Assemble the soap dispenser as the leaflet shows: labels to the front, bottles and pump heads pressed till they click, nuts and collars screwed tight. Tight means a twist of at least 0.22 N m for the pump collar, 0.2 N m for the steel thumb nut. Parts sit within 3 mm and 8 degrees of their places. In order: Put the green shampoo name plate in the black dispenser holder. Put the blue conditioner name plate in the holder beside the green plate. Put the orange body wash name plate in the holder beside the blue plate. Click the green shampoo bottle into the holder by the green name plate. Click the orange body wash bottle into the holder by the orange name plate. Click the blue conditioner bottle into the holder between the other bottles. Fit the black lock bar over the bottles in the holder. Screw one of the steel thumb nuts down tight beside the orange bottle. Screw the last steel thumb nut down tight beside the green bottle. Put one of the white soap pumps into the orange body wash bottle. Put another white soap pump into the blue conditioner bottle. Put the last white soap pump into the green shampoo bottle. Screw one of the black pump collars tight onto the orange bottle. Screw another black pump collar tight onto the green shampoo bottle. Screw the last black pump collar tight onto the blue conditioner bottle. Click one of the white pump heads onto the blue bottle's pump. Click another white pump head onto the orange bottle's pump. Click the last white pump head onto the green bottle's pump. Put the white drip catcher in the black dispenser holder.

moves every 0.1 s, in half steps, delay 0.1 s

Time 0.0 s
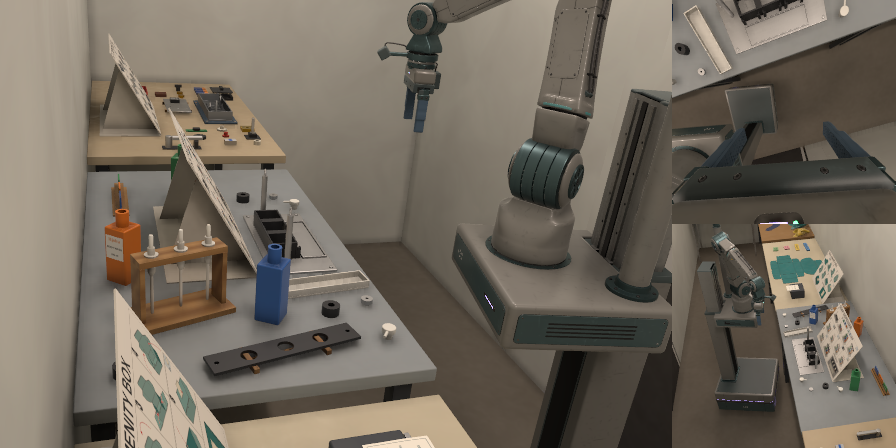C522 R555588619500600500491501600110e617495567

hold
B498500496
B494500486
B488500470
R504500502 B482501455
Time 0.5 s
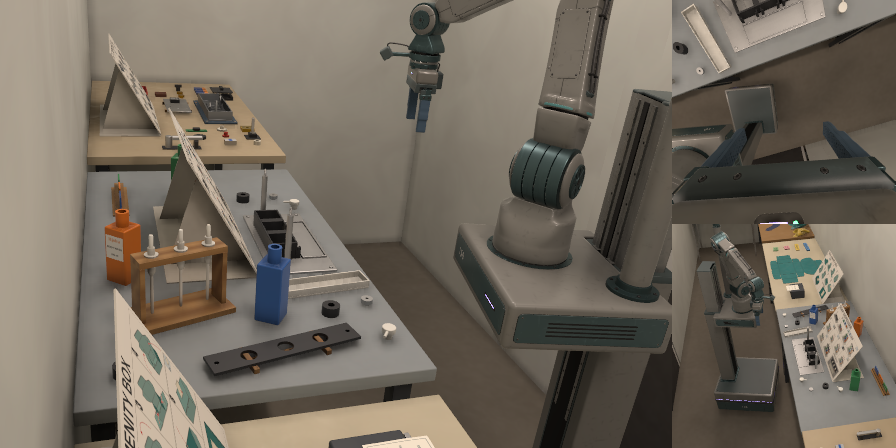C522 R557588620500600500493500600110e618495567

B476501442
B472502433
B469502427
R502500499 B467502423
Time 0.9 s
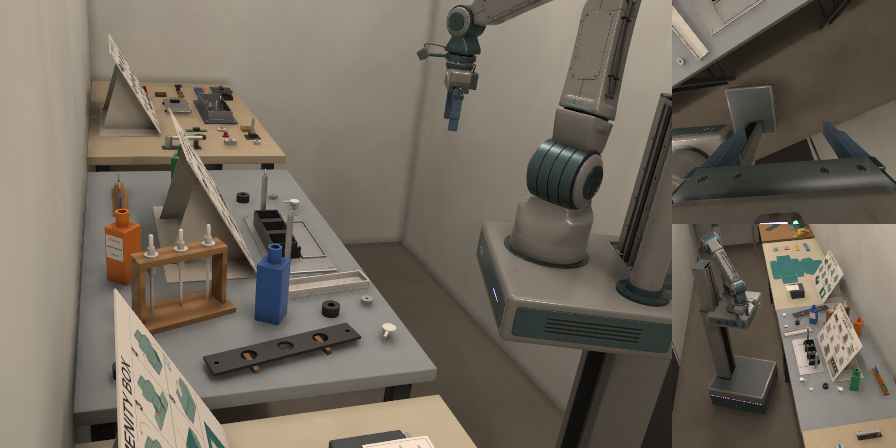C522 R578588629500600499507501600110e631495568

B467502423
B468502424
B470502428
B473502437
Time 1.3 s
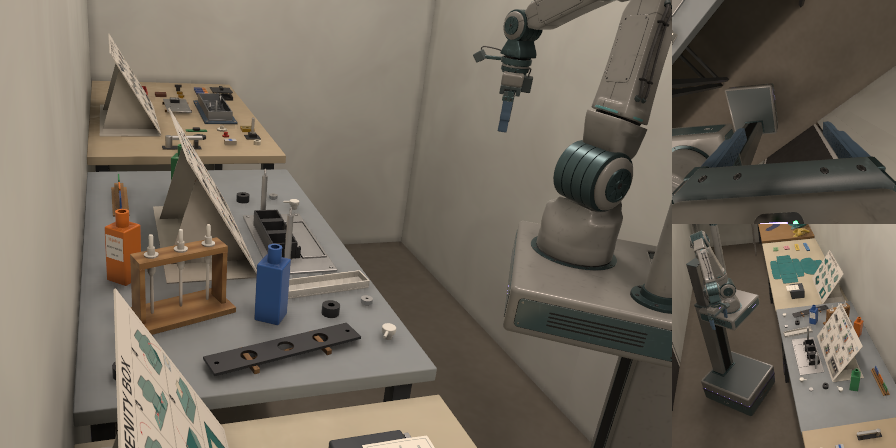C522 R612588637500600499529501596110e650495566

B478501448
B484501463
B490501477
R496500500 B496500490
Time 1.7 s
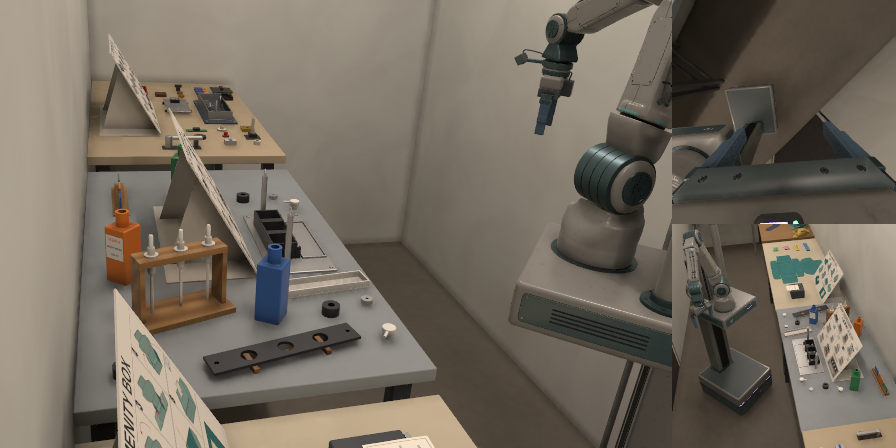C522 R638588637500600499544501590110e663495561

B502500494
B508500487
R498502501 B514500474
B519500462
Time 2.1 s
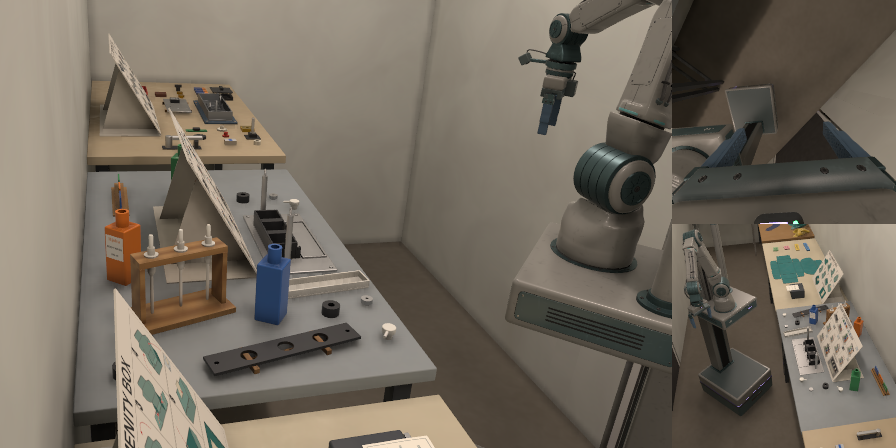C522 R639588638500600500547500588110e663495561

B524499453
R500500500 B529499445
B533498437
R501500502 B537498431
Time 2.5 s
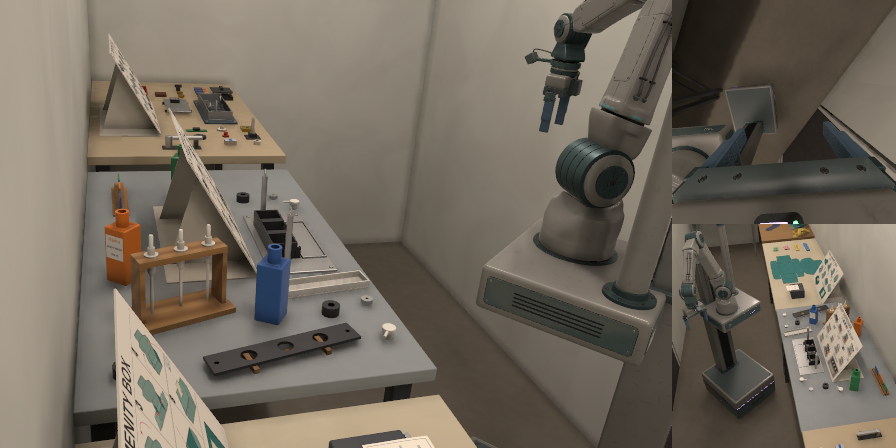C522 R644588645500600500558500581110e658495565

B540497424
B542497420
R500502500 B544497416
B545496415
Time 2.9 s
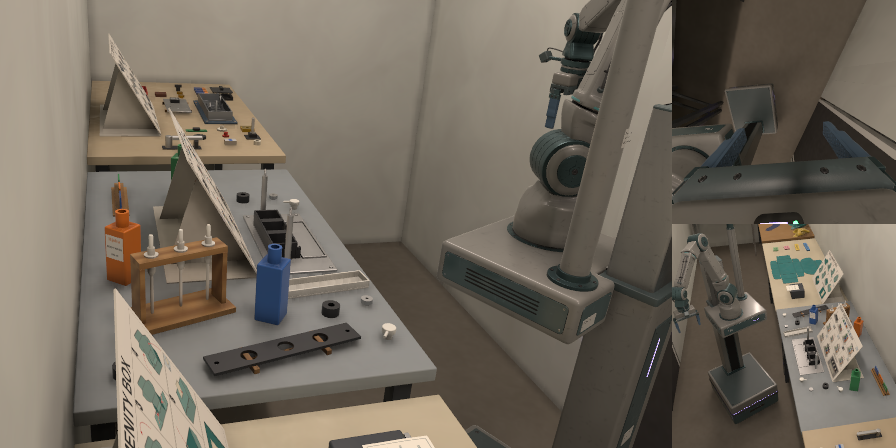C522 R652588653500600499573500569110e650495573

B546496413
B546496413
B545496417
B543496420
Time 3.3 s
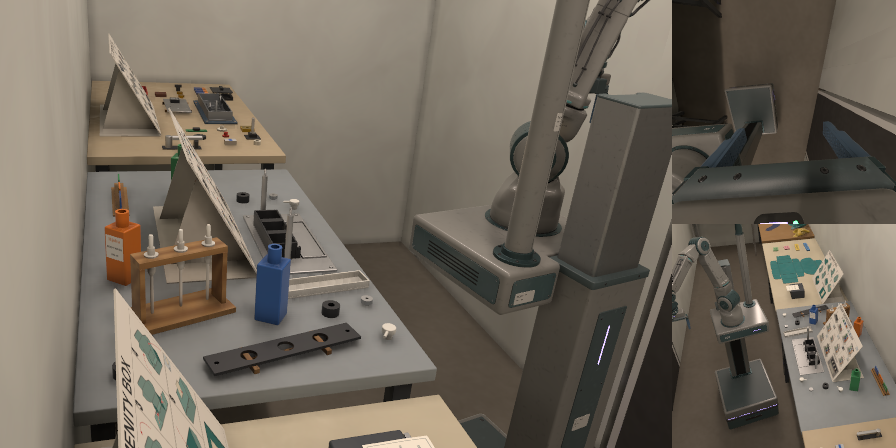C522 R667588662500600500589501546110e644495583

B541497425
B538497431
B535497437
R500500500 B530498443
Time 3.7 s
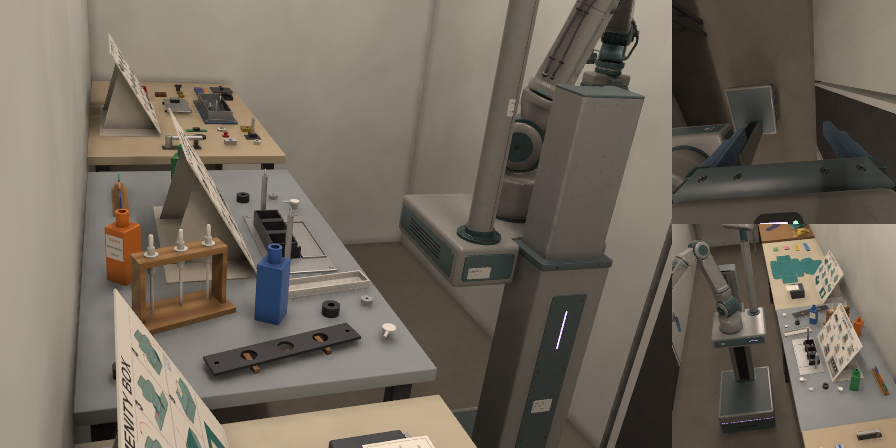C522 R678588665500600500596501529110e640495594

B526498454
B521499463
B516499471
B510499481
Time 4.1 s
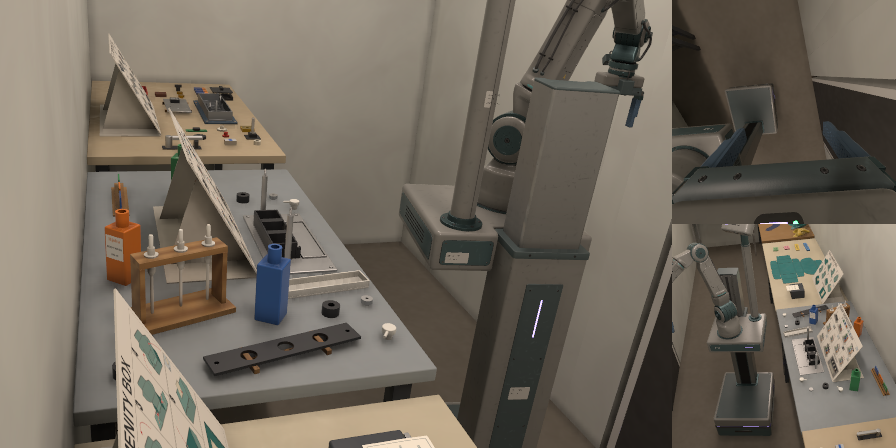C522 R688588667499600500599501513110e639495602

R499500498 B505499490
R498500501 B504499501
B510499511
B519500522
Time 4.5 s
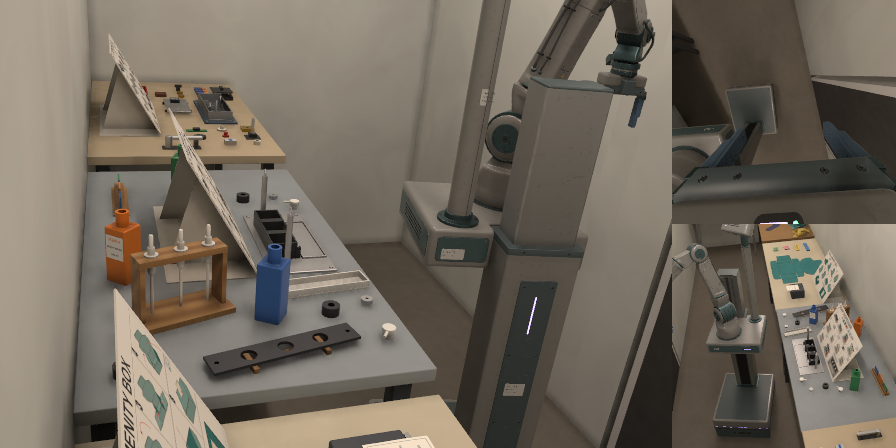C522 R689588668499600500599501511110e639495604

B528500535
B536501547
R498500501 B544502556
B551503565
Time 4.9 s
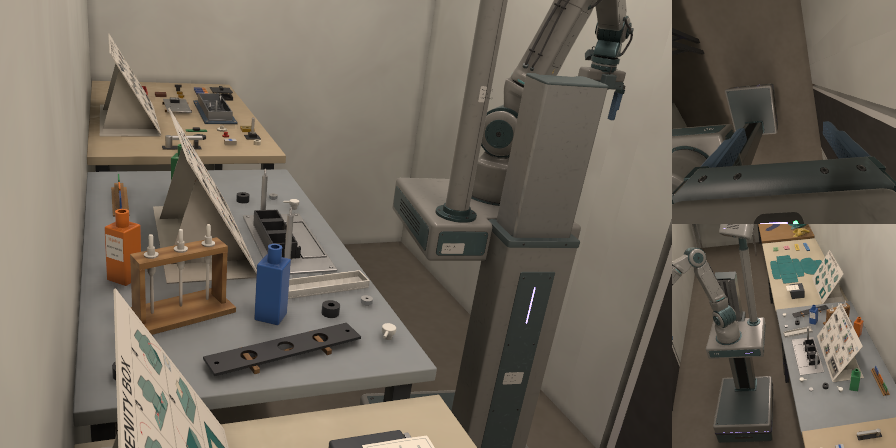C522 R682588683499600500598501518110e637495616

R498502504 B558504571
B563505577
B567505581
R498500501 B571506584
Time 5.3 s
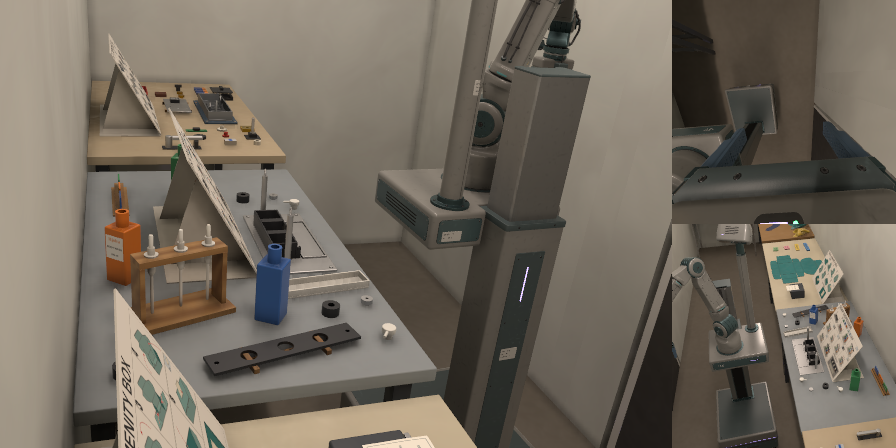C522 R656588722499600500592501539110e628495643

B573507587
B574507589
R497500499 B574507586
B574507582
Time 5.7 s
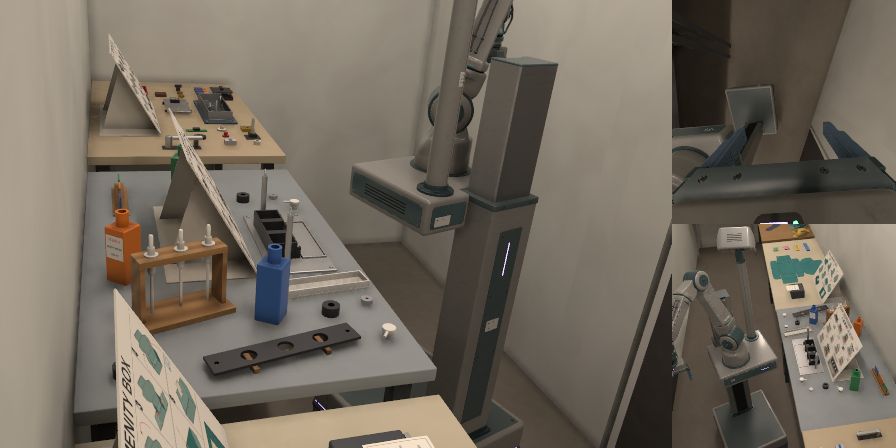C522 R618588758500600499580501561110e610495674

B571507580
B568506575
B563505569
B558505563
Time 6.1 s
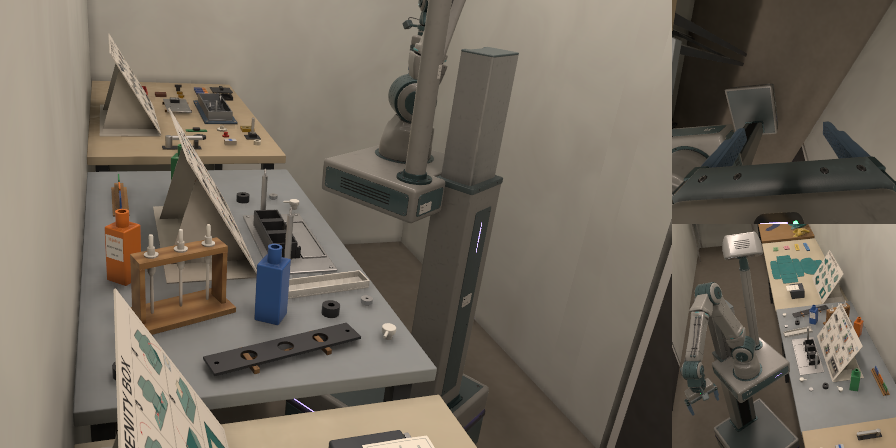C522 R574588782500600499563501577110e586495700

R502500499 B552504558
B545503549
B537503539
B529502531
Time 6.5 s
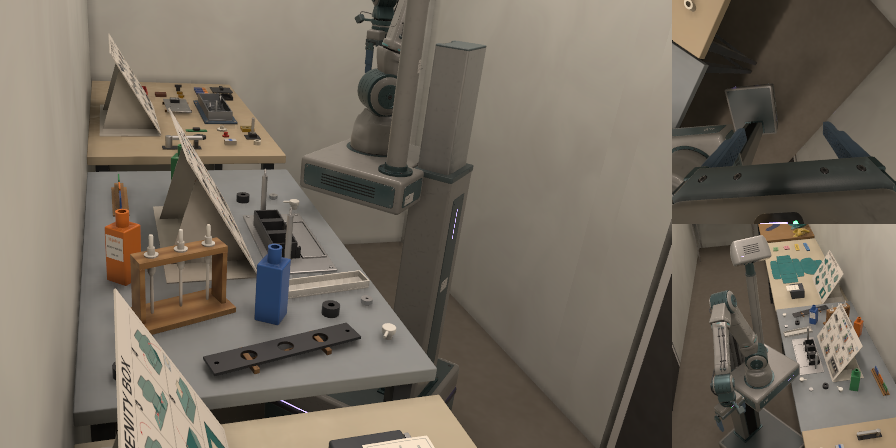C522 R540588793500600499550501587110e564495715

B520502521
B511501509
R504500500
hold
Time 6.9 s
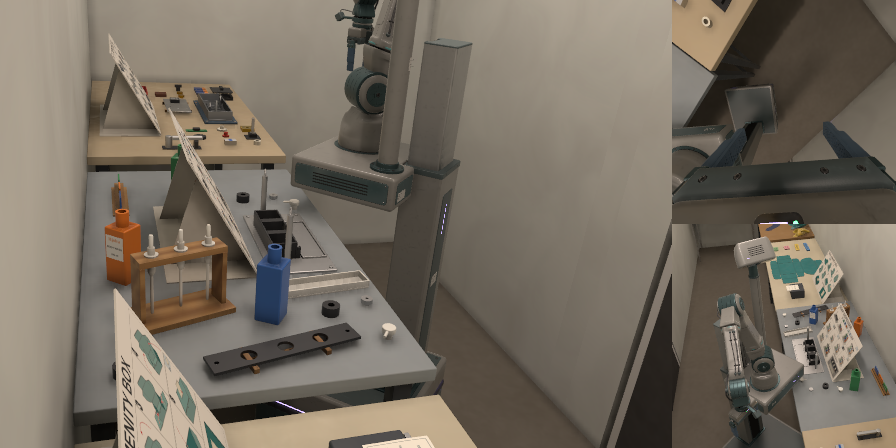C522 R528588796500600499545500589110e554495720

hold
hold
hold
hold
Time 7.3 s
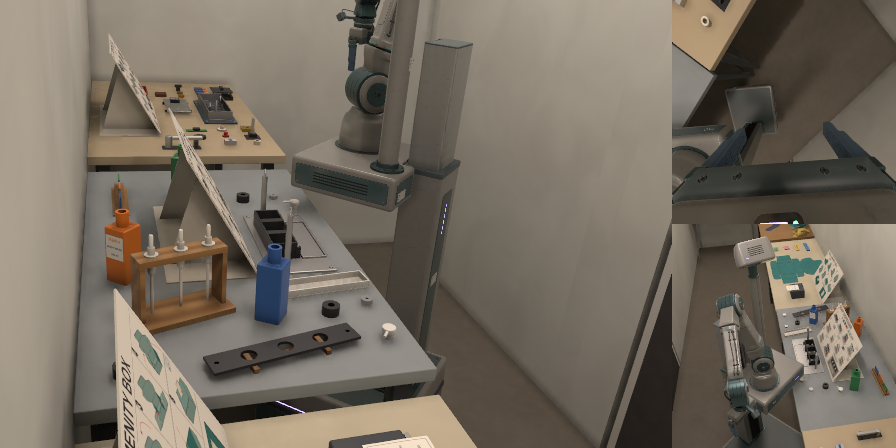C522 R529588796500600499545501589110e554495720

hold
hold
hold
hold
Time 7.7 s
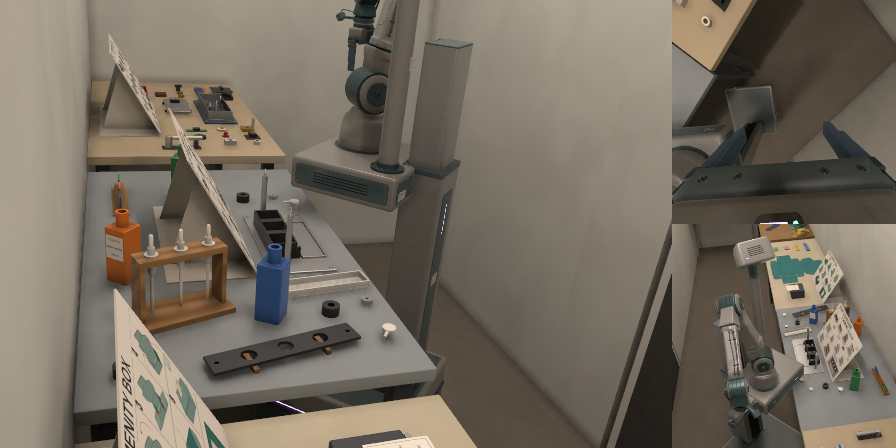C522 R528588796500600499545501589110e554495720

R485468495500494500460
R467436487500486500460
R431430473500478500460
R402446462500474500460
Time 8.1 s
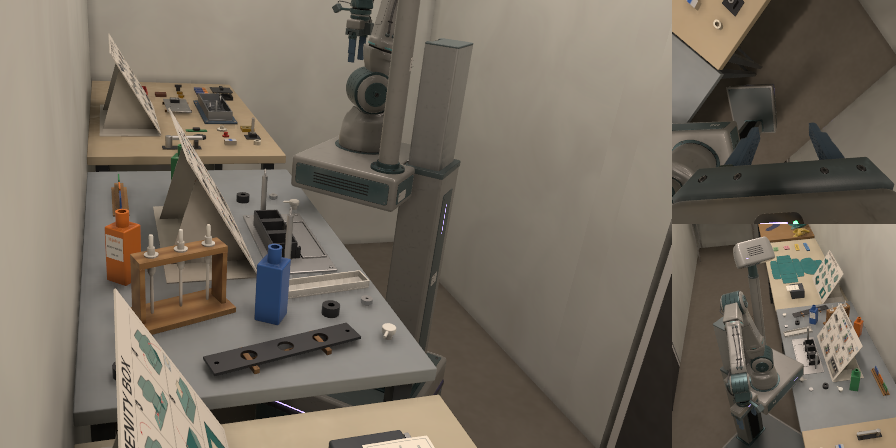C522 R525582795500600500541500591070e551493716

R383466452500472500474
R377480446498470501500e488498500
R376492440498468501500
R376498440498468501500
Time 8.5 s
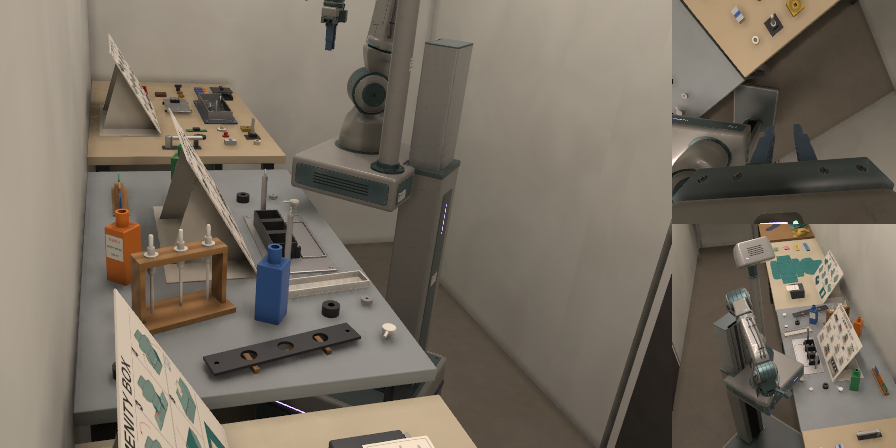C522 R500573784500600500519500598026e546492713

R378502436500468500500
R381502433500466500500
R384500431500464500500
R386500430499464503500
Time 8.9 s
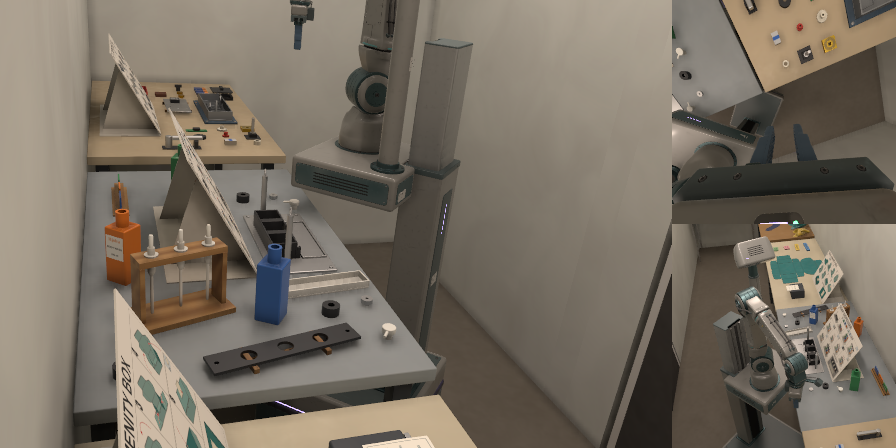C522 R475573771501600500496500600026e536491712

R386502427499464503500
R389502423500464500500
R391502419500462500500
R392500417498462501500e428512458
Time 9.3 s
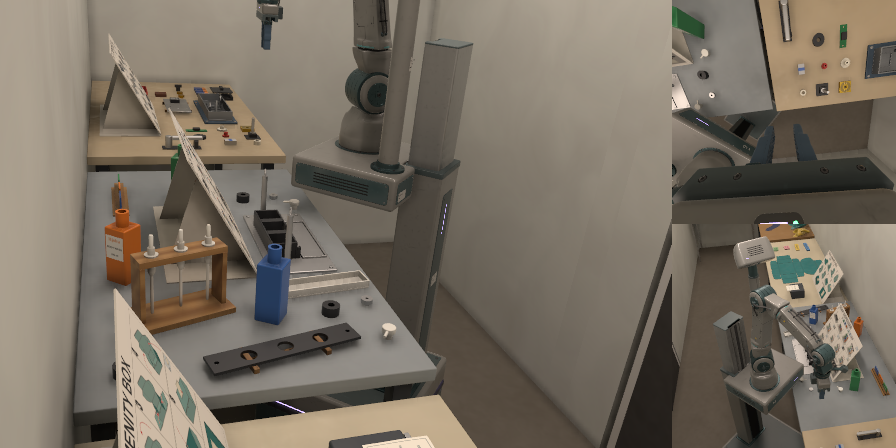C522 R452573756501600500470500595026e521491706

R396500415499462503500e429516457
R396500412501462502500
R400502410500462500500
R403502408498462501500
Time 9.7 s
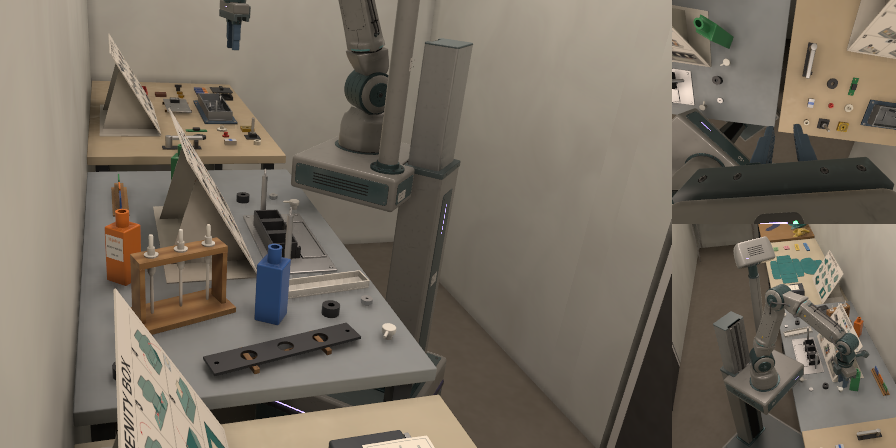C522 R430573738501600501445500584026e507494697

R404502405498460501500
R407500401498460501500
R410500399500462500500e439534461
R412502398501462502500e440536460
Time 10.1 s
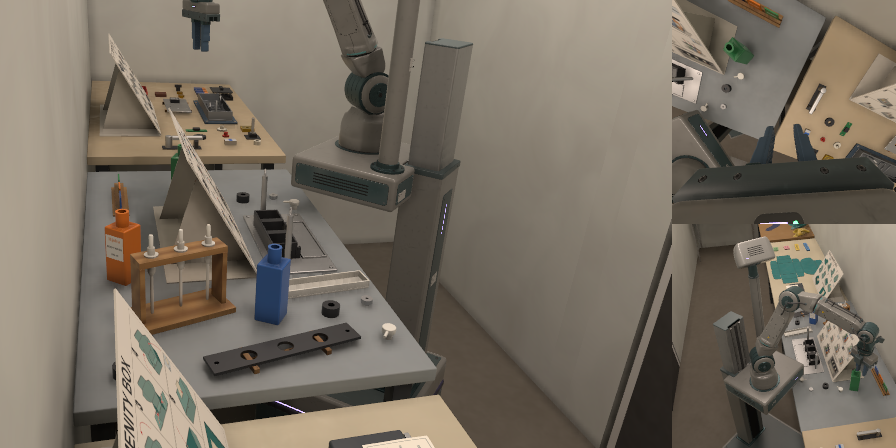C522 R411573718501600500424501565026e494500691

R414502395499462503500e441540462
R419502395498462501500
R420506394498462501500
R422512393500464500500
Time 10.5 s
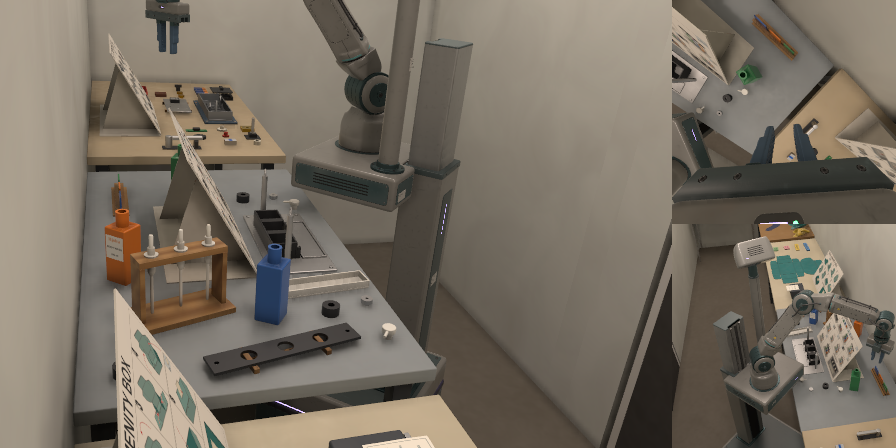C522 R393573696501600500409500542026e481508683

R430536397498464501500
R438562404498464501500
R451590422498466501500e453560467
R461608437501466502500e460556467
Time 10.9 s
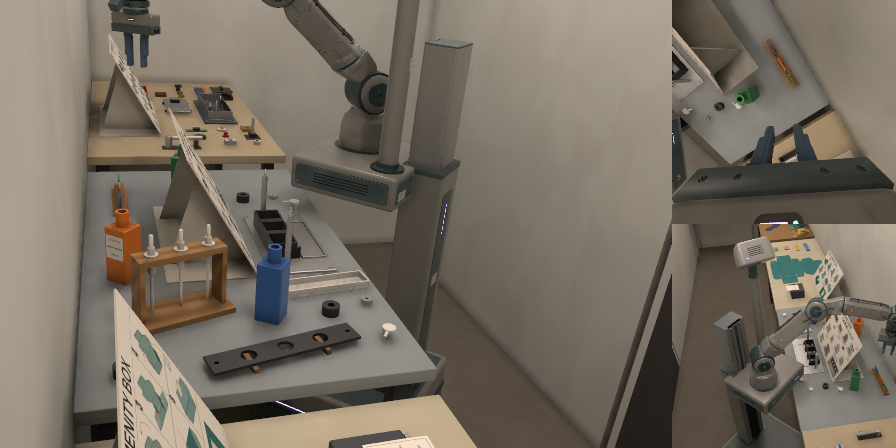C522 R379582676501600500401501517026e468521677

R471622454501466502500e468550472
R479628464498468501500e472548479
R486632476498470501500e474546483
R490632483499470503500e473546485
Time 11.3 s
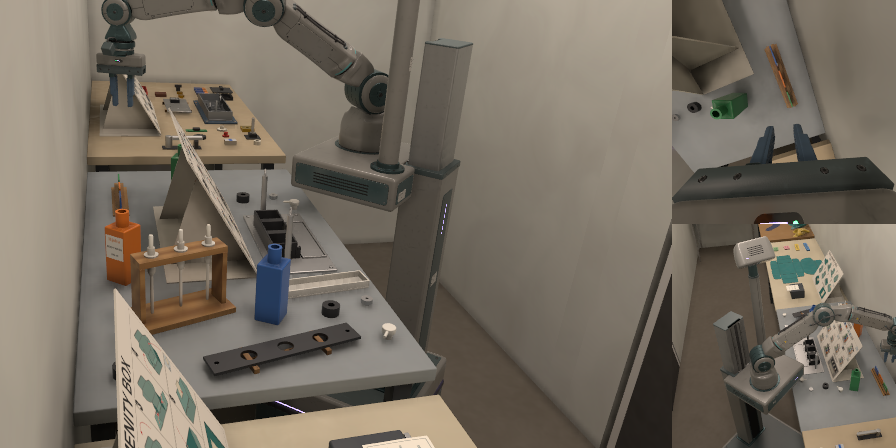C522 R373607666501600500400501493026e460532672

R493630488501472502500
R496624493500476500500
R498612497500480500500
R499592498498482501500
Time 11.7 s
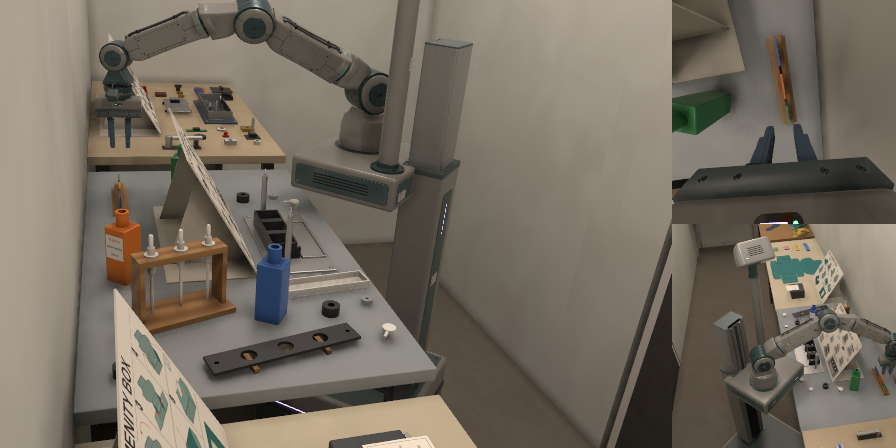C522 R372634664501600500403501474026e454543669

R500554500
hold
hold
hold
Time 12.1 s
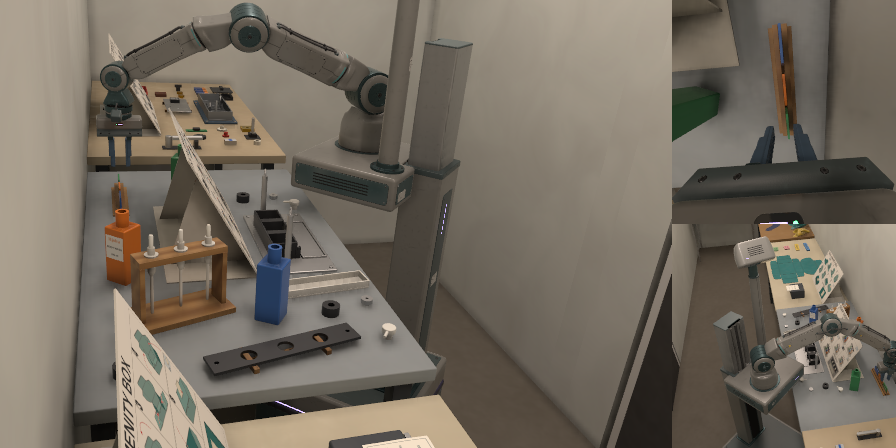C522 R372643664500600500405500468026e451548670

R491530508
R484558516501498502500
R486562515e481546499
R494540506500500500500
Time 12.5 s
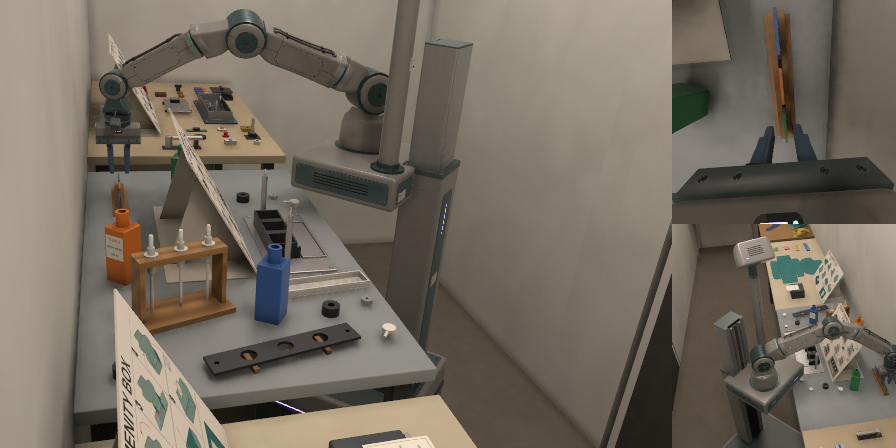C522 R370651666500600500405500468026e449552671

R500518500
hold
hold
hold
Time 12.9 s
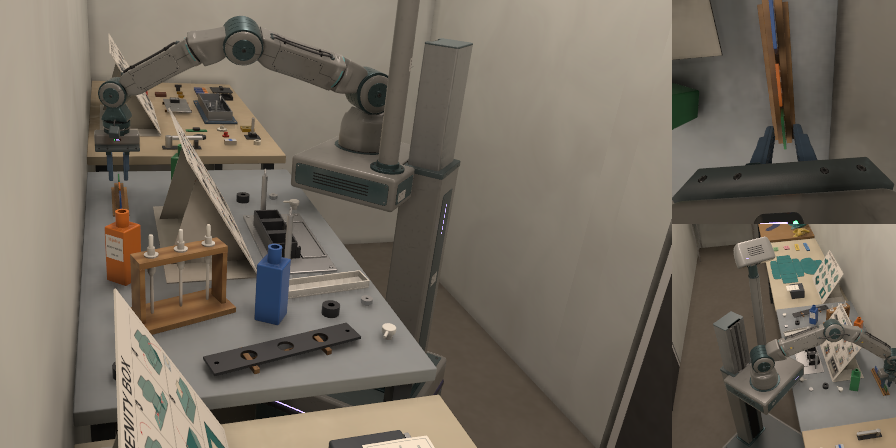C522 R369654666500600500405500468026e448557670

R500498500500500500474
R500500500
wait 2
R501496502
R501476502
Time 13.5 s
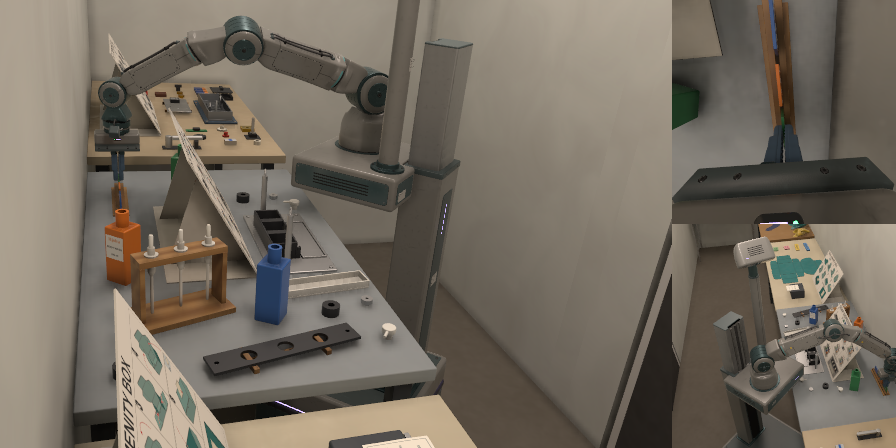C522 R369654666500600500405500468003e448557670

R500446500
R502408499
R503380498
R507366496
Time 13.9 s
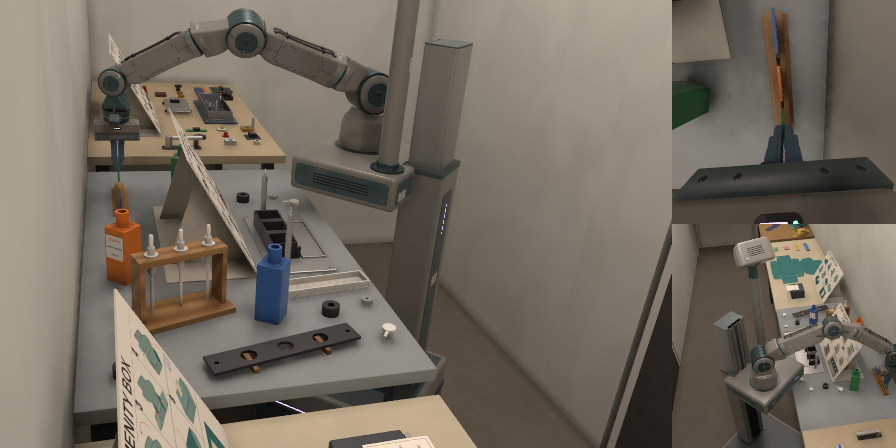C522 R369644666500600500405500468003e450550671

R510366494e532440500
R516366491e535444496
R520368486
R529370483
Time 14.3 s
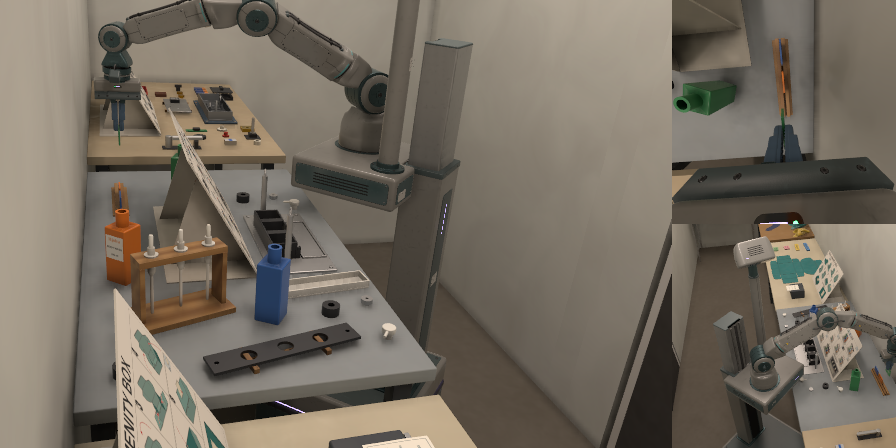C522 R371620665500600500405500468003e457537671

R538374478
R555384466
R570398457
R589426446e581432481
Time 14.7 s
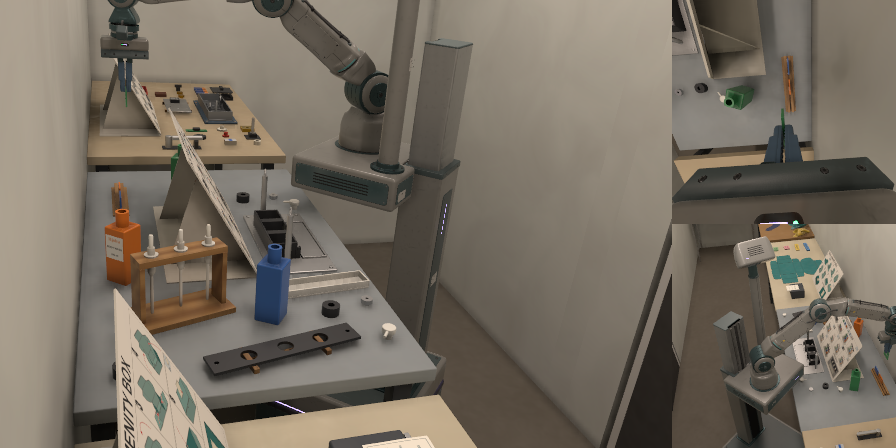C522 R377593661500600500405500468003e466525672

R603454438e592434479
R613478433e595438485
R615492432e592446491
R615498432
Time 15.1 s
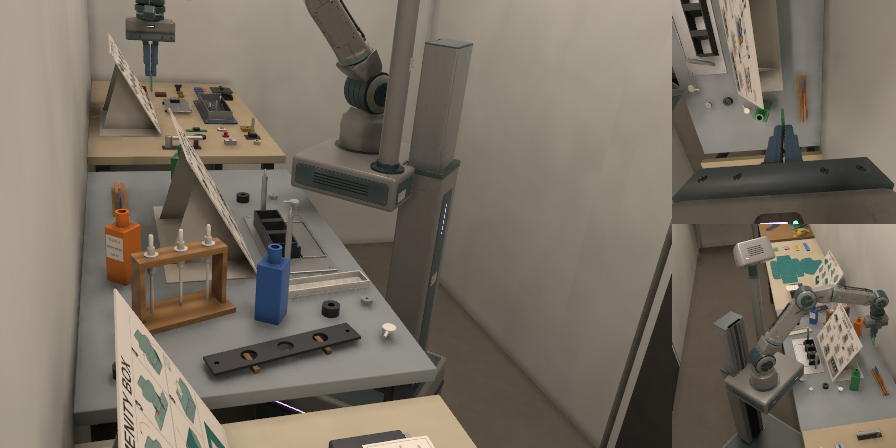C522 R399579648500600500405500468003e485511668

R616500429
R617500431
R617500431
R617500431
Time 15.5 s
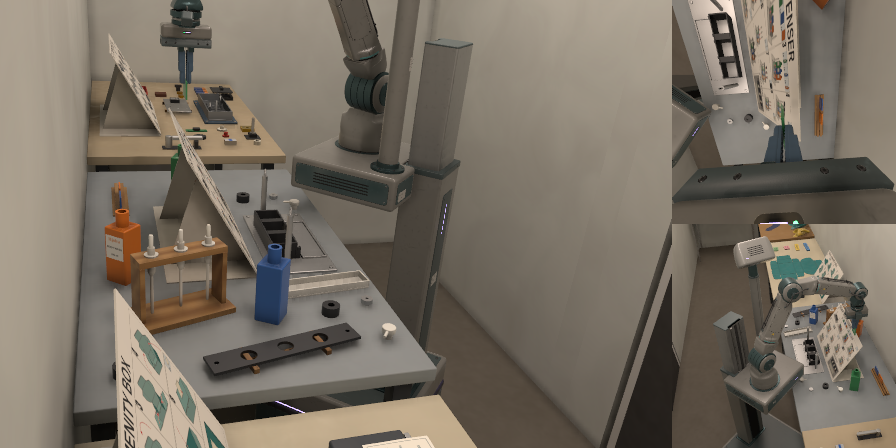C522 R420579635500600500405500468003e502502669

R614500430e560482507
R617500431
R617500431
R615500432
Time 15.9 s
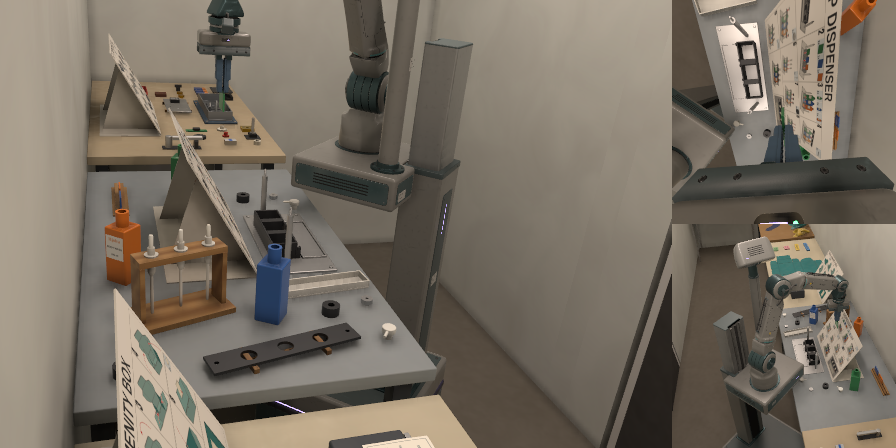C522 R444579621500600500405500468003e514498671

R615502432
R615514432
R612528434
R598558441e525508467
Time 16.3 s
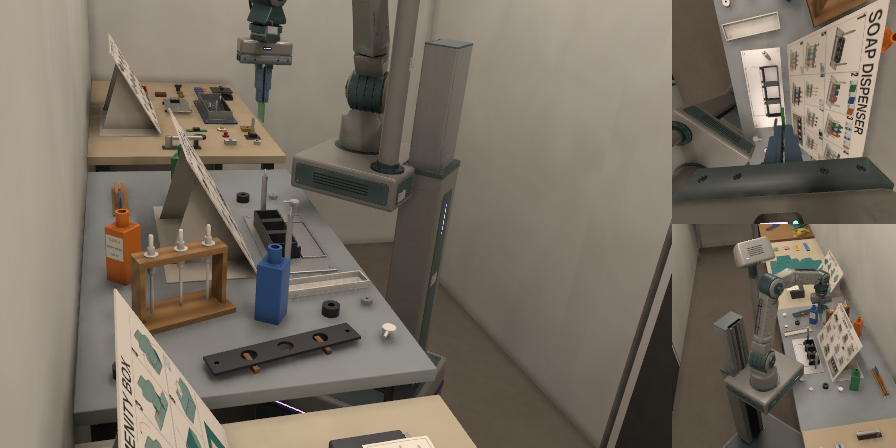C522 R471580605499600500405500468003e521496672

R582586450
R563610461
R546620471
R533628481
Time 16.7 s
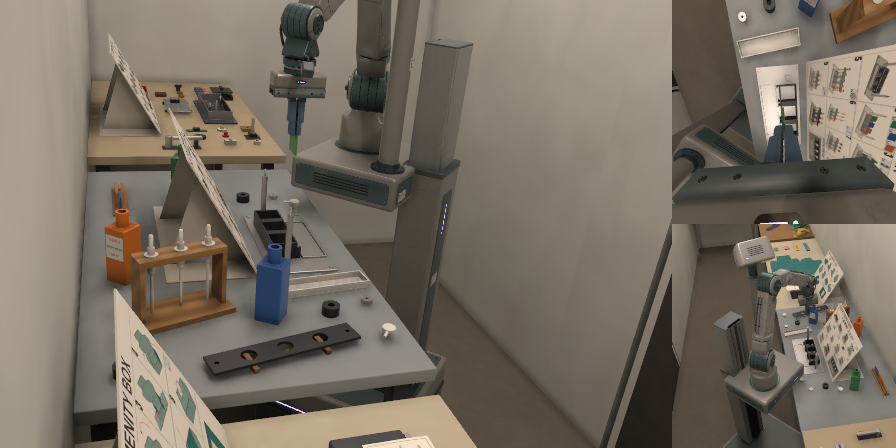C522 R489596594500600501405500468003e525499664

R523632487500502500500
R516630491
R509624495
R503606498
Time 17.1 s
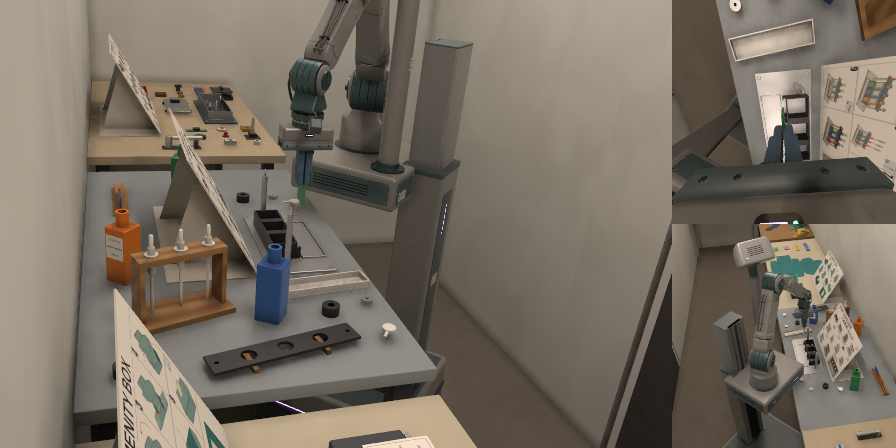C522 R494623591500600501405500469003e523507650

R503586501
R500548500
hold
R501500502
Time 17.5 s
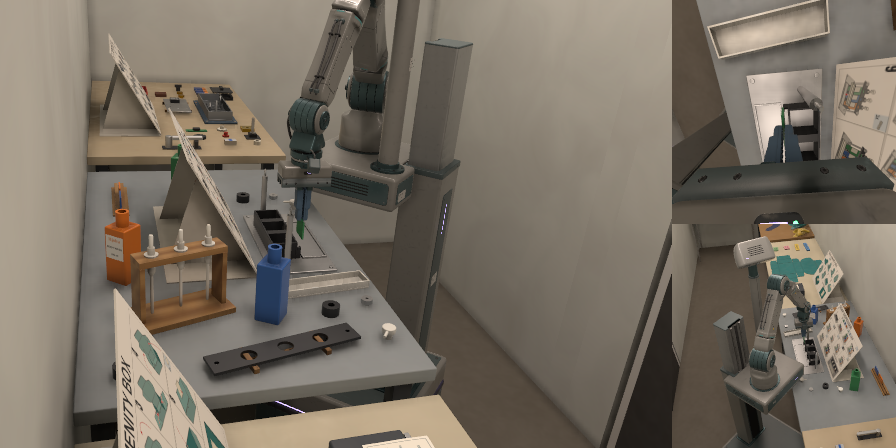C522 R495641590500600501405500469003e520514640

hold
R500502500
R496506500
R491512501
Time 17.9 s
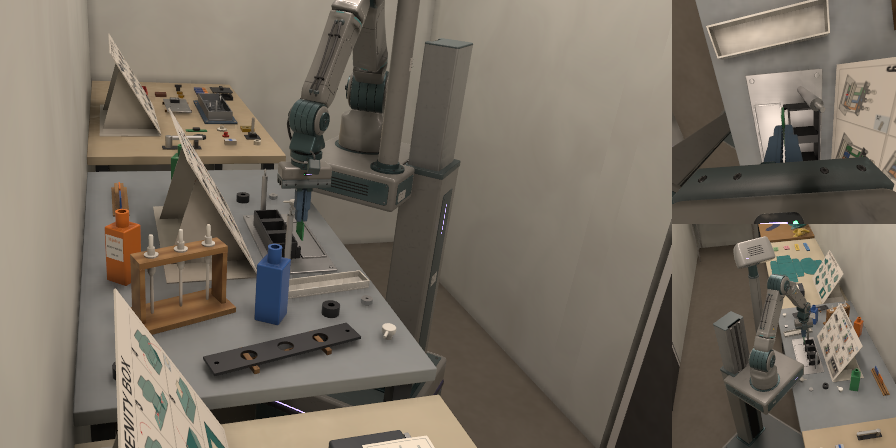C522 R495641590500600501405500469003e520514640

R491520501
R496526500
R500530500498500501500e497516483
R500530500e500516484
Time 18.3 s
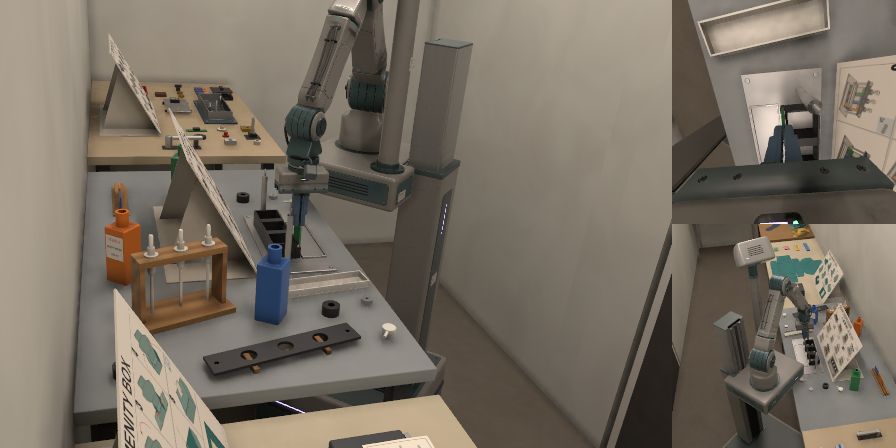C522 R493644590500600501405500469003e518517638

Re498512489
R502520499
hold
hold
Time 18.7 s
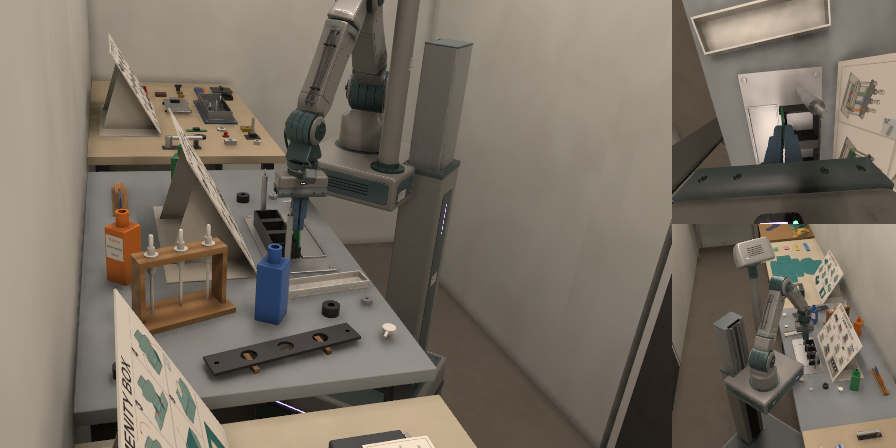C522 R493646591499600500405499469003e518518637

R502502499
R500490500502500499500
R500488500508500502500
R501490502515500505500
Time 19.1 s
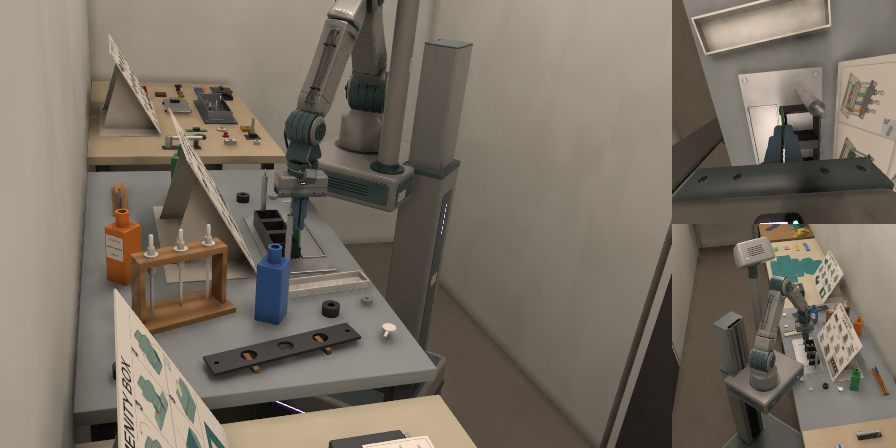C522 R493646591500600501405500469003e518517638

hold
R500502500505500501500
R498506501
R500512500
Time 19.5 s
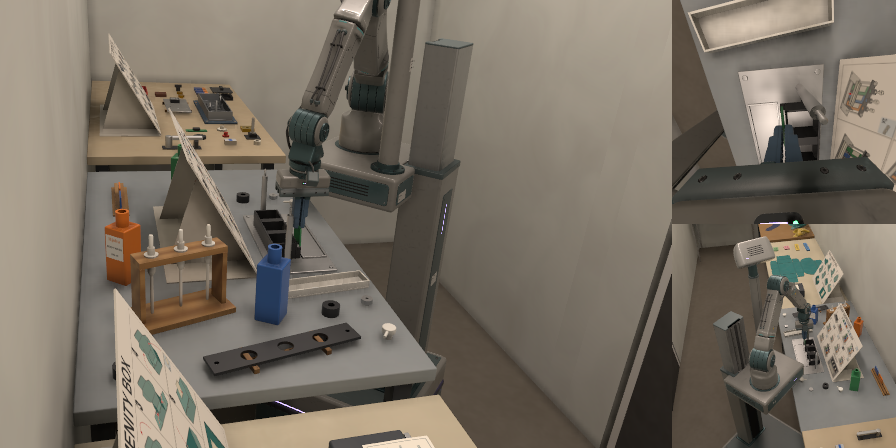C522 R493645590497600507405500469003e521518636

R500516500
R498514501
R501514502
R501514502
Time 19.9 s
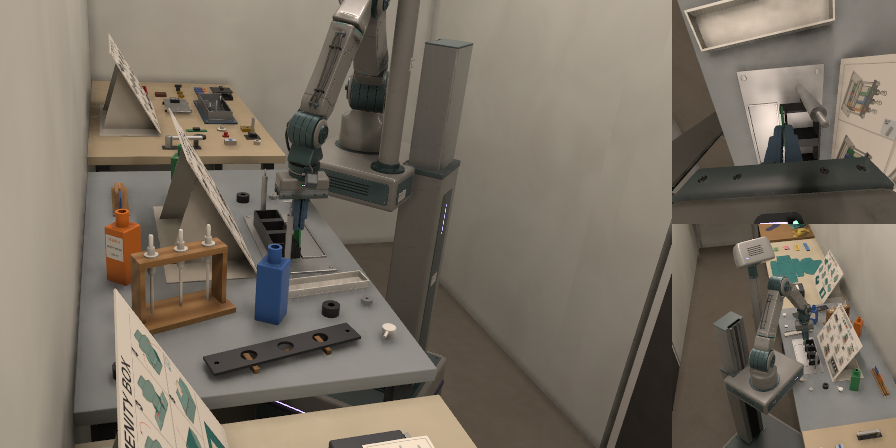C522 R493646591497600507405500469003e520519635

hold
hold
R500504500
R500496500
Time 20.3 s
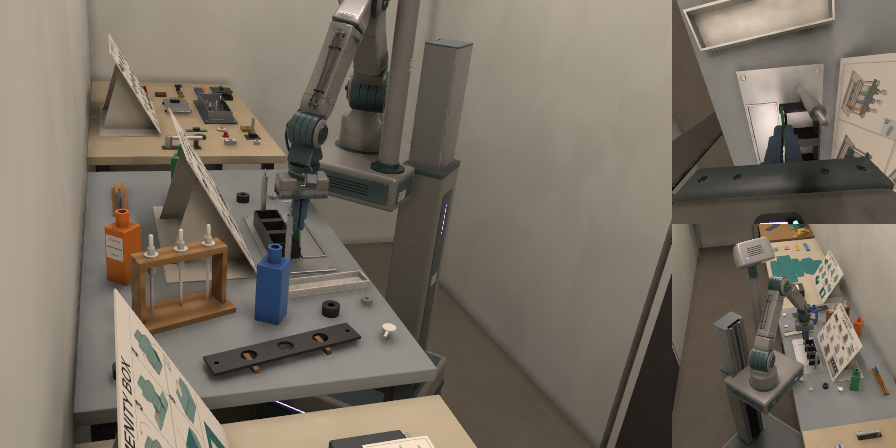C522 R493646591497600507405500469003e520519635

R502494499505500501500
R503496501509500504500
R503506501
R500516500
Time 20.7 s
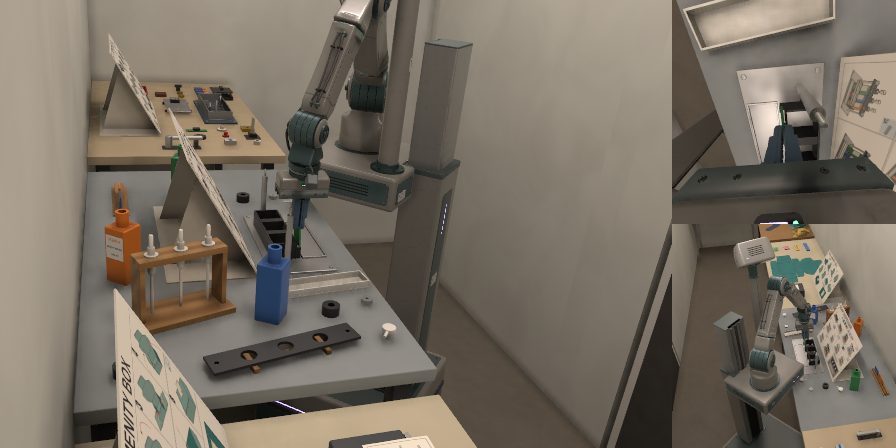C522 R493645591496599511405500469003e522520634

hold
R500512500
hold
hold
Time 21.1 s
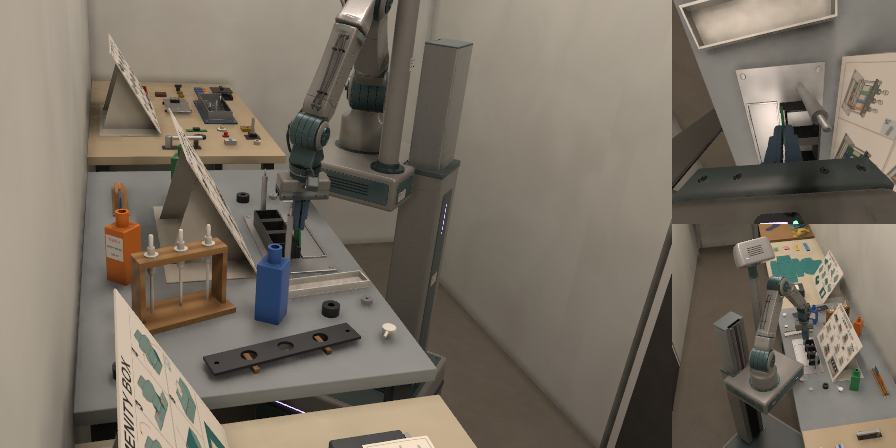C522 R493646591496599511405500469003e522520633

R500502500e509502495
R500496500e509498499
R501494502503500501500
R499496503
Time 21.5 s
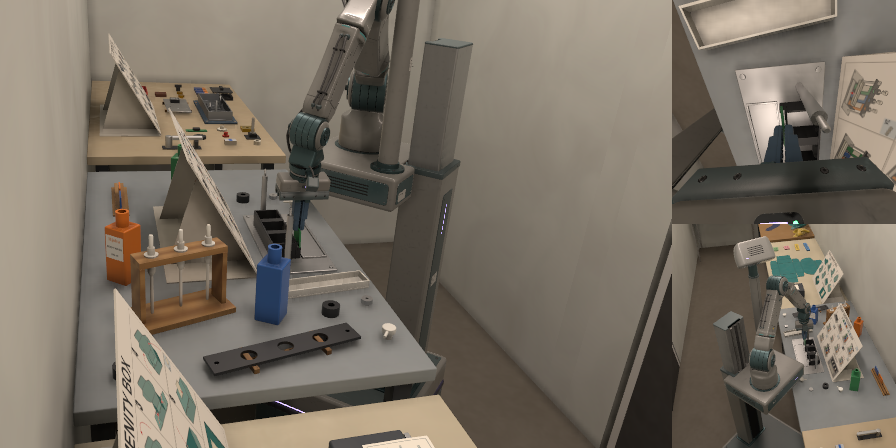C522 R493646590496599512405500469003e523520633

R498506501
R498516501
hold
R501512502
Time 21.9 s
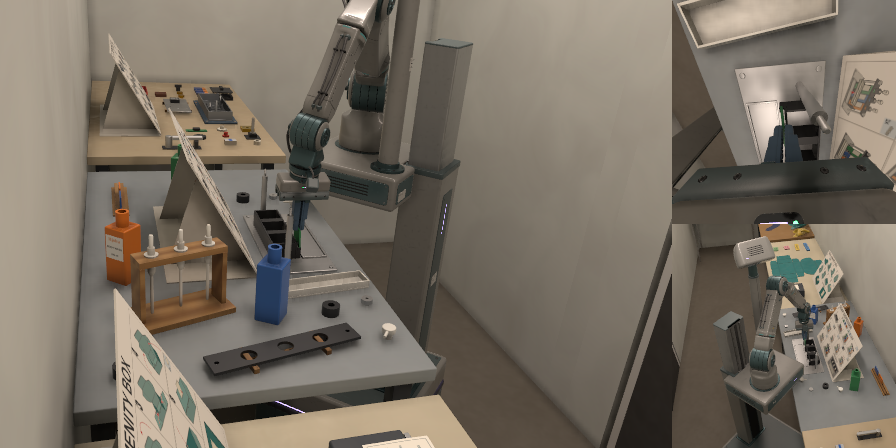C522 R493646591496599513405500469003e523521633

hold
hold
R500502500
R500494500
R499494503503500501500
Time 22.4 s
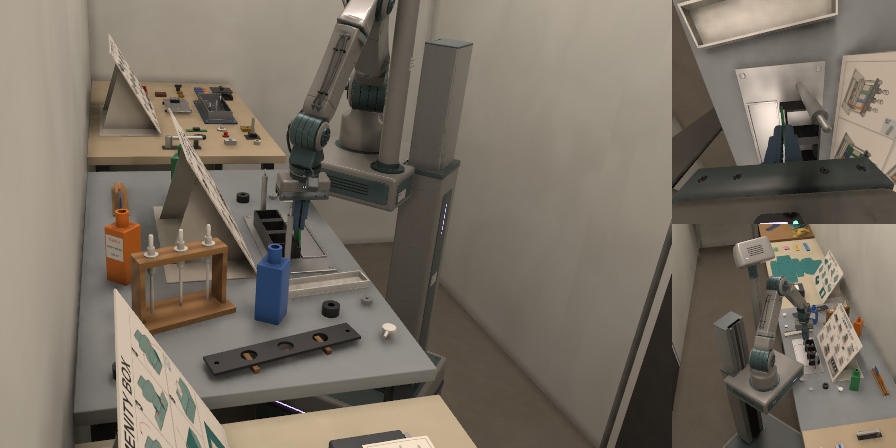C522 R493646591496599512405500469003e523521633

R500496504503500501500
R499508503503500501500
R500516500
R500514500
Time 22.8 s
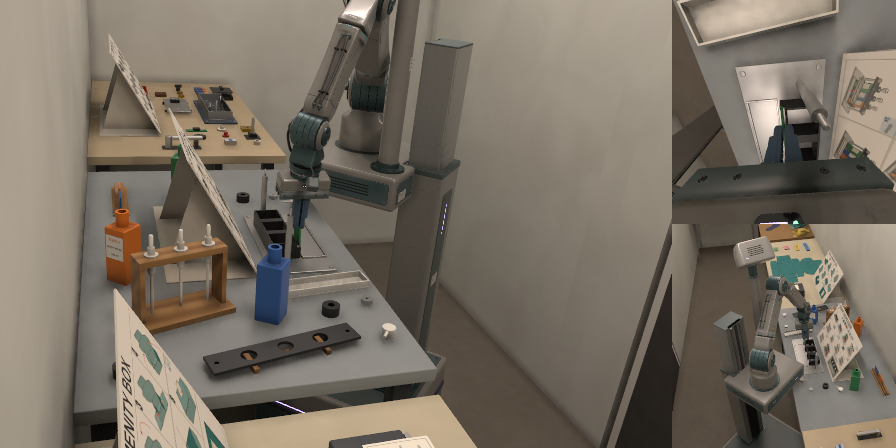C522 R493646591495599514405500469003e523521633

hold
hold
R500502500
R501496502
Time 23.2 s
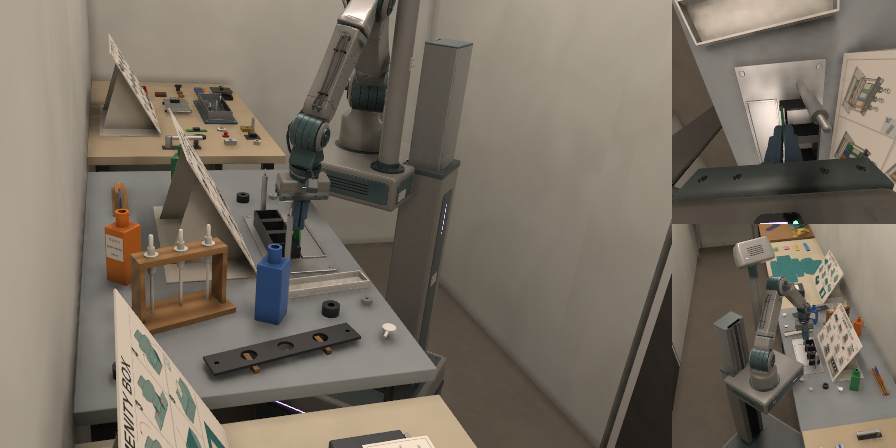C522 R493646591495599514405500469003e523521632

R501494502
hold
R501508502
R501516502
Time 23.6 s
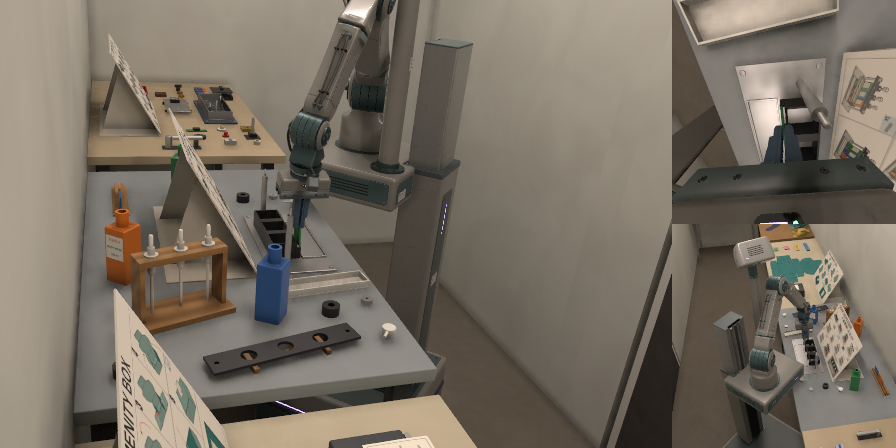C522 R493645591495599514405500469003e524520633

R501514502
R500512500
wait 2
R500502500
R501494502
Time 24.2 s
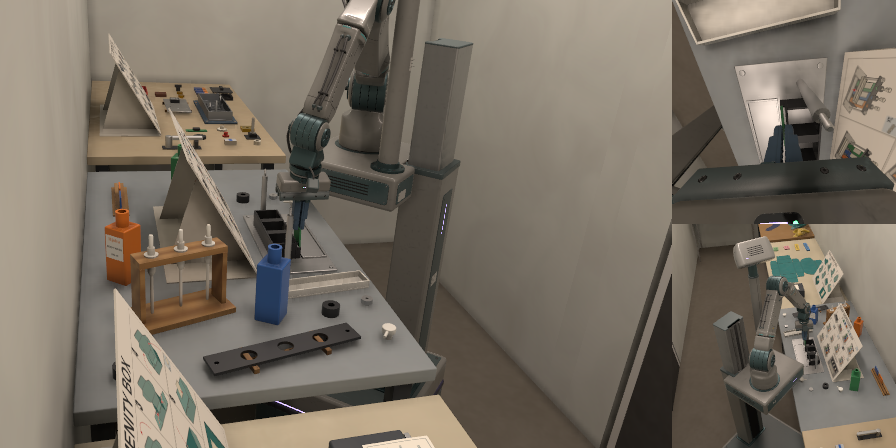C522 R493646592495599514405500469003e523521633

R499492505
R496492509
R495498507
R497502502
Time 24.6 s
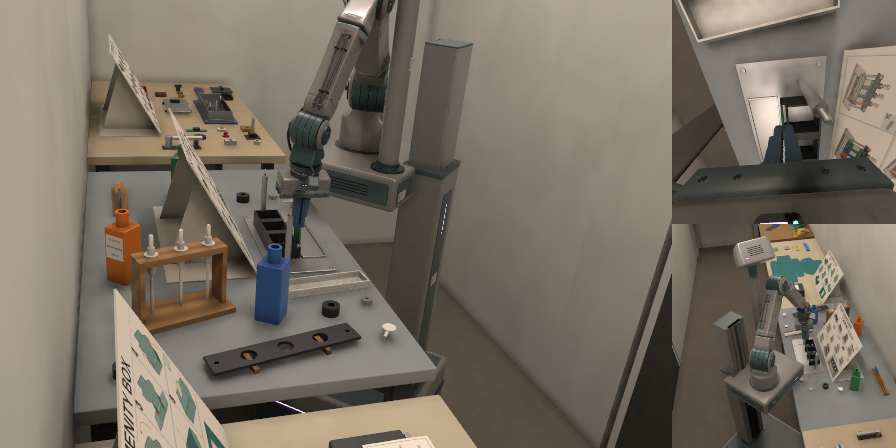C522 R493645593495599514405500469003e523520634

R500510500
R500518500
R500516500
hold
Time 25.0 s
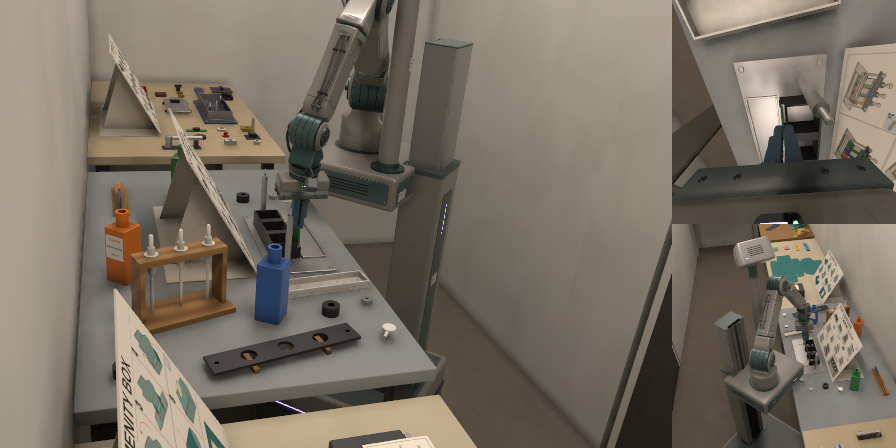C522 R493646593495599514405500469003e523520633

hold
R500502500
R500492500
R500490500
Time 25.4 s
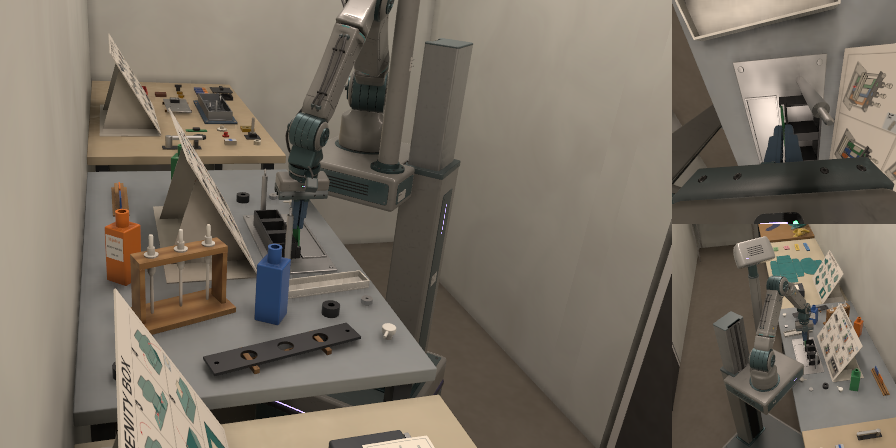C522 R493646593495599514405500469003e523520633

hold
hold
hold
R500500500500500504500
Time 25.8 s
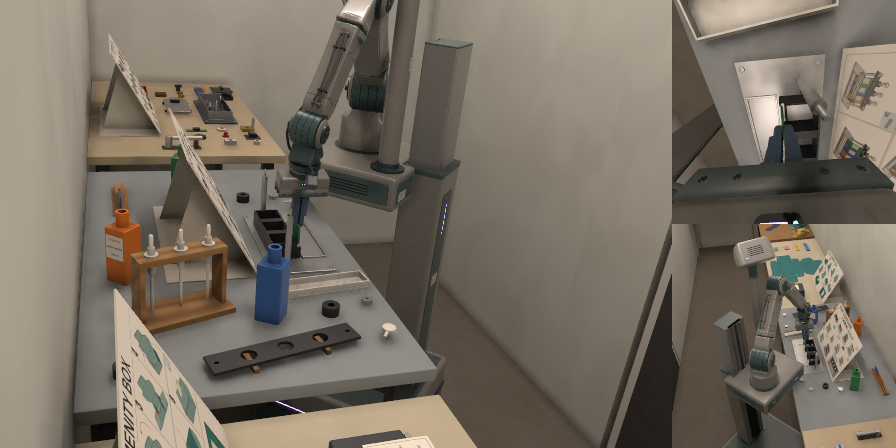C522 R493645593495599514405500469003e523520634

R500500500500498507500
R500506500
R500510500
R500514500
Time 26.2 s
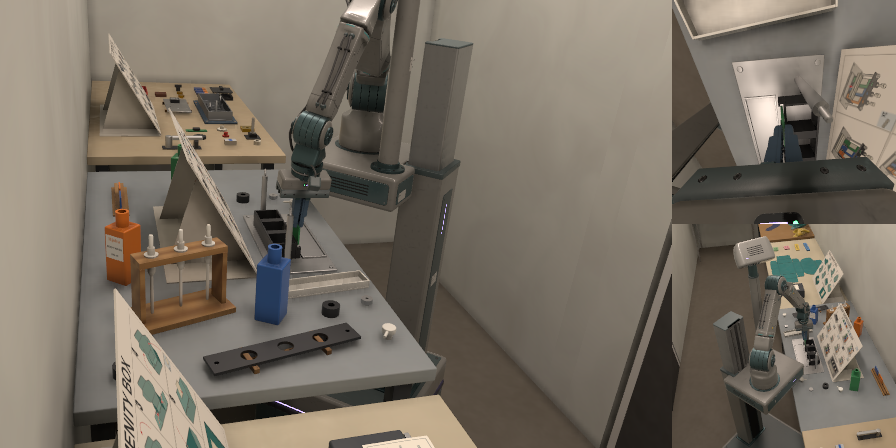C522 R492645593492599514405497468003e525520634

R500512500
hold
R501502502
hold
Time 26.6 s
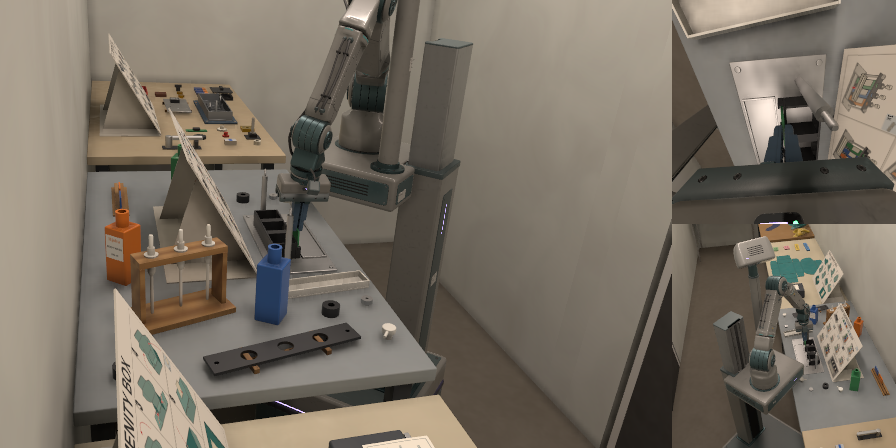C522 R492647593492599514405497468003e524521632

hold
R500510500
R500520500
R500526500
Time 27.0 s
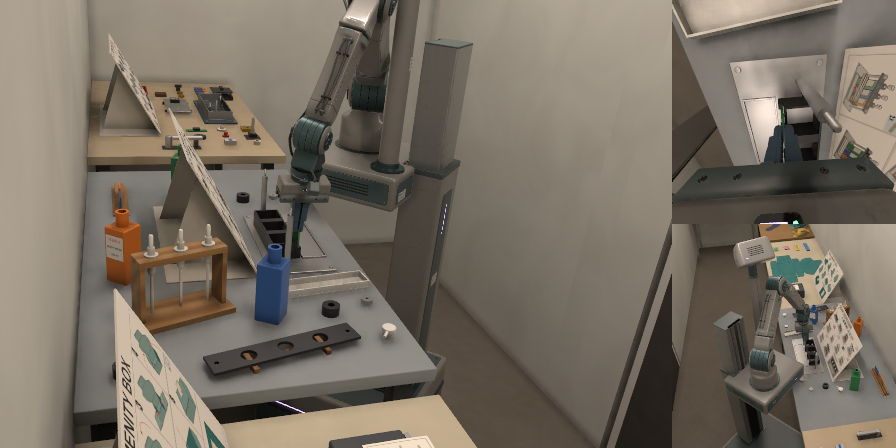C522 R493648593492599514405497468003e524521632

R500524500
R500516500
hold
hold
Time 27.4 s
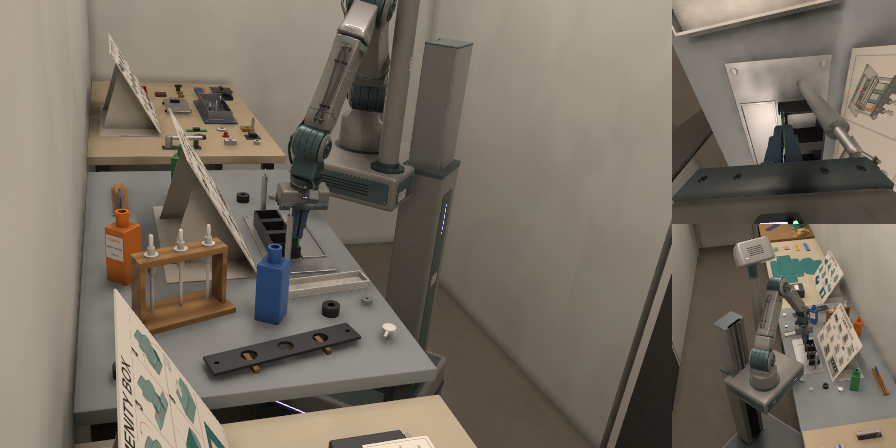C522 R493652593492599514405497468003e523524630

R501502502500500500511
hold
hold
hold
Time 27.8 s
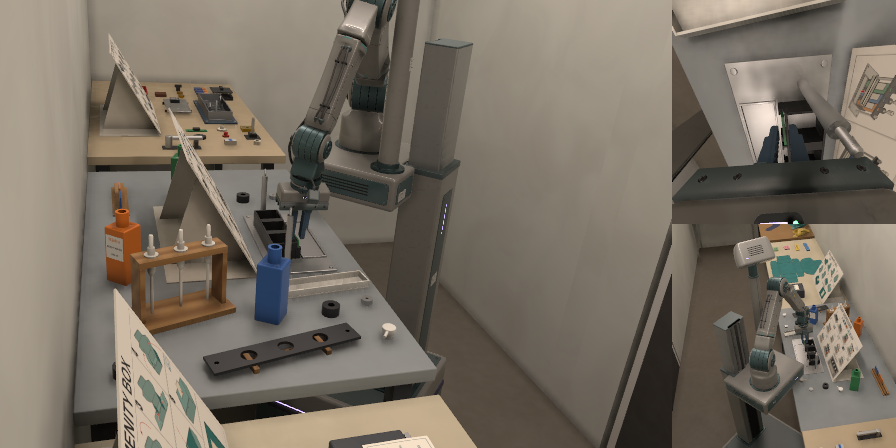C522 R493652593492599514405497468014e523524630

R500490500
R500468500
R500434500
R498398501
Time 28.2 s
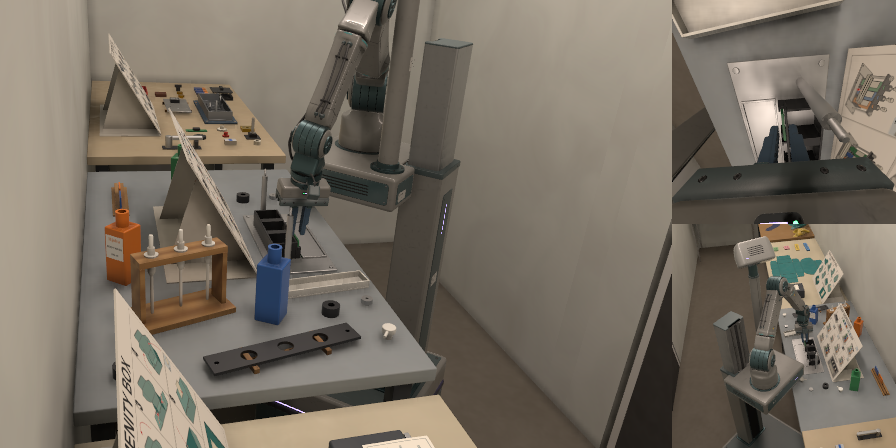C522 R493648593492599514405497468014e524522631

R493376504497500499500
R487368505e490436579
R477370508499500498500e488446576
R468374512499500498500e492456571
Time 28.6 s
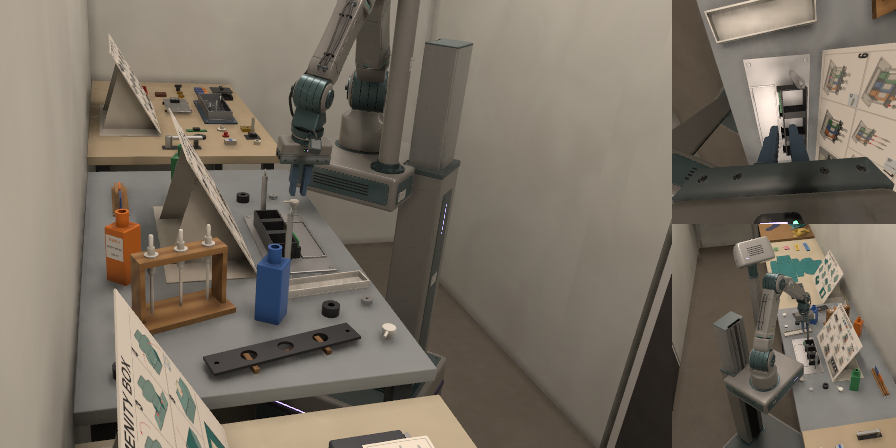C522 R491623594492599512405497468014e524510645

R456382516498500497500e493464564
R440390523
R418408531497500499500
R401434536497500499500
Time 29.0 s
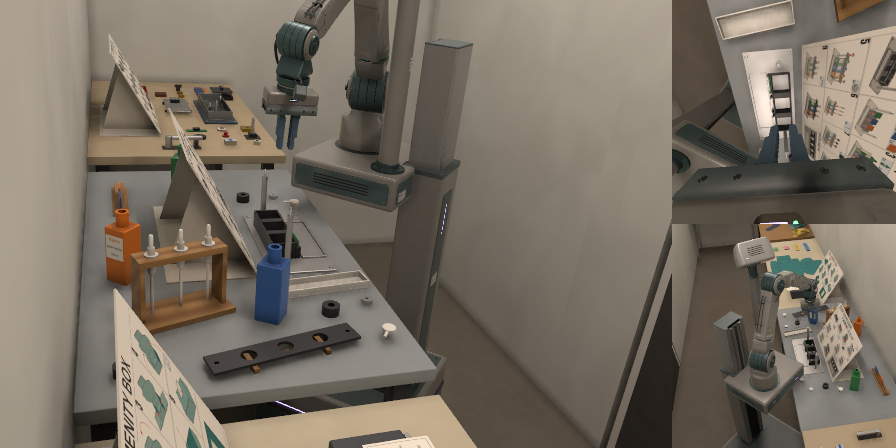C522 R480599597494599511405498468014e522502659

R388460541
R378484545499500498500
R376498546496500498500e454512492
R377502547
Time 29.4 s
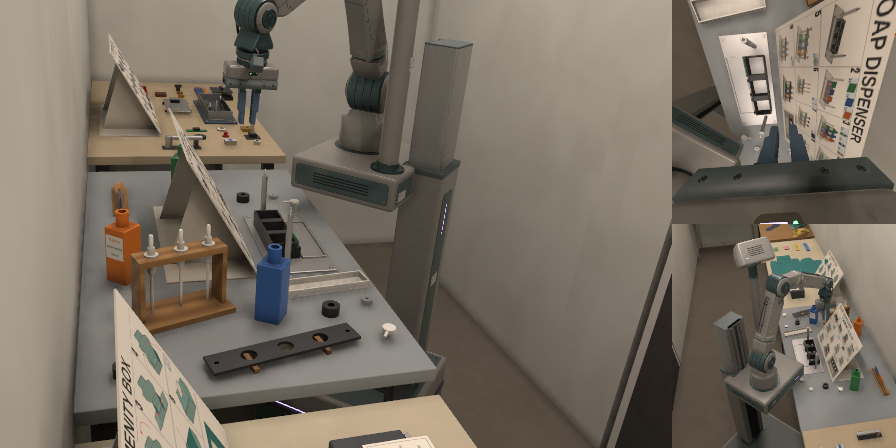C522 R457591606495599509405498468014e515501663

R377500547497500499500
R376500548497500499500
R375502547497500499500
R377502547497500499500
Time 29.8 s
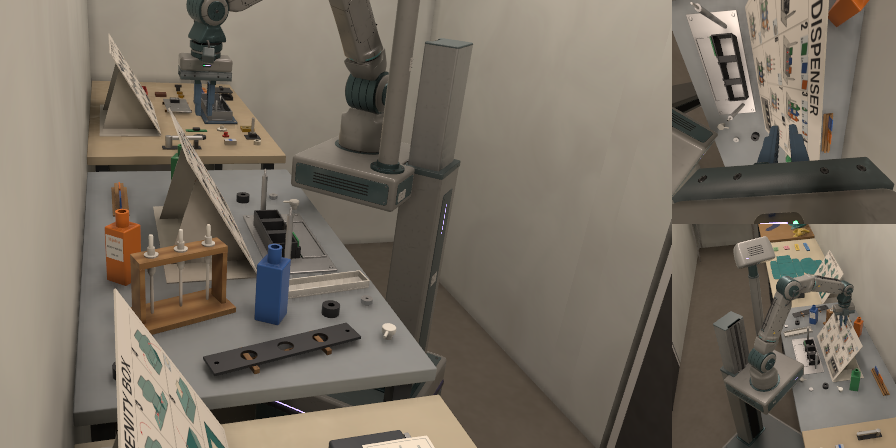C522 R432591616497600507405499468014e503505661

R377502547497500499500e427542493
R377502547496500500500e424548495
R381516545496500500500e418554498
R384536543497500499500
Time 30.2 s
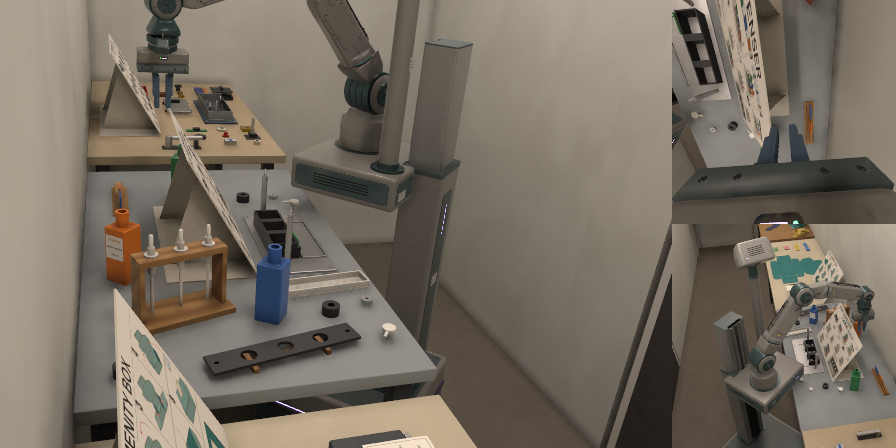C522 R409592624498600505405499468014e487514660

R397562538497500499500
R415588533497500499500
R436608525497500499500
R454622517497500499500
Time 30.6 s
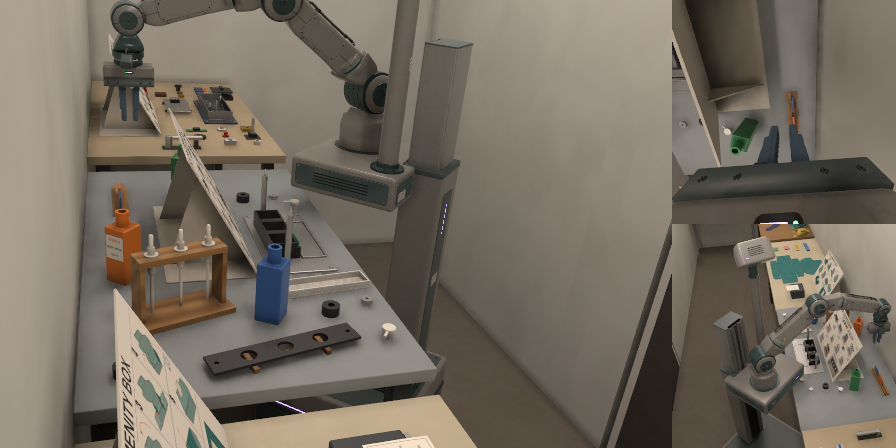C522 R386606633499600503405500468014e469528661

R469626511496500500500e459560493
R482626505
R491614505
R495596503498500501500
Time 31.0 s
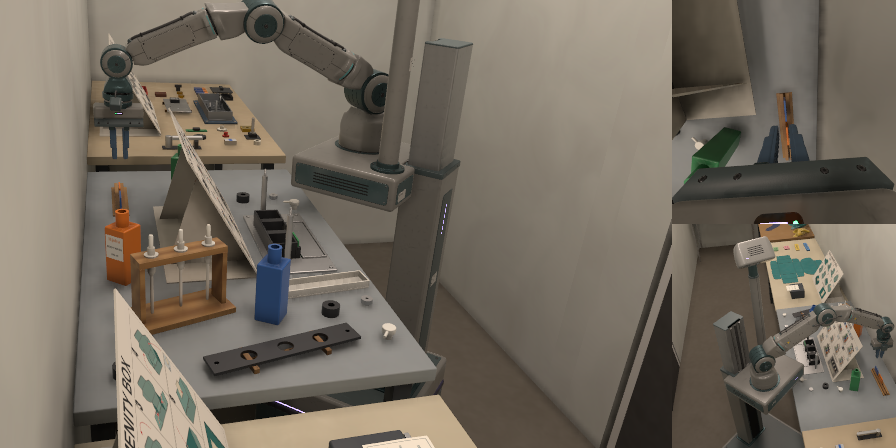C522 R380632635500600501405500468014e460541660

R498564501
R500530500
hold
hold
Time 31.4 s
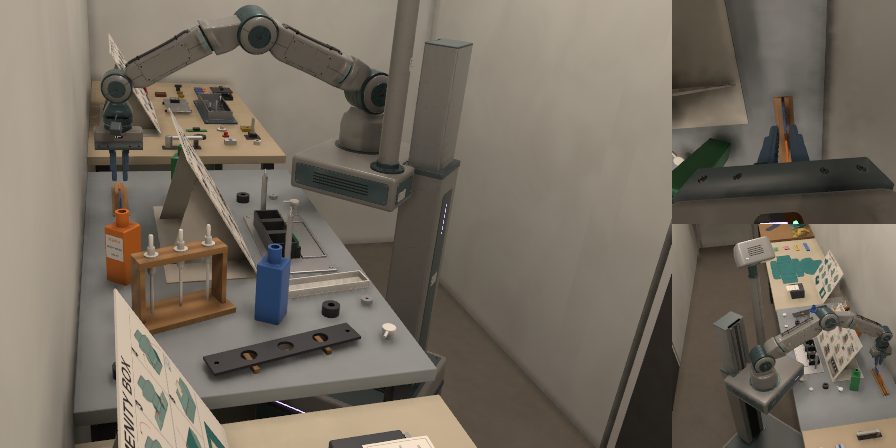C522 R380643635500600500405500468014e456548660

R500528500500500500512
R499556498
R499564498
R500546500
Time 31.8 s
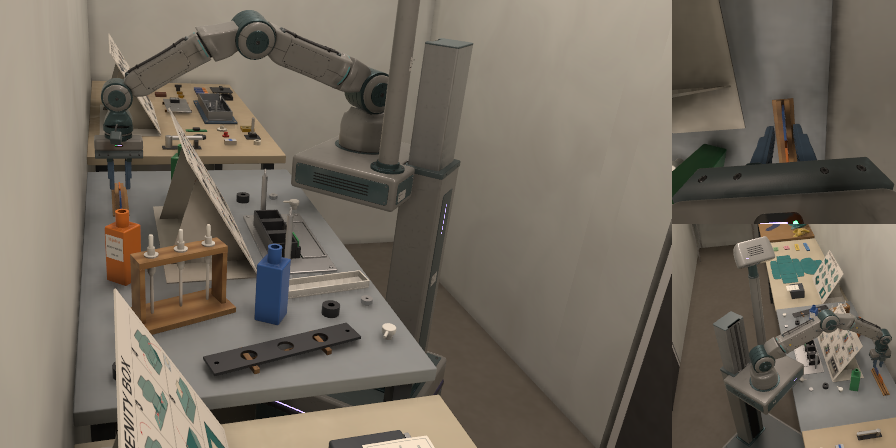C522 R380650635500600500405500468026e455551659

R503524501500502500500
hold
R500502500
hold
hold
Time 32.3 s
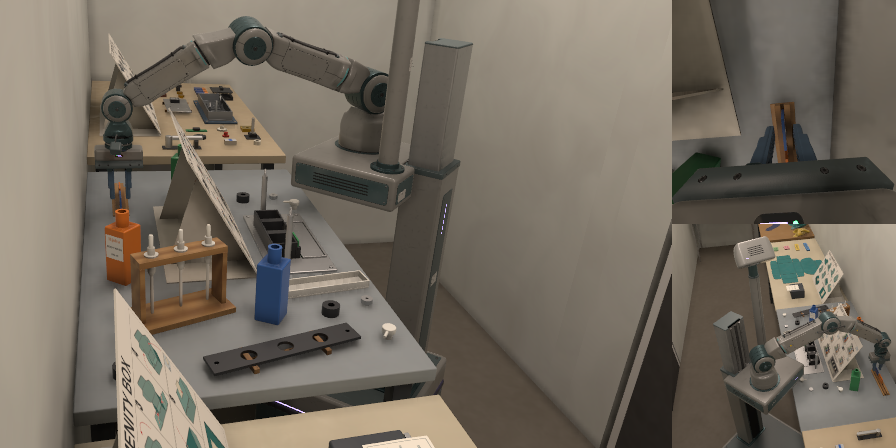C522 R380655635500600500405500469026e454555659

hold
R500500500500500500474
hold
hold
hold
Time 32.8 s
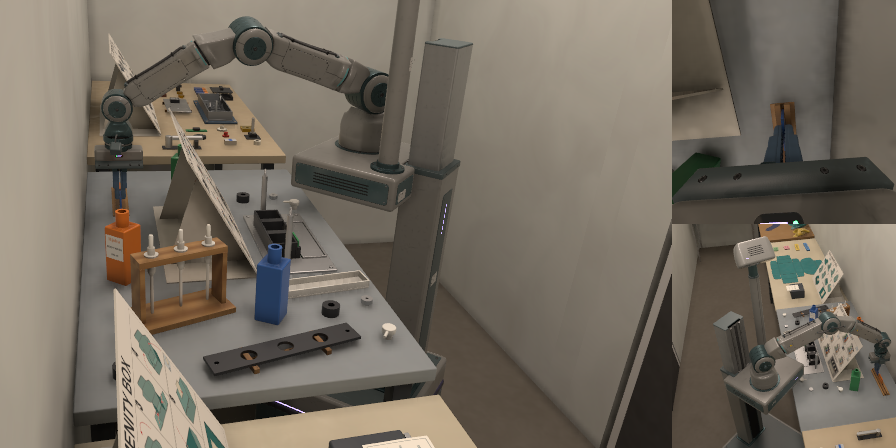C522 R380655635500600500405500469003e454555659

R500486500
R500462500
R500428500e517460502
R503396501e524446502
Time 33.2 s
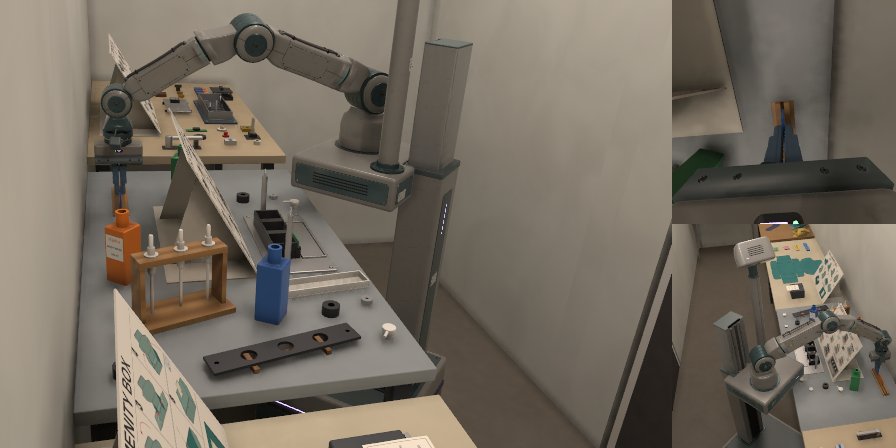C522 R380650635500600500405500469003e454553659

R506376499e527438507
R508370498e529438511
R512370497e529442511
R517372497e532444512
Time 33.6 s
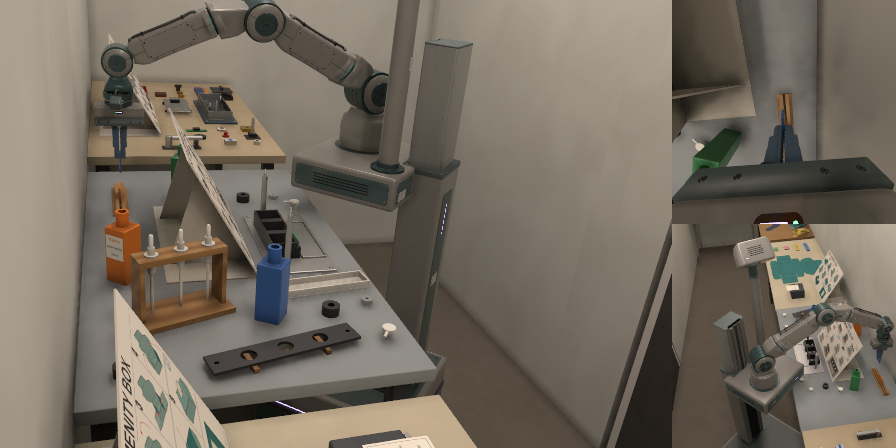C522 R381625635499600500405500469003e460541660

R525374495e535446510
R533376493e540446509
R547382489e546442508
R561388486e555438508
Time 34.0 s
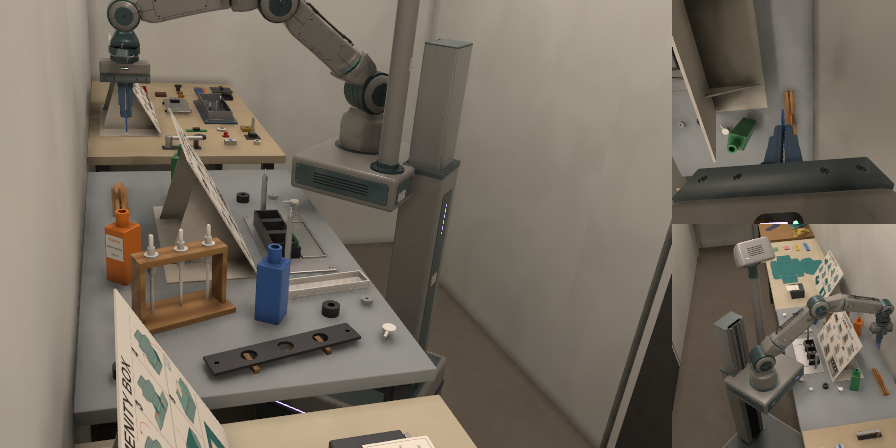C522 R385602634499600500405500469003e467529662

R580406482e568432507
R600430477e581430509
R614456474e590430513
R622478471e592438516
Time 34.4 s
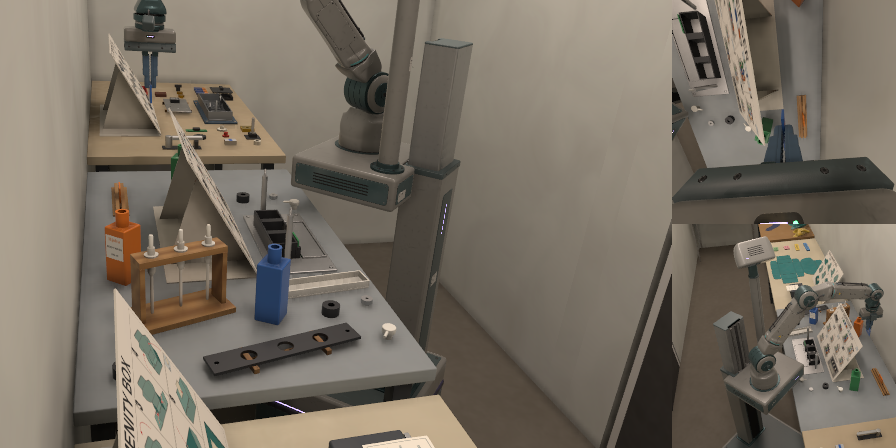C522 R404581629499600500405499469003e482515664

R625494469e587446519
R627500468e583452524
R628500470e578458527
R628500470
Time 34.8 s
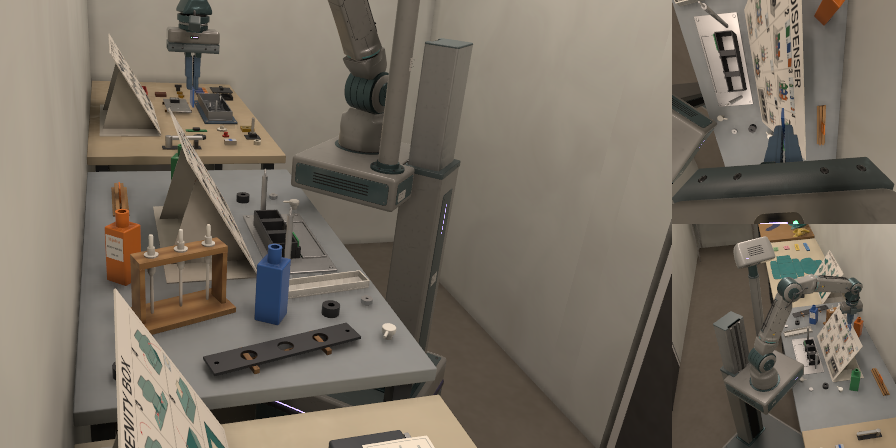C522 R430579623499600500405499469003e500503668

R626500471
R626500471
R625508472
R622524471
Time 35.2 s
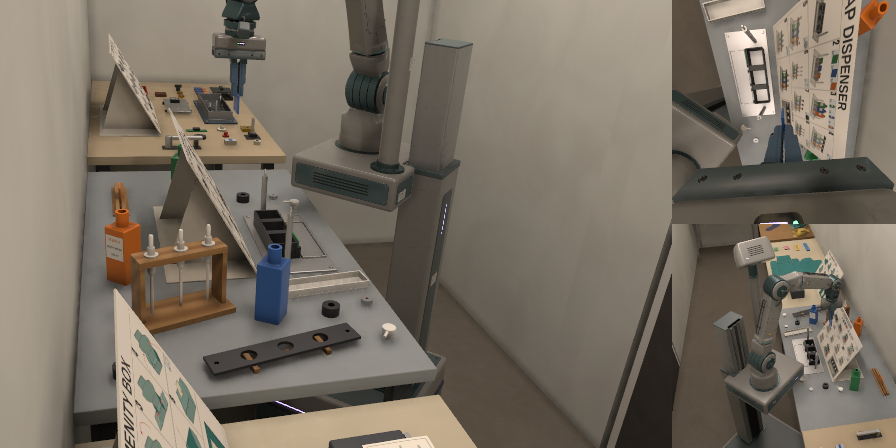C522 R456580617499600500405499469003e514496676

R610550474
R595578477
R575600482499500498500
R557612486e501512458
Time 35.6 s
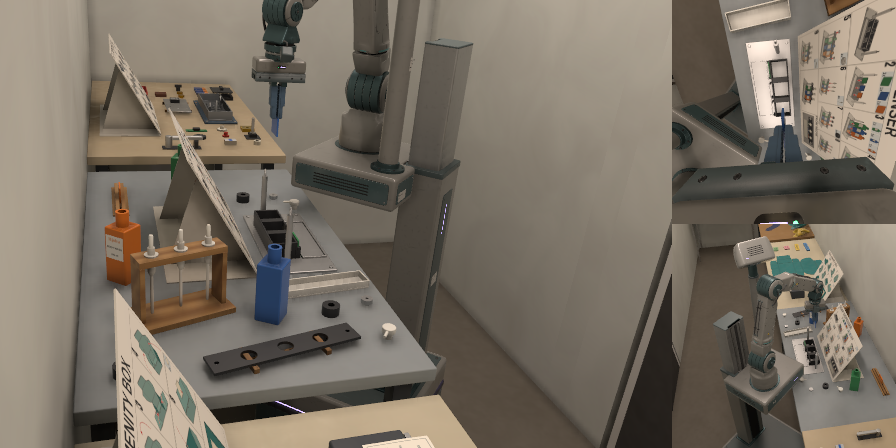C522 R478592612499600501405500469003e521494678

R541620490
R528626493
R519626496
R512622497
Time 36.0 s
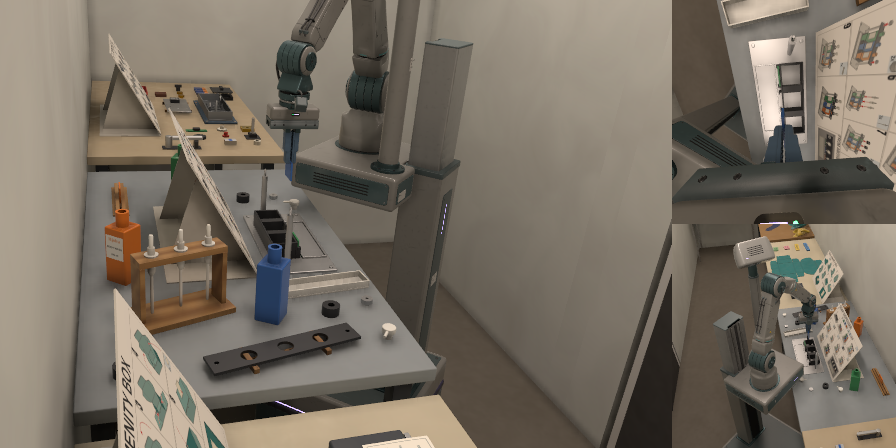C522 R486617610500600501405500469003e519498667

R509608499
R504592500
R501564502
R500530500
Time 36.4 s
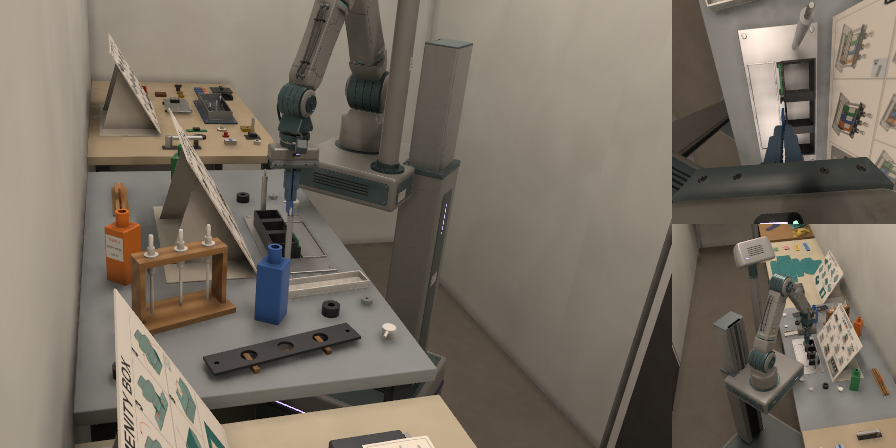C522 R487638610500600500405500469003e513506653

R500506500
hold
hold
R499504498
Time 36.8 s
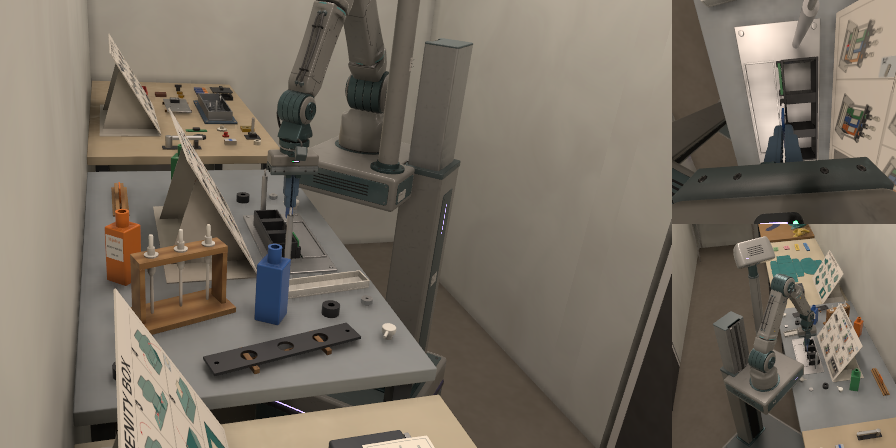C522 R487640610500600500405500469003e512508651

R501508497
R501518497e502512483
R500526500
R500530500
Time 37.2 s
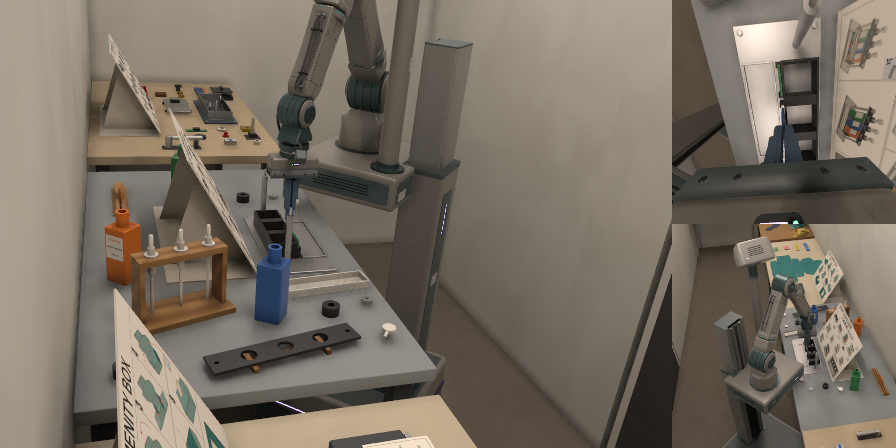C522 R487643609500600500405500468003e512509649

R499530503
R500520500
R500508500
hold
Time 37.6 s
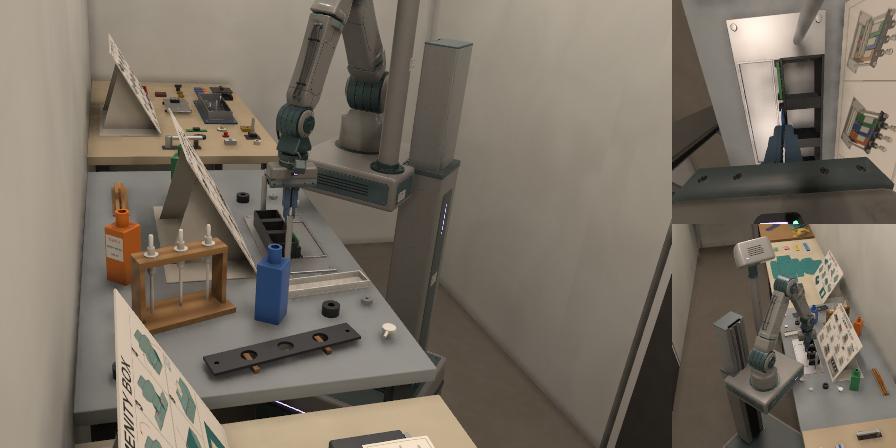C522 R487648609500600500405500469003e510512646

hold
R501508502
R501518502
R500526500
R500524500
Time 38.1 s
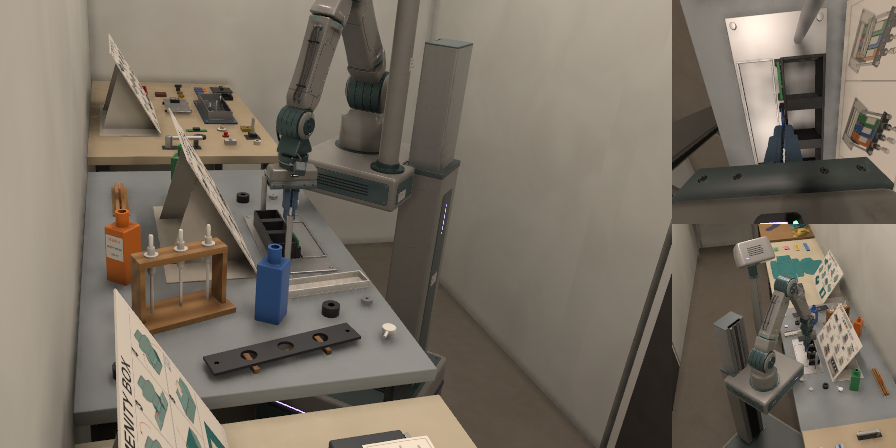C522 R487649609500600500405500469003e509513645

R500514500
hold
R500500500
hold
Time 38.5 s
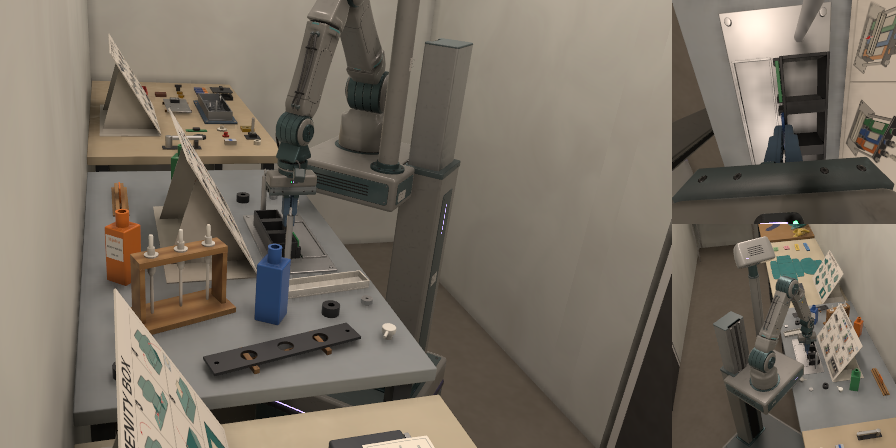C522 R487652609500600500405500469003e508515643

R501502502502500499511
hold
R500500500
hold
R500498500
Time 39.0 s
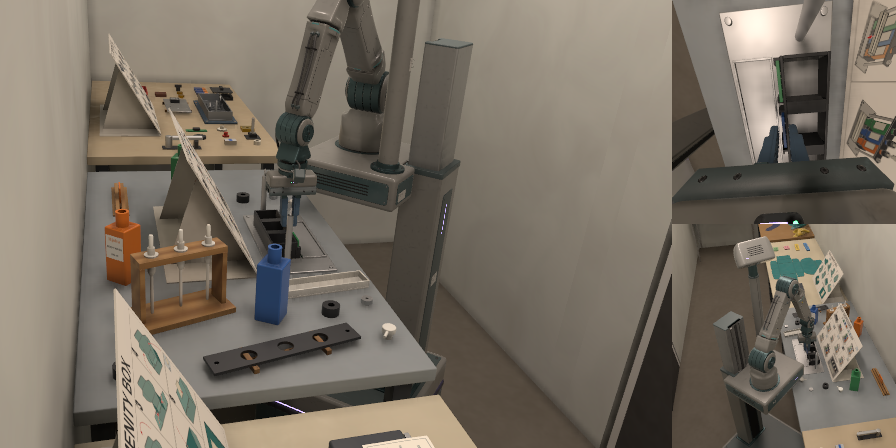C522 R487652609500600501405501468014e508516643

R500482500
R500458500
R498418501
R495388503
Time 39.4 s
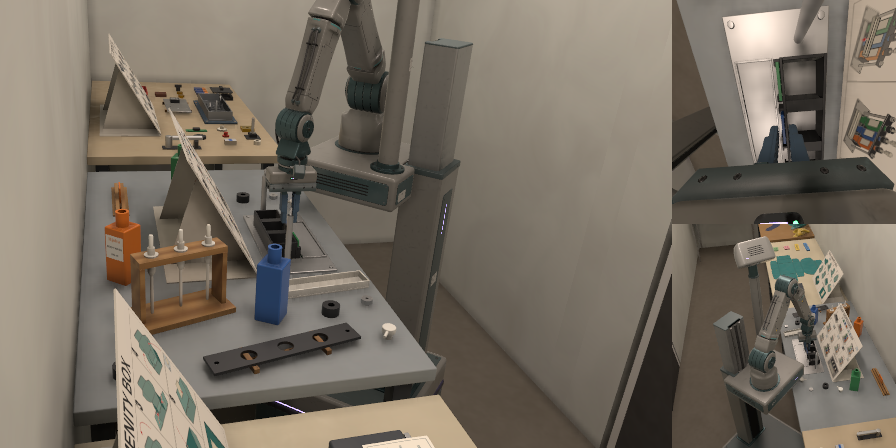C522 R487649609500600501405501468014e509513645

R489370504
R483370507500500500500e536448583
R475372509e531458579
R466376513e522466570
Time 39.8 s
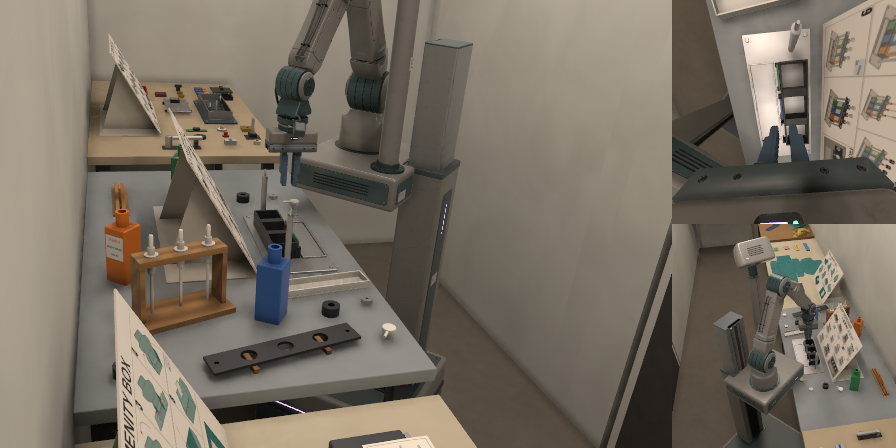C522 R485624610500600500405500469014e516501661

R446384519
R429398525
R408422532
R391444539
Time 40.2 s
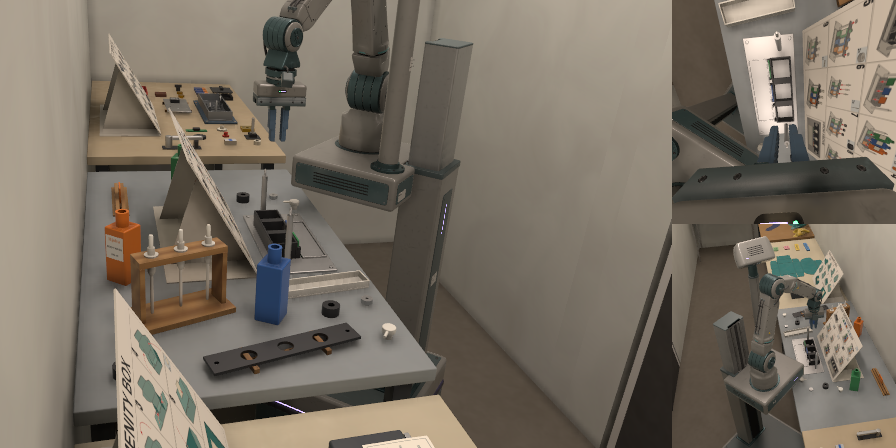C522 R477602613500600500405500468014e519496674

R380470544
R378490545
R376502546e449520476
R376502546e446524474
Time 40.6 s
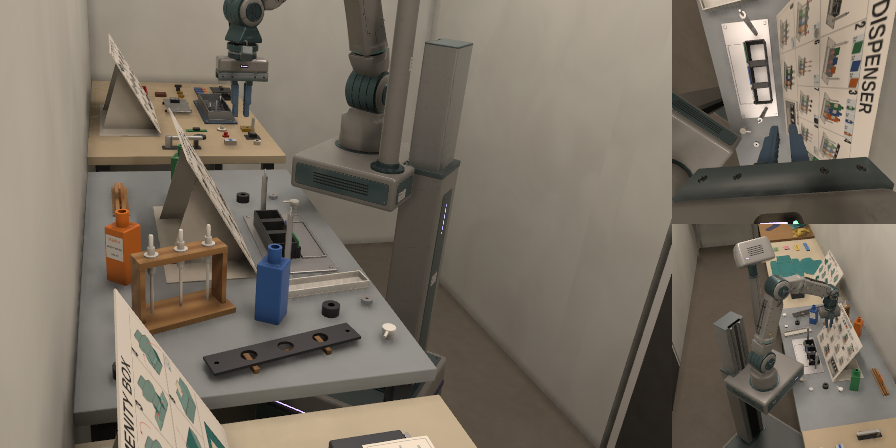C522 R452592622501600500405501468014e512497675

R376500546
R376500546
R376502546
R376502546
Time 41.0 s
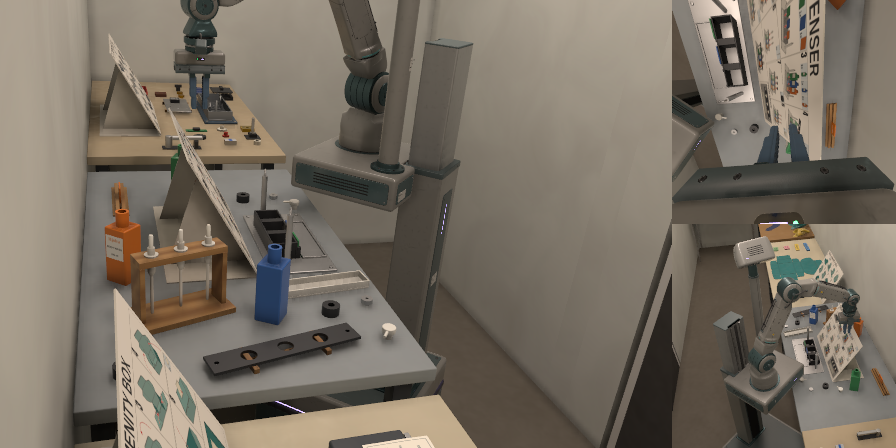C522 R426592632501600501405501469014e498503670

R376504546e421550490
R378508545e417558492
R384526543e413566497
R390550542e411574502
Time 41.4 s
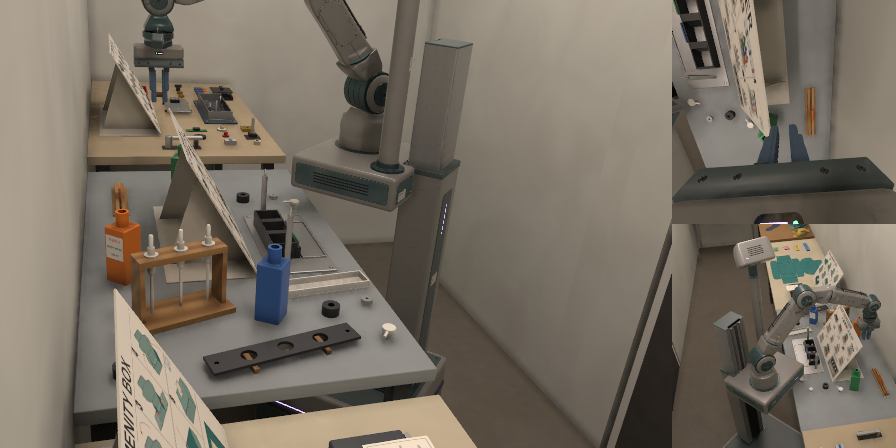C522 R404592640501600501405501469014e481513668

R407578535e420576502
R425600527e429576501
R445616517e444572500
R461624513499500503500e454566496
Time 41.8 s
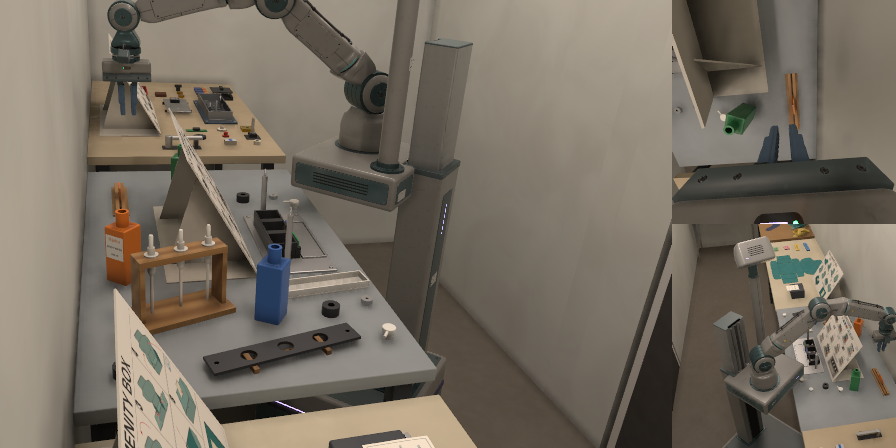C522 R381607648501600501405501469014e464529668

R475626509e464560493
R487622505
R494606501
R497582499
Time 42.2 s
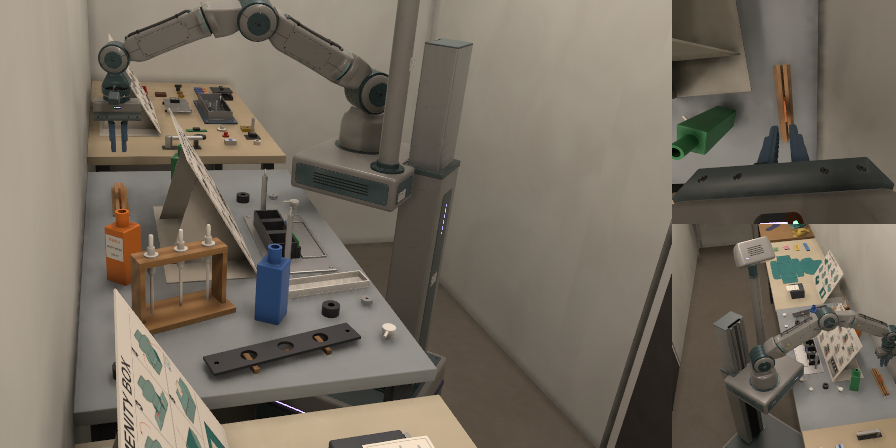C522 R375629651501600501405501468014e455543667

R500546500
hold
R500500500
hold
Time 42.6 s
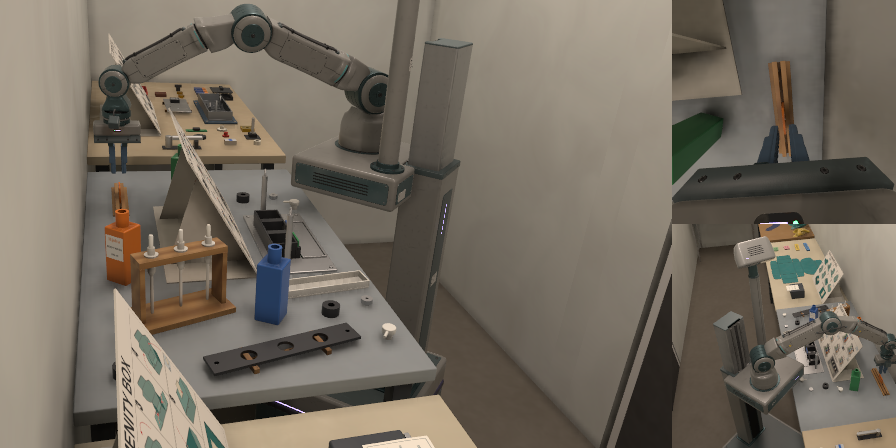C522 R374643651500600500405500468014e453548667

R500506500500500500512
R501530502
R501554502
R501556502
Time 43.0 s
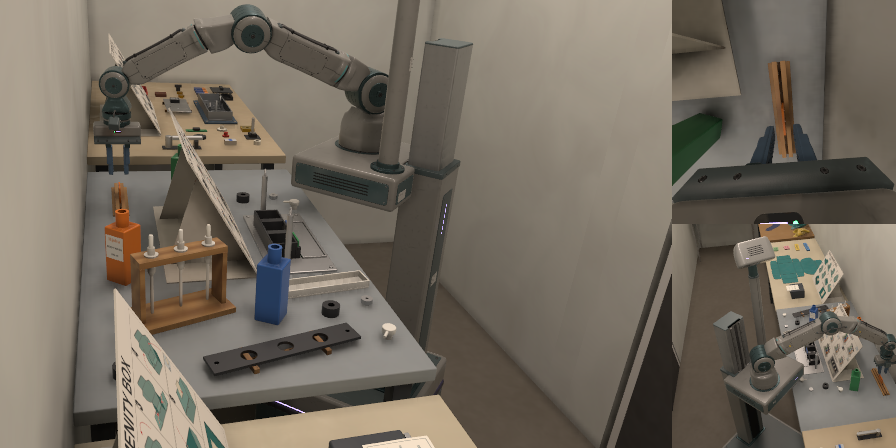C522 R374645651500600500405500468026e452549667

R500540500
R500518500
R500506500
hold
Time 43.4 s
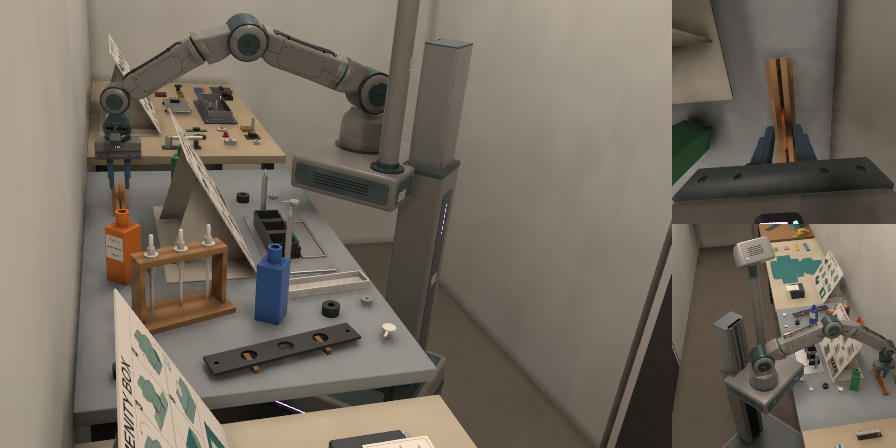C522 R375654651500600501405500468026e450554666

hold
R500500500500500500474
hold
hold
hold
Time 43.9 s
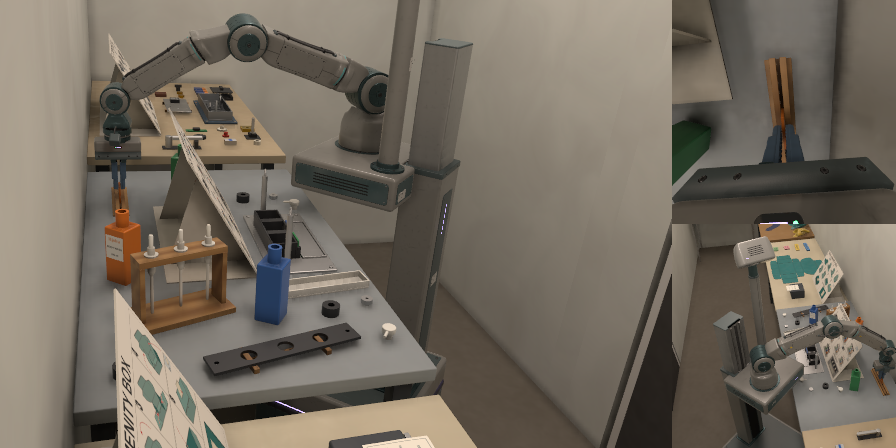C522 R374654651500600500405500468006e450554666

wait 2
R501486502
R500462500
R502428499e518460499
R503398501e526446501
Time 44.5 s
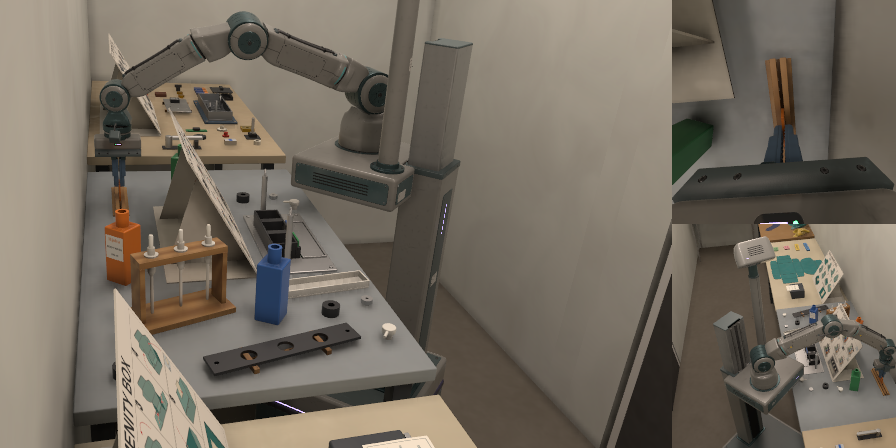C522 R374652651500600500405500468003e451552667

R506376499e529438506
R509370499e530438508
R512370497e532440507
R518372495e534444508
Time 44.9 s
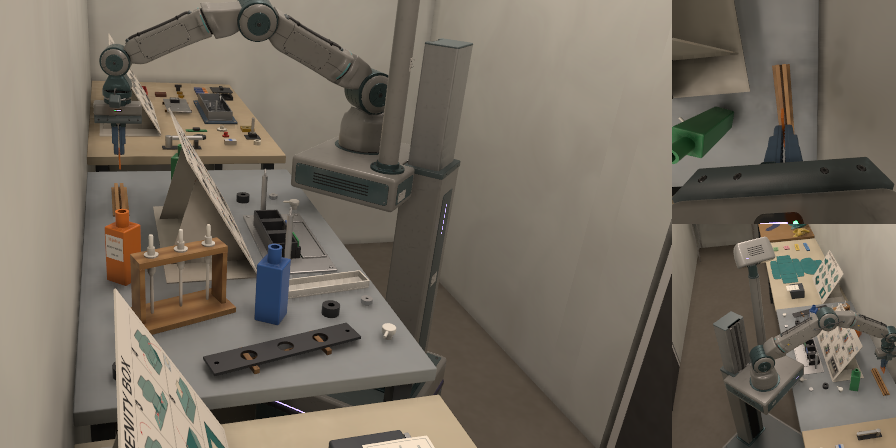C522 R375627651500600500405500468003e457540668

R525374495e537444509
R533376493e542444508
R545380490e550440506
R561388486e560436505
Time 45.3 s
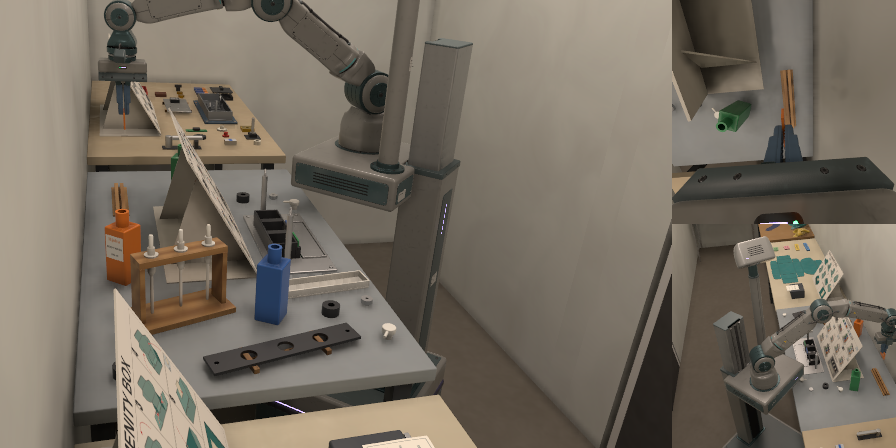C522 R380601649500600500405500469003e465528669

R580406482e575430506
R600430477e587426507
R614456474e597428511
R623480473e597434516
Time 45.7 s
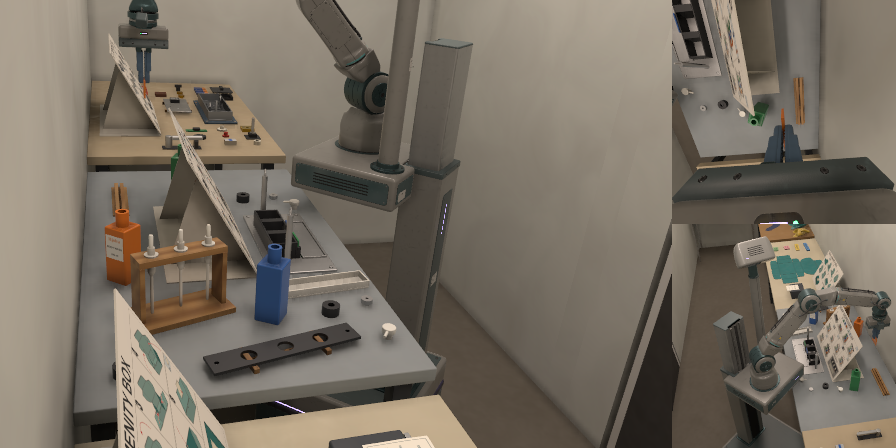C522 R396582646499600500405500469003e480513671

R625494472e595444521
R626500471e591450526
R626500471e585458532
R626500471e579464538
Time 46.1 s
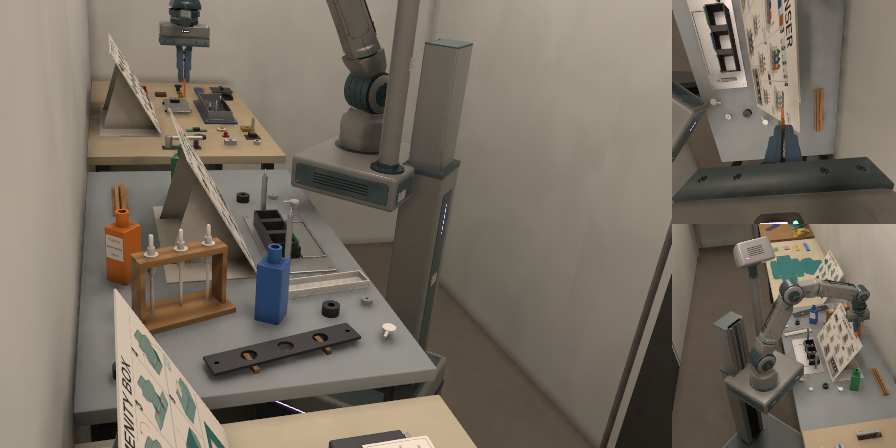C522 R422579640499600500405500469003e500501675

R626500471e574470541
R628500470
R626510471
R621528474
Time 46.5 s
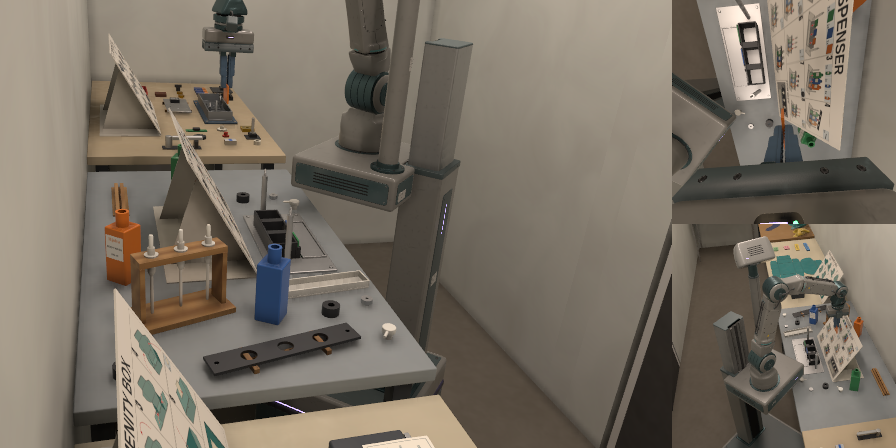C522 R448579634499600500405500469003e515494683

R608552475
R592578479
R573600483
R555614487
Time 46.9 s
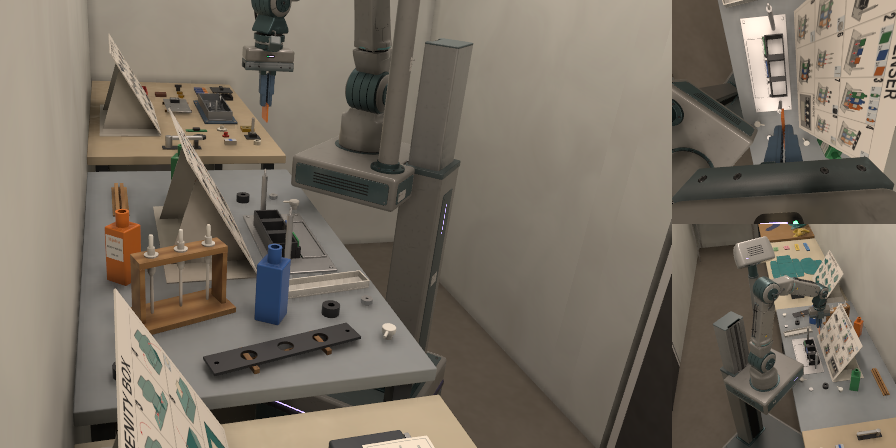C522 R470589629499600501405500468003e523492688

R541622490
R528626493e472522431
R519626496e467528422
R512620497e460534419
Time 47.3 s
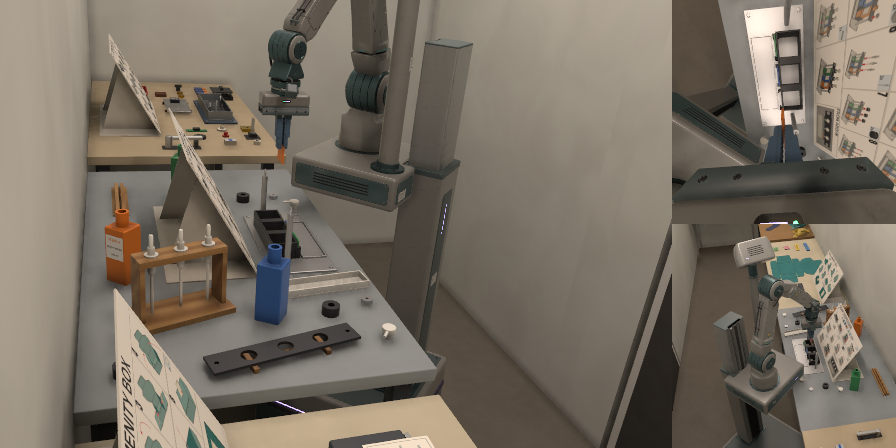C522 R480614627500600501405500468003e518495677

R507608500e457538425
R503592501e460538435
R501564502e471530454
R501530502
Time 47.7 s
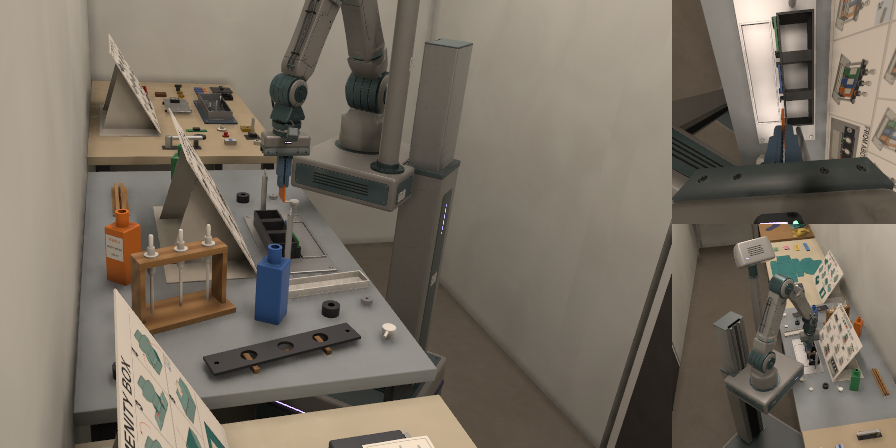C522 R481636626500600501405500468003e510503661

hold
R500500500
hold
R500504500
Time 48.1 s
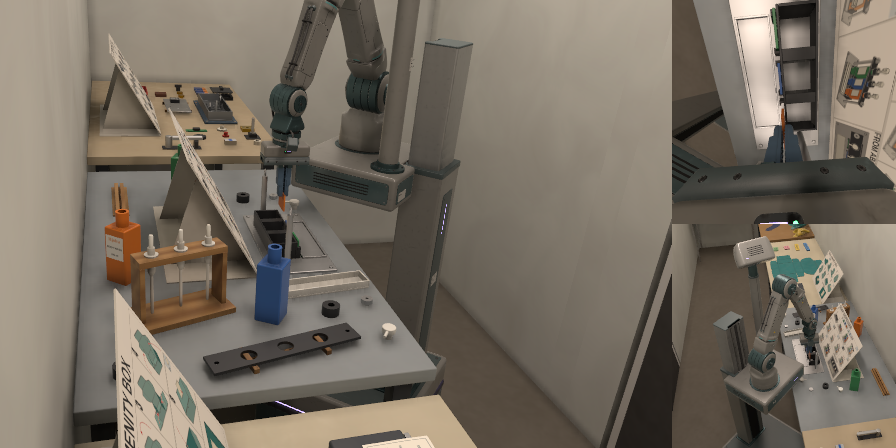C522 R482640626500600500405500468003e508505659

R503508501
R504516502
R501524502
R500530500
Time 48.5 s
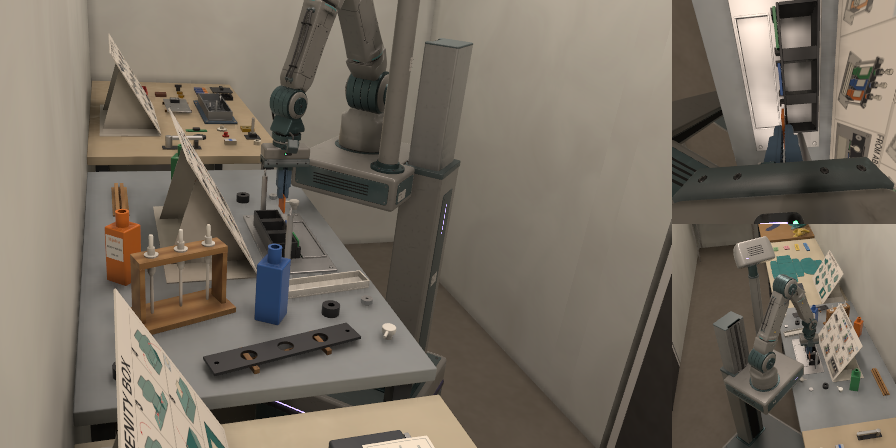C522 R482642626500600500405500468003e507505657

R500532500
R500524500
R500512500
hold
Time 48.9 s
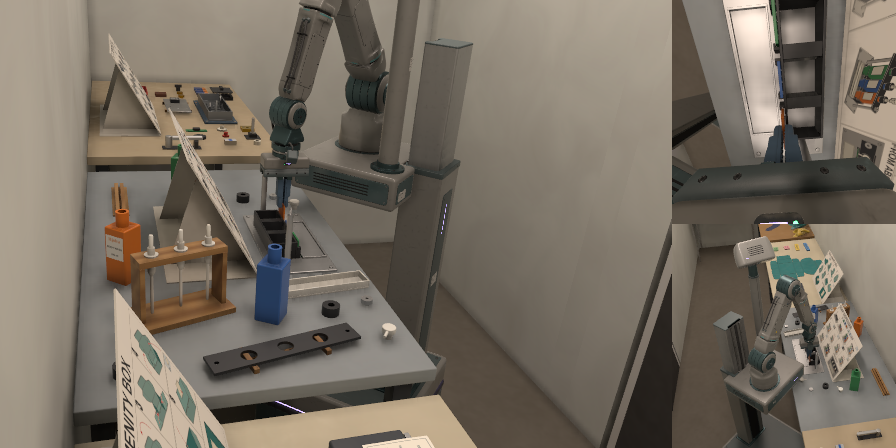C522 R482648626500600501405500468003e504509653

hold
R501516502
R501530502
R500526500
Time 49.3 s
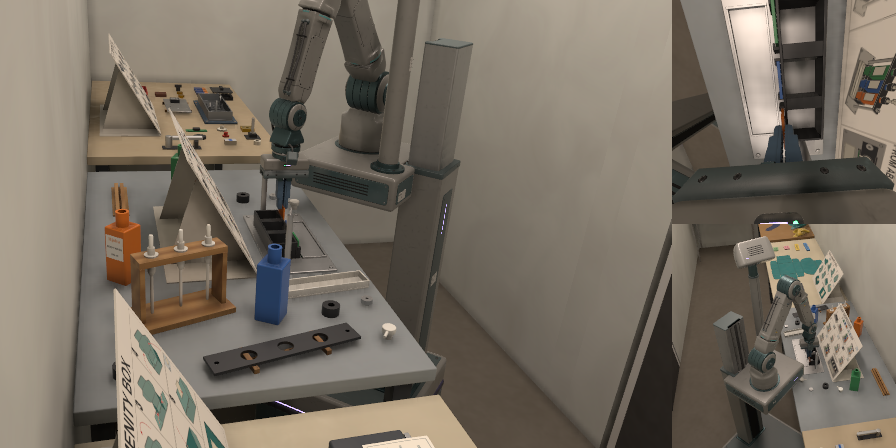C522 R482649626500600500405500468003e503510653

R500510500
hold
hold
R500500500500500500511
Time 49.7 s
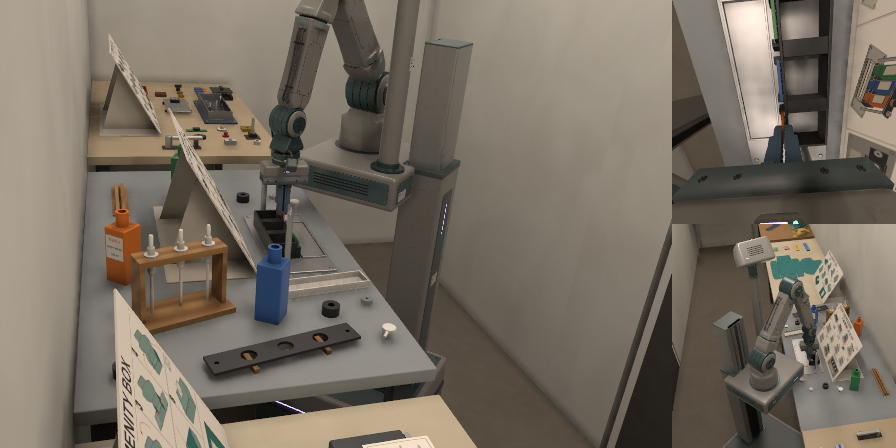C522 R482652626500600500405500468003e502512650

hold
hold
hold
R500498500
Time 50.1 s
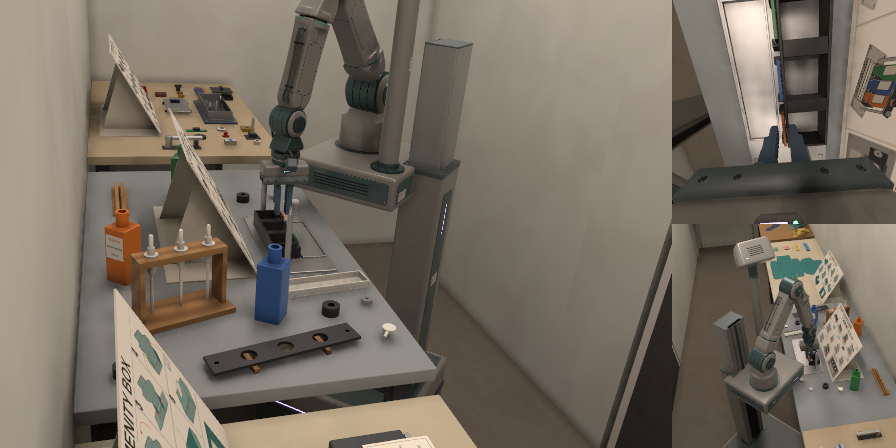C522 R482652626500600500405500468014e502512650

R500482500
R498458501500502500500
R496424505500506500500
R489398509500510500500
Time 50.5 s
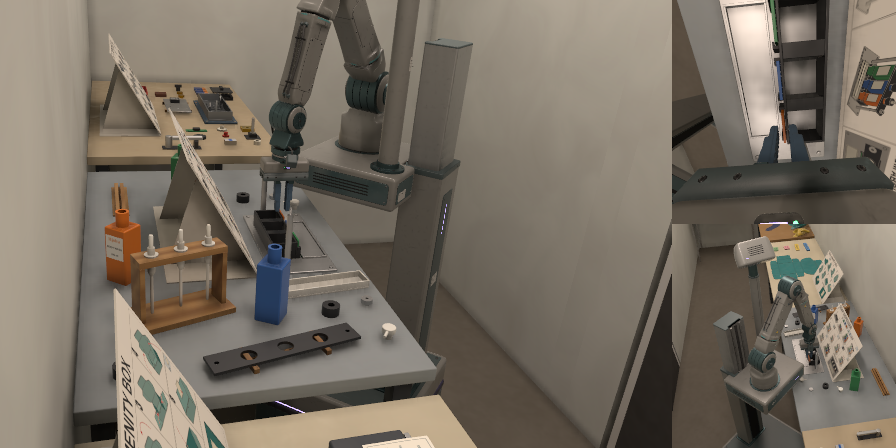C522 R482650626500600500405500468014e504509653

R472386516500514500500
R455390526500516500500
R436406537500516500500
R417422545500516500500e510482550
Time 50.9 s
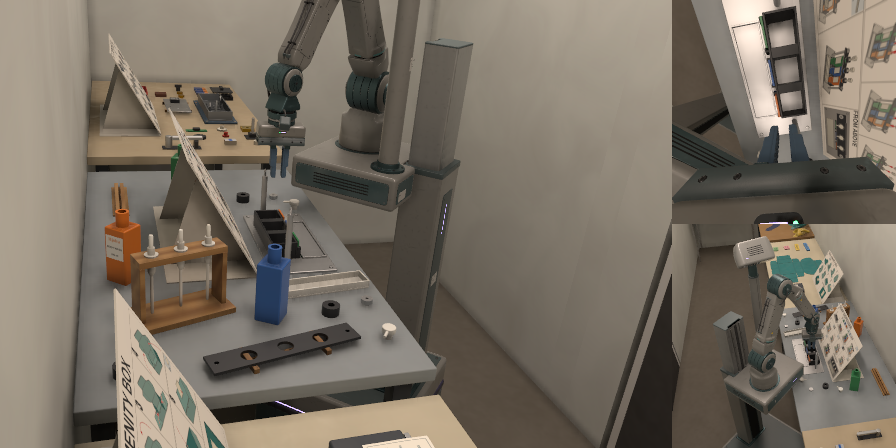C522 R478629629500600500403500476014e512498670

R404442553502518499500
R397458557502520499500
R394472561500520500500
R392480562500518500500
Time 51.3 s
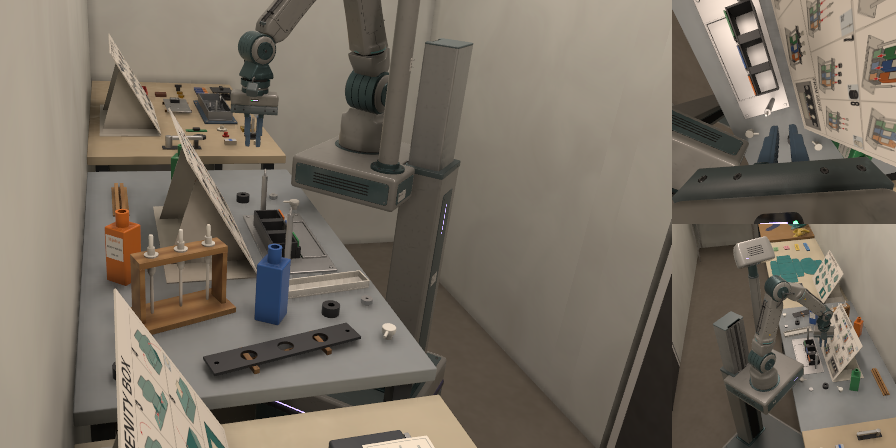C522 R458613640500600500400500490014e511496677

R393482563500518500500
R391484563501518502500
R391488563501518502500e446522490
R392498562500518500500e439530486
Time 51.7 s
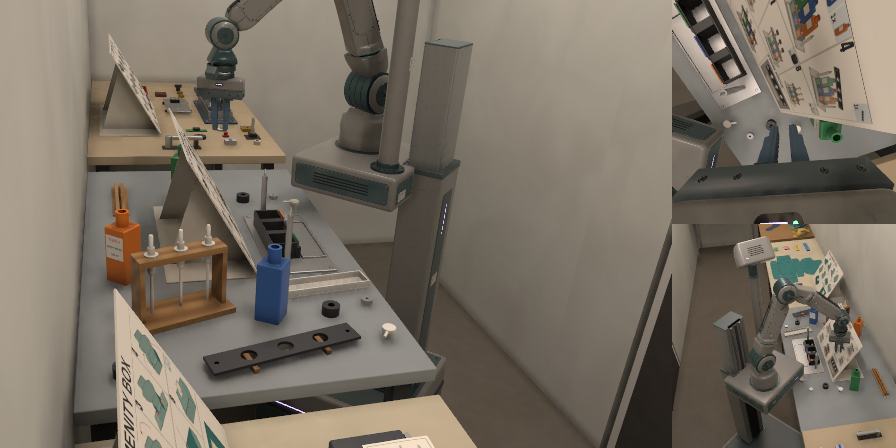C522 R439610651501600500400501502014e502499678

R401520557500516500500
R413538550501514502500
R443552533501510502500
R471554517501506502500
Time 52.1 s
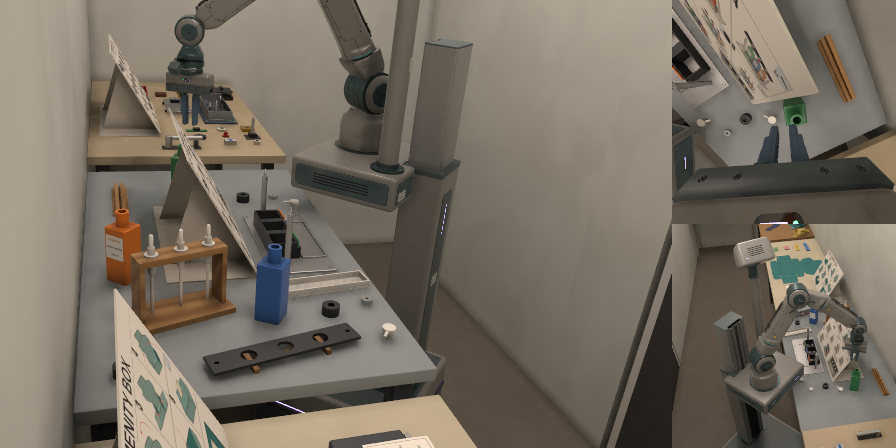C522 R416612664501600500401501515014e488506676

R491536505
R498514501498502501500
hold
R501500502
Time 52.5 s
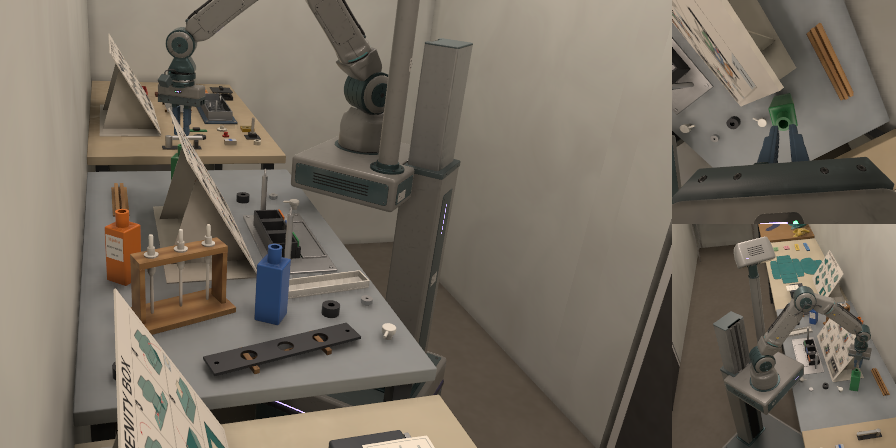C522 R412620666500600500402500518014e482510675

R500504500500498500540
R503528501500484500540
R503558501500472500540
R503576501500478500524
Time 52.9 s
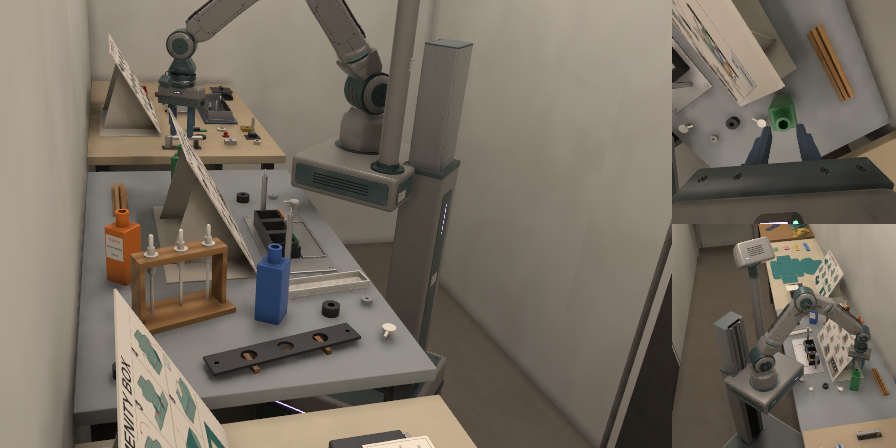C522 R412621667500600500401500514050e481510675

R501578502e465532483
R500564500501498502500e471528482
R500548500
R500526500
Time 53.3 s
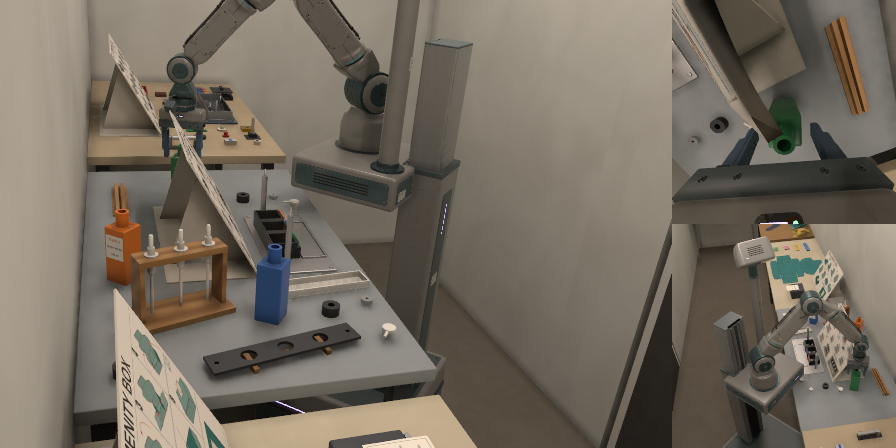C522 R412636667500600500400500504074e474517673

hold
hold
hold
R500500500500500500460
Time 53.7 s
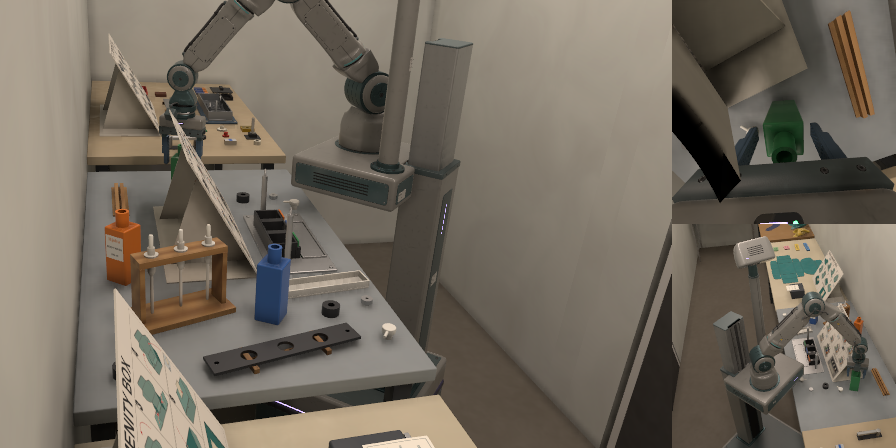C522 R412640667500600500400500504074e473518672

R500500500500500500460
R500500500500500500460
R501500502500500500490
R501500502500500500490
R500500500500500500490
R500496500
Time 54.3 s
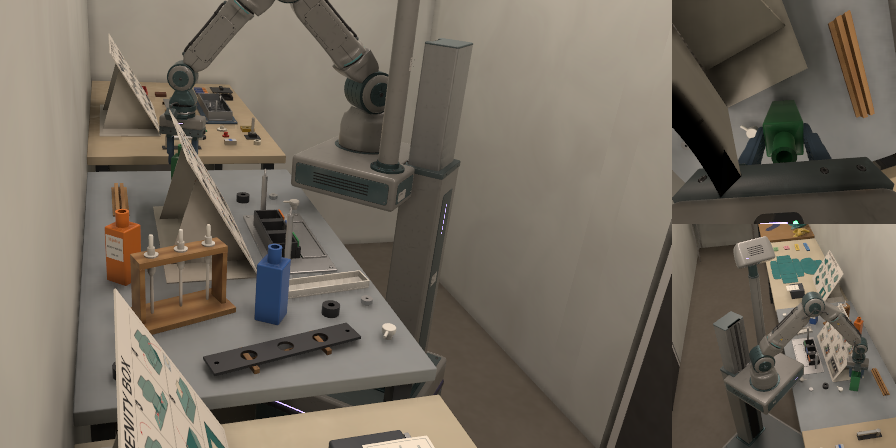C522 R412640667500600500400500504049e473518672

R500478500
R500450500
R502412499500498500500
R503384498500496500500
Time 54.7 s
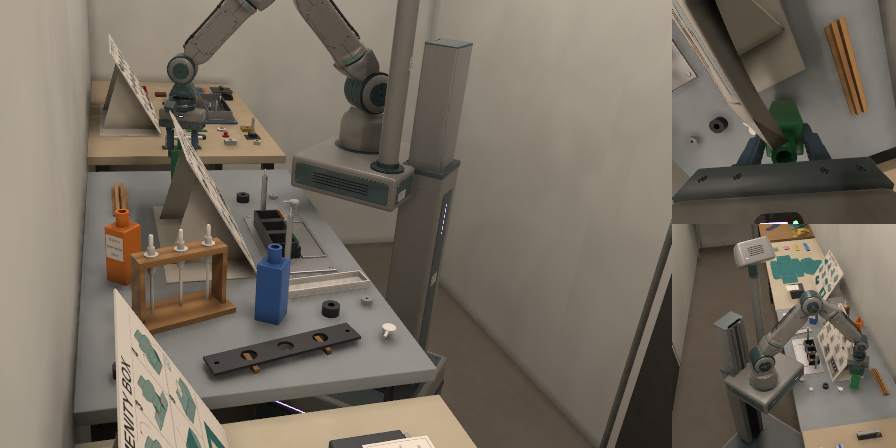C522 R412633667500600500400500504049e475516673

R505368497500496500500e562452520
R506368494500496500500e559458519
R508370491500494500500e556464521
R511370487499494498500e551468521
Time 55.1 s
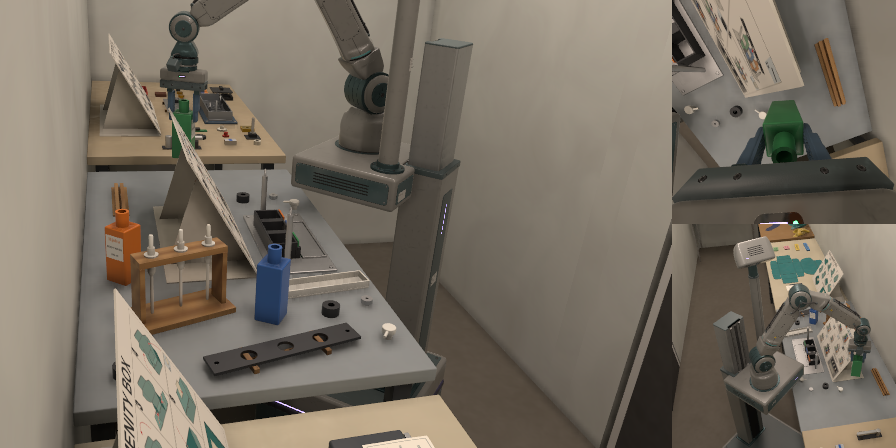C522 R413606665499600500400499501049e487506678

R518370483501494497500
R523372475502492499500
R530378469500492500500
R541384458500494500500
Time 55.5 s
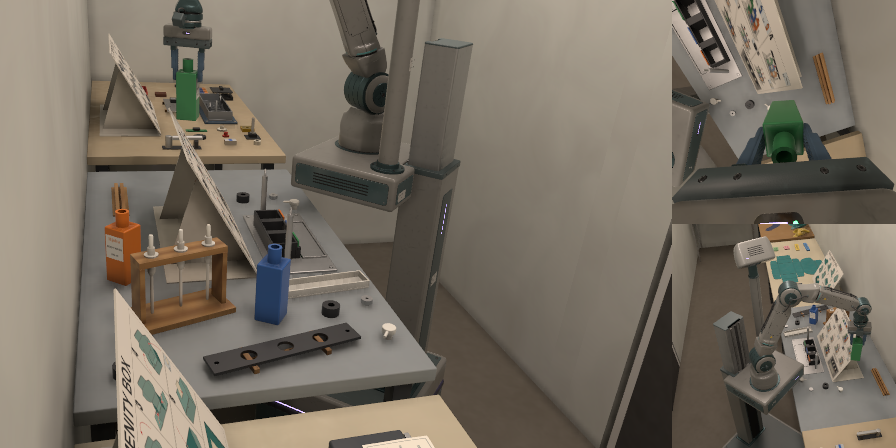C522 R416583662500600501400500496049e498499682

R553400444500494500500
R568420429500492500500
R579452417499492498500
R588478408499492498500
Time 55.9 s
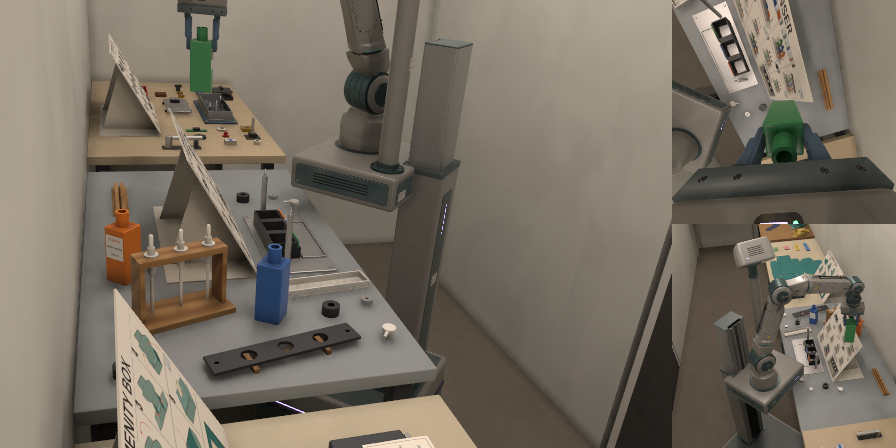C522 R429560649499600500400499491049e508496685

R590494404499492498500
R592498403500492500500
R593500405500494500500
R593502405500494500500
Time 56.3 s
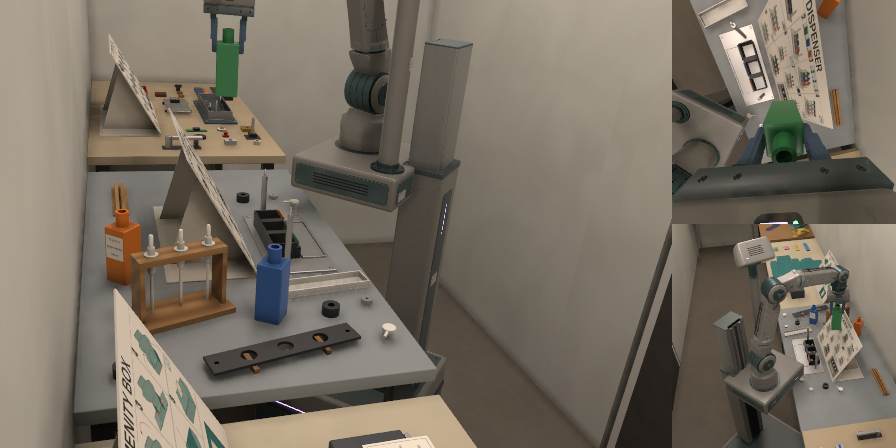C522 R448559630500600501401500485049e515494685

R591502406499492498500
R591506406499492498500e515504470
R588522408499492498500
R584546413500492500500
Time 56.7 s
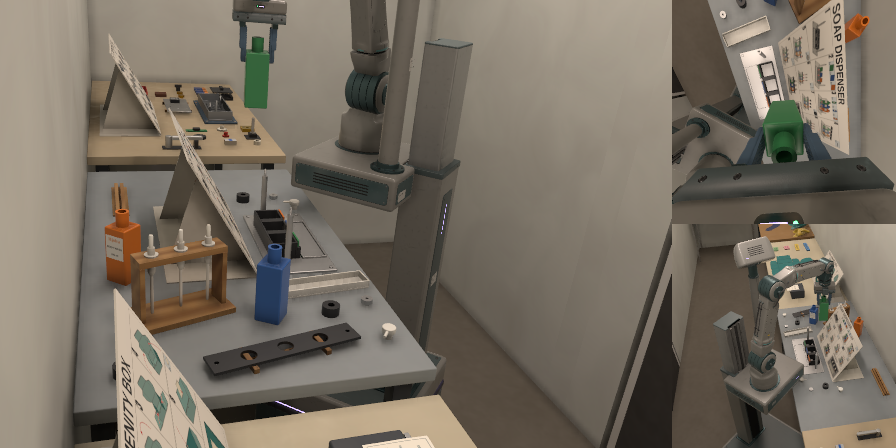C522 R466559610500600500402500480049e518494681

R569574428500494500500
R557596442499494498500
R542614457497494499500
R532624468498494501500
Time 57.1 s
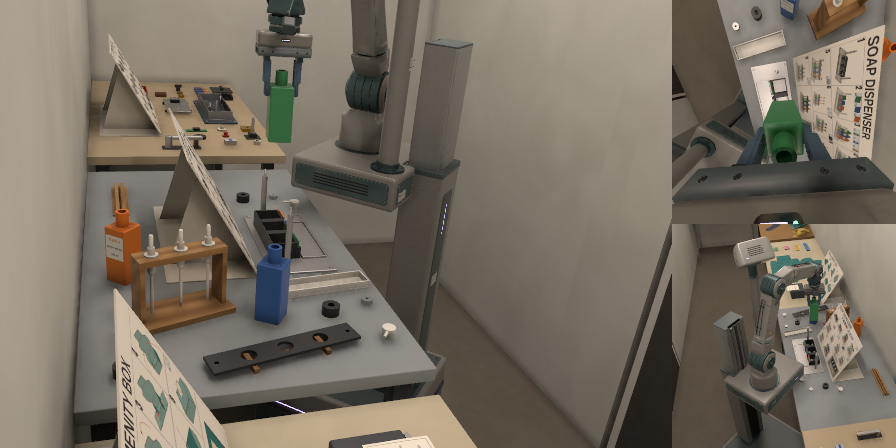C522 R480576596500600501403500476049e519496673

R522628478500494500500
R516628484500494500500
R510626490500494500500e486528448
R507618496498494501500e486530448
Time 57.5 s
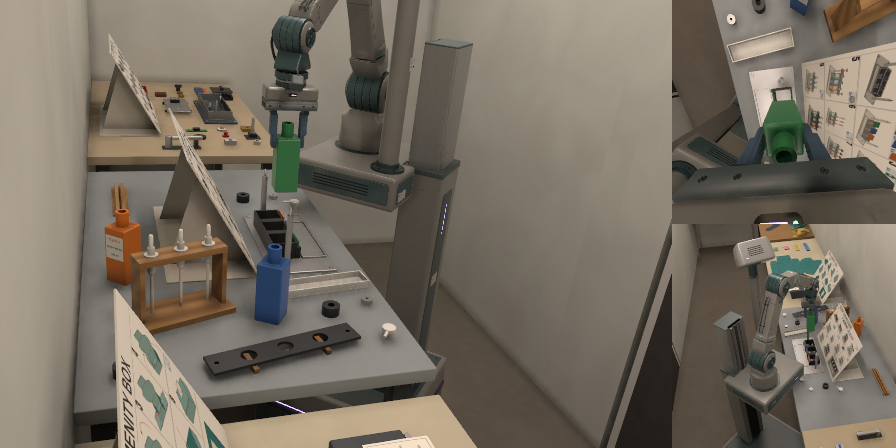C522 R484599591500600501404500472049e516501663

R503602498e485528453
R500582500500498500500e484526461
R500548500
R501518502
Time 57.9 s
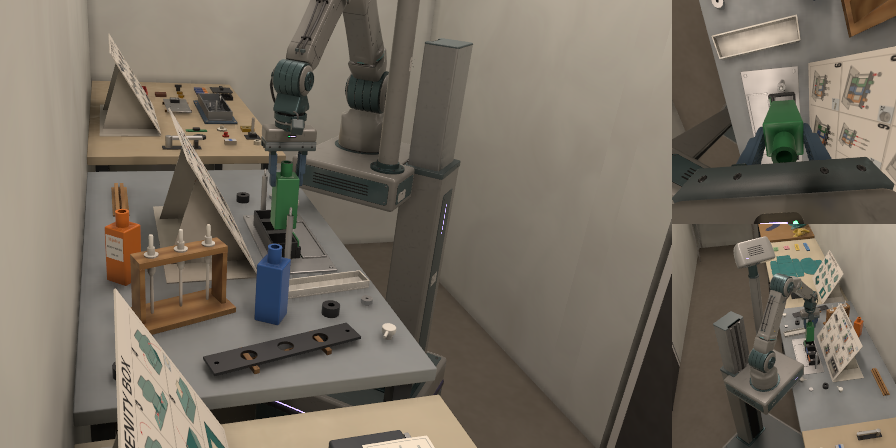C522 R485622590500600501405500469049e512507653

hold
hold
R498512501497496499500
R498526501497492499500
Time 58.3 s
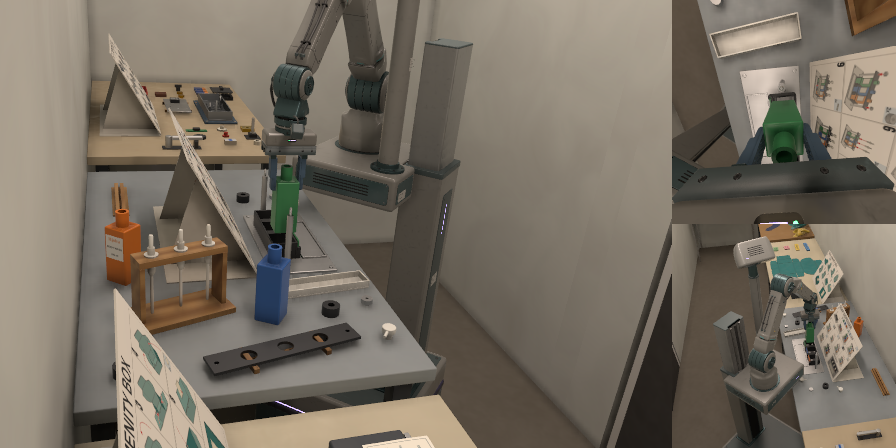C522 R485623591500600501405500469049e512508652

R498534501
R500532500
R501520502
hold
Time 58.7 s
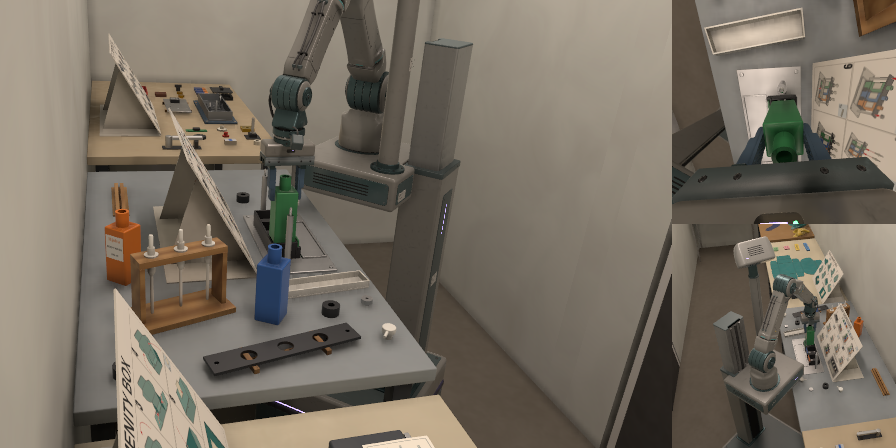C522 R485629591500600500406500466049e510510649

hold
R500500500
R500502500
R500516500
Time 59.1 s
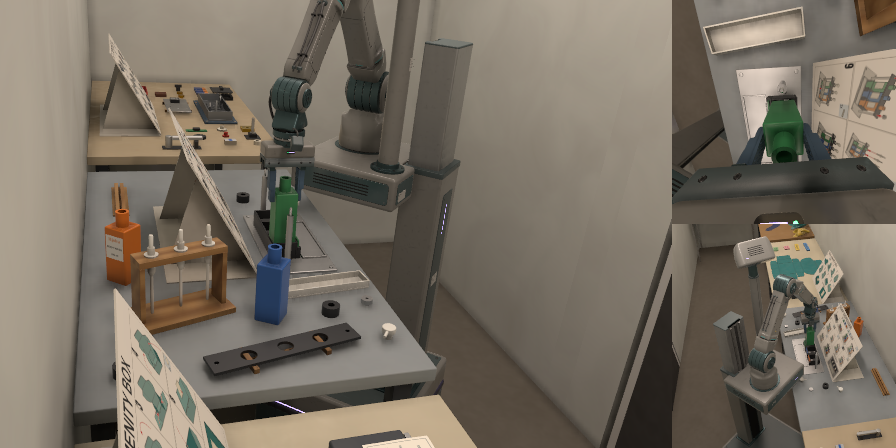C522 R485630591500600499406500466049e510510649

R500530500
R500538500
R501538502
R501536502
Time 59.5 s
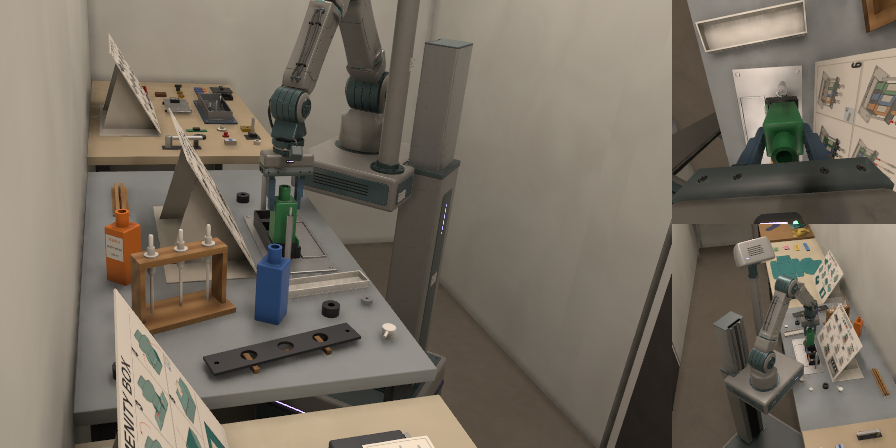C522 R485636591500600500406500466049e508512646

R501532502
R501524502
R500520504
R500510504
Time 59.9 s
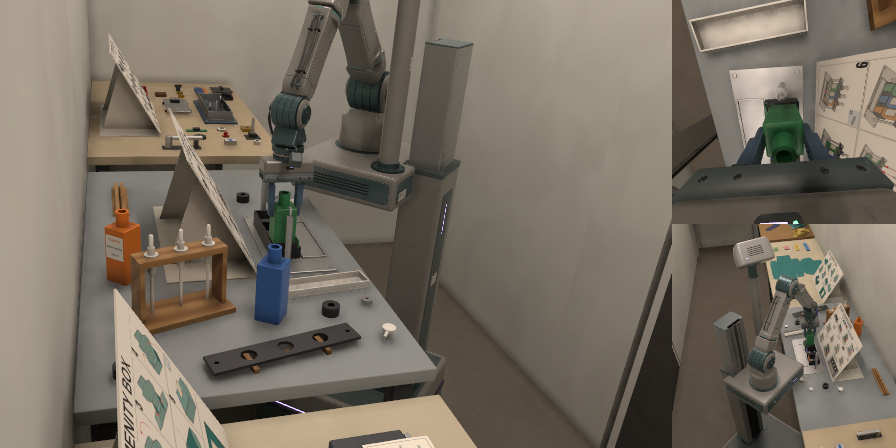C522 R485638590500600499406500466049e507514644

R500498504
R500496504
hold
hold
R500496504502498499513
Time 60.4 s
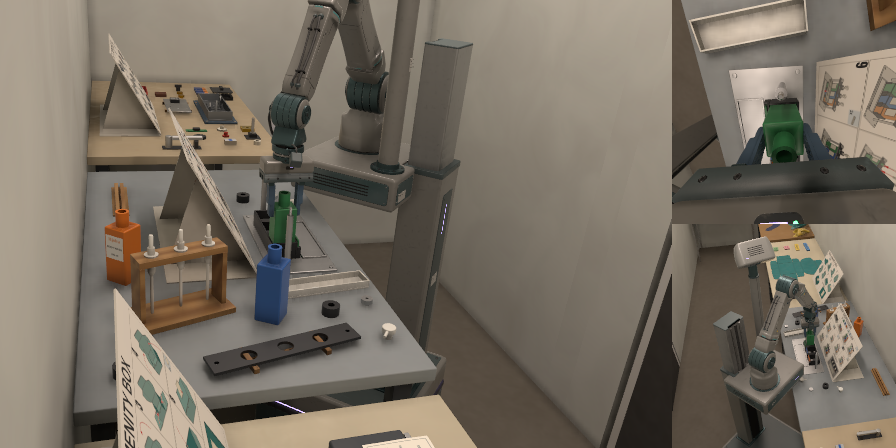C522 R485638590500600499406500466049e508514645

hold
hold
R500500500500500500500
R500480500
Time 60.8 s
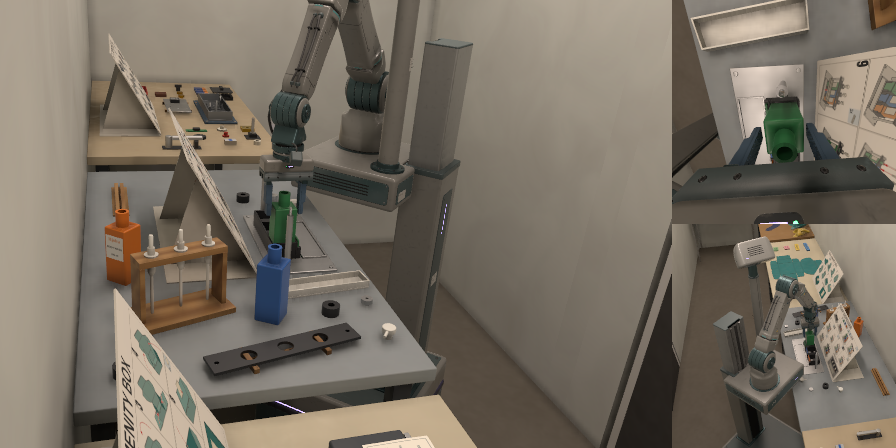C522 R485638591500600500406500465062e508514645

R500446500
R500418500
R500410500e527464542
R500428500
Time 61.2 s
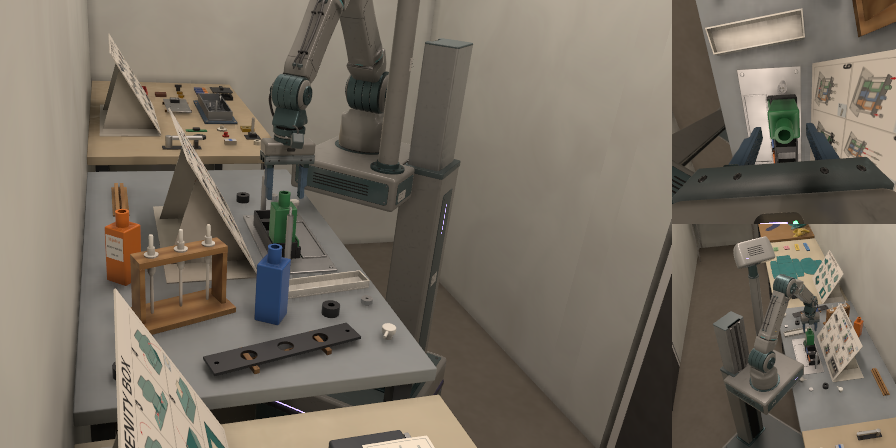C522 R485626591500600499406500466062e509509650

R502464499
R500492500
hold
hold
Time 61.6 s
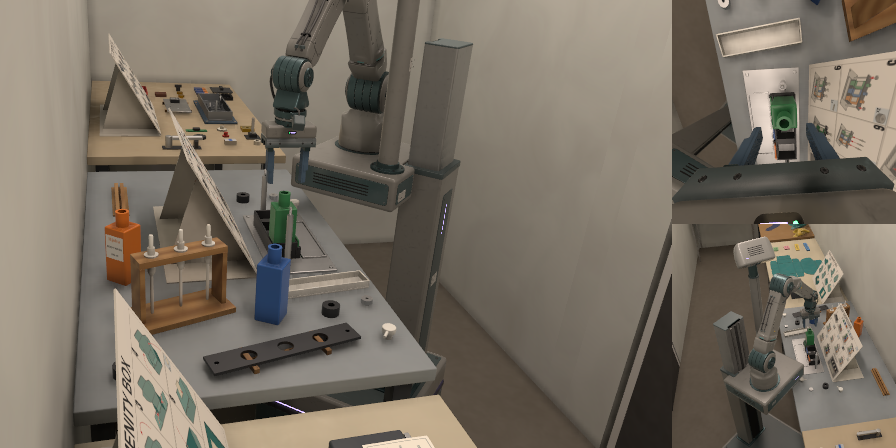C522 R485619591500600500406500466062e512506654

B498500497
B492500490
B483500479
R501500502 B473501471
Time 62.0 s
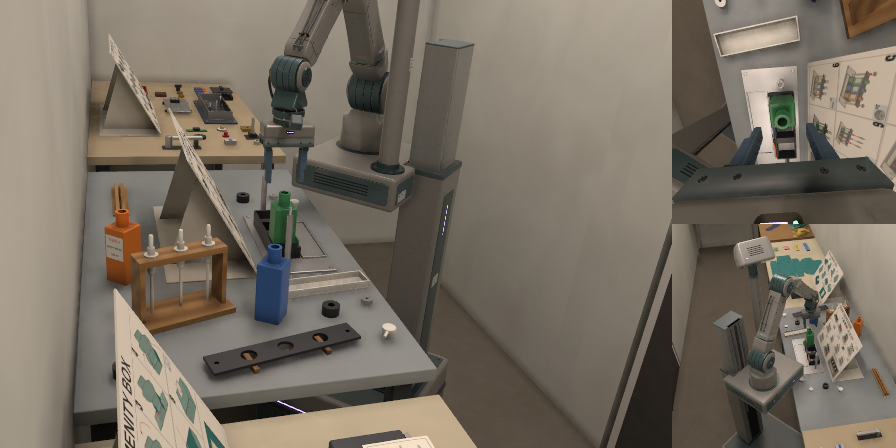C522 R483619592500600500405500468062e513506654

B464501465
B456501458
B449501449
R500500500 B444502439
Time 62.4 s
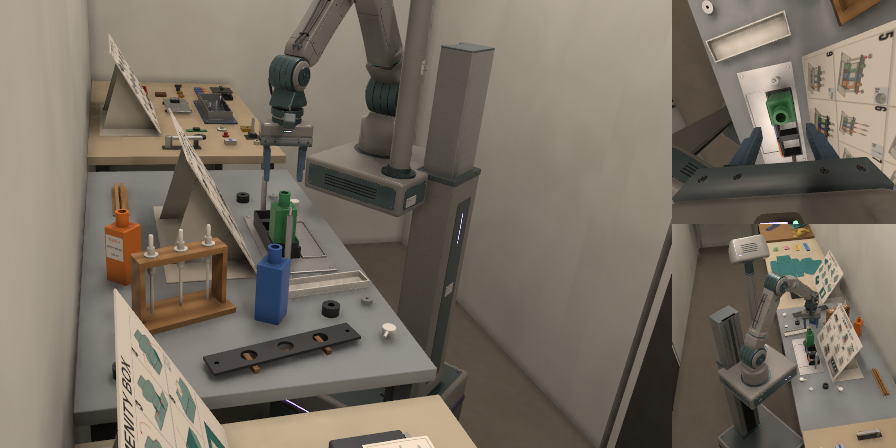C522 R483619593500600500402500479062e520506652

B439502430
R498500501 B436503424
B434503421
B434504419
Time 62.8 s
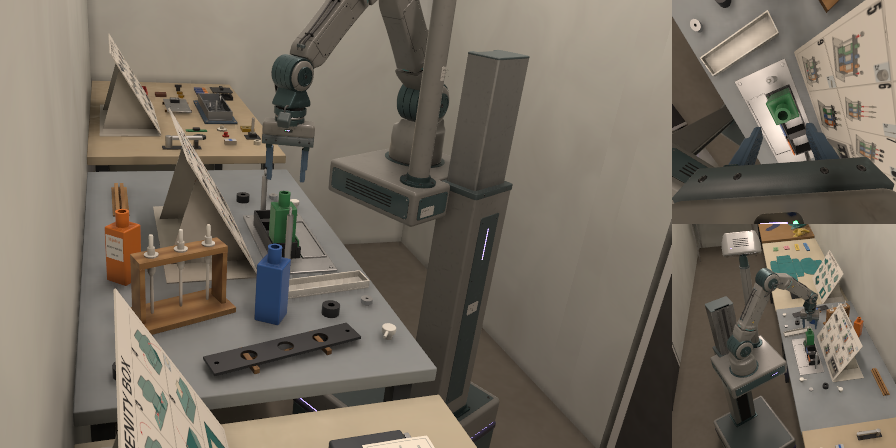C522 R485619594500600500400500502062e532506644

R498502501500502500500 B435504420
B437504421
B441503426
B445503431
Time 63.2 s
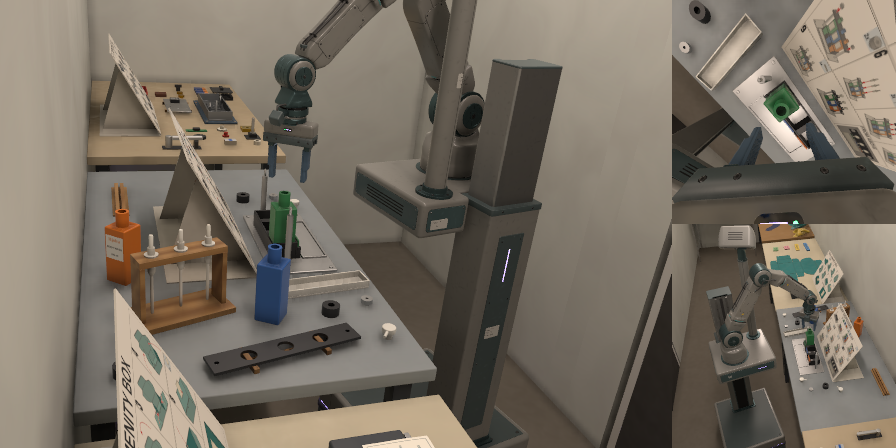C522 R486619596500600500403500526062e544506634

B451502439
R500500500 B458502447
B467501457
B475501467
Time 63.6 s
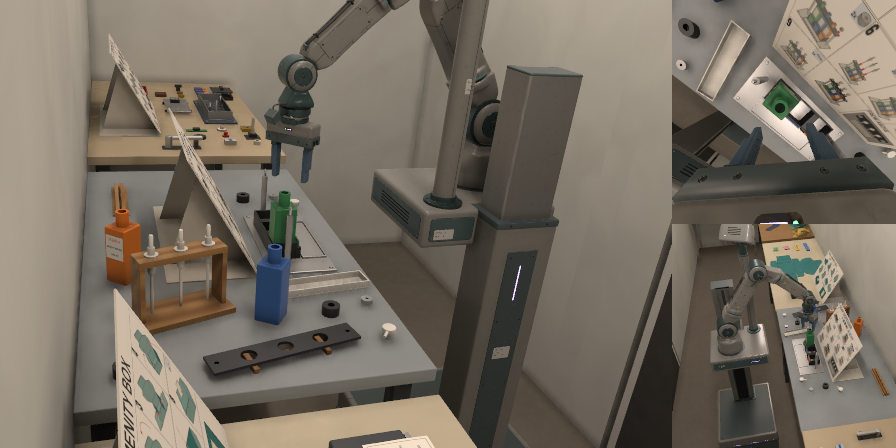C522 R487619597500600500409500542062e551506624

R500500500500498500500 B484500480
hold
B494500505
B487500518
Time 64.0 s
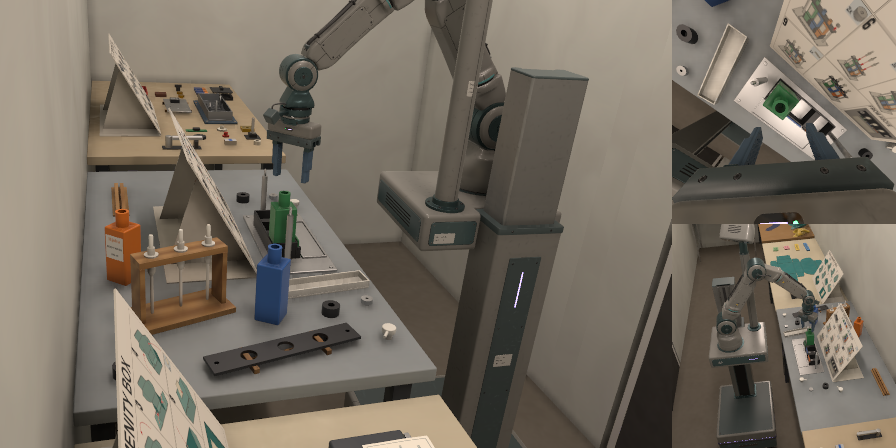C522 R487619597500600500411500545062e553506620

B476499534
R504500491 B467498551
B460497564
R502500496 B454497572
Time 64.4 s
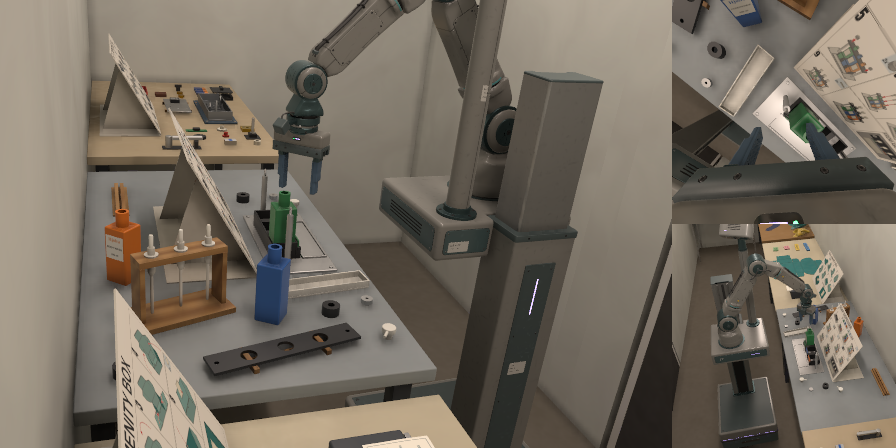C522 R494619575500600500407500536062e556506608

B449496577
B447496580
B448496580
B451496575
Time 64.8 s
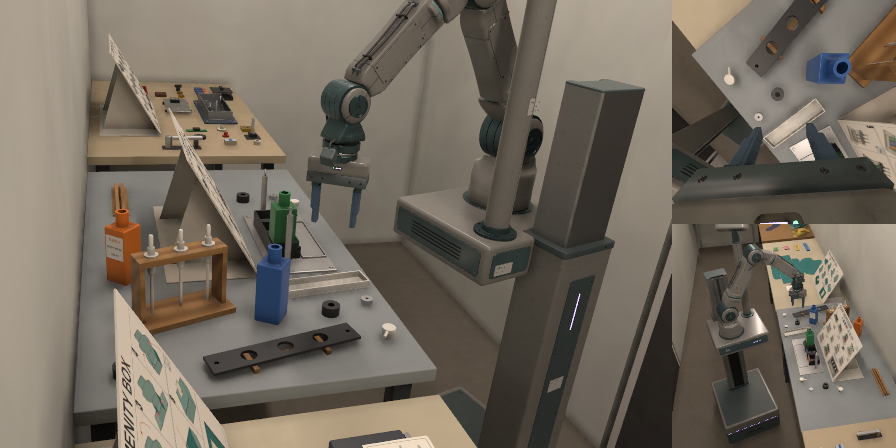C522 R515619532500600500401500515062e568506579

B455496568
B461497557
B469498544
R498500504 B478498529
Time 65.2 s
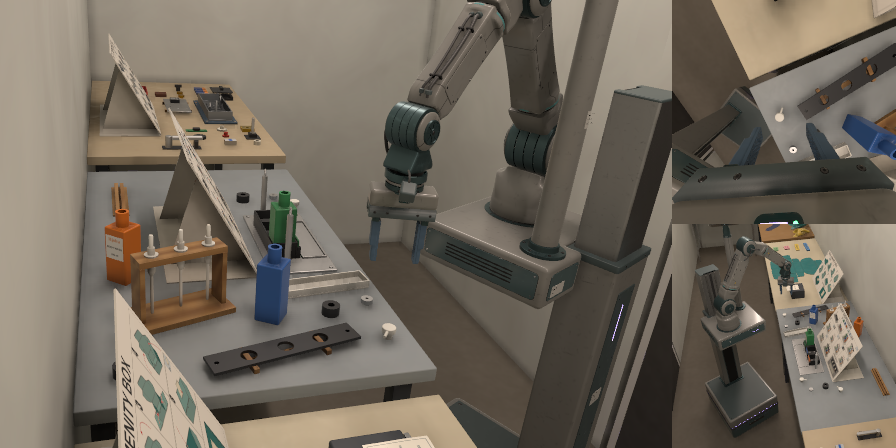C522 R540619500500600500400500496062e584506555

B489499515
R496500505 B500499507
B511499512
B521499527
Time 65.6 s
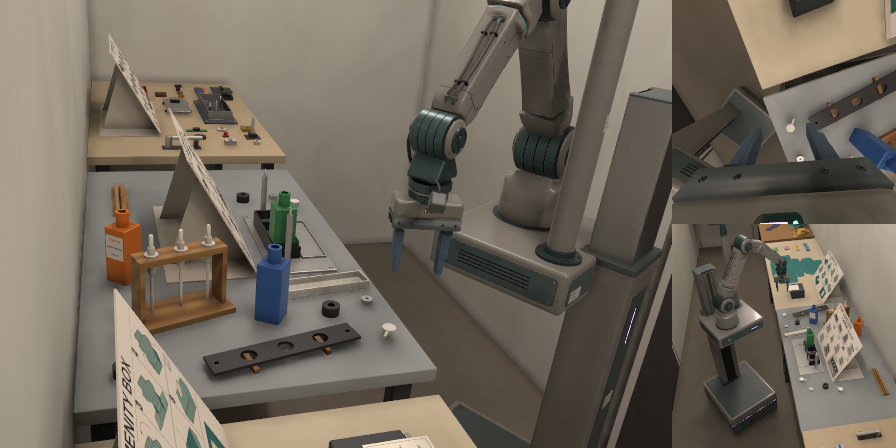C522 R546619495500600500400500492062e590506548

R502500499 B532500545
B541501560
R502502499 B549503570
B555504577
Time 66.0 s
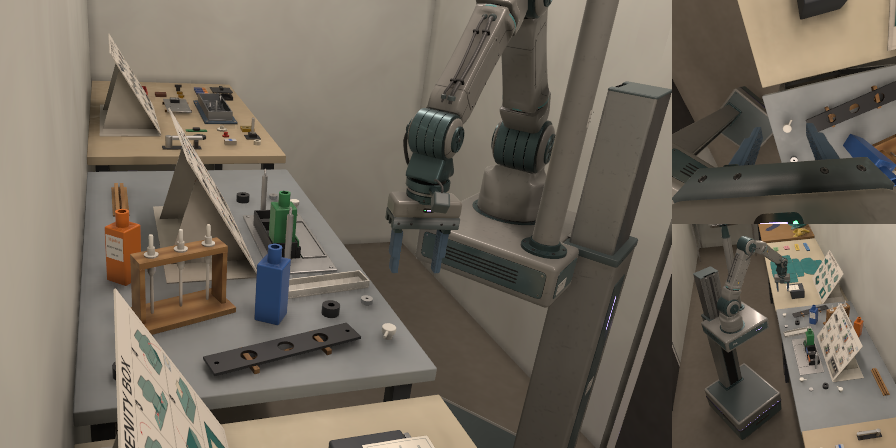C522 R546619494500600500402500480062e584506552

B560504582
R500500500 B562505583
B562505583
B559505581
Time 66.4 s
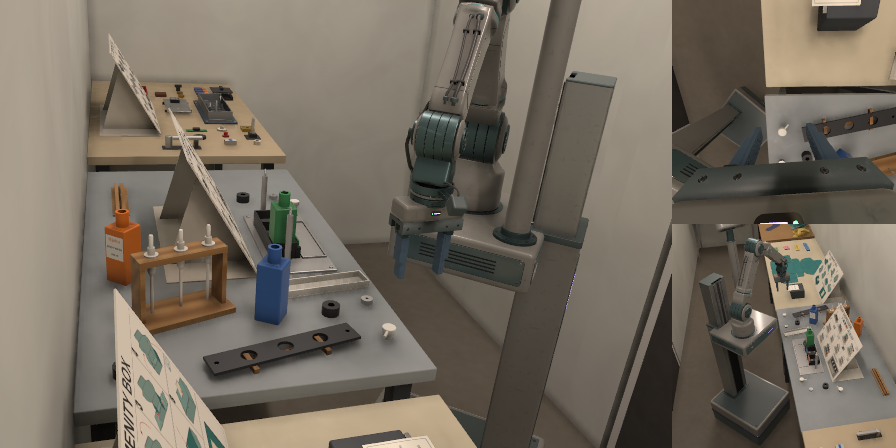C522 R547619491500600500409500459062e572506556

B555505574
B550504566
R500500500 B543503554
B534502541
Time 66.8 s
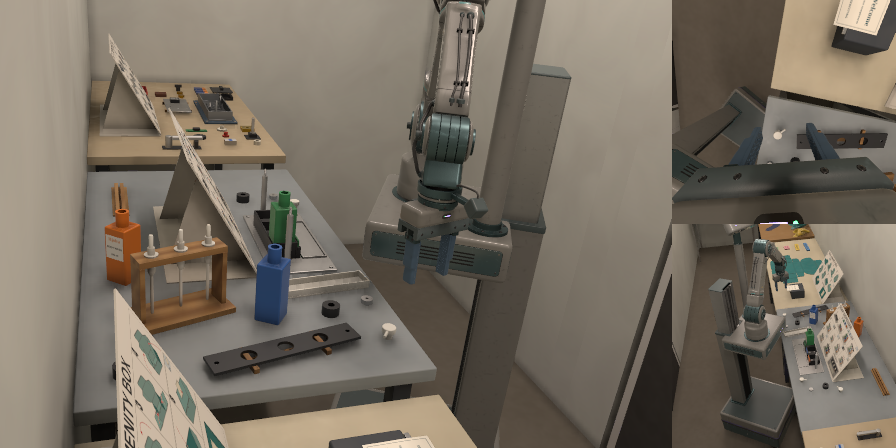C522 R550619489500600500418500443062e560506557

R500500500 B523502529
R500500500 B512501515
hold
hold
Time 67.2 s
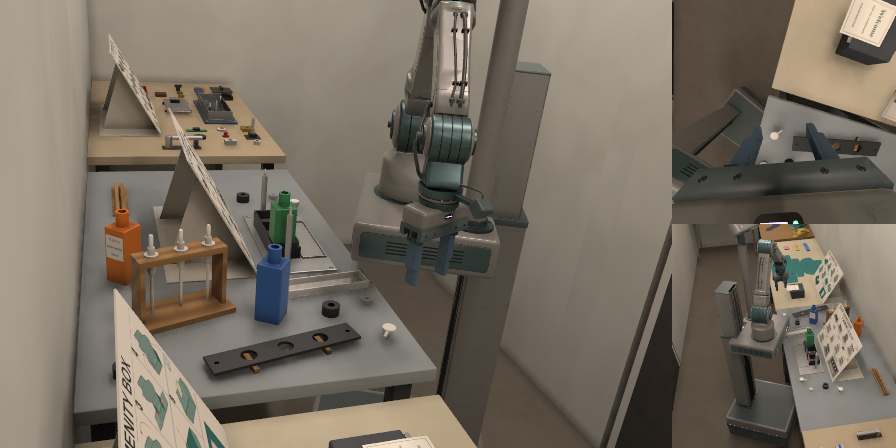C522 R550619488500600500424500435062e554506557

hold
hold
R498494501 B500500500
R497460502500506500500
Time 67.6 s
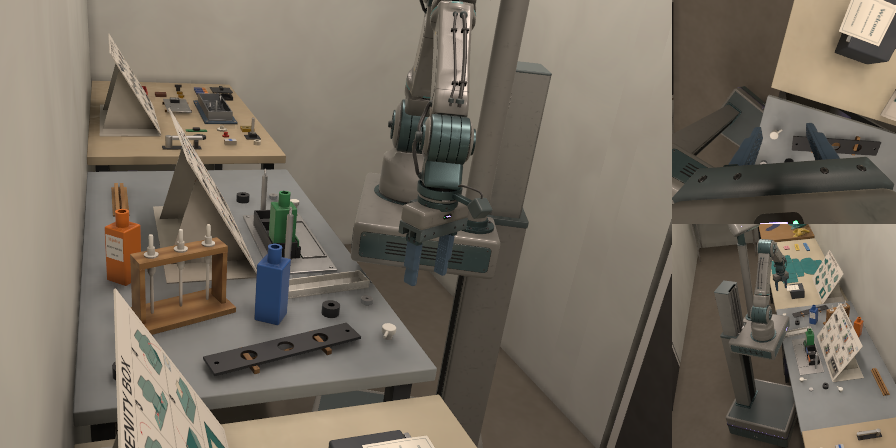C522 R549619488500600500424500435062e553506557

R493422504500512500500
R479392512500518500500
R464382521500522500500
R437392531500524500500
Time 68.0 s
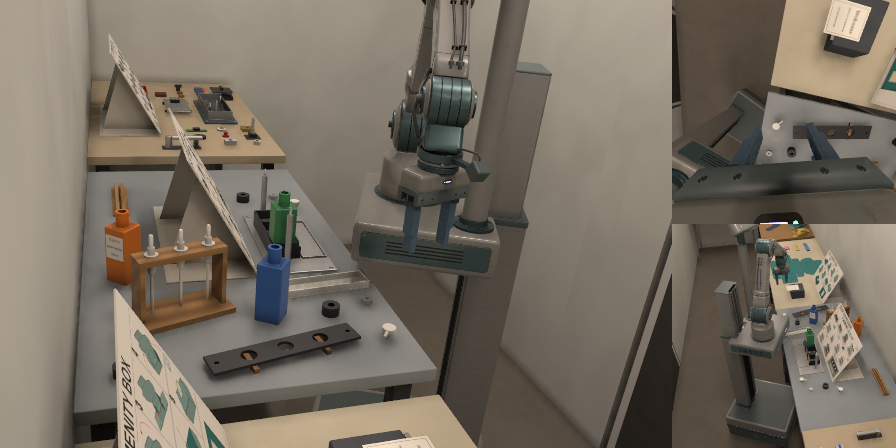C522 R547602490500600499418500443062e553502565

R416410543500524500500
R397440554502526499500
R386466559502528499500
R381488562503528501500
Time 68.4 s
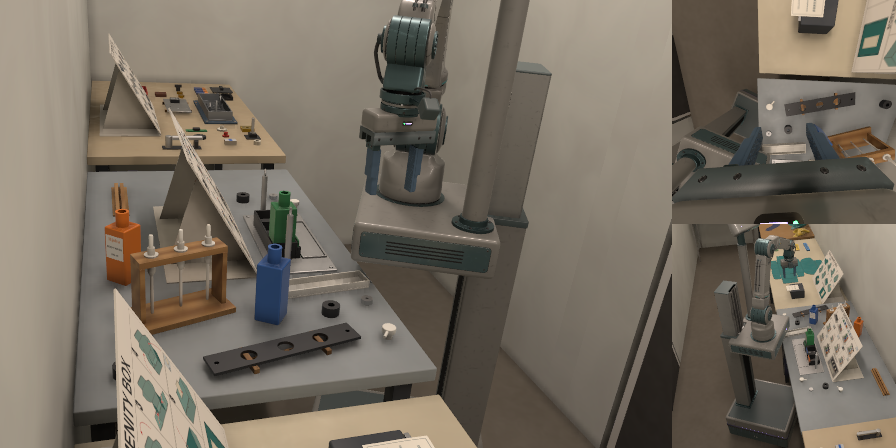C522 R529585499500600499409500459062e550496578

R379496563501528502500
R379500563500530500500e482498513
R379502563500530500500e482500505
R379502563501530502500
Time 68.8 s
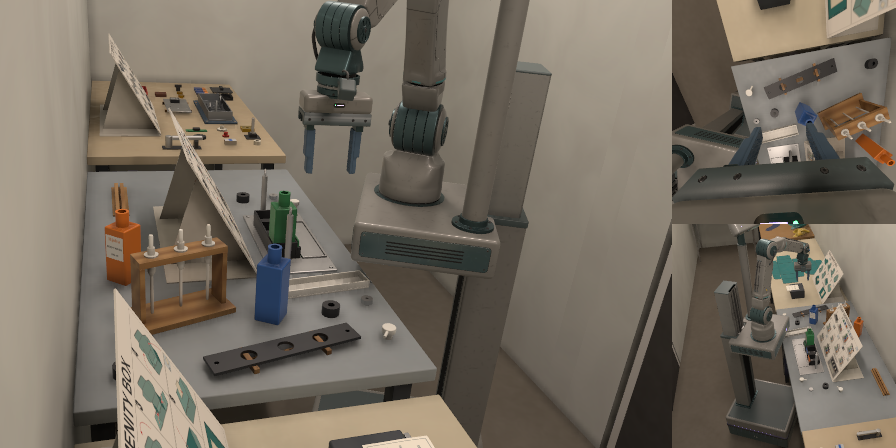C522 R504584512501600500402501479062e546495583

R379500563501530502500
R378500565500532500500
R377500564500532500500
R379502563501530502500
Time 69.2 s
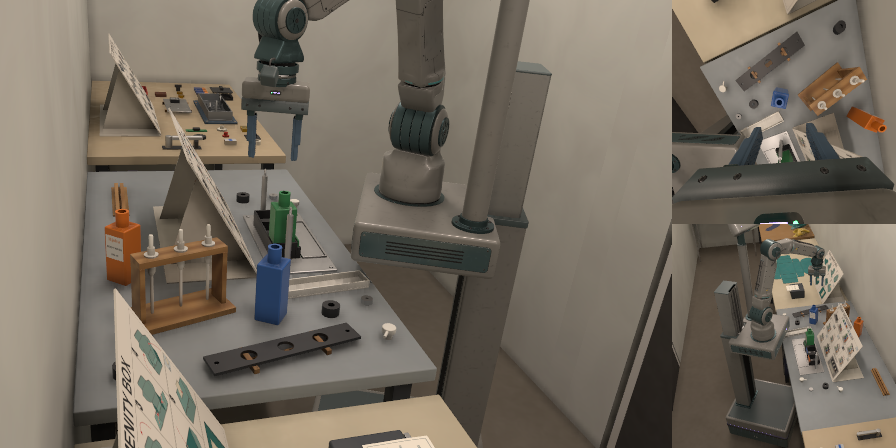C522 R479585525501600500400501501062e540496582

R379500563501530502500
R379500563500530500500
R379502563500530500500e439530475
R379504563501530502500e435534475
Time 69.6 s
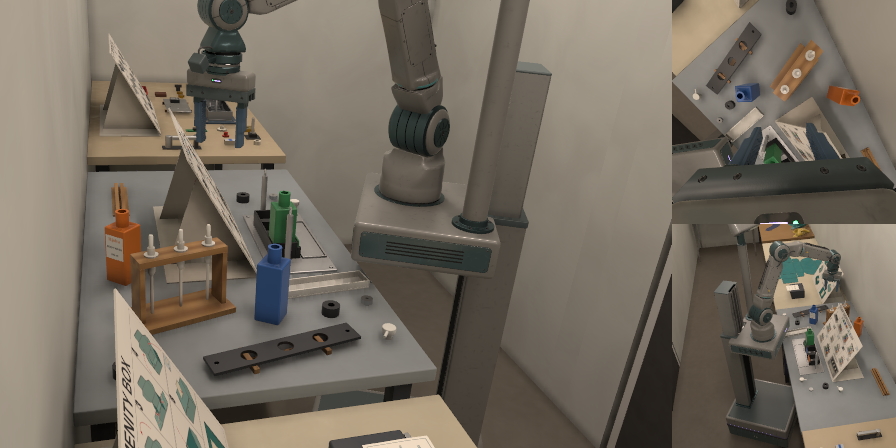C522 R457584536501600500402501520062e529500579

R381508562501530502500e428540479
R385526561500528500500e419546484
R390550558500528500500
R408578548501526502500
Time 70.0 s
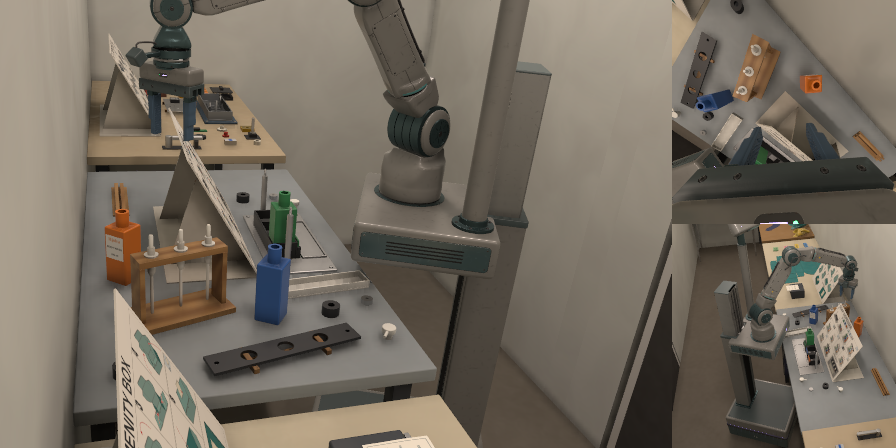C522 R430588551501600500409501542062e514508574

R427600537499526503500
R452616525498524501500
R470620515500520500500
R485608506501516502500e466544478
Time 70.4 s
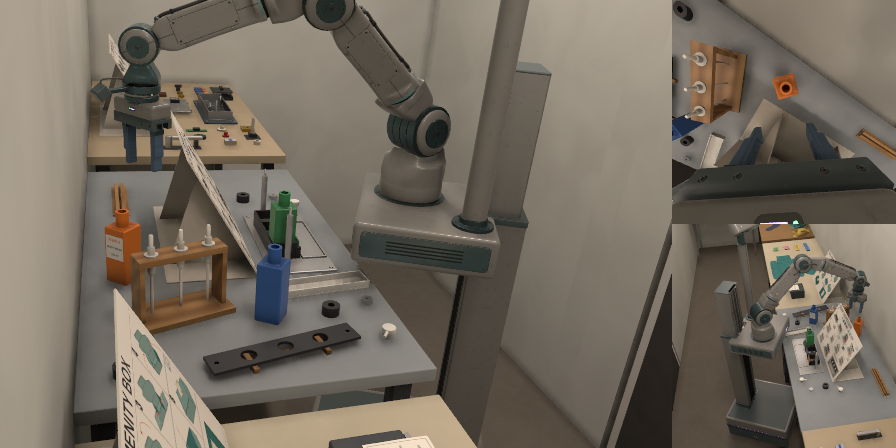C522 R416609558501600500418501558062e498520572

R495586503499514503500e479534480
R501548502
hold
hold
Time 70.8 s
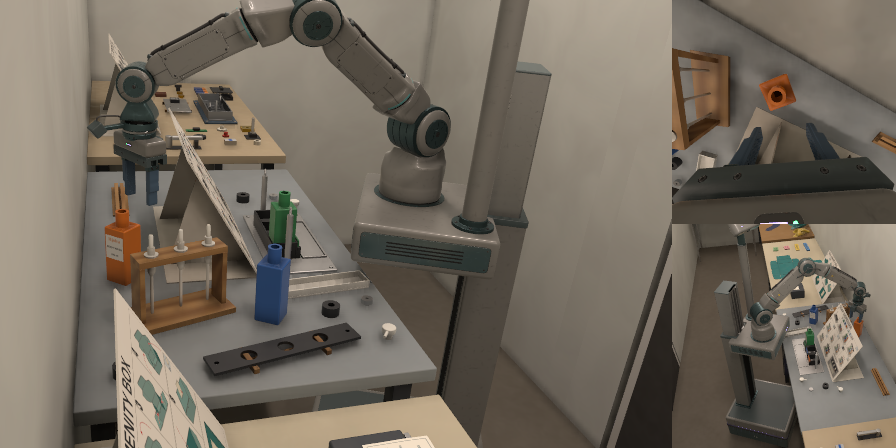C522 R414623558500600500423500564062e493527569

hold
R487510477500488500512
R473522458502474499500
R466544448502462499500
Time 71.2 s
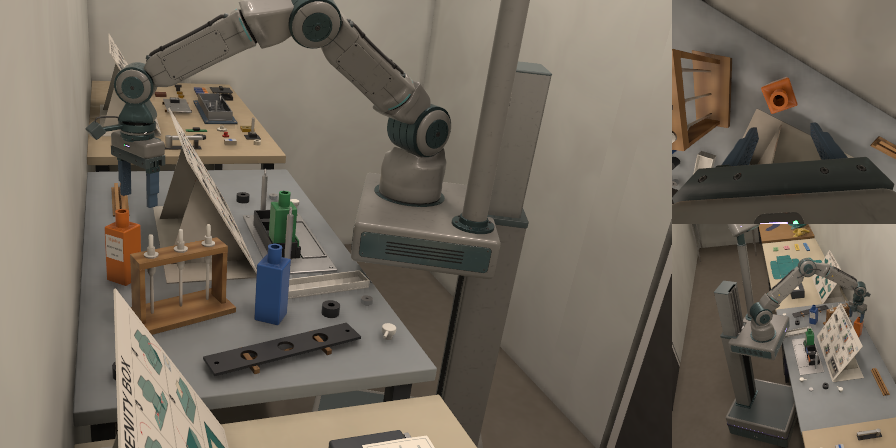C522 R413624556500600500420500560074e493528568

R470560455500460500500
R482566473498472501500
R494562490
R500538500
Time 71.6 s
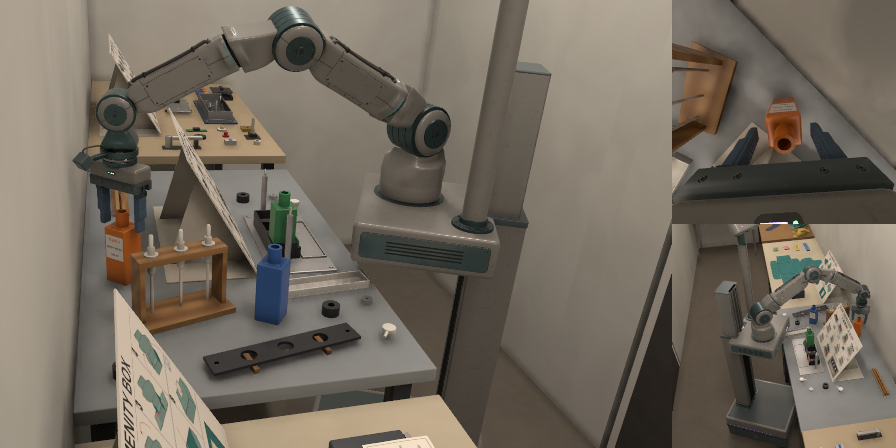C522 R408635548501600500409500541074e486539566

R501514502
hold
hold
R500500500500500500460
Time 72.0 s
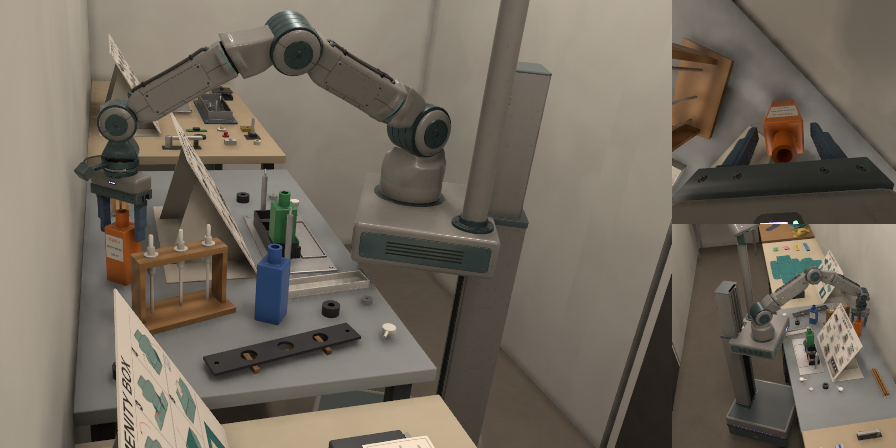C522 R408639548500600500408500540074e484541565

R500500500500500500460
R500500500500500500460
R500502500500500500460
R500502500500500500490
R501502502500500500490
R501502502500500500490
hold
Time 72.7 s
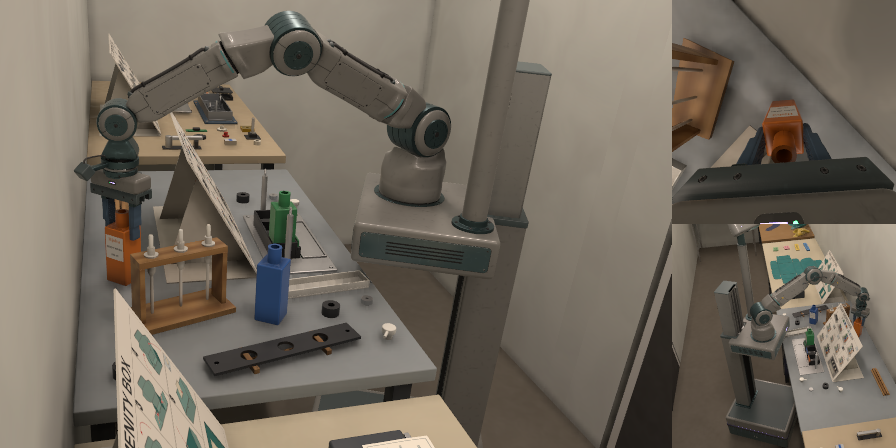C522 R408639548500600500408500540049e484541565

R500488500
R500466500
R500430500500508500500
R501396502500522500500
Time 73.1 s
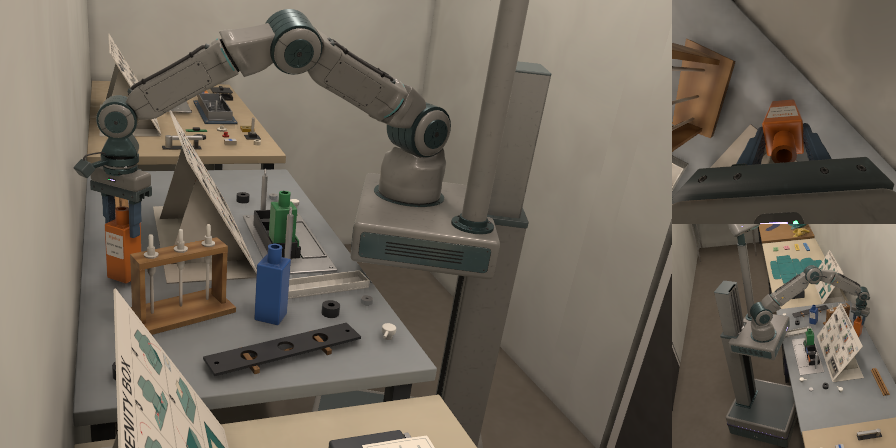C522 R408638548500600500408500540049e485540566

R502376503500532500500e532454503
R506370506500538500500e533456502
R509370508500540500500
R511370515502542499500
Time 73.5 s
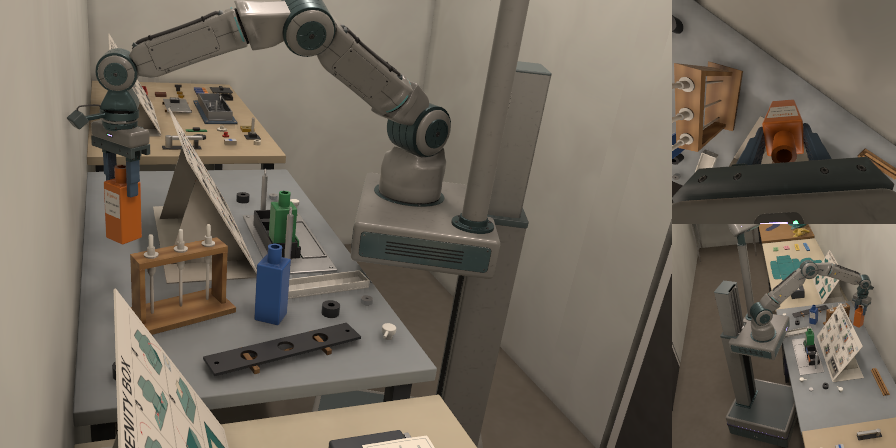C522 R408613549500600500418500558049e491531567

R516372521502544499500
R524376525499546498500
R533380537499548498500
R541388551500548500500
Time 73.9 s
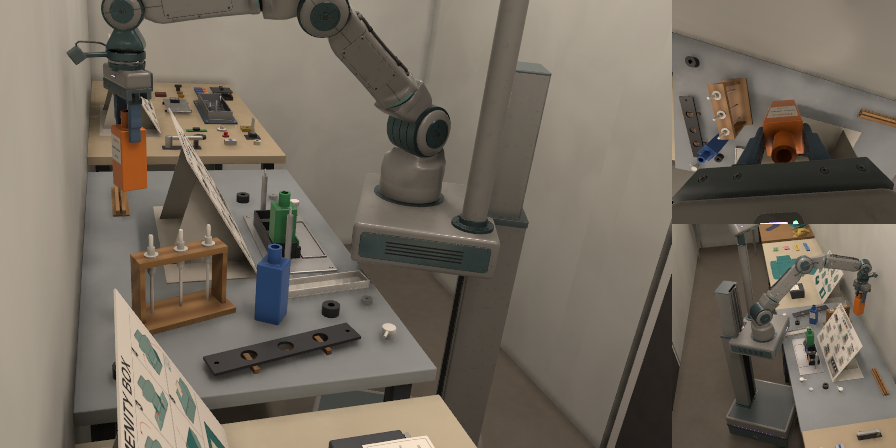C522 R412587552500600500440500580049e498522570

R553406564500550500500
R568430578500552500500e574436529
R580458590502552499500
R583482596502552499500
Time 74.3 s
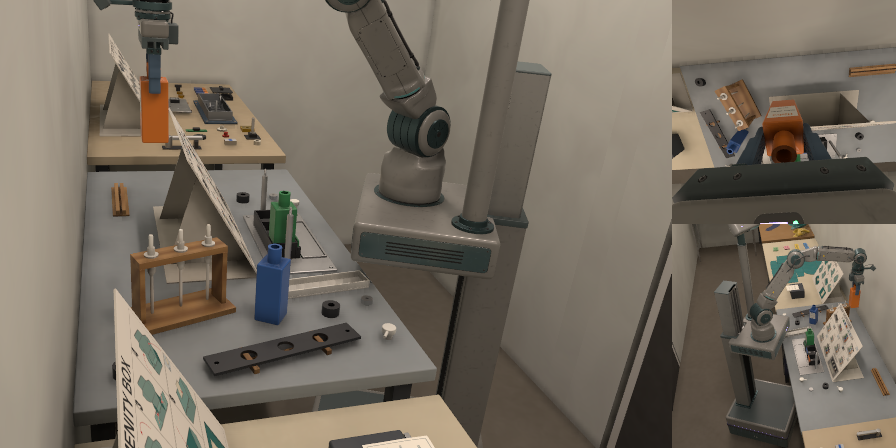C522 R422567565500600500473500596049e510509577

R585496599502552499500
R586500601499552498500
R586500601499552498500
R586498601500554500500
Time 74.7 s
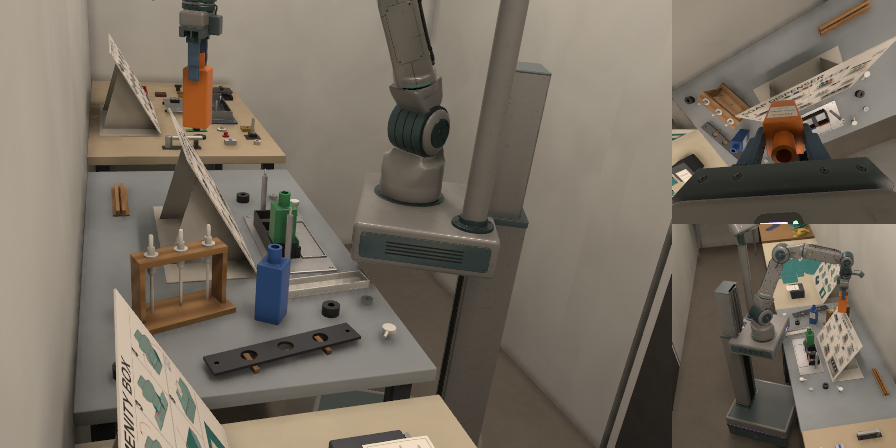C522 R438565583500600500505500600049e527498587

R585504599502552499500
R585516599502552499500
R578538591502550499500
R569566580500550500500
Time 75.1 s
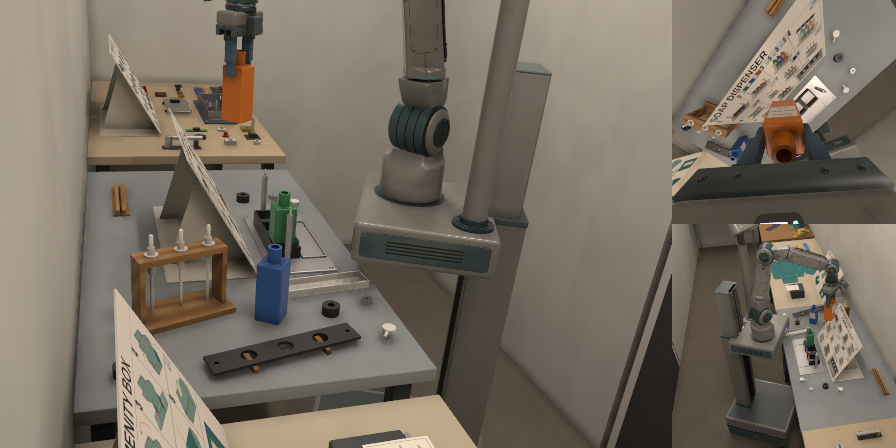C522 R455565603500600500542500591049e544492605

R556590565499548498500
R542608550499548498500
R530618536502546499500
R522624526503542501500
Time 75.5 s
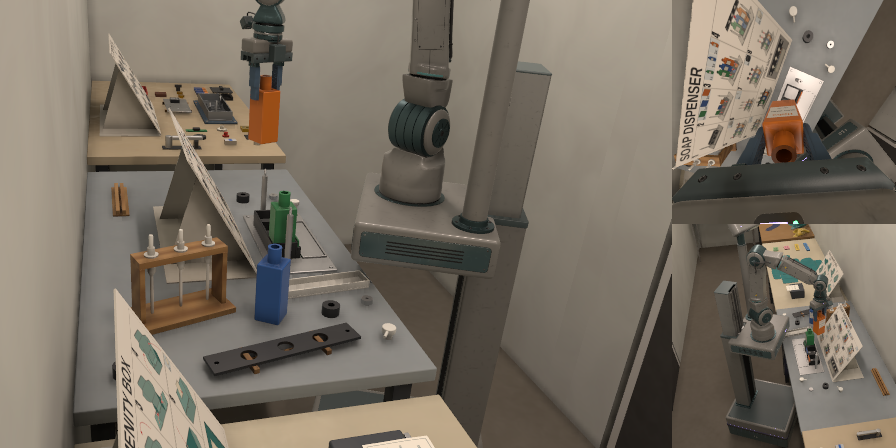C522 R470583620501600499574500567049e550491613

R514624517501540502500e426512427
R509622511500538500500e407522418
R504610507500532500500e404530429
R504594507500524500500
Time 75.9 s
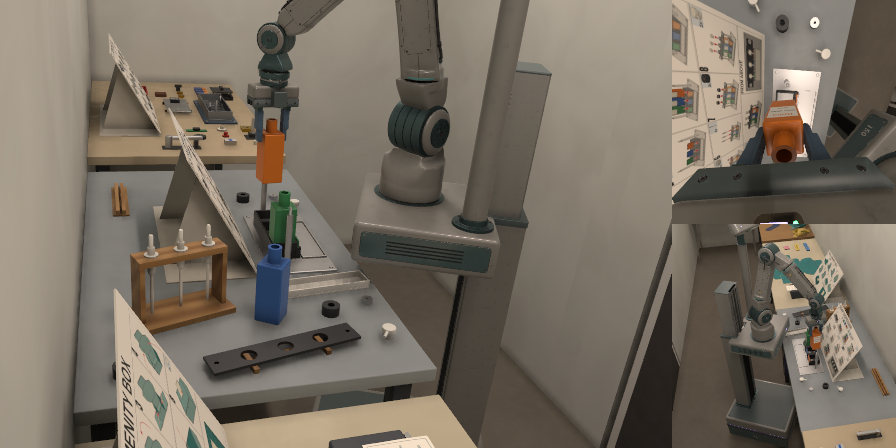C522 R473609623501600499590500543049e536493600

R503564505501514502500
R501530502
hold
hold
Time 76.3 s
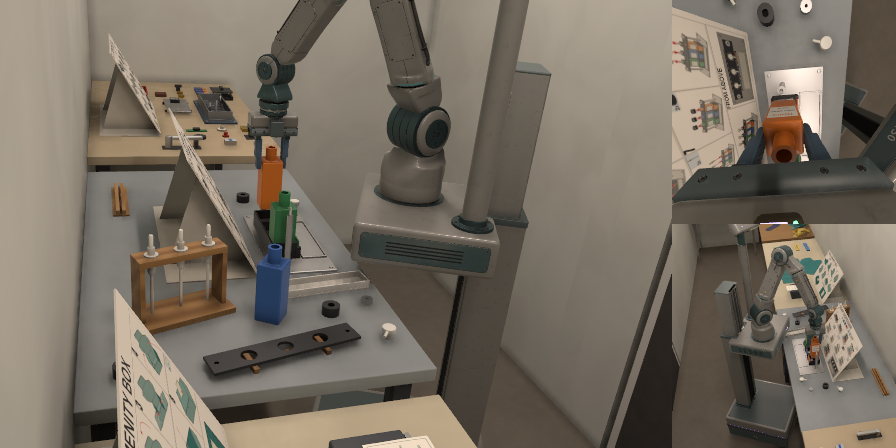C522 R474623624500600500595500532049e523498593

R501500497500524500500
R501500497500548500500
R501500497500568500500
R502500499498580501500
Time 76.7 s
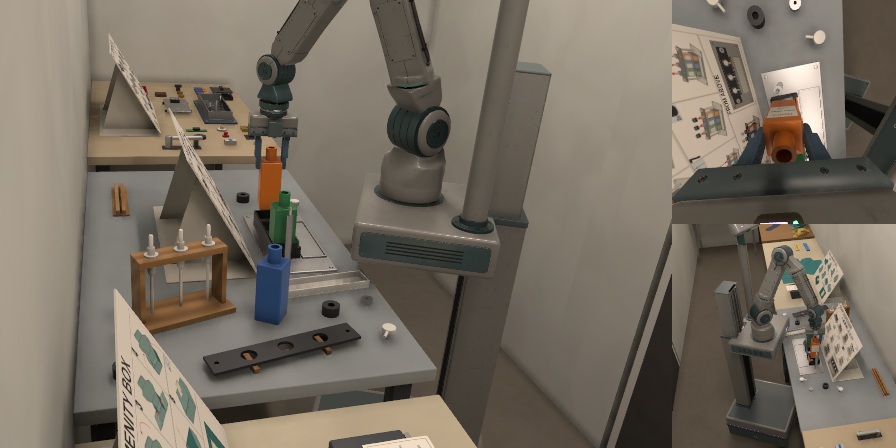C522 R474623624500600500599500516049e522499592

R502500499498586501500
R502502499500586500500e488514459
R499502498502586499500
R499502498502584499500
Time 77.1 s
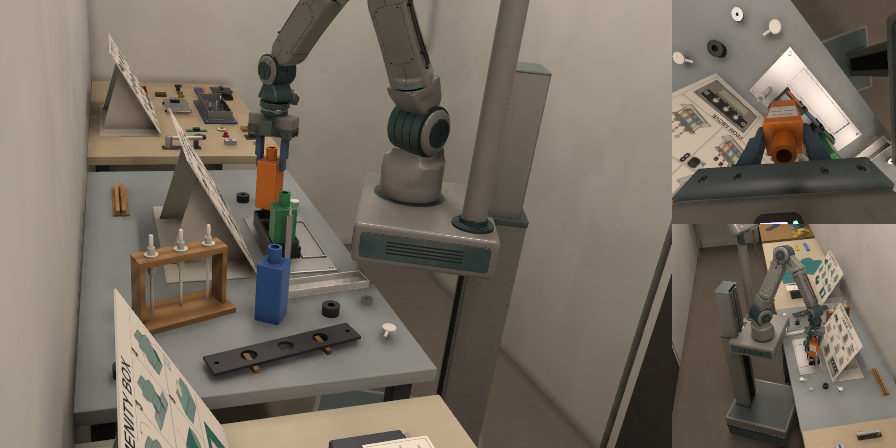C522 R474623624500600499591500458049e521501586

R502500499501582502500
R503500501501578502500
R502500499500564500500
R499500498500548500500
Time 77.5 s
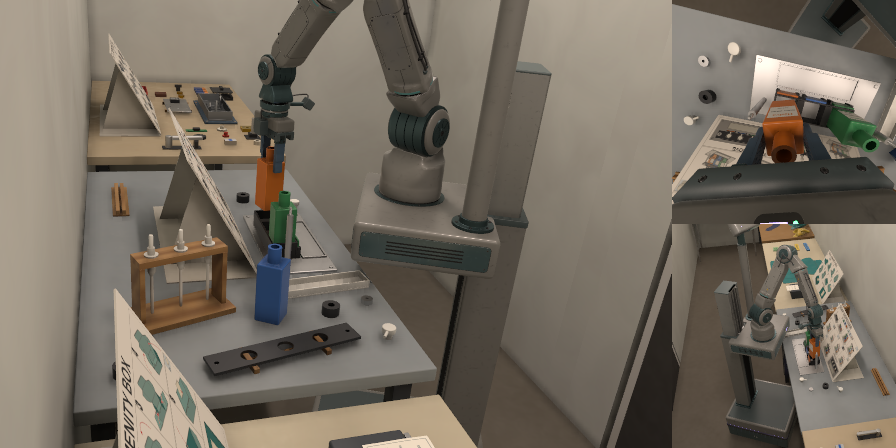C522 R474623624500600500552500414049e519505577

R500500500500526500500
hold
hold
R500502500500500500500
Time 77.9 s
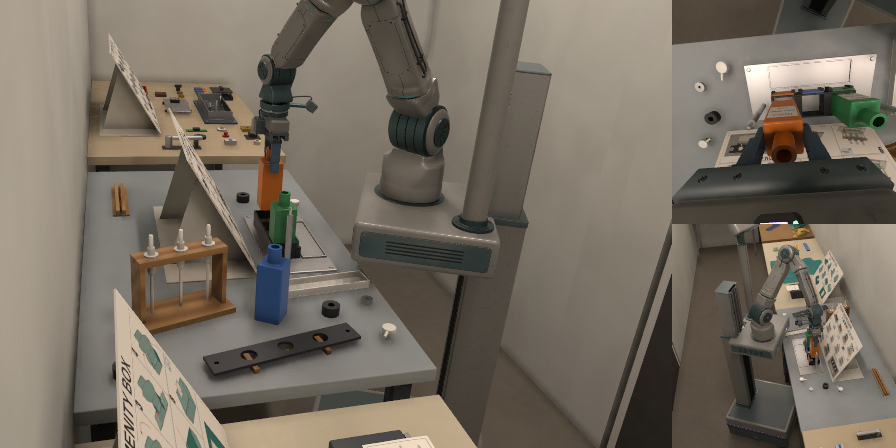C522 R474623623500600500532500405049e518507573

hold
R500512500
R500524500
R500532500
R500530500
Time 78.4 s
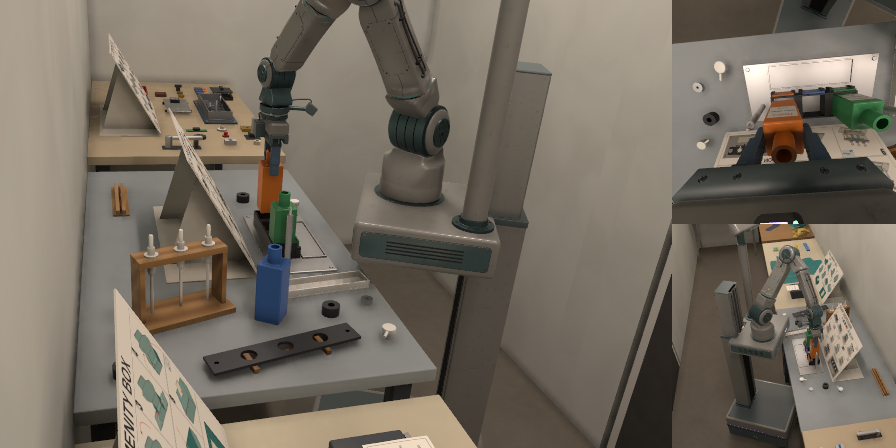C522 R474626623500600500531500405049e516507573

R500518500498500501500
R502508499
hold
hold
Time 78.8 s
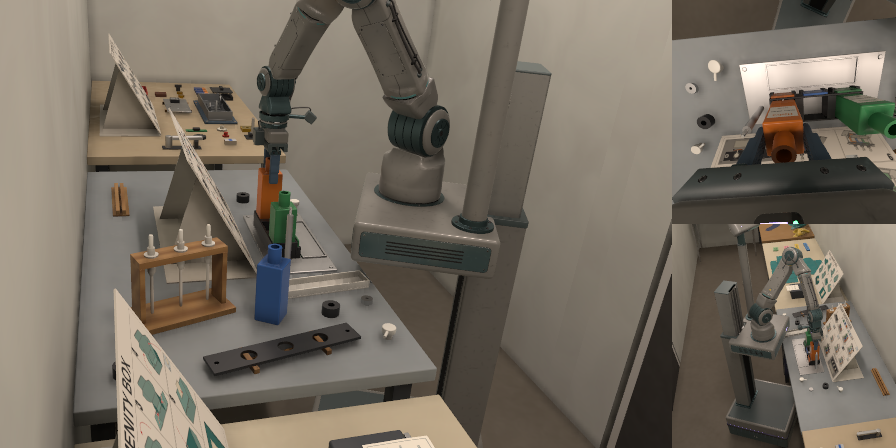C522 R474630623500600500531500405049e512509574

R501514502
R501530502
R500540500
R500538500
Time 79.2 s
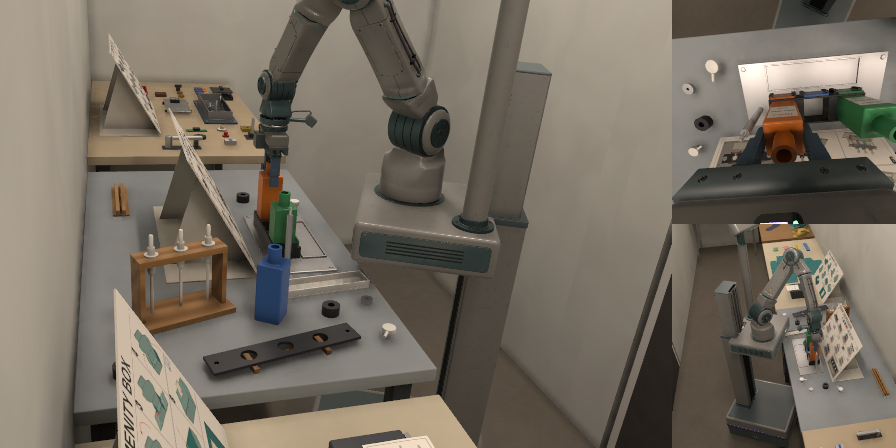C522 R475633623500600500531500405049e510510575

R500536500
R500532500e472520500
R500524500e480516498
R500522500e486512499
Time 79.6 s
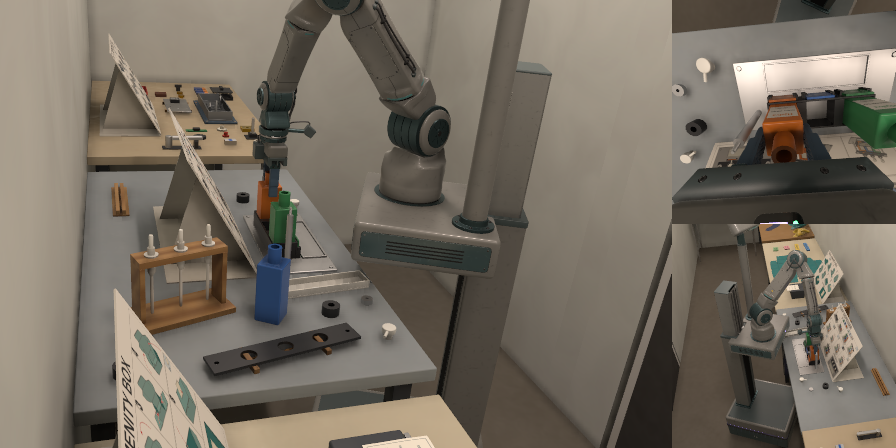C522 R474638623500600500531500405049e505513576

R500508500
R502496499
R502494499
hold
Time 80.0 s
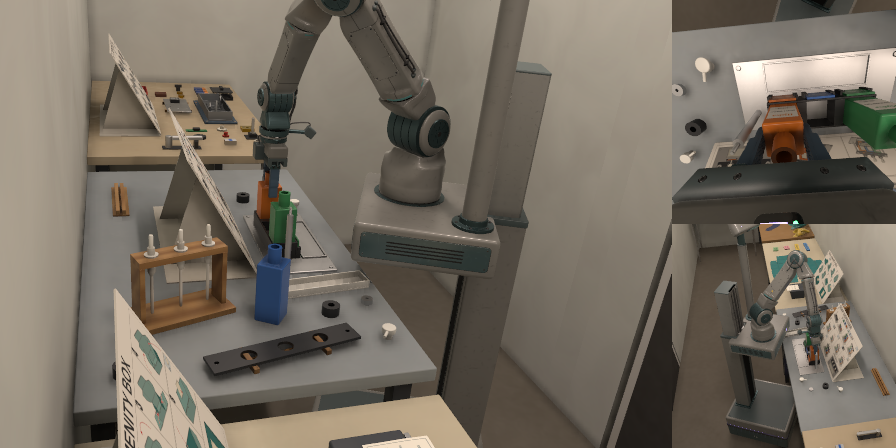C522 R474639623499600499531500405049e505513576

hold
R500494500501500497513
hold
hold
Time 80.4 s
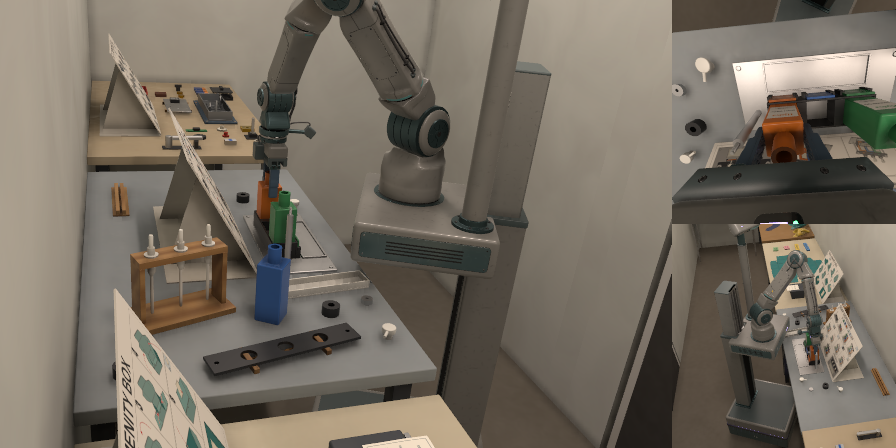C522 R474638623500600500531500405062e505513575

hold
R500498500500500500500
R502472499
R502444499
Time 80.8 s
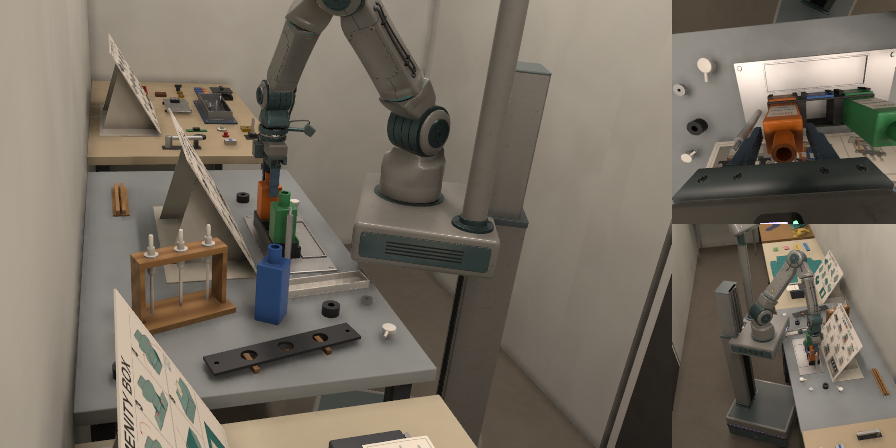C522 R474637623500600500531500405062e506513575

R500428500
R500428500
R500430500
R500434500
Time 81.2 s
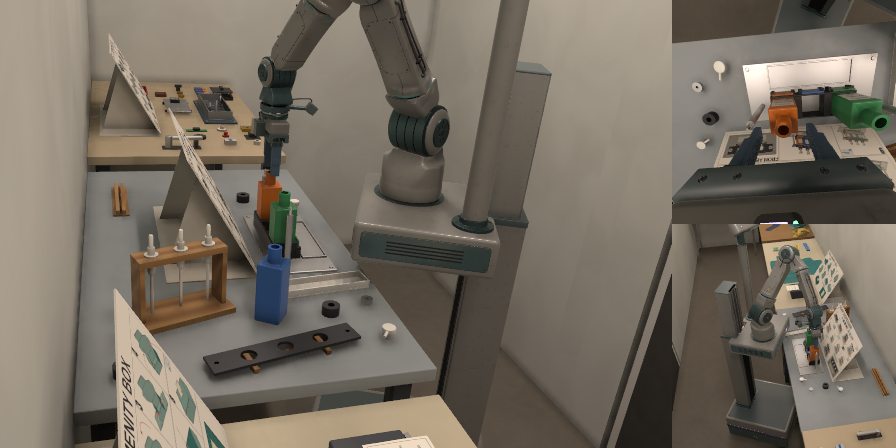C522 R474623623500600500531500405062e517507574

R500456500
hold
hold
hold
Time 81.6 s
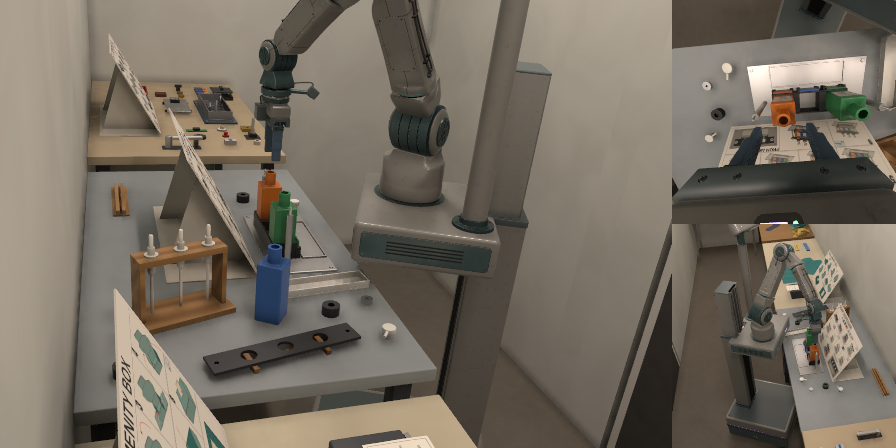C522 R474615623500600500531500405062e524504574

B499500501
B494500507
B484500520
B472499537
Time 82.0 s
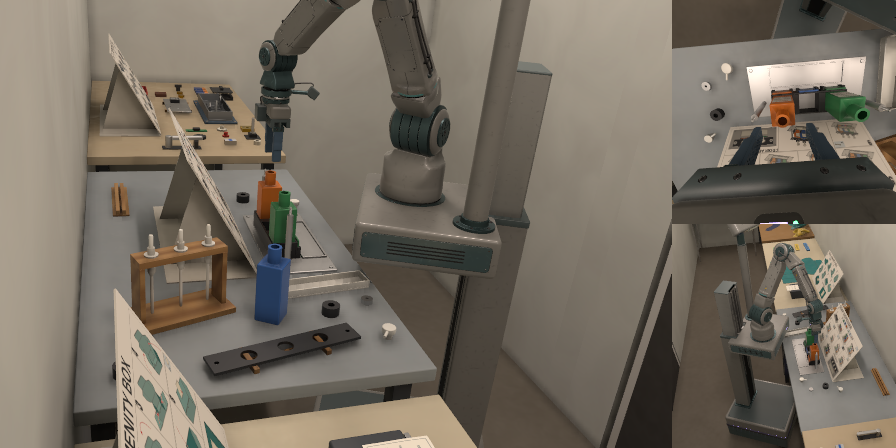C522 R475615622500600500532500405062e525504573

B461498552
R503498498 B452497563
R502500499 B445496570
R502500499 B441496575
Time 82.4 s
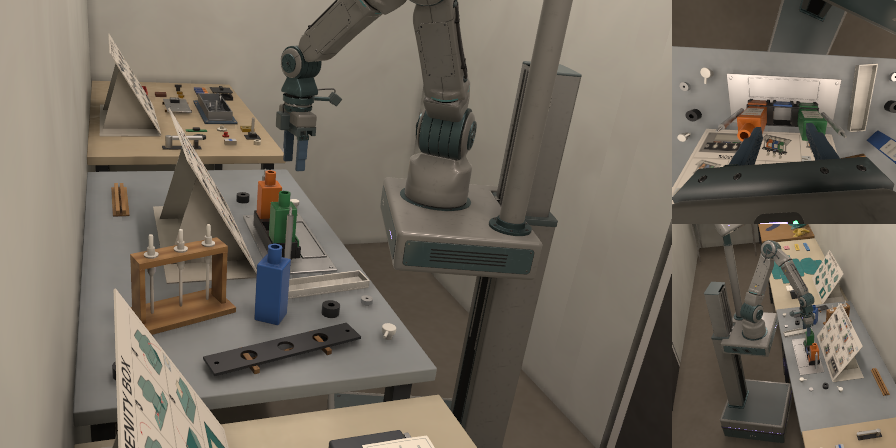C522 R491615606500600500546500411062e544504567

B439496577
B440496576
B443496573
B448496565
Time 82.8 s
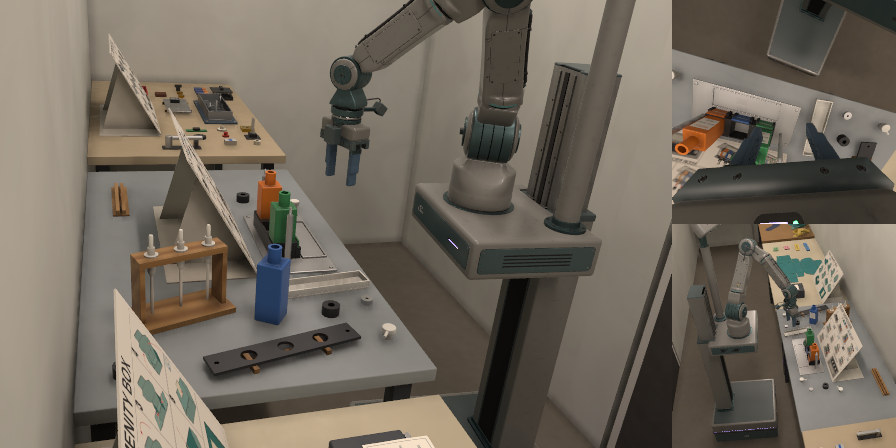C522 R519615588500600500565500424062e579504561

B456497554
B466498541
R497502502 B478499526
B489499512
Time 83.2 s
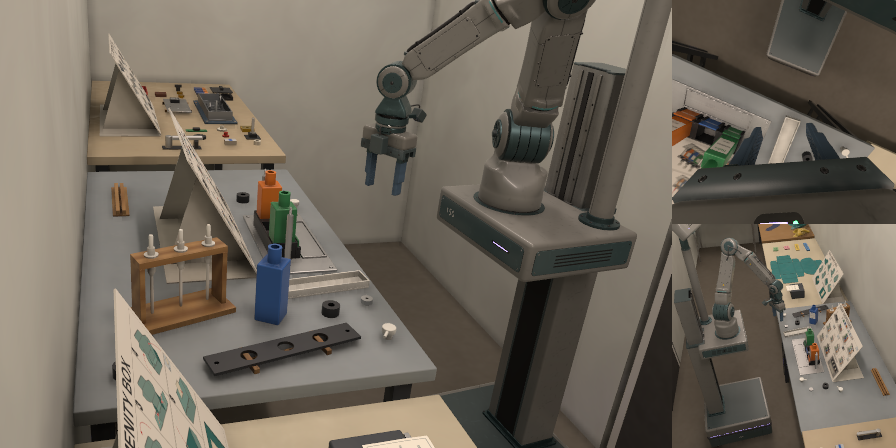C522 R539615580500600500575500434062e605504563

R497502502
hold
hold
R500500500
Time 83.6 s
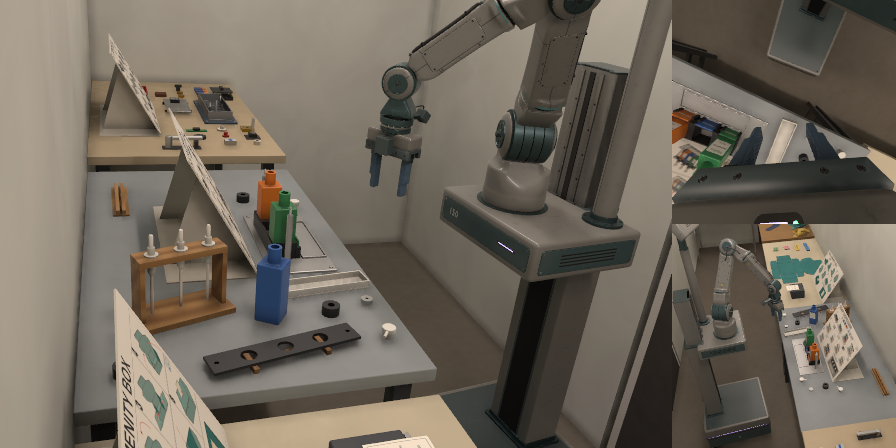C522 R540615580500600500576500435062e609504563

hold
hold
hold
R483502482500476500500 B500500500
R466504464500450500500
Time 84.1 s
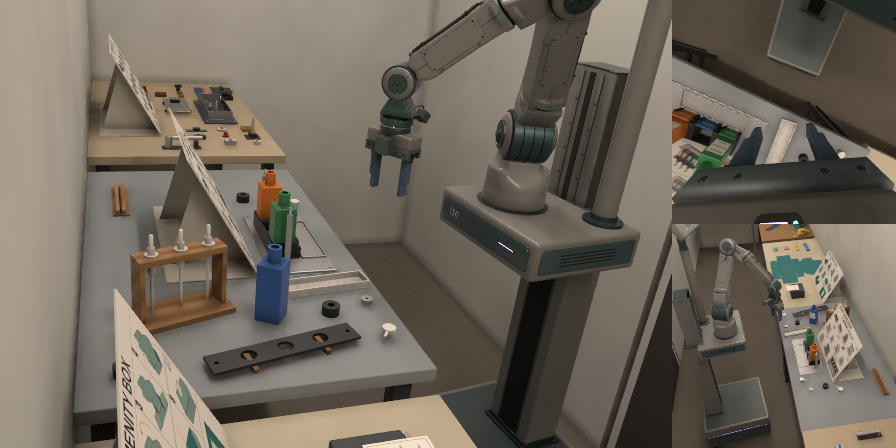C522 R540615580500600500577500436062e608504563

R453504451500428500500
R450504446500416500500
R450504446500412500500
R452506449500410500500
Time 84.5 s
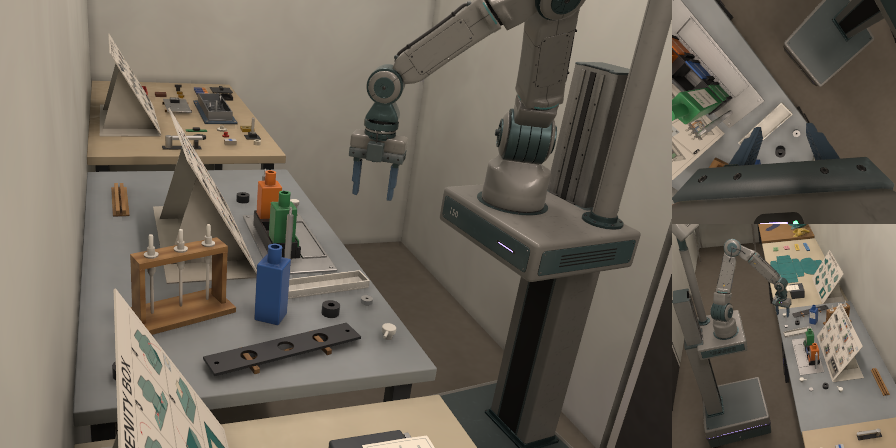C522 R532616571500600500597500476062e602504564

R454504452500410500500
R457504453500410500500
R457504453500412500500e465514495
R457504453498412501500e465516495
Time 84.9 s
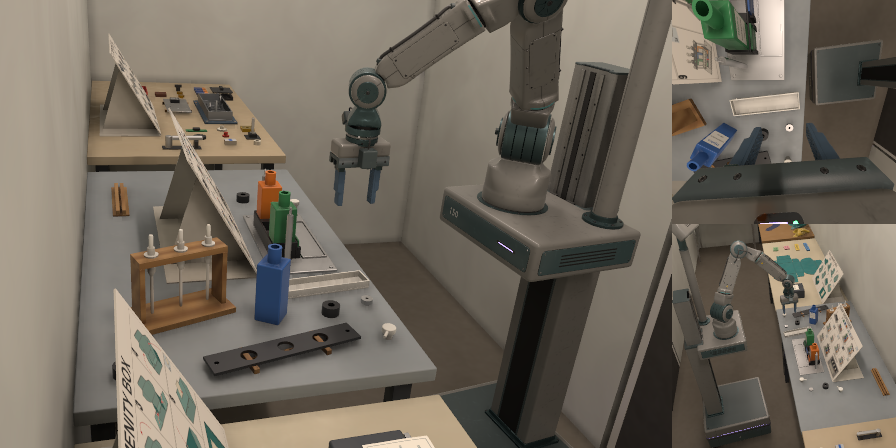C522 R521617560500600501589499546062e593507564

R458504455498410501500e464516498
R459504457500410500500e462516499
R459504457500410500500e461516500
R459504457500410500500e461518500
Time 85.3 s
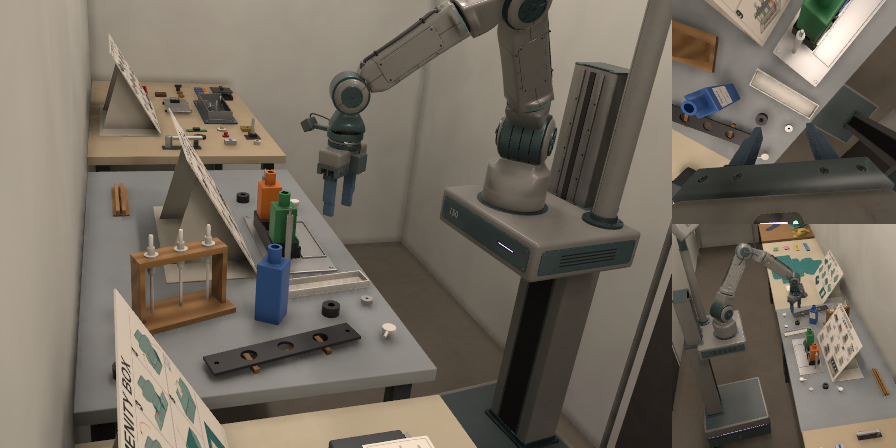C522 R512617550500600501543499590062e586510563

R459504457498412501500e461520500
R458504455500412500500
R457504453500410500500
R456504451500410500500
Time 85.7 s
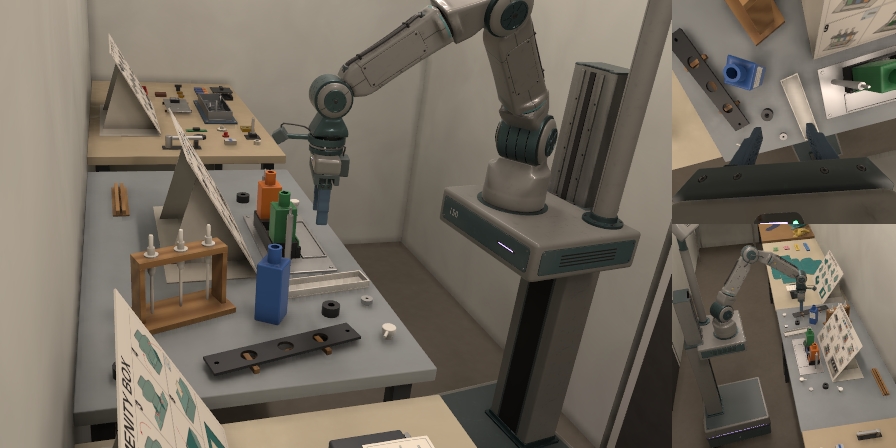C522 R505618543500600500489500599062e577514562

R454504452497410499500
R453504451497412499500
R451506450500414500500
R452506449500418500500
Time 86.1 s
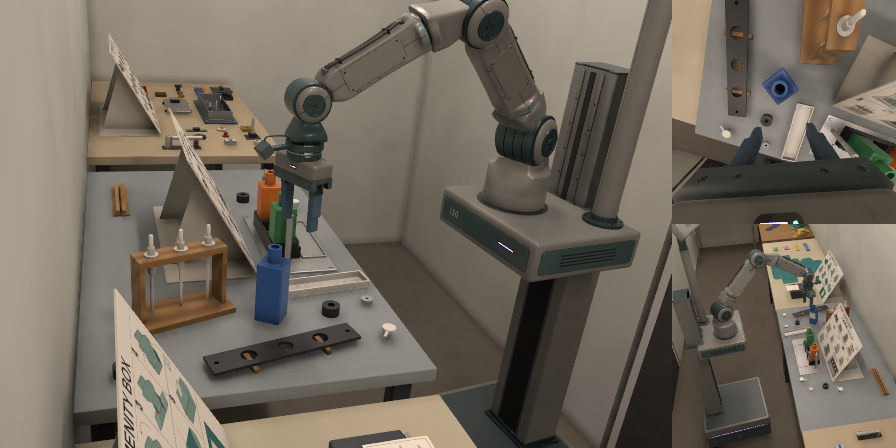C522 R494619531501600500426501567062e568521562

R459504452498432501500
R467502463498450501500
R482502480498472501500
R493502492
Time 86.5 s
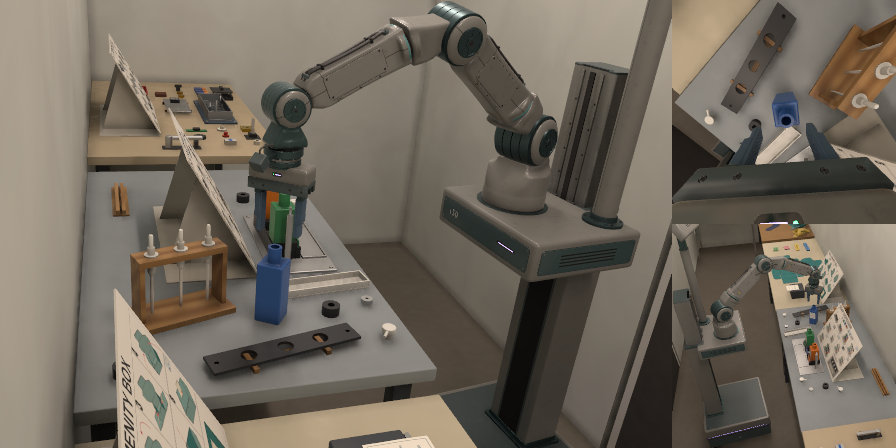C522 R487619523501600500405501531062e559529561

hold
R500500500501500502500
hold
hold
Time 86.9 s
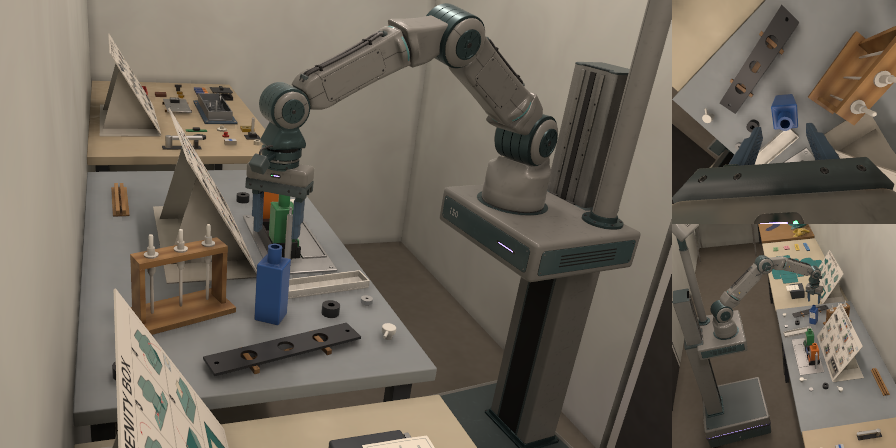C522 R486620522500600500404500527062e558530561

R498528504500500500512e497512490
R496558505
R499578503
R498576501
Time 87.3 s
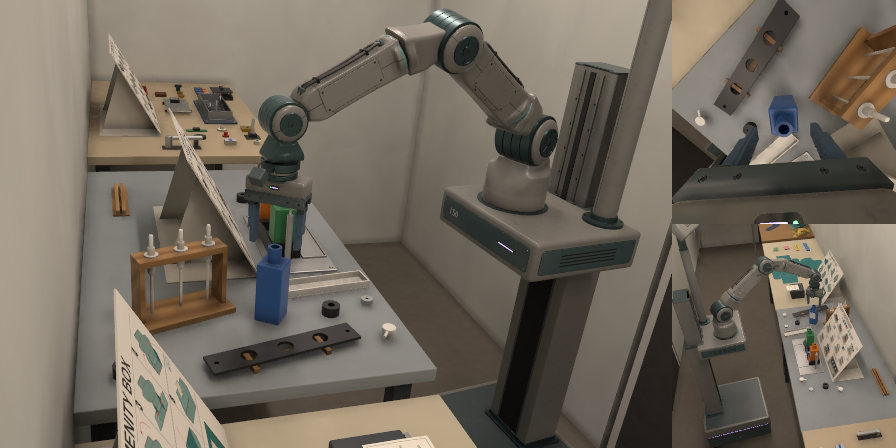C522 R485627522500600500404500526074e557533559

R501564502
R500546500
R500524500
R500508500
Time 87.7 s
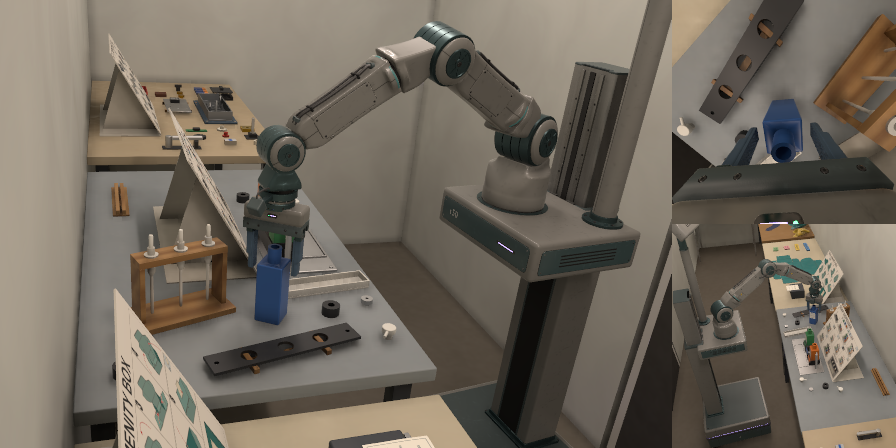C522 R485639522500600500404500527074e554538558

hold
hold
R500500500500500500460
R500500500500500500460
R500500500500500500460
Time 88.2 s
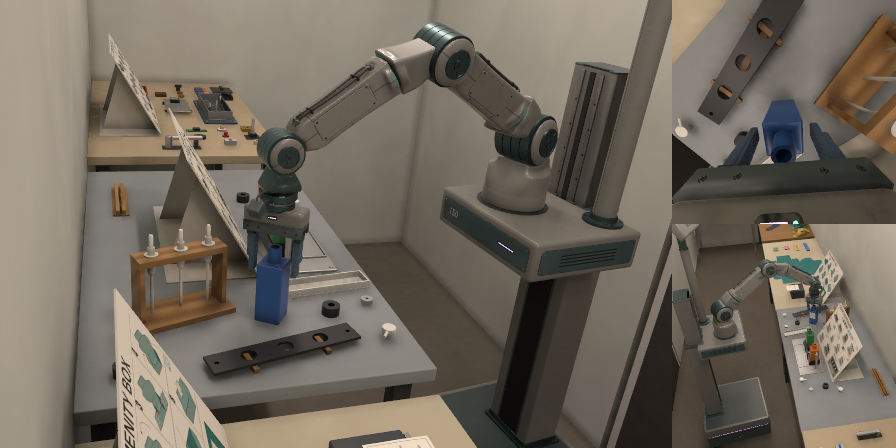C522 R485639522500600500404500527056e554539557

R500500500500500500460
R501500502500500500490
R501500502500500500490
R500500500500500500490
hold
R500488500
R500466500
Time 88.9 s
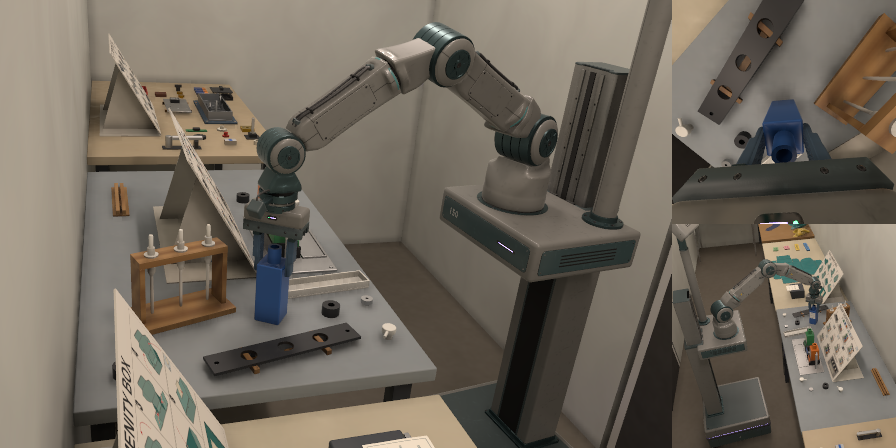C522 R485639522500600500404500527049e554539557

R499430503500506500500
R499394505500512500500
R499372510500518500500
R499366519500522500500
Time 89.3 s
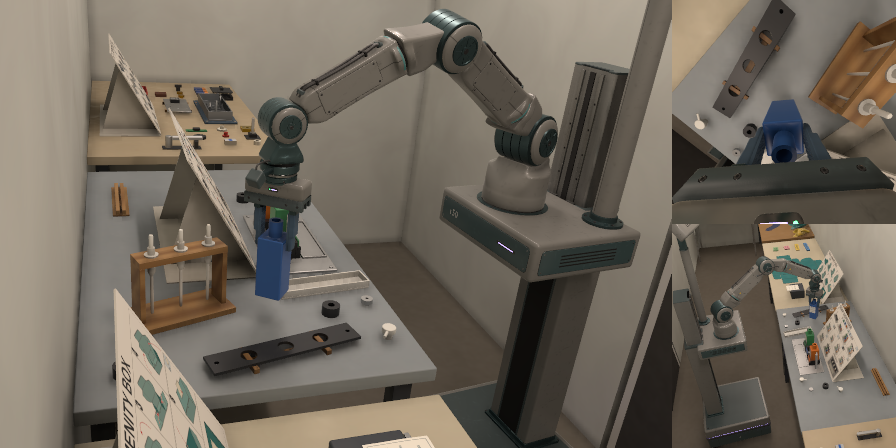C522 R485623523500600500405500532049e557533560

R499368531499526498500
R496374546499526498500e525456527
R495388567502526499500
R493406587502528499500
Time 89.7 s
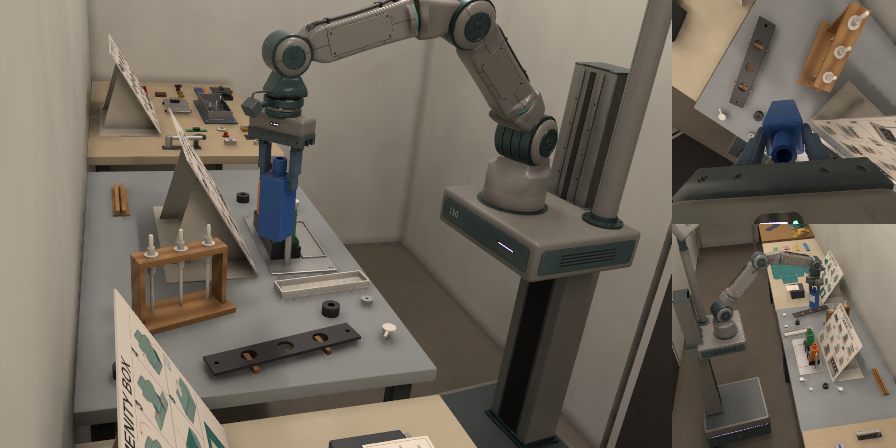C522 R485596531500600499412500548049e563522566

R491432609500530500500
R489460626500530500500
R492482634500530500500
R490494635502530499500
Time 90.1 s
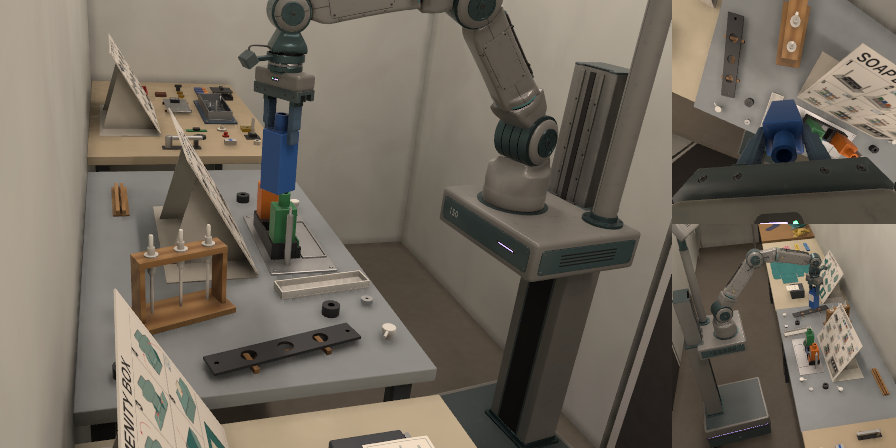C522 R483584554500600500425500566049e567514575

R490500635502530499500
R490506635500528500500
R491520632500528500500
R491540625500528500500
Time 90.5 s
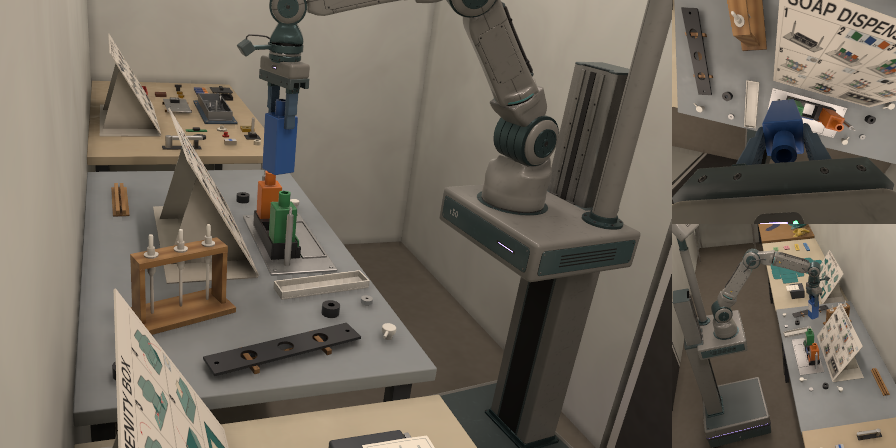C522 R481584581500600500440500580049e567509585

R491568609500528500500e474512519
R493596587500526500500
R496614562502524499500
R498622540503522501500
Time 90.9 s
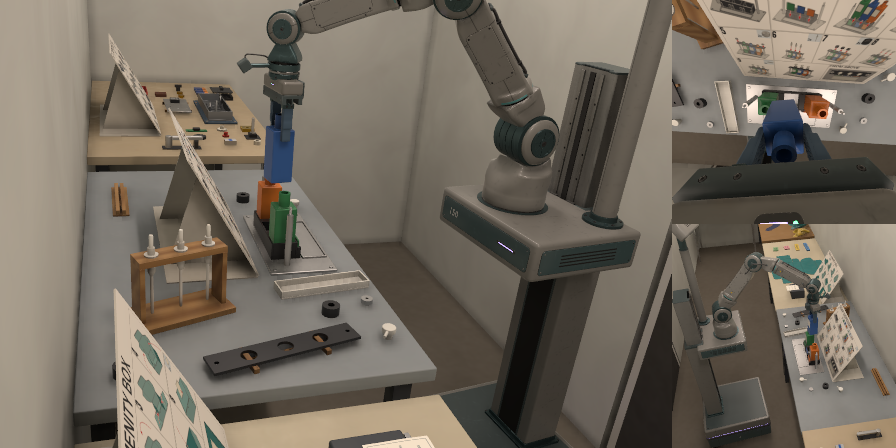C522 R480600602501600499457501590049e562511591

R500612523501518502500
R501592509500514500500
R500562504500508500500
R501530502500504500500
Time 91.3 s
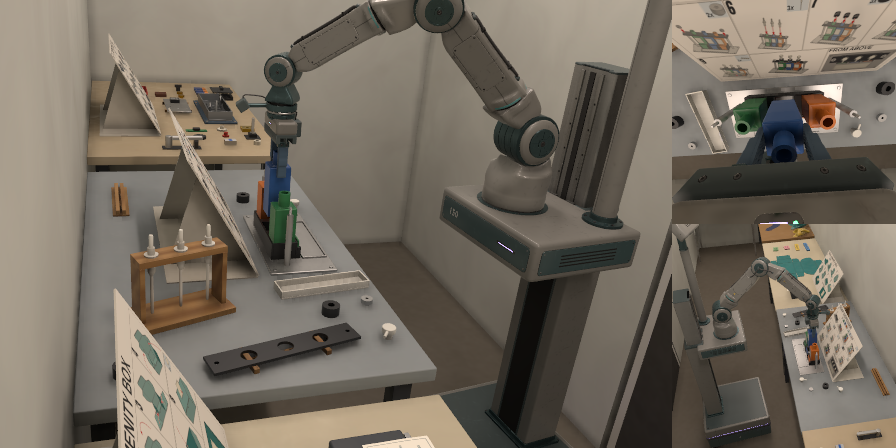C522 R479621607501600500468500595049e554518590

R500506500
hold
hold
R503510501
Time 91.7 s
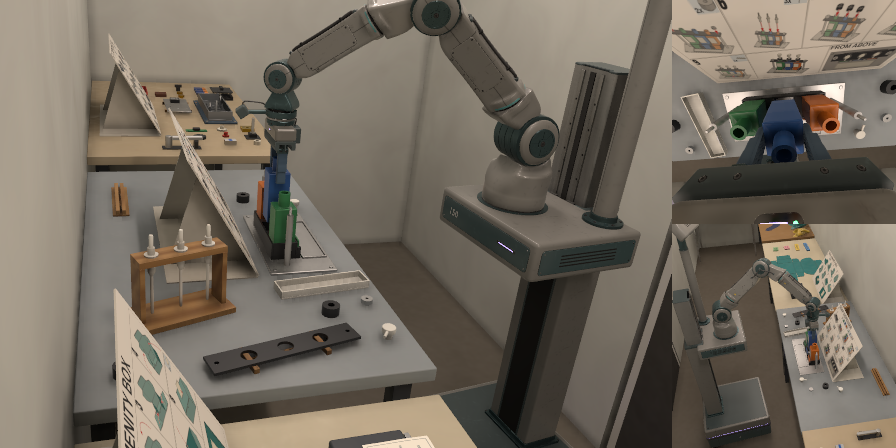C522 R479623607500600500469500595049e553520590

R503520501499500503500
R501530502
R500530500
R500520500
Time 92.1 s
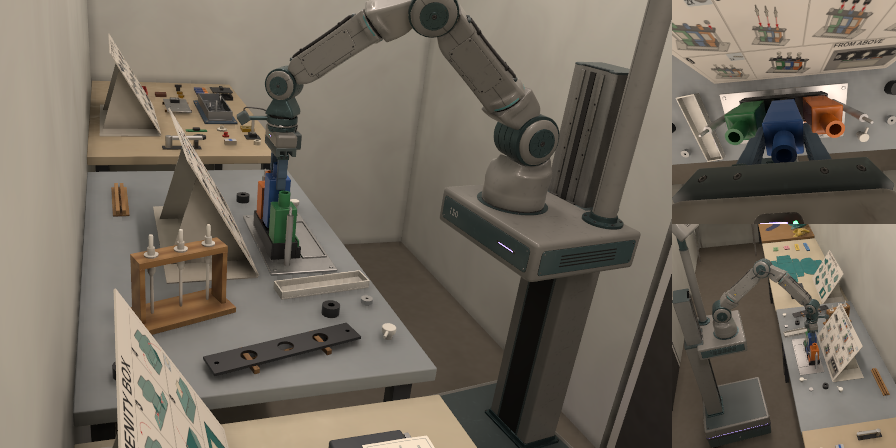C522 R480628607499600500469500595049e552520590

hold
hold
hold
R500516500
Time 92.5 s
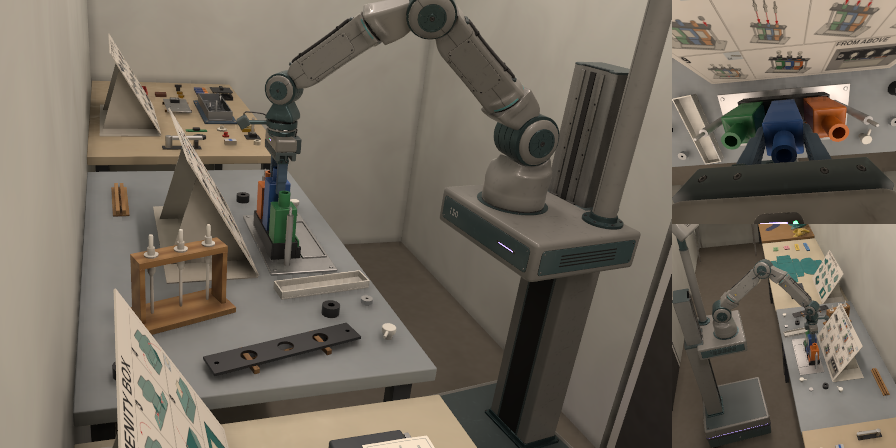C522 R480629607499600500469500595049e551521590

R500532500
R500540500
R500538500
R501536502
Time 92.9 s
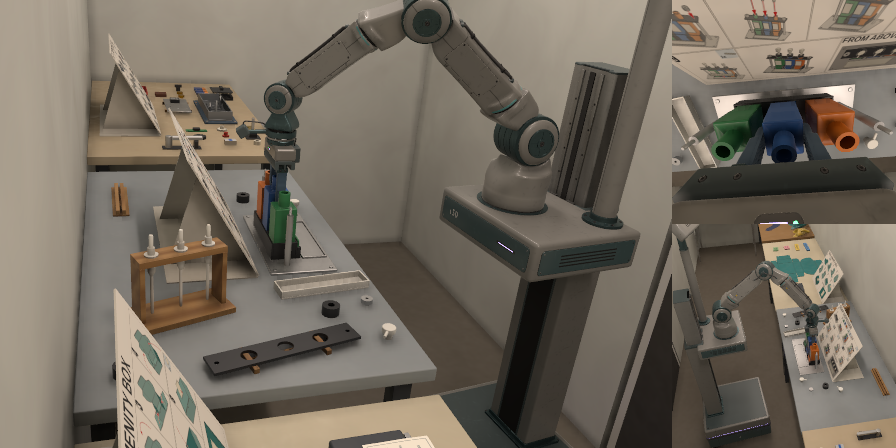C522 R480634607499600500469500595049e549524590

R500532500e486518492
R500522500
hold
R500510500
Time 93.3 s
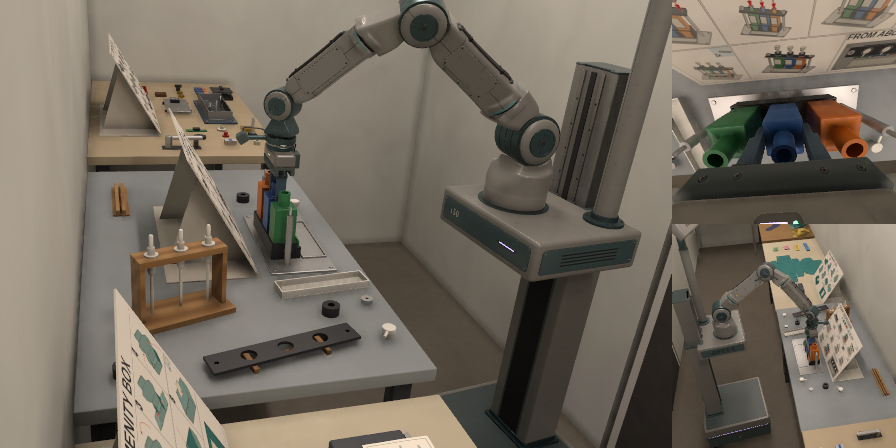C522 R480638607499600500469500595049e547526589

R500498500
R502496499
hold
hold
R500496500500500500513
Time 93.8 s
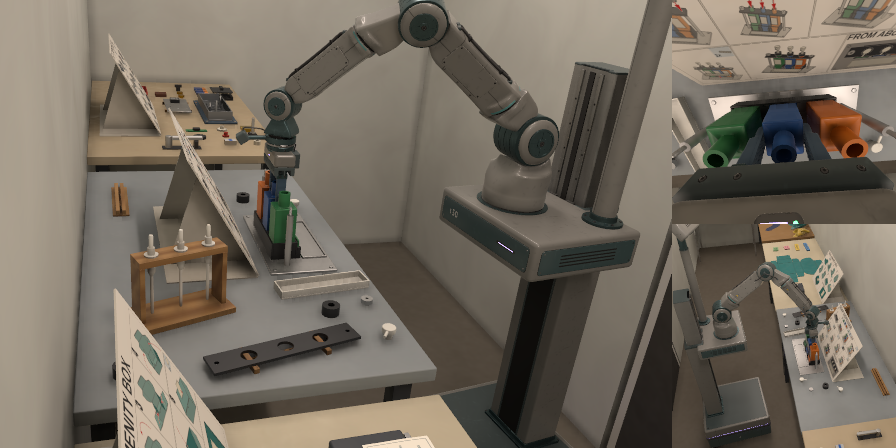C522 R480638607499600500469500595049e547526589

hold
hold
hold
R500484500
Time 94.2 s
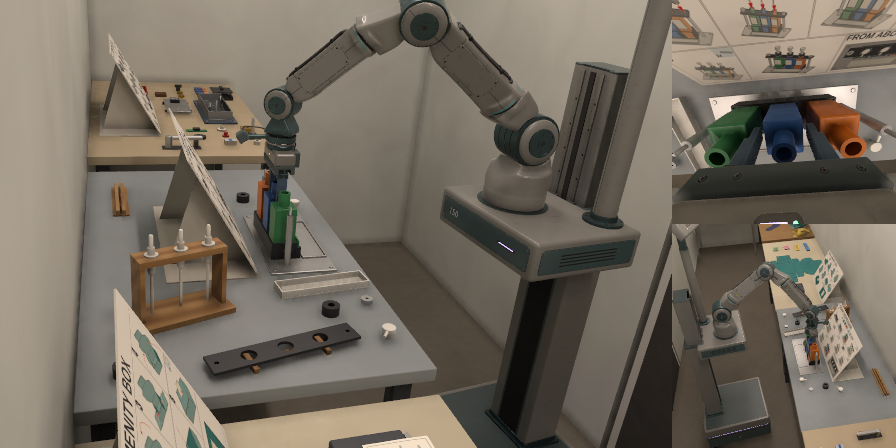C522 R480637607499600500469500595062e547525589

R501456502
R501424490500498500500
R505402472500496500500
R508410438500494500500
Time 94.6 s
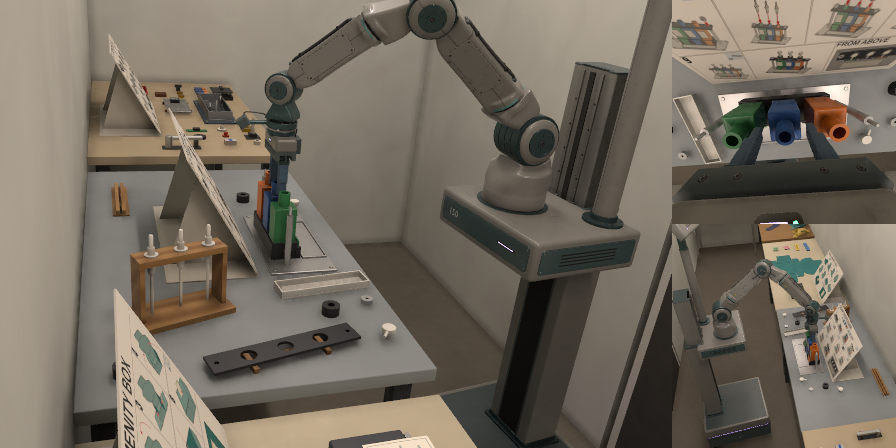C522 R480627606499600500468500595062e551521589

R512442405500494500500
R515480381501494497500
R517508373501494497500
R517524373500494500500
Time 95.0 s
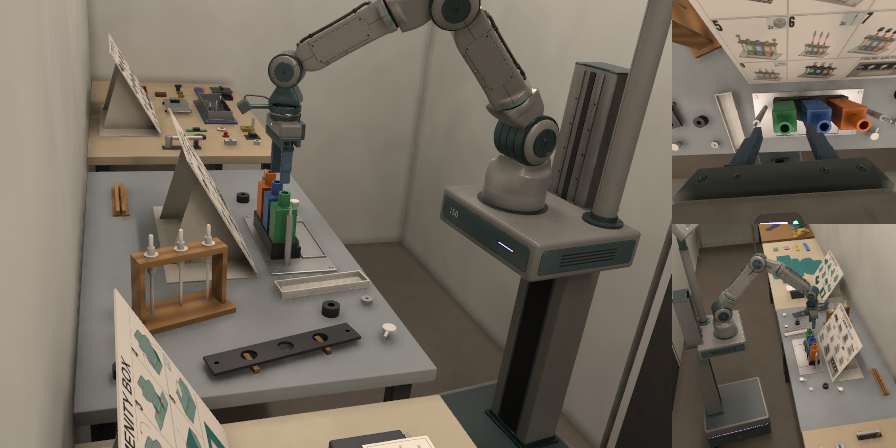C522 R482616586500600500464500593062e559516583

R518530374500492500500e510522441
R516534375500492500500e508528438
R516536375500492500500
R516534375498494501500
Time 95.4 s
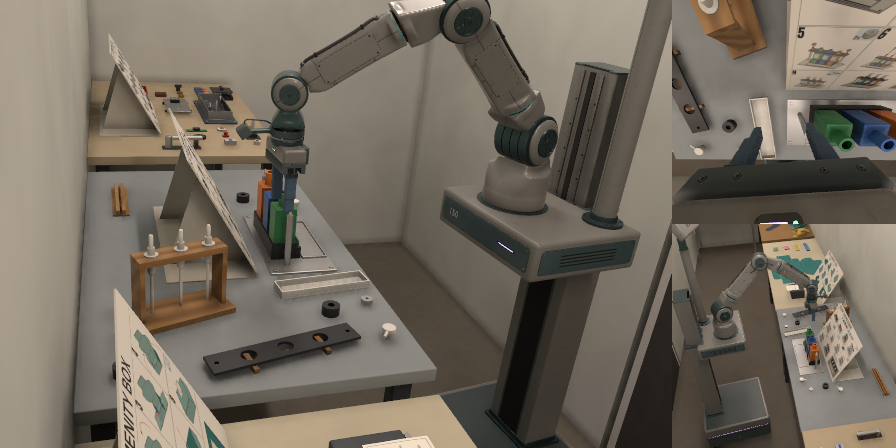C522 R486623560500600500459500591062e561520571

R517534377498494501500
R518534374500492500500
R518534374499492498500
R518534374499492498500
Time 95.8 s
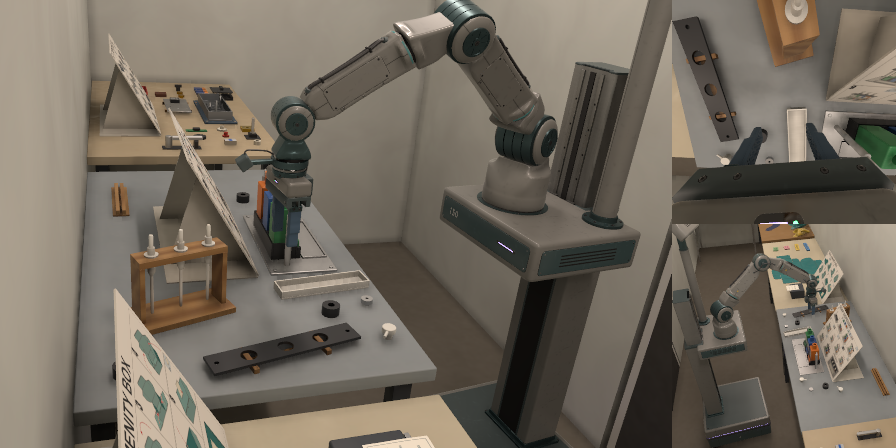C522 R489629534500600501455499589062e562527560

R517534377498494501500
R515534378498494501500e506564441
R516532383498494501500
R515530397500494500500
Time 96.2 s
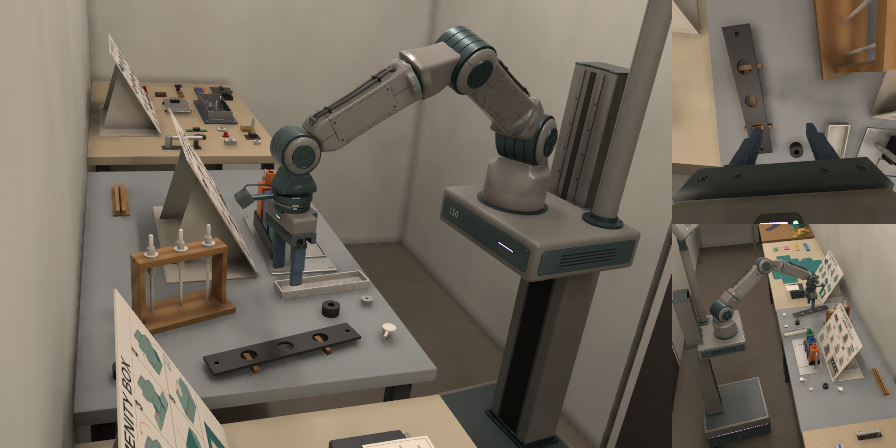C522 R493636509500600500451500587062e562539548

R510524418
R507514448
R504506475
hold
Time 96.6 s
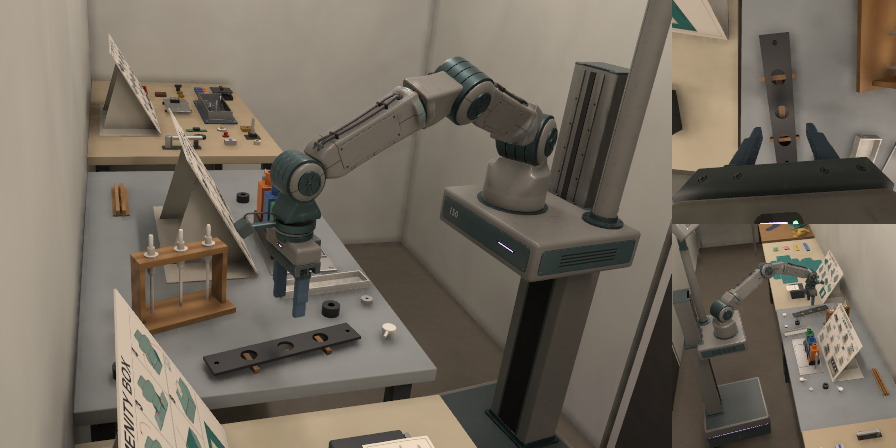C522 R495640493500600500449500586062e562552541

hold
hold
hold
R500530500500498500512
R499560498
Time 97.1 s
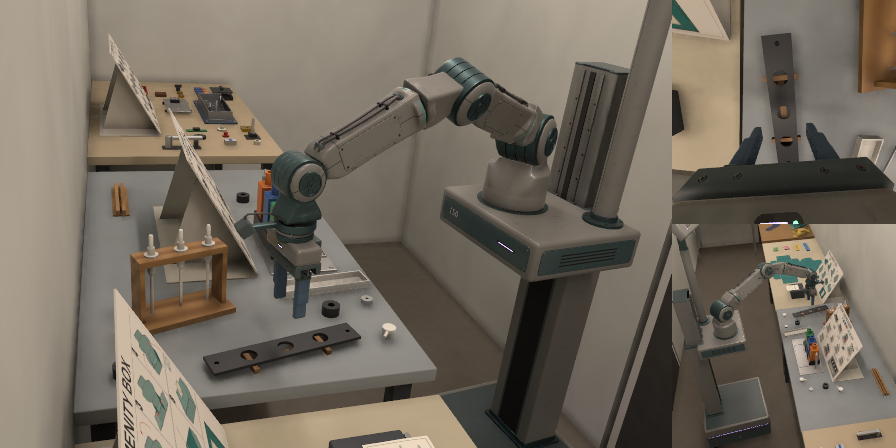C522 R495640493500600500449500586062e562552541

R499580498500500500500
R499578498
R501566502
R500550500
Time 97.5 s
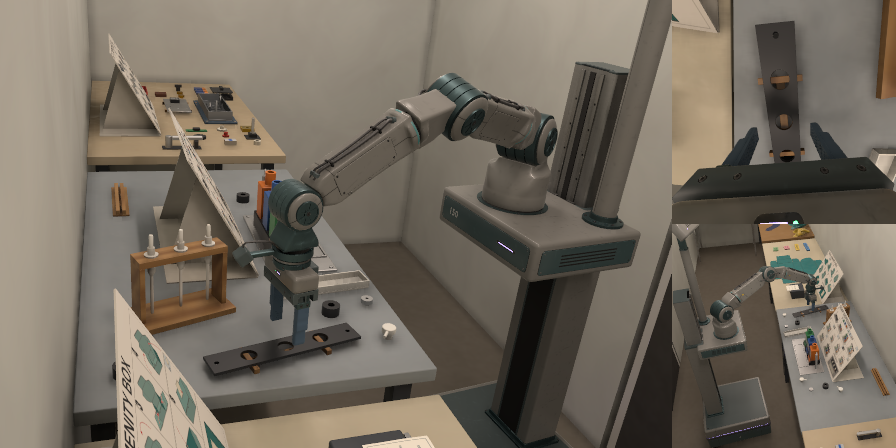C522 R495654493500600500449500586074e560560539

R500526500
R500510500
hold
hold
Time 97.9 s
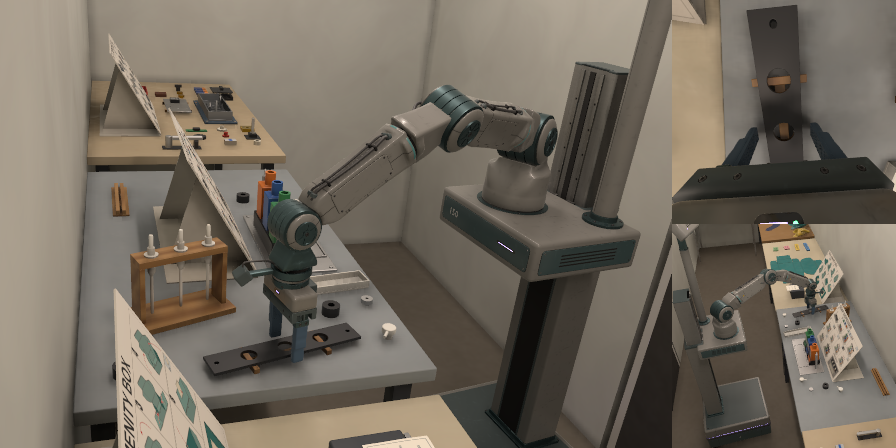C522 R494661493500600500449500586074e559564539

R500500500500500500460
R500500500500500500460
R500500500500500500460
R501500502500500500490
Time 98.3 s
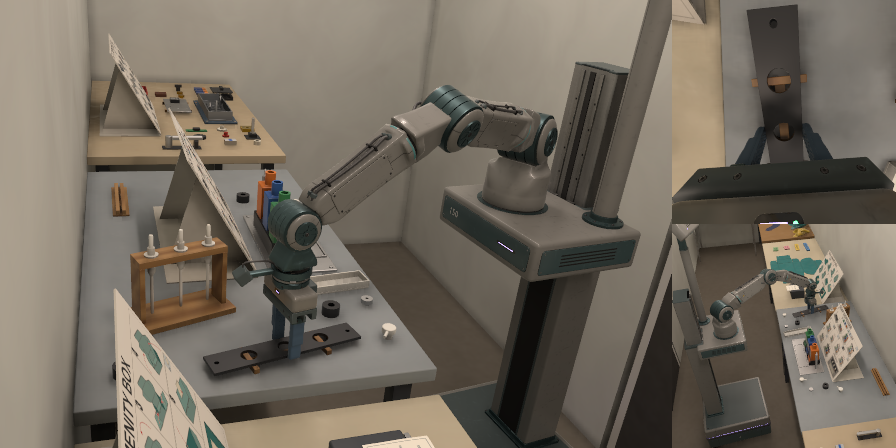C522 R495661493500600500449500586051e559564539

R501500502500500500490
R500500500500500500490
R500488500
R498464501
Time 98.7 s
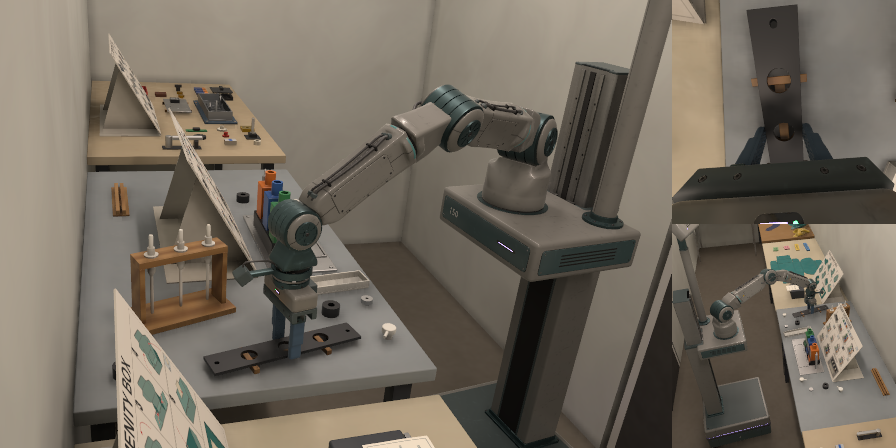C522 R495661493500600500449500586051e559564539

R498432504500494500500
R499400510500484500500
R495386524500474500500
R490384543500470500500
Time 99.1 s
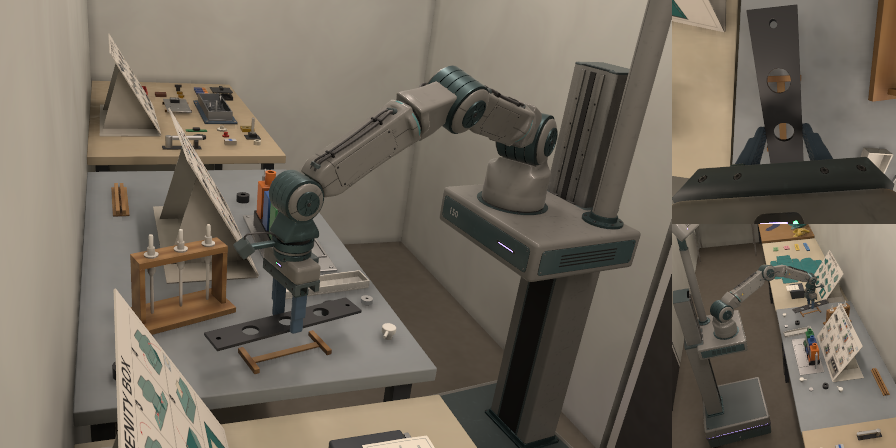C522 R494645494500600500442500582051e560556541

R482398568500466500500e507422540
R477416589502464499500
R475438604502462499500
R472458613500462500500
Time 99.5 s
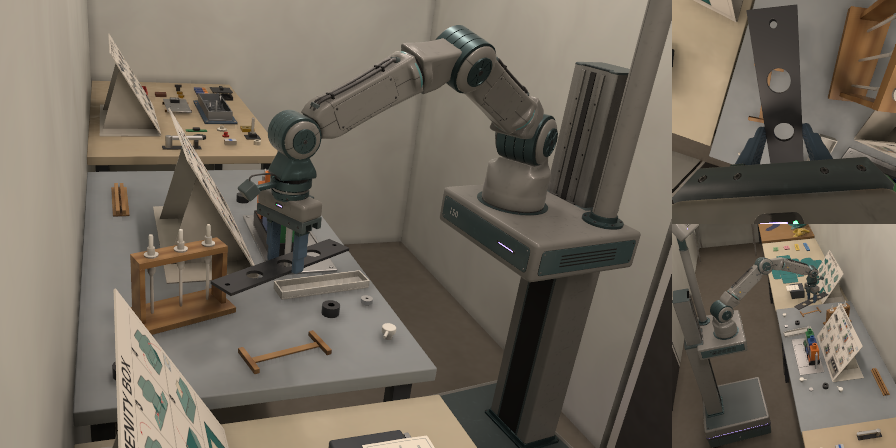C522 R491626509500600500424500565051e562539549

R469474619500462500500
R471482623502460499500
R470486621502458499500
R470488624500458500500
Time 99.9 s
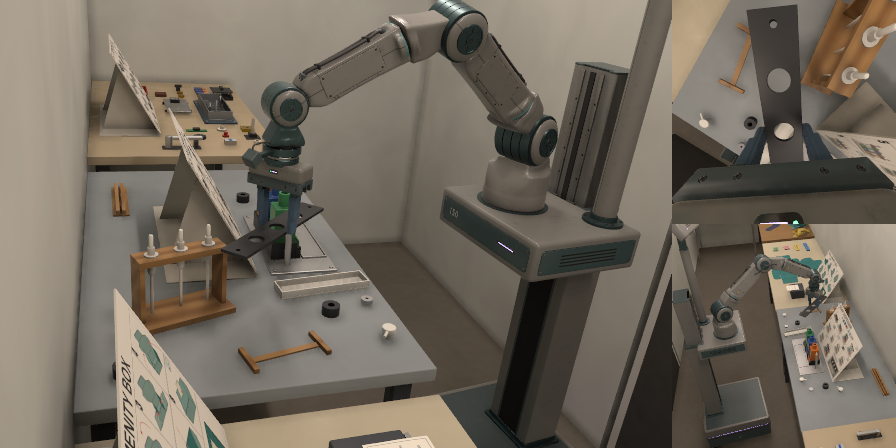C522 R485621534500600500409500541051e559528563

R470488624500460500500
R470486624500460500500
R471486623500460500500e485482559
R470486621500462500500e485488559
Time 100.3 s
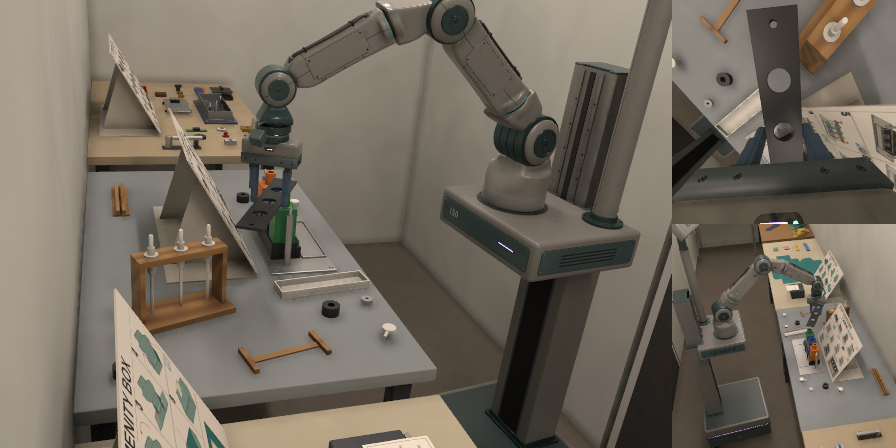C522 R478618559500600500401500512051e555522577

R470488621501464502500
R470488624501464502500
R471492623500466500500
R472498615500470500500
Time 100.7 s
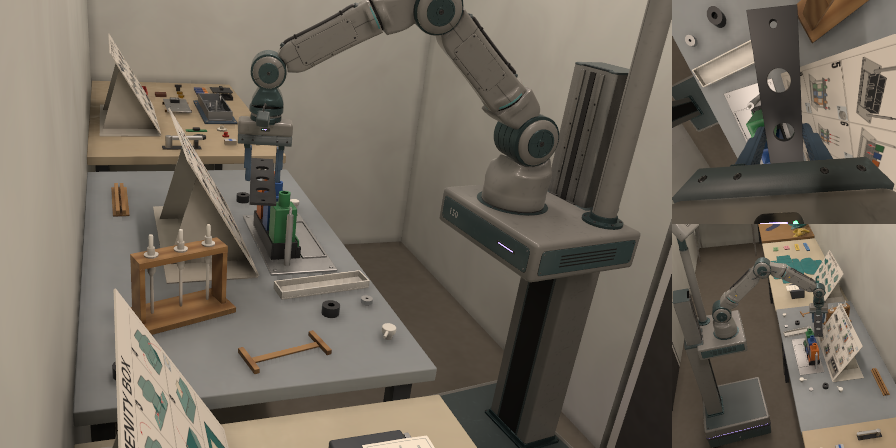C522 R472615584500600500401500486051e552520590

R477510596502476499500
R483522567500482500500
R490524538500490500500
R496514516
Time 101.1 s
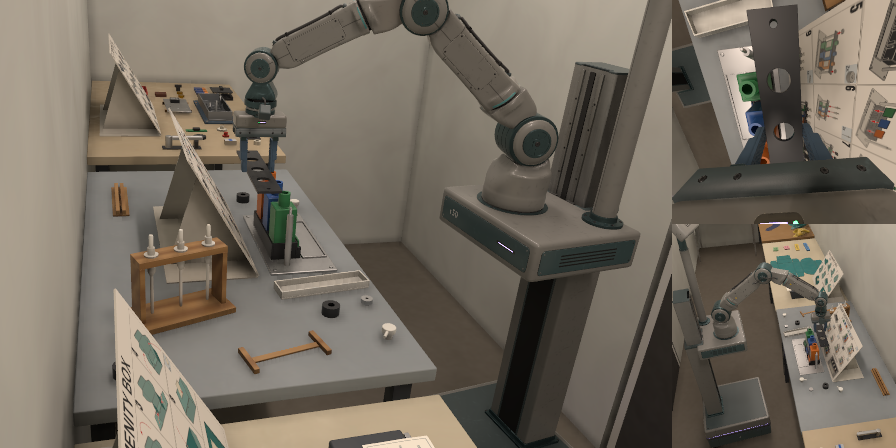C522 R468618602500600500405500470051e548522601

hold
hold
hold
hold
R531500510500498500500
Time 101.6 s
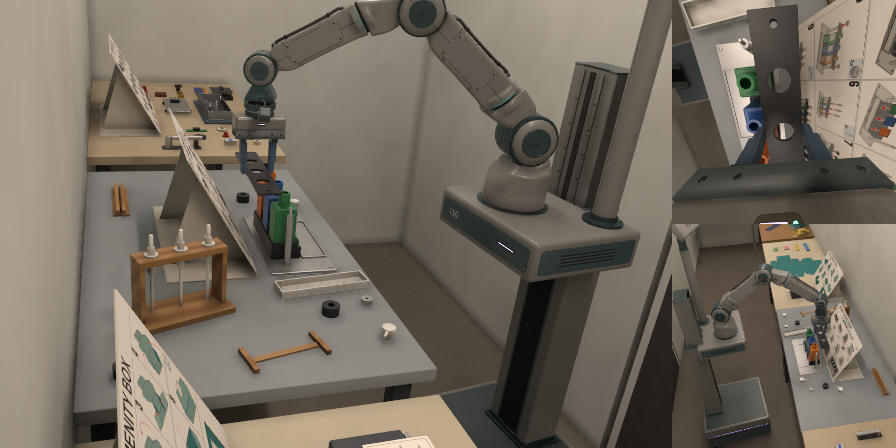C522 R468619603500600500405500470051e547523602

R559504519
R563514521
R546528515
R523536508e501498495
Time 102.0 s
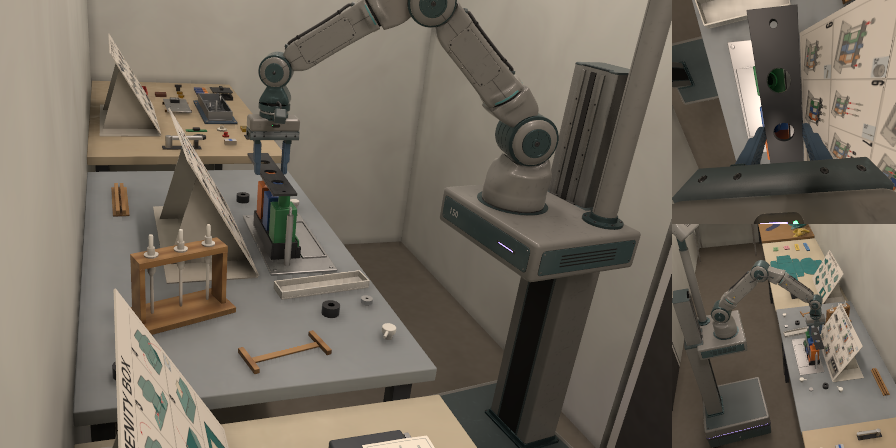C522 R477620606500600500405500469051e552517603

R509530504
R503526501
R500526500
R500516500
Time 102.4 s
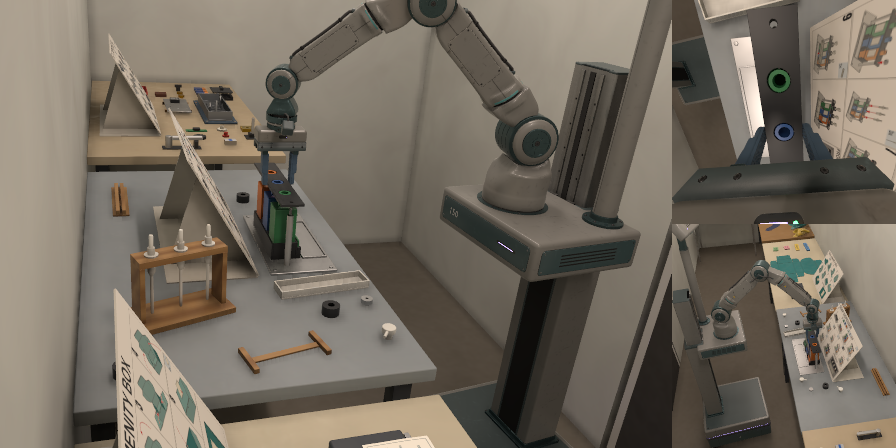C522 R480627607500600500405500469051e551518603

R500506500
hold
hold
R500512500
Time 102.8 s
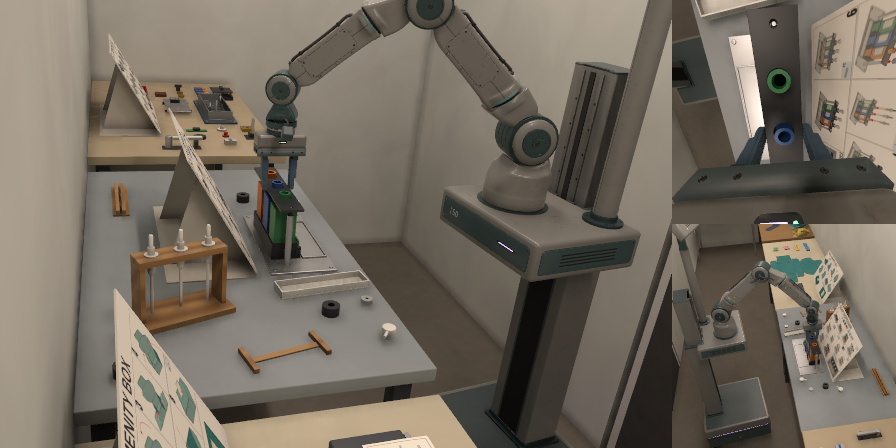C522 R480629607500600500405500469051e550519603

R500522500
R500520500
hold
hold
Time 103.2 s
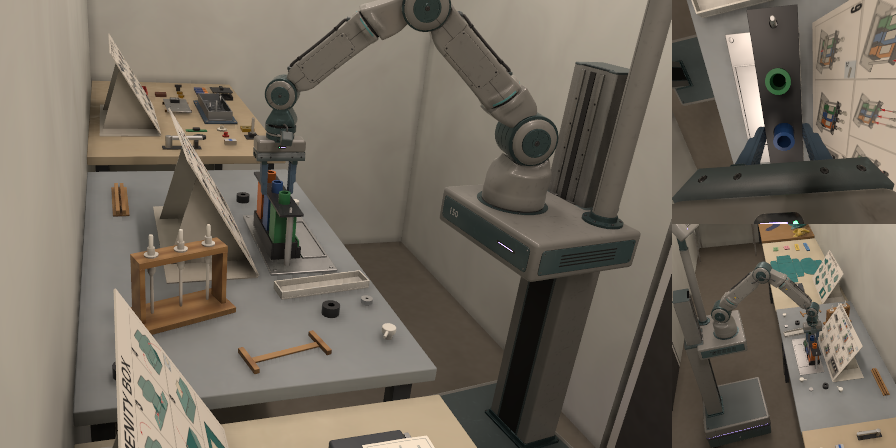C522 R480632607500600500405500469051e549520603

hold
hold
R500502500500500500515
hold
hold
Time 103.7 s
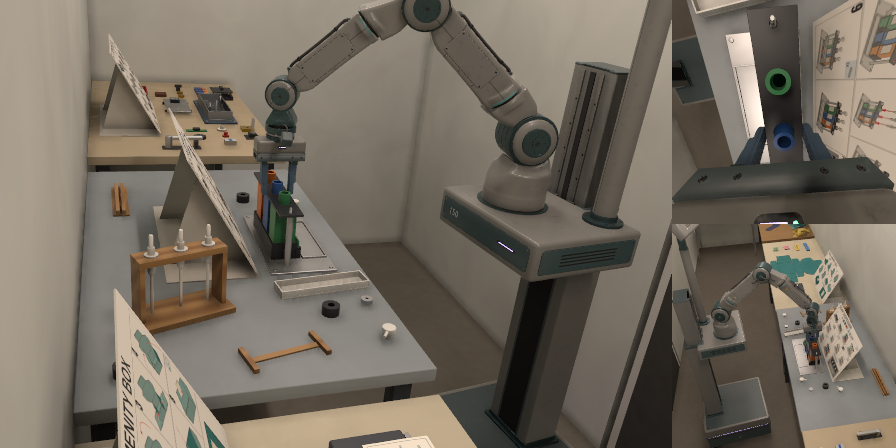C522 R480632607500600500405501469064e549520603

R500500500
R500480500
R500448500
R498432524
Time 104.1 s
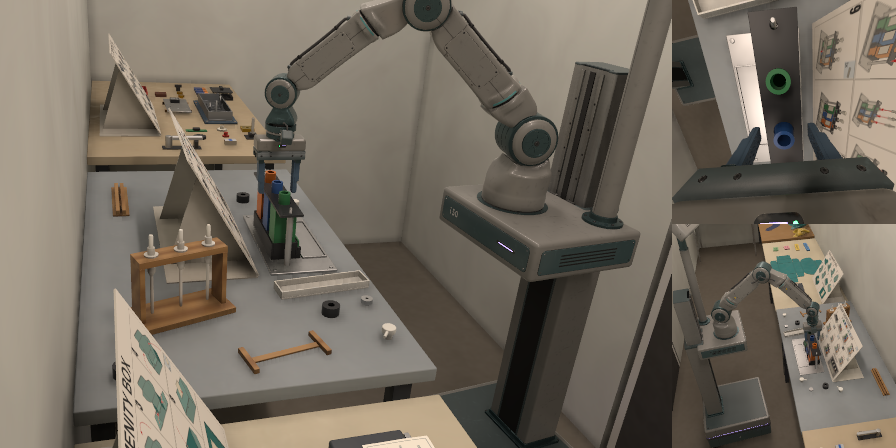C522 R480630607501600500405501469066e549520603

R494440566500504500500
R490464603500508500500
R486482621500508500500
R488494624500508500500
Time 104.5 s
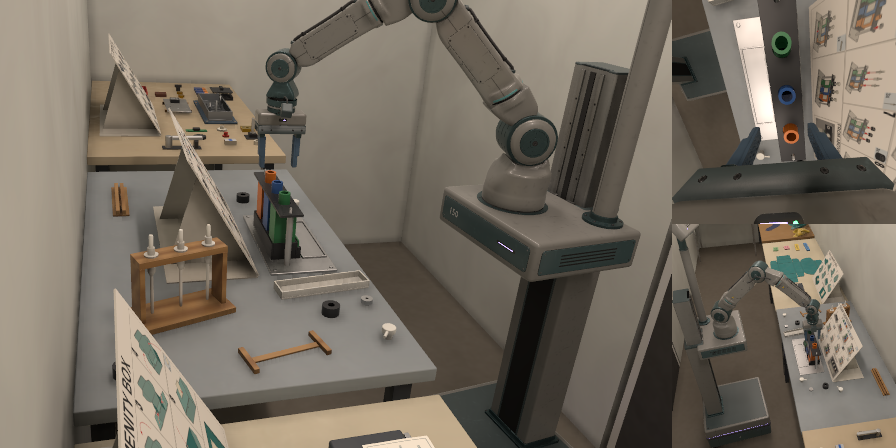C522 R478619622500600500404500472066e553516608

R488500624500508500500
R487504623500510500500e481526550
R487506623500510500500e479532551
R486516621500510500500e476538555
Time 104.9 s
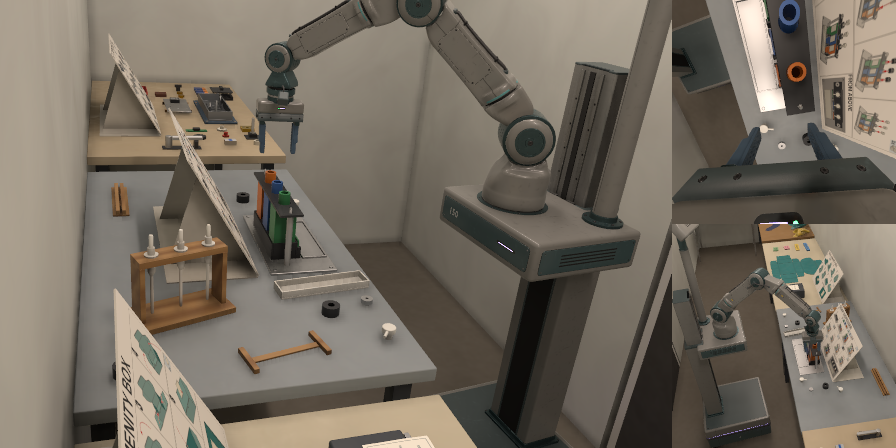C522 R476619647500600500402500478066e550520620

R488530620500510500500
R490552607501508502500
R490574591501508502500
R493592568501508502500
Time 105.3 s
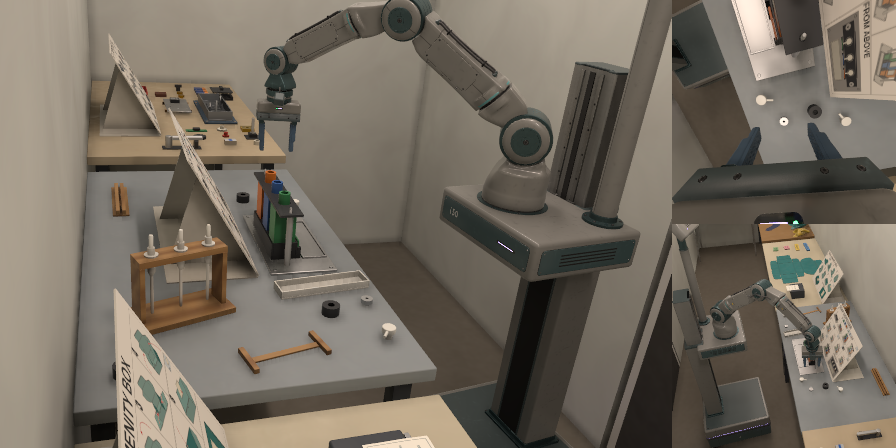C522 R473627671500600500401500484066e544529632

R495604547500508500500
R497598527500506500500
R499584514501506502500
R500556504
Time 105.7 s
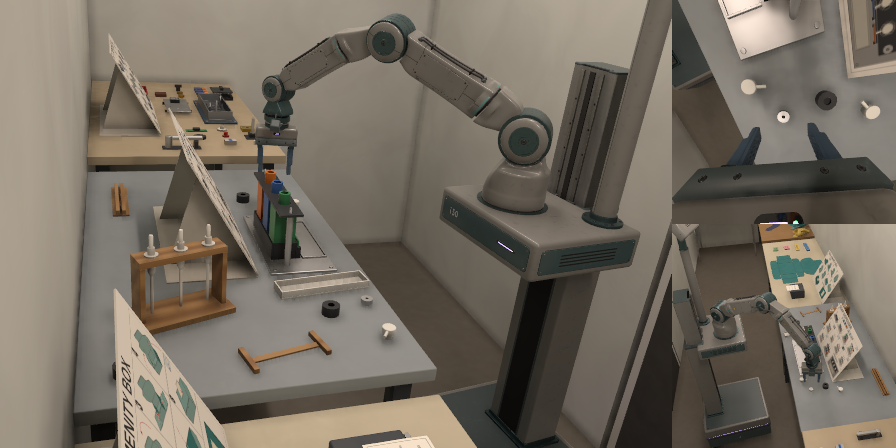C522 R472647680501600499401500489066e538543641

R502528499
R500506500
hold
hold
R502528499500500500480
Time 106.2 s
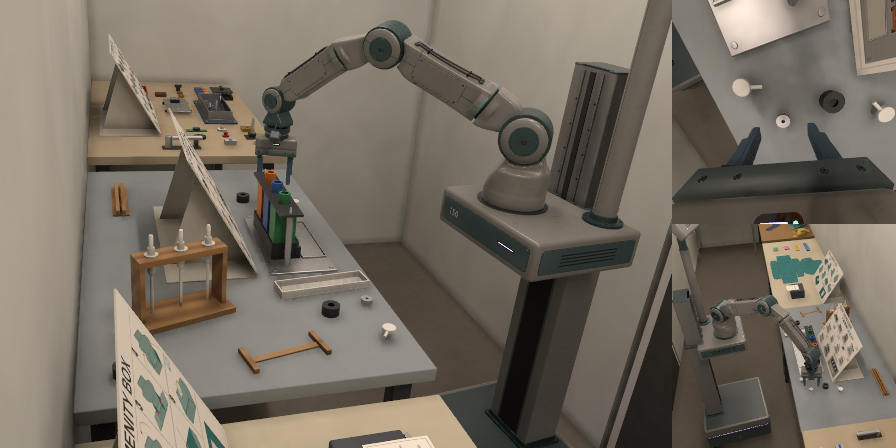C522 R472652680500600500400500491066e537547642

R503556498
R502562499
R500542500
R500520500
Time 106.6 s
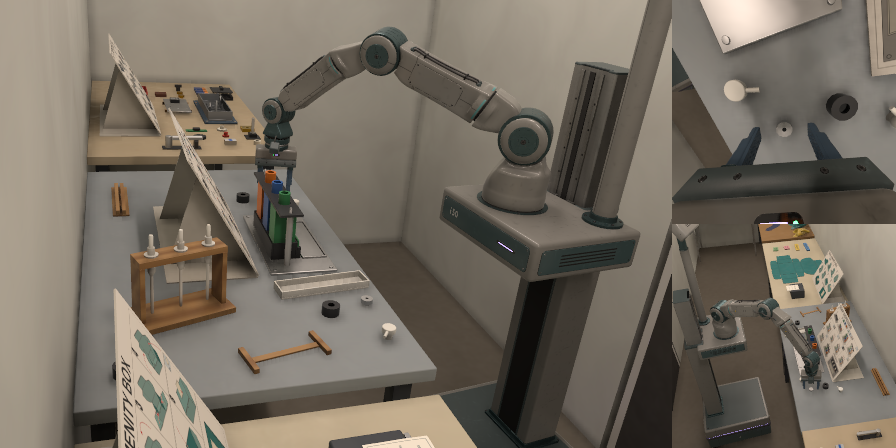C522 R473661680500600500400500491066e535552643

hold
hold
hold
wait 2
R500500500502500499460
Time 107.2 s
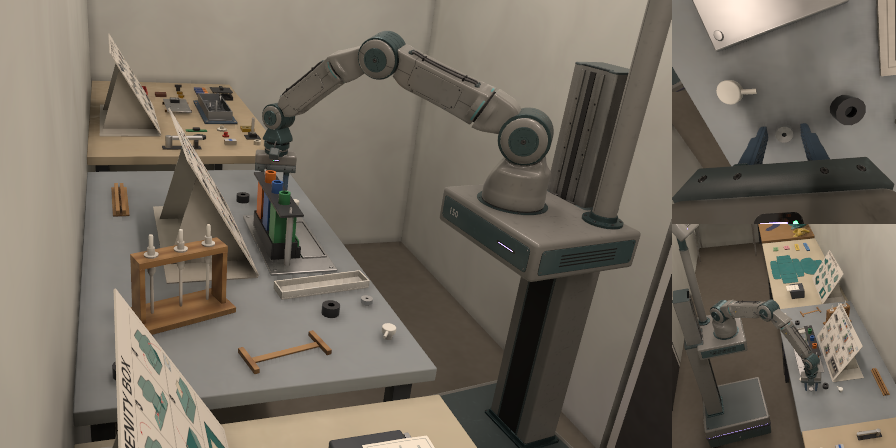C522 R473663680500600500400500491046e534553643

R500500500502500499460
R500500500500500500471
hold
hold
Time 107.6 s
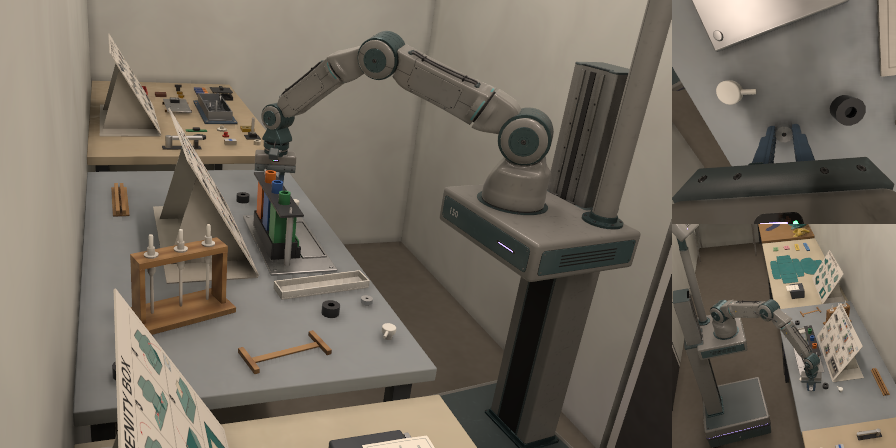C522 R473663680500600501400500491022e534554643

hold
R500488500e499494491
R500466500
R499436482500492500500
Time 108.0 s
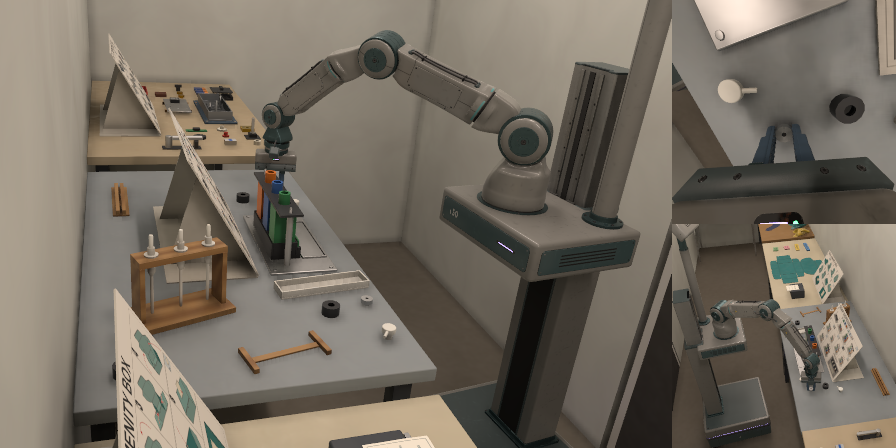C522 R473662680500600500400500491022e534553642

R498412457500476500500
R494398430499460498500
R493398412499452498500
R494404405500448500500
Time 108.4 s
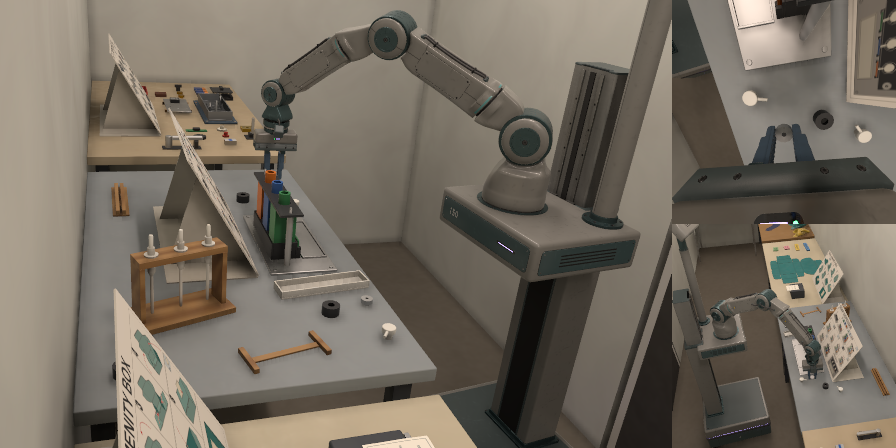C522 R472643670500600500404500471022e538541637

R494408402500448500500
R494412402500448500500
R492416401499452498500
R493438412499460498500
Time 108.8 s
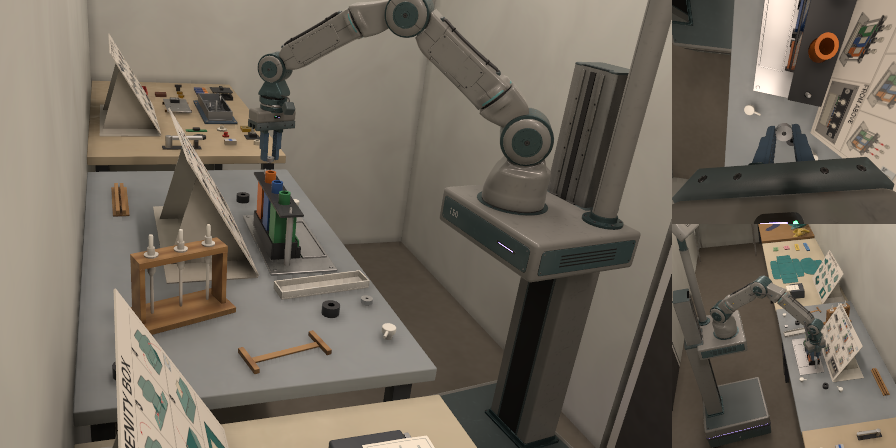C522 R471624650499600500421500438022e545527628

R495468431500474500500e508482466
R498494457500484500500
hold
hold
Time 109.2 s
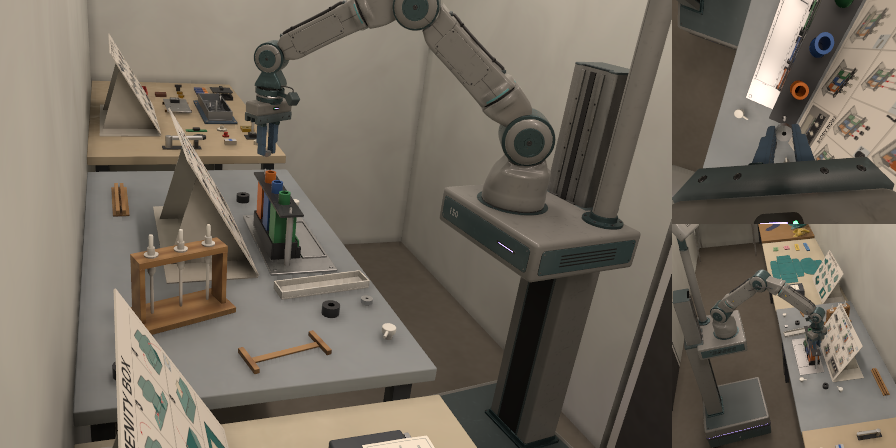C522 R470618637500600500434500425022e548522621

hold
R499500498
hold
R499500498
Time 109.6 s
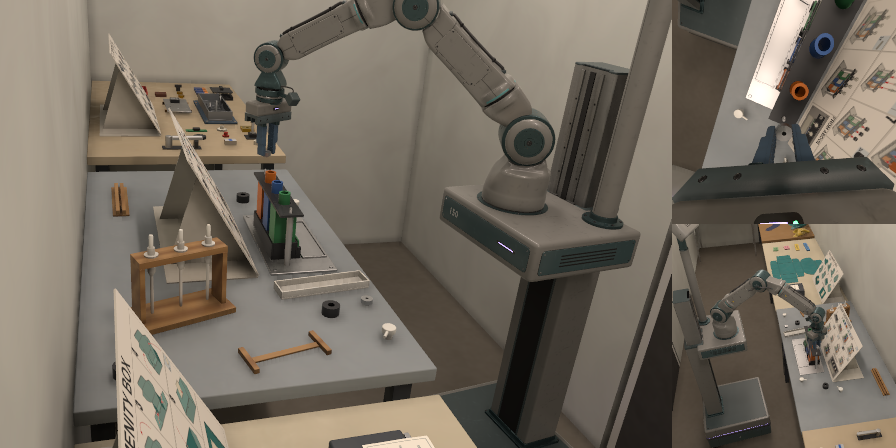C522 R470618637500600500433500425022e548522621

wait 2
R500528500
R502554499499500498500
R502558499
R500538500
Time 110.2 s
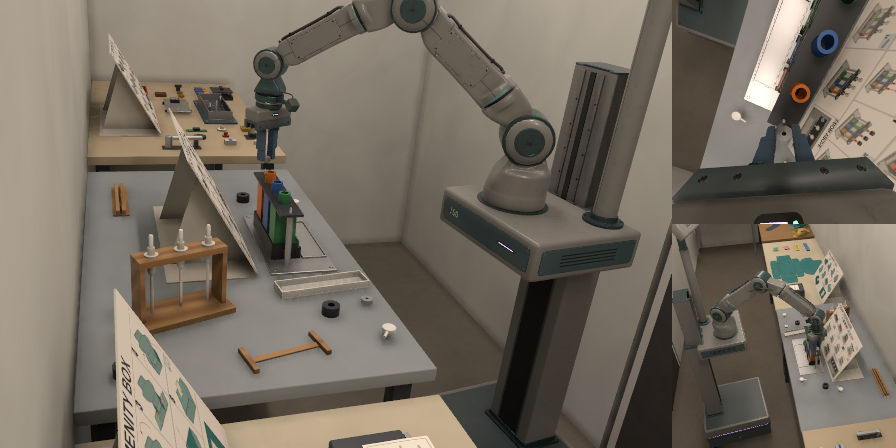C522 R470622637500600500433500425022e546525621

R500516500
hold
R499502498
hold
hold
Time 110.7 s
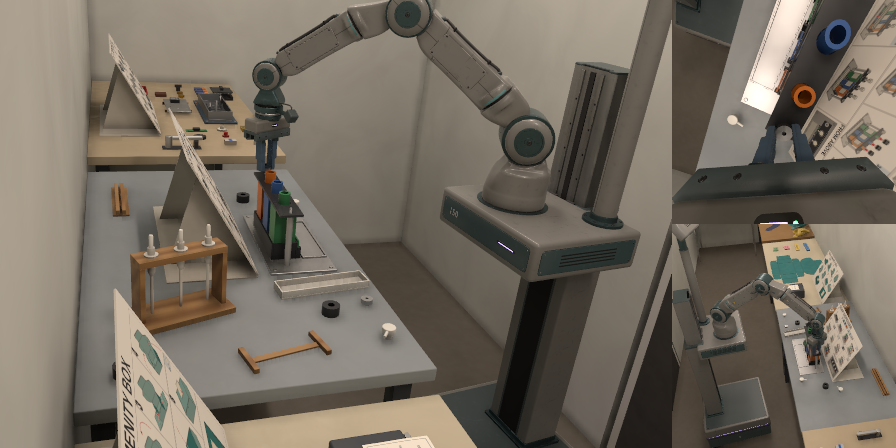C522 R470628637501600500433500425022e544527622

R499506498
R499510498500508500500
R499512498500550500500
R498512497500594500500
R498512497500618500500
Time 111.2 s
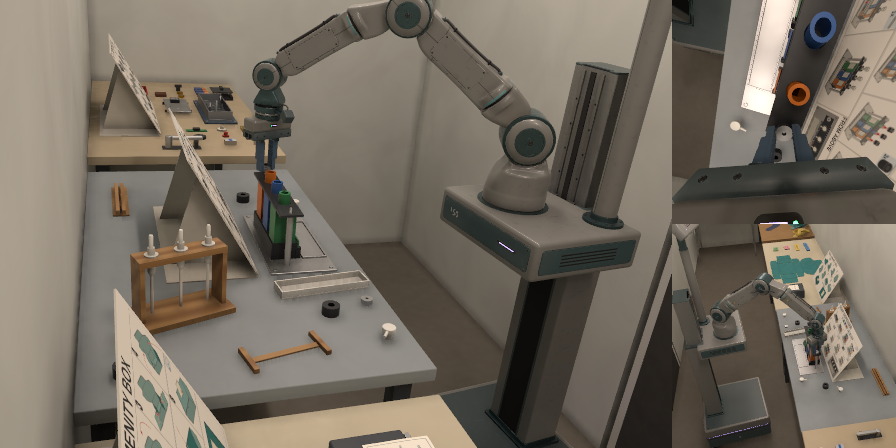C522 R470628637500600500418500442022e544527621

R496512498500622500500
R496512498500624500500e487514457
R496512498500624500500
R496512498500624500500
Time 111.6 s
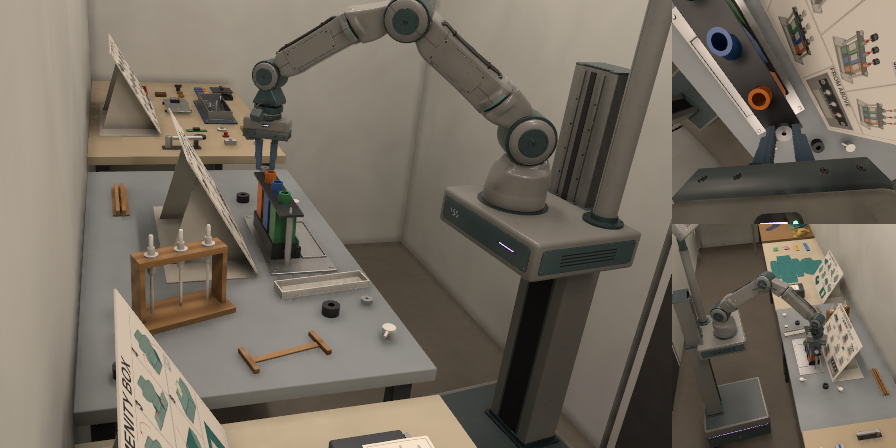C522 R470628637500600500403500525022e542528614

R496512498500624500500
R495512499499624498500
R496510500500624500500
R496510500500624500500e489520460
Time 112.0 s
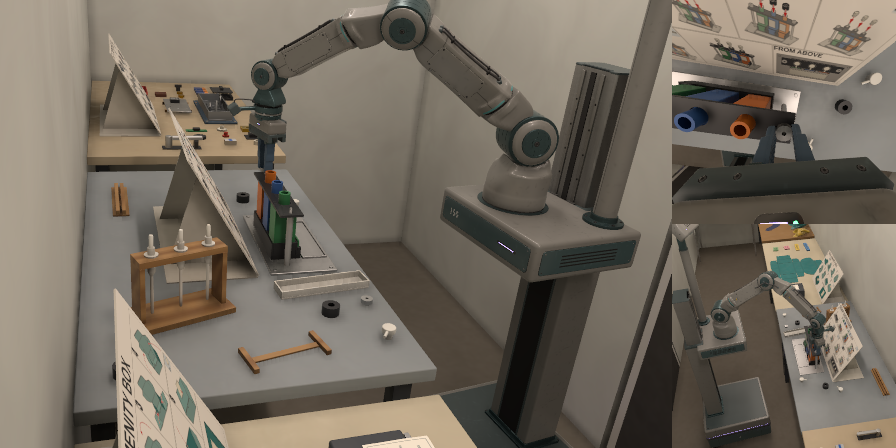C522 R469628637501600500457500590022e541530607

R496510500500624500500e489522460
R496510500500624500500e488524463
R496510500501626502500
R498510501501626502500
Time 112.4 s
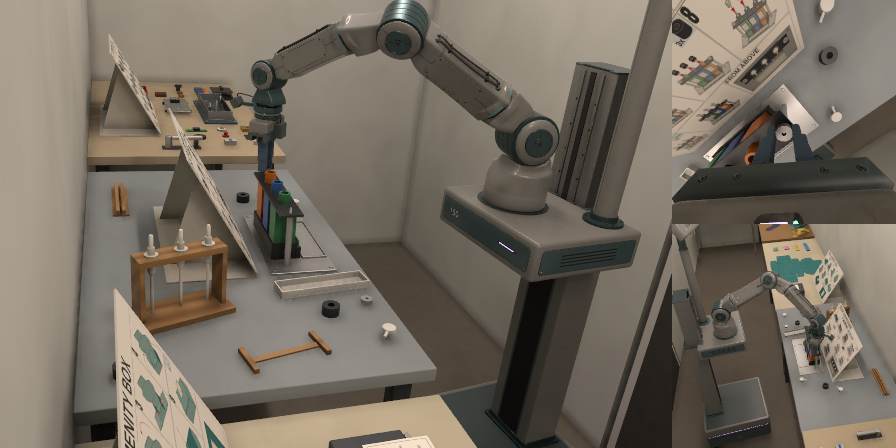C522 R469628637501600500541500591022e539534599

R498510501501624502500
R498510501500624500500
R498510501500624500500e490530467
R500510500500624500500e489534465
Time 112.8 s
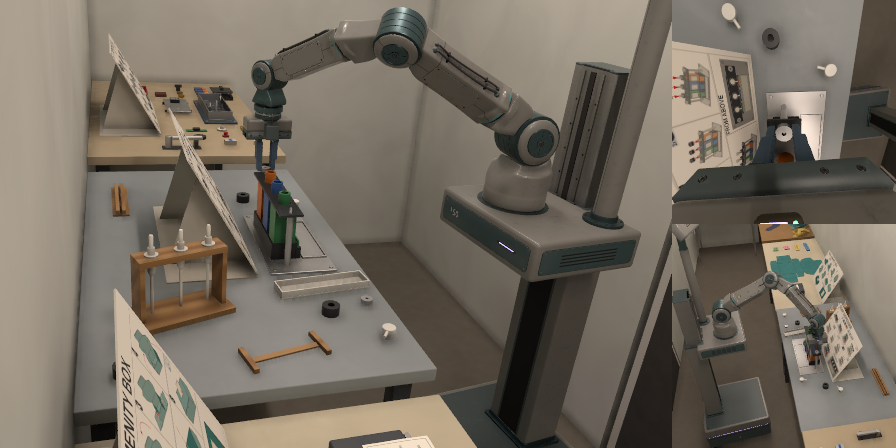C522 R470628638500600500597500526022e538537593

R500510500501624502500
R500510500501624502500
R499510498500624500500
R499510498500624500500
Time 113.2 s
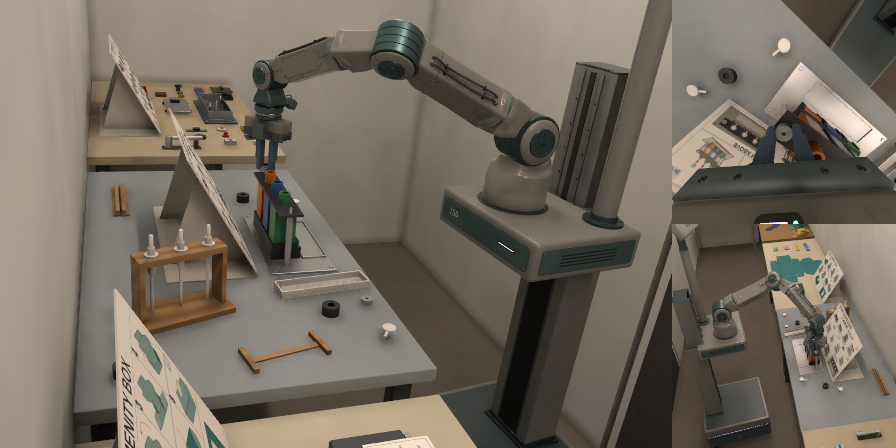C522 R470629638500600500588500452022e536543587

R499510498500624500500e491536473
R499510498500624500500
R499510498500626500500
R499510498500626500500
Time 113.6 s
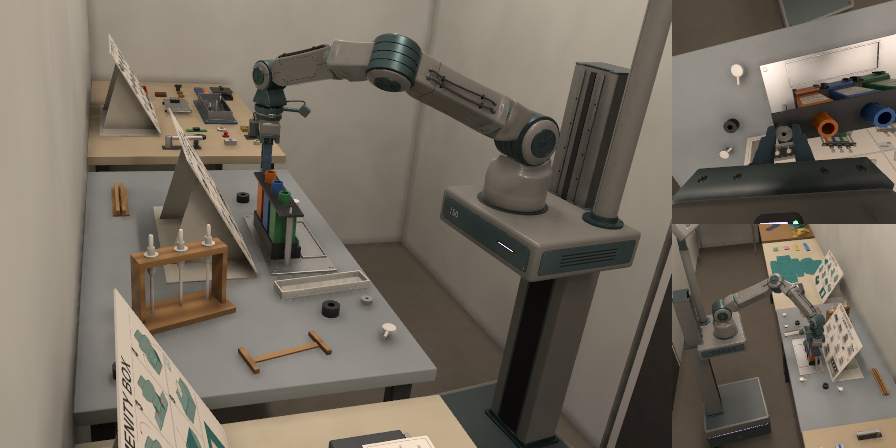C522 R470629637500600500508500400022e535548582

R499510498500616500500e493532483
R499510498500574500500
R499510498500530500500
hold
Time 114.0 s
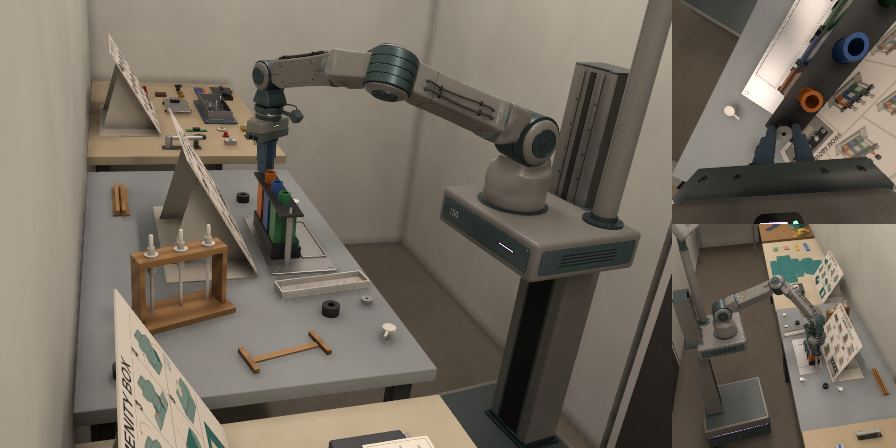C522 R470629637500600500447500415022e534553580

hold
R499510498499500498511
hold
hold
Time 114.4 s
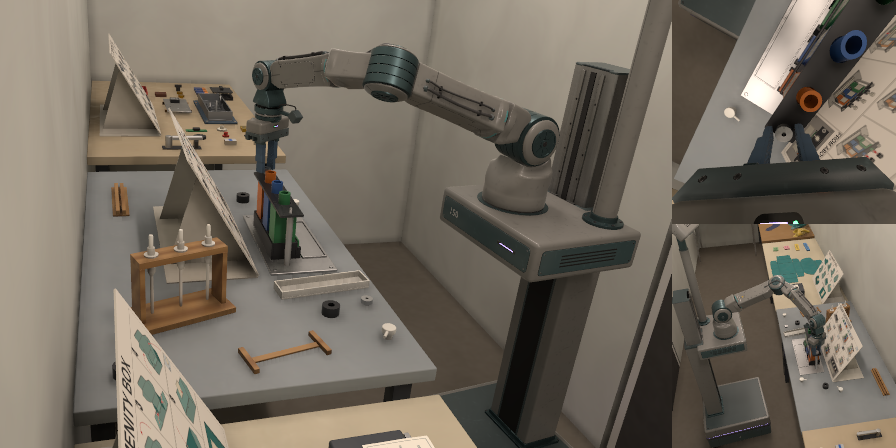C522 R470629637501600500445500417033e534553580

hold
R500498500501494502500
R500498500500454500500
R501498502500412500500
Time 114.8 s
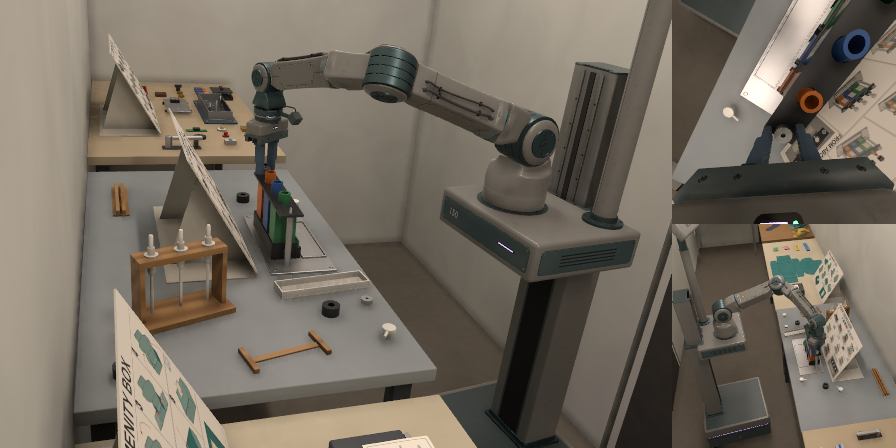C522 R470630637500600500449500414033e534554579

R501498502500388500500e505476513
R501498502500384500500
R501500502500382500500
R499500503500382500500e504476519
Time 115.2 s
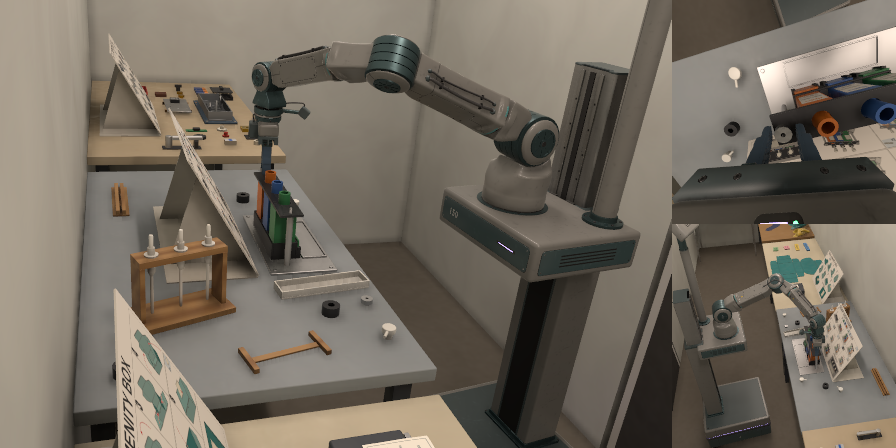C522 R470629637500600500524500403033e535549582

R499500503500382500500
R497500499500382500500
R498500501500384500500
R498500501500384500500e504480523
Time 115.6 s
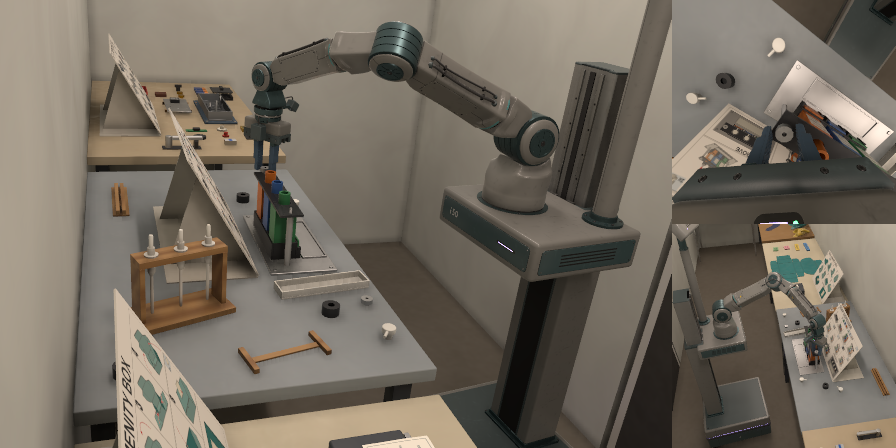C522 R469629637500600500589500454033e536543586

R498500501500382500500
R499502498500382500500
R500500500500384500500
R498500501500384500500
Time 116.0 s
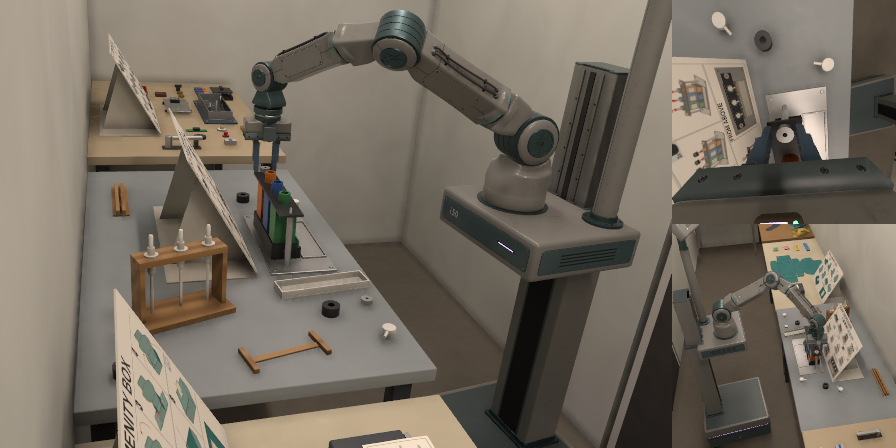C522 R469630637500600500594500535033e537539592

R497500499500382500500e506484527
R499500498500382500500
R501500497501384497500
R500500500502384499500
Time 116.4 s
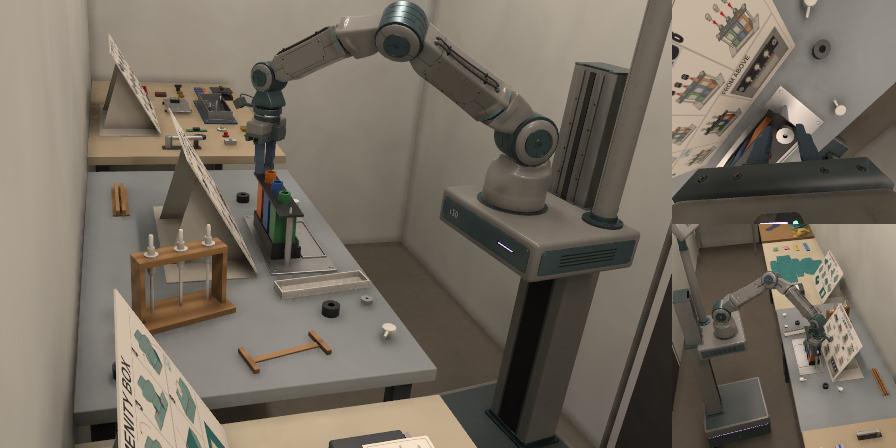C522 R469630637500600500546500589033e539535598

R500500500500384500500
R501500497500382500500e507486528
R501500497500382500500
R501502497500384500500
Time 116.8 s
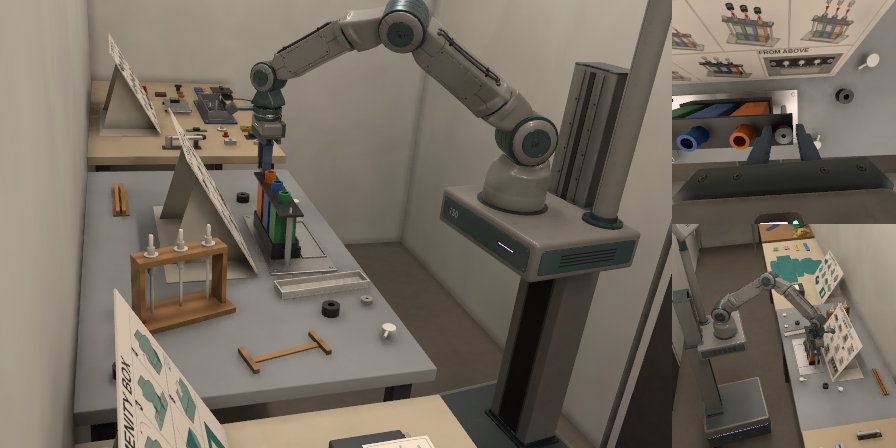C522 R469629637500600500455500590033e540531604

R503500501499384498500
R503500501500384500500
R502500499500384500500
R502502499500382500500e505492529
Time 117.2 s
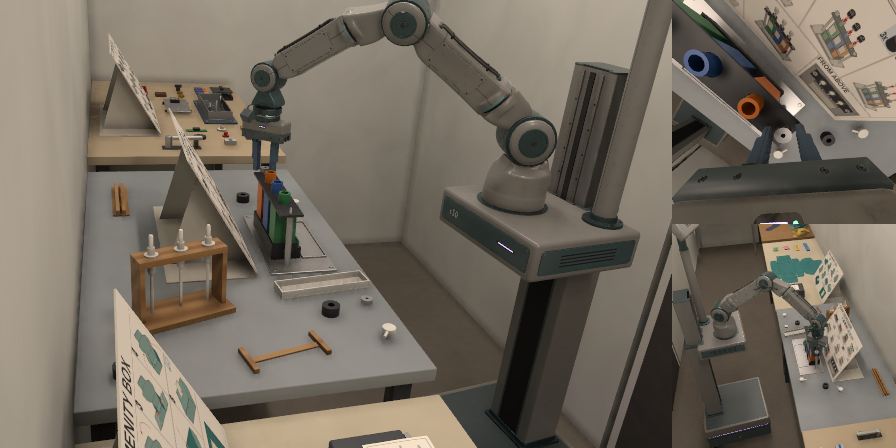C522 R469629637500600500404500527033e542529612

R500500500500382500500
R502500499500384500500
R503500501500384500500
R501500502498390501500
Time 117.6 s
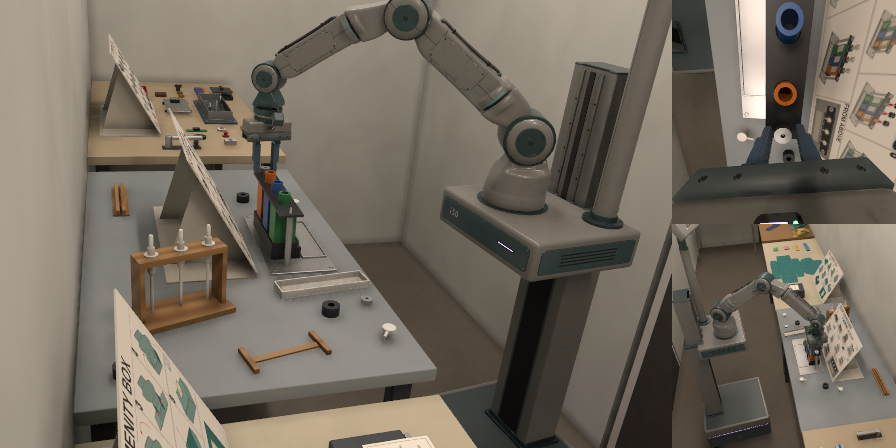C522 R470629637501600501415501447033e543527618

R501500502500430500500
R500500500500472500500
hold
hold
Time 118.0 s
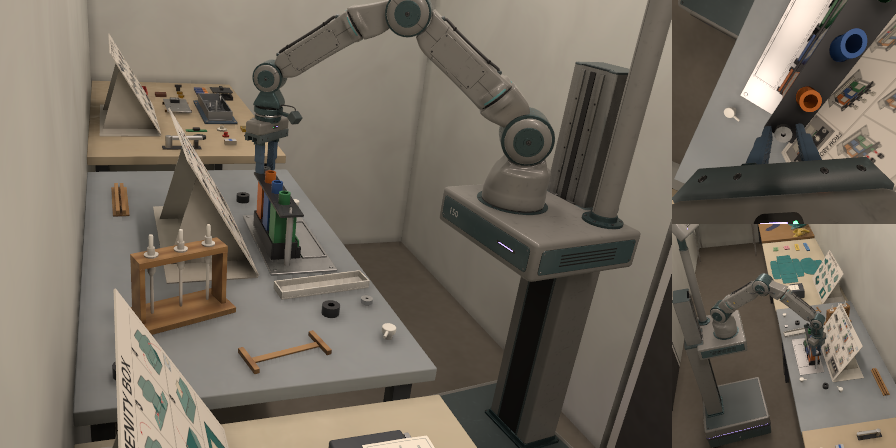C522 R470629637500600501445501417033e544527623

hold
hold
R503502501
hold
hold
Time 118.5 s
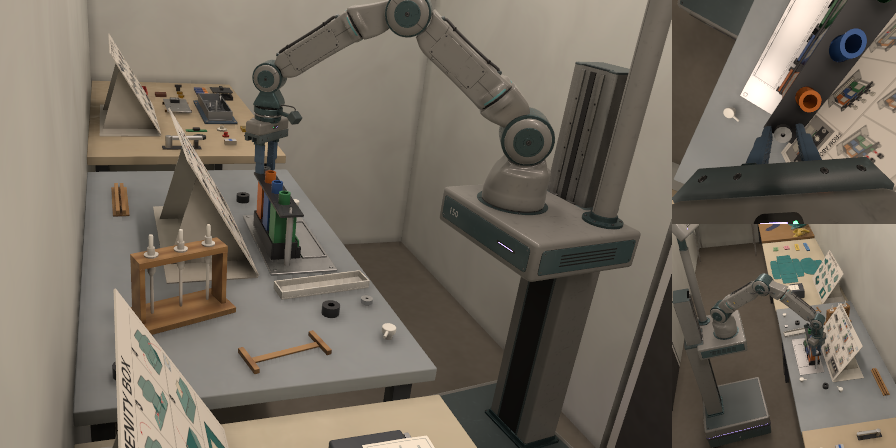C522 R470629637500600500445500417033e544527623

hold
R500500500500500500467
hold
hold
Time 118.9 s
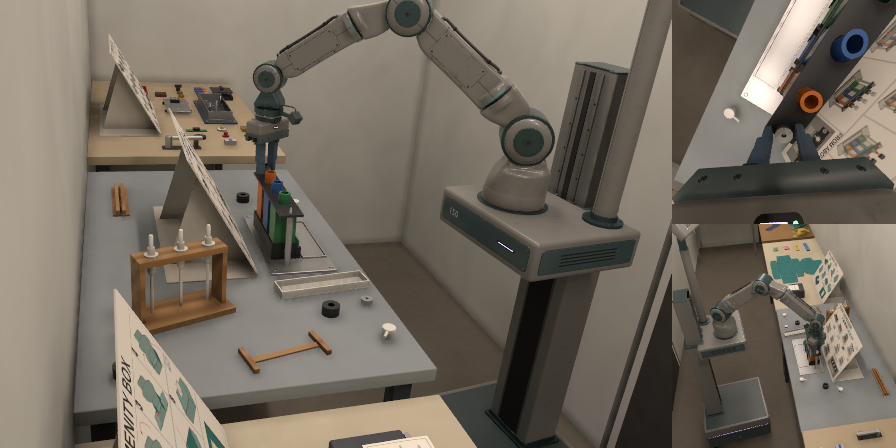C522 R470630637500600500445500417022e544527623

hold
R500500500500508500500
R500500500500546500500e495502480
R500500500500588500500
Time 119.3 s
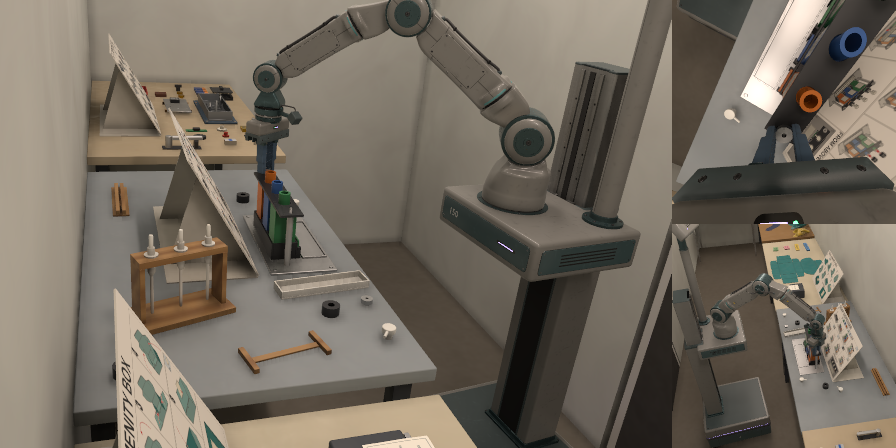C522 R470630637500600500441500420022e544527623

R497500499500612500500
R497500499500618500500
R497500499500618500500
R498500501500618500500
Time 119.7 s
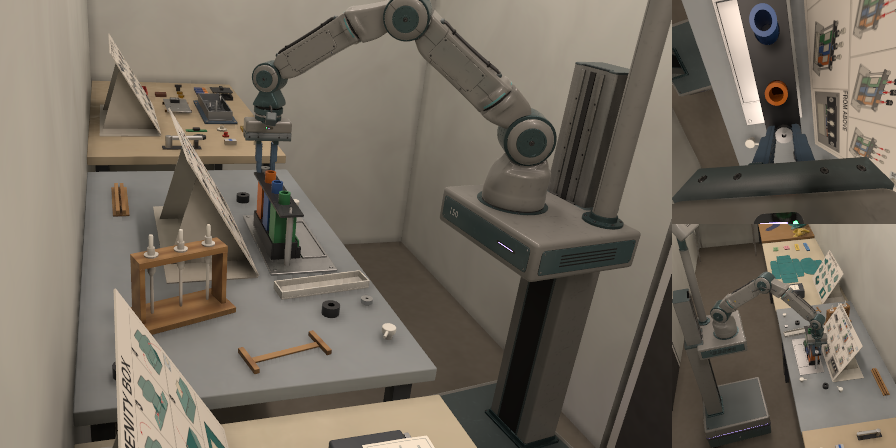C522 R470630637500600500403500475022e543527617

R498500501500616500500e491510461
R498500501500616500500
R498500501500616500500
R498500501500618500500
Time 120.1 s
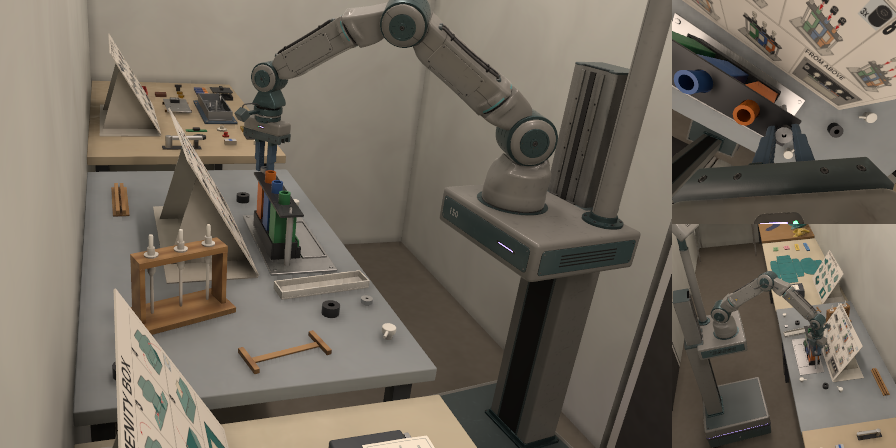C522 R469630637500600500423500564022e541529609

R498500501500618500500
R499500503500618500500
R499500503500616500500e491520464
R499500503500616500500
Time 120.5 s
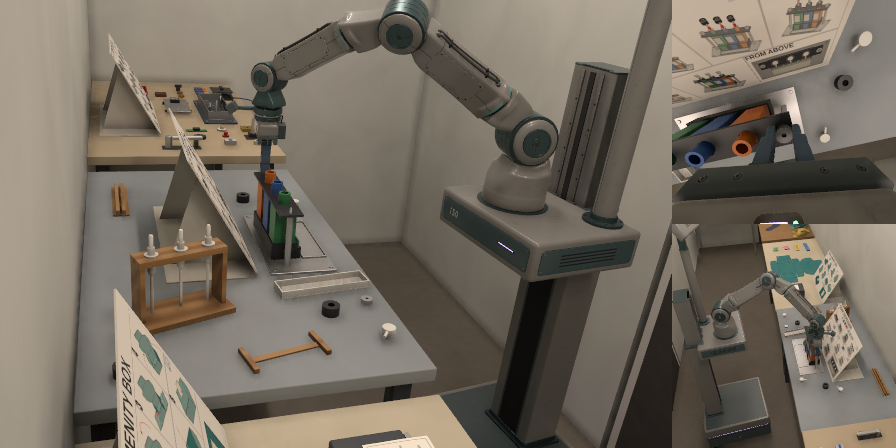C522 R469630637500600500486500599022e540532603

R499500503500616500500
R499500503500618500500
R499500503500618500500
R501500502500618500500e491522468
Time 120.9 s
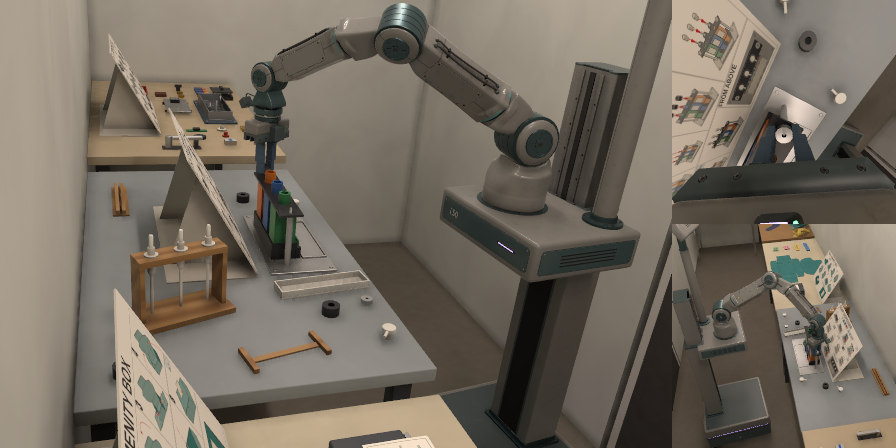C522 R469630638500600500571500570022e538536596

R501500502500616500500
R501500502500616500500
R501500502500618500500
R501500502502618499500e493528472
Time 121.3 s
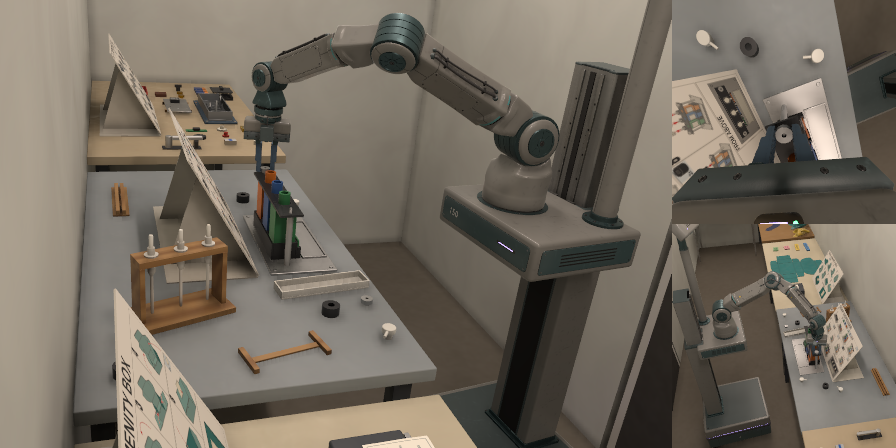C522 R470630638500600500600500494022e537540590

R501500502502618499500
R500500500500618500500
R500500500501618502500e493528476
R500500500500616500500
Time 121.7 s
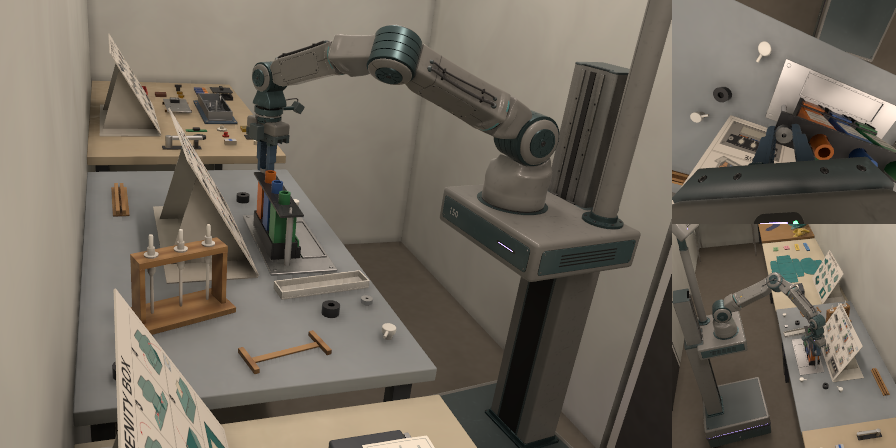C522 R470630638500600500562500421022e535545585

R500500500500616500500
R500500500502618499500e495528480
R500500500502618499500
R500500500502610499500
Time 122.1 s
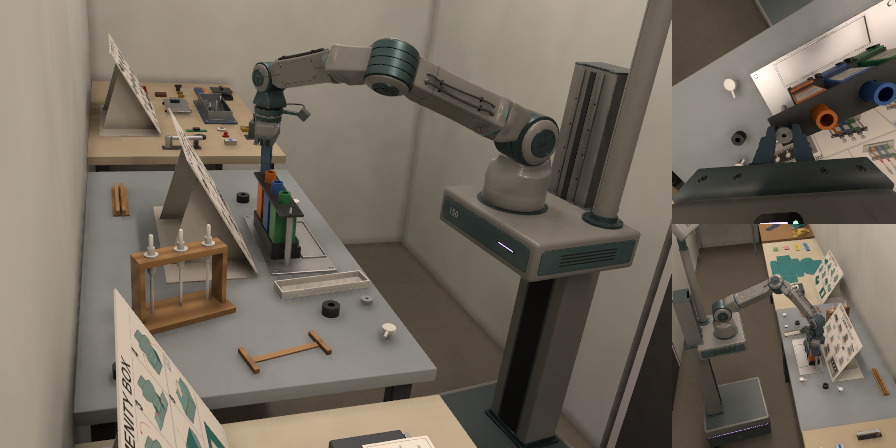C522 R470630637500600500494500400022e534551581

R500500500503570501500
R500500500502528499500
hold
R500500500500500500500
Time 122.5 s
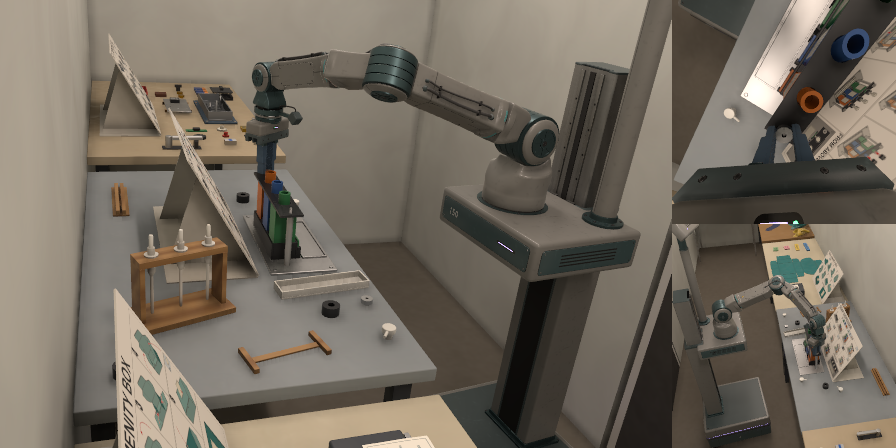C522 R470630637501600500444500417022e534553580

hold
hold
R500500500500500500511
hold
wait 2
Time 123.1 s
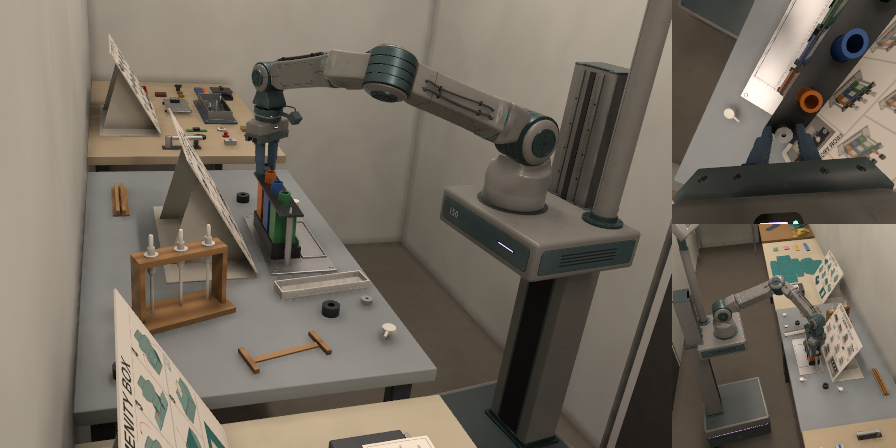C522 R470630637501600500444500417033e534553580

R501502502500492500500
R501502502500454500500e501496502
R501500502500412500500
R500500500500388500500
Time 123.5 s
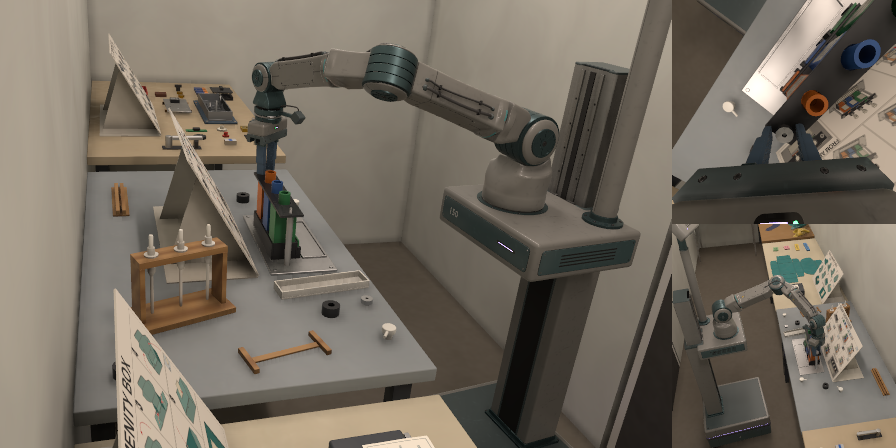C522 R470630637501600500463500407033e534553580

R499500503500382500500e506476515
R499500503500382500500
R498500501500382500500
R500498500500382500500e506474519
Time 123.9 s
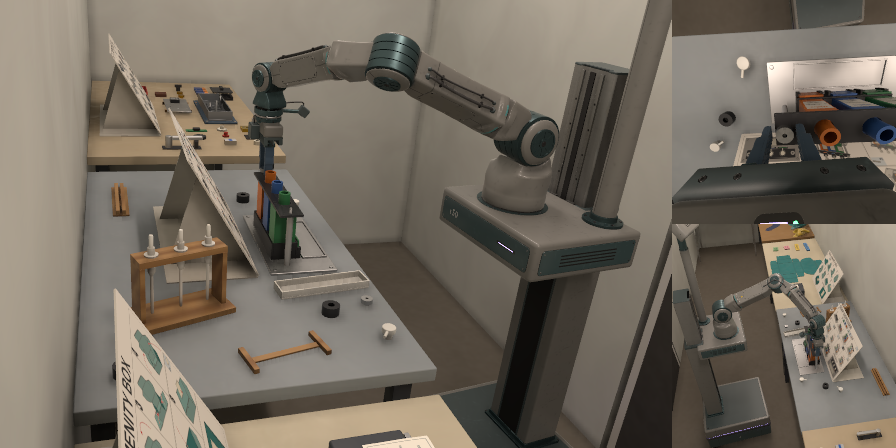C522 R470630638500600500535500406033e535548583

R501500502500384500500
R498502501500384500500
R498500501499382498500
R498500501499382498500e505478525
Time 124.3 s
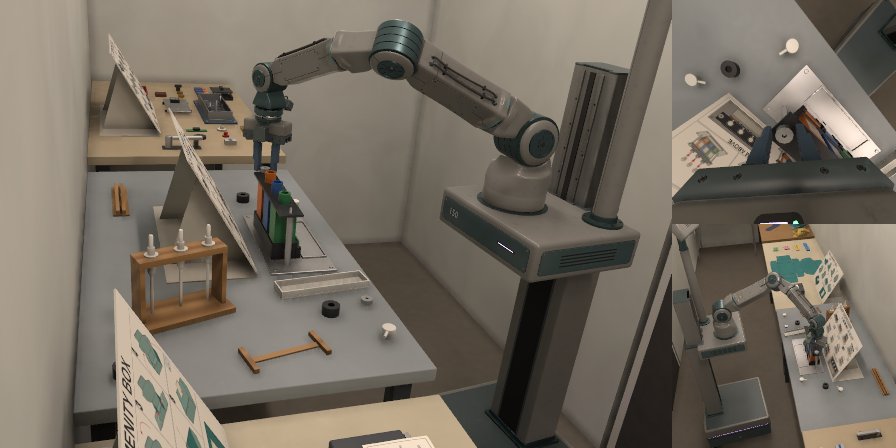C522 R470630638500600500596500473033e536543587

R498500501500384500500
R499500498500384500500
R500500500500382500500
R499500498500382500500e506482527
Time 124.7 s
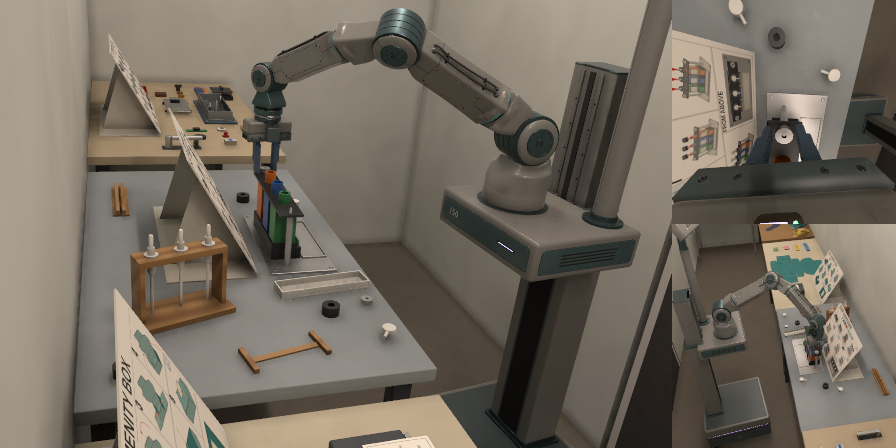C522 R469630638500600500590500544033e537538593

R499500498500384500500
R499500498500384500500
R500498500500384500500
R500500500500382500500e505486529
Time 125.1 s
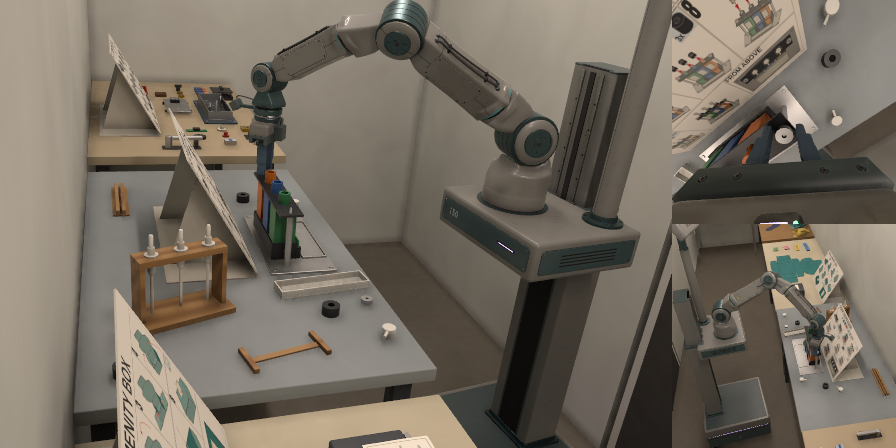C522 R469630638500600500517500599033e539534599

R501500497500382500500
R501500497500384500500
R502500499500384500500
R502500499500382500500
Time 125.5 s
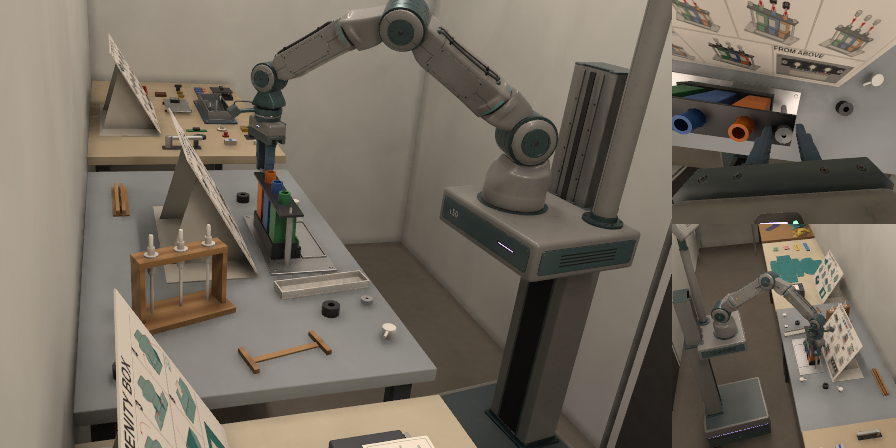C522 R469630637500600500438500579033e540530606

R501500497500382500500
R502500499500384500500e505492529
R503502501500384500500
R502500499500384500500
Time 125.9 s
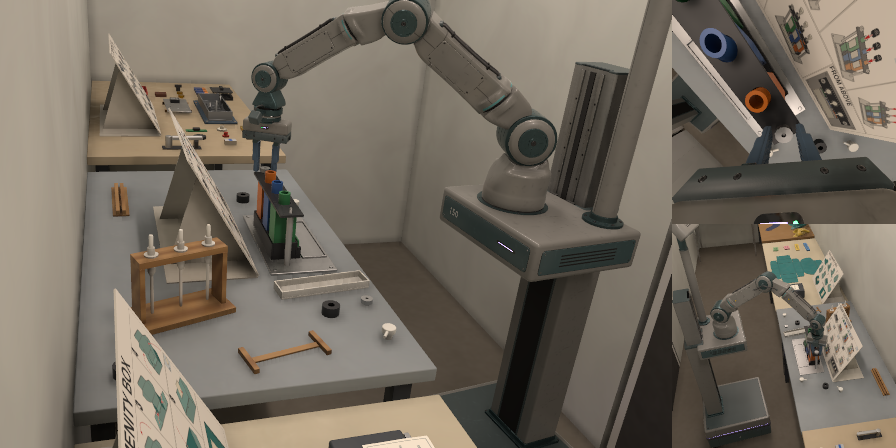C522 R470630637500600500400500507033e542528613

R501500502500384500500
R501500502500382500500
R501500502500390500500
R502500499500430500500
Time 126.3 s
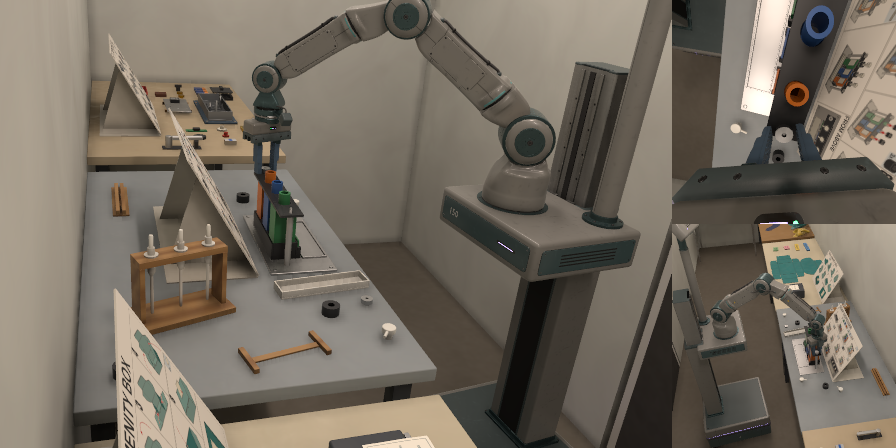C522 R470630637501600500428501430033e543527620

R502500499500472500500e501500502
hold
hold
R499500503500502500467
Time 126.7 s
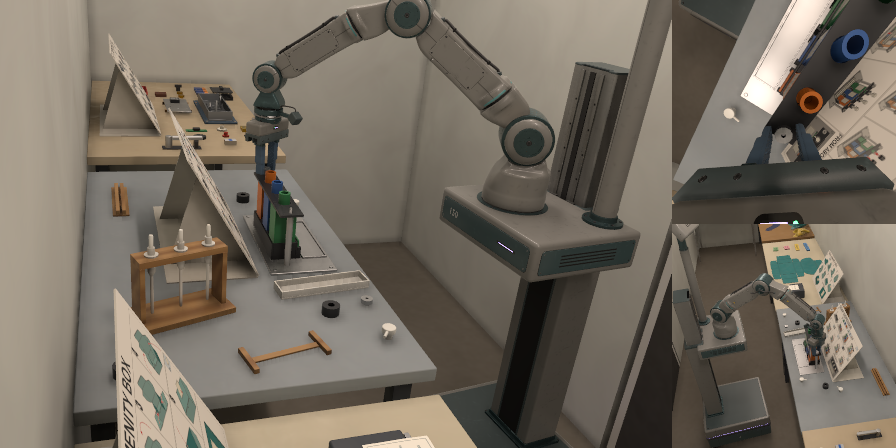C522 R470630637501600500445501416033e544527622

hold
hold
hold
R500502500500508500500
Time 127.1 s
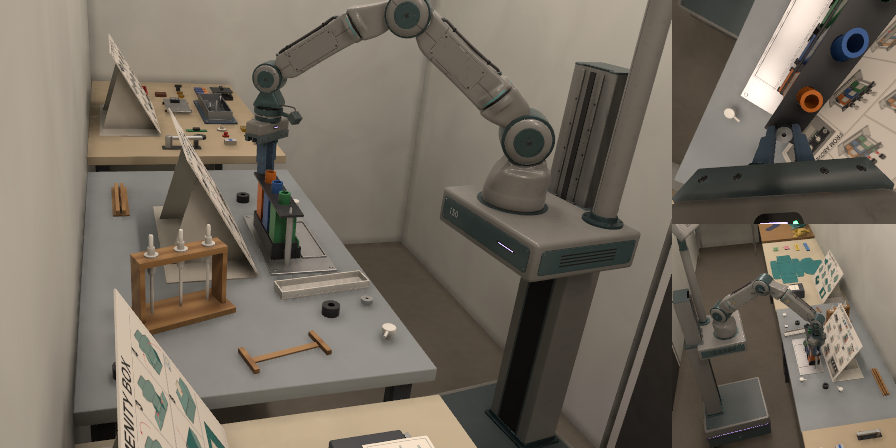C522 R470630637501600500445501417022e544527622

R500502500500546500500
R499502498500590500500
R499502498500612500500
R499502498500616500500
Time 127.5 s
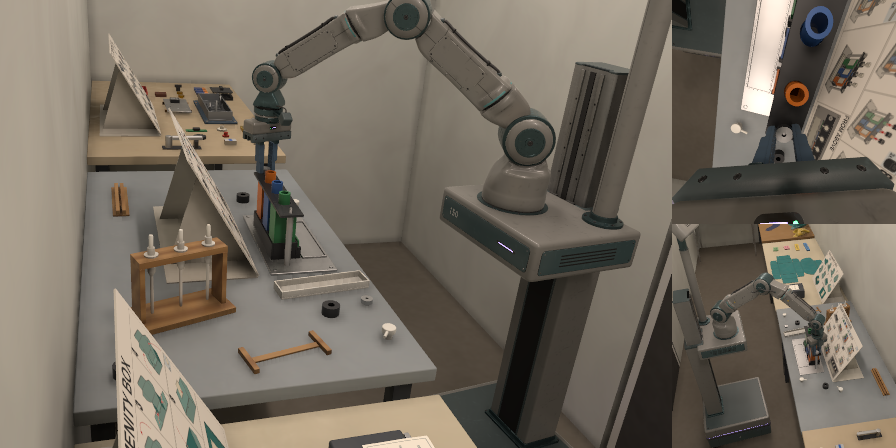C522 R470630637501600500415501447022e543527620

R499502498500616500500e491506461
R497502499500618500500
R497502499500618500500
R498502501500618500500
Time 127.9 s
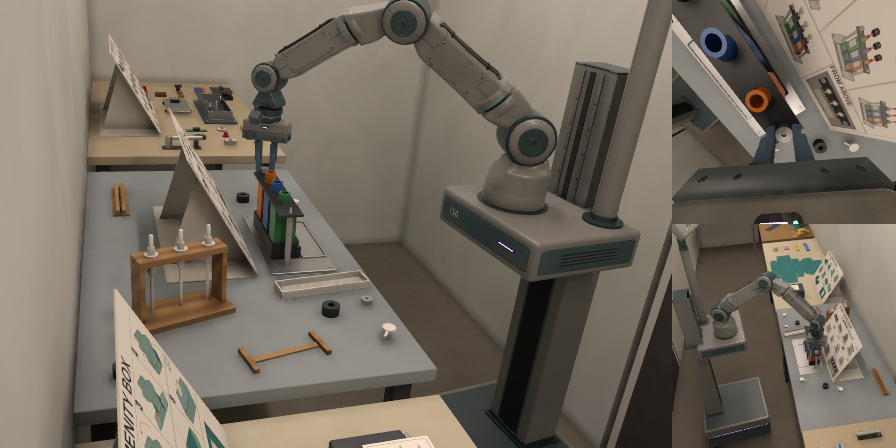C522 R470630637500600500404500527022e542528613

R498502501500616500500
R498502501502616499500e491516461
R497502502502616499500
R497502502500618500500
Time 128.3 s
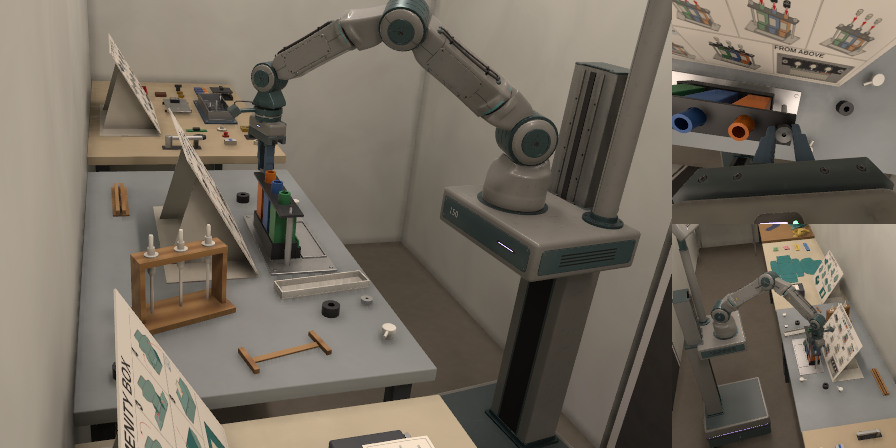C522 R469630637500600500455500590022e540530606

R497502502500618500500
R499502503500618500500e491520464
R499502503500616500500
R499502503503616501500
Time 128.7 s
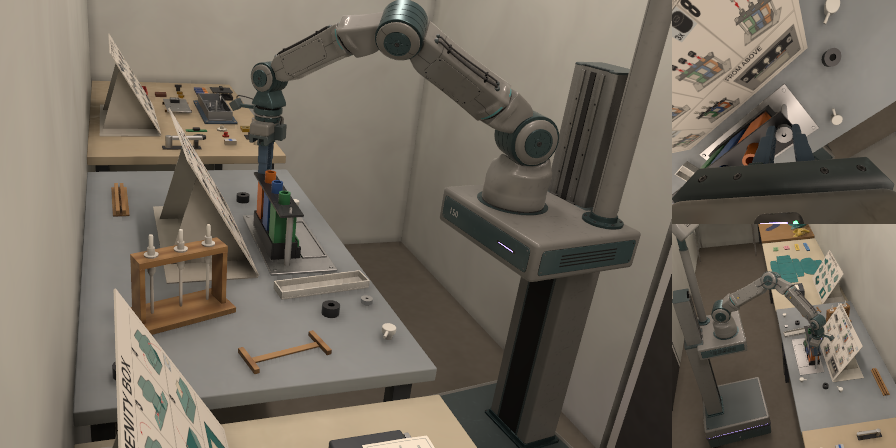C522 R469630637500600499527500596022e539534599

R499502503502618499500
R499502503500618500500
R499502503500618500500e492526470
R501502502503618501500
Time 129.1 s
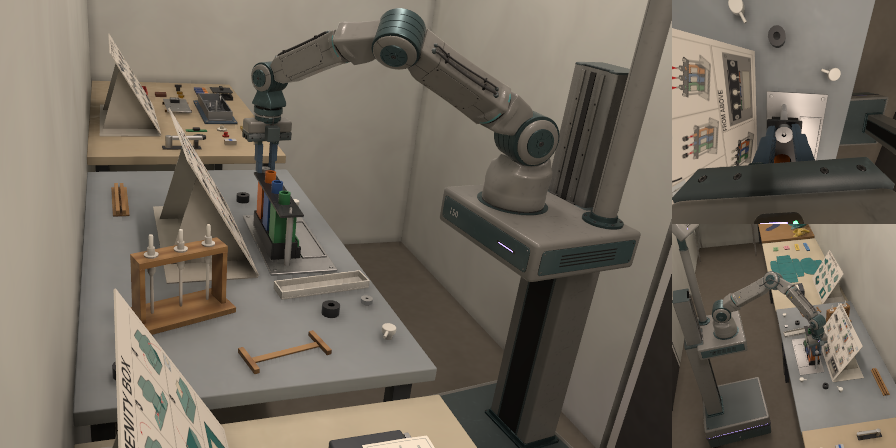C522 R470630638500600499594500535022e537538593

R501502502503618501500
R501502502500616500500
R501502502500616500500e492528474
R501502502500618500500
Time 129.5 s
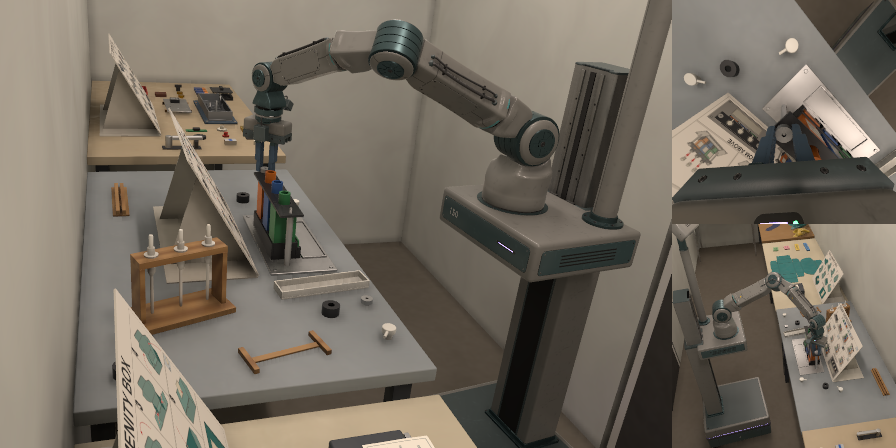C522 R470630638500600500589500454022e536543588

R501502502502618499500
R502502499502618499500
R502502499502616499500e494530478
R502502499500616500500
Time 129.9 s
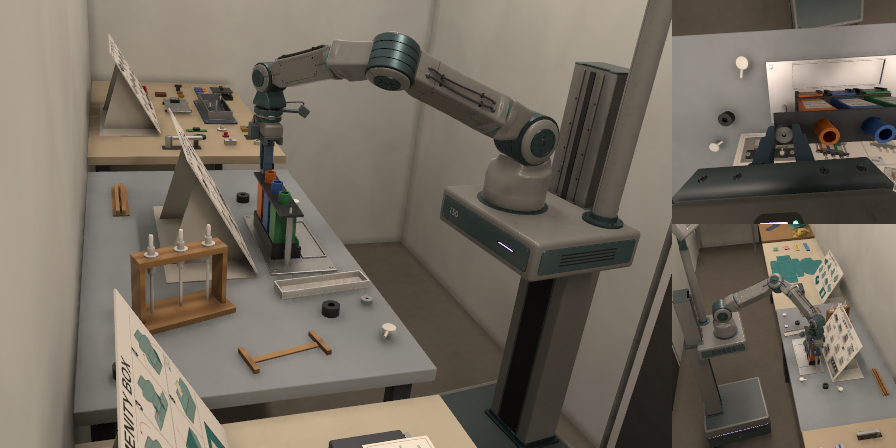C522 R470630637500600500534500406022e535548583

R502502499500618500500
R500502500502610499500e495528484
R500502500502572499500
hold
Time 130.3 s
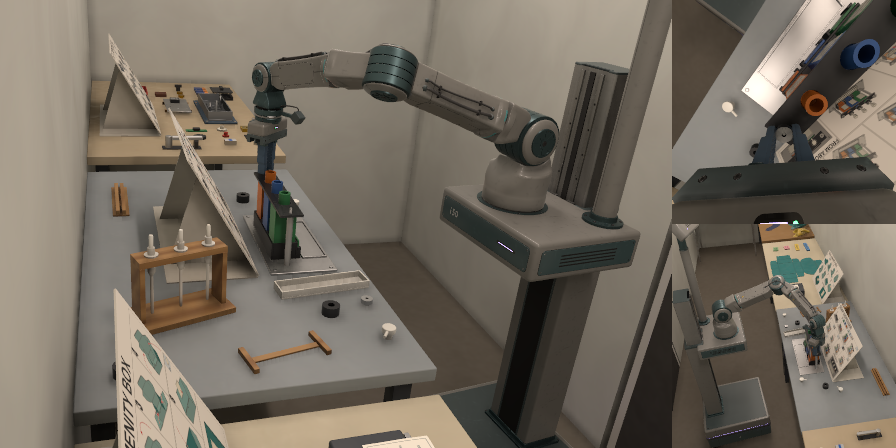C522 R470630637500600500449500414022e534553580

hold
hold
R500502500500500500511
hold
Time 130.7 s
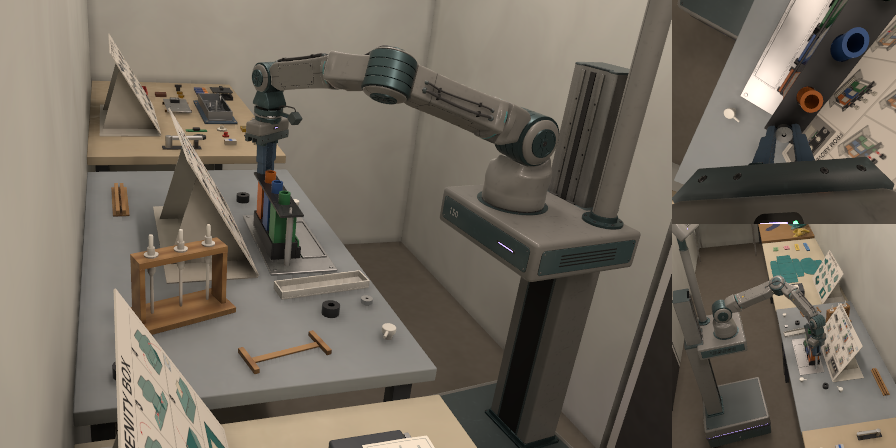C522 R470630637500600500444500417025e533554579

hold
hold
R500500500502474499500
R501500502500430500500
R501500502500396500500e504478511
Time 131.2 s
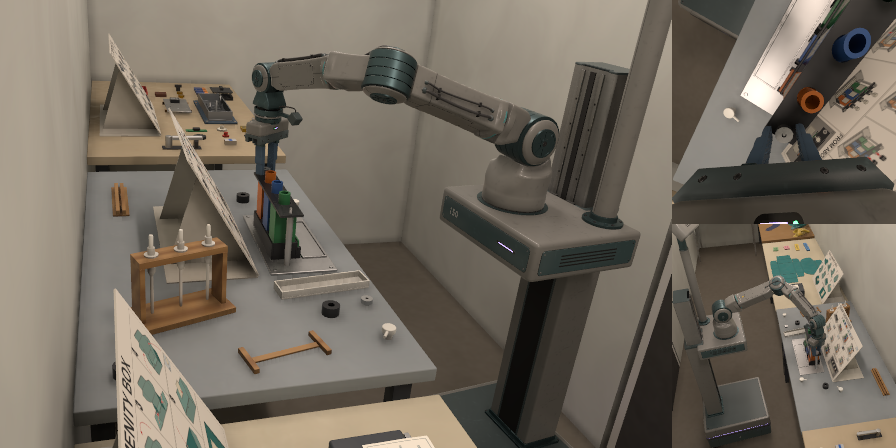C522 R470630637501600500449500414033e533554579

R502500503500384500500
R501500502500384500500
R499500503500384500500e505476518
R498500501500382500500
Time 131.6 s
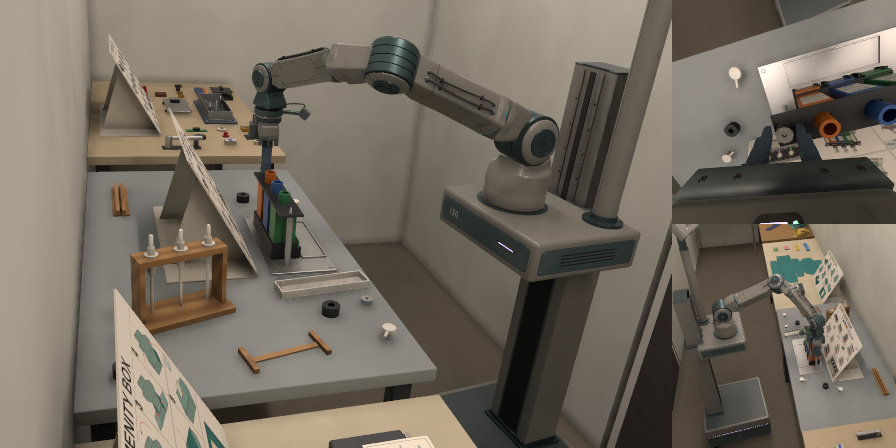C522 R470630638500600500524500403033e535549582

R498500501500382500500
R498498501500384500500e506474522
R501500502500384500500
R500500500500382500500
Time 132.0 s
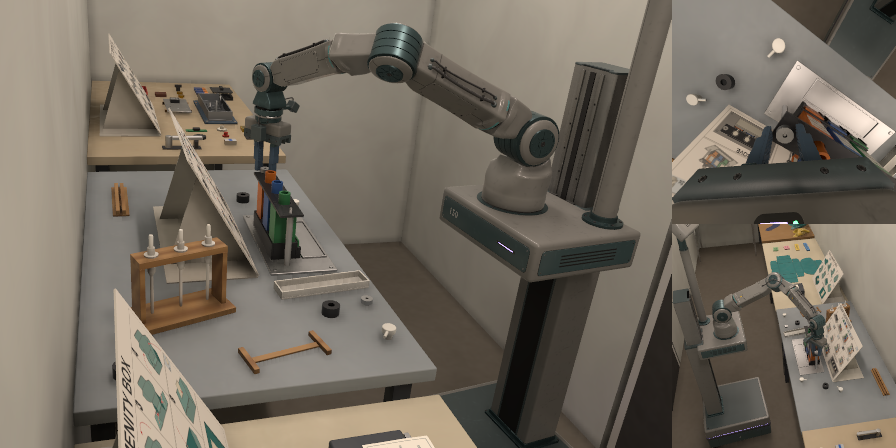C522 R470630638500600500588500453033e536544587

R500500500499382498500e505480525
R498500501500384500500
R496502498500384500500
R497500499500382500500
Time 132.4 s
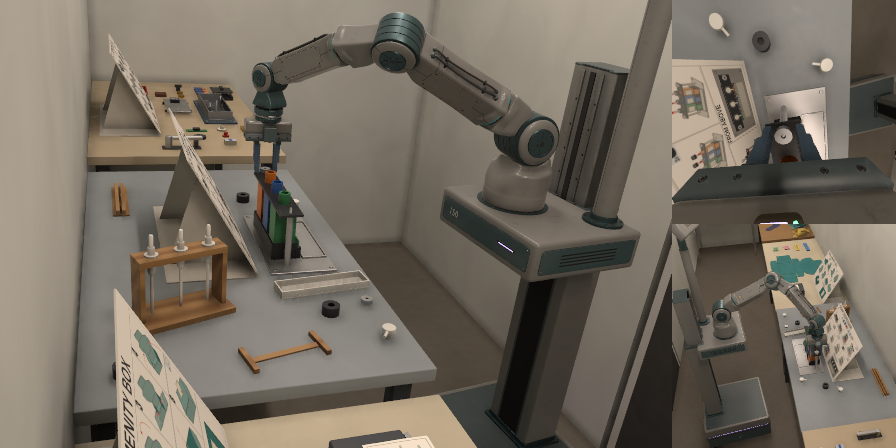C522 R469630638500600500594500534033e537539592

R499498498500382500500
R500500500500384500500e506482527
R501500497500384500500
R499502498500382500500
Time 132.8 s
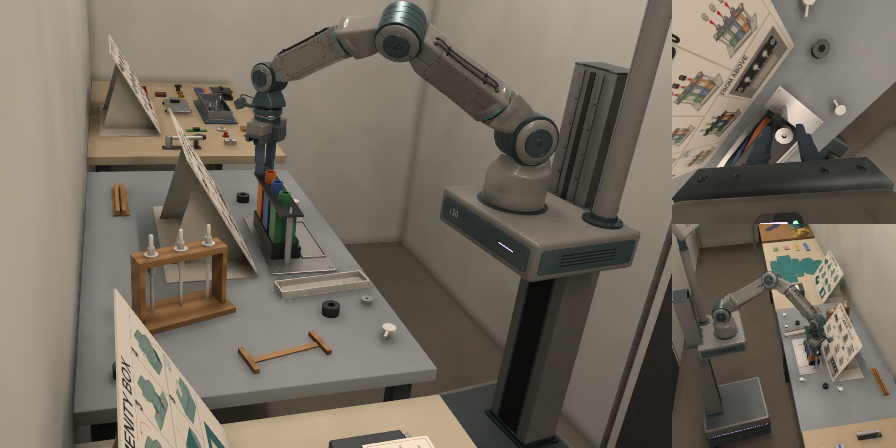C522 R469630638500600500538500593033e538534598

R500500500500382500500
R502500499500384500500
R501500497500384500500e508488526
R501500497500384500500
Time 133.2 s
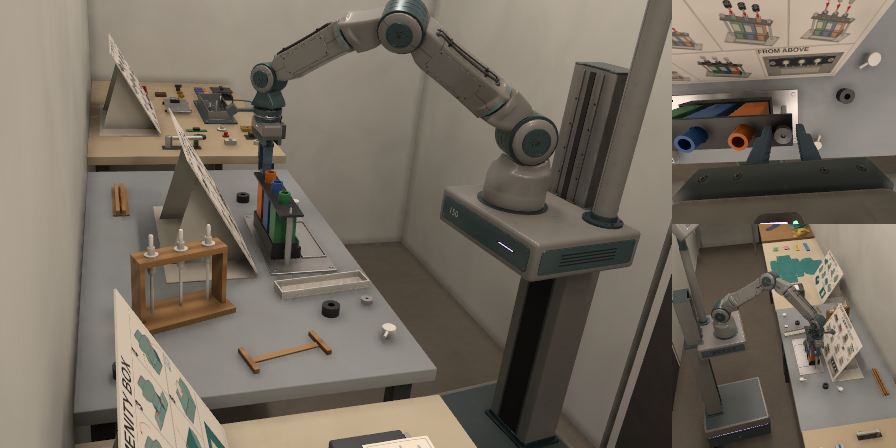C522 R469630637500600500456500590033e540531605

R502500499500382500500
R503500501500382500500
R503500501500384500500
R502500499500384500500
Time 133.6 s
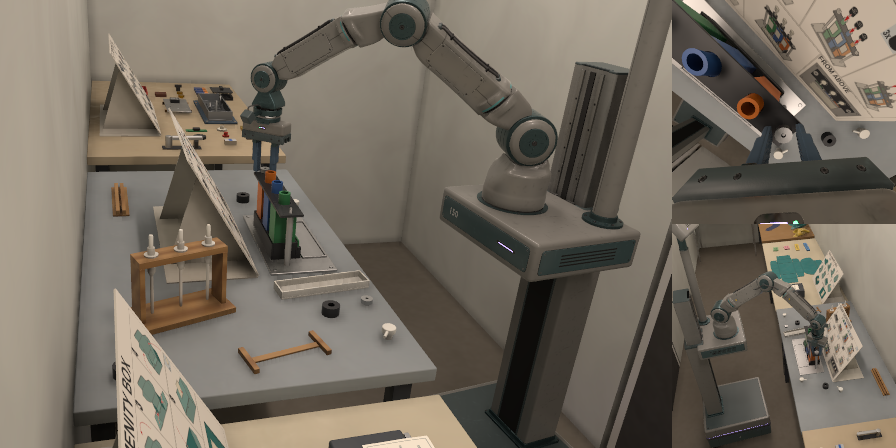C522 R469630637501600500404501527033e541529612

R502500499500384500500
R501500502500382500500e508494530
R501500502498382501500
R500500500498408501500
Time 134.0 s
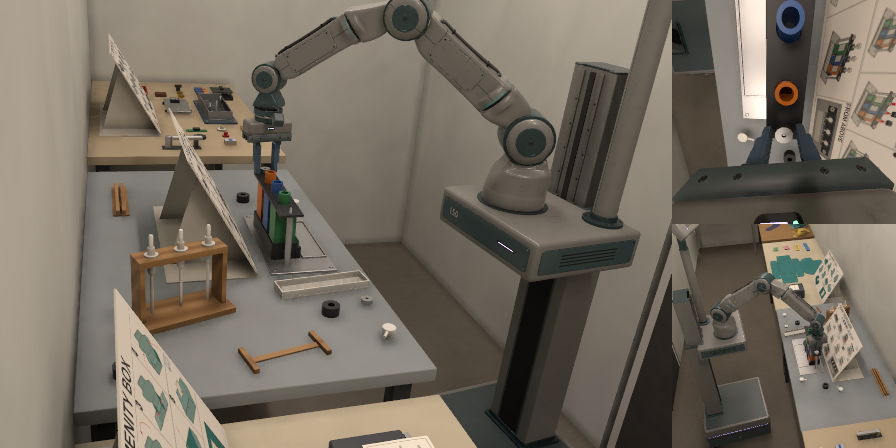C522 R470630637501600500415501447033e543527619

R501500502500454500500
hold
R501502497500500500500
hold
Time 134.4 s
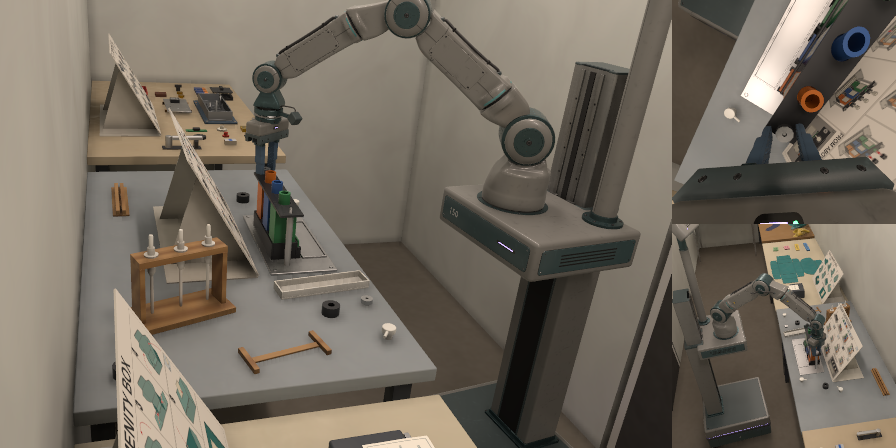C522 R470630637501600500444501417033e544527622

R500500500500500500467
hold
hold
hold
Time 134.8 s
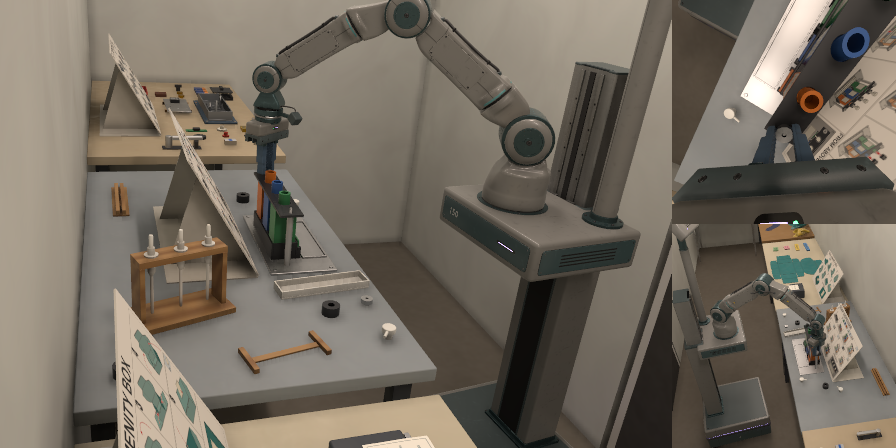C522 R470630637501600500444501417022e544527622

R500500500500526500500
R500500500500570500500
R499500498500604500500
R499500498500616500500e491506461
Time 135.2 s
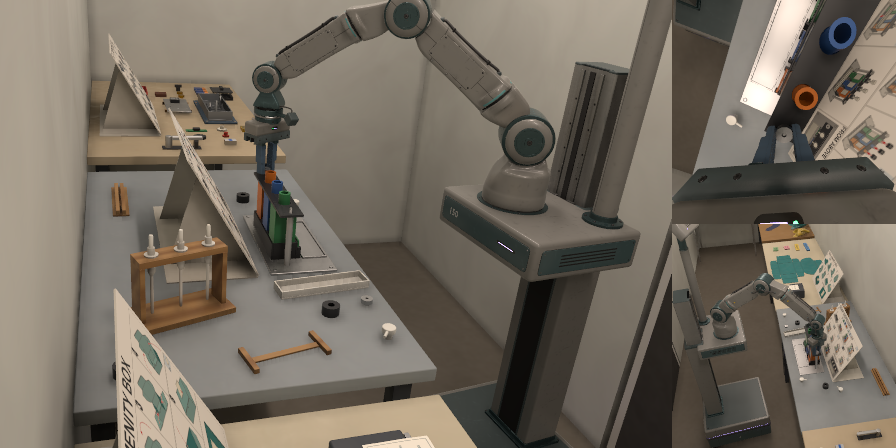C522 R470630637501600500434501425022e543527621

R497500499500616500500
R497500499500616500500
R498502501500616500500
R498502501500618500500
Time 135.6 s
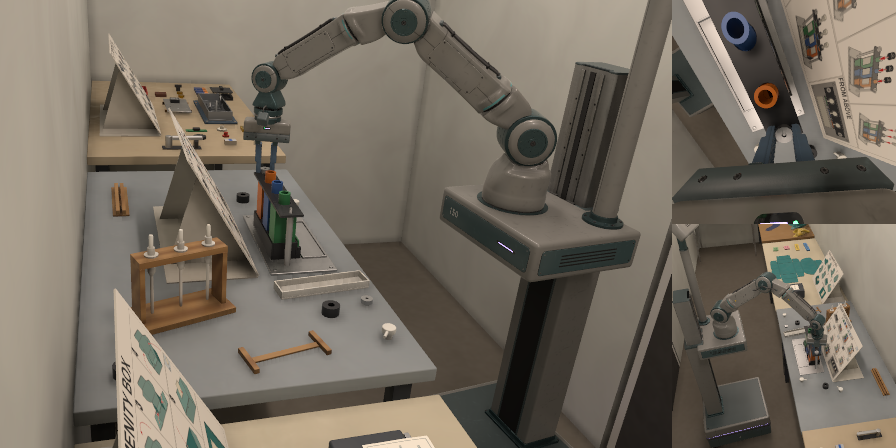C522 R470630637500600500400500496022e542528613

R498502501502618499500e490514459
R498500501502618499500
R498500501502616499500
R498500501500616500500
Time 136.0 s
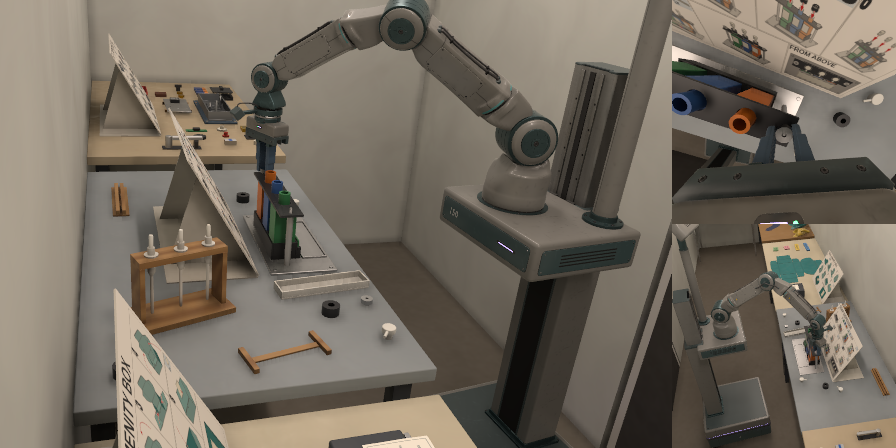C522 R469630637500600500431500572022e540531606

R499502503500616500500e491518464
R499502503500618500500
R499502503500618500500
R499502503500618500500
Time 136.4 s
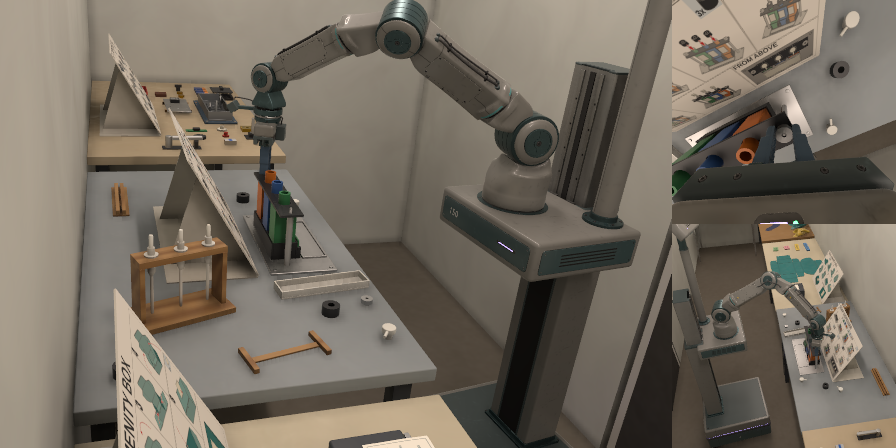C522 R469630637500600500517500599022e539534599

R499502503502616499500
R499502503502616499500e493526467
R499502503500618500500
R501502502500618500500
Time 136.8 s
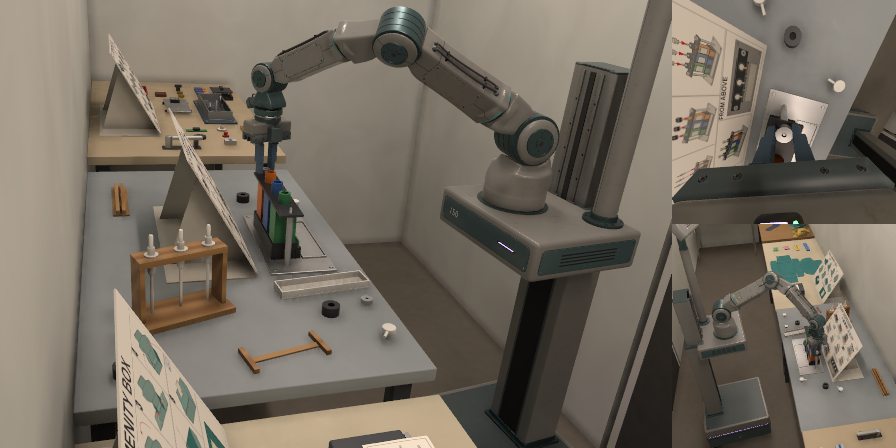C522 R469630638500600500585500553022e537538593

R501502502500618500500
R501502502502616499500e492528470
R501502502502616499500
R501502502502618499500
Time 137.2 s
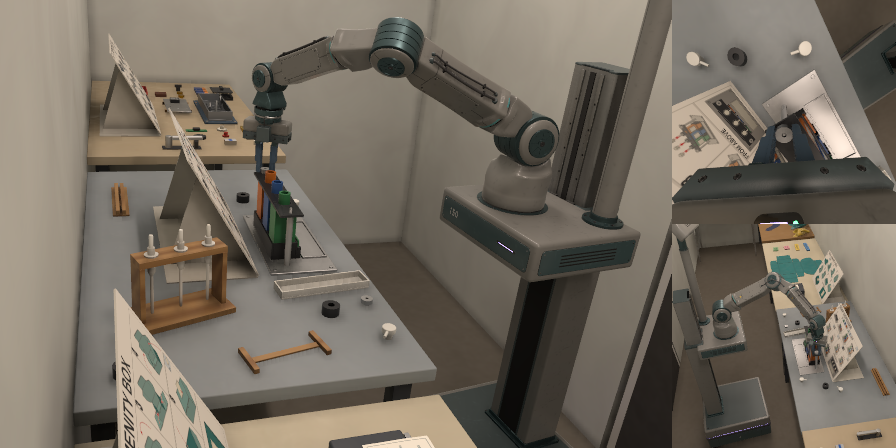C522 R470630638500600500596500473022e536543588

R501502502500618500500
R500502500500618500500e495530475
R500502500502618499500
R500502500502618499500
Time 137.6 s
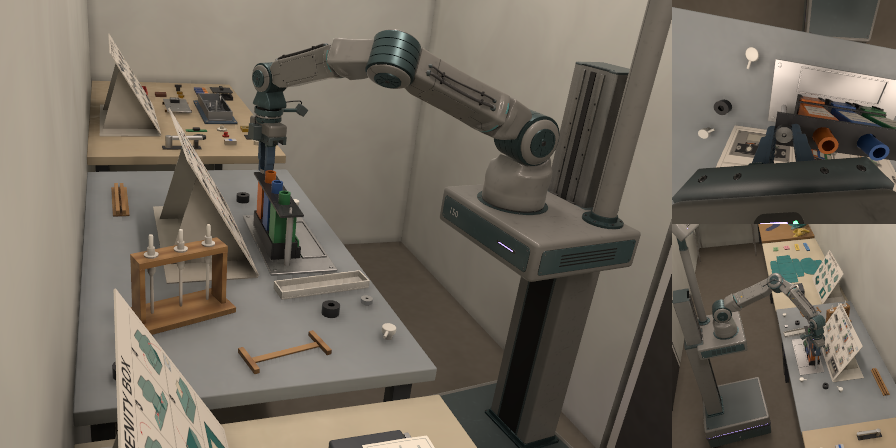C522 R470630637500600500544500410022e535548583

R500502500500616500500
R500502500501616502500e496528481
R500502500502592499500
R500502500502548499500
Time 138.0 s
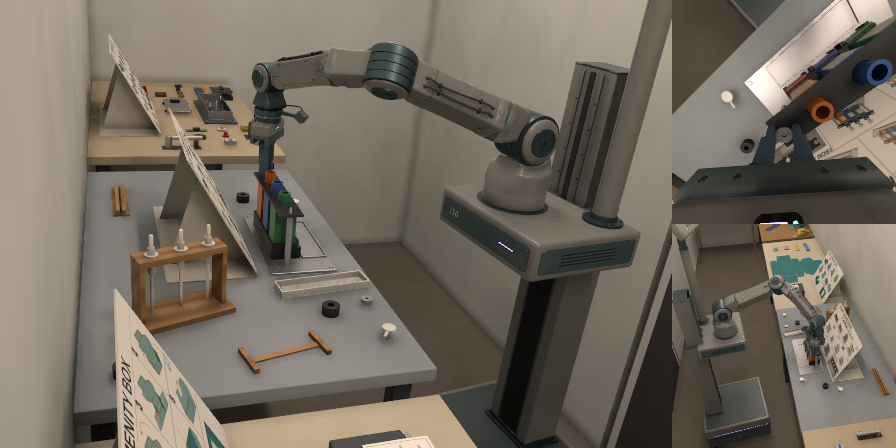C522 R470630637500600500463500407022e534553580

R500502500500514500500
hold
hold
R500502500500500500511
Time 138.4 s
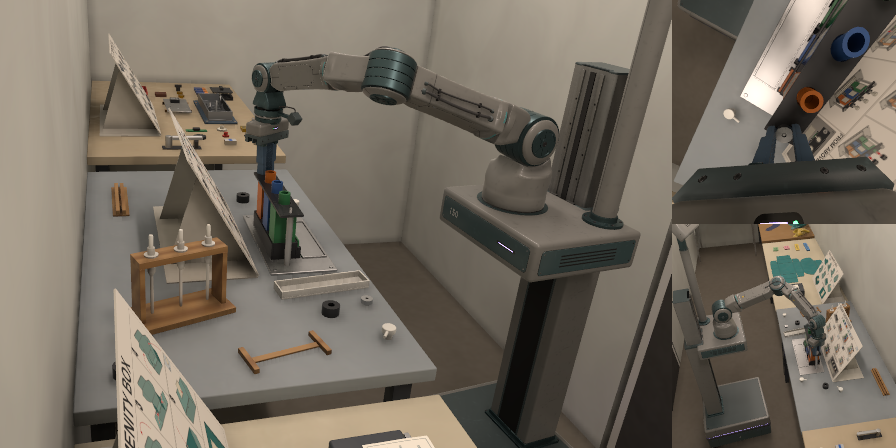C522 R470630637501600500444500417022e533555579

hold
hold
hold
R501500502500476500500
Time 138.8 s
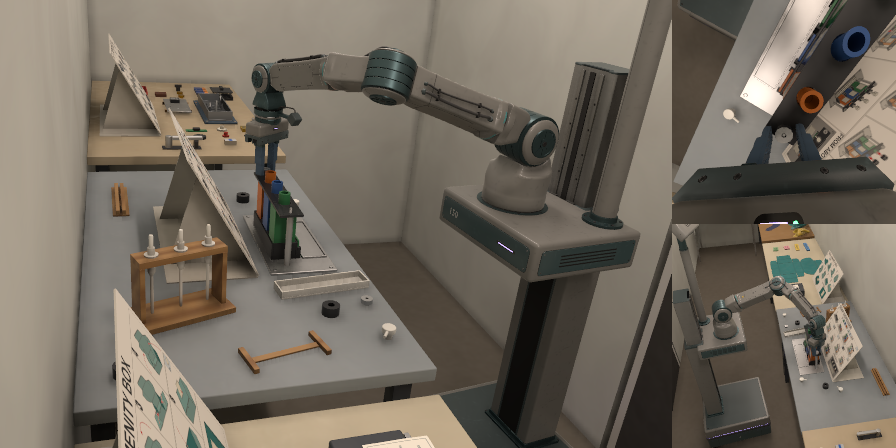C522 R470630637501600500444500417033e533555579

R501500502500434500500
R501498502500404500500e505480509
R501498502500392500500
R499500503500390500500
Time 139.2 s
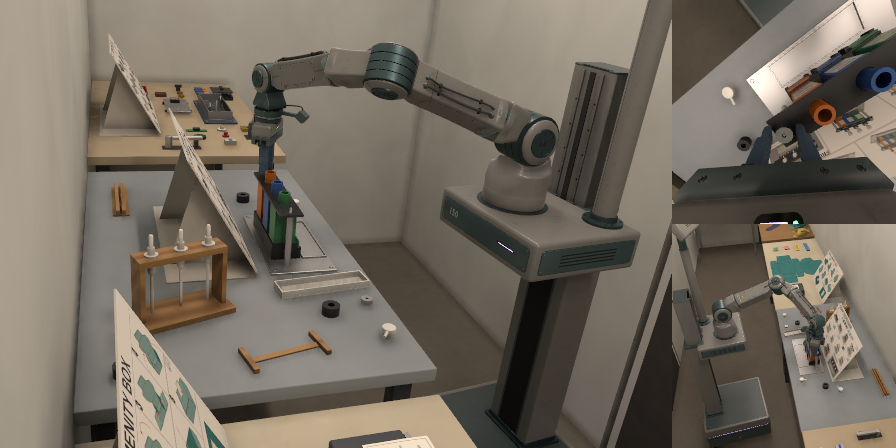C522 R470630637501600500489500401033e534552580

R499500503500390500500e505476516
R500500500500390500500
R500500500500390500500
R499500503500390500500e505478520
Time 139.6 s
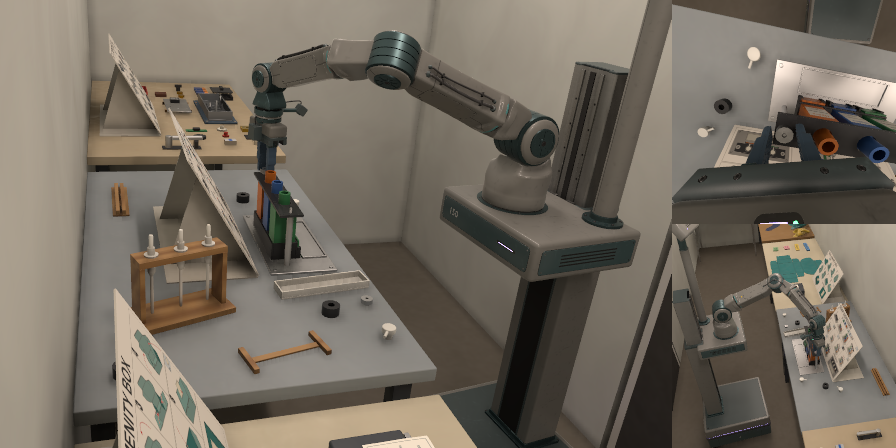C522 R470630638500600500555500417033e535547584

R499500503500390500500
R499500498500390500500
R497500499500392500500
R498500501499414498500e503486517
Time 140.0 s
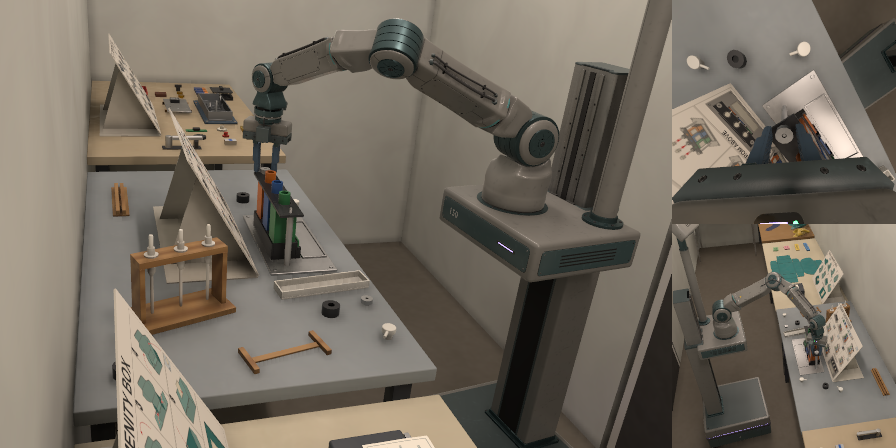C522 R470630638500600500599500490033e536542588

R498500501500456500500
R499500498500488500500
hold
hold
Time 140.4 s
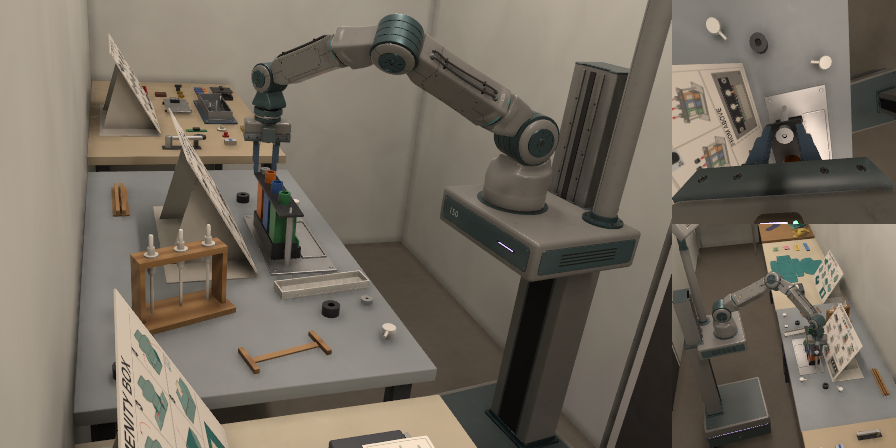C522 R469630638500600500598500519033e536540590

R500502500500500500467
hold
hold
R500500500
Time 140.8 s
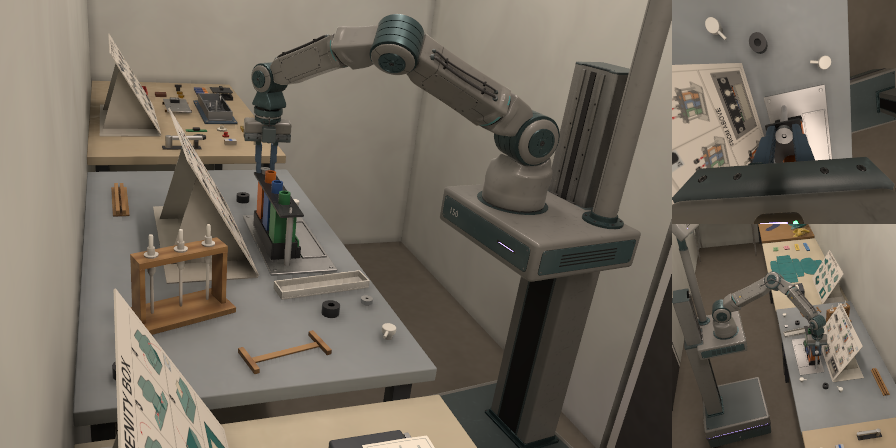C522 R470630638500600500598500519023e536540590

R500500500500520500500
R500500500500554500500
R500500500500580500500
R500500500500590500500
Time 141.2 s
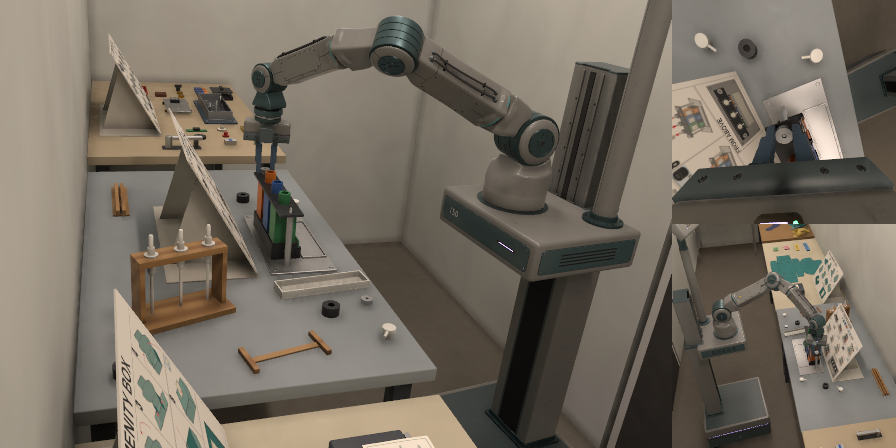C522 R470630638500600500600500502022e536541589

R500500500500590500500e495522480
R500500500500590500500
R500500500500584500500
R500500500501574502500
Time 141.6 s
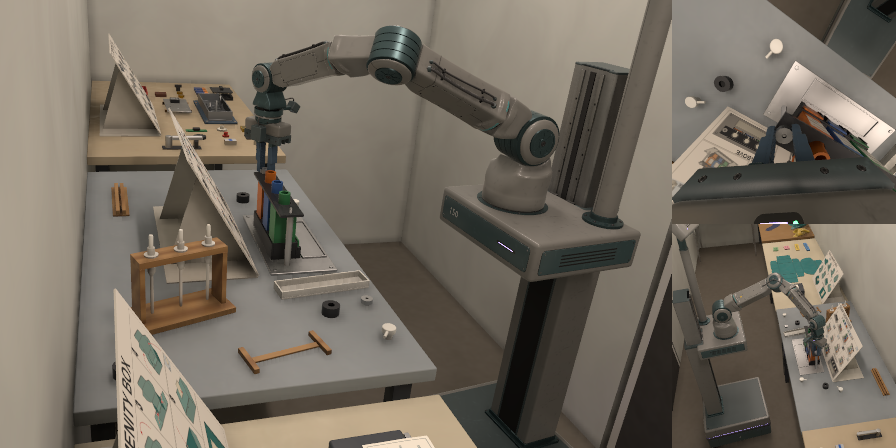C522 R470630638501600500577500436022e535545586

R500500500501552502500
hold
R500500500500508500500
hold
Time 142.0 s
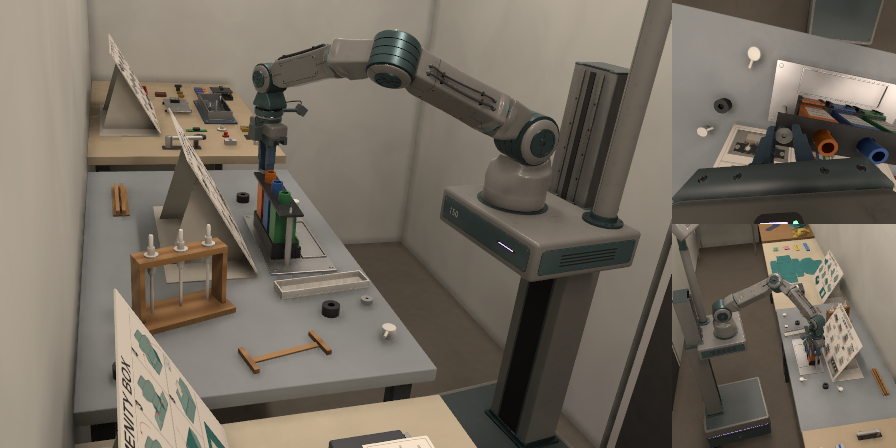C522 R470630638500600500556500417022e535547584

hold
R500500500500502500515
hold
R500500500500502500500
hold
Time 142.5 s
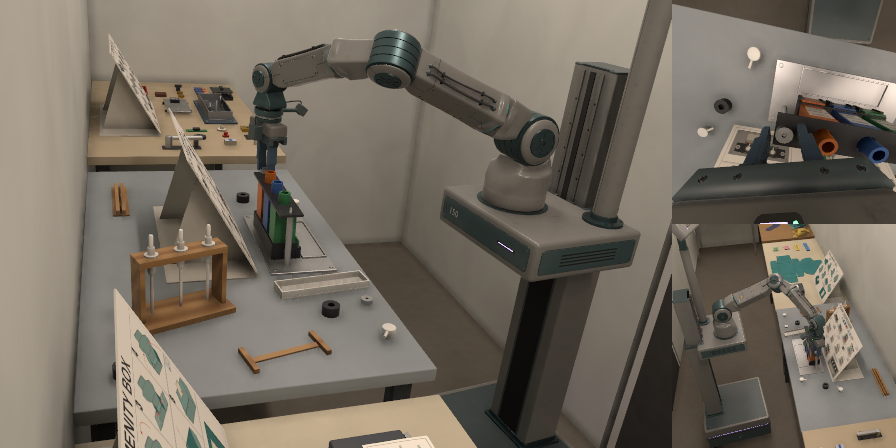C522 R470630638500600500555500417037e535547584

R500490500
R500468500e505492497
R512454481500486500500
R535452445500458500500
R557462414500434500500
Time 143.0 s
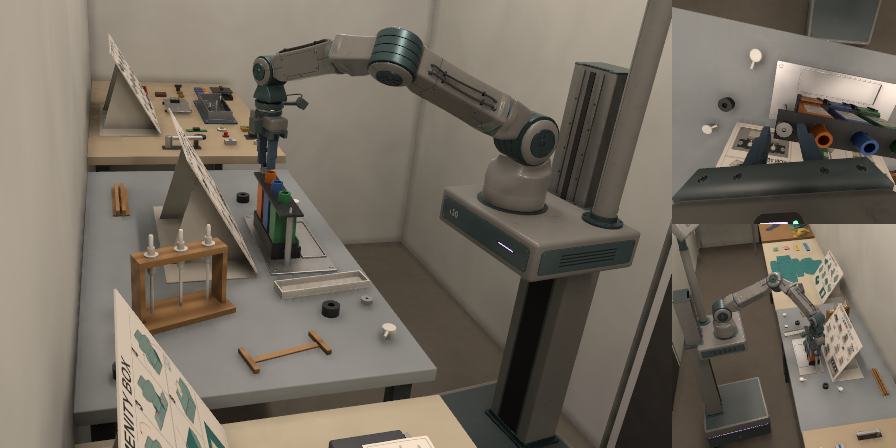C522 R471625637500600500557500418037e537544583

R567478399500422500500
R568492398500418500500e578438444
R565498400502414499500
R564498403502414499500
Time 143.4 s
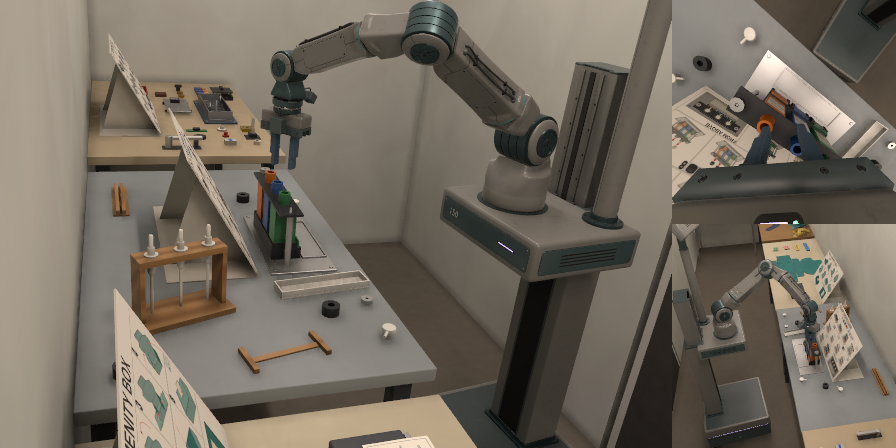C522 R483620618499600500591501458037e551530571

R562498407499414498500
R561500410499414498500
R559500411499414498500
R559500411502414499500e563460494
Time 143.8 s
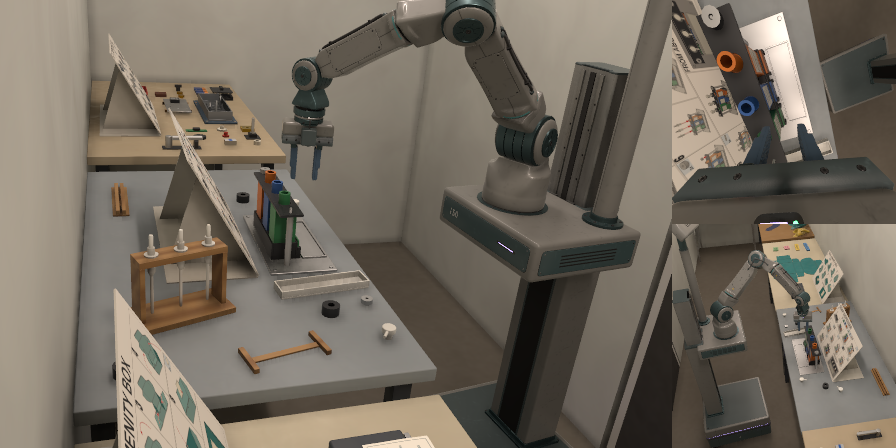C522 R495619600499600500599501511037e567519566

R557500414500414500500e558466497
R557502414499414498500
R557500414499414498500
R558500412500414500500
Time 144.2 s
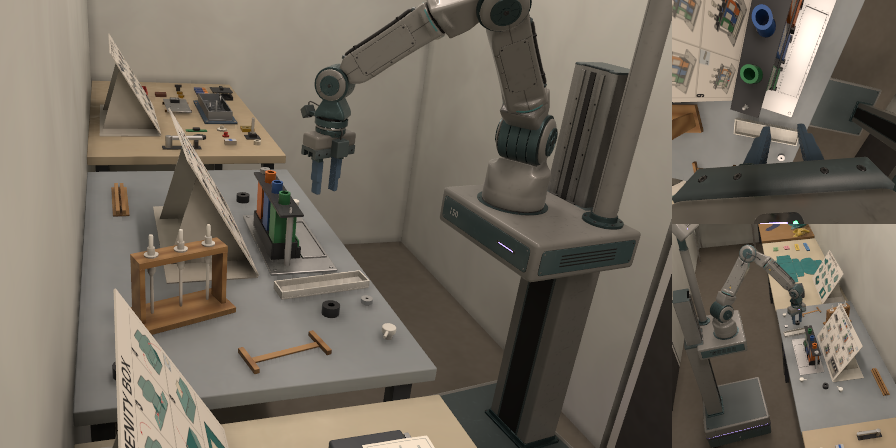C522 R508620580500600500569500572037e579511566

R559504411500414500500
R559514411502414499500
R559526413502414499500
R554546418499414498500
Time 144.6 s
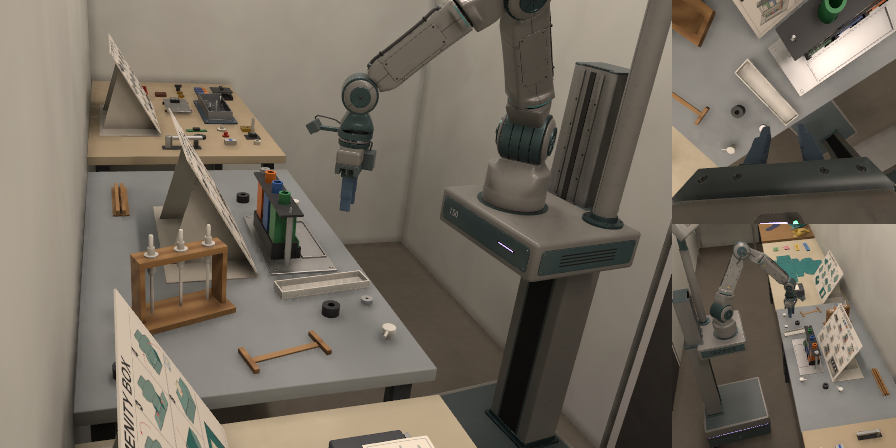C522 R519620564500600500521500598037e588506568

R549568425499414498500
R538590441499418498500e472532463
R529604458500424500500
R518602476500434500500
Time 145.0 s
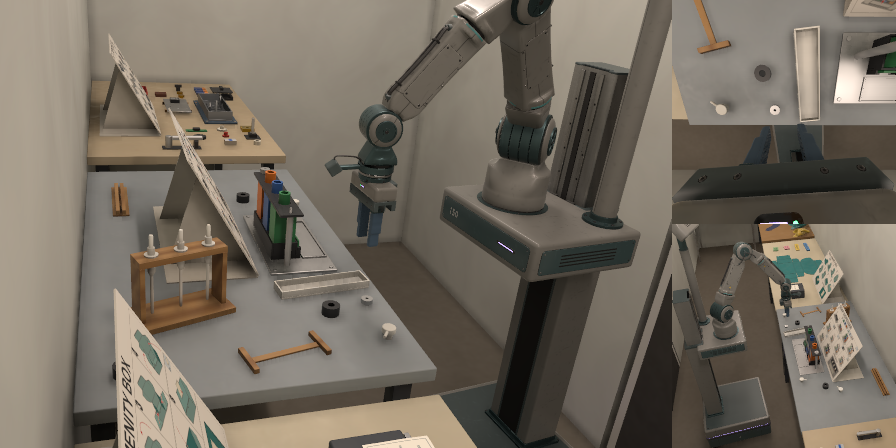C522 R530634546500600500454500589037e586510563

R507586489500448500500
R502558496497466499500
R502526499
R501506502
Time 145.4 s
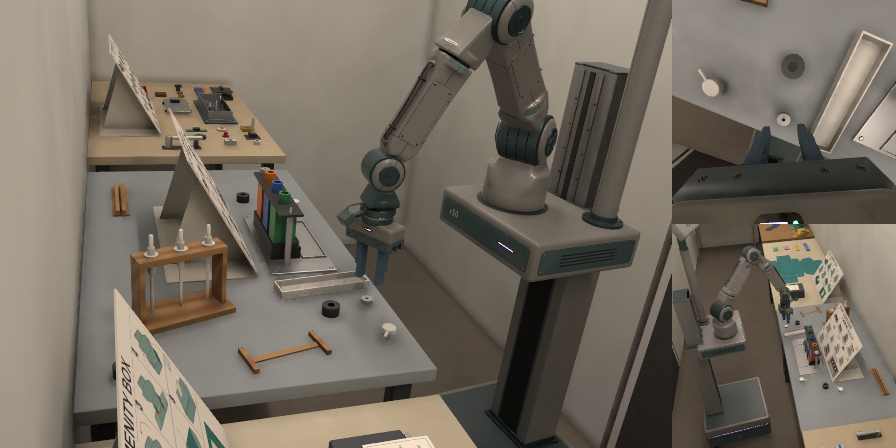C522 R533651543500600500424500565037e576518558

hold
hold
R500528500501500502509
R500556500
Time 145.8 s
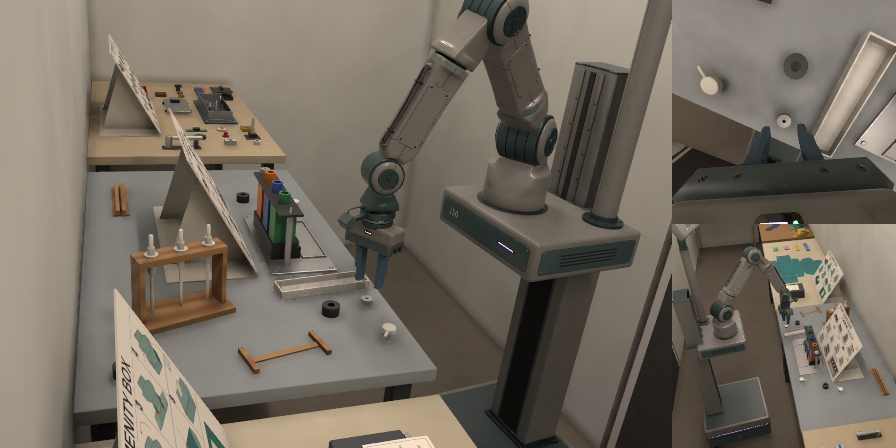C522 R533652543501600500423501564037e575518558

R500560500
R498542501
R500520500
R500508500
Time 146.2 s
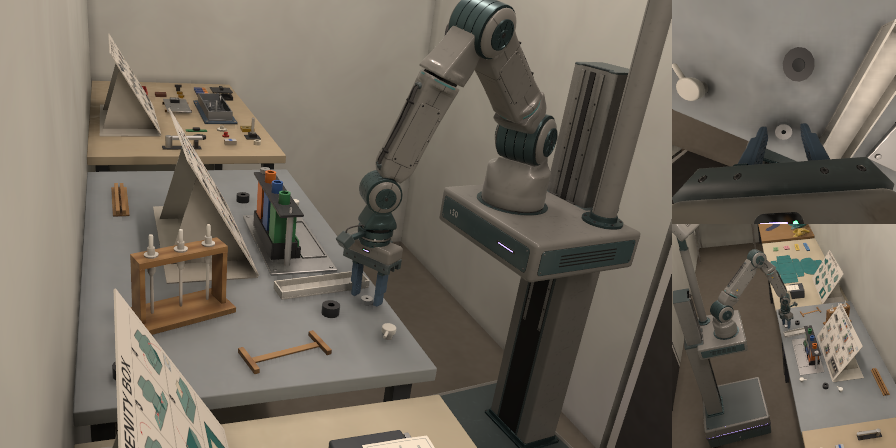C522 R533662543500600500423500564046e570525555

hold
hold
R500500500500500500460
R500500500500500500460
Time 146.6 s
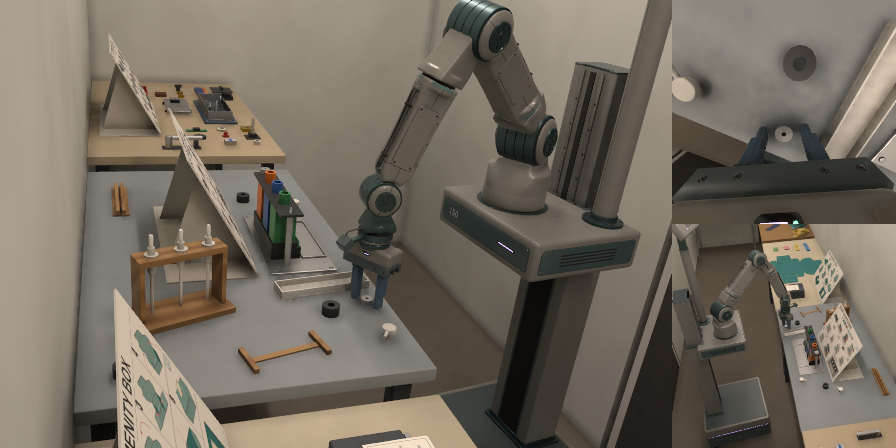C522 R533663543500600500423500564046e569526555

R500500500500500500460
R500500500500500500490
R500500500500500500490
R500500500500500500490
R500496500
R500478500
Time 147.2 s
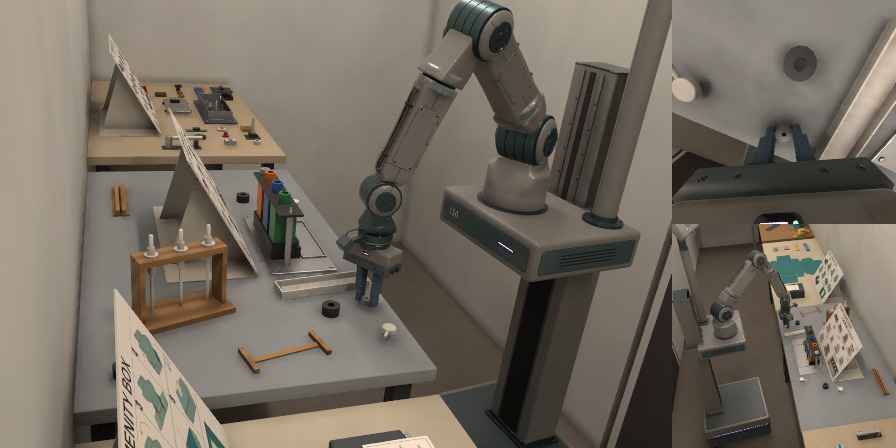C522 R533663543500600500423500564024e569526555

R496454505500496500500
R476430518500472500500
R455418535500444500500
R441420546499426498500e495458567
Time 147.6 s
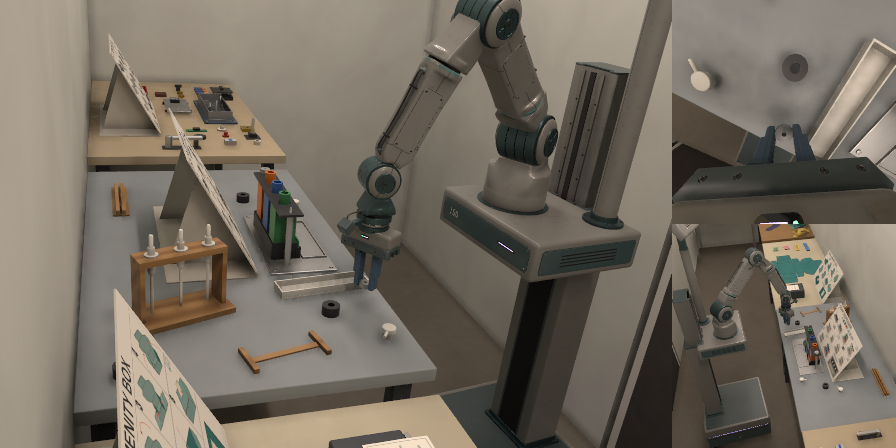C522 R530652545500600500415500553024e572520559

R437428550502420499500
R437436550502418499500
R437440550500418500500
R437442550500418500500
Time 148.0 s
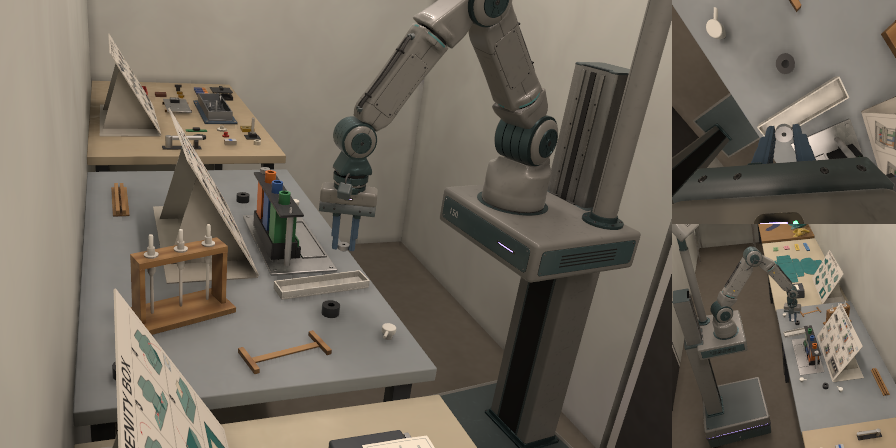C522 R517638555500600500400500499024e570512573

R437444550500418500500
R436444549500418500500
R433444552500418500500
R431444553500422500500
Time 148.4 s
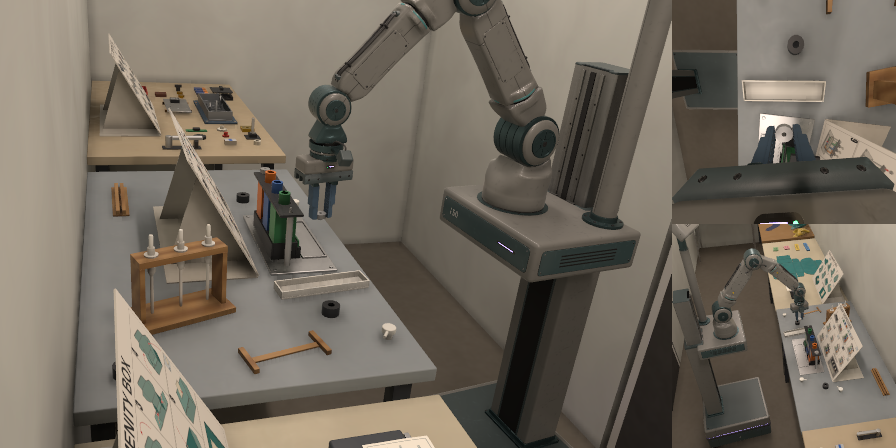C522 R505627564500600500414501450024e566510586

R433450552498430501500
R444476544498446501500e479508528
R461498532500464500500e477512513
R480508514501482502500
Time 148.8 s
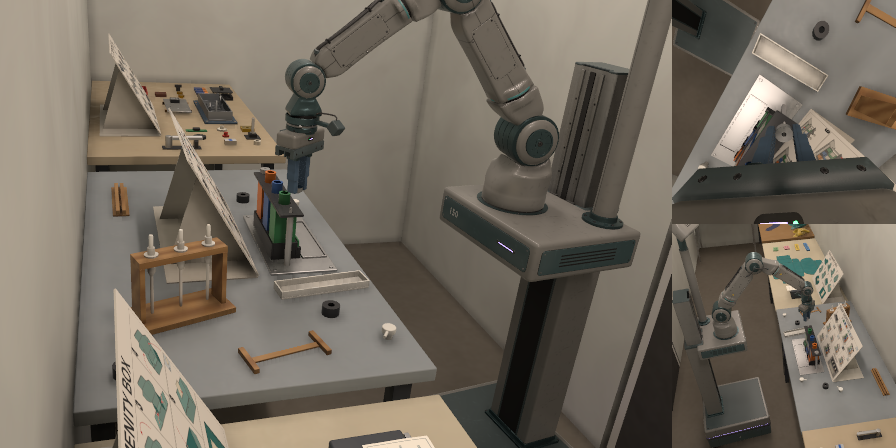C522 R492618575500600500448500415024e562510595

R493504504501494502500
hold
hold
R500528500
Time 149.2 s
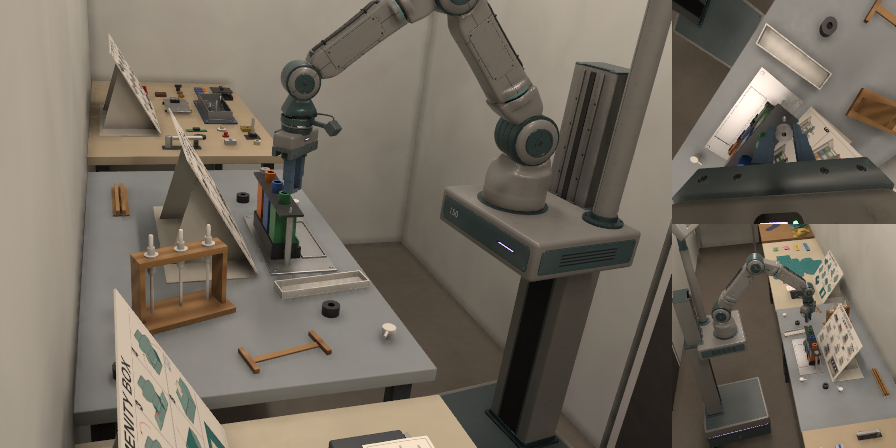C522 R490619577500600500455500411024e560511596

R501550502
R501554502
R501536502
R503518501
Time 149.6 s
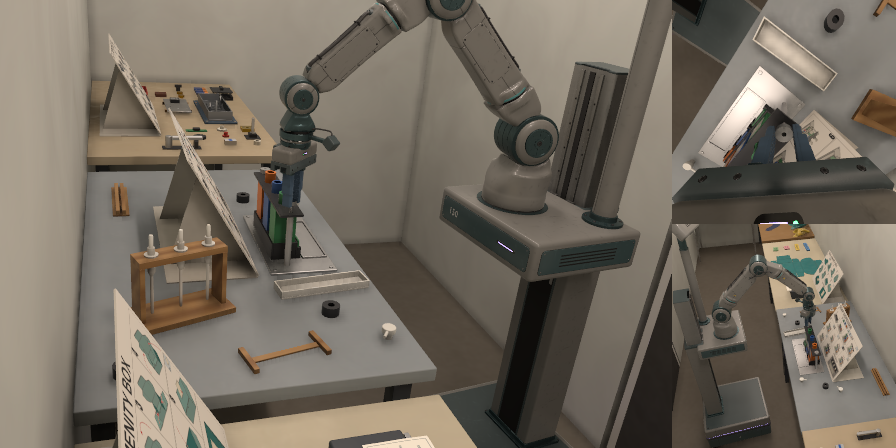C522 R490627577500600500455500411024e557514595

hold
hold
hold
R500506500
R500510500500506500500
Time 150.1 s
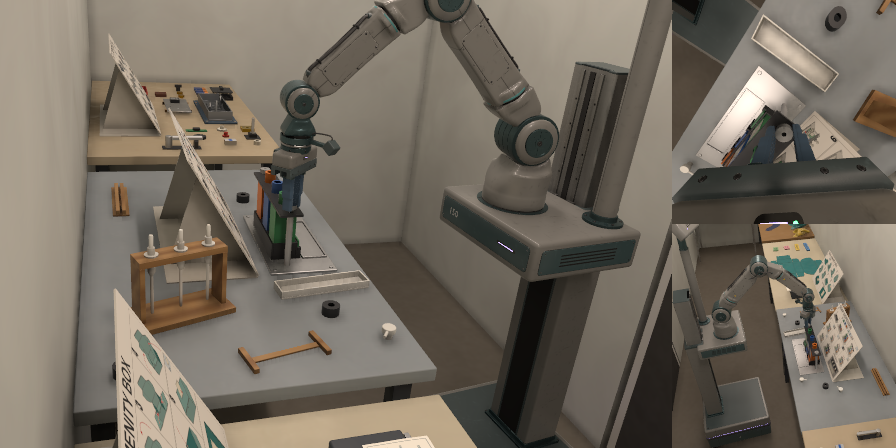C522 R490628577500600500455500411024e556515595

R501508502500548500500
R501504502500592500500
R501504502500618500500
R501504502500622500500
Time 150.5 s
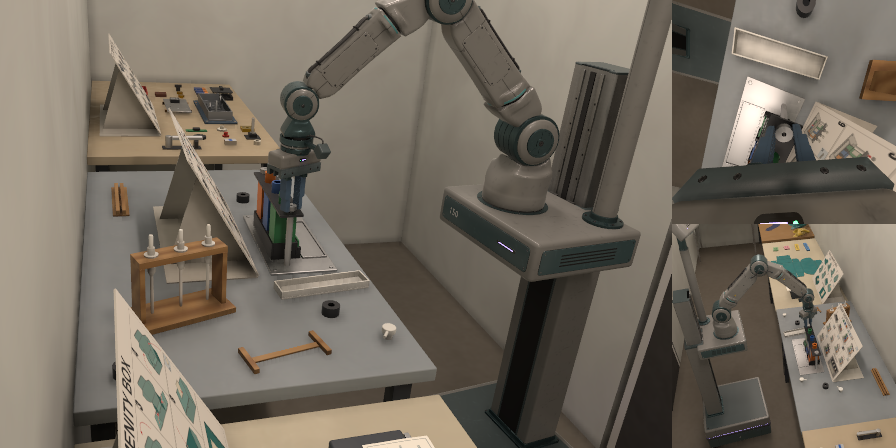C522 R490629577499600500422500437024e556515592

R501504502500624500500e509508456
R502504503500624500500
R502504503500624500500
R502504503500624500500
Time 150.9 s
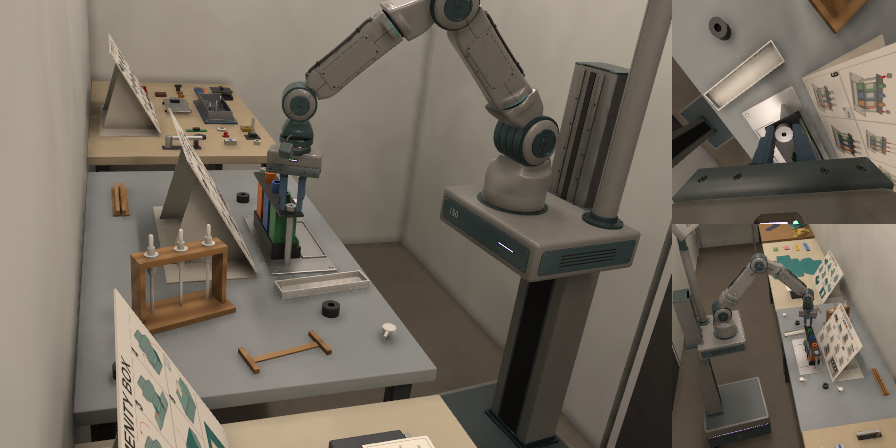C522 R490629577500600500402500519024e558516584

R502504503500624500500
R504504502500624500500e508514454
R504504502500624500500
R503504501500624500500
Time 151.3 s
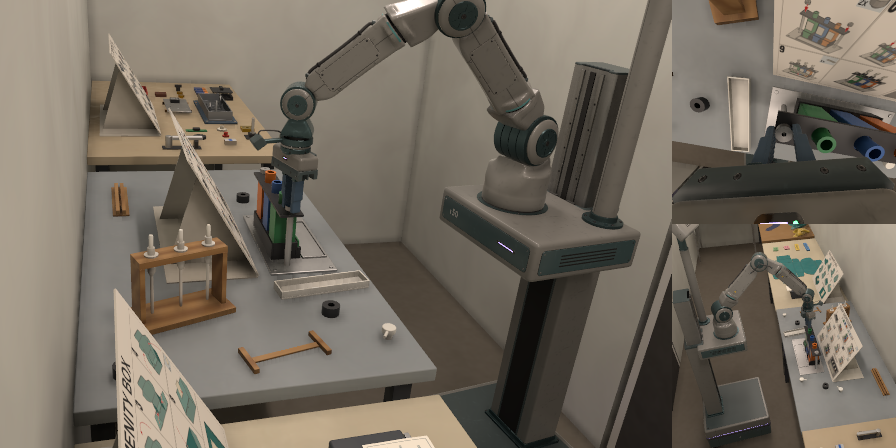C522 R489629577499600500443500582024e560518576

R503504501500624500500
R503504501500622500500e509522456
R503504501498622501500
R503504501498624501500
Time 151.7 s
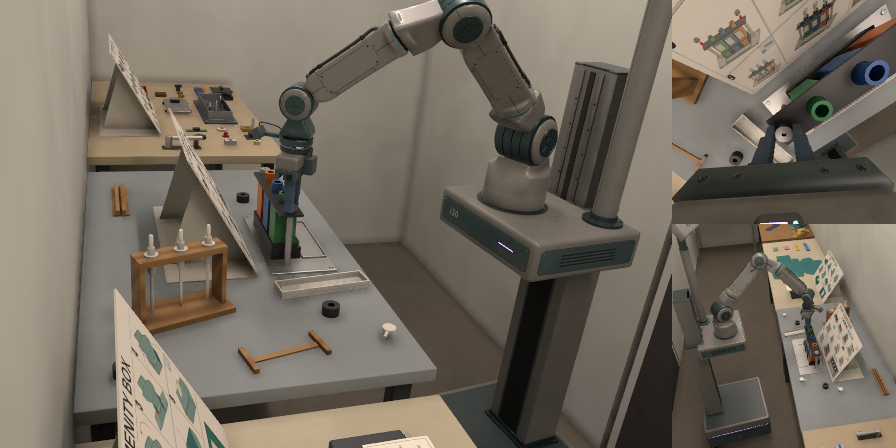C522 R489629577499600501536500593024e562521568

R501504502498624501500e506528455
R501504502499624498500
R501504502500624500500
R501504502498624501500
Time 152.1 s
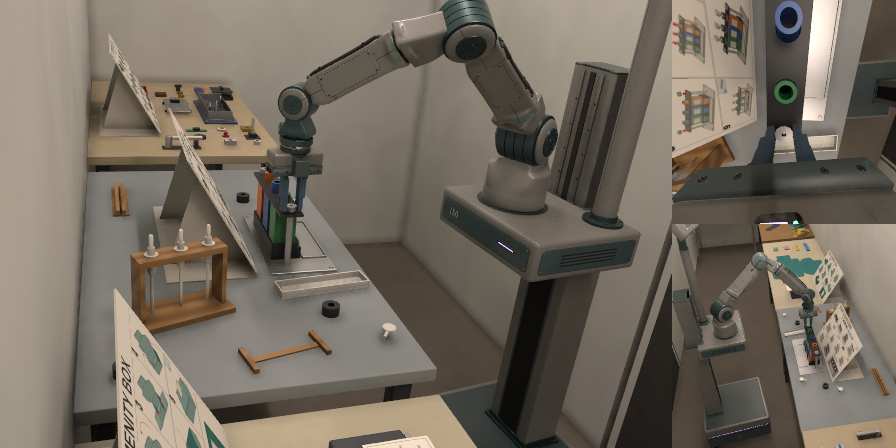C522 R490629577500600500595500532024e564527559

R501504502500624500500e507536459
R501504502500624500500
R501502502500624500500
R501502502500624500500e506538462
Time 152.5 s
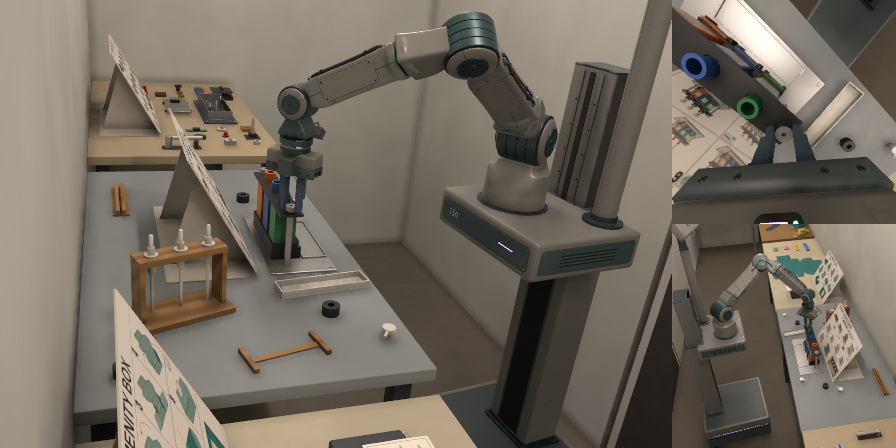C522 R490629577500600500585500448024e565533551

R501502502500624500500
R501502502500622500500
R501502502500622500500
R501502502500616500500e503540473
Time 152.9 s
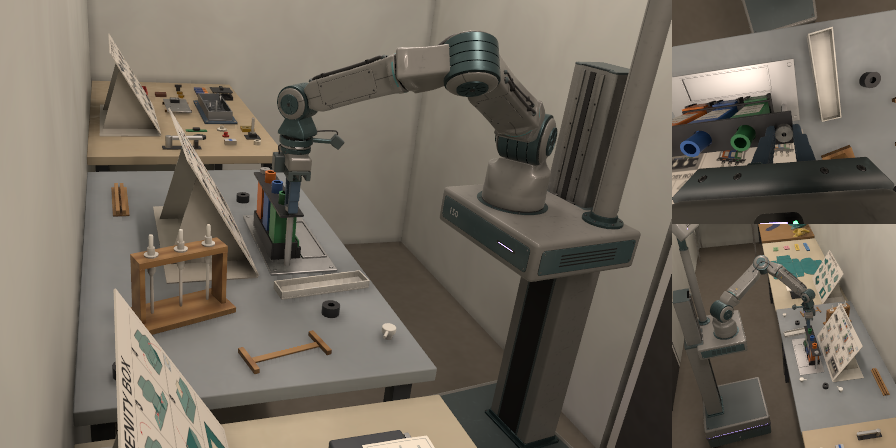C522 R490629577500600500526500403024e566540545

R501502502500576500500
hold
R501502502500506500500
hold
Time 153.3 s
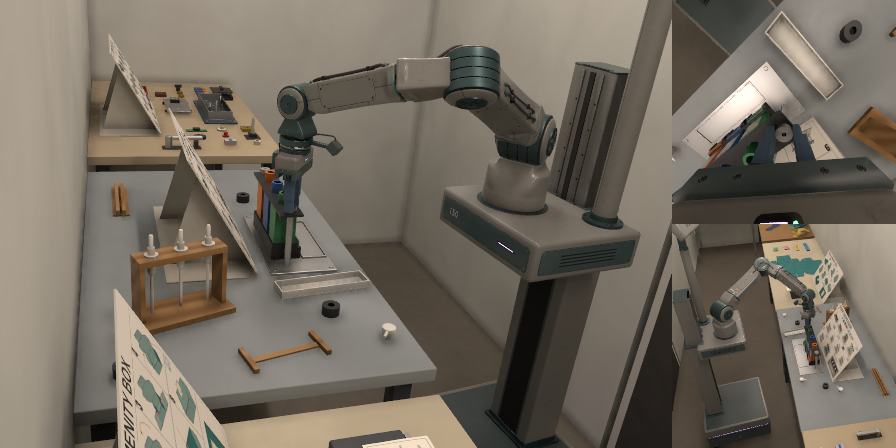C522 R490629577500600500472500404024e566545541

hold
R501502502500500500510
R501502502500500500509
hold
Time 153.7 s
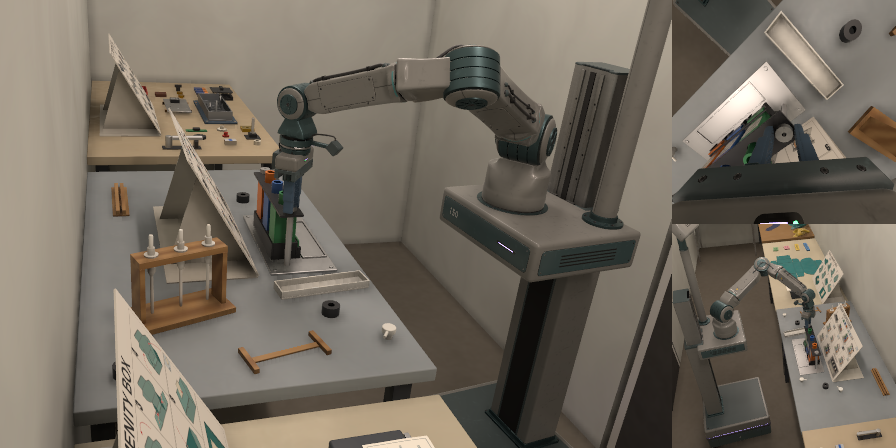C522 R490629577500600500471500404029e566545541

hold
R500500500500492500500
R500500500500454500500
R500498500500412500500
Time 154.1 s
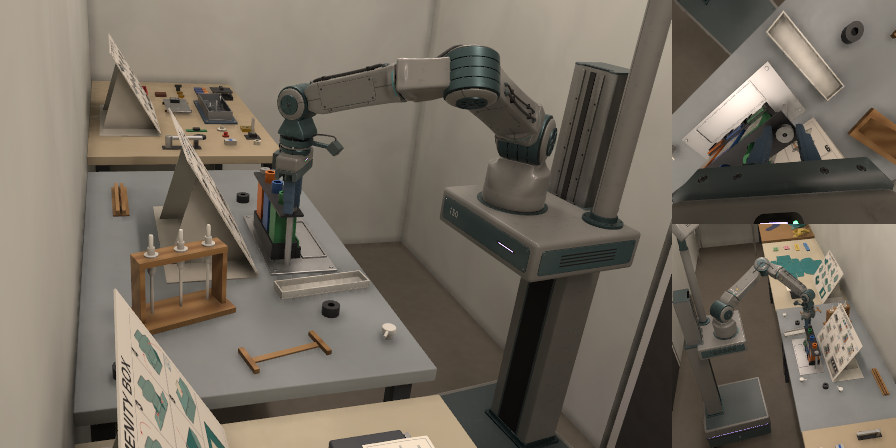C522 R490630577500600500476500403033e566545541

R500498500500388500500e499468522
R500500500502382499500
R500502500502382499500
R498500501500382500500
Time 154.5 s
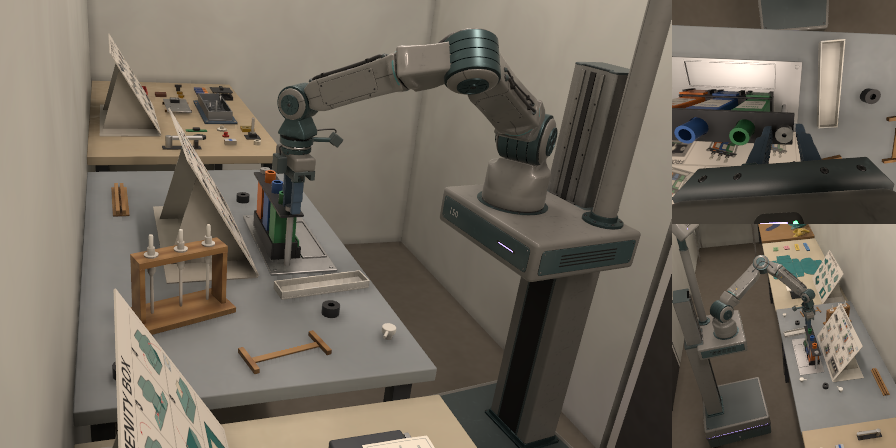C522 R490630577500600501552501415033e566539546

R500498500500384500500e497466532
R500500500500384500500
R502500499500382500500
R501500502500382500500e494470534
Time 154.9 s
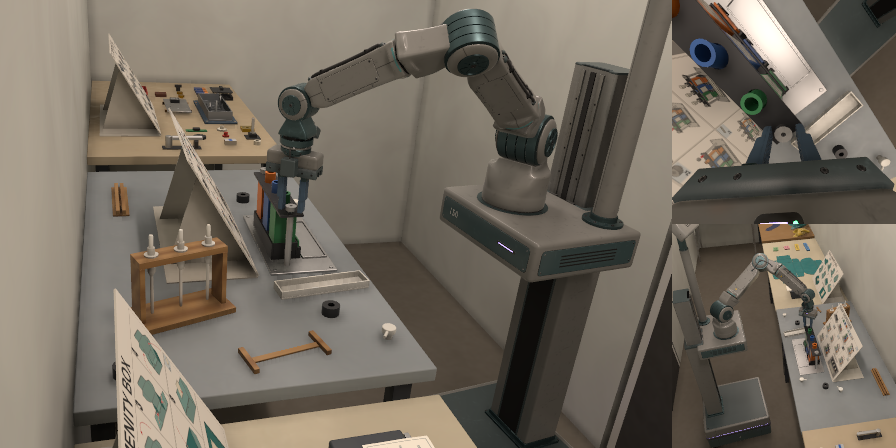C522 R490630577500600500598500481033e565532552

R501500502500384500500
R500502500502384499500
R500500500502384499500
R500500500500382500500
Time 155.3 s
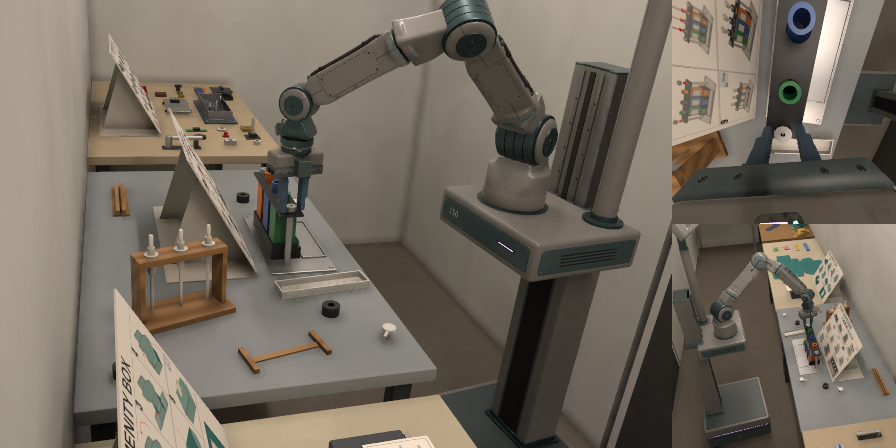C522 R490630577500600500580500561033e564526560

R500500500500382500500e491480537
R500500500502384499500
R500500500502384499500
R500498500500384500500
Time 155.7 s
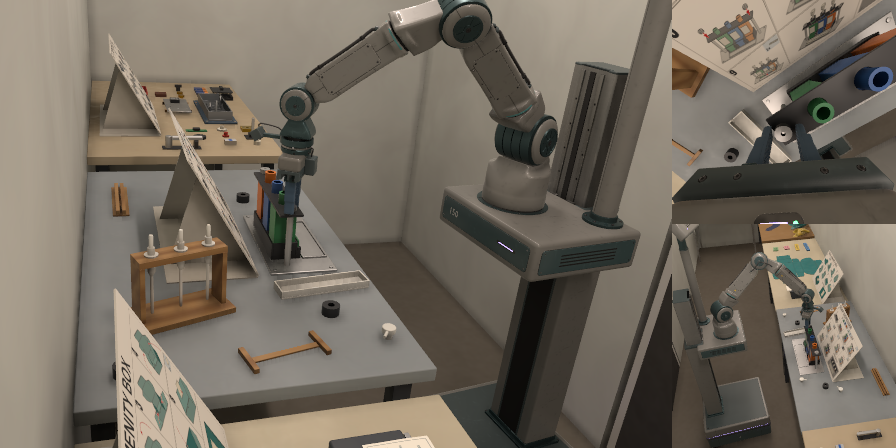C522 R490630577500600501508499600033e562521568

R499500503500382500500
R500500500500382500500e490490535
R500502500502384499500
R502500499502384499500
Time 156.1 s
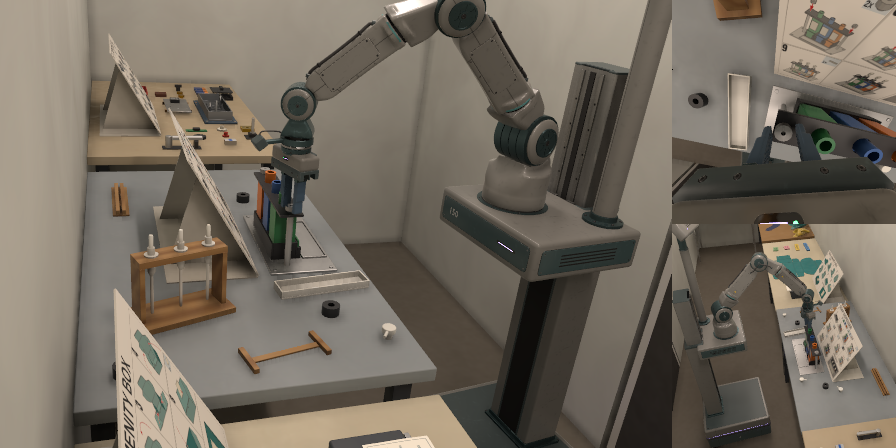C522 R490629577499600500431500573033e560518576

R500500500500384500500
R500500500500382500500
R500500500500382500500
R500500500502384499500e491496533
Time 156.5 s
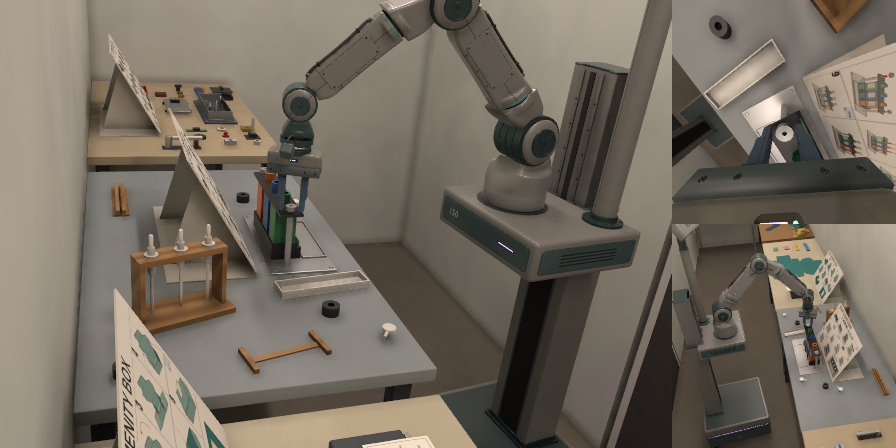C522 R490629577500600500400500497033e558516584

R500500500500384500500
R500502500500384500500
R501500502500384500500
R500500500500390500500e492500530
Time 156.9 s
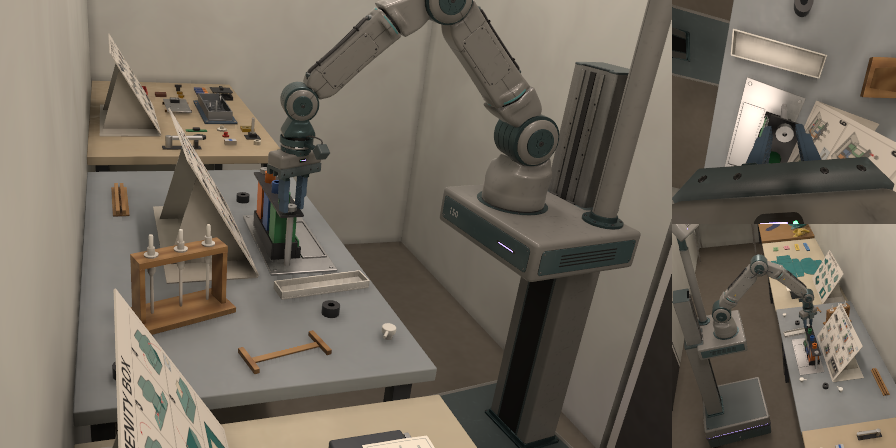C522 R490629577500600500435500424033e556515592

R500500500500430500500
R500502500500472500500
hold
R500500500
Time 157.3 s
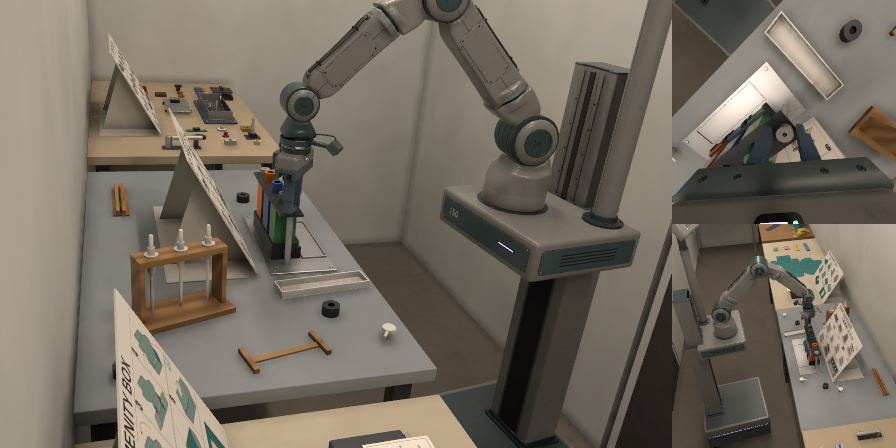C522 R490629577500600500472500404033e555515596

R500500500500502500467
hold
hold
hold
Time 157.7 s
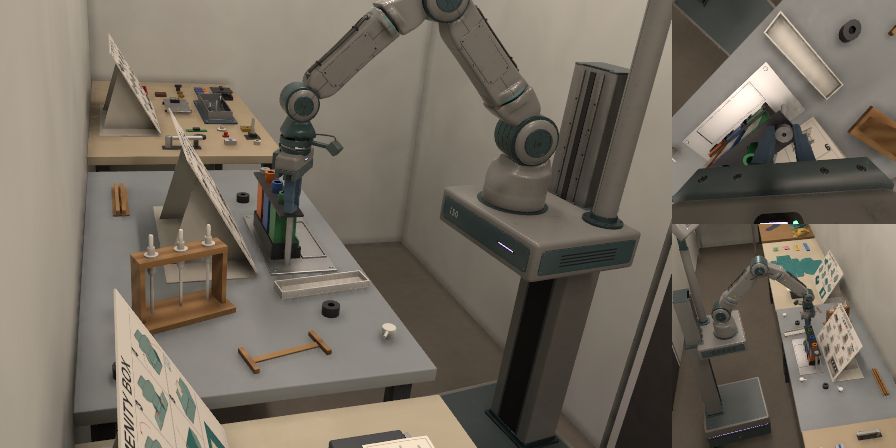C522 R490629577499600500471500404024e555515596

R501500502500508500500
R501500502500546500500
R501500502500588500500
R501500502500612500500
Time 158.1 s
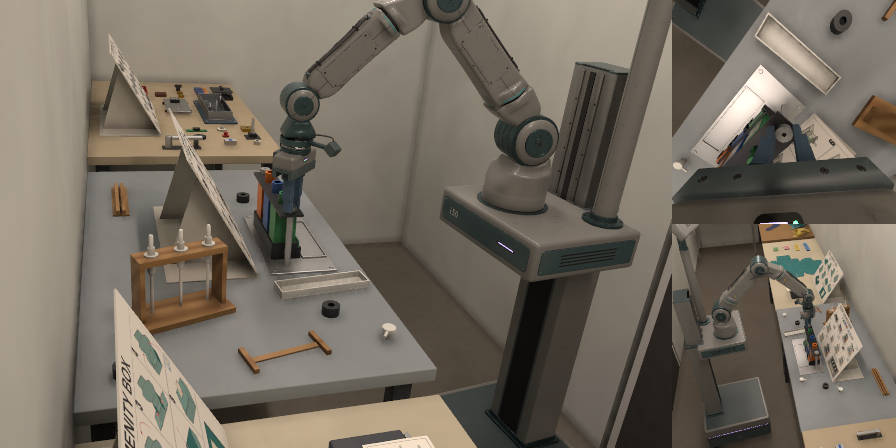C522 R490629577499600500452500412024e556515595

R501500502500618500500
R501500502500620500500
R502500503500620500500e510506457
R502500503500618500500
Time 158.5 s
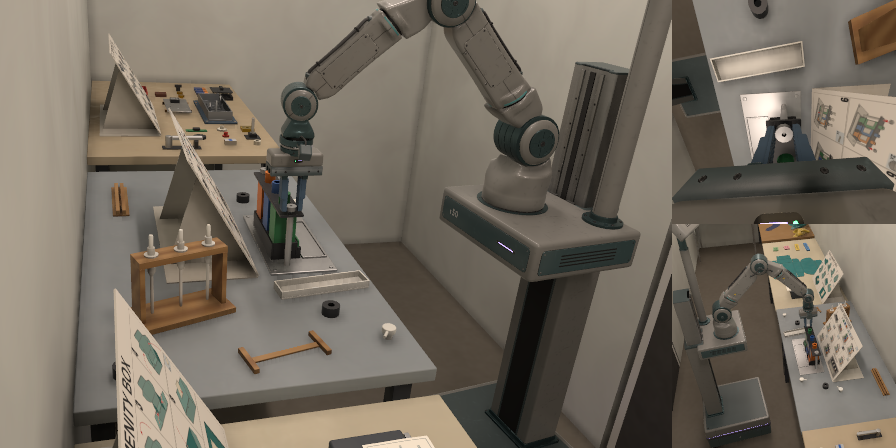C522 R490629577500600500403500476024e557516588

R502500503500618500500
R502500503500620500500
R502500503500620500500
R504500502500618500500e511512455
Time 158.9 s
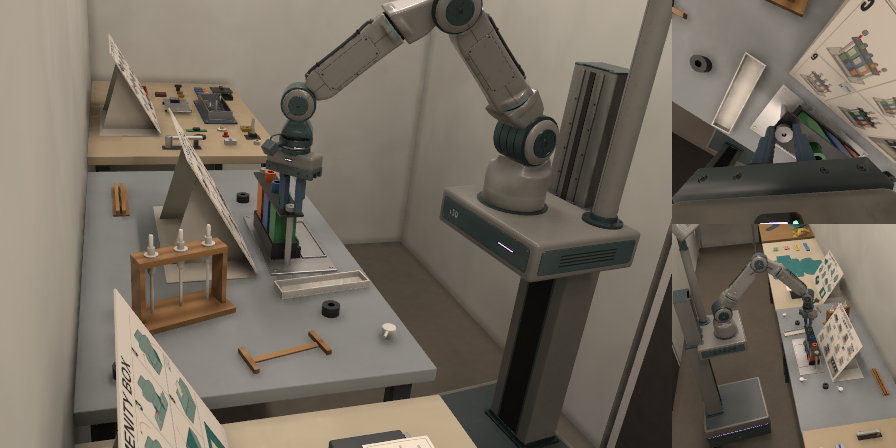C522 R489629577500600500417500556024e559517580

R504500502500618500500
R504500502500618500500
R504500502500620500500
R504500502500620500500
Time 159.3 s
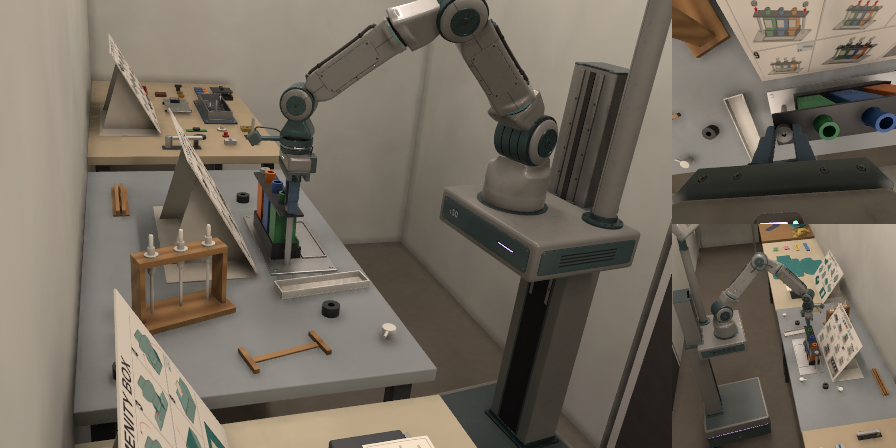C522 R489629577499600500486500599024e561520572

R504500502499618498500
R504500502499618498500e507524457
R503500501500618500500
R503500501500618500500
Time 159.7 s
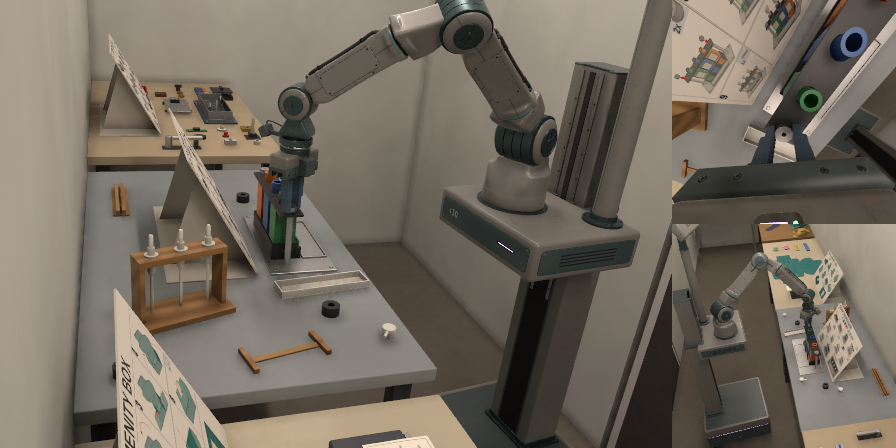C522 R489630577500600500565500576024e563523564

R503500501498620501500
R503500501500620500500e508530458
R501500502500618500500
R501500502501618502500
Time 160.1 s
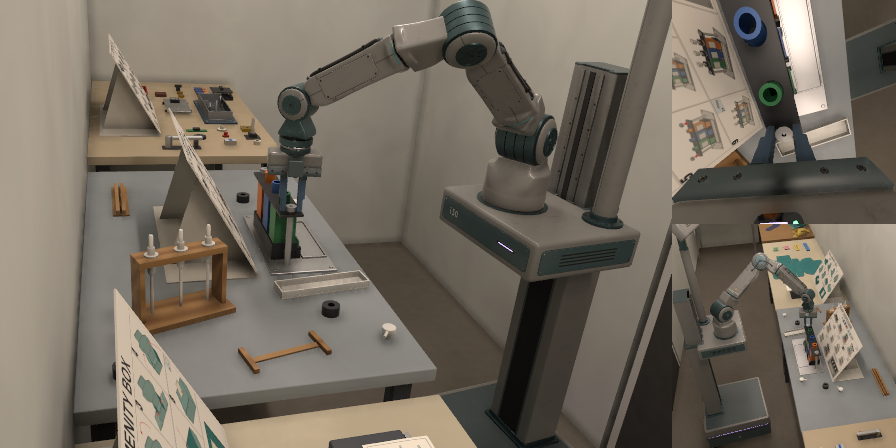C522 R490630577500600500599500513024e564529556

R501500502500618500500e508536461
R501500502500618500500
R501500502501618502500
R501500502501618502500
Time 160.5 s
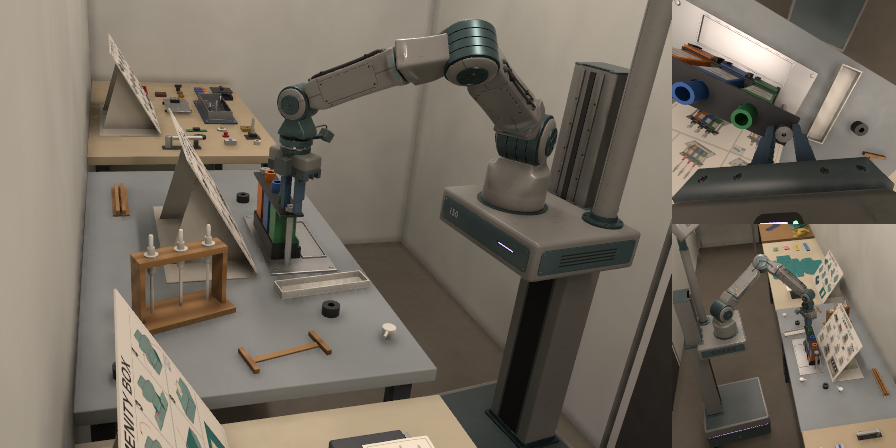C522 R490630577500600500569500427024e565536549

R501500502500618500500e504538470
R501500502500618500500
R501500502500610500500
R501500502500570500500
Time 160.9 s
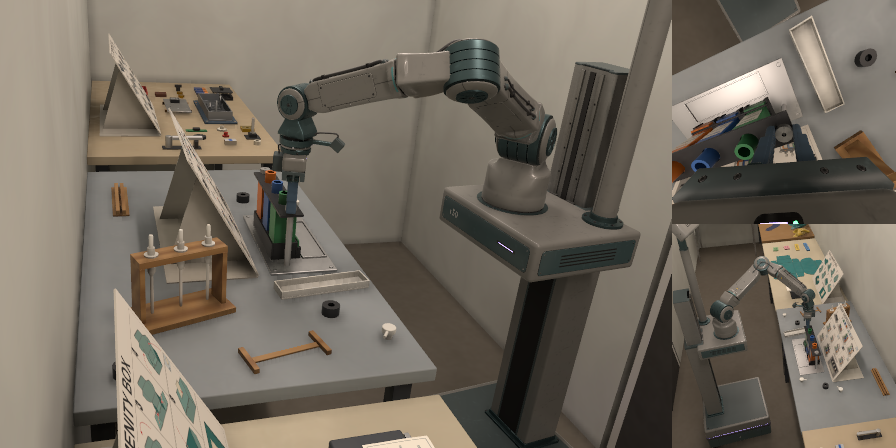C522 R490630577500600500492500400024e566543543

R501500502500528500500
hold
hold
R501500502500500500510
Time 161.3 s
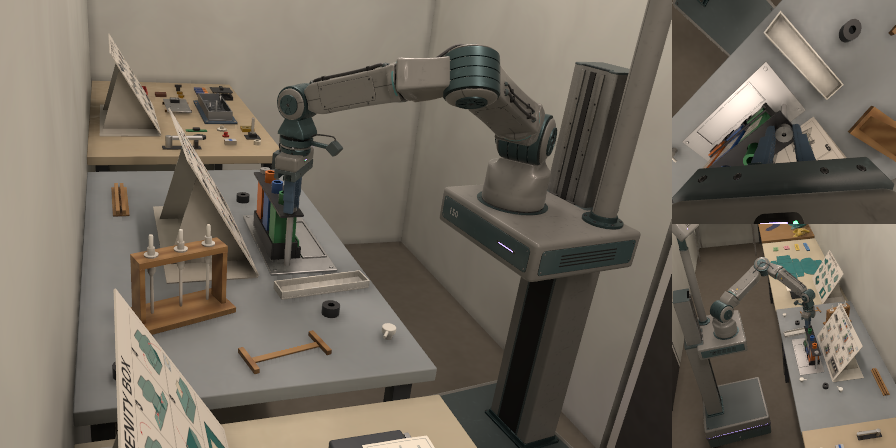C522 R490630577500600500471500404024e566545542

R501500502500500500509
hold
hold
R500502500500490500500
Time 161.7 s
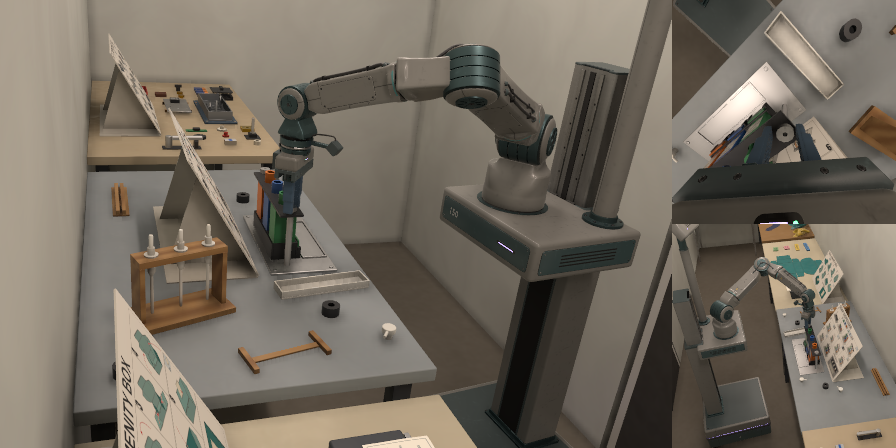C522 R490629577500600500470500404033e566545542

R500502500500452500500e500492504
R500500500500410500500
R500500500502388499500
R500500500500384500500
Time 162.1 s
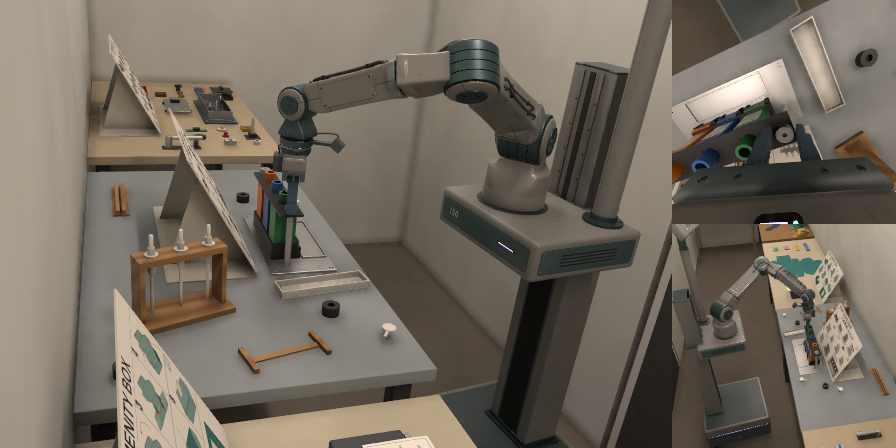C522 R490630577500600500512500401033e566543543

R498500501500382500500e498468524
R498500501500382500500
R500500500500384500500
R500500500500384500500
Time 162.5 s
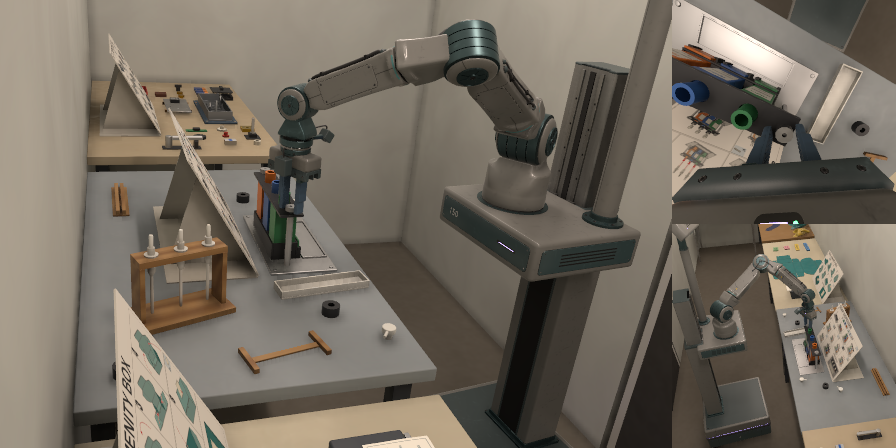C522 R490630577500600500582500443033e565536548

R500500500500382500500e497470532
R500500500500382500500
R502500499502384499500
R501498502502384499500
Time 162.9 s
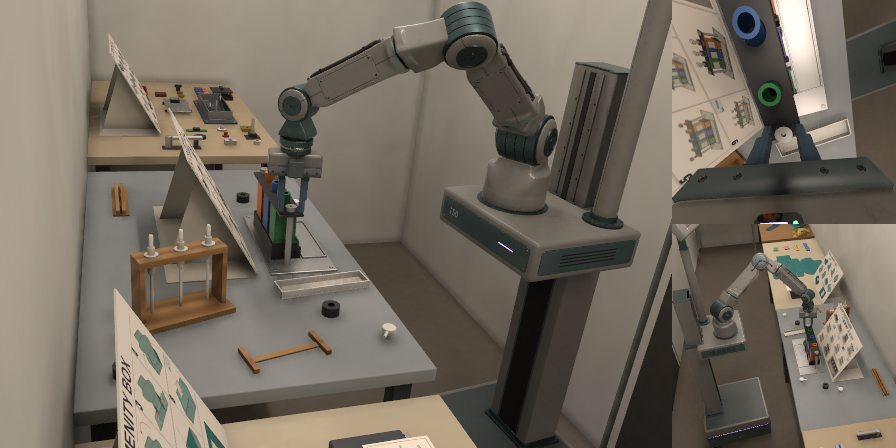C522 R490630577500600500599500513033e564529555

R500500500500384500500
R500500500500382500500e493478536
R500500500500382500500
R502500499502384499500
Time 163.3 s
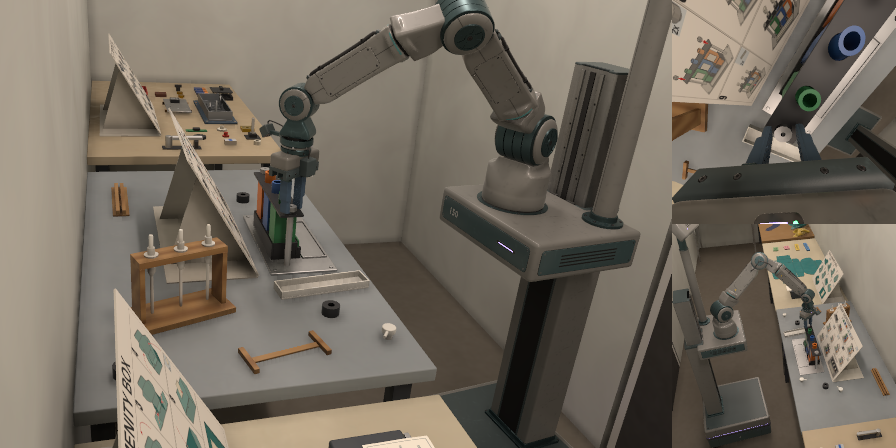C522 R490630577499600500548500588033e563524564

R501500502502384499500
R501500502500384500500
R500500500500382500500e491486537
R500500500500382500500
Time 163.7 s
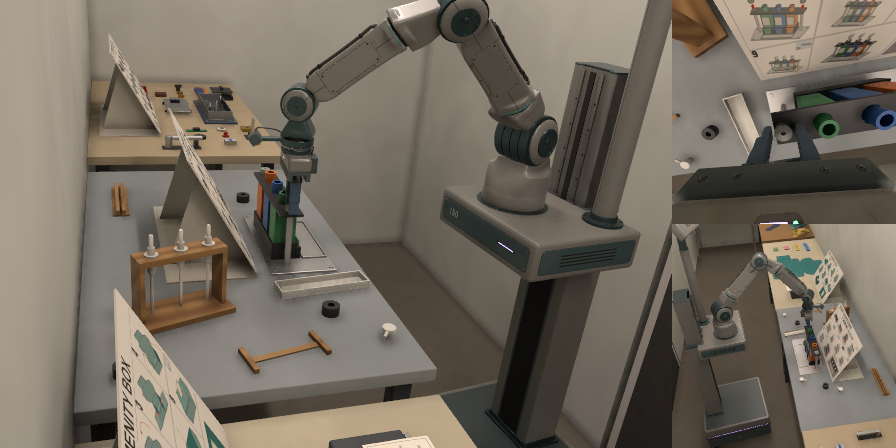C522 R490630577499600500467500595033e561520572

R500502500502384499500
R498500501502384499500
R500500500500384500500
R500500500500384500500
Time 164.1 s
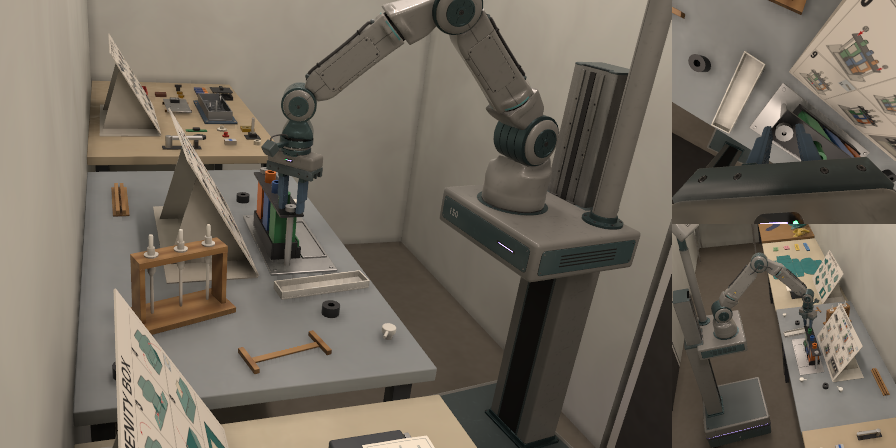C522 R490630577500600501412500548033e559517580

R500500500500384500500e491494533
R500500500500382500500
R500500500500382500500
R501500502500384500500
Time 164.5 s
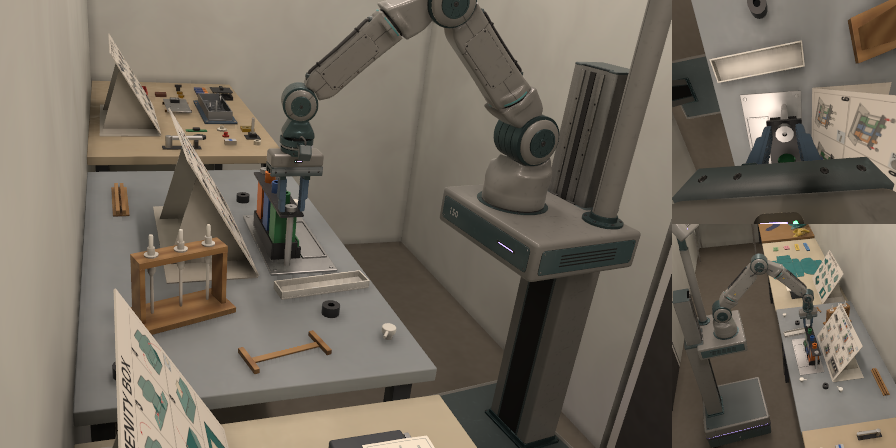C522 R490630577500600500410500457033e557516587

R500500500500384500500
R500502500500390500500e491500528
R500500500500430500500
R500500500500472500500
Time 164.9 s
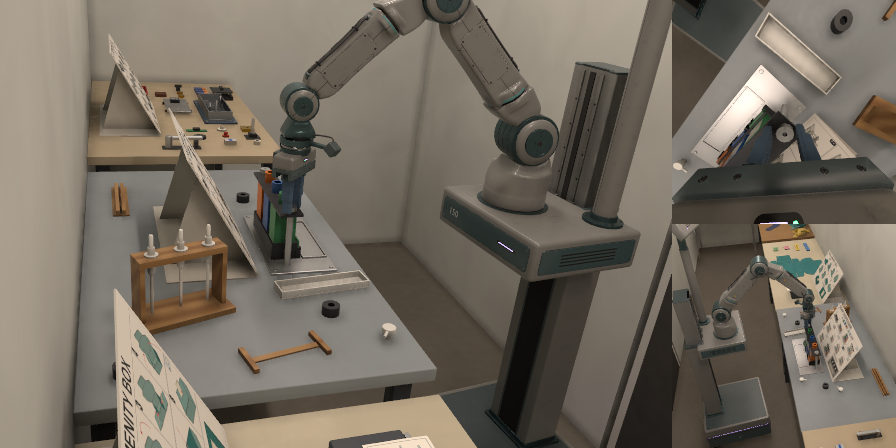C522 R490630577500600500460500408033e555515595

hold
hold
R500502500500502500467
hold
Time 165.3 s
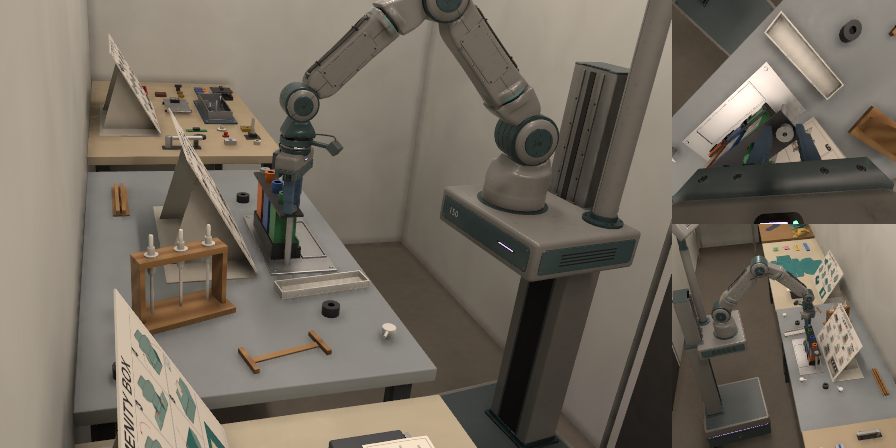C522 R490630577500600500471500404030e555515596

hold
hold
R501500502500508500500
R501502502500546500500
R501502502500590500500
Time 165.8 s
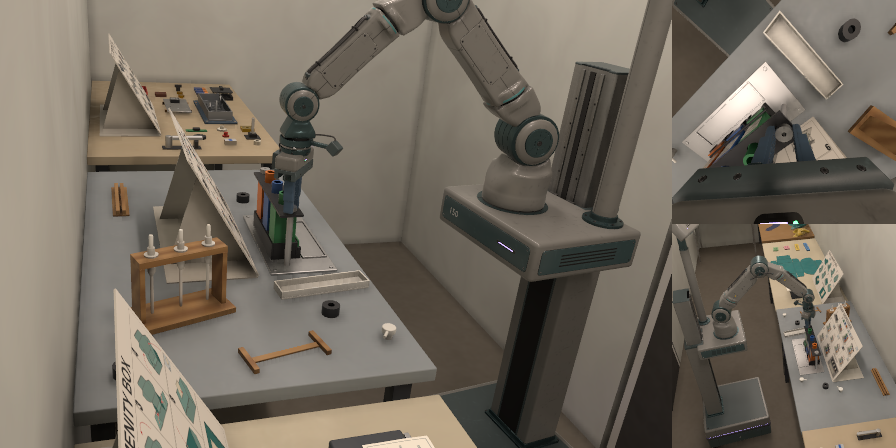C522 R490630577500600500469500405024e555515595

R501502502500612500500
R501502502500618500500
R501502502500618500500
R501502502500618500500
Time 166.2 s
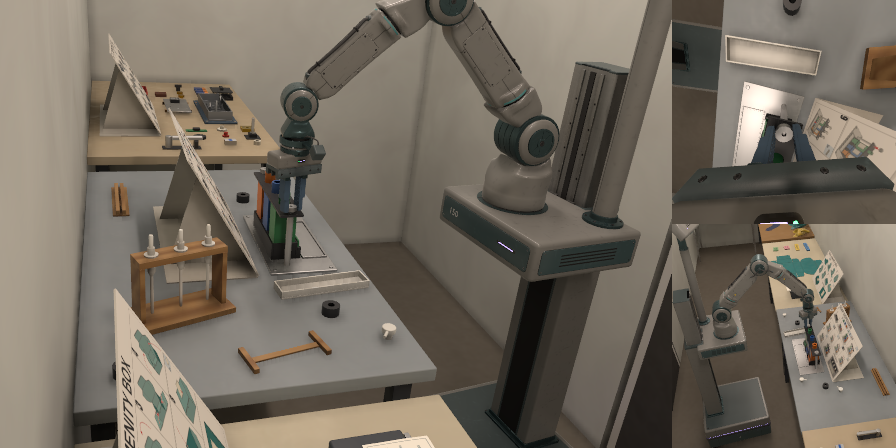C522 R490630577500600500415500448024e557516590

R502502503500618500500e510508457
R502502503500618500500
R502502503500618500500
R502502503500618500500
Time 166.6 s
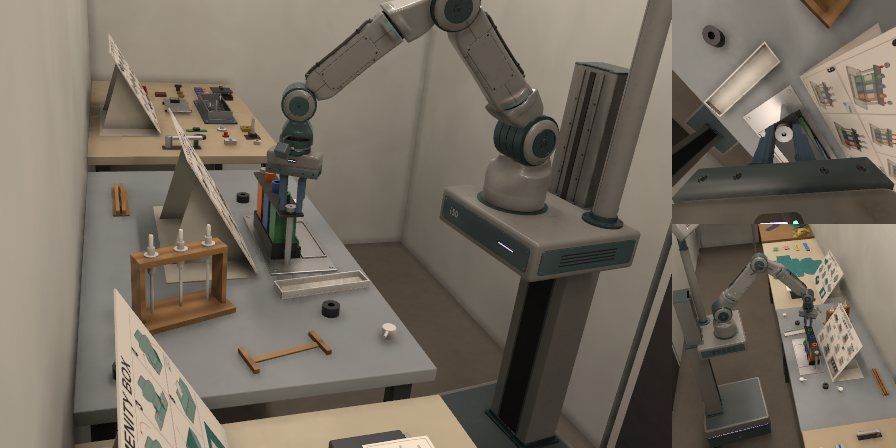C522 R490630577500600500404500528024e559517582

R502502503500618500500
R504502502500618500500e509516456
R504502502500620500500
R504502502500620500500
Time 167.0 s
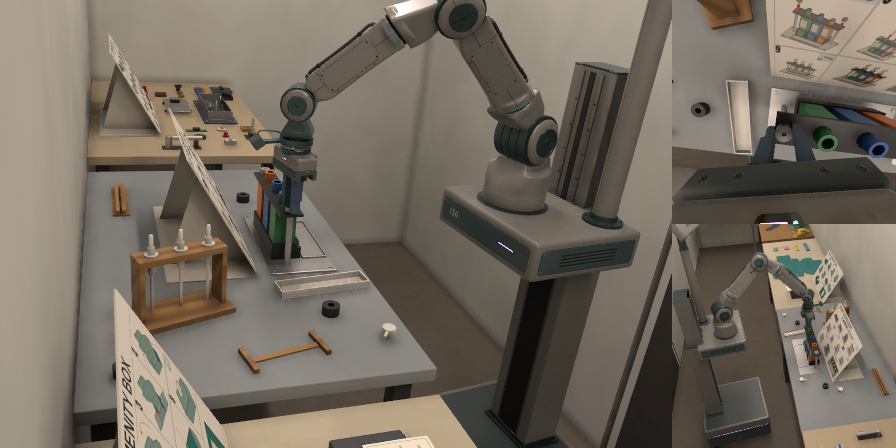C522 R489630577499600500457500590024e561519574

R504502502499618498500
R503502501499618498500
R503502501499618498500e508526454
R503502501500618500500
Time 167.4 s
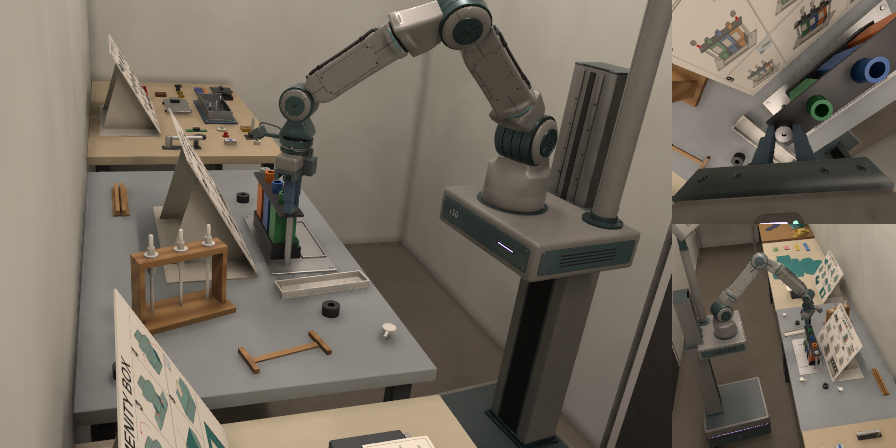C522 R489630577499600500529500596024e562523566

R501502502500618500500
R501502502500618500500
R501502502500618500500
R501502502500618500500e508532458
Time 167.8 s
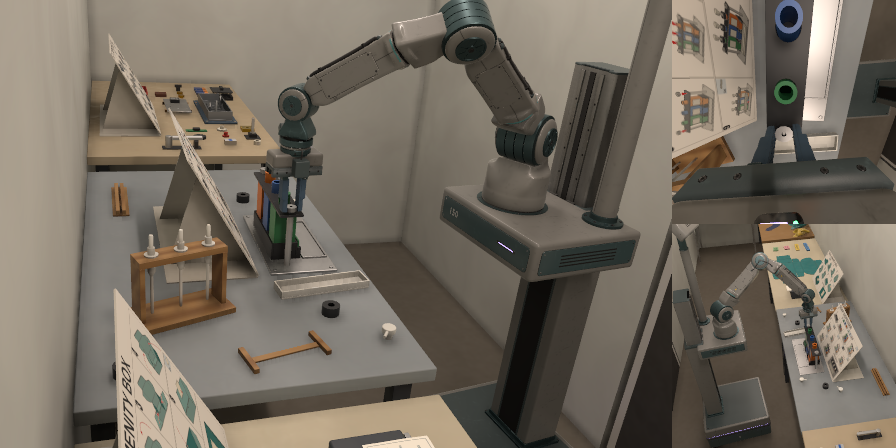C522 R490630577500600500594500533024e564528558

R501502502500618500500
R501502502500618500500
R501502502500618500500e508536466
R501502502500618500500
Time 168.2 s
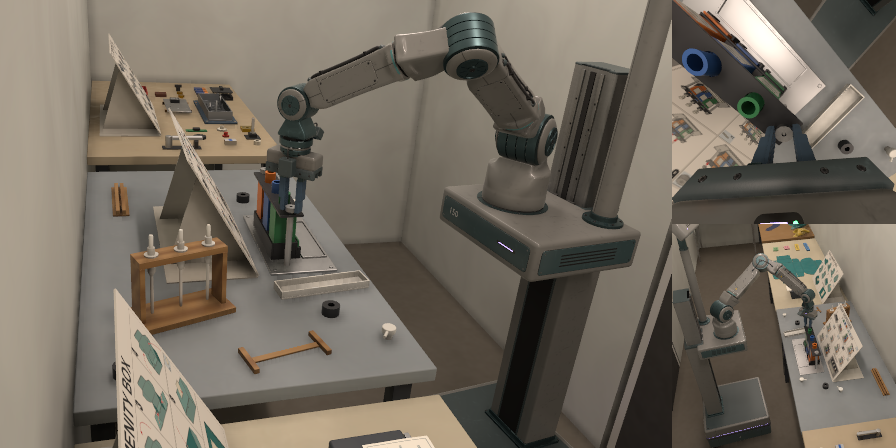C522 R490630577500600500588500452024e565534550

R501502502500618500500
R501502502500618500500e504536470
R501502502500618500500
R501502502500610500500
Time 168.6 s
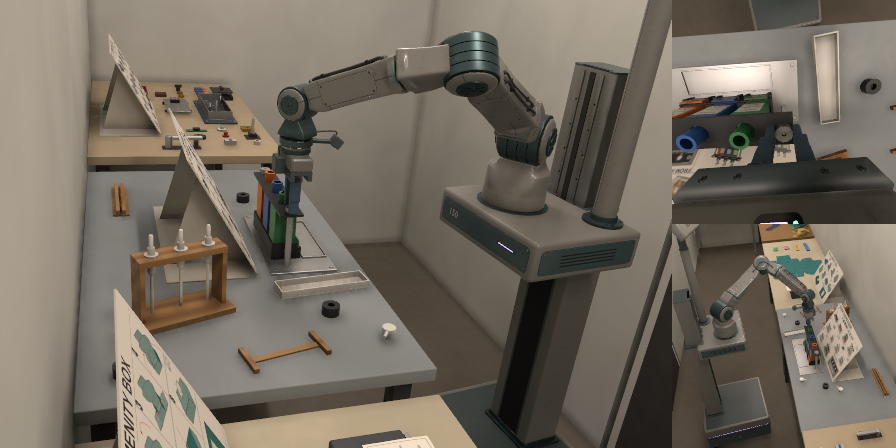C522 R490630577500600500523500403024e566541544

R501502502500572500500
hold
hold
hold
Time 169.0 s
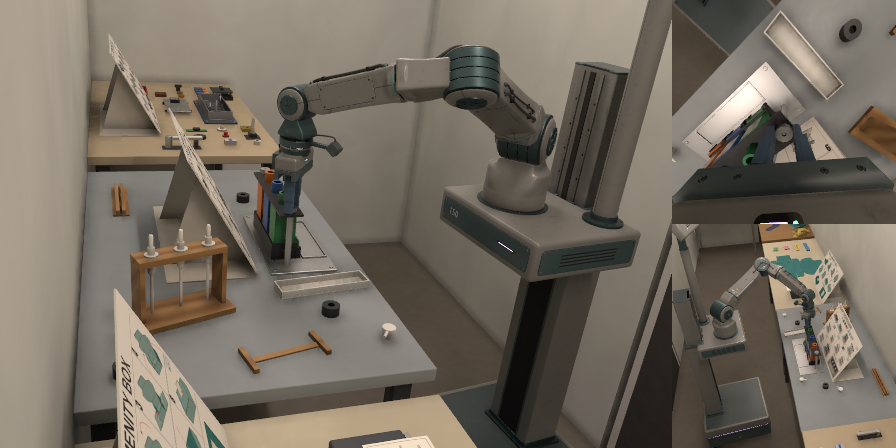C522 R490630577500600500471500404024e566545541

R501502502500500500510
R501502502500500500509
hold
R500500500
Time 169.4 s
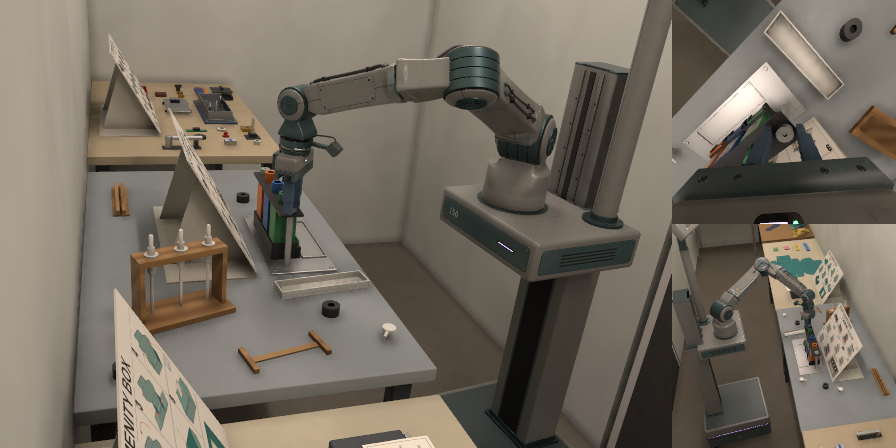C522 R490630577500600500471500404033e566545541

R500500500500474500500e500500500
R500500500502430499500
R500500500502398499500
R500498500500386500500
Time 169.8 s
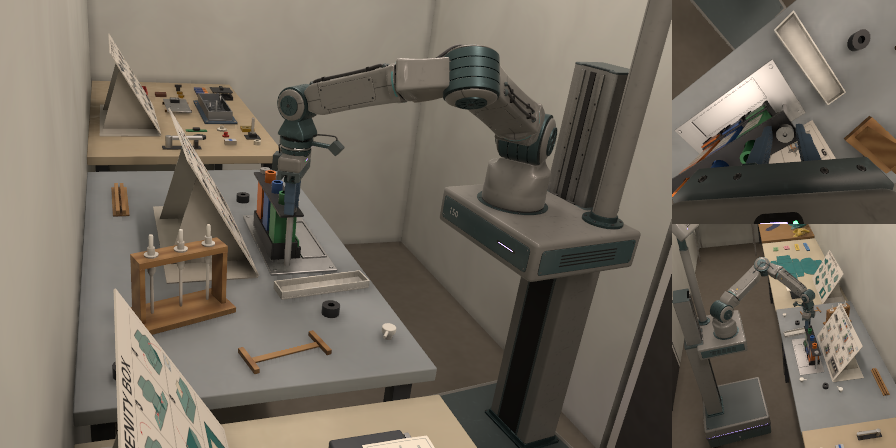C522 R490630577500600500492500400033e566545542

R500500500500382500500e499466526
R500500500500382500500
R500500500500382500500
R500498500500384500500e496468530
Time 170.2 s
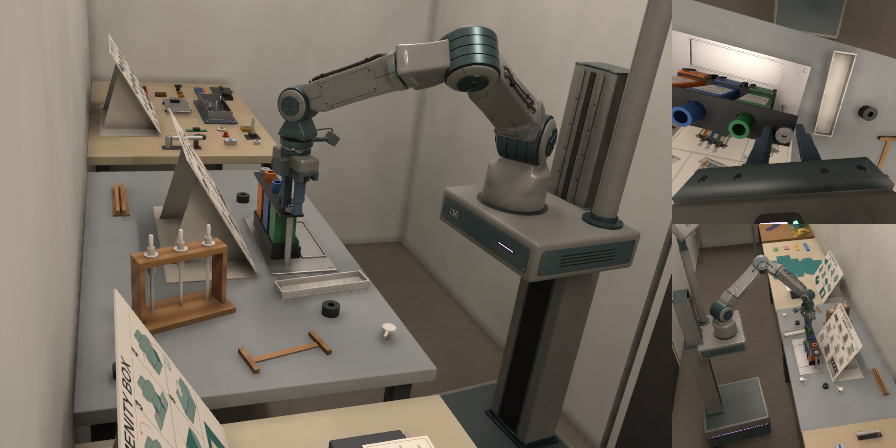C522 R490630577500600500568501427033e566537547

R501500502502384499500
R500502500502382499500
R500500500500382500500
R500500500500384500500e493472536
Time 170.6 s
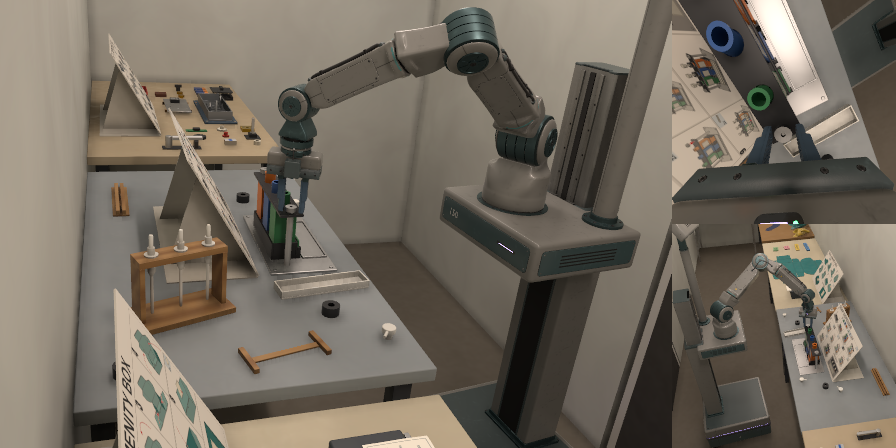C522 R490630577500600501600500491033e565531554

R500500500500384500500
R500500500502382499500
R501500502502382499500
R500500500500384500500e492480534
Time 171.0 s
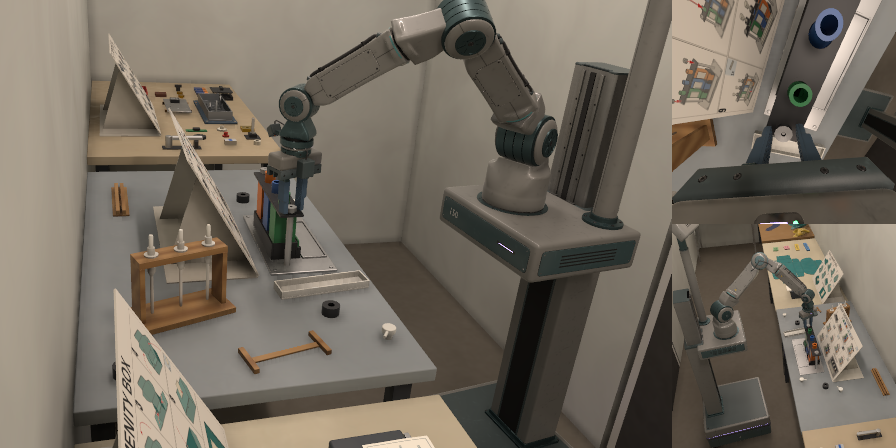C522 R490630577499600500573500568033e563525562

R500500500499384498500
R500500500502384499500
R500500500500382500500
R500500500500382500500
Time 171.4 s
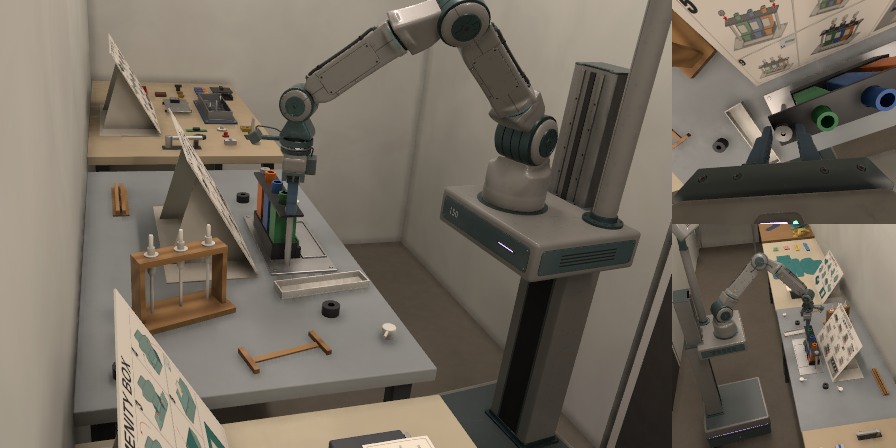C522 R490630577500600500488500599033e561521570

R501500502500384500500
R500500500502384499500e493490532
R500500500502384499500
R500502500500382500500
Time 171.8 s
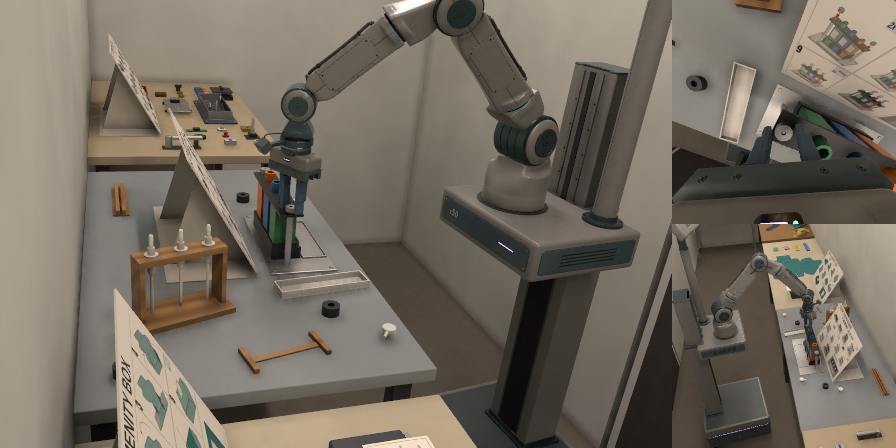C522 R490630577500600500418500558033e559518579

R500500500500384500500
R501500502500384500500e492494534
R500500500500384500500
R500500500500382500500
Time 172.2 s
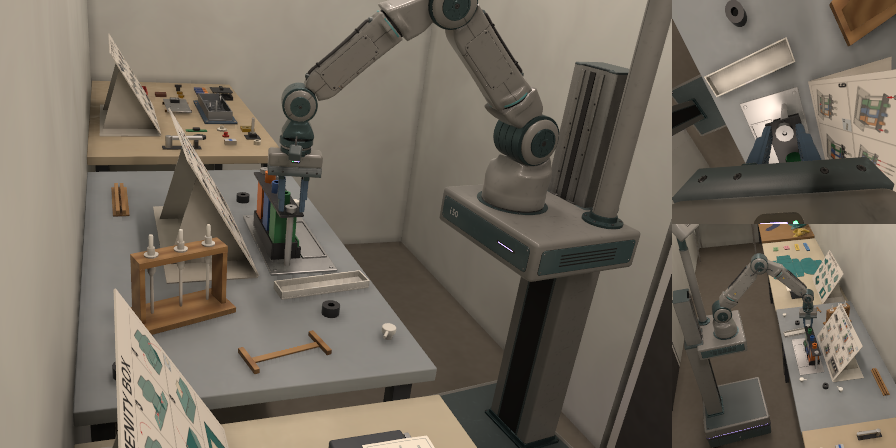C522 R490630577500600500402500478033e558516586

R500500500500382500500
R500500500500384500500
R500502500500408500500e493500525
R500500500500452500500
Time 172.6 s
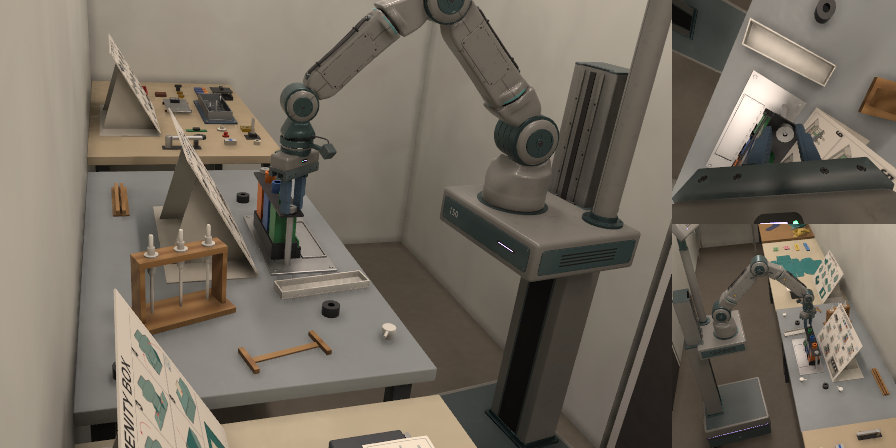C522 R490630577500600500451500413033e555516594

hold
hold
hold
R500502500500502500467
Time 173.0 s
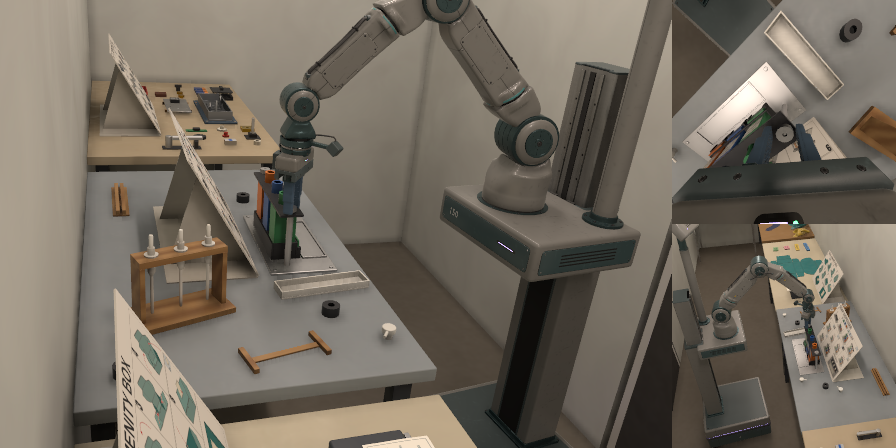C522 R490630577500600500471500404033e555516595

hold
hold
hold
R501500502500524500500
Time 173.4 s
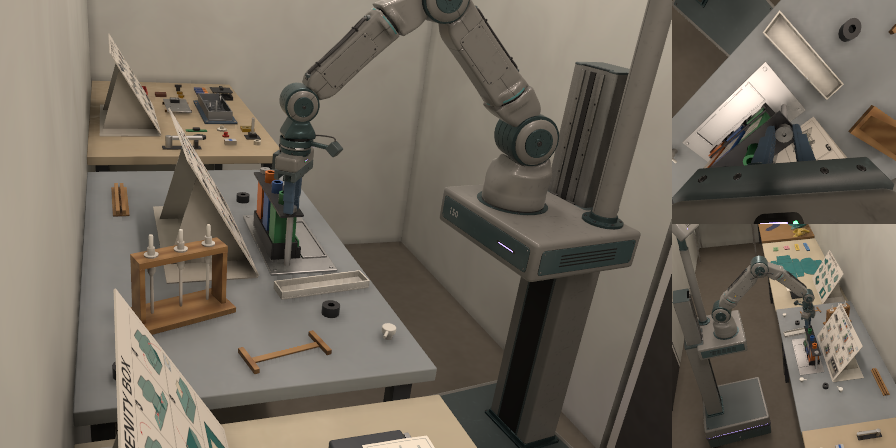C522 R490630577500600500470500404024e555516595

R501500502500568500500
R501500502500604500500
R501500502500618500500
R501500502500618500500
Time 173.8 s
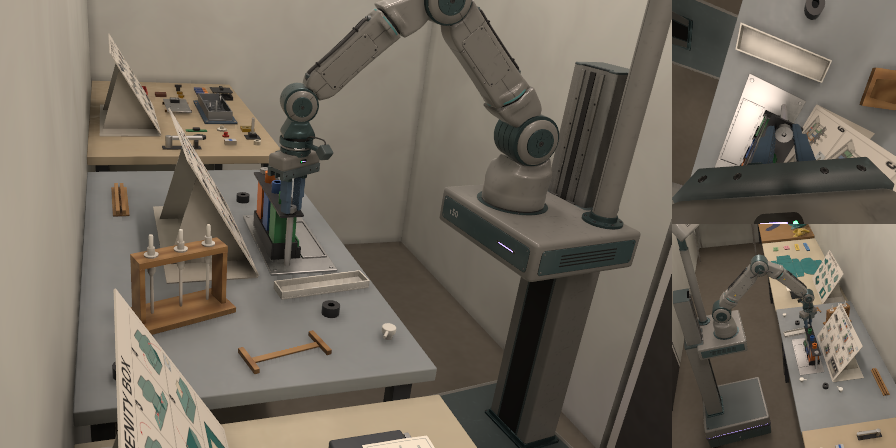C522 R490630577500600500435500424024e556516592

R502500503500618500500e511504459
R502500503500618500500
R502500503500618500500
R502500503500620500500
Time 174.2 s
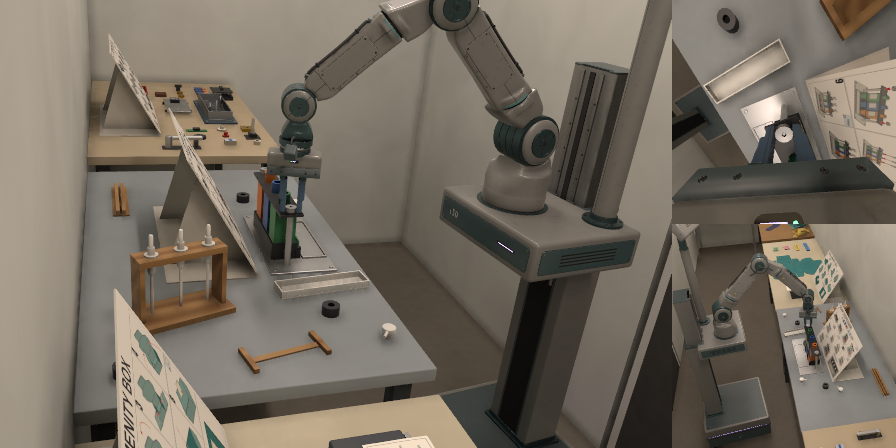C522 R490630576500600500400500508024e558517584

R502500503500620500500
R502500503500618500500e511512455
R504500502500618500500
R504500502500618500500
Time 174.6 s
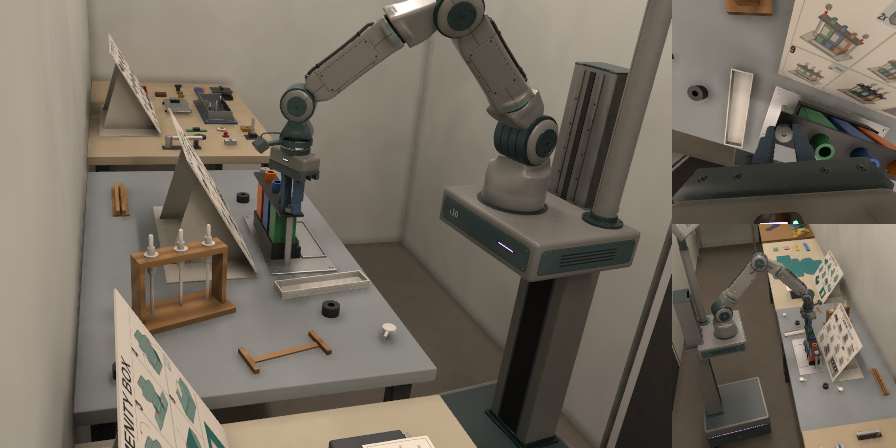C522 R489630577500600500439500579024e560518576

R504500502500618500500
R504500502500618500500
R504500502499620498500
R504500502499620498500e508526454
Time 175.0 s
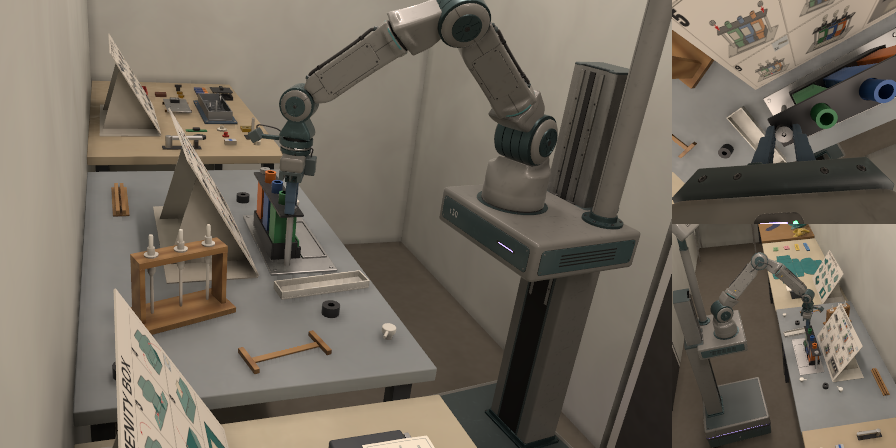C522 R489630577499600500508500600024e562521568

R504500502499618498500
R503500501500618500500
R503500501500618500500
R503500501500618500500
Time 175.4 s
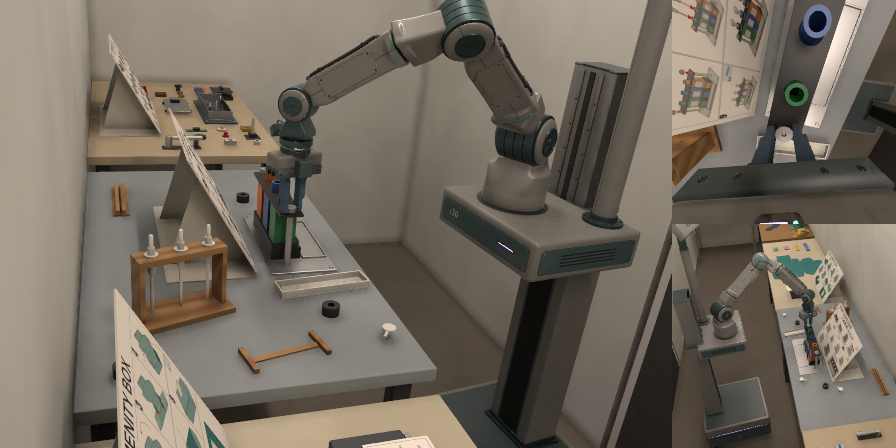C522 R489630577500600500580500560024e563526560

R503500501500618500500e507532459
R501500502500618500500
R501500502500618500500
R501500502500618500500e507536464
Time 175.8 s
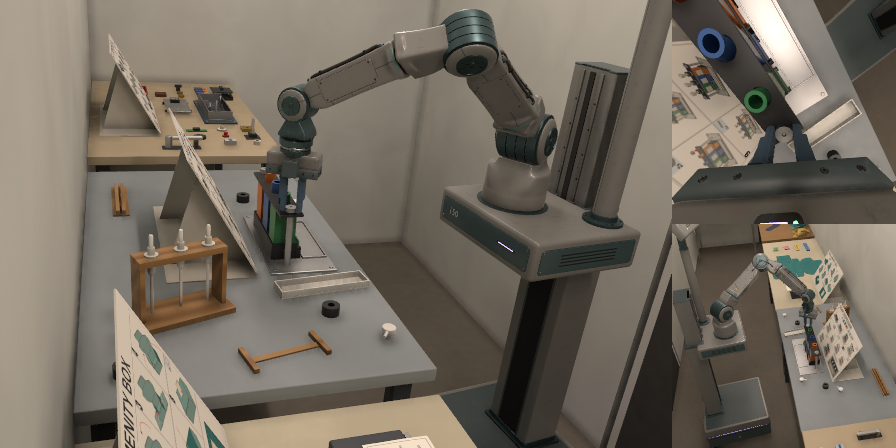C522 R490630577500600500596500471024e565532552

R501502502500618500500
R501502502501618502500
R501502502501618502500
R501502502500618500500e505538472
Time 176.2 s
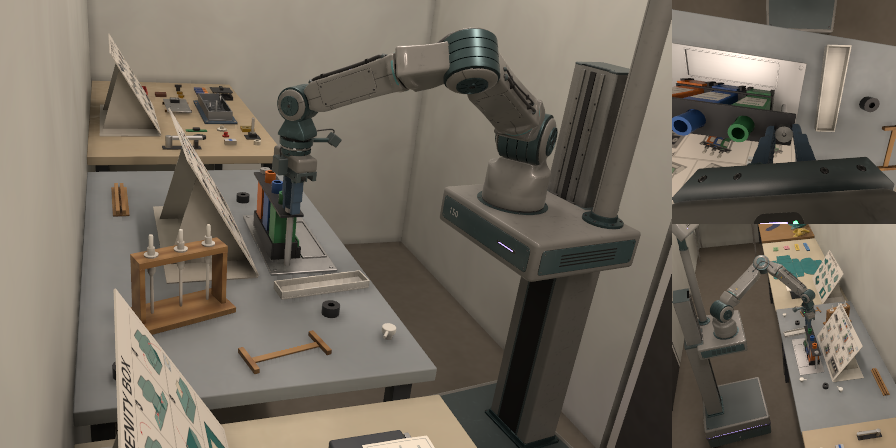C522 R490630577500600500542500409024e566539546

R501502502500618500500
R501502502500592500500
R501502502500548500500
hold
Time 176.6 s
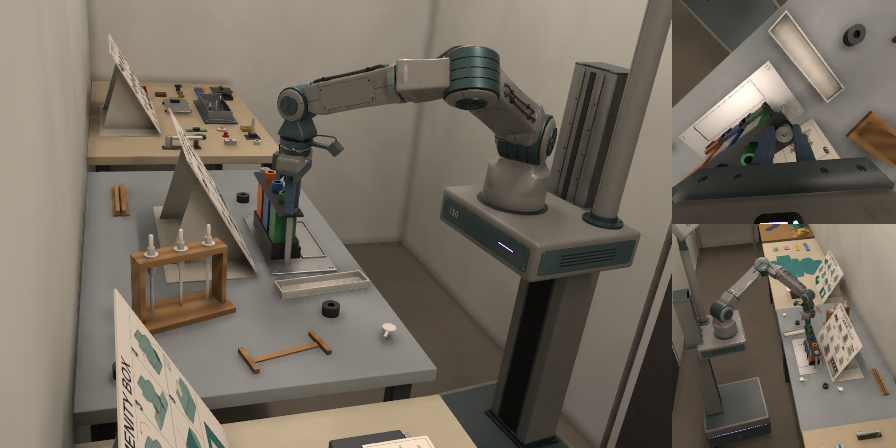C522 R490630577500600500473500404024e566545541

hold
hold
R501500502502500499510
R501500502500500500509
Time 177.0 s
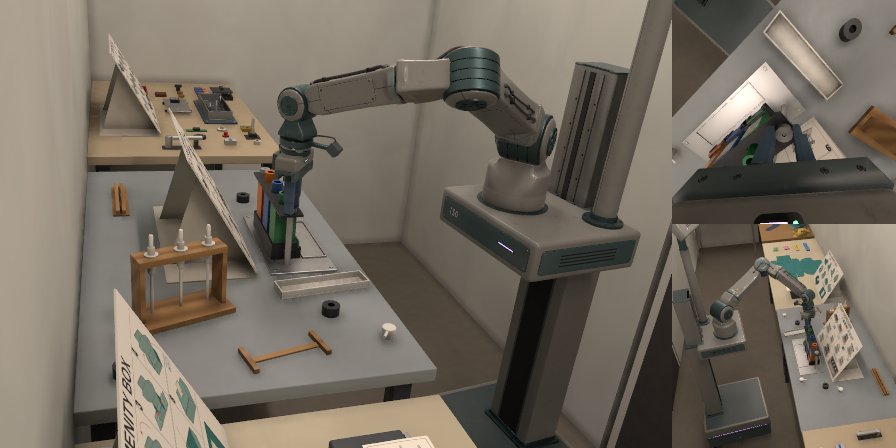C522 R490630577500600500471500404029e566546541

R498500501500500500500
hold
R500502500500476500500
R500500500500434500500e501486509
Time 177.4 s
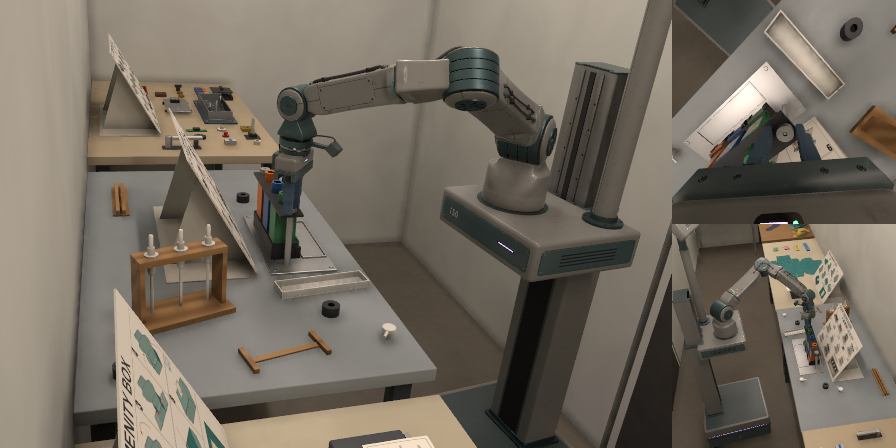C522 R490630577500600500471500404033e566546541

R500500500500402500500
R500500500500392500500
R500500500500390500500e499468522
R500500500502390499500
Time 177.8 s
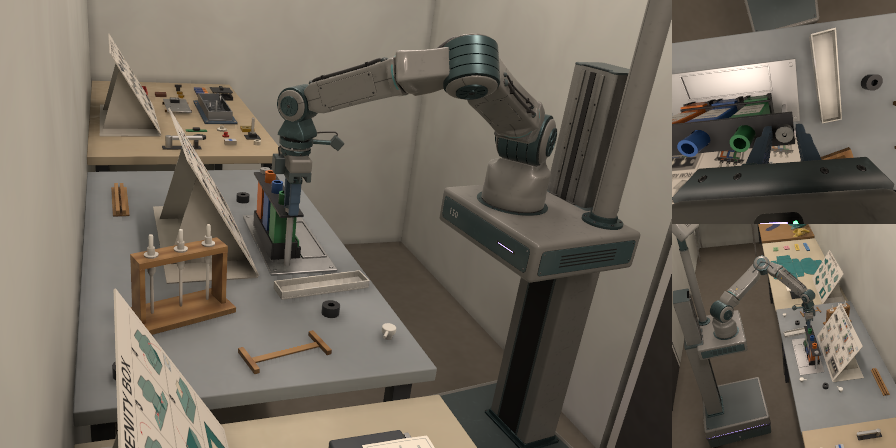C522 R490630577500600500538500407033e566541544

R500500500502390499500
R500500500500390500500
R501500502500414500500
R500500500500456500500
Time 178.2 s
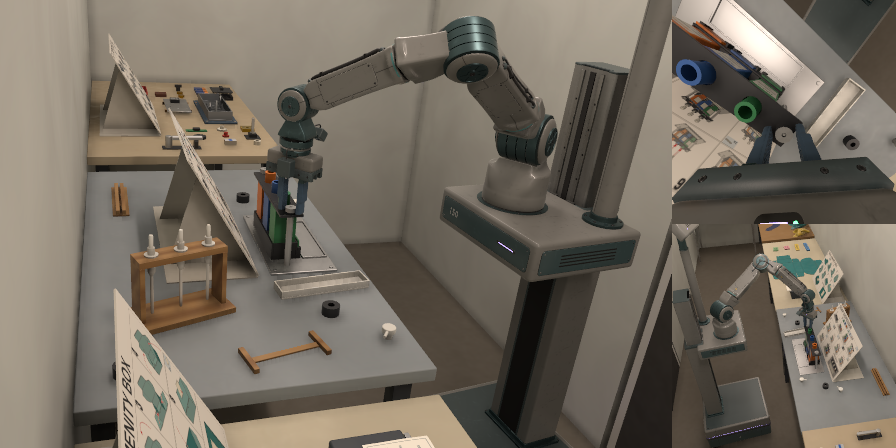C522 R490630577500600500592501460033e565535550

hold
hold
hold
R500500500500500500467
hold
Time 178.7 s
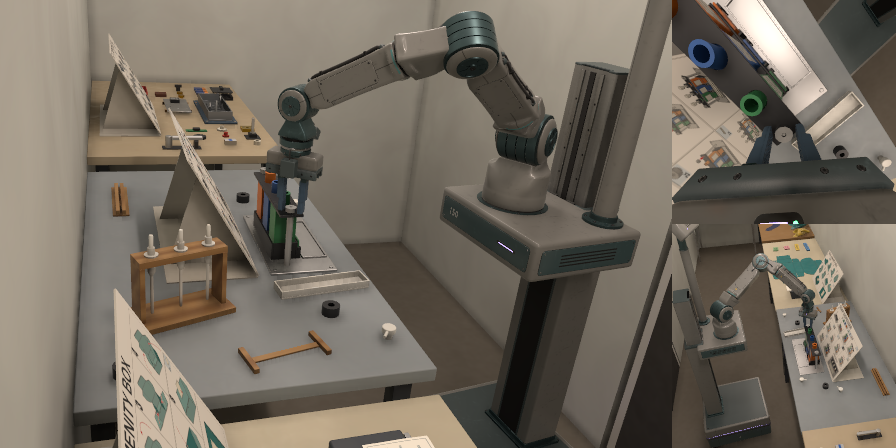C522 R490630577500600500596500471033e565533552

hold
hold
R500500500500516500500e501510490
R500500500500546500500
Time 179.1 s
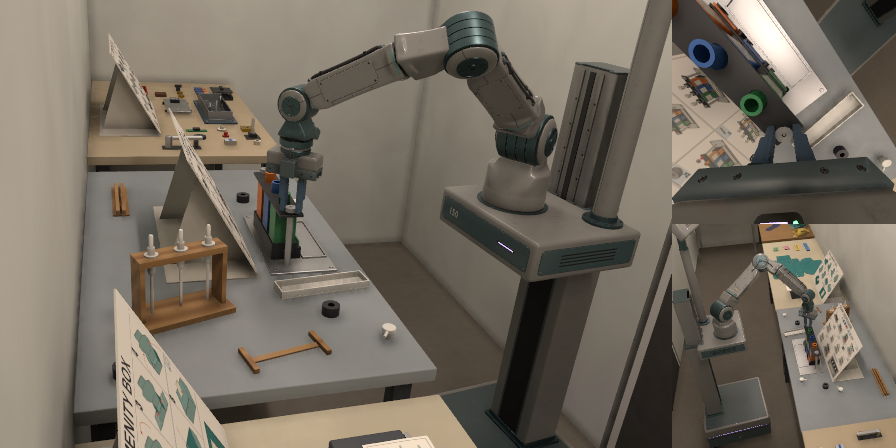C522 R490630577500600500595500470024e565533552

R500500500500552500500
R500500500500530500500
R501500502500510500500
hold
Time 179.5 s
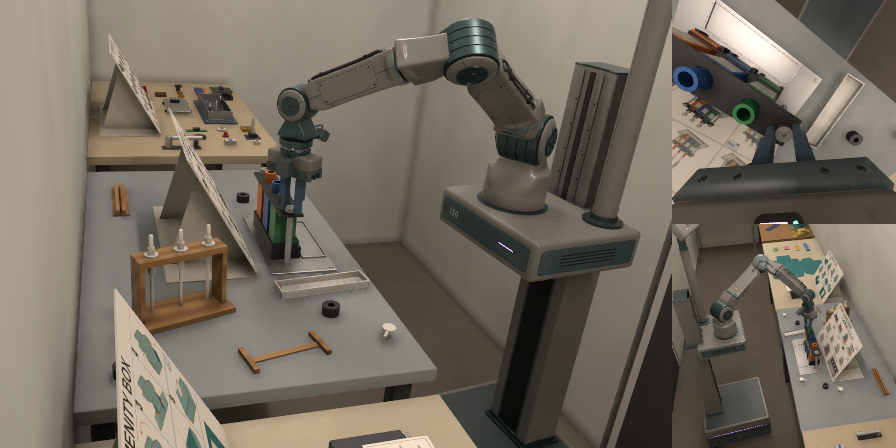C522 R490630577500600500584500446023e565536549

hold
R500500500500532500500
R501500502500566500500
R500500500501582502500e505526476
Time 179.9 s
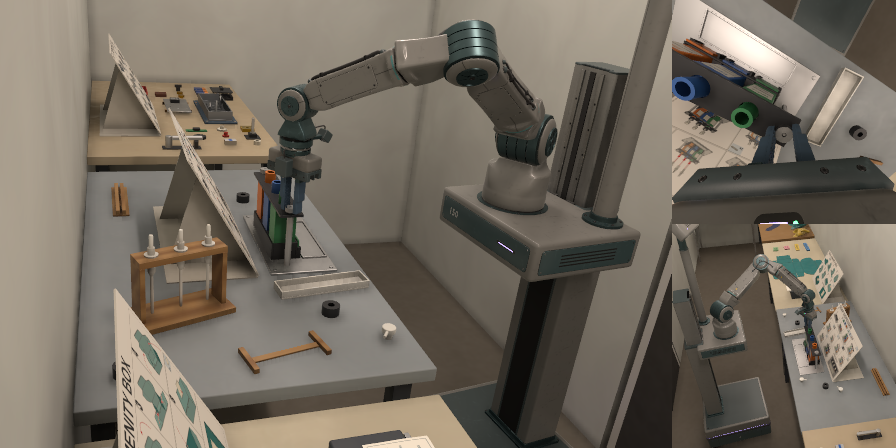C522 R490630577500600500579500439023e565536548

R500500500501578502500
R500500500501550502500
R498500501500520500500
hold
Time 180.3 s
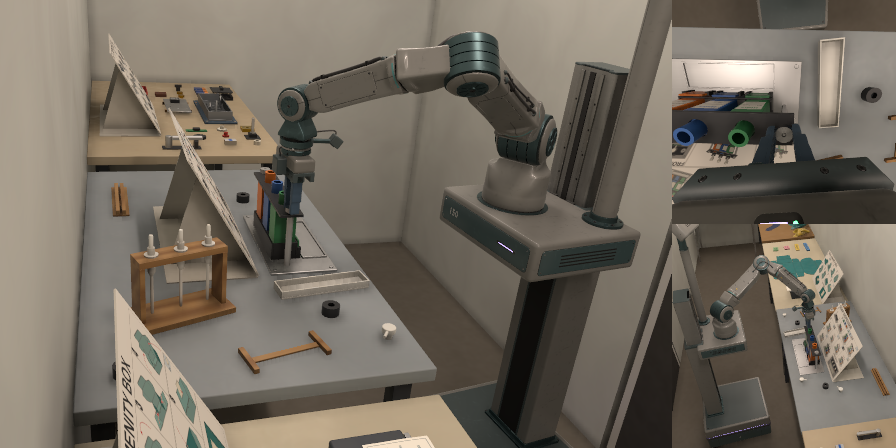C522 R490630577500600501540501408022e566540545

hold
R498500501499524503500
R498500501499544503500
R498500501500536500500
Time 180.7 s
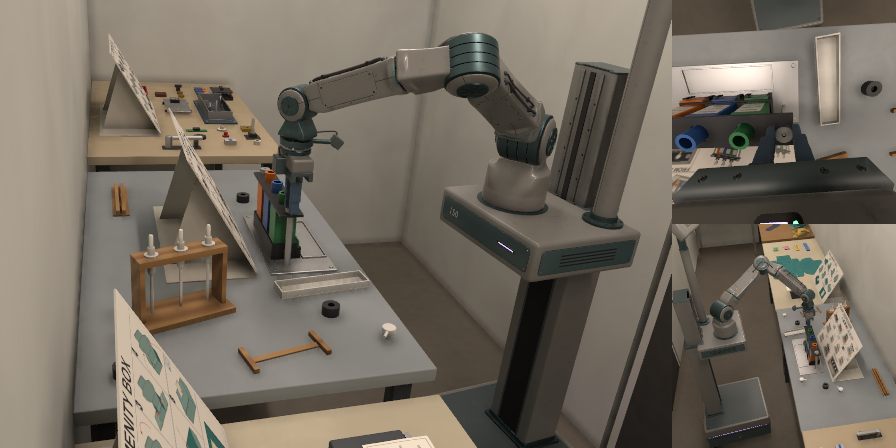C522 R490630577500600500530500405022e566541545

hold
hold
hold
R498500501501518502500e502510492
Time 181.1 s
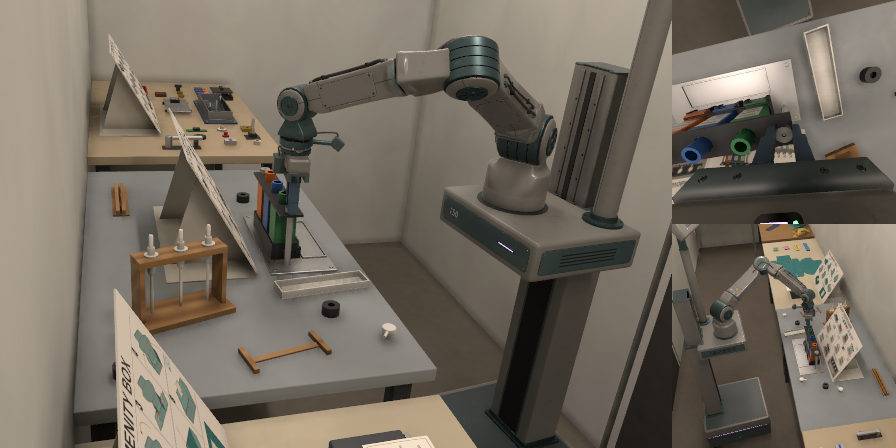C522 R490630577500600500520500402022e566542544

R498500501501534502500
R498500501501528502500
hold
hold
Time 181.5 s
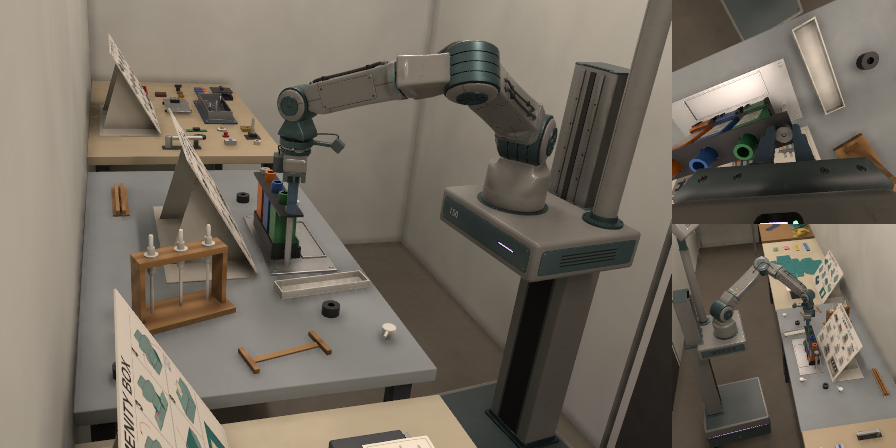C522 R490630577500600500505500400022e566543543

R499500503500532500500
R499500503500558500500
R499500503500548500500e500518488
hold
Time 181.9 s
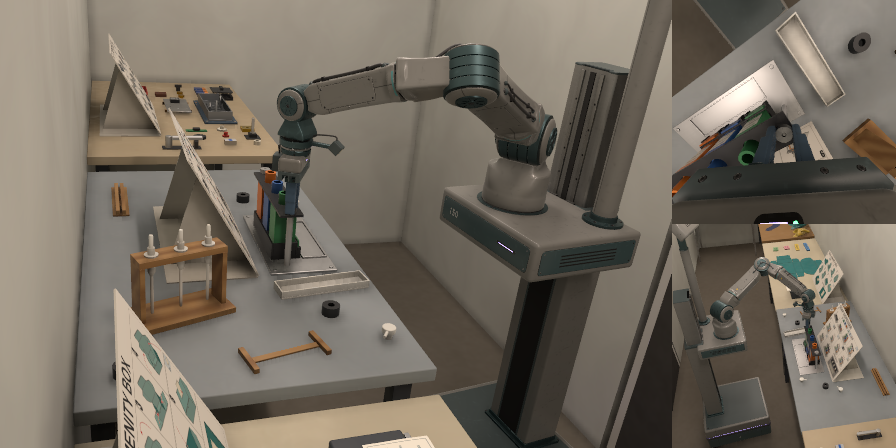C522 R490630577500600500481500402022e566545542

hold
hold
R499500503501504502515
hold
hold
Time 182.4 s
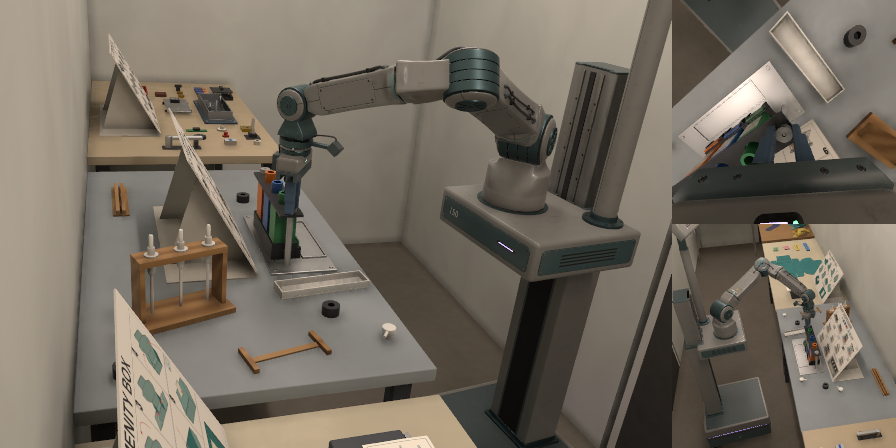C522 R490630577500600500477500403034e566546541

hold
R502484499
R500454500
R500428500
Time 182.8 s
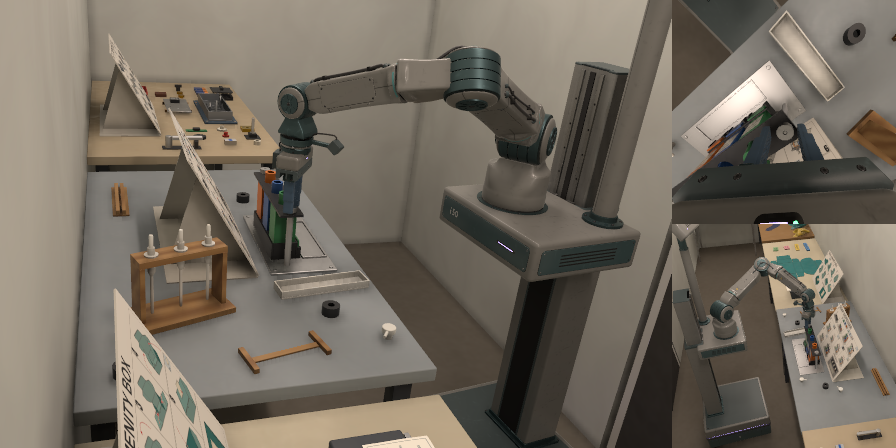C522 R490628577500600501476500403037e566546541

R500418500
R500436500
R500468500
hold
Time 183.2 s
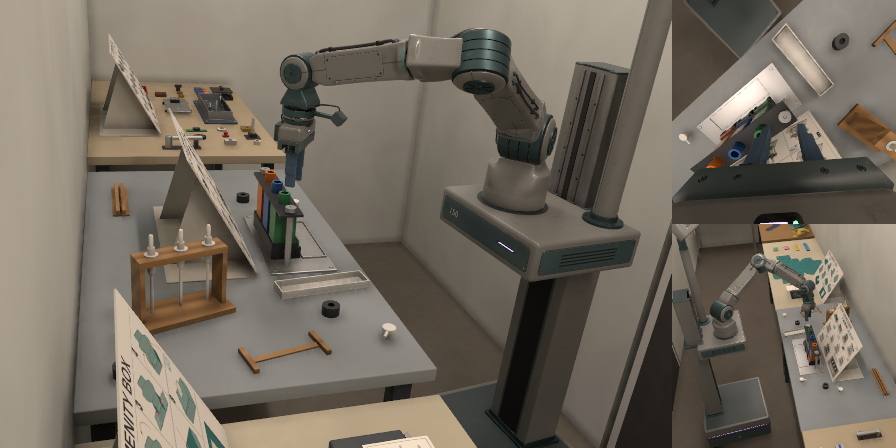C522 R490614577499600500476500403037e570538543

hold
hold
B503500502
B513500508
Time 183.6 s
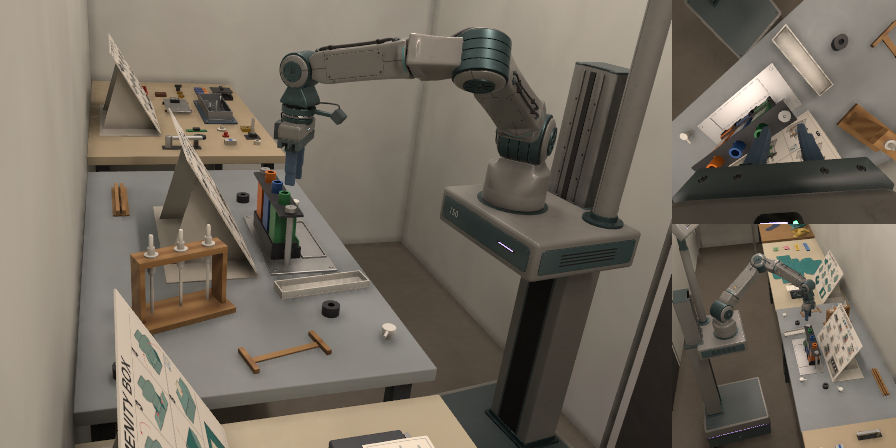C522 R490613577499600501476500403037e570538543

B527500517
B540501526
R498502497 B551502533
R501500497 B559502538
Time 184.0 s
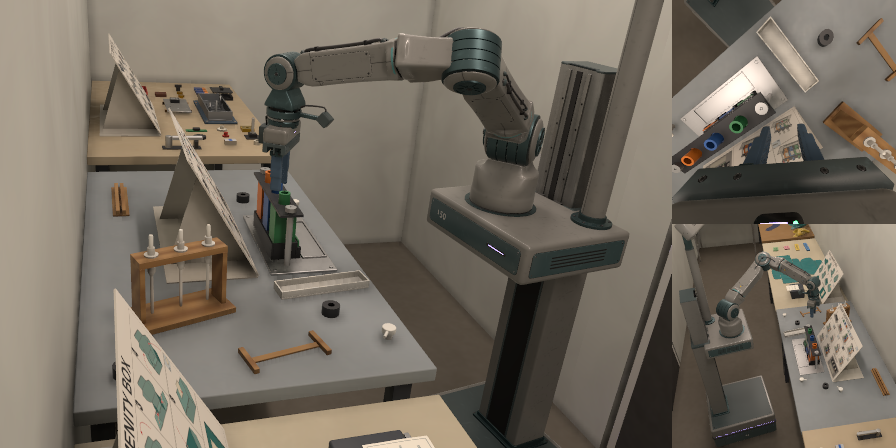C522 R481613564499600500481500402037e564538537

B564502539
B565502539
B562502538
R502500499500498500500 B556502535
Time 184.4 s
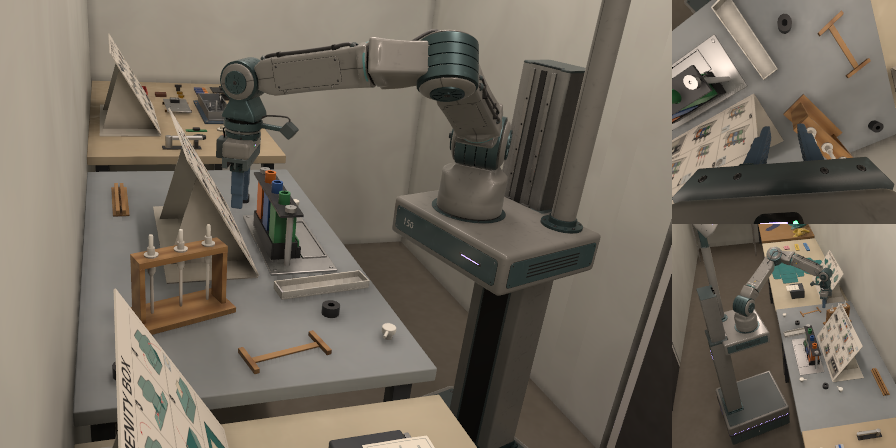C522 R465613536499600500492500400037e551538518

B546501529
R501500502 B535501521
B521501511
R501498506
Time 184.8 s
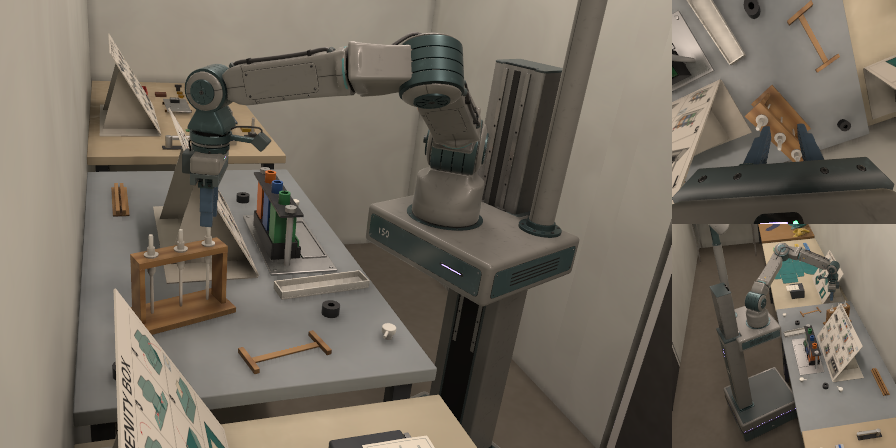C522 R456614515500600501501501400037e542538503

hold
R502498503
hold
hold
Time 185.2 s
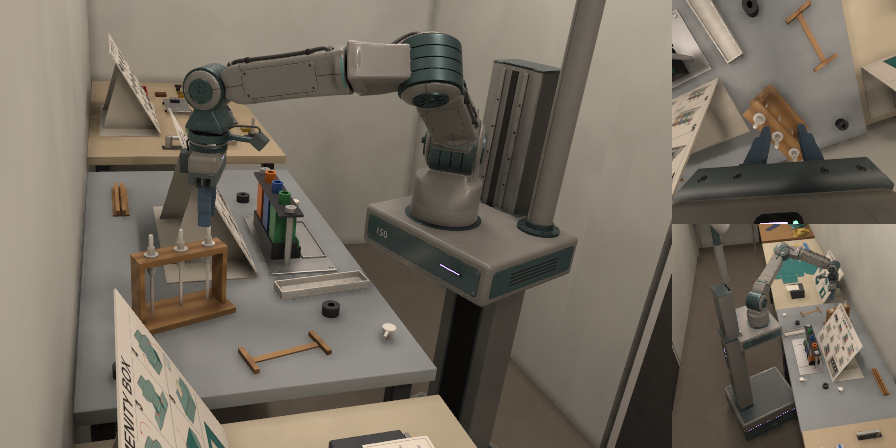C522 R455613514499600500501500400037e541538501

hold
R501500513500478500493 B500500500
R498502524500456500500
R497500534500436500500
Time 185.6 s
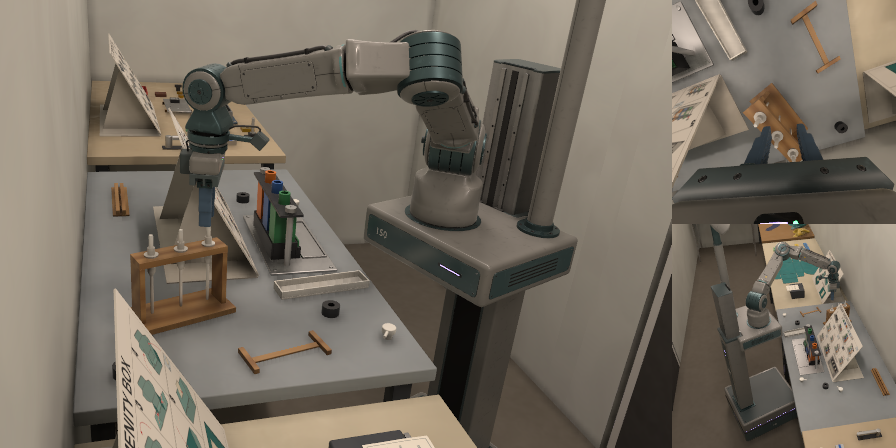C522 R455614516500600500511501401030e541537502

R496500537500426500500
R498502536500422500500
R498502533500426500500e487474526
R498500529502440499500
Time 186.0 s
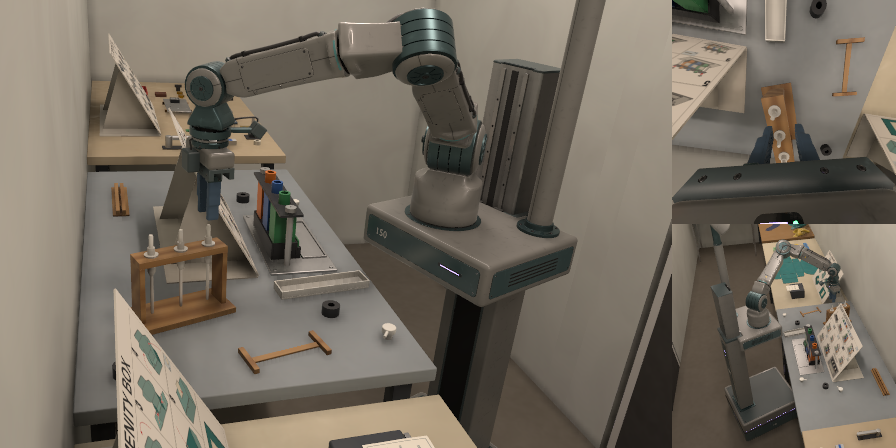C522 R455614523499600500559500419030e538530508

R498500524502456499500
R499500514500474500500
hold
hold
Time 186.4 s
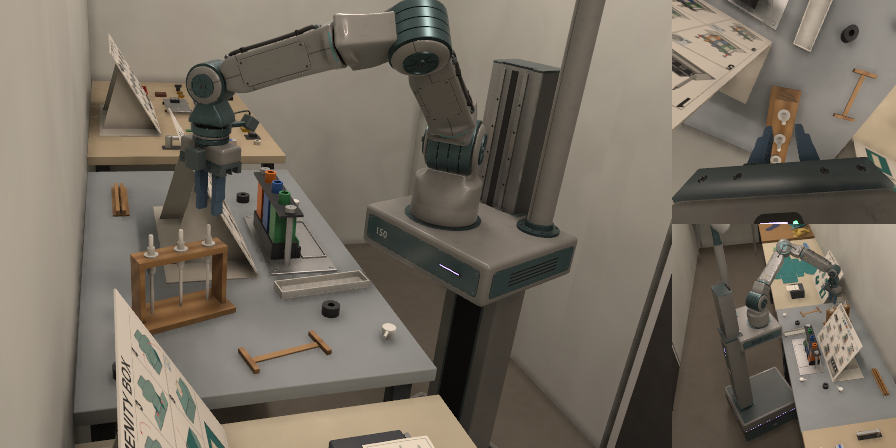C522 R454614527500600500579500438030e536527511

R499502498
R498506501
R501530502
R501554502
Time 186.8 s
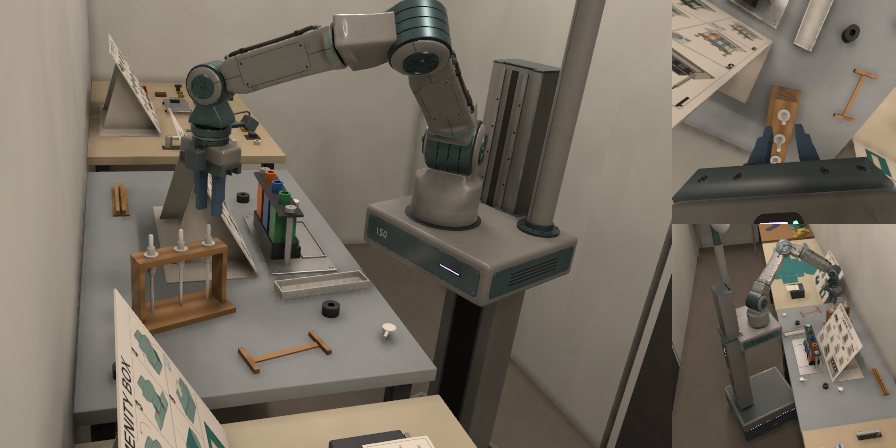C522 R454615527499600500579500438030e536527511

R501562502
R501552502
R501530502
hold
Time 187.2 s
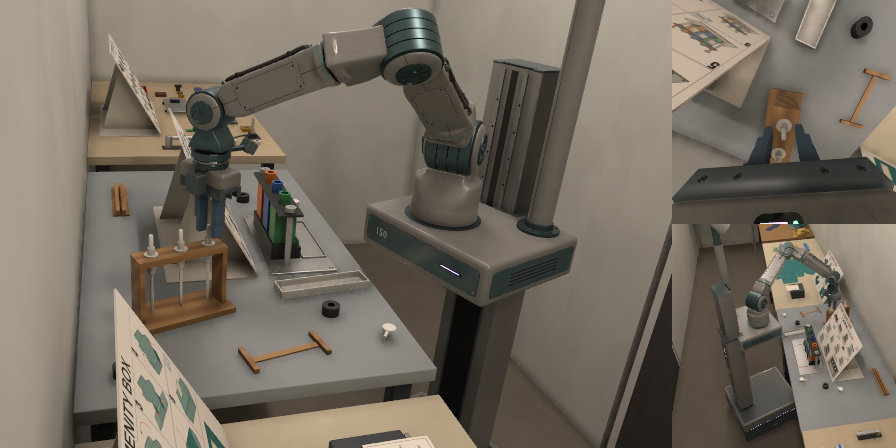C522 R455626527500600500578500438030e533531510

hold
hold
R500500500500500500470
hold
hold
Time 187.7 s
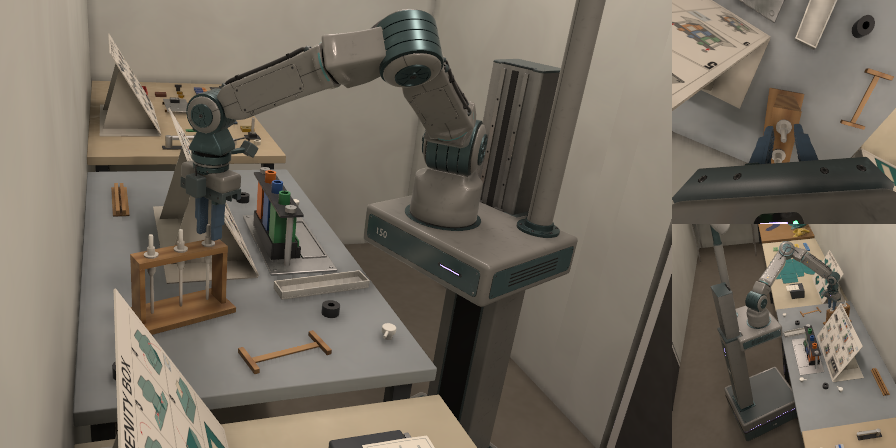C522 R454626527500600500578500438028e533532509

hold
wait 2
R500486500
R500456500
R500424500e520474511
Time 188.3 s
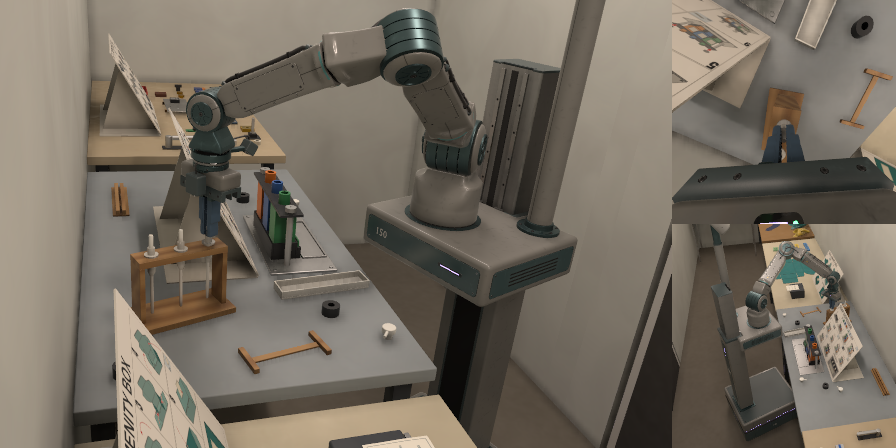C522 R454624527500600500578500438006e533531510

R500402500
R500392500
R500388500
R504390519502488499500
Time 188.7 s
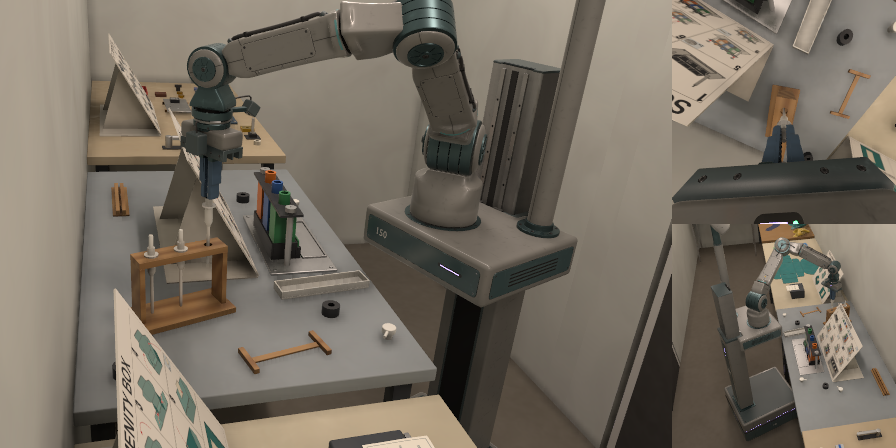C522 R454607527499600500578500438006e538524513

R510396550502464499500
R518416587499442498500e517438569
R523446616499430498500
R526474630502424499500
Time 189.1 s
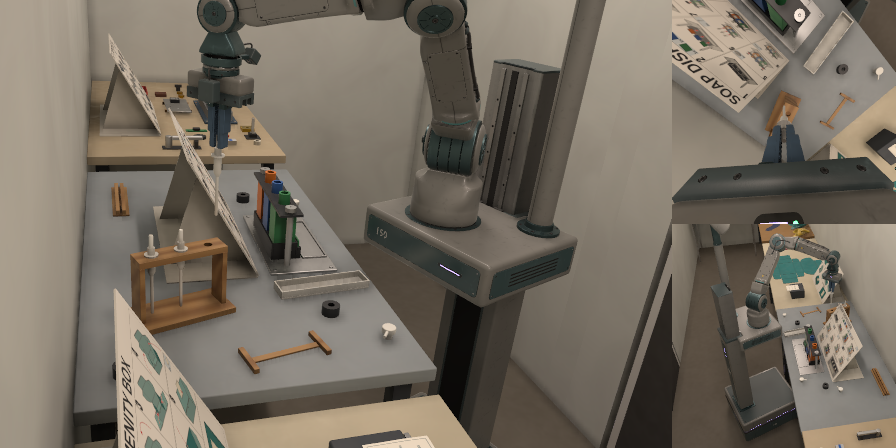C522 R457585540500600500593500463006e542513524

R528488634502420499500
R529494635502416499500
R528496636502412499500
R528498636500412500500
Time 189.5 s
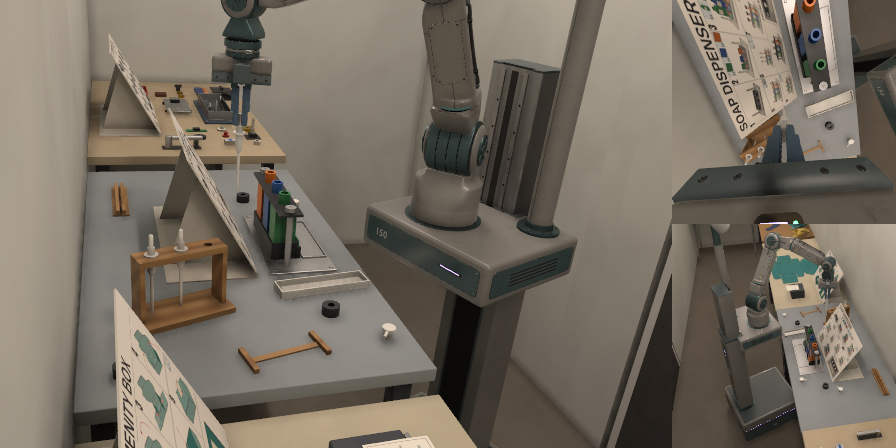C522 R462582564500600500599500513006e545501543

R528498636500414500500
R529498638502414499500
R529498635502416499500
R527502632502422499500
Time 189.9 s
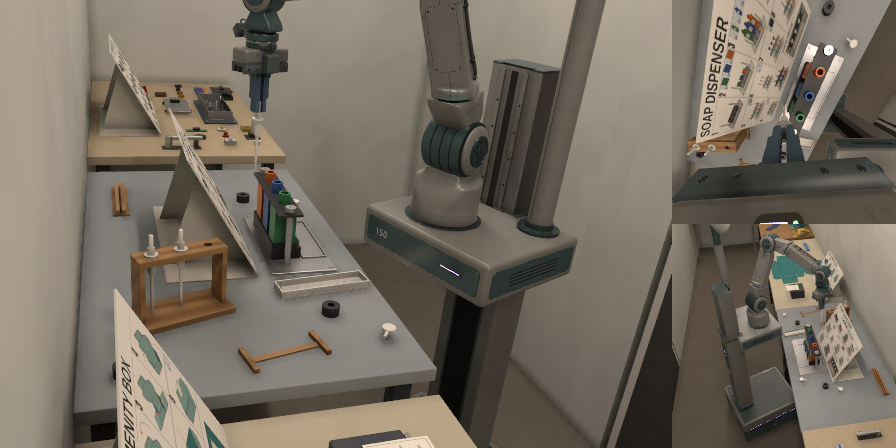C522 R469582596500600500568500574006e546496561

R526508630500430500500e474502536
R523518612500442500500e468506525
R516530581503458501500e469508518
R510530545503474501500
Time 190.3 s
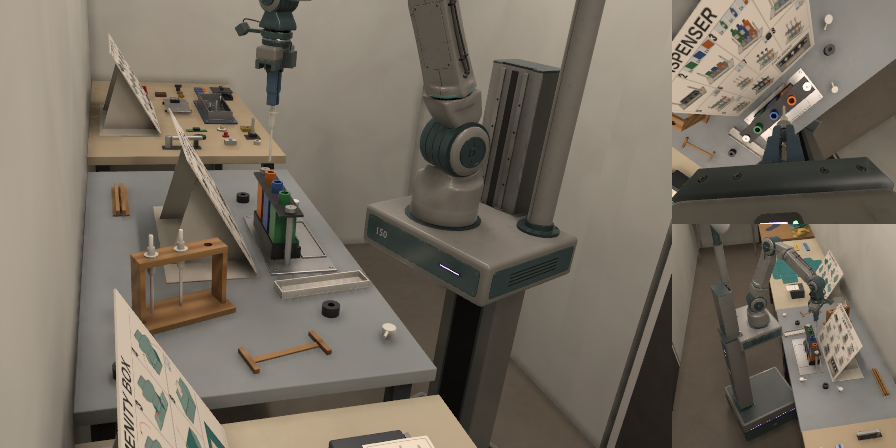C522 R474584620500600499528501596006e541496570

R505518516
hold
hold
hold
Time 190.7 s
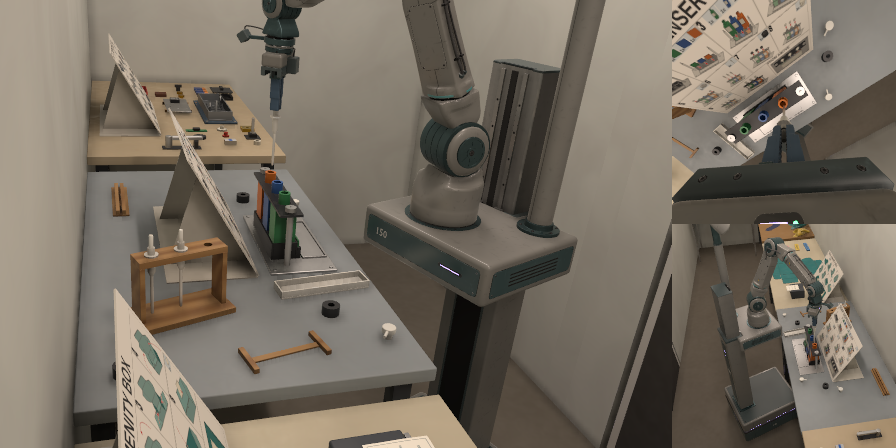C522 R475587624500600500520500598006e538497571

hold
R497508499
R495518496499500498500
R498532497
R499538498
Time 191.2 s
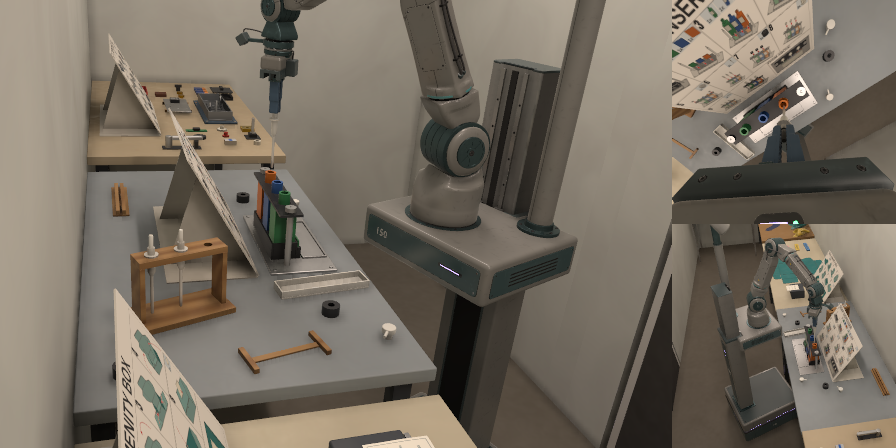C522 R474590623501600500521500598006e537497571

R500528500
hold
hold
hold
R500538500
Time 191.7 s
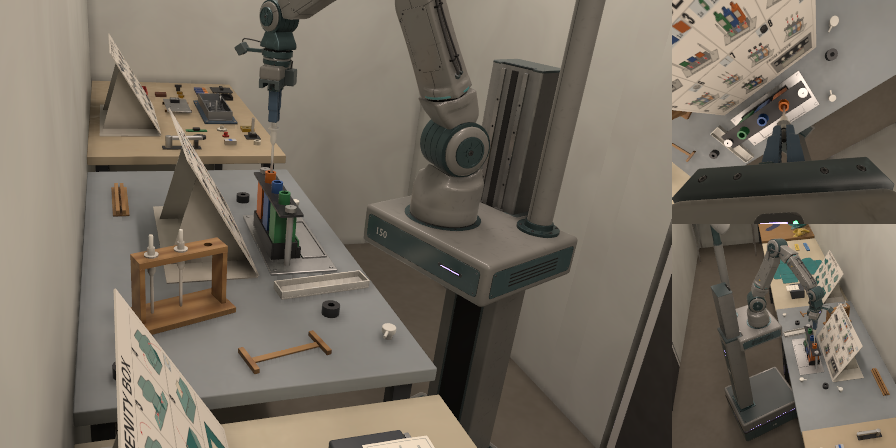C522 R474594623501600500521500598006e534498571

R498576501
R498598501
R498592501
R503574501
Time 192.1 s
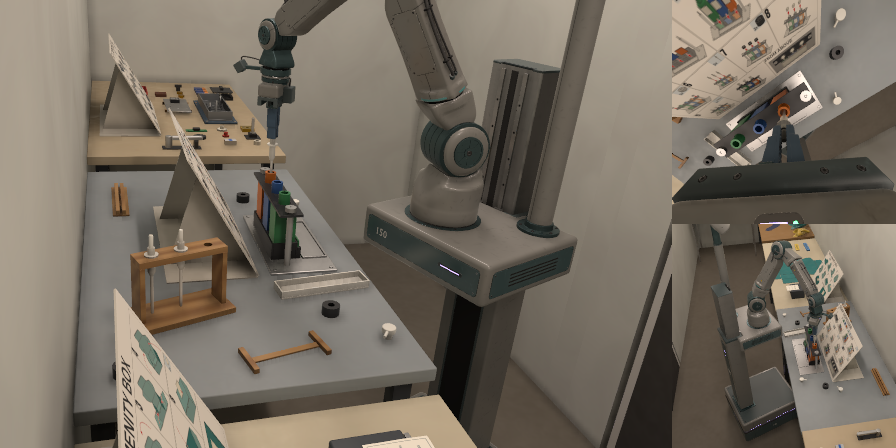C522 R474604624501600500520500598006e527502571

R500556500
R500540500e474518499
R500530500
R502516499
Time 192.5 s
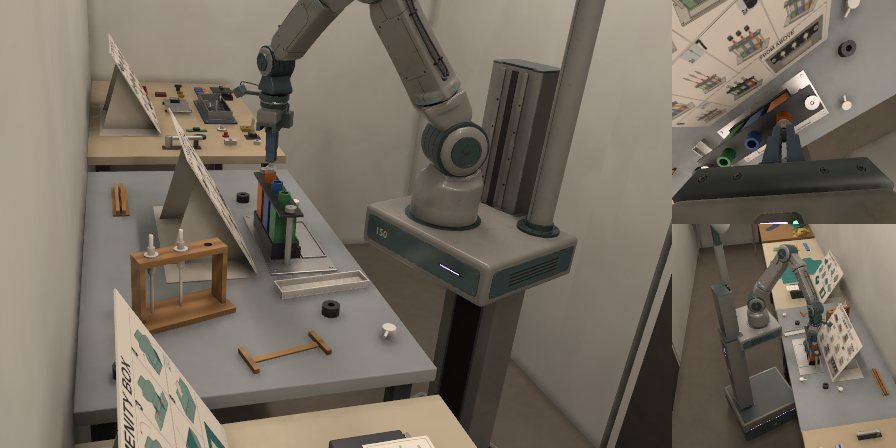C522 R474619624501600500520500598006e519506572

hold
hold
R500502500
R500502500500500500517
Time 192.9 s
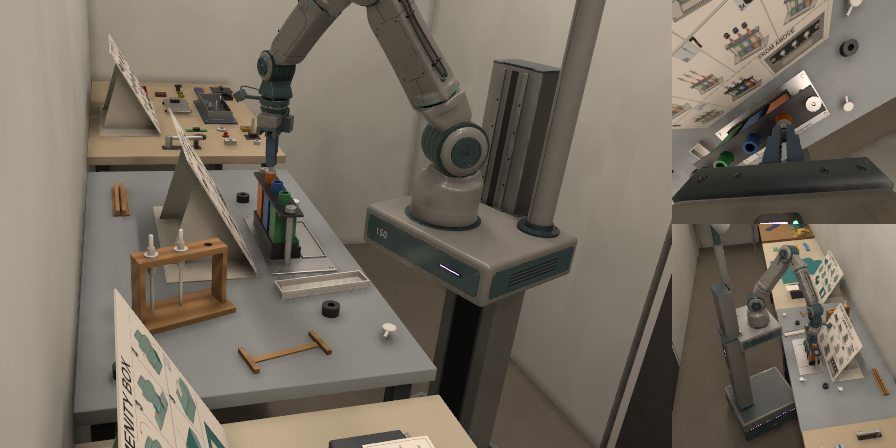C522 R474621623500600500520500598006e518507571

hold
hold
hold
R500494500
R500468500
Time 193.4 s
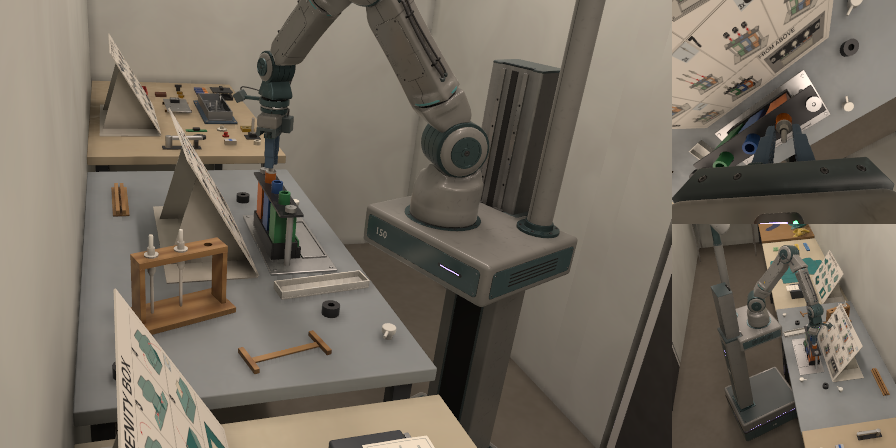C522 R474621623500600500520500598023e518507572

R498442492500498500500
R488432459500486500500
R477438419500470500500
R468454392500460500500
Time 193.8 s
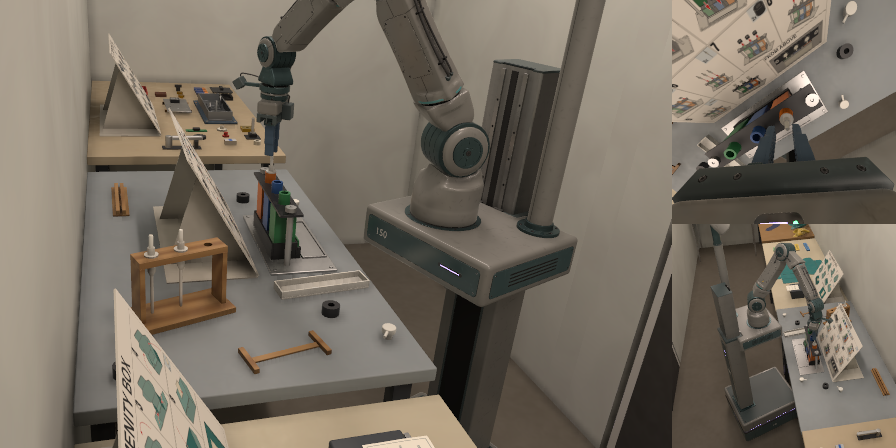C522 R473612621500600500517500599023e525503570

R466466381500456500500
R465474379499454498500
R464478378499450498500
R464480378500448500500
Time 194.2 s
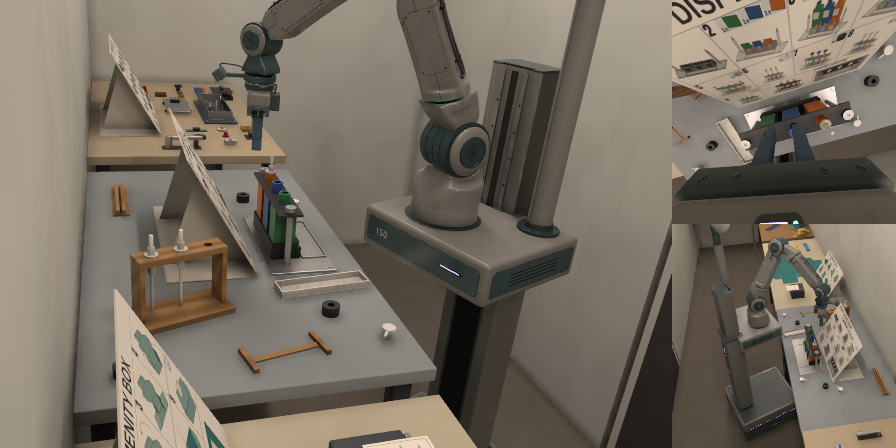C522 R466603597500600500486500599023e534499564

R464480378500448500500e507502468
R465478379500446500500e501506465
R464480378500446500500e496510465
R465480379498446501500e491512468
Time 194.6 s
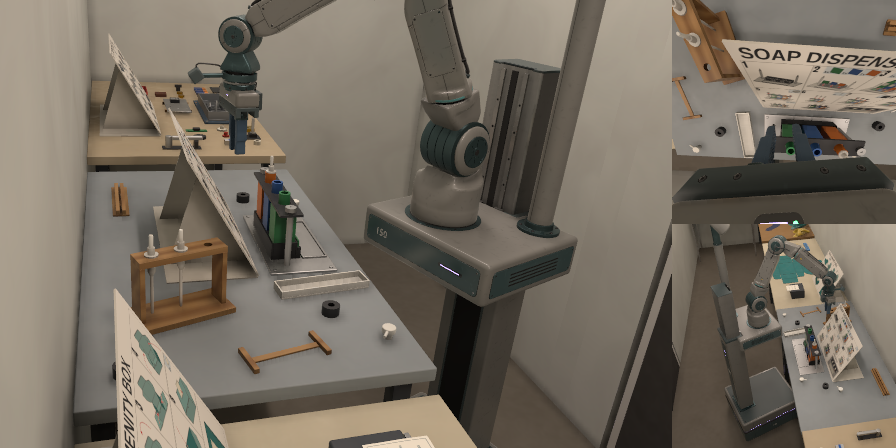C522 R460599575500600500455500589023e535500558

R465480379498446501500
R464482378498446501500
R464490378500448500500
R465508379500450500500
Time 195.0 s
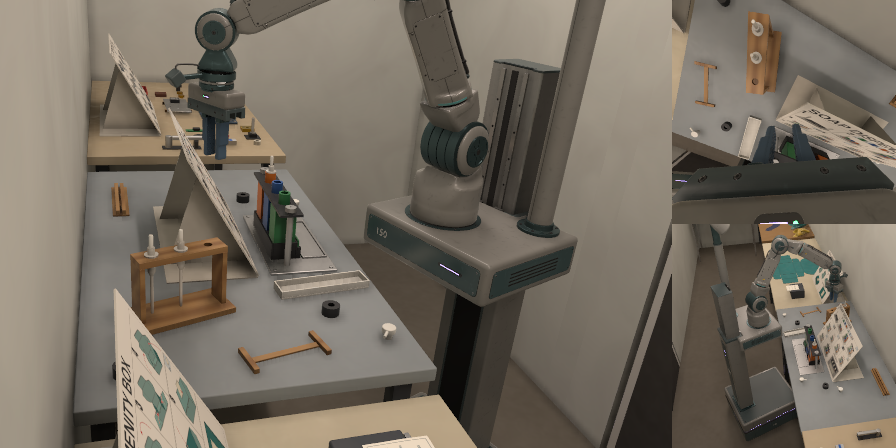C522 R453595550500600500424500565023e533503551

R468530387500452500500
R472560408498456501500
R480582433497462499500
R488586463498470501500
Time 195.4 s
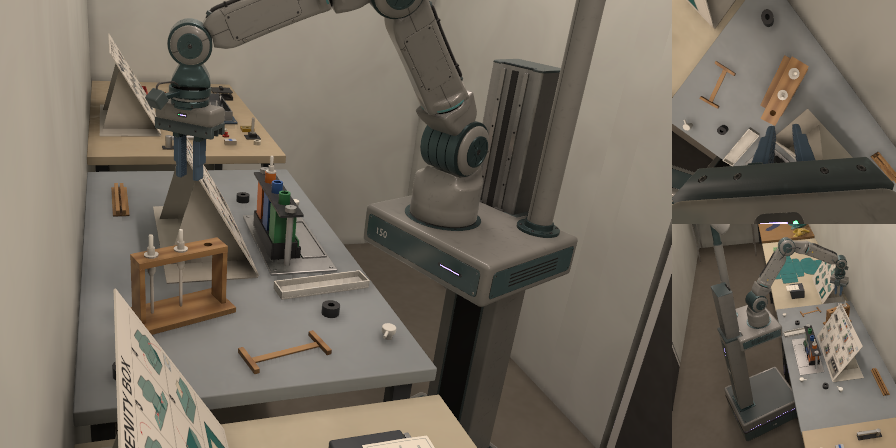C522 R445600524500600501405500531023e525511542

R495572484498478501500
R501542497498488501500
hold
hold
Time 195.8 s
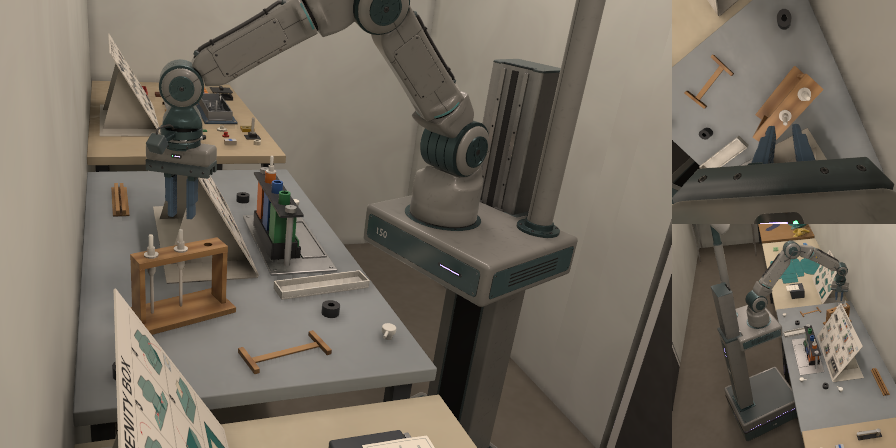C522 R444614519500600500401500515023e519516539

hold
R498530501500500500507e495514487
R498558501e485524481
R497564499
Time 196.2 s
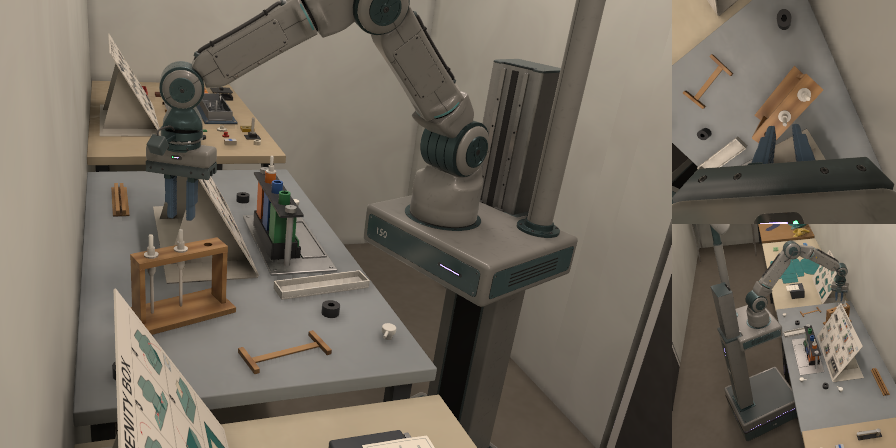C522 R443614519500600500401500515023e519517538

R498546501500502500500
R499524503
R500508500
hold
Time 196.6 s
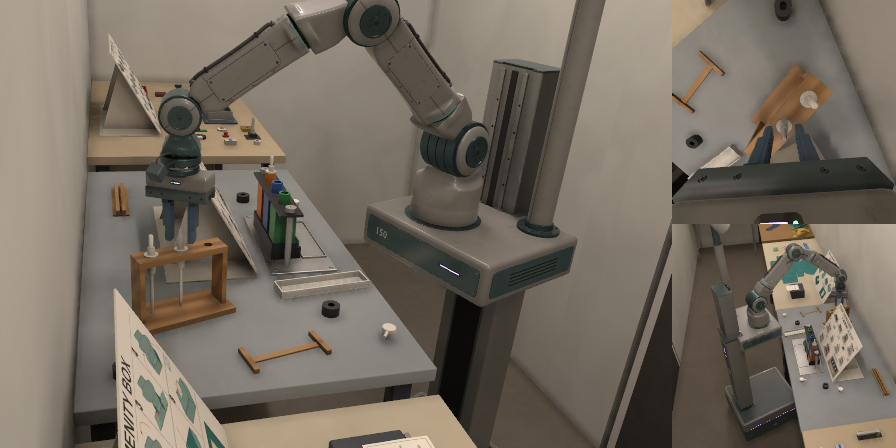C522 R443626519500600500401500515030e516521536

hold
R500500500500500500470
hold
hold
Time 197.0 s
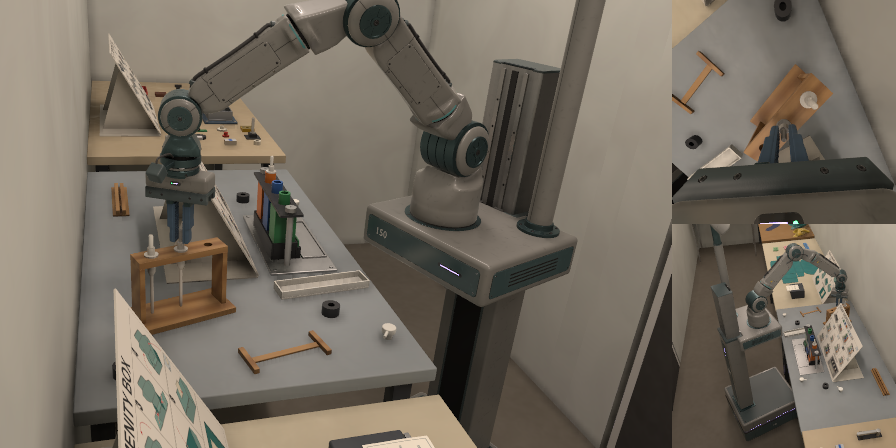C522 R443626519500600500401500515006e516521536

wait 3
R500496500
R500472500
R500440500
R500410500
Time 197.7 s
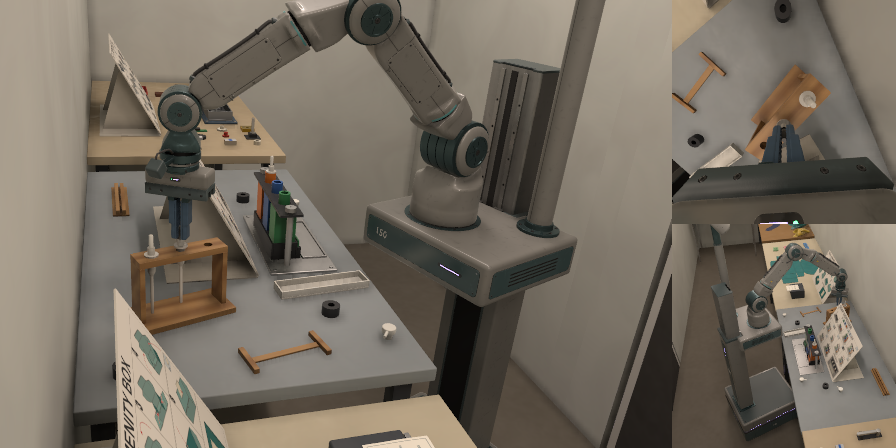C522 R443622519500600500401500515006e516520536

R501396502
R500388500
R503388505500504500500
R512394530500522500500
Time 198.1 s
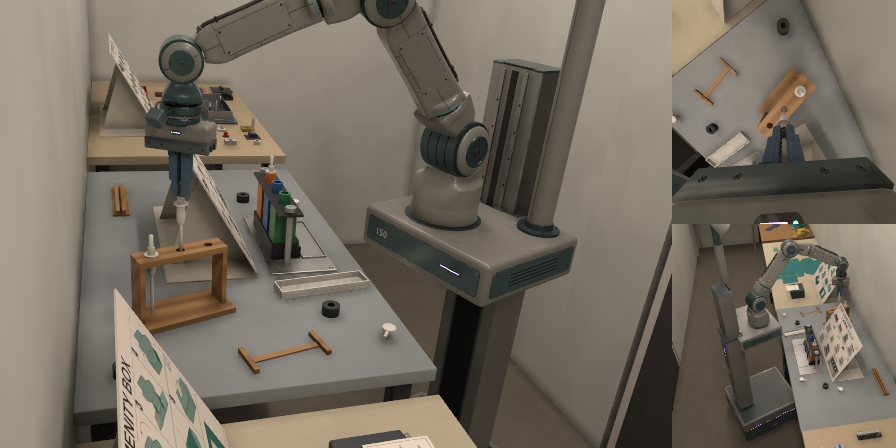C522 R443601519500600500401500515006e522513540

R524406562502544499500
R538432594500562500500
R546460612500568500500e556458542
R552482622502574499500
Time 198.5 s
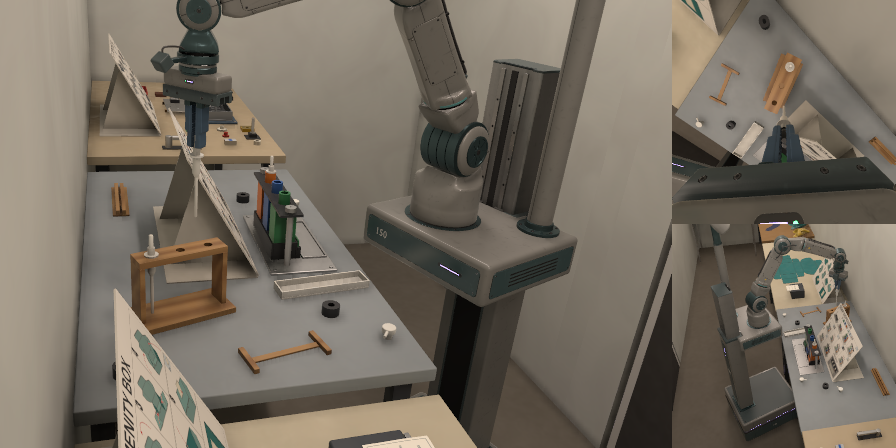C522 R448585530499600500409500541006e531505548

R550492623501576497500
R551498625499580498500
R549500626500582500500
R551498625502582499500
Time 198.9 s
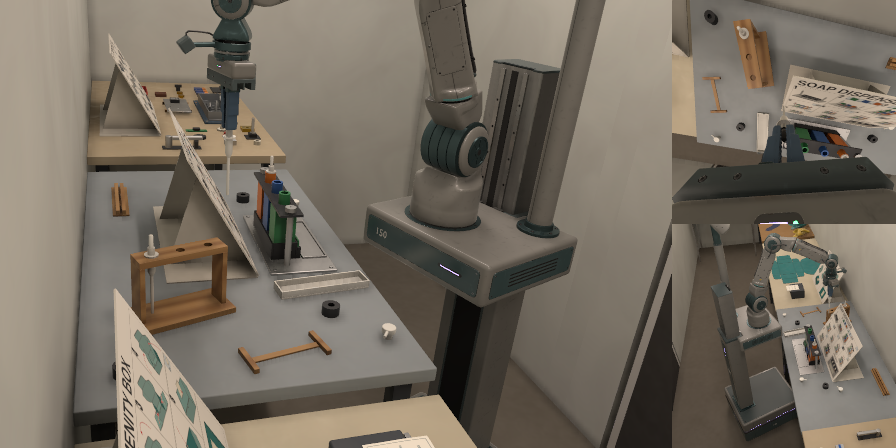C522 R460582559500600499450501587006e542498558

R551498625502580499500
R551500625502576499500
R551502625500574500500
R550506619500568500500
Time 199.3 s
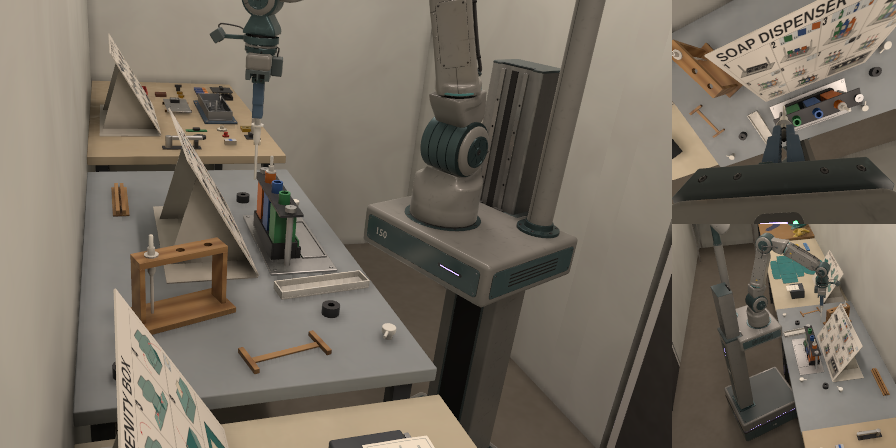C522 R470582584500600500504500600006e551493568

R545512610502560499500
R535524586502544499500
R523532556502530499500
R510524526
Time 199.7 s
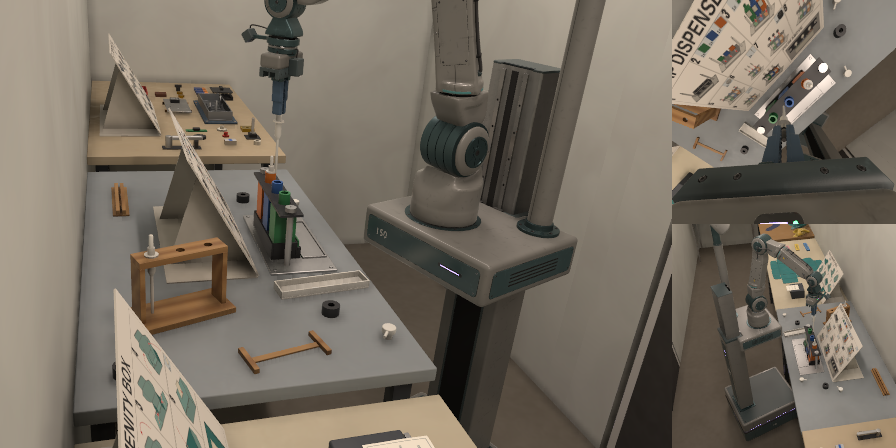C522 R478585603500600500539500592006e554492574

R502510508500504500500
hold
R500500500
R500500500500500500500
R500508500
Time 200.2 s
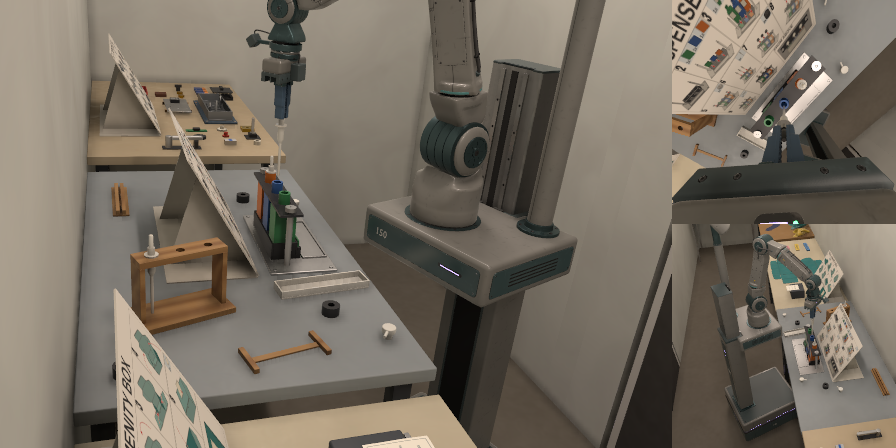C522 R480588607500600500545500589006e552493574

R501516502
R501530502
R500538500
R500528500e479504484
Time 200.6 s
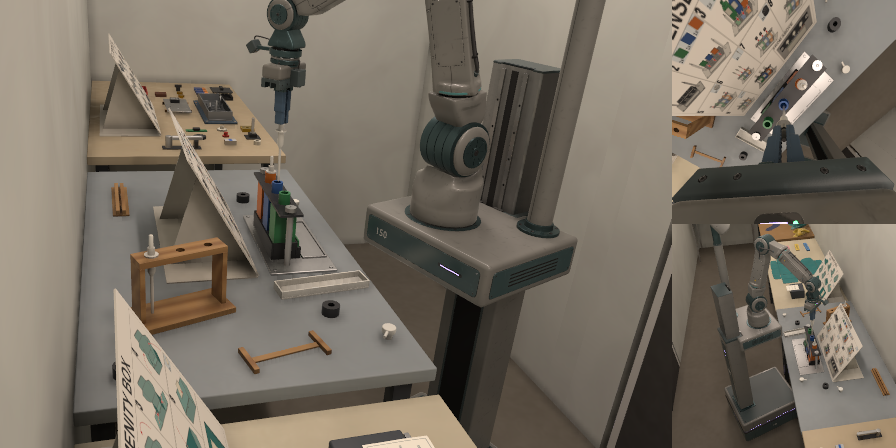C522 R480591607500600500545500589006e550493573

hold
hold
hold
R500538500
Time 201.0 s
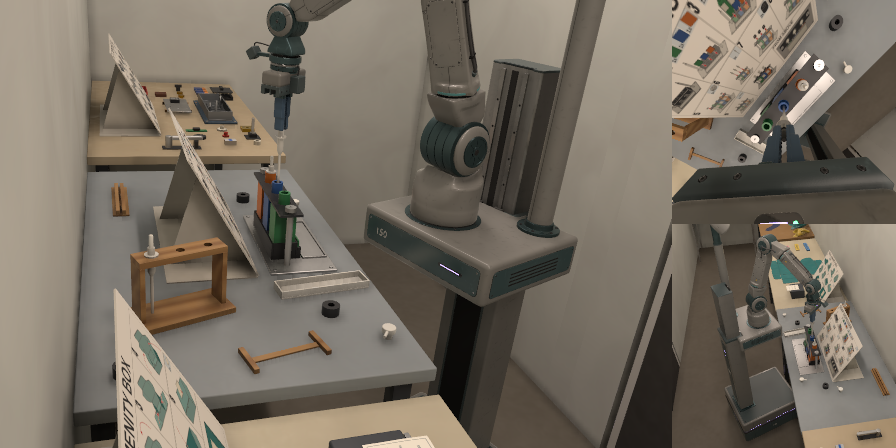C522 R480594607500600500545500589006e548494571

R499576498
R499596498
R500592500
R503574501
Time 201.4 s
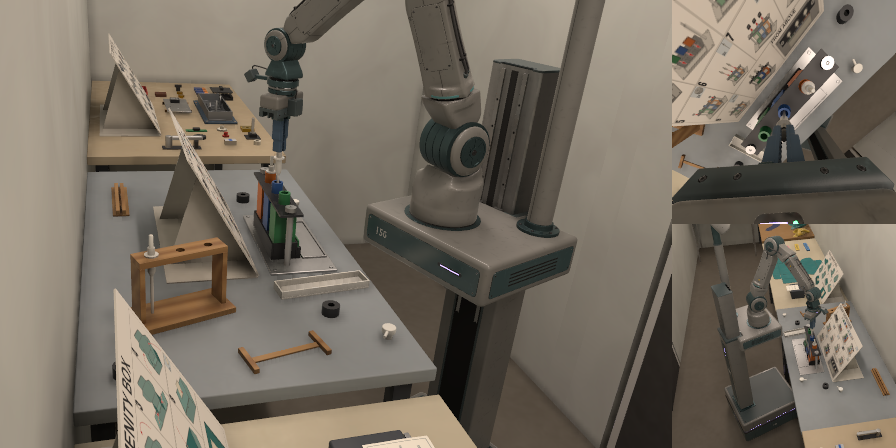C522 R480607607501600500545500589006e539497567

R501556502
R500538500
R500528500
R502516499
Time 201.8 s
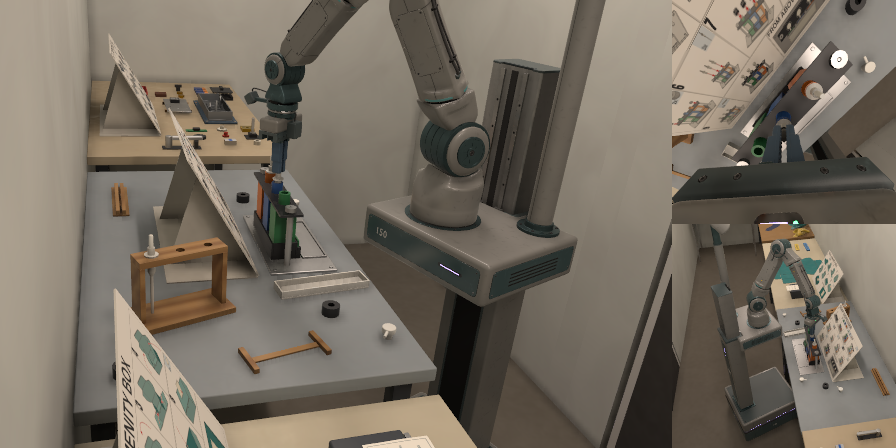C522 R480619607500600500545500589006e530501566

hold
hold
R500504500500500500517
hold
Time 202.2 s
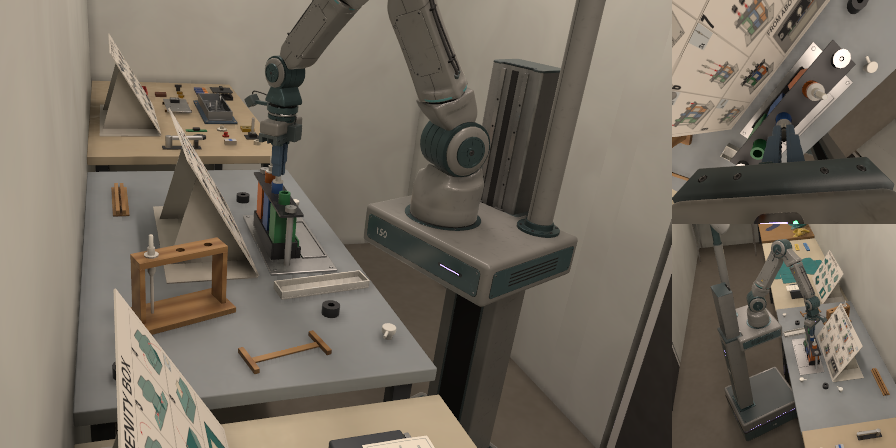C522 R480621607500600500545500589009e529501566

hold
hold
R500494500
R500468500
R498436497500496500500
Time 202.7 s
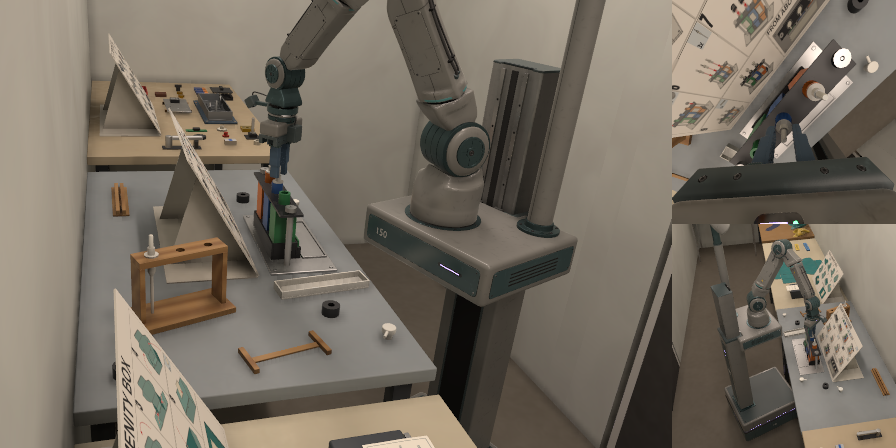C522 R480621607500600500545500589023e528501566

R493404483500478500500
R484390463500458500500
R467402434500442500500
R453426407499434498500
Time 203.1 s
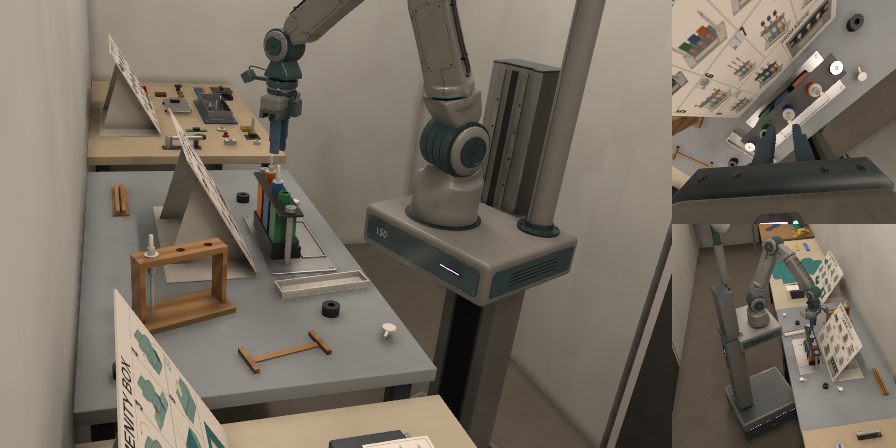C522 R478604603500600500532500595023e542495568

R444456387501430497500
R440476380502426499500
R441488377500424500500e470516455
R441494377500422500500
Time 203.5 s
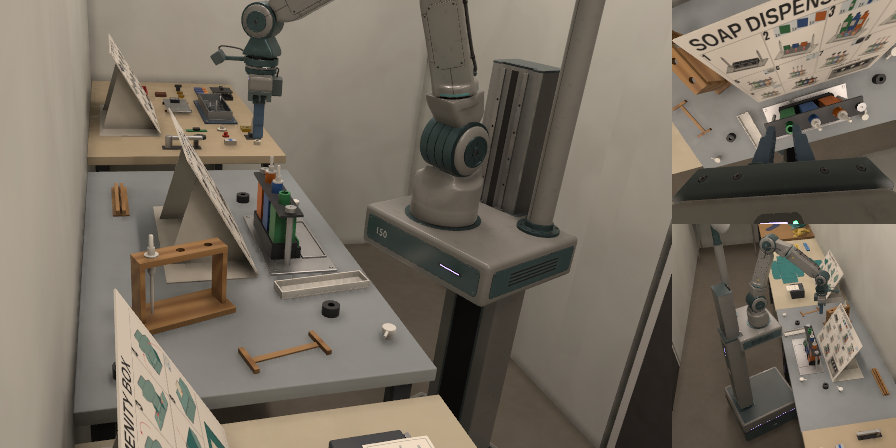C522 R468592582500600500483500599023e545495566

R440498375500420500500
R439496378498420501500
R440496380497420499500
R439496378498420501500
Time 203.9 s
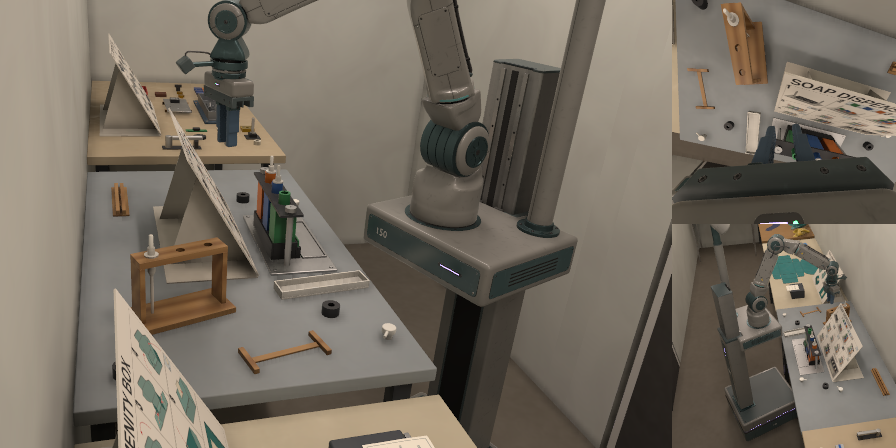C522 R457591560500600501438500578023e537500556

R439500378500420500500
R440506380500422500500
R442522383498426501500
R446544390498430501500e440562452
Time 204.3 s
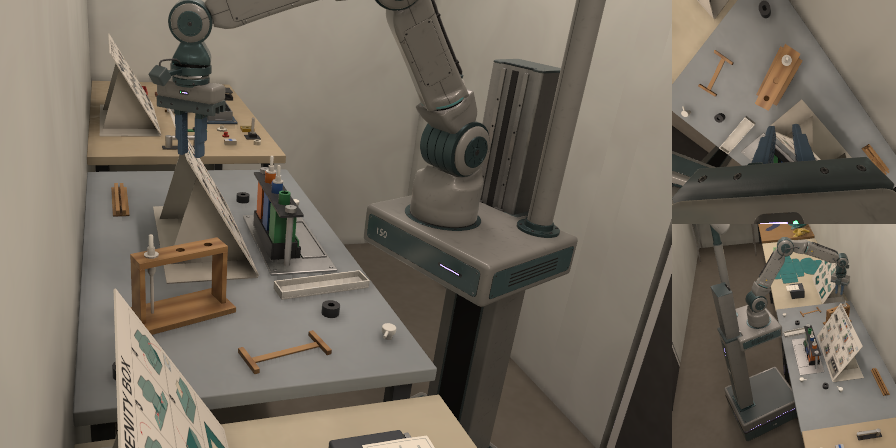C522 R443591532501600501403500525023e525508548

R455572410498436501500
R467592431498442501500
R481592463498454501500
R491576484499466503500
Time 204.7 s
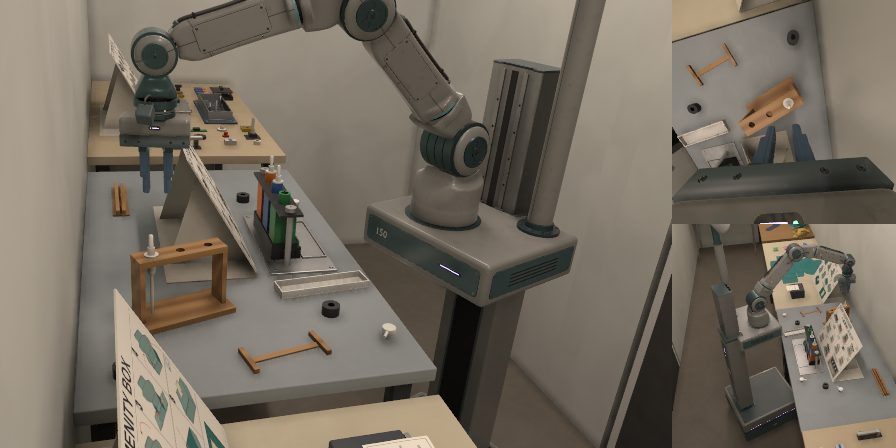C522 R433604513501600500402501479023e513521539

R496546498499482503500
hold
hold
hold
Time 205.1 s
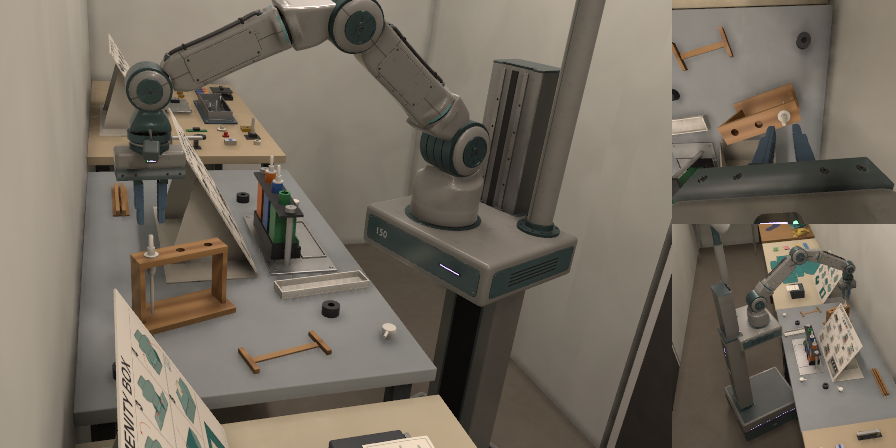C522 R432614511500600500407500463023e510525538

R500530500500500500507
R498556501
R499562503
R501546502
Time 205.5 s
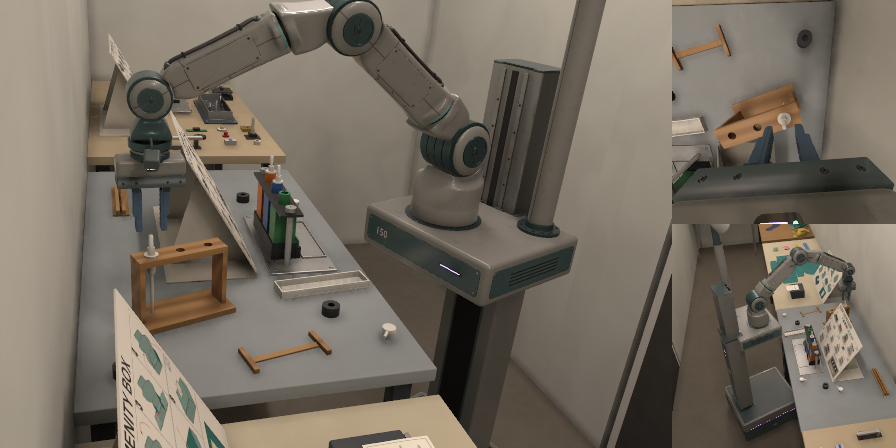C522 R432620511500600500407500463030e508527537

R501524502
hold
hold
R500500500
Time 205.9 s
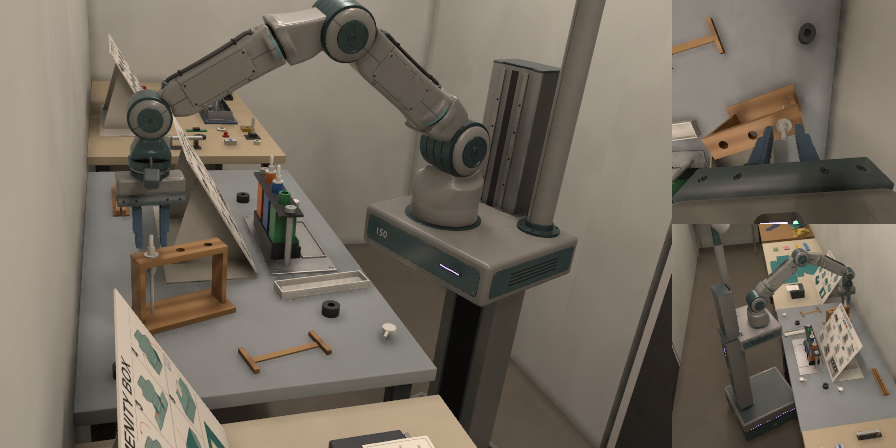C522 R432626511500600500407500463030e507529537

R500500500500500500470
hold
hold
hold
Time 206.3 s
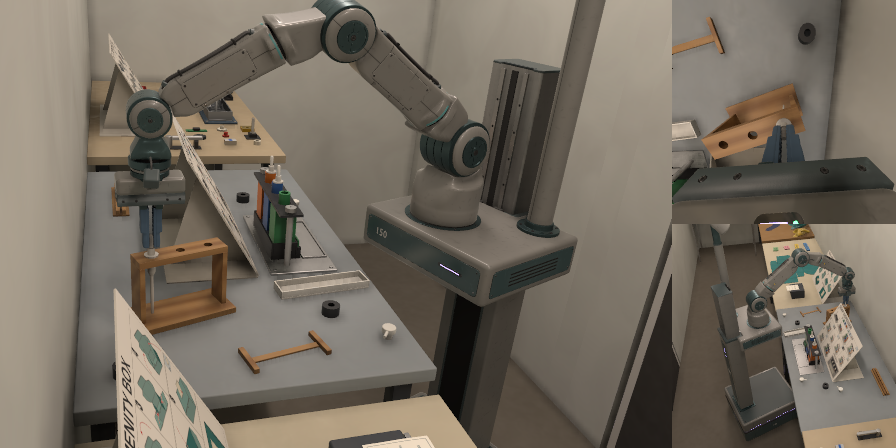C522 R432626511500600500407500463006e507529537

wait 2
R500496500
R500472500
R500440500
R500410500
R500394500e526470508
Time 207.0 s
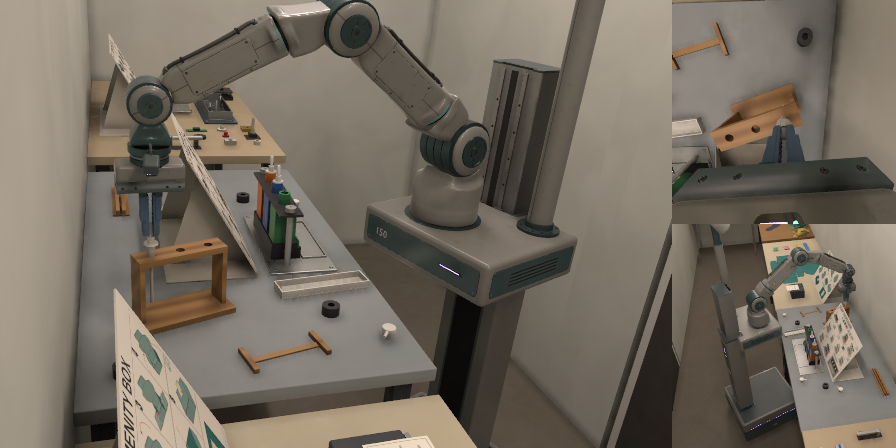C522 R432618511500600500407500463006e508527538

R500388500
R506392506500504500500
R525412539500528500500
R550438575500554500500
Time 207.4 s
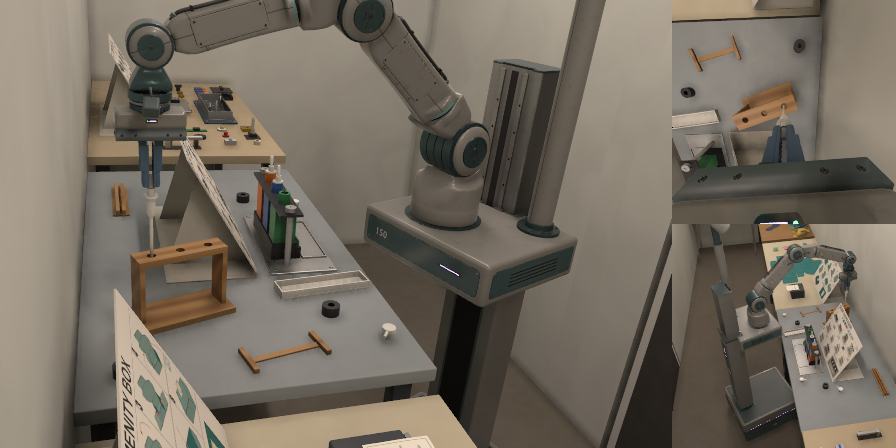C522 R432595512499600500406499466006e513520540

R568460599499570498500
R572474606501578497500
R572484609501584497500
R572488609502588499500
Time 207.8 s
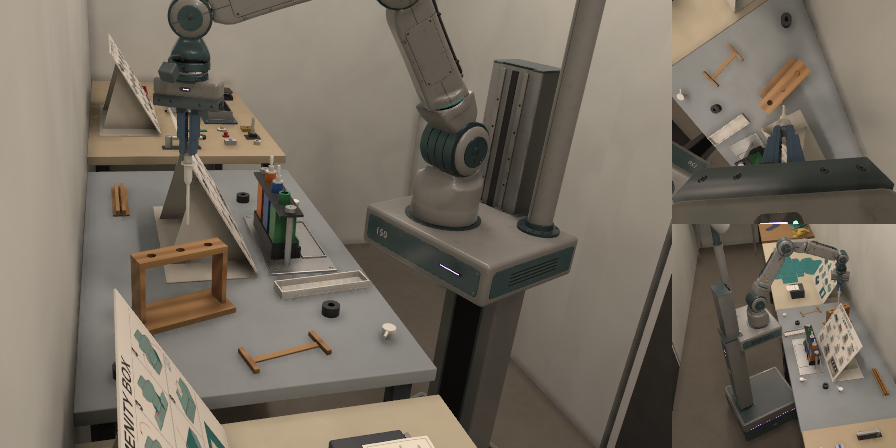C522 R446587532500600500401500516006e527507549

R573490608502590499500
R571490604502590499500
R569490604500590500500
R570490605500590500500
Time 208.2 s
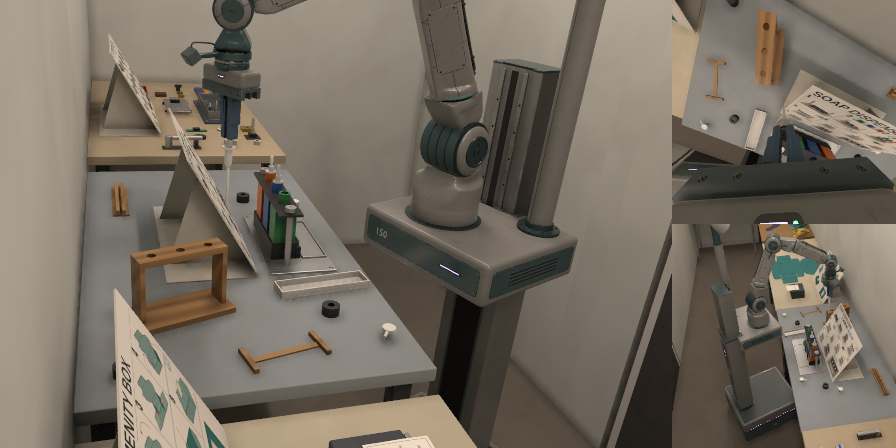C522 R461585554500600500431500572006e542497559

R572490609499590498500
R573492608501586497500
R570496605502578499500
R566504598502568499500
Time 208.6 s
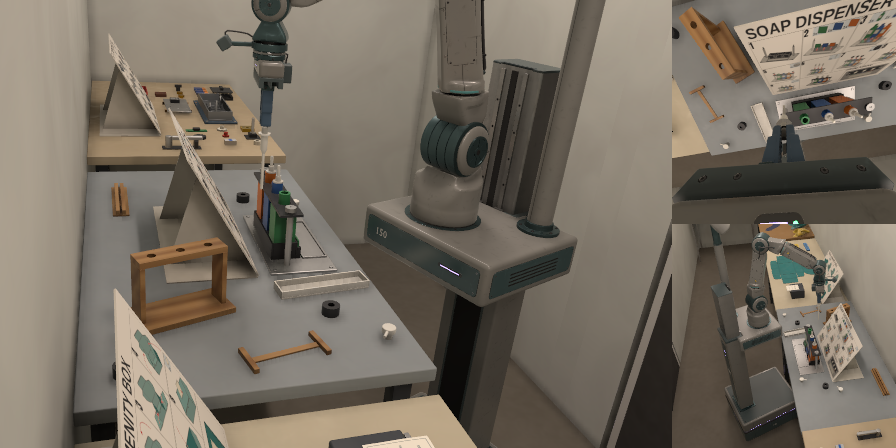C522 R476583576500600500486500599006e555492572

R551516577500552500500
R533526550500536500500
R516522523502518499500
hold
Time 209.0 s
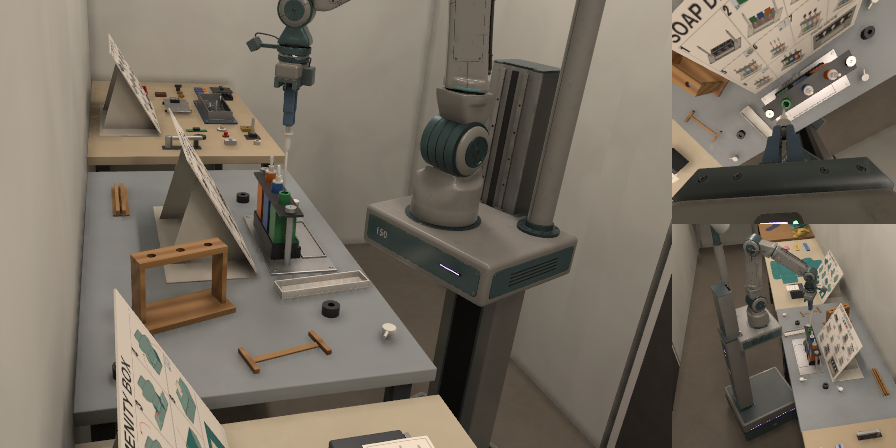C522 R485587590500600500520500598006e564491581

hold
hold
hold
R498506501
R499514503499500498500
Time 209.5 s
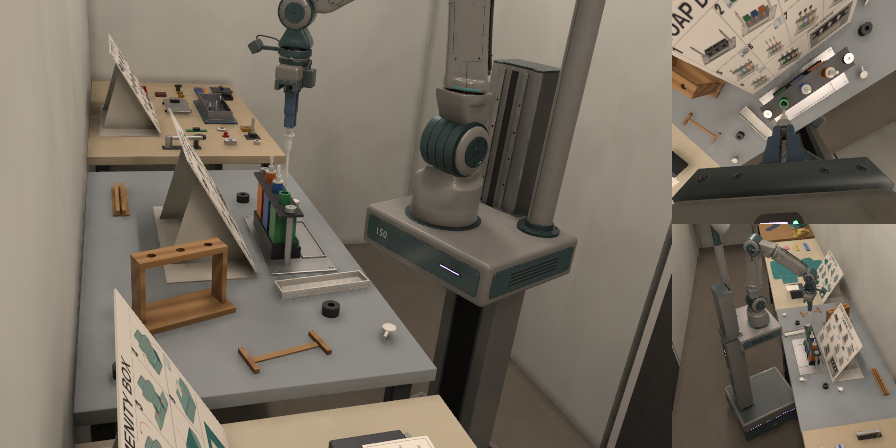C522 R485587590500600500521500598006e564491581

R499530503
R500538500
R500528500
hold
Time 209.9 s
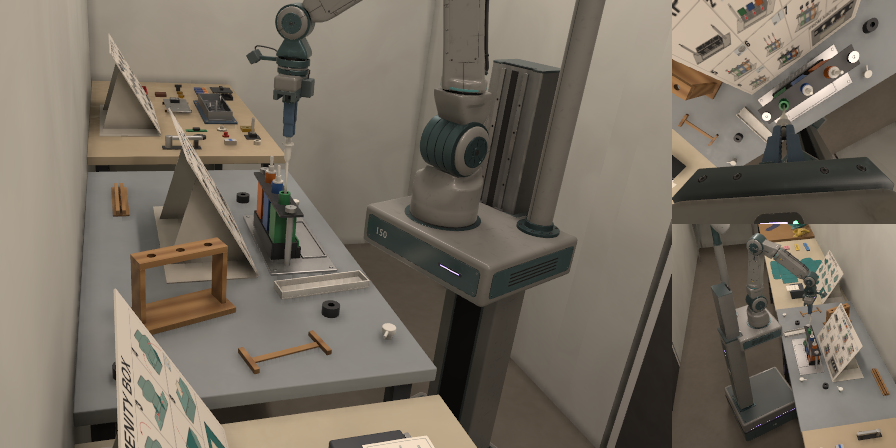C522 R485593590501600500521500598006e560491578

hold
hold
R500538500
R500576500
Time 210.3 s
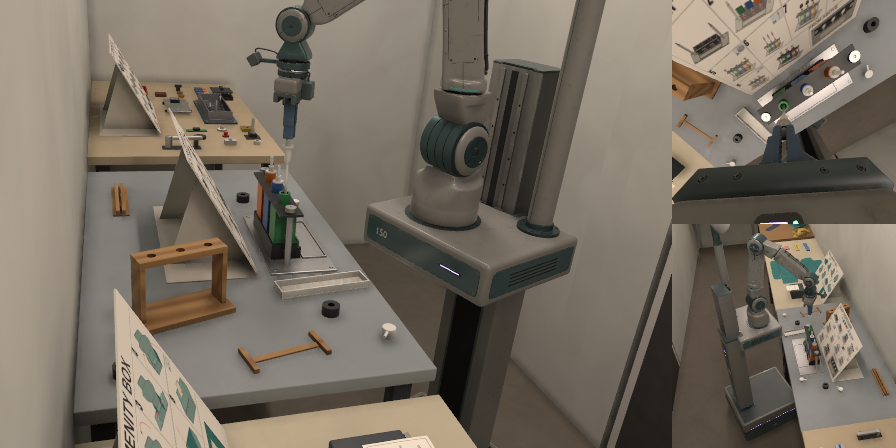C522 R485594590501600500521500598006e560491578

R498596501500500500500e429516449
R498590501
R501574502
R503556501
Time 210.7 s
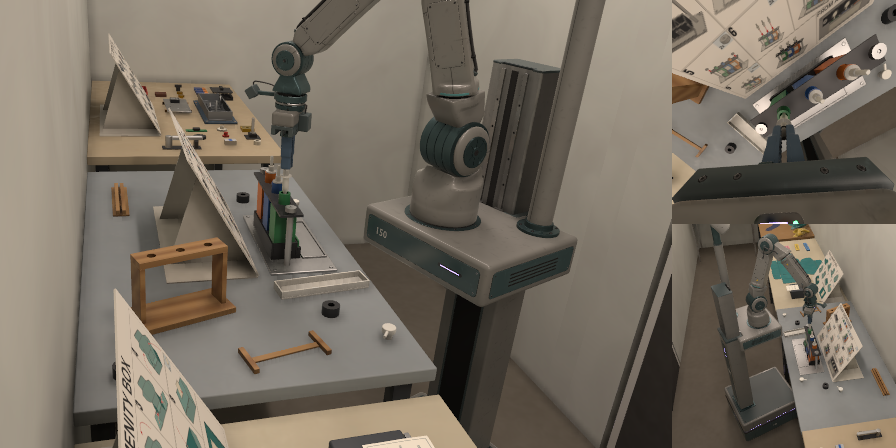C522 R485613590501600500521500598006e547494569

R501540502
R501528502
R501516502
hold
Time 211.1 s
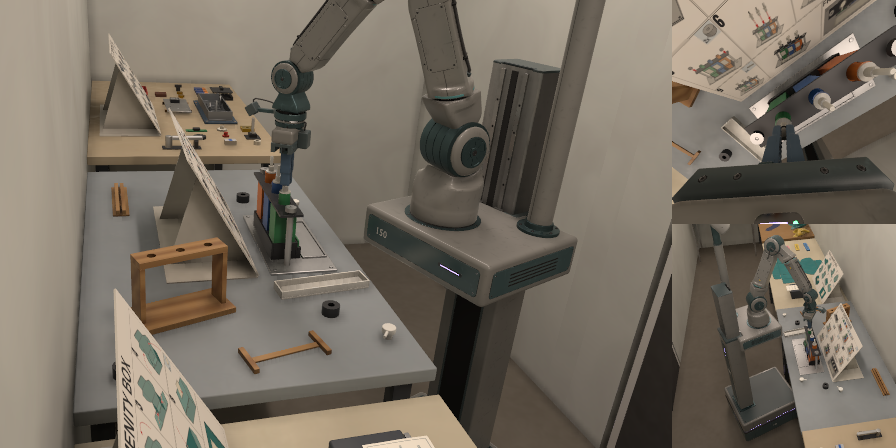C522 R485620590501600499521501598006e539497566

hold
R500504500502500499517
hold
hold
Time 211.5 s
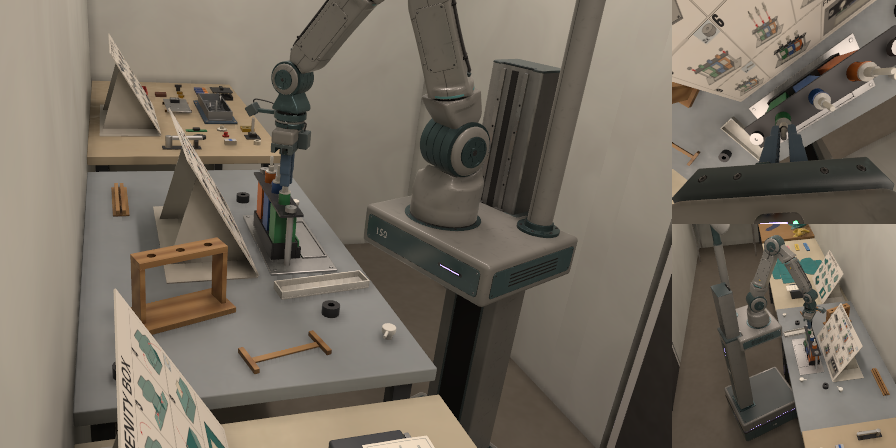C522 R485621591501600500521500598023e539497566

hold
R500494500
R500468500
R497442506498498501500
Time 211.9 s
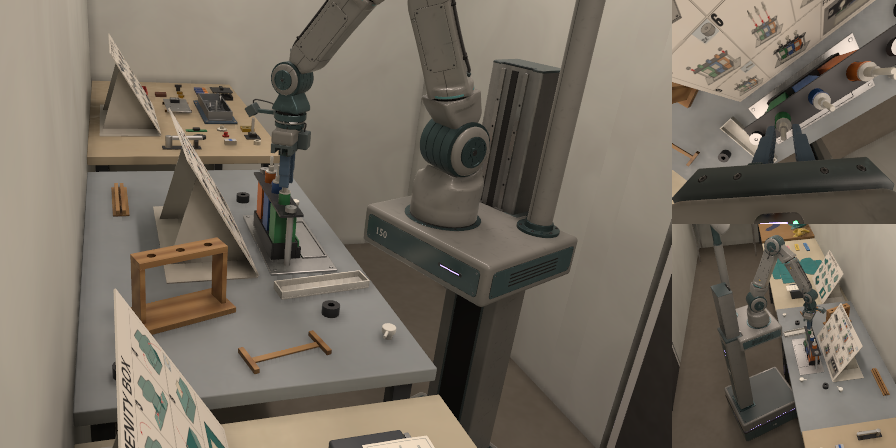C522 R485620591501600500521500598023e539497565

R484440544498484501500
R466458586500468500500
R452480613501456497500
R450496618502450499500
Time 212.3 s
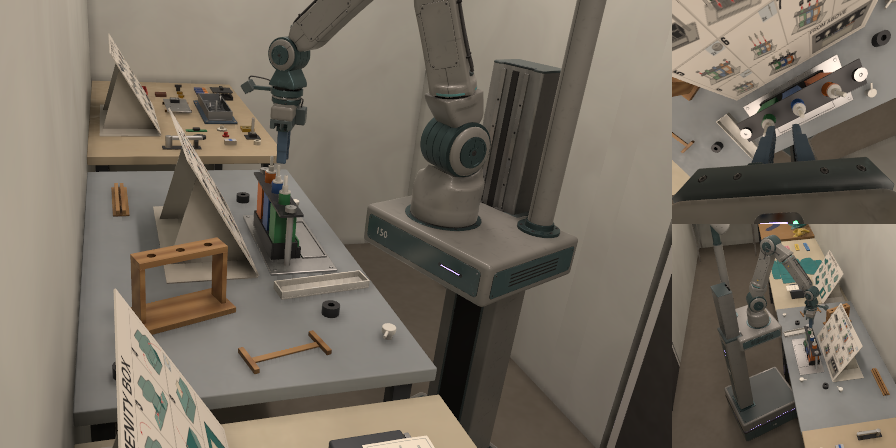C522 R482610599500600499510501600023e543495570

R451504620500446500500
R452506622500444500500
R450508621500442500500
R450508621501440502500e433544559
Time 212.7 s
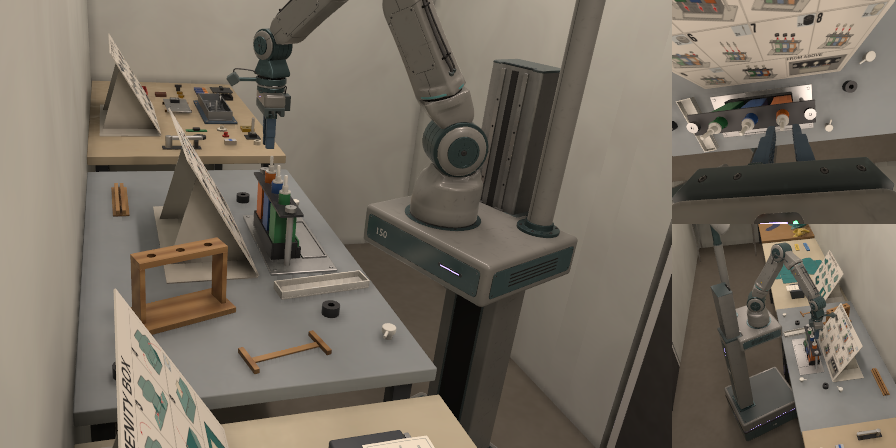C522 R471610627502600499468501595023e527501578

R451512620501440502500
R452520617501440502500
R454538612501440502500
R458560603501442502500
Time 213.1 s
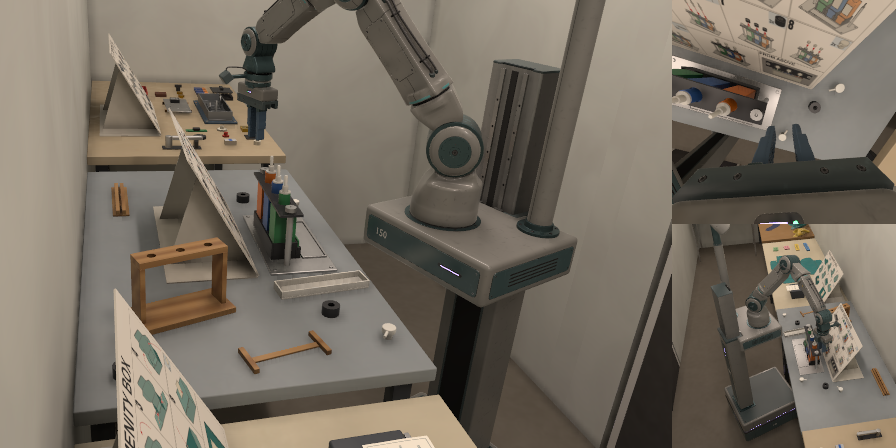C522 R461613651501600500431501573023e513512592

R465586584501444502500
R472604564501446502500
R481616543501450502500
R487616526501454502500
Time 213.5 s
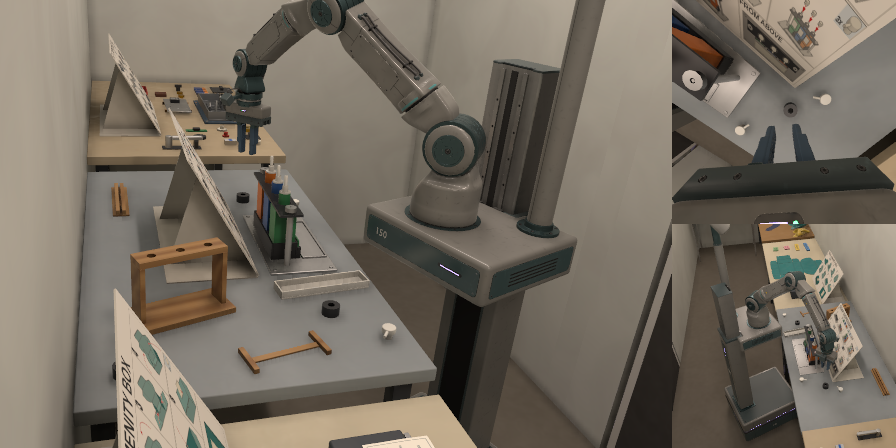C522 R454631668501600500409501540023e504526609

R494602513501464502500e475554533
R498580504501474502500
R499546498501486502500
hold
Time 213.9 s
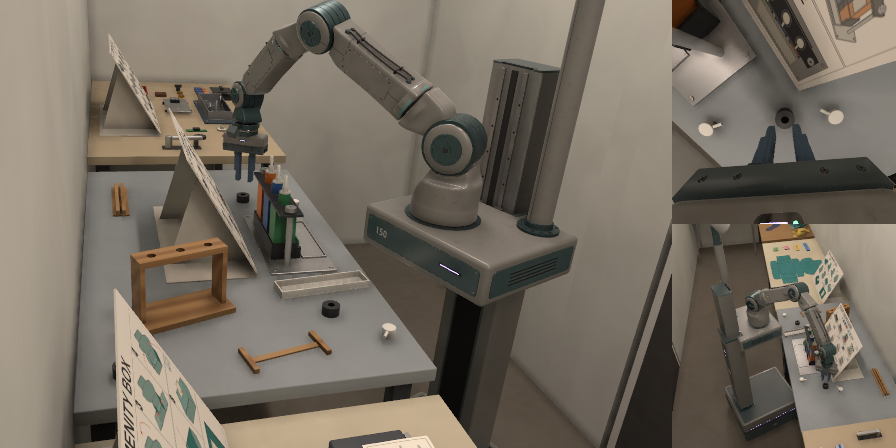C522 R453650671501600500402501518023e499538618

hold
hold
hold
hold
R498530501500500500533
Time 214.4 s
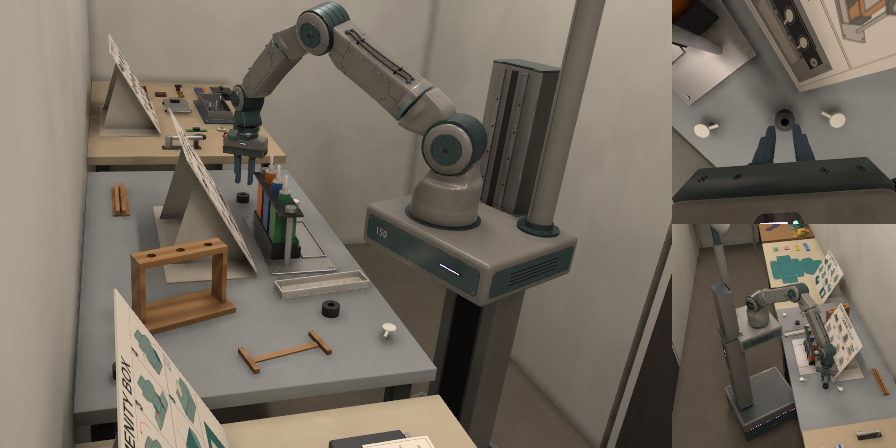C522 R453651671500600500401500517023e499539618

R498558501
R498564501
R498546501
R500524500
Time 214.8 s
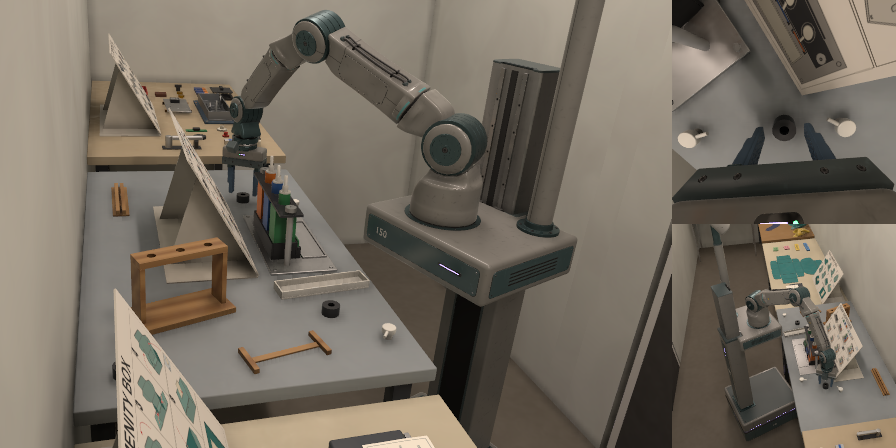C522 R452660671500600500401500517056e497544620

hold
hold
hold
R502500499500500500460
R502500499500500500460
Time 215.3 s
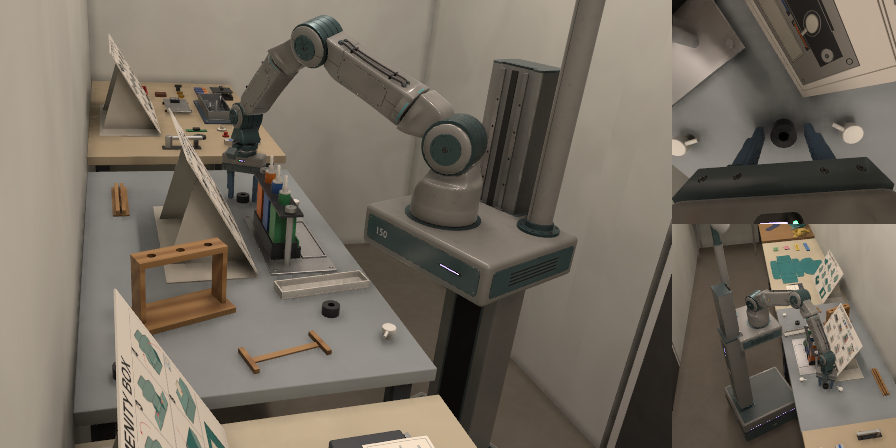C522 R452663671500600500401500517056e496546621

R500500500500500500460
R500500500500500500490
R500500500500500500490
R500500500500500500490
R500488500
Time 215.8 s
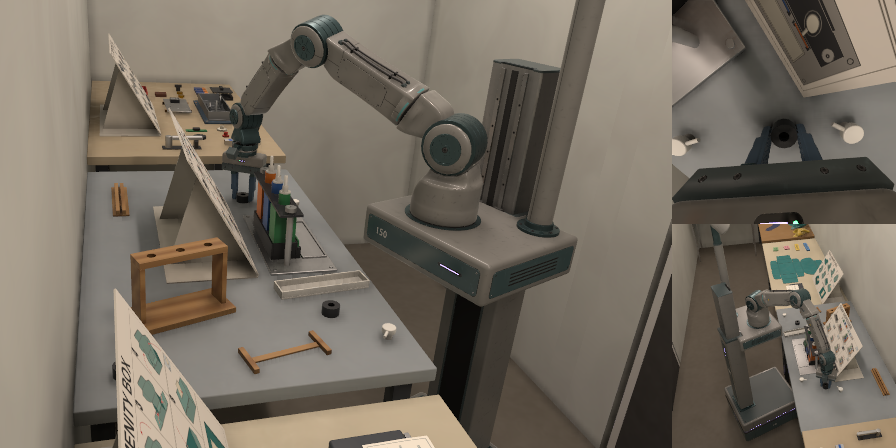C522 R452663671500600500401500517035e496546621

R500466500
R501432495500492500500
R505396488500480500500
R514376471500470500500e540412461
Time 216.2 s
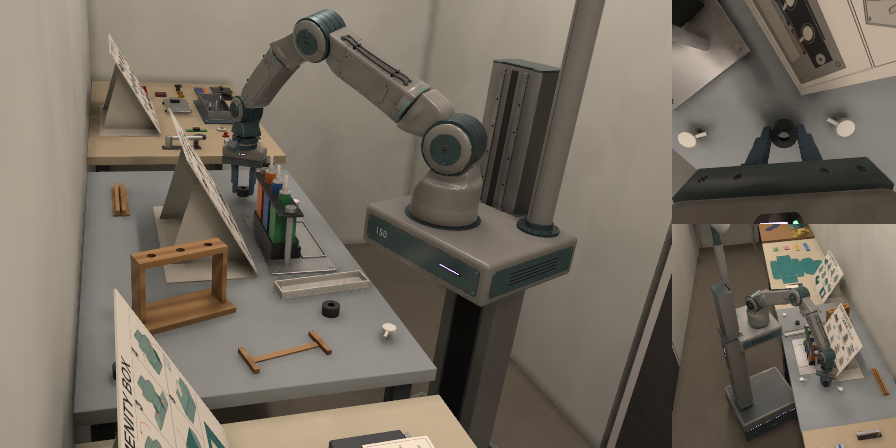C522 R452656671500600500401500515035e498542620

R523374452500464500500e549404449
R532386431499460498500
R540400413499456498500
R546416400499454498500
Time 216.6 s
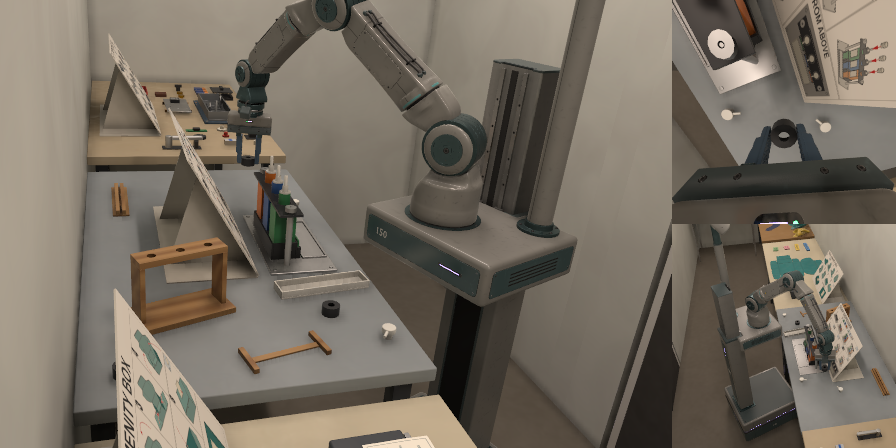C522 R457631662499600500400499491035e508522610

R550428390500456500500
R551440388499458498500
R551448388499462498500
R544466401499468498500
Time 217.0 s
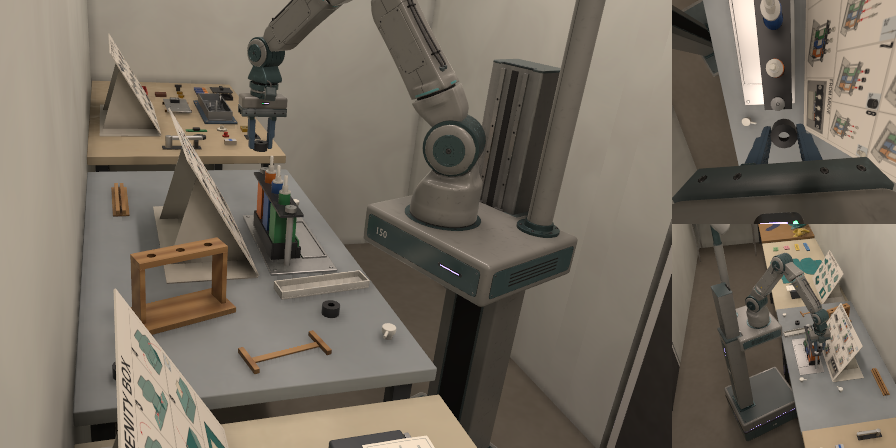C522 R467615640499600500408499461035e524505597

R535492425499478498500
R521518453499488498500
R509532479
R501530495500498500500
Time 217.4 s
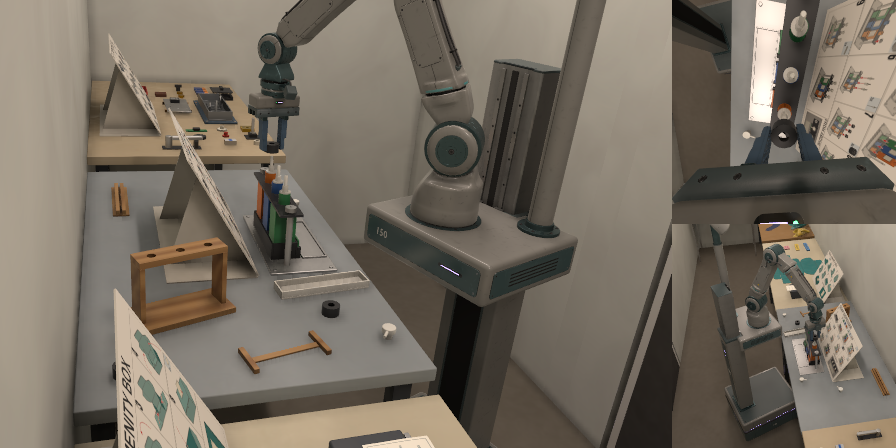C522 R474612624500600500416500446035e534499591

R500520500
hold
hold
hold
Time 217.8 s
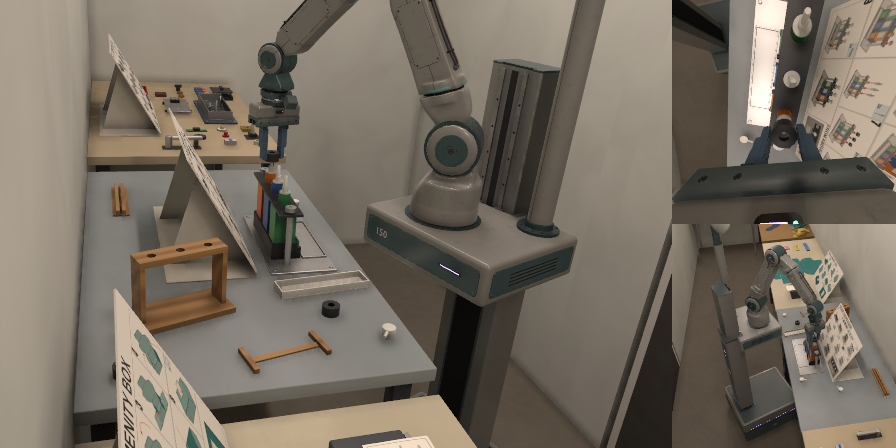C522 R474617624500600500416500445035e532500591

R500522500
R500540500
R500538500
R498520501
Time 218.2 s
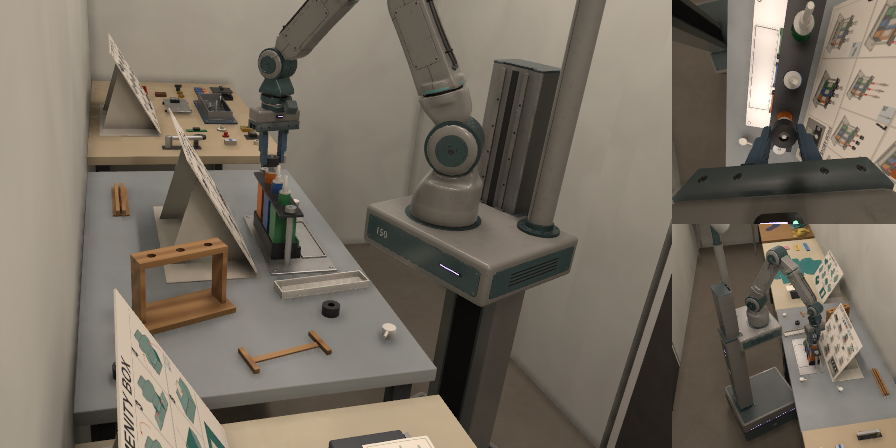C522 R474619624500600500416500445035e529501592

R500508500
R497504499
hold
R501500497
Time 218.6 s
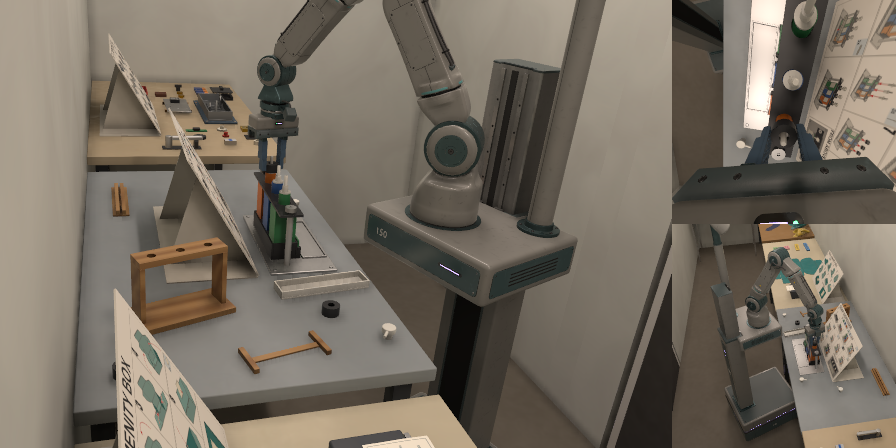C522 R474623624500600500416500445035e528502593

hold
R504500500
R501500502
hold
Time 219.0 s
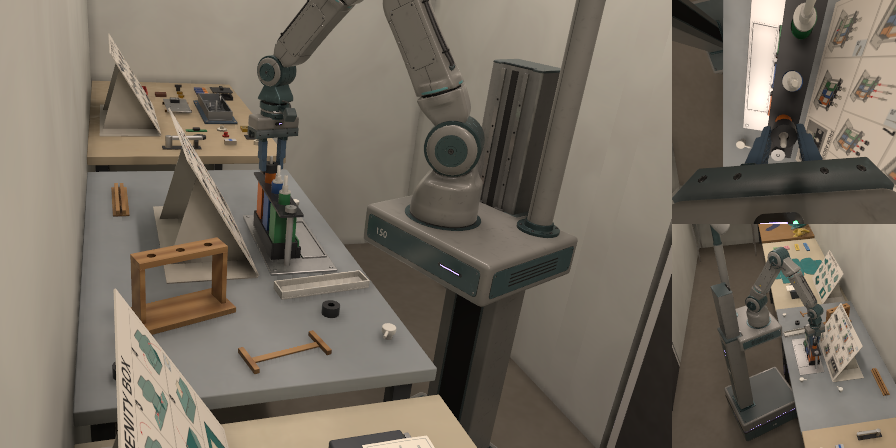C522 R474623623500600500416500445035e528502593

R498506501
R500510500
R500508500
hold
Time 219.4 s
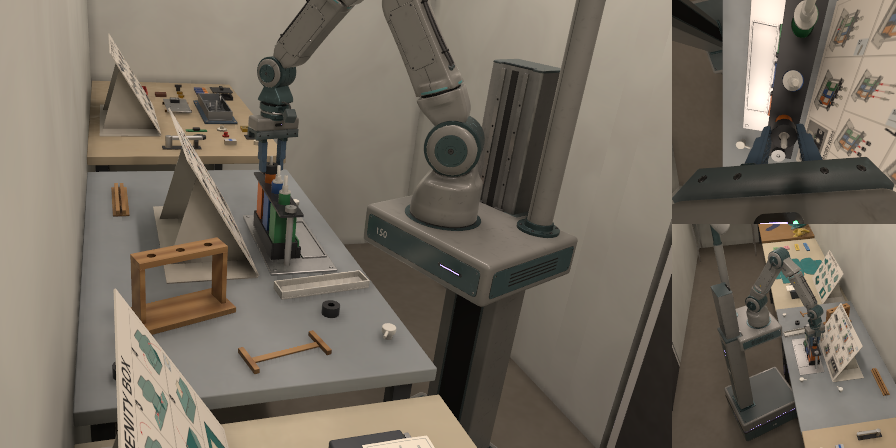C522 R474624623500600500416500445035e527503593

hold
R500504500
R500506500500508500500
R500504500500548500500
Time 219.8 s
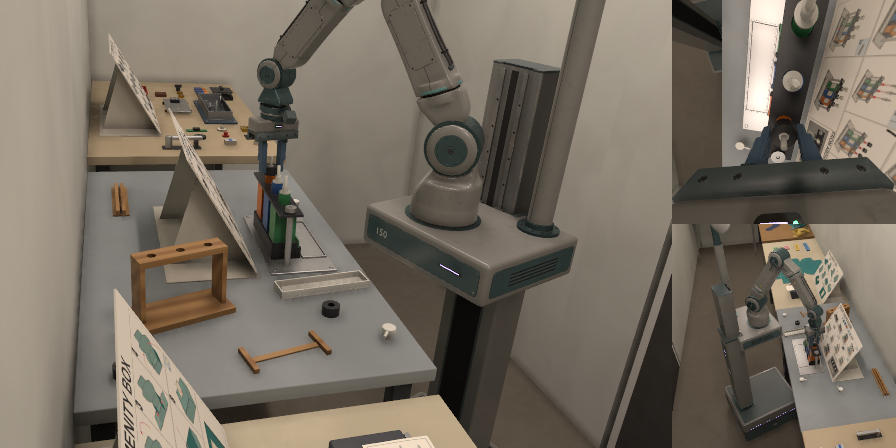C522 R474625623500600500416500446035e527503593

R500504500500592500500e485506474
R501504502500616500500
R501504502500622500500
R501504502500622500500
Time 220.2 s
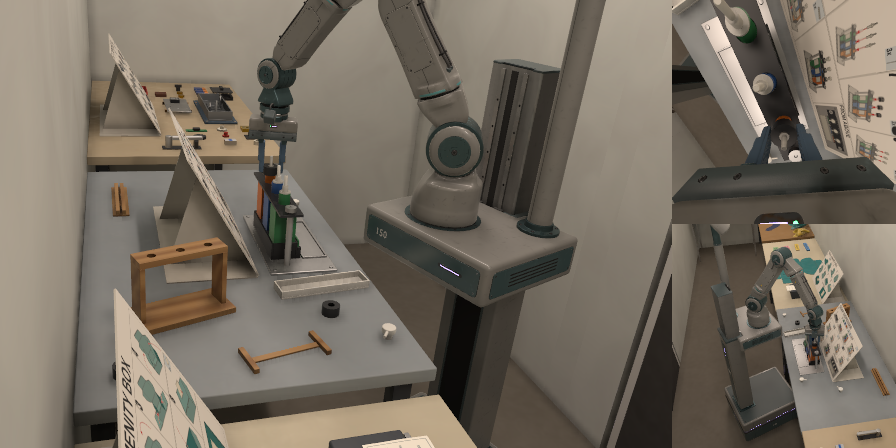C522 R474625623500600500400500506035e525503589

R503504501500622500500
R503504501500624500500
R503504501498624501500e479510464
R503504501500622500500
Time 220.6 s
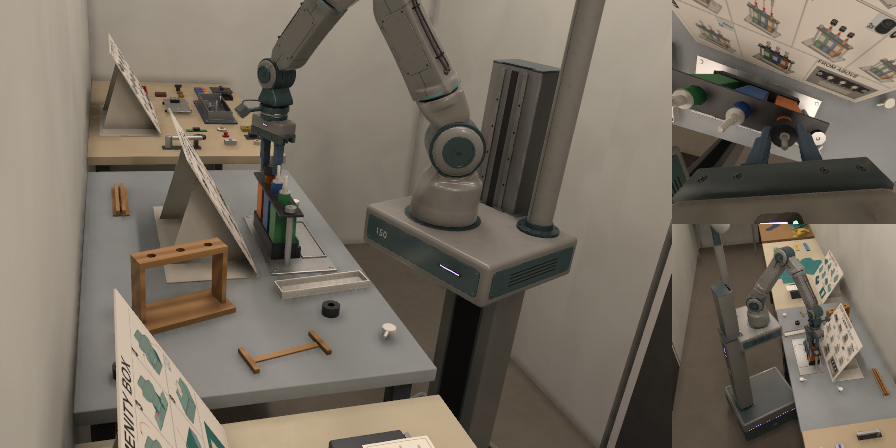C522 R474625623500600500440500580035e522505583

R503504501500622500500
R502504499500622500500
R502504499500624500500
R502504499499624498500
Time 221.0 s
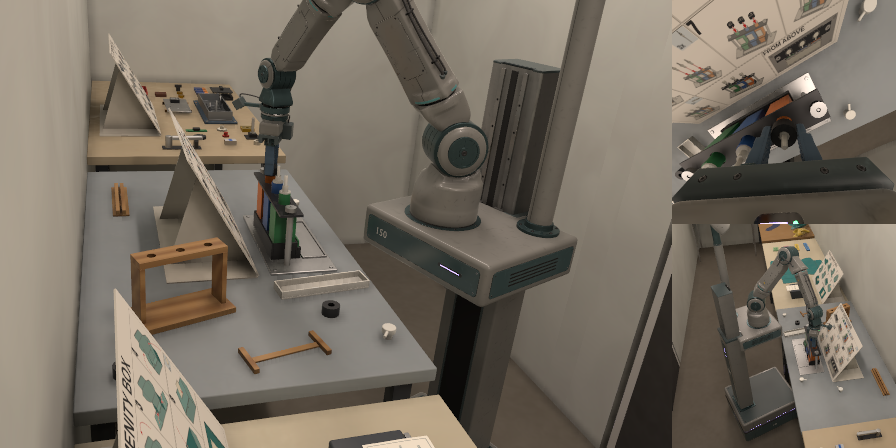C522 R474625623499600500522500598035e518507576

R502504499499622498500e471526454
R502504499500622500500
R502504499500622500500
R502504499500622500500
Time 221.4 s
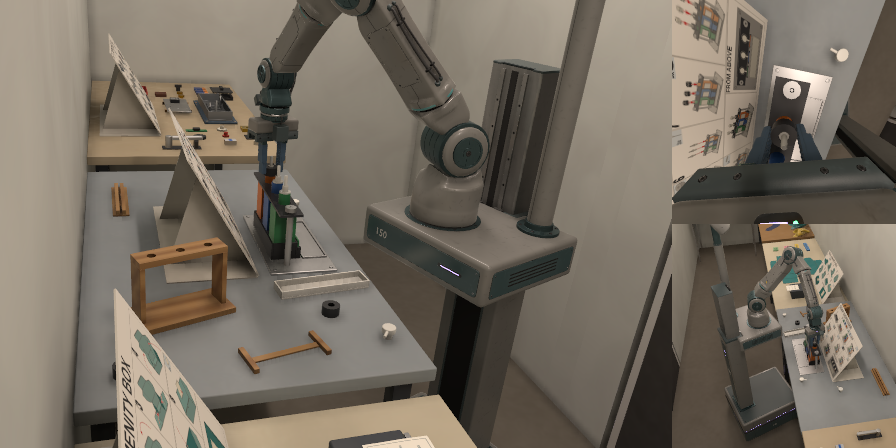C522 R474625623500600500588500547034e513511567

R502504499500622500500e469536453
R502504499500624500500
R502504499500624500500
R500504500500622500500e471544457
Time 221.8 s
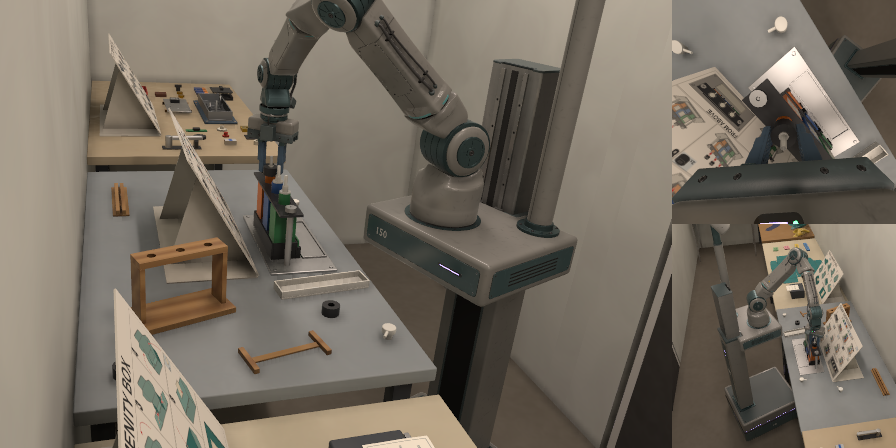C522 R474625623500600500593500463034e507518558

R500504500500622500500
R500504500500622500500
R500504500500622500500e474550462
R500504500501622502500
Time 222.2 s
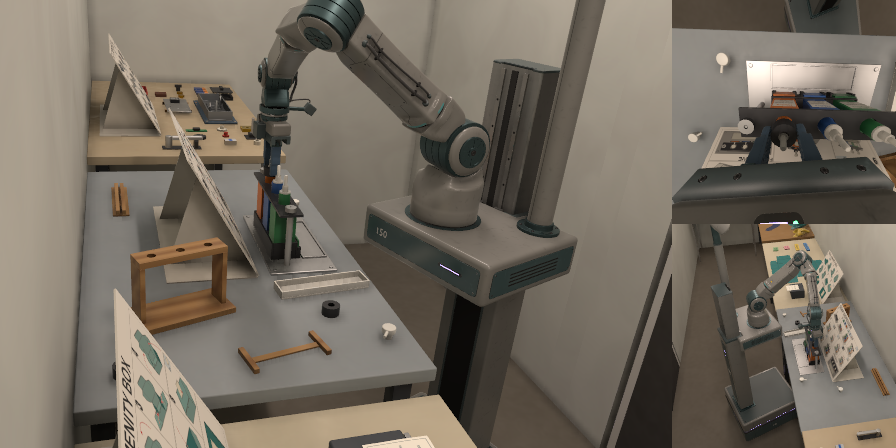C522 R474625623500600499532499405034e502527551

R500502500502622499500
R500502500500622500500e477550472
R500502500500622500500
R501502502502622499500
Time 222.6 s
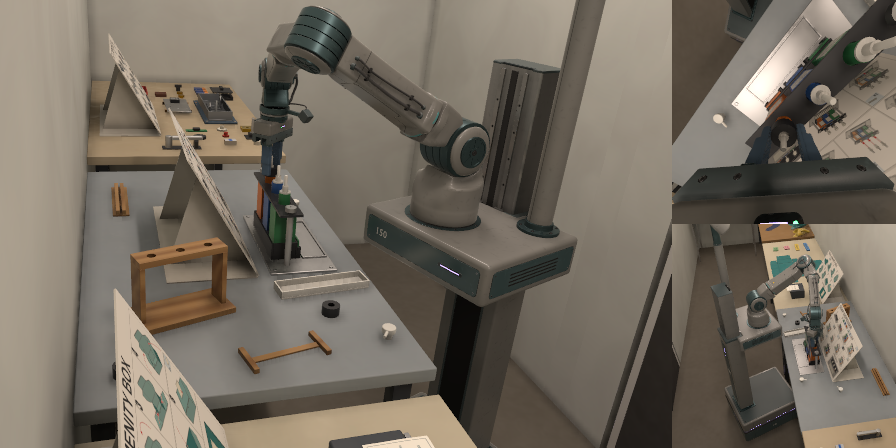C522 R474626623500600499458499409034e497536544

R501502502500614500500e483546482
R501502502500574500500
R501502502502530499500
hold
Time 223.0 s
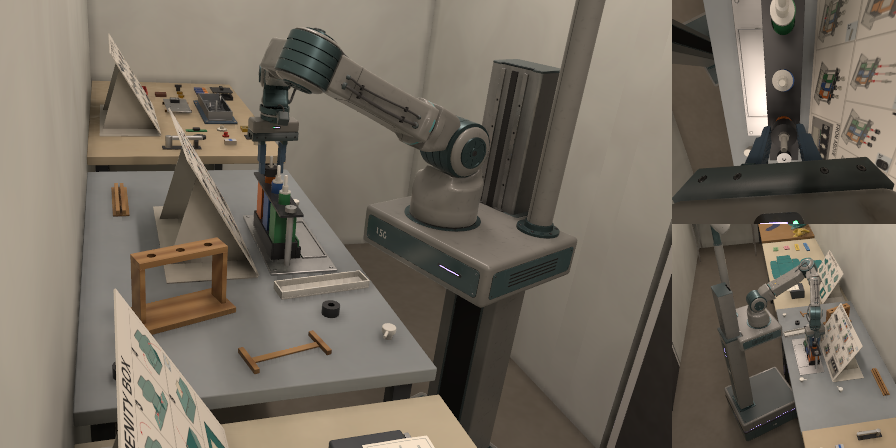C522 R474626623500600499407500463034e494545541

hold
R501502502500500500510
R501502502500500500509
hold
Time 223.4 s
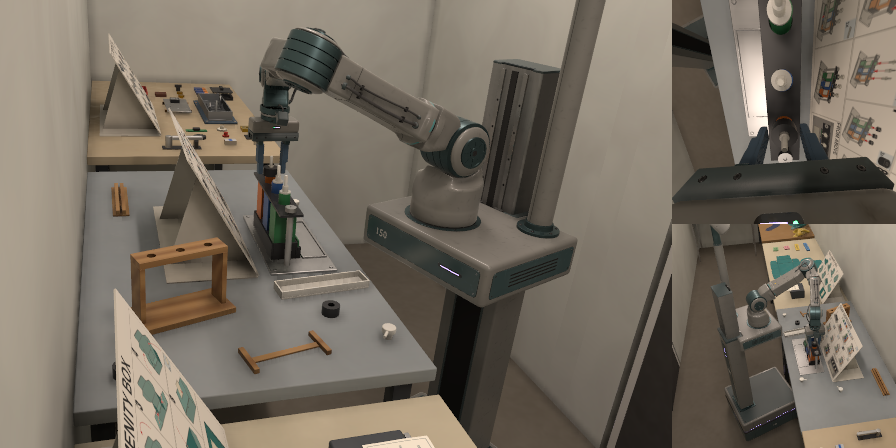C522 R474626623499600499407499464044e494545541

hold
R499500498502490499500
R500500500502450499500
R500498500500406500500
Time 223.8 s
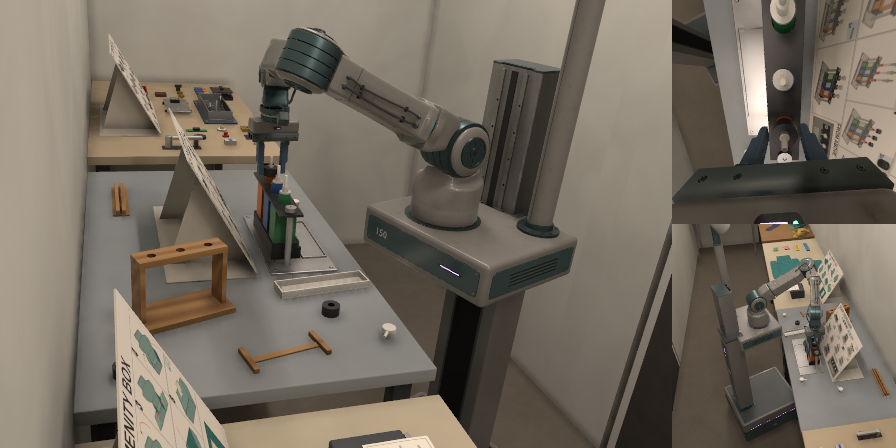C522 R474626623500600500408500462043e494545541

R500498500500380500500e516454521
R500500500500374500500
R499500498500374500500
R499500498500376500500e522456526
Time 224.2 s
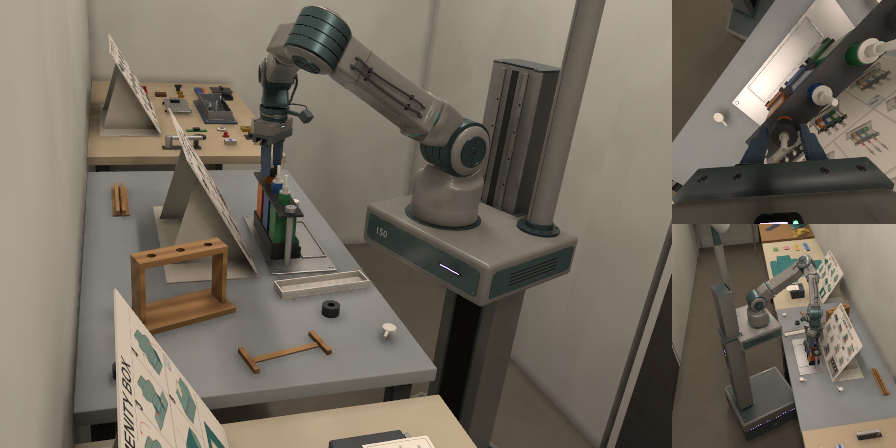C522 R474626623500600500470500404043e497536544

R500500500500376500500
R499500498500376500500
R500498500500376500500
R502500499500374500500e524458534
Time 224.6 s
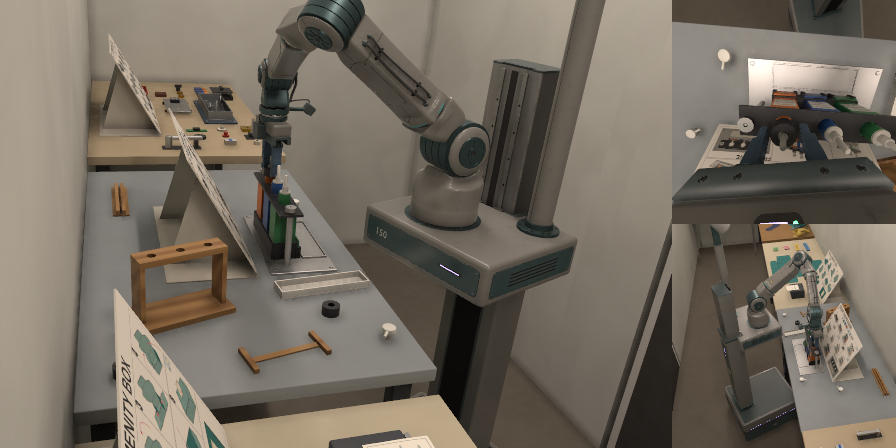C522 R474626623500600500555500417043e502526550

R502500499500374500500
R502500499500376500500
R501500502500376500500
R500500500502376499500
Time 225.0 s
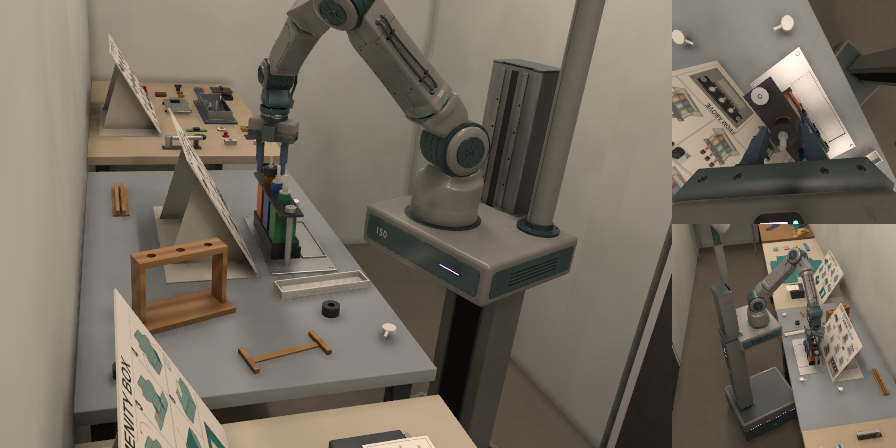C522 R474626623500600500600500491043e508517559

R500500500502376499500e526472541
R502500499500376500500
R503500501499374498500
R500500500500374500500
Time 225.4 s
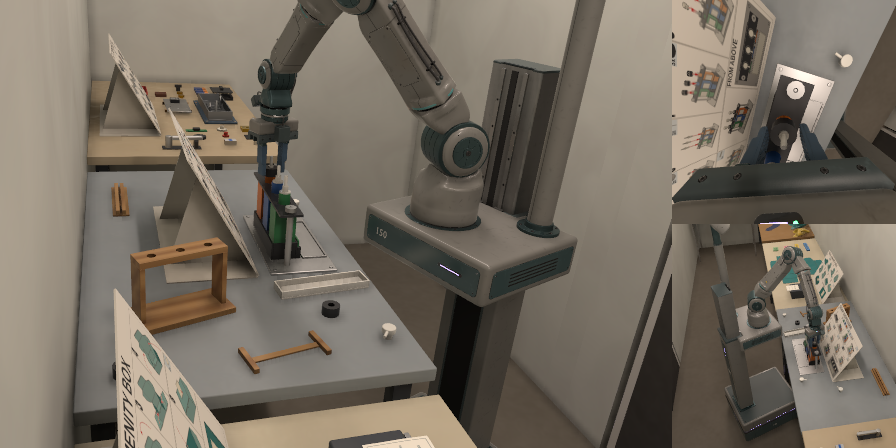C522 R474626623500600500577500564043e513511568

R498500501500376500500e520484539
R500500500500376500500
R500500500500376500500
R501500502500376500500
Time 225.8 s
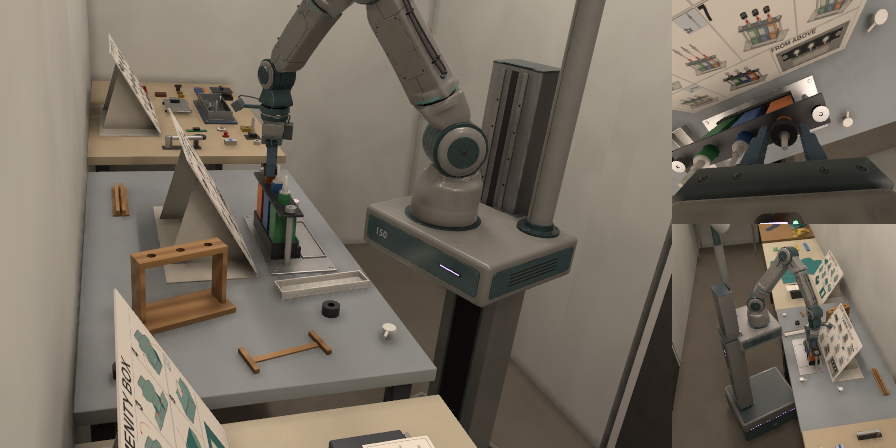C522 R474626623500600500487500599043e518507576

R501500502500376500500
R500502500500376500500
R499500498500376500500e513494527
R500500500500374500500
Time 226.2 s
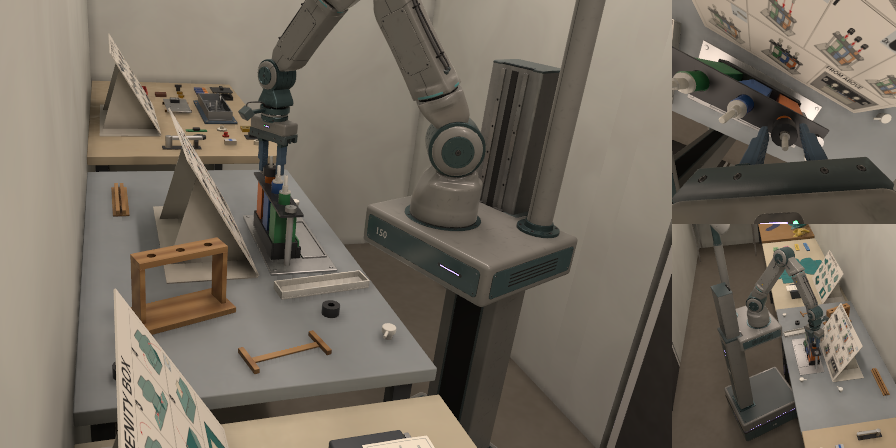C522 R474626623500600500415500552043e522505585

R500500500500374500500
R498500501501376502500
R498500501501376502500
R499502498500384500500
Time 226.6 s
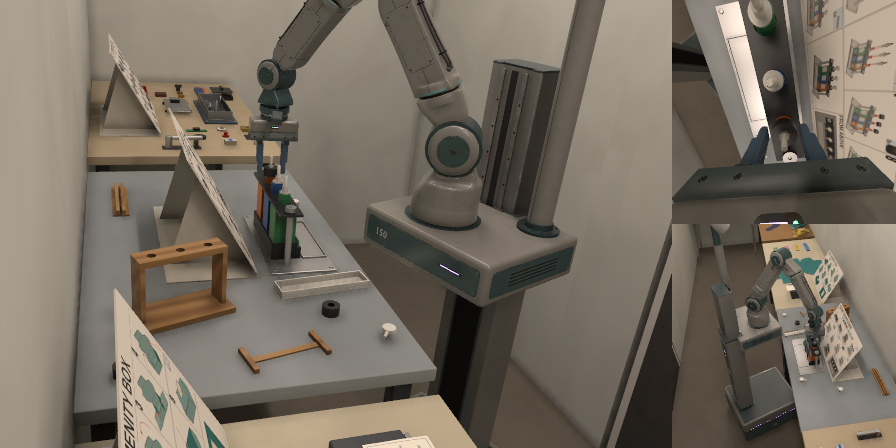C522 R474625624500600500403500477043e525503590

R500502500500424500500
R500500500
hold
hold
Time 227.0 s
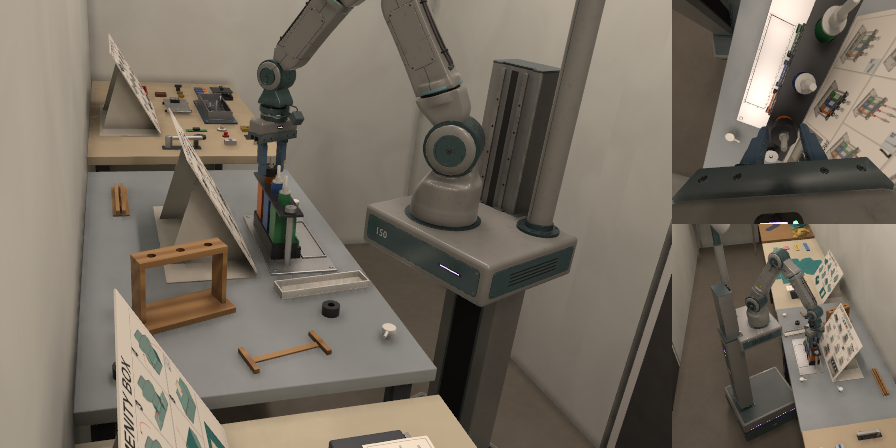C522 R474625624500600500430500429043e527503595

R500502500500500500460
R500502500500500500460
R500500500500500500461
hold
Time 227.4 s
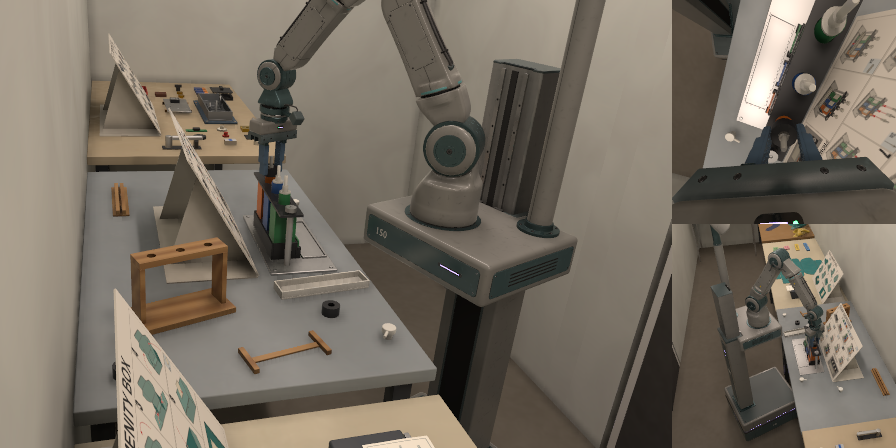C522 R474626623500600500430500429035e527503595

R500500500500508500500
R500500500500550500500
R502502499499596498500
R502502499499620498500
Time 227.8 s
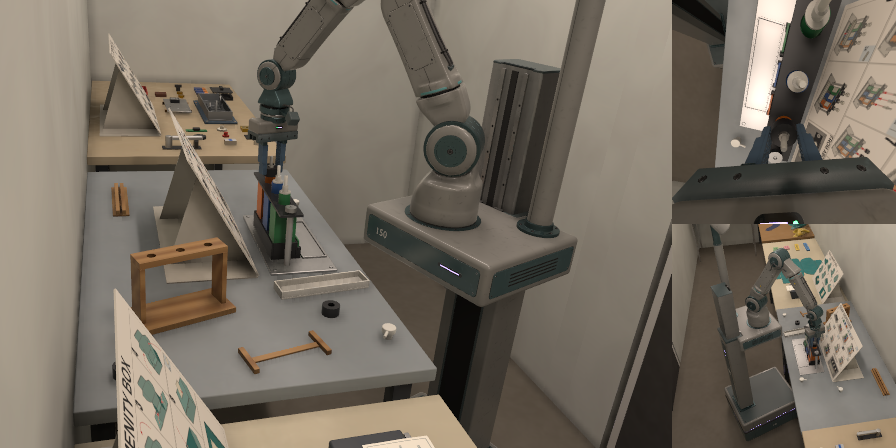C522 R474626623500600500415500447034e527503594

R502502499500624500500
R502502499500626500500
R502502499500626500500
R502502499500624500500
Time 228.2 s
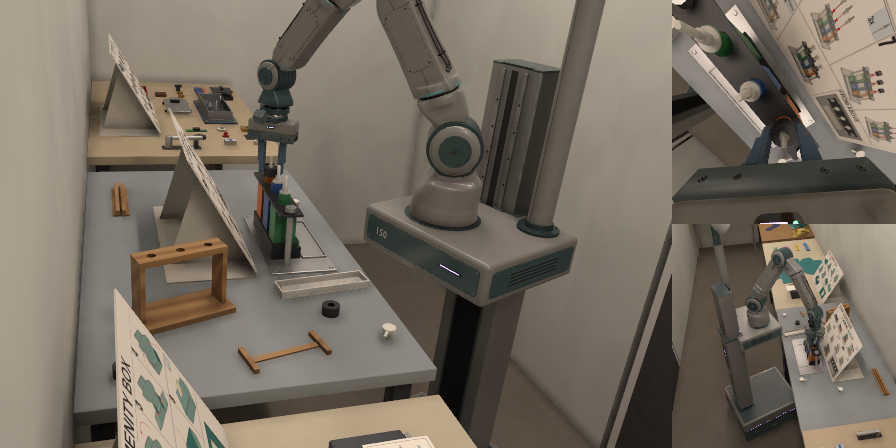C522 R474626623500600500405500532034e524504588

R502500499500624500500
R502500499500626500500e479510464
R502500499498626501500
R502500499498624501500
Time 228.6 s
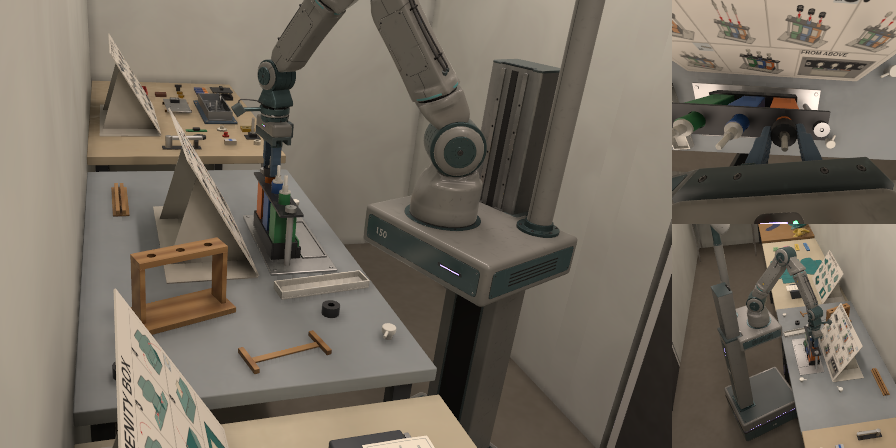C522 R474626623500600500466500594034e521505581

R502500499500624500500
R502500499499624498500e475520457
R502500499498626501500
R502500499500626500500
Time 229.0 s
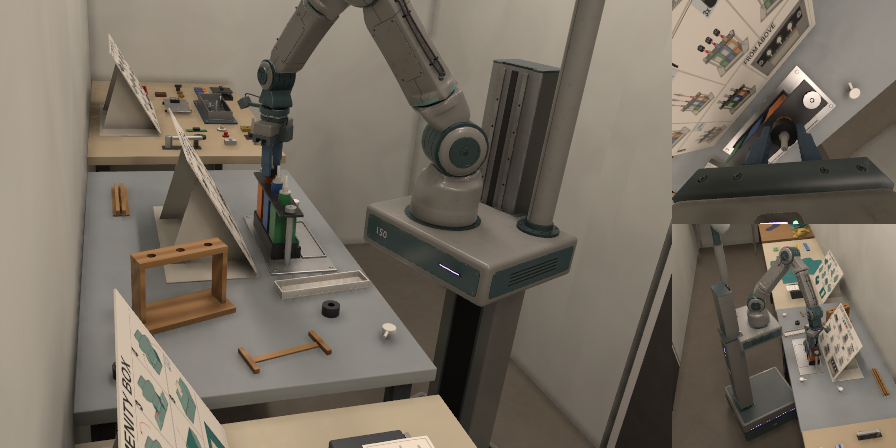C522 R474626623500600500551500586034e516508574

R502500499500624500500
R500500500500624500500e471530454
R500500500500626500500
R500500500500626500500
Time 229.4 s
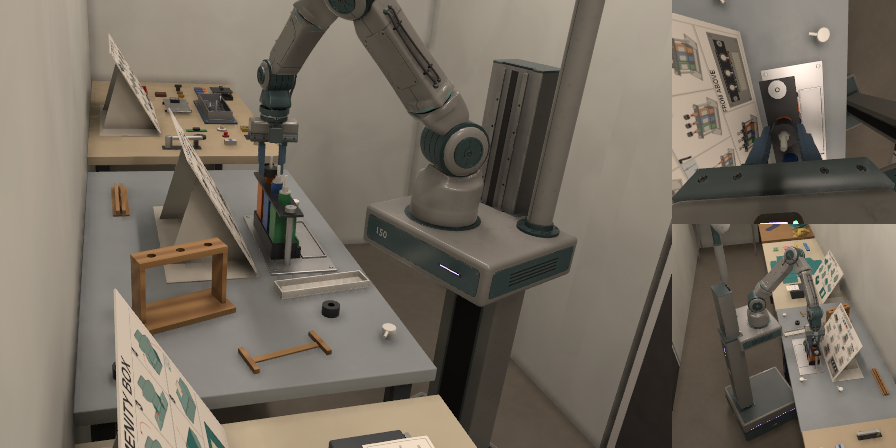C522 R474626623500600500599500514034e511513565

R500500500500624500500e471540454
R500500500500624500500
R500500500500624500500
R500500500500626500500
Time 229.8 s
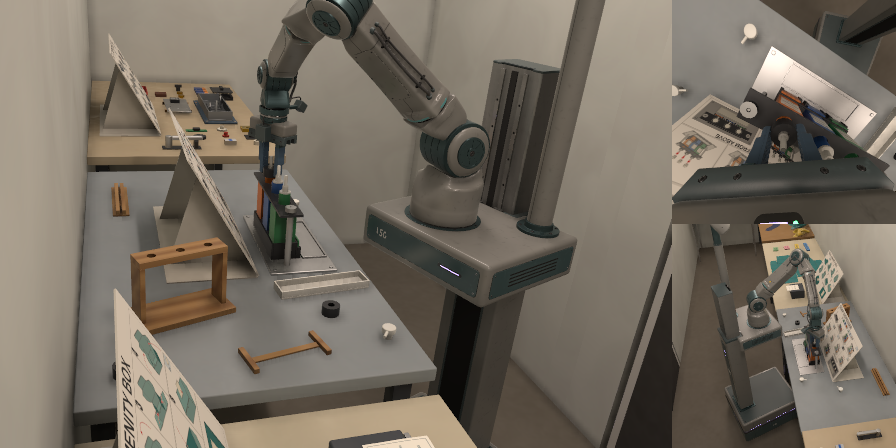C522 R474626623500600500580500440034e505521555

R501500502500626500500e471550461
R501500502500624500500
R501500502500624500500
R501500502500624500500
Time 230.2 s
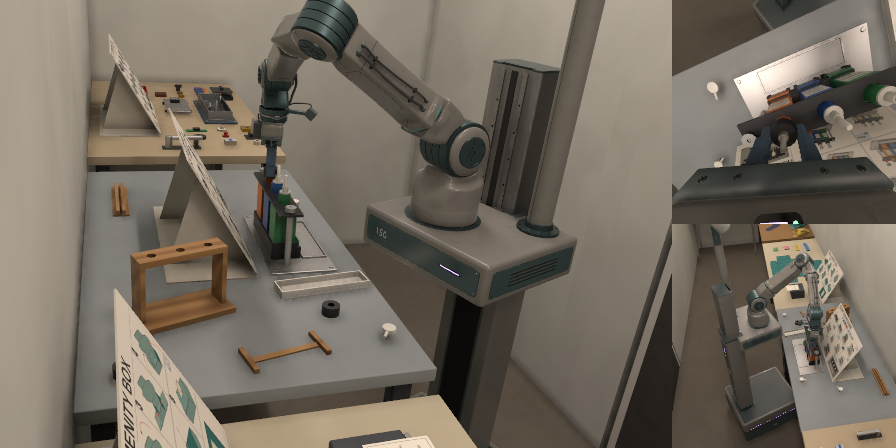C522 R474626623500600499492499400034e500531548

R501500502500626500500e477550472
R501502502500626500500
R501502502500618500500
R500500500500576500500
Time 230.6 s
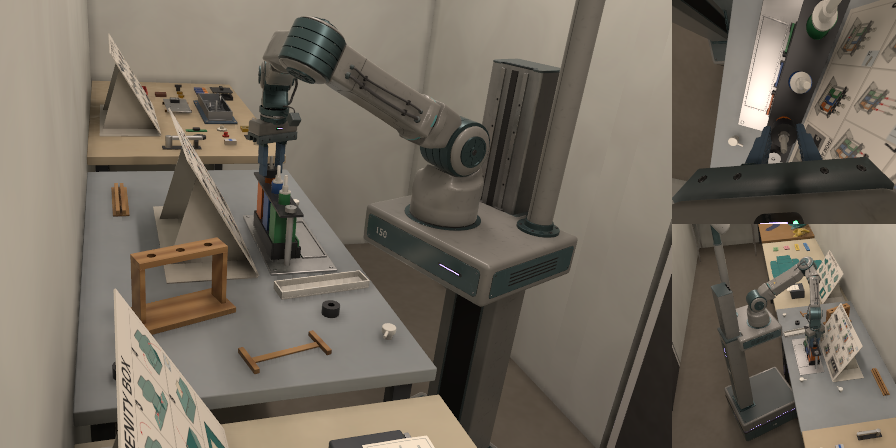C522 R474626623500600499424500435034e495540543

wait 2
R500500500500500500500
hold
R500500500500500500510
R500500500500500500509
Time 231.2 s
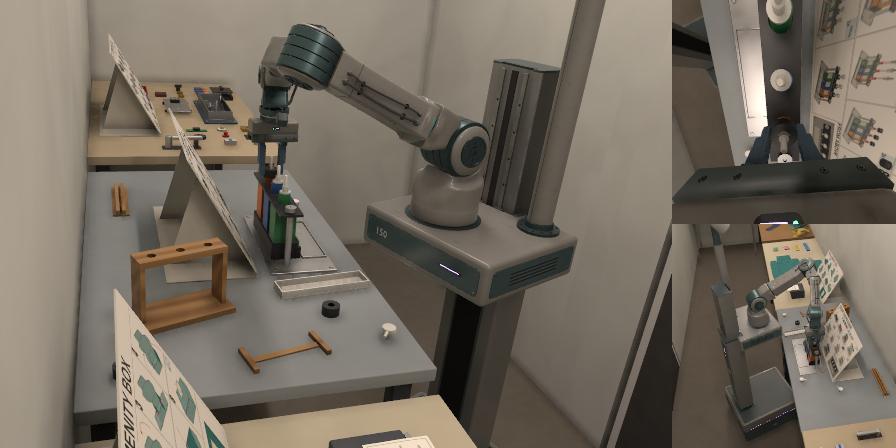C522 R474626623500600500407500464034e494543541

hold
hold
R502502499500492500500
R502502499500454500500e505490504
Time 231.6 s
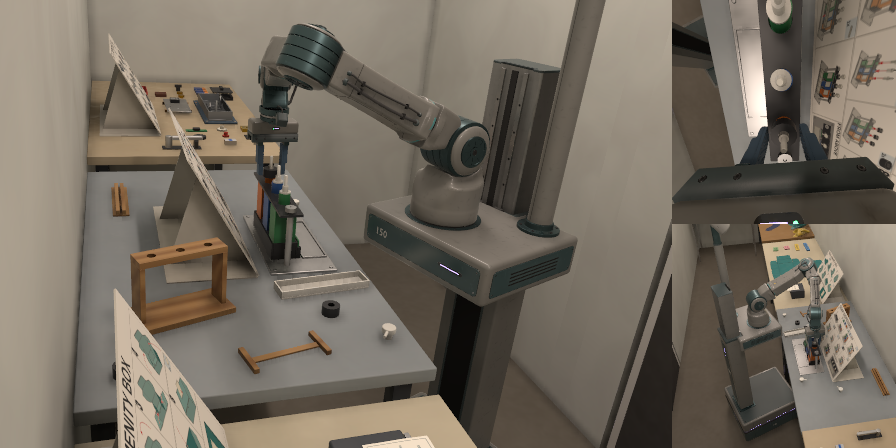C522 R474626623500600500407500464043e494543541

R500500500500410500500
R501500502500388500500
R500500500500382500500e518458520
R500500500500382500500
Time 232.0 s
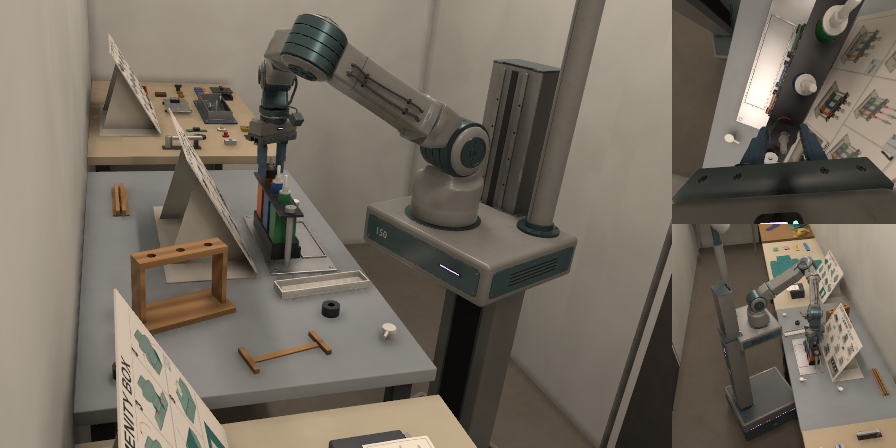C522 R474626623500600500437500422043e496538544

R499500498500382500500
R500498500500382500500
R500500500500382500500e522458526
R500500500500384500500
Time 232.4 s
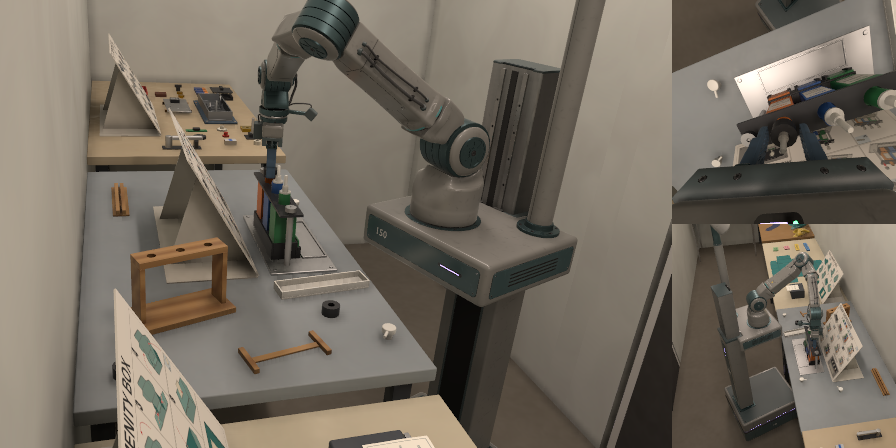C522 R474626623500600500517500401043e501529549

R502500499500384500500
R502500499500382500500
R502500499500382500500e525464536
R500500500500382500500
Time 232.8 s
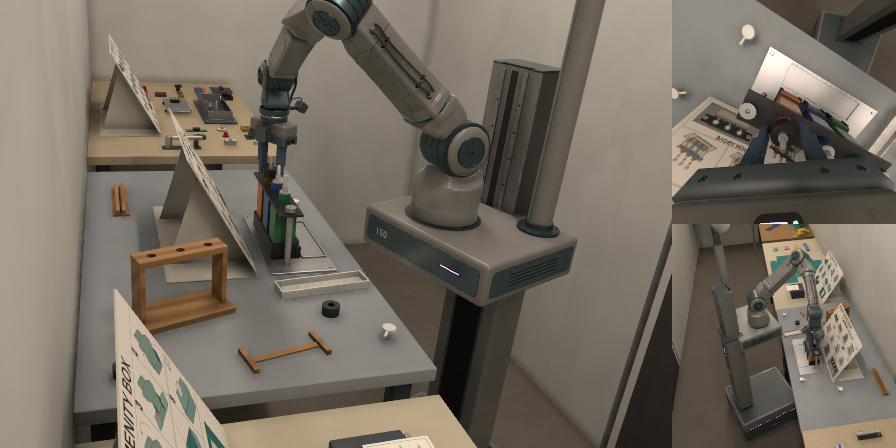C522 R474626623500600500585500447043e506520556

R500500500500382500500
R500500500500382500500
R500500500500384500500
R500500500500384500500e521476536
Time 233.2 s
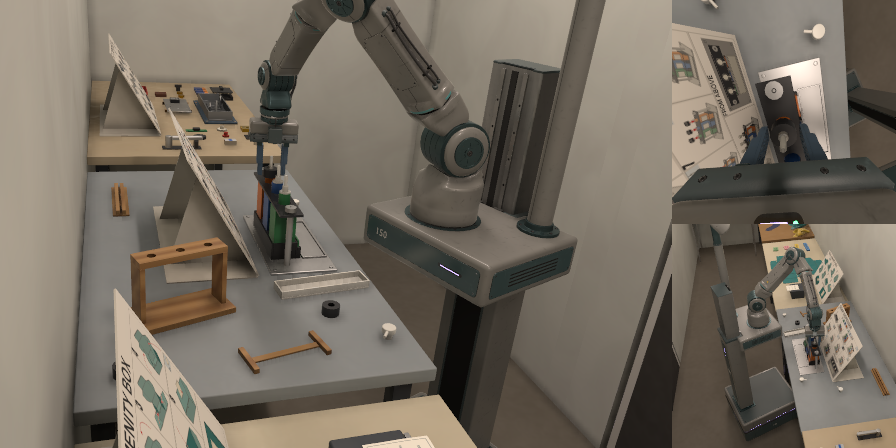C522 R474626623500600500596500528043e511513565

R500500500500382500500
R502500499500382500500
R501500502500382500500
R501500502500384500500
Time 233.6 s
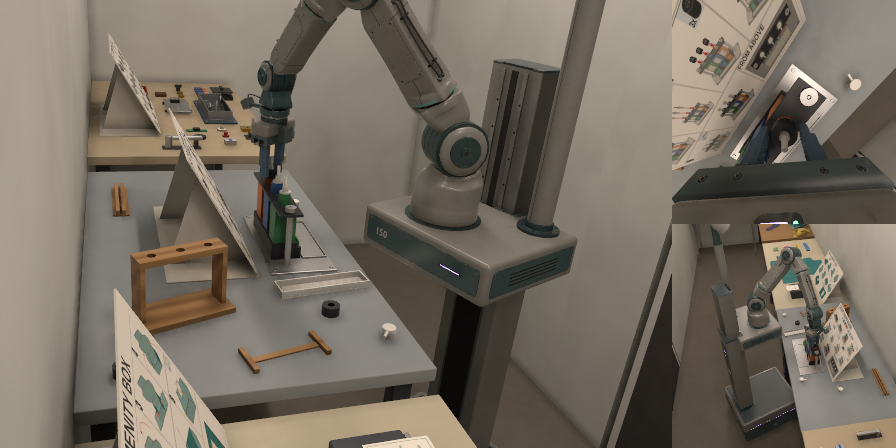C522 R474627623500600500543500590043e516509573

R500500500502384499500
R500500500500382500500
R500500500500382500500e515492530
R500500500500382500500
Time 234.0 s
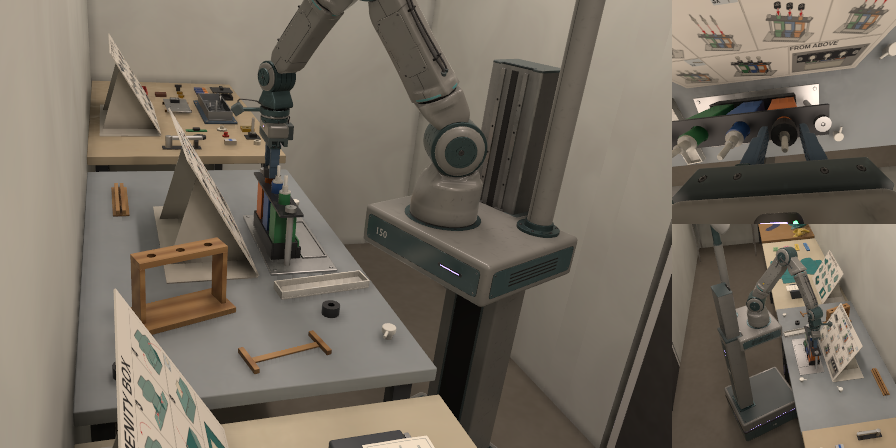C522 R474626623500600500461500592043e520506581

R499500498500384500500
R500500500500384500500
R499500503500382500500
R500502500500382500500
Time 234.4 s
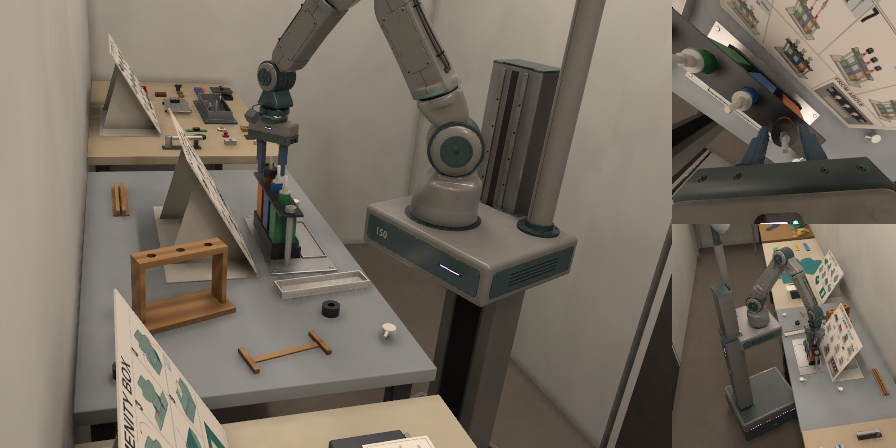C522 R474626623500600500406500533043e523504588

R499500498500382500500
R499500498500384500500e513498523
R500500500498390501500e515498530
R500500500498430501500
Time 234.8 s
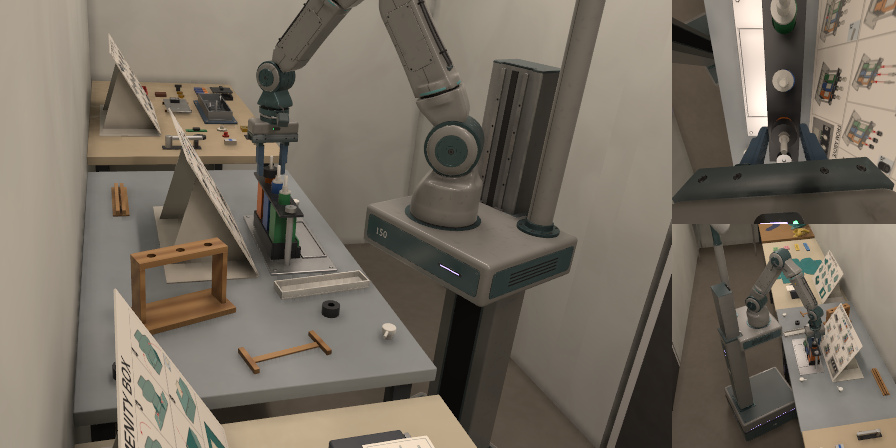C522 R474626623501600500413500451043e526504593

R501500502501472502500
hold
R499502498500500500500
hold
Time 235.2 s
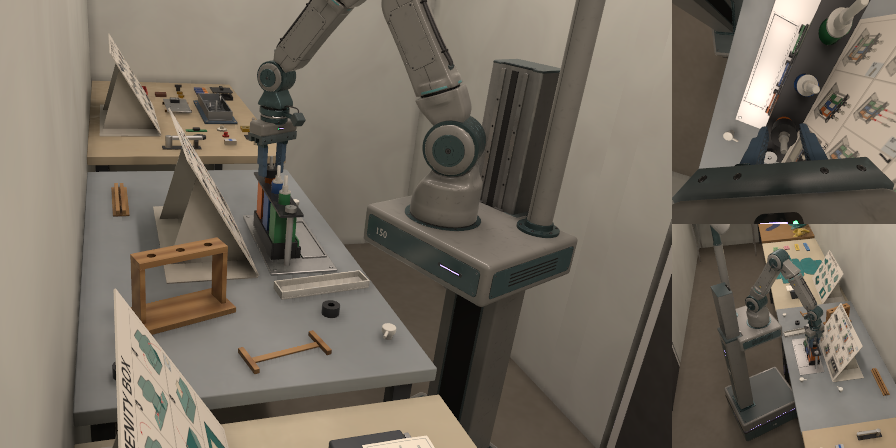C522 R474626623500600500433500426043e527503596

R500500500500502500460
R500500500500502500460
R500500500500500500462
hold
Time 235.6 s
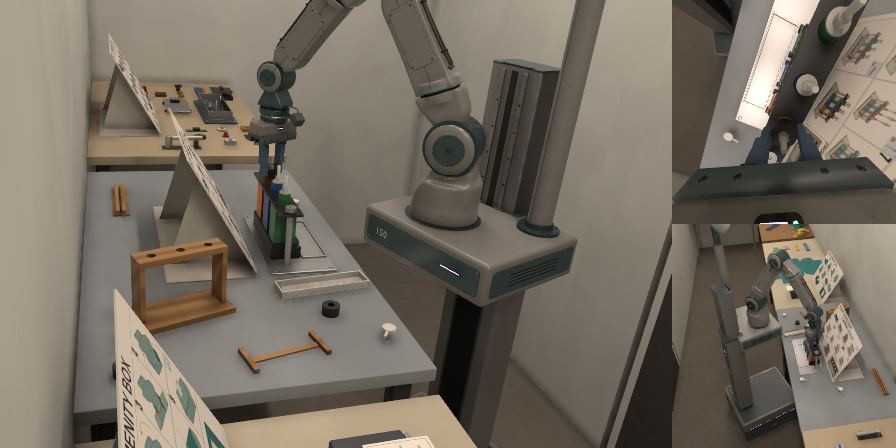C522 R474626623500600500432500427035e527503596

R500500500500508500500
R500500500500548500500
R500500500500590500500
R500500500500614500500
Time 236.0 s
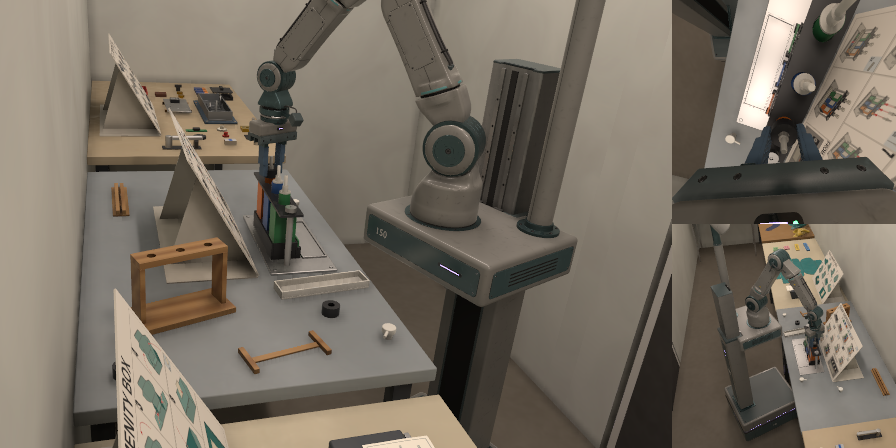C522 R474626623500600500423500436035e527503595

R500500500500620500500
R502500499500620500500
R502500499500620500500
R502500499500620500500
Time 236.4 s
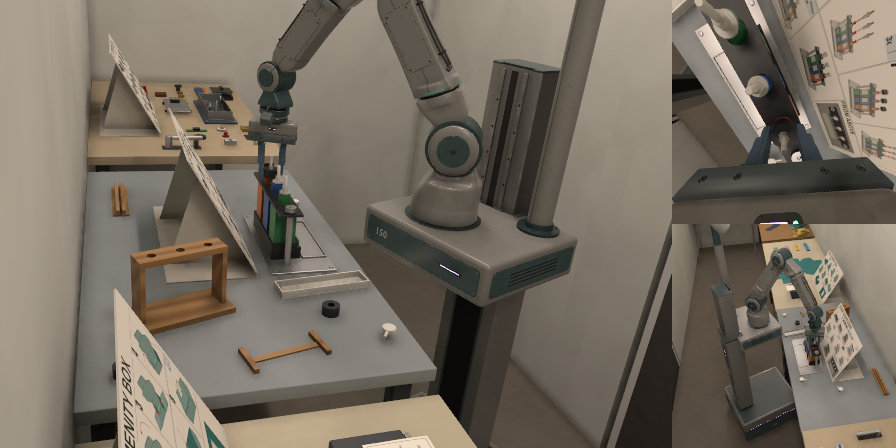C522 R474627623500600500401500514035e524504590

R502500499498620501500
R502500499498618501500
R502500499500618500500
R502500499500620500500
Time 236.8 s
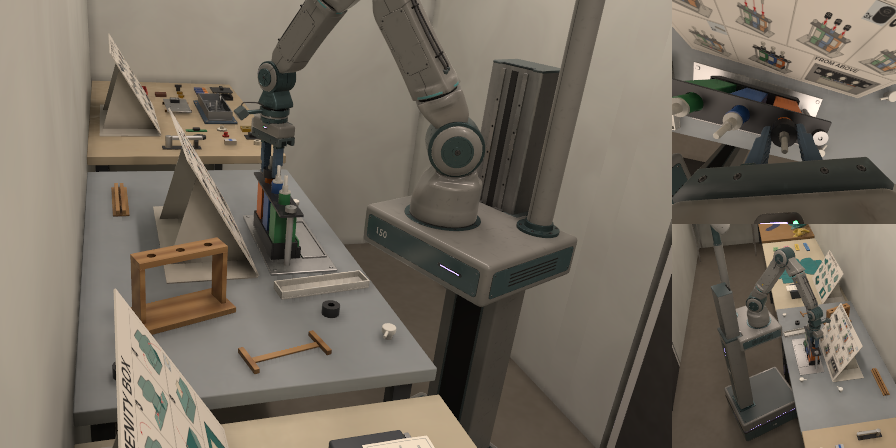C522 R474627623500600500445500584035e521505584

R502500499500620500500
R502500499500620500500
R502500499500618500500e476516458
R502500499500618500500
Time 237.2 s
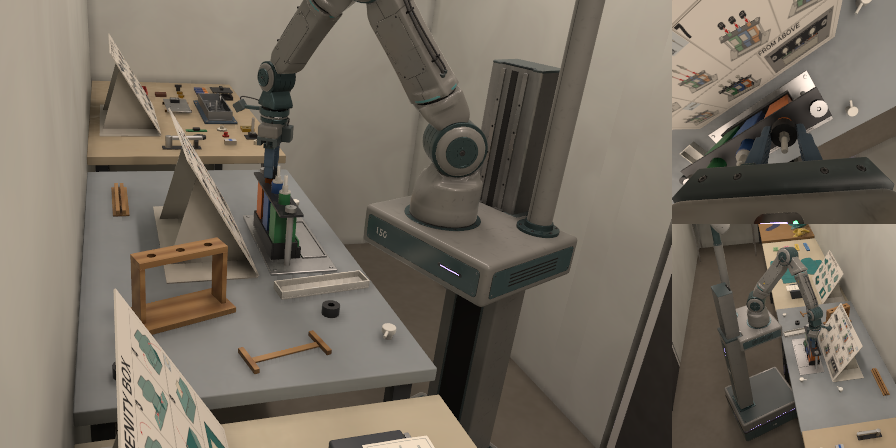C522 R474627623500600500527500596035e518507577

R502500499500620500500
R502500499500620500500
R502500499500620500500
R502500499498618501500e475530457
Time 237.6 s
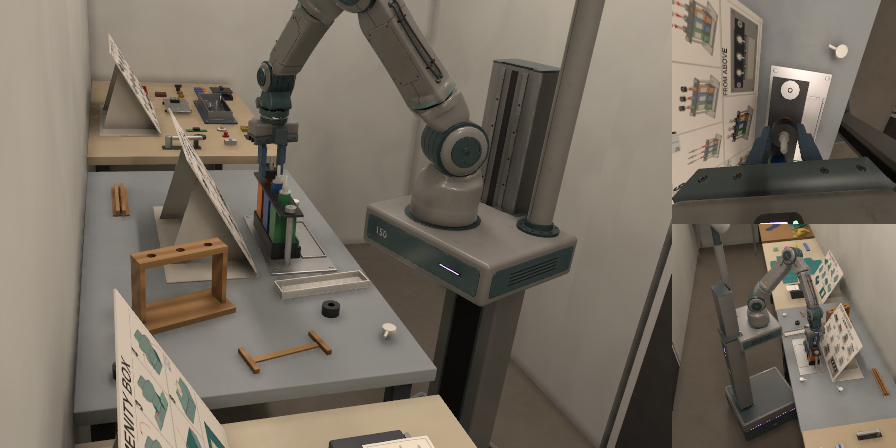C522 R474627623500600500585500552035e513511569

R500500500500618500500
R500500500500620500500
R500500500501620502500
R500500500500620500500
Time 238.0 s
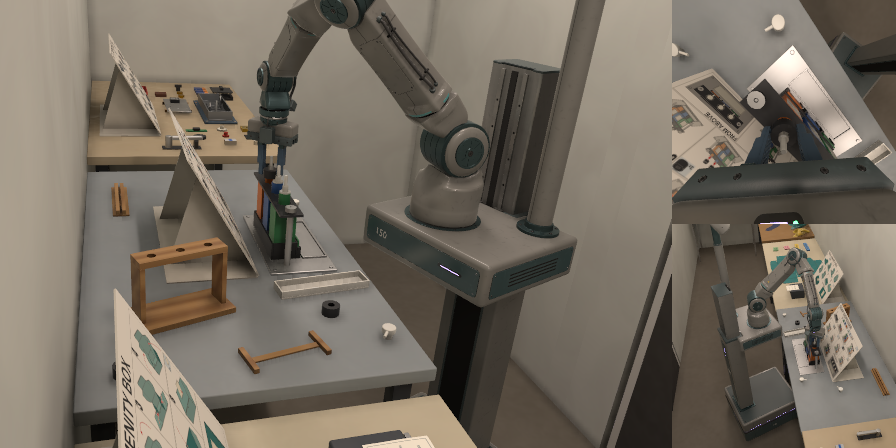C522 R474627623500600500592500460035e508518560

R500500500500618500500
R500500500500618500500e473544460
R500500500500616500500
R500500500502596499500
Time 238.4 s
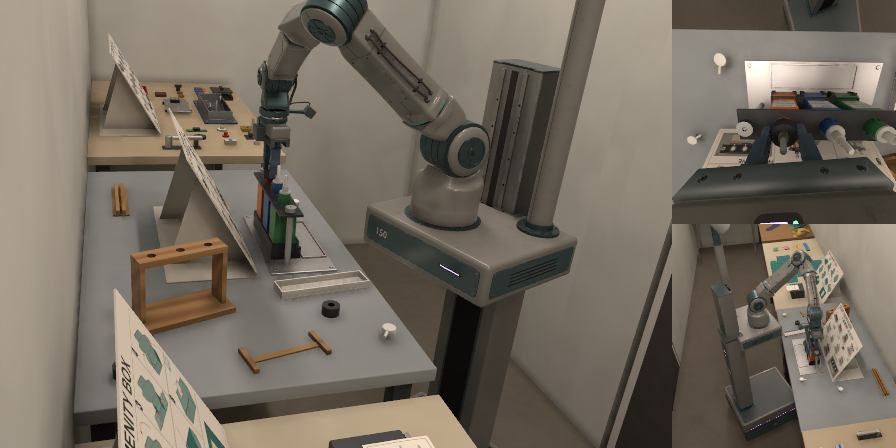C522 R474627623500600499530499405035e502525552

R500500500500570500500
R500500500500538500500
hold
hold
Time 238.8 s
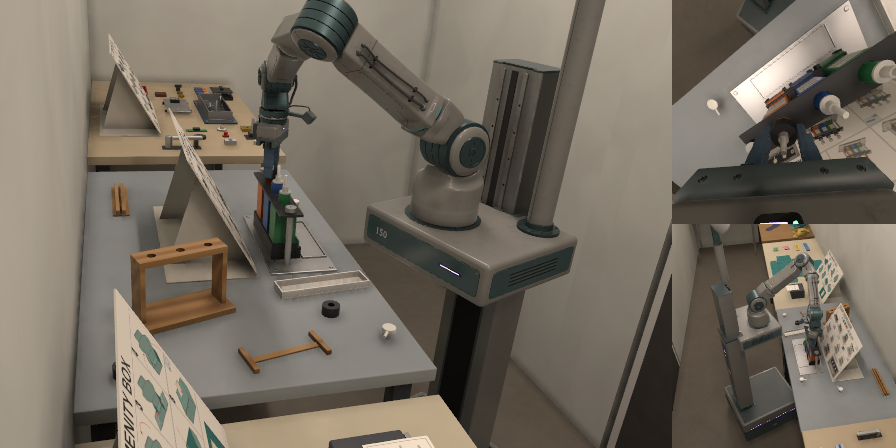C522 R474627623500600499479499402035e499531548

hold
R500500500502518499500
R500500500502532499500
R500500500500526500500
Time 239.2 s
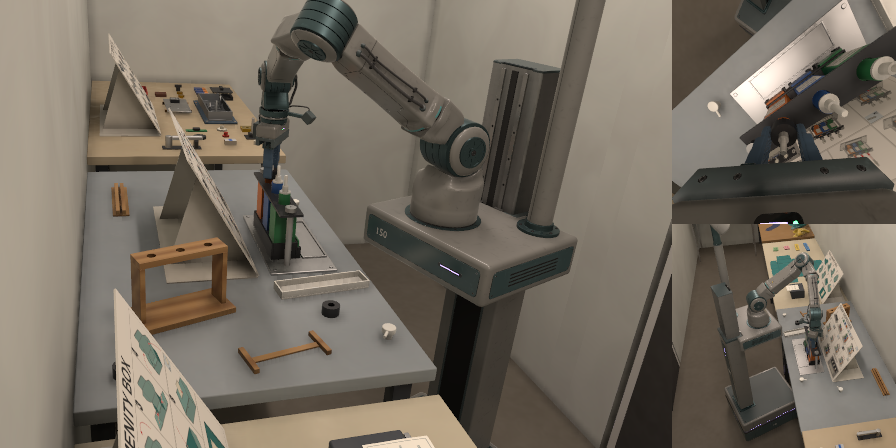C522 R474627623500600499474499403035e499531548

hold
hold
R500500500500504500513
hold
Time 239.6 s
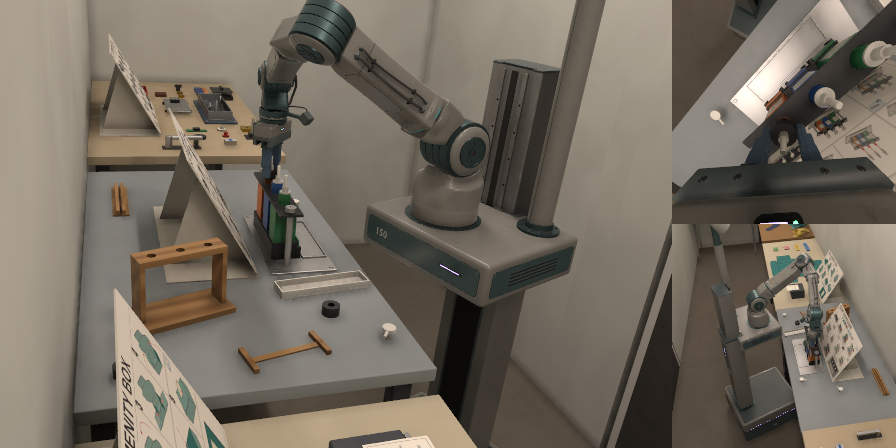C522 R474627623500600500464500407035e499532547

hold
hold
R502494499
R502466499e511490491
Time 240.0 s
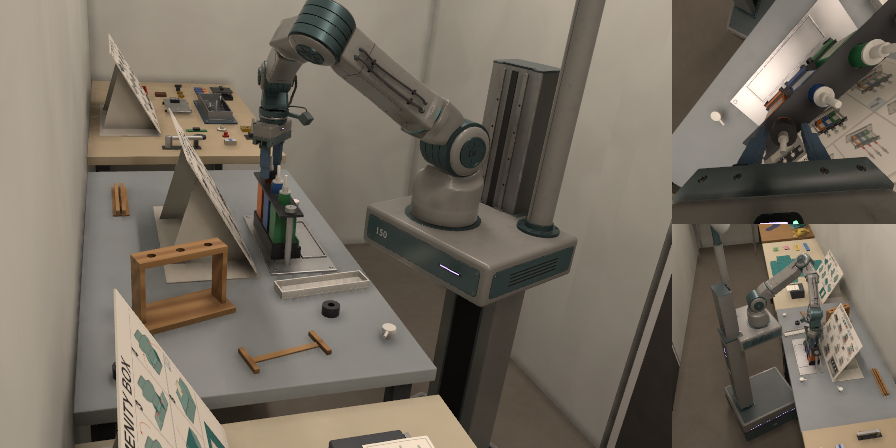C522 R474627623500600500463500407048e499533547

R499432498500496500500e525476488
R496400489500476500500e547454485
R492384474500456500500e563440482
R486388443500444500500
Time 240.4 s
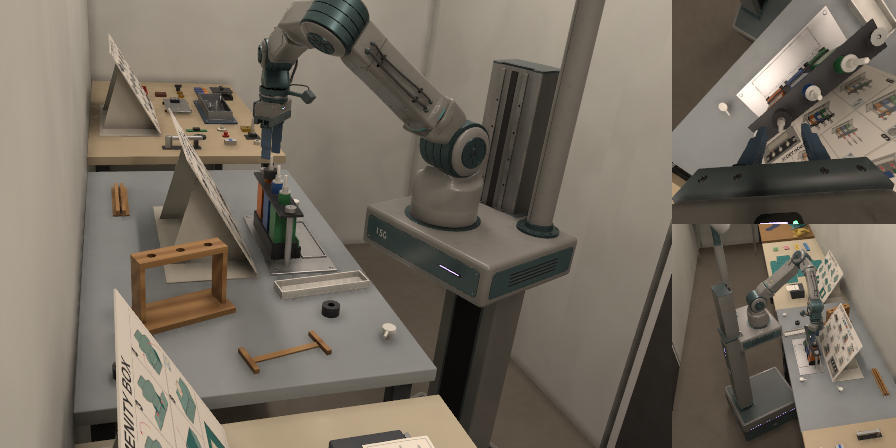C522 R474615622500600500468500405048e504527545

R476408414500438500500
R468438389500434500500
R467464378502430499500
R465486370501428497500
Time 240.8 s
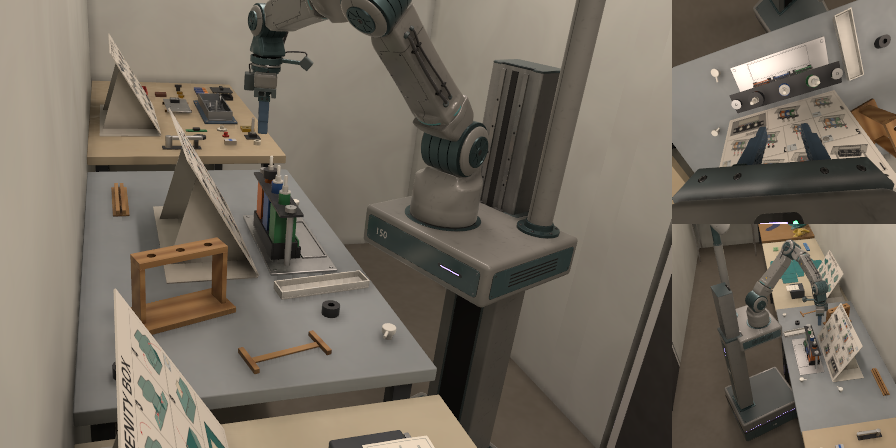C522 R469595604499600500517500401048e520516538

R464496369499426498500
R464500369497424499500e542492473
R465500370498422501500
R464502369500420500500
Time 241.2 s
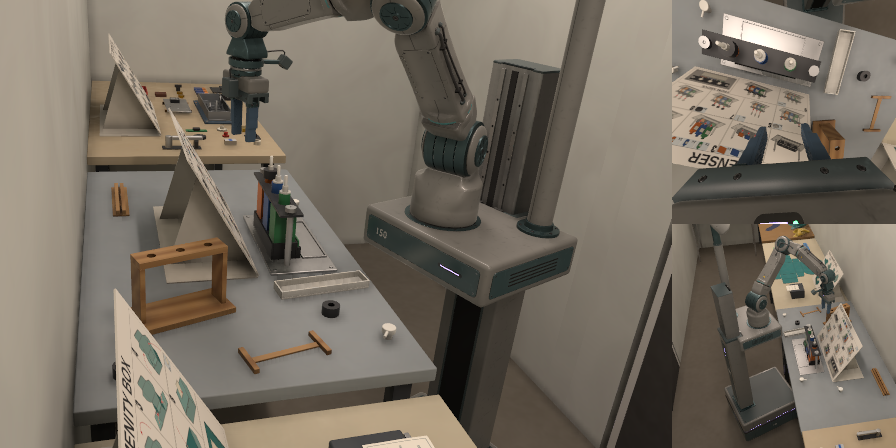C522 R461593577500600500565500424048e532514530

R464502369500418500500
R465502370500418500500
R465500370497418499500
R465500368497416499500
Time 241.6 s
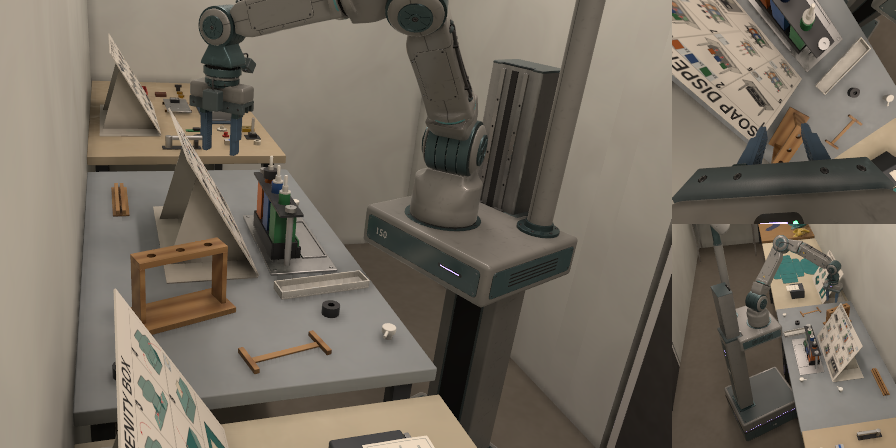C522 R455593553500600501594500466048e536513527

R465502370498416501500e486520480
R465502370500416500500
R464502369500416500500
R465502370498416501500
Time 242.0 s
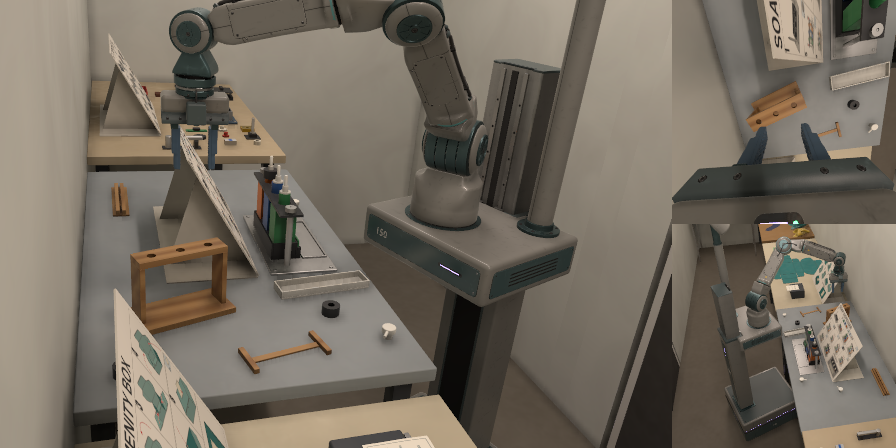C522 R448593526500600501597500526048e533517523

R465502370498418501500
R465506370497418499500
R464518373499420498500
R467542385500422500500
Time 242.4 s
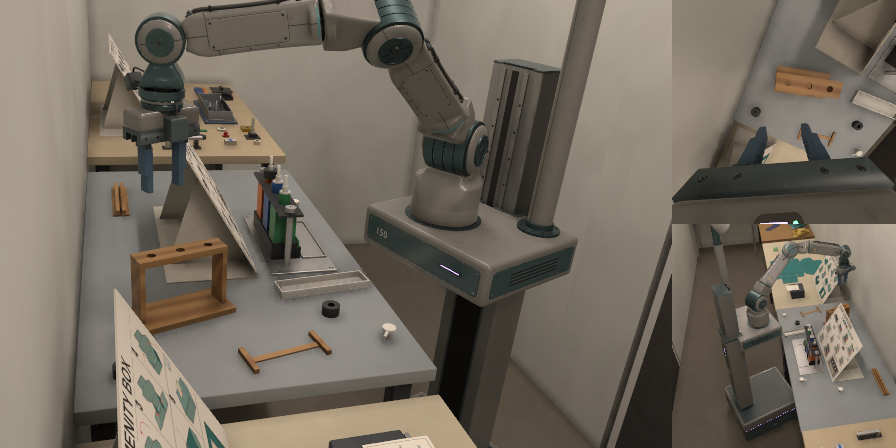C522 R439594496500600500559500581048e525526520

R471568397498422501500
R476596414498424501500
R481616435498428501500e463588475
R486628455500432500500
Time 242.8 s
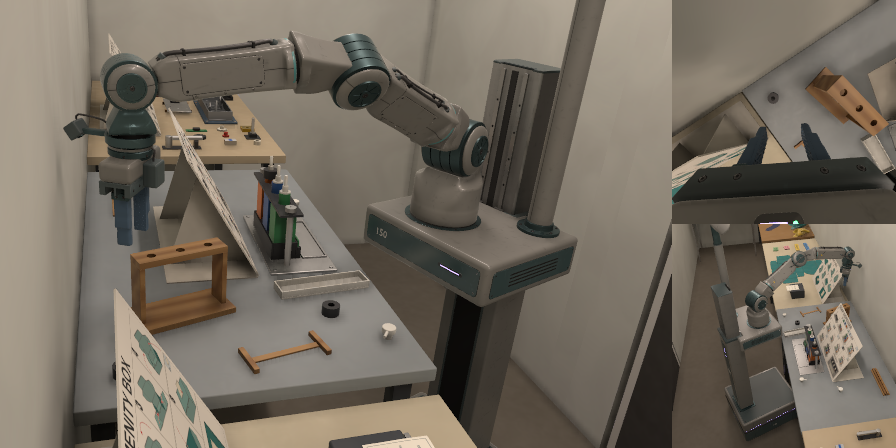C522 R434609476500600501508499600048e513543515

R491632468500434500500
R492632482498436501500
R494626490497442499500
R497610495500452500500
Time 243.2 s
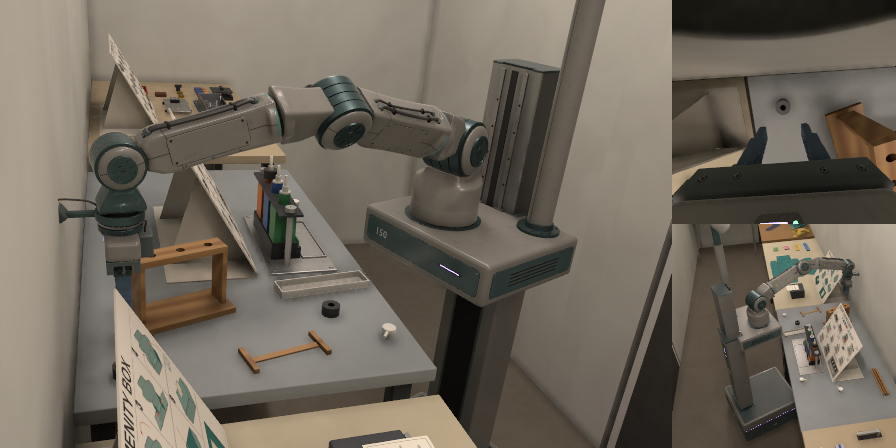C522 R432632470500600501467500594048e508560512

R498590497500464500500
R499550498498480501500
R501518502
hold
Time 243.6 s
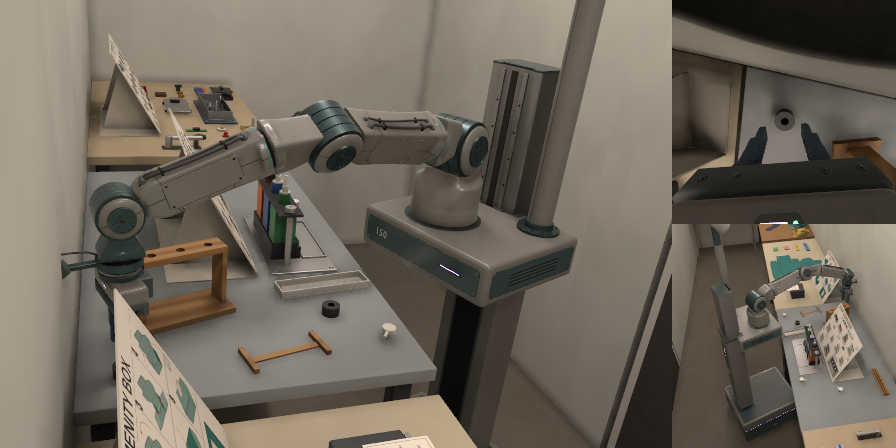C522 R431651469500600500442500582048e504570512

hold
R498530501500500500508
R497556502
R498562501
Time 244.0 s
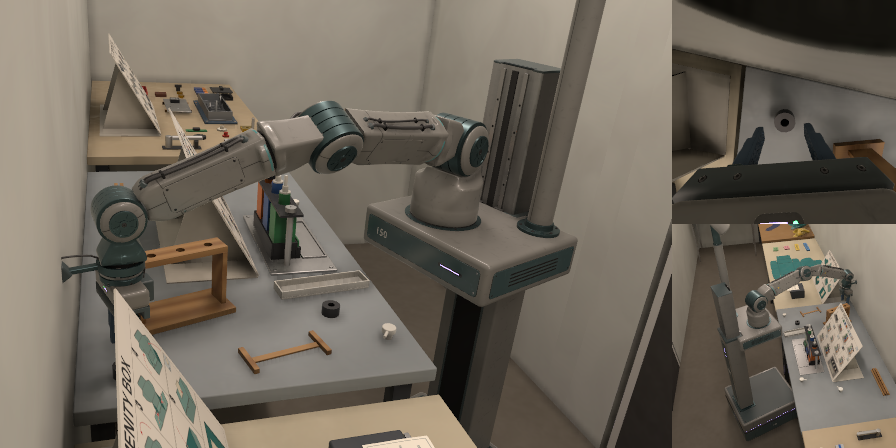C522 R432655469500600500442500582056e505570511

R500544500
R502524499
hold
hold
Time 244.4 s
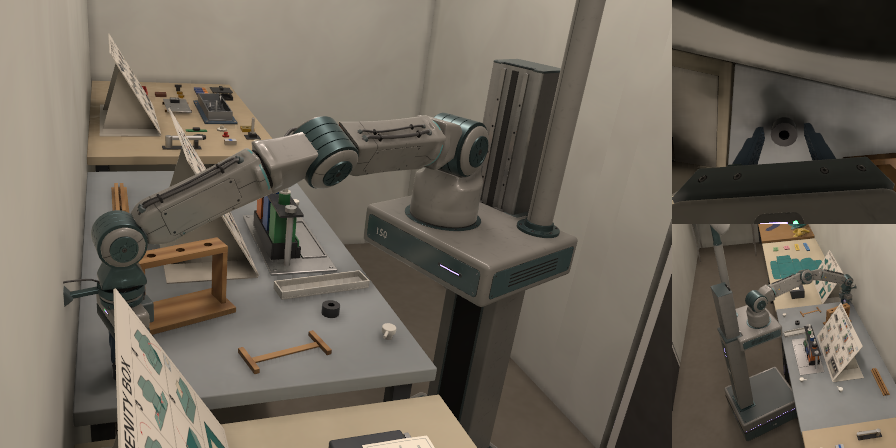C522 R431662469500600500442500582056e503577512

hold
R498500501500500500460
R498500501500500500460
R501500502500500500460
hold
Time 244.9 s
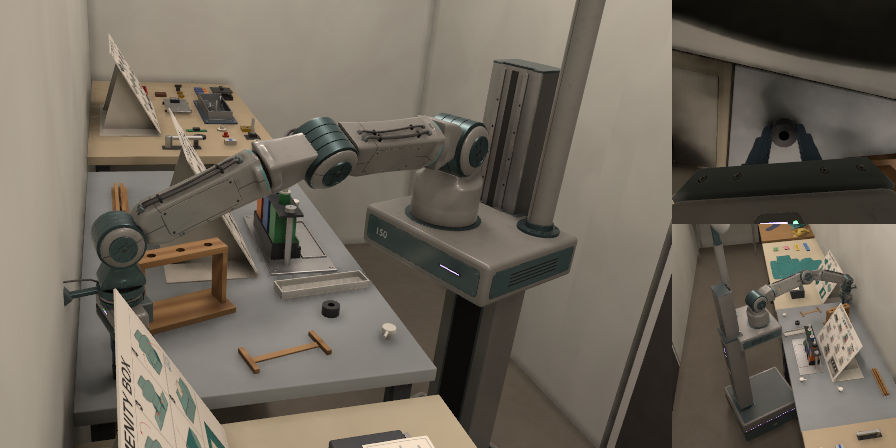C522 R431662469500600500442500582034e503577512

hold
hold
R500488500
R500466500
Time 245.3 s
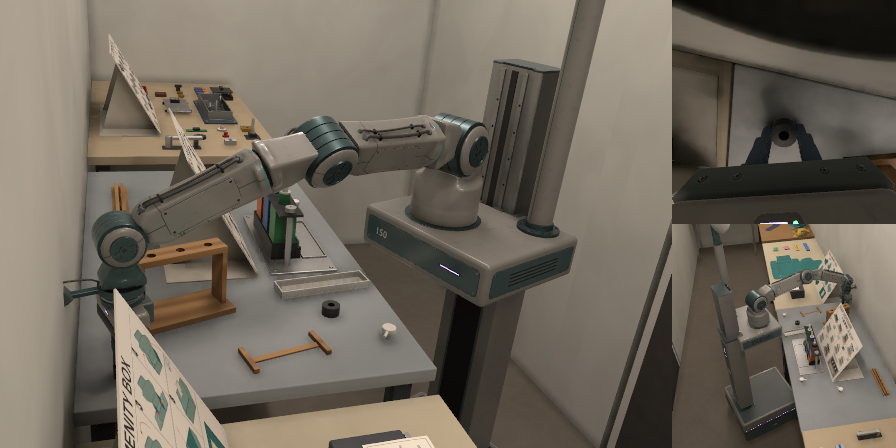C522 R431662469500600500442500582034e503577512

R500432504500492500500e513456495
R505402513500480500500e521424497
R515386530500470500500
R524388553501464502500
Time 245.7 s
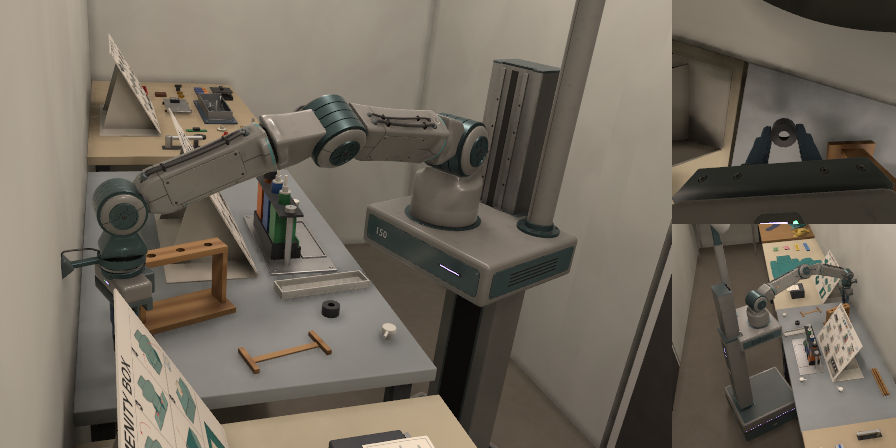C522 R432647470500600499435500576034e506567511

R533406578502460499500
R540426594502456499500
R546446608502454499500
R551462614502454499500
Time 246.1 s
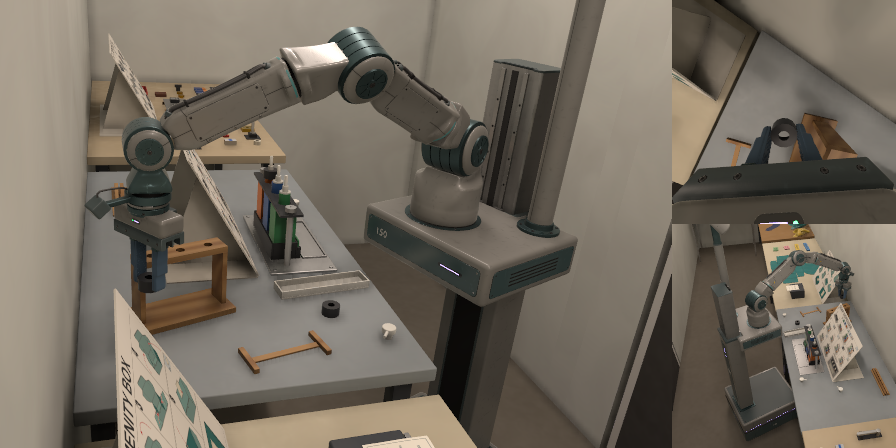C522 R438630484500600500418500557034e514541516

R552472618502454499500
R551476621502452499500e537418564
R551476621502450499500
R553476620502450499500
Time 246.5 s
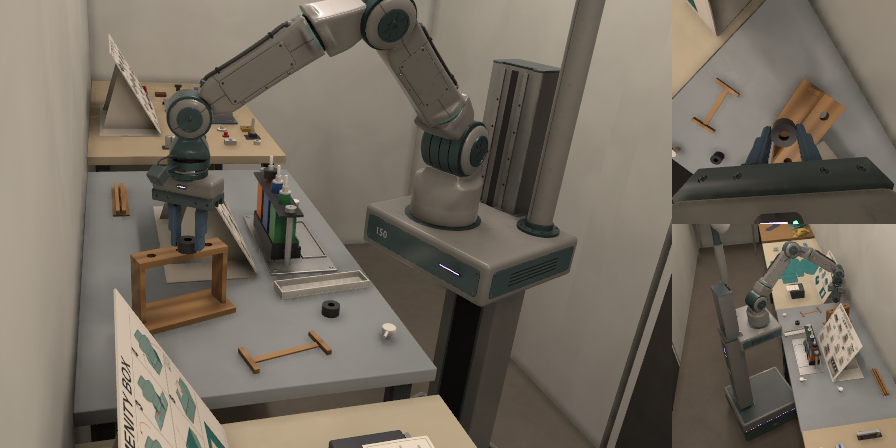C522 R450623511500600500403500523034e522521529

R552476618502450499500
R550476619502450499500
R552476618500450500500
R552474618500450500500
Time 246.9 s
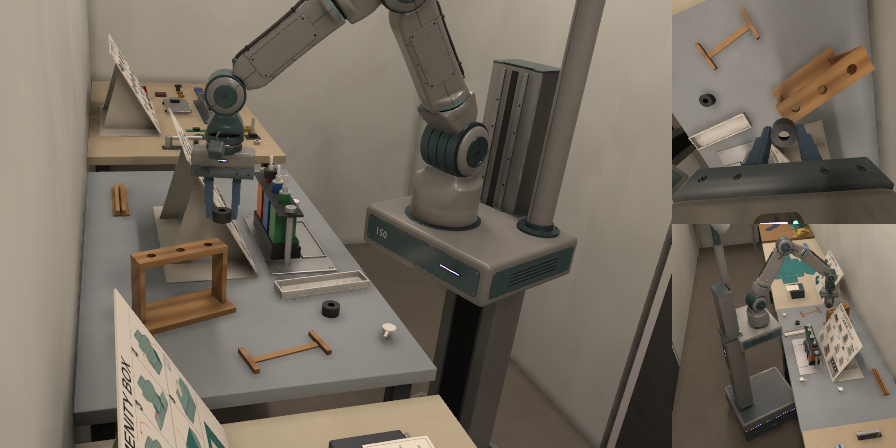C522 R461618535500600500401500487034e529507545

R552474618502452499500
R552476618502454499500
R552478618502454499500
R552478618500456500500
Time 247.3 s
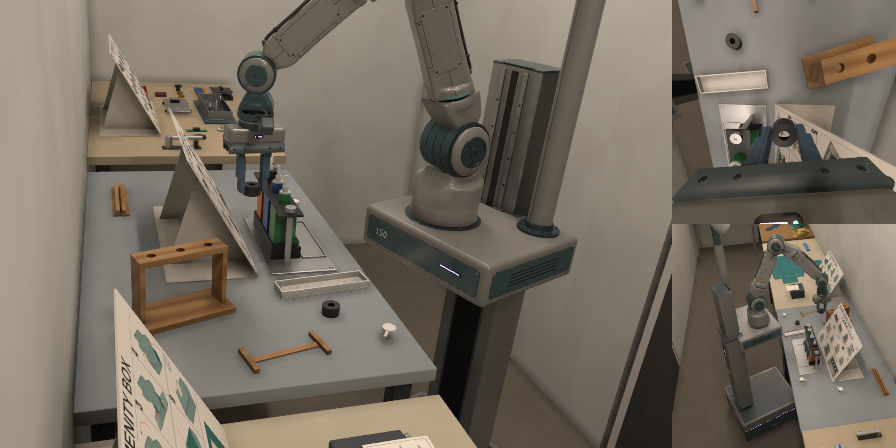C522 R472613559500600500411500454034e538498561

R551480616500460500500
R549486613502464499500
R541500596502470499500
R530518568502478499500
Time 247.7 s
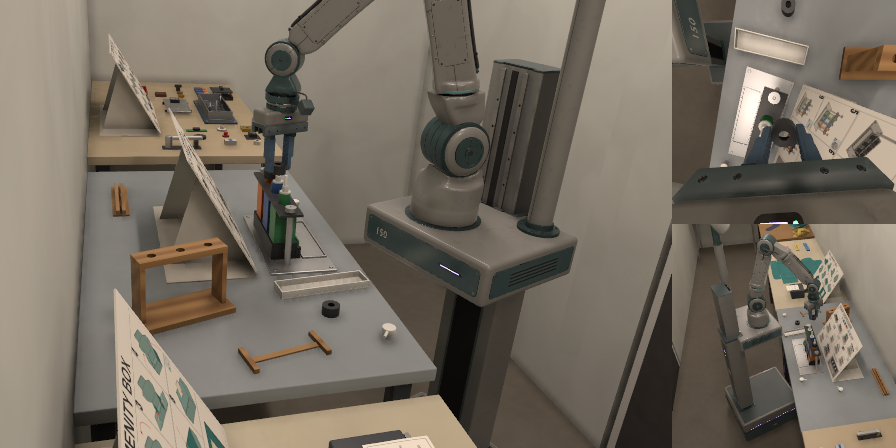C522 R482609583500600500427500431034e548494573

R517530538502488499500
R507536517502494499500e476506491
R500530504
R499520498
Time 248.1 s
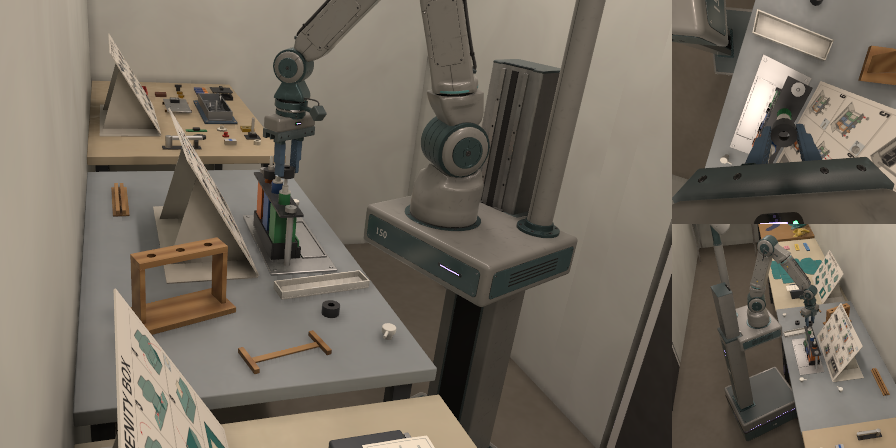C522 R485615590500600500434500425034e546494575

R500508500
hold
hold
hold
R500522500
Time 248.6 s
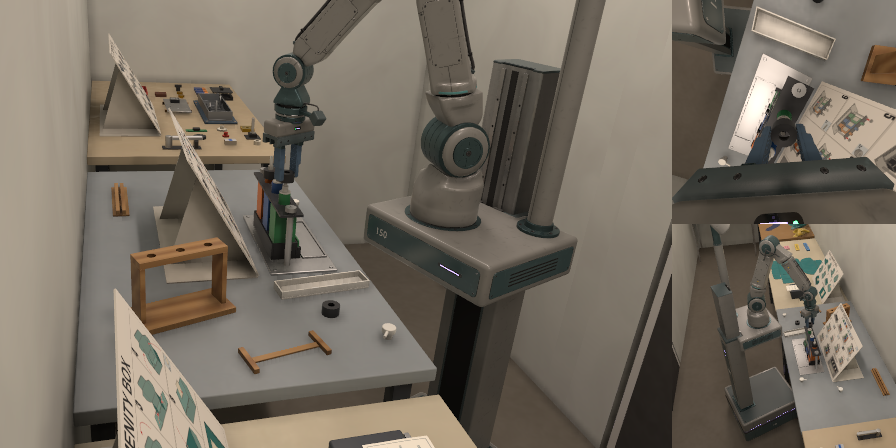C522 R485617590500600500433500425034e544495574

R501540502
R499540503501500502500
R498522501
R500508500
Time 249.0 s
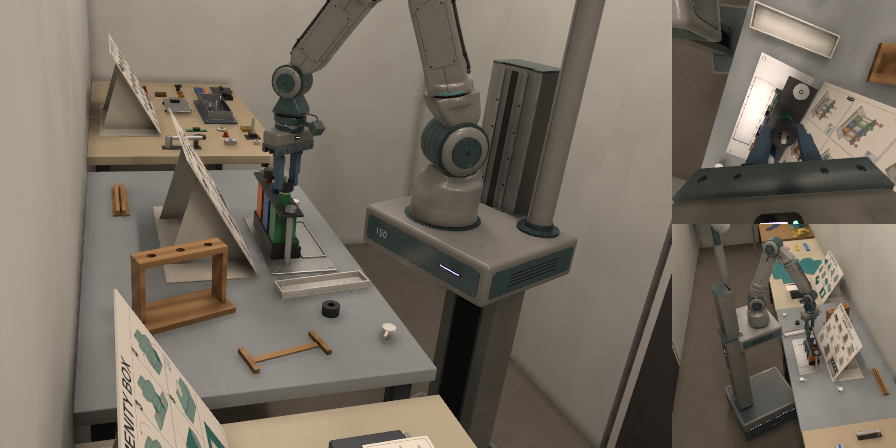C522 R485623590500600501433500425034e539496573

R499502498
hold
R501500497
hold
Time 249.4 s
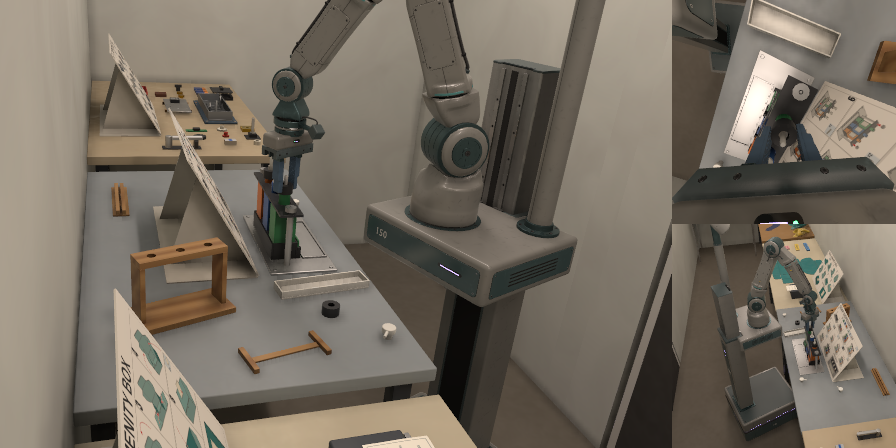C522 R485623590499600501433500425034e538497573

R502502499
hold
hold
R499504503
R499508503
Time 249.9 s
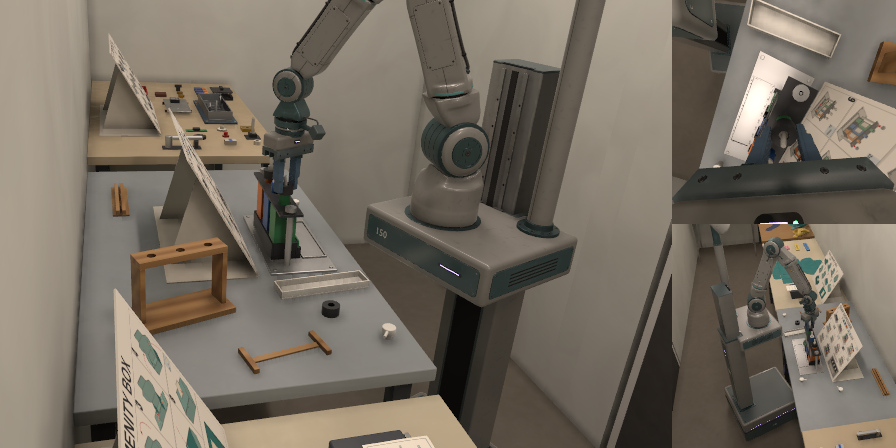C522 R485624590499600501434500425034e538497573

R500508500
R500508500
hold
hold
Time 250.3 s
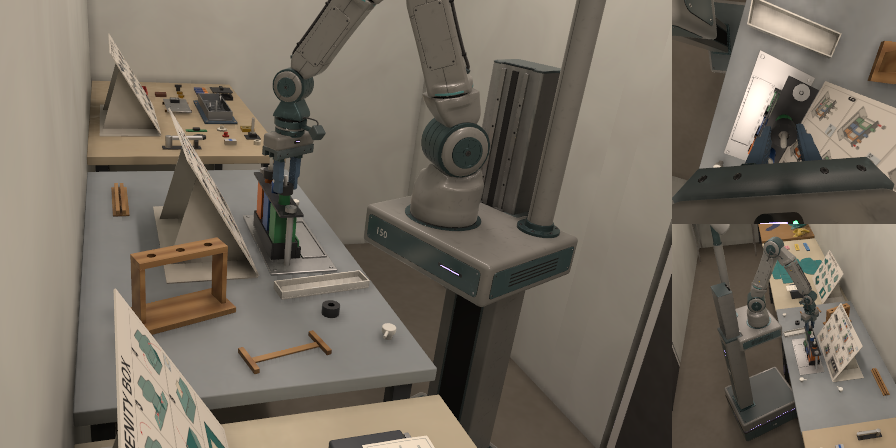C522 R485624590499600501434500425034e538497573

R500502500
R500498500
hold
R498498501
hold
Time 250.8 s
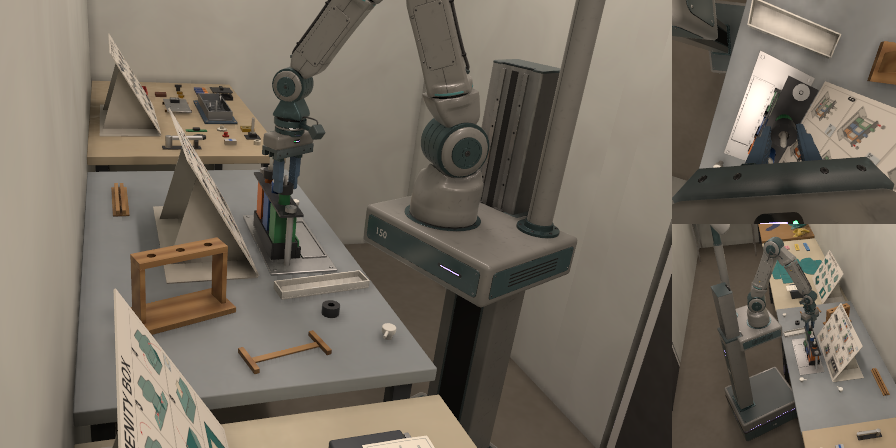C522 R485623590499600501434500425034e538497573

R497500499
R501500497
R502500496
hold
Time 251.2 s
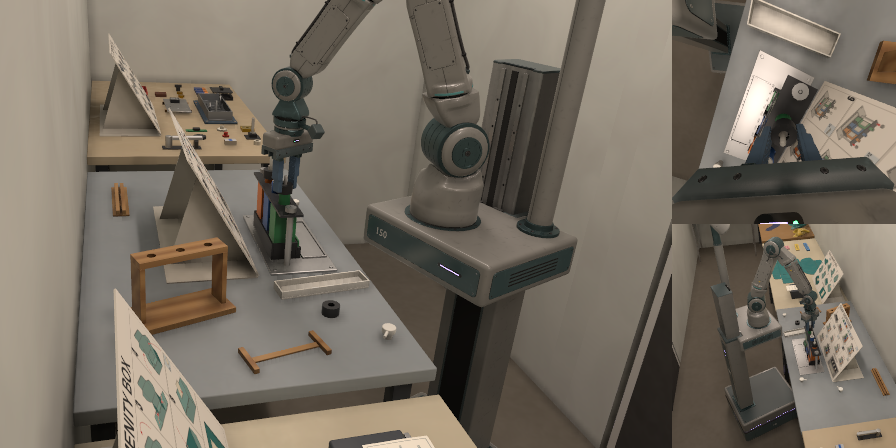C522 R485623590499600501433500425034e538497573

R501500502
hold
hold
R500506500
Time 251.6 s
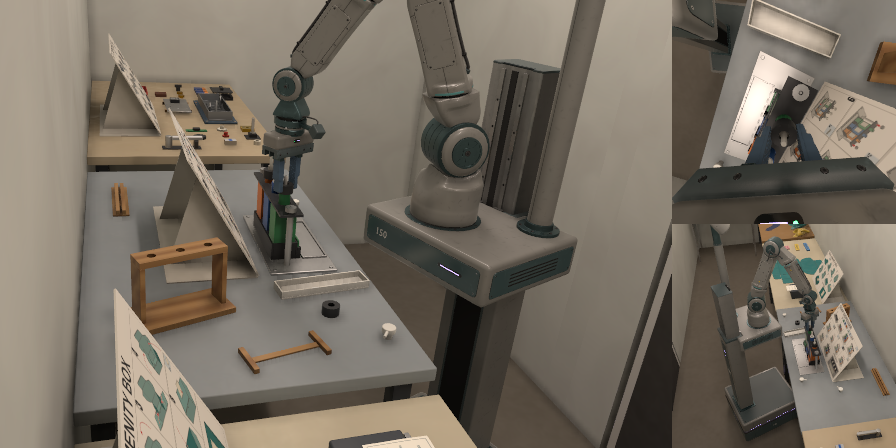C522 R485623590499600501434500425034e539497573

R500510500
hold
hold
hold
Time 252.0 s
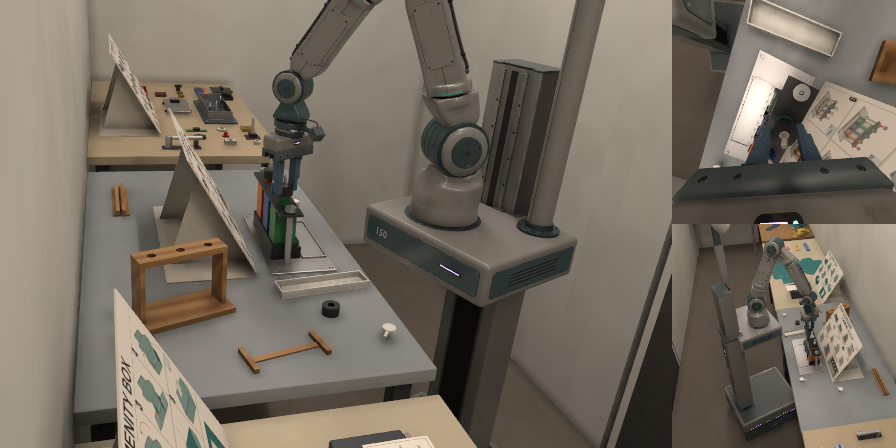C522 R485625590499600501434500425034e537497573

R500504500
R500506500499508498500
R500508500497550499500
R500508500498594501500
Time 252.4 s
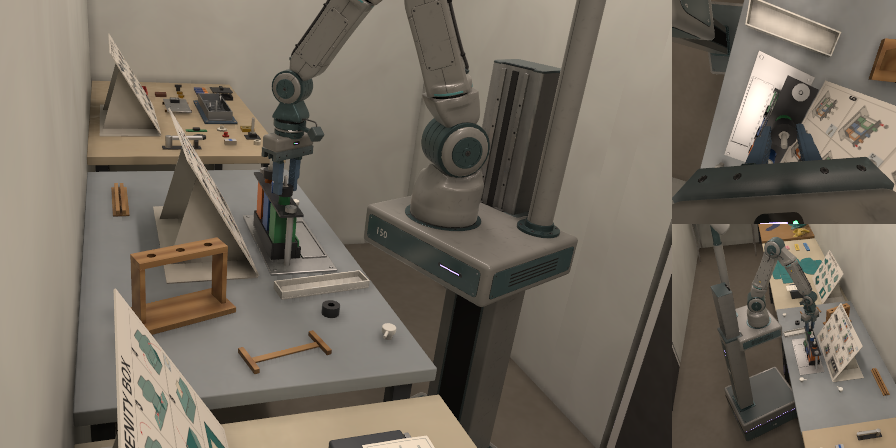C522 R485625590500600501432500426034e537497573

R500508500500618500500e489506469
R502508499500624500500e489508465
R502508499500626500500e489508465
R502508499498626501500e489510465
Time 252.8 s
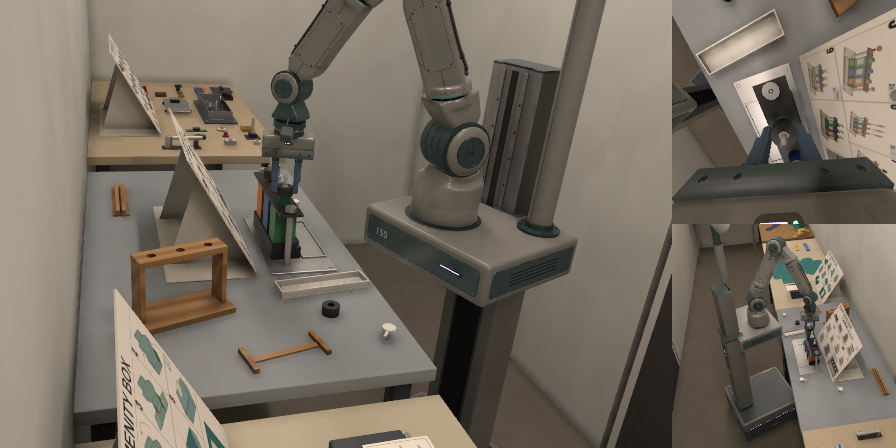C522 R485625590500600501400500503034e536498568

R502508499498626501500e487512461
R502508499500626500500
R502508499501626502500
R502506499501624502500
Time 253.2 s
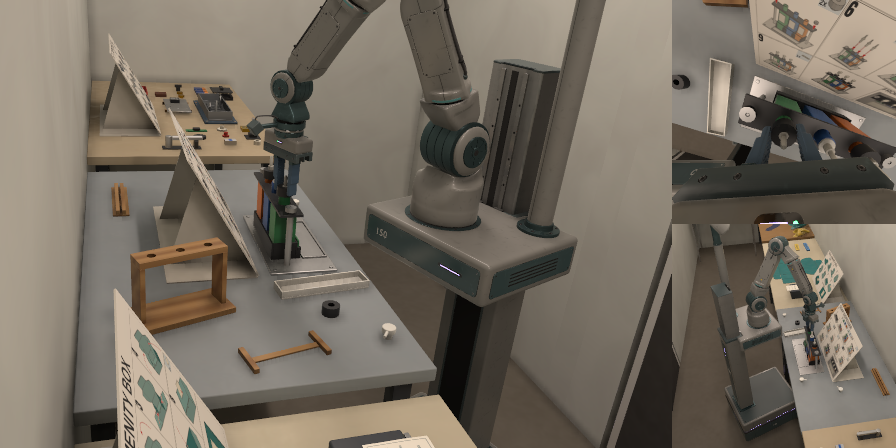C522 R485625590500600500439500579034e534500560

R502506499500624500500e484522447
R502506499500626500500
R502506499501626502500
R502506499500626500500e481534439
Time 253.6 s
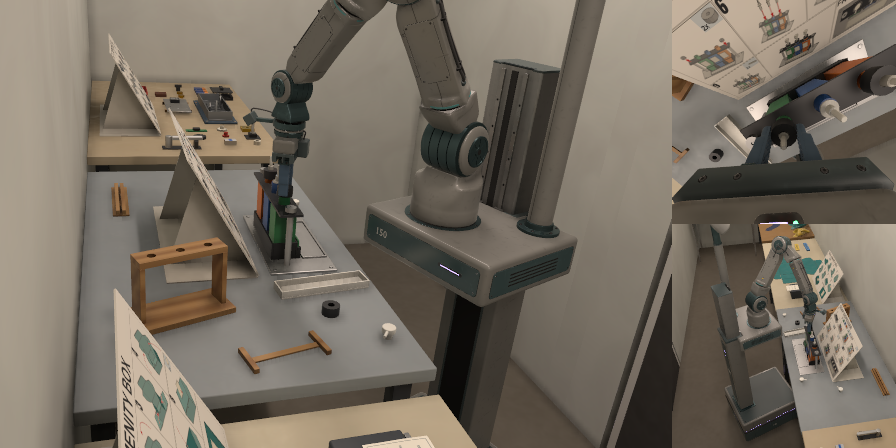C522 R485625590500600500523500597034e532504550

R502506499500624500500
R502506499500624500500
R502506499500626500500e478548434
R502506499500626500500
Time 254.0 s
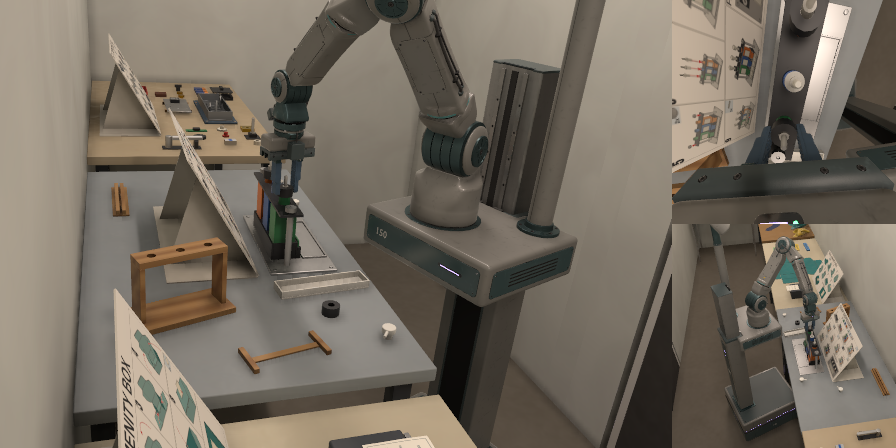C522 R485625590500600500589500545034e529510539

R502506499501626502500
R502506499501624502500e479556443
R500506500501624502500
R500506500501626502500e478560450
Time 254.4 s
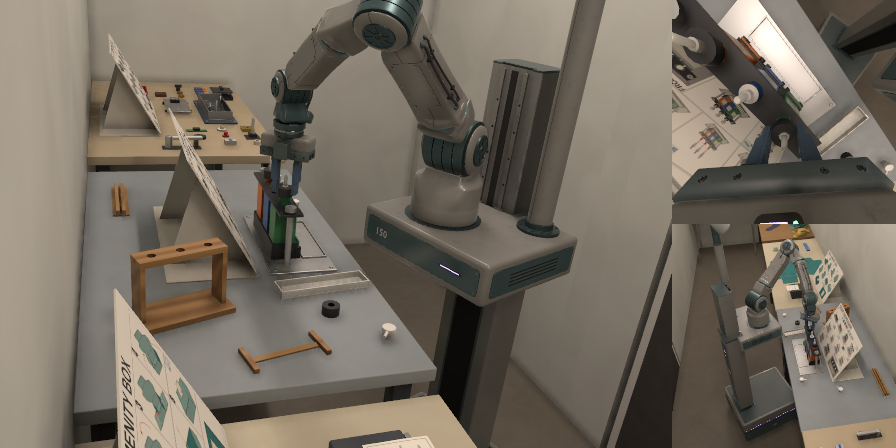C522 R485625590500600500591500459034e525521526

R500506500501626502500
R500506500501624502500e482562457
R500506500501624502500
R500506500501626502500
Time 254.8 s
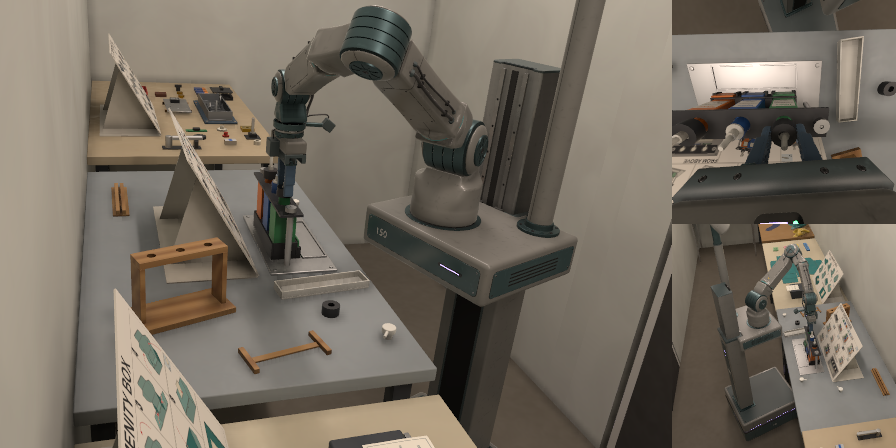C522 R485625590500600499527499404034e521532518

R500506500501626502500e485558470
R500506500501626502500
R501506502501626502500e486558476
R501506502501618502500
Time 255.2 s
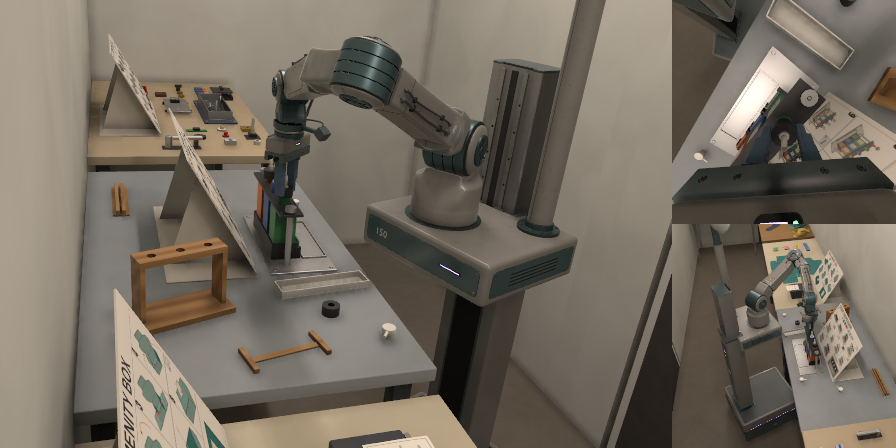C522 R485625590500600500442500418034e518543512

R501506502502576499500
R501506502500530500500
hold
hold
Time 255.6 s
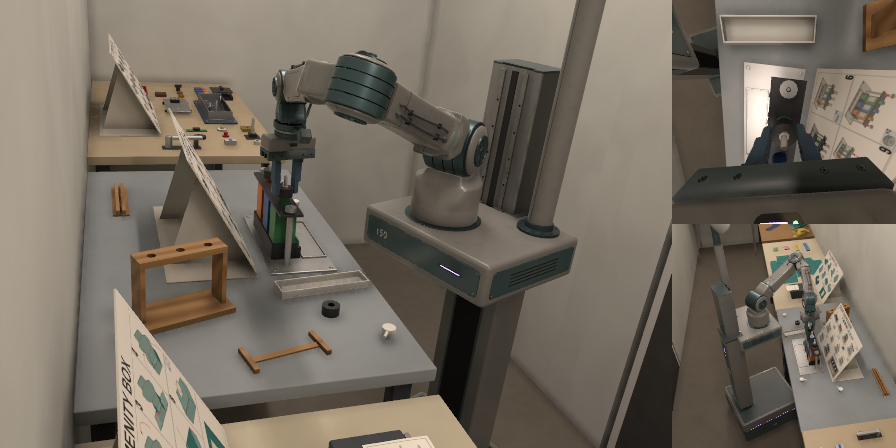C522 R485625590500600500413500451034e516549510

R500506500500502500510
hold
hold
R501500502
R501498502500474500500
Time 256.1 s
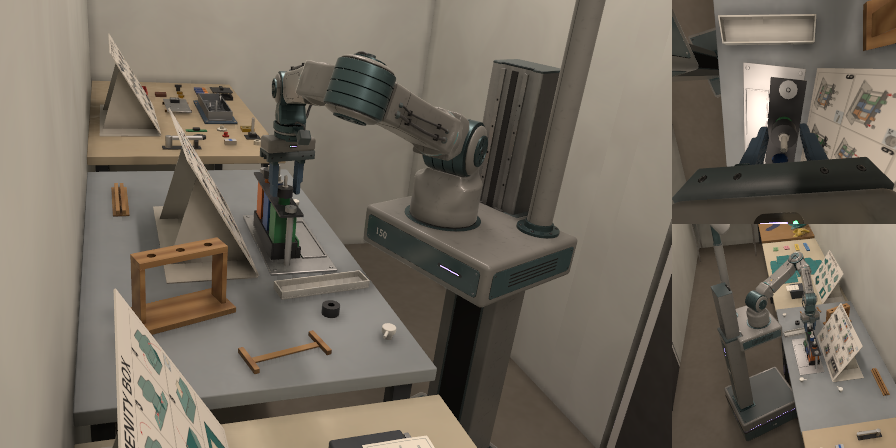C522 R485626590500600500412500452044e516549510

R500498500502430499500e507478505
R499498498502396499500
R499500498500384500500e513456515
R500500500500382500500
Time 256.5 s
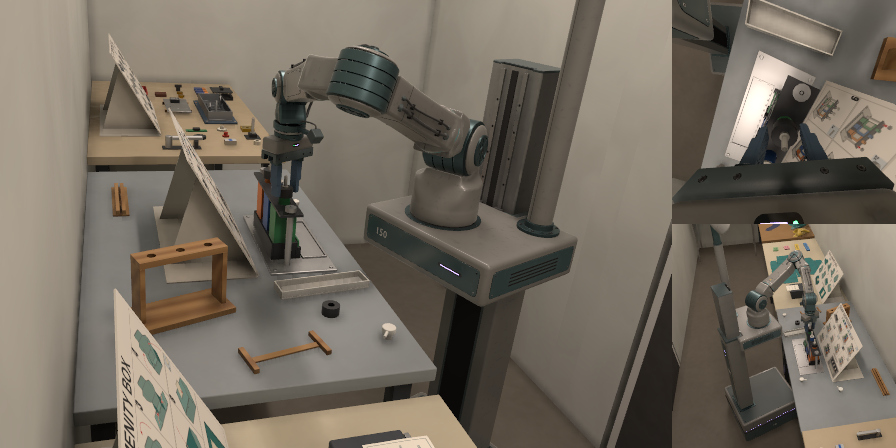C522 R485626590500600501440501420044e517545511

R501500502500382500500
R500500500500382500500e515450526
R500500500500382500500
R500500500502382499500
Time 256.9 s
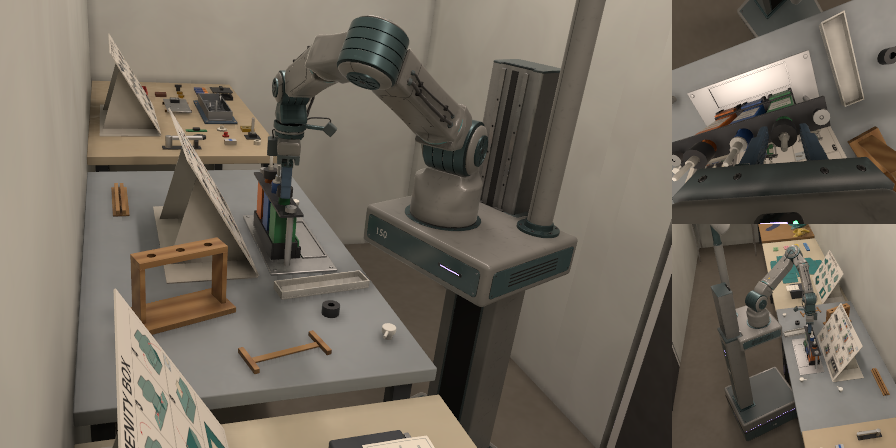C522 R485626590499600500519500402044e520534516

R500500500502382499500e515450535
R500500500500382500500
R499500498499382498500
R502500499501382497500e518452547
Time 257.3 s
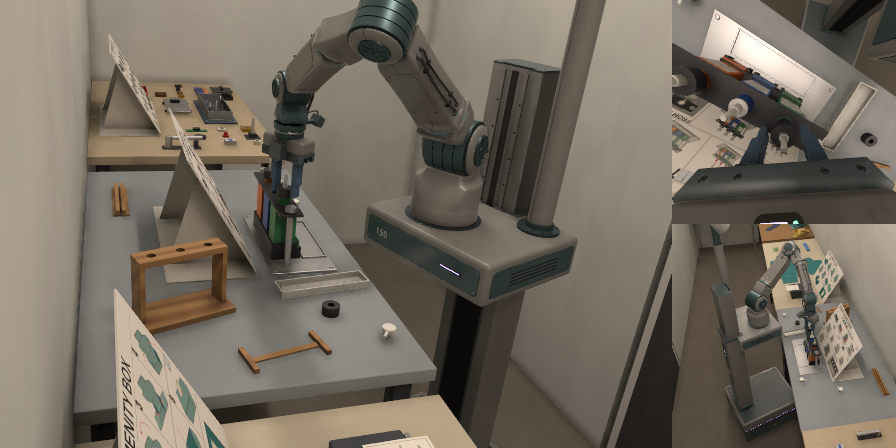C522 R485626590499600500586501449044e523524524

R500500500502382499500
R500500500500382500500e518456552
R500500500500382500500
R501500502500382500500
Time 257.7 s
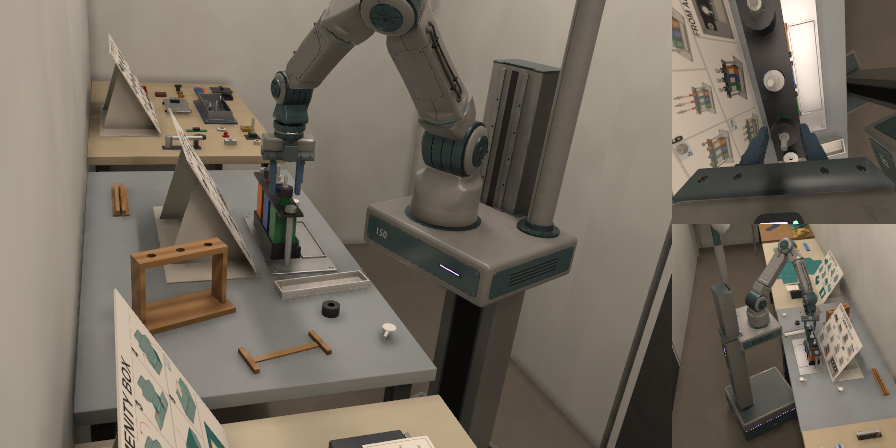C522 R485626590500600500598500521044e527514534

R502500499501382497500e514464557
R500500500501382497500
R500500500500382500500e513474550
R500500500500384500500
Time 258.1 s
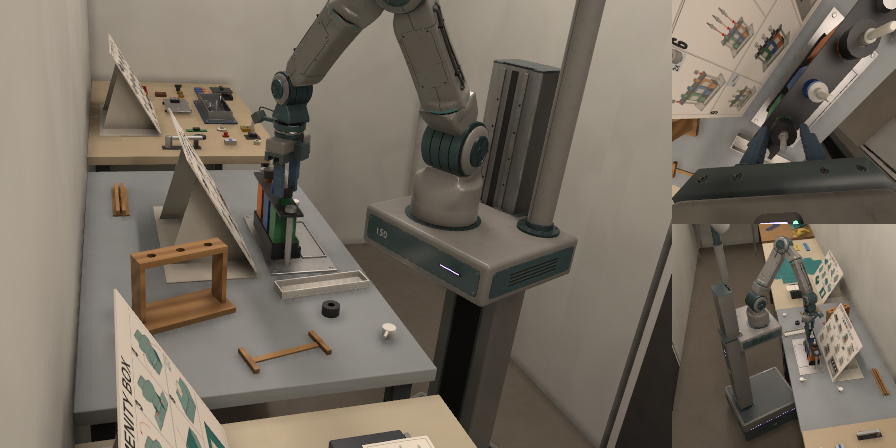C522 R486626590501600500549499587044e530506546

R501500502500384500500
R500500500500382500500
R500502500500382500500
R500502500502382499500
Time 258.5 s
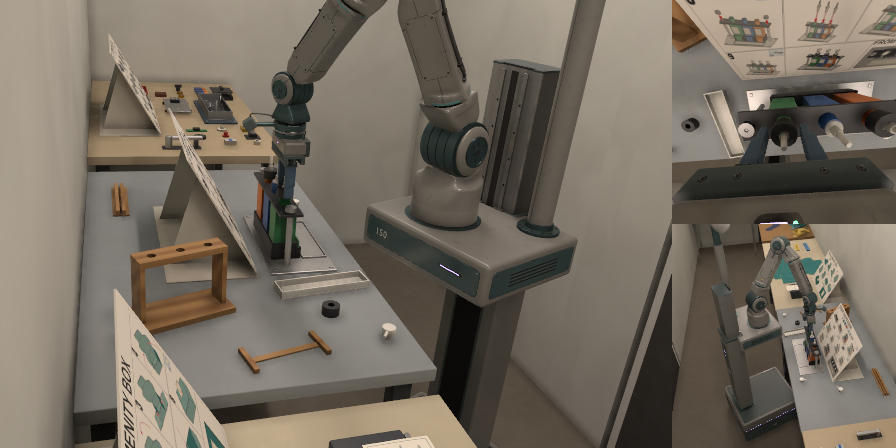C522 R485626590500600500458500591044e533501557

R498500501502384499500e505492532
R498500501500384500500
R500500500500382500500
R500500500500382500500
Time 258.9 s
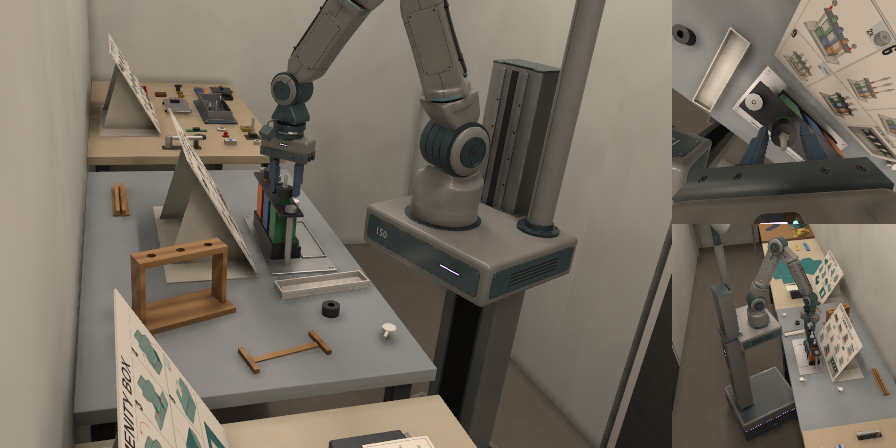C522 R485626590500600500404500529044e535499565

R500500500500382500500
R500500500500382500500e503498521
R500500500500382500500
R501502497502408499500
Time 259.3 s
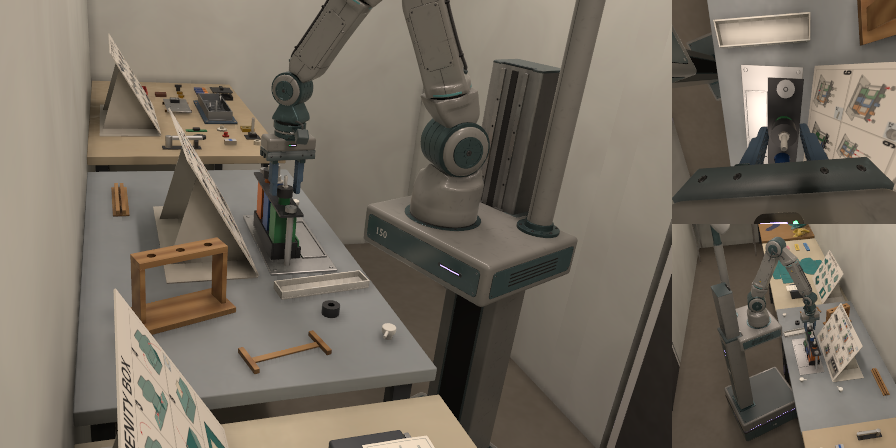C522 R485626590499600500415500448044e536498571

R500502500500452500500
R500500500
R500500500500500500500
hold
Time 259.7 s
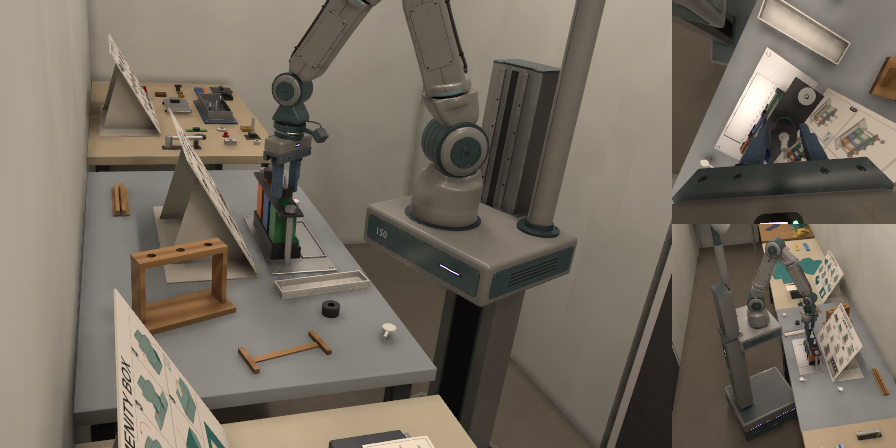C522 R485626590500600500444500417044e536497573

hold
R500500500500500500460
R500500500500500500460
R500500500500500500465
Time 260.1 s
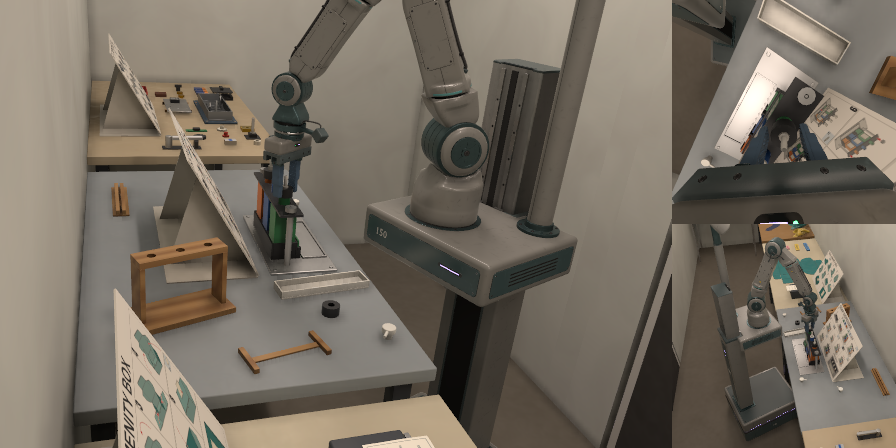C522 R485626590500600500444500417035e536497573

hold
R500500500500526500500
R500500500500570500500
R500500500500604500500
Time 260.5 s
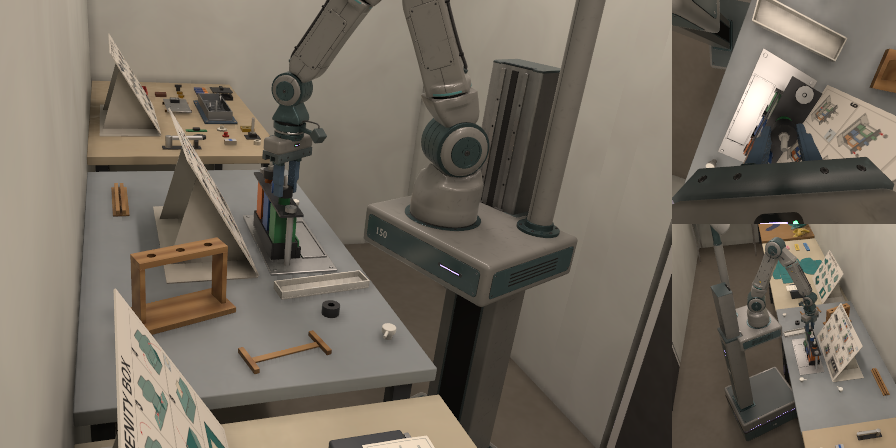C522 R485626590500600500434500425035e536497573

R500500500500616500500
R500500500500618500500e495506468
R500500500501618502500
R501500502501618502500
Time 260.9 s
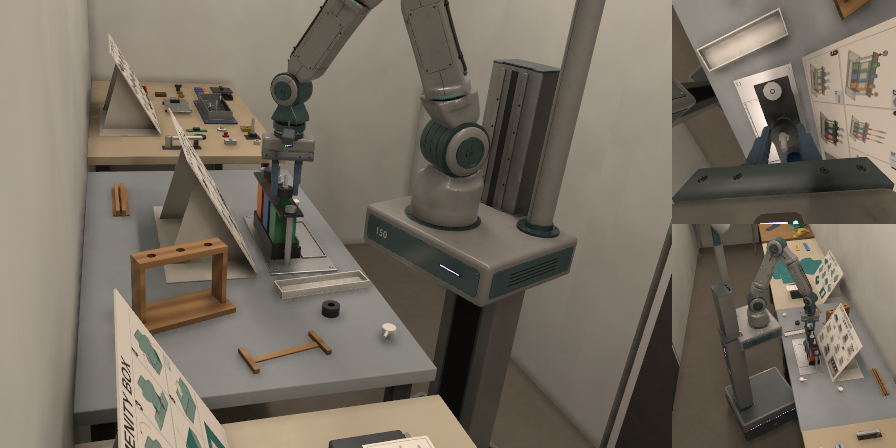C522 R485626590500600500400500497035e535498568

R501500502499618503500
R503500501499618503500e492508463
R503500501500618500500
R503500501502618499500
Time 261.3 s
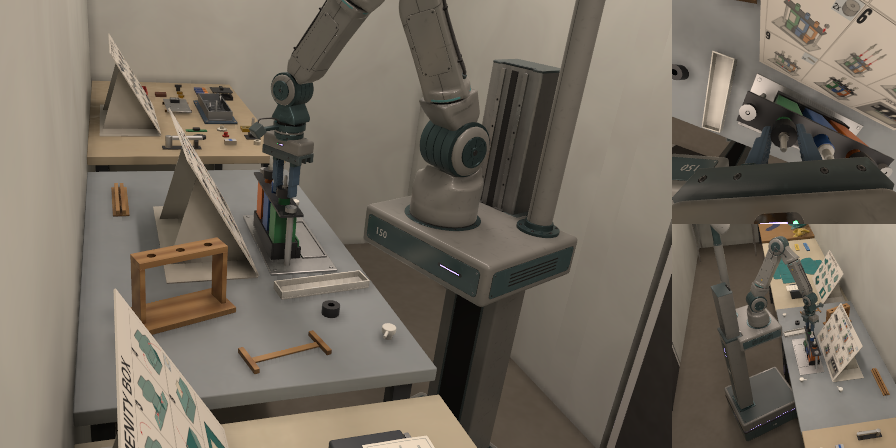C522 R485626590500600500432500573035e534500561

R503500501500618500500
R502500499500618500500e491522448
R502500499500618500500
R502500499500618500500
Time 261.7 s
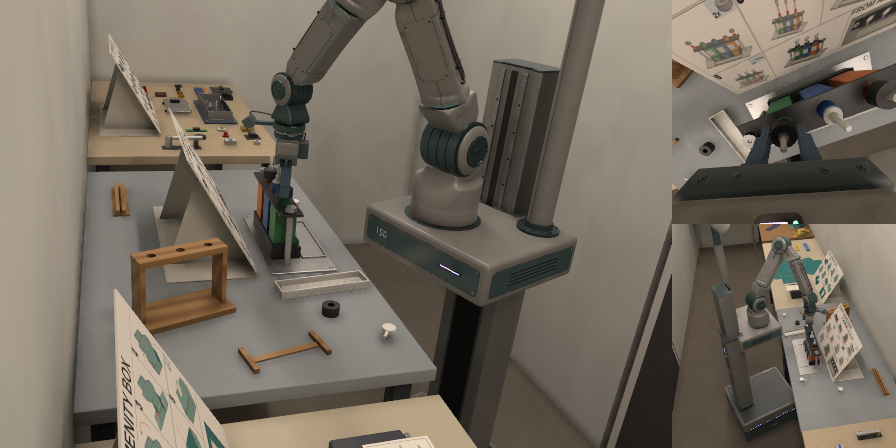C522 R485626590500600500509500600034e532503552

R502500499500618500500e484532440
R502500499500618500500
R502500499500618500500
R502500499500618500500e482544441
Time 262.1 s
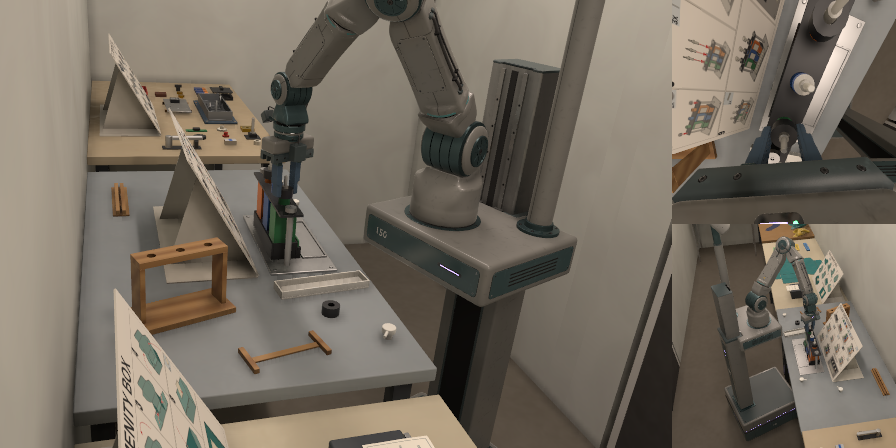C522 R485626590500600500581500559034e528510540

R502500499500618500500
R502500499500618500500
R502500499501618502500e484552447
R500500500501618502500
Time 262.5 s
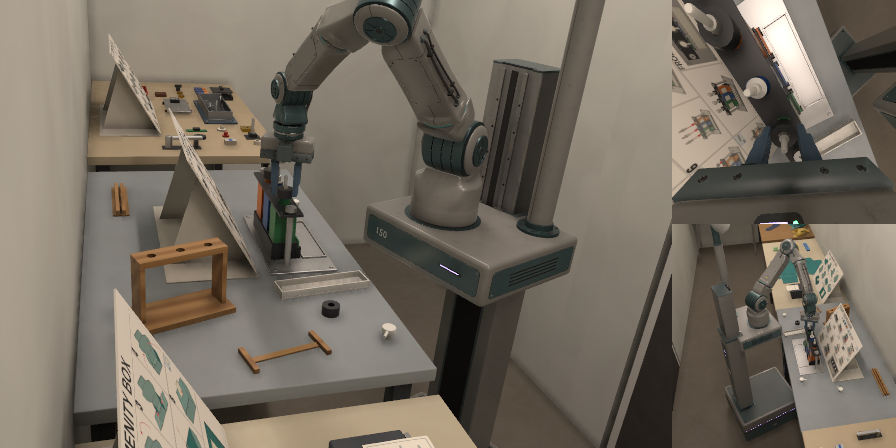C522 R485626590500600500598500479034e525519529

R500500500501618502500e483556454
R500500500501618502500
R500500500501618502500
R500500500501618502500e486554467
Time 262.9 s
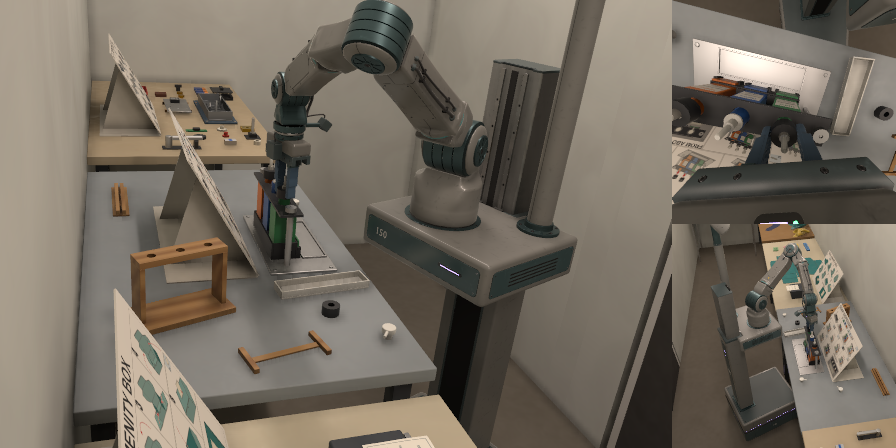C522 R485626590500600500549500413034e521530519

R500500500501618502500
R500500500500618500500e486554471
R500500500500618500500
R500500500501618502500
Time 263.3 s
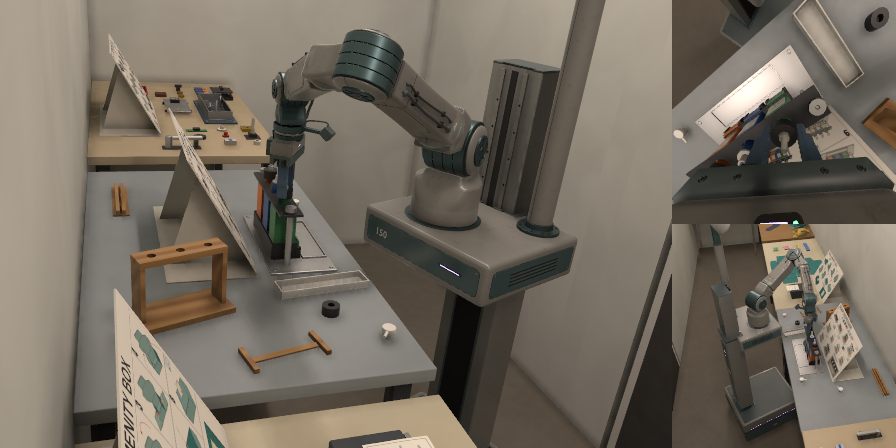C522 R485627590500600500468500405034e518540513

R501500502501618502500e487548482
R501500502500594500500
R501500502500550500500
hold
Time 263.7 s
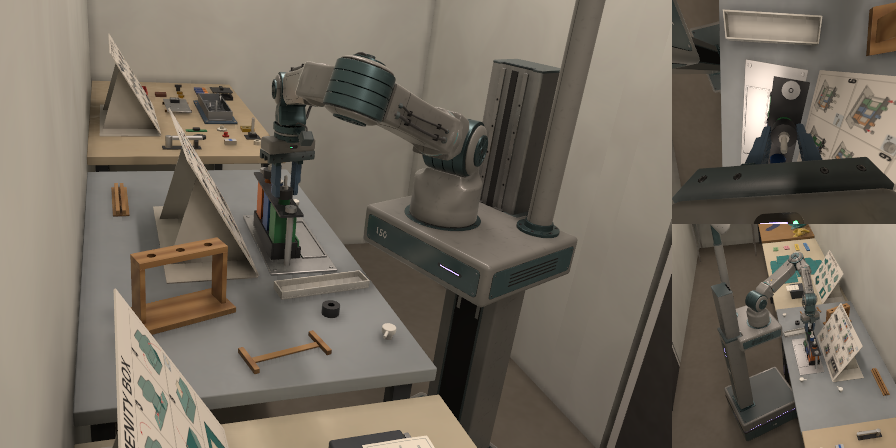C522 R485627590500600500413500450034e516549509

hold
hold
hold
R500500500500500500510
R500500500500500500509
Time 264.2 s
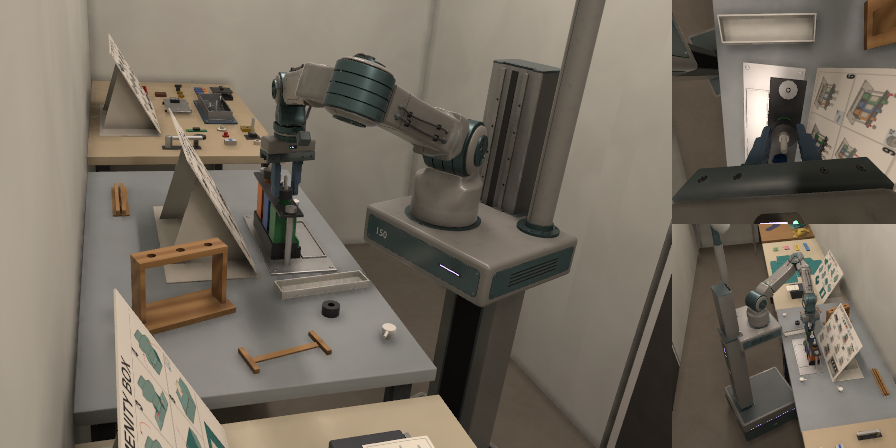C522 R485627590500600500412500452034e516550509

hold
hold
R500500500500492500500
R500500500500452500500
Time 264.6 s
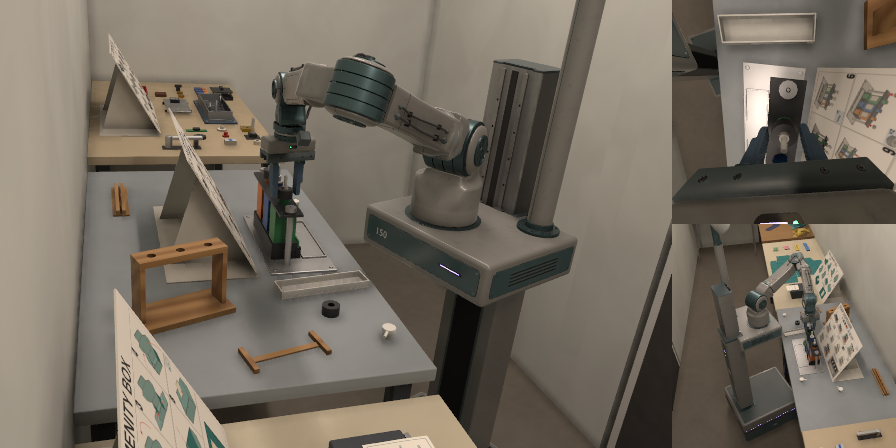C522 R485627590500600500412500452043e516550509

R500500500500410500500e509468511
R500500500500388500500
R500502500500384500500
R500500500500382500500e513452523
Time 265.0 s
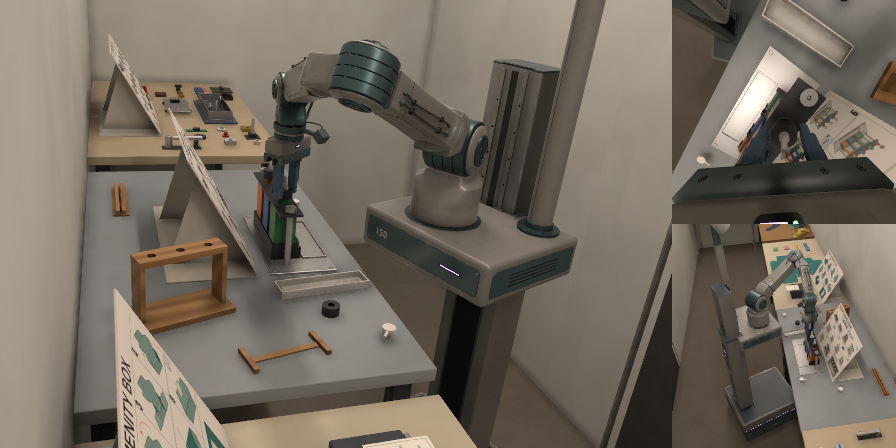C522 R485627590500600500457500410043e517544511

R500500500502382499500
R500500500502382499500
R499500498500382500500e513450531
R500500500499382498500
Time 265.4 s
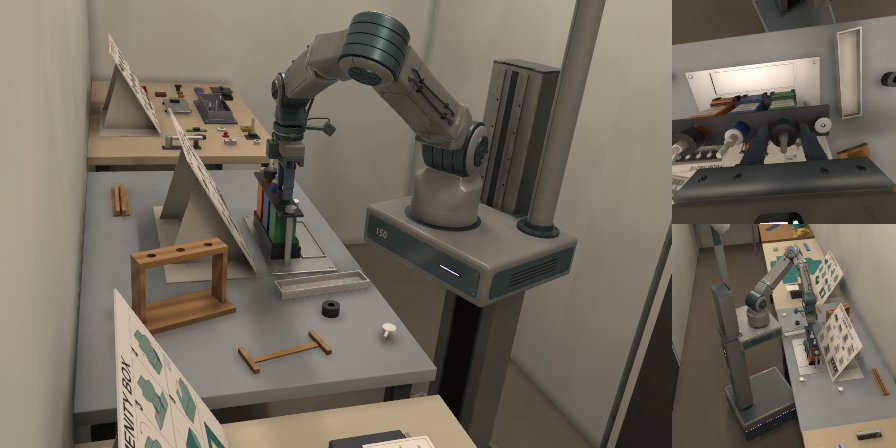C522 R485627590500600500529500404043e520534517

R502500499502382499500
R502500499500382500500e517450538
R502500499500382500500
R498500501502382499500
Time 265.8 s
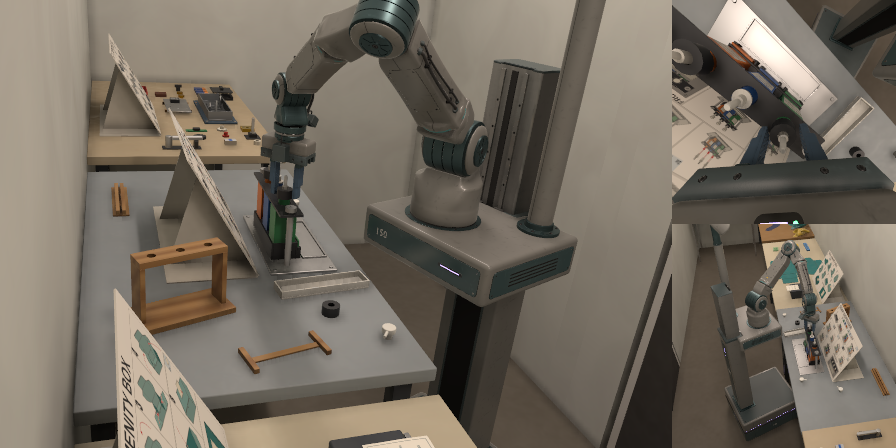C522 R485627590500600500591500458043e523523524

R500500500502382499500
R501500502499382498500e515454551
R501500502499384498500
R500500500502384499500
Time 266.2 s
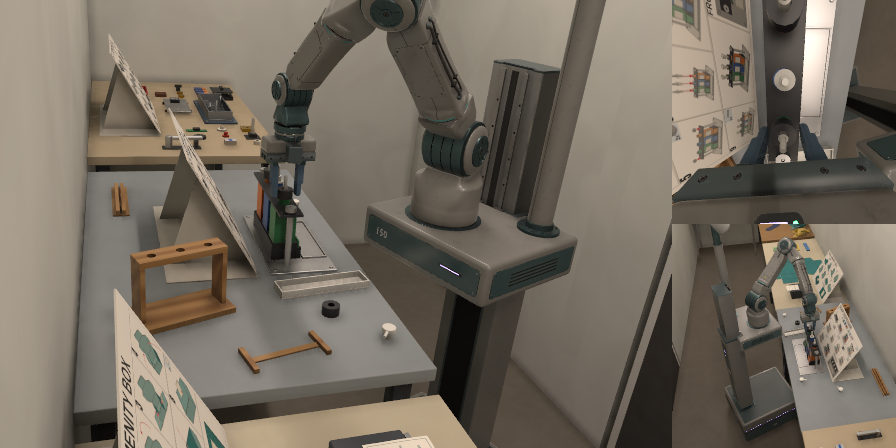C522 R485627590500600500587500550043e527513535

R500500500502382499500
R500500500500382500500e515470554
R498500501499382498500
R500500500500384500500
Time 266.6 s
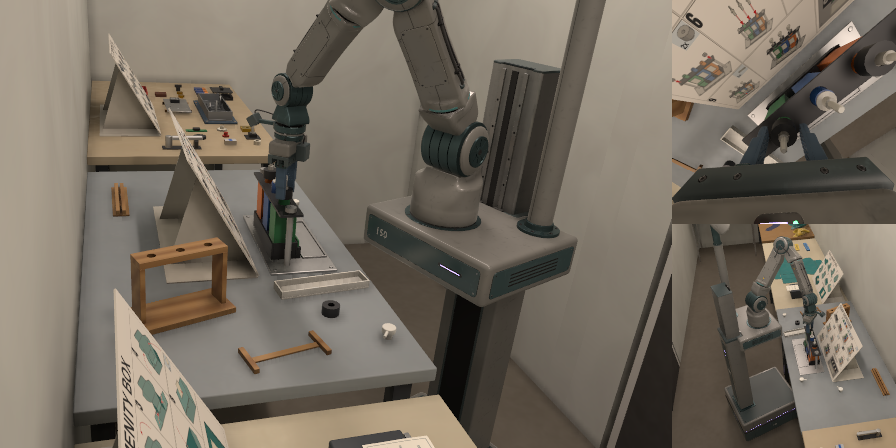C522 R485627590500600500521500598043e530506547

R500500500500384500500
R503500501500382500500e509482543
R500500500502382499500
R500500500502382499500
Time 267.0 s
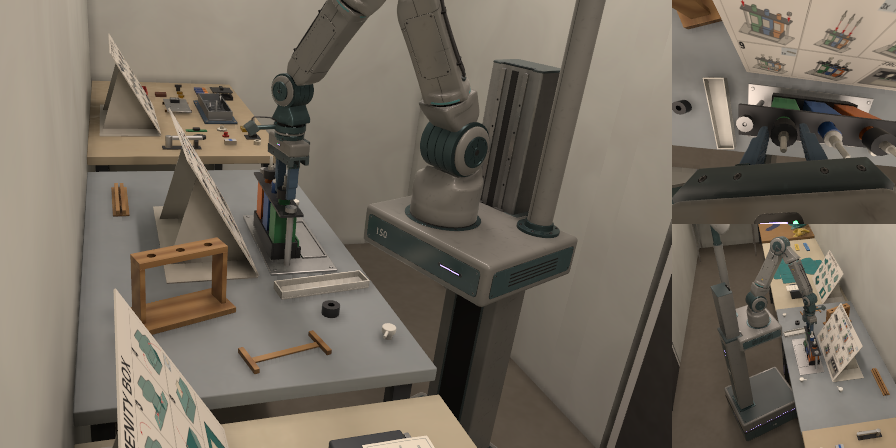C522 R485627590500600500441500581043e532501557

R498500501500384500500
R500500500500384500500
R500500500500382500500
R500500500500382500500e505496525
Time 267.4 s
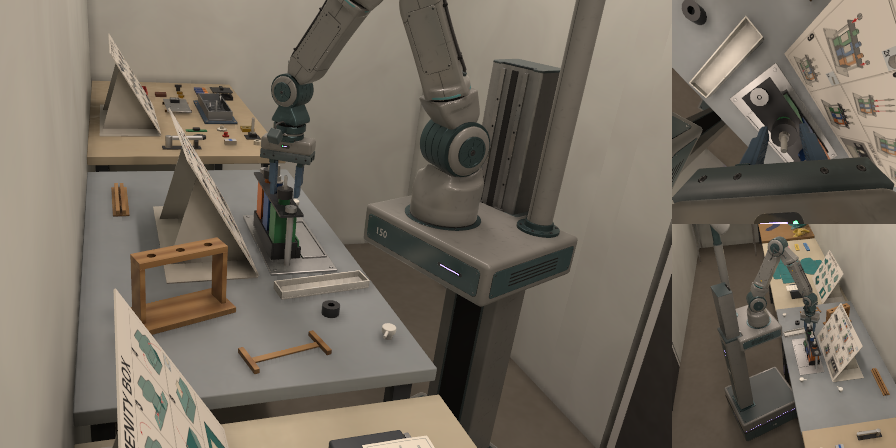C522 R485627590500600500402500520043e534499565

R498500501500382500500
R499502498502382499500
R500500500500390500500
R500500500500430500500
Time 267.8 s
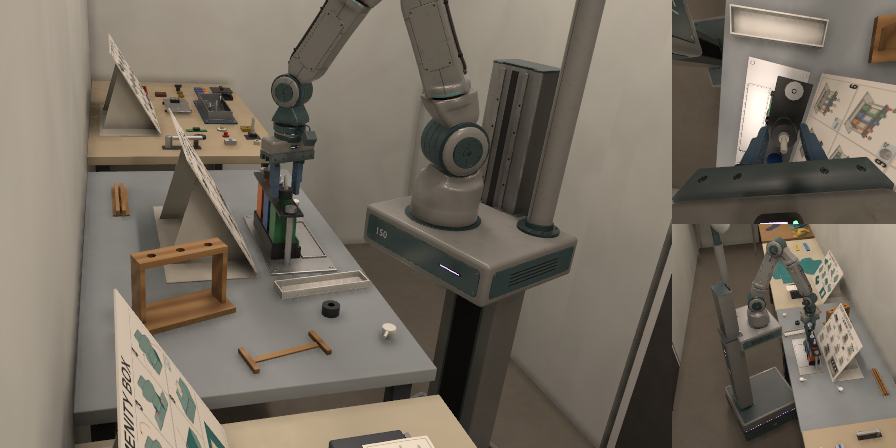C522 R485627590500600501426500432043e535498571

hold
R501502497500496500500
hold
R501500502
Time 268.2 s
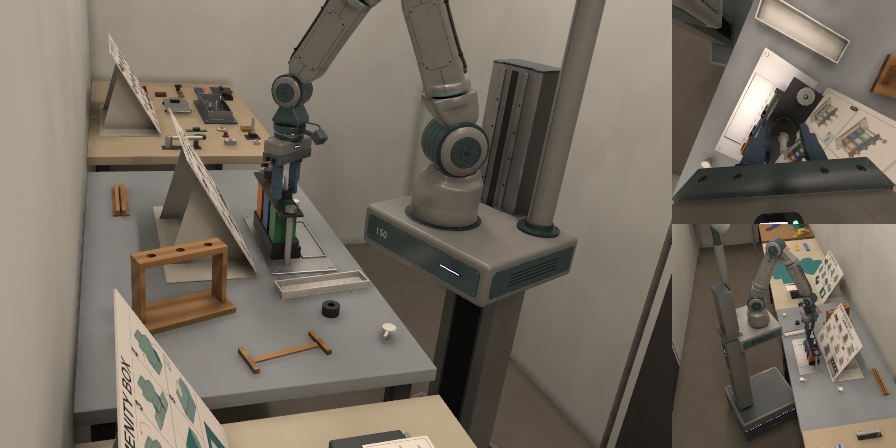C522 R485627590500600500442500418043e535498573

hold
hold
R500500500500500500460
R500500500500500500460
R500502500500500500465
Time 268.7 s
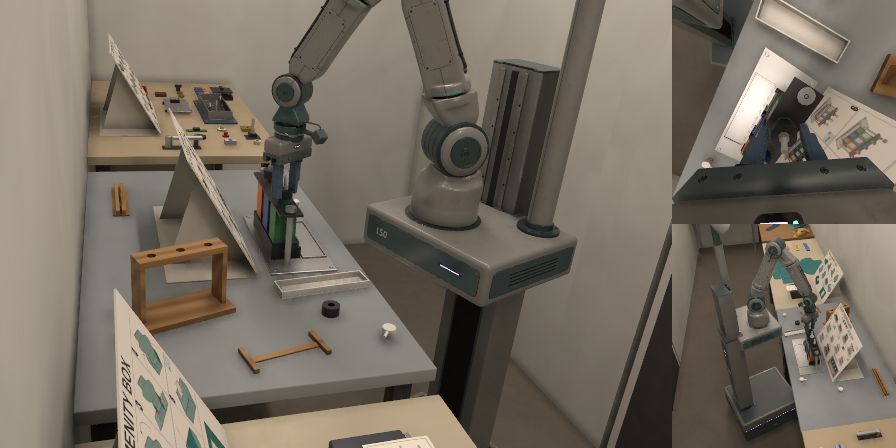C522 R485626590499600500442500418035e535498573

hold
R500502500500526500500
R500502500500570500500
R500502500500602500500
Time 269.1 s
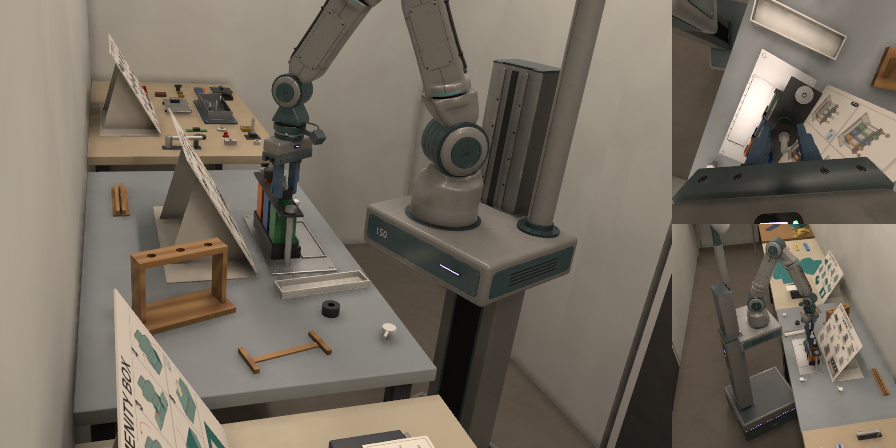C522 R485627590500600500433500426035e535498573

R500502500500614500500e494506469
R500502500500616500500
R501502502500618500500
R501502502500618500500
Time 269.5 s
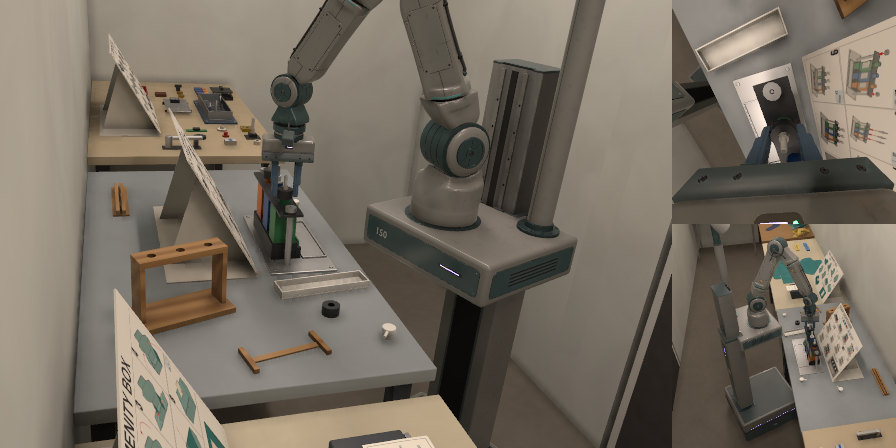C522 R485627590500600500400500498035e534499567

R501502502501616502500e492508463
R503502501501616502500
R503502501501616502500
R503502501501618502500e492516454
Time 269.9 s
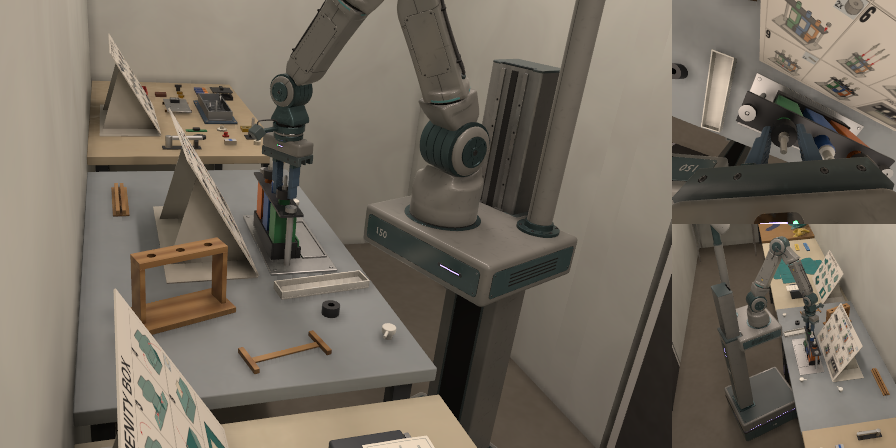C522 R485627590500600500431500573035e533500560

R503502501501618502500
R502502499501616502500
R502502499500616500500e487524445
R502500499500616500500
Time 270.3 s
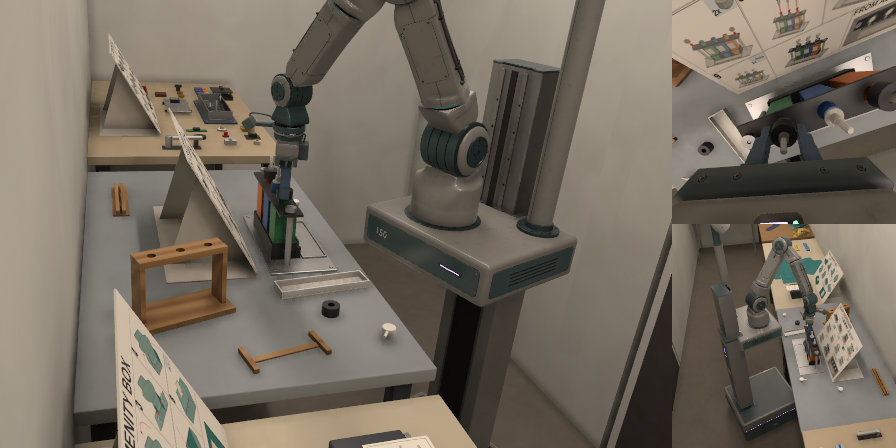C522 R485627590500600500508500600035e531504552

R502500499500616500500
R502500499500616500500e484536440
R502500499500616500500
R502500499500616500500
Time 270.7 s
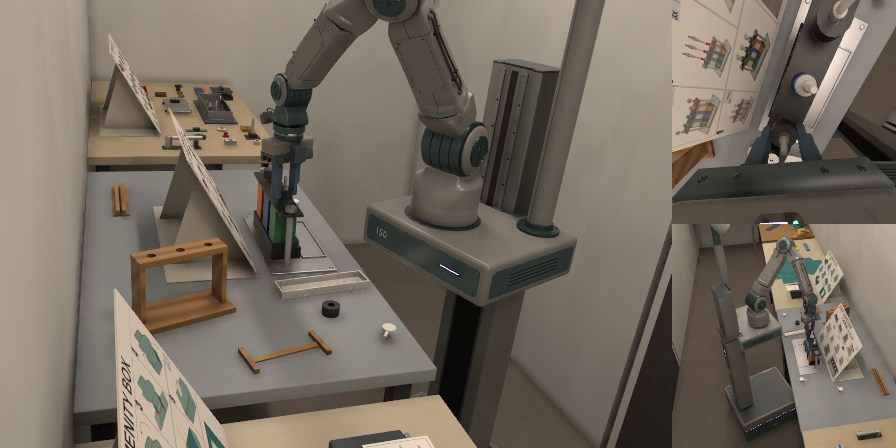C522 R485627590500600500579500561035e528510540

R502500499500618500500e483548443
R502500499500618500500
R502500499501616502500
R500500500501616502500e484552452
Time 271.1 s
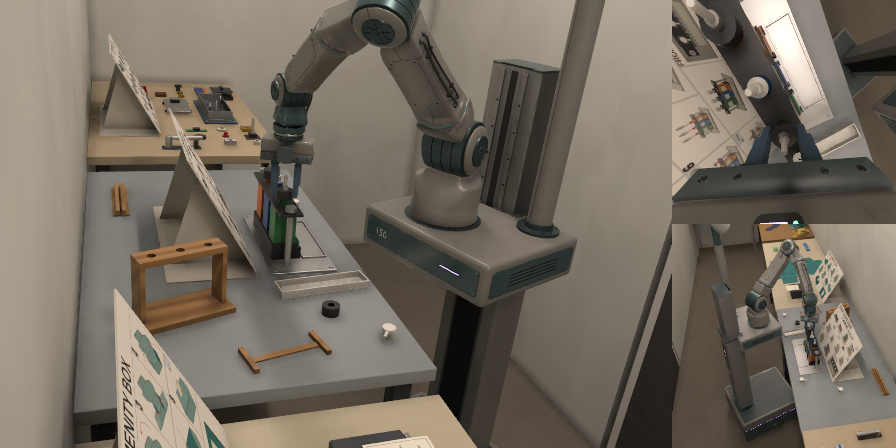C522 R485627590500600500598500482035e524519529

R500500500500616500500
R500500500501616502500
R500500500501616502500e487552461
R500500500501604502500
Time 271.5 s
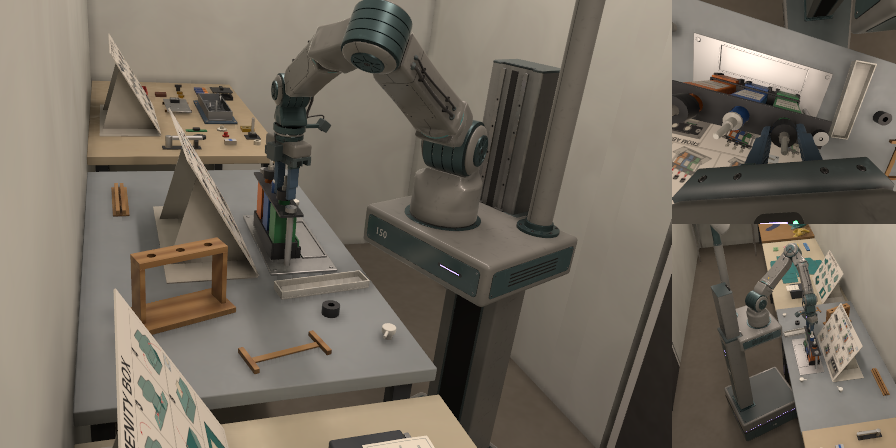C522 R485627590500600499553500415035e521529520

R500500500501582502500
R500500500500554500500
hold
hold
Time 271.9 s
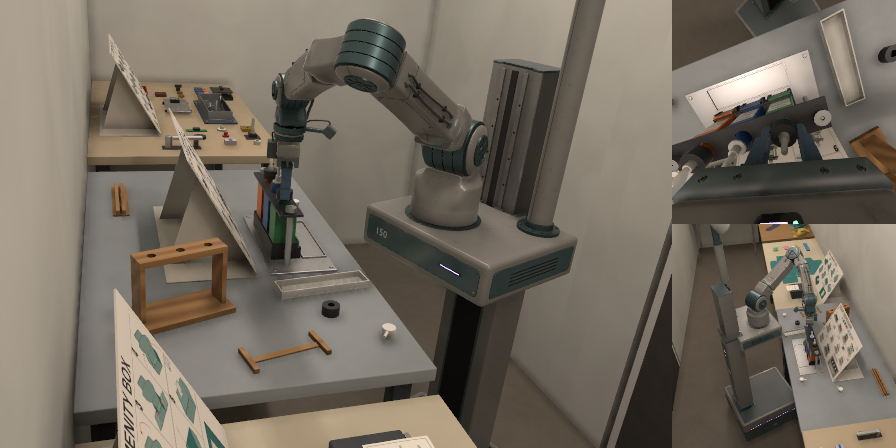C522 R485627590500600500505500400035e519537515

hold
R500500500500510500500
R500500500500518500500
hold
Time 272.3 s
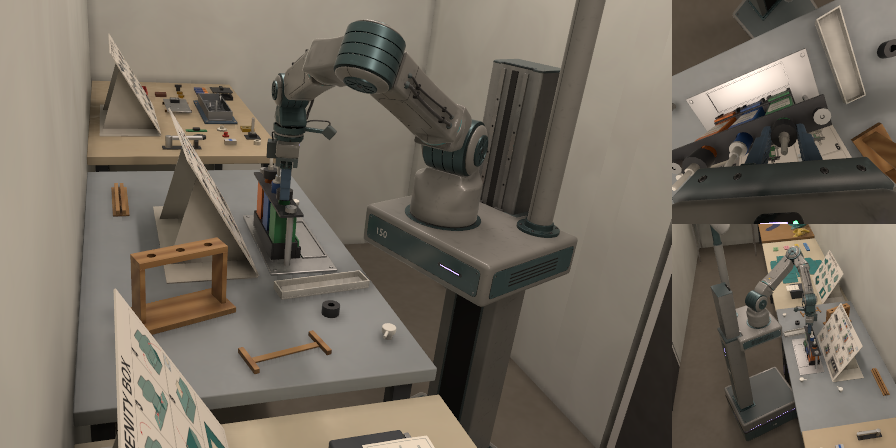C522 R485627590500600500501500400035e519537515

hold
hold
R500500500500504500513
hold
hold
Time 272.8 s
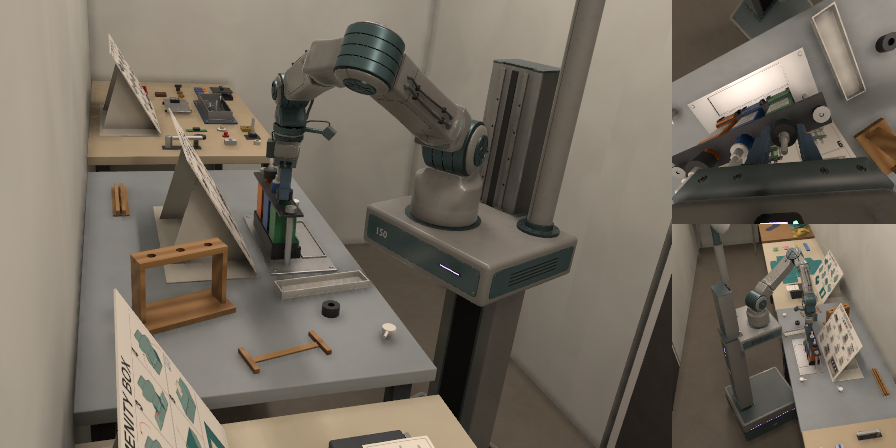C522 R485627590500600500498500400043e518538515

hold
R500488500e506502494
R500464500e515492494
R500446500
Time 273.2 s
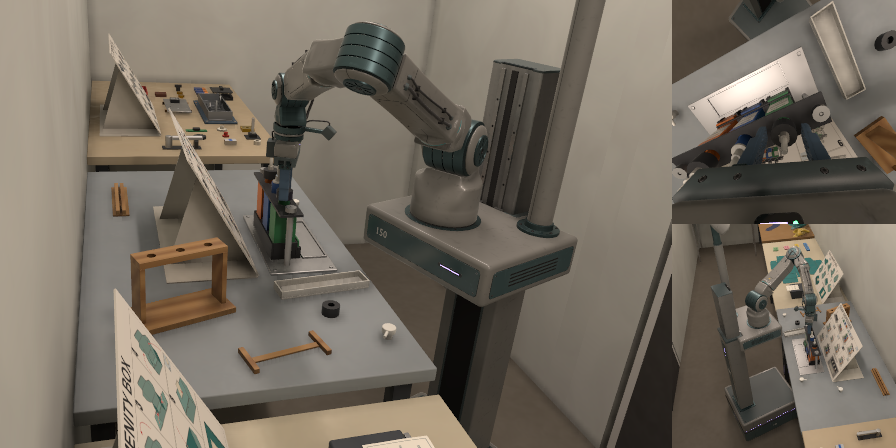C522 R485626590500600500496500400048e519538514

R500440500
R500454500
R500476500
hold
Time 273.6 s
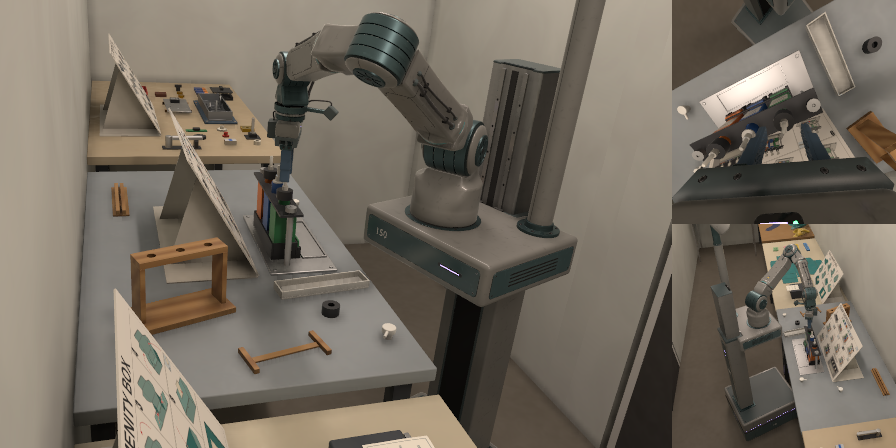C522 R485615590499600500496500400048e523534514

hold
B499500499
B494500492
B484500479
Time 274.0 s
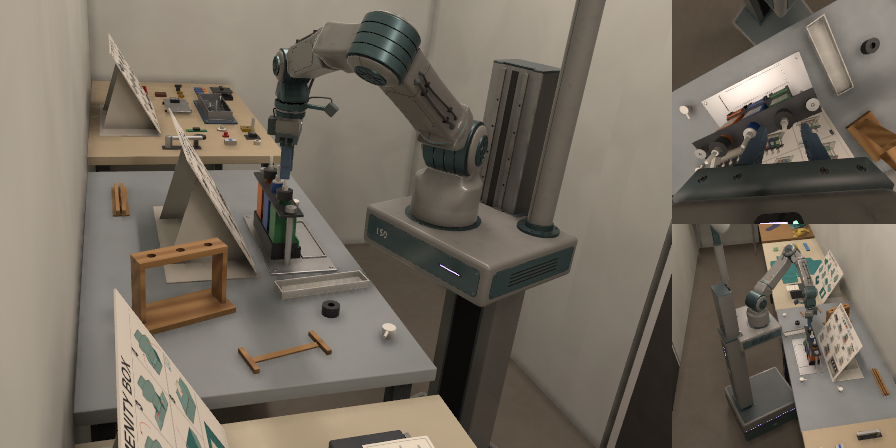C522 R485615590500600500496500400048e524533514

B471501462
R503500505 B460502446
B451503434
B445504428
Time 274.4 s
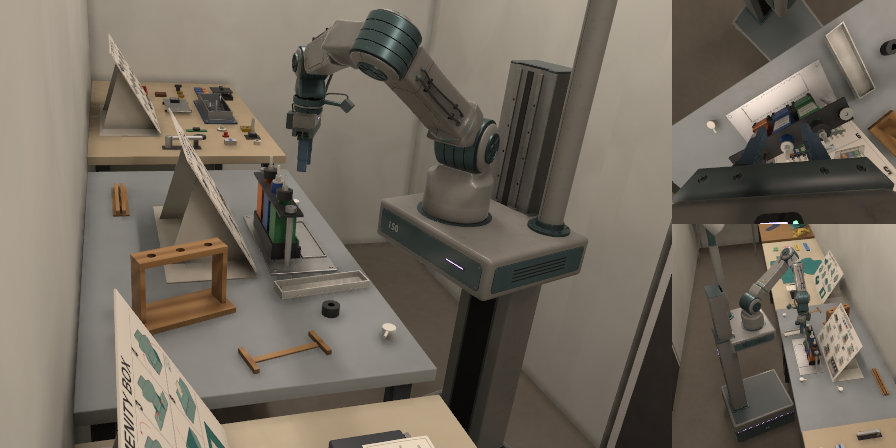C522 R497615609500600500485500401048e526533526

B441504424
B440504424
B442504426
B447504432
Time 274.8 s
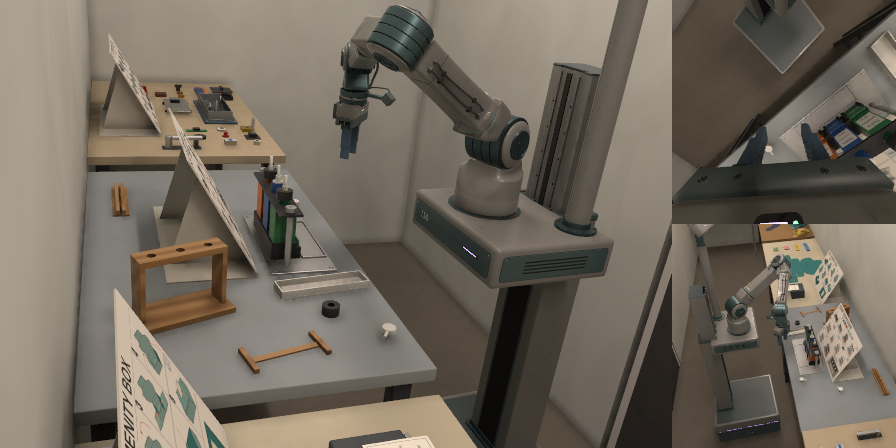C522 R524615640500600500464500407048e534533553

B455503442
B465502457
R499500498502500499500 B477501472
B489501487
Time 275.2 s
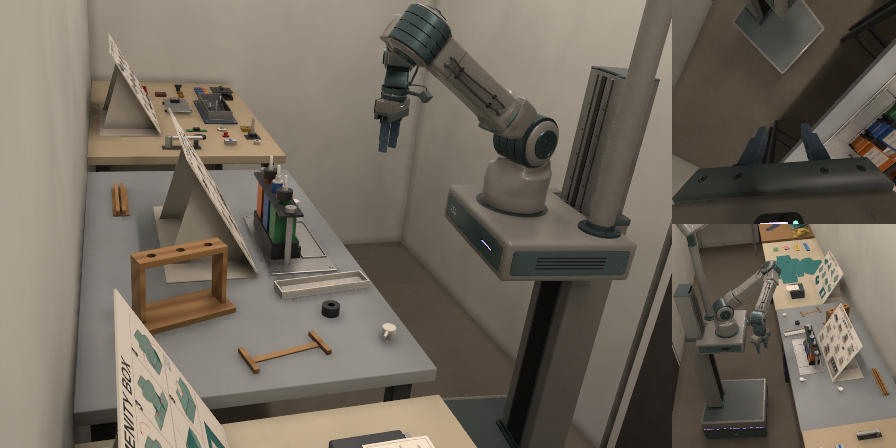C522 R548615659499600500450499414048e545533573

R496502498 B503501490
B518500479
B533499458
R497502502 B545498440
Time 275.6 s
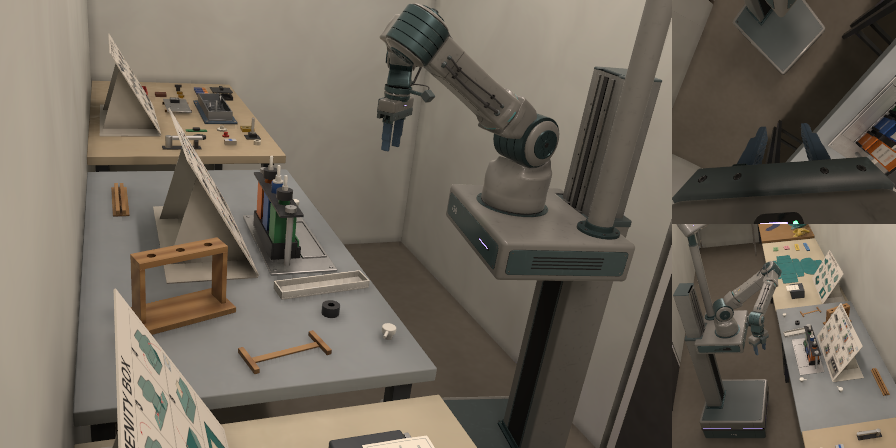C522 R547615661500600500446500416048e543533575

B552497431
B554497429
B551497432
B544498442
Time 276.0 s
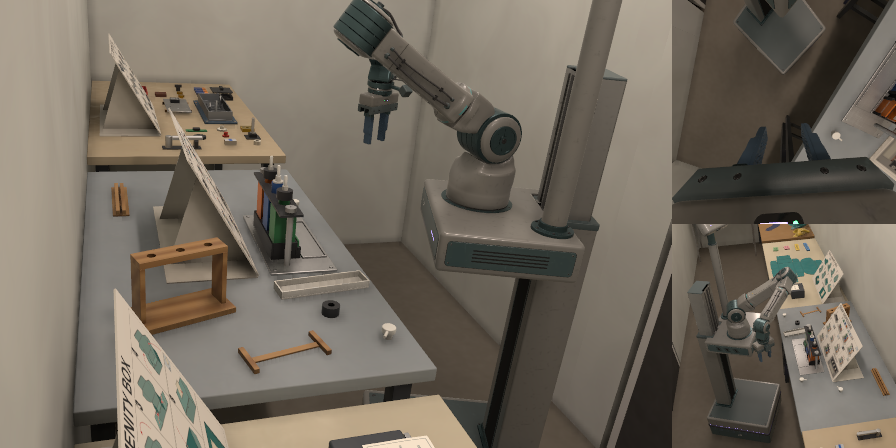C522 R537615675500600500431500427048e519533590

B532498457
B518499477
hold
R501498497
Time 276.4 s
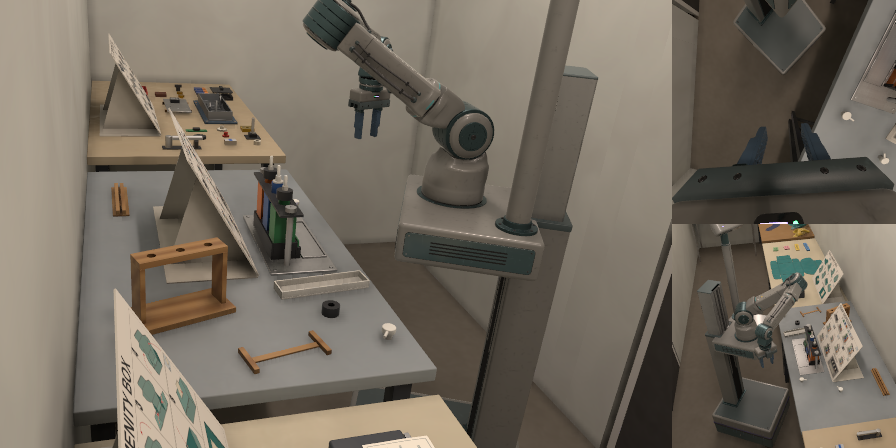C522 R533615684500600500424500435048e503533604

R499500498
hold
hold
hold
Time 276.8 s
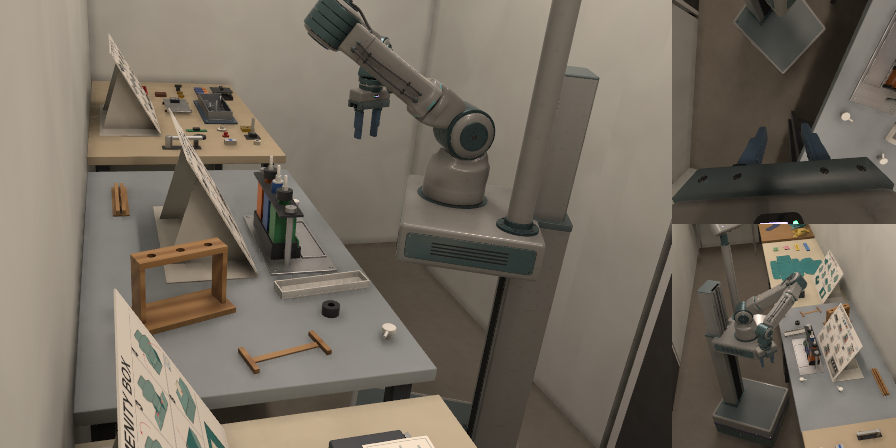C522 R532615683500600500424500435048e503534603

R483478482500482500500
R461456460500462500500
R440454431500444500500
R426470411500434500500
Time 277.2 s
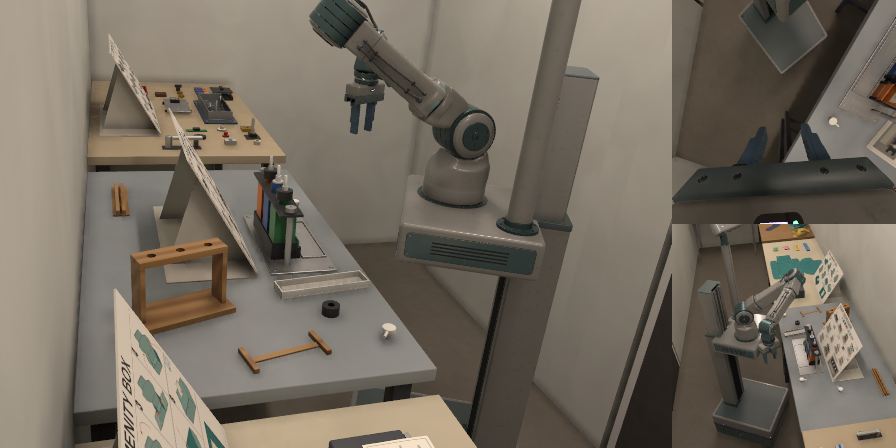C522 R527609678500600500437500423048e506531597

R419484399500426500500e555488383
R422492393500420500500
R428498387500416500500
R434500386498414501500
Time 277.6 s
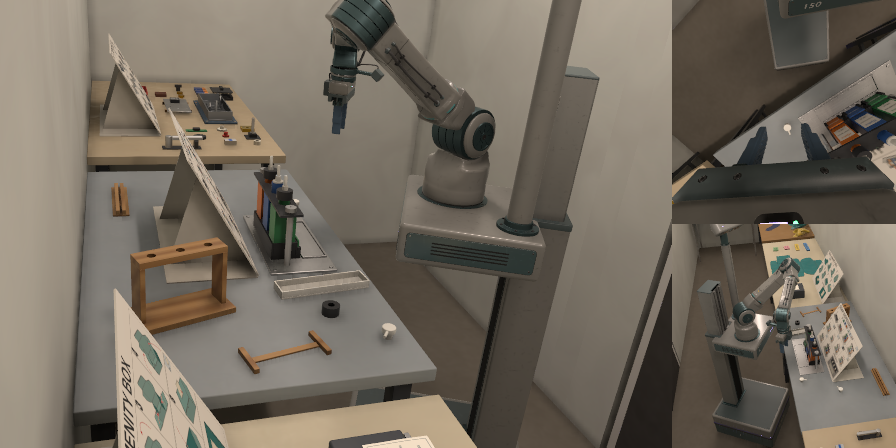C522 R511606657500600501486501401048e517528574

R442500383497412499500
R448500382499410498500e583484436
R457500382500410500500e585484444
R464500380498410501500e586480457
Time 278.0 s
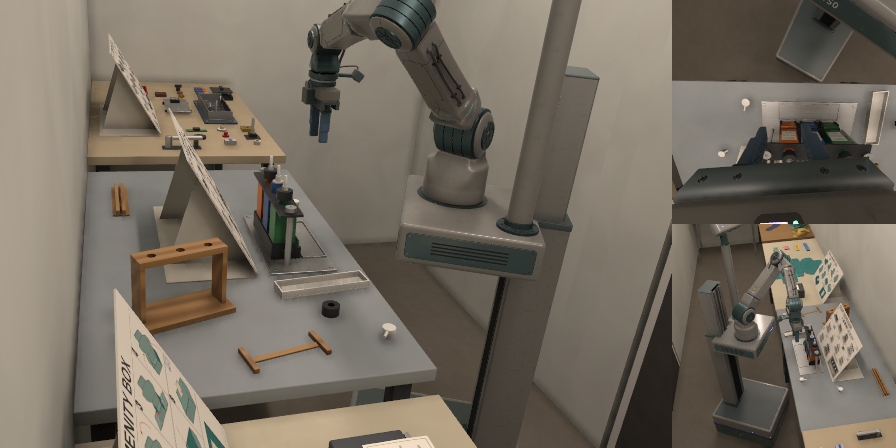C522 R500606633500600501548501412048e534524557

R473500381498410501500e586478469
R481500382498410501500
R489500380500410500500
R493500379499410498500
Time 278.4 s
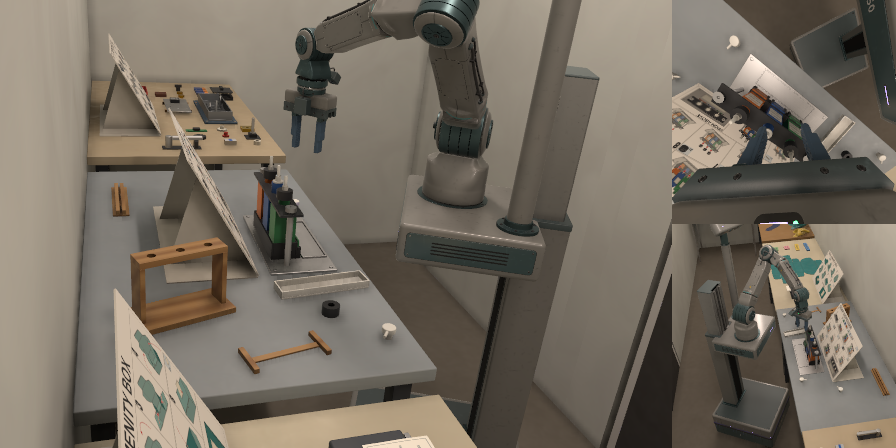C522 R495606608500600500591500459048e552520550

R501502382499410498500
R508502382497410499500e569478504
R515500381498410501500
R521500380500410500500
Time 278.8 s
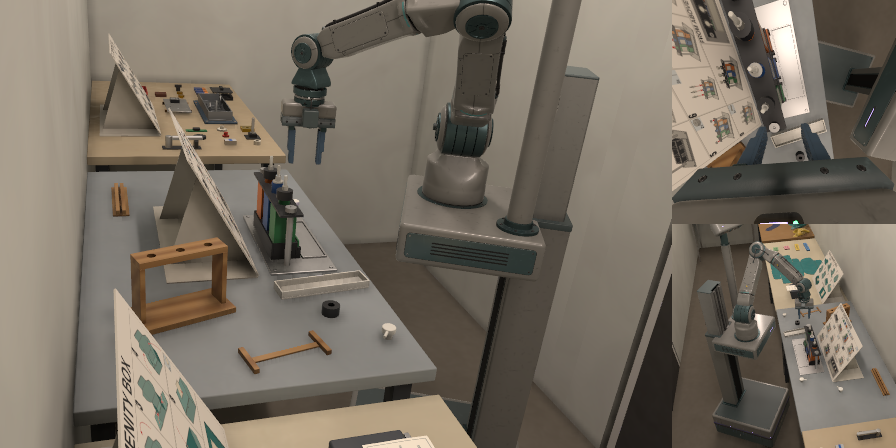C522 R495606584500600500597500523048e568515549

R526500381500410500500
R533504382500412500500
R539514383499412498500e539488512
R543530386499410498500e526496506
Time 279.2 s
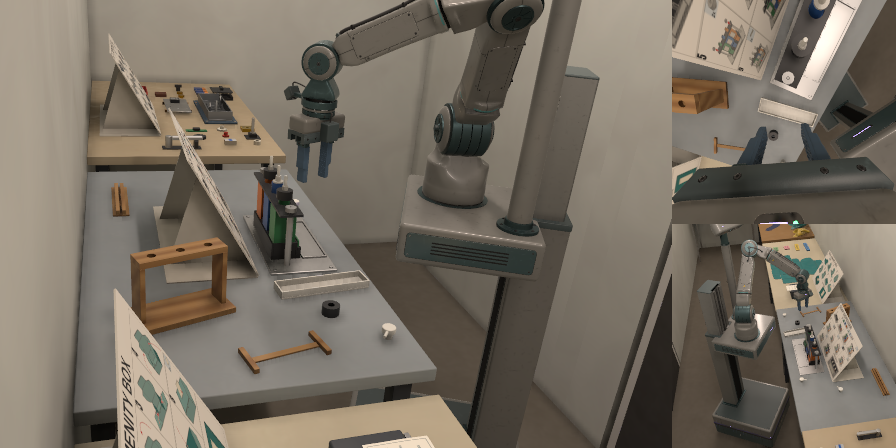C522 R500606562500600500569500572048e580511552

R542554393499412498500e511504496
R542574404498414501500e499512487
R537596424498416501500e482522473
R530612444500420500500e468530465
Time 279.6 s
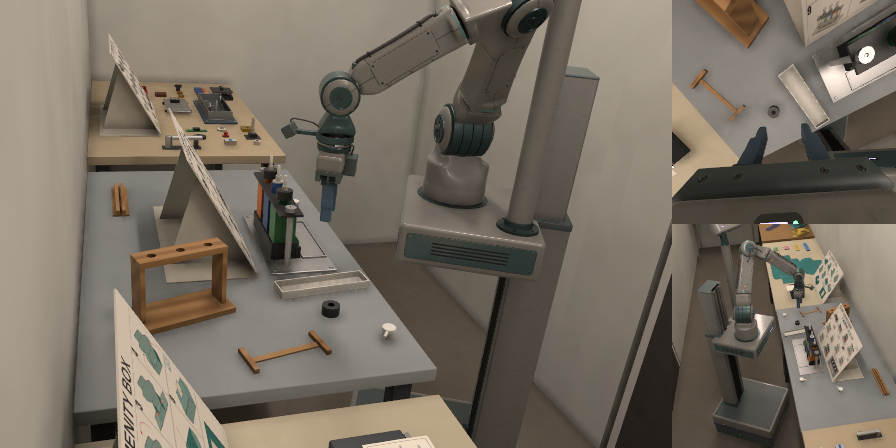C522 R510618537500600500505500600048e583512551

R520620463499426498500e454538460
R512620477499432498500e448542461
R507604489500444500500e447540468
R502582496498458501500e454534476
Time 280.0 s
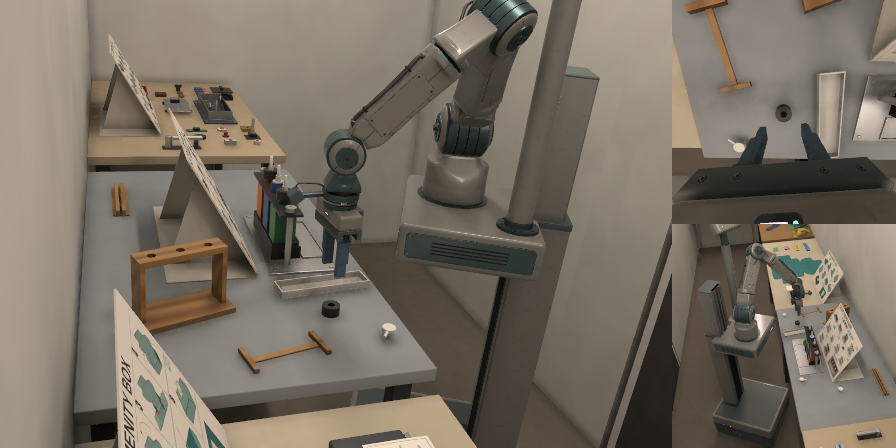C522 R514640530501600501459500591048e575520543

R500546500498478501500e472518488
R501518502e488508495
hold
hold
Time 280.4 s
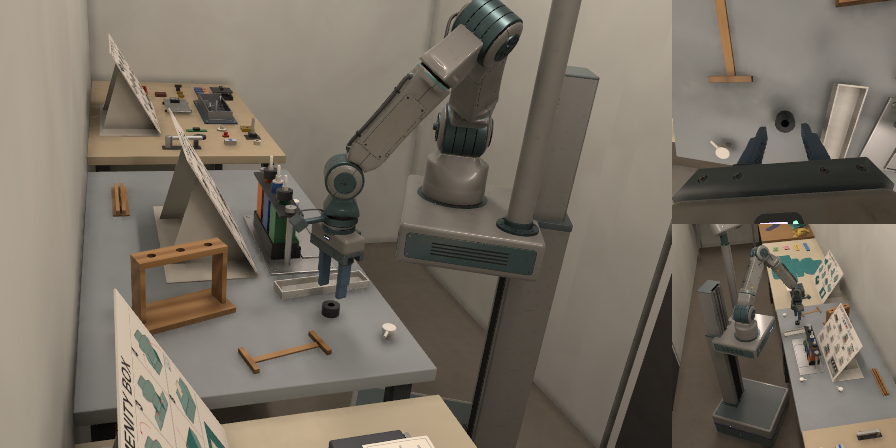C522 R514651529500600500442500582048e569525540

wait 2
R499500503
hold
R498500501
hold
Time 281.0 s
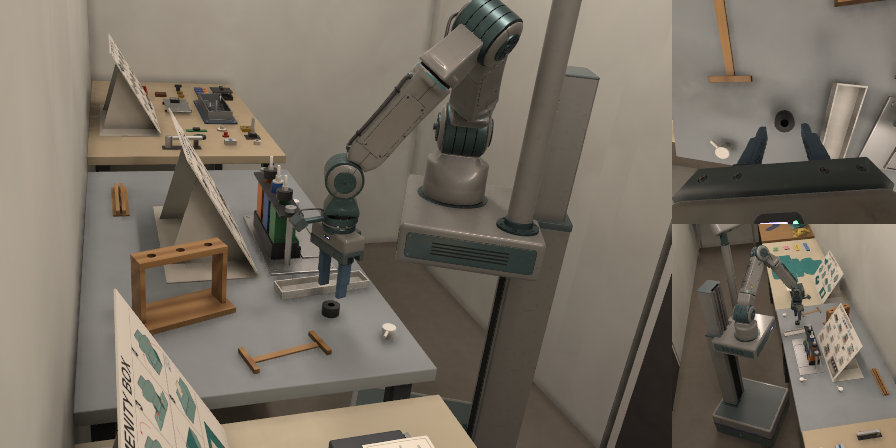C522 R514651530500600500442500582048e569524540

hold
hold
R502528503500498500508
R505556504
R503562505
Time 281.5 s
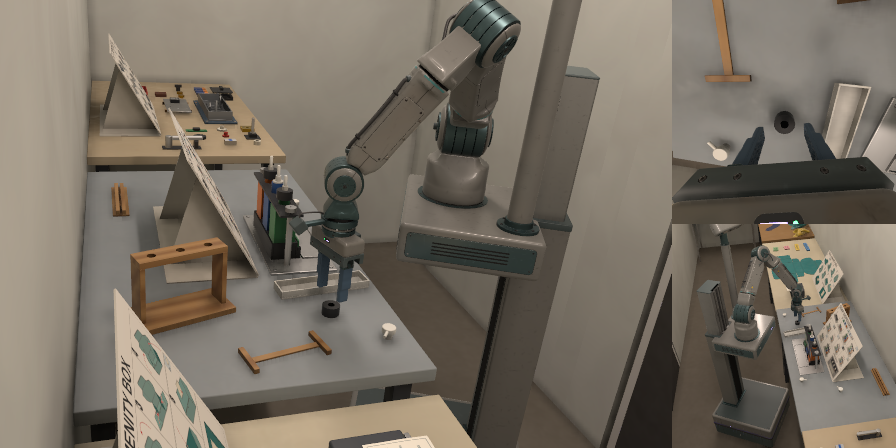C522 R514654530500600500442500581056e568525539

R501546502
R501524502e490518490
hold
hold
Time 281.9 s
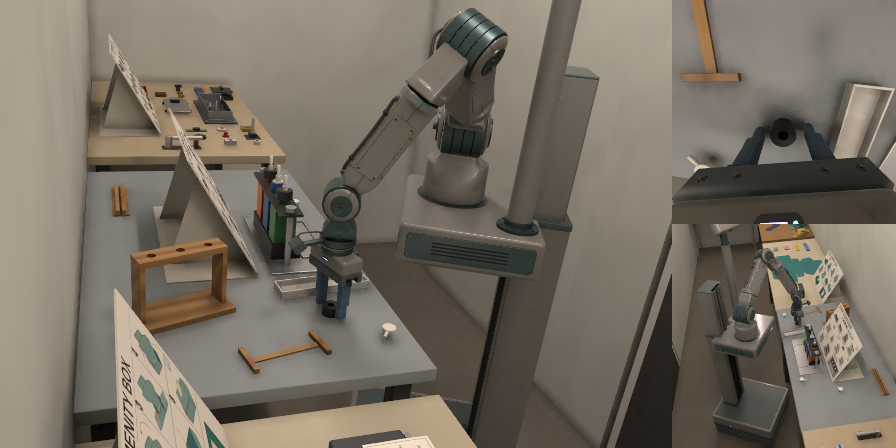C522 R514662531500600500442500581056e563531536

hold
R500500500500502500460
R500500500500502500460
R500500500500500500460
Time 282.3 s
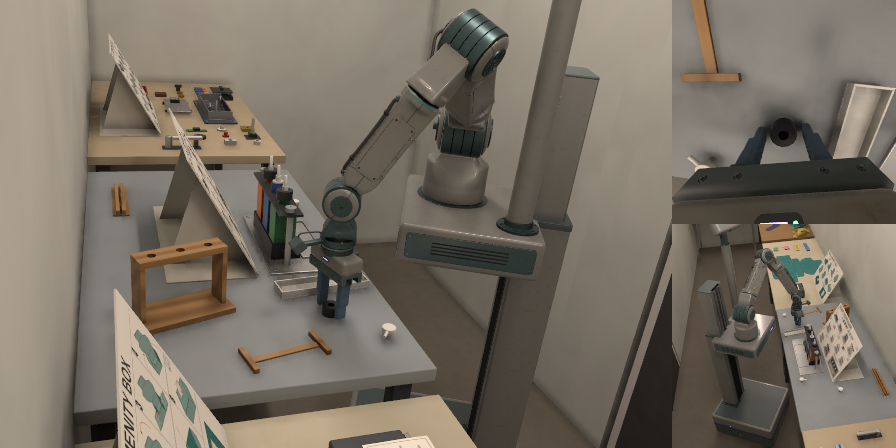C522 R514662530500600500442500582037e563531536

R500500500500500500490
R500500500500500500490
R500500500500500500490
R500496500
R500478500
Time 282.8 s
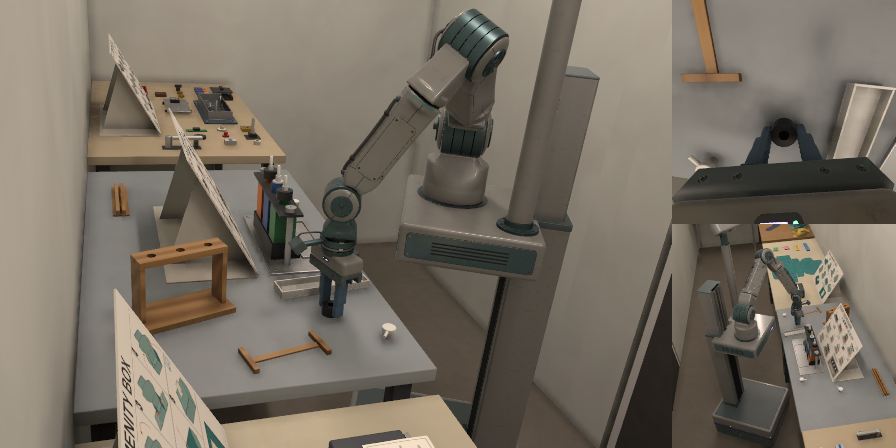C522 R514662530500600500442500582035e563531536

R498452501500496500500
R493418511500480500500
R485396522500464500500e525432555
R471392542500452500500e513430566
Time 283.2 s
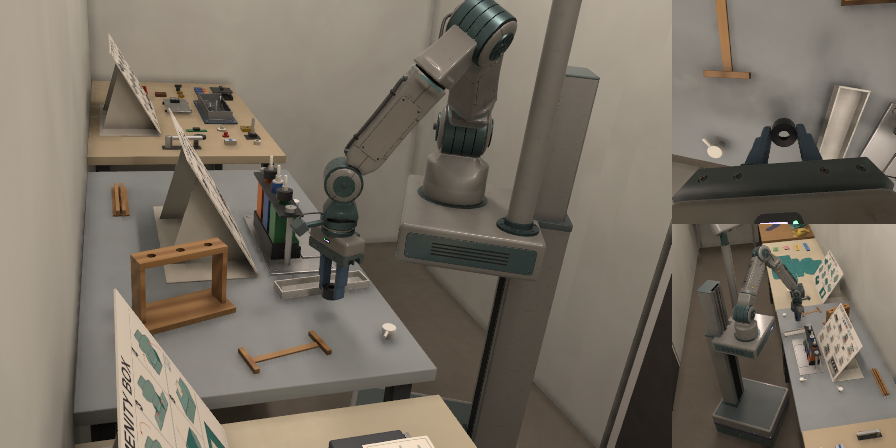C522 R513650531500600500435500576035e566525540

R460400560502444499500e496436574
R449414576502440499500e480440578
R446426586502436499500e471448579
R446436595500434500500e468456576
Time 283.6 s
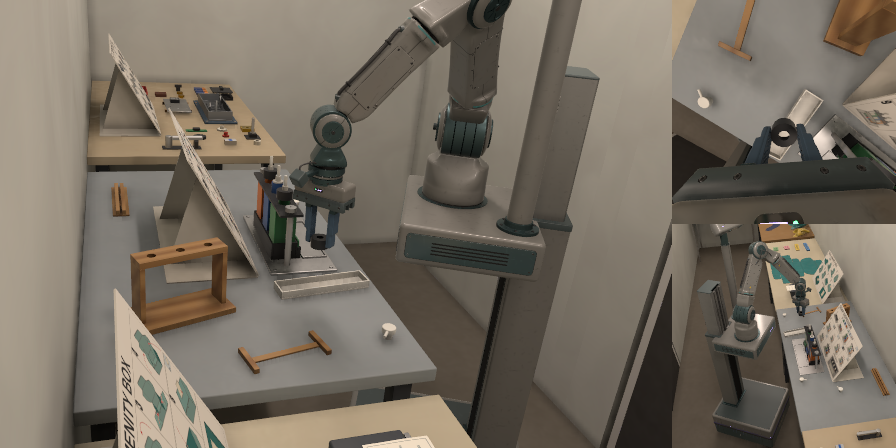C522 R505630544500600500410500544035e566511556

R445442601500434500500
R446446603501432502500
R449448603503432501500
R452450606503432501500
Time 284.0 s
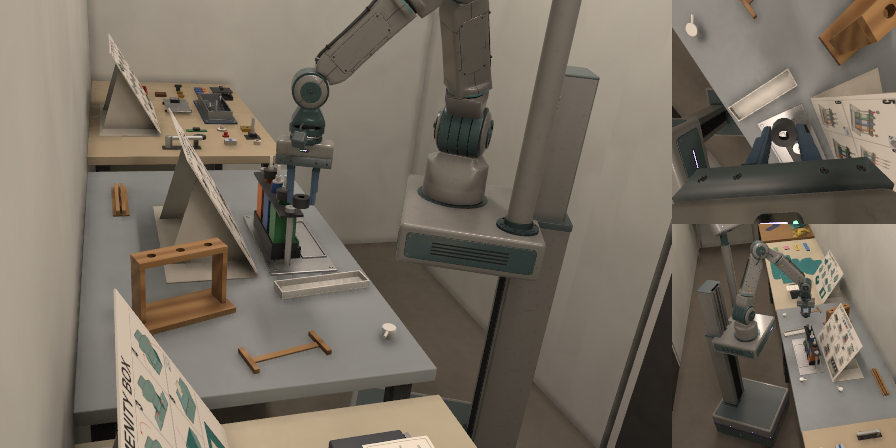C522 R494618565500600500400500497034e560502572

R456450608500434500500
R458452612500436500500e487486558
R461458612500438500500e487492546
R465476608503444501500
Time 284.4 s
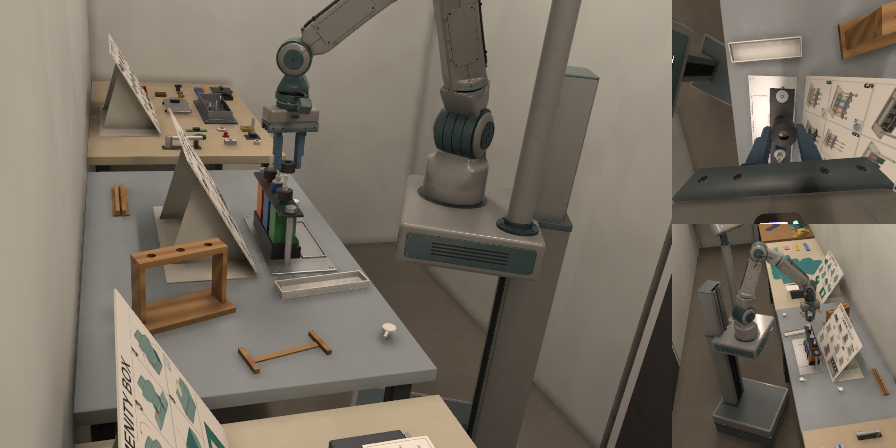C522 R486609585500600500409500458034e556498587

R469498603503452501500
R480526574500464500500
R490546538500476500500
R497548511500486500500
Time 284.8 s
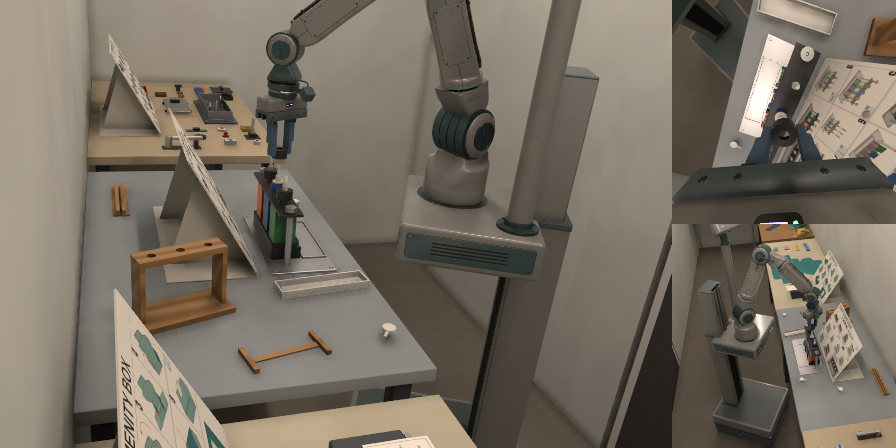C522 R480609606500600500431500428034e550498593

R499540503
R501524502
R500514500
hold
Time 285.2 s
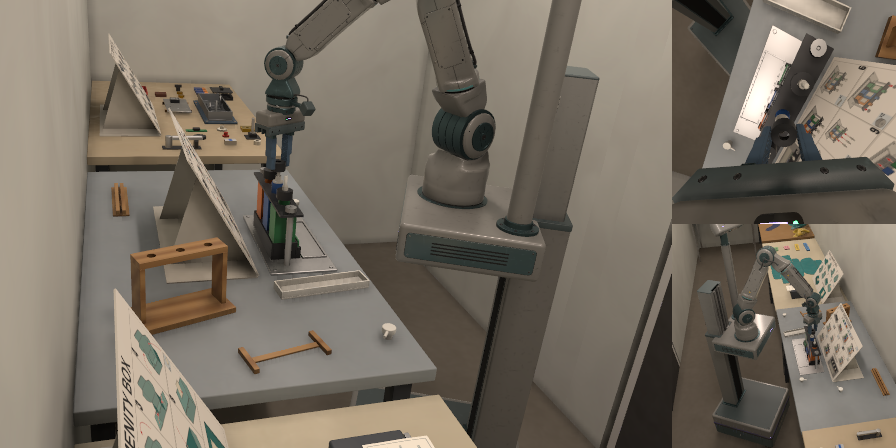C522 R479616606500600500434500425034e545501592

hold
hold
R502520503
R504540507501502502500e477512488
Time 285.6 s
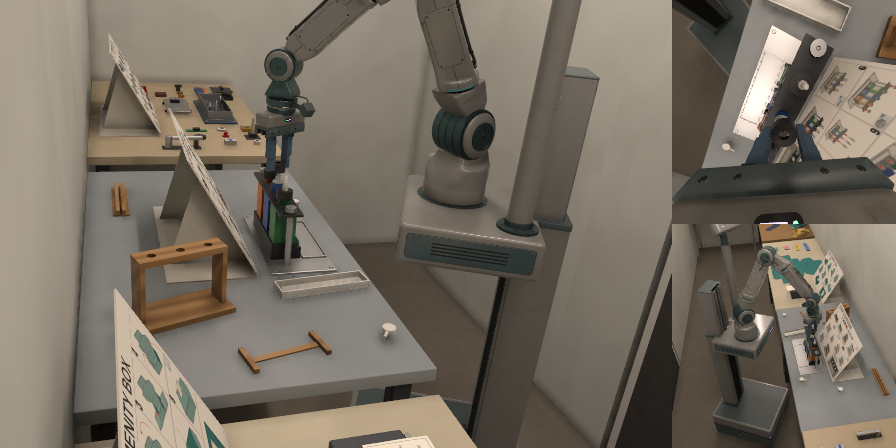C522 R479617606500600500434500425034e544501592

R503538505
R501520502
R501508502
R498504501
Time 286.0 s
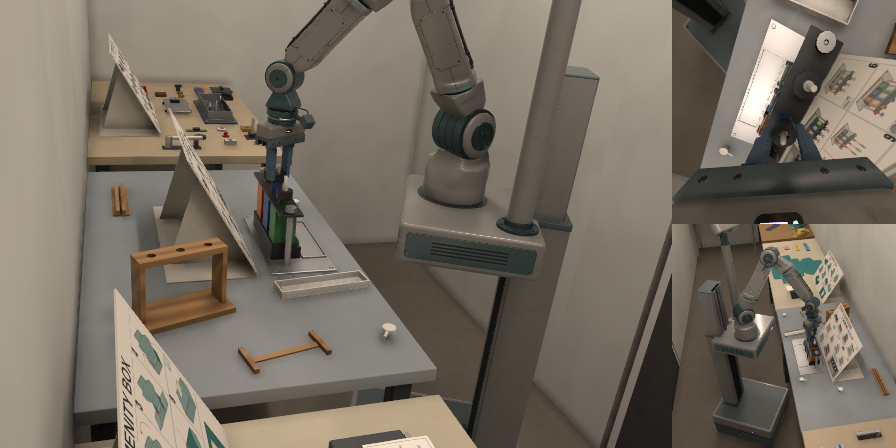C522 R480623607499600500433500426034e541503590

hold
R498500497
hold
R501500497
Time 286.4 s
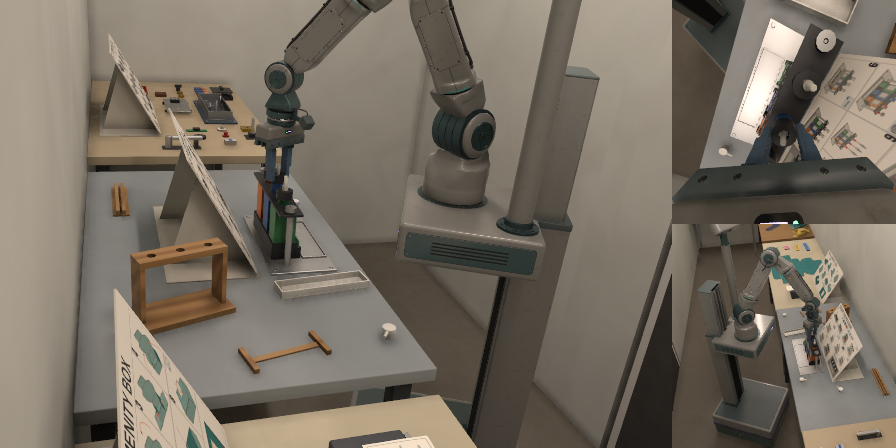C522 R479623607499600500433500426034e540503590

R502500499
R501500502
R499506503
R501510502
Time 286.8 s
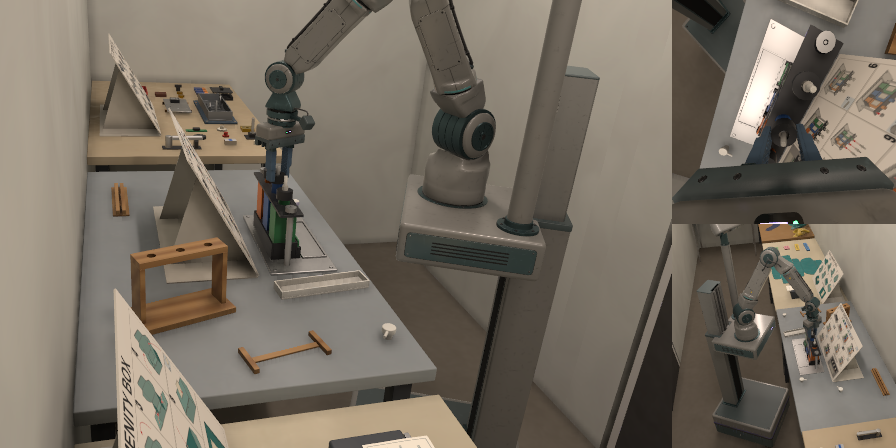C522 R480623607499600500433500426034e540503590

R500508500
hold
hold
R500504500
R500506500500508500500
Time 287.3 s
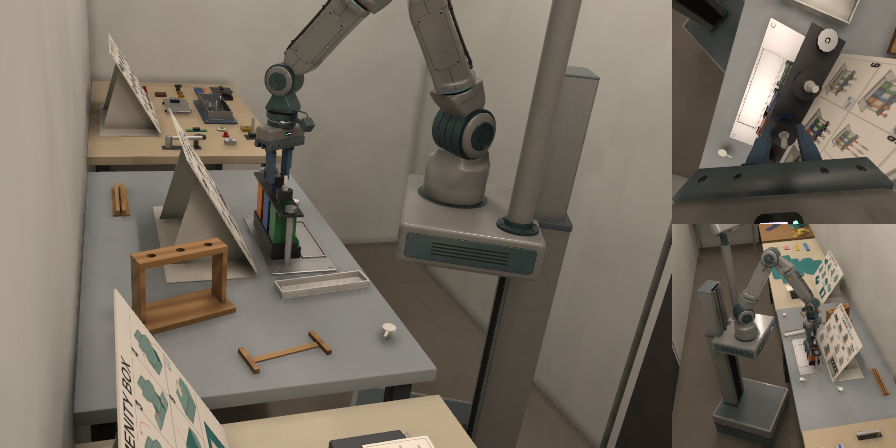C522 R480625607500600500433500426034e539504590

R500506500500546500500
R500508500500590500500e496514465
R500508500500614500500e495518452
R500508500500620500500e494520450
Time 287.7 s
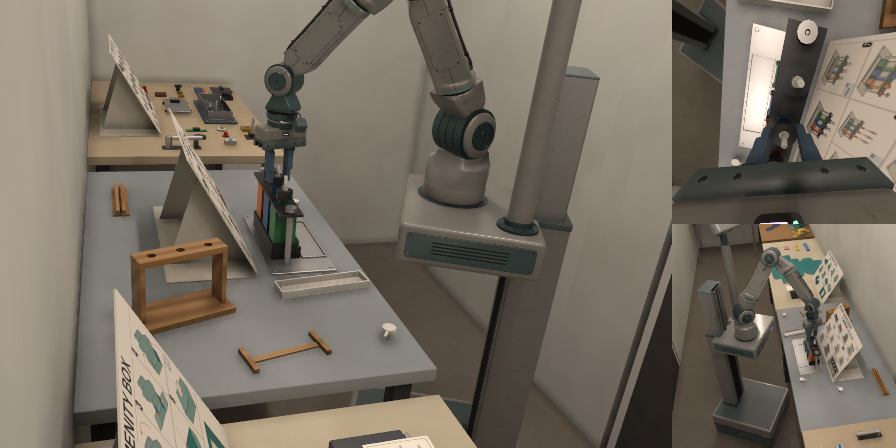C522 R480625607500600500414500450034e539505587

R500508500500620500500e495522452
R500506500500620500500e494524450
R500506500500620500500
R500506500500620500500e493530448
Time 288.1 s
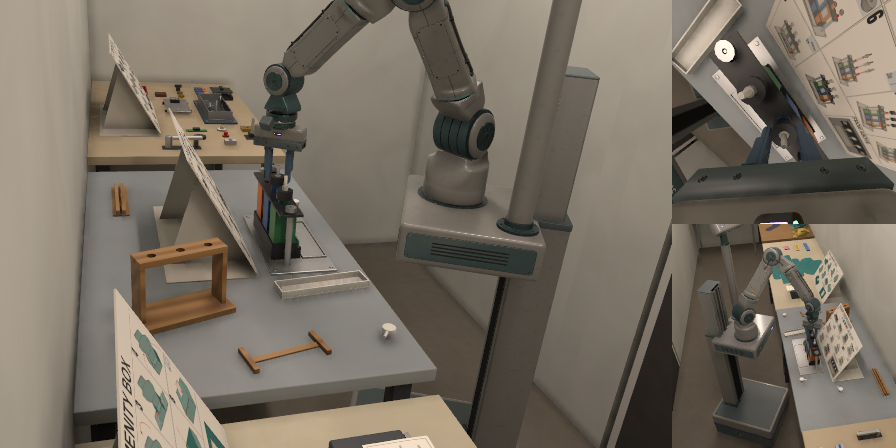C522 R480625607500600500405500531034e539508577

R500506500500620500500
R502506499500620500500e493538444
R502506499500620500500
R500506500500620500500e491544445
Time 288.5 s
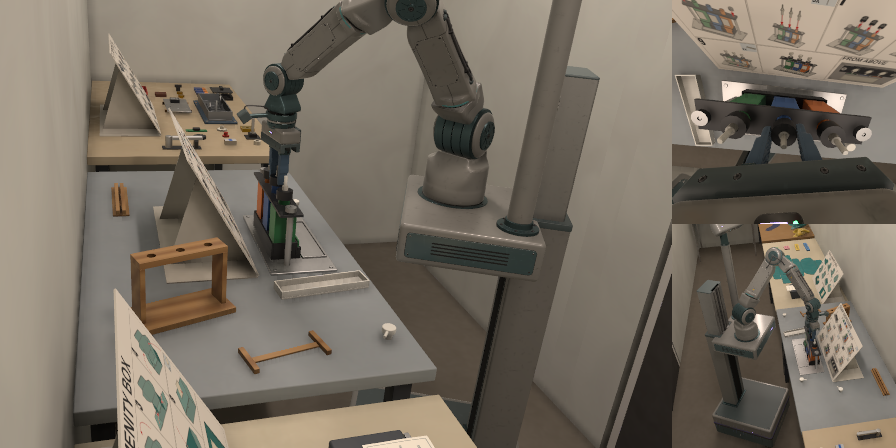C522 R480625607501600500451500587034e538514567

R500506500500622500500
R500506500500622500500e493548448
R500506500501620502500
R500506500501620502500e492550454
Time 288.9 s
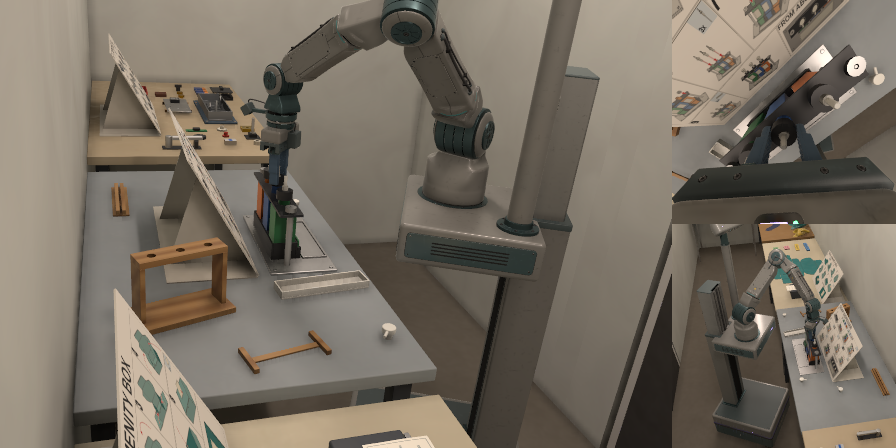C522 R480625607501600499543500590034e537523557

R500506500500620500500
R500506500500620500500e491552461
R500506500501620502500
R500506500501620502500e493552465
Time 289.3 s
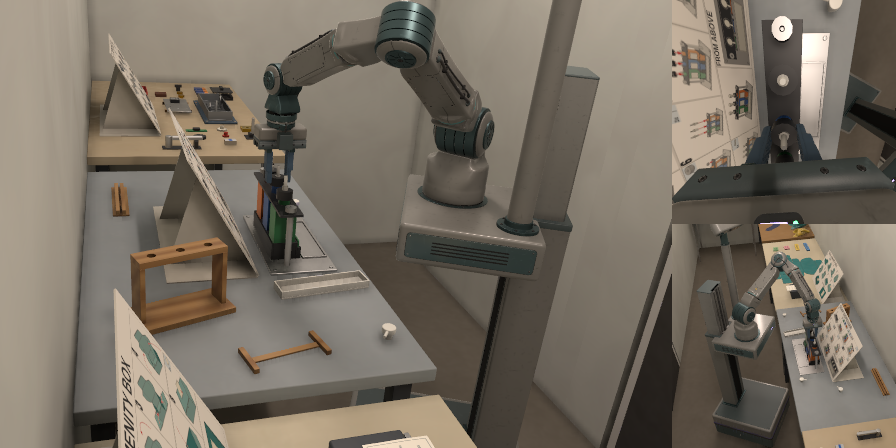C522 R480625607500600499596500528034e535532548

R500506500500620500500
R500506500500620500500e494550469
R500506500501620502500
R500506500501620502500e493550476
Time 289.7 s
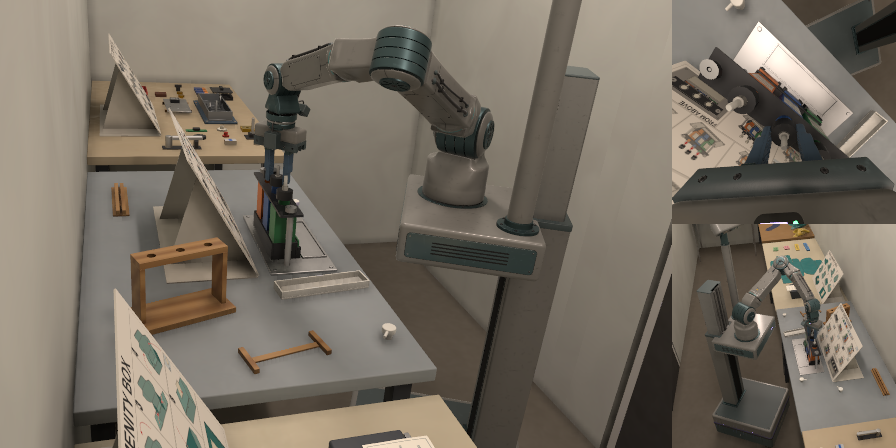C522 R480625607500600499590499455034e534542542

R500506500501620502500
R500506500501620502500e494548481
R500506500501622502500
R500506500501622502500e494546485
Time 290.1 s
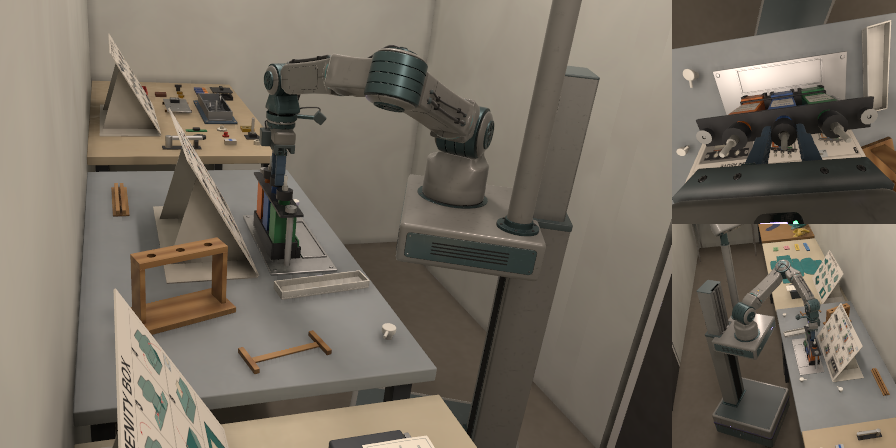C522 R480625607500600500516500401034e532550538

R500506500500620500500
R500506500500612500500e495542487
R500506500500574500500
hold
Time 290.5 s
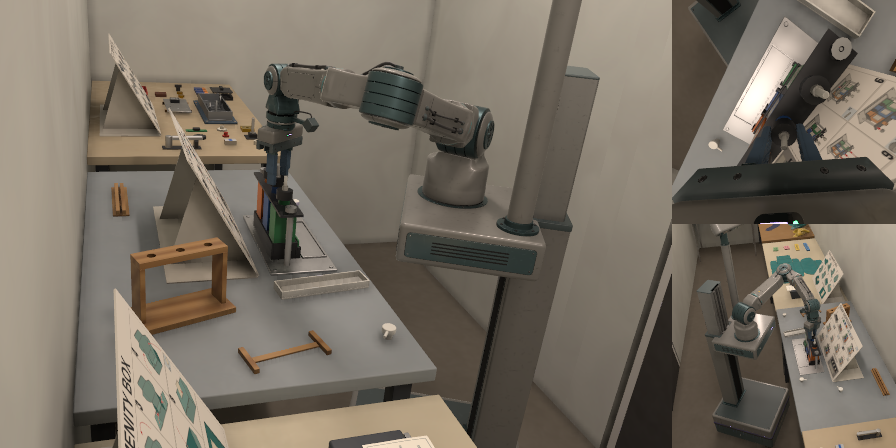C522 R480625607500600500437500422034e531558536

hold
hold
R500504500500502500510
R500504500500502500509
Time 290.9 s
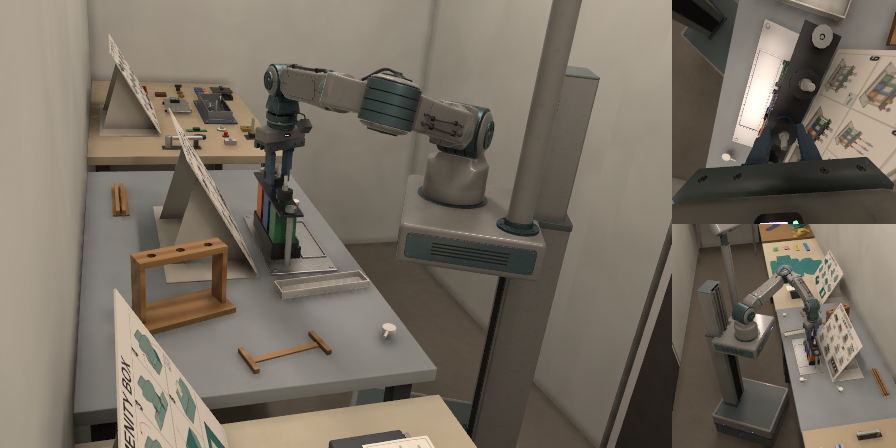C522 R480625607500600500428500431034e531560536

hold
hold
R501500502500474500500
R500500500500430500500e505480504
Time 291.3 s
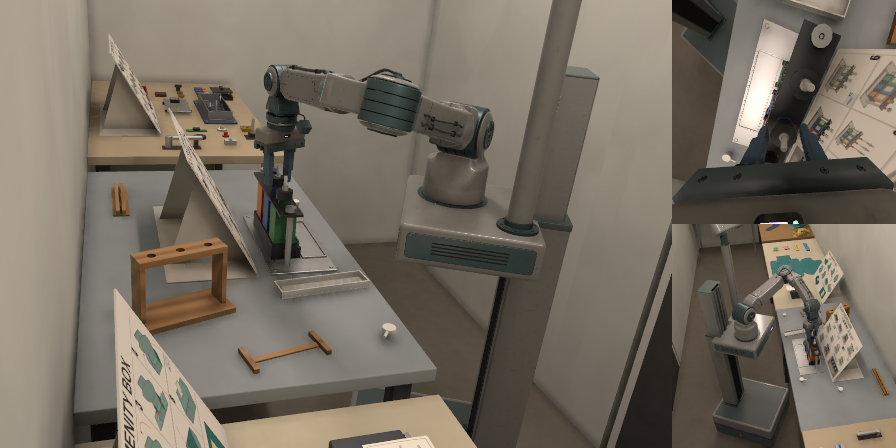C522 R480626607500600500428500430043e531560536

R500498500500396500500
R500498500500384500500e506464510
R500500500500382500500
R500500500500384500500e507464512
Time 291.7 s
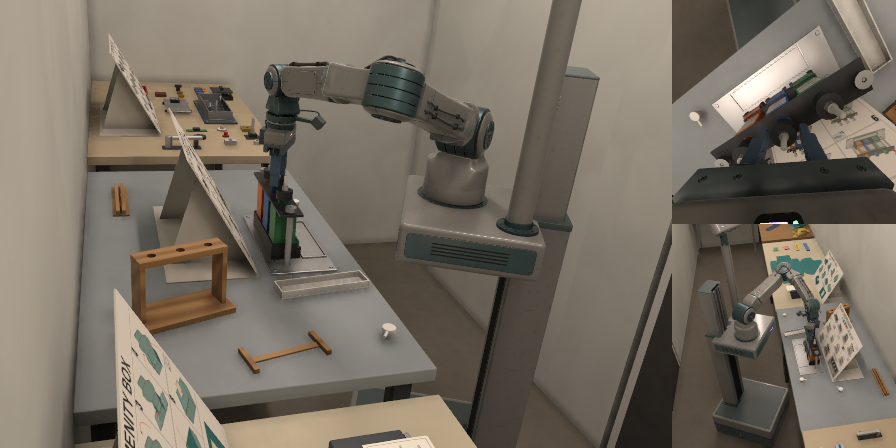C522 R480625607500600500492500400043e532554537

R500500500500384500500
R500500500500382500500e506462515
R500500500500382500500
R500500500500382500500e506458519
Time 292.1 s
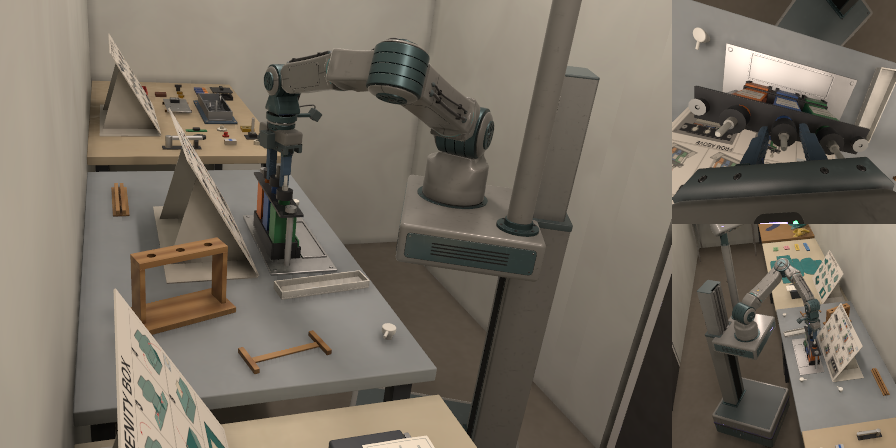C522 R480626607500600500561500421043e533546540

R502500499500384500500
R500500500500384500500e508458526
R500500500500382500500
R501500502500382500500e507458528
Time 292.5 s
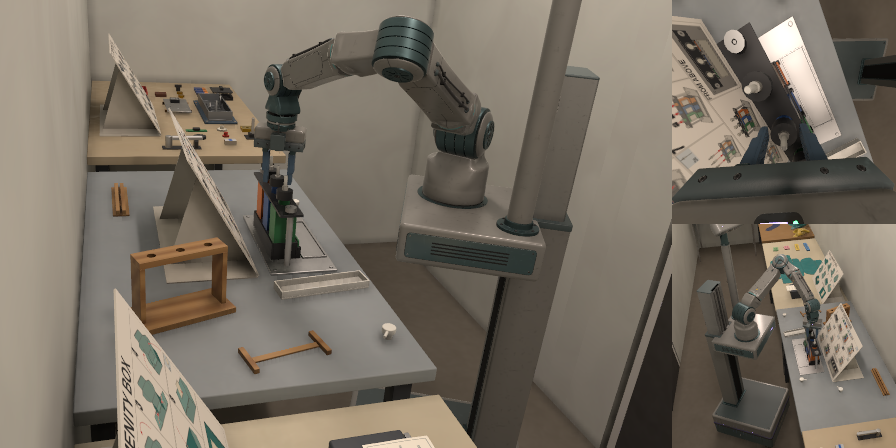C522 R480626607500600499600500502043e535537545

R501500502500384500500
R501502502500384500500
R500500500500382500500e508456537
R500500500500382500500
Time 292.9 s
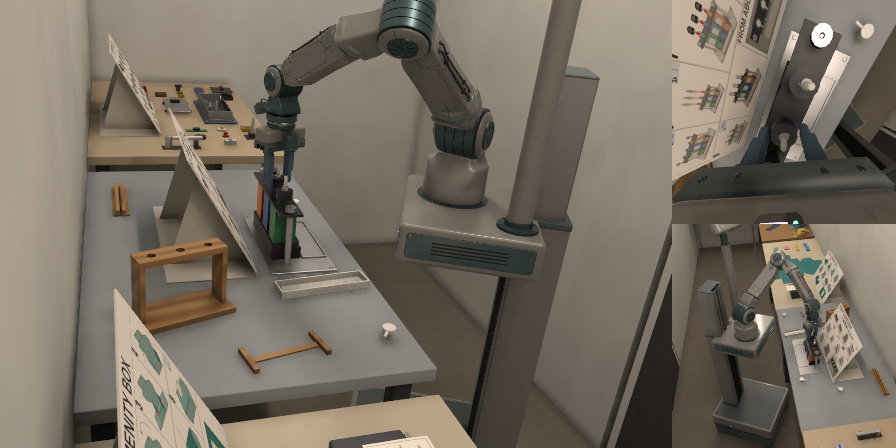C522 R480626607500600499573500569043e536527553

R500500500502384499500
R500500500502384499500e507460544
R501500502500384500500
R500500500500382500500e505464548
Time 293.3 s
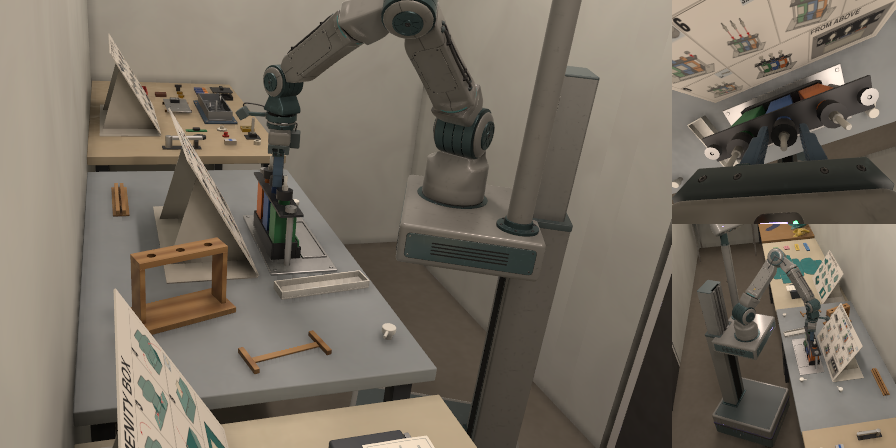C522 R480626607501600500487500599043e537519562

R499500503500382500500
R501500502500384500500e504470546
R500500500500384500500
R500500500500384500500e503476545
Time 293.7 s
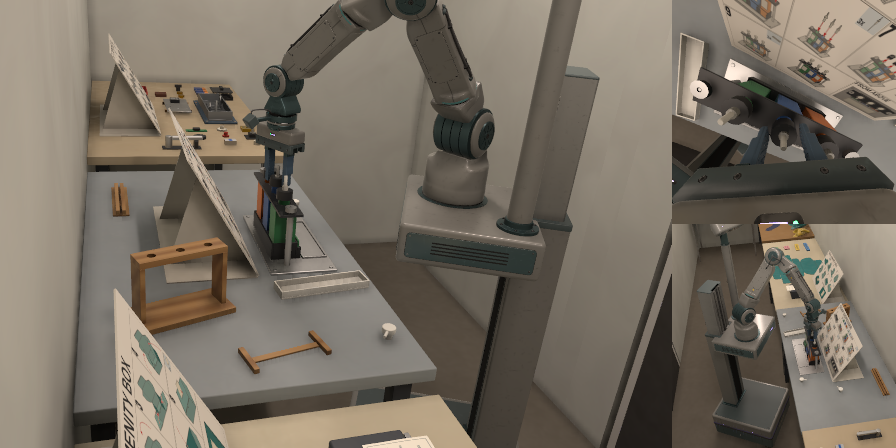C522 R480626607501600500418500557043e538511572

R498500501500382500500
R500500500500382500500
R500500500500384500500e503484542
R500500500500384500500
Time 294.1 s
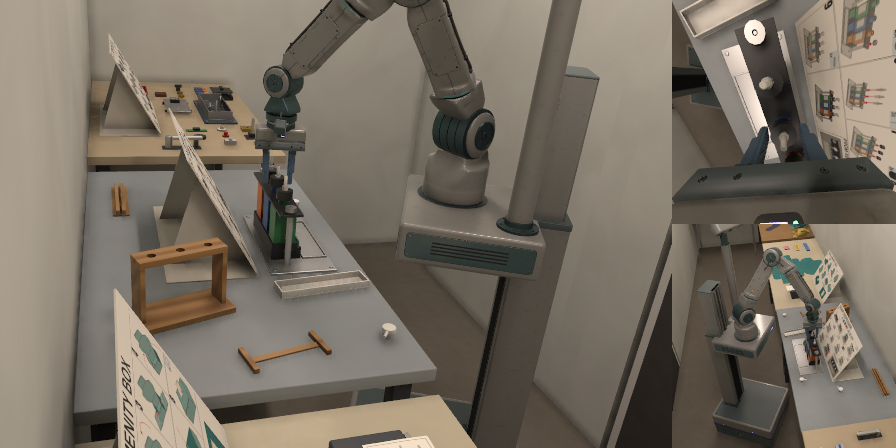C522 R480626607500600500401500486043e538506582

R499500498500408500500
R500500500500452500500
R500500500
hold
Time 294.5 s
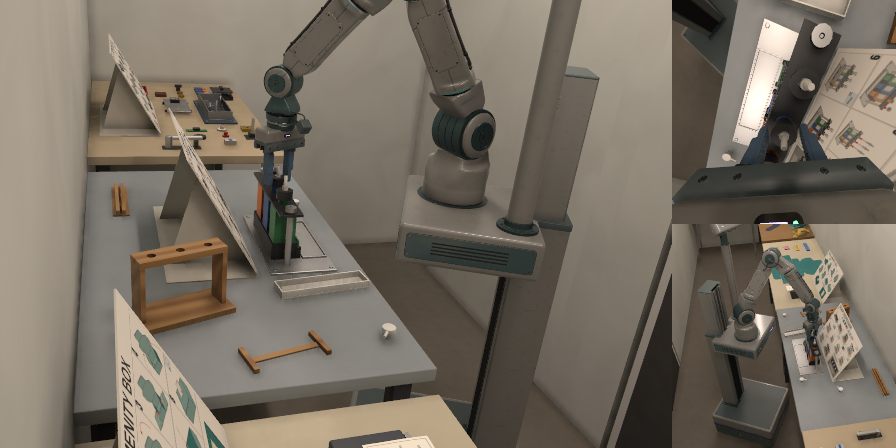C522 R480626607500600500428500430043e539504589

hold
R501500502500502500460
R500500500500500500460
R500500500500500500490
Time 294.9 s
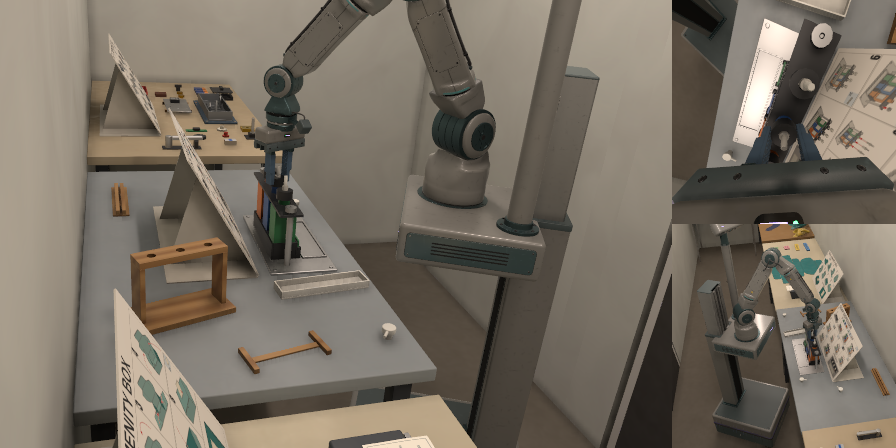C522 R480625607500600501428500431034e539504589

R500500500500500500490
R500502500500526500490e499504487
R500502500500570500500
R500502500500604500500e499514459
R500502500500616500500
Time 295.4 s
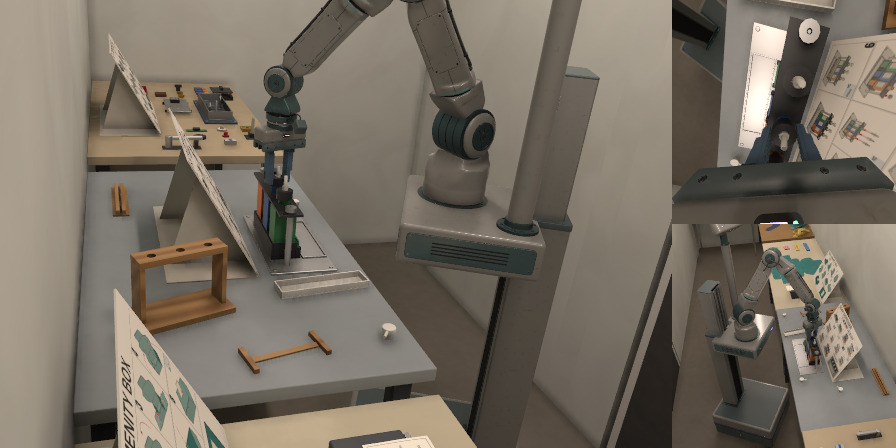C522 R480625607500600500415500448034e539505586

R500502500500618500500e498518453
R502502499500618500500
R502502499500616500500e498524448
R500502500500616500500
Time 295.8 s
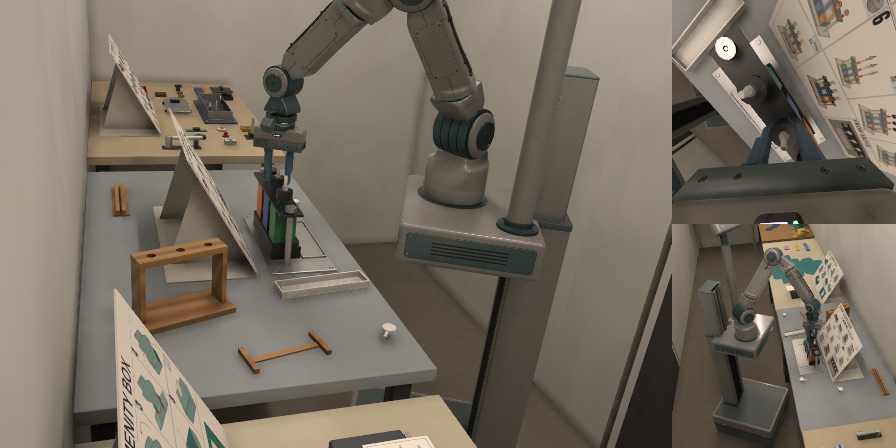C522 R480626607501600500404501528034e538509577

R500502500500616500500e497532446
R500502500501618502500
R500502500501618502500e497536446
R500502500500618500500
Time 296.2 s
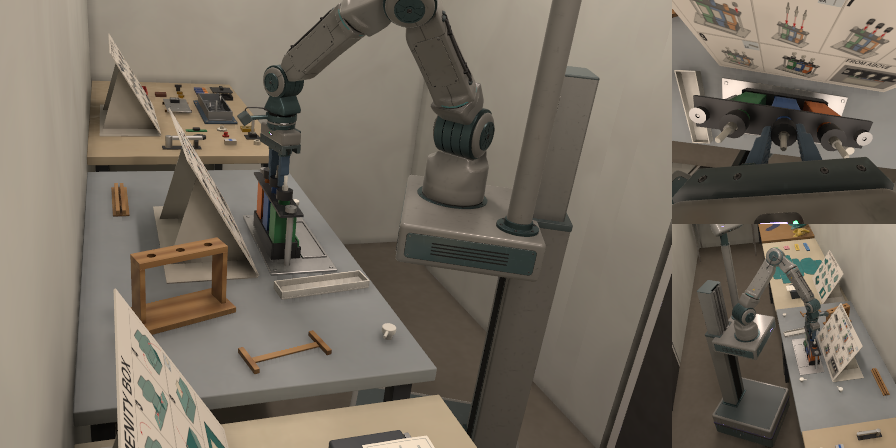C522 R480626607501600500457500590034e538515567

R500502500500616500500e495542447
R500502500500616500500
R500502500500616500500e495546452
R500502500500618500500
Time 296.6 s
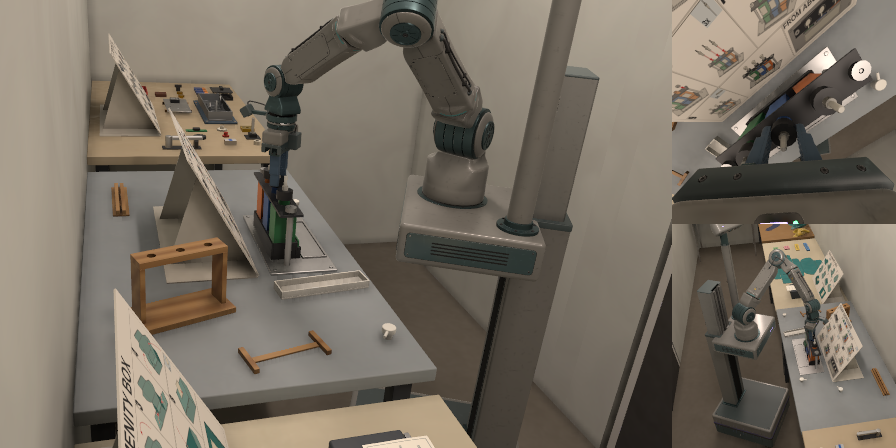C522 R480626607501600499538500593034e536523557

R500502500500618500500e494548457
R500502500500618500500
R500502500500616500500e495548464
R500502500500616500500
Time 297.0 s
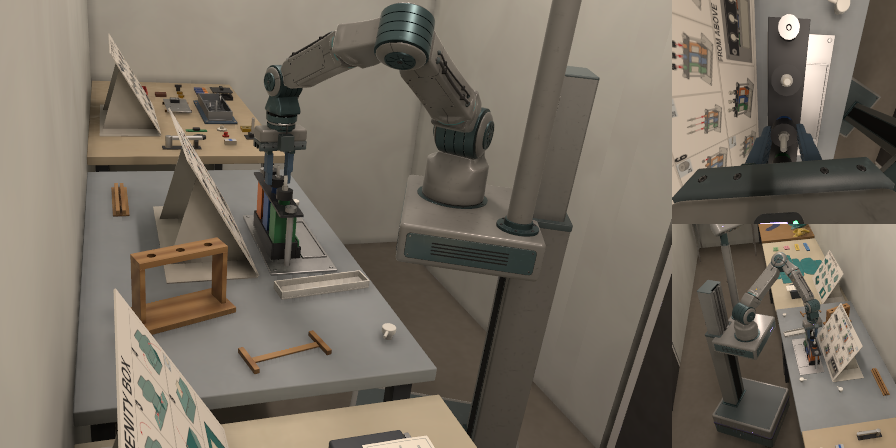C522 R480626607500600499594500534034e535533548

R500502500500618500500e495546471
R500502500500618500500
R500502500500618500500e494546473
R500502500500616500500
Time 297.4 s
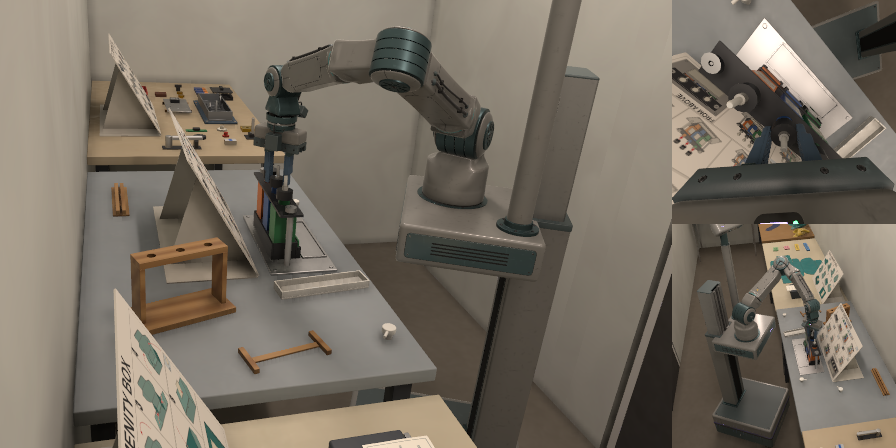C522 R480626607500600499588500452034e534542543

R500502500500616500500e494544478
R500502500500618500500
R500502500500618500500e494542485
R500502500500618500500
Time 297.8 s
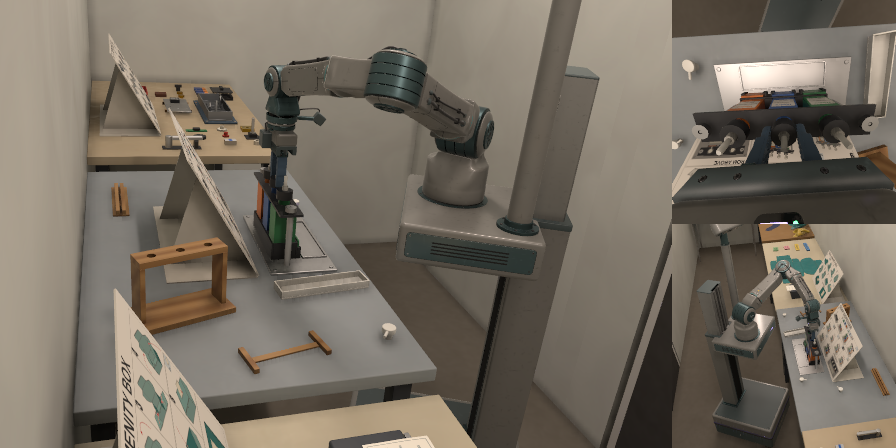C522 R479626607500600500524500403034e532551538

R500502500500618500500e493542488
R500502500500618500500
R500502500500592500500
R500502500500548500500
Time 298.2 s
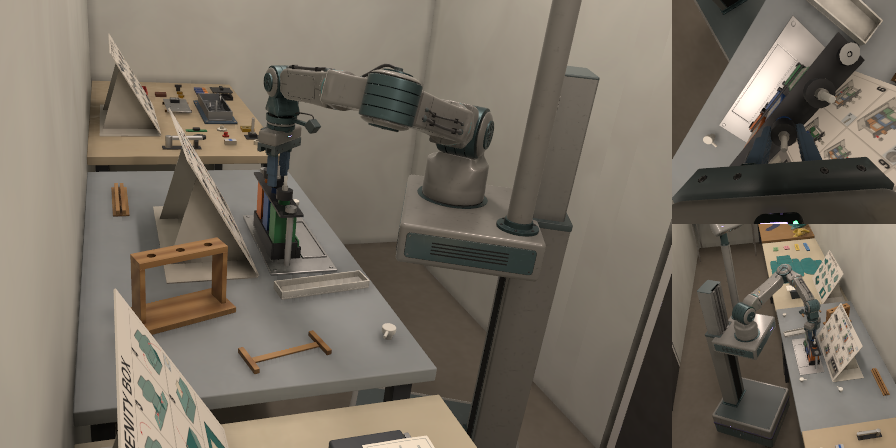C522 R479626607500600500443500418034e531558536

Re500512496
hold
hold
hold
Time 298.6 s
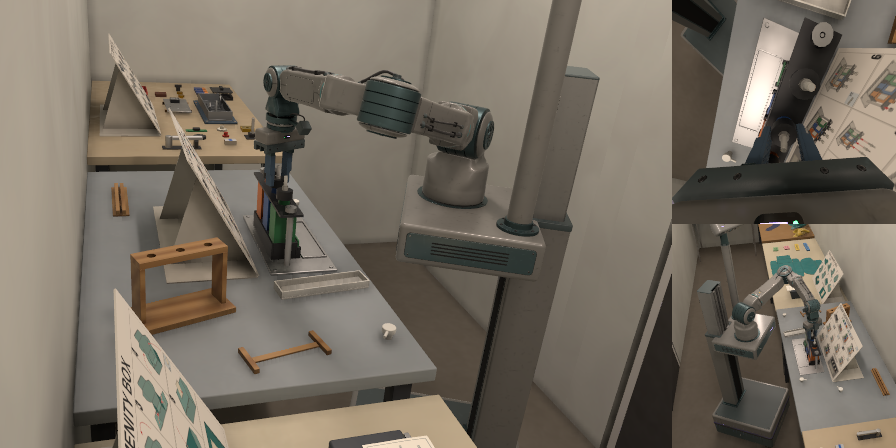C522 R480626607500600500427500431034e531561535

R500502500500500500510
hold
hold
hold
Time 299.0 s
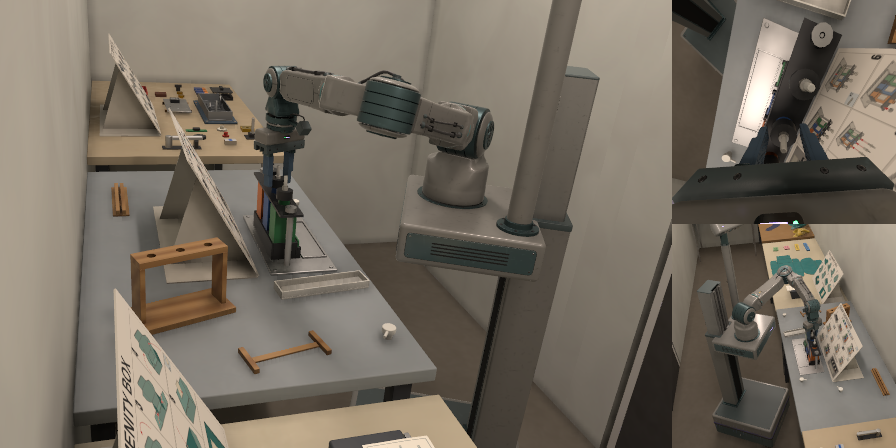C522 R479626607500600500427500431044e531561536

R501500502500474500500
R500500500500430500500
R500500500500396500500e505468509
R500500500500384500500
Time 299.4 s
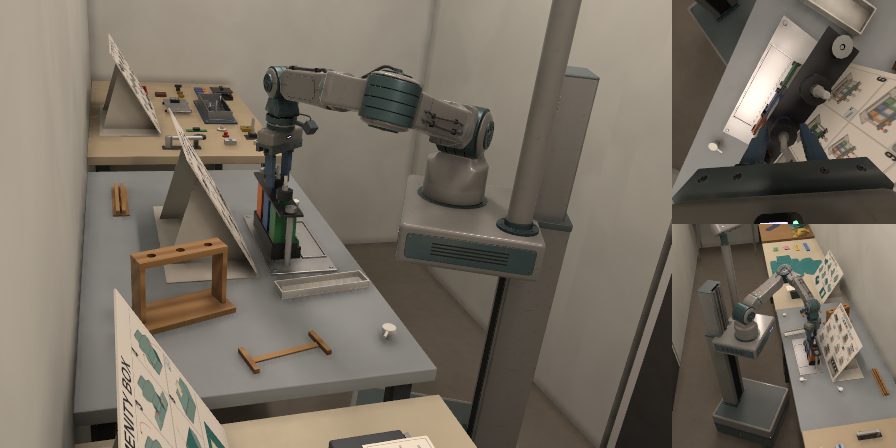C522 R479626607500600500444500417044e531558536

R500500500500382500500e508466507
R500498500500382500500
R502500499500384500500e507464512
R500500500500384500500
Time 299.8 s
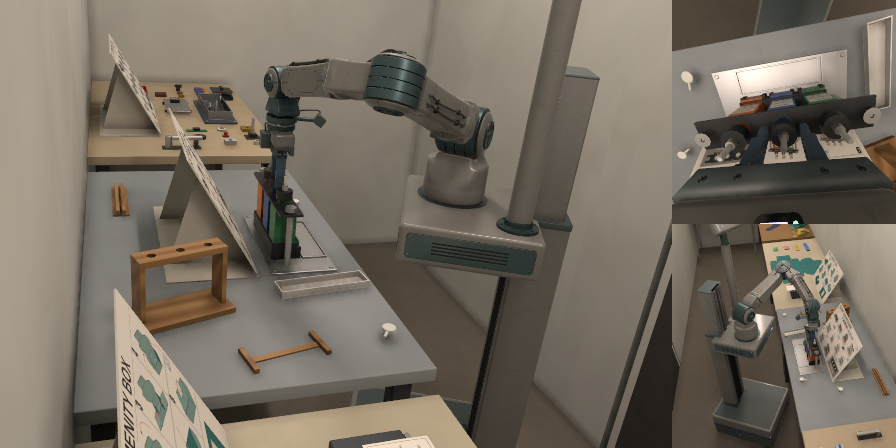C522 R480626607500600500534500406044e532551538

R500500500500382500500e505460518
R500500500500382500500
R500500500500384500500e507458521
R503500501500384500500
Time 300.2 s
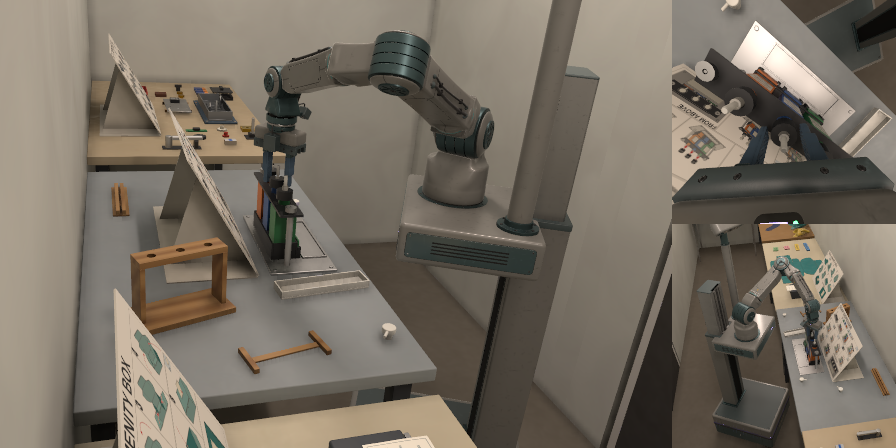C522 R480626607500600499592500462044e534542542

R501500502500382500500e506458527
R500500500500382500500
R500500500502382499500e506458531
R500498500502384499500
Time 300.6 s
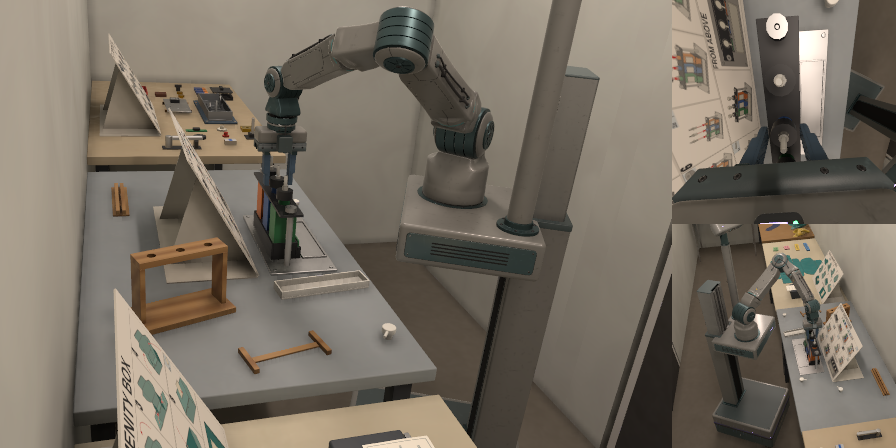C522 R480626607500600499590500543044e535533548

R500500500500384500500e507458535
R500500500500384500500
R501500502500382500500e505458541
R501500502500382500500
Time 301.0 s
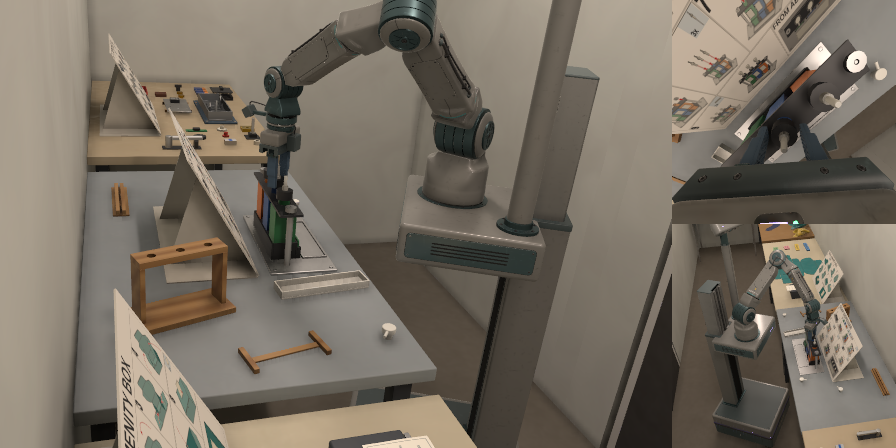C522 R480626607500600500529500596044e536524556

R501500502500384500500
R500500500502384499500e506464547
R500500500502384499500
R500500500500382500500e503472545
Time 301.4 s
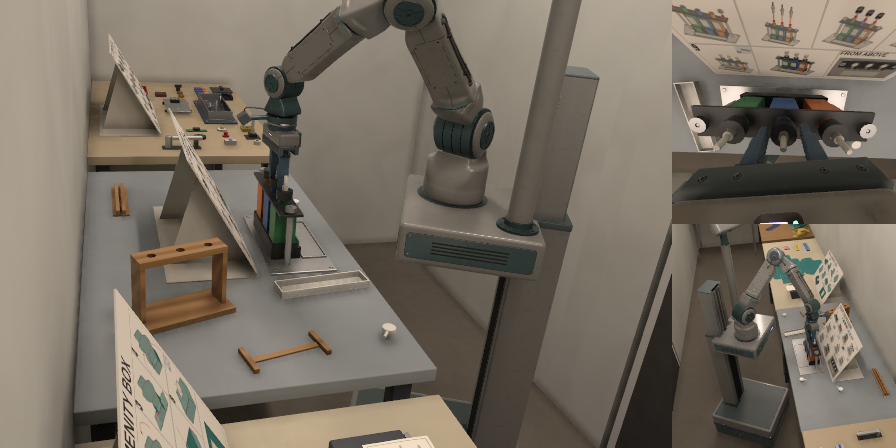C522 R480626607500600500448500585044e537515566

R498500501500382500500
R501500502500384500500
R500500500500384500500e503476549
R500500500500384500500
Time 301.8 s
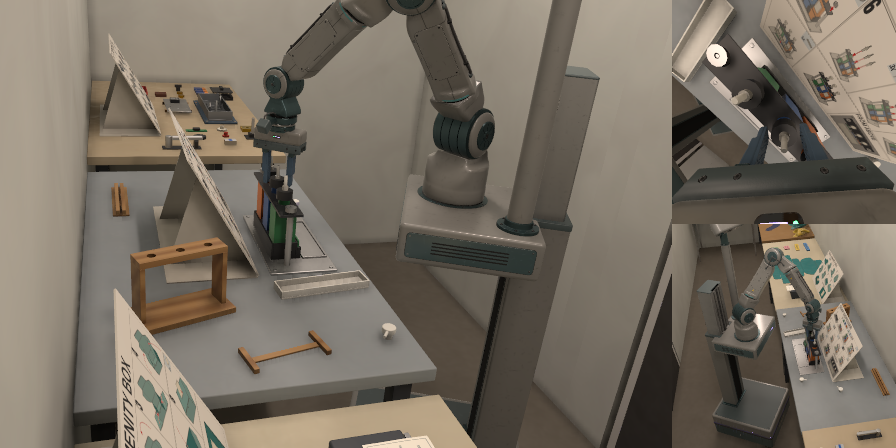C522 R480626607500600500402500518044e538509576

R499500498500382500500
R500500500500384500500e501484541
R499500503500408500500
R500500500500452500500
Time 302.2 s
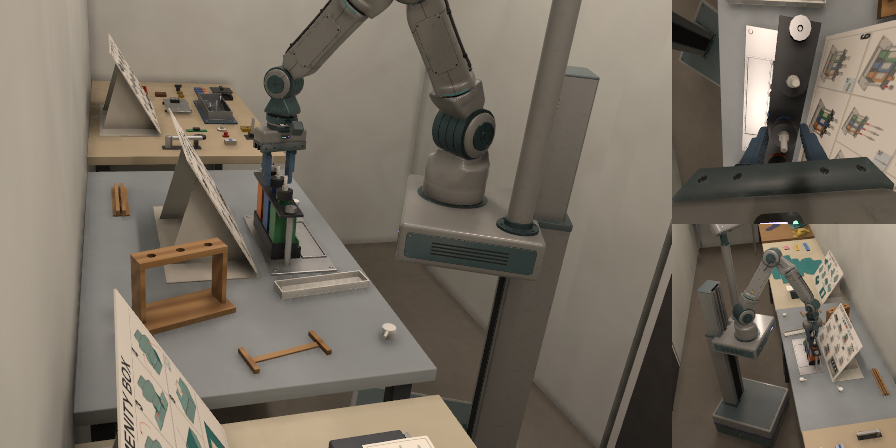C522 R480626607500600500420500440044e538506586

hold
hold
hold
hold
R500502500500500500460
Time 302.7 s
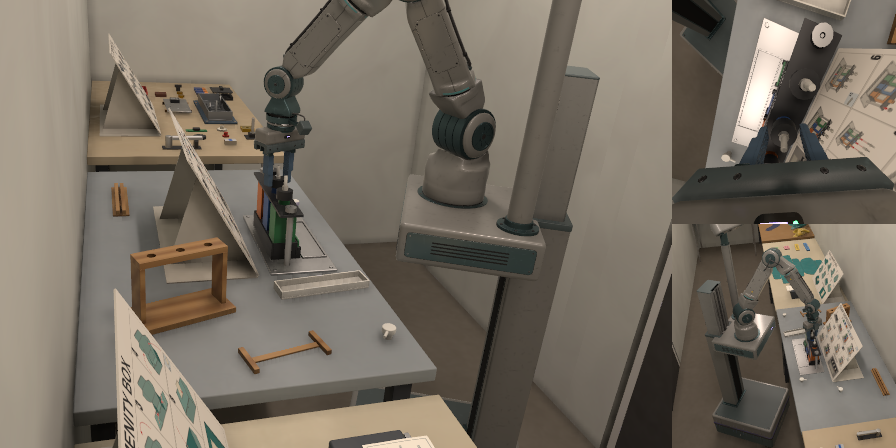C522 R480626607500600500428500431044e538505587

R500502500500500500460
R500500500500500500460
R500500500500500500490
R500500500500526500490
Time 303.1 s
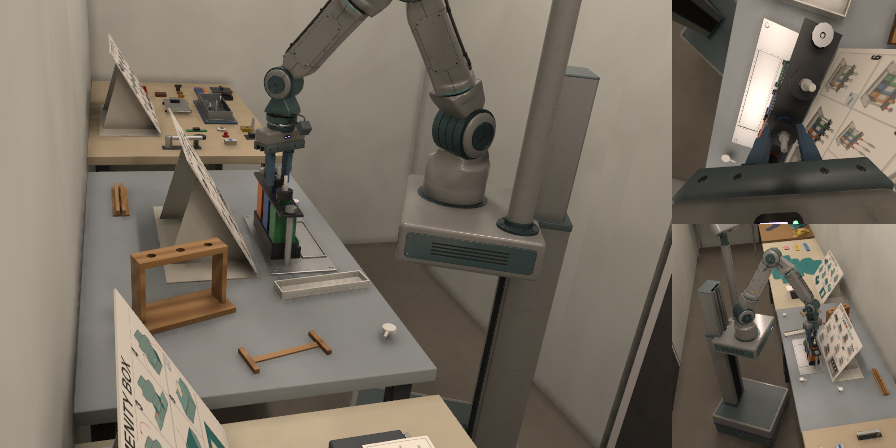C522 R480626607500600500428500431034e538505587

R500500500500570500490e500510472
R500500500500604500500
R500500500500616500500e498518453
R500500500500616500500
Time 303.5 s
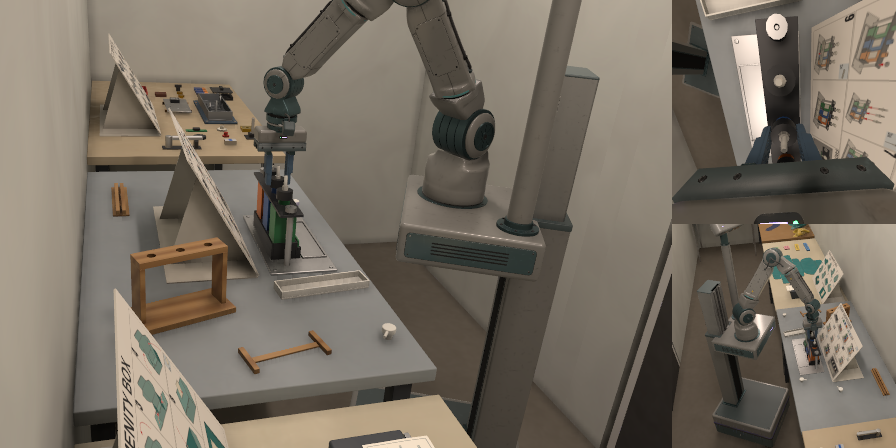C522 R480626607500600500406500467034e538506583

R500500500500616500500e499524450
R500500500500618500500
R500500500500618500500e498530448
R500500500500618500500
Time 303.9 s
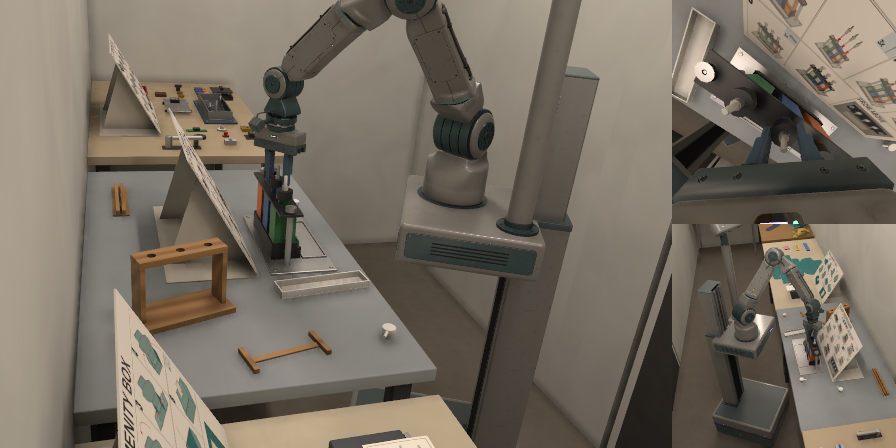C522 R480626607500600500418500557034e538511573

R502500499500616500500e495534447
R502500499500616500500
R502500499500616500500e496540449
R500500500500618500500
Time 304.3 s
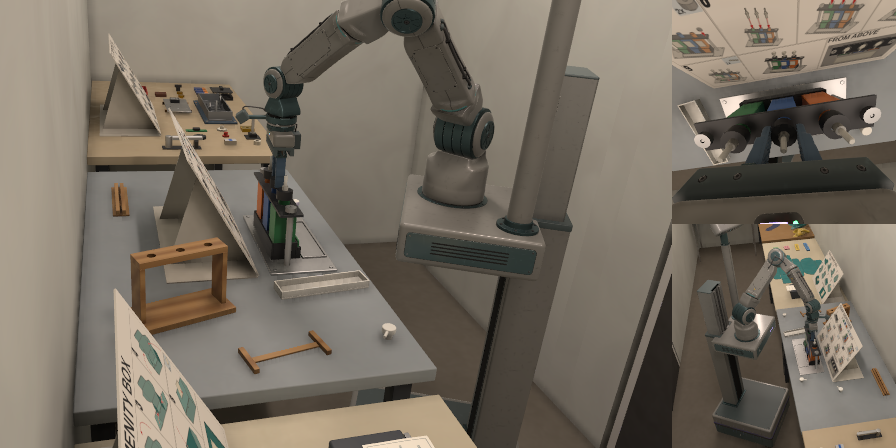C522 R480627607501600500487500599034e537518563

R500500500500618500500e494544453
R500500500500618500500
R500500500500616500500e494546457
R500500500500616500500
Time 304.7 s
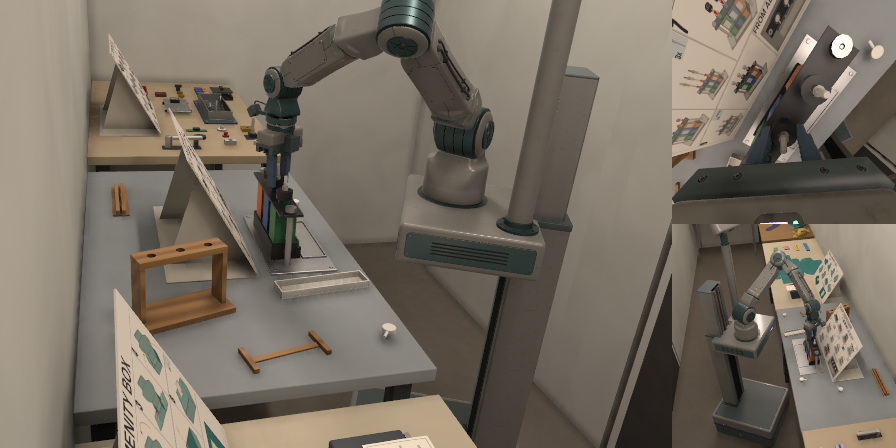C522 R480627607501600500557500582034e536527553

R500500500500616500500e495548464
R500500500501618502500
R500500500501618502500e495548468
R500500500500618500500
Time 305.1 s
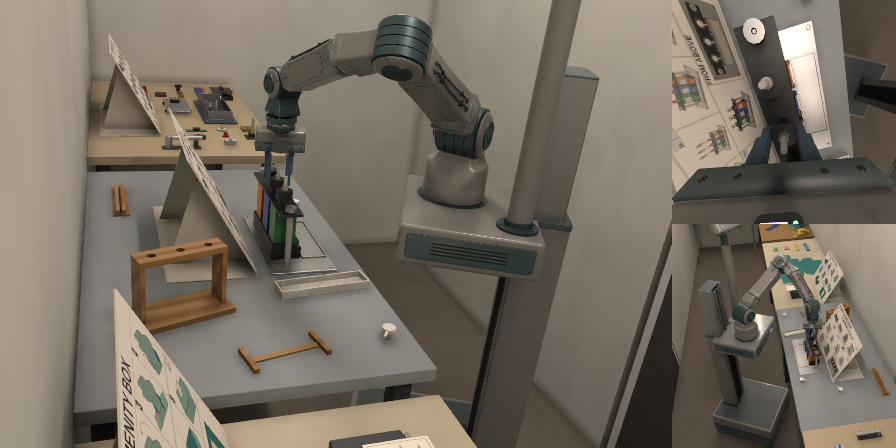C522 R480627607500600499600500503034e534536546

R500500500501618502500e495544475
R500500500501618502500
R500500500500616500500e494546478
R500500500501616502500
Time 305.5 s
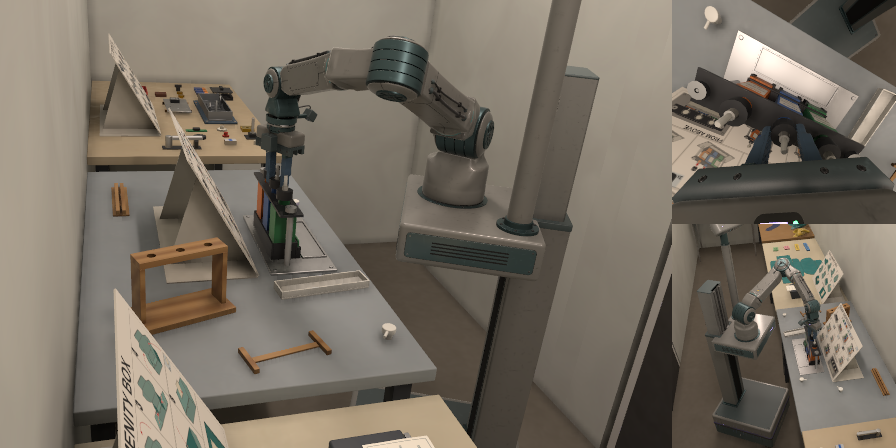C522 R480627607500600499576500435034e533545541

R500500500501618502500e498542480
R500500500500618500500
R500500500500618500500e495542484
R500500500501618502500
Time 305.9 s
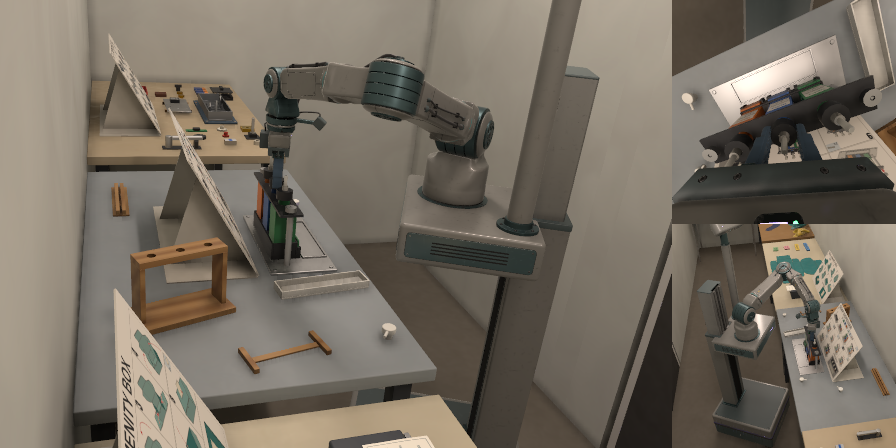C522 R480627607500600500492500400034e532553538

R500500500500618500500e496538489
R500500500500592500500
R500500500500548500500
hold
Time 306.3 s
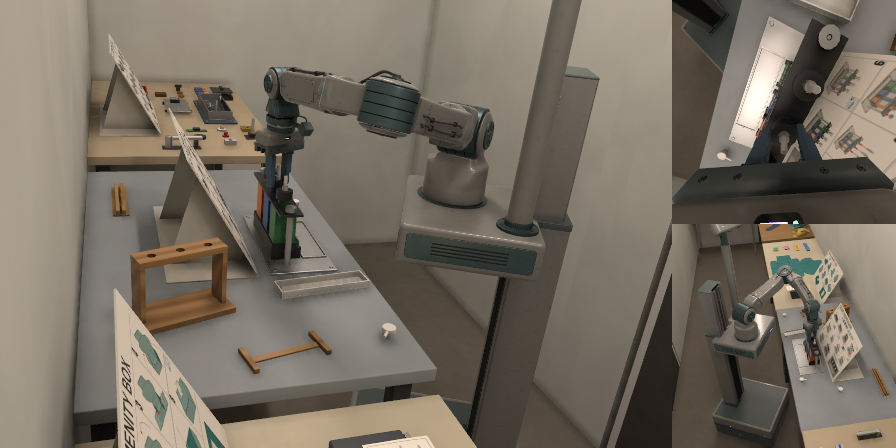C522 R480627607500600500429500430034e531561536

hold
hold
R500500500500500500510
hold
hold
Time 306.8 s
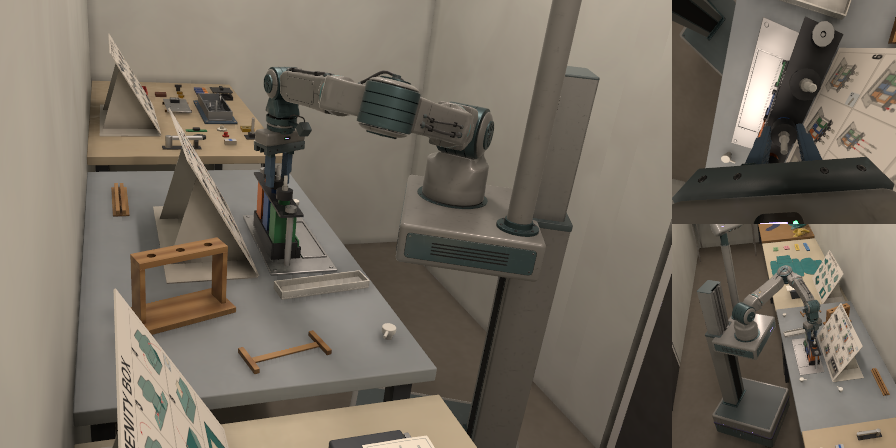C522 R480627607500600500427500431036e531561536

hold
R501500502502480499500
R501500502502442499500e504486502
R500500500500414500500
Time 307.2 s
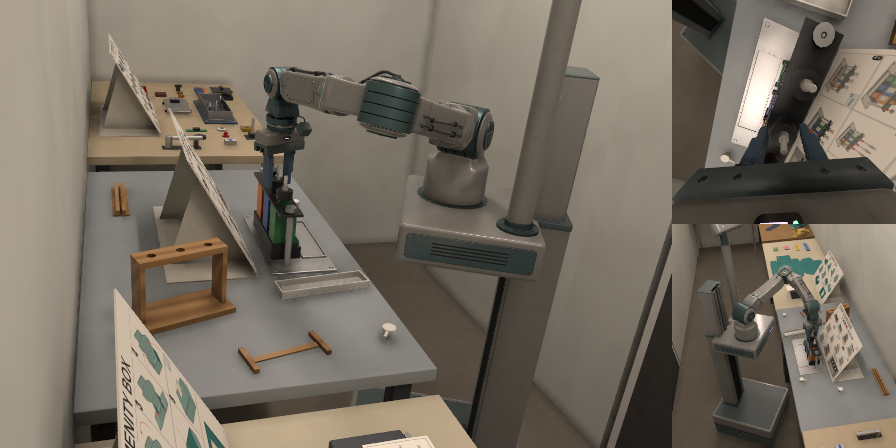C522 R480627607500600500431500428044e531560536

R500502500500404500500e504472507
R500502500500402500500
R500500500500402500500e505472509
R500500500500424500500
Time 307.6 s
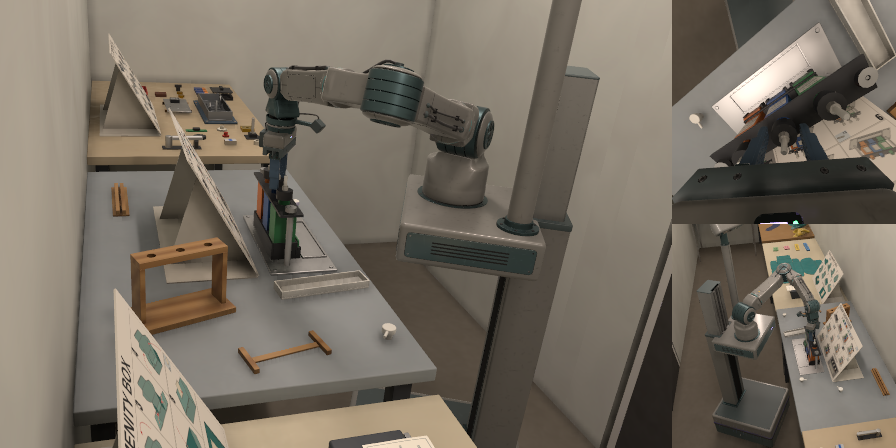C522 R479627607500600500488500401044e532555537

R500500500500460500500
hold
hold
hold
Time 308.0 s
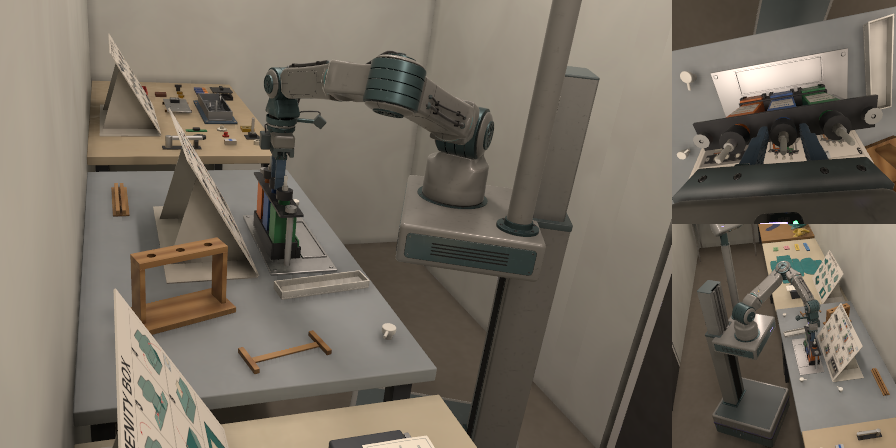C522 R479627607500600500524500403044e532552538

R500500500500500500460
R500500500500500500460
R500500500500500500465
hold
R500500500500508500500
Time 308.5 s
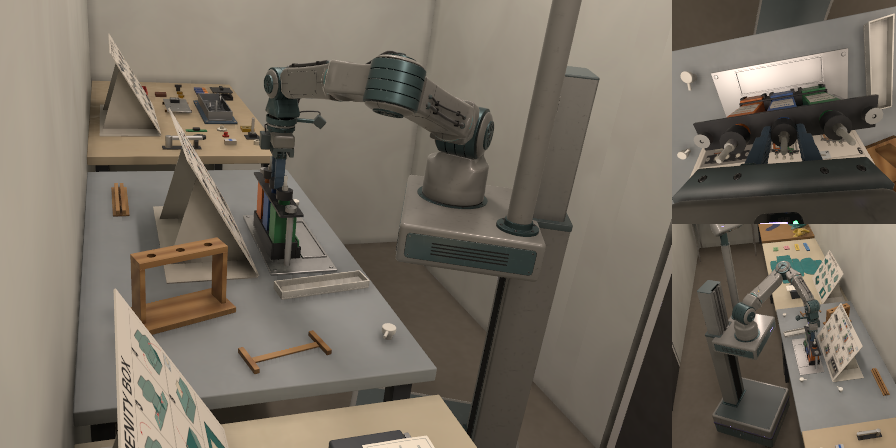C522 R479627607500600500523500403035e532552538

R500500500500524500500
R500500500500528500500
hold
hold
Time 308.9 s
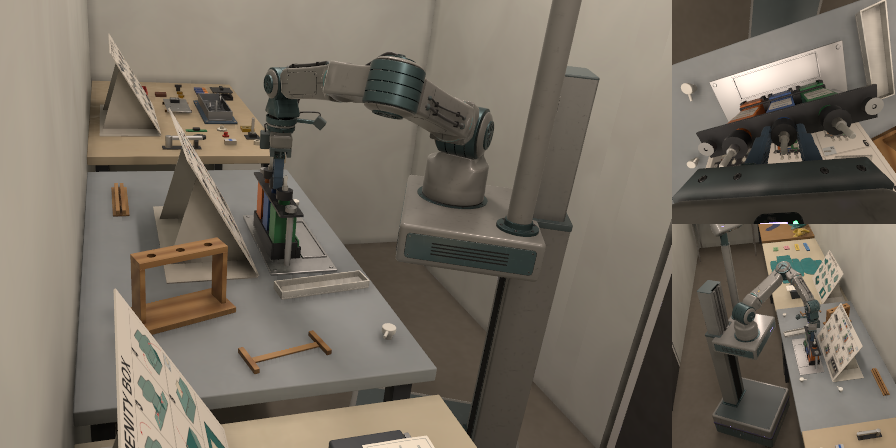C522 R479627607500600500511500401035e532552538

hold
R500500500500504500513
hold
hold
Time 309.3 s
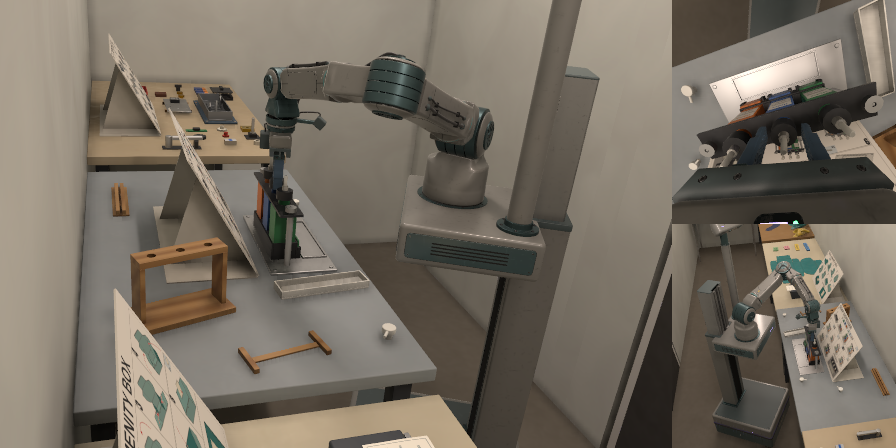C522 R479627607500600500510500400048e532552538

R500500500500500500500
R500482500e503498498
R500450500e510482501
R503422512499498503500e512462509
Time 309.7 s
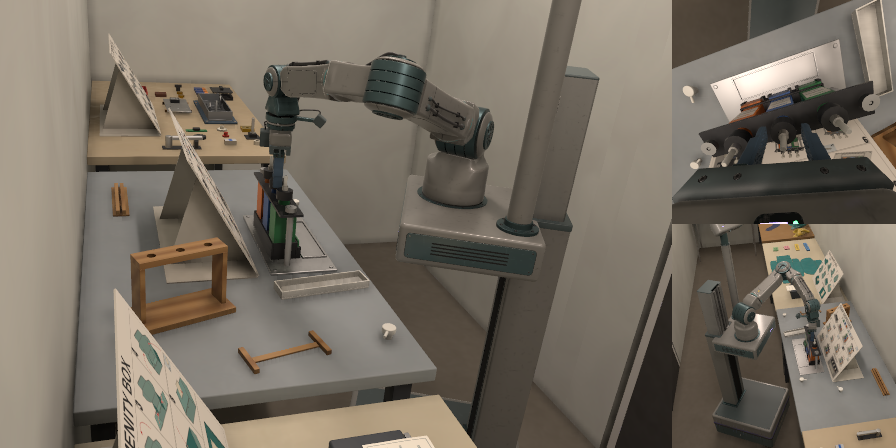C522 R479624607500600500509500400048e532552538

R505408532499494505500e507446524
R507436561500490507500e489452536
R511490588500488507500e461468548
R515542602498486508500e439486558
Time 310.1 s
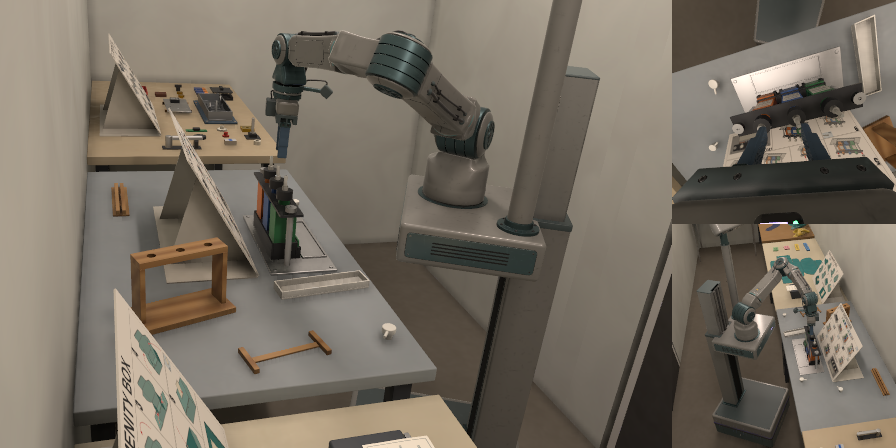C522 R481610615495600500514500401048e533543542

R515568602498486508500
R514576596499486510500
R513578592499486510500e426508577
R513580592499486510500e423518586
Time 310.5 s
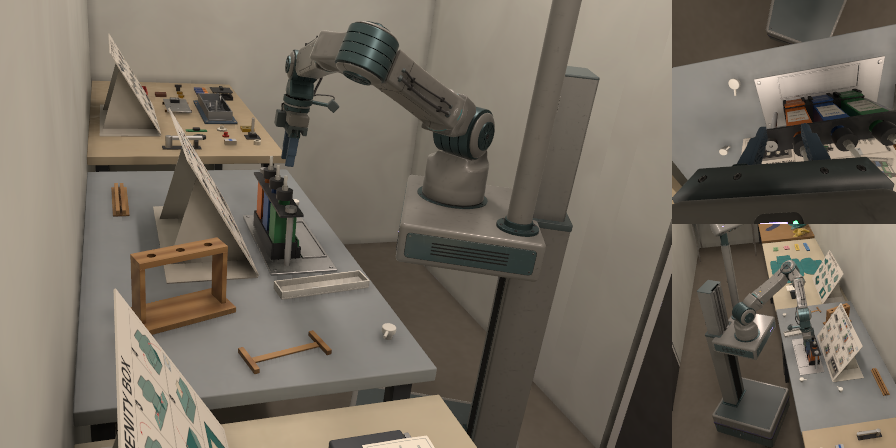C522 R483621633490599497523500403048e520541555

R514580593499486510500e423526595
R515578591498486508500e427532602
R515574586498488508500e436538601
R511566575498490508500e448538590
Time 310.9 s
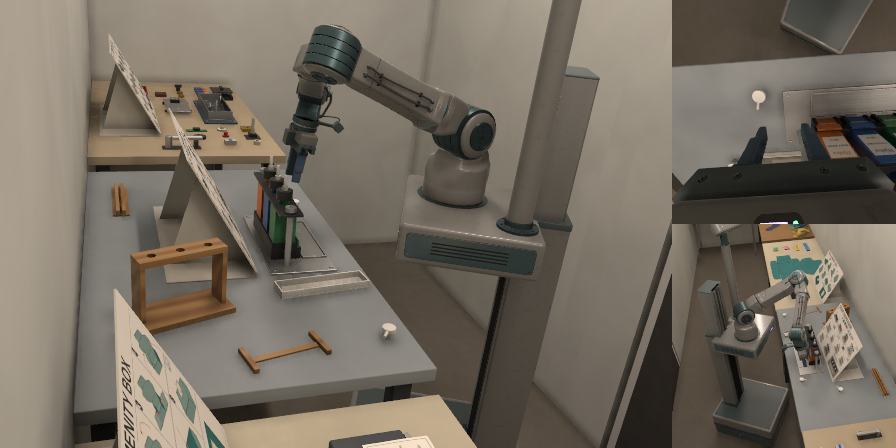C522 R486640654484598494534500406048e504546575

R509552560499494505500e461534573
R508534537499496503500
R503514517
hold
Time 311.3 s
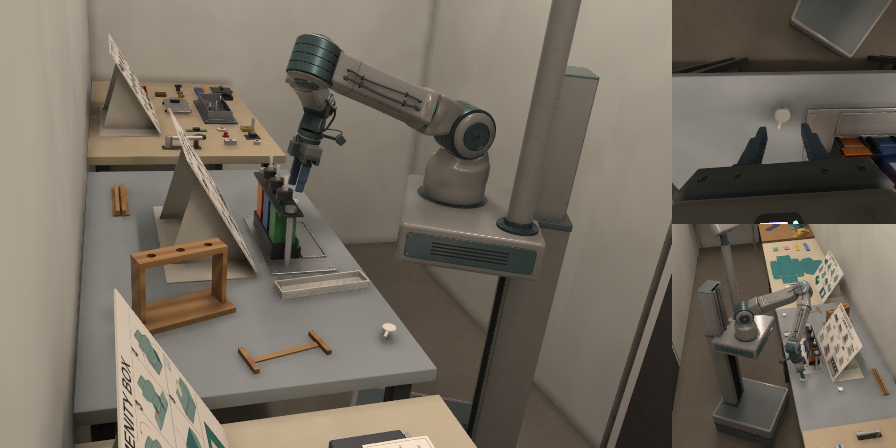C522 R488649665481598492538500408048e495553590

R500500500
hold
R500516500
R500542500
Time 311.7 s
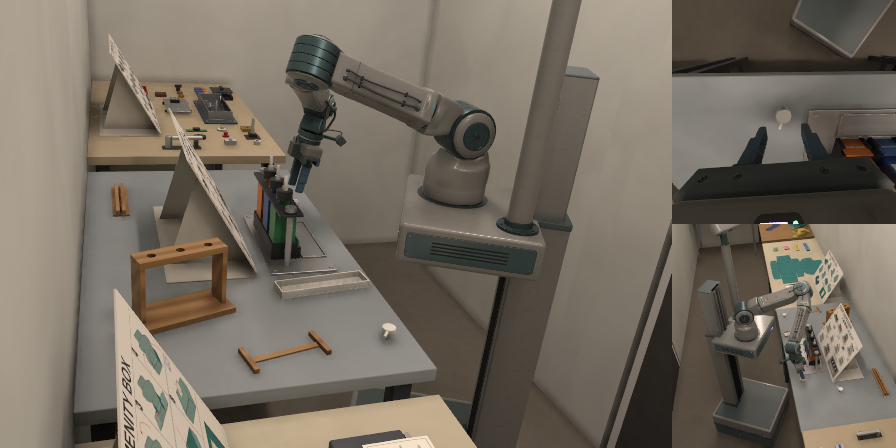C522 R488650665480598492538500408048e495553591

R498558501e484540509
R498556501e485542506
R499536498
R502516499
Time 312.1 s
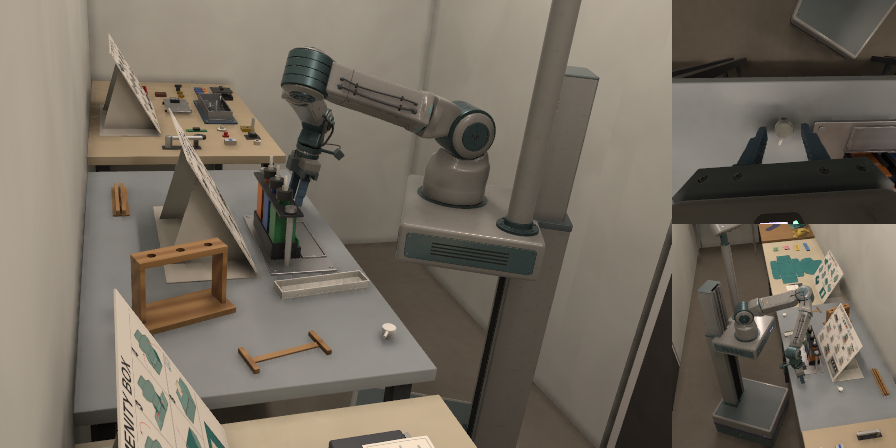C522 R488659665481598492538500408048e492560593

hold
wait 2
R500500500500500500460
R500500500500500500460
R500500500500500500460
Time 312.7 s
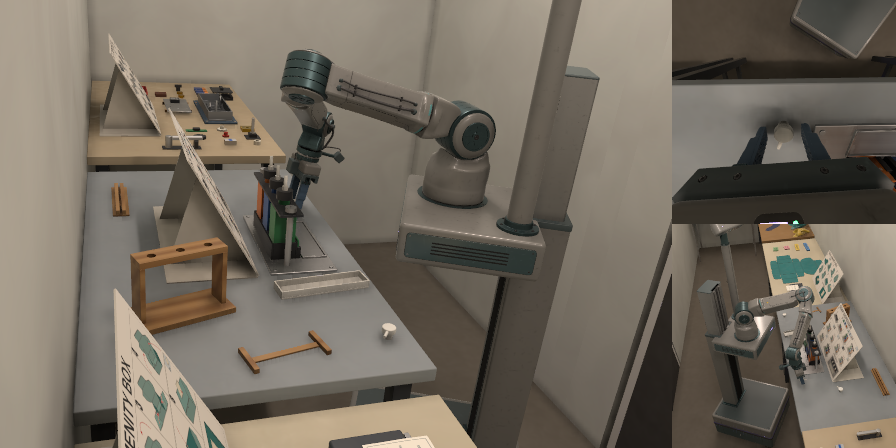C522 R488661665481598492538500408048e492561593

R500500500500500500474
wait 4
R500488500
R500466500
R500440496500480500500
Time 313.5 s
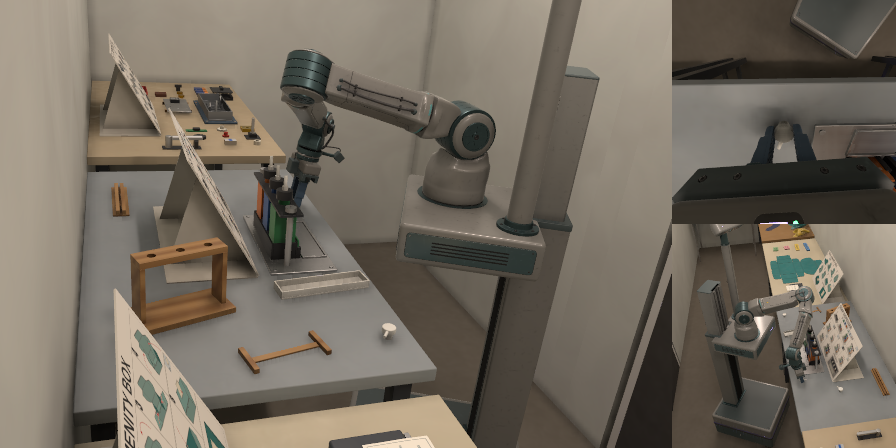C522 R488660665481598492538500408025e492561593

R497420488500446500500e519450489
R498412476500420500500e523448484
R498416464499410498500e527448482
R497426458499408498500e530450476
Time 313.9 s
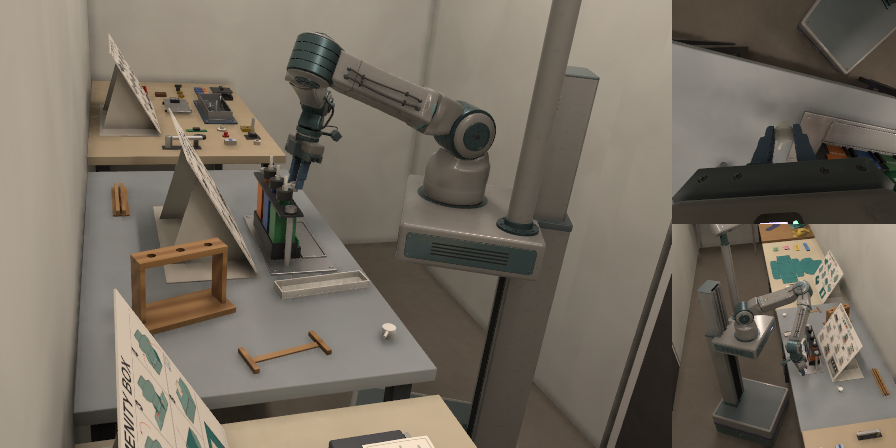C522 R487645662484598487566501425025e496551591

R496436454499408498500e531454473
R496444449500408500500e534456467
R496448449500410500500e536458466
R495452447499410498500e537462465
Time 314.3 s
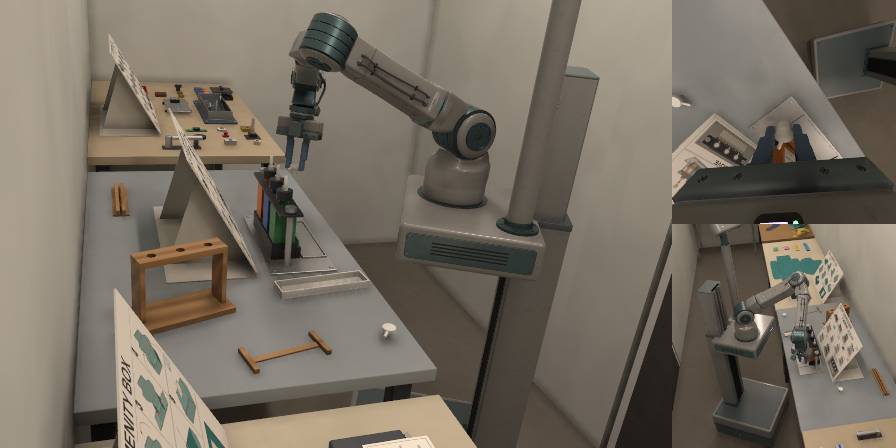C522 R487631653496598480598500481025e503541585

R494456446499408498500e539462464
R494458446500408500500e543464462
R496460445500408500500e546464464
R494462446499408498500e549464465
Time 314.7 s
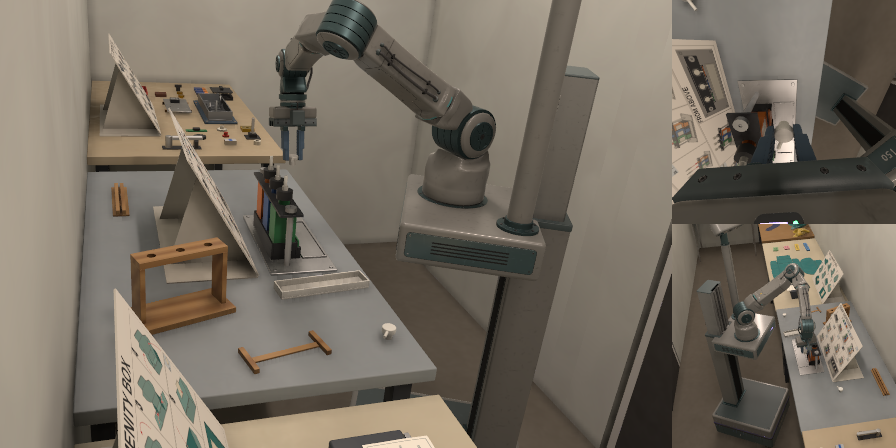C522 R486622642509598481589500545025e511533577

R493462444499408498500e552464466
R493462444500410500500e555464468
R490460443500410500500e559464471
R489460441500408500500e561464474
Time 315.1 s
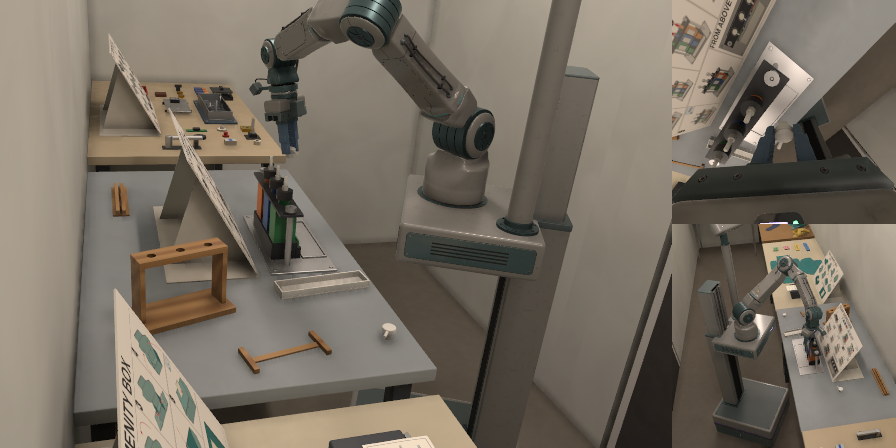C522 R485614631519598491543500590025e522525570

R488460440500408500500e564462479
R488460435500410500500e566462483
R488462431500414500500e564466486
R486474436502426499500
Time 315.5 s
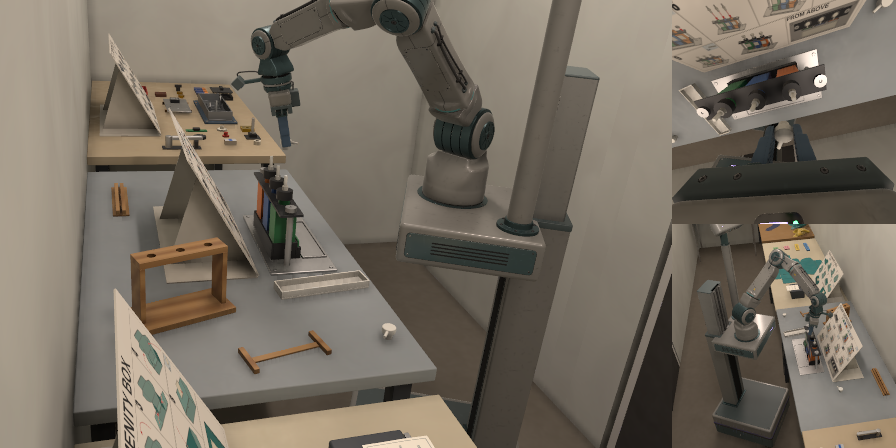C522 R482605618520598504479500598025e535517565

R489494449502444499500
R493510467500464500500
R496512486
R501508497
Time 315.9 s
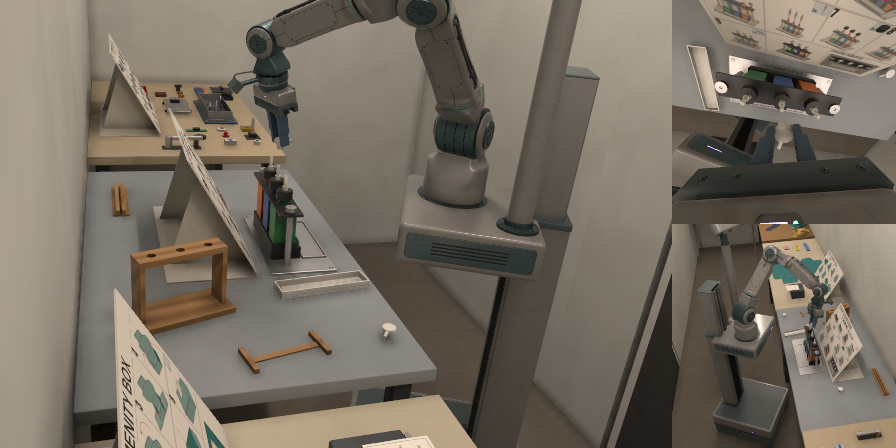C522 R480603607517598513440500580025e544513563

hold
hold
hold
R499528503499500498500
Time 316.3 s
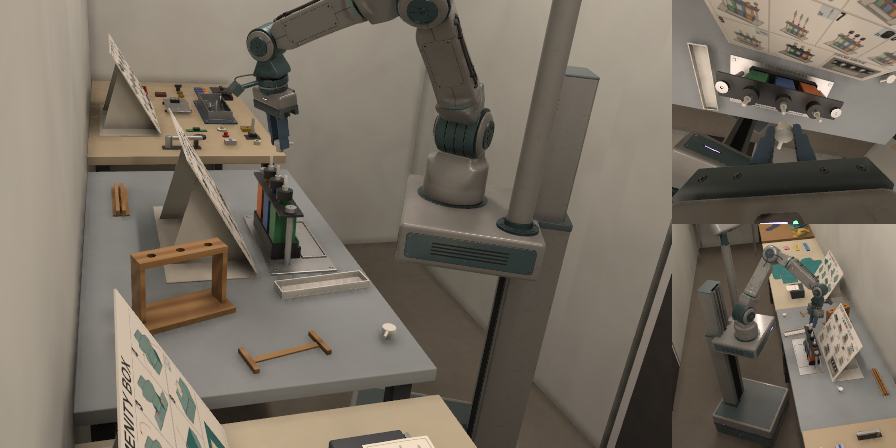C522 R480604607517598513439500579025e544513563

R499552503e473522490
R499554503
R500536500
R501518502
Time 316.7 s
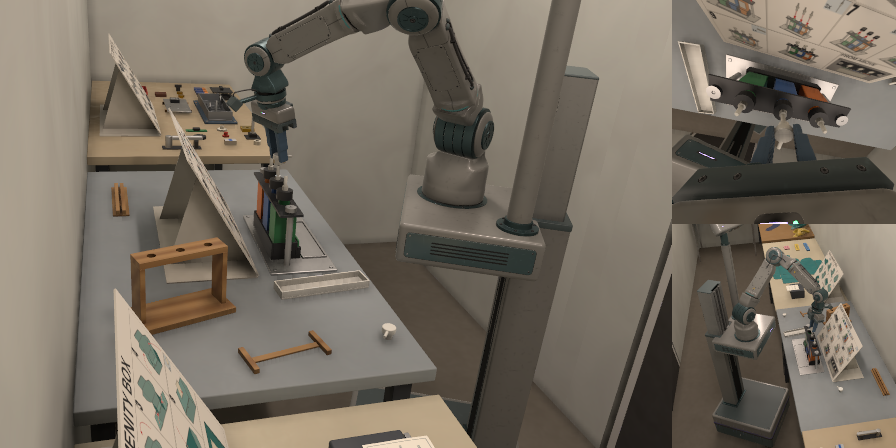C522 R480611607518598513439501579025e540517562

hold
hold
hold
R501512502
R501520502
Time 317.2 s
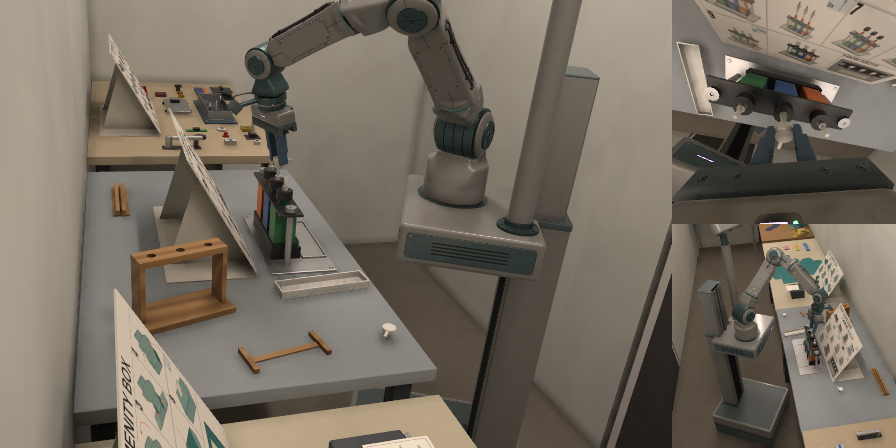C522 R480613607517598512439501579025e539517562

R501524502
R501526502
R501520502
R501518502
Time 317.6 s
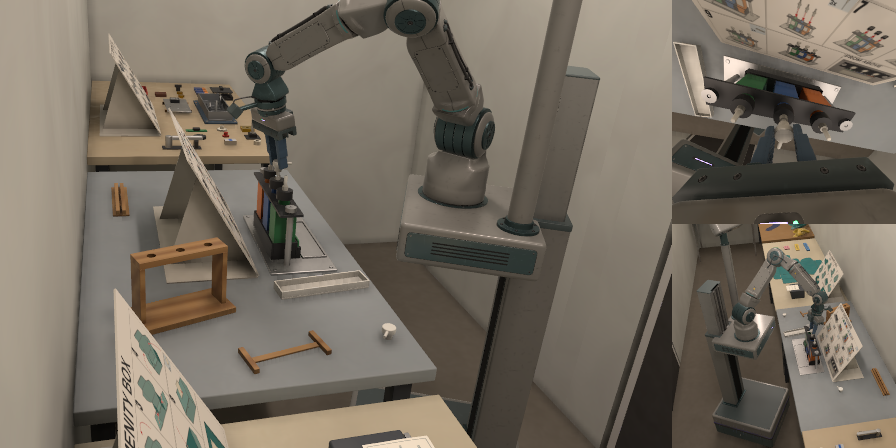C522 R480615607517598512439501579025e538518562

R501514502
R501508502
hold
hold
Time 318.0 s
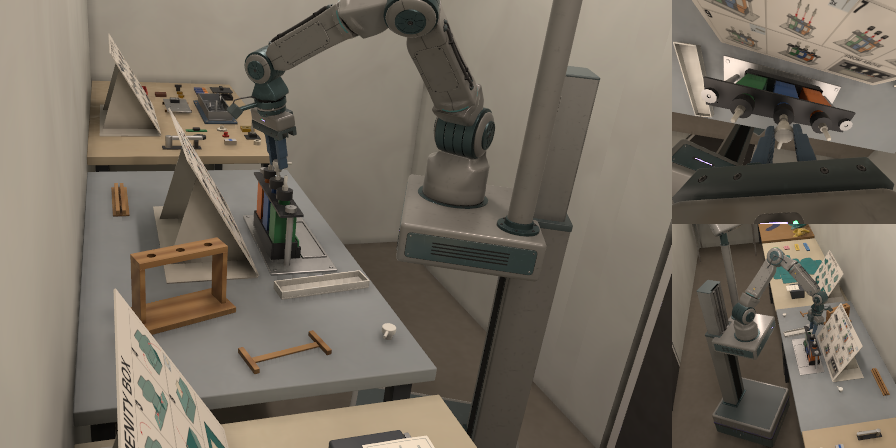C522 R480615607517598512439501579025e538518562

R501502502
R501498502
hold
R501496502
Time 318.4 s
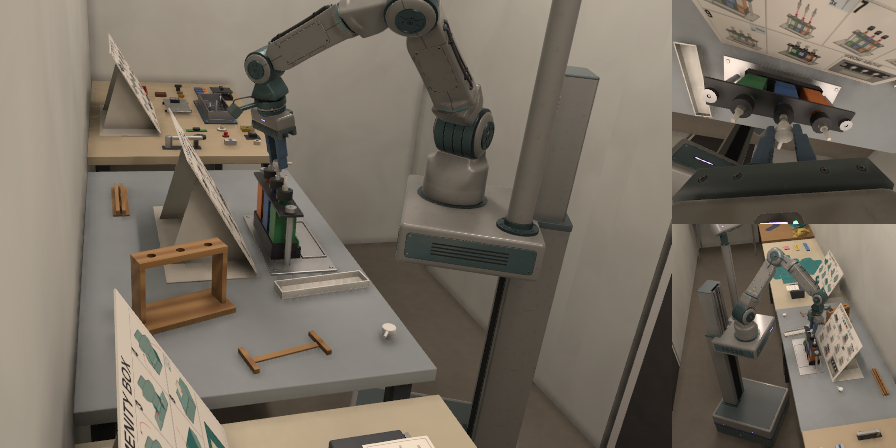C522 R480615607517598512439501579025e538518562

hold
hold
R501498502500500500513
hold
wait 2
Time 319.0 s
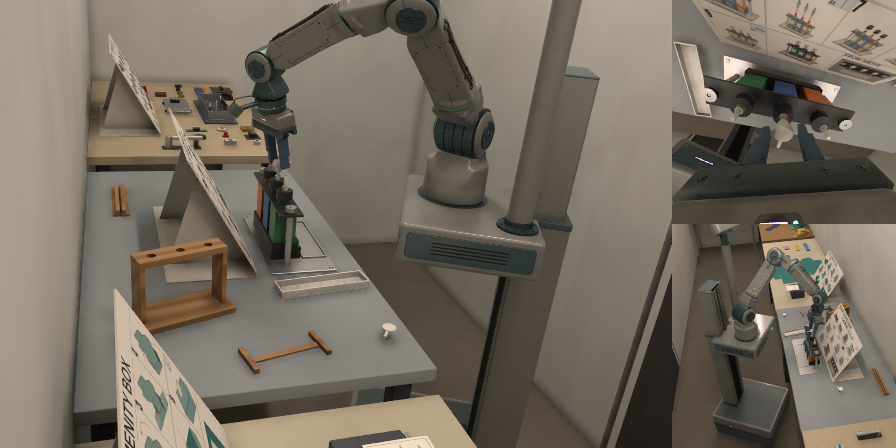C522 R480615607517598512439501579038e538517562

R500488500e504502495
R500466500
R484460521500506500500
R458472559500518500500
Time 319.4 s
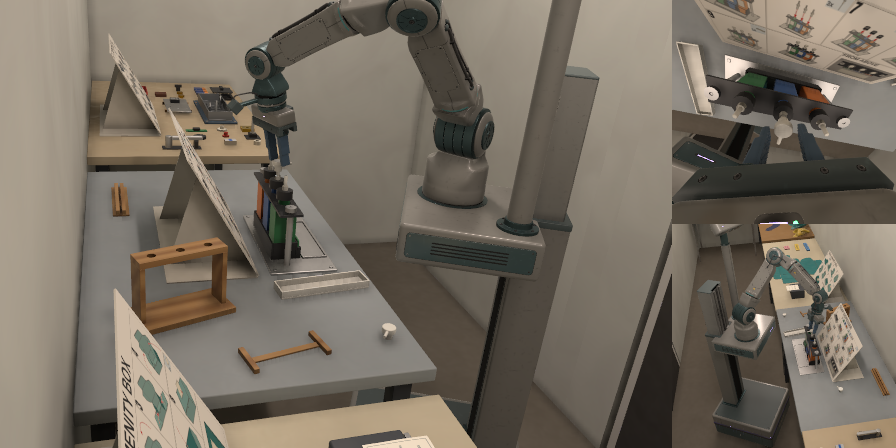C522 R480613607517598512439501579038e540517562

R435498592500530500500
R426520605500536500500e393554547
R427532606500538500500e388568555
R426538605500540500500
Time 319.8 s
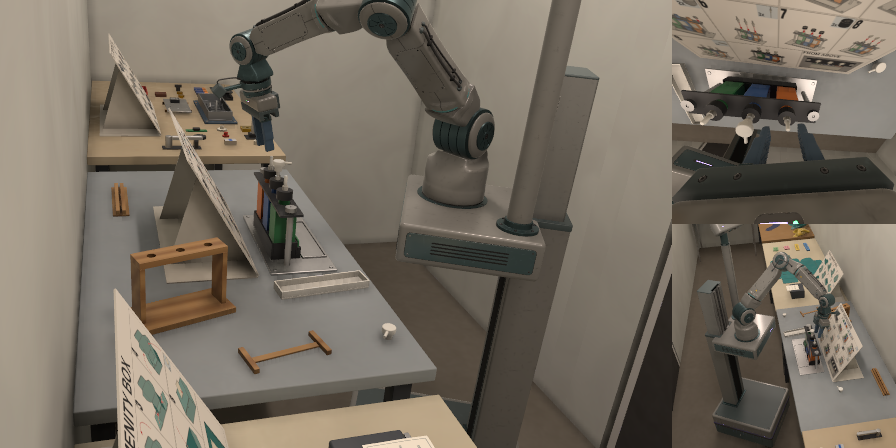C522 R469610623519598509455501589038e525522570

R426540605500542500500
R426542605501544502500
R427542602501544502500e422578598
R426544600499544503500e430586607
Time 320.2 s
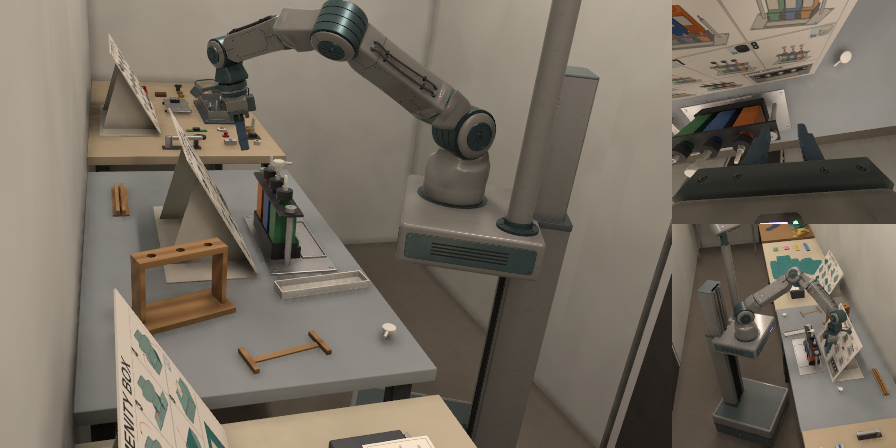C522 R456616642522598504479501598038e504537586

R428552599499544503500
R430562595501542502500
R439576583501540502500
R450592566499536503500
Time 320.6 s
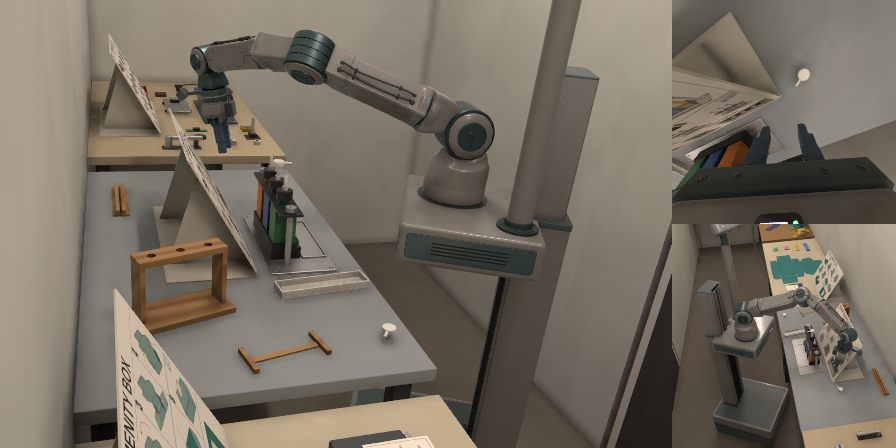C522 R439628665522598497513500599038e492556610

R464596546499530503500
R479586524501522502500
R489560509501514502500
R496528500
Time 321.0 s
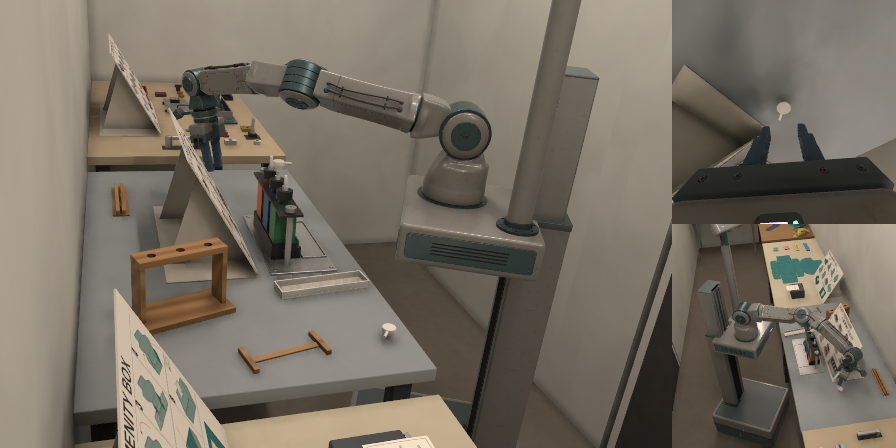C522 R432646676521598492535500594038e489573628

hold
R500500500
hold
R500516500500500500510
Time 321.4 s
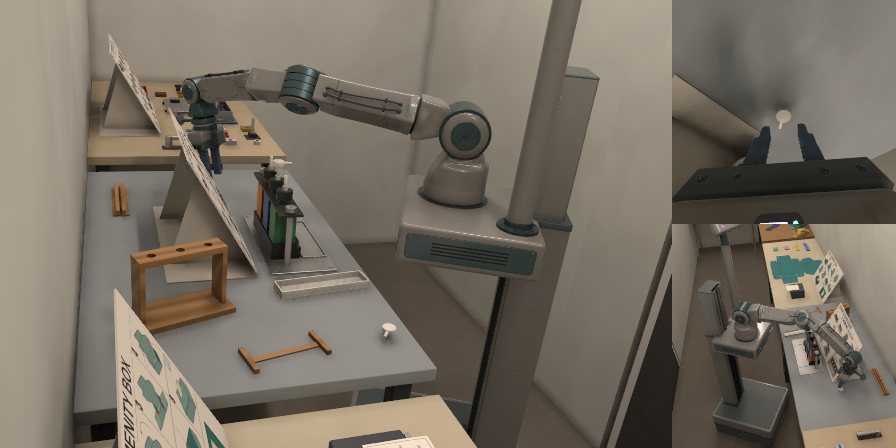C522 R431649676520598492537500593038e489576629

R498544501
R498562501e500540507
R499558503e500538504
R500536500e501526502
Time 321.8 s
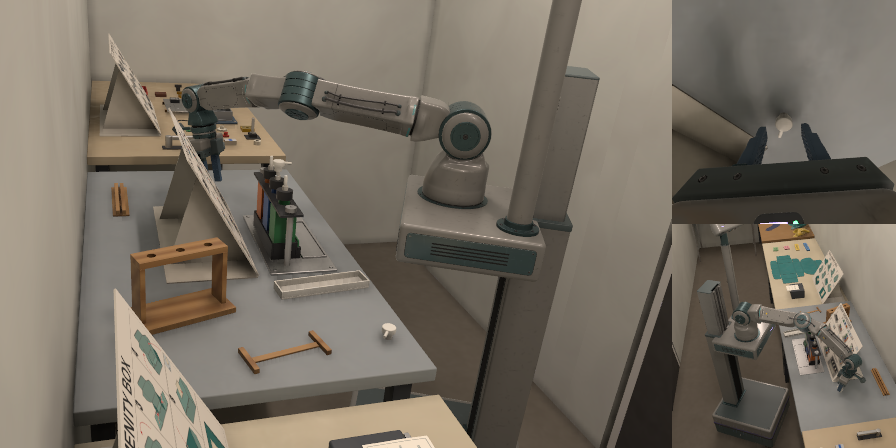C522 R431657676520598492537500593048e489580631

R500518500
hold
hold
hold
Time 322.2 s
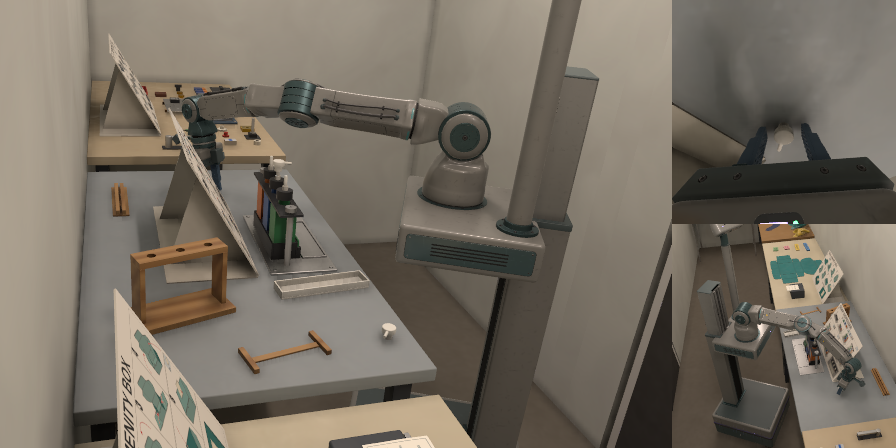C522 R431661676520598492537500593048e489584631

hold
hold
R502500499
hold
hold
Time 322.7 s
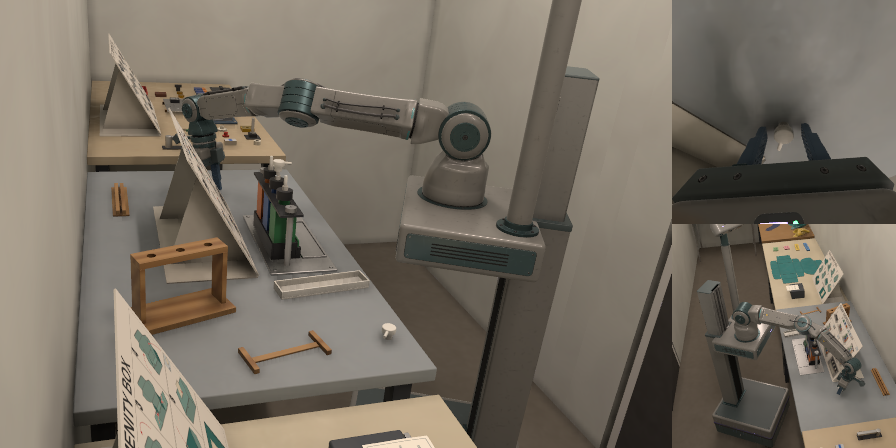C522 R431661676520598492537500593048e489584631

hold
R500502500500502500460
R500502500500502500460
R500500500500500500460
R500500500500498500490
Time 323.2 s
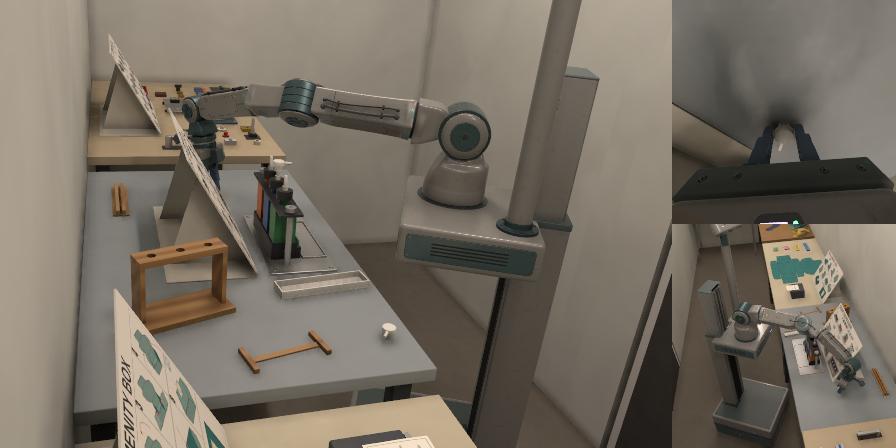C522 R431662676520598492538500593031e489584631

R500500500500500500490
R500500500500500500490
R500496500
R500478500
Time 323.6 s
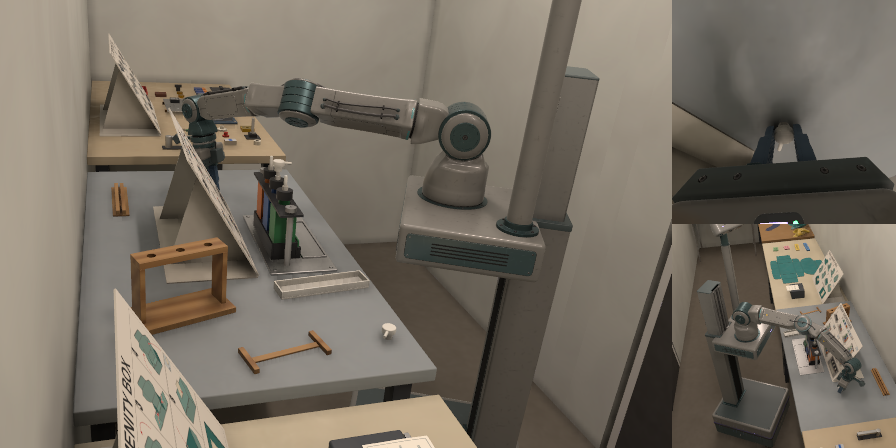C522 R431661676520598492537500593025e489584631

R503452498501498502500
R512422489501488502500
R524402473500476500500e498418436
R537400456499468498500e507408413
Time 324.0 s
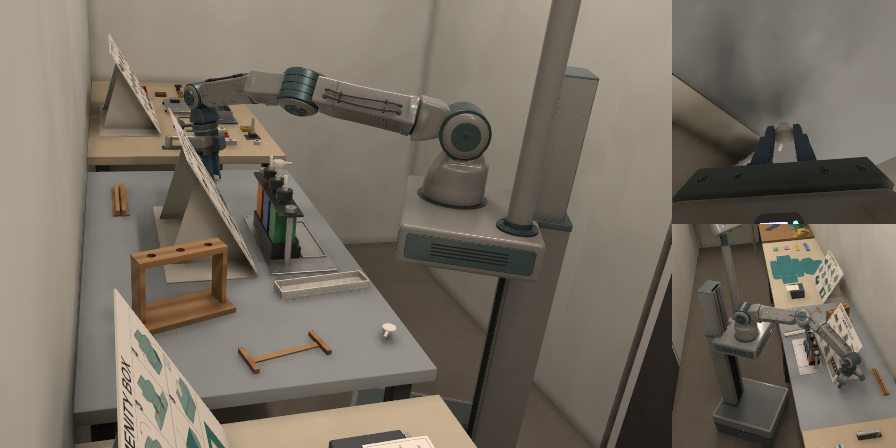C522 R432650674519598493532500595025e489576627

R548408443501462497500e515408397
R558418432502458499500
R562422427502458499500
R566426425501456497500
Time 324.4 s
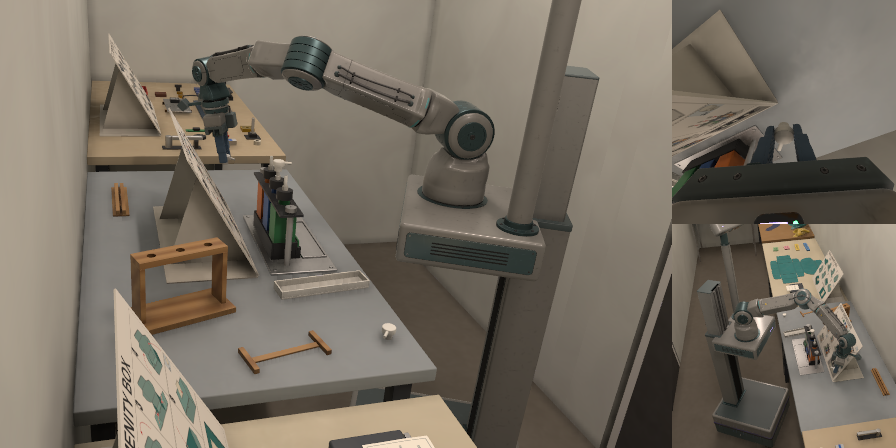C522 R442632662520598499506500600025e492557607

R565430424501456497500
R564432422499454498500e568418413
R565432421499456498500e576422419
R566432423501456497500e584424426
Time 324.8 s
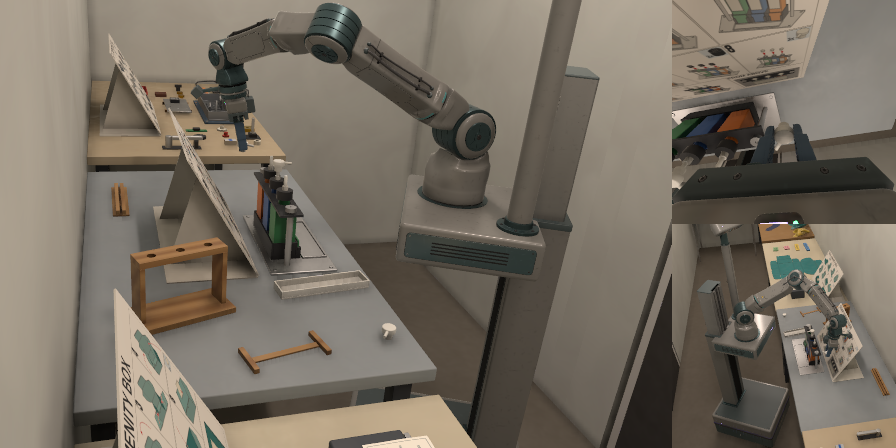C522 R456617647519598505474500597025e504538588

R565434424501458497500e593424437
R563440425502462499500e595430448
R559450429500468500500e591440457
R548474443499478498500
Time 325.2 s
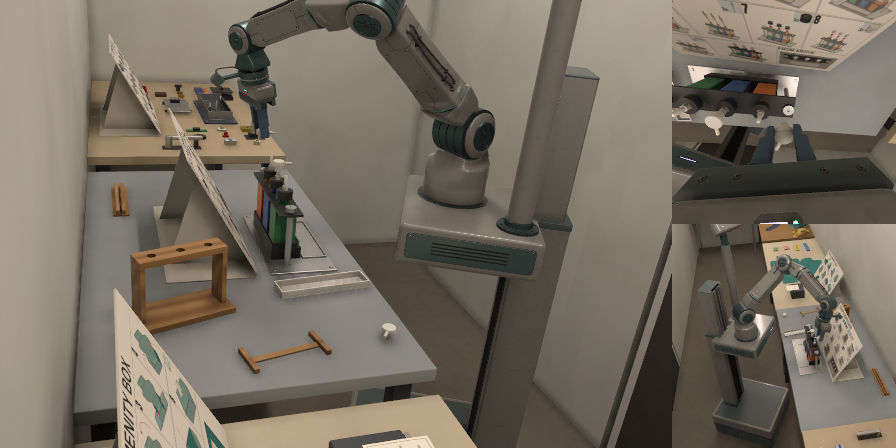C522 R467606633518598510451500587025e522522574

R533498460501486497500
R516512479501492497500
R505510493
hold
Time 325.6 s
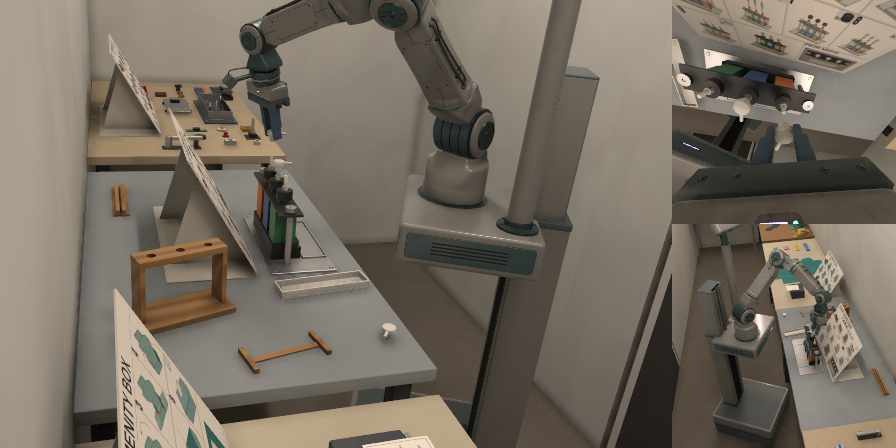C522 R475604624517598513441500580025e533516569

hold
hold
R498526501502484503500
R499550503505470504500
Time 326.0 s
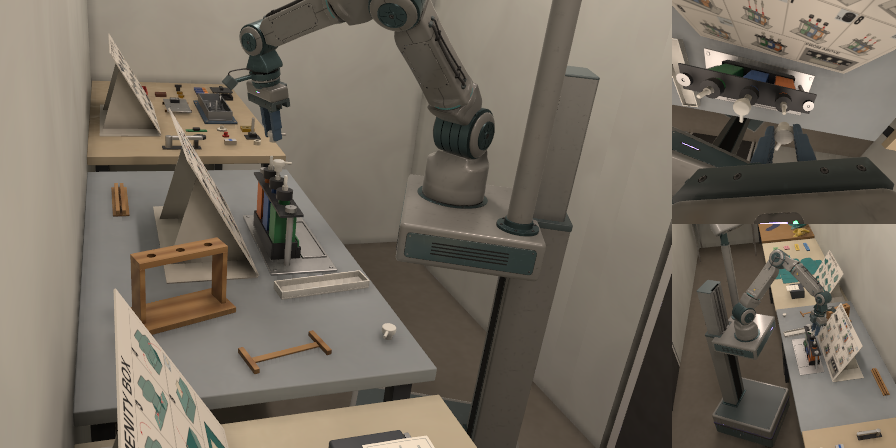C522 R475604624517598513440500580025e532517569

R499552503504474502500
R500534500
R501518502
R501506502
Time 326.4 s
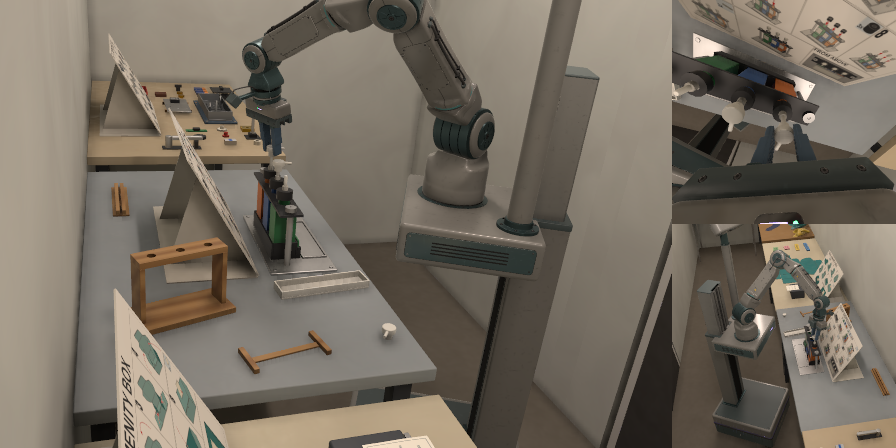C522 R475613624513598517429498570025e532517569

hold
hold
R501510502
R501518502e491512492
R501524502
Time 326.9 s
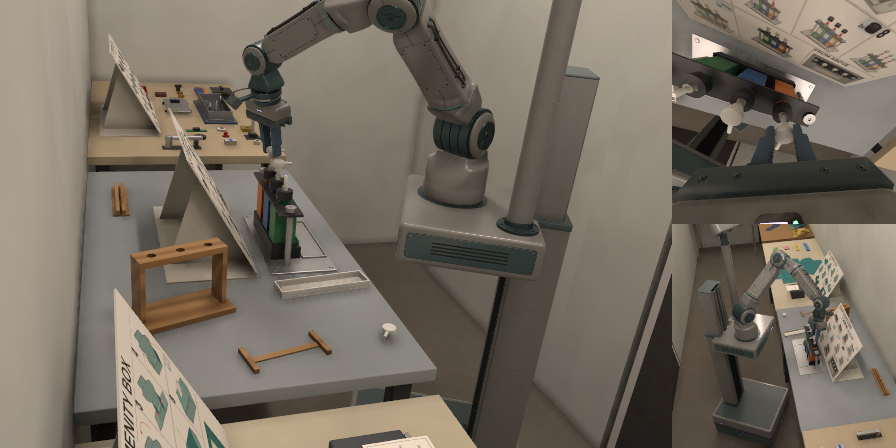C522 R475614624513598516429498570025e531518569

R501524502
R501522502
R501512502
R501508502
R501504502
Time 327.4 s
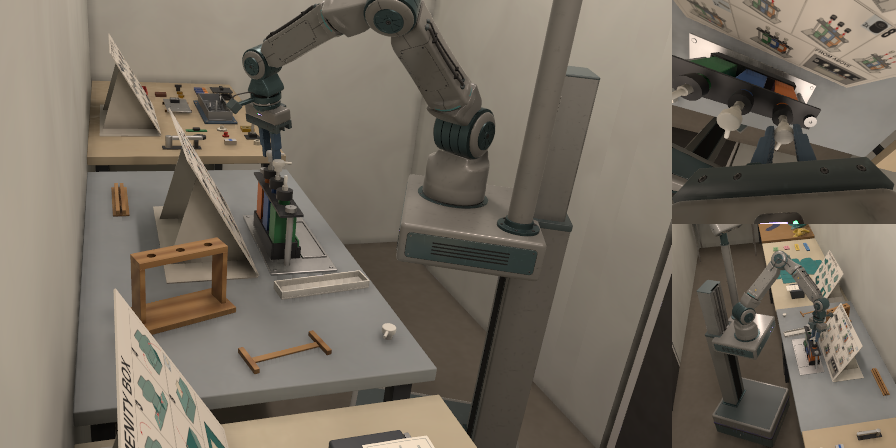C522 R475616624513598517429498571025e530519568

R501502502
hold
hold
R501500502
R501498502
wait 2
R501498502500500500513
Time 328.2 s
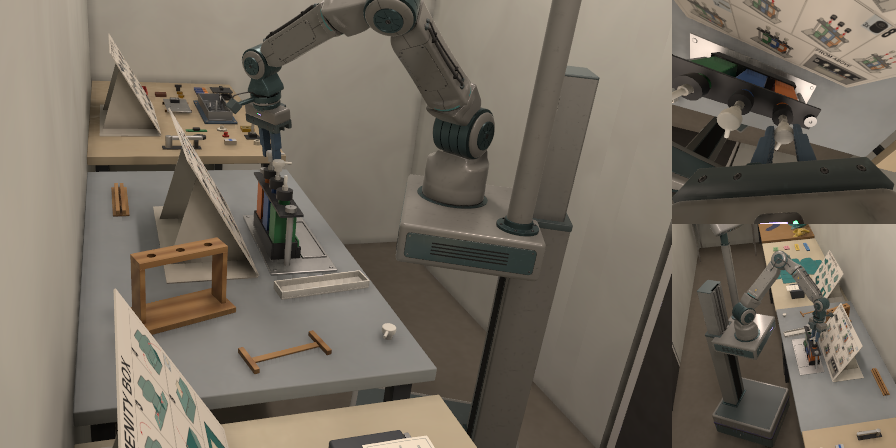C522 R475616624513598516429498571025e530519568

hold
hold
hold
Re503494510
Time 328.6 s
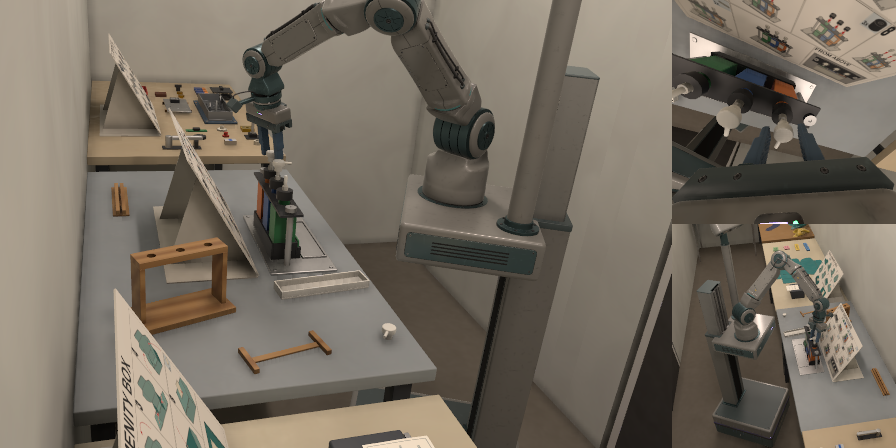C522 R475616624513598516429498571038e530519569

Re507476533
Re509464552
Re511462559
Re509466560
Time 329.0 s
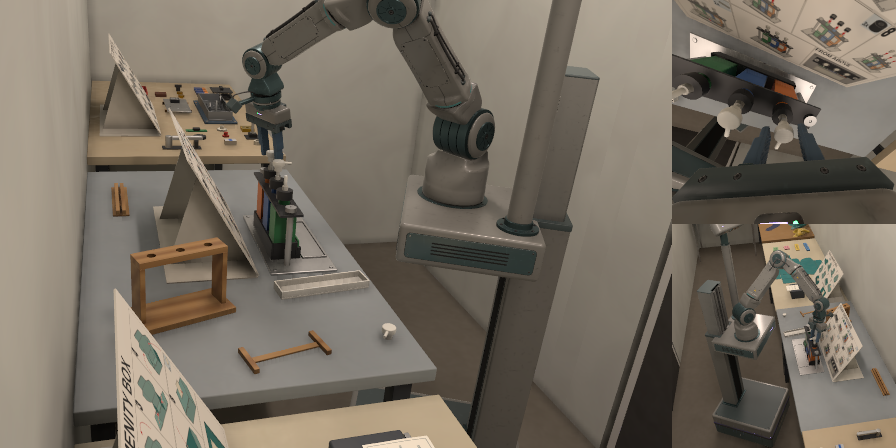C522 R475616624513598516429498571038e531515574

Re508470558
Re507474556
Re506480554
Re505482553
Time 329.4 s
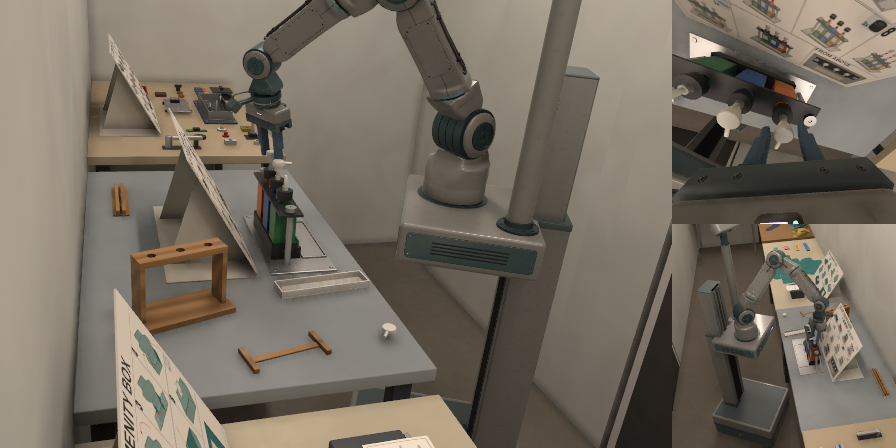C522 R475616624513598517429498571038e533508586

Re504484551
R500488500e511484547
R502466499e522482534
R505446481500510500500
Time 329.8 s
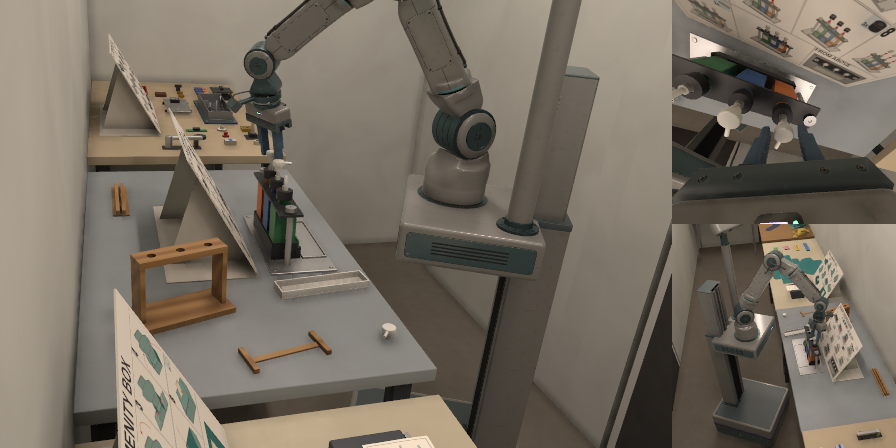C522 R475615624513598517429498570038e534505596

R511434447500526500500
R517448414499540498500
R524478389499548498500
R531510378499552498500
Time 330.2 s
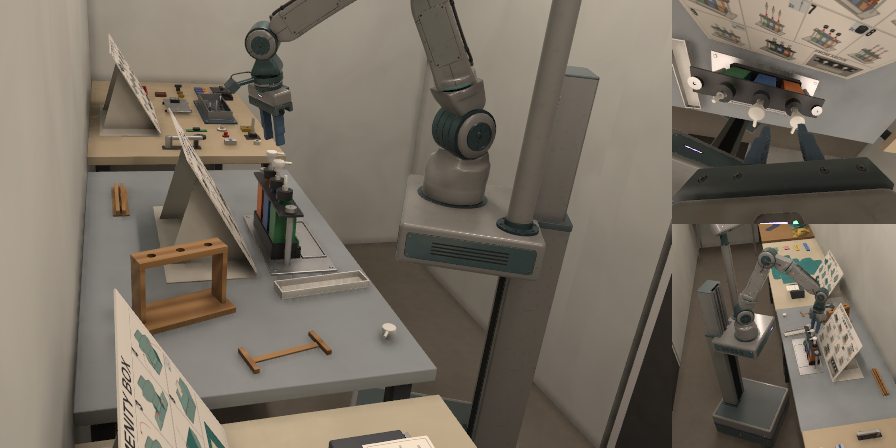C522 R477603615515598514441498581038e542501596

R538526377500556500500
R541532379498558501500
R545534382497560499500
R549536384497562499500
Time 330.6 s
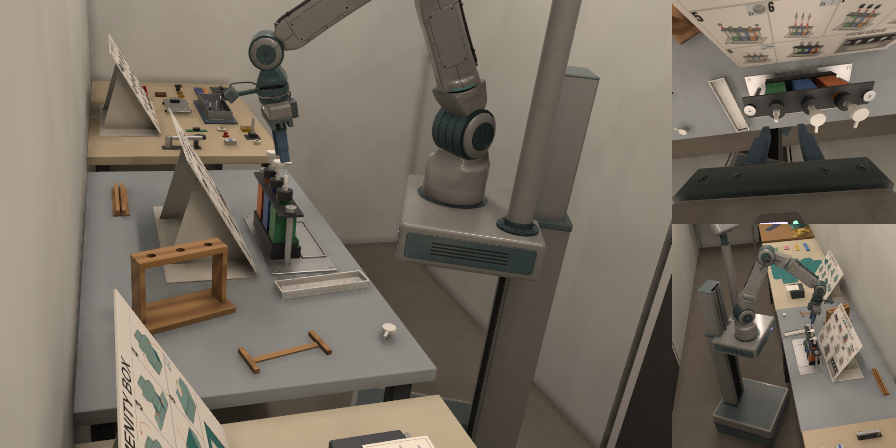C522 R484607590520598507476497597038e545501589

R554536386497564499500e521504460
R558536388498566501500
R562536391498566501500
R566536393498566501500
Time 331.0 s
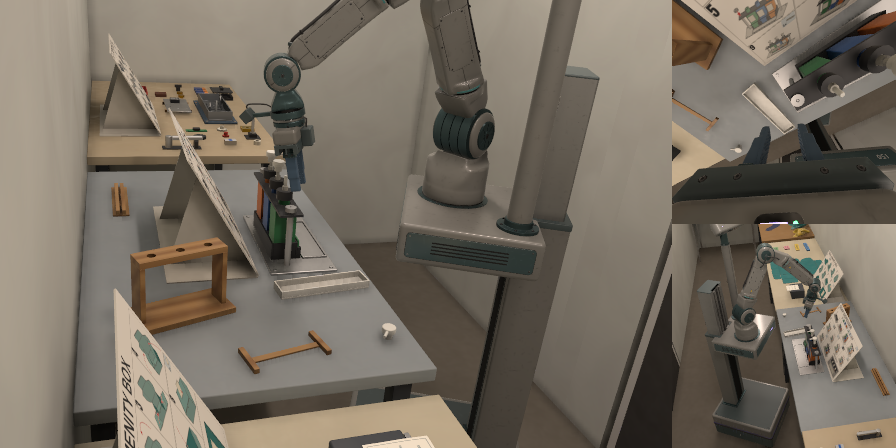C522 R495614566521598497521498598038e549502581

R567534397497566499500
R572534401497566499500
R576534403498564501500
R581534408498564501500
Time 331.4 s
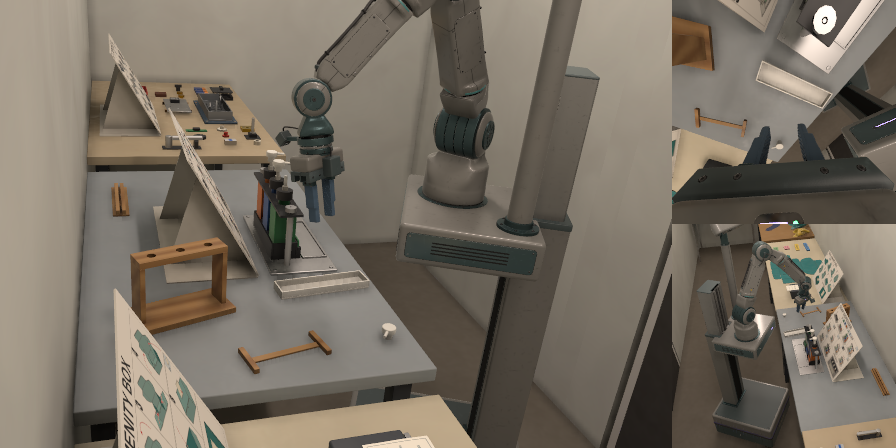C522 R508622544517598487564499577038e556502575

R584536410498562501500
R583540415500560500500e549512456
R584548422500556500500e551518448
R582558430498552501500
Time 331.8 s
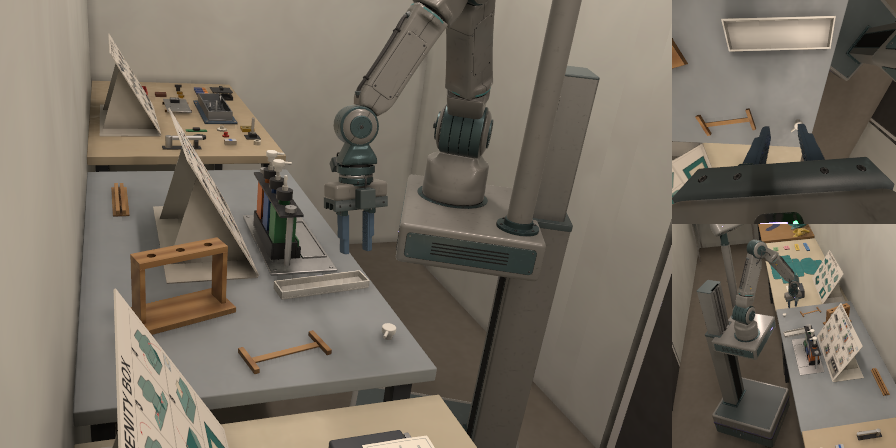C522 R525629526509598482591499542038e565503567

R572570440498548501500
R552574458498540501500
R532570475500530500500
R514550492500520500500
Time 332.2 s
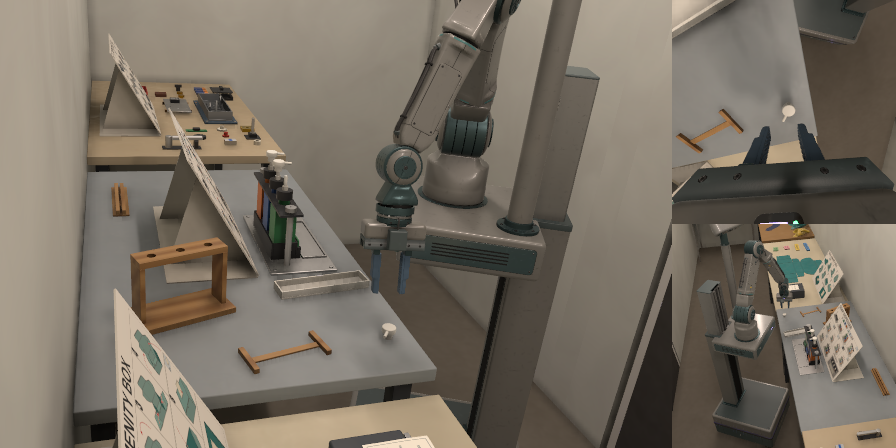C522 R540643513502598480600500509038e572510555

R503524498
hold
R500500500
hold
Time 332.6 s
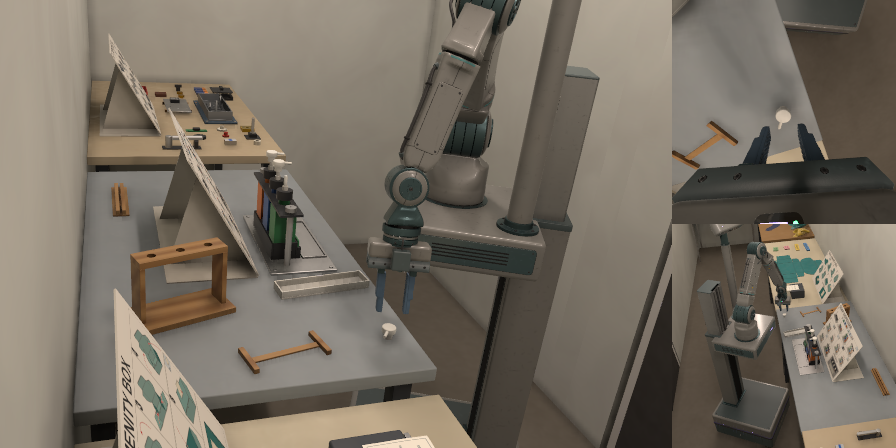C522 R542650512500598480600500500038e570513551

R500516500500500500510
R501544502
R499560503
R498556501e429534488
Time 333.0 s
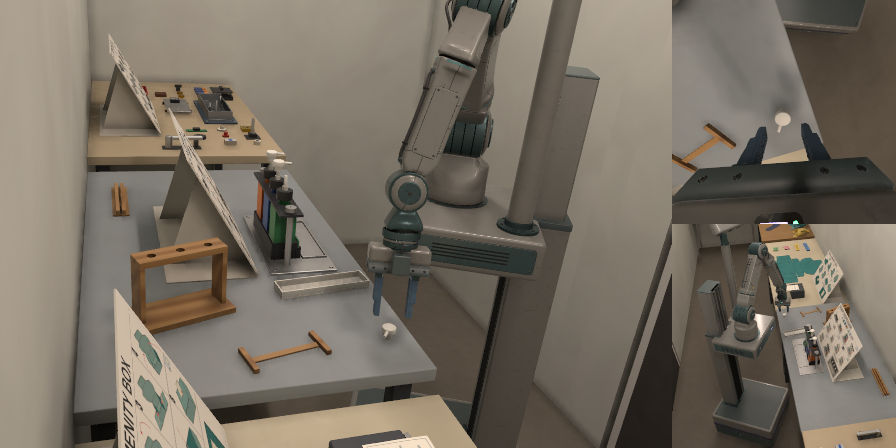C522 R542653512500598480600500500048e566516549

R498536501e442524496
R500516500e470510501
Re489502502
Re498500501
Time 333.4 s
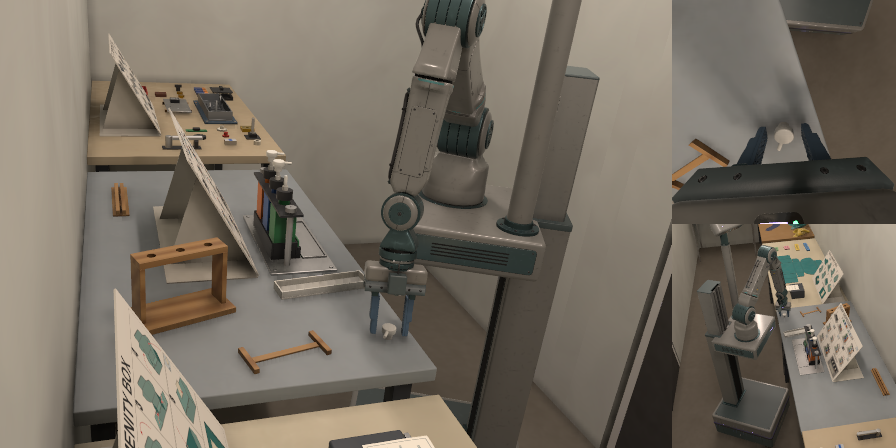C522 R542662512500598480600500500048e555521548

Re500500500
R500500500e500500500
Re500500500
Re500500500
Re500500500
R500500500500500500460
R500500500500500500460
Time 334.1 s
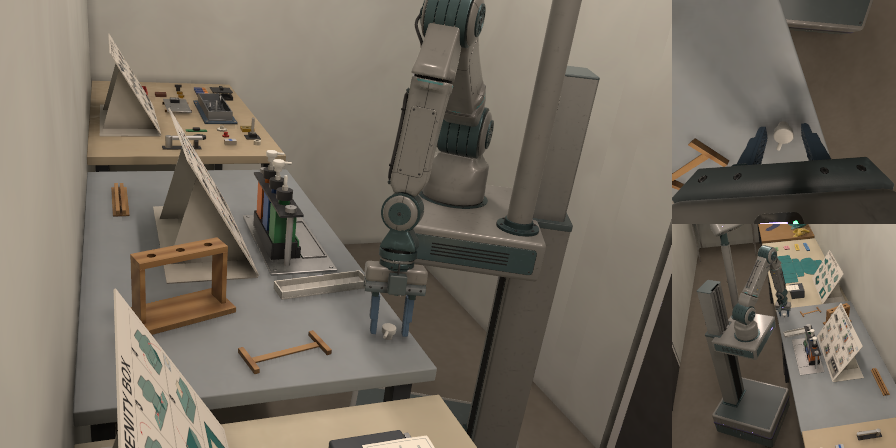C522 R542662512500598479600500500048e555521548

R500500500500500500463
hold
hold
hold
R500488500
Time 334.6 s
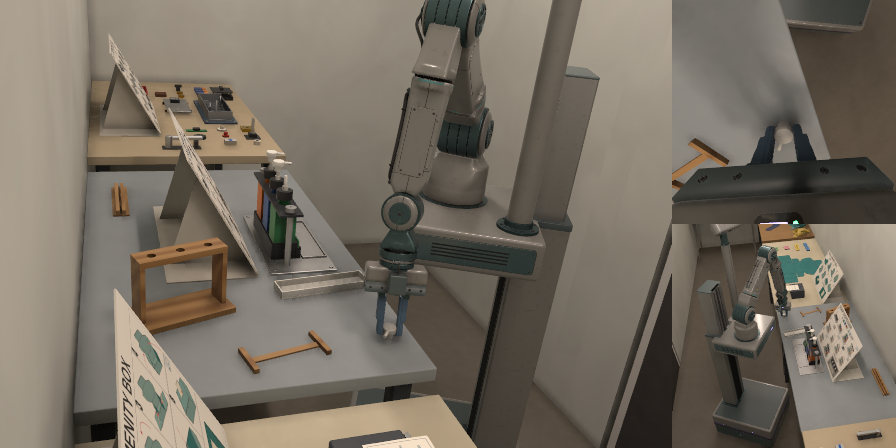C522 R542662512500598479600500500025e555521548

R500466500
R486442512500488500500
R459424533500466500500
R431420553500446500500
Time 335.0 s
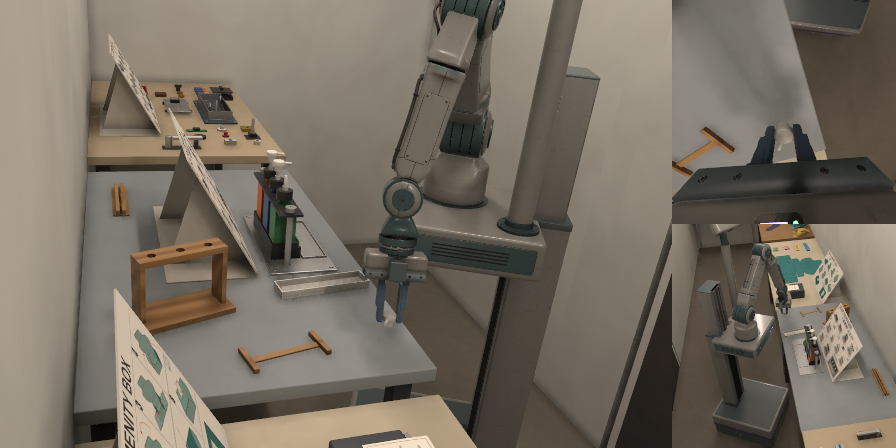C522 R541655512500598479600500503025e563516549

R421424566500434500500
R418432575502428499500
R419434579502424499500
R421436583502420499500
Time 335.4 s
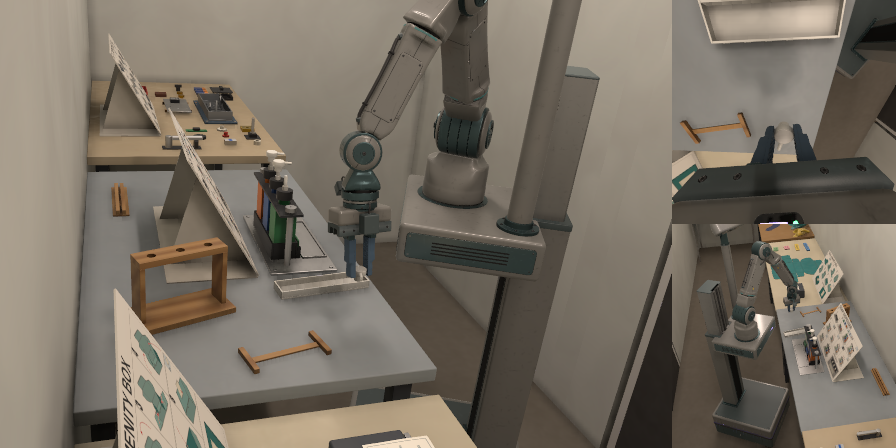C522 R524638527511598482586500552025e559507563

R423436586500416500500
R427438590500414500500
R430438595502414499500
R434436598502416499500e486488540
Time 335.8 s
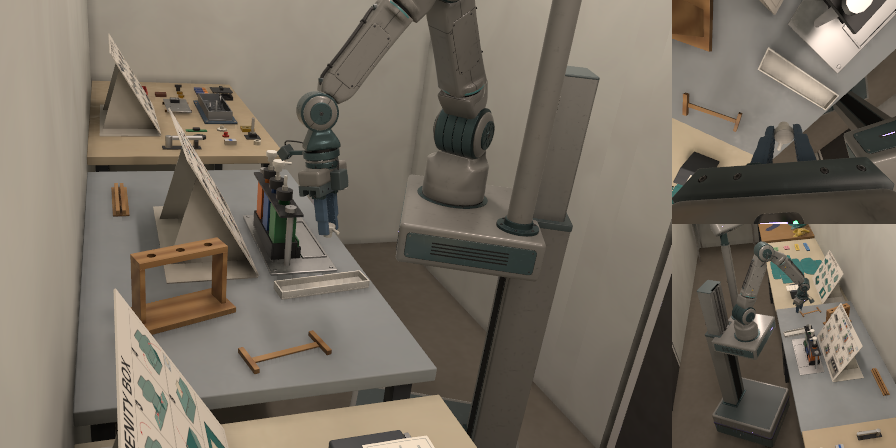C522 R508624545519598491542501591025e552503575

R438436600500418500500
R440438601500418500500
R445438605501420502500
R448442606501428502500
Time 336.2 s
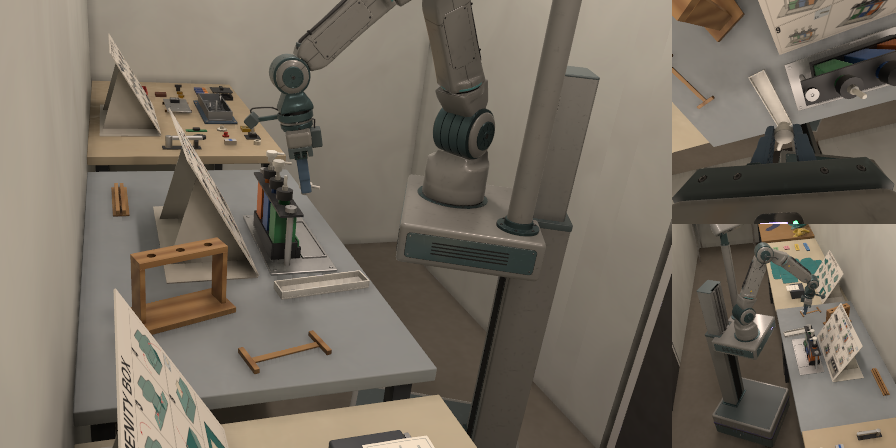C522 R496611567521598503484501599025e550500584

R454448605503434501500
R462466594502446499500
R471492570500462500500
R484510541500478500500
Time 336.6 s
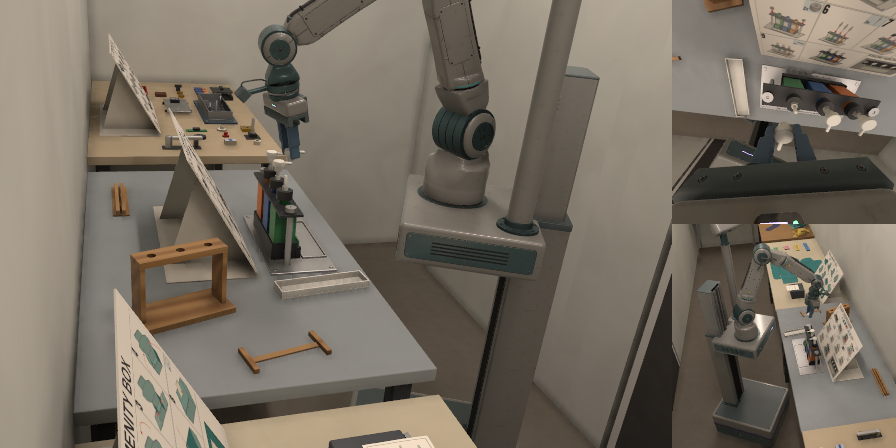C522 R487602587518598511444500583025e550498593

R494512517
R499508503
R500504500
R500502500500500500500
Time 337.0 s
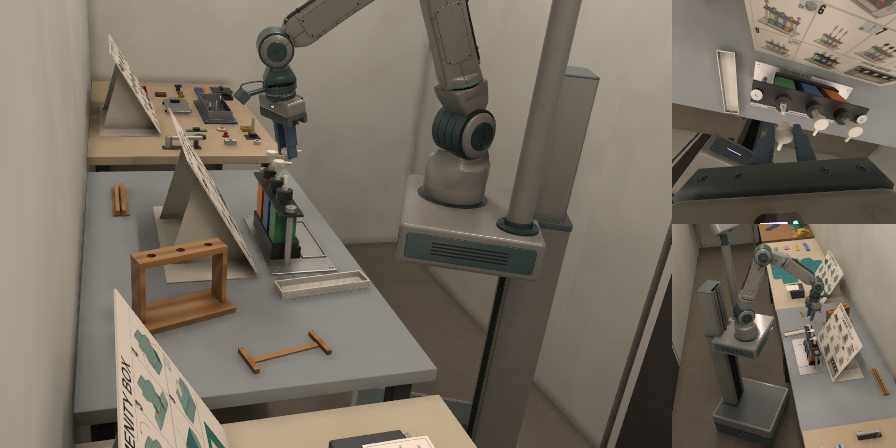C522 R486604591517598513439500579025e549499594

hold
hold
R500528500500498500500
R501554502
R501554502
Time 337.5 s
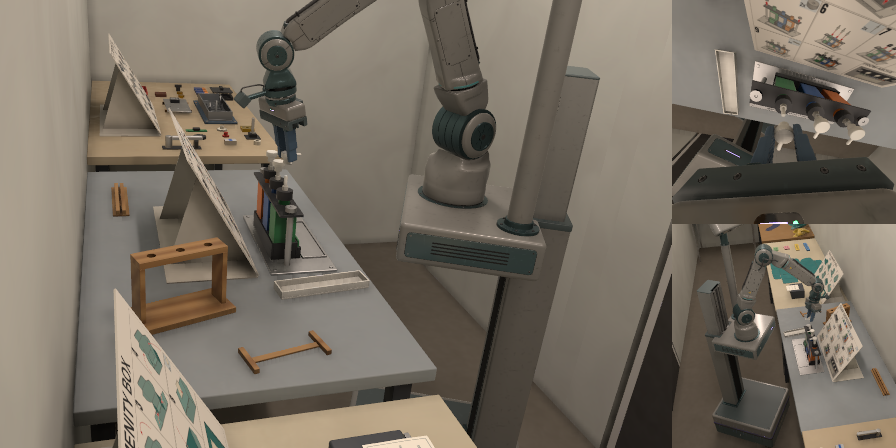C522 R486607591517598513438500578025e548499593

R501536502
R501516502
R500506500
hold
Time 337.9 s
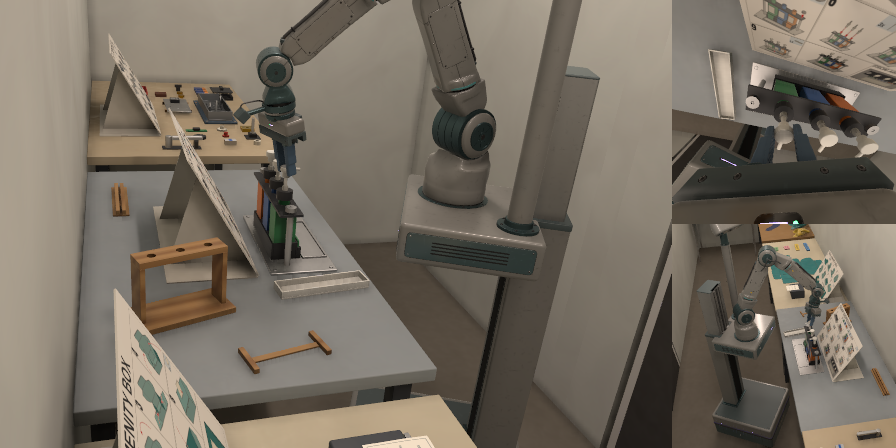C522 R486613591517598513438500578025e544501591

hold
R501510502e497504490
R501520502
R500524500
R501524502
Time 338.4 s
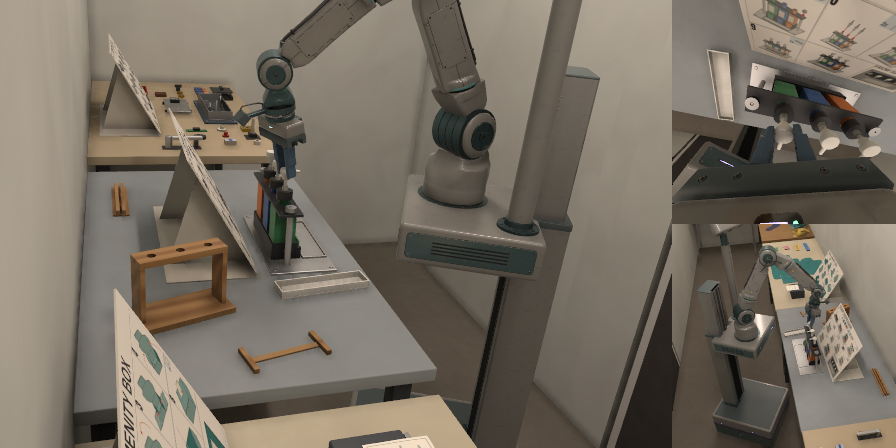C522 R486615591516598513438500578025e543502590

R501522502
R501514502
R501510502
R501506502
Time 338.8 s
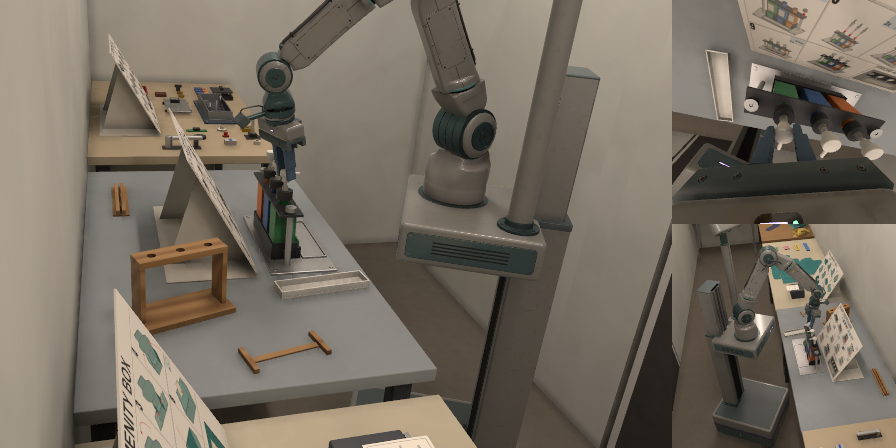C522 R486616591516598513438500578025e542502589

hold
R501504502
hold
hold
R501502502
R501498502
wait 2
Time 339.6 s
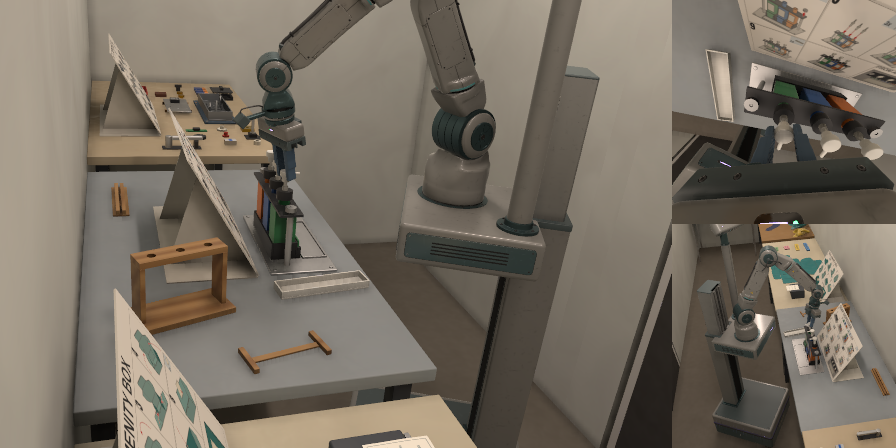C522 R486616591517598513438500578025e543502590

R501498502500500500513
hold
hold
hold
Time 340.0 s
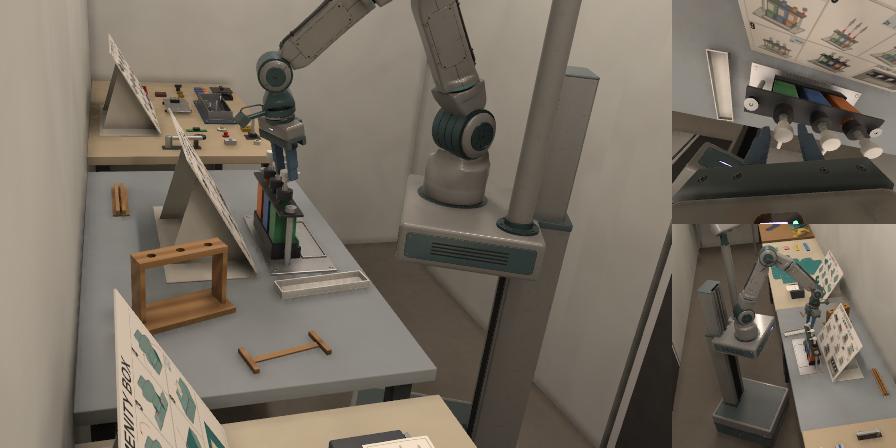C522 R486616591517598513438500578038e543502590

R500498500
R500478500
R503458494
R527462463498504504500
R553482428495510507500
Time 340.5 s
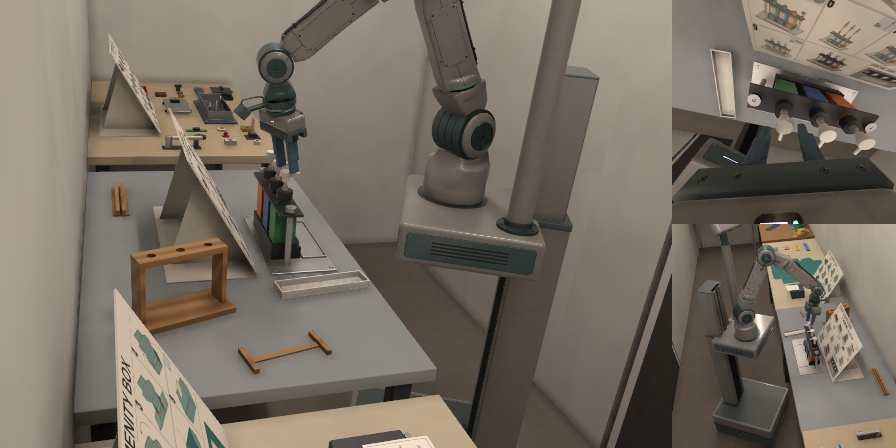C522 R486610590516598513438500579038e545500591

R570512405492514509500
R570536402493516511500
R563566413493518511500
R553588428491518512500
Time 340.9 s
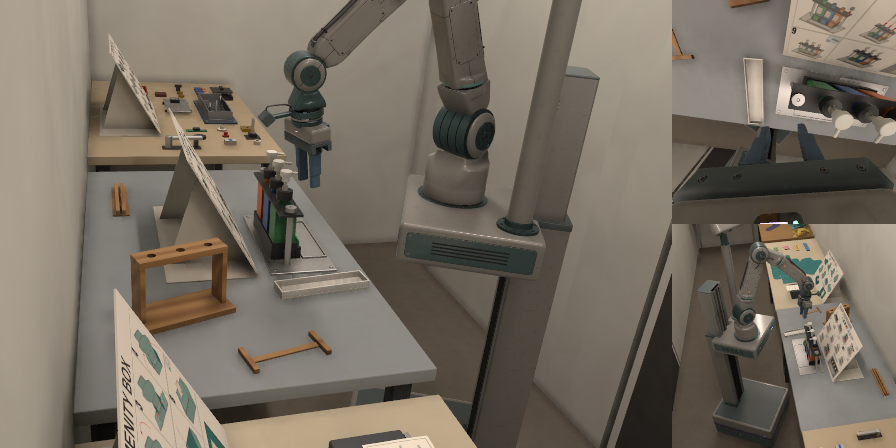C522 R500614571510599507446499584038e555497591

R536604450491516512500
R522610466493514511500
R511598482496512509500
R505578493497508506500
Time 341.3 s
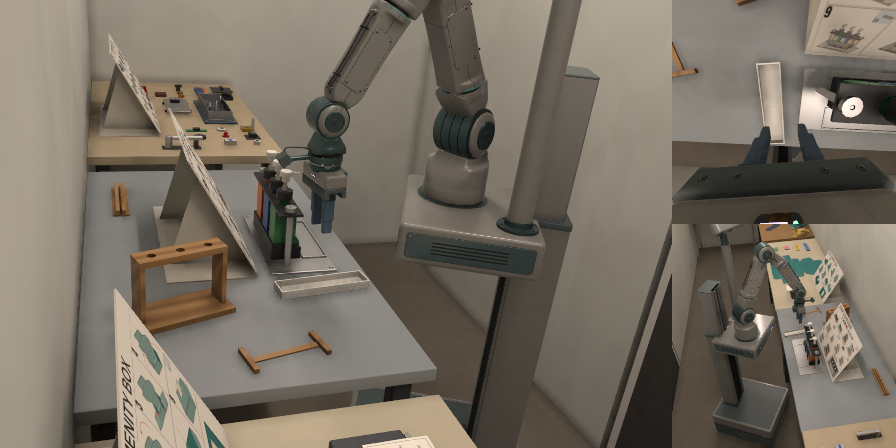C522 R507635561502600501456500590038e550501581

R500544500e475522477
hold
hold
hold
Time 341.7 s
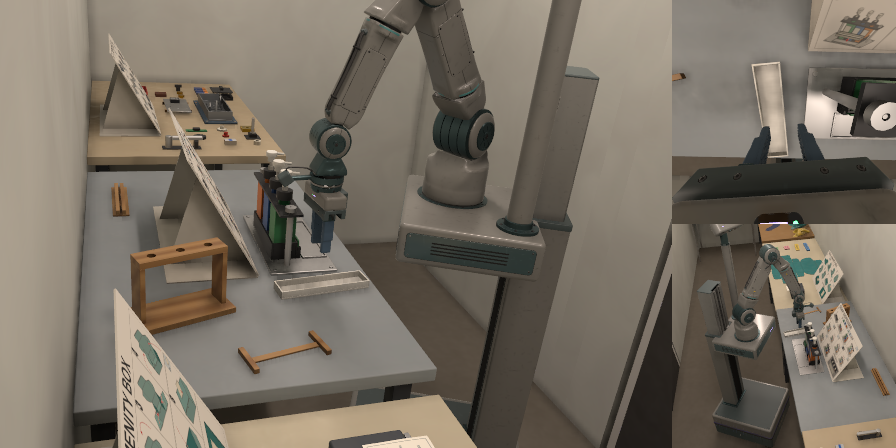C522 R507643561500600500458500591038e545506576

R501530502500500500482
R503560501
R503576501
R499574498
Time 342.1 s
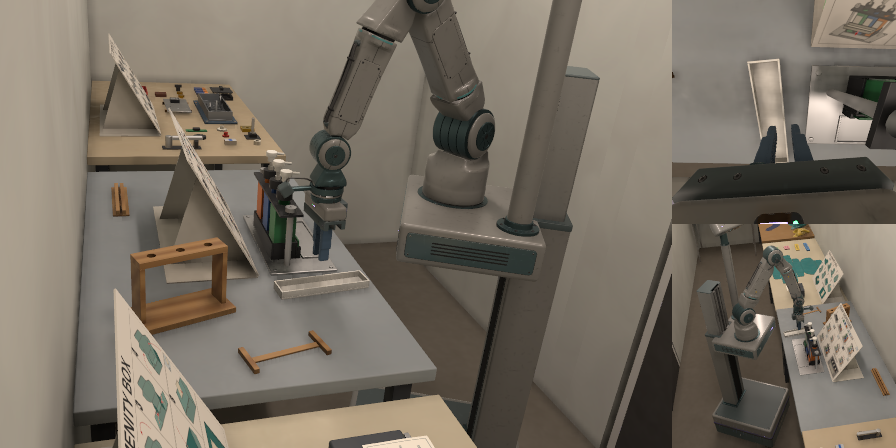C522 R507650561500600500458500591020e540509573

R500562500
R500546500
R501524502
hold
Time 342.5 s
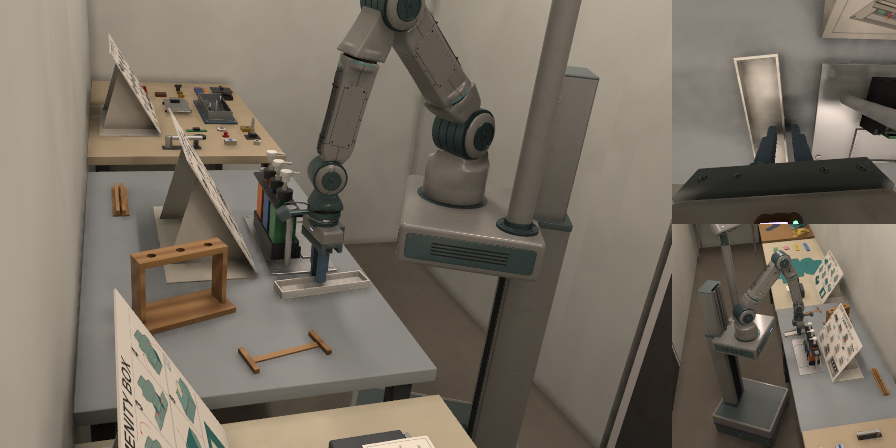C522 R507662561500600500458500591020e530518570

hold
R500500500
R500502500500500500480
hold
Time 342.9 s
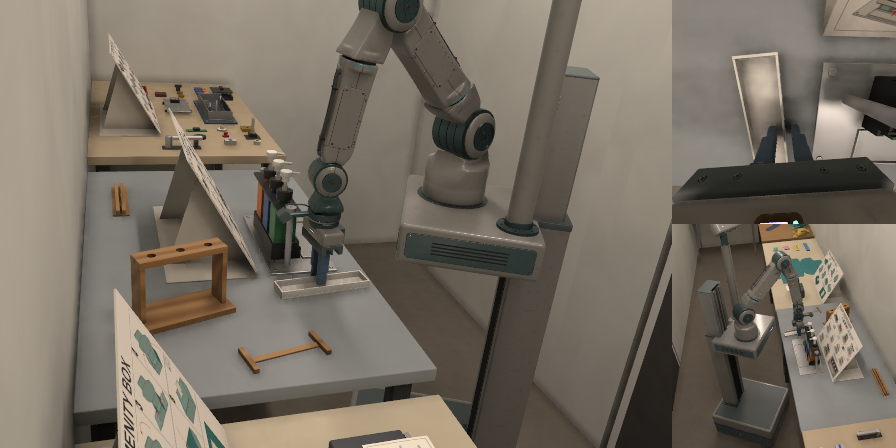C522 R507662561500600500458500591019e529519570

R500500500
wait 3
R500496500
R500476500
R500450500
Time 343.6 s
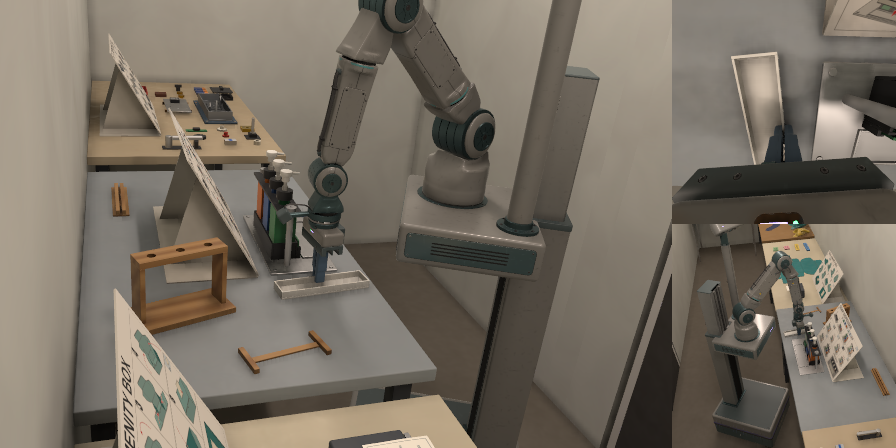C522 R507662561500600500458500591002e529519570

R501416502
R500388504
R500374507
R499374510
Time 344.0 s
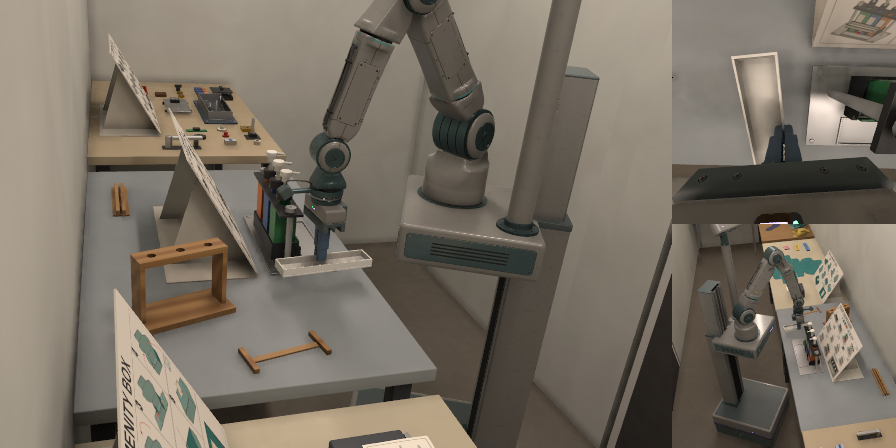C522 R507646561500600500458500591002e542508575

R497376515
R497376523500502500500
R497378534500514500500
R495384544502530499500
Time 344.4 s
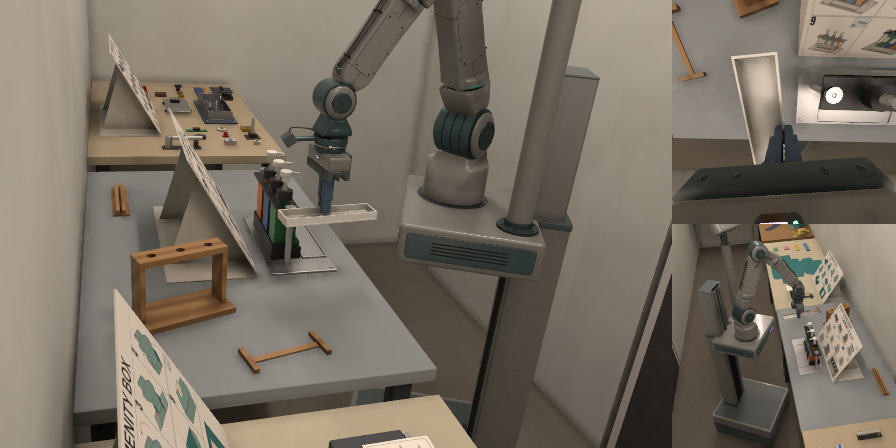C522 R507620564500600500459500591002e560496590

R494400554502554499500
R492418562502574499500
R492442571500586500500
R491462577500586500500
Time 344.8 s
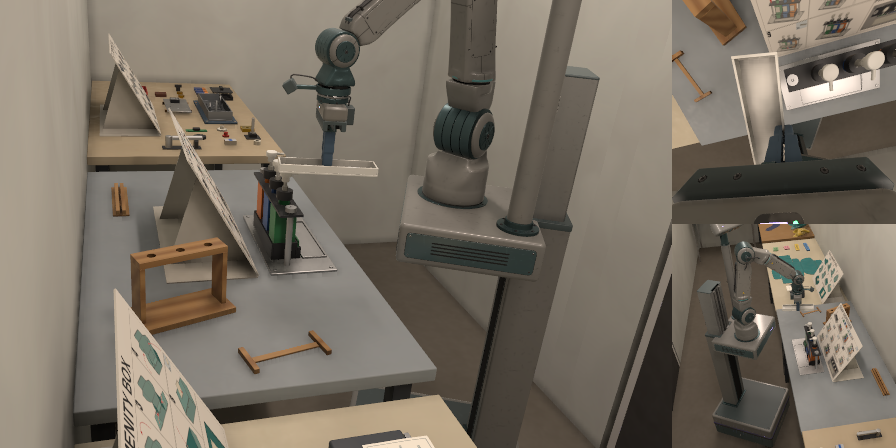C522 R506599575500600500492500600002e572491605

R491482581500586500500
R492498583500586500500
R491520581500588500500
R492540578500588500500
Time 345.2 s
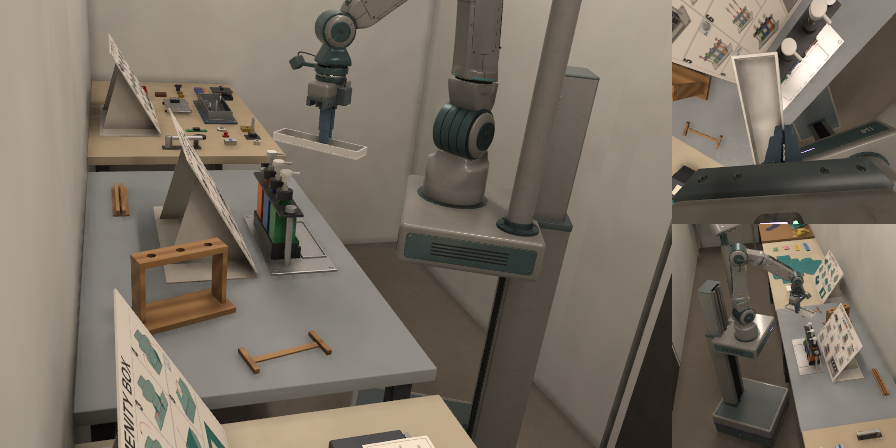C522 R505594591500600500552500585002e577491613

R492562571502586499500
R493580564500580500500
R496600553500552500500
R495616544e401522439
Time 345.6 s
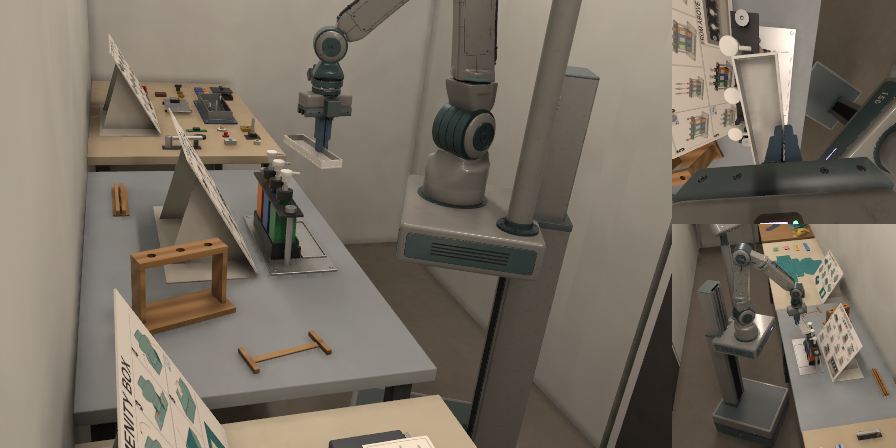C522 R503606606500600500592500540002e570491609

R497624532
R497624523501500502500
R500620516501500502500
R502614511
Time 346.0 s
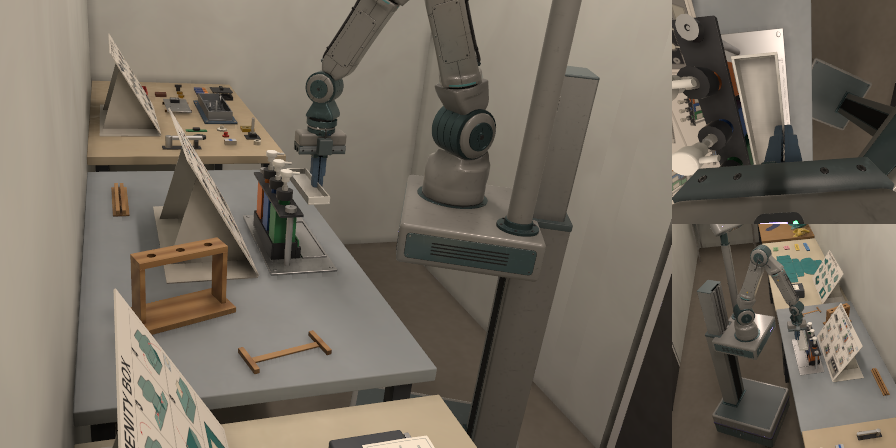C522 R502631613501600500595500531002e547498599

R500598504
R500578500
R499544498
R499516498
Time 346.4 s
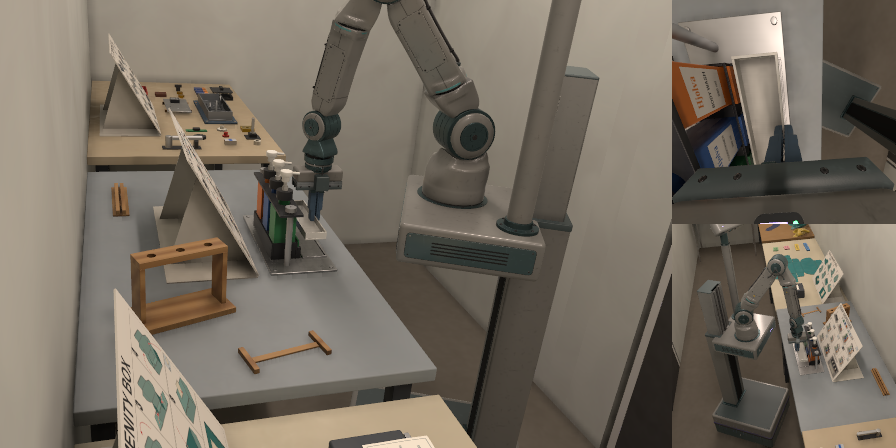C522 R502652615500600500595500531002e526509602

hold
hold
hold
hold
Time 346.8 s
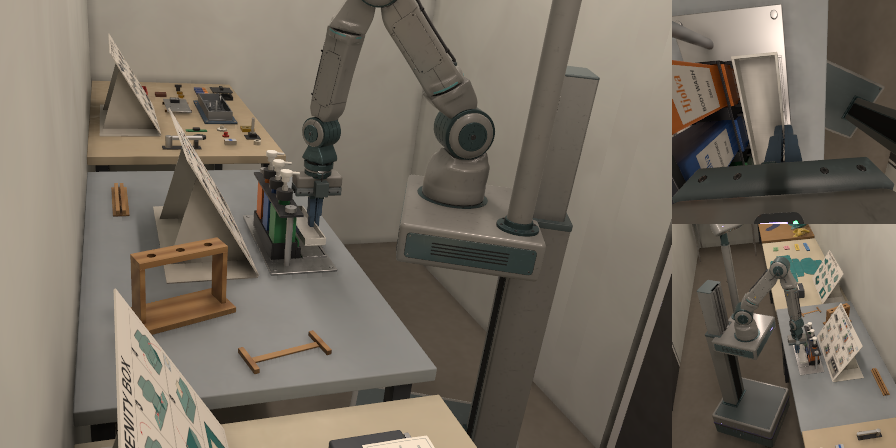C522 R502654614500600500595500531002e524511604

R500520500
R501538497497500499500
R499542498
R499530498
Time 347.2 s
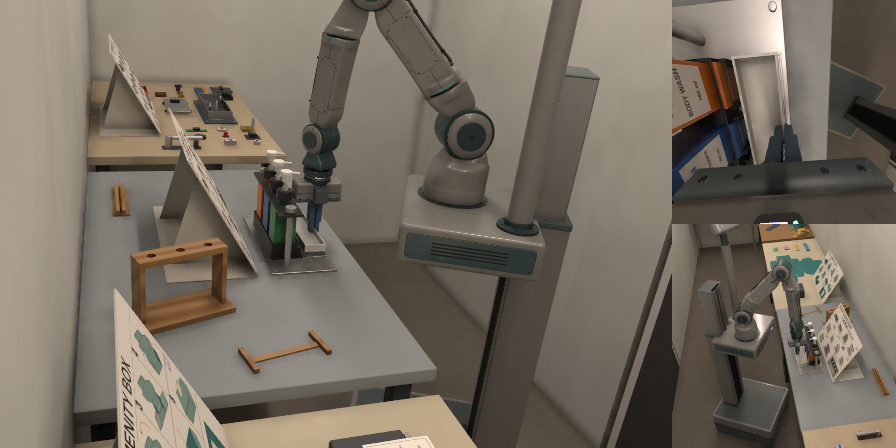C522 R502659614500600499595500531002e521513607

R502516499
hold
hold
R500504500500500500513
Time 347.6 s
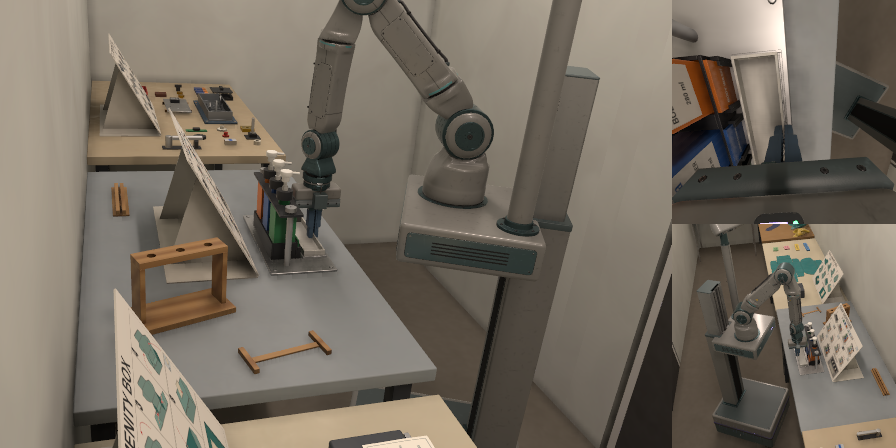C522 R502661614500600499595500531002e517516610

hold
hold
hold
R502496499
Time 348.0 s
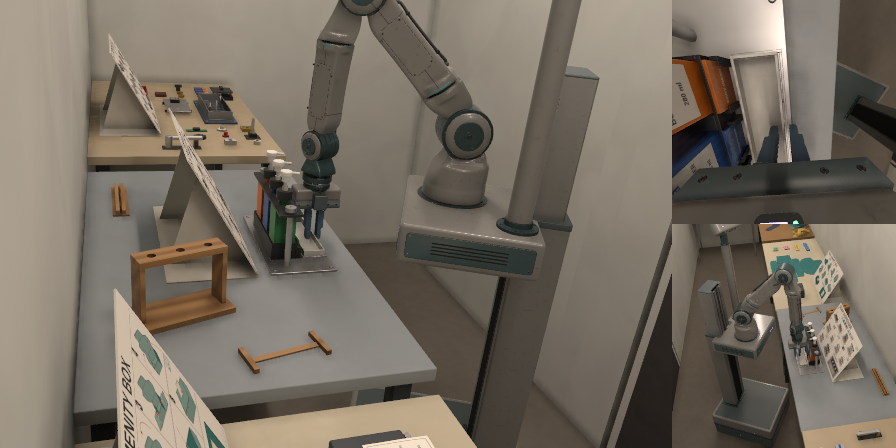C522 R502662614500600499595500531015e517516610

R500472500
R500440500
R501406502
R503384501
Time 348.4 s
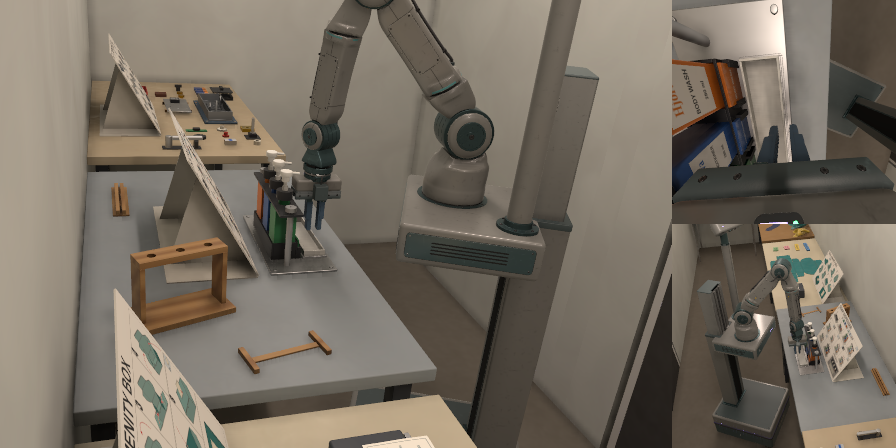C522 R502656614500600499595500531015e522512606

R503374501
R505374501
R509378504
R516388507
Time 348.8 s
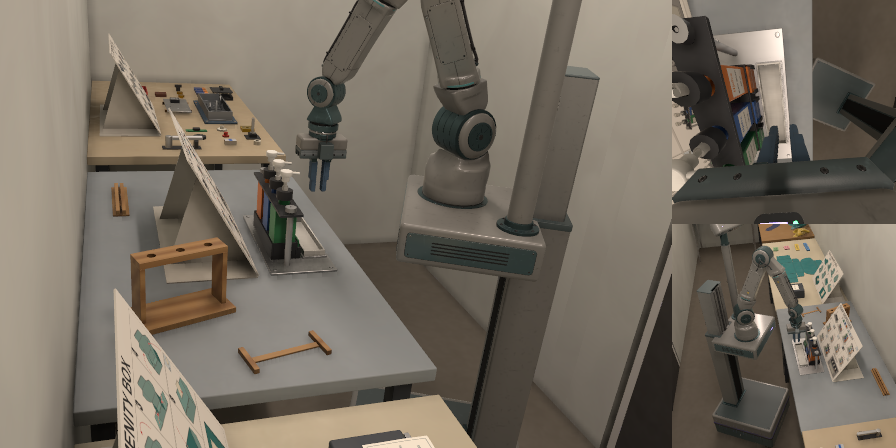C522 R503631614500600499595501531015e548498599

R528414512
R536446514
R525476511
R509492504
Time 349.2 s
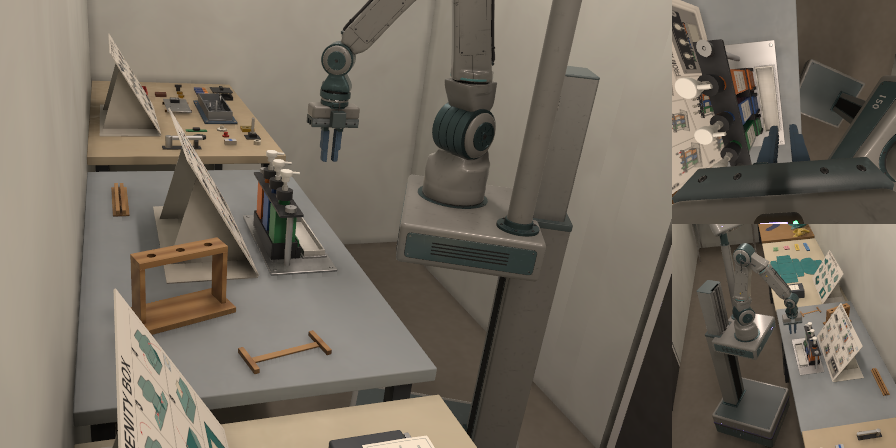C522 R509612616500600499595501531015e570491610

hold
hold
hold
hold
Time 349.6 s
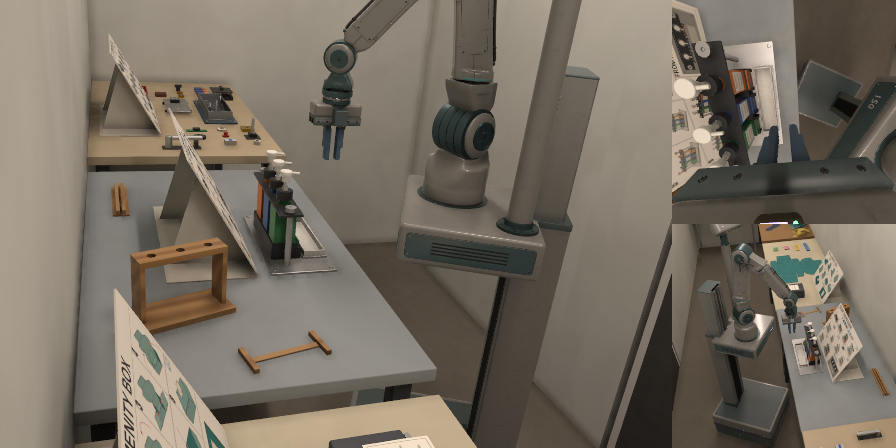C522 R509612617500600499595500531015e572491611

R499500498
hold
hold
hold
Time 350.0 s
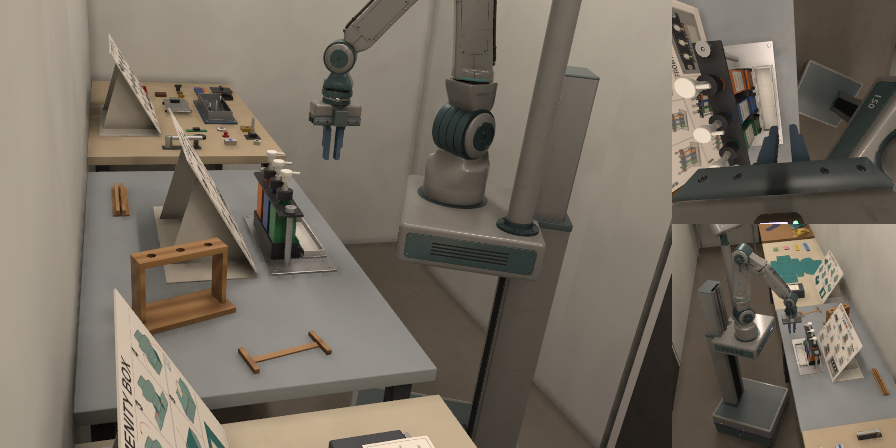C522 R509611616500600499595500531015e572491611

hold
R500500500
hold
hold
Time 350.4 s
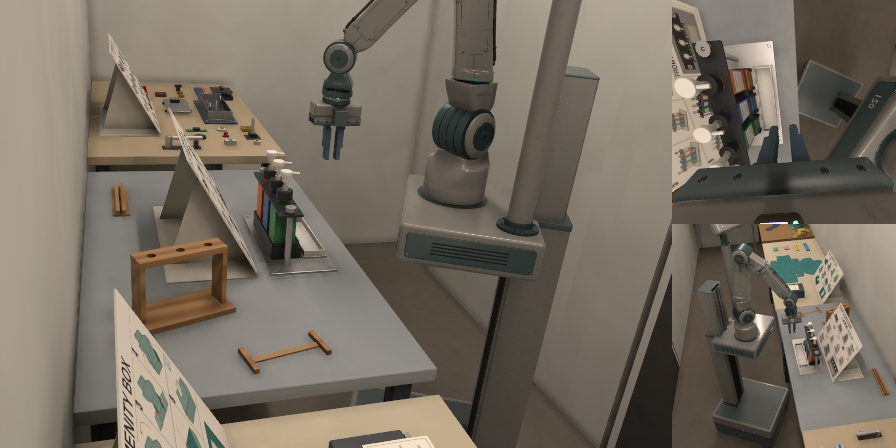C522 R509611616500600499595500531015e572491611

done
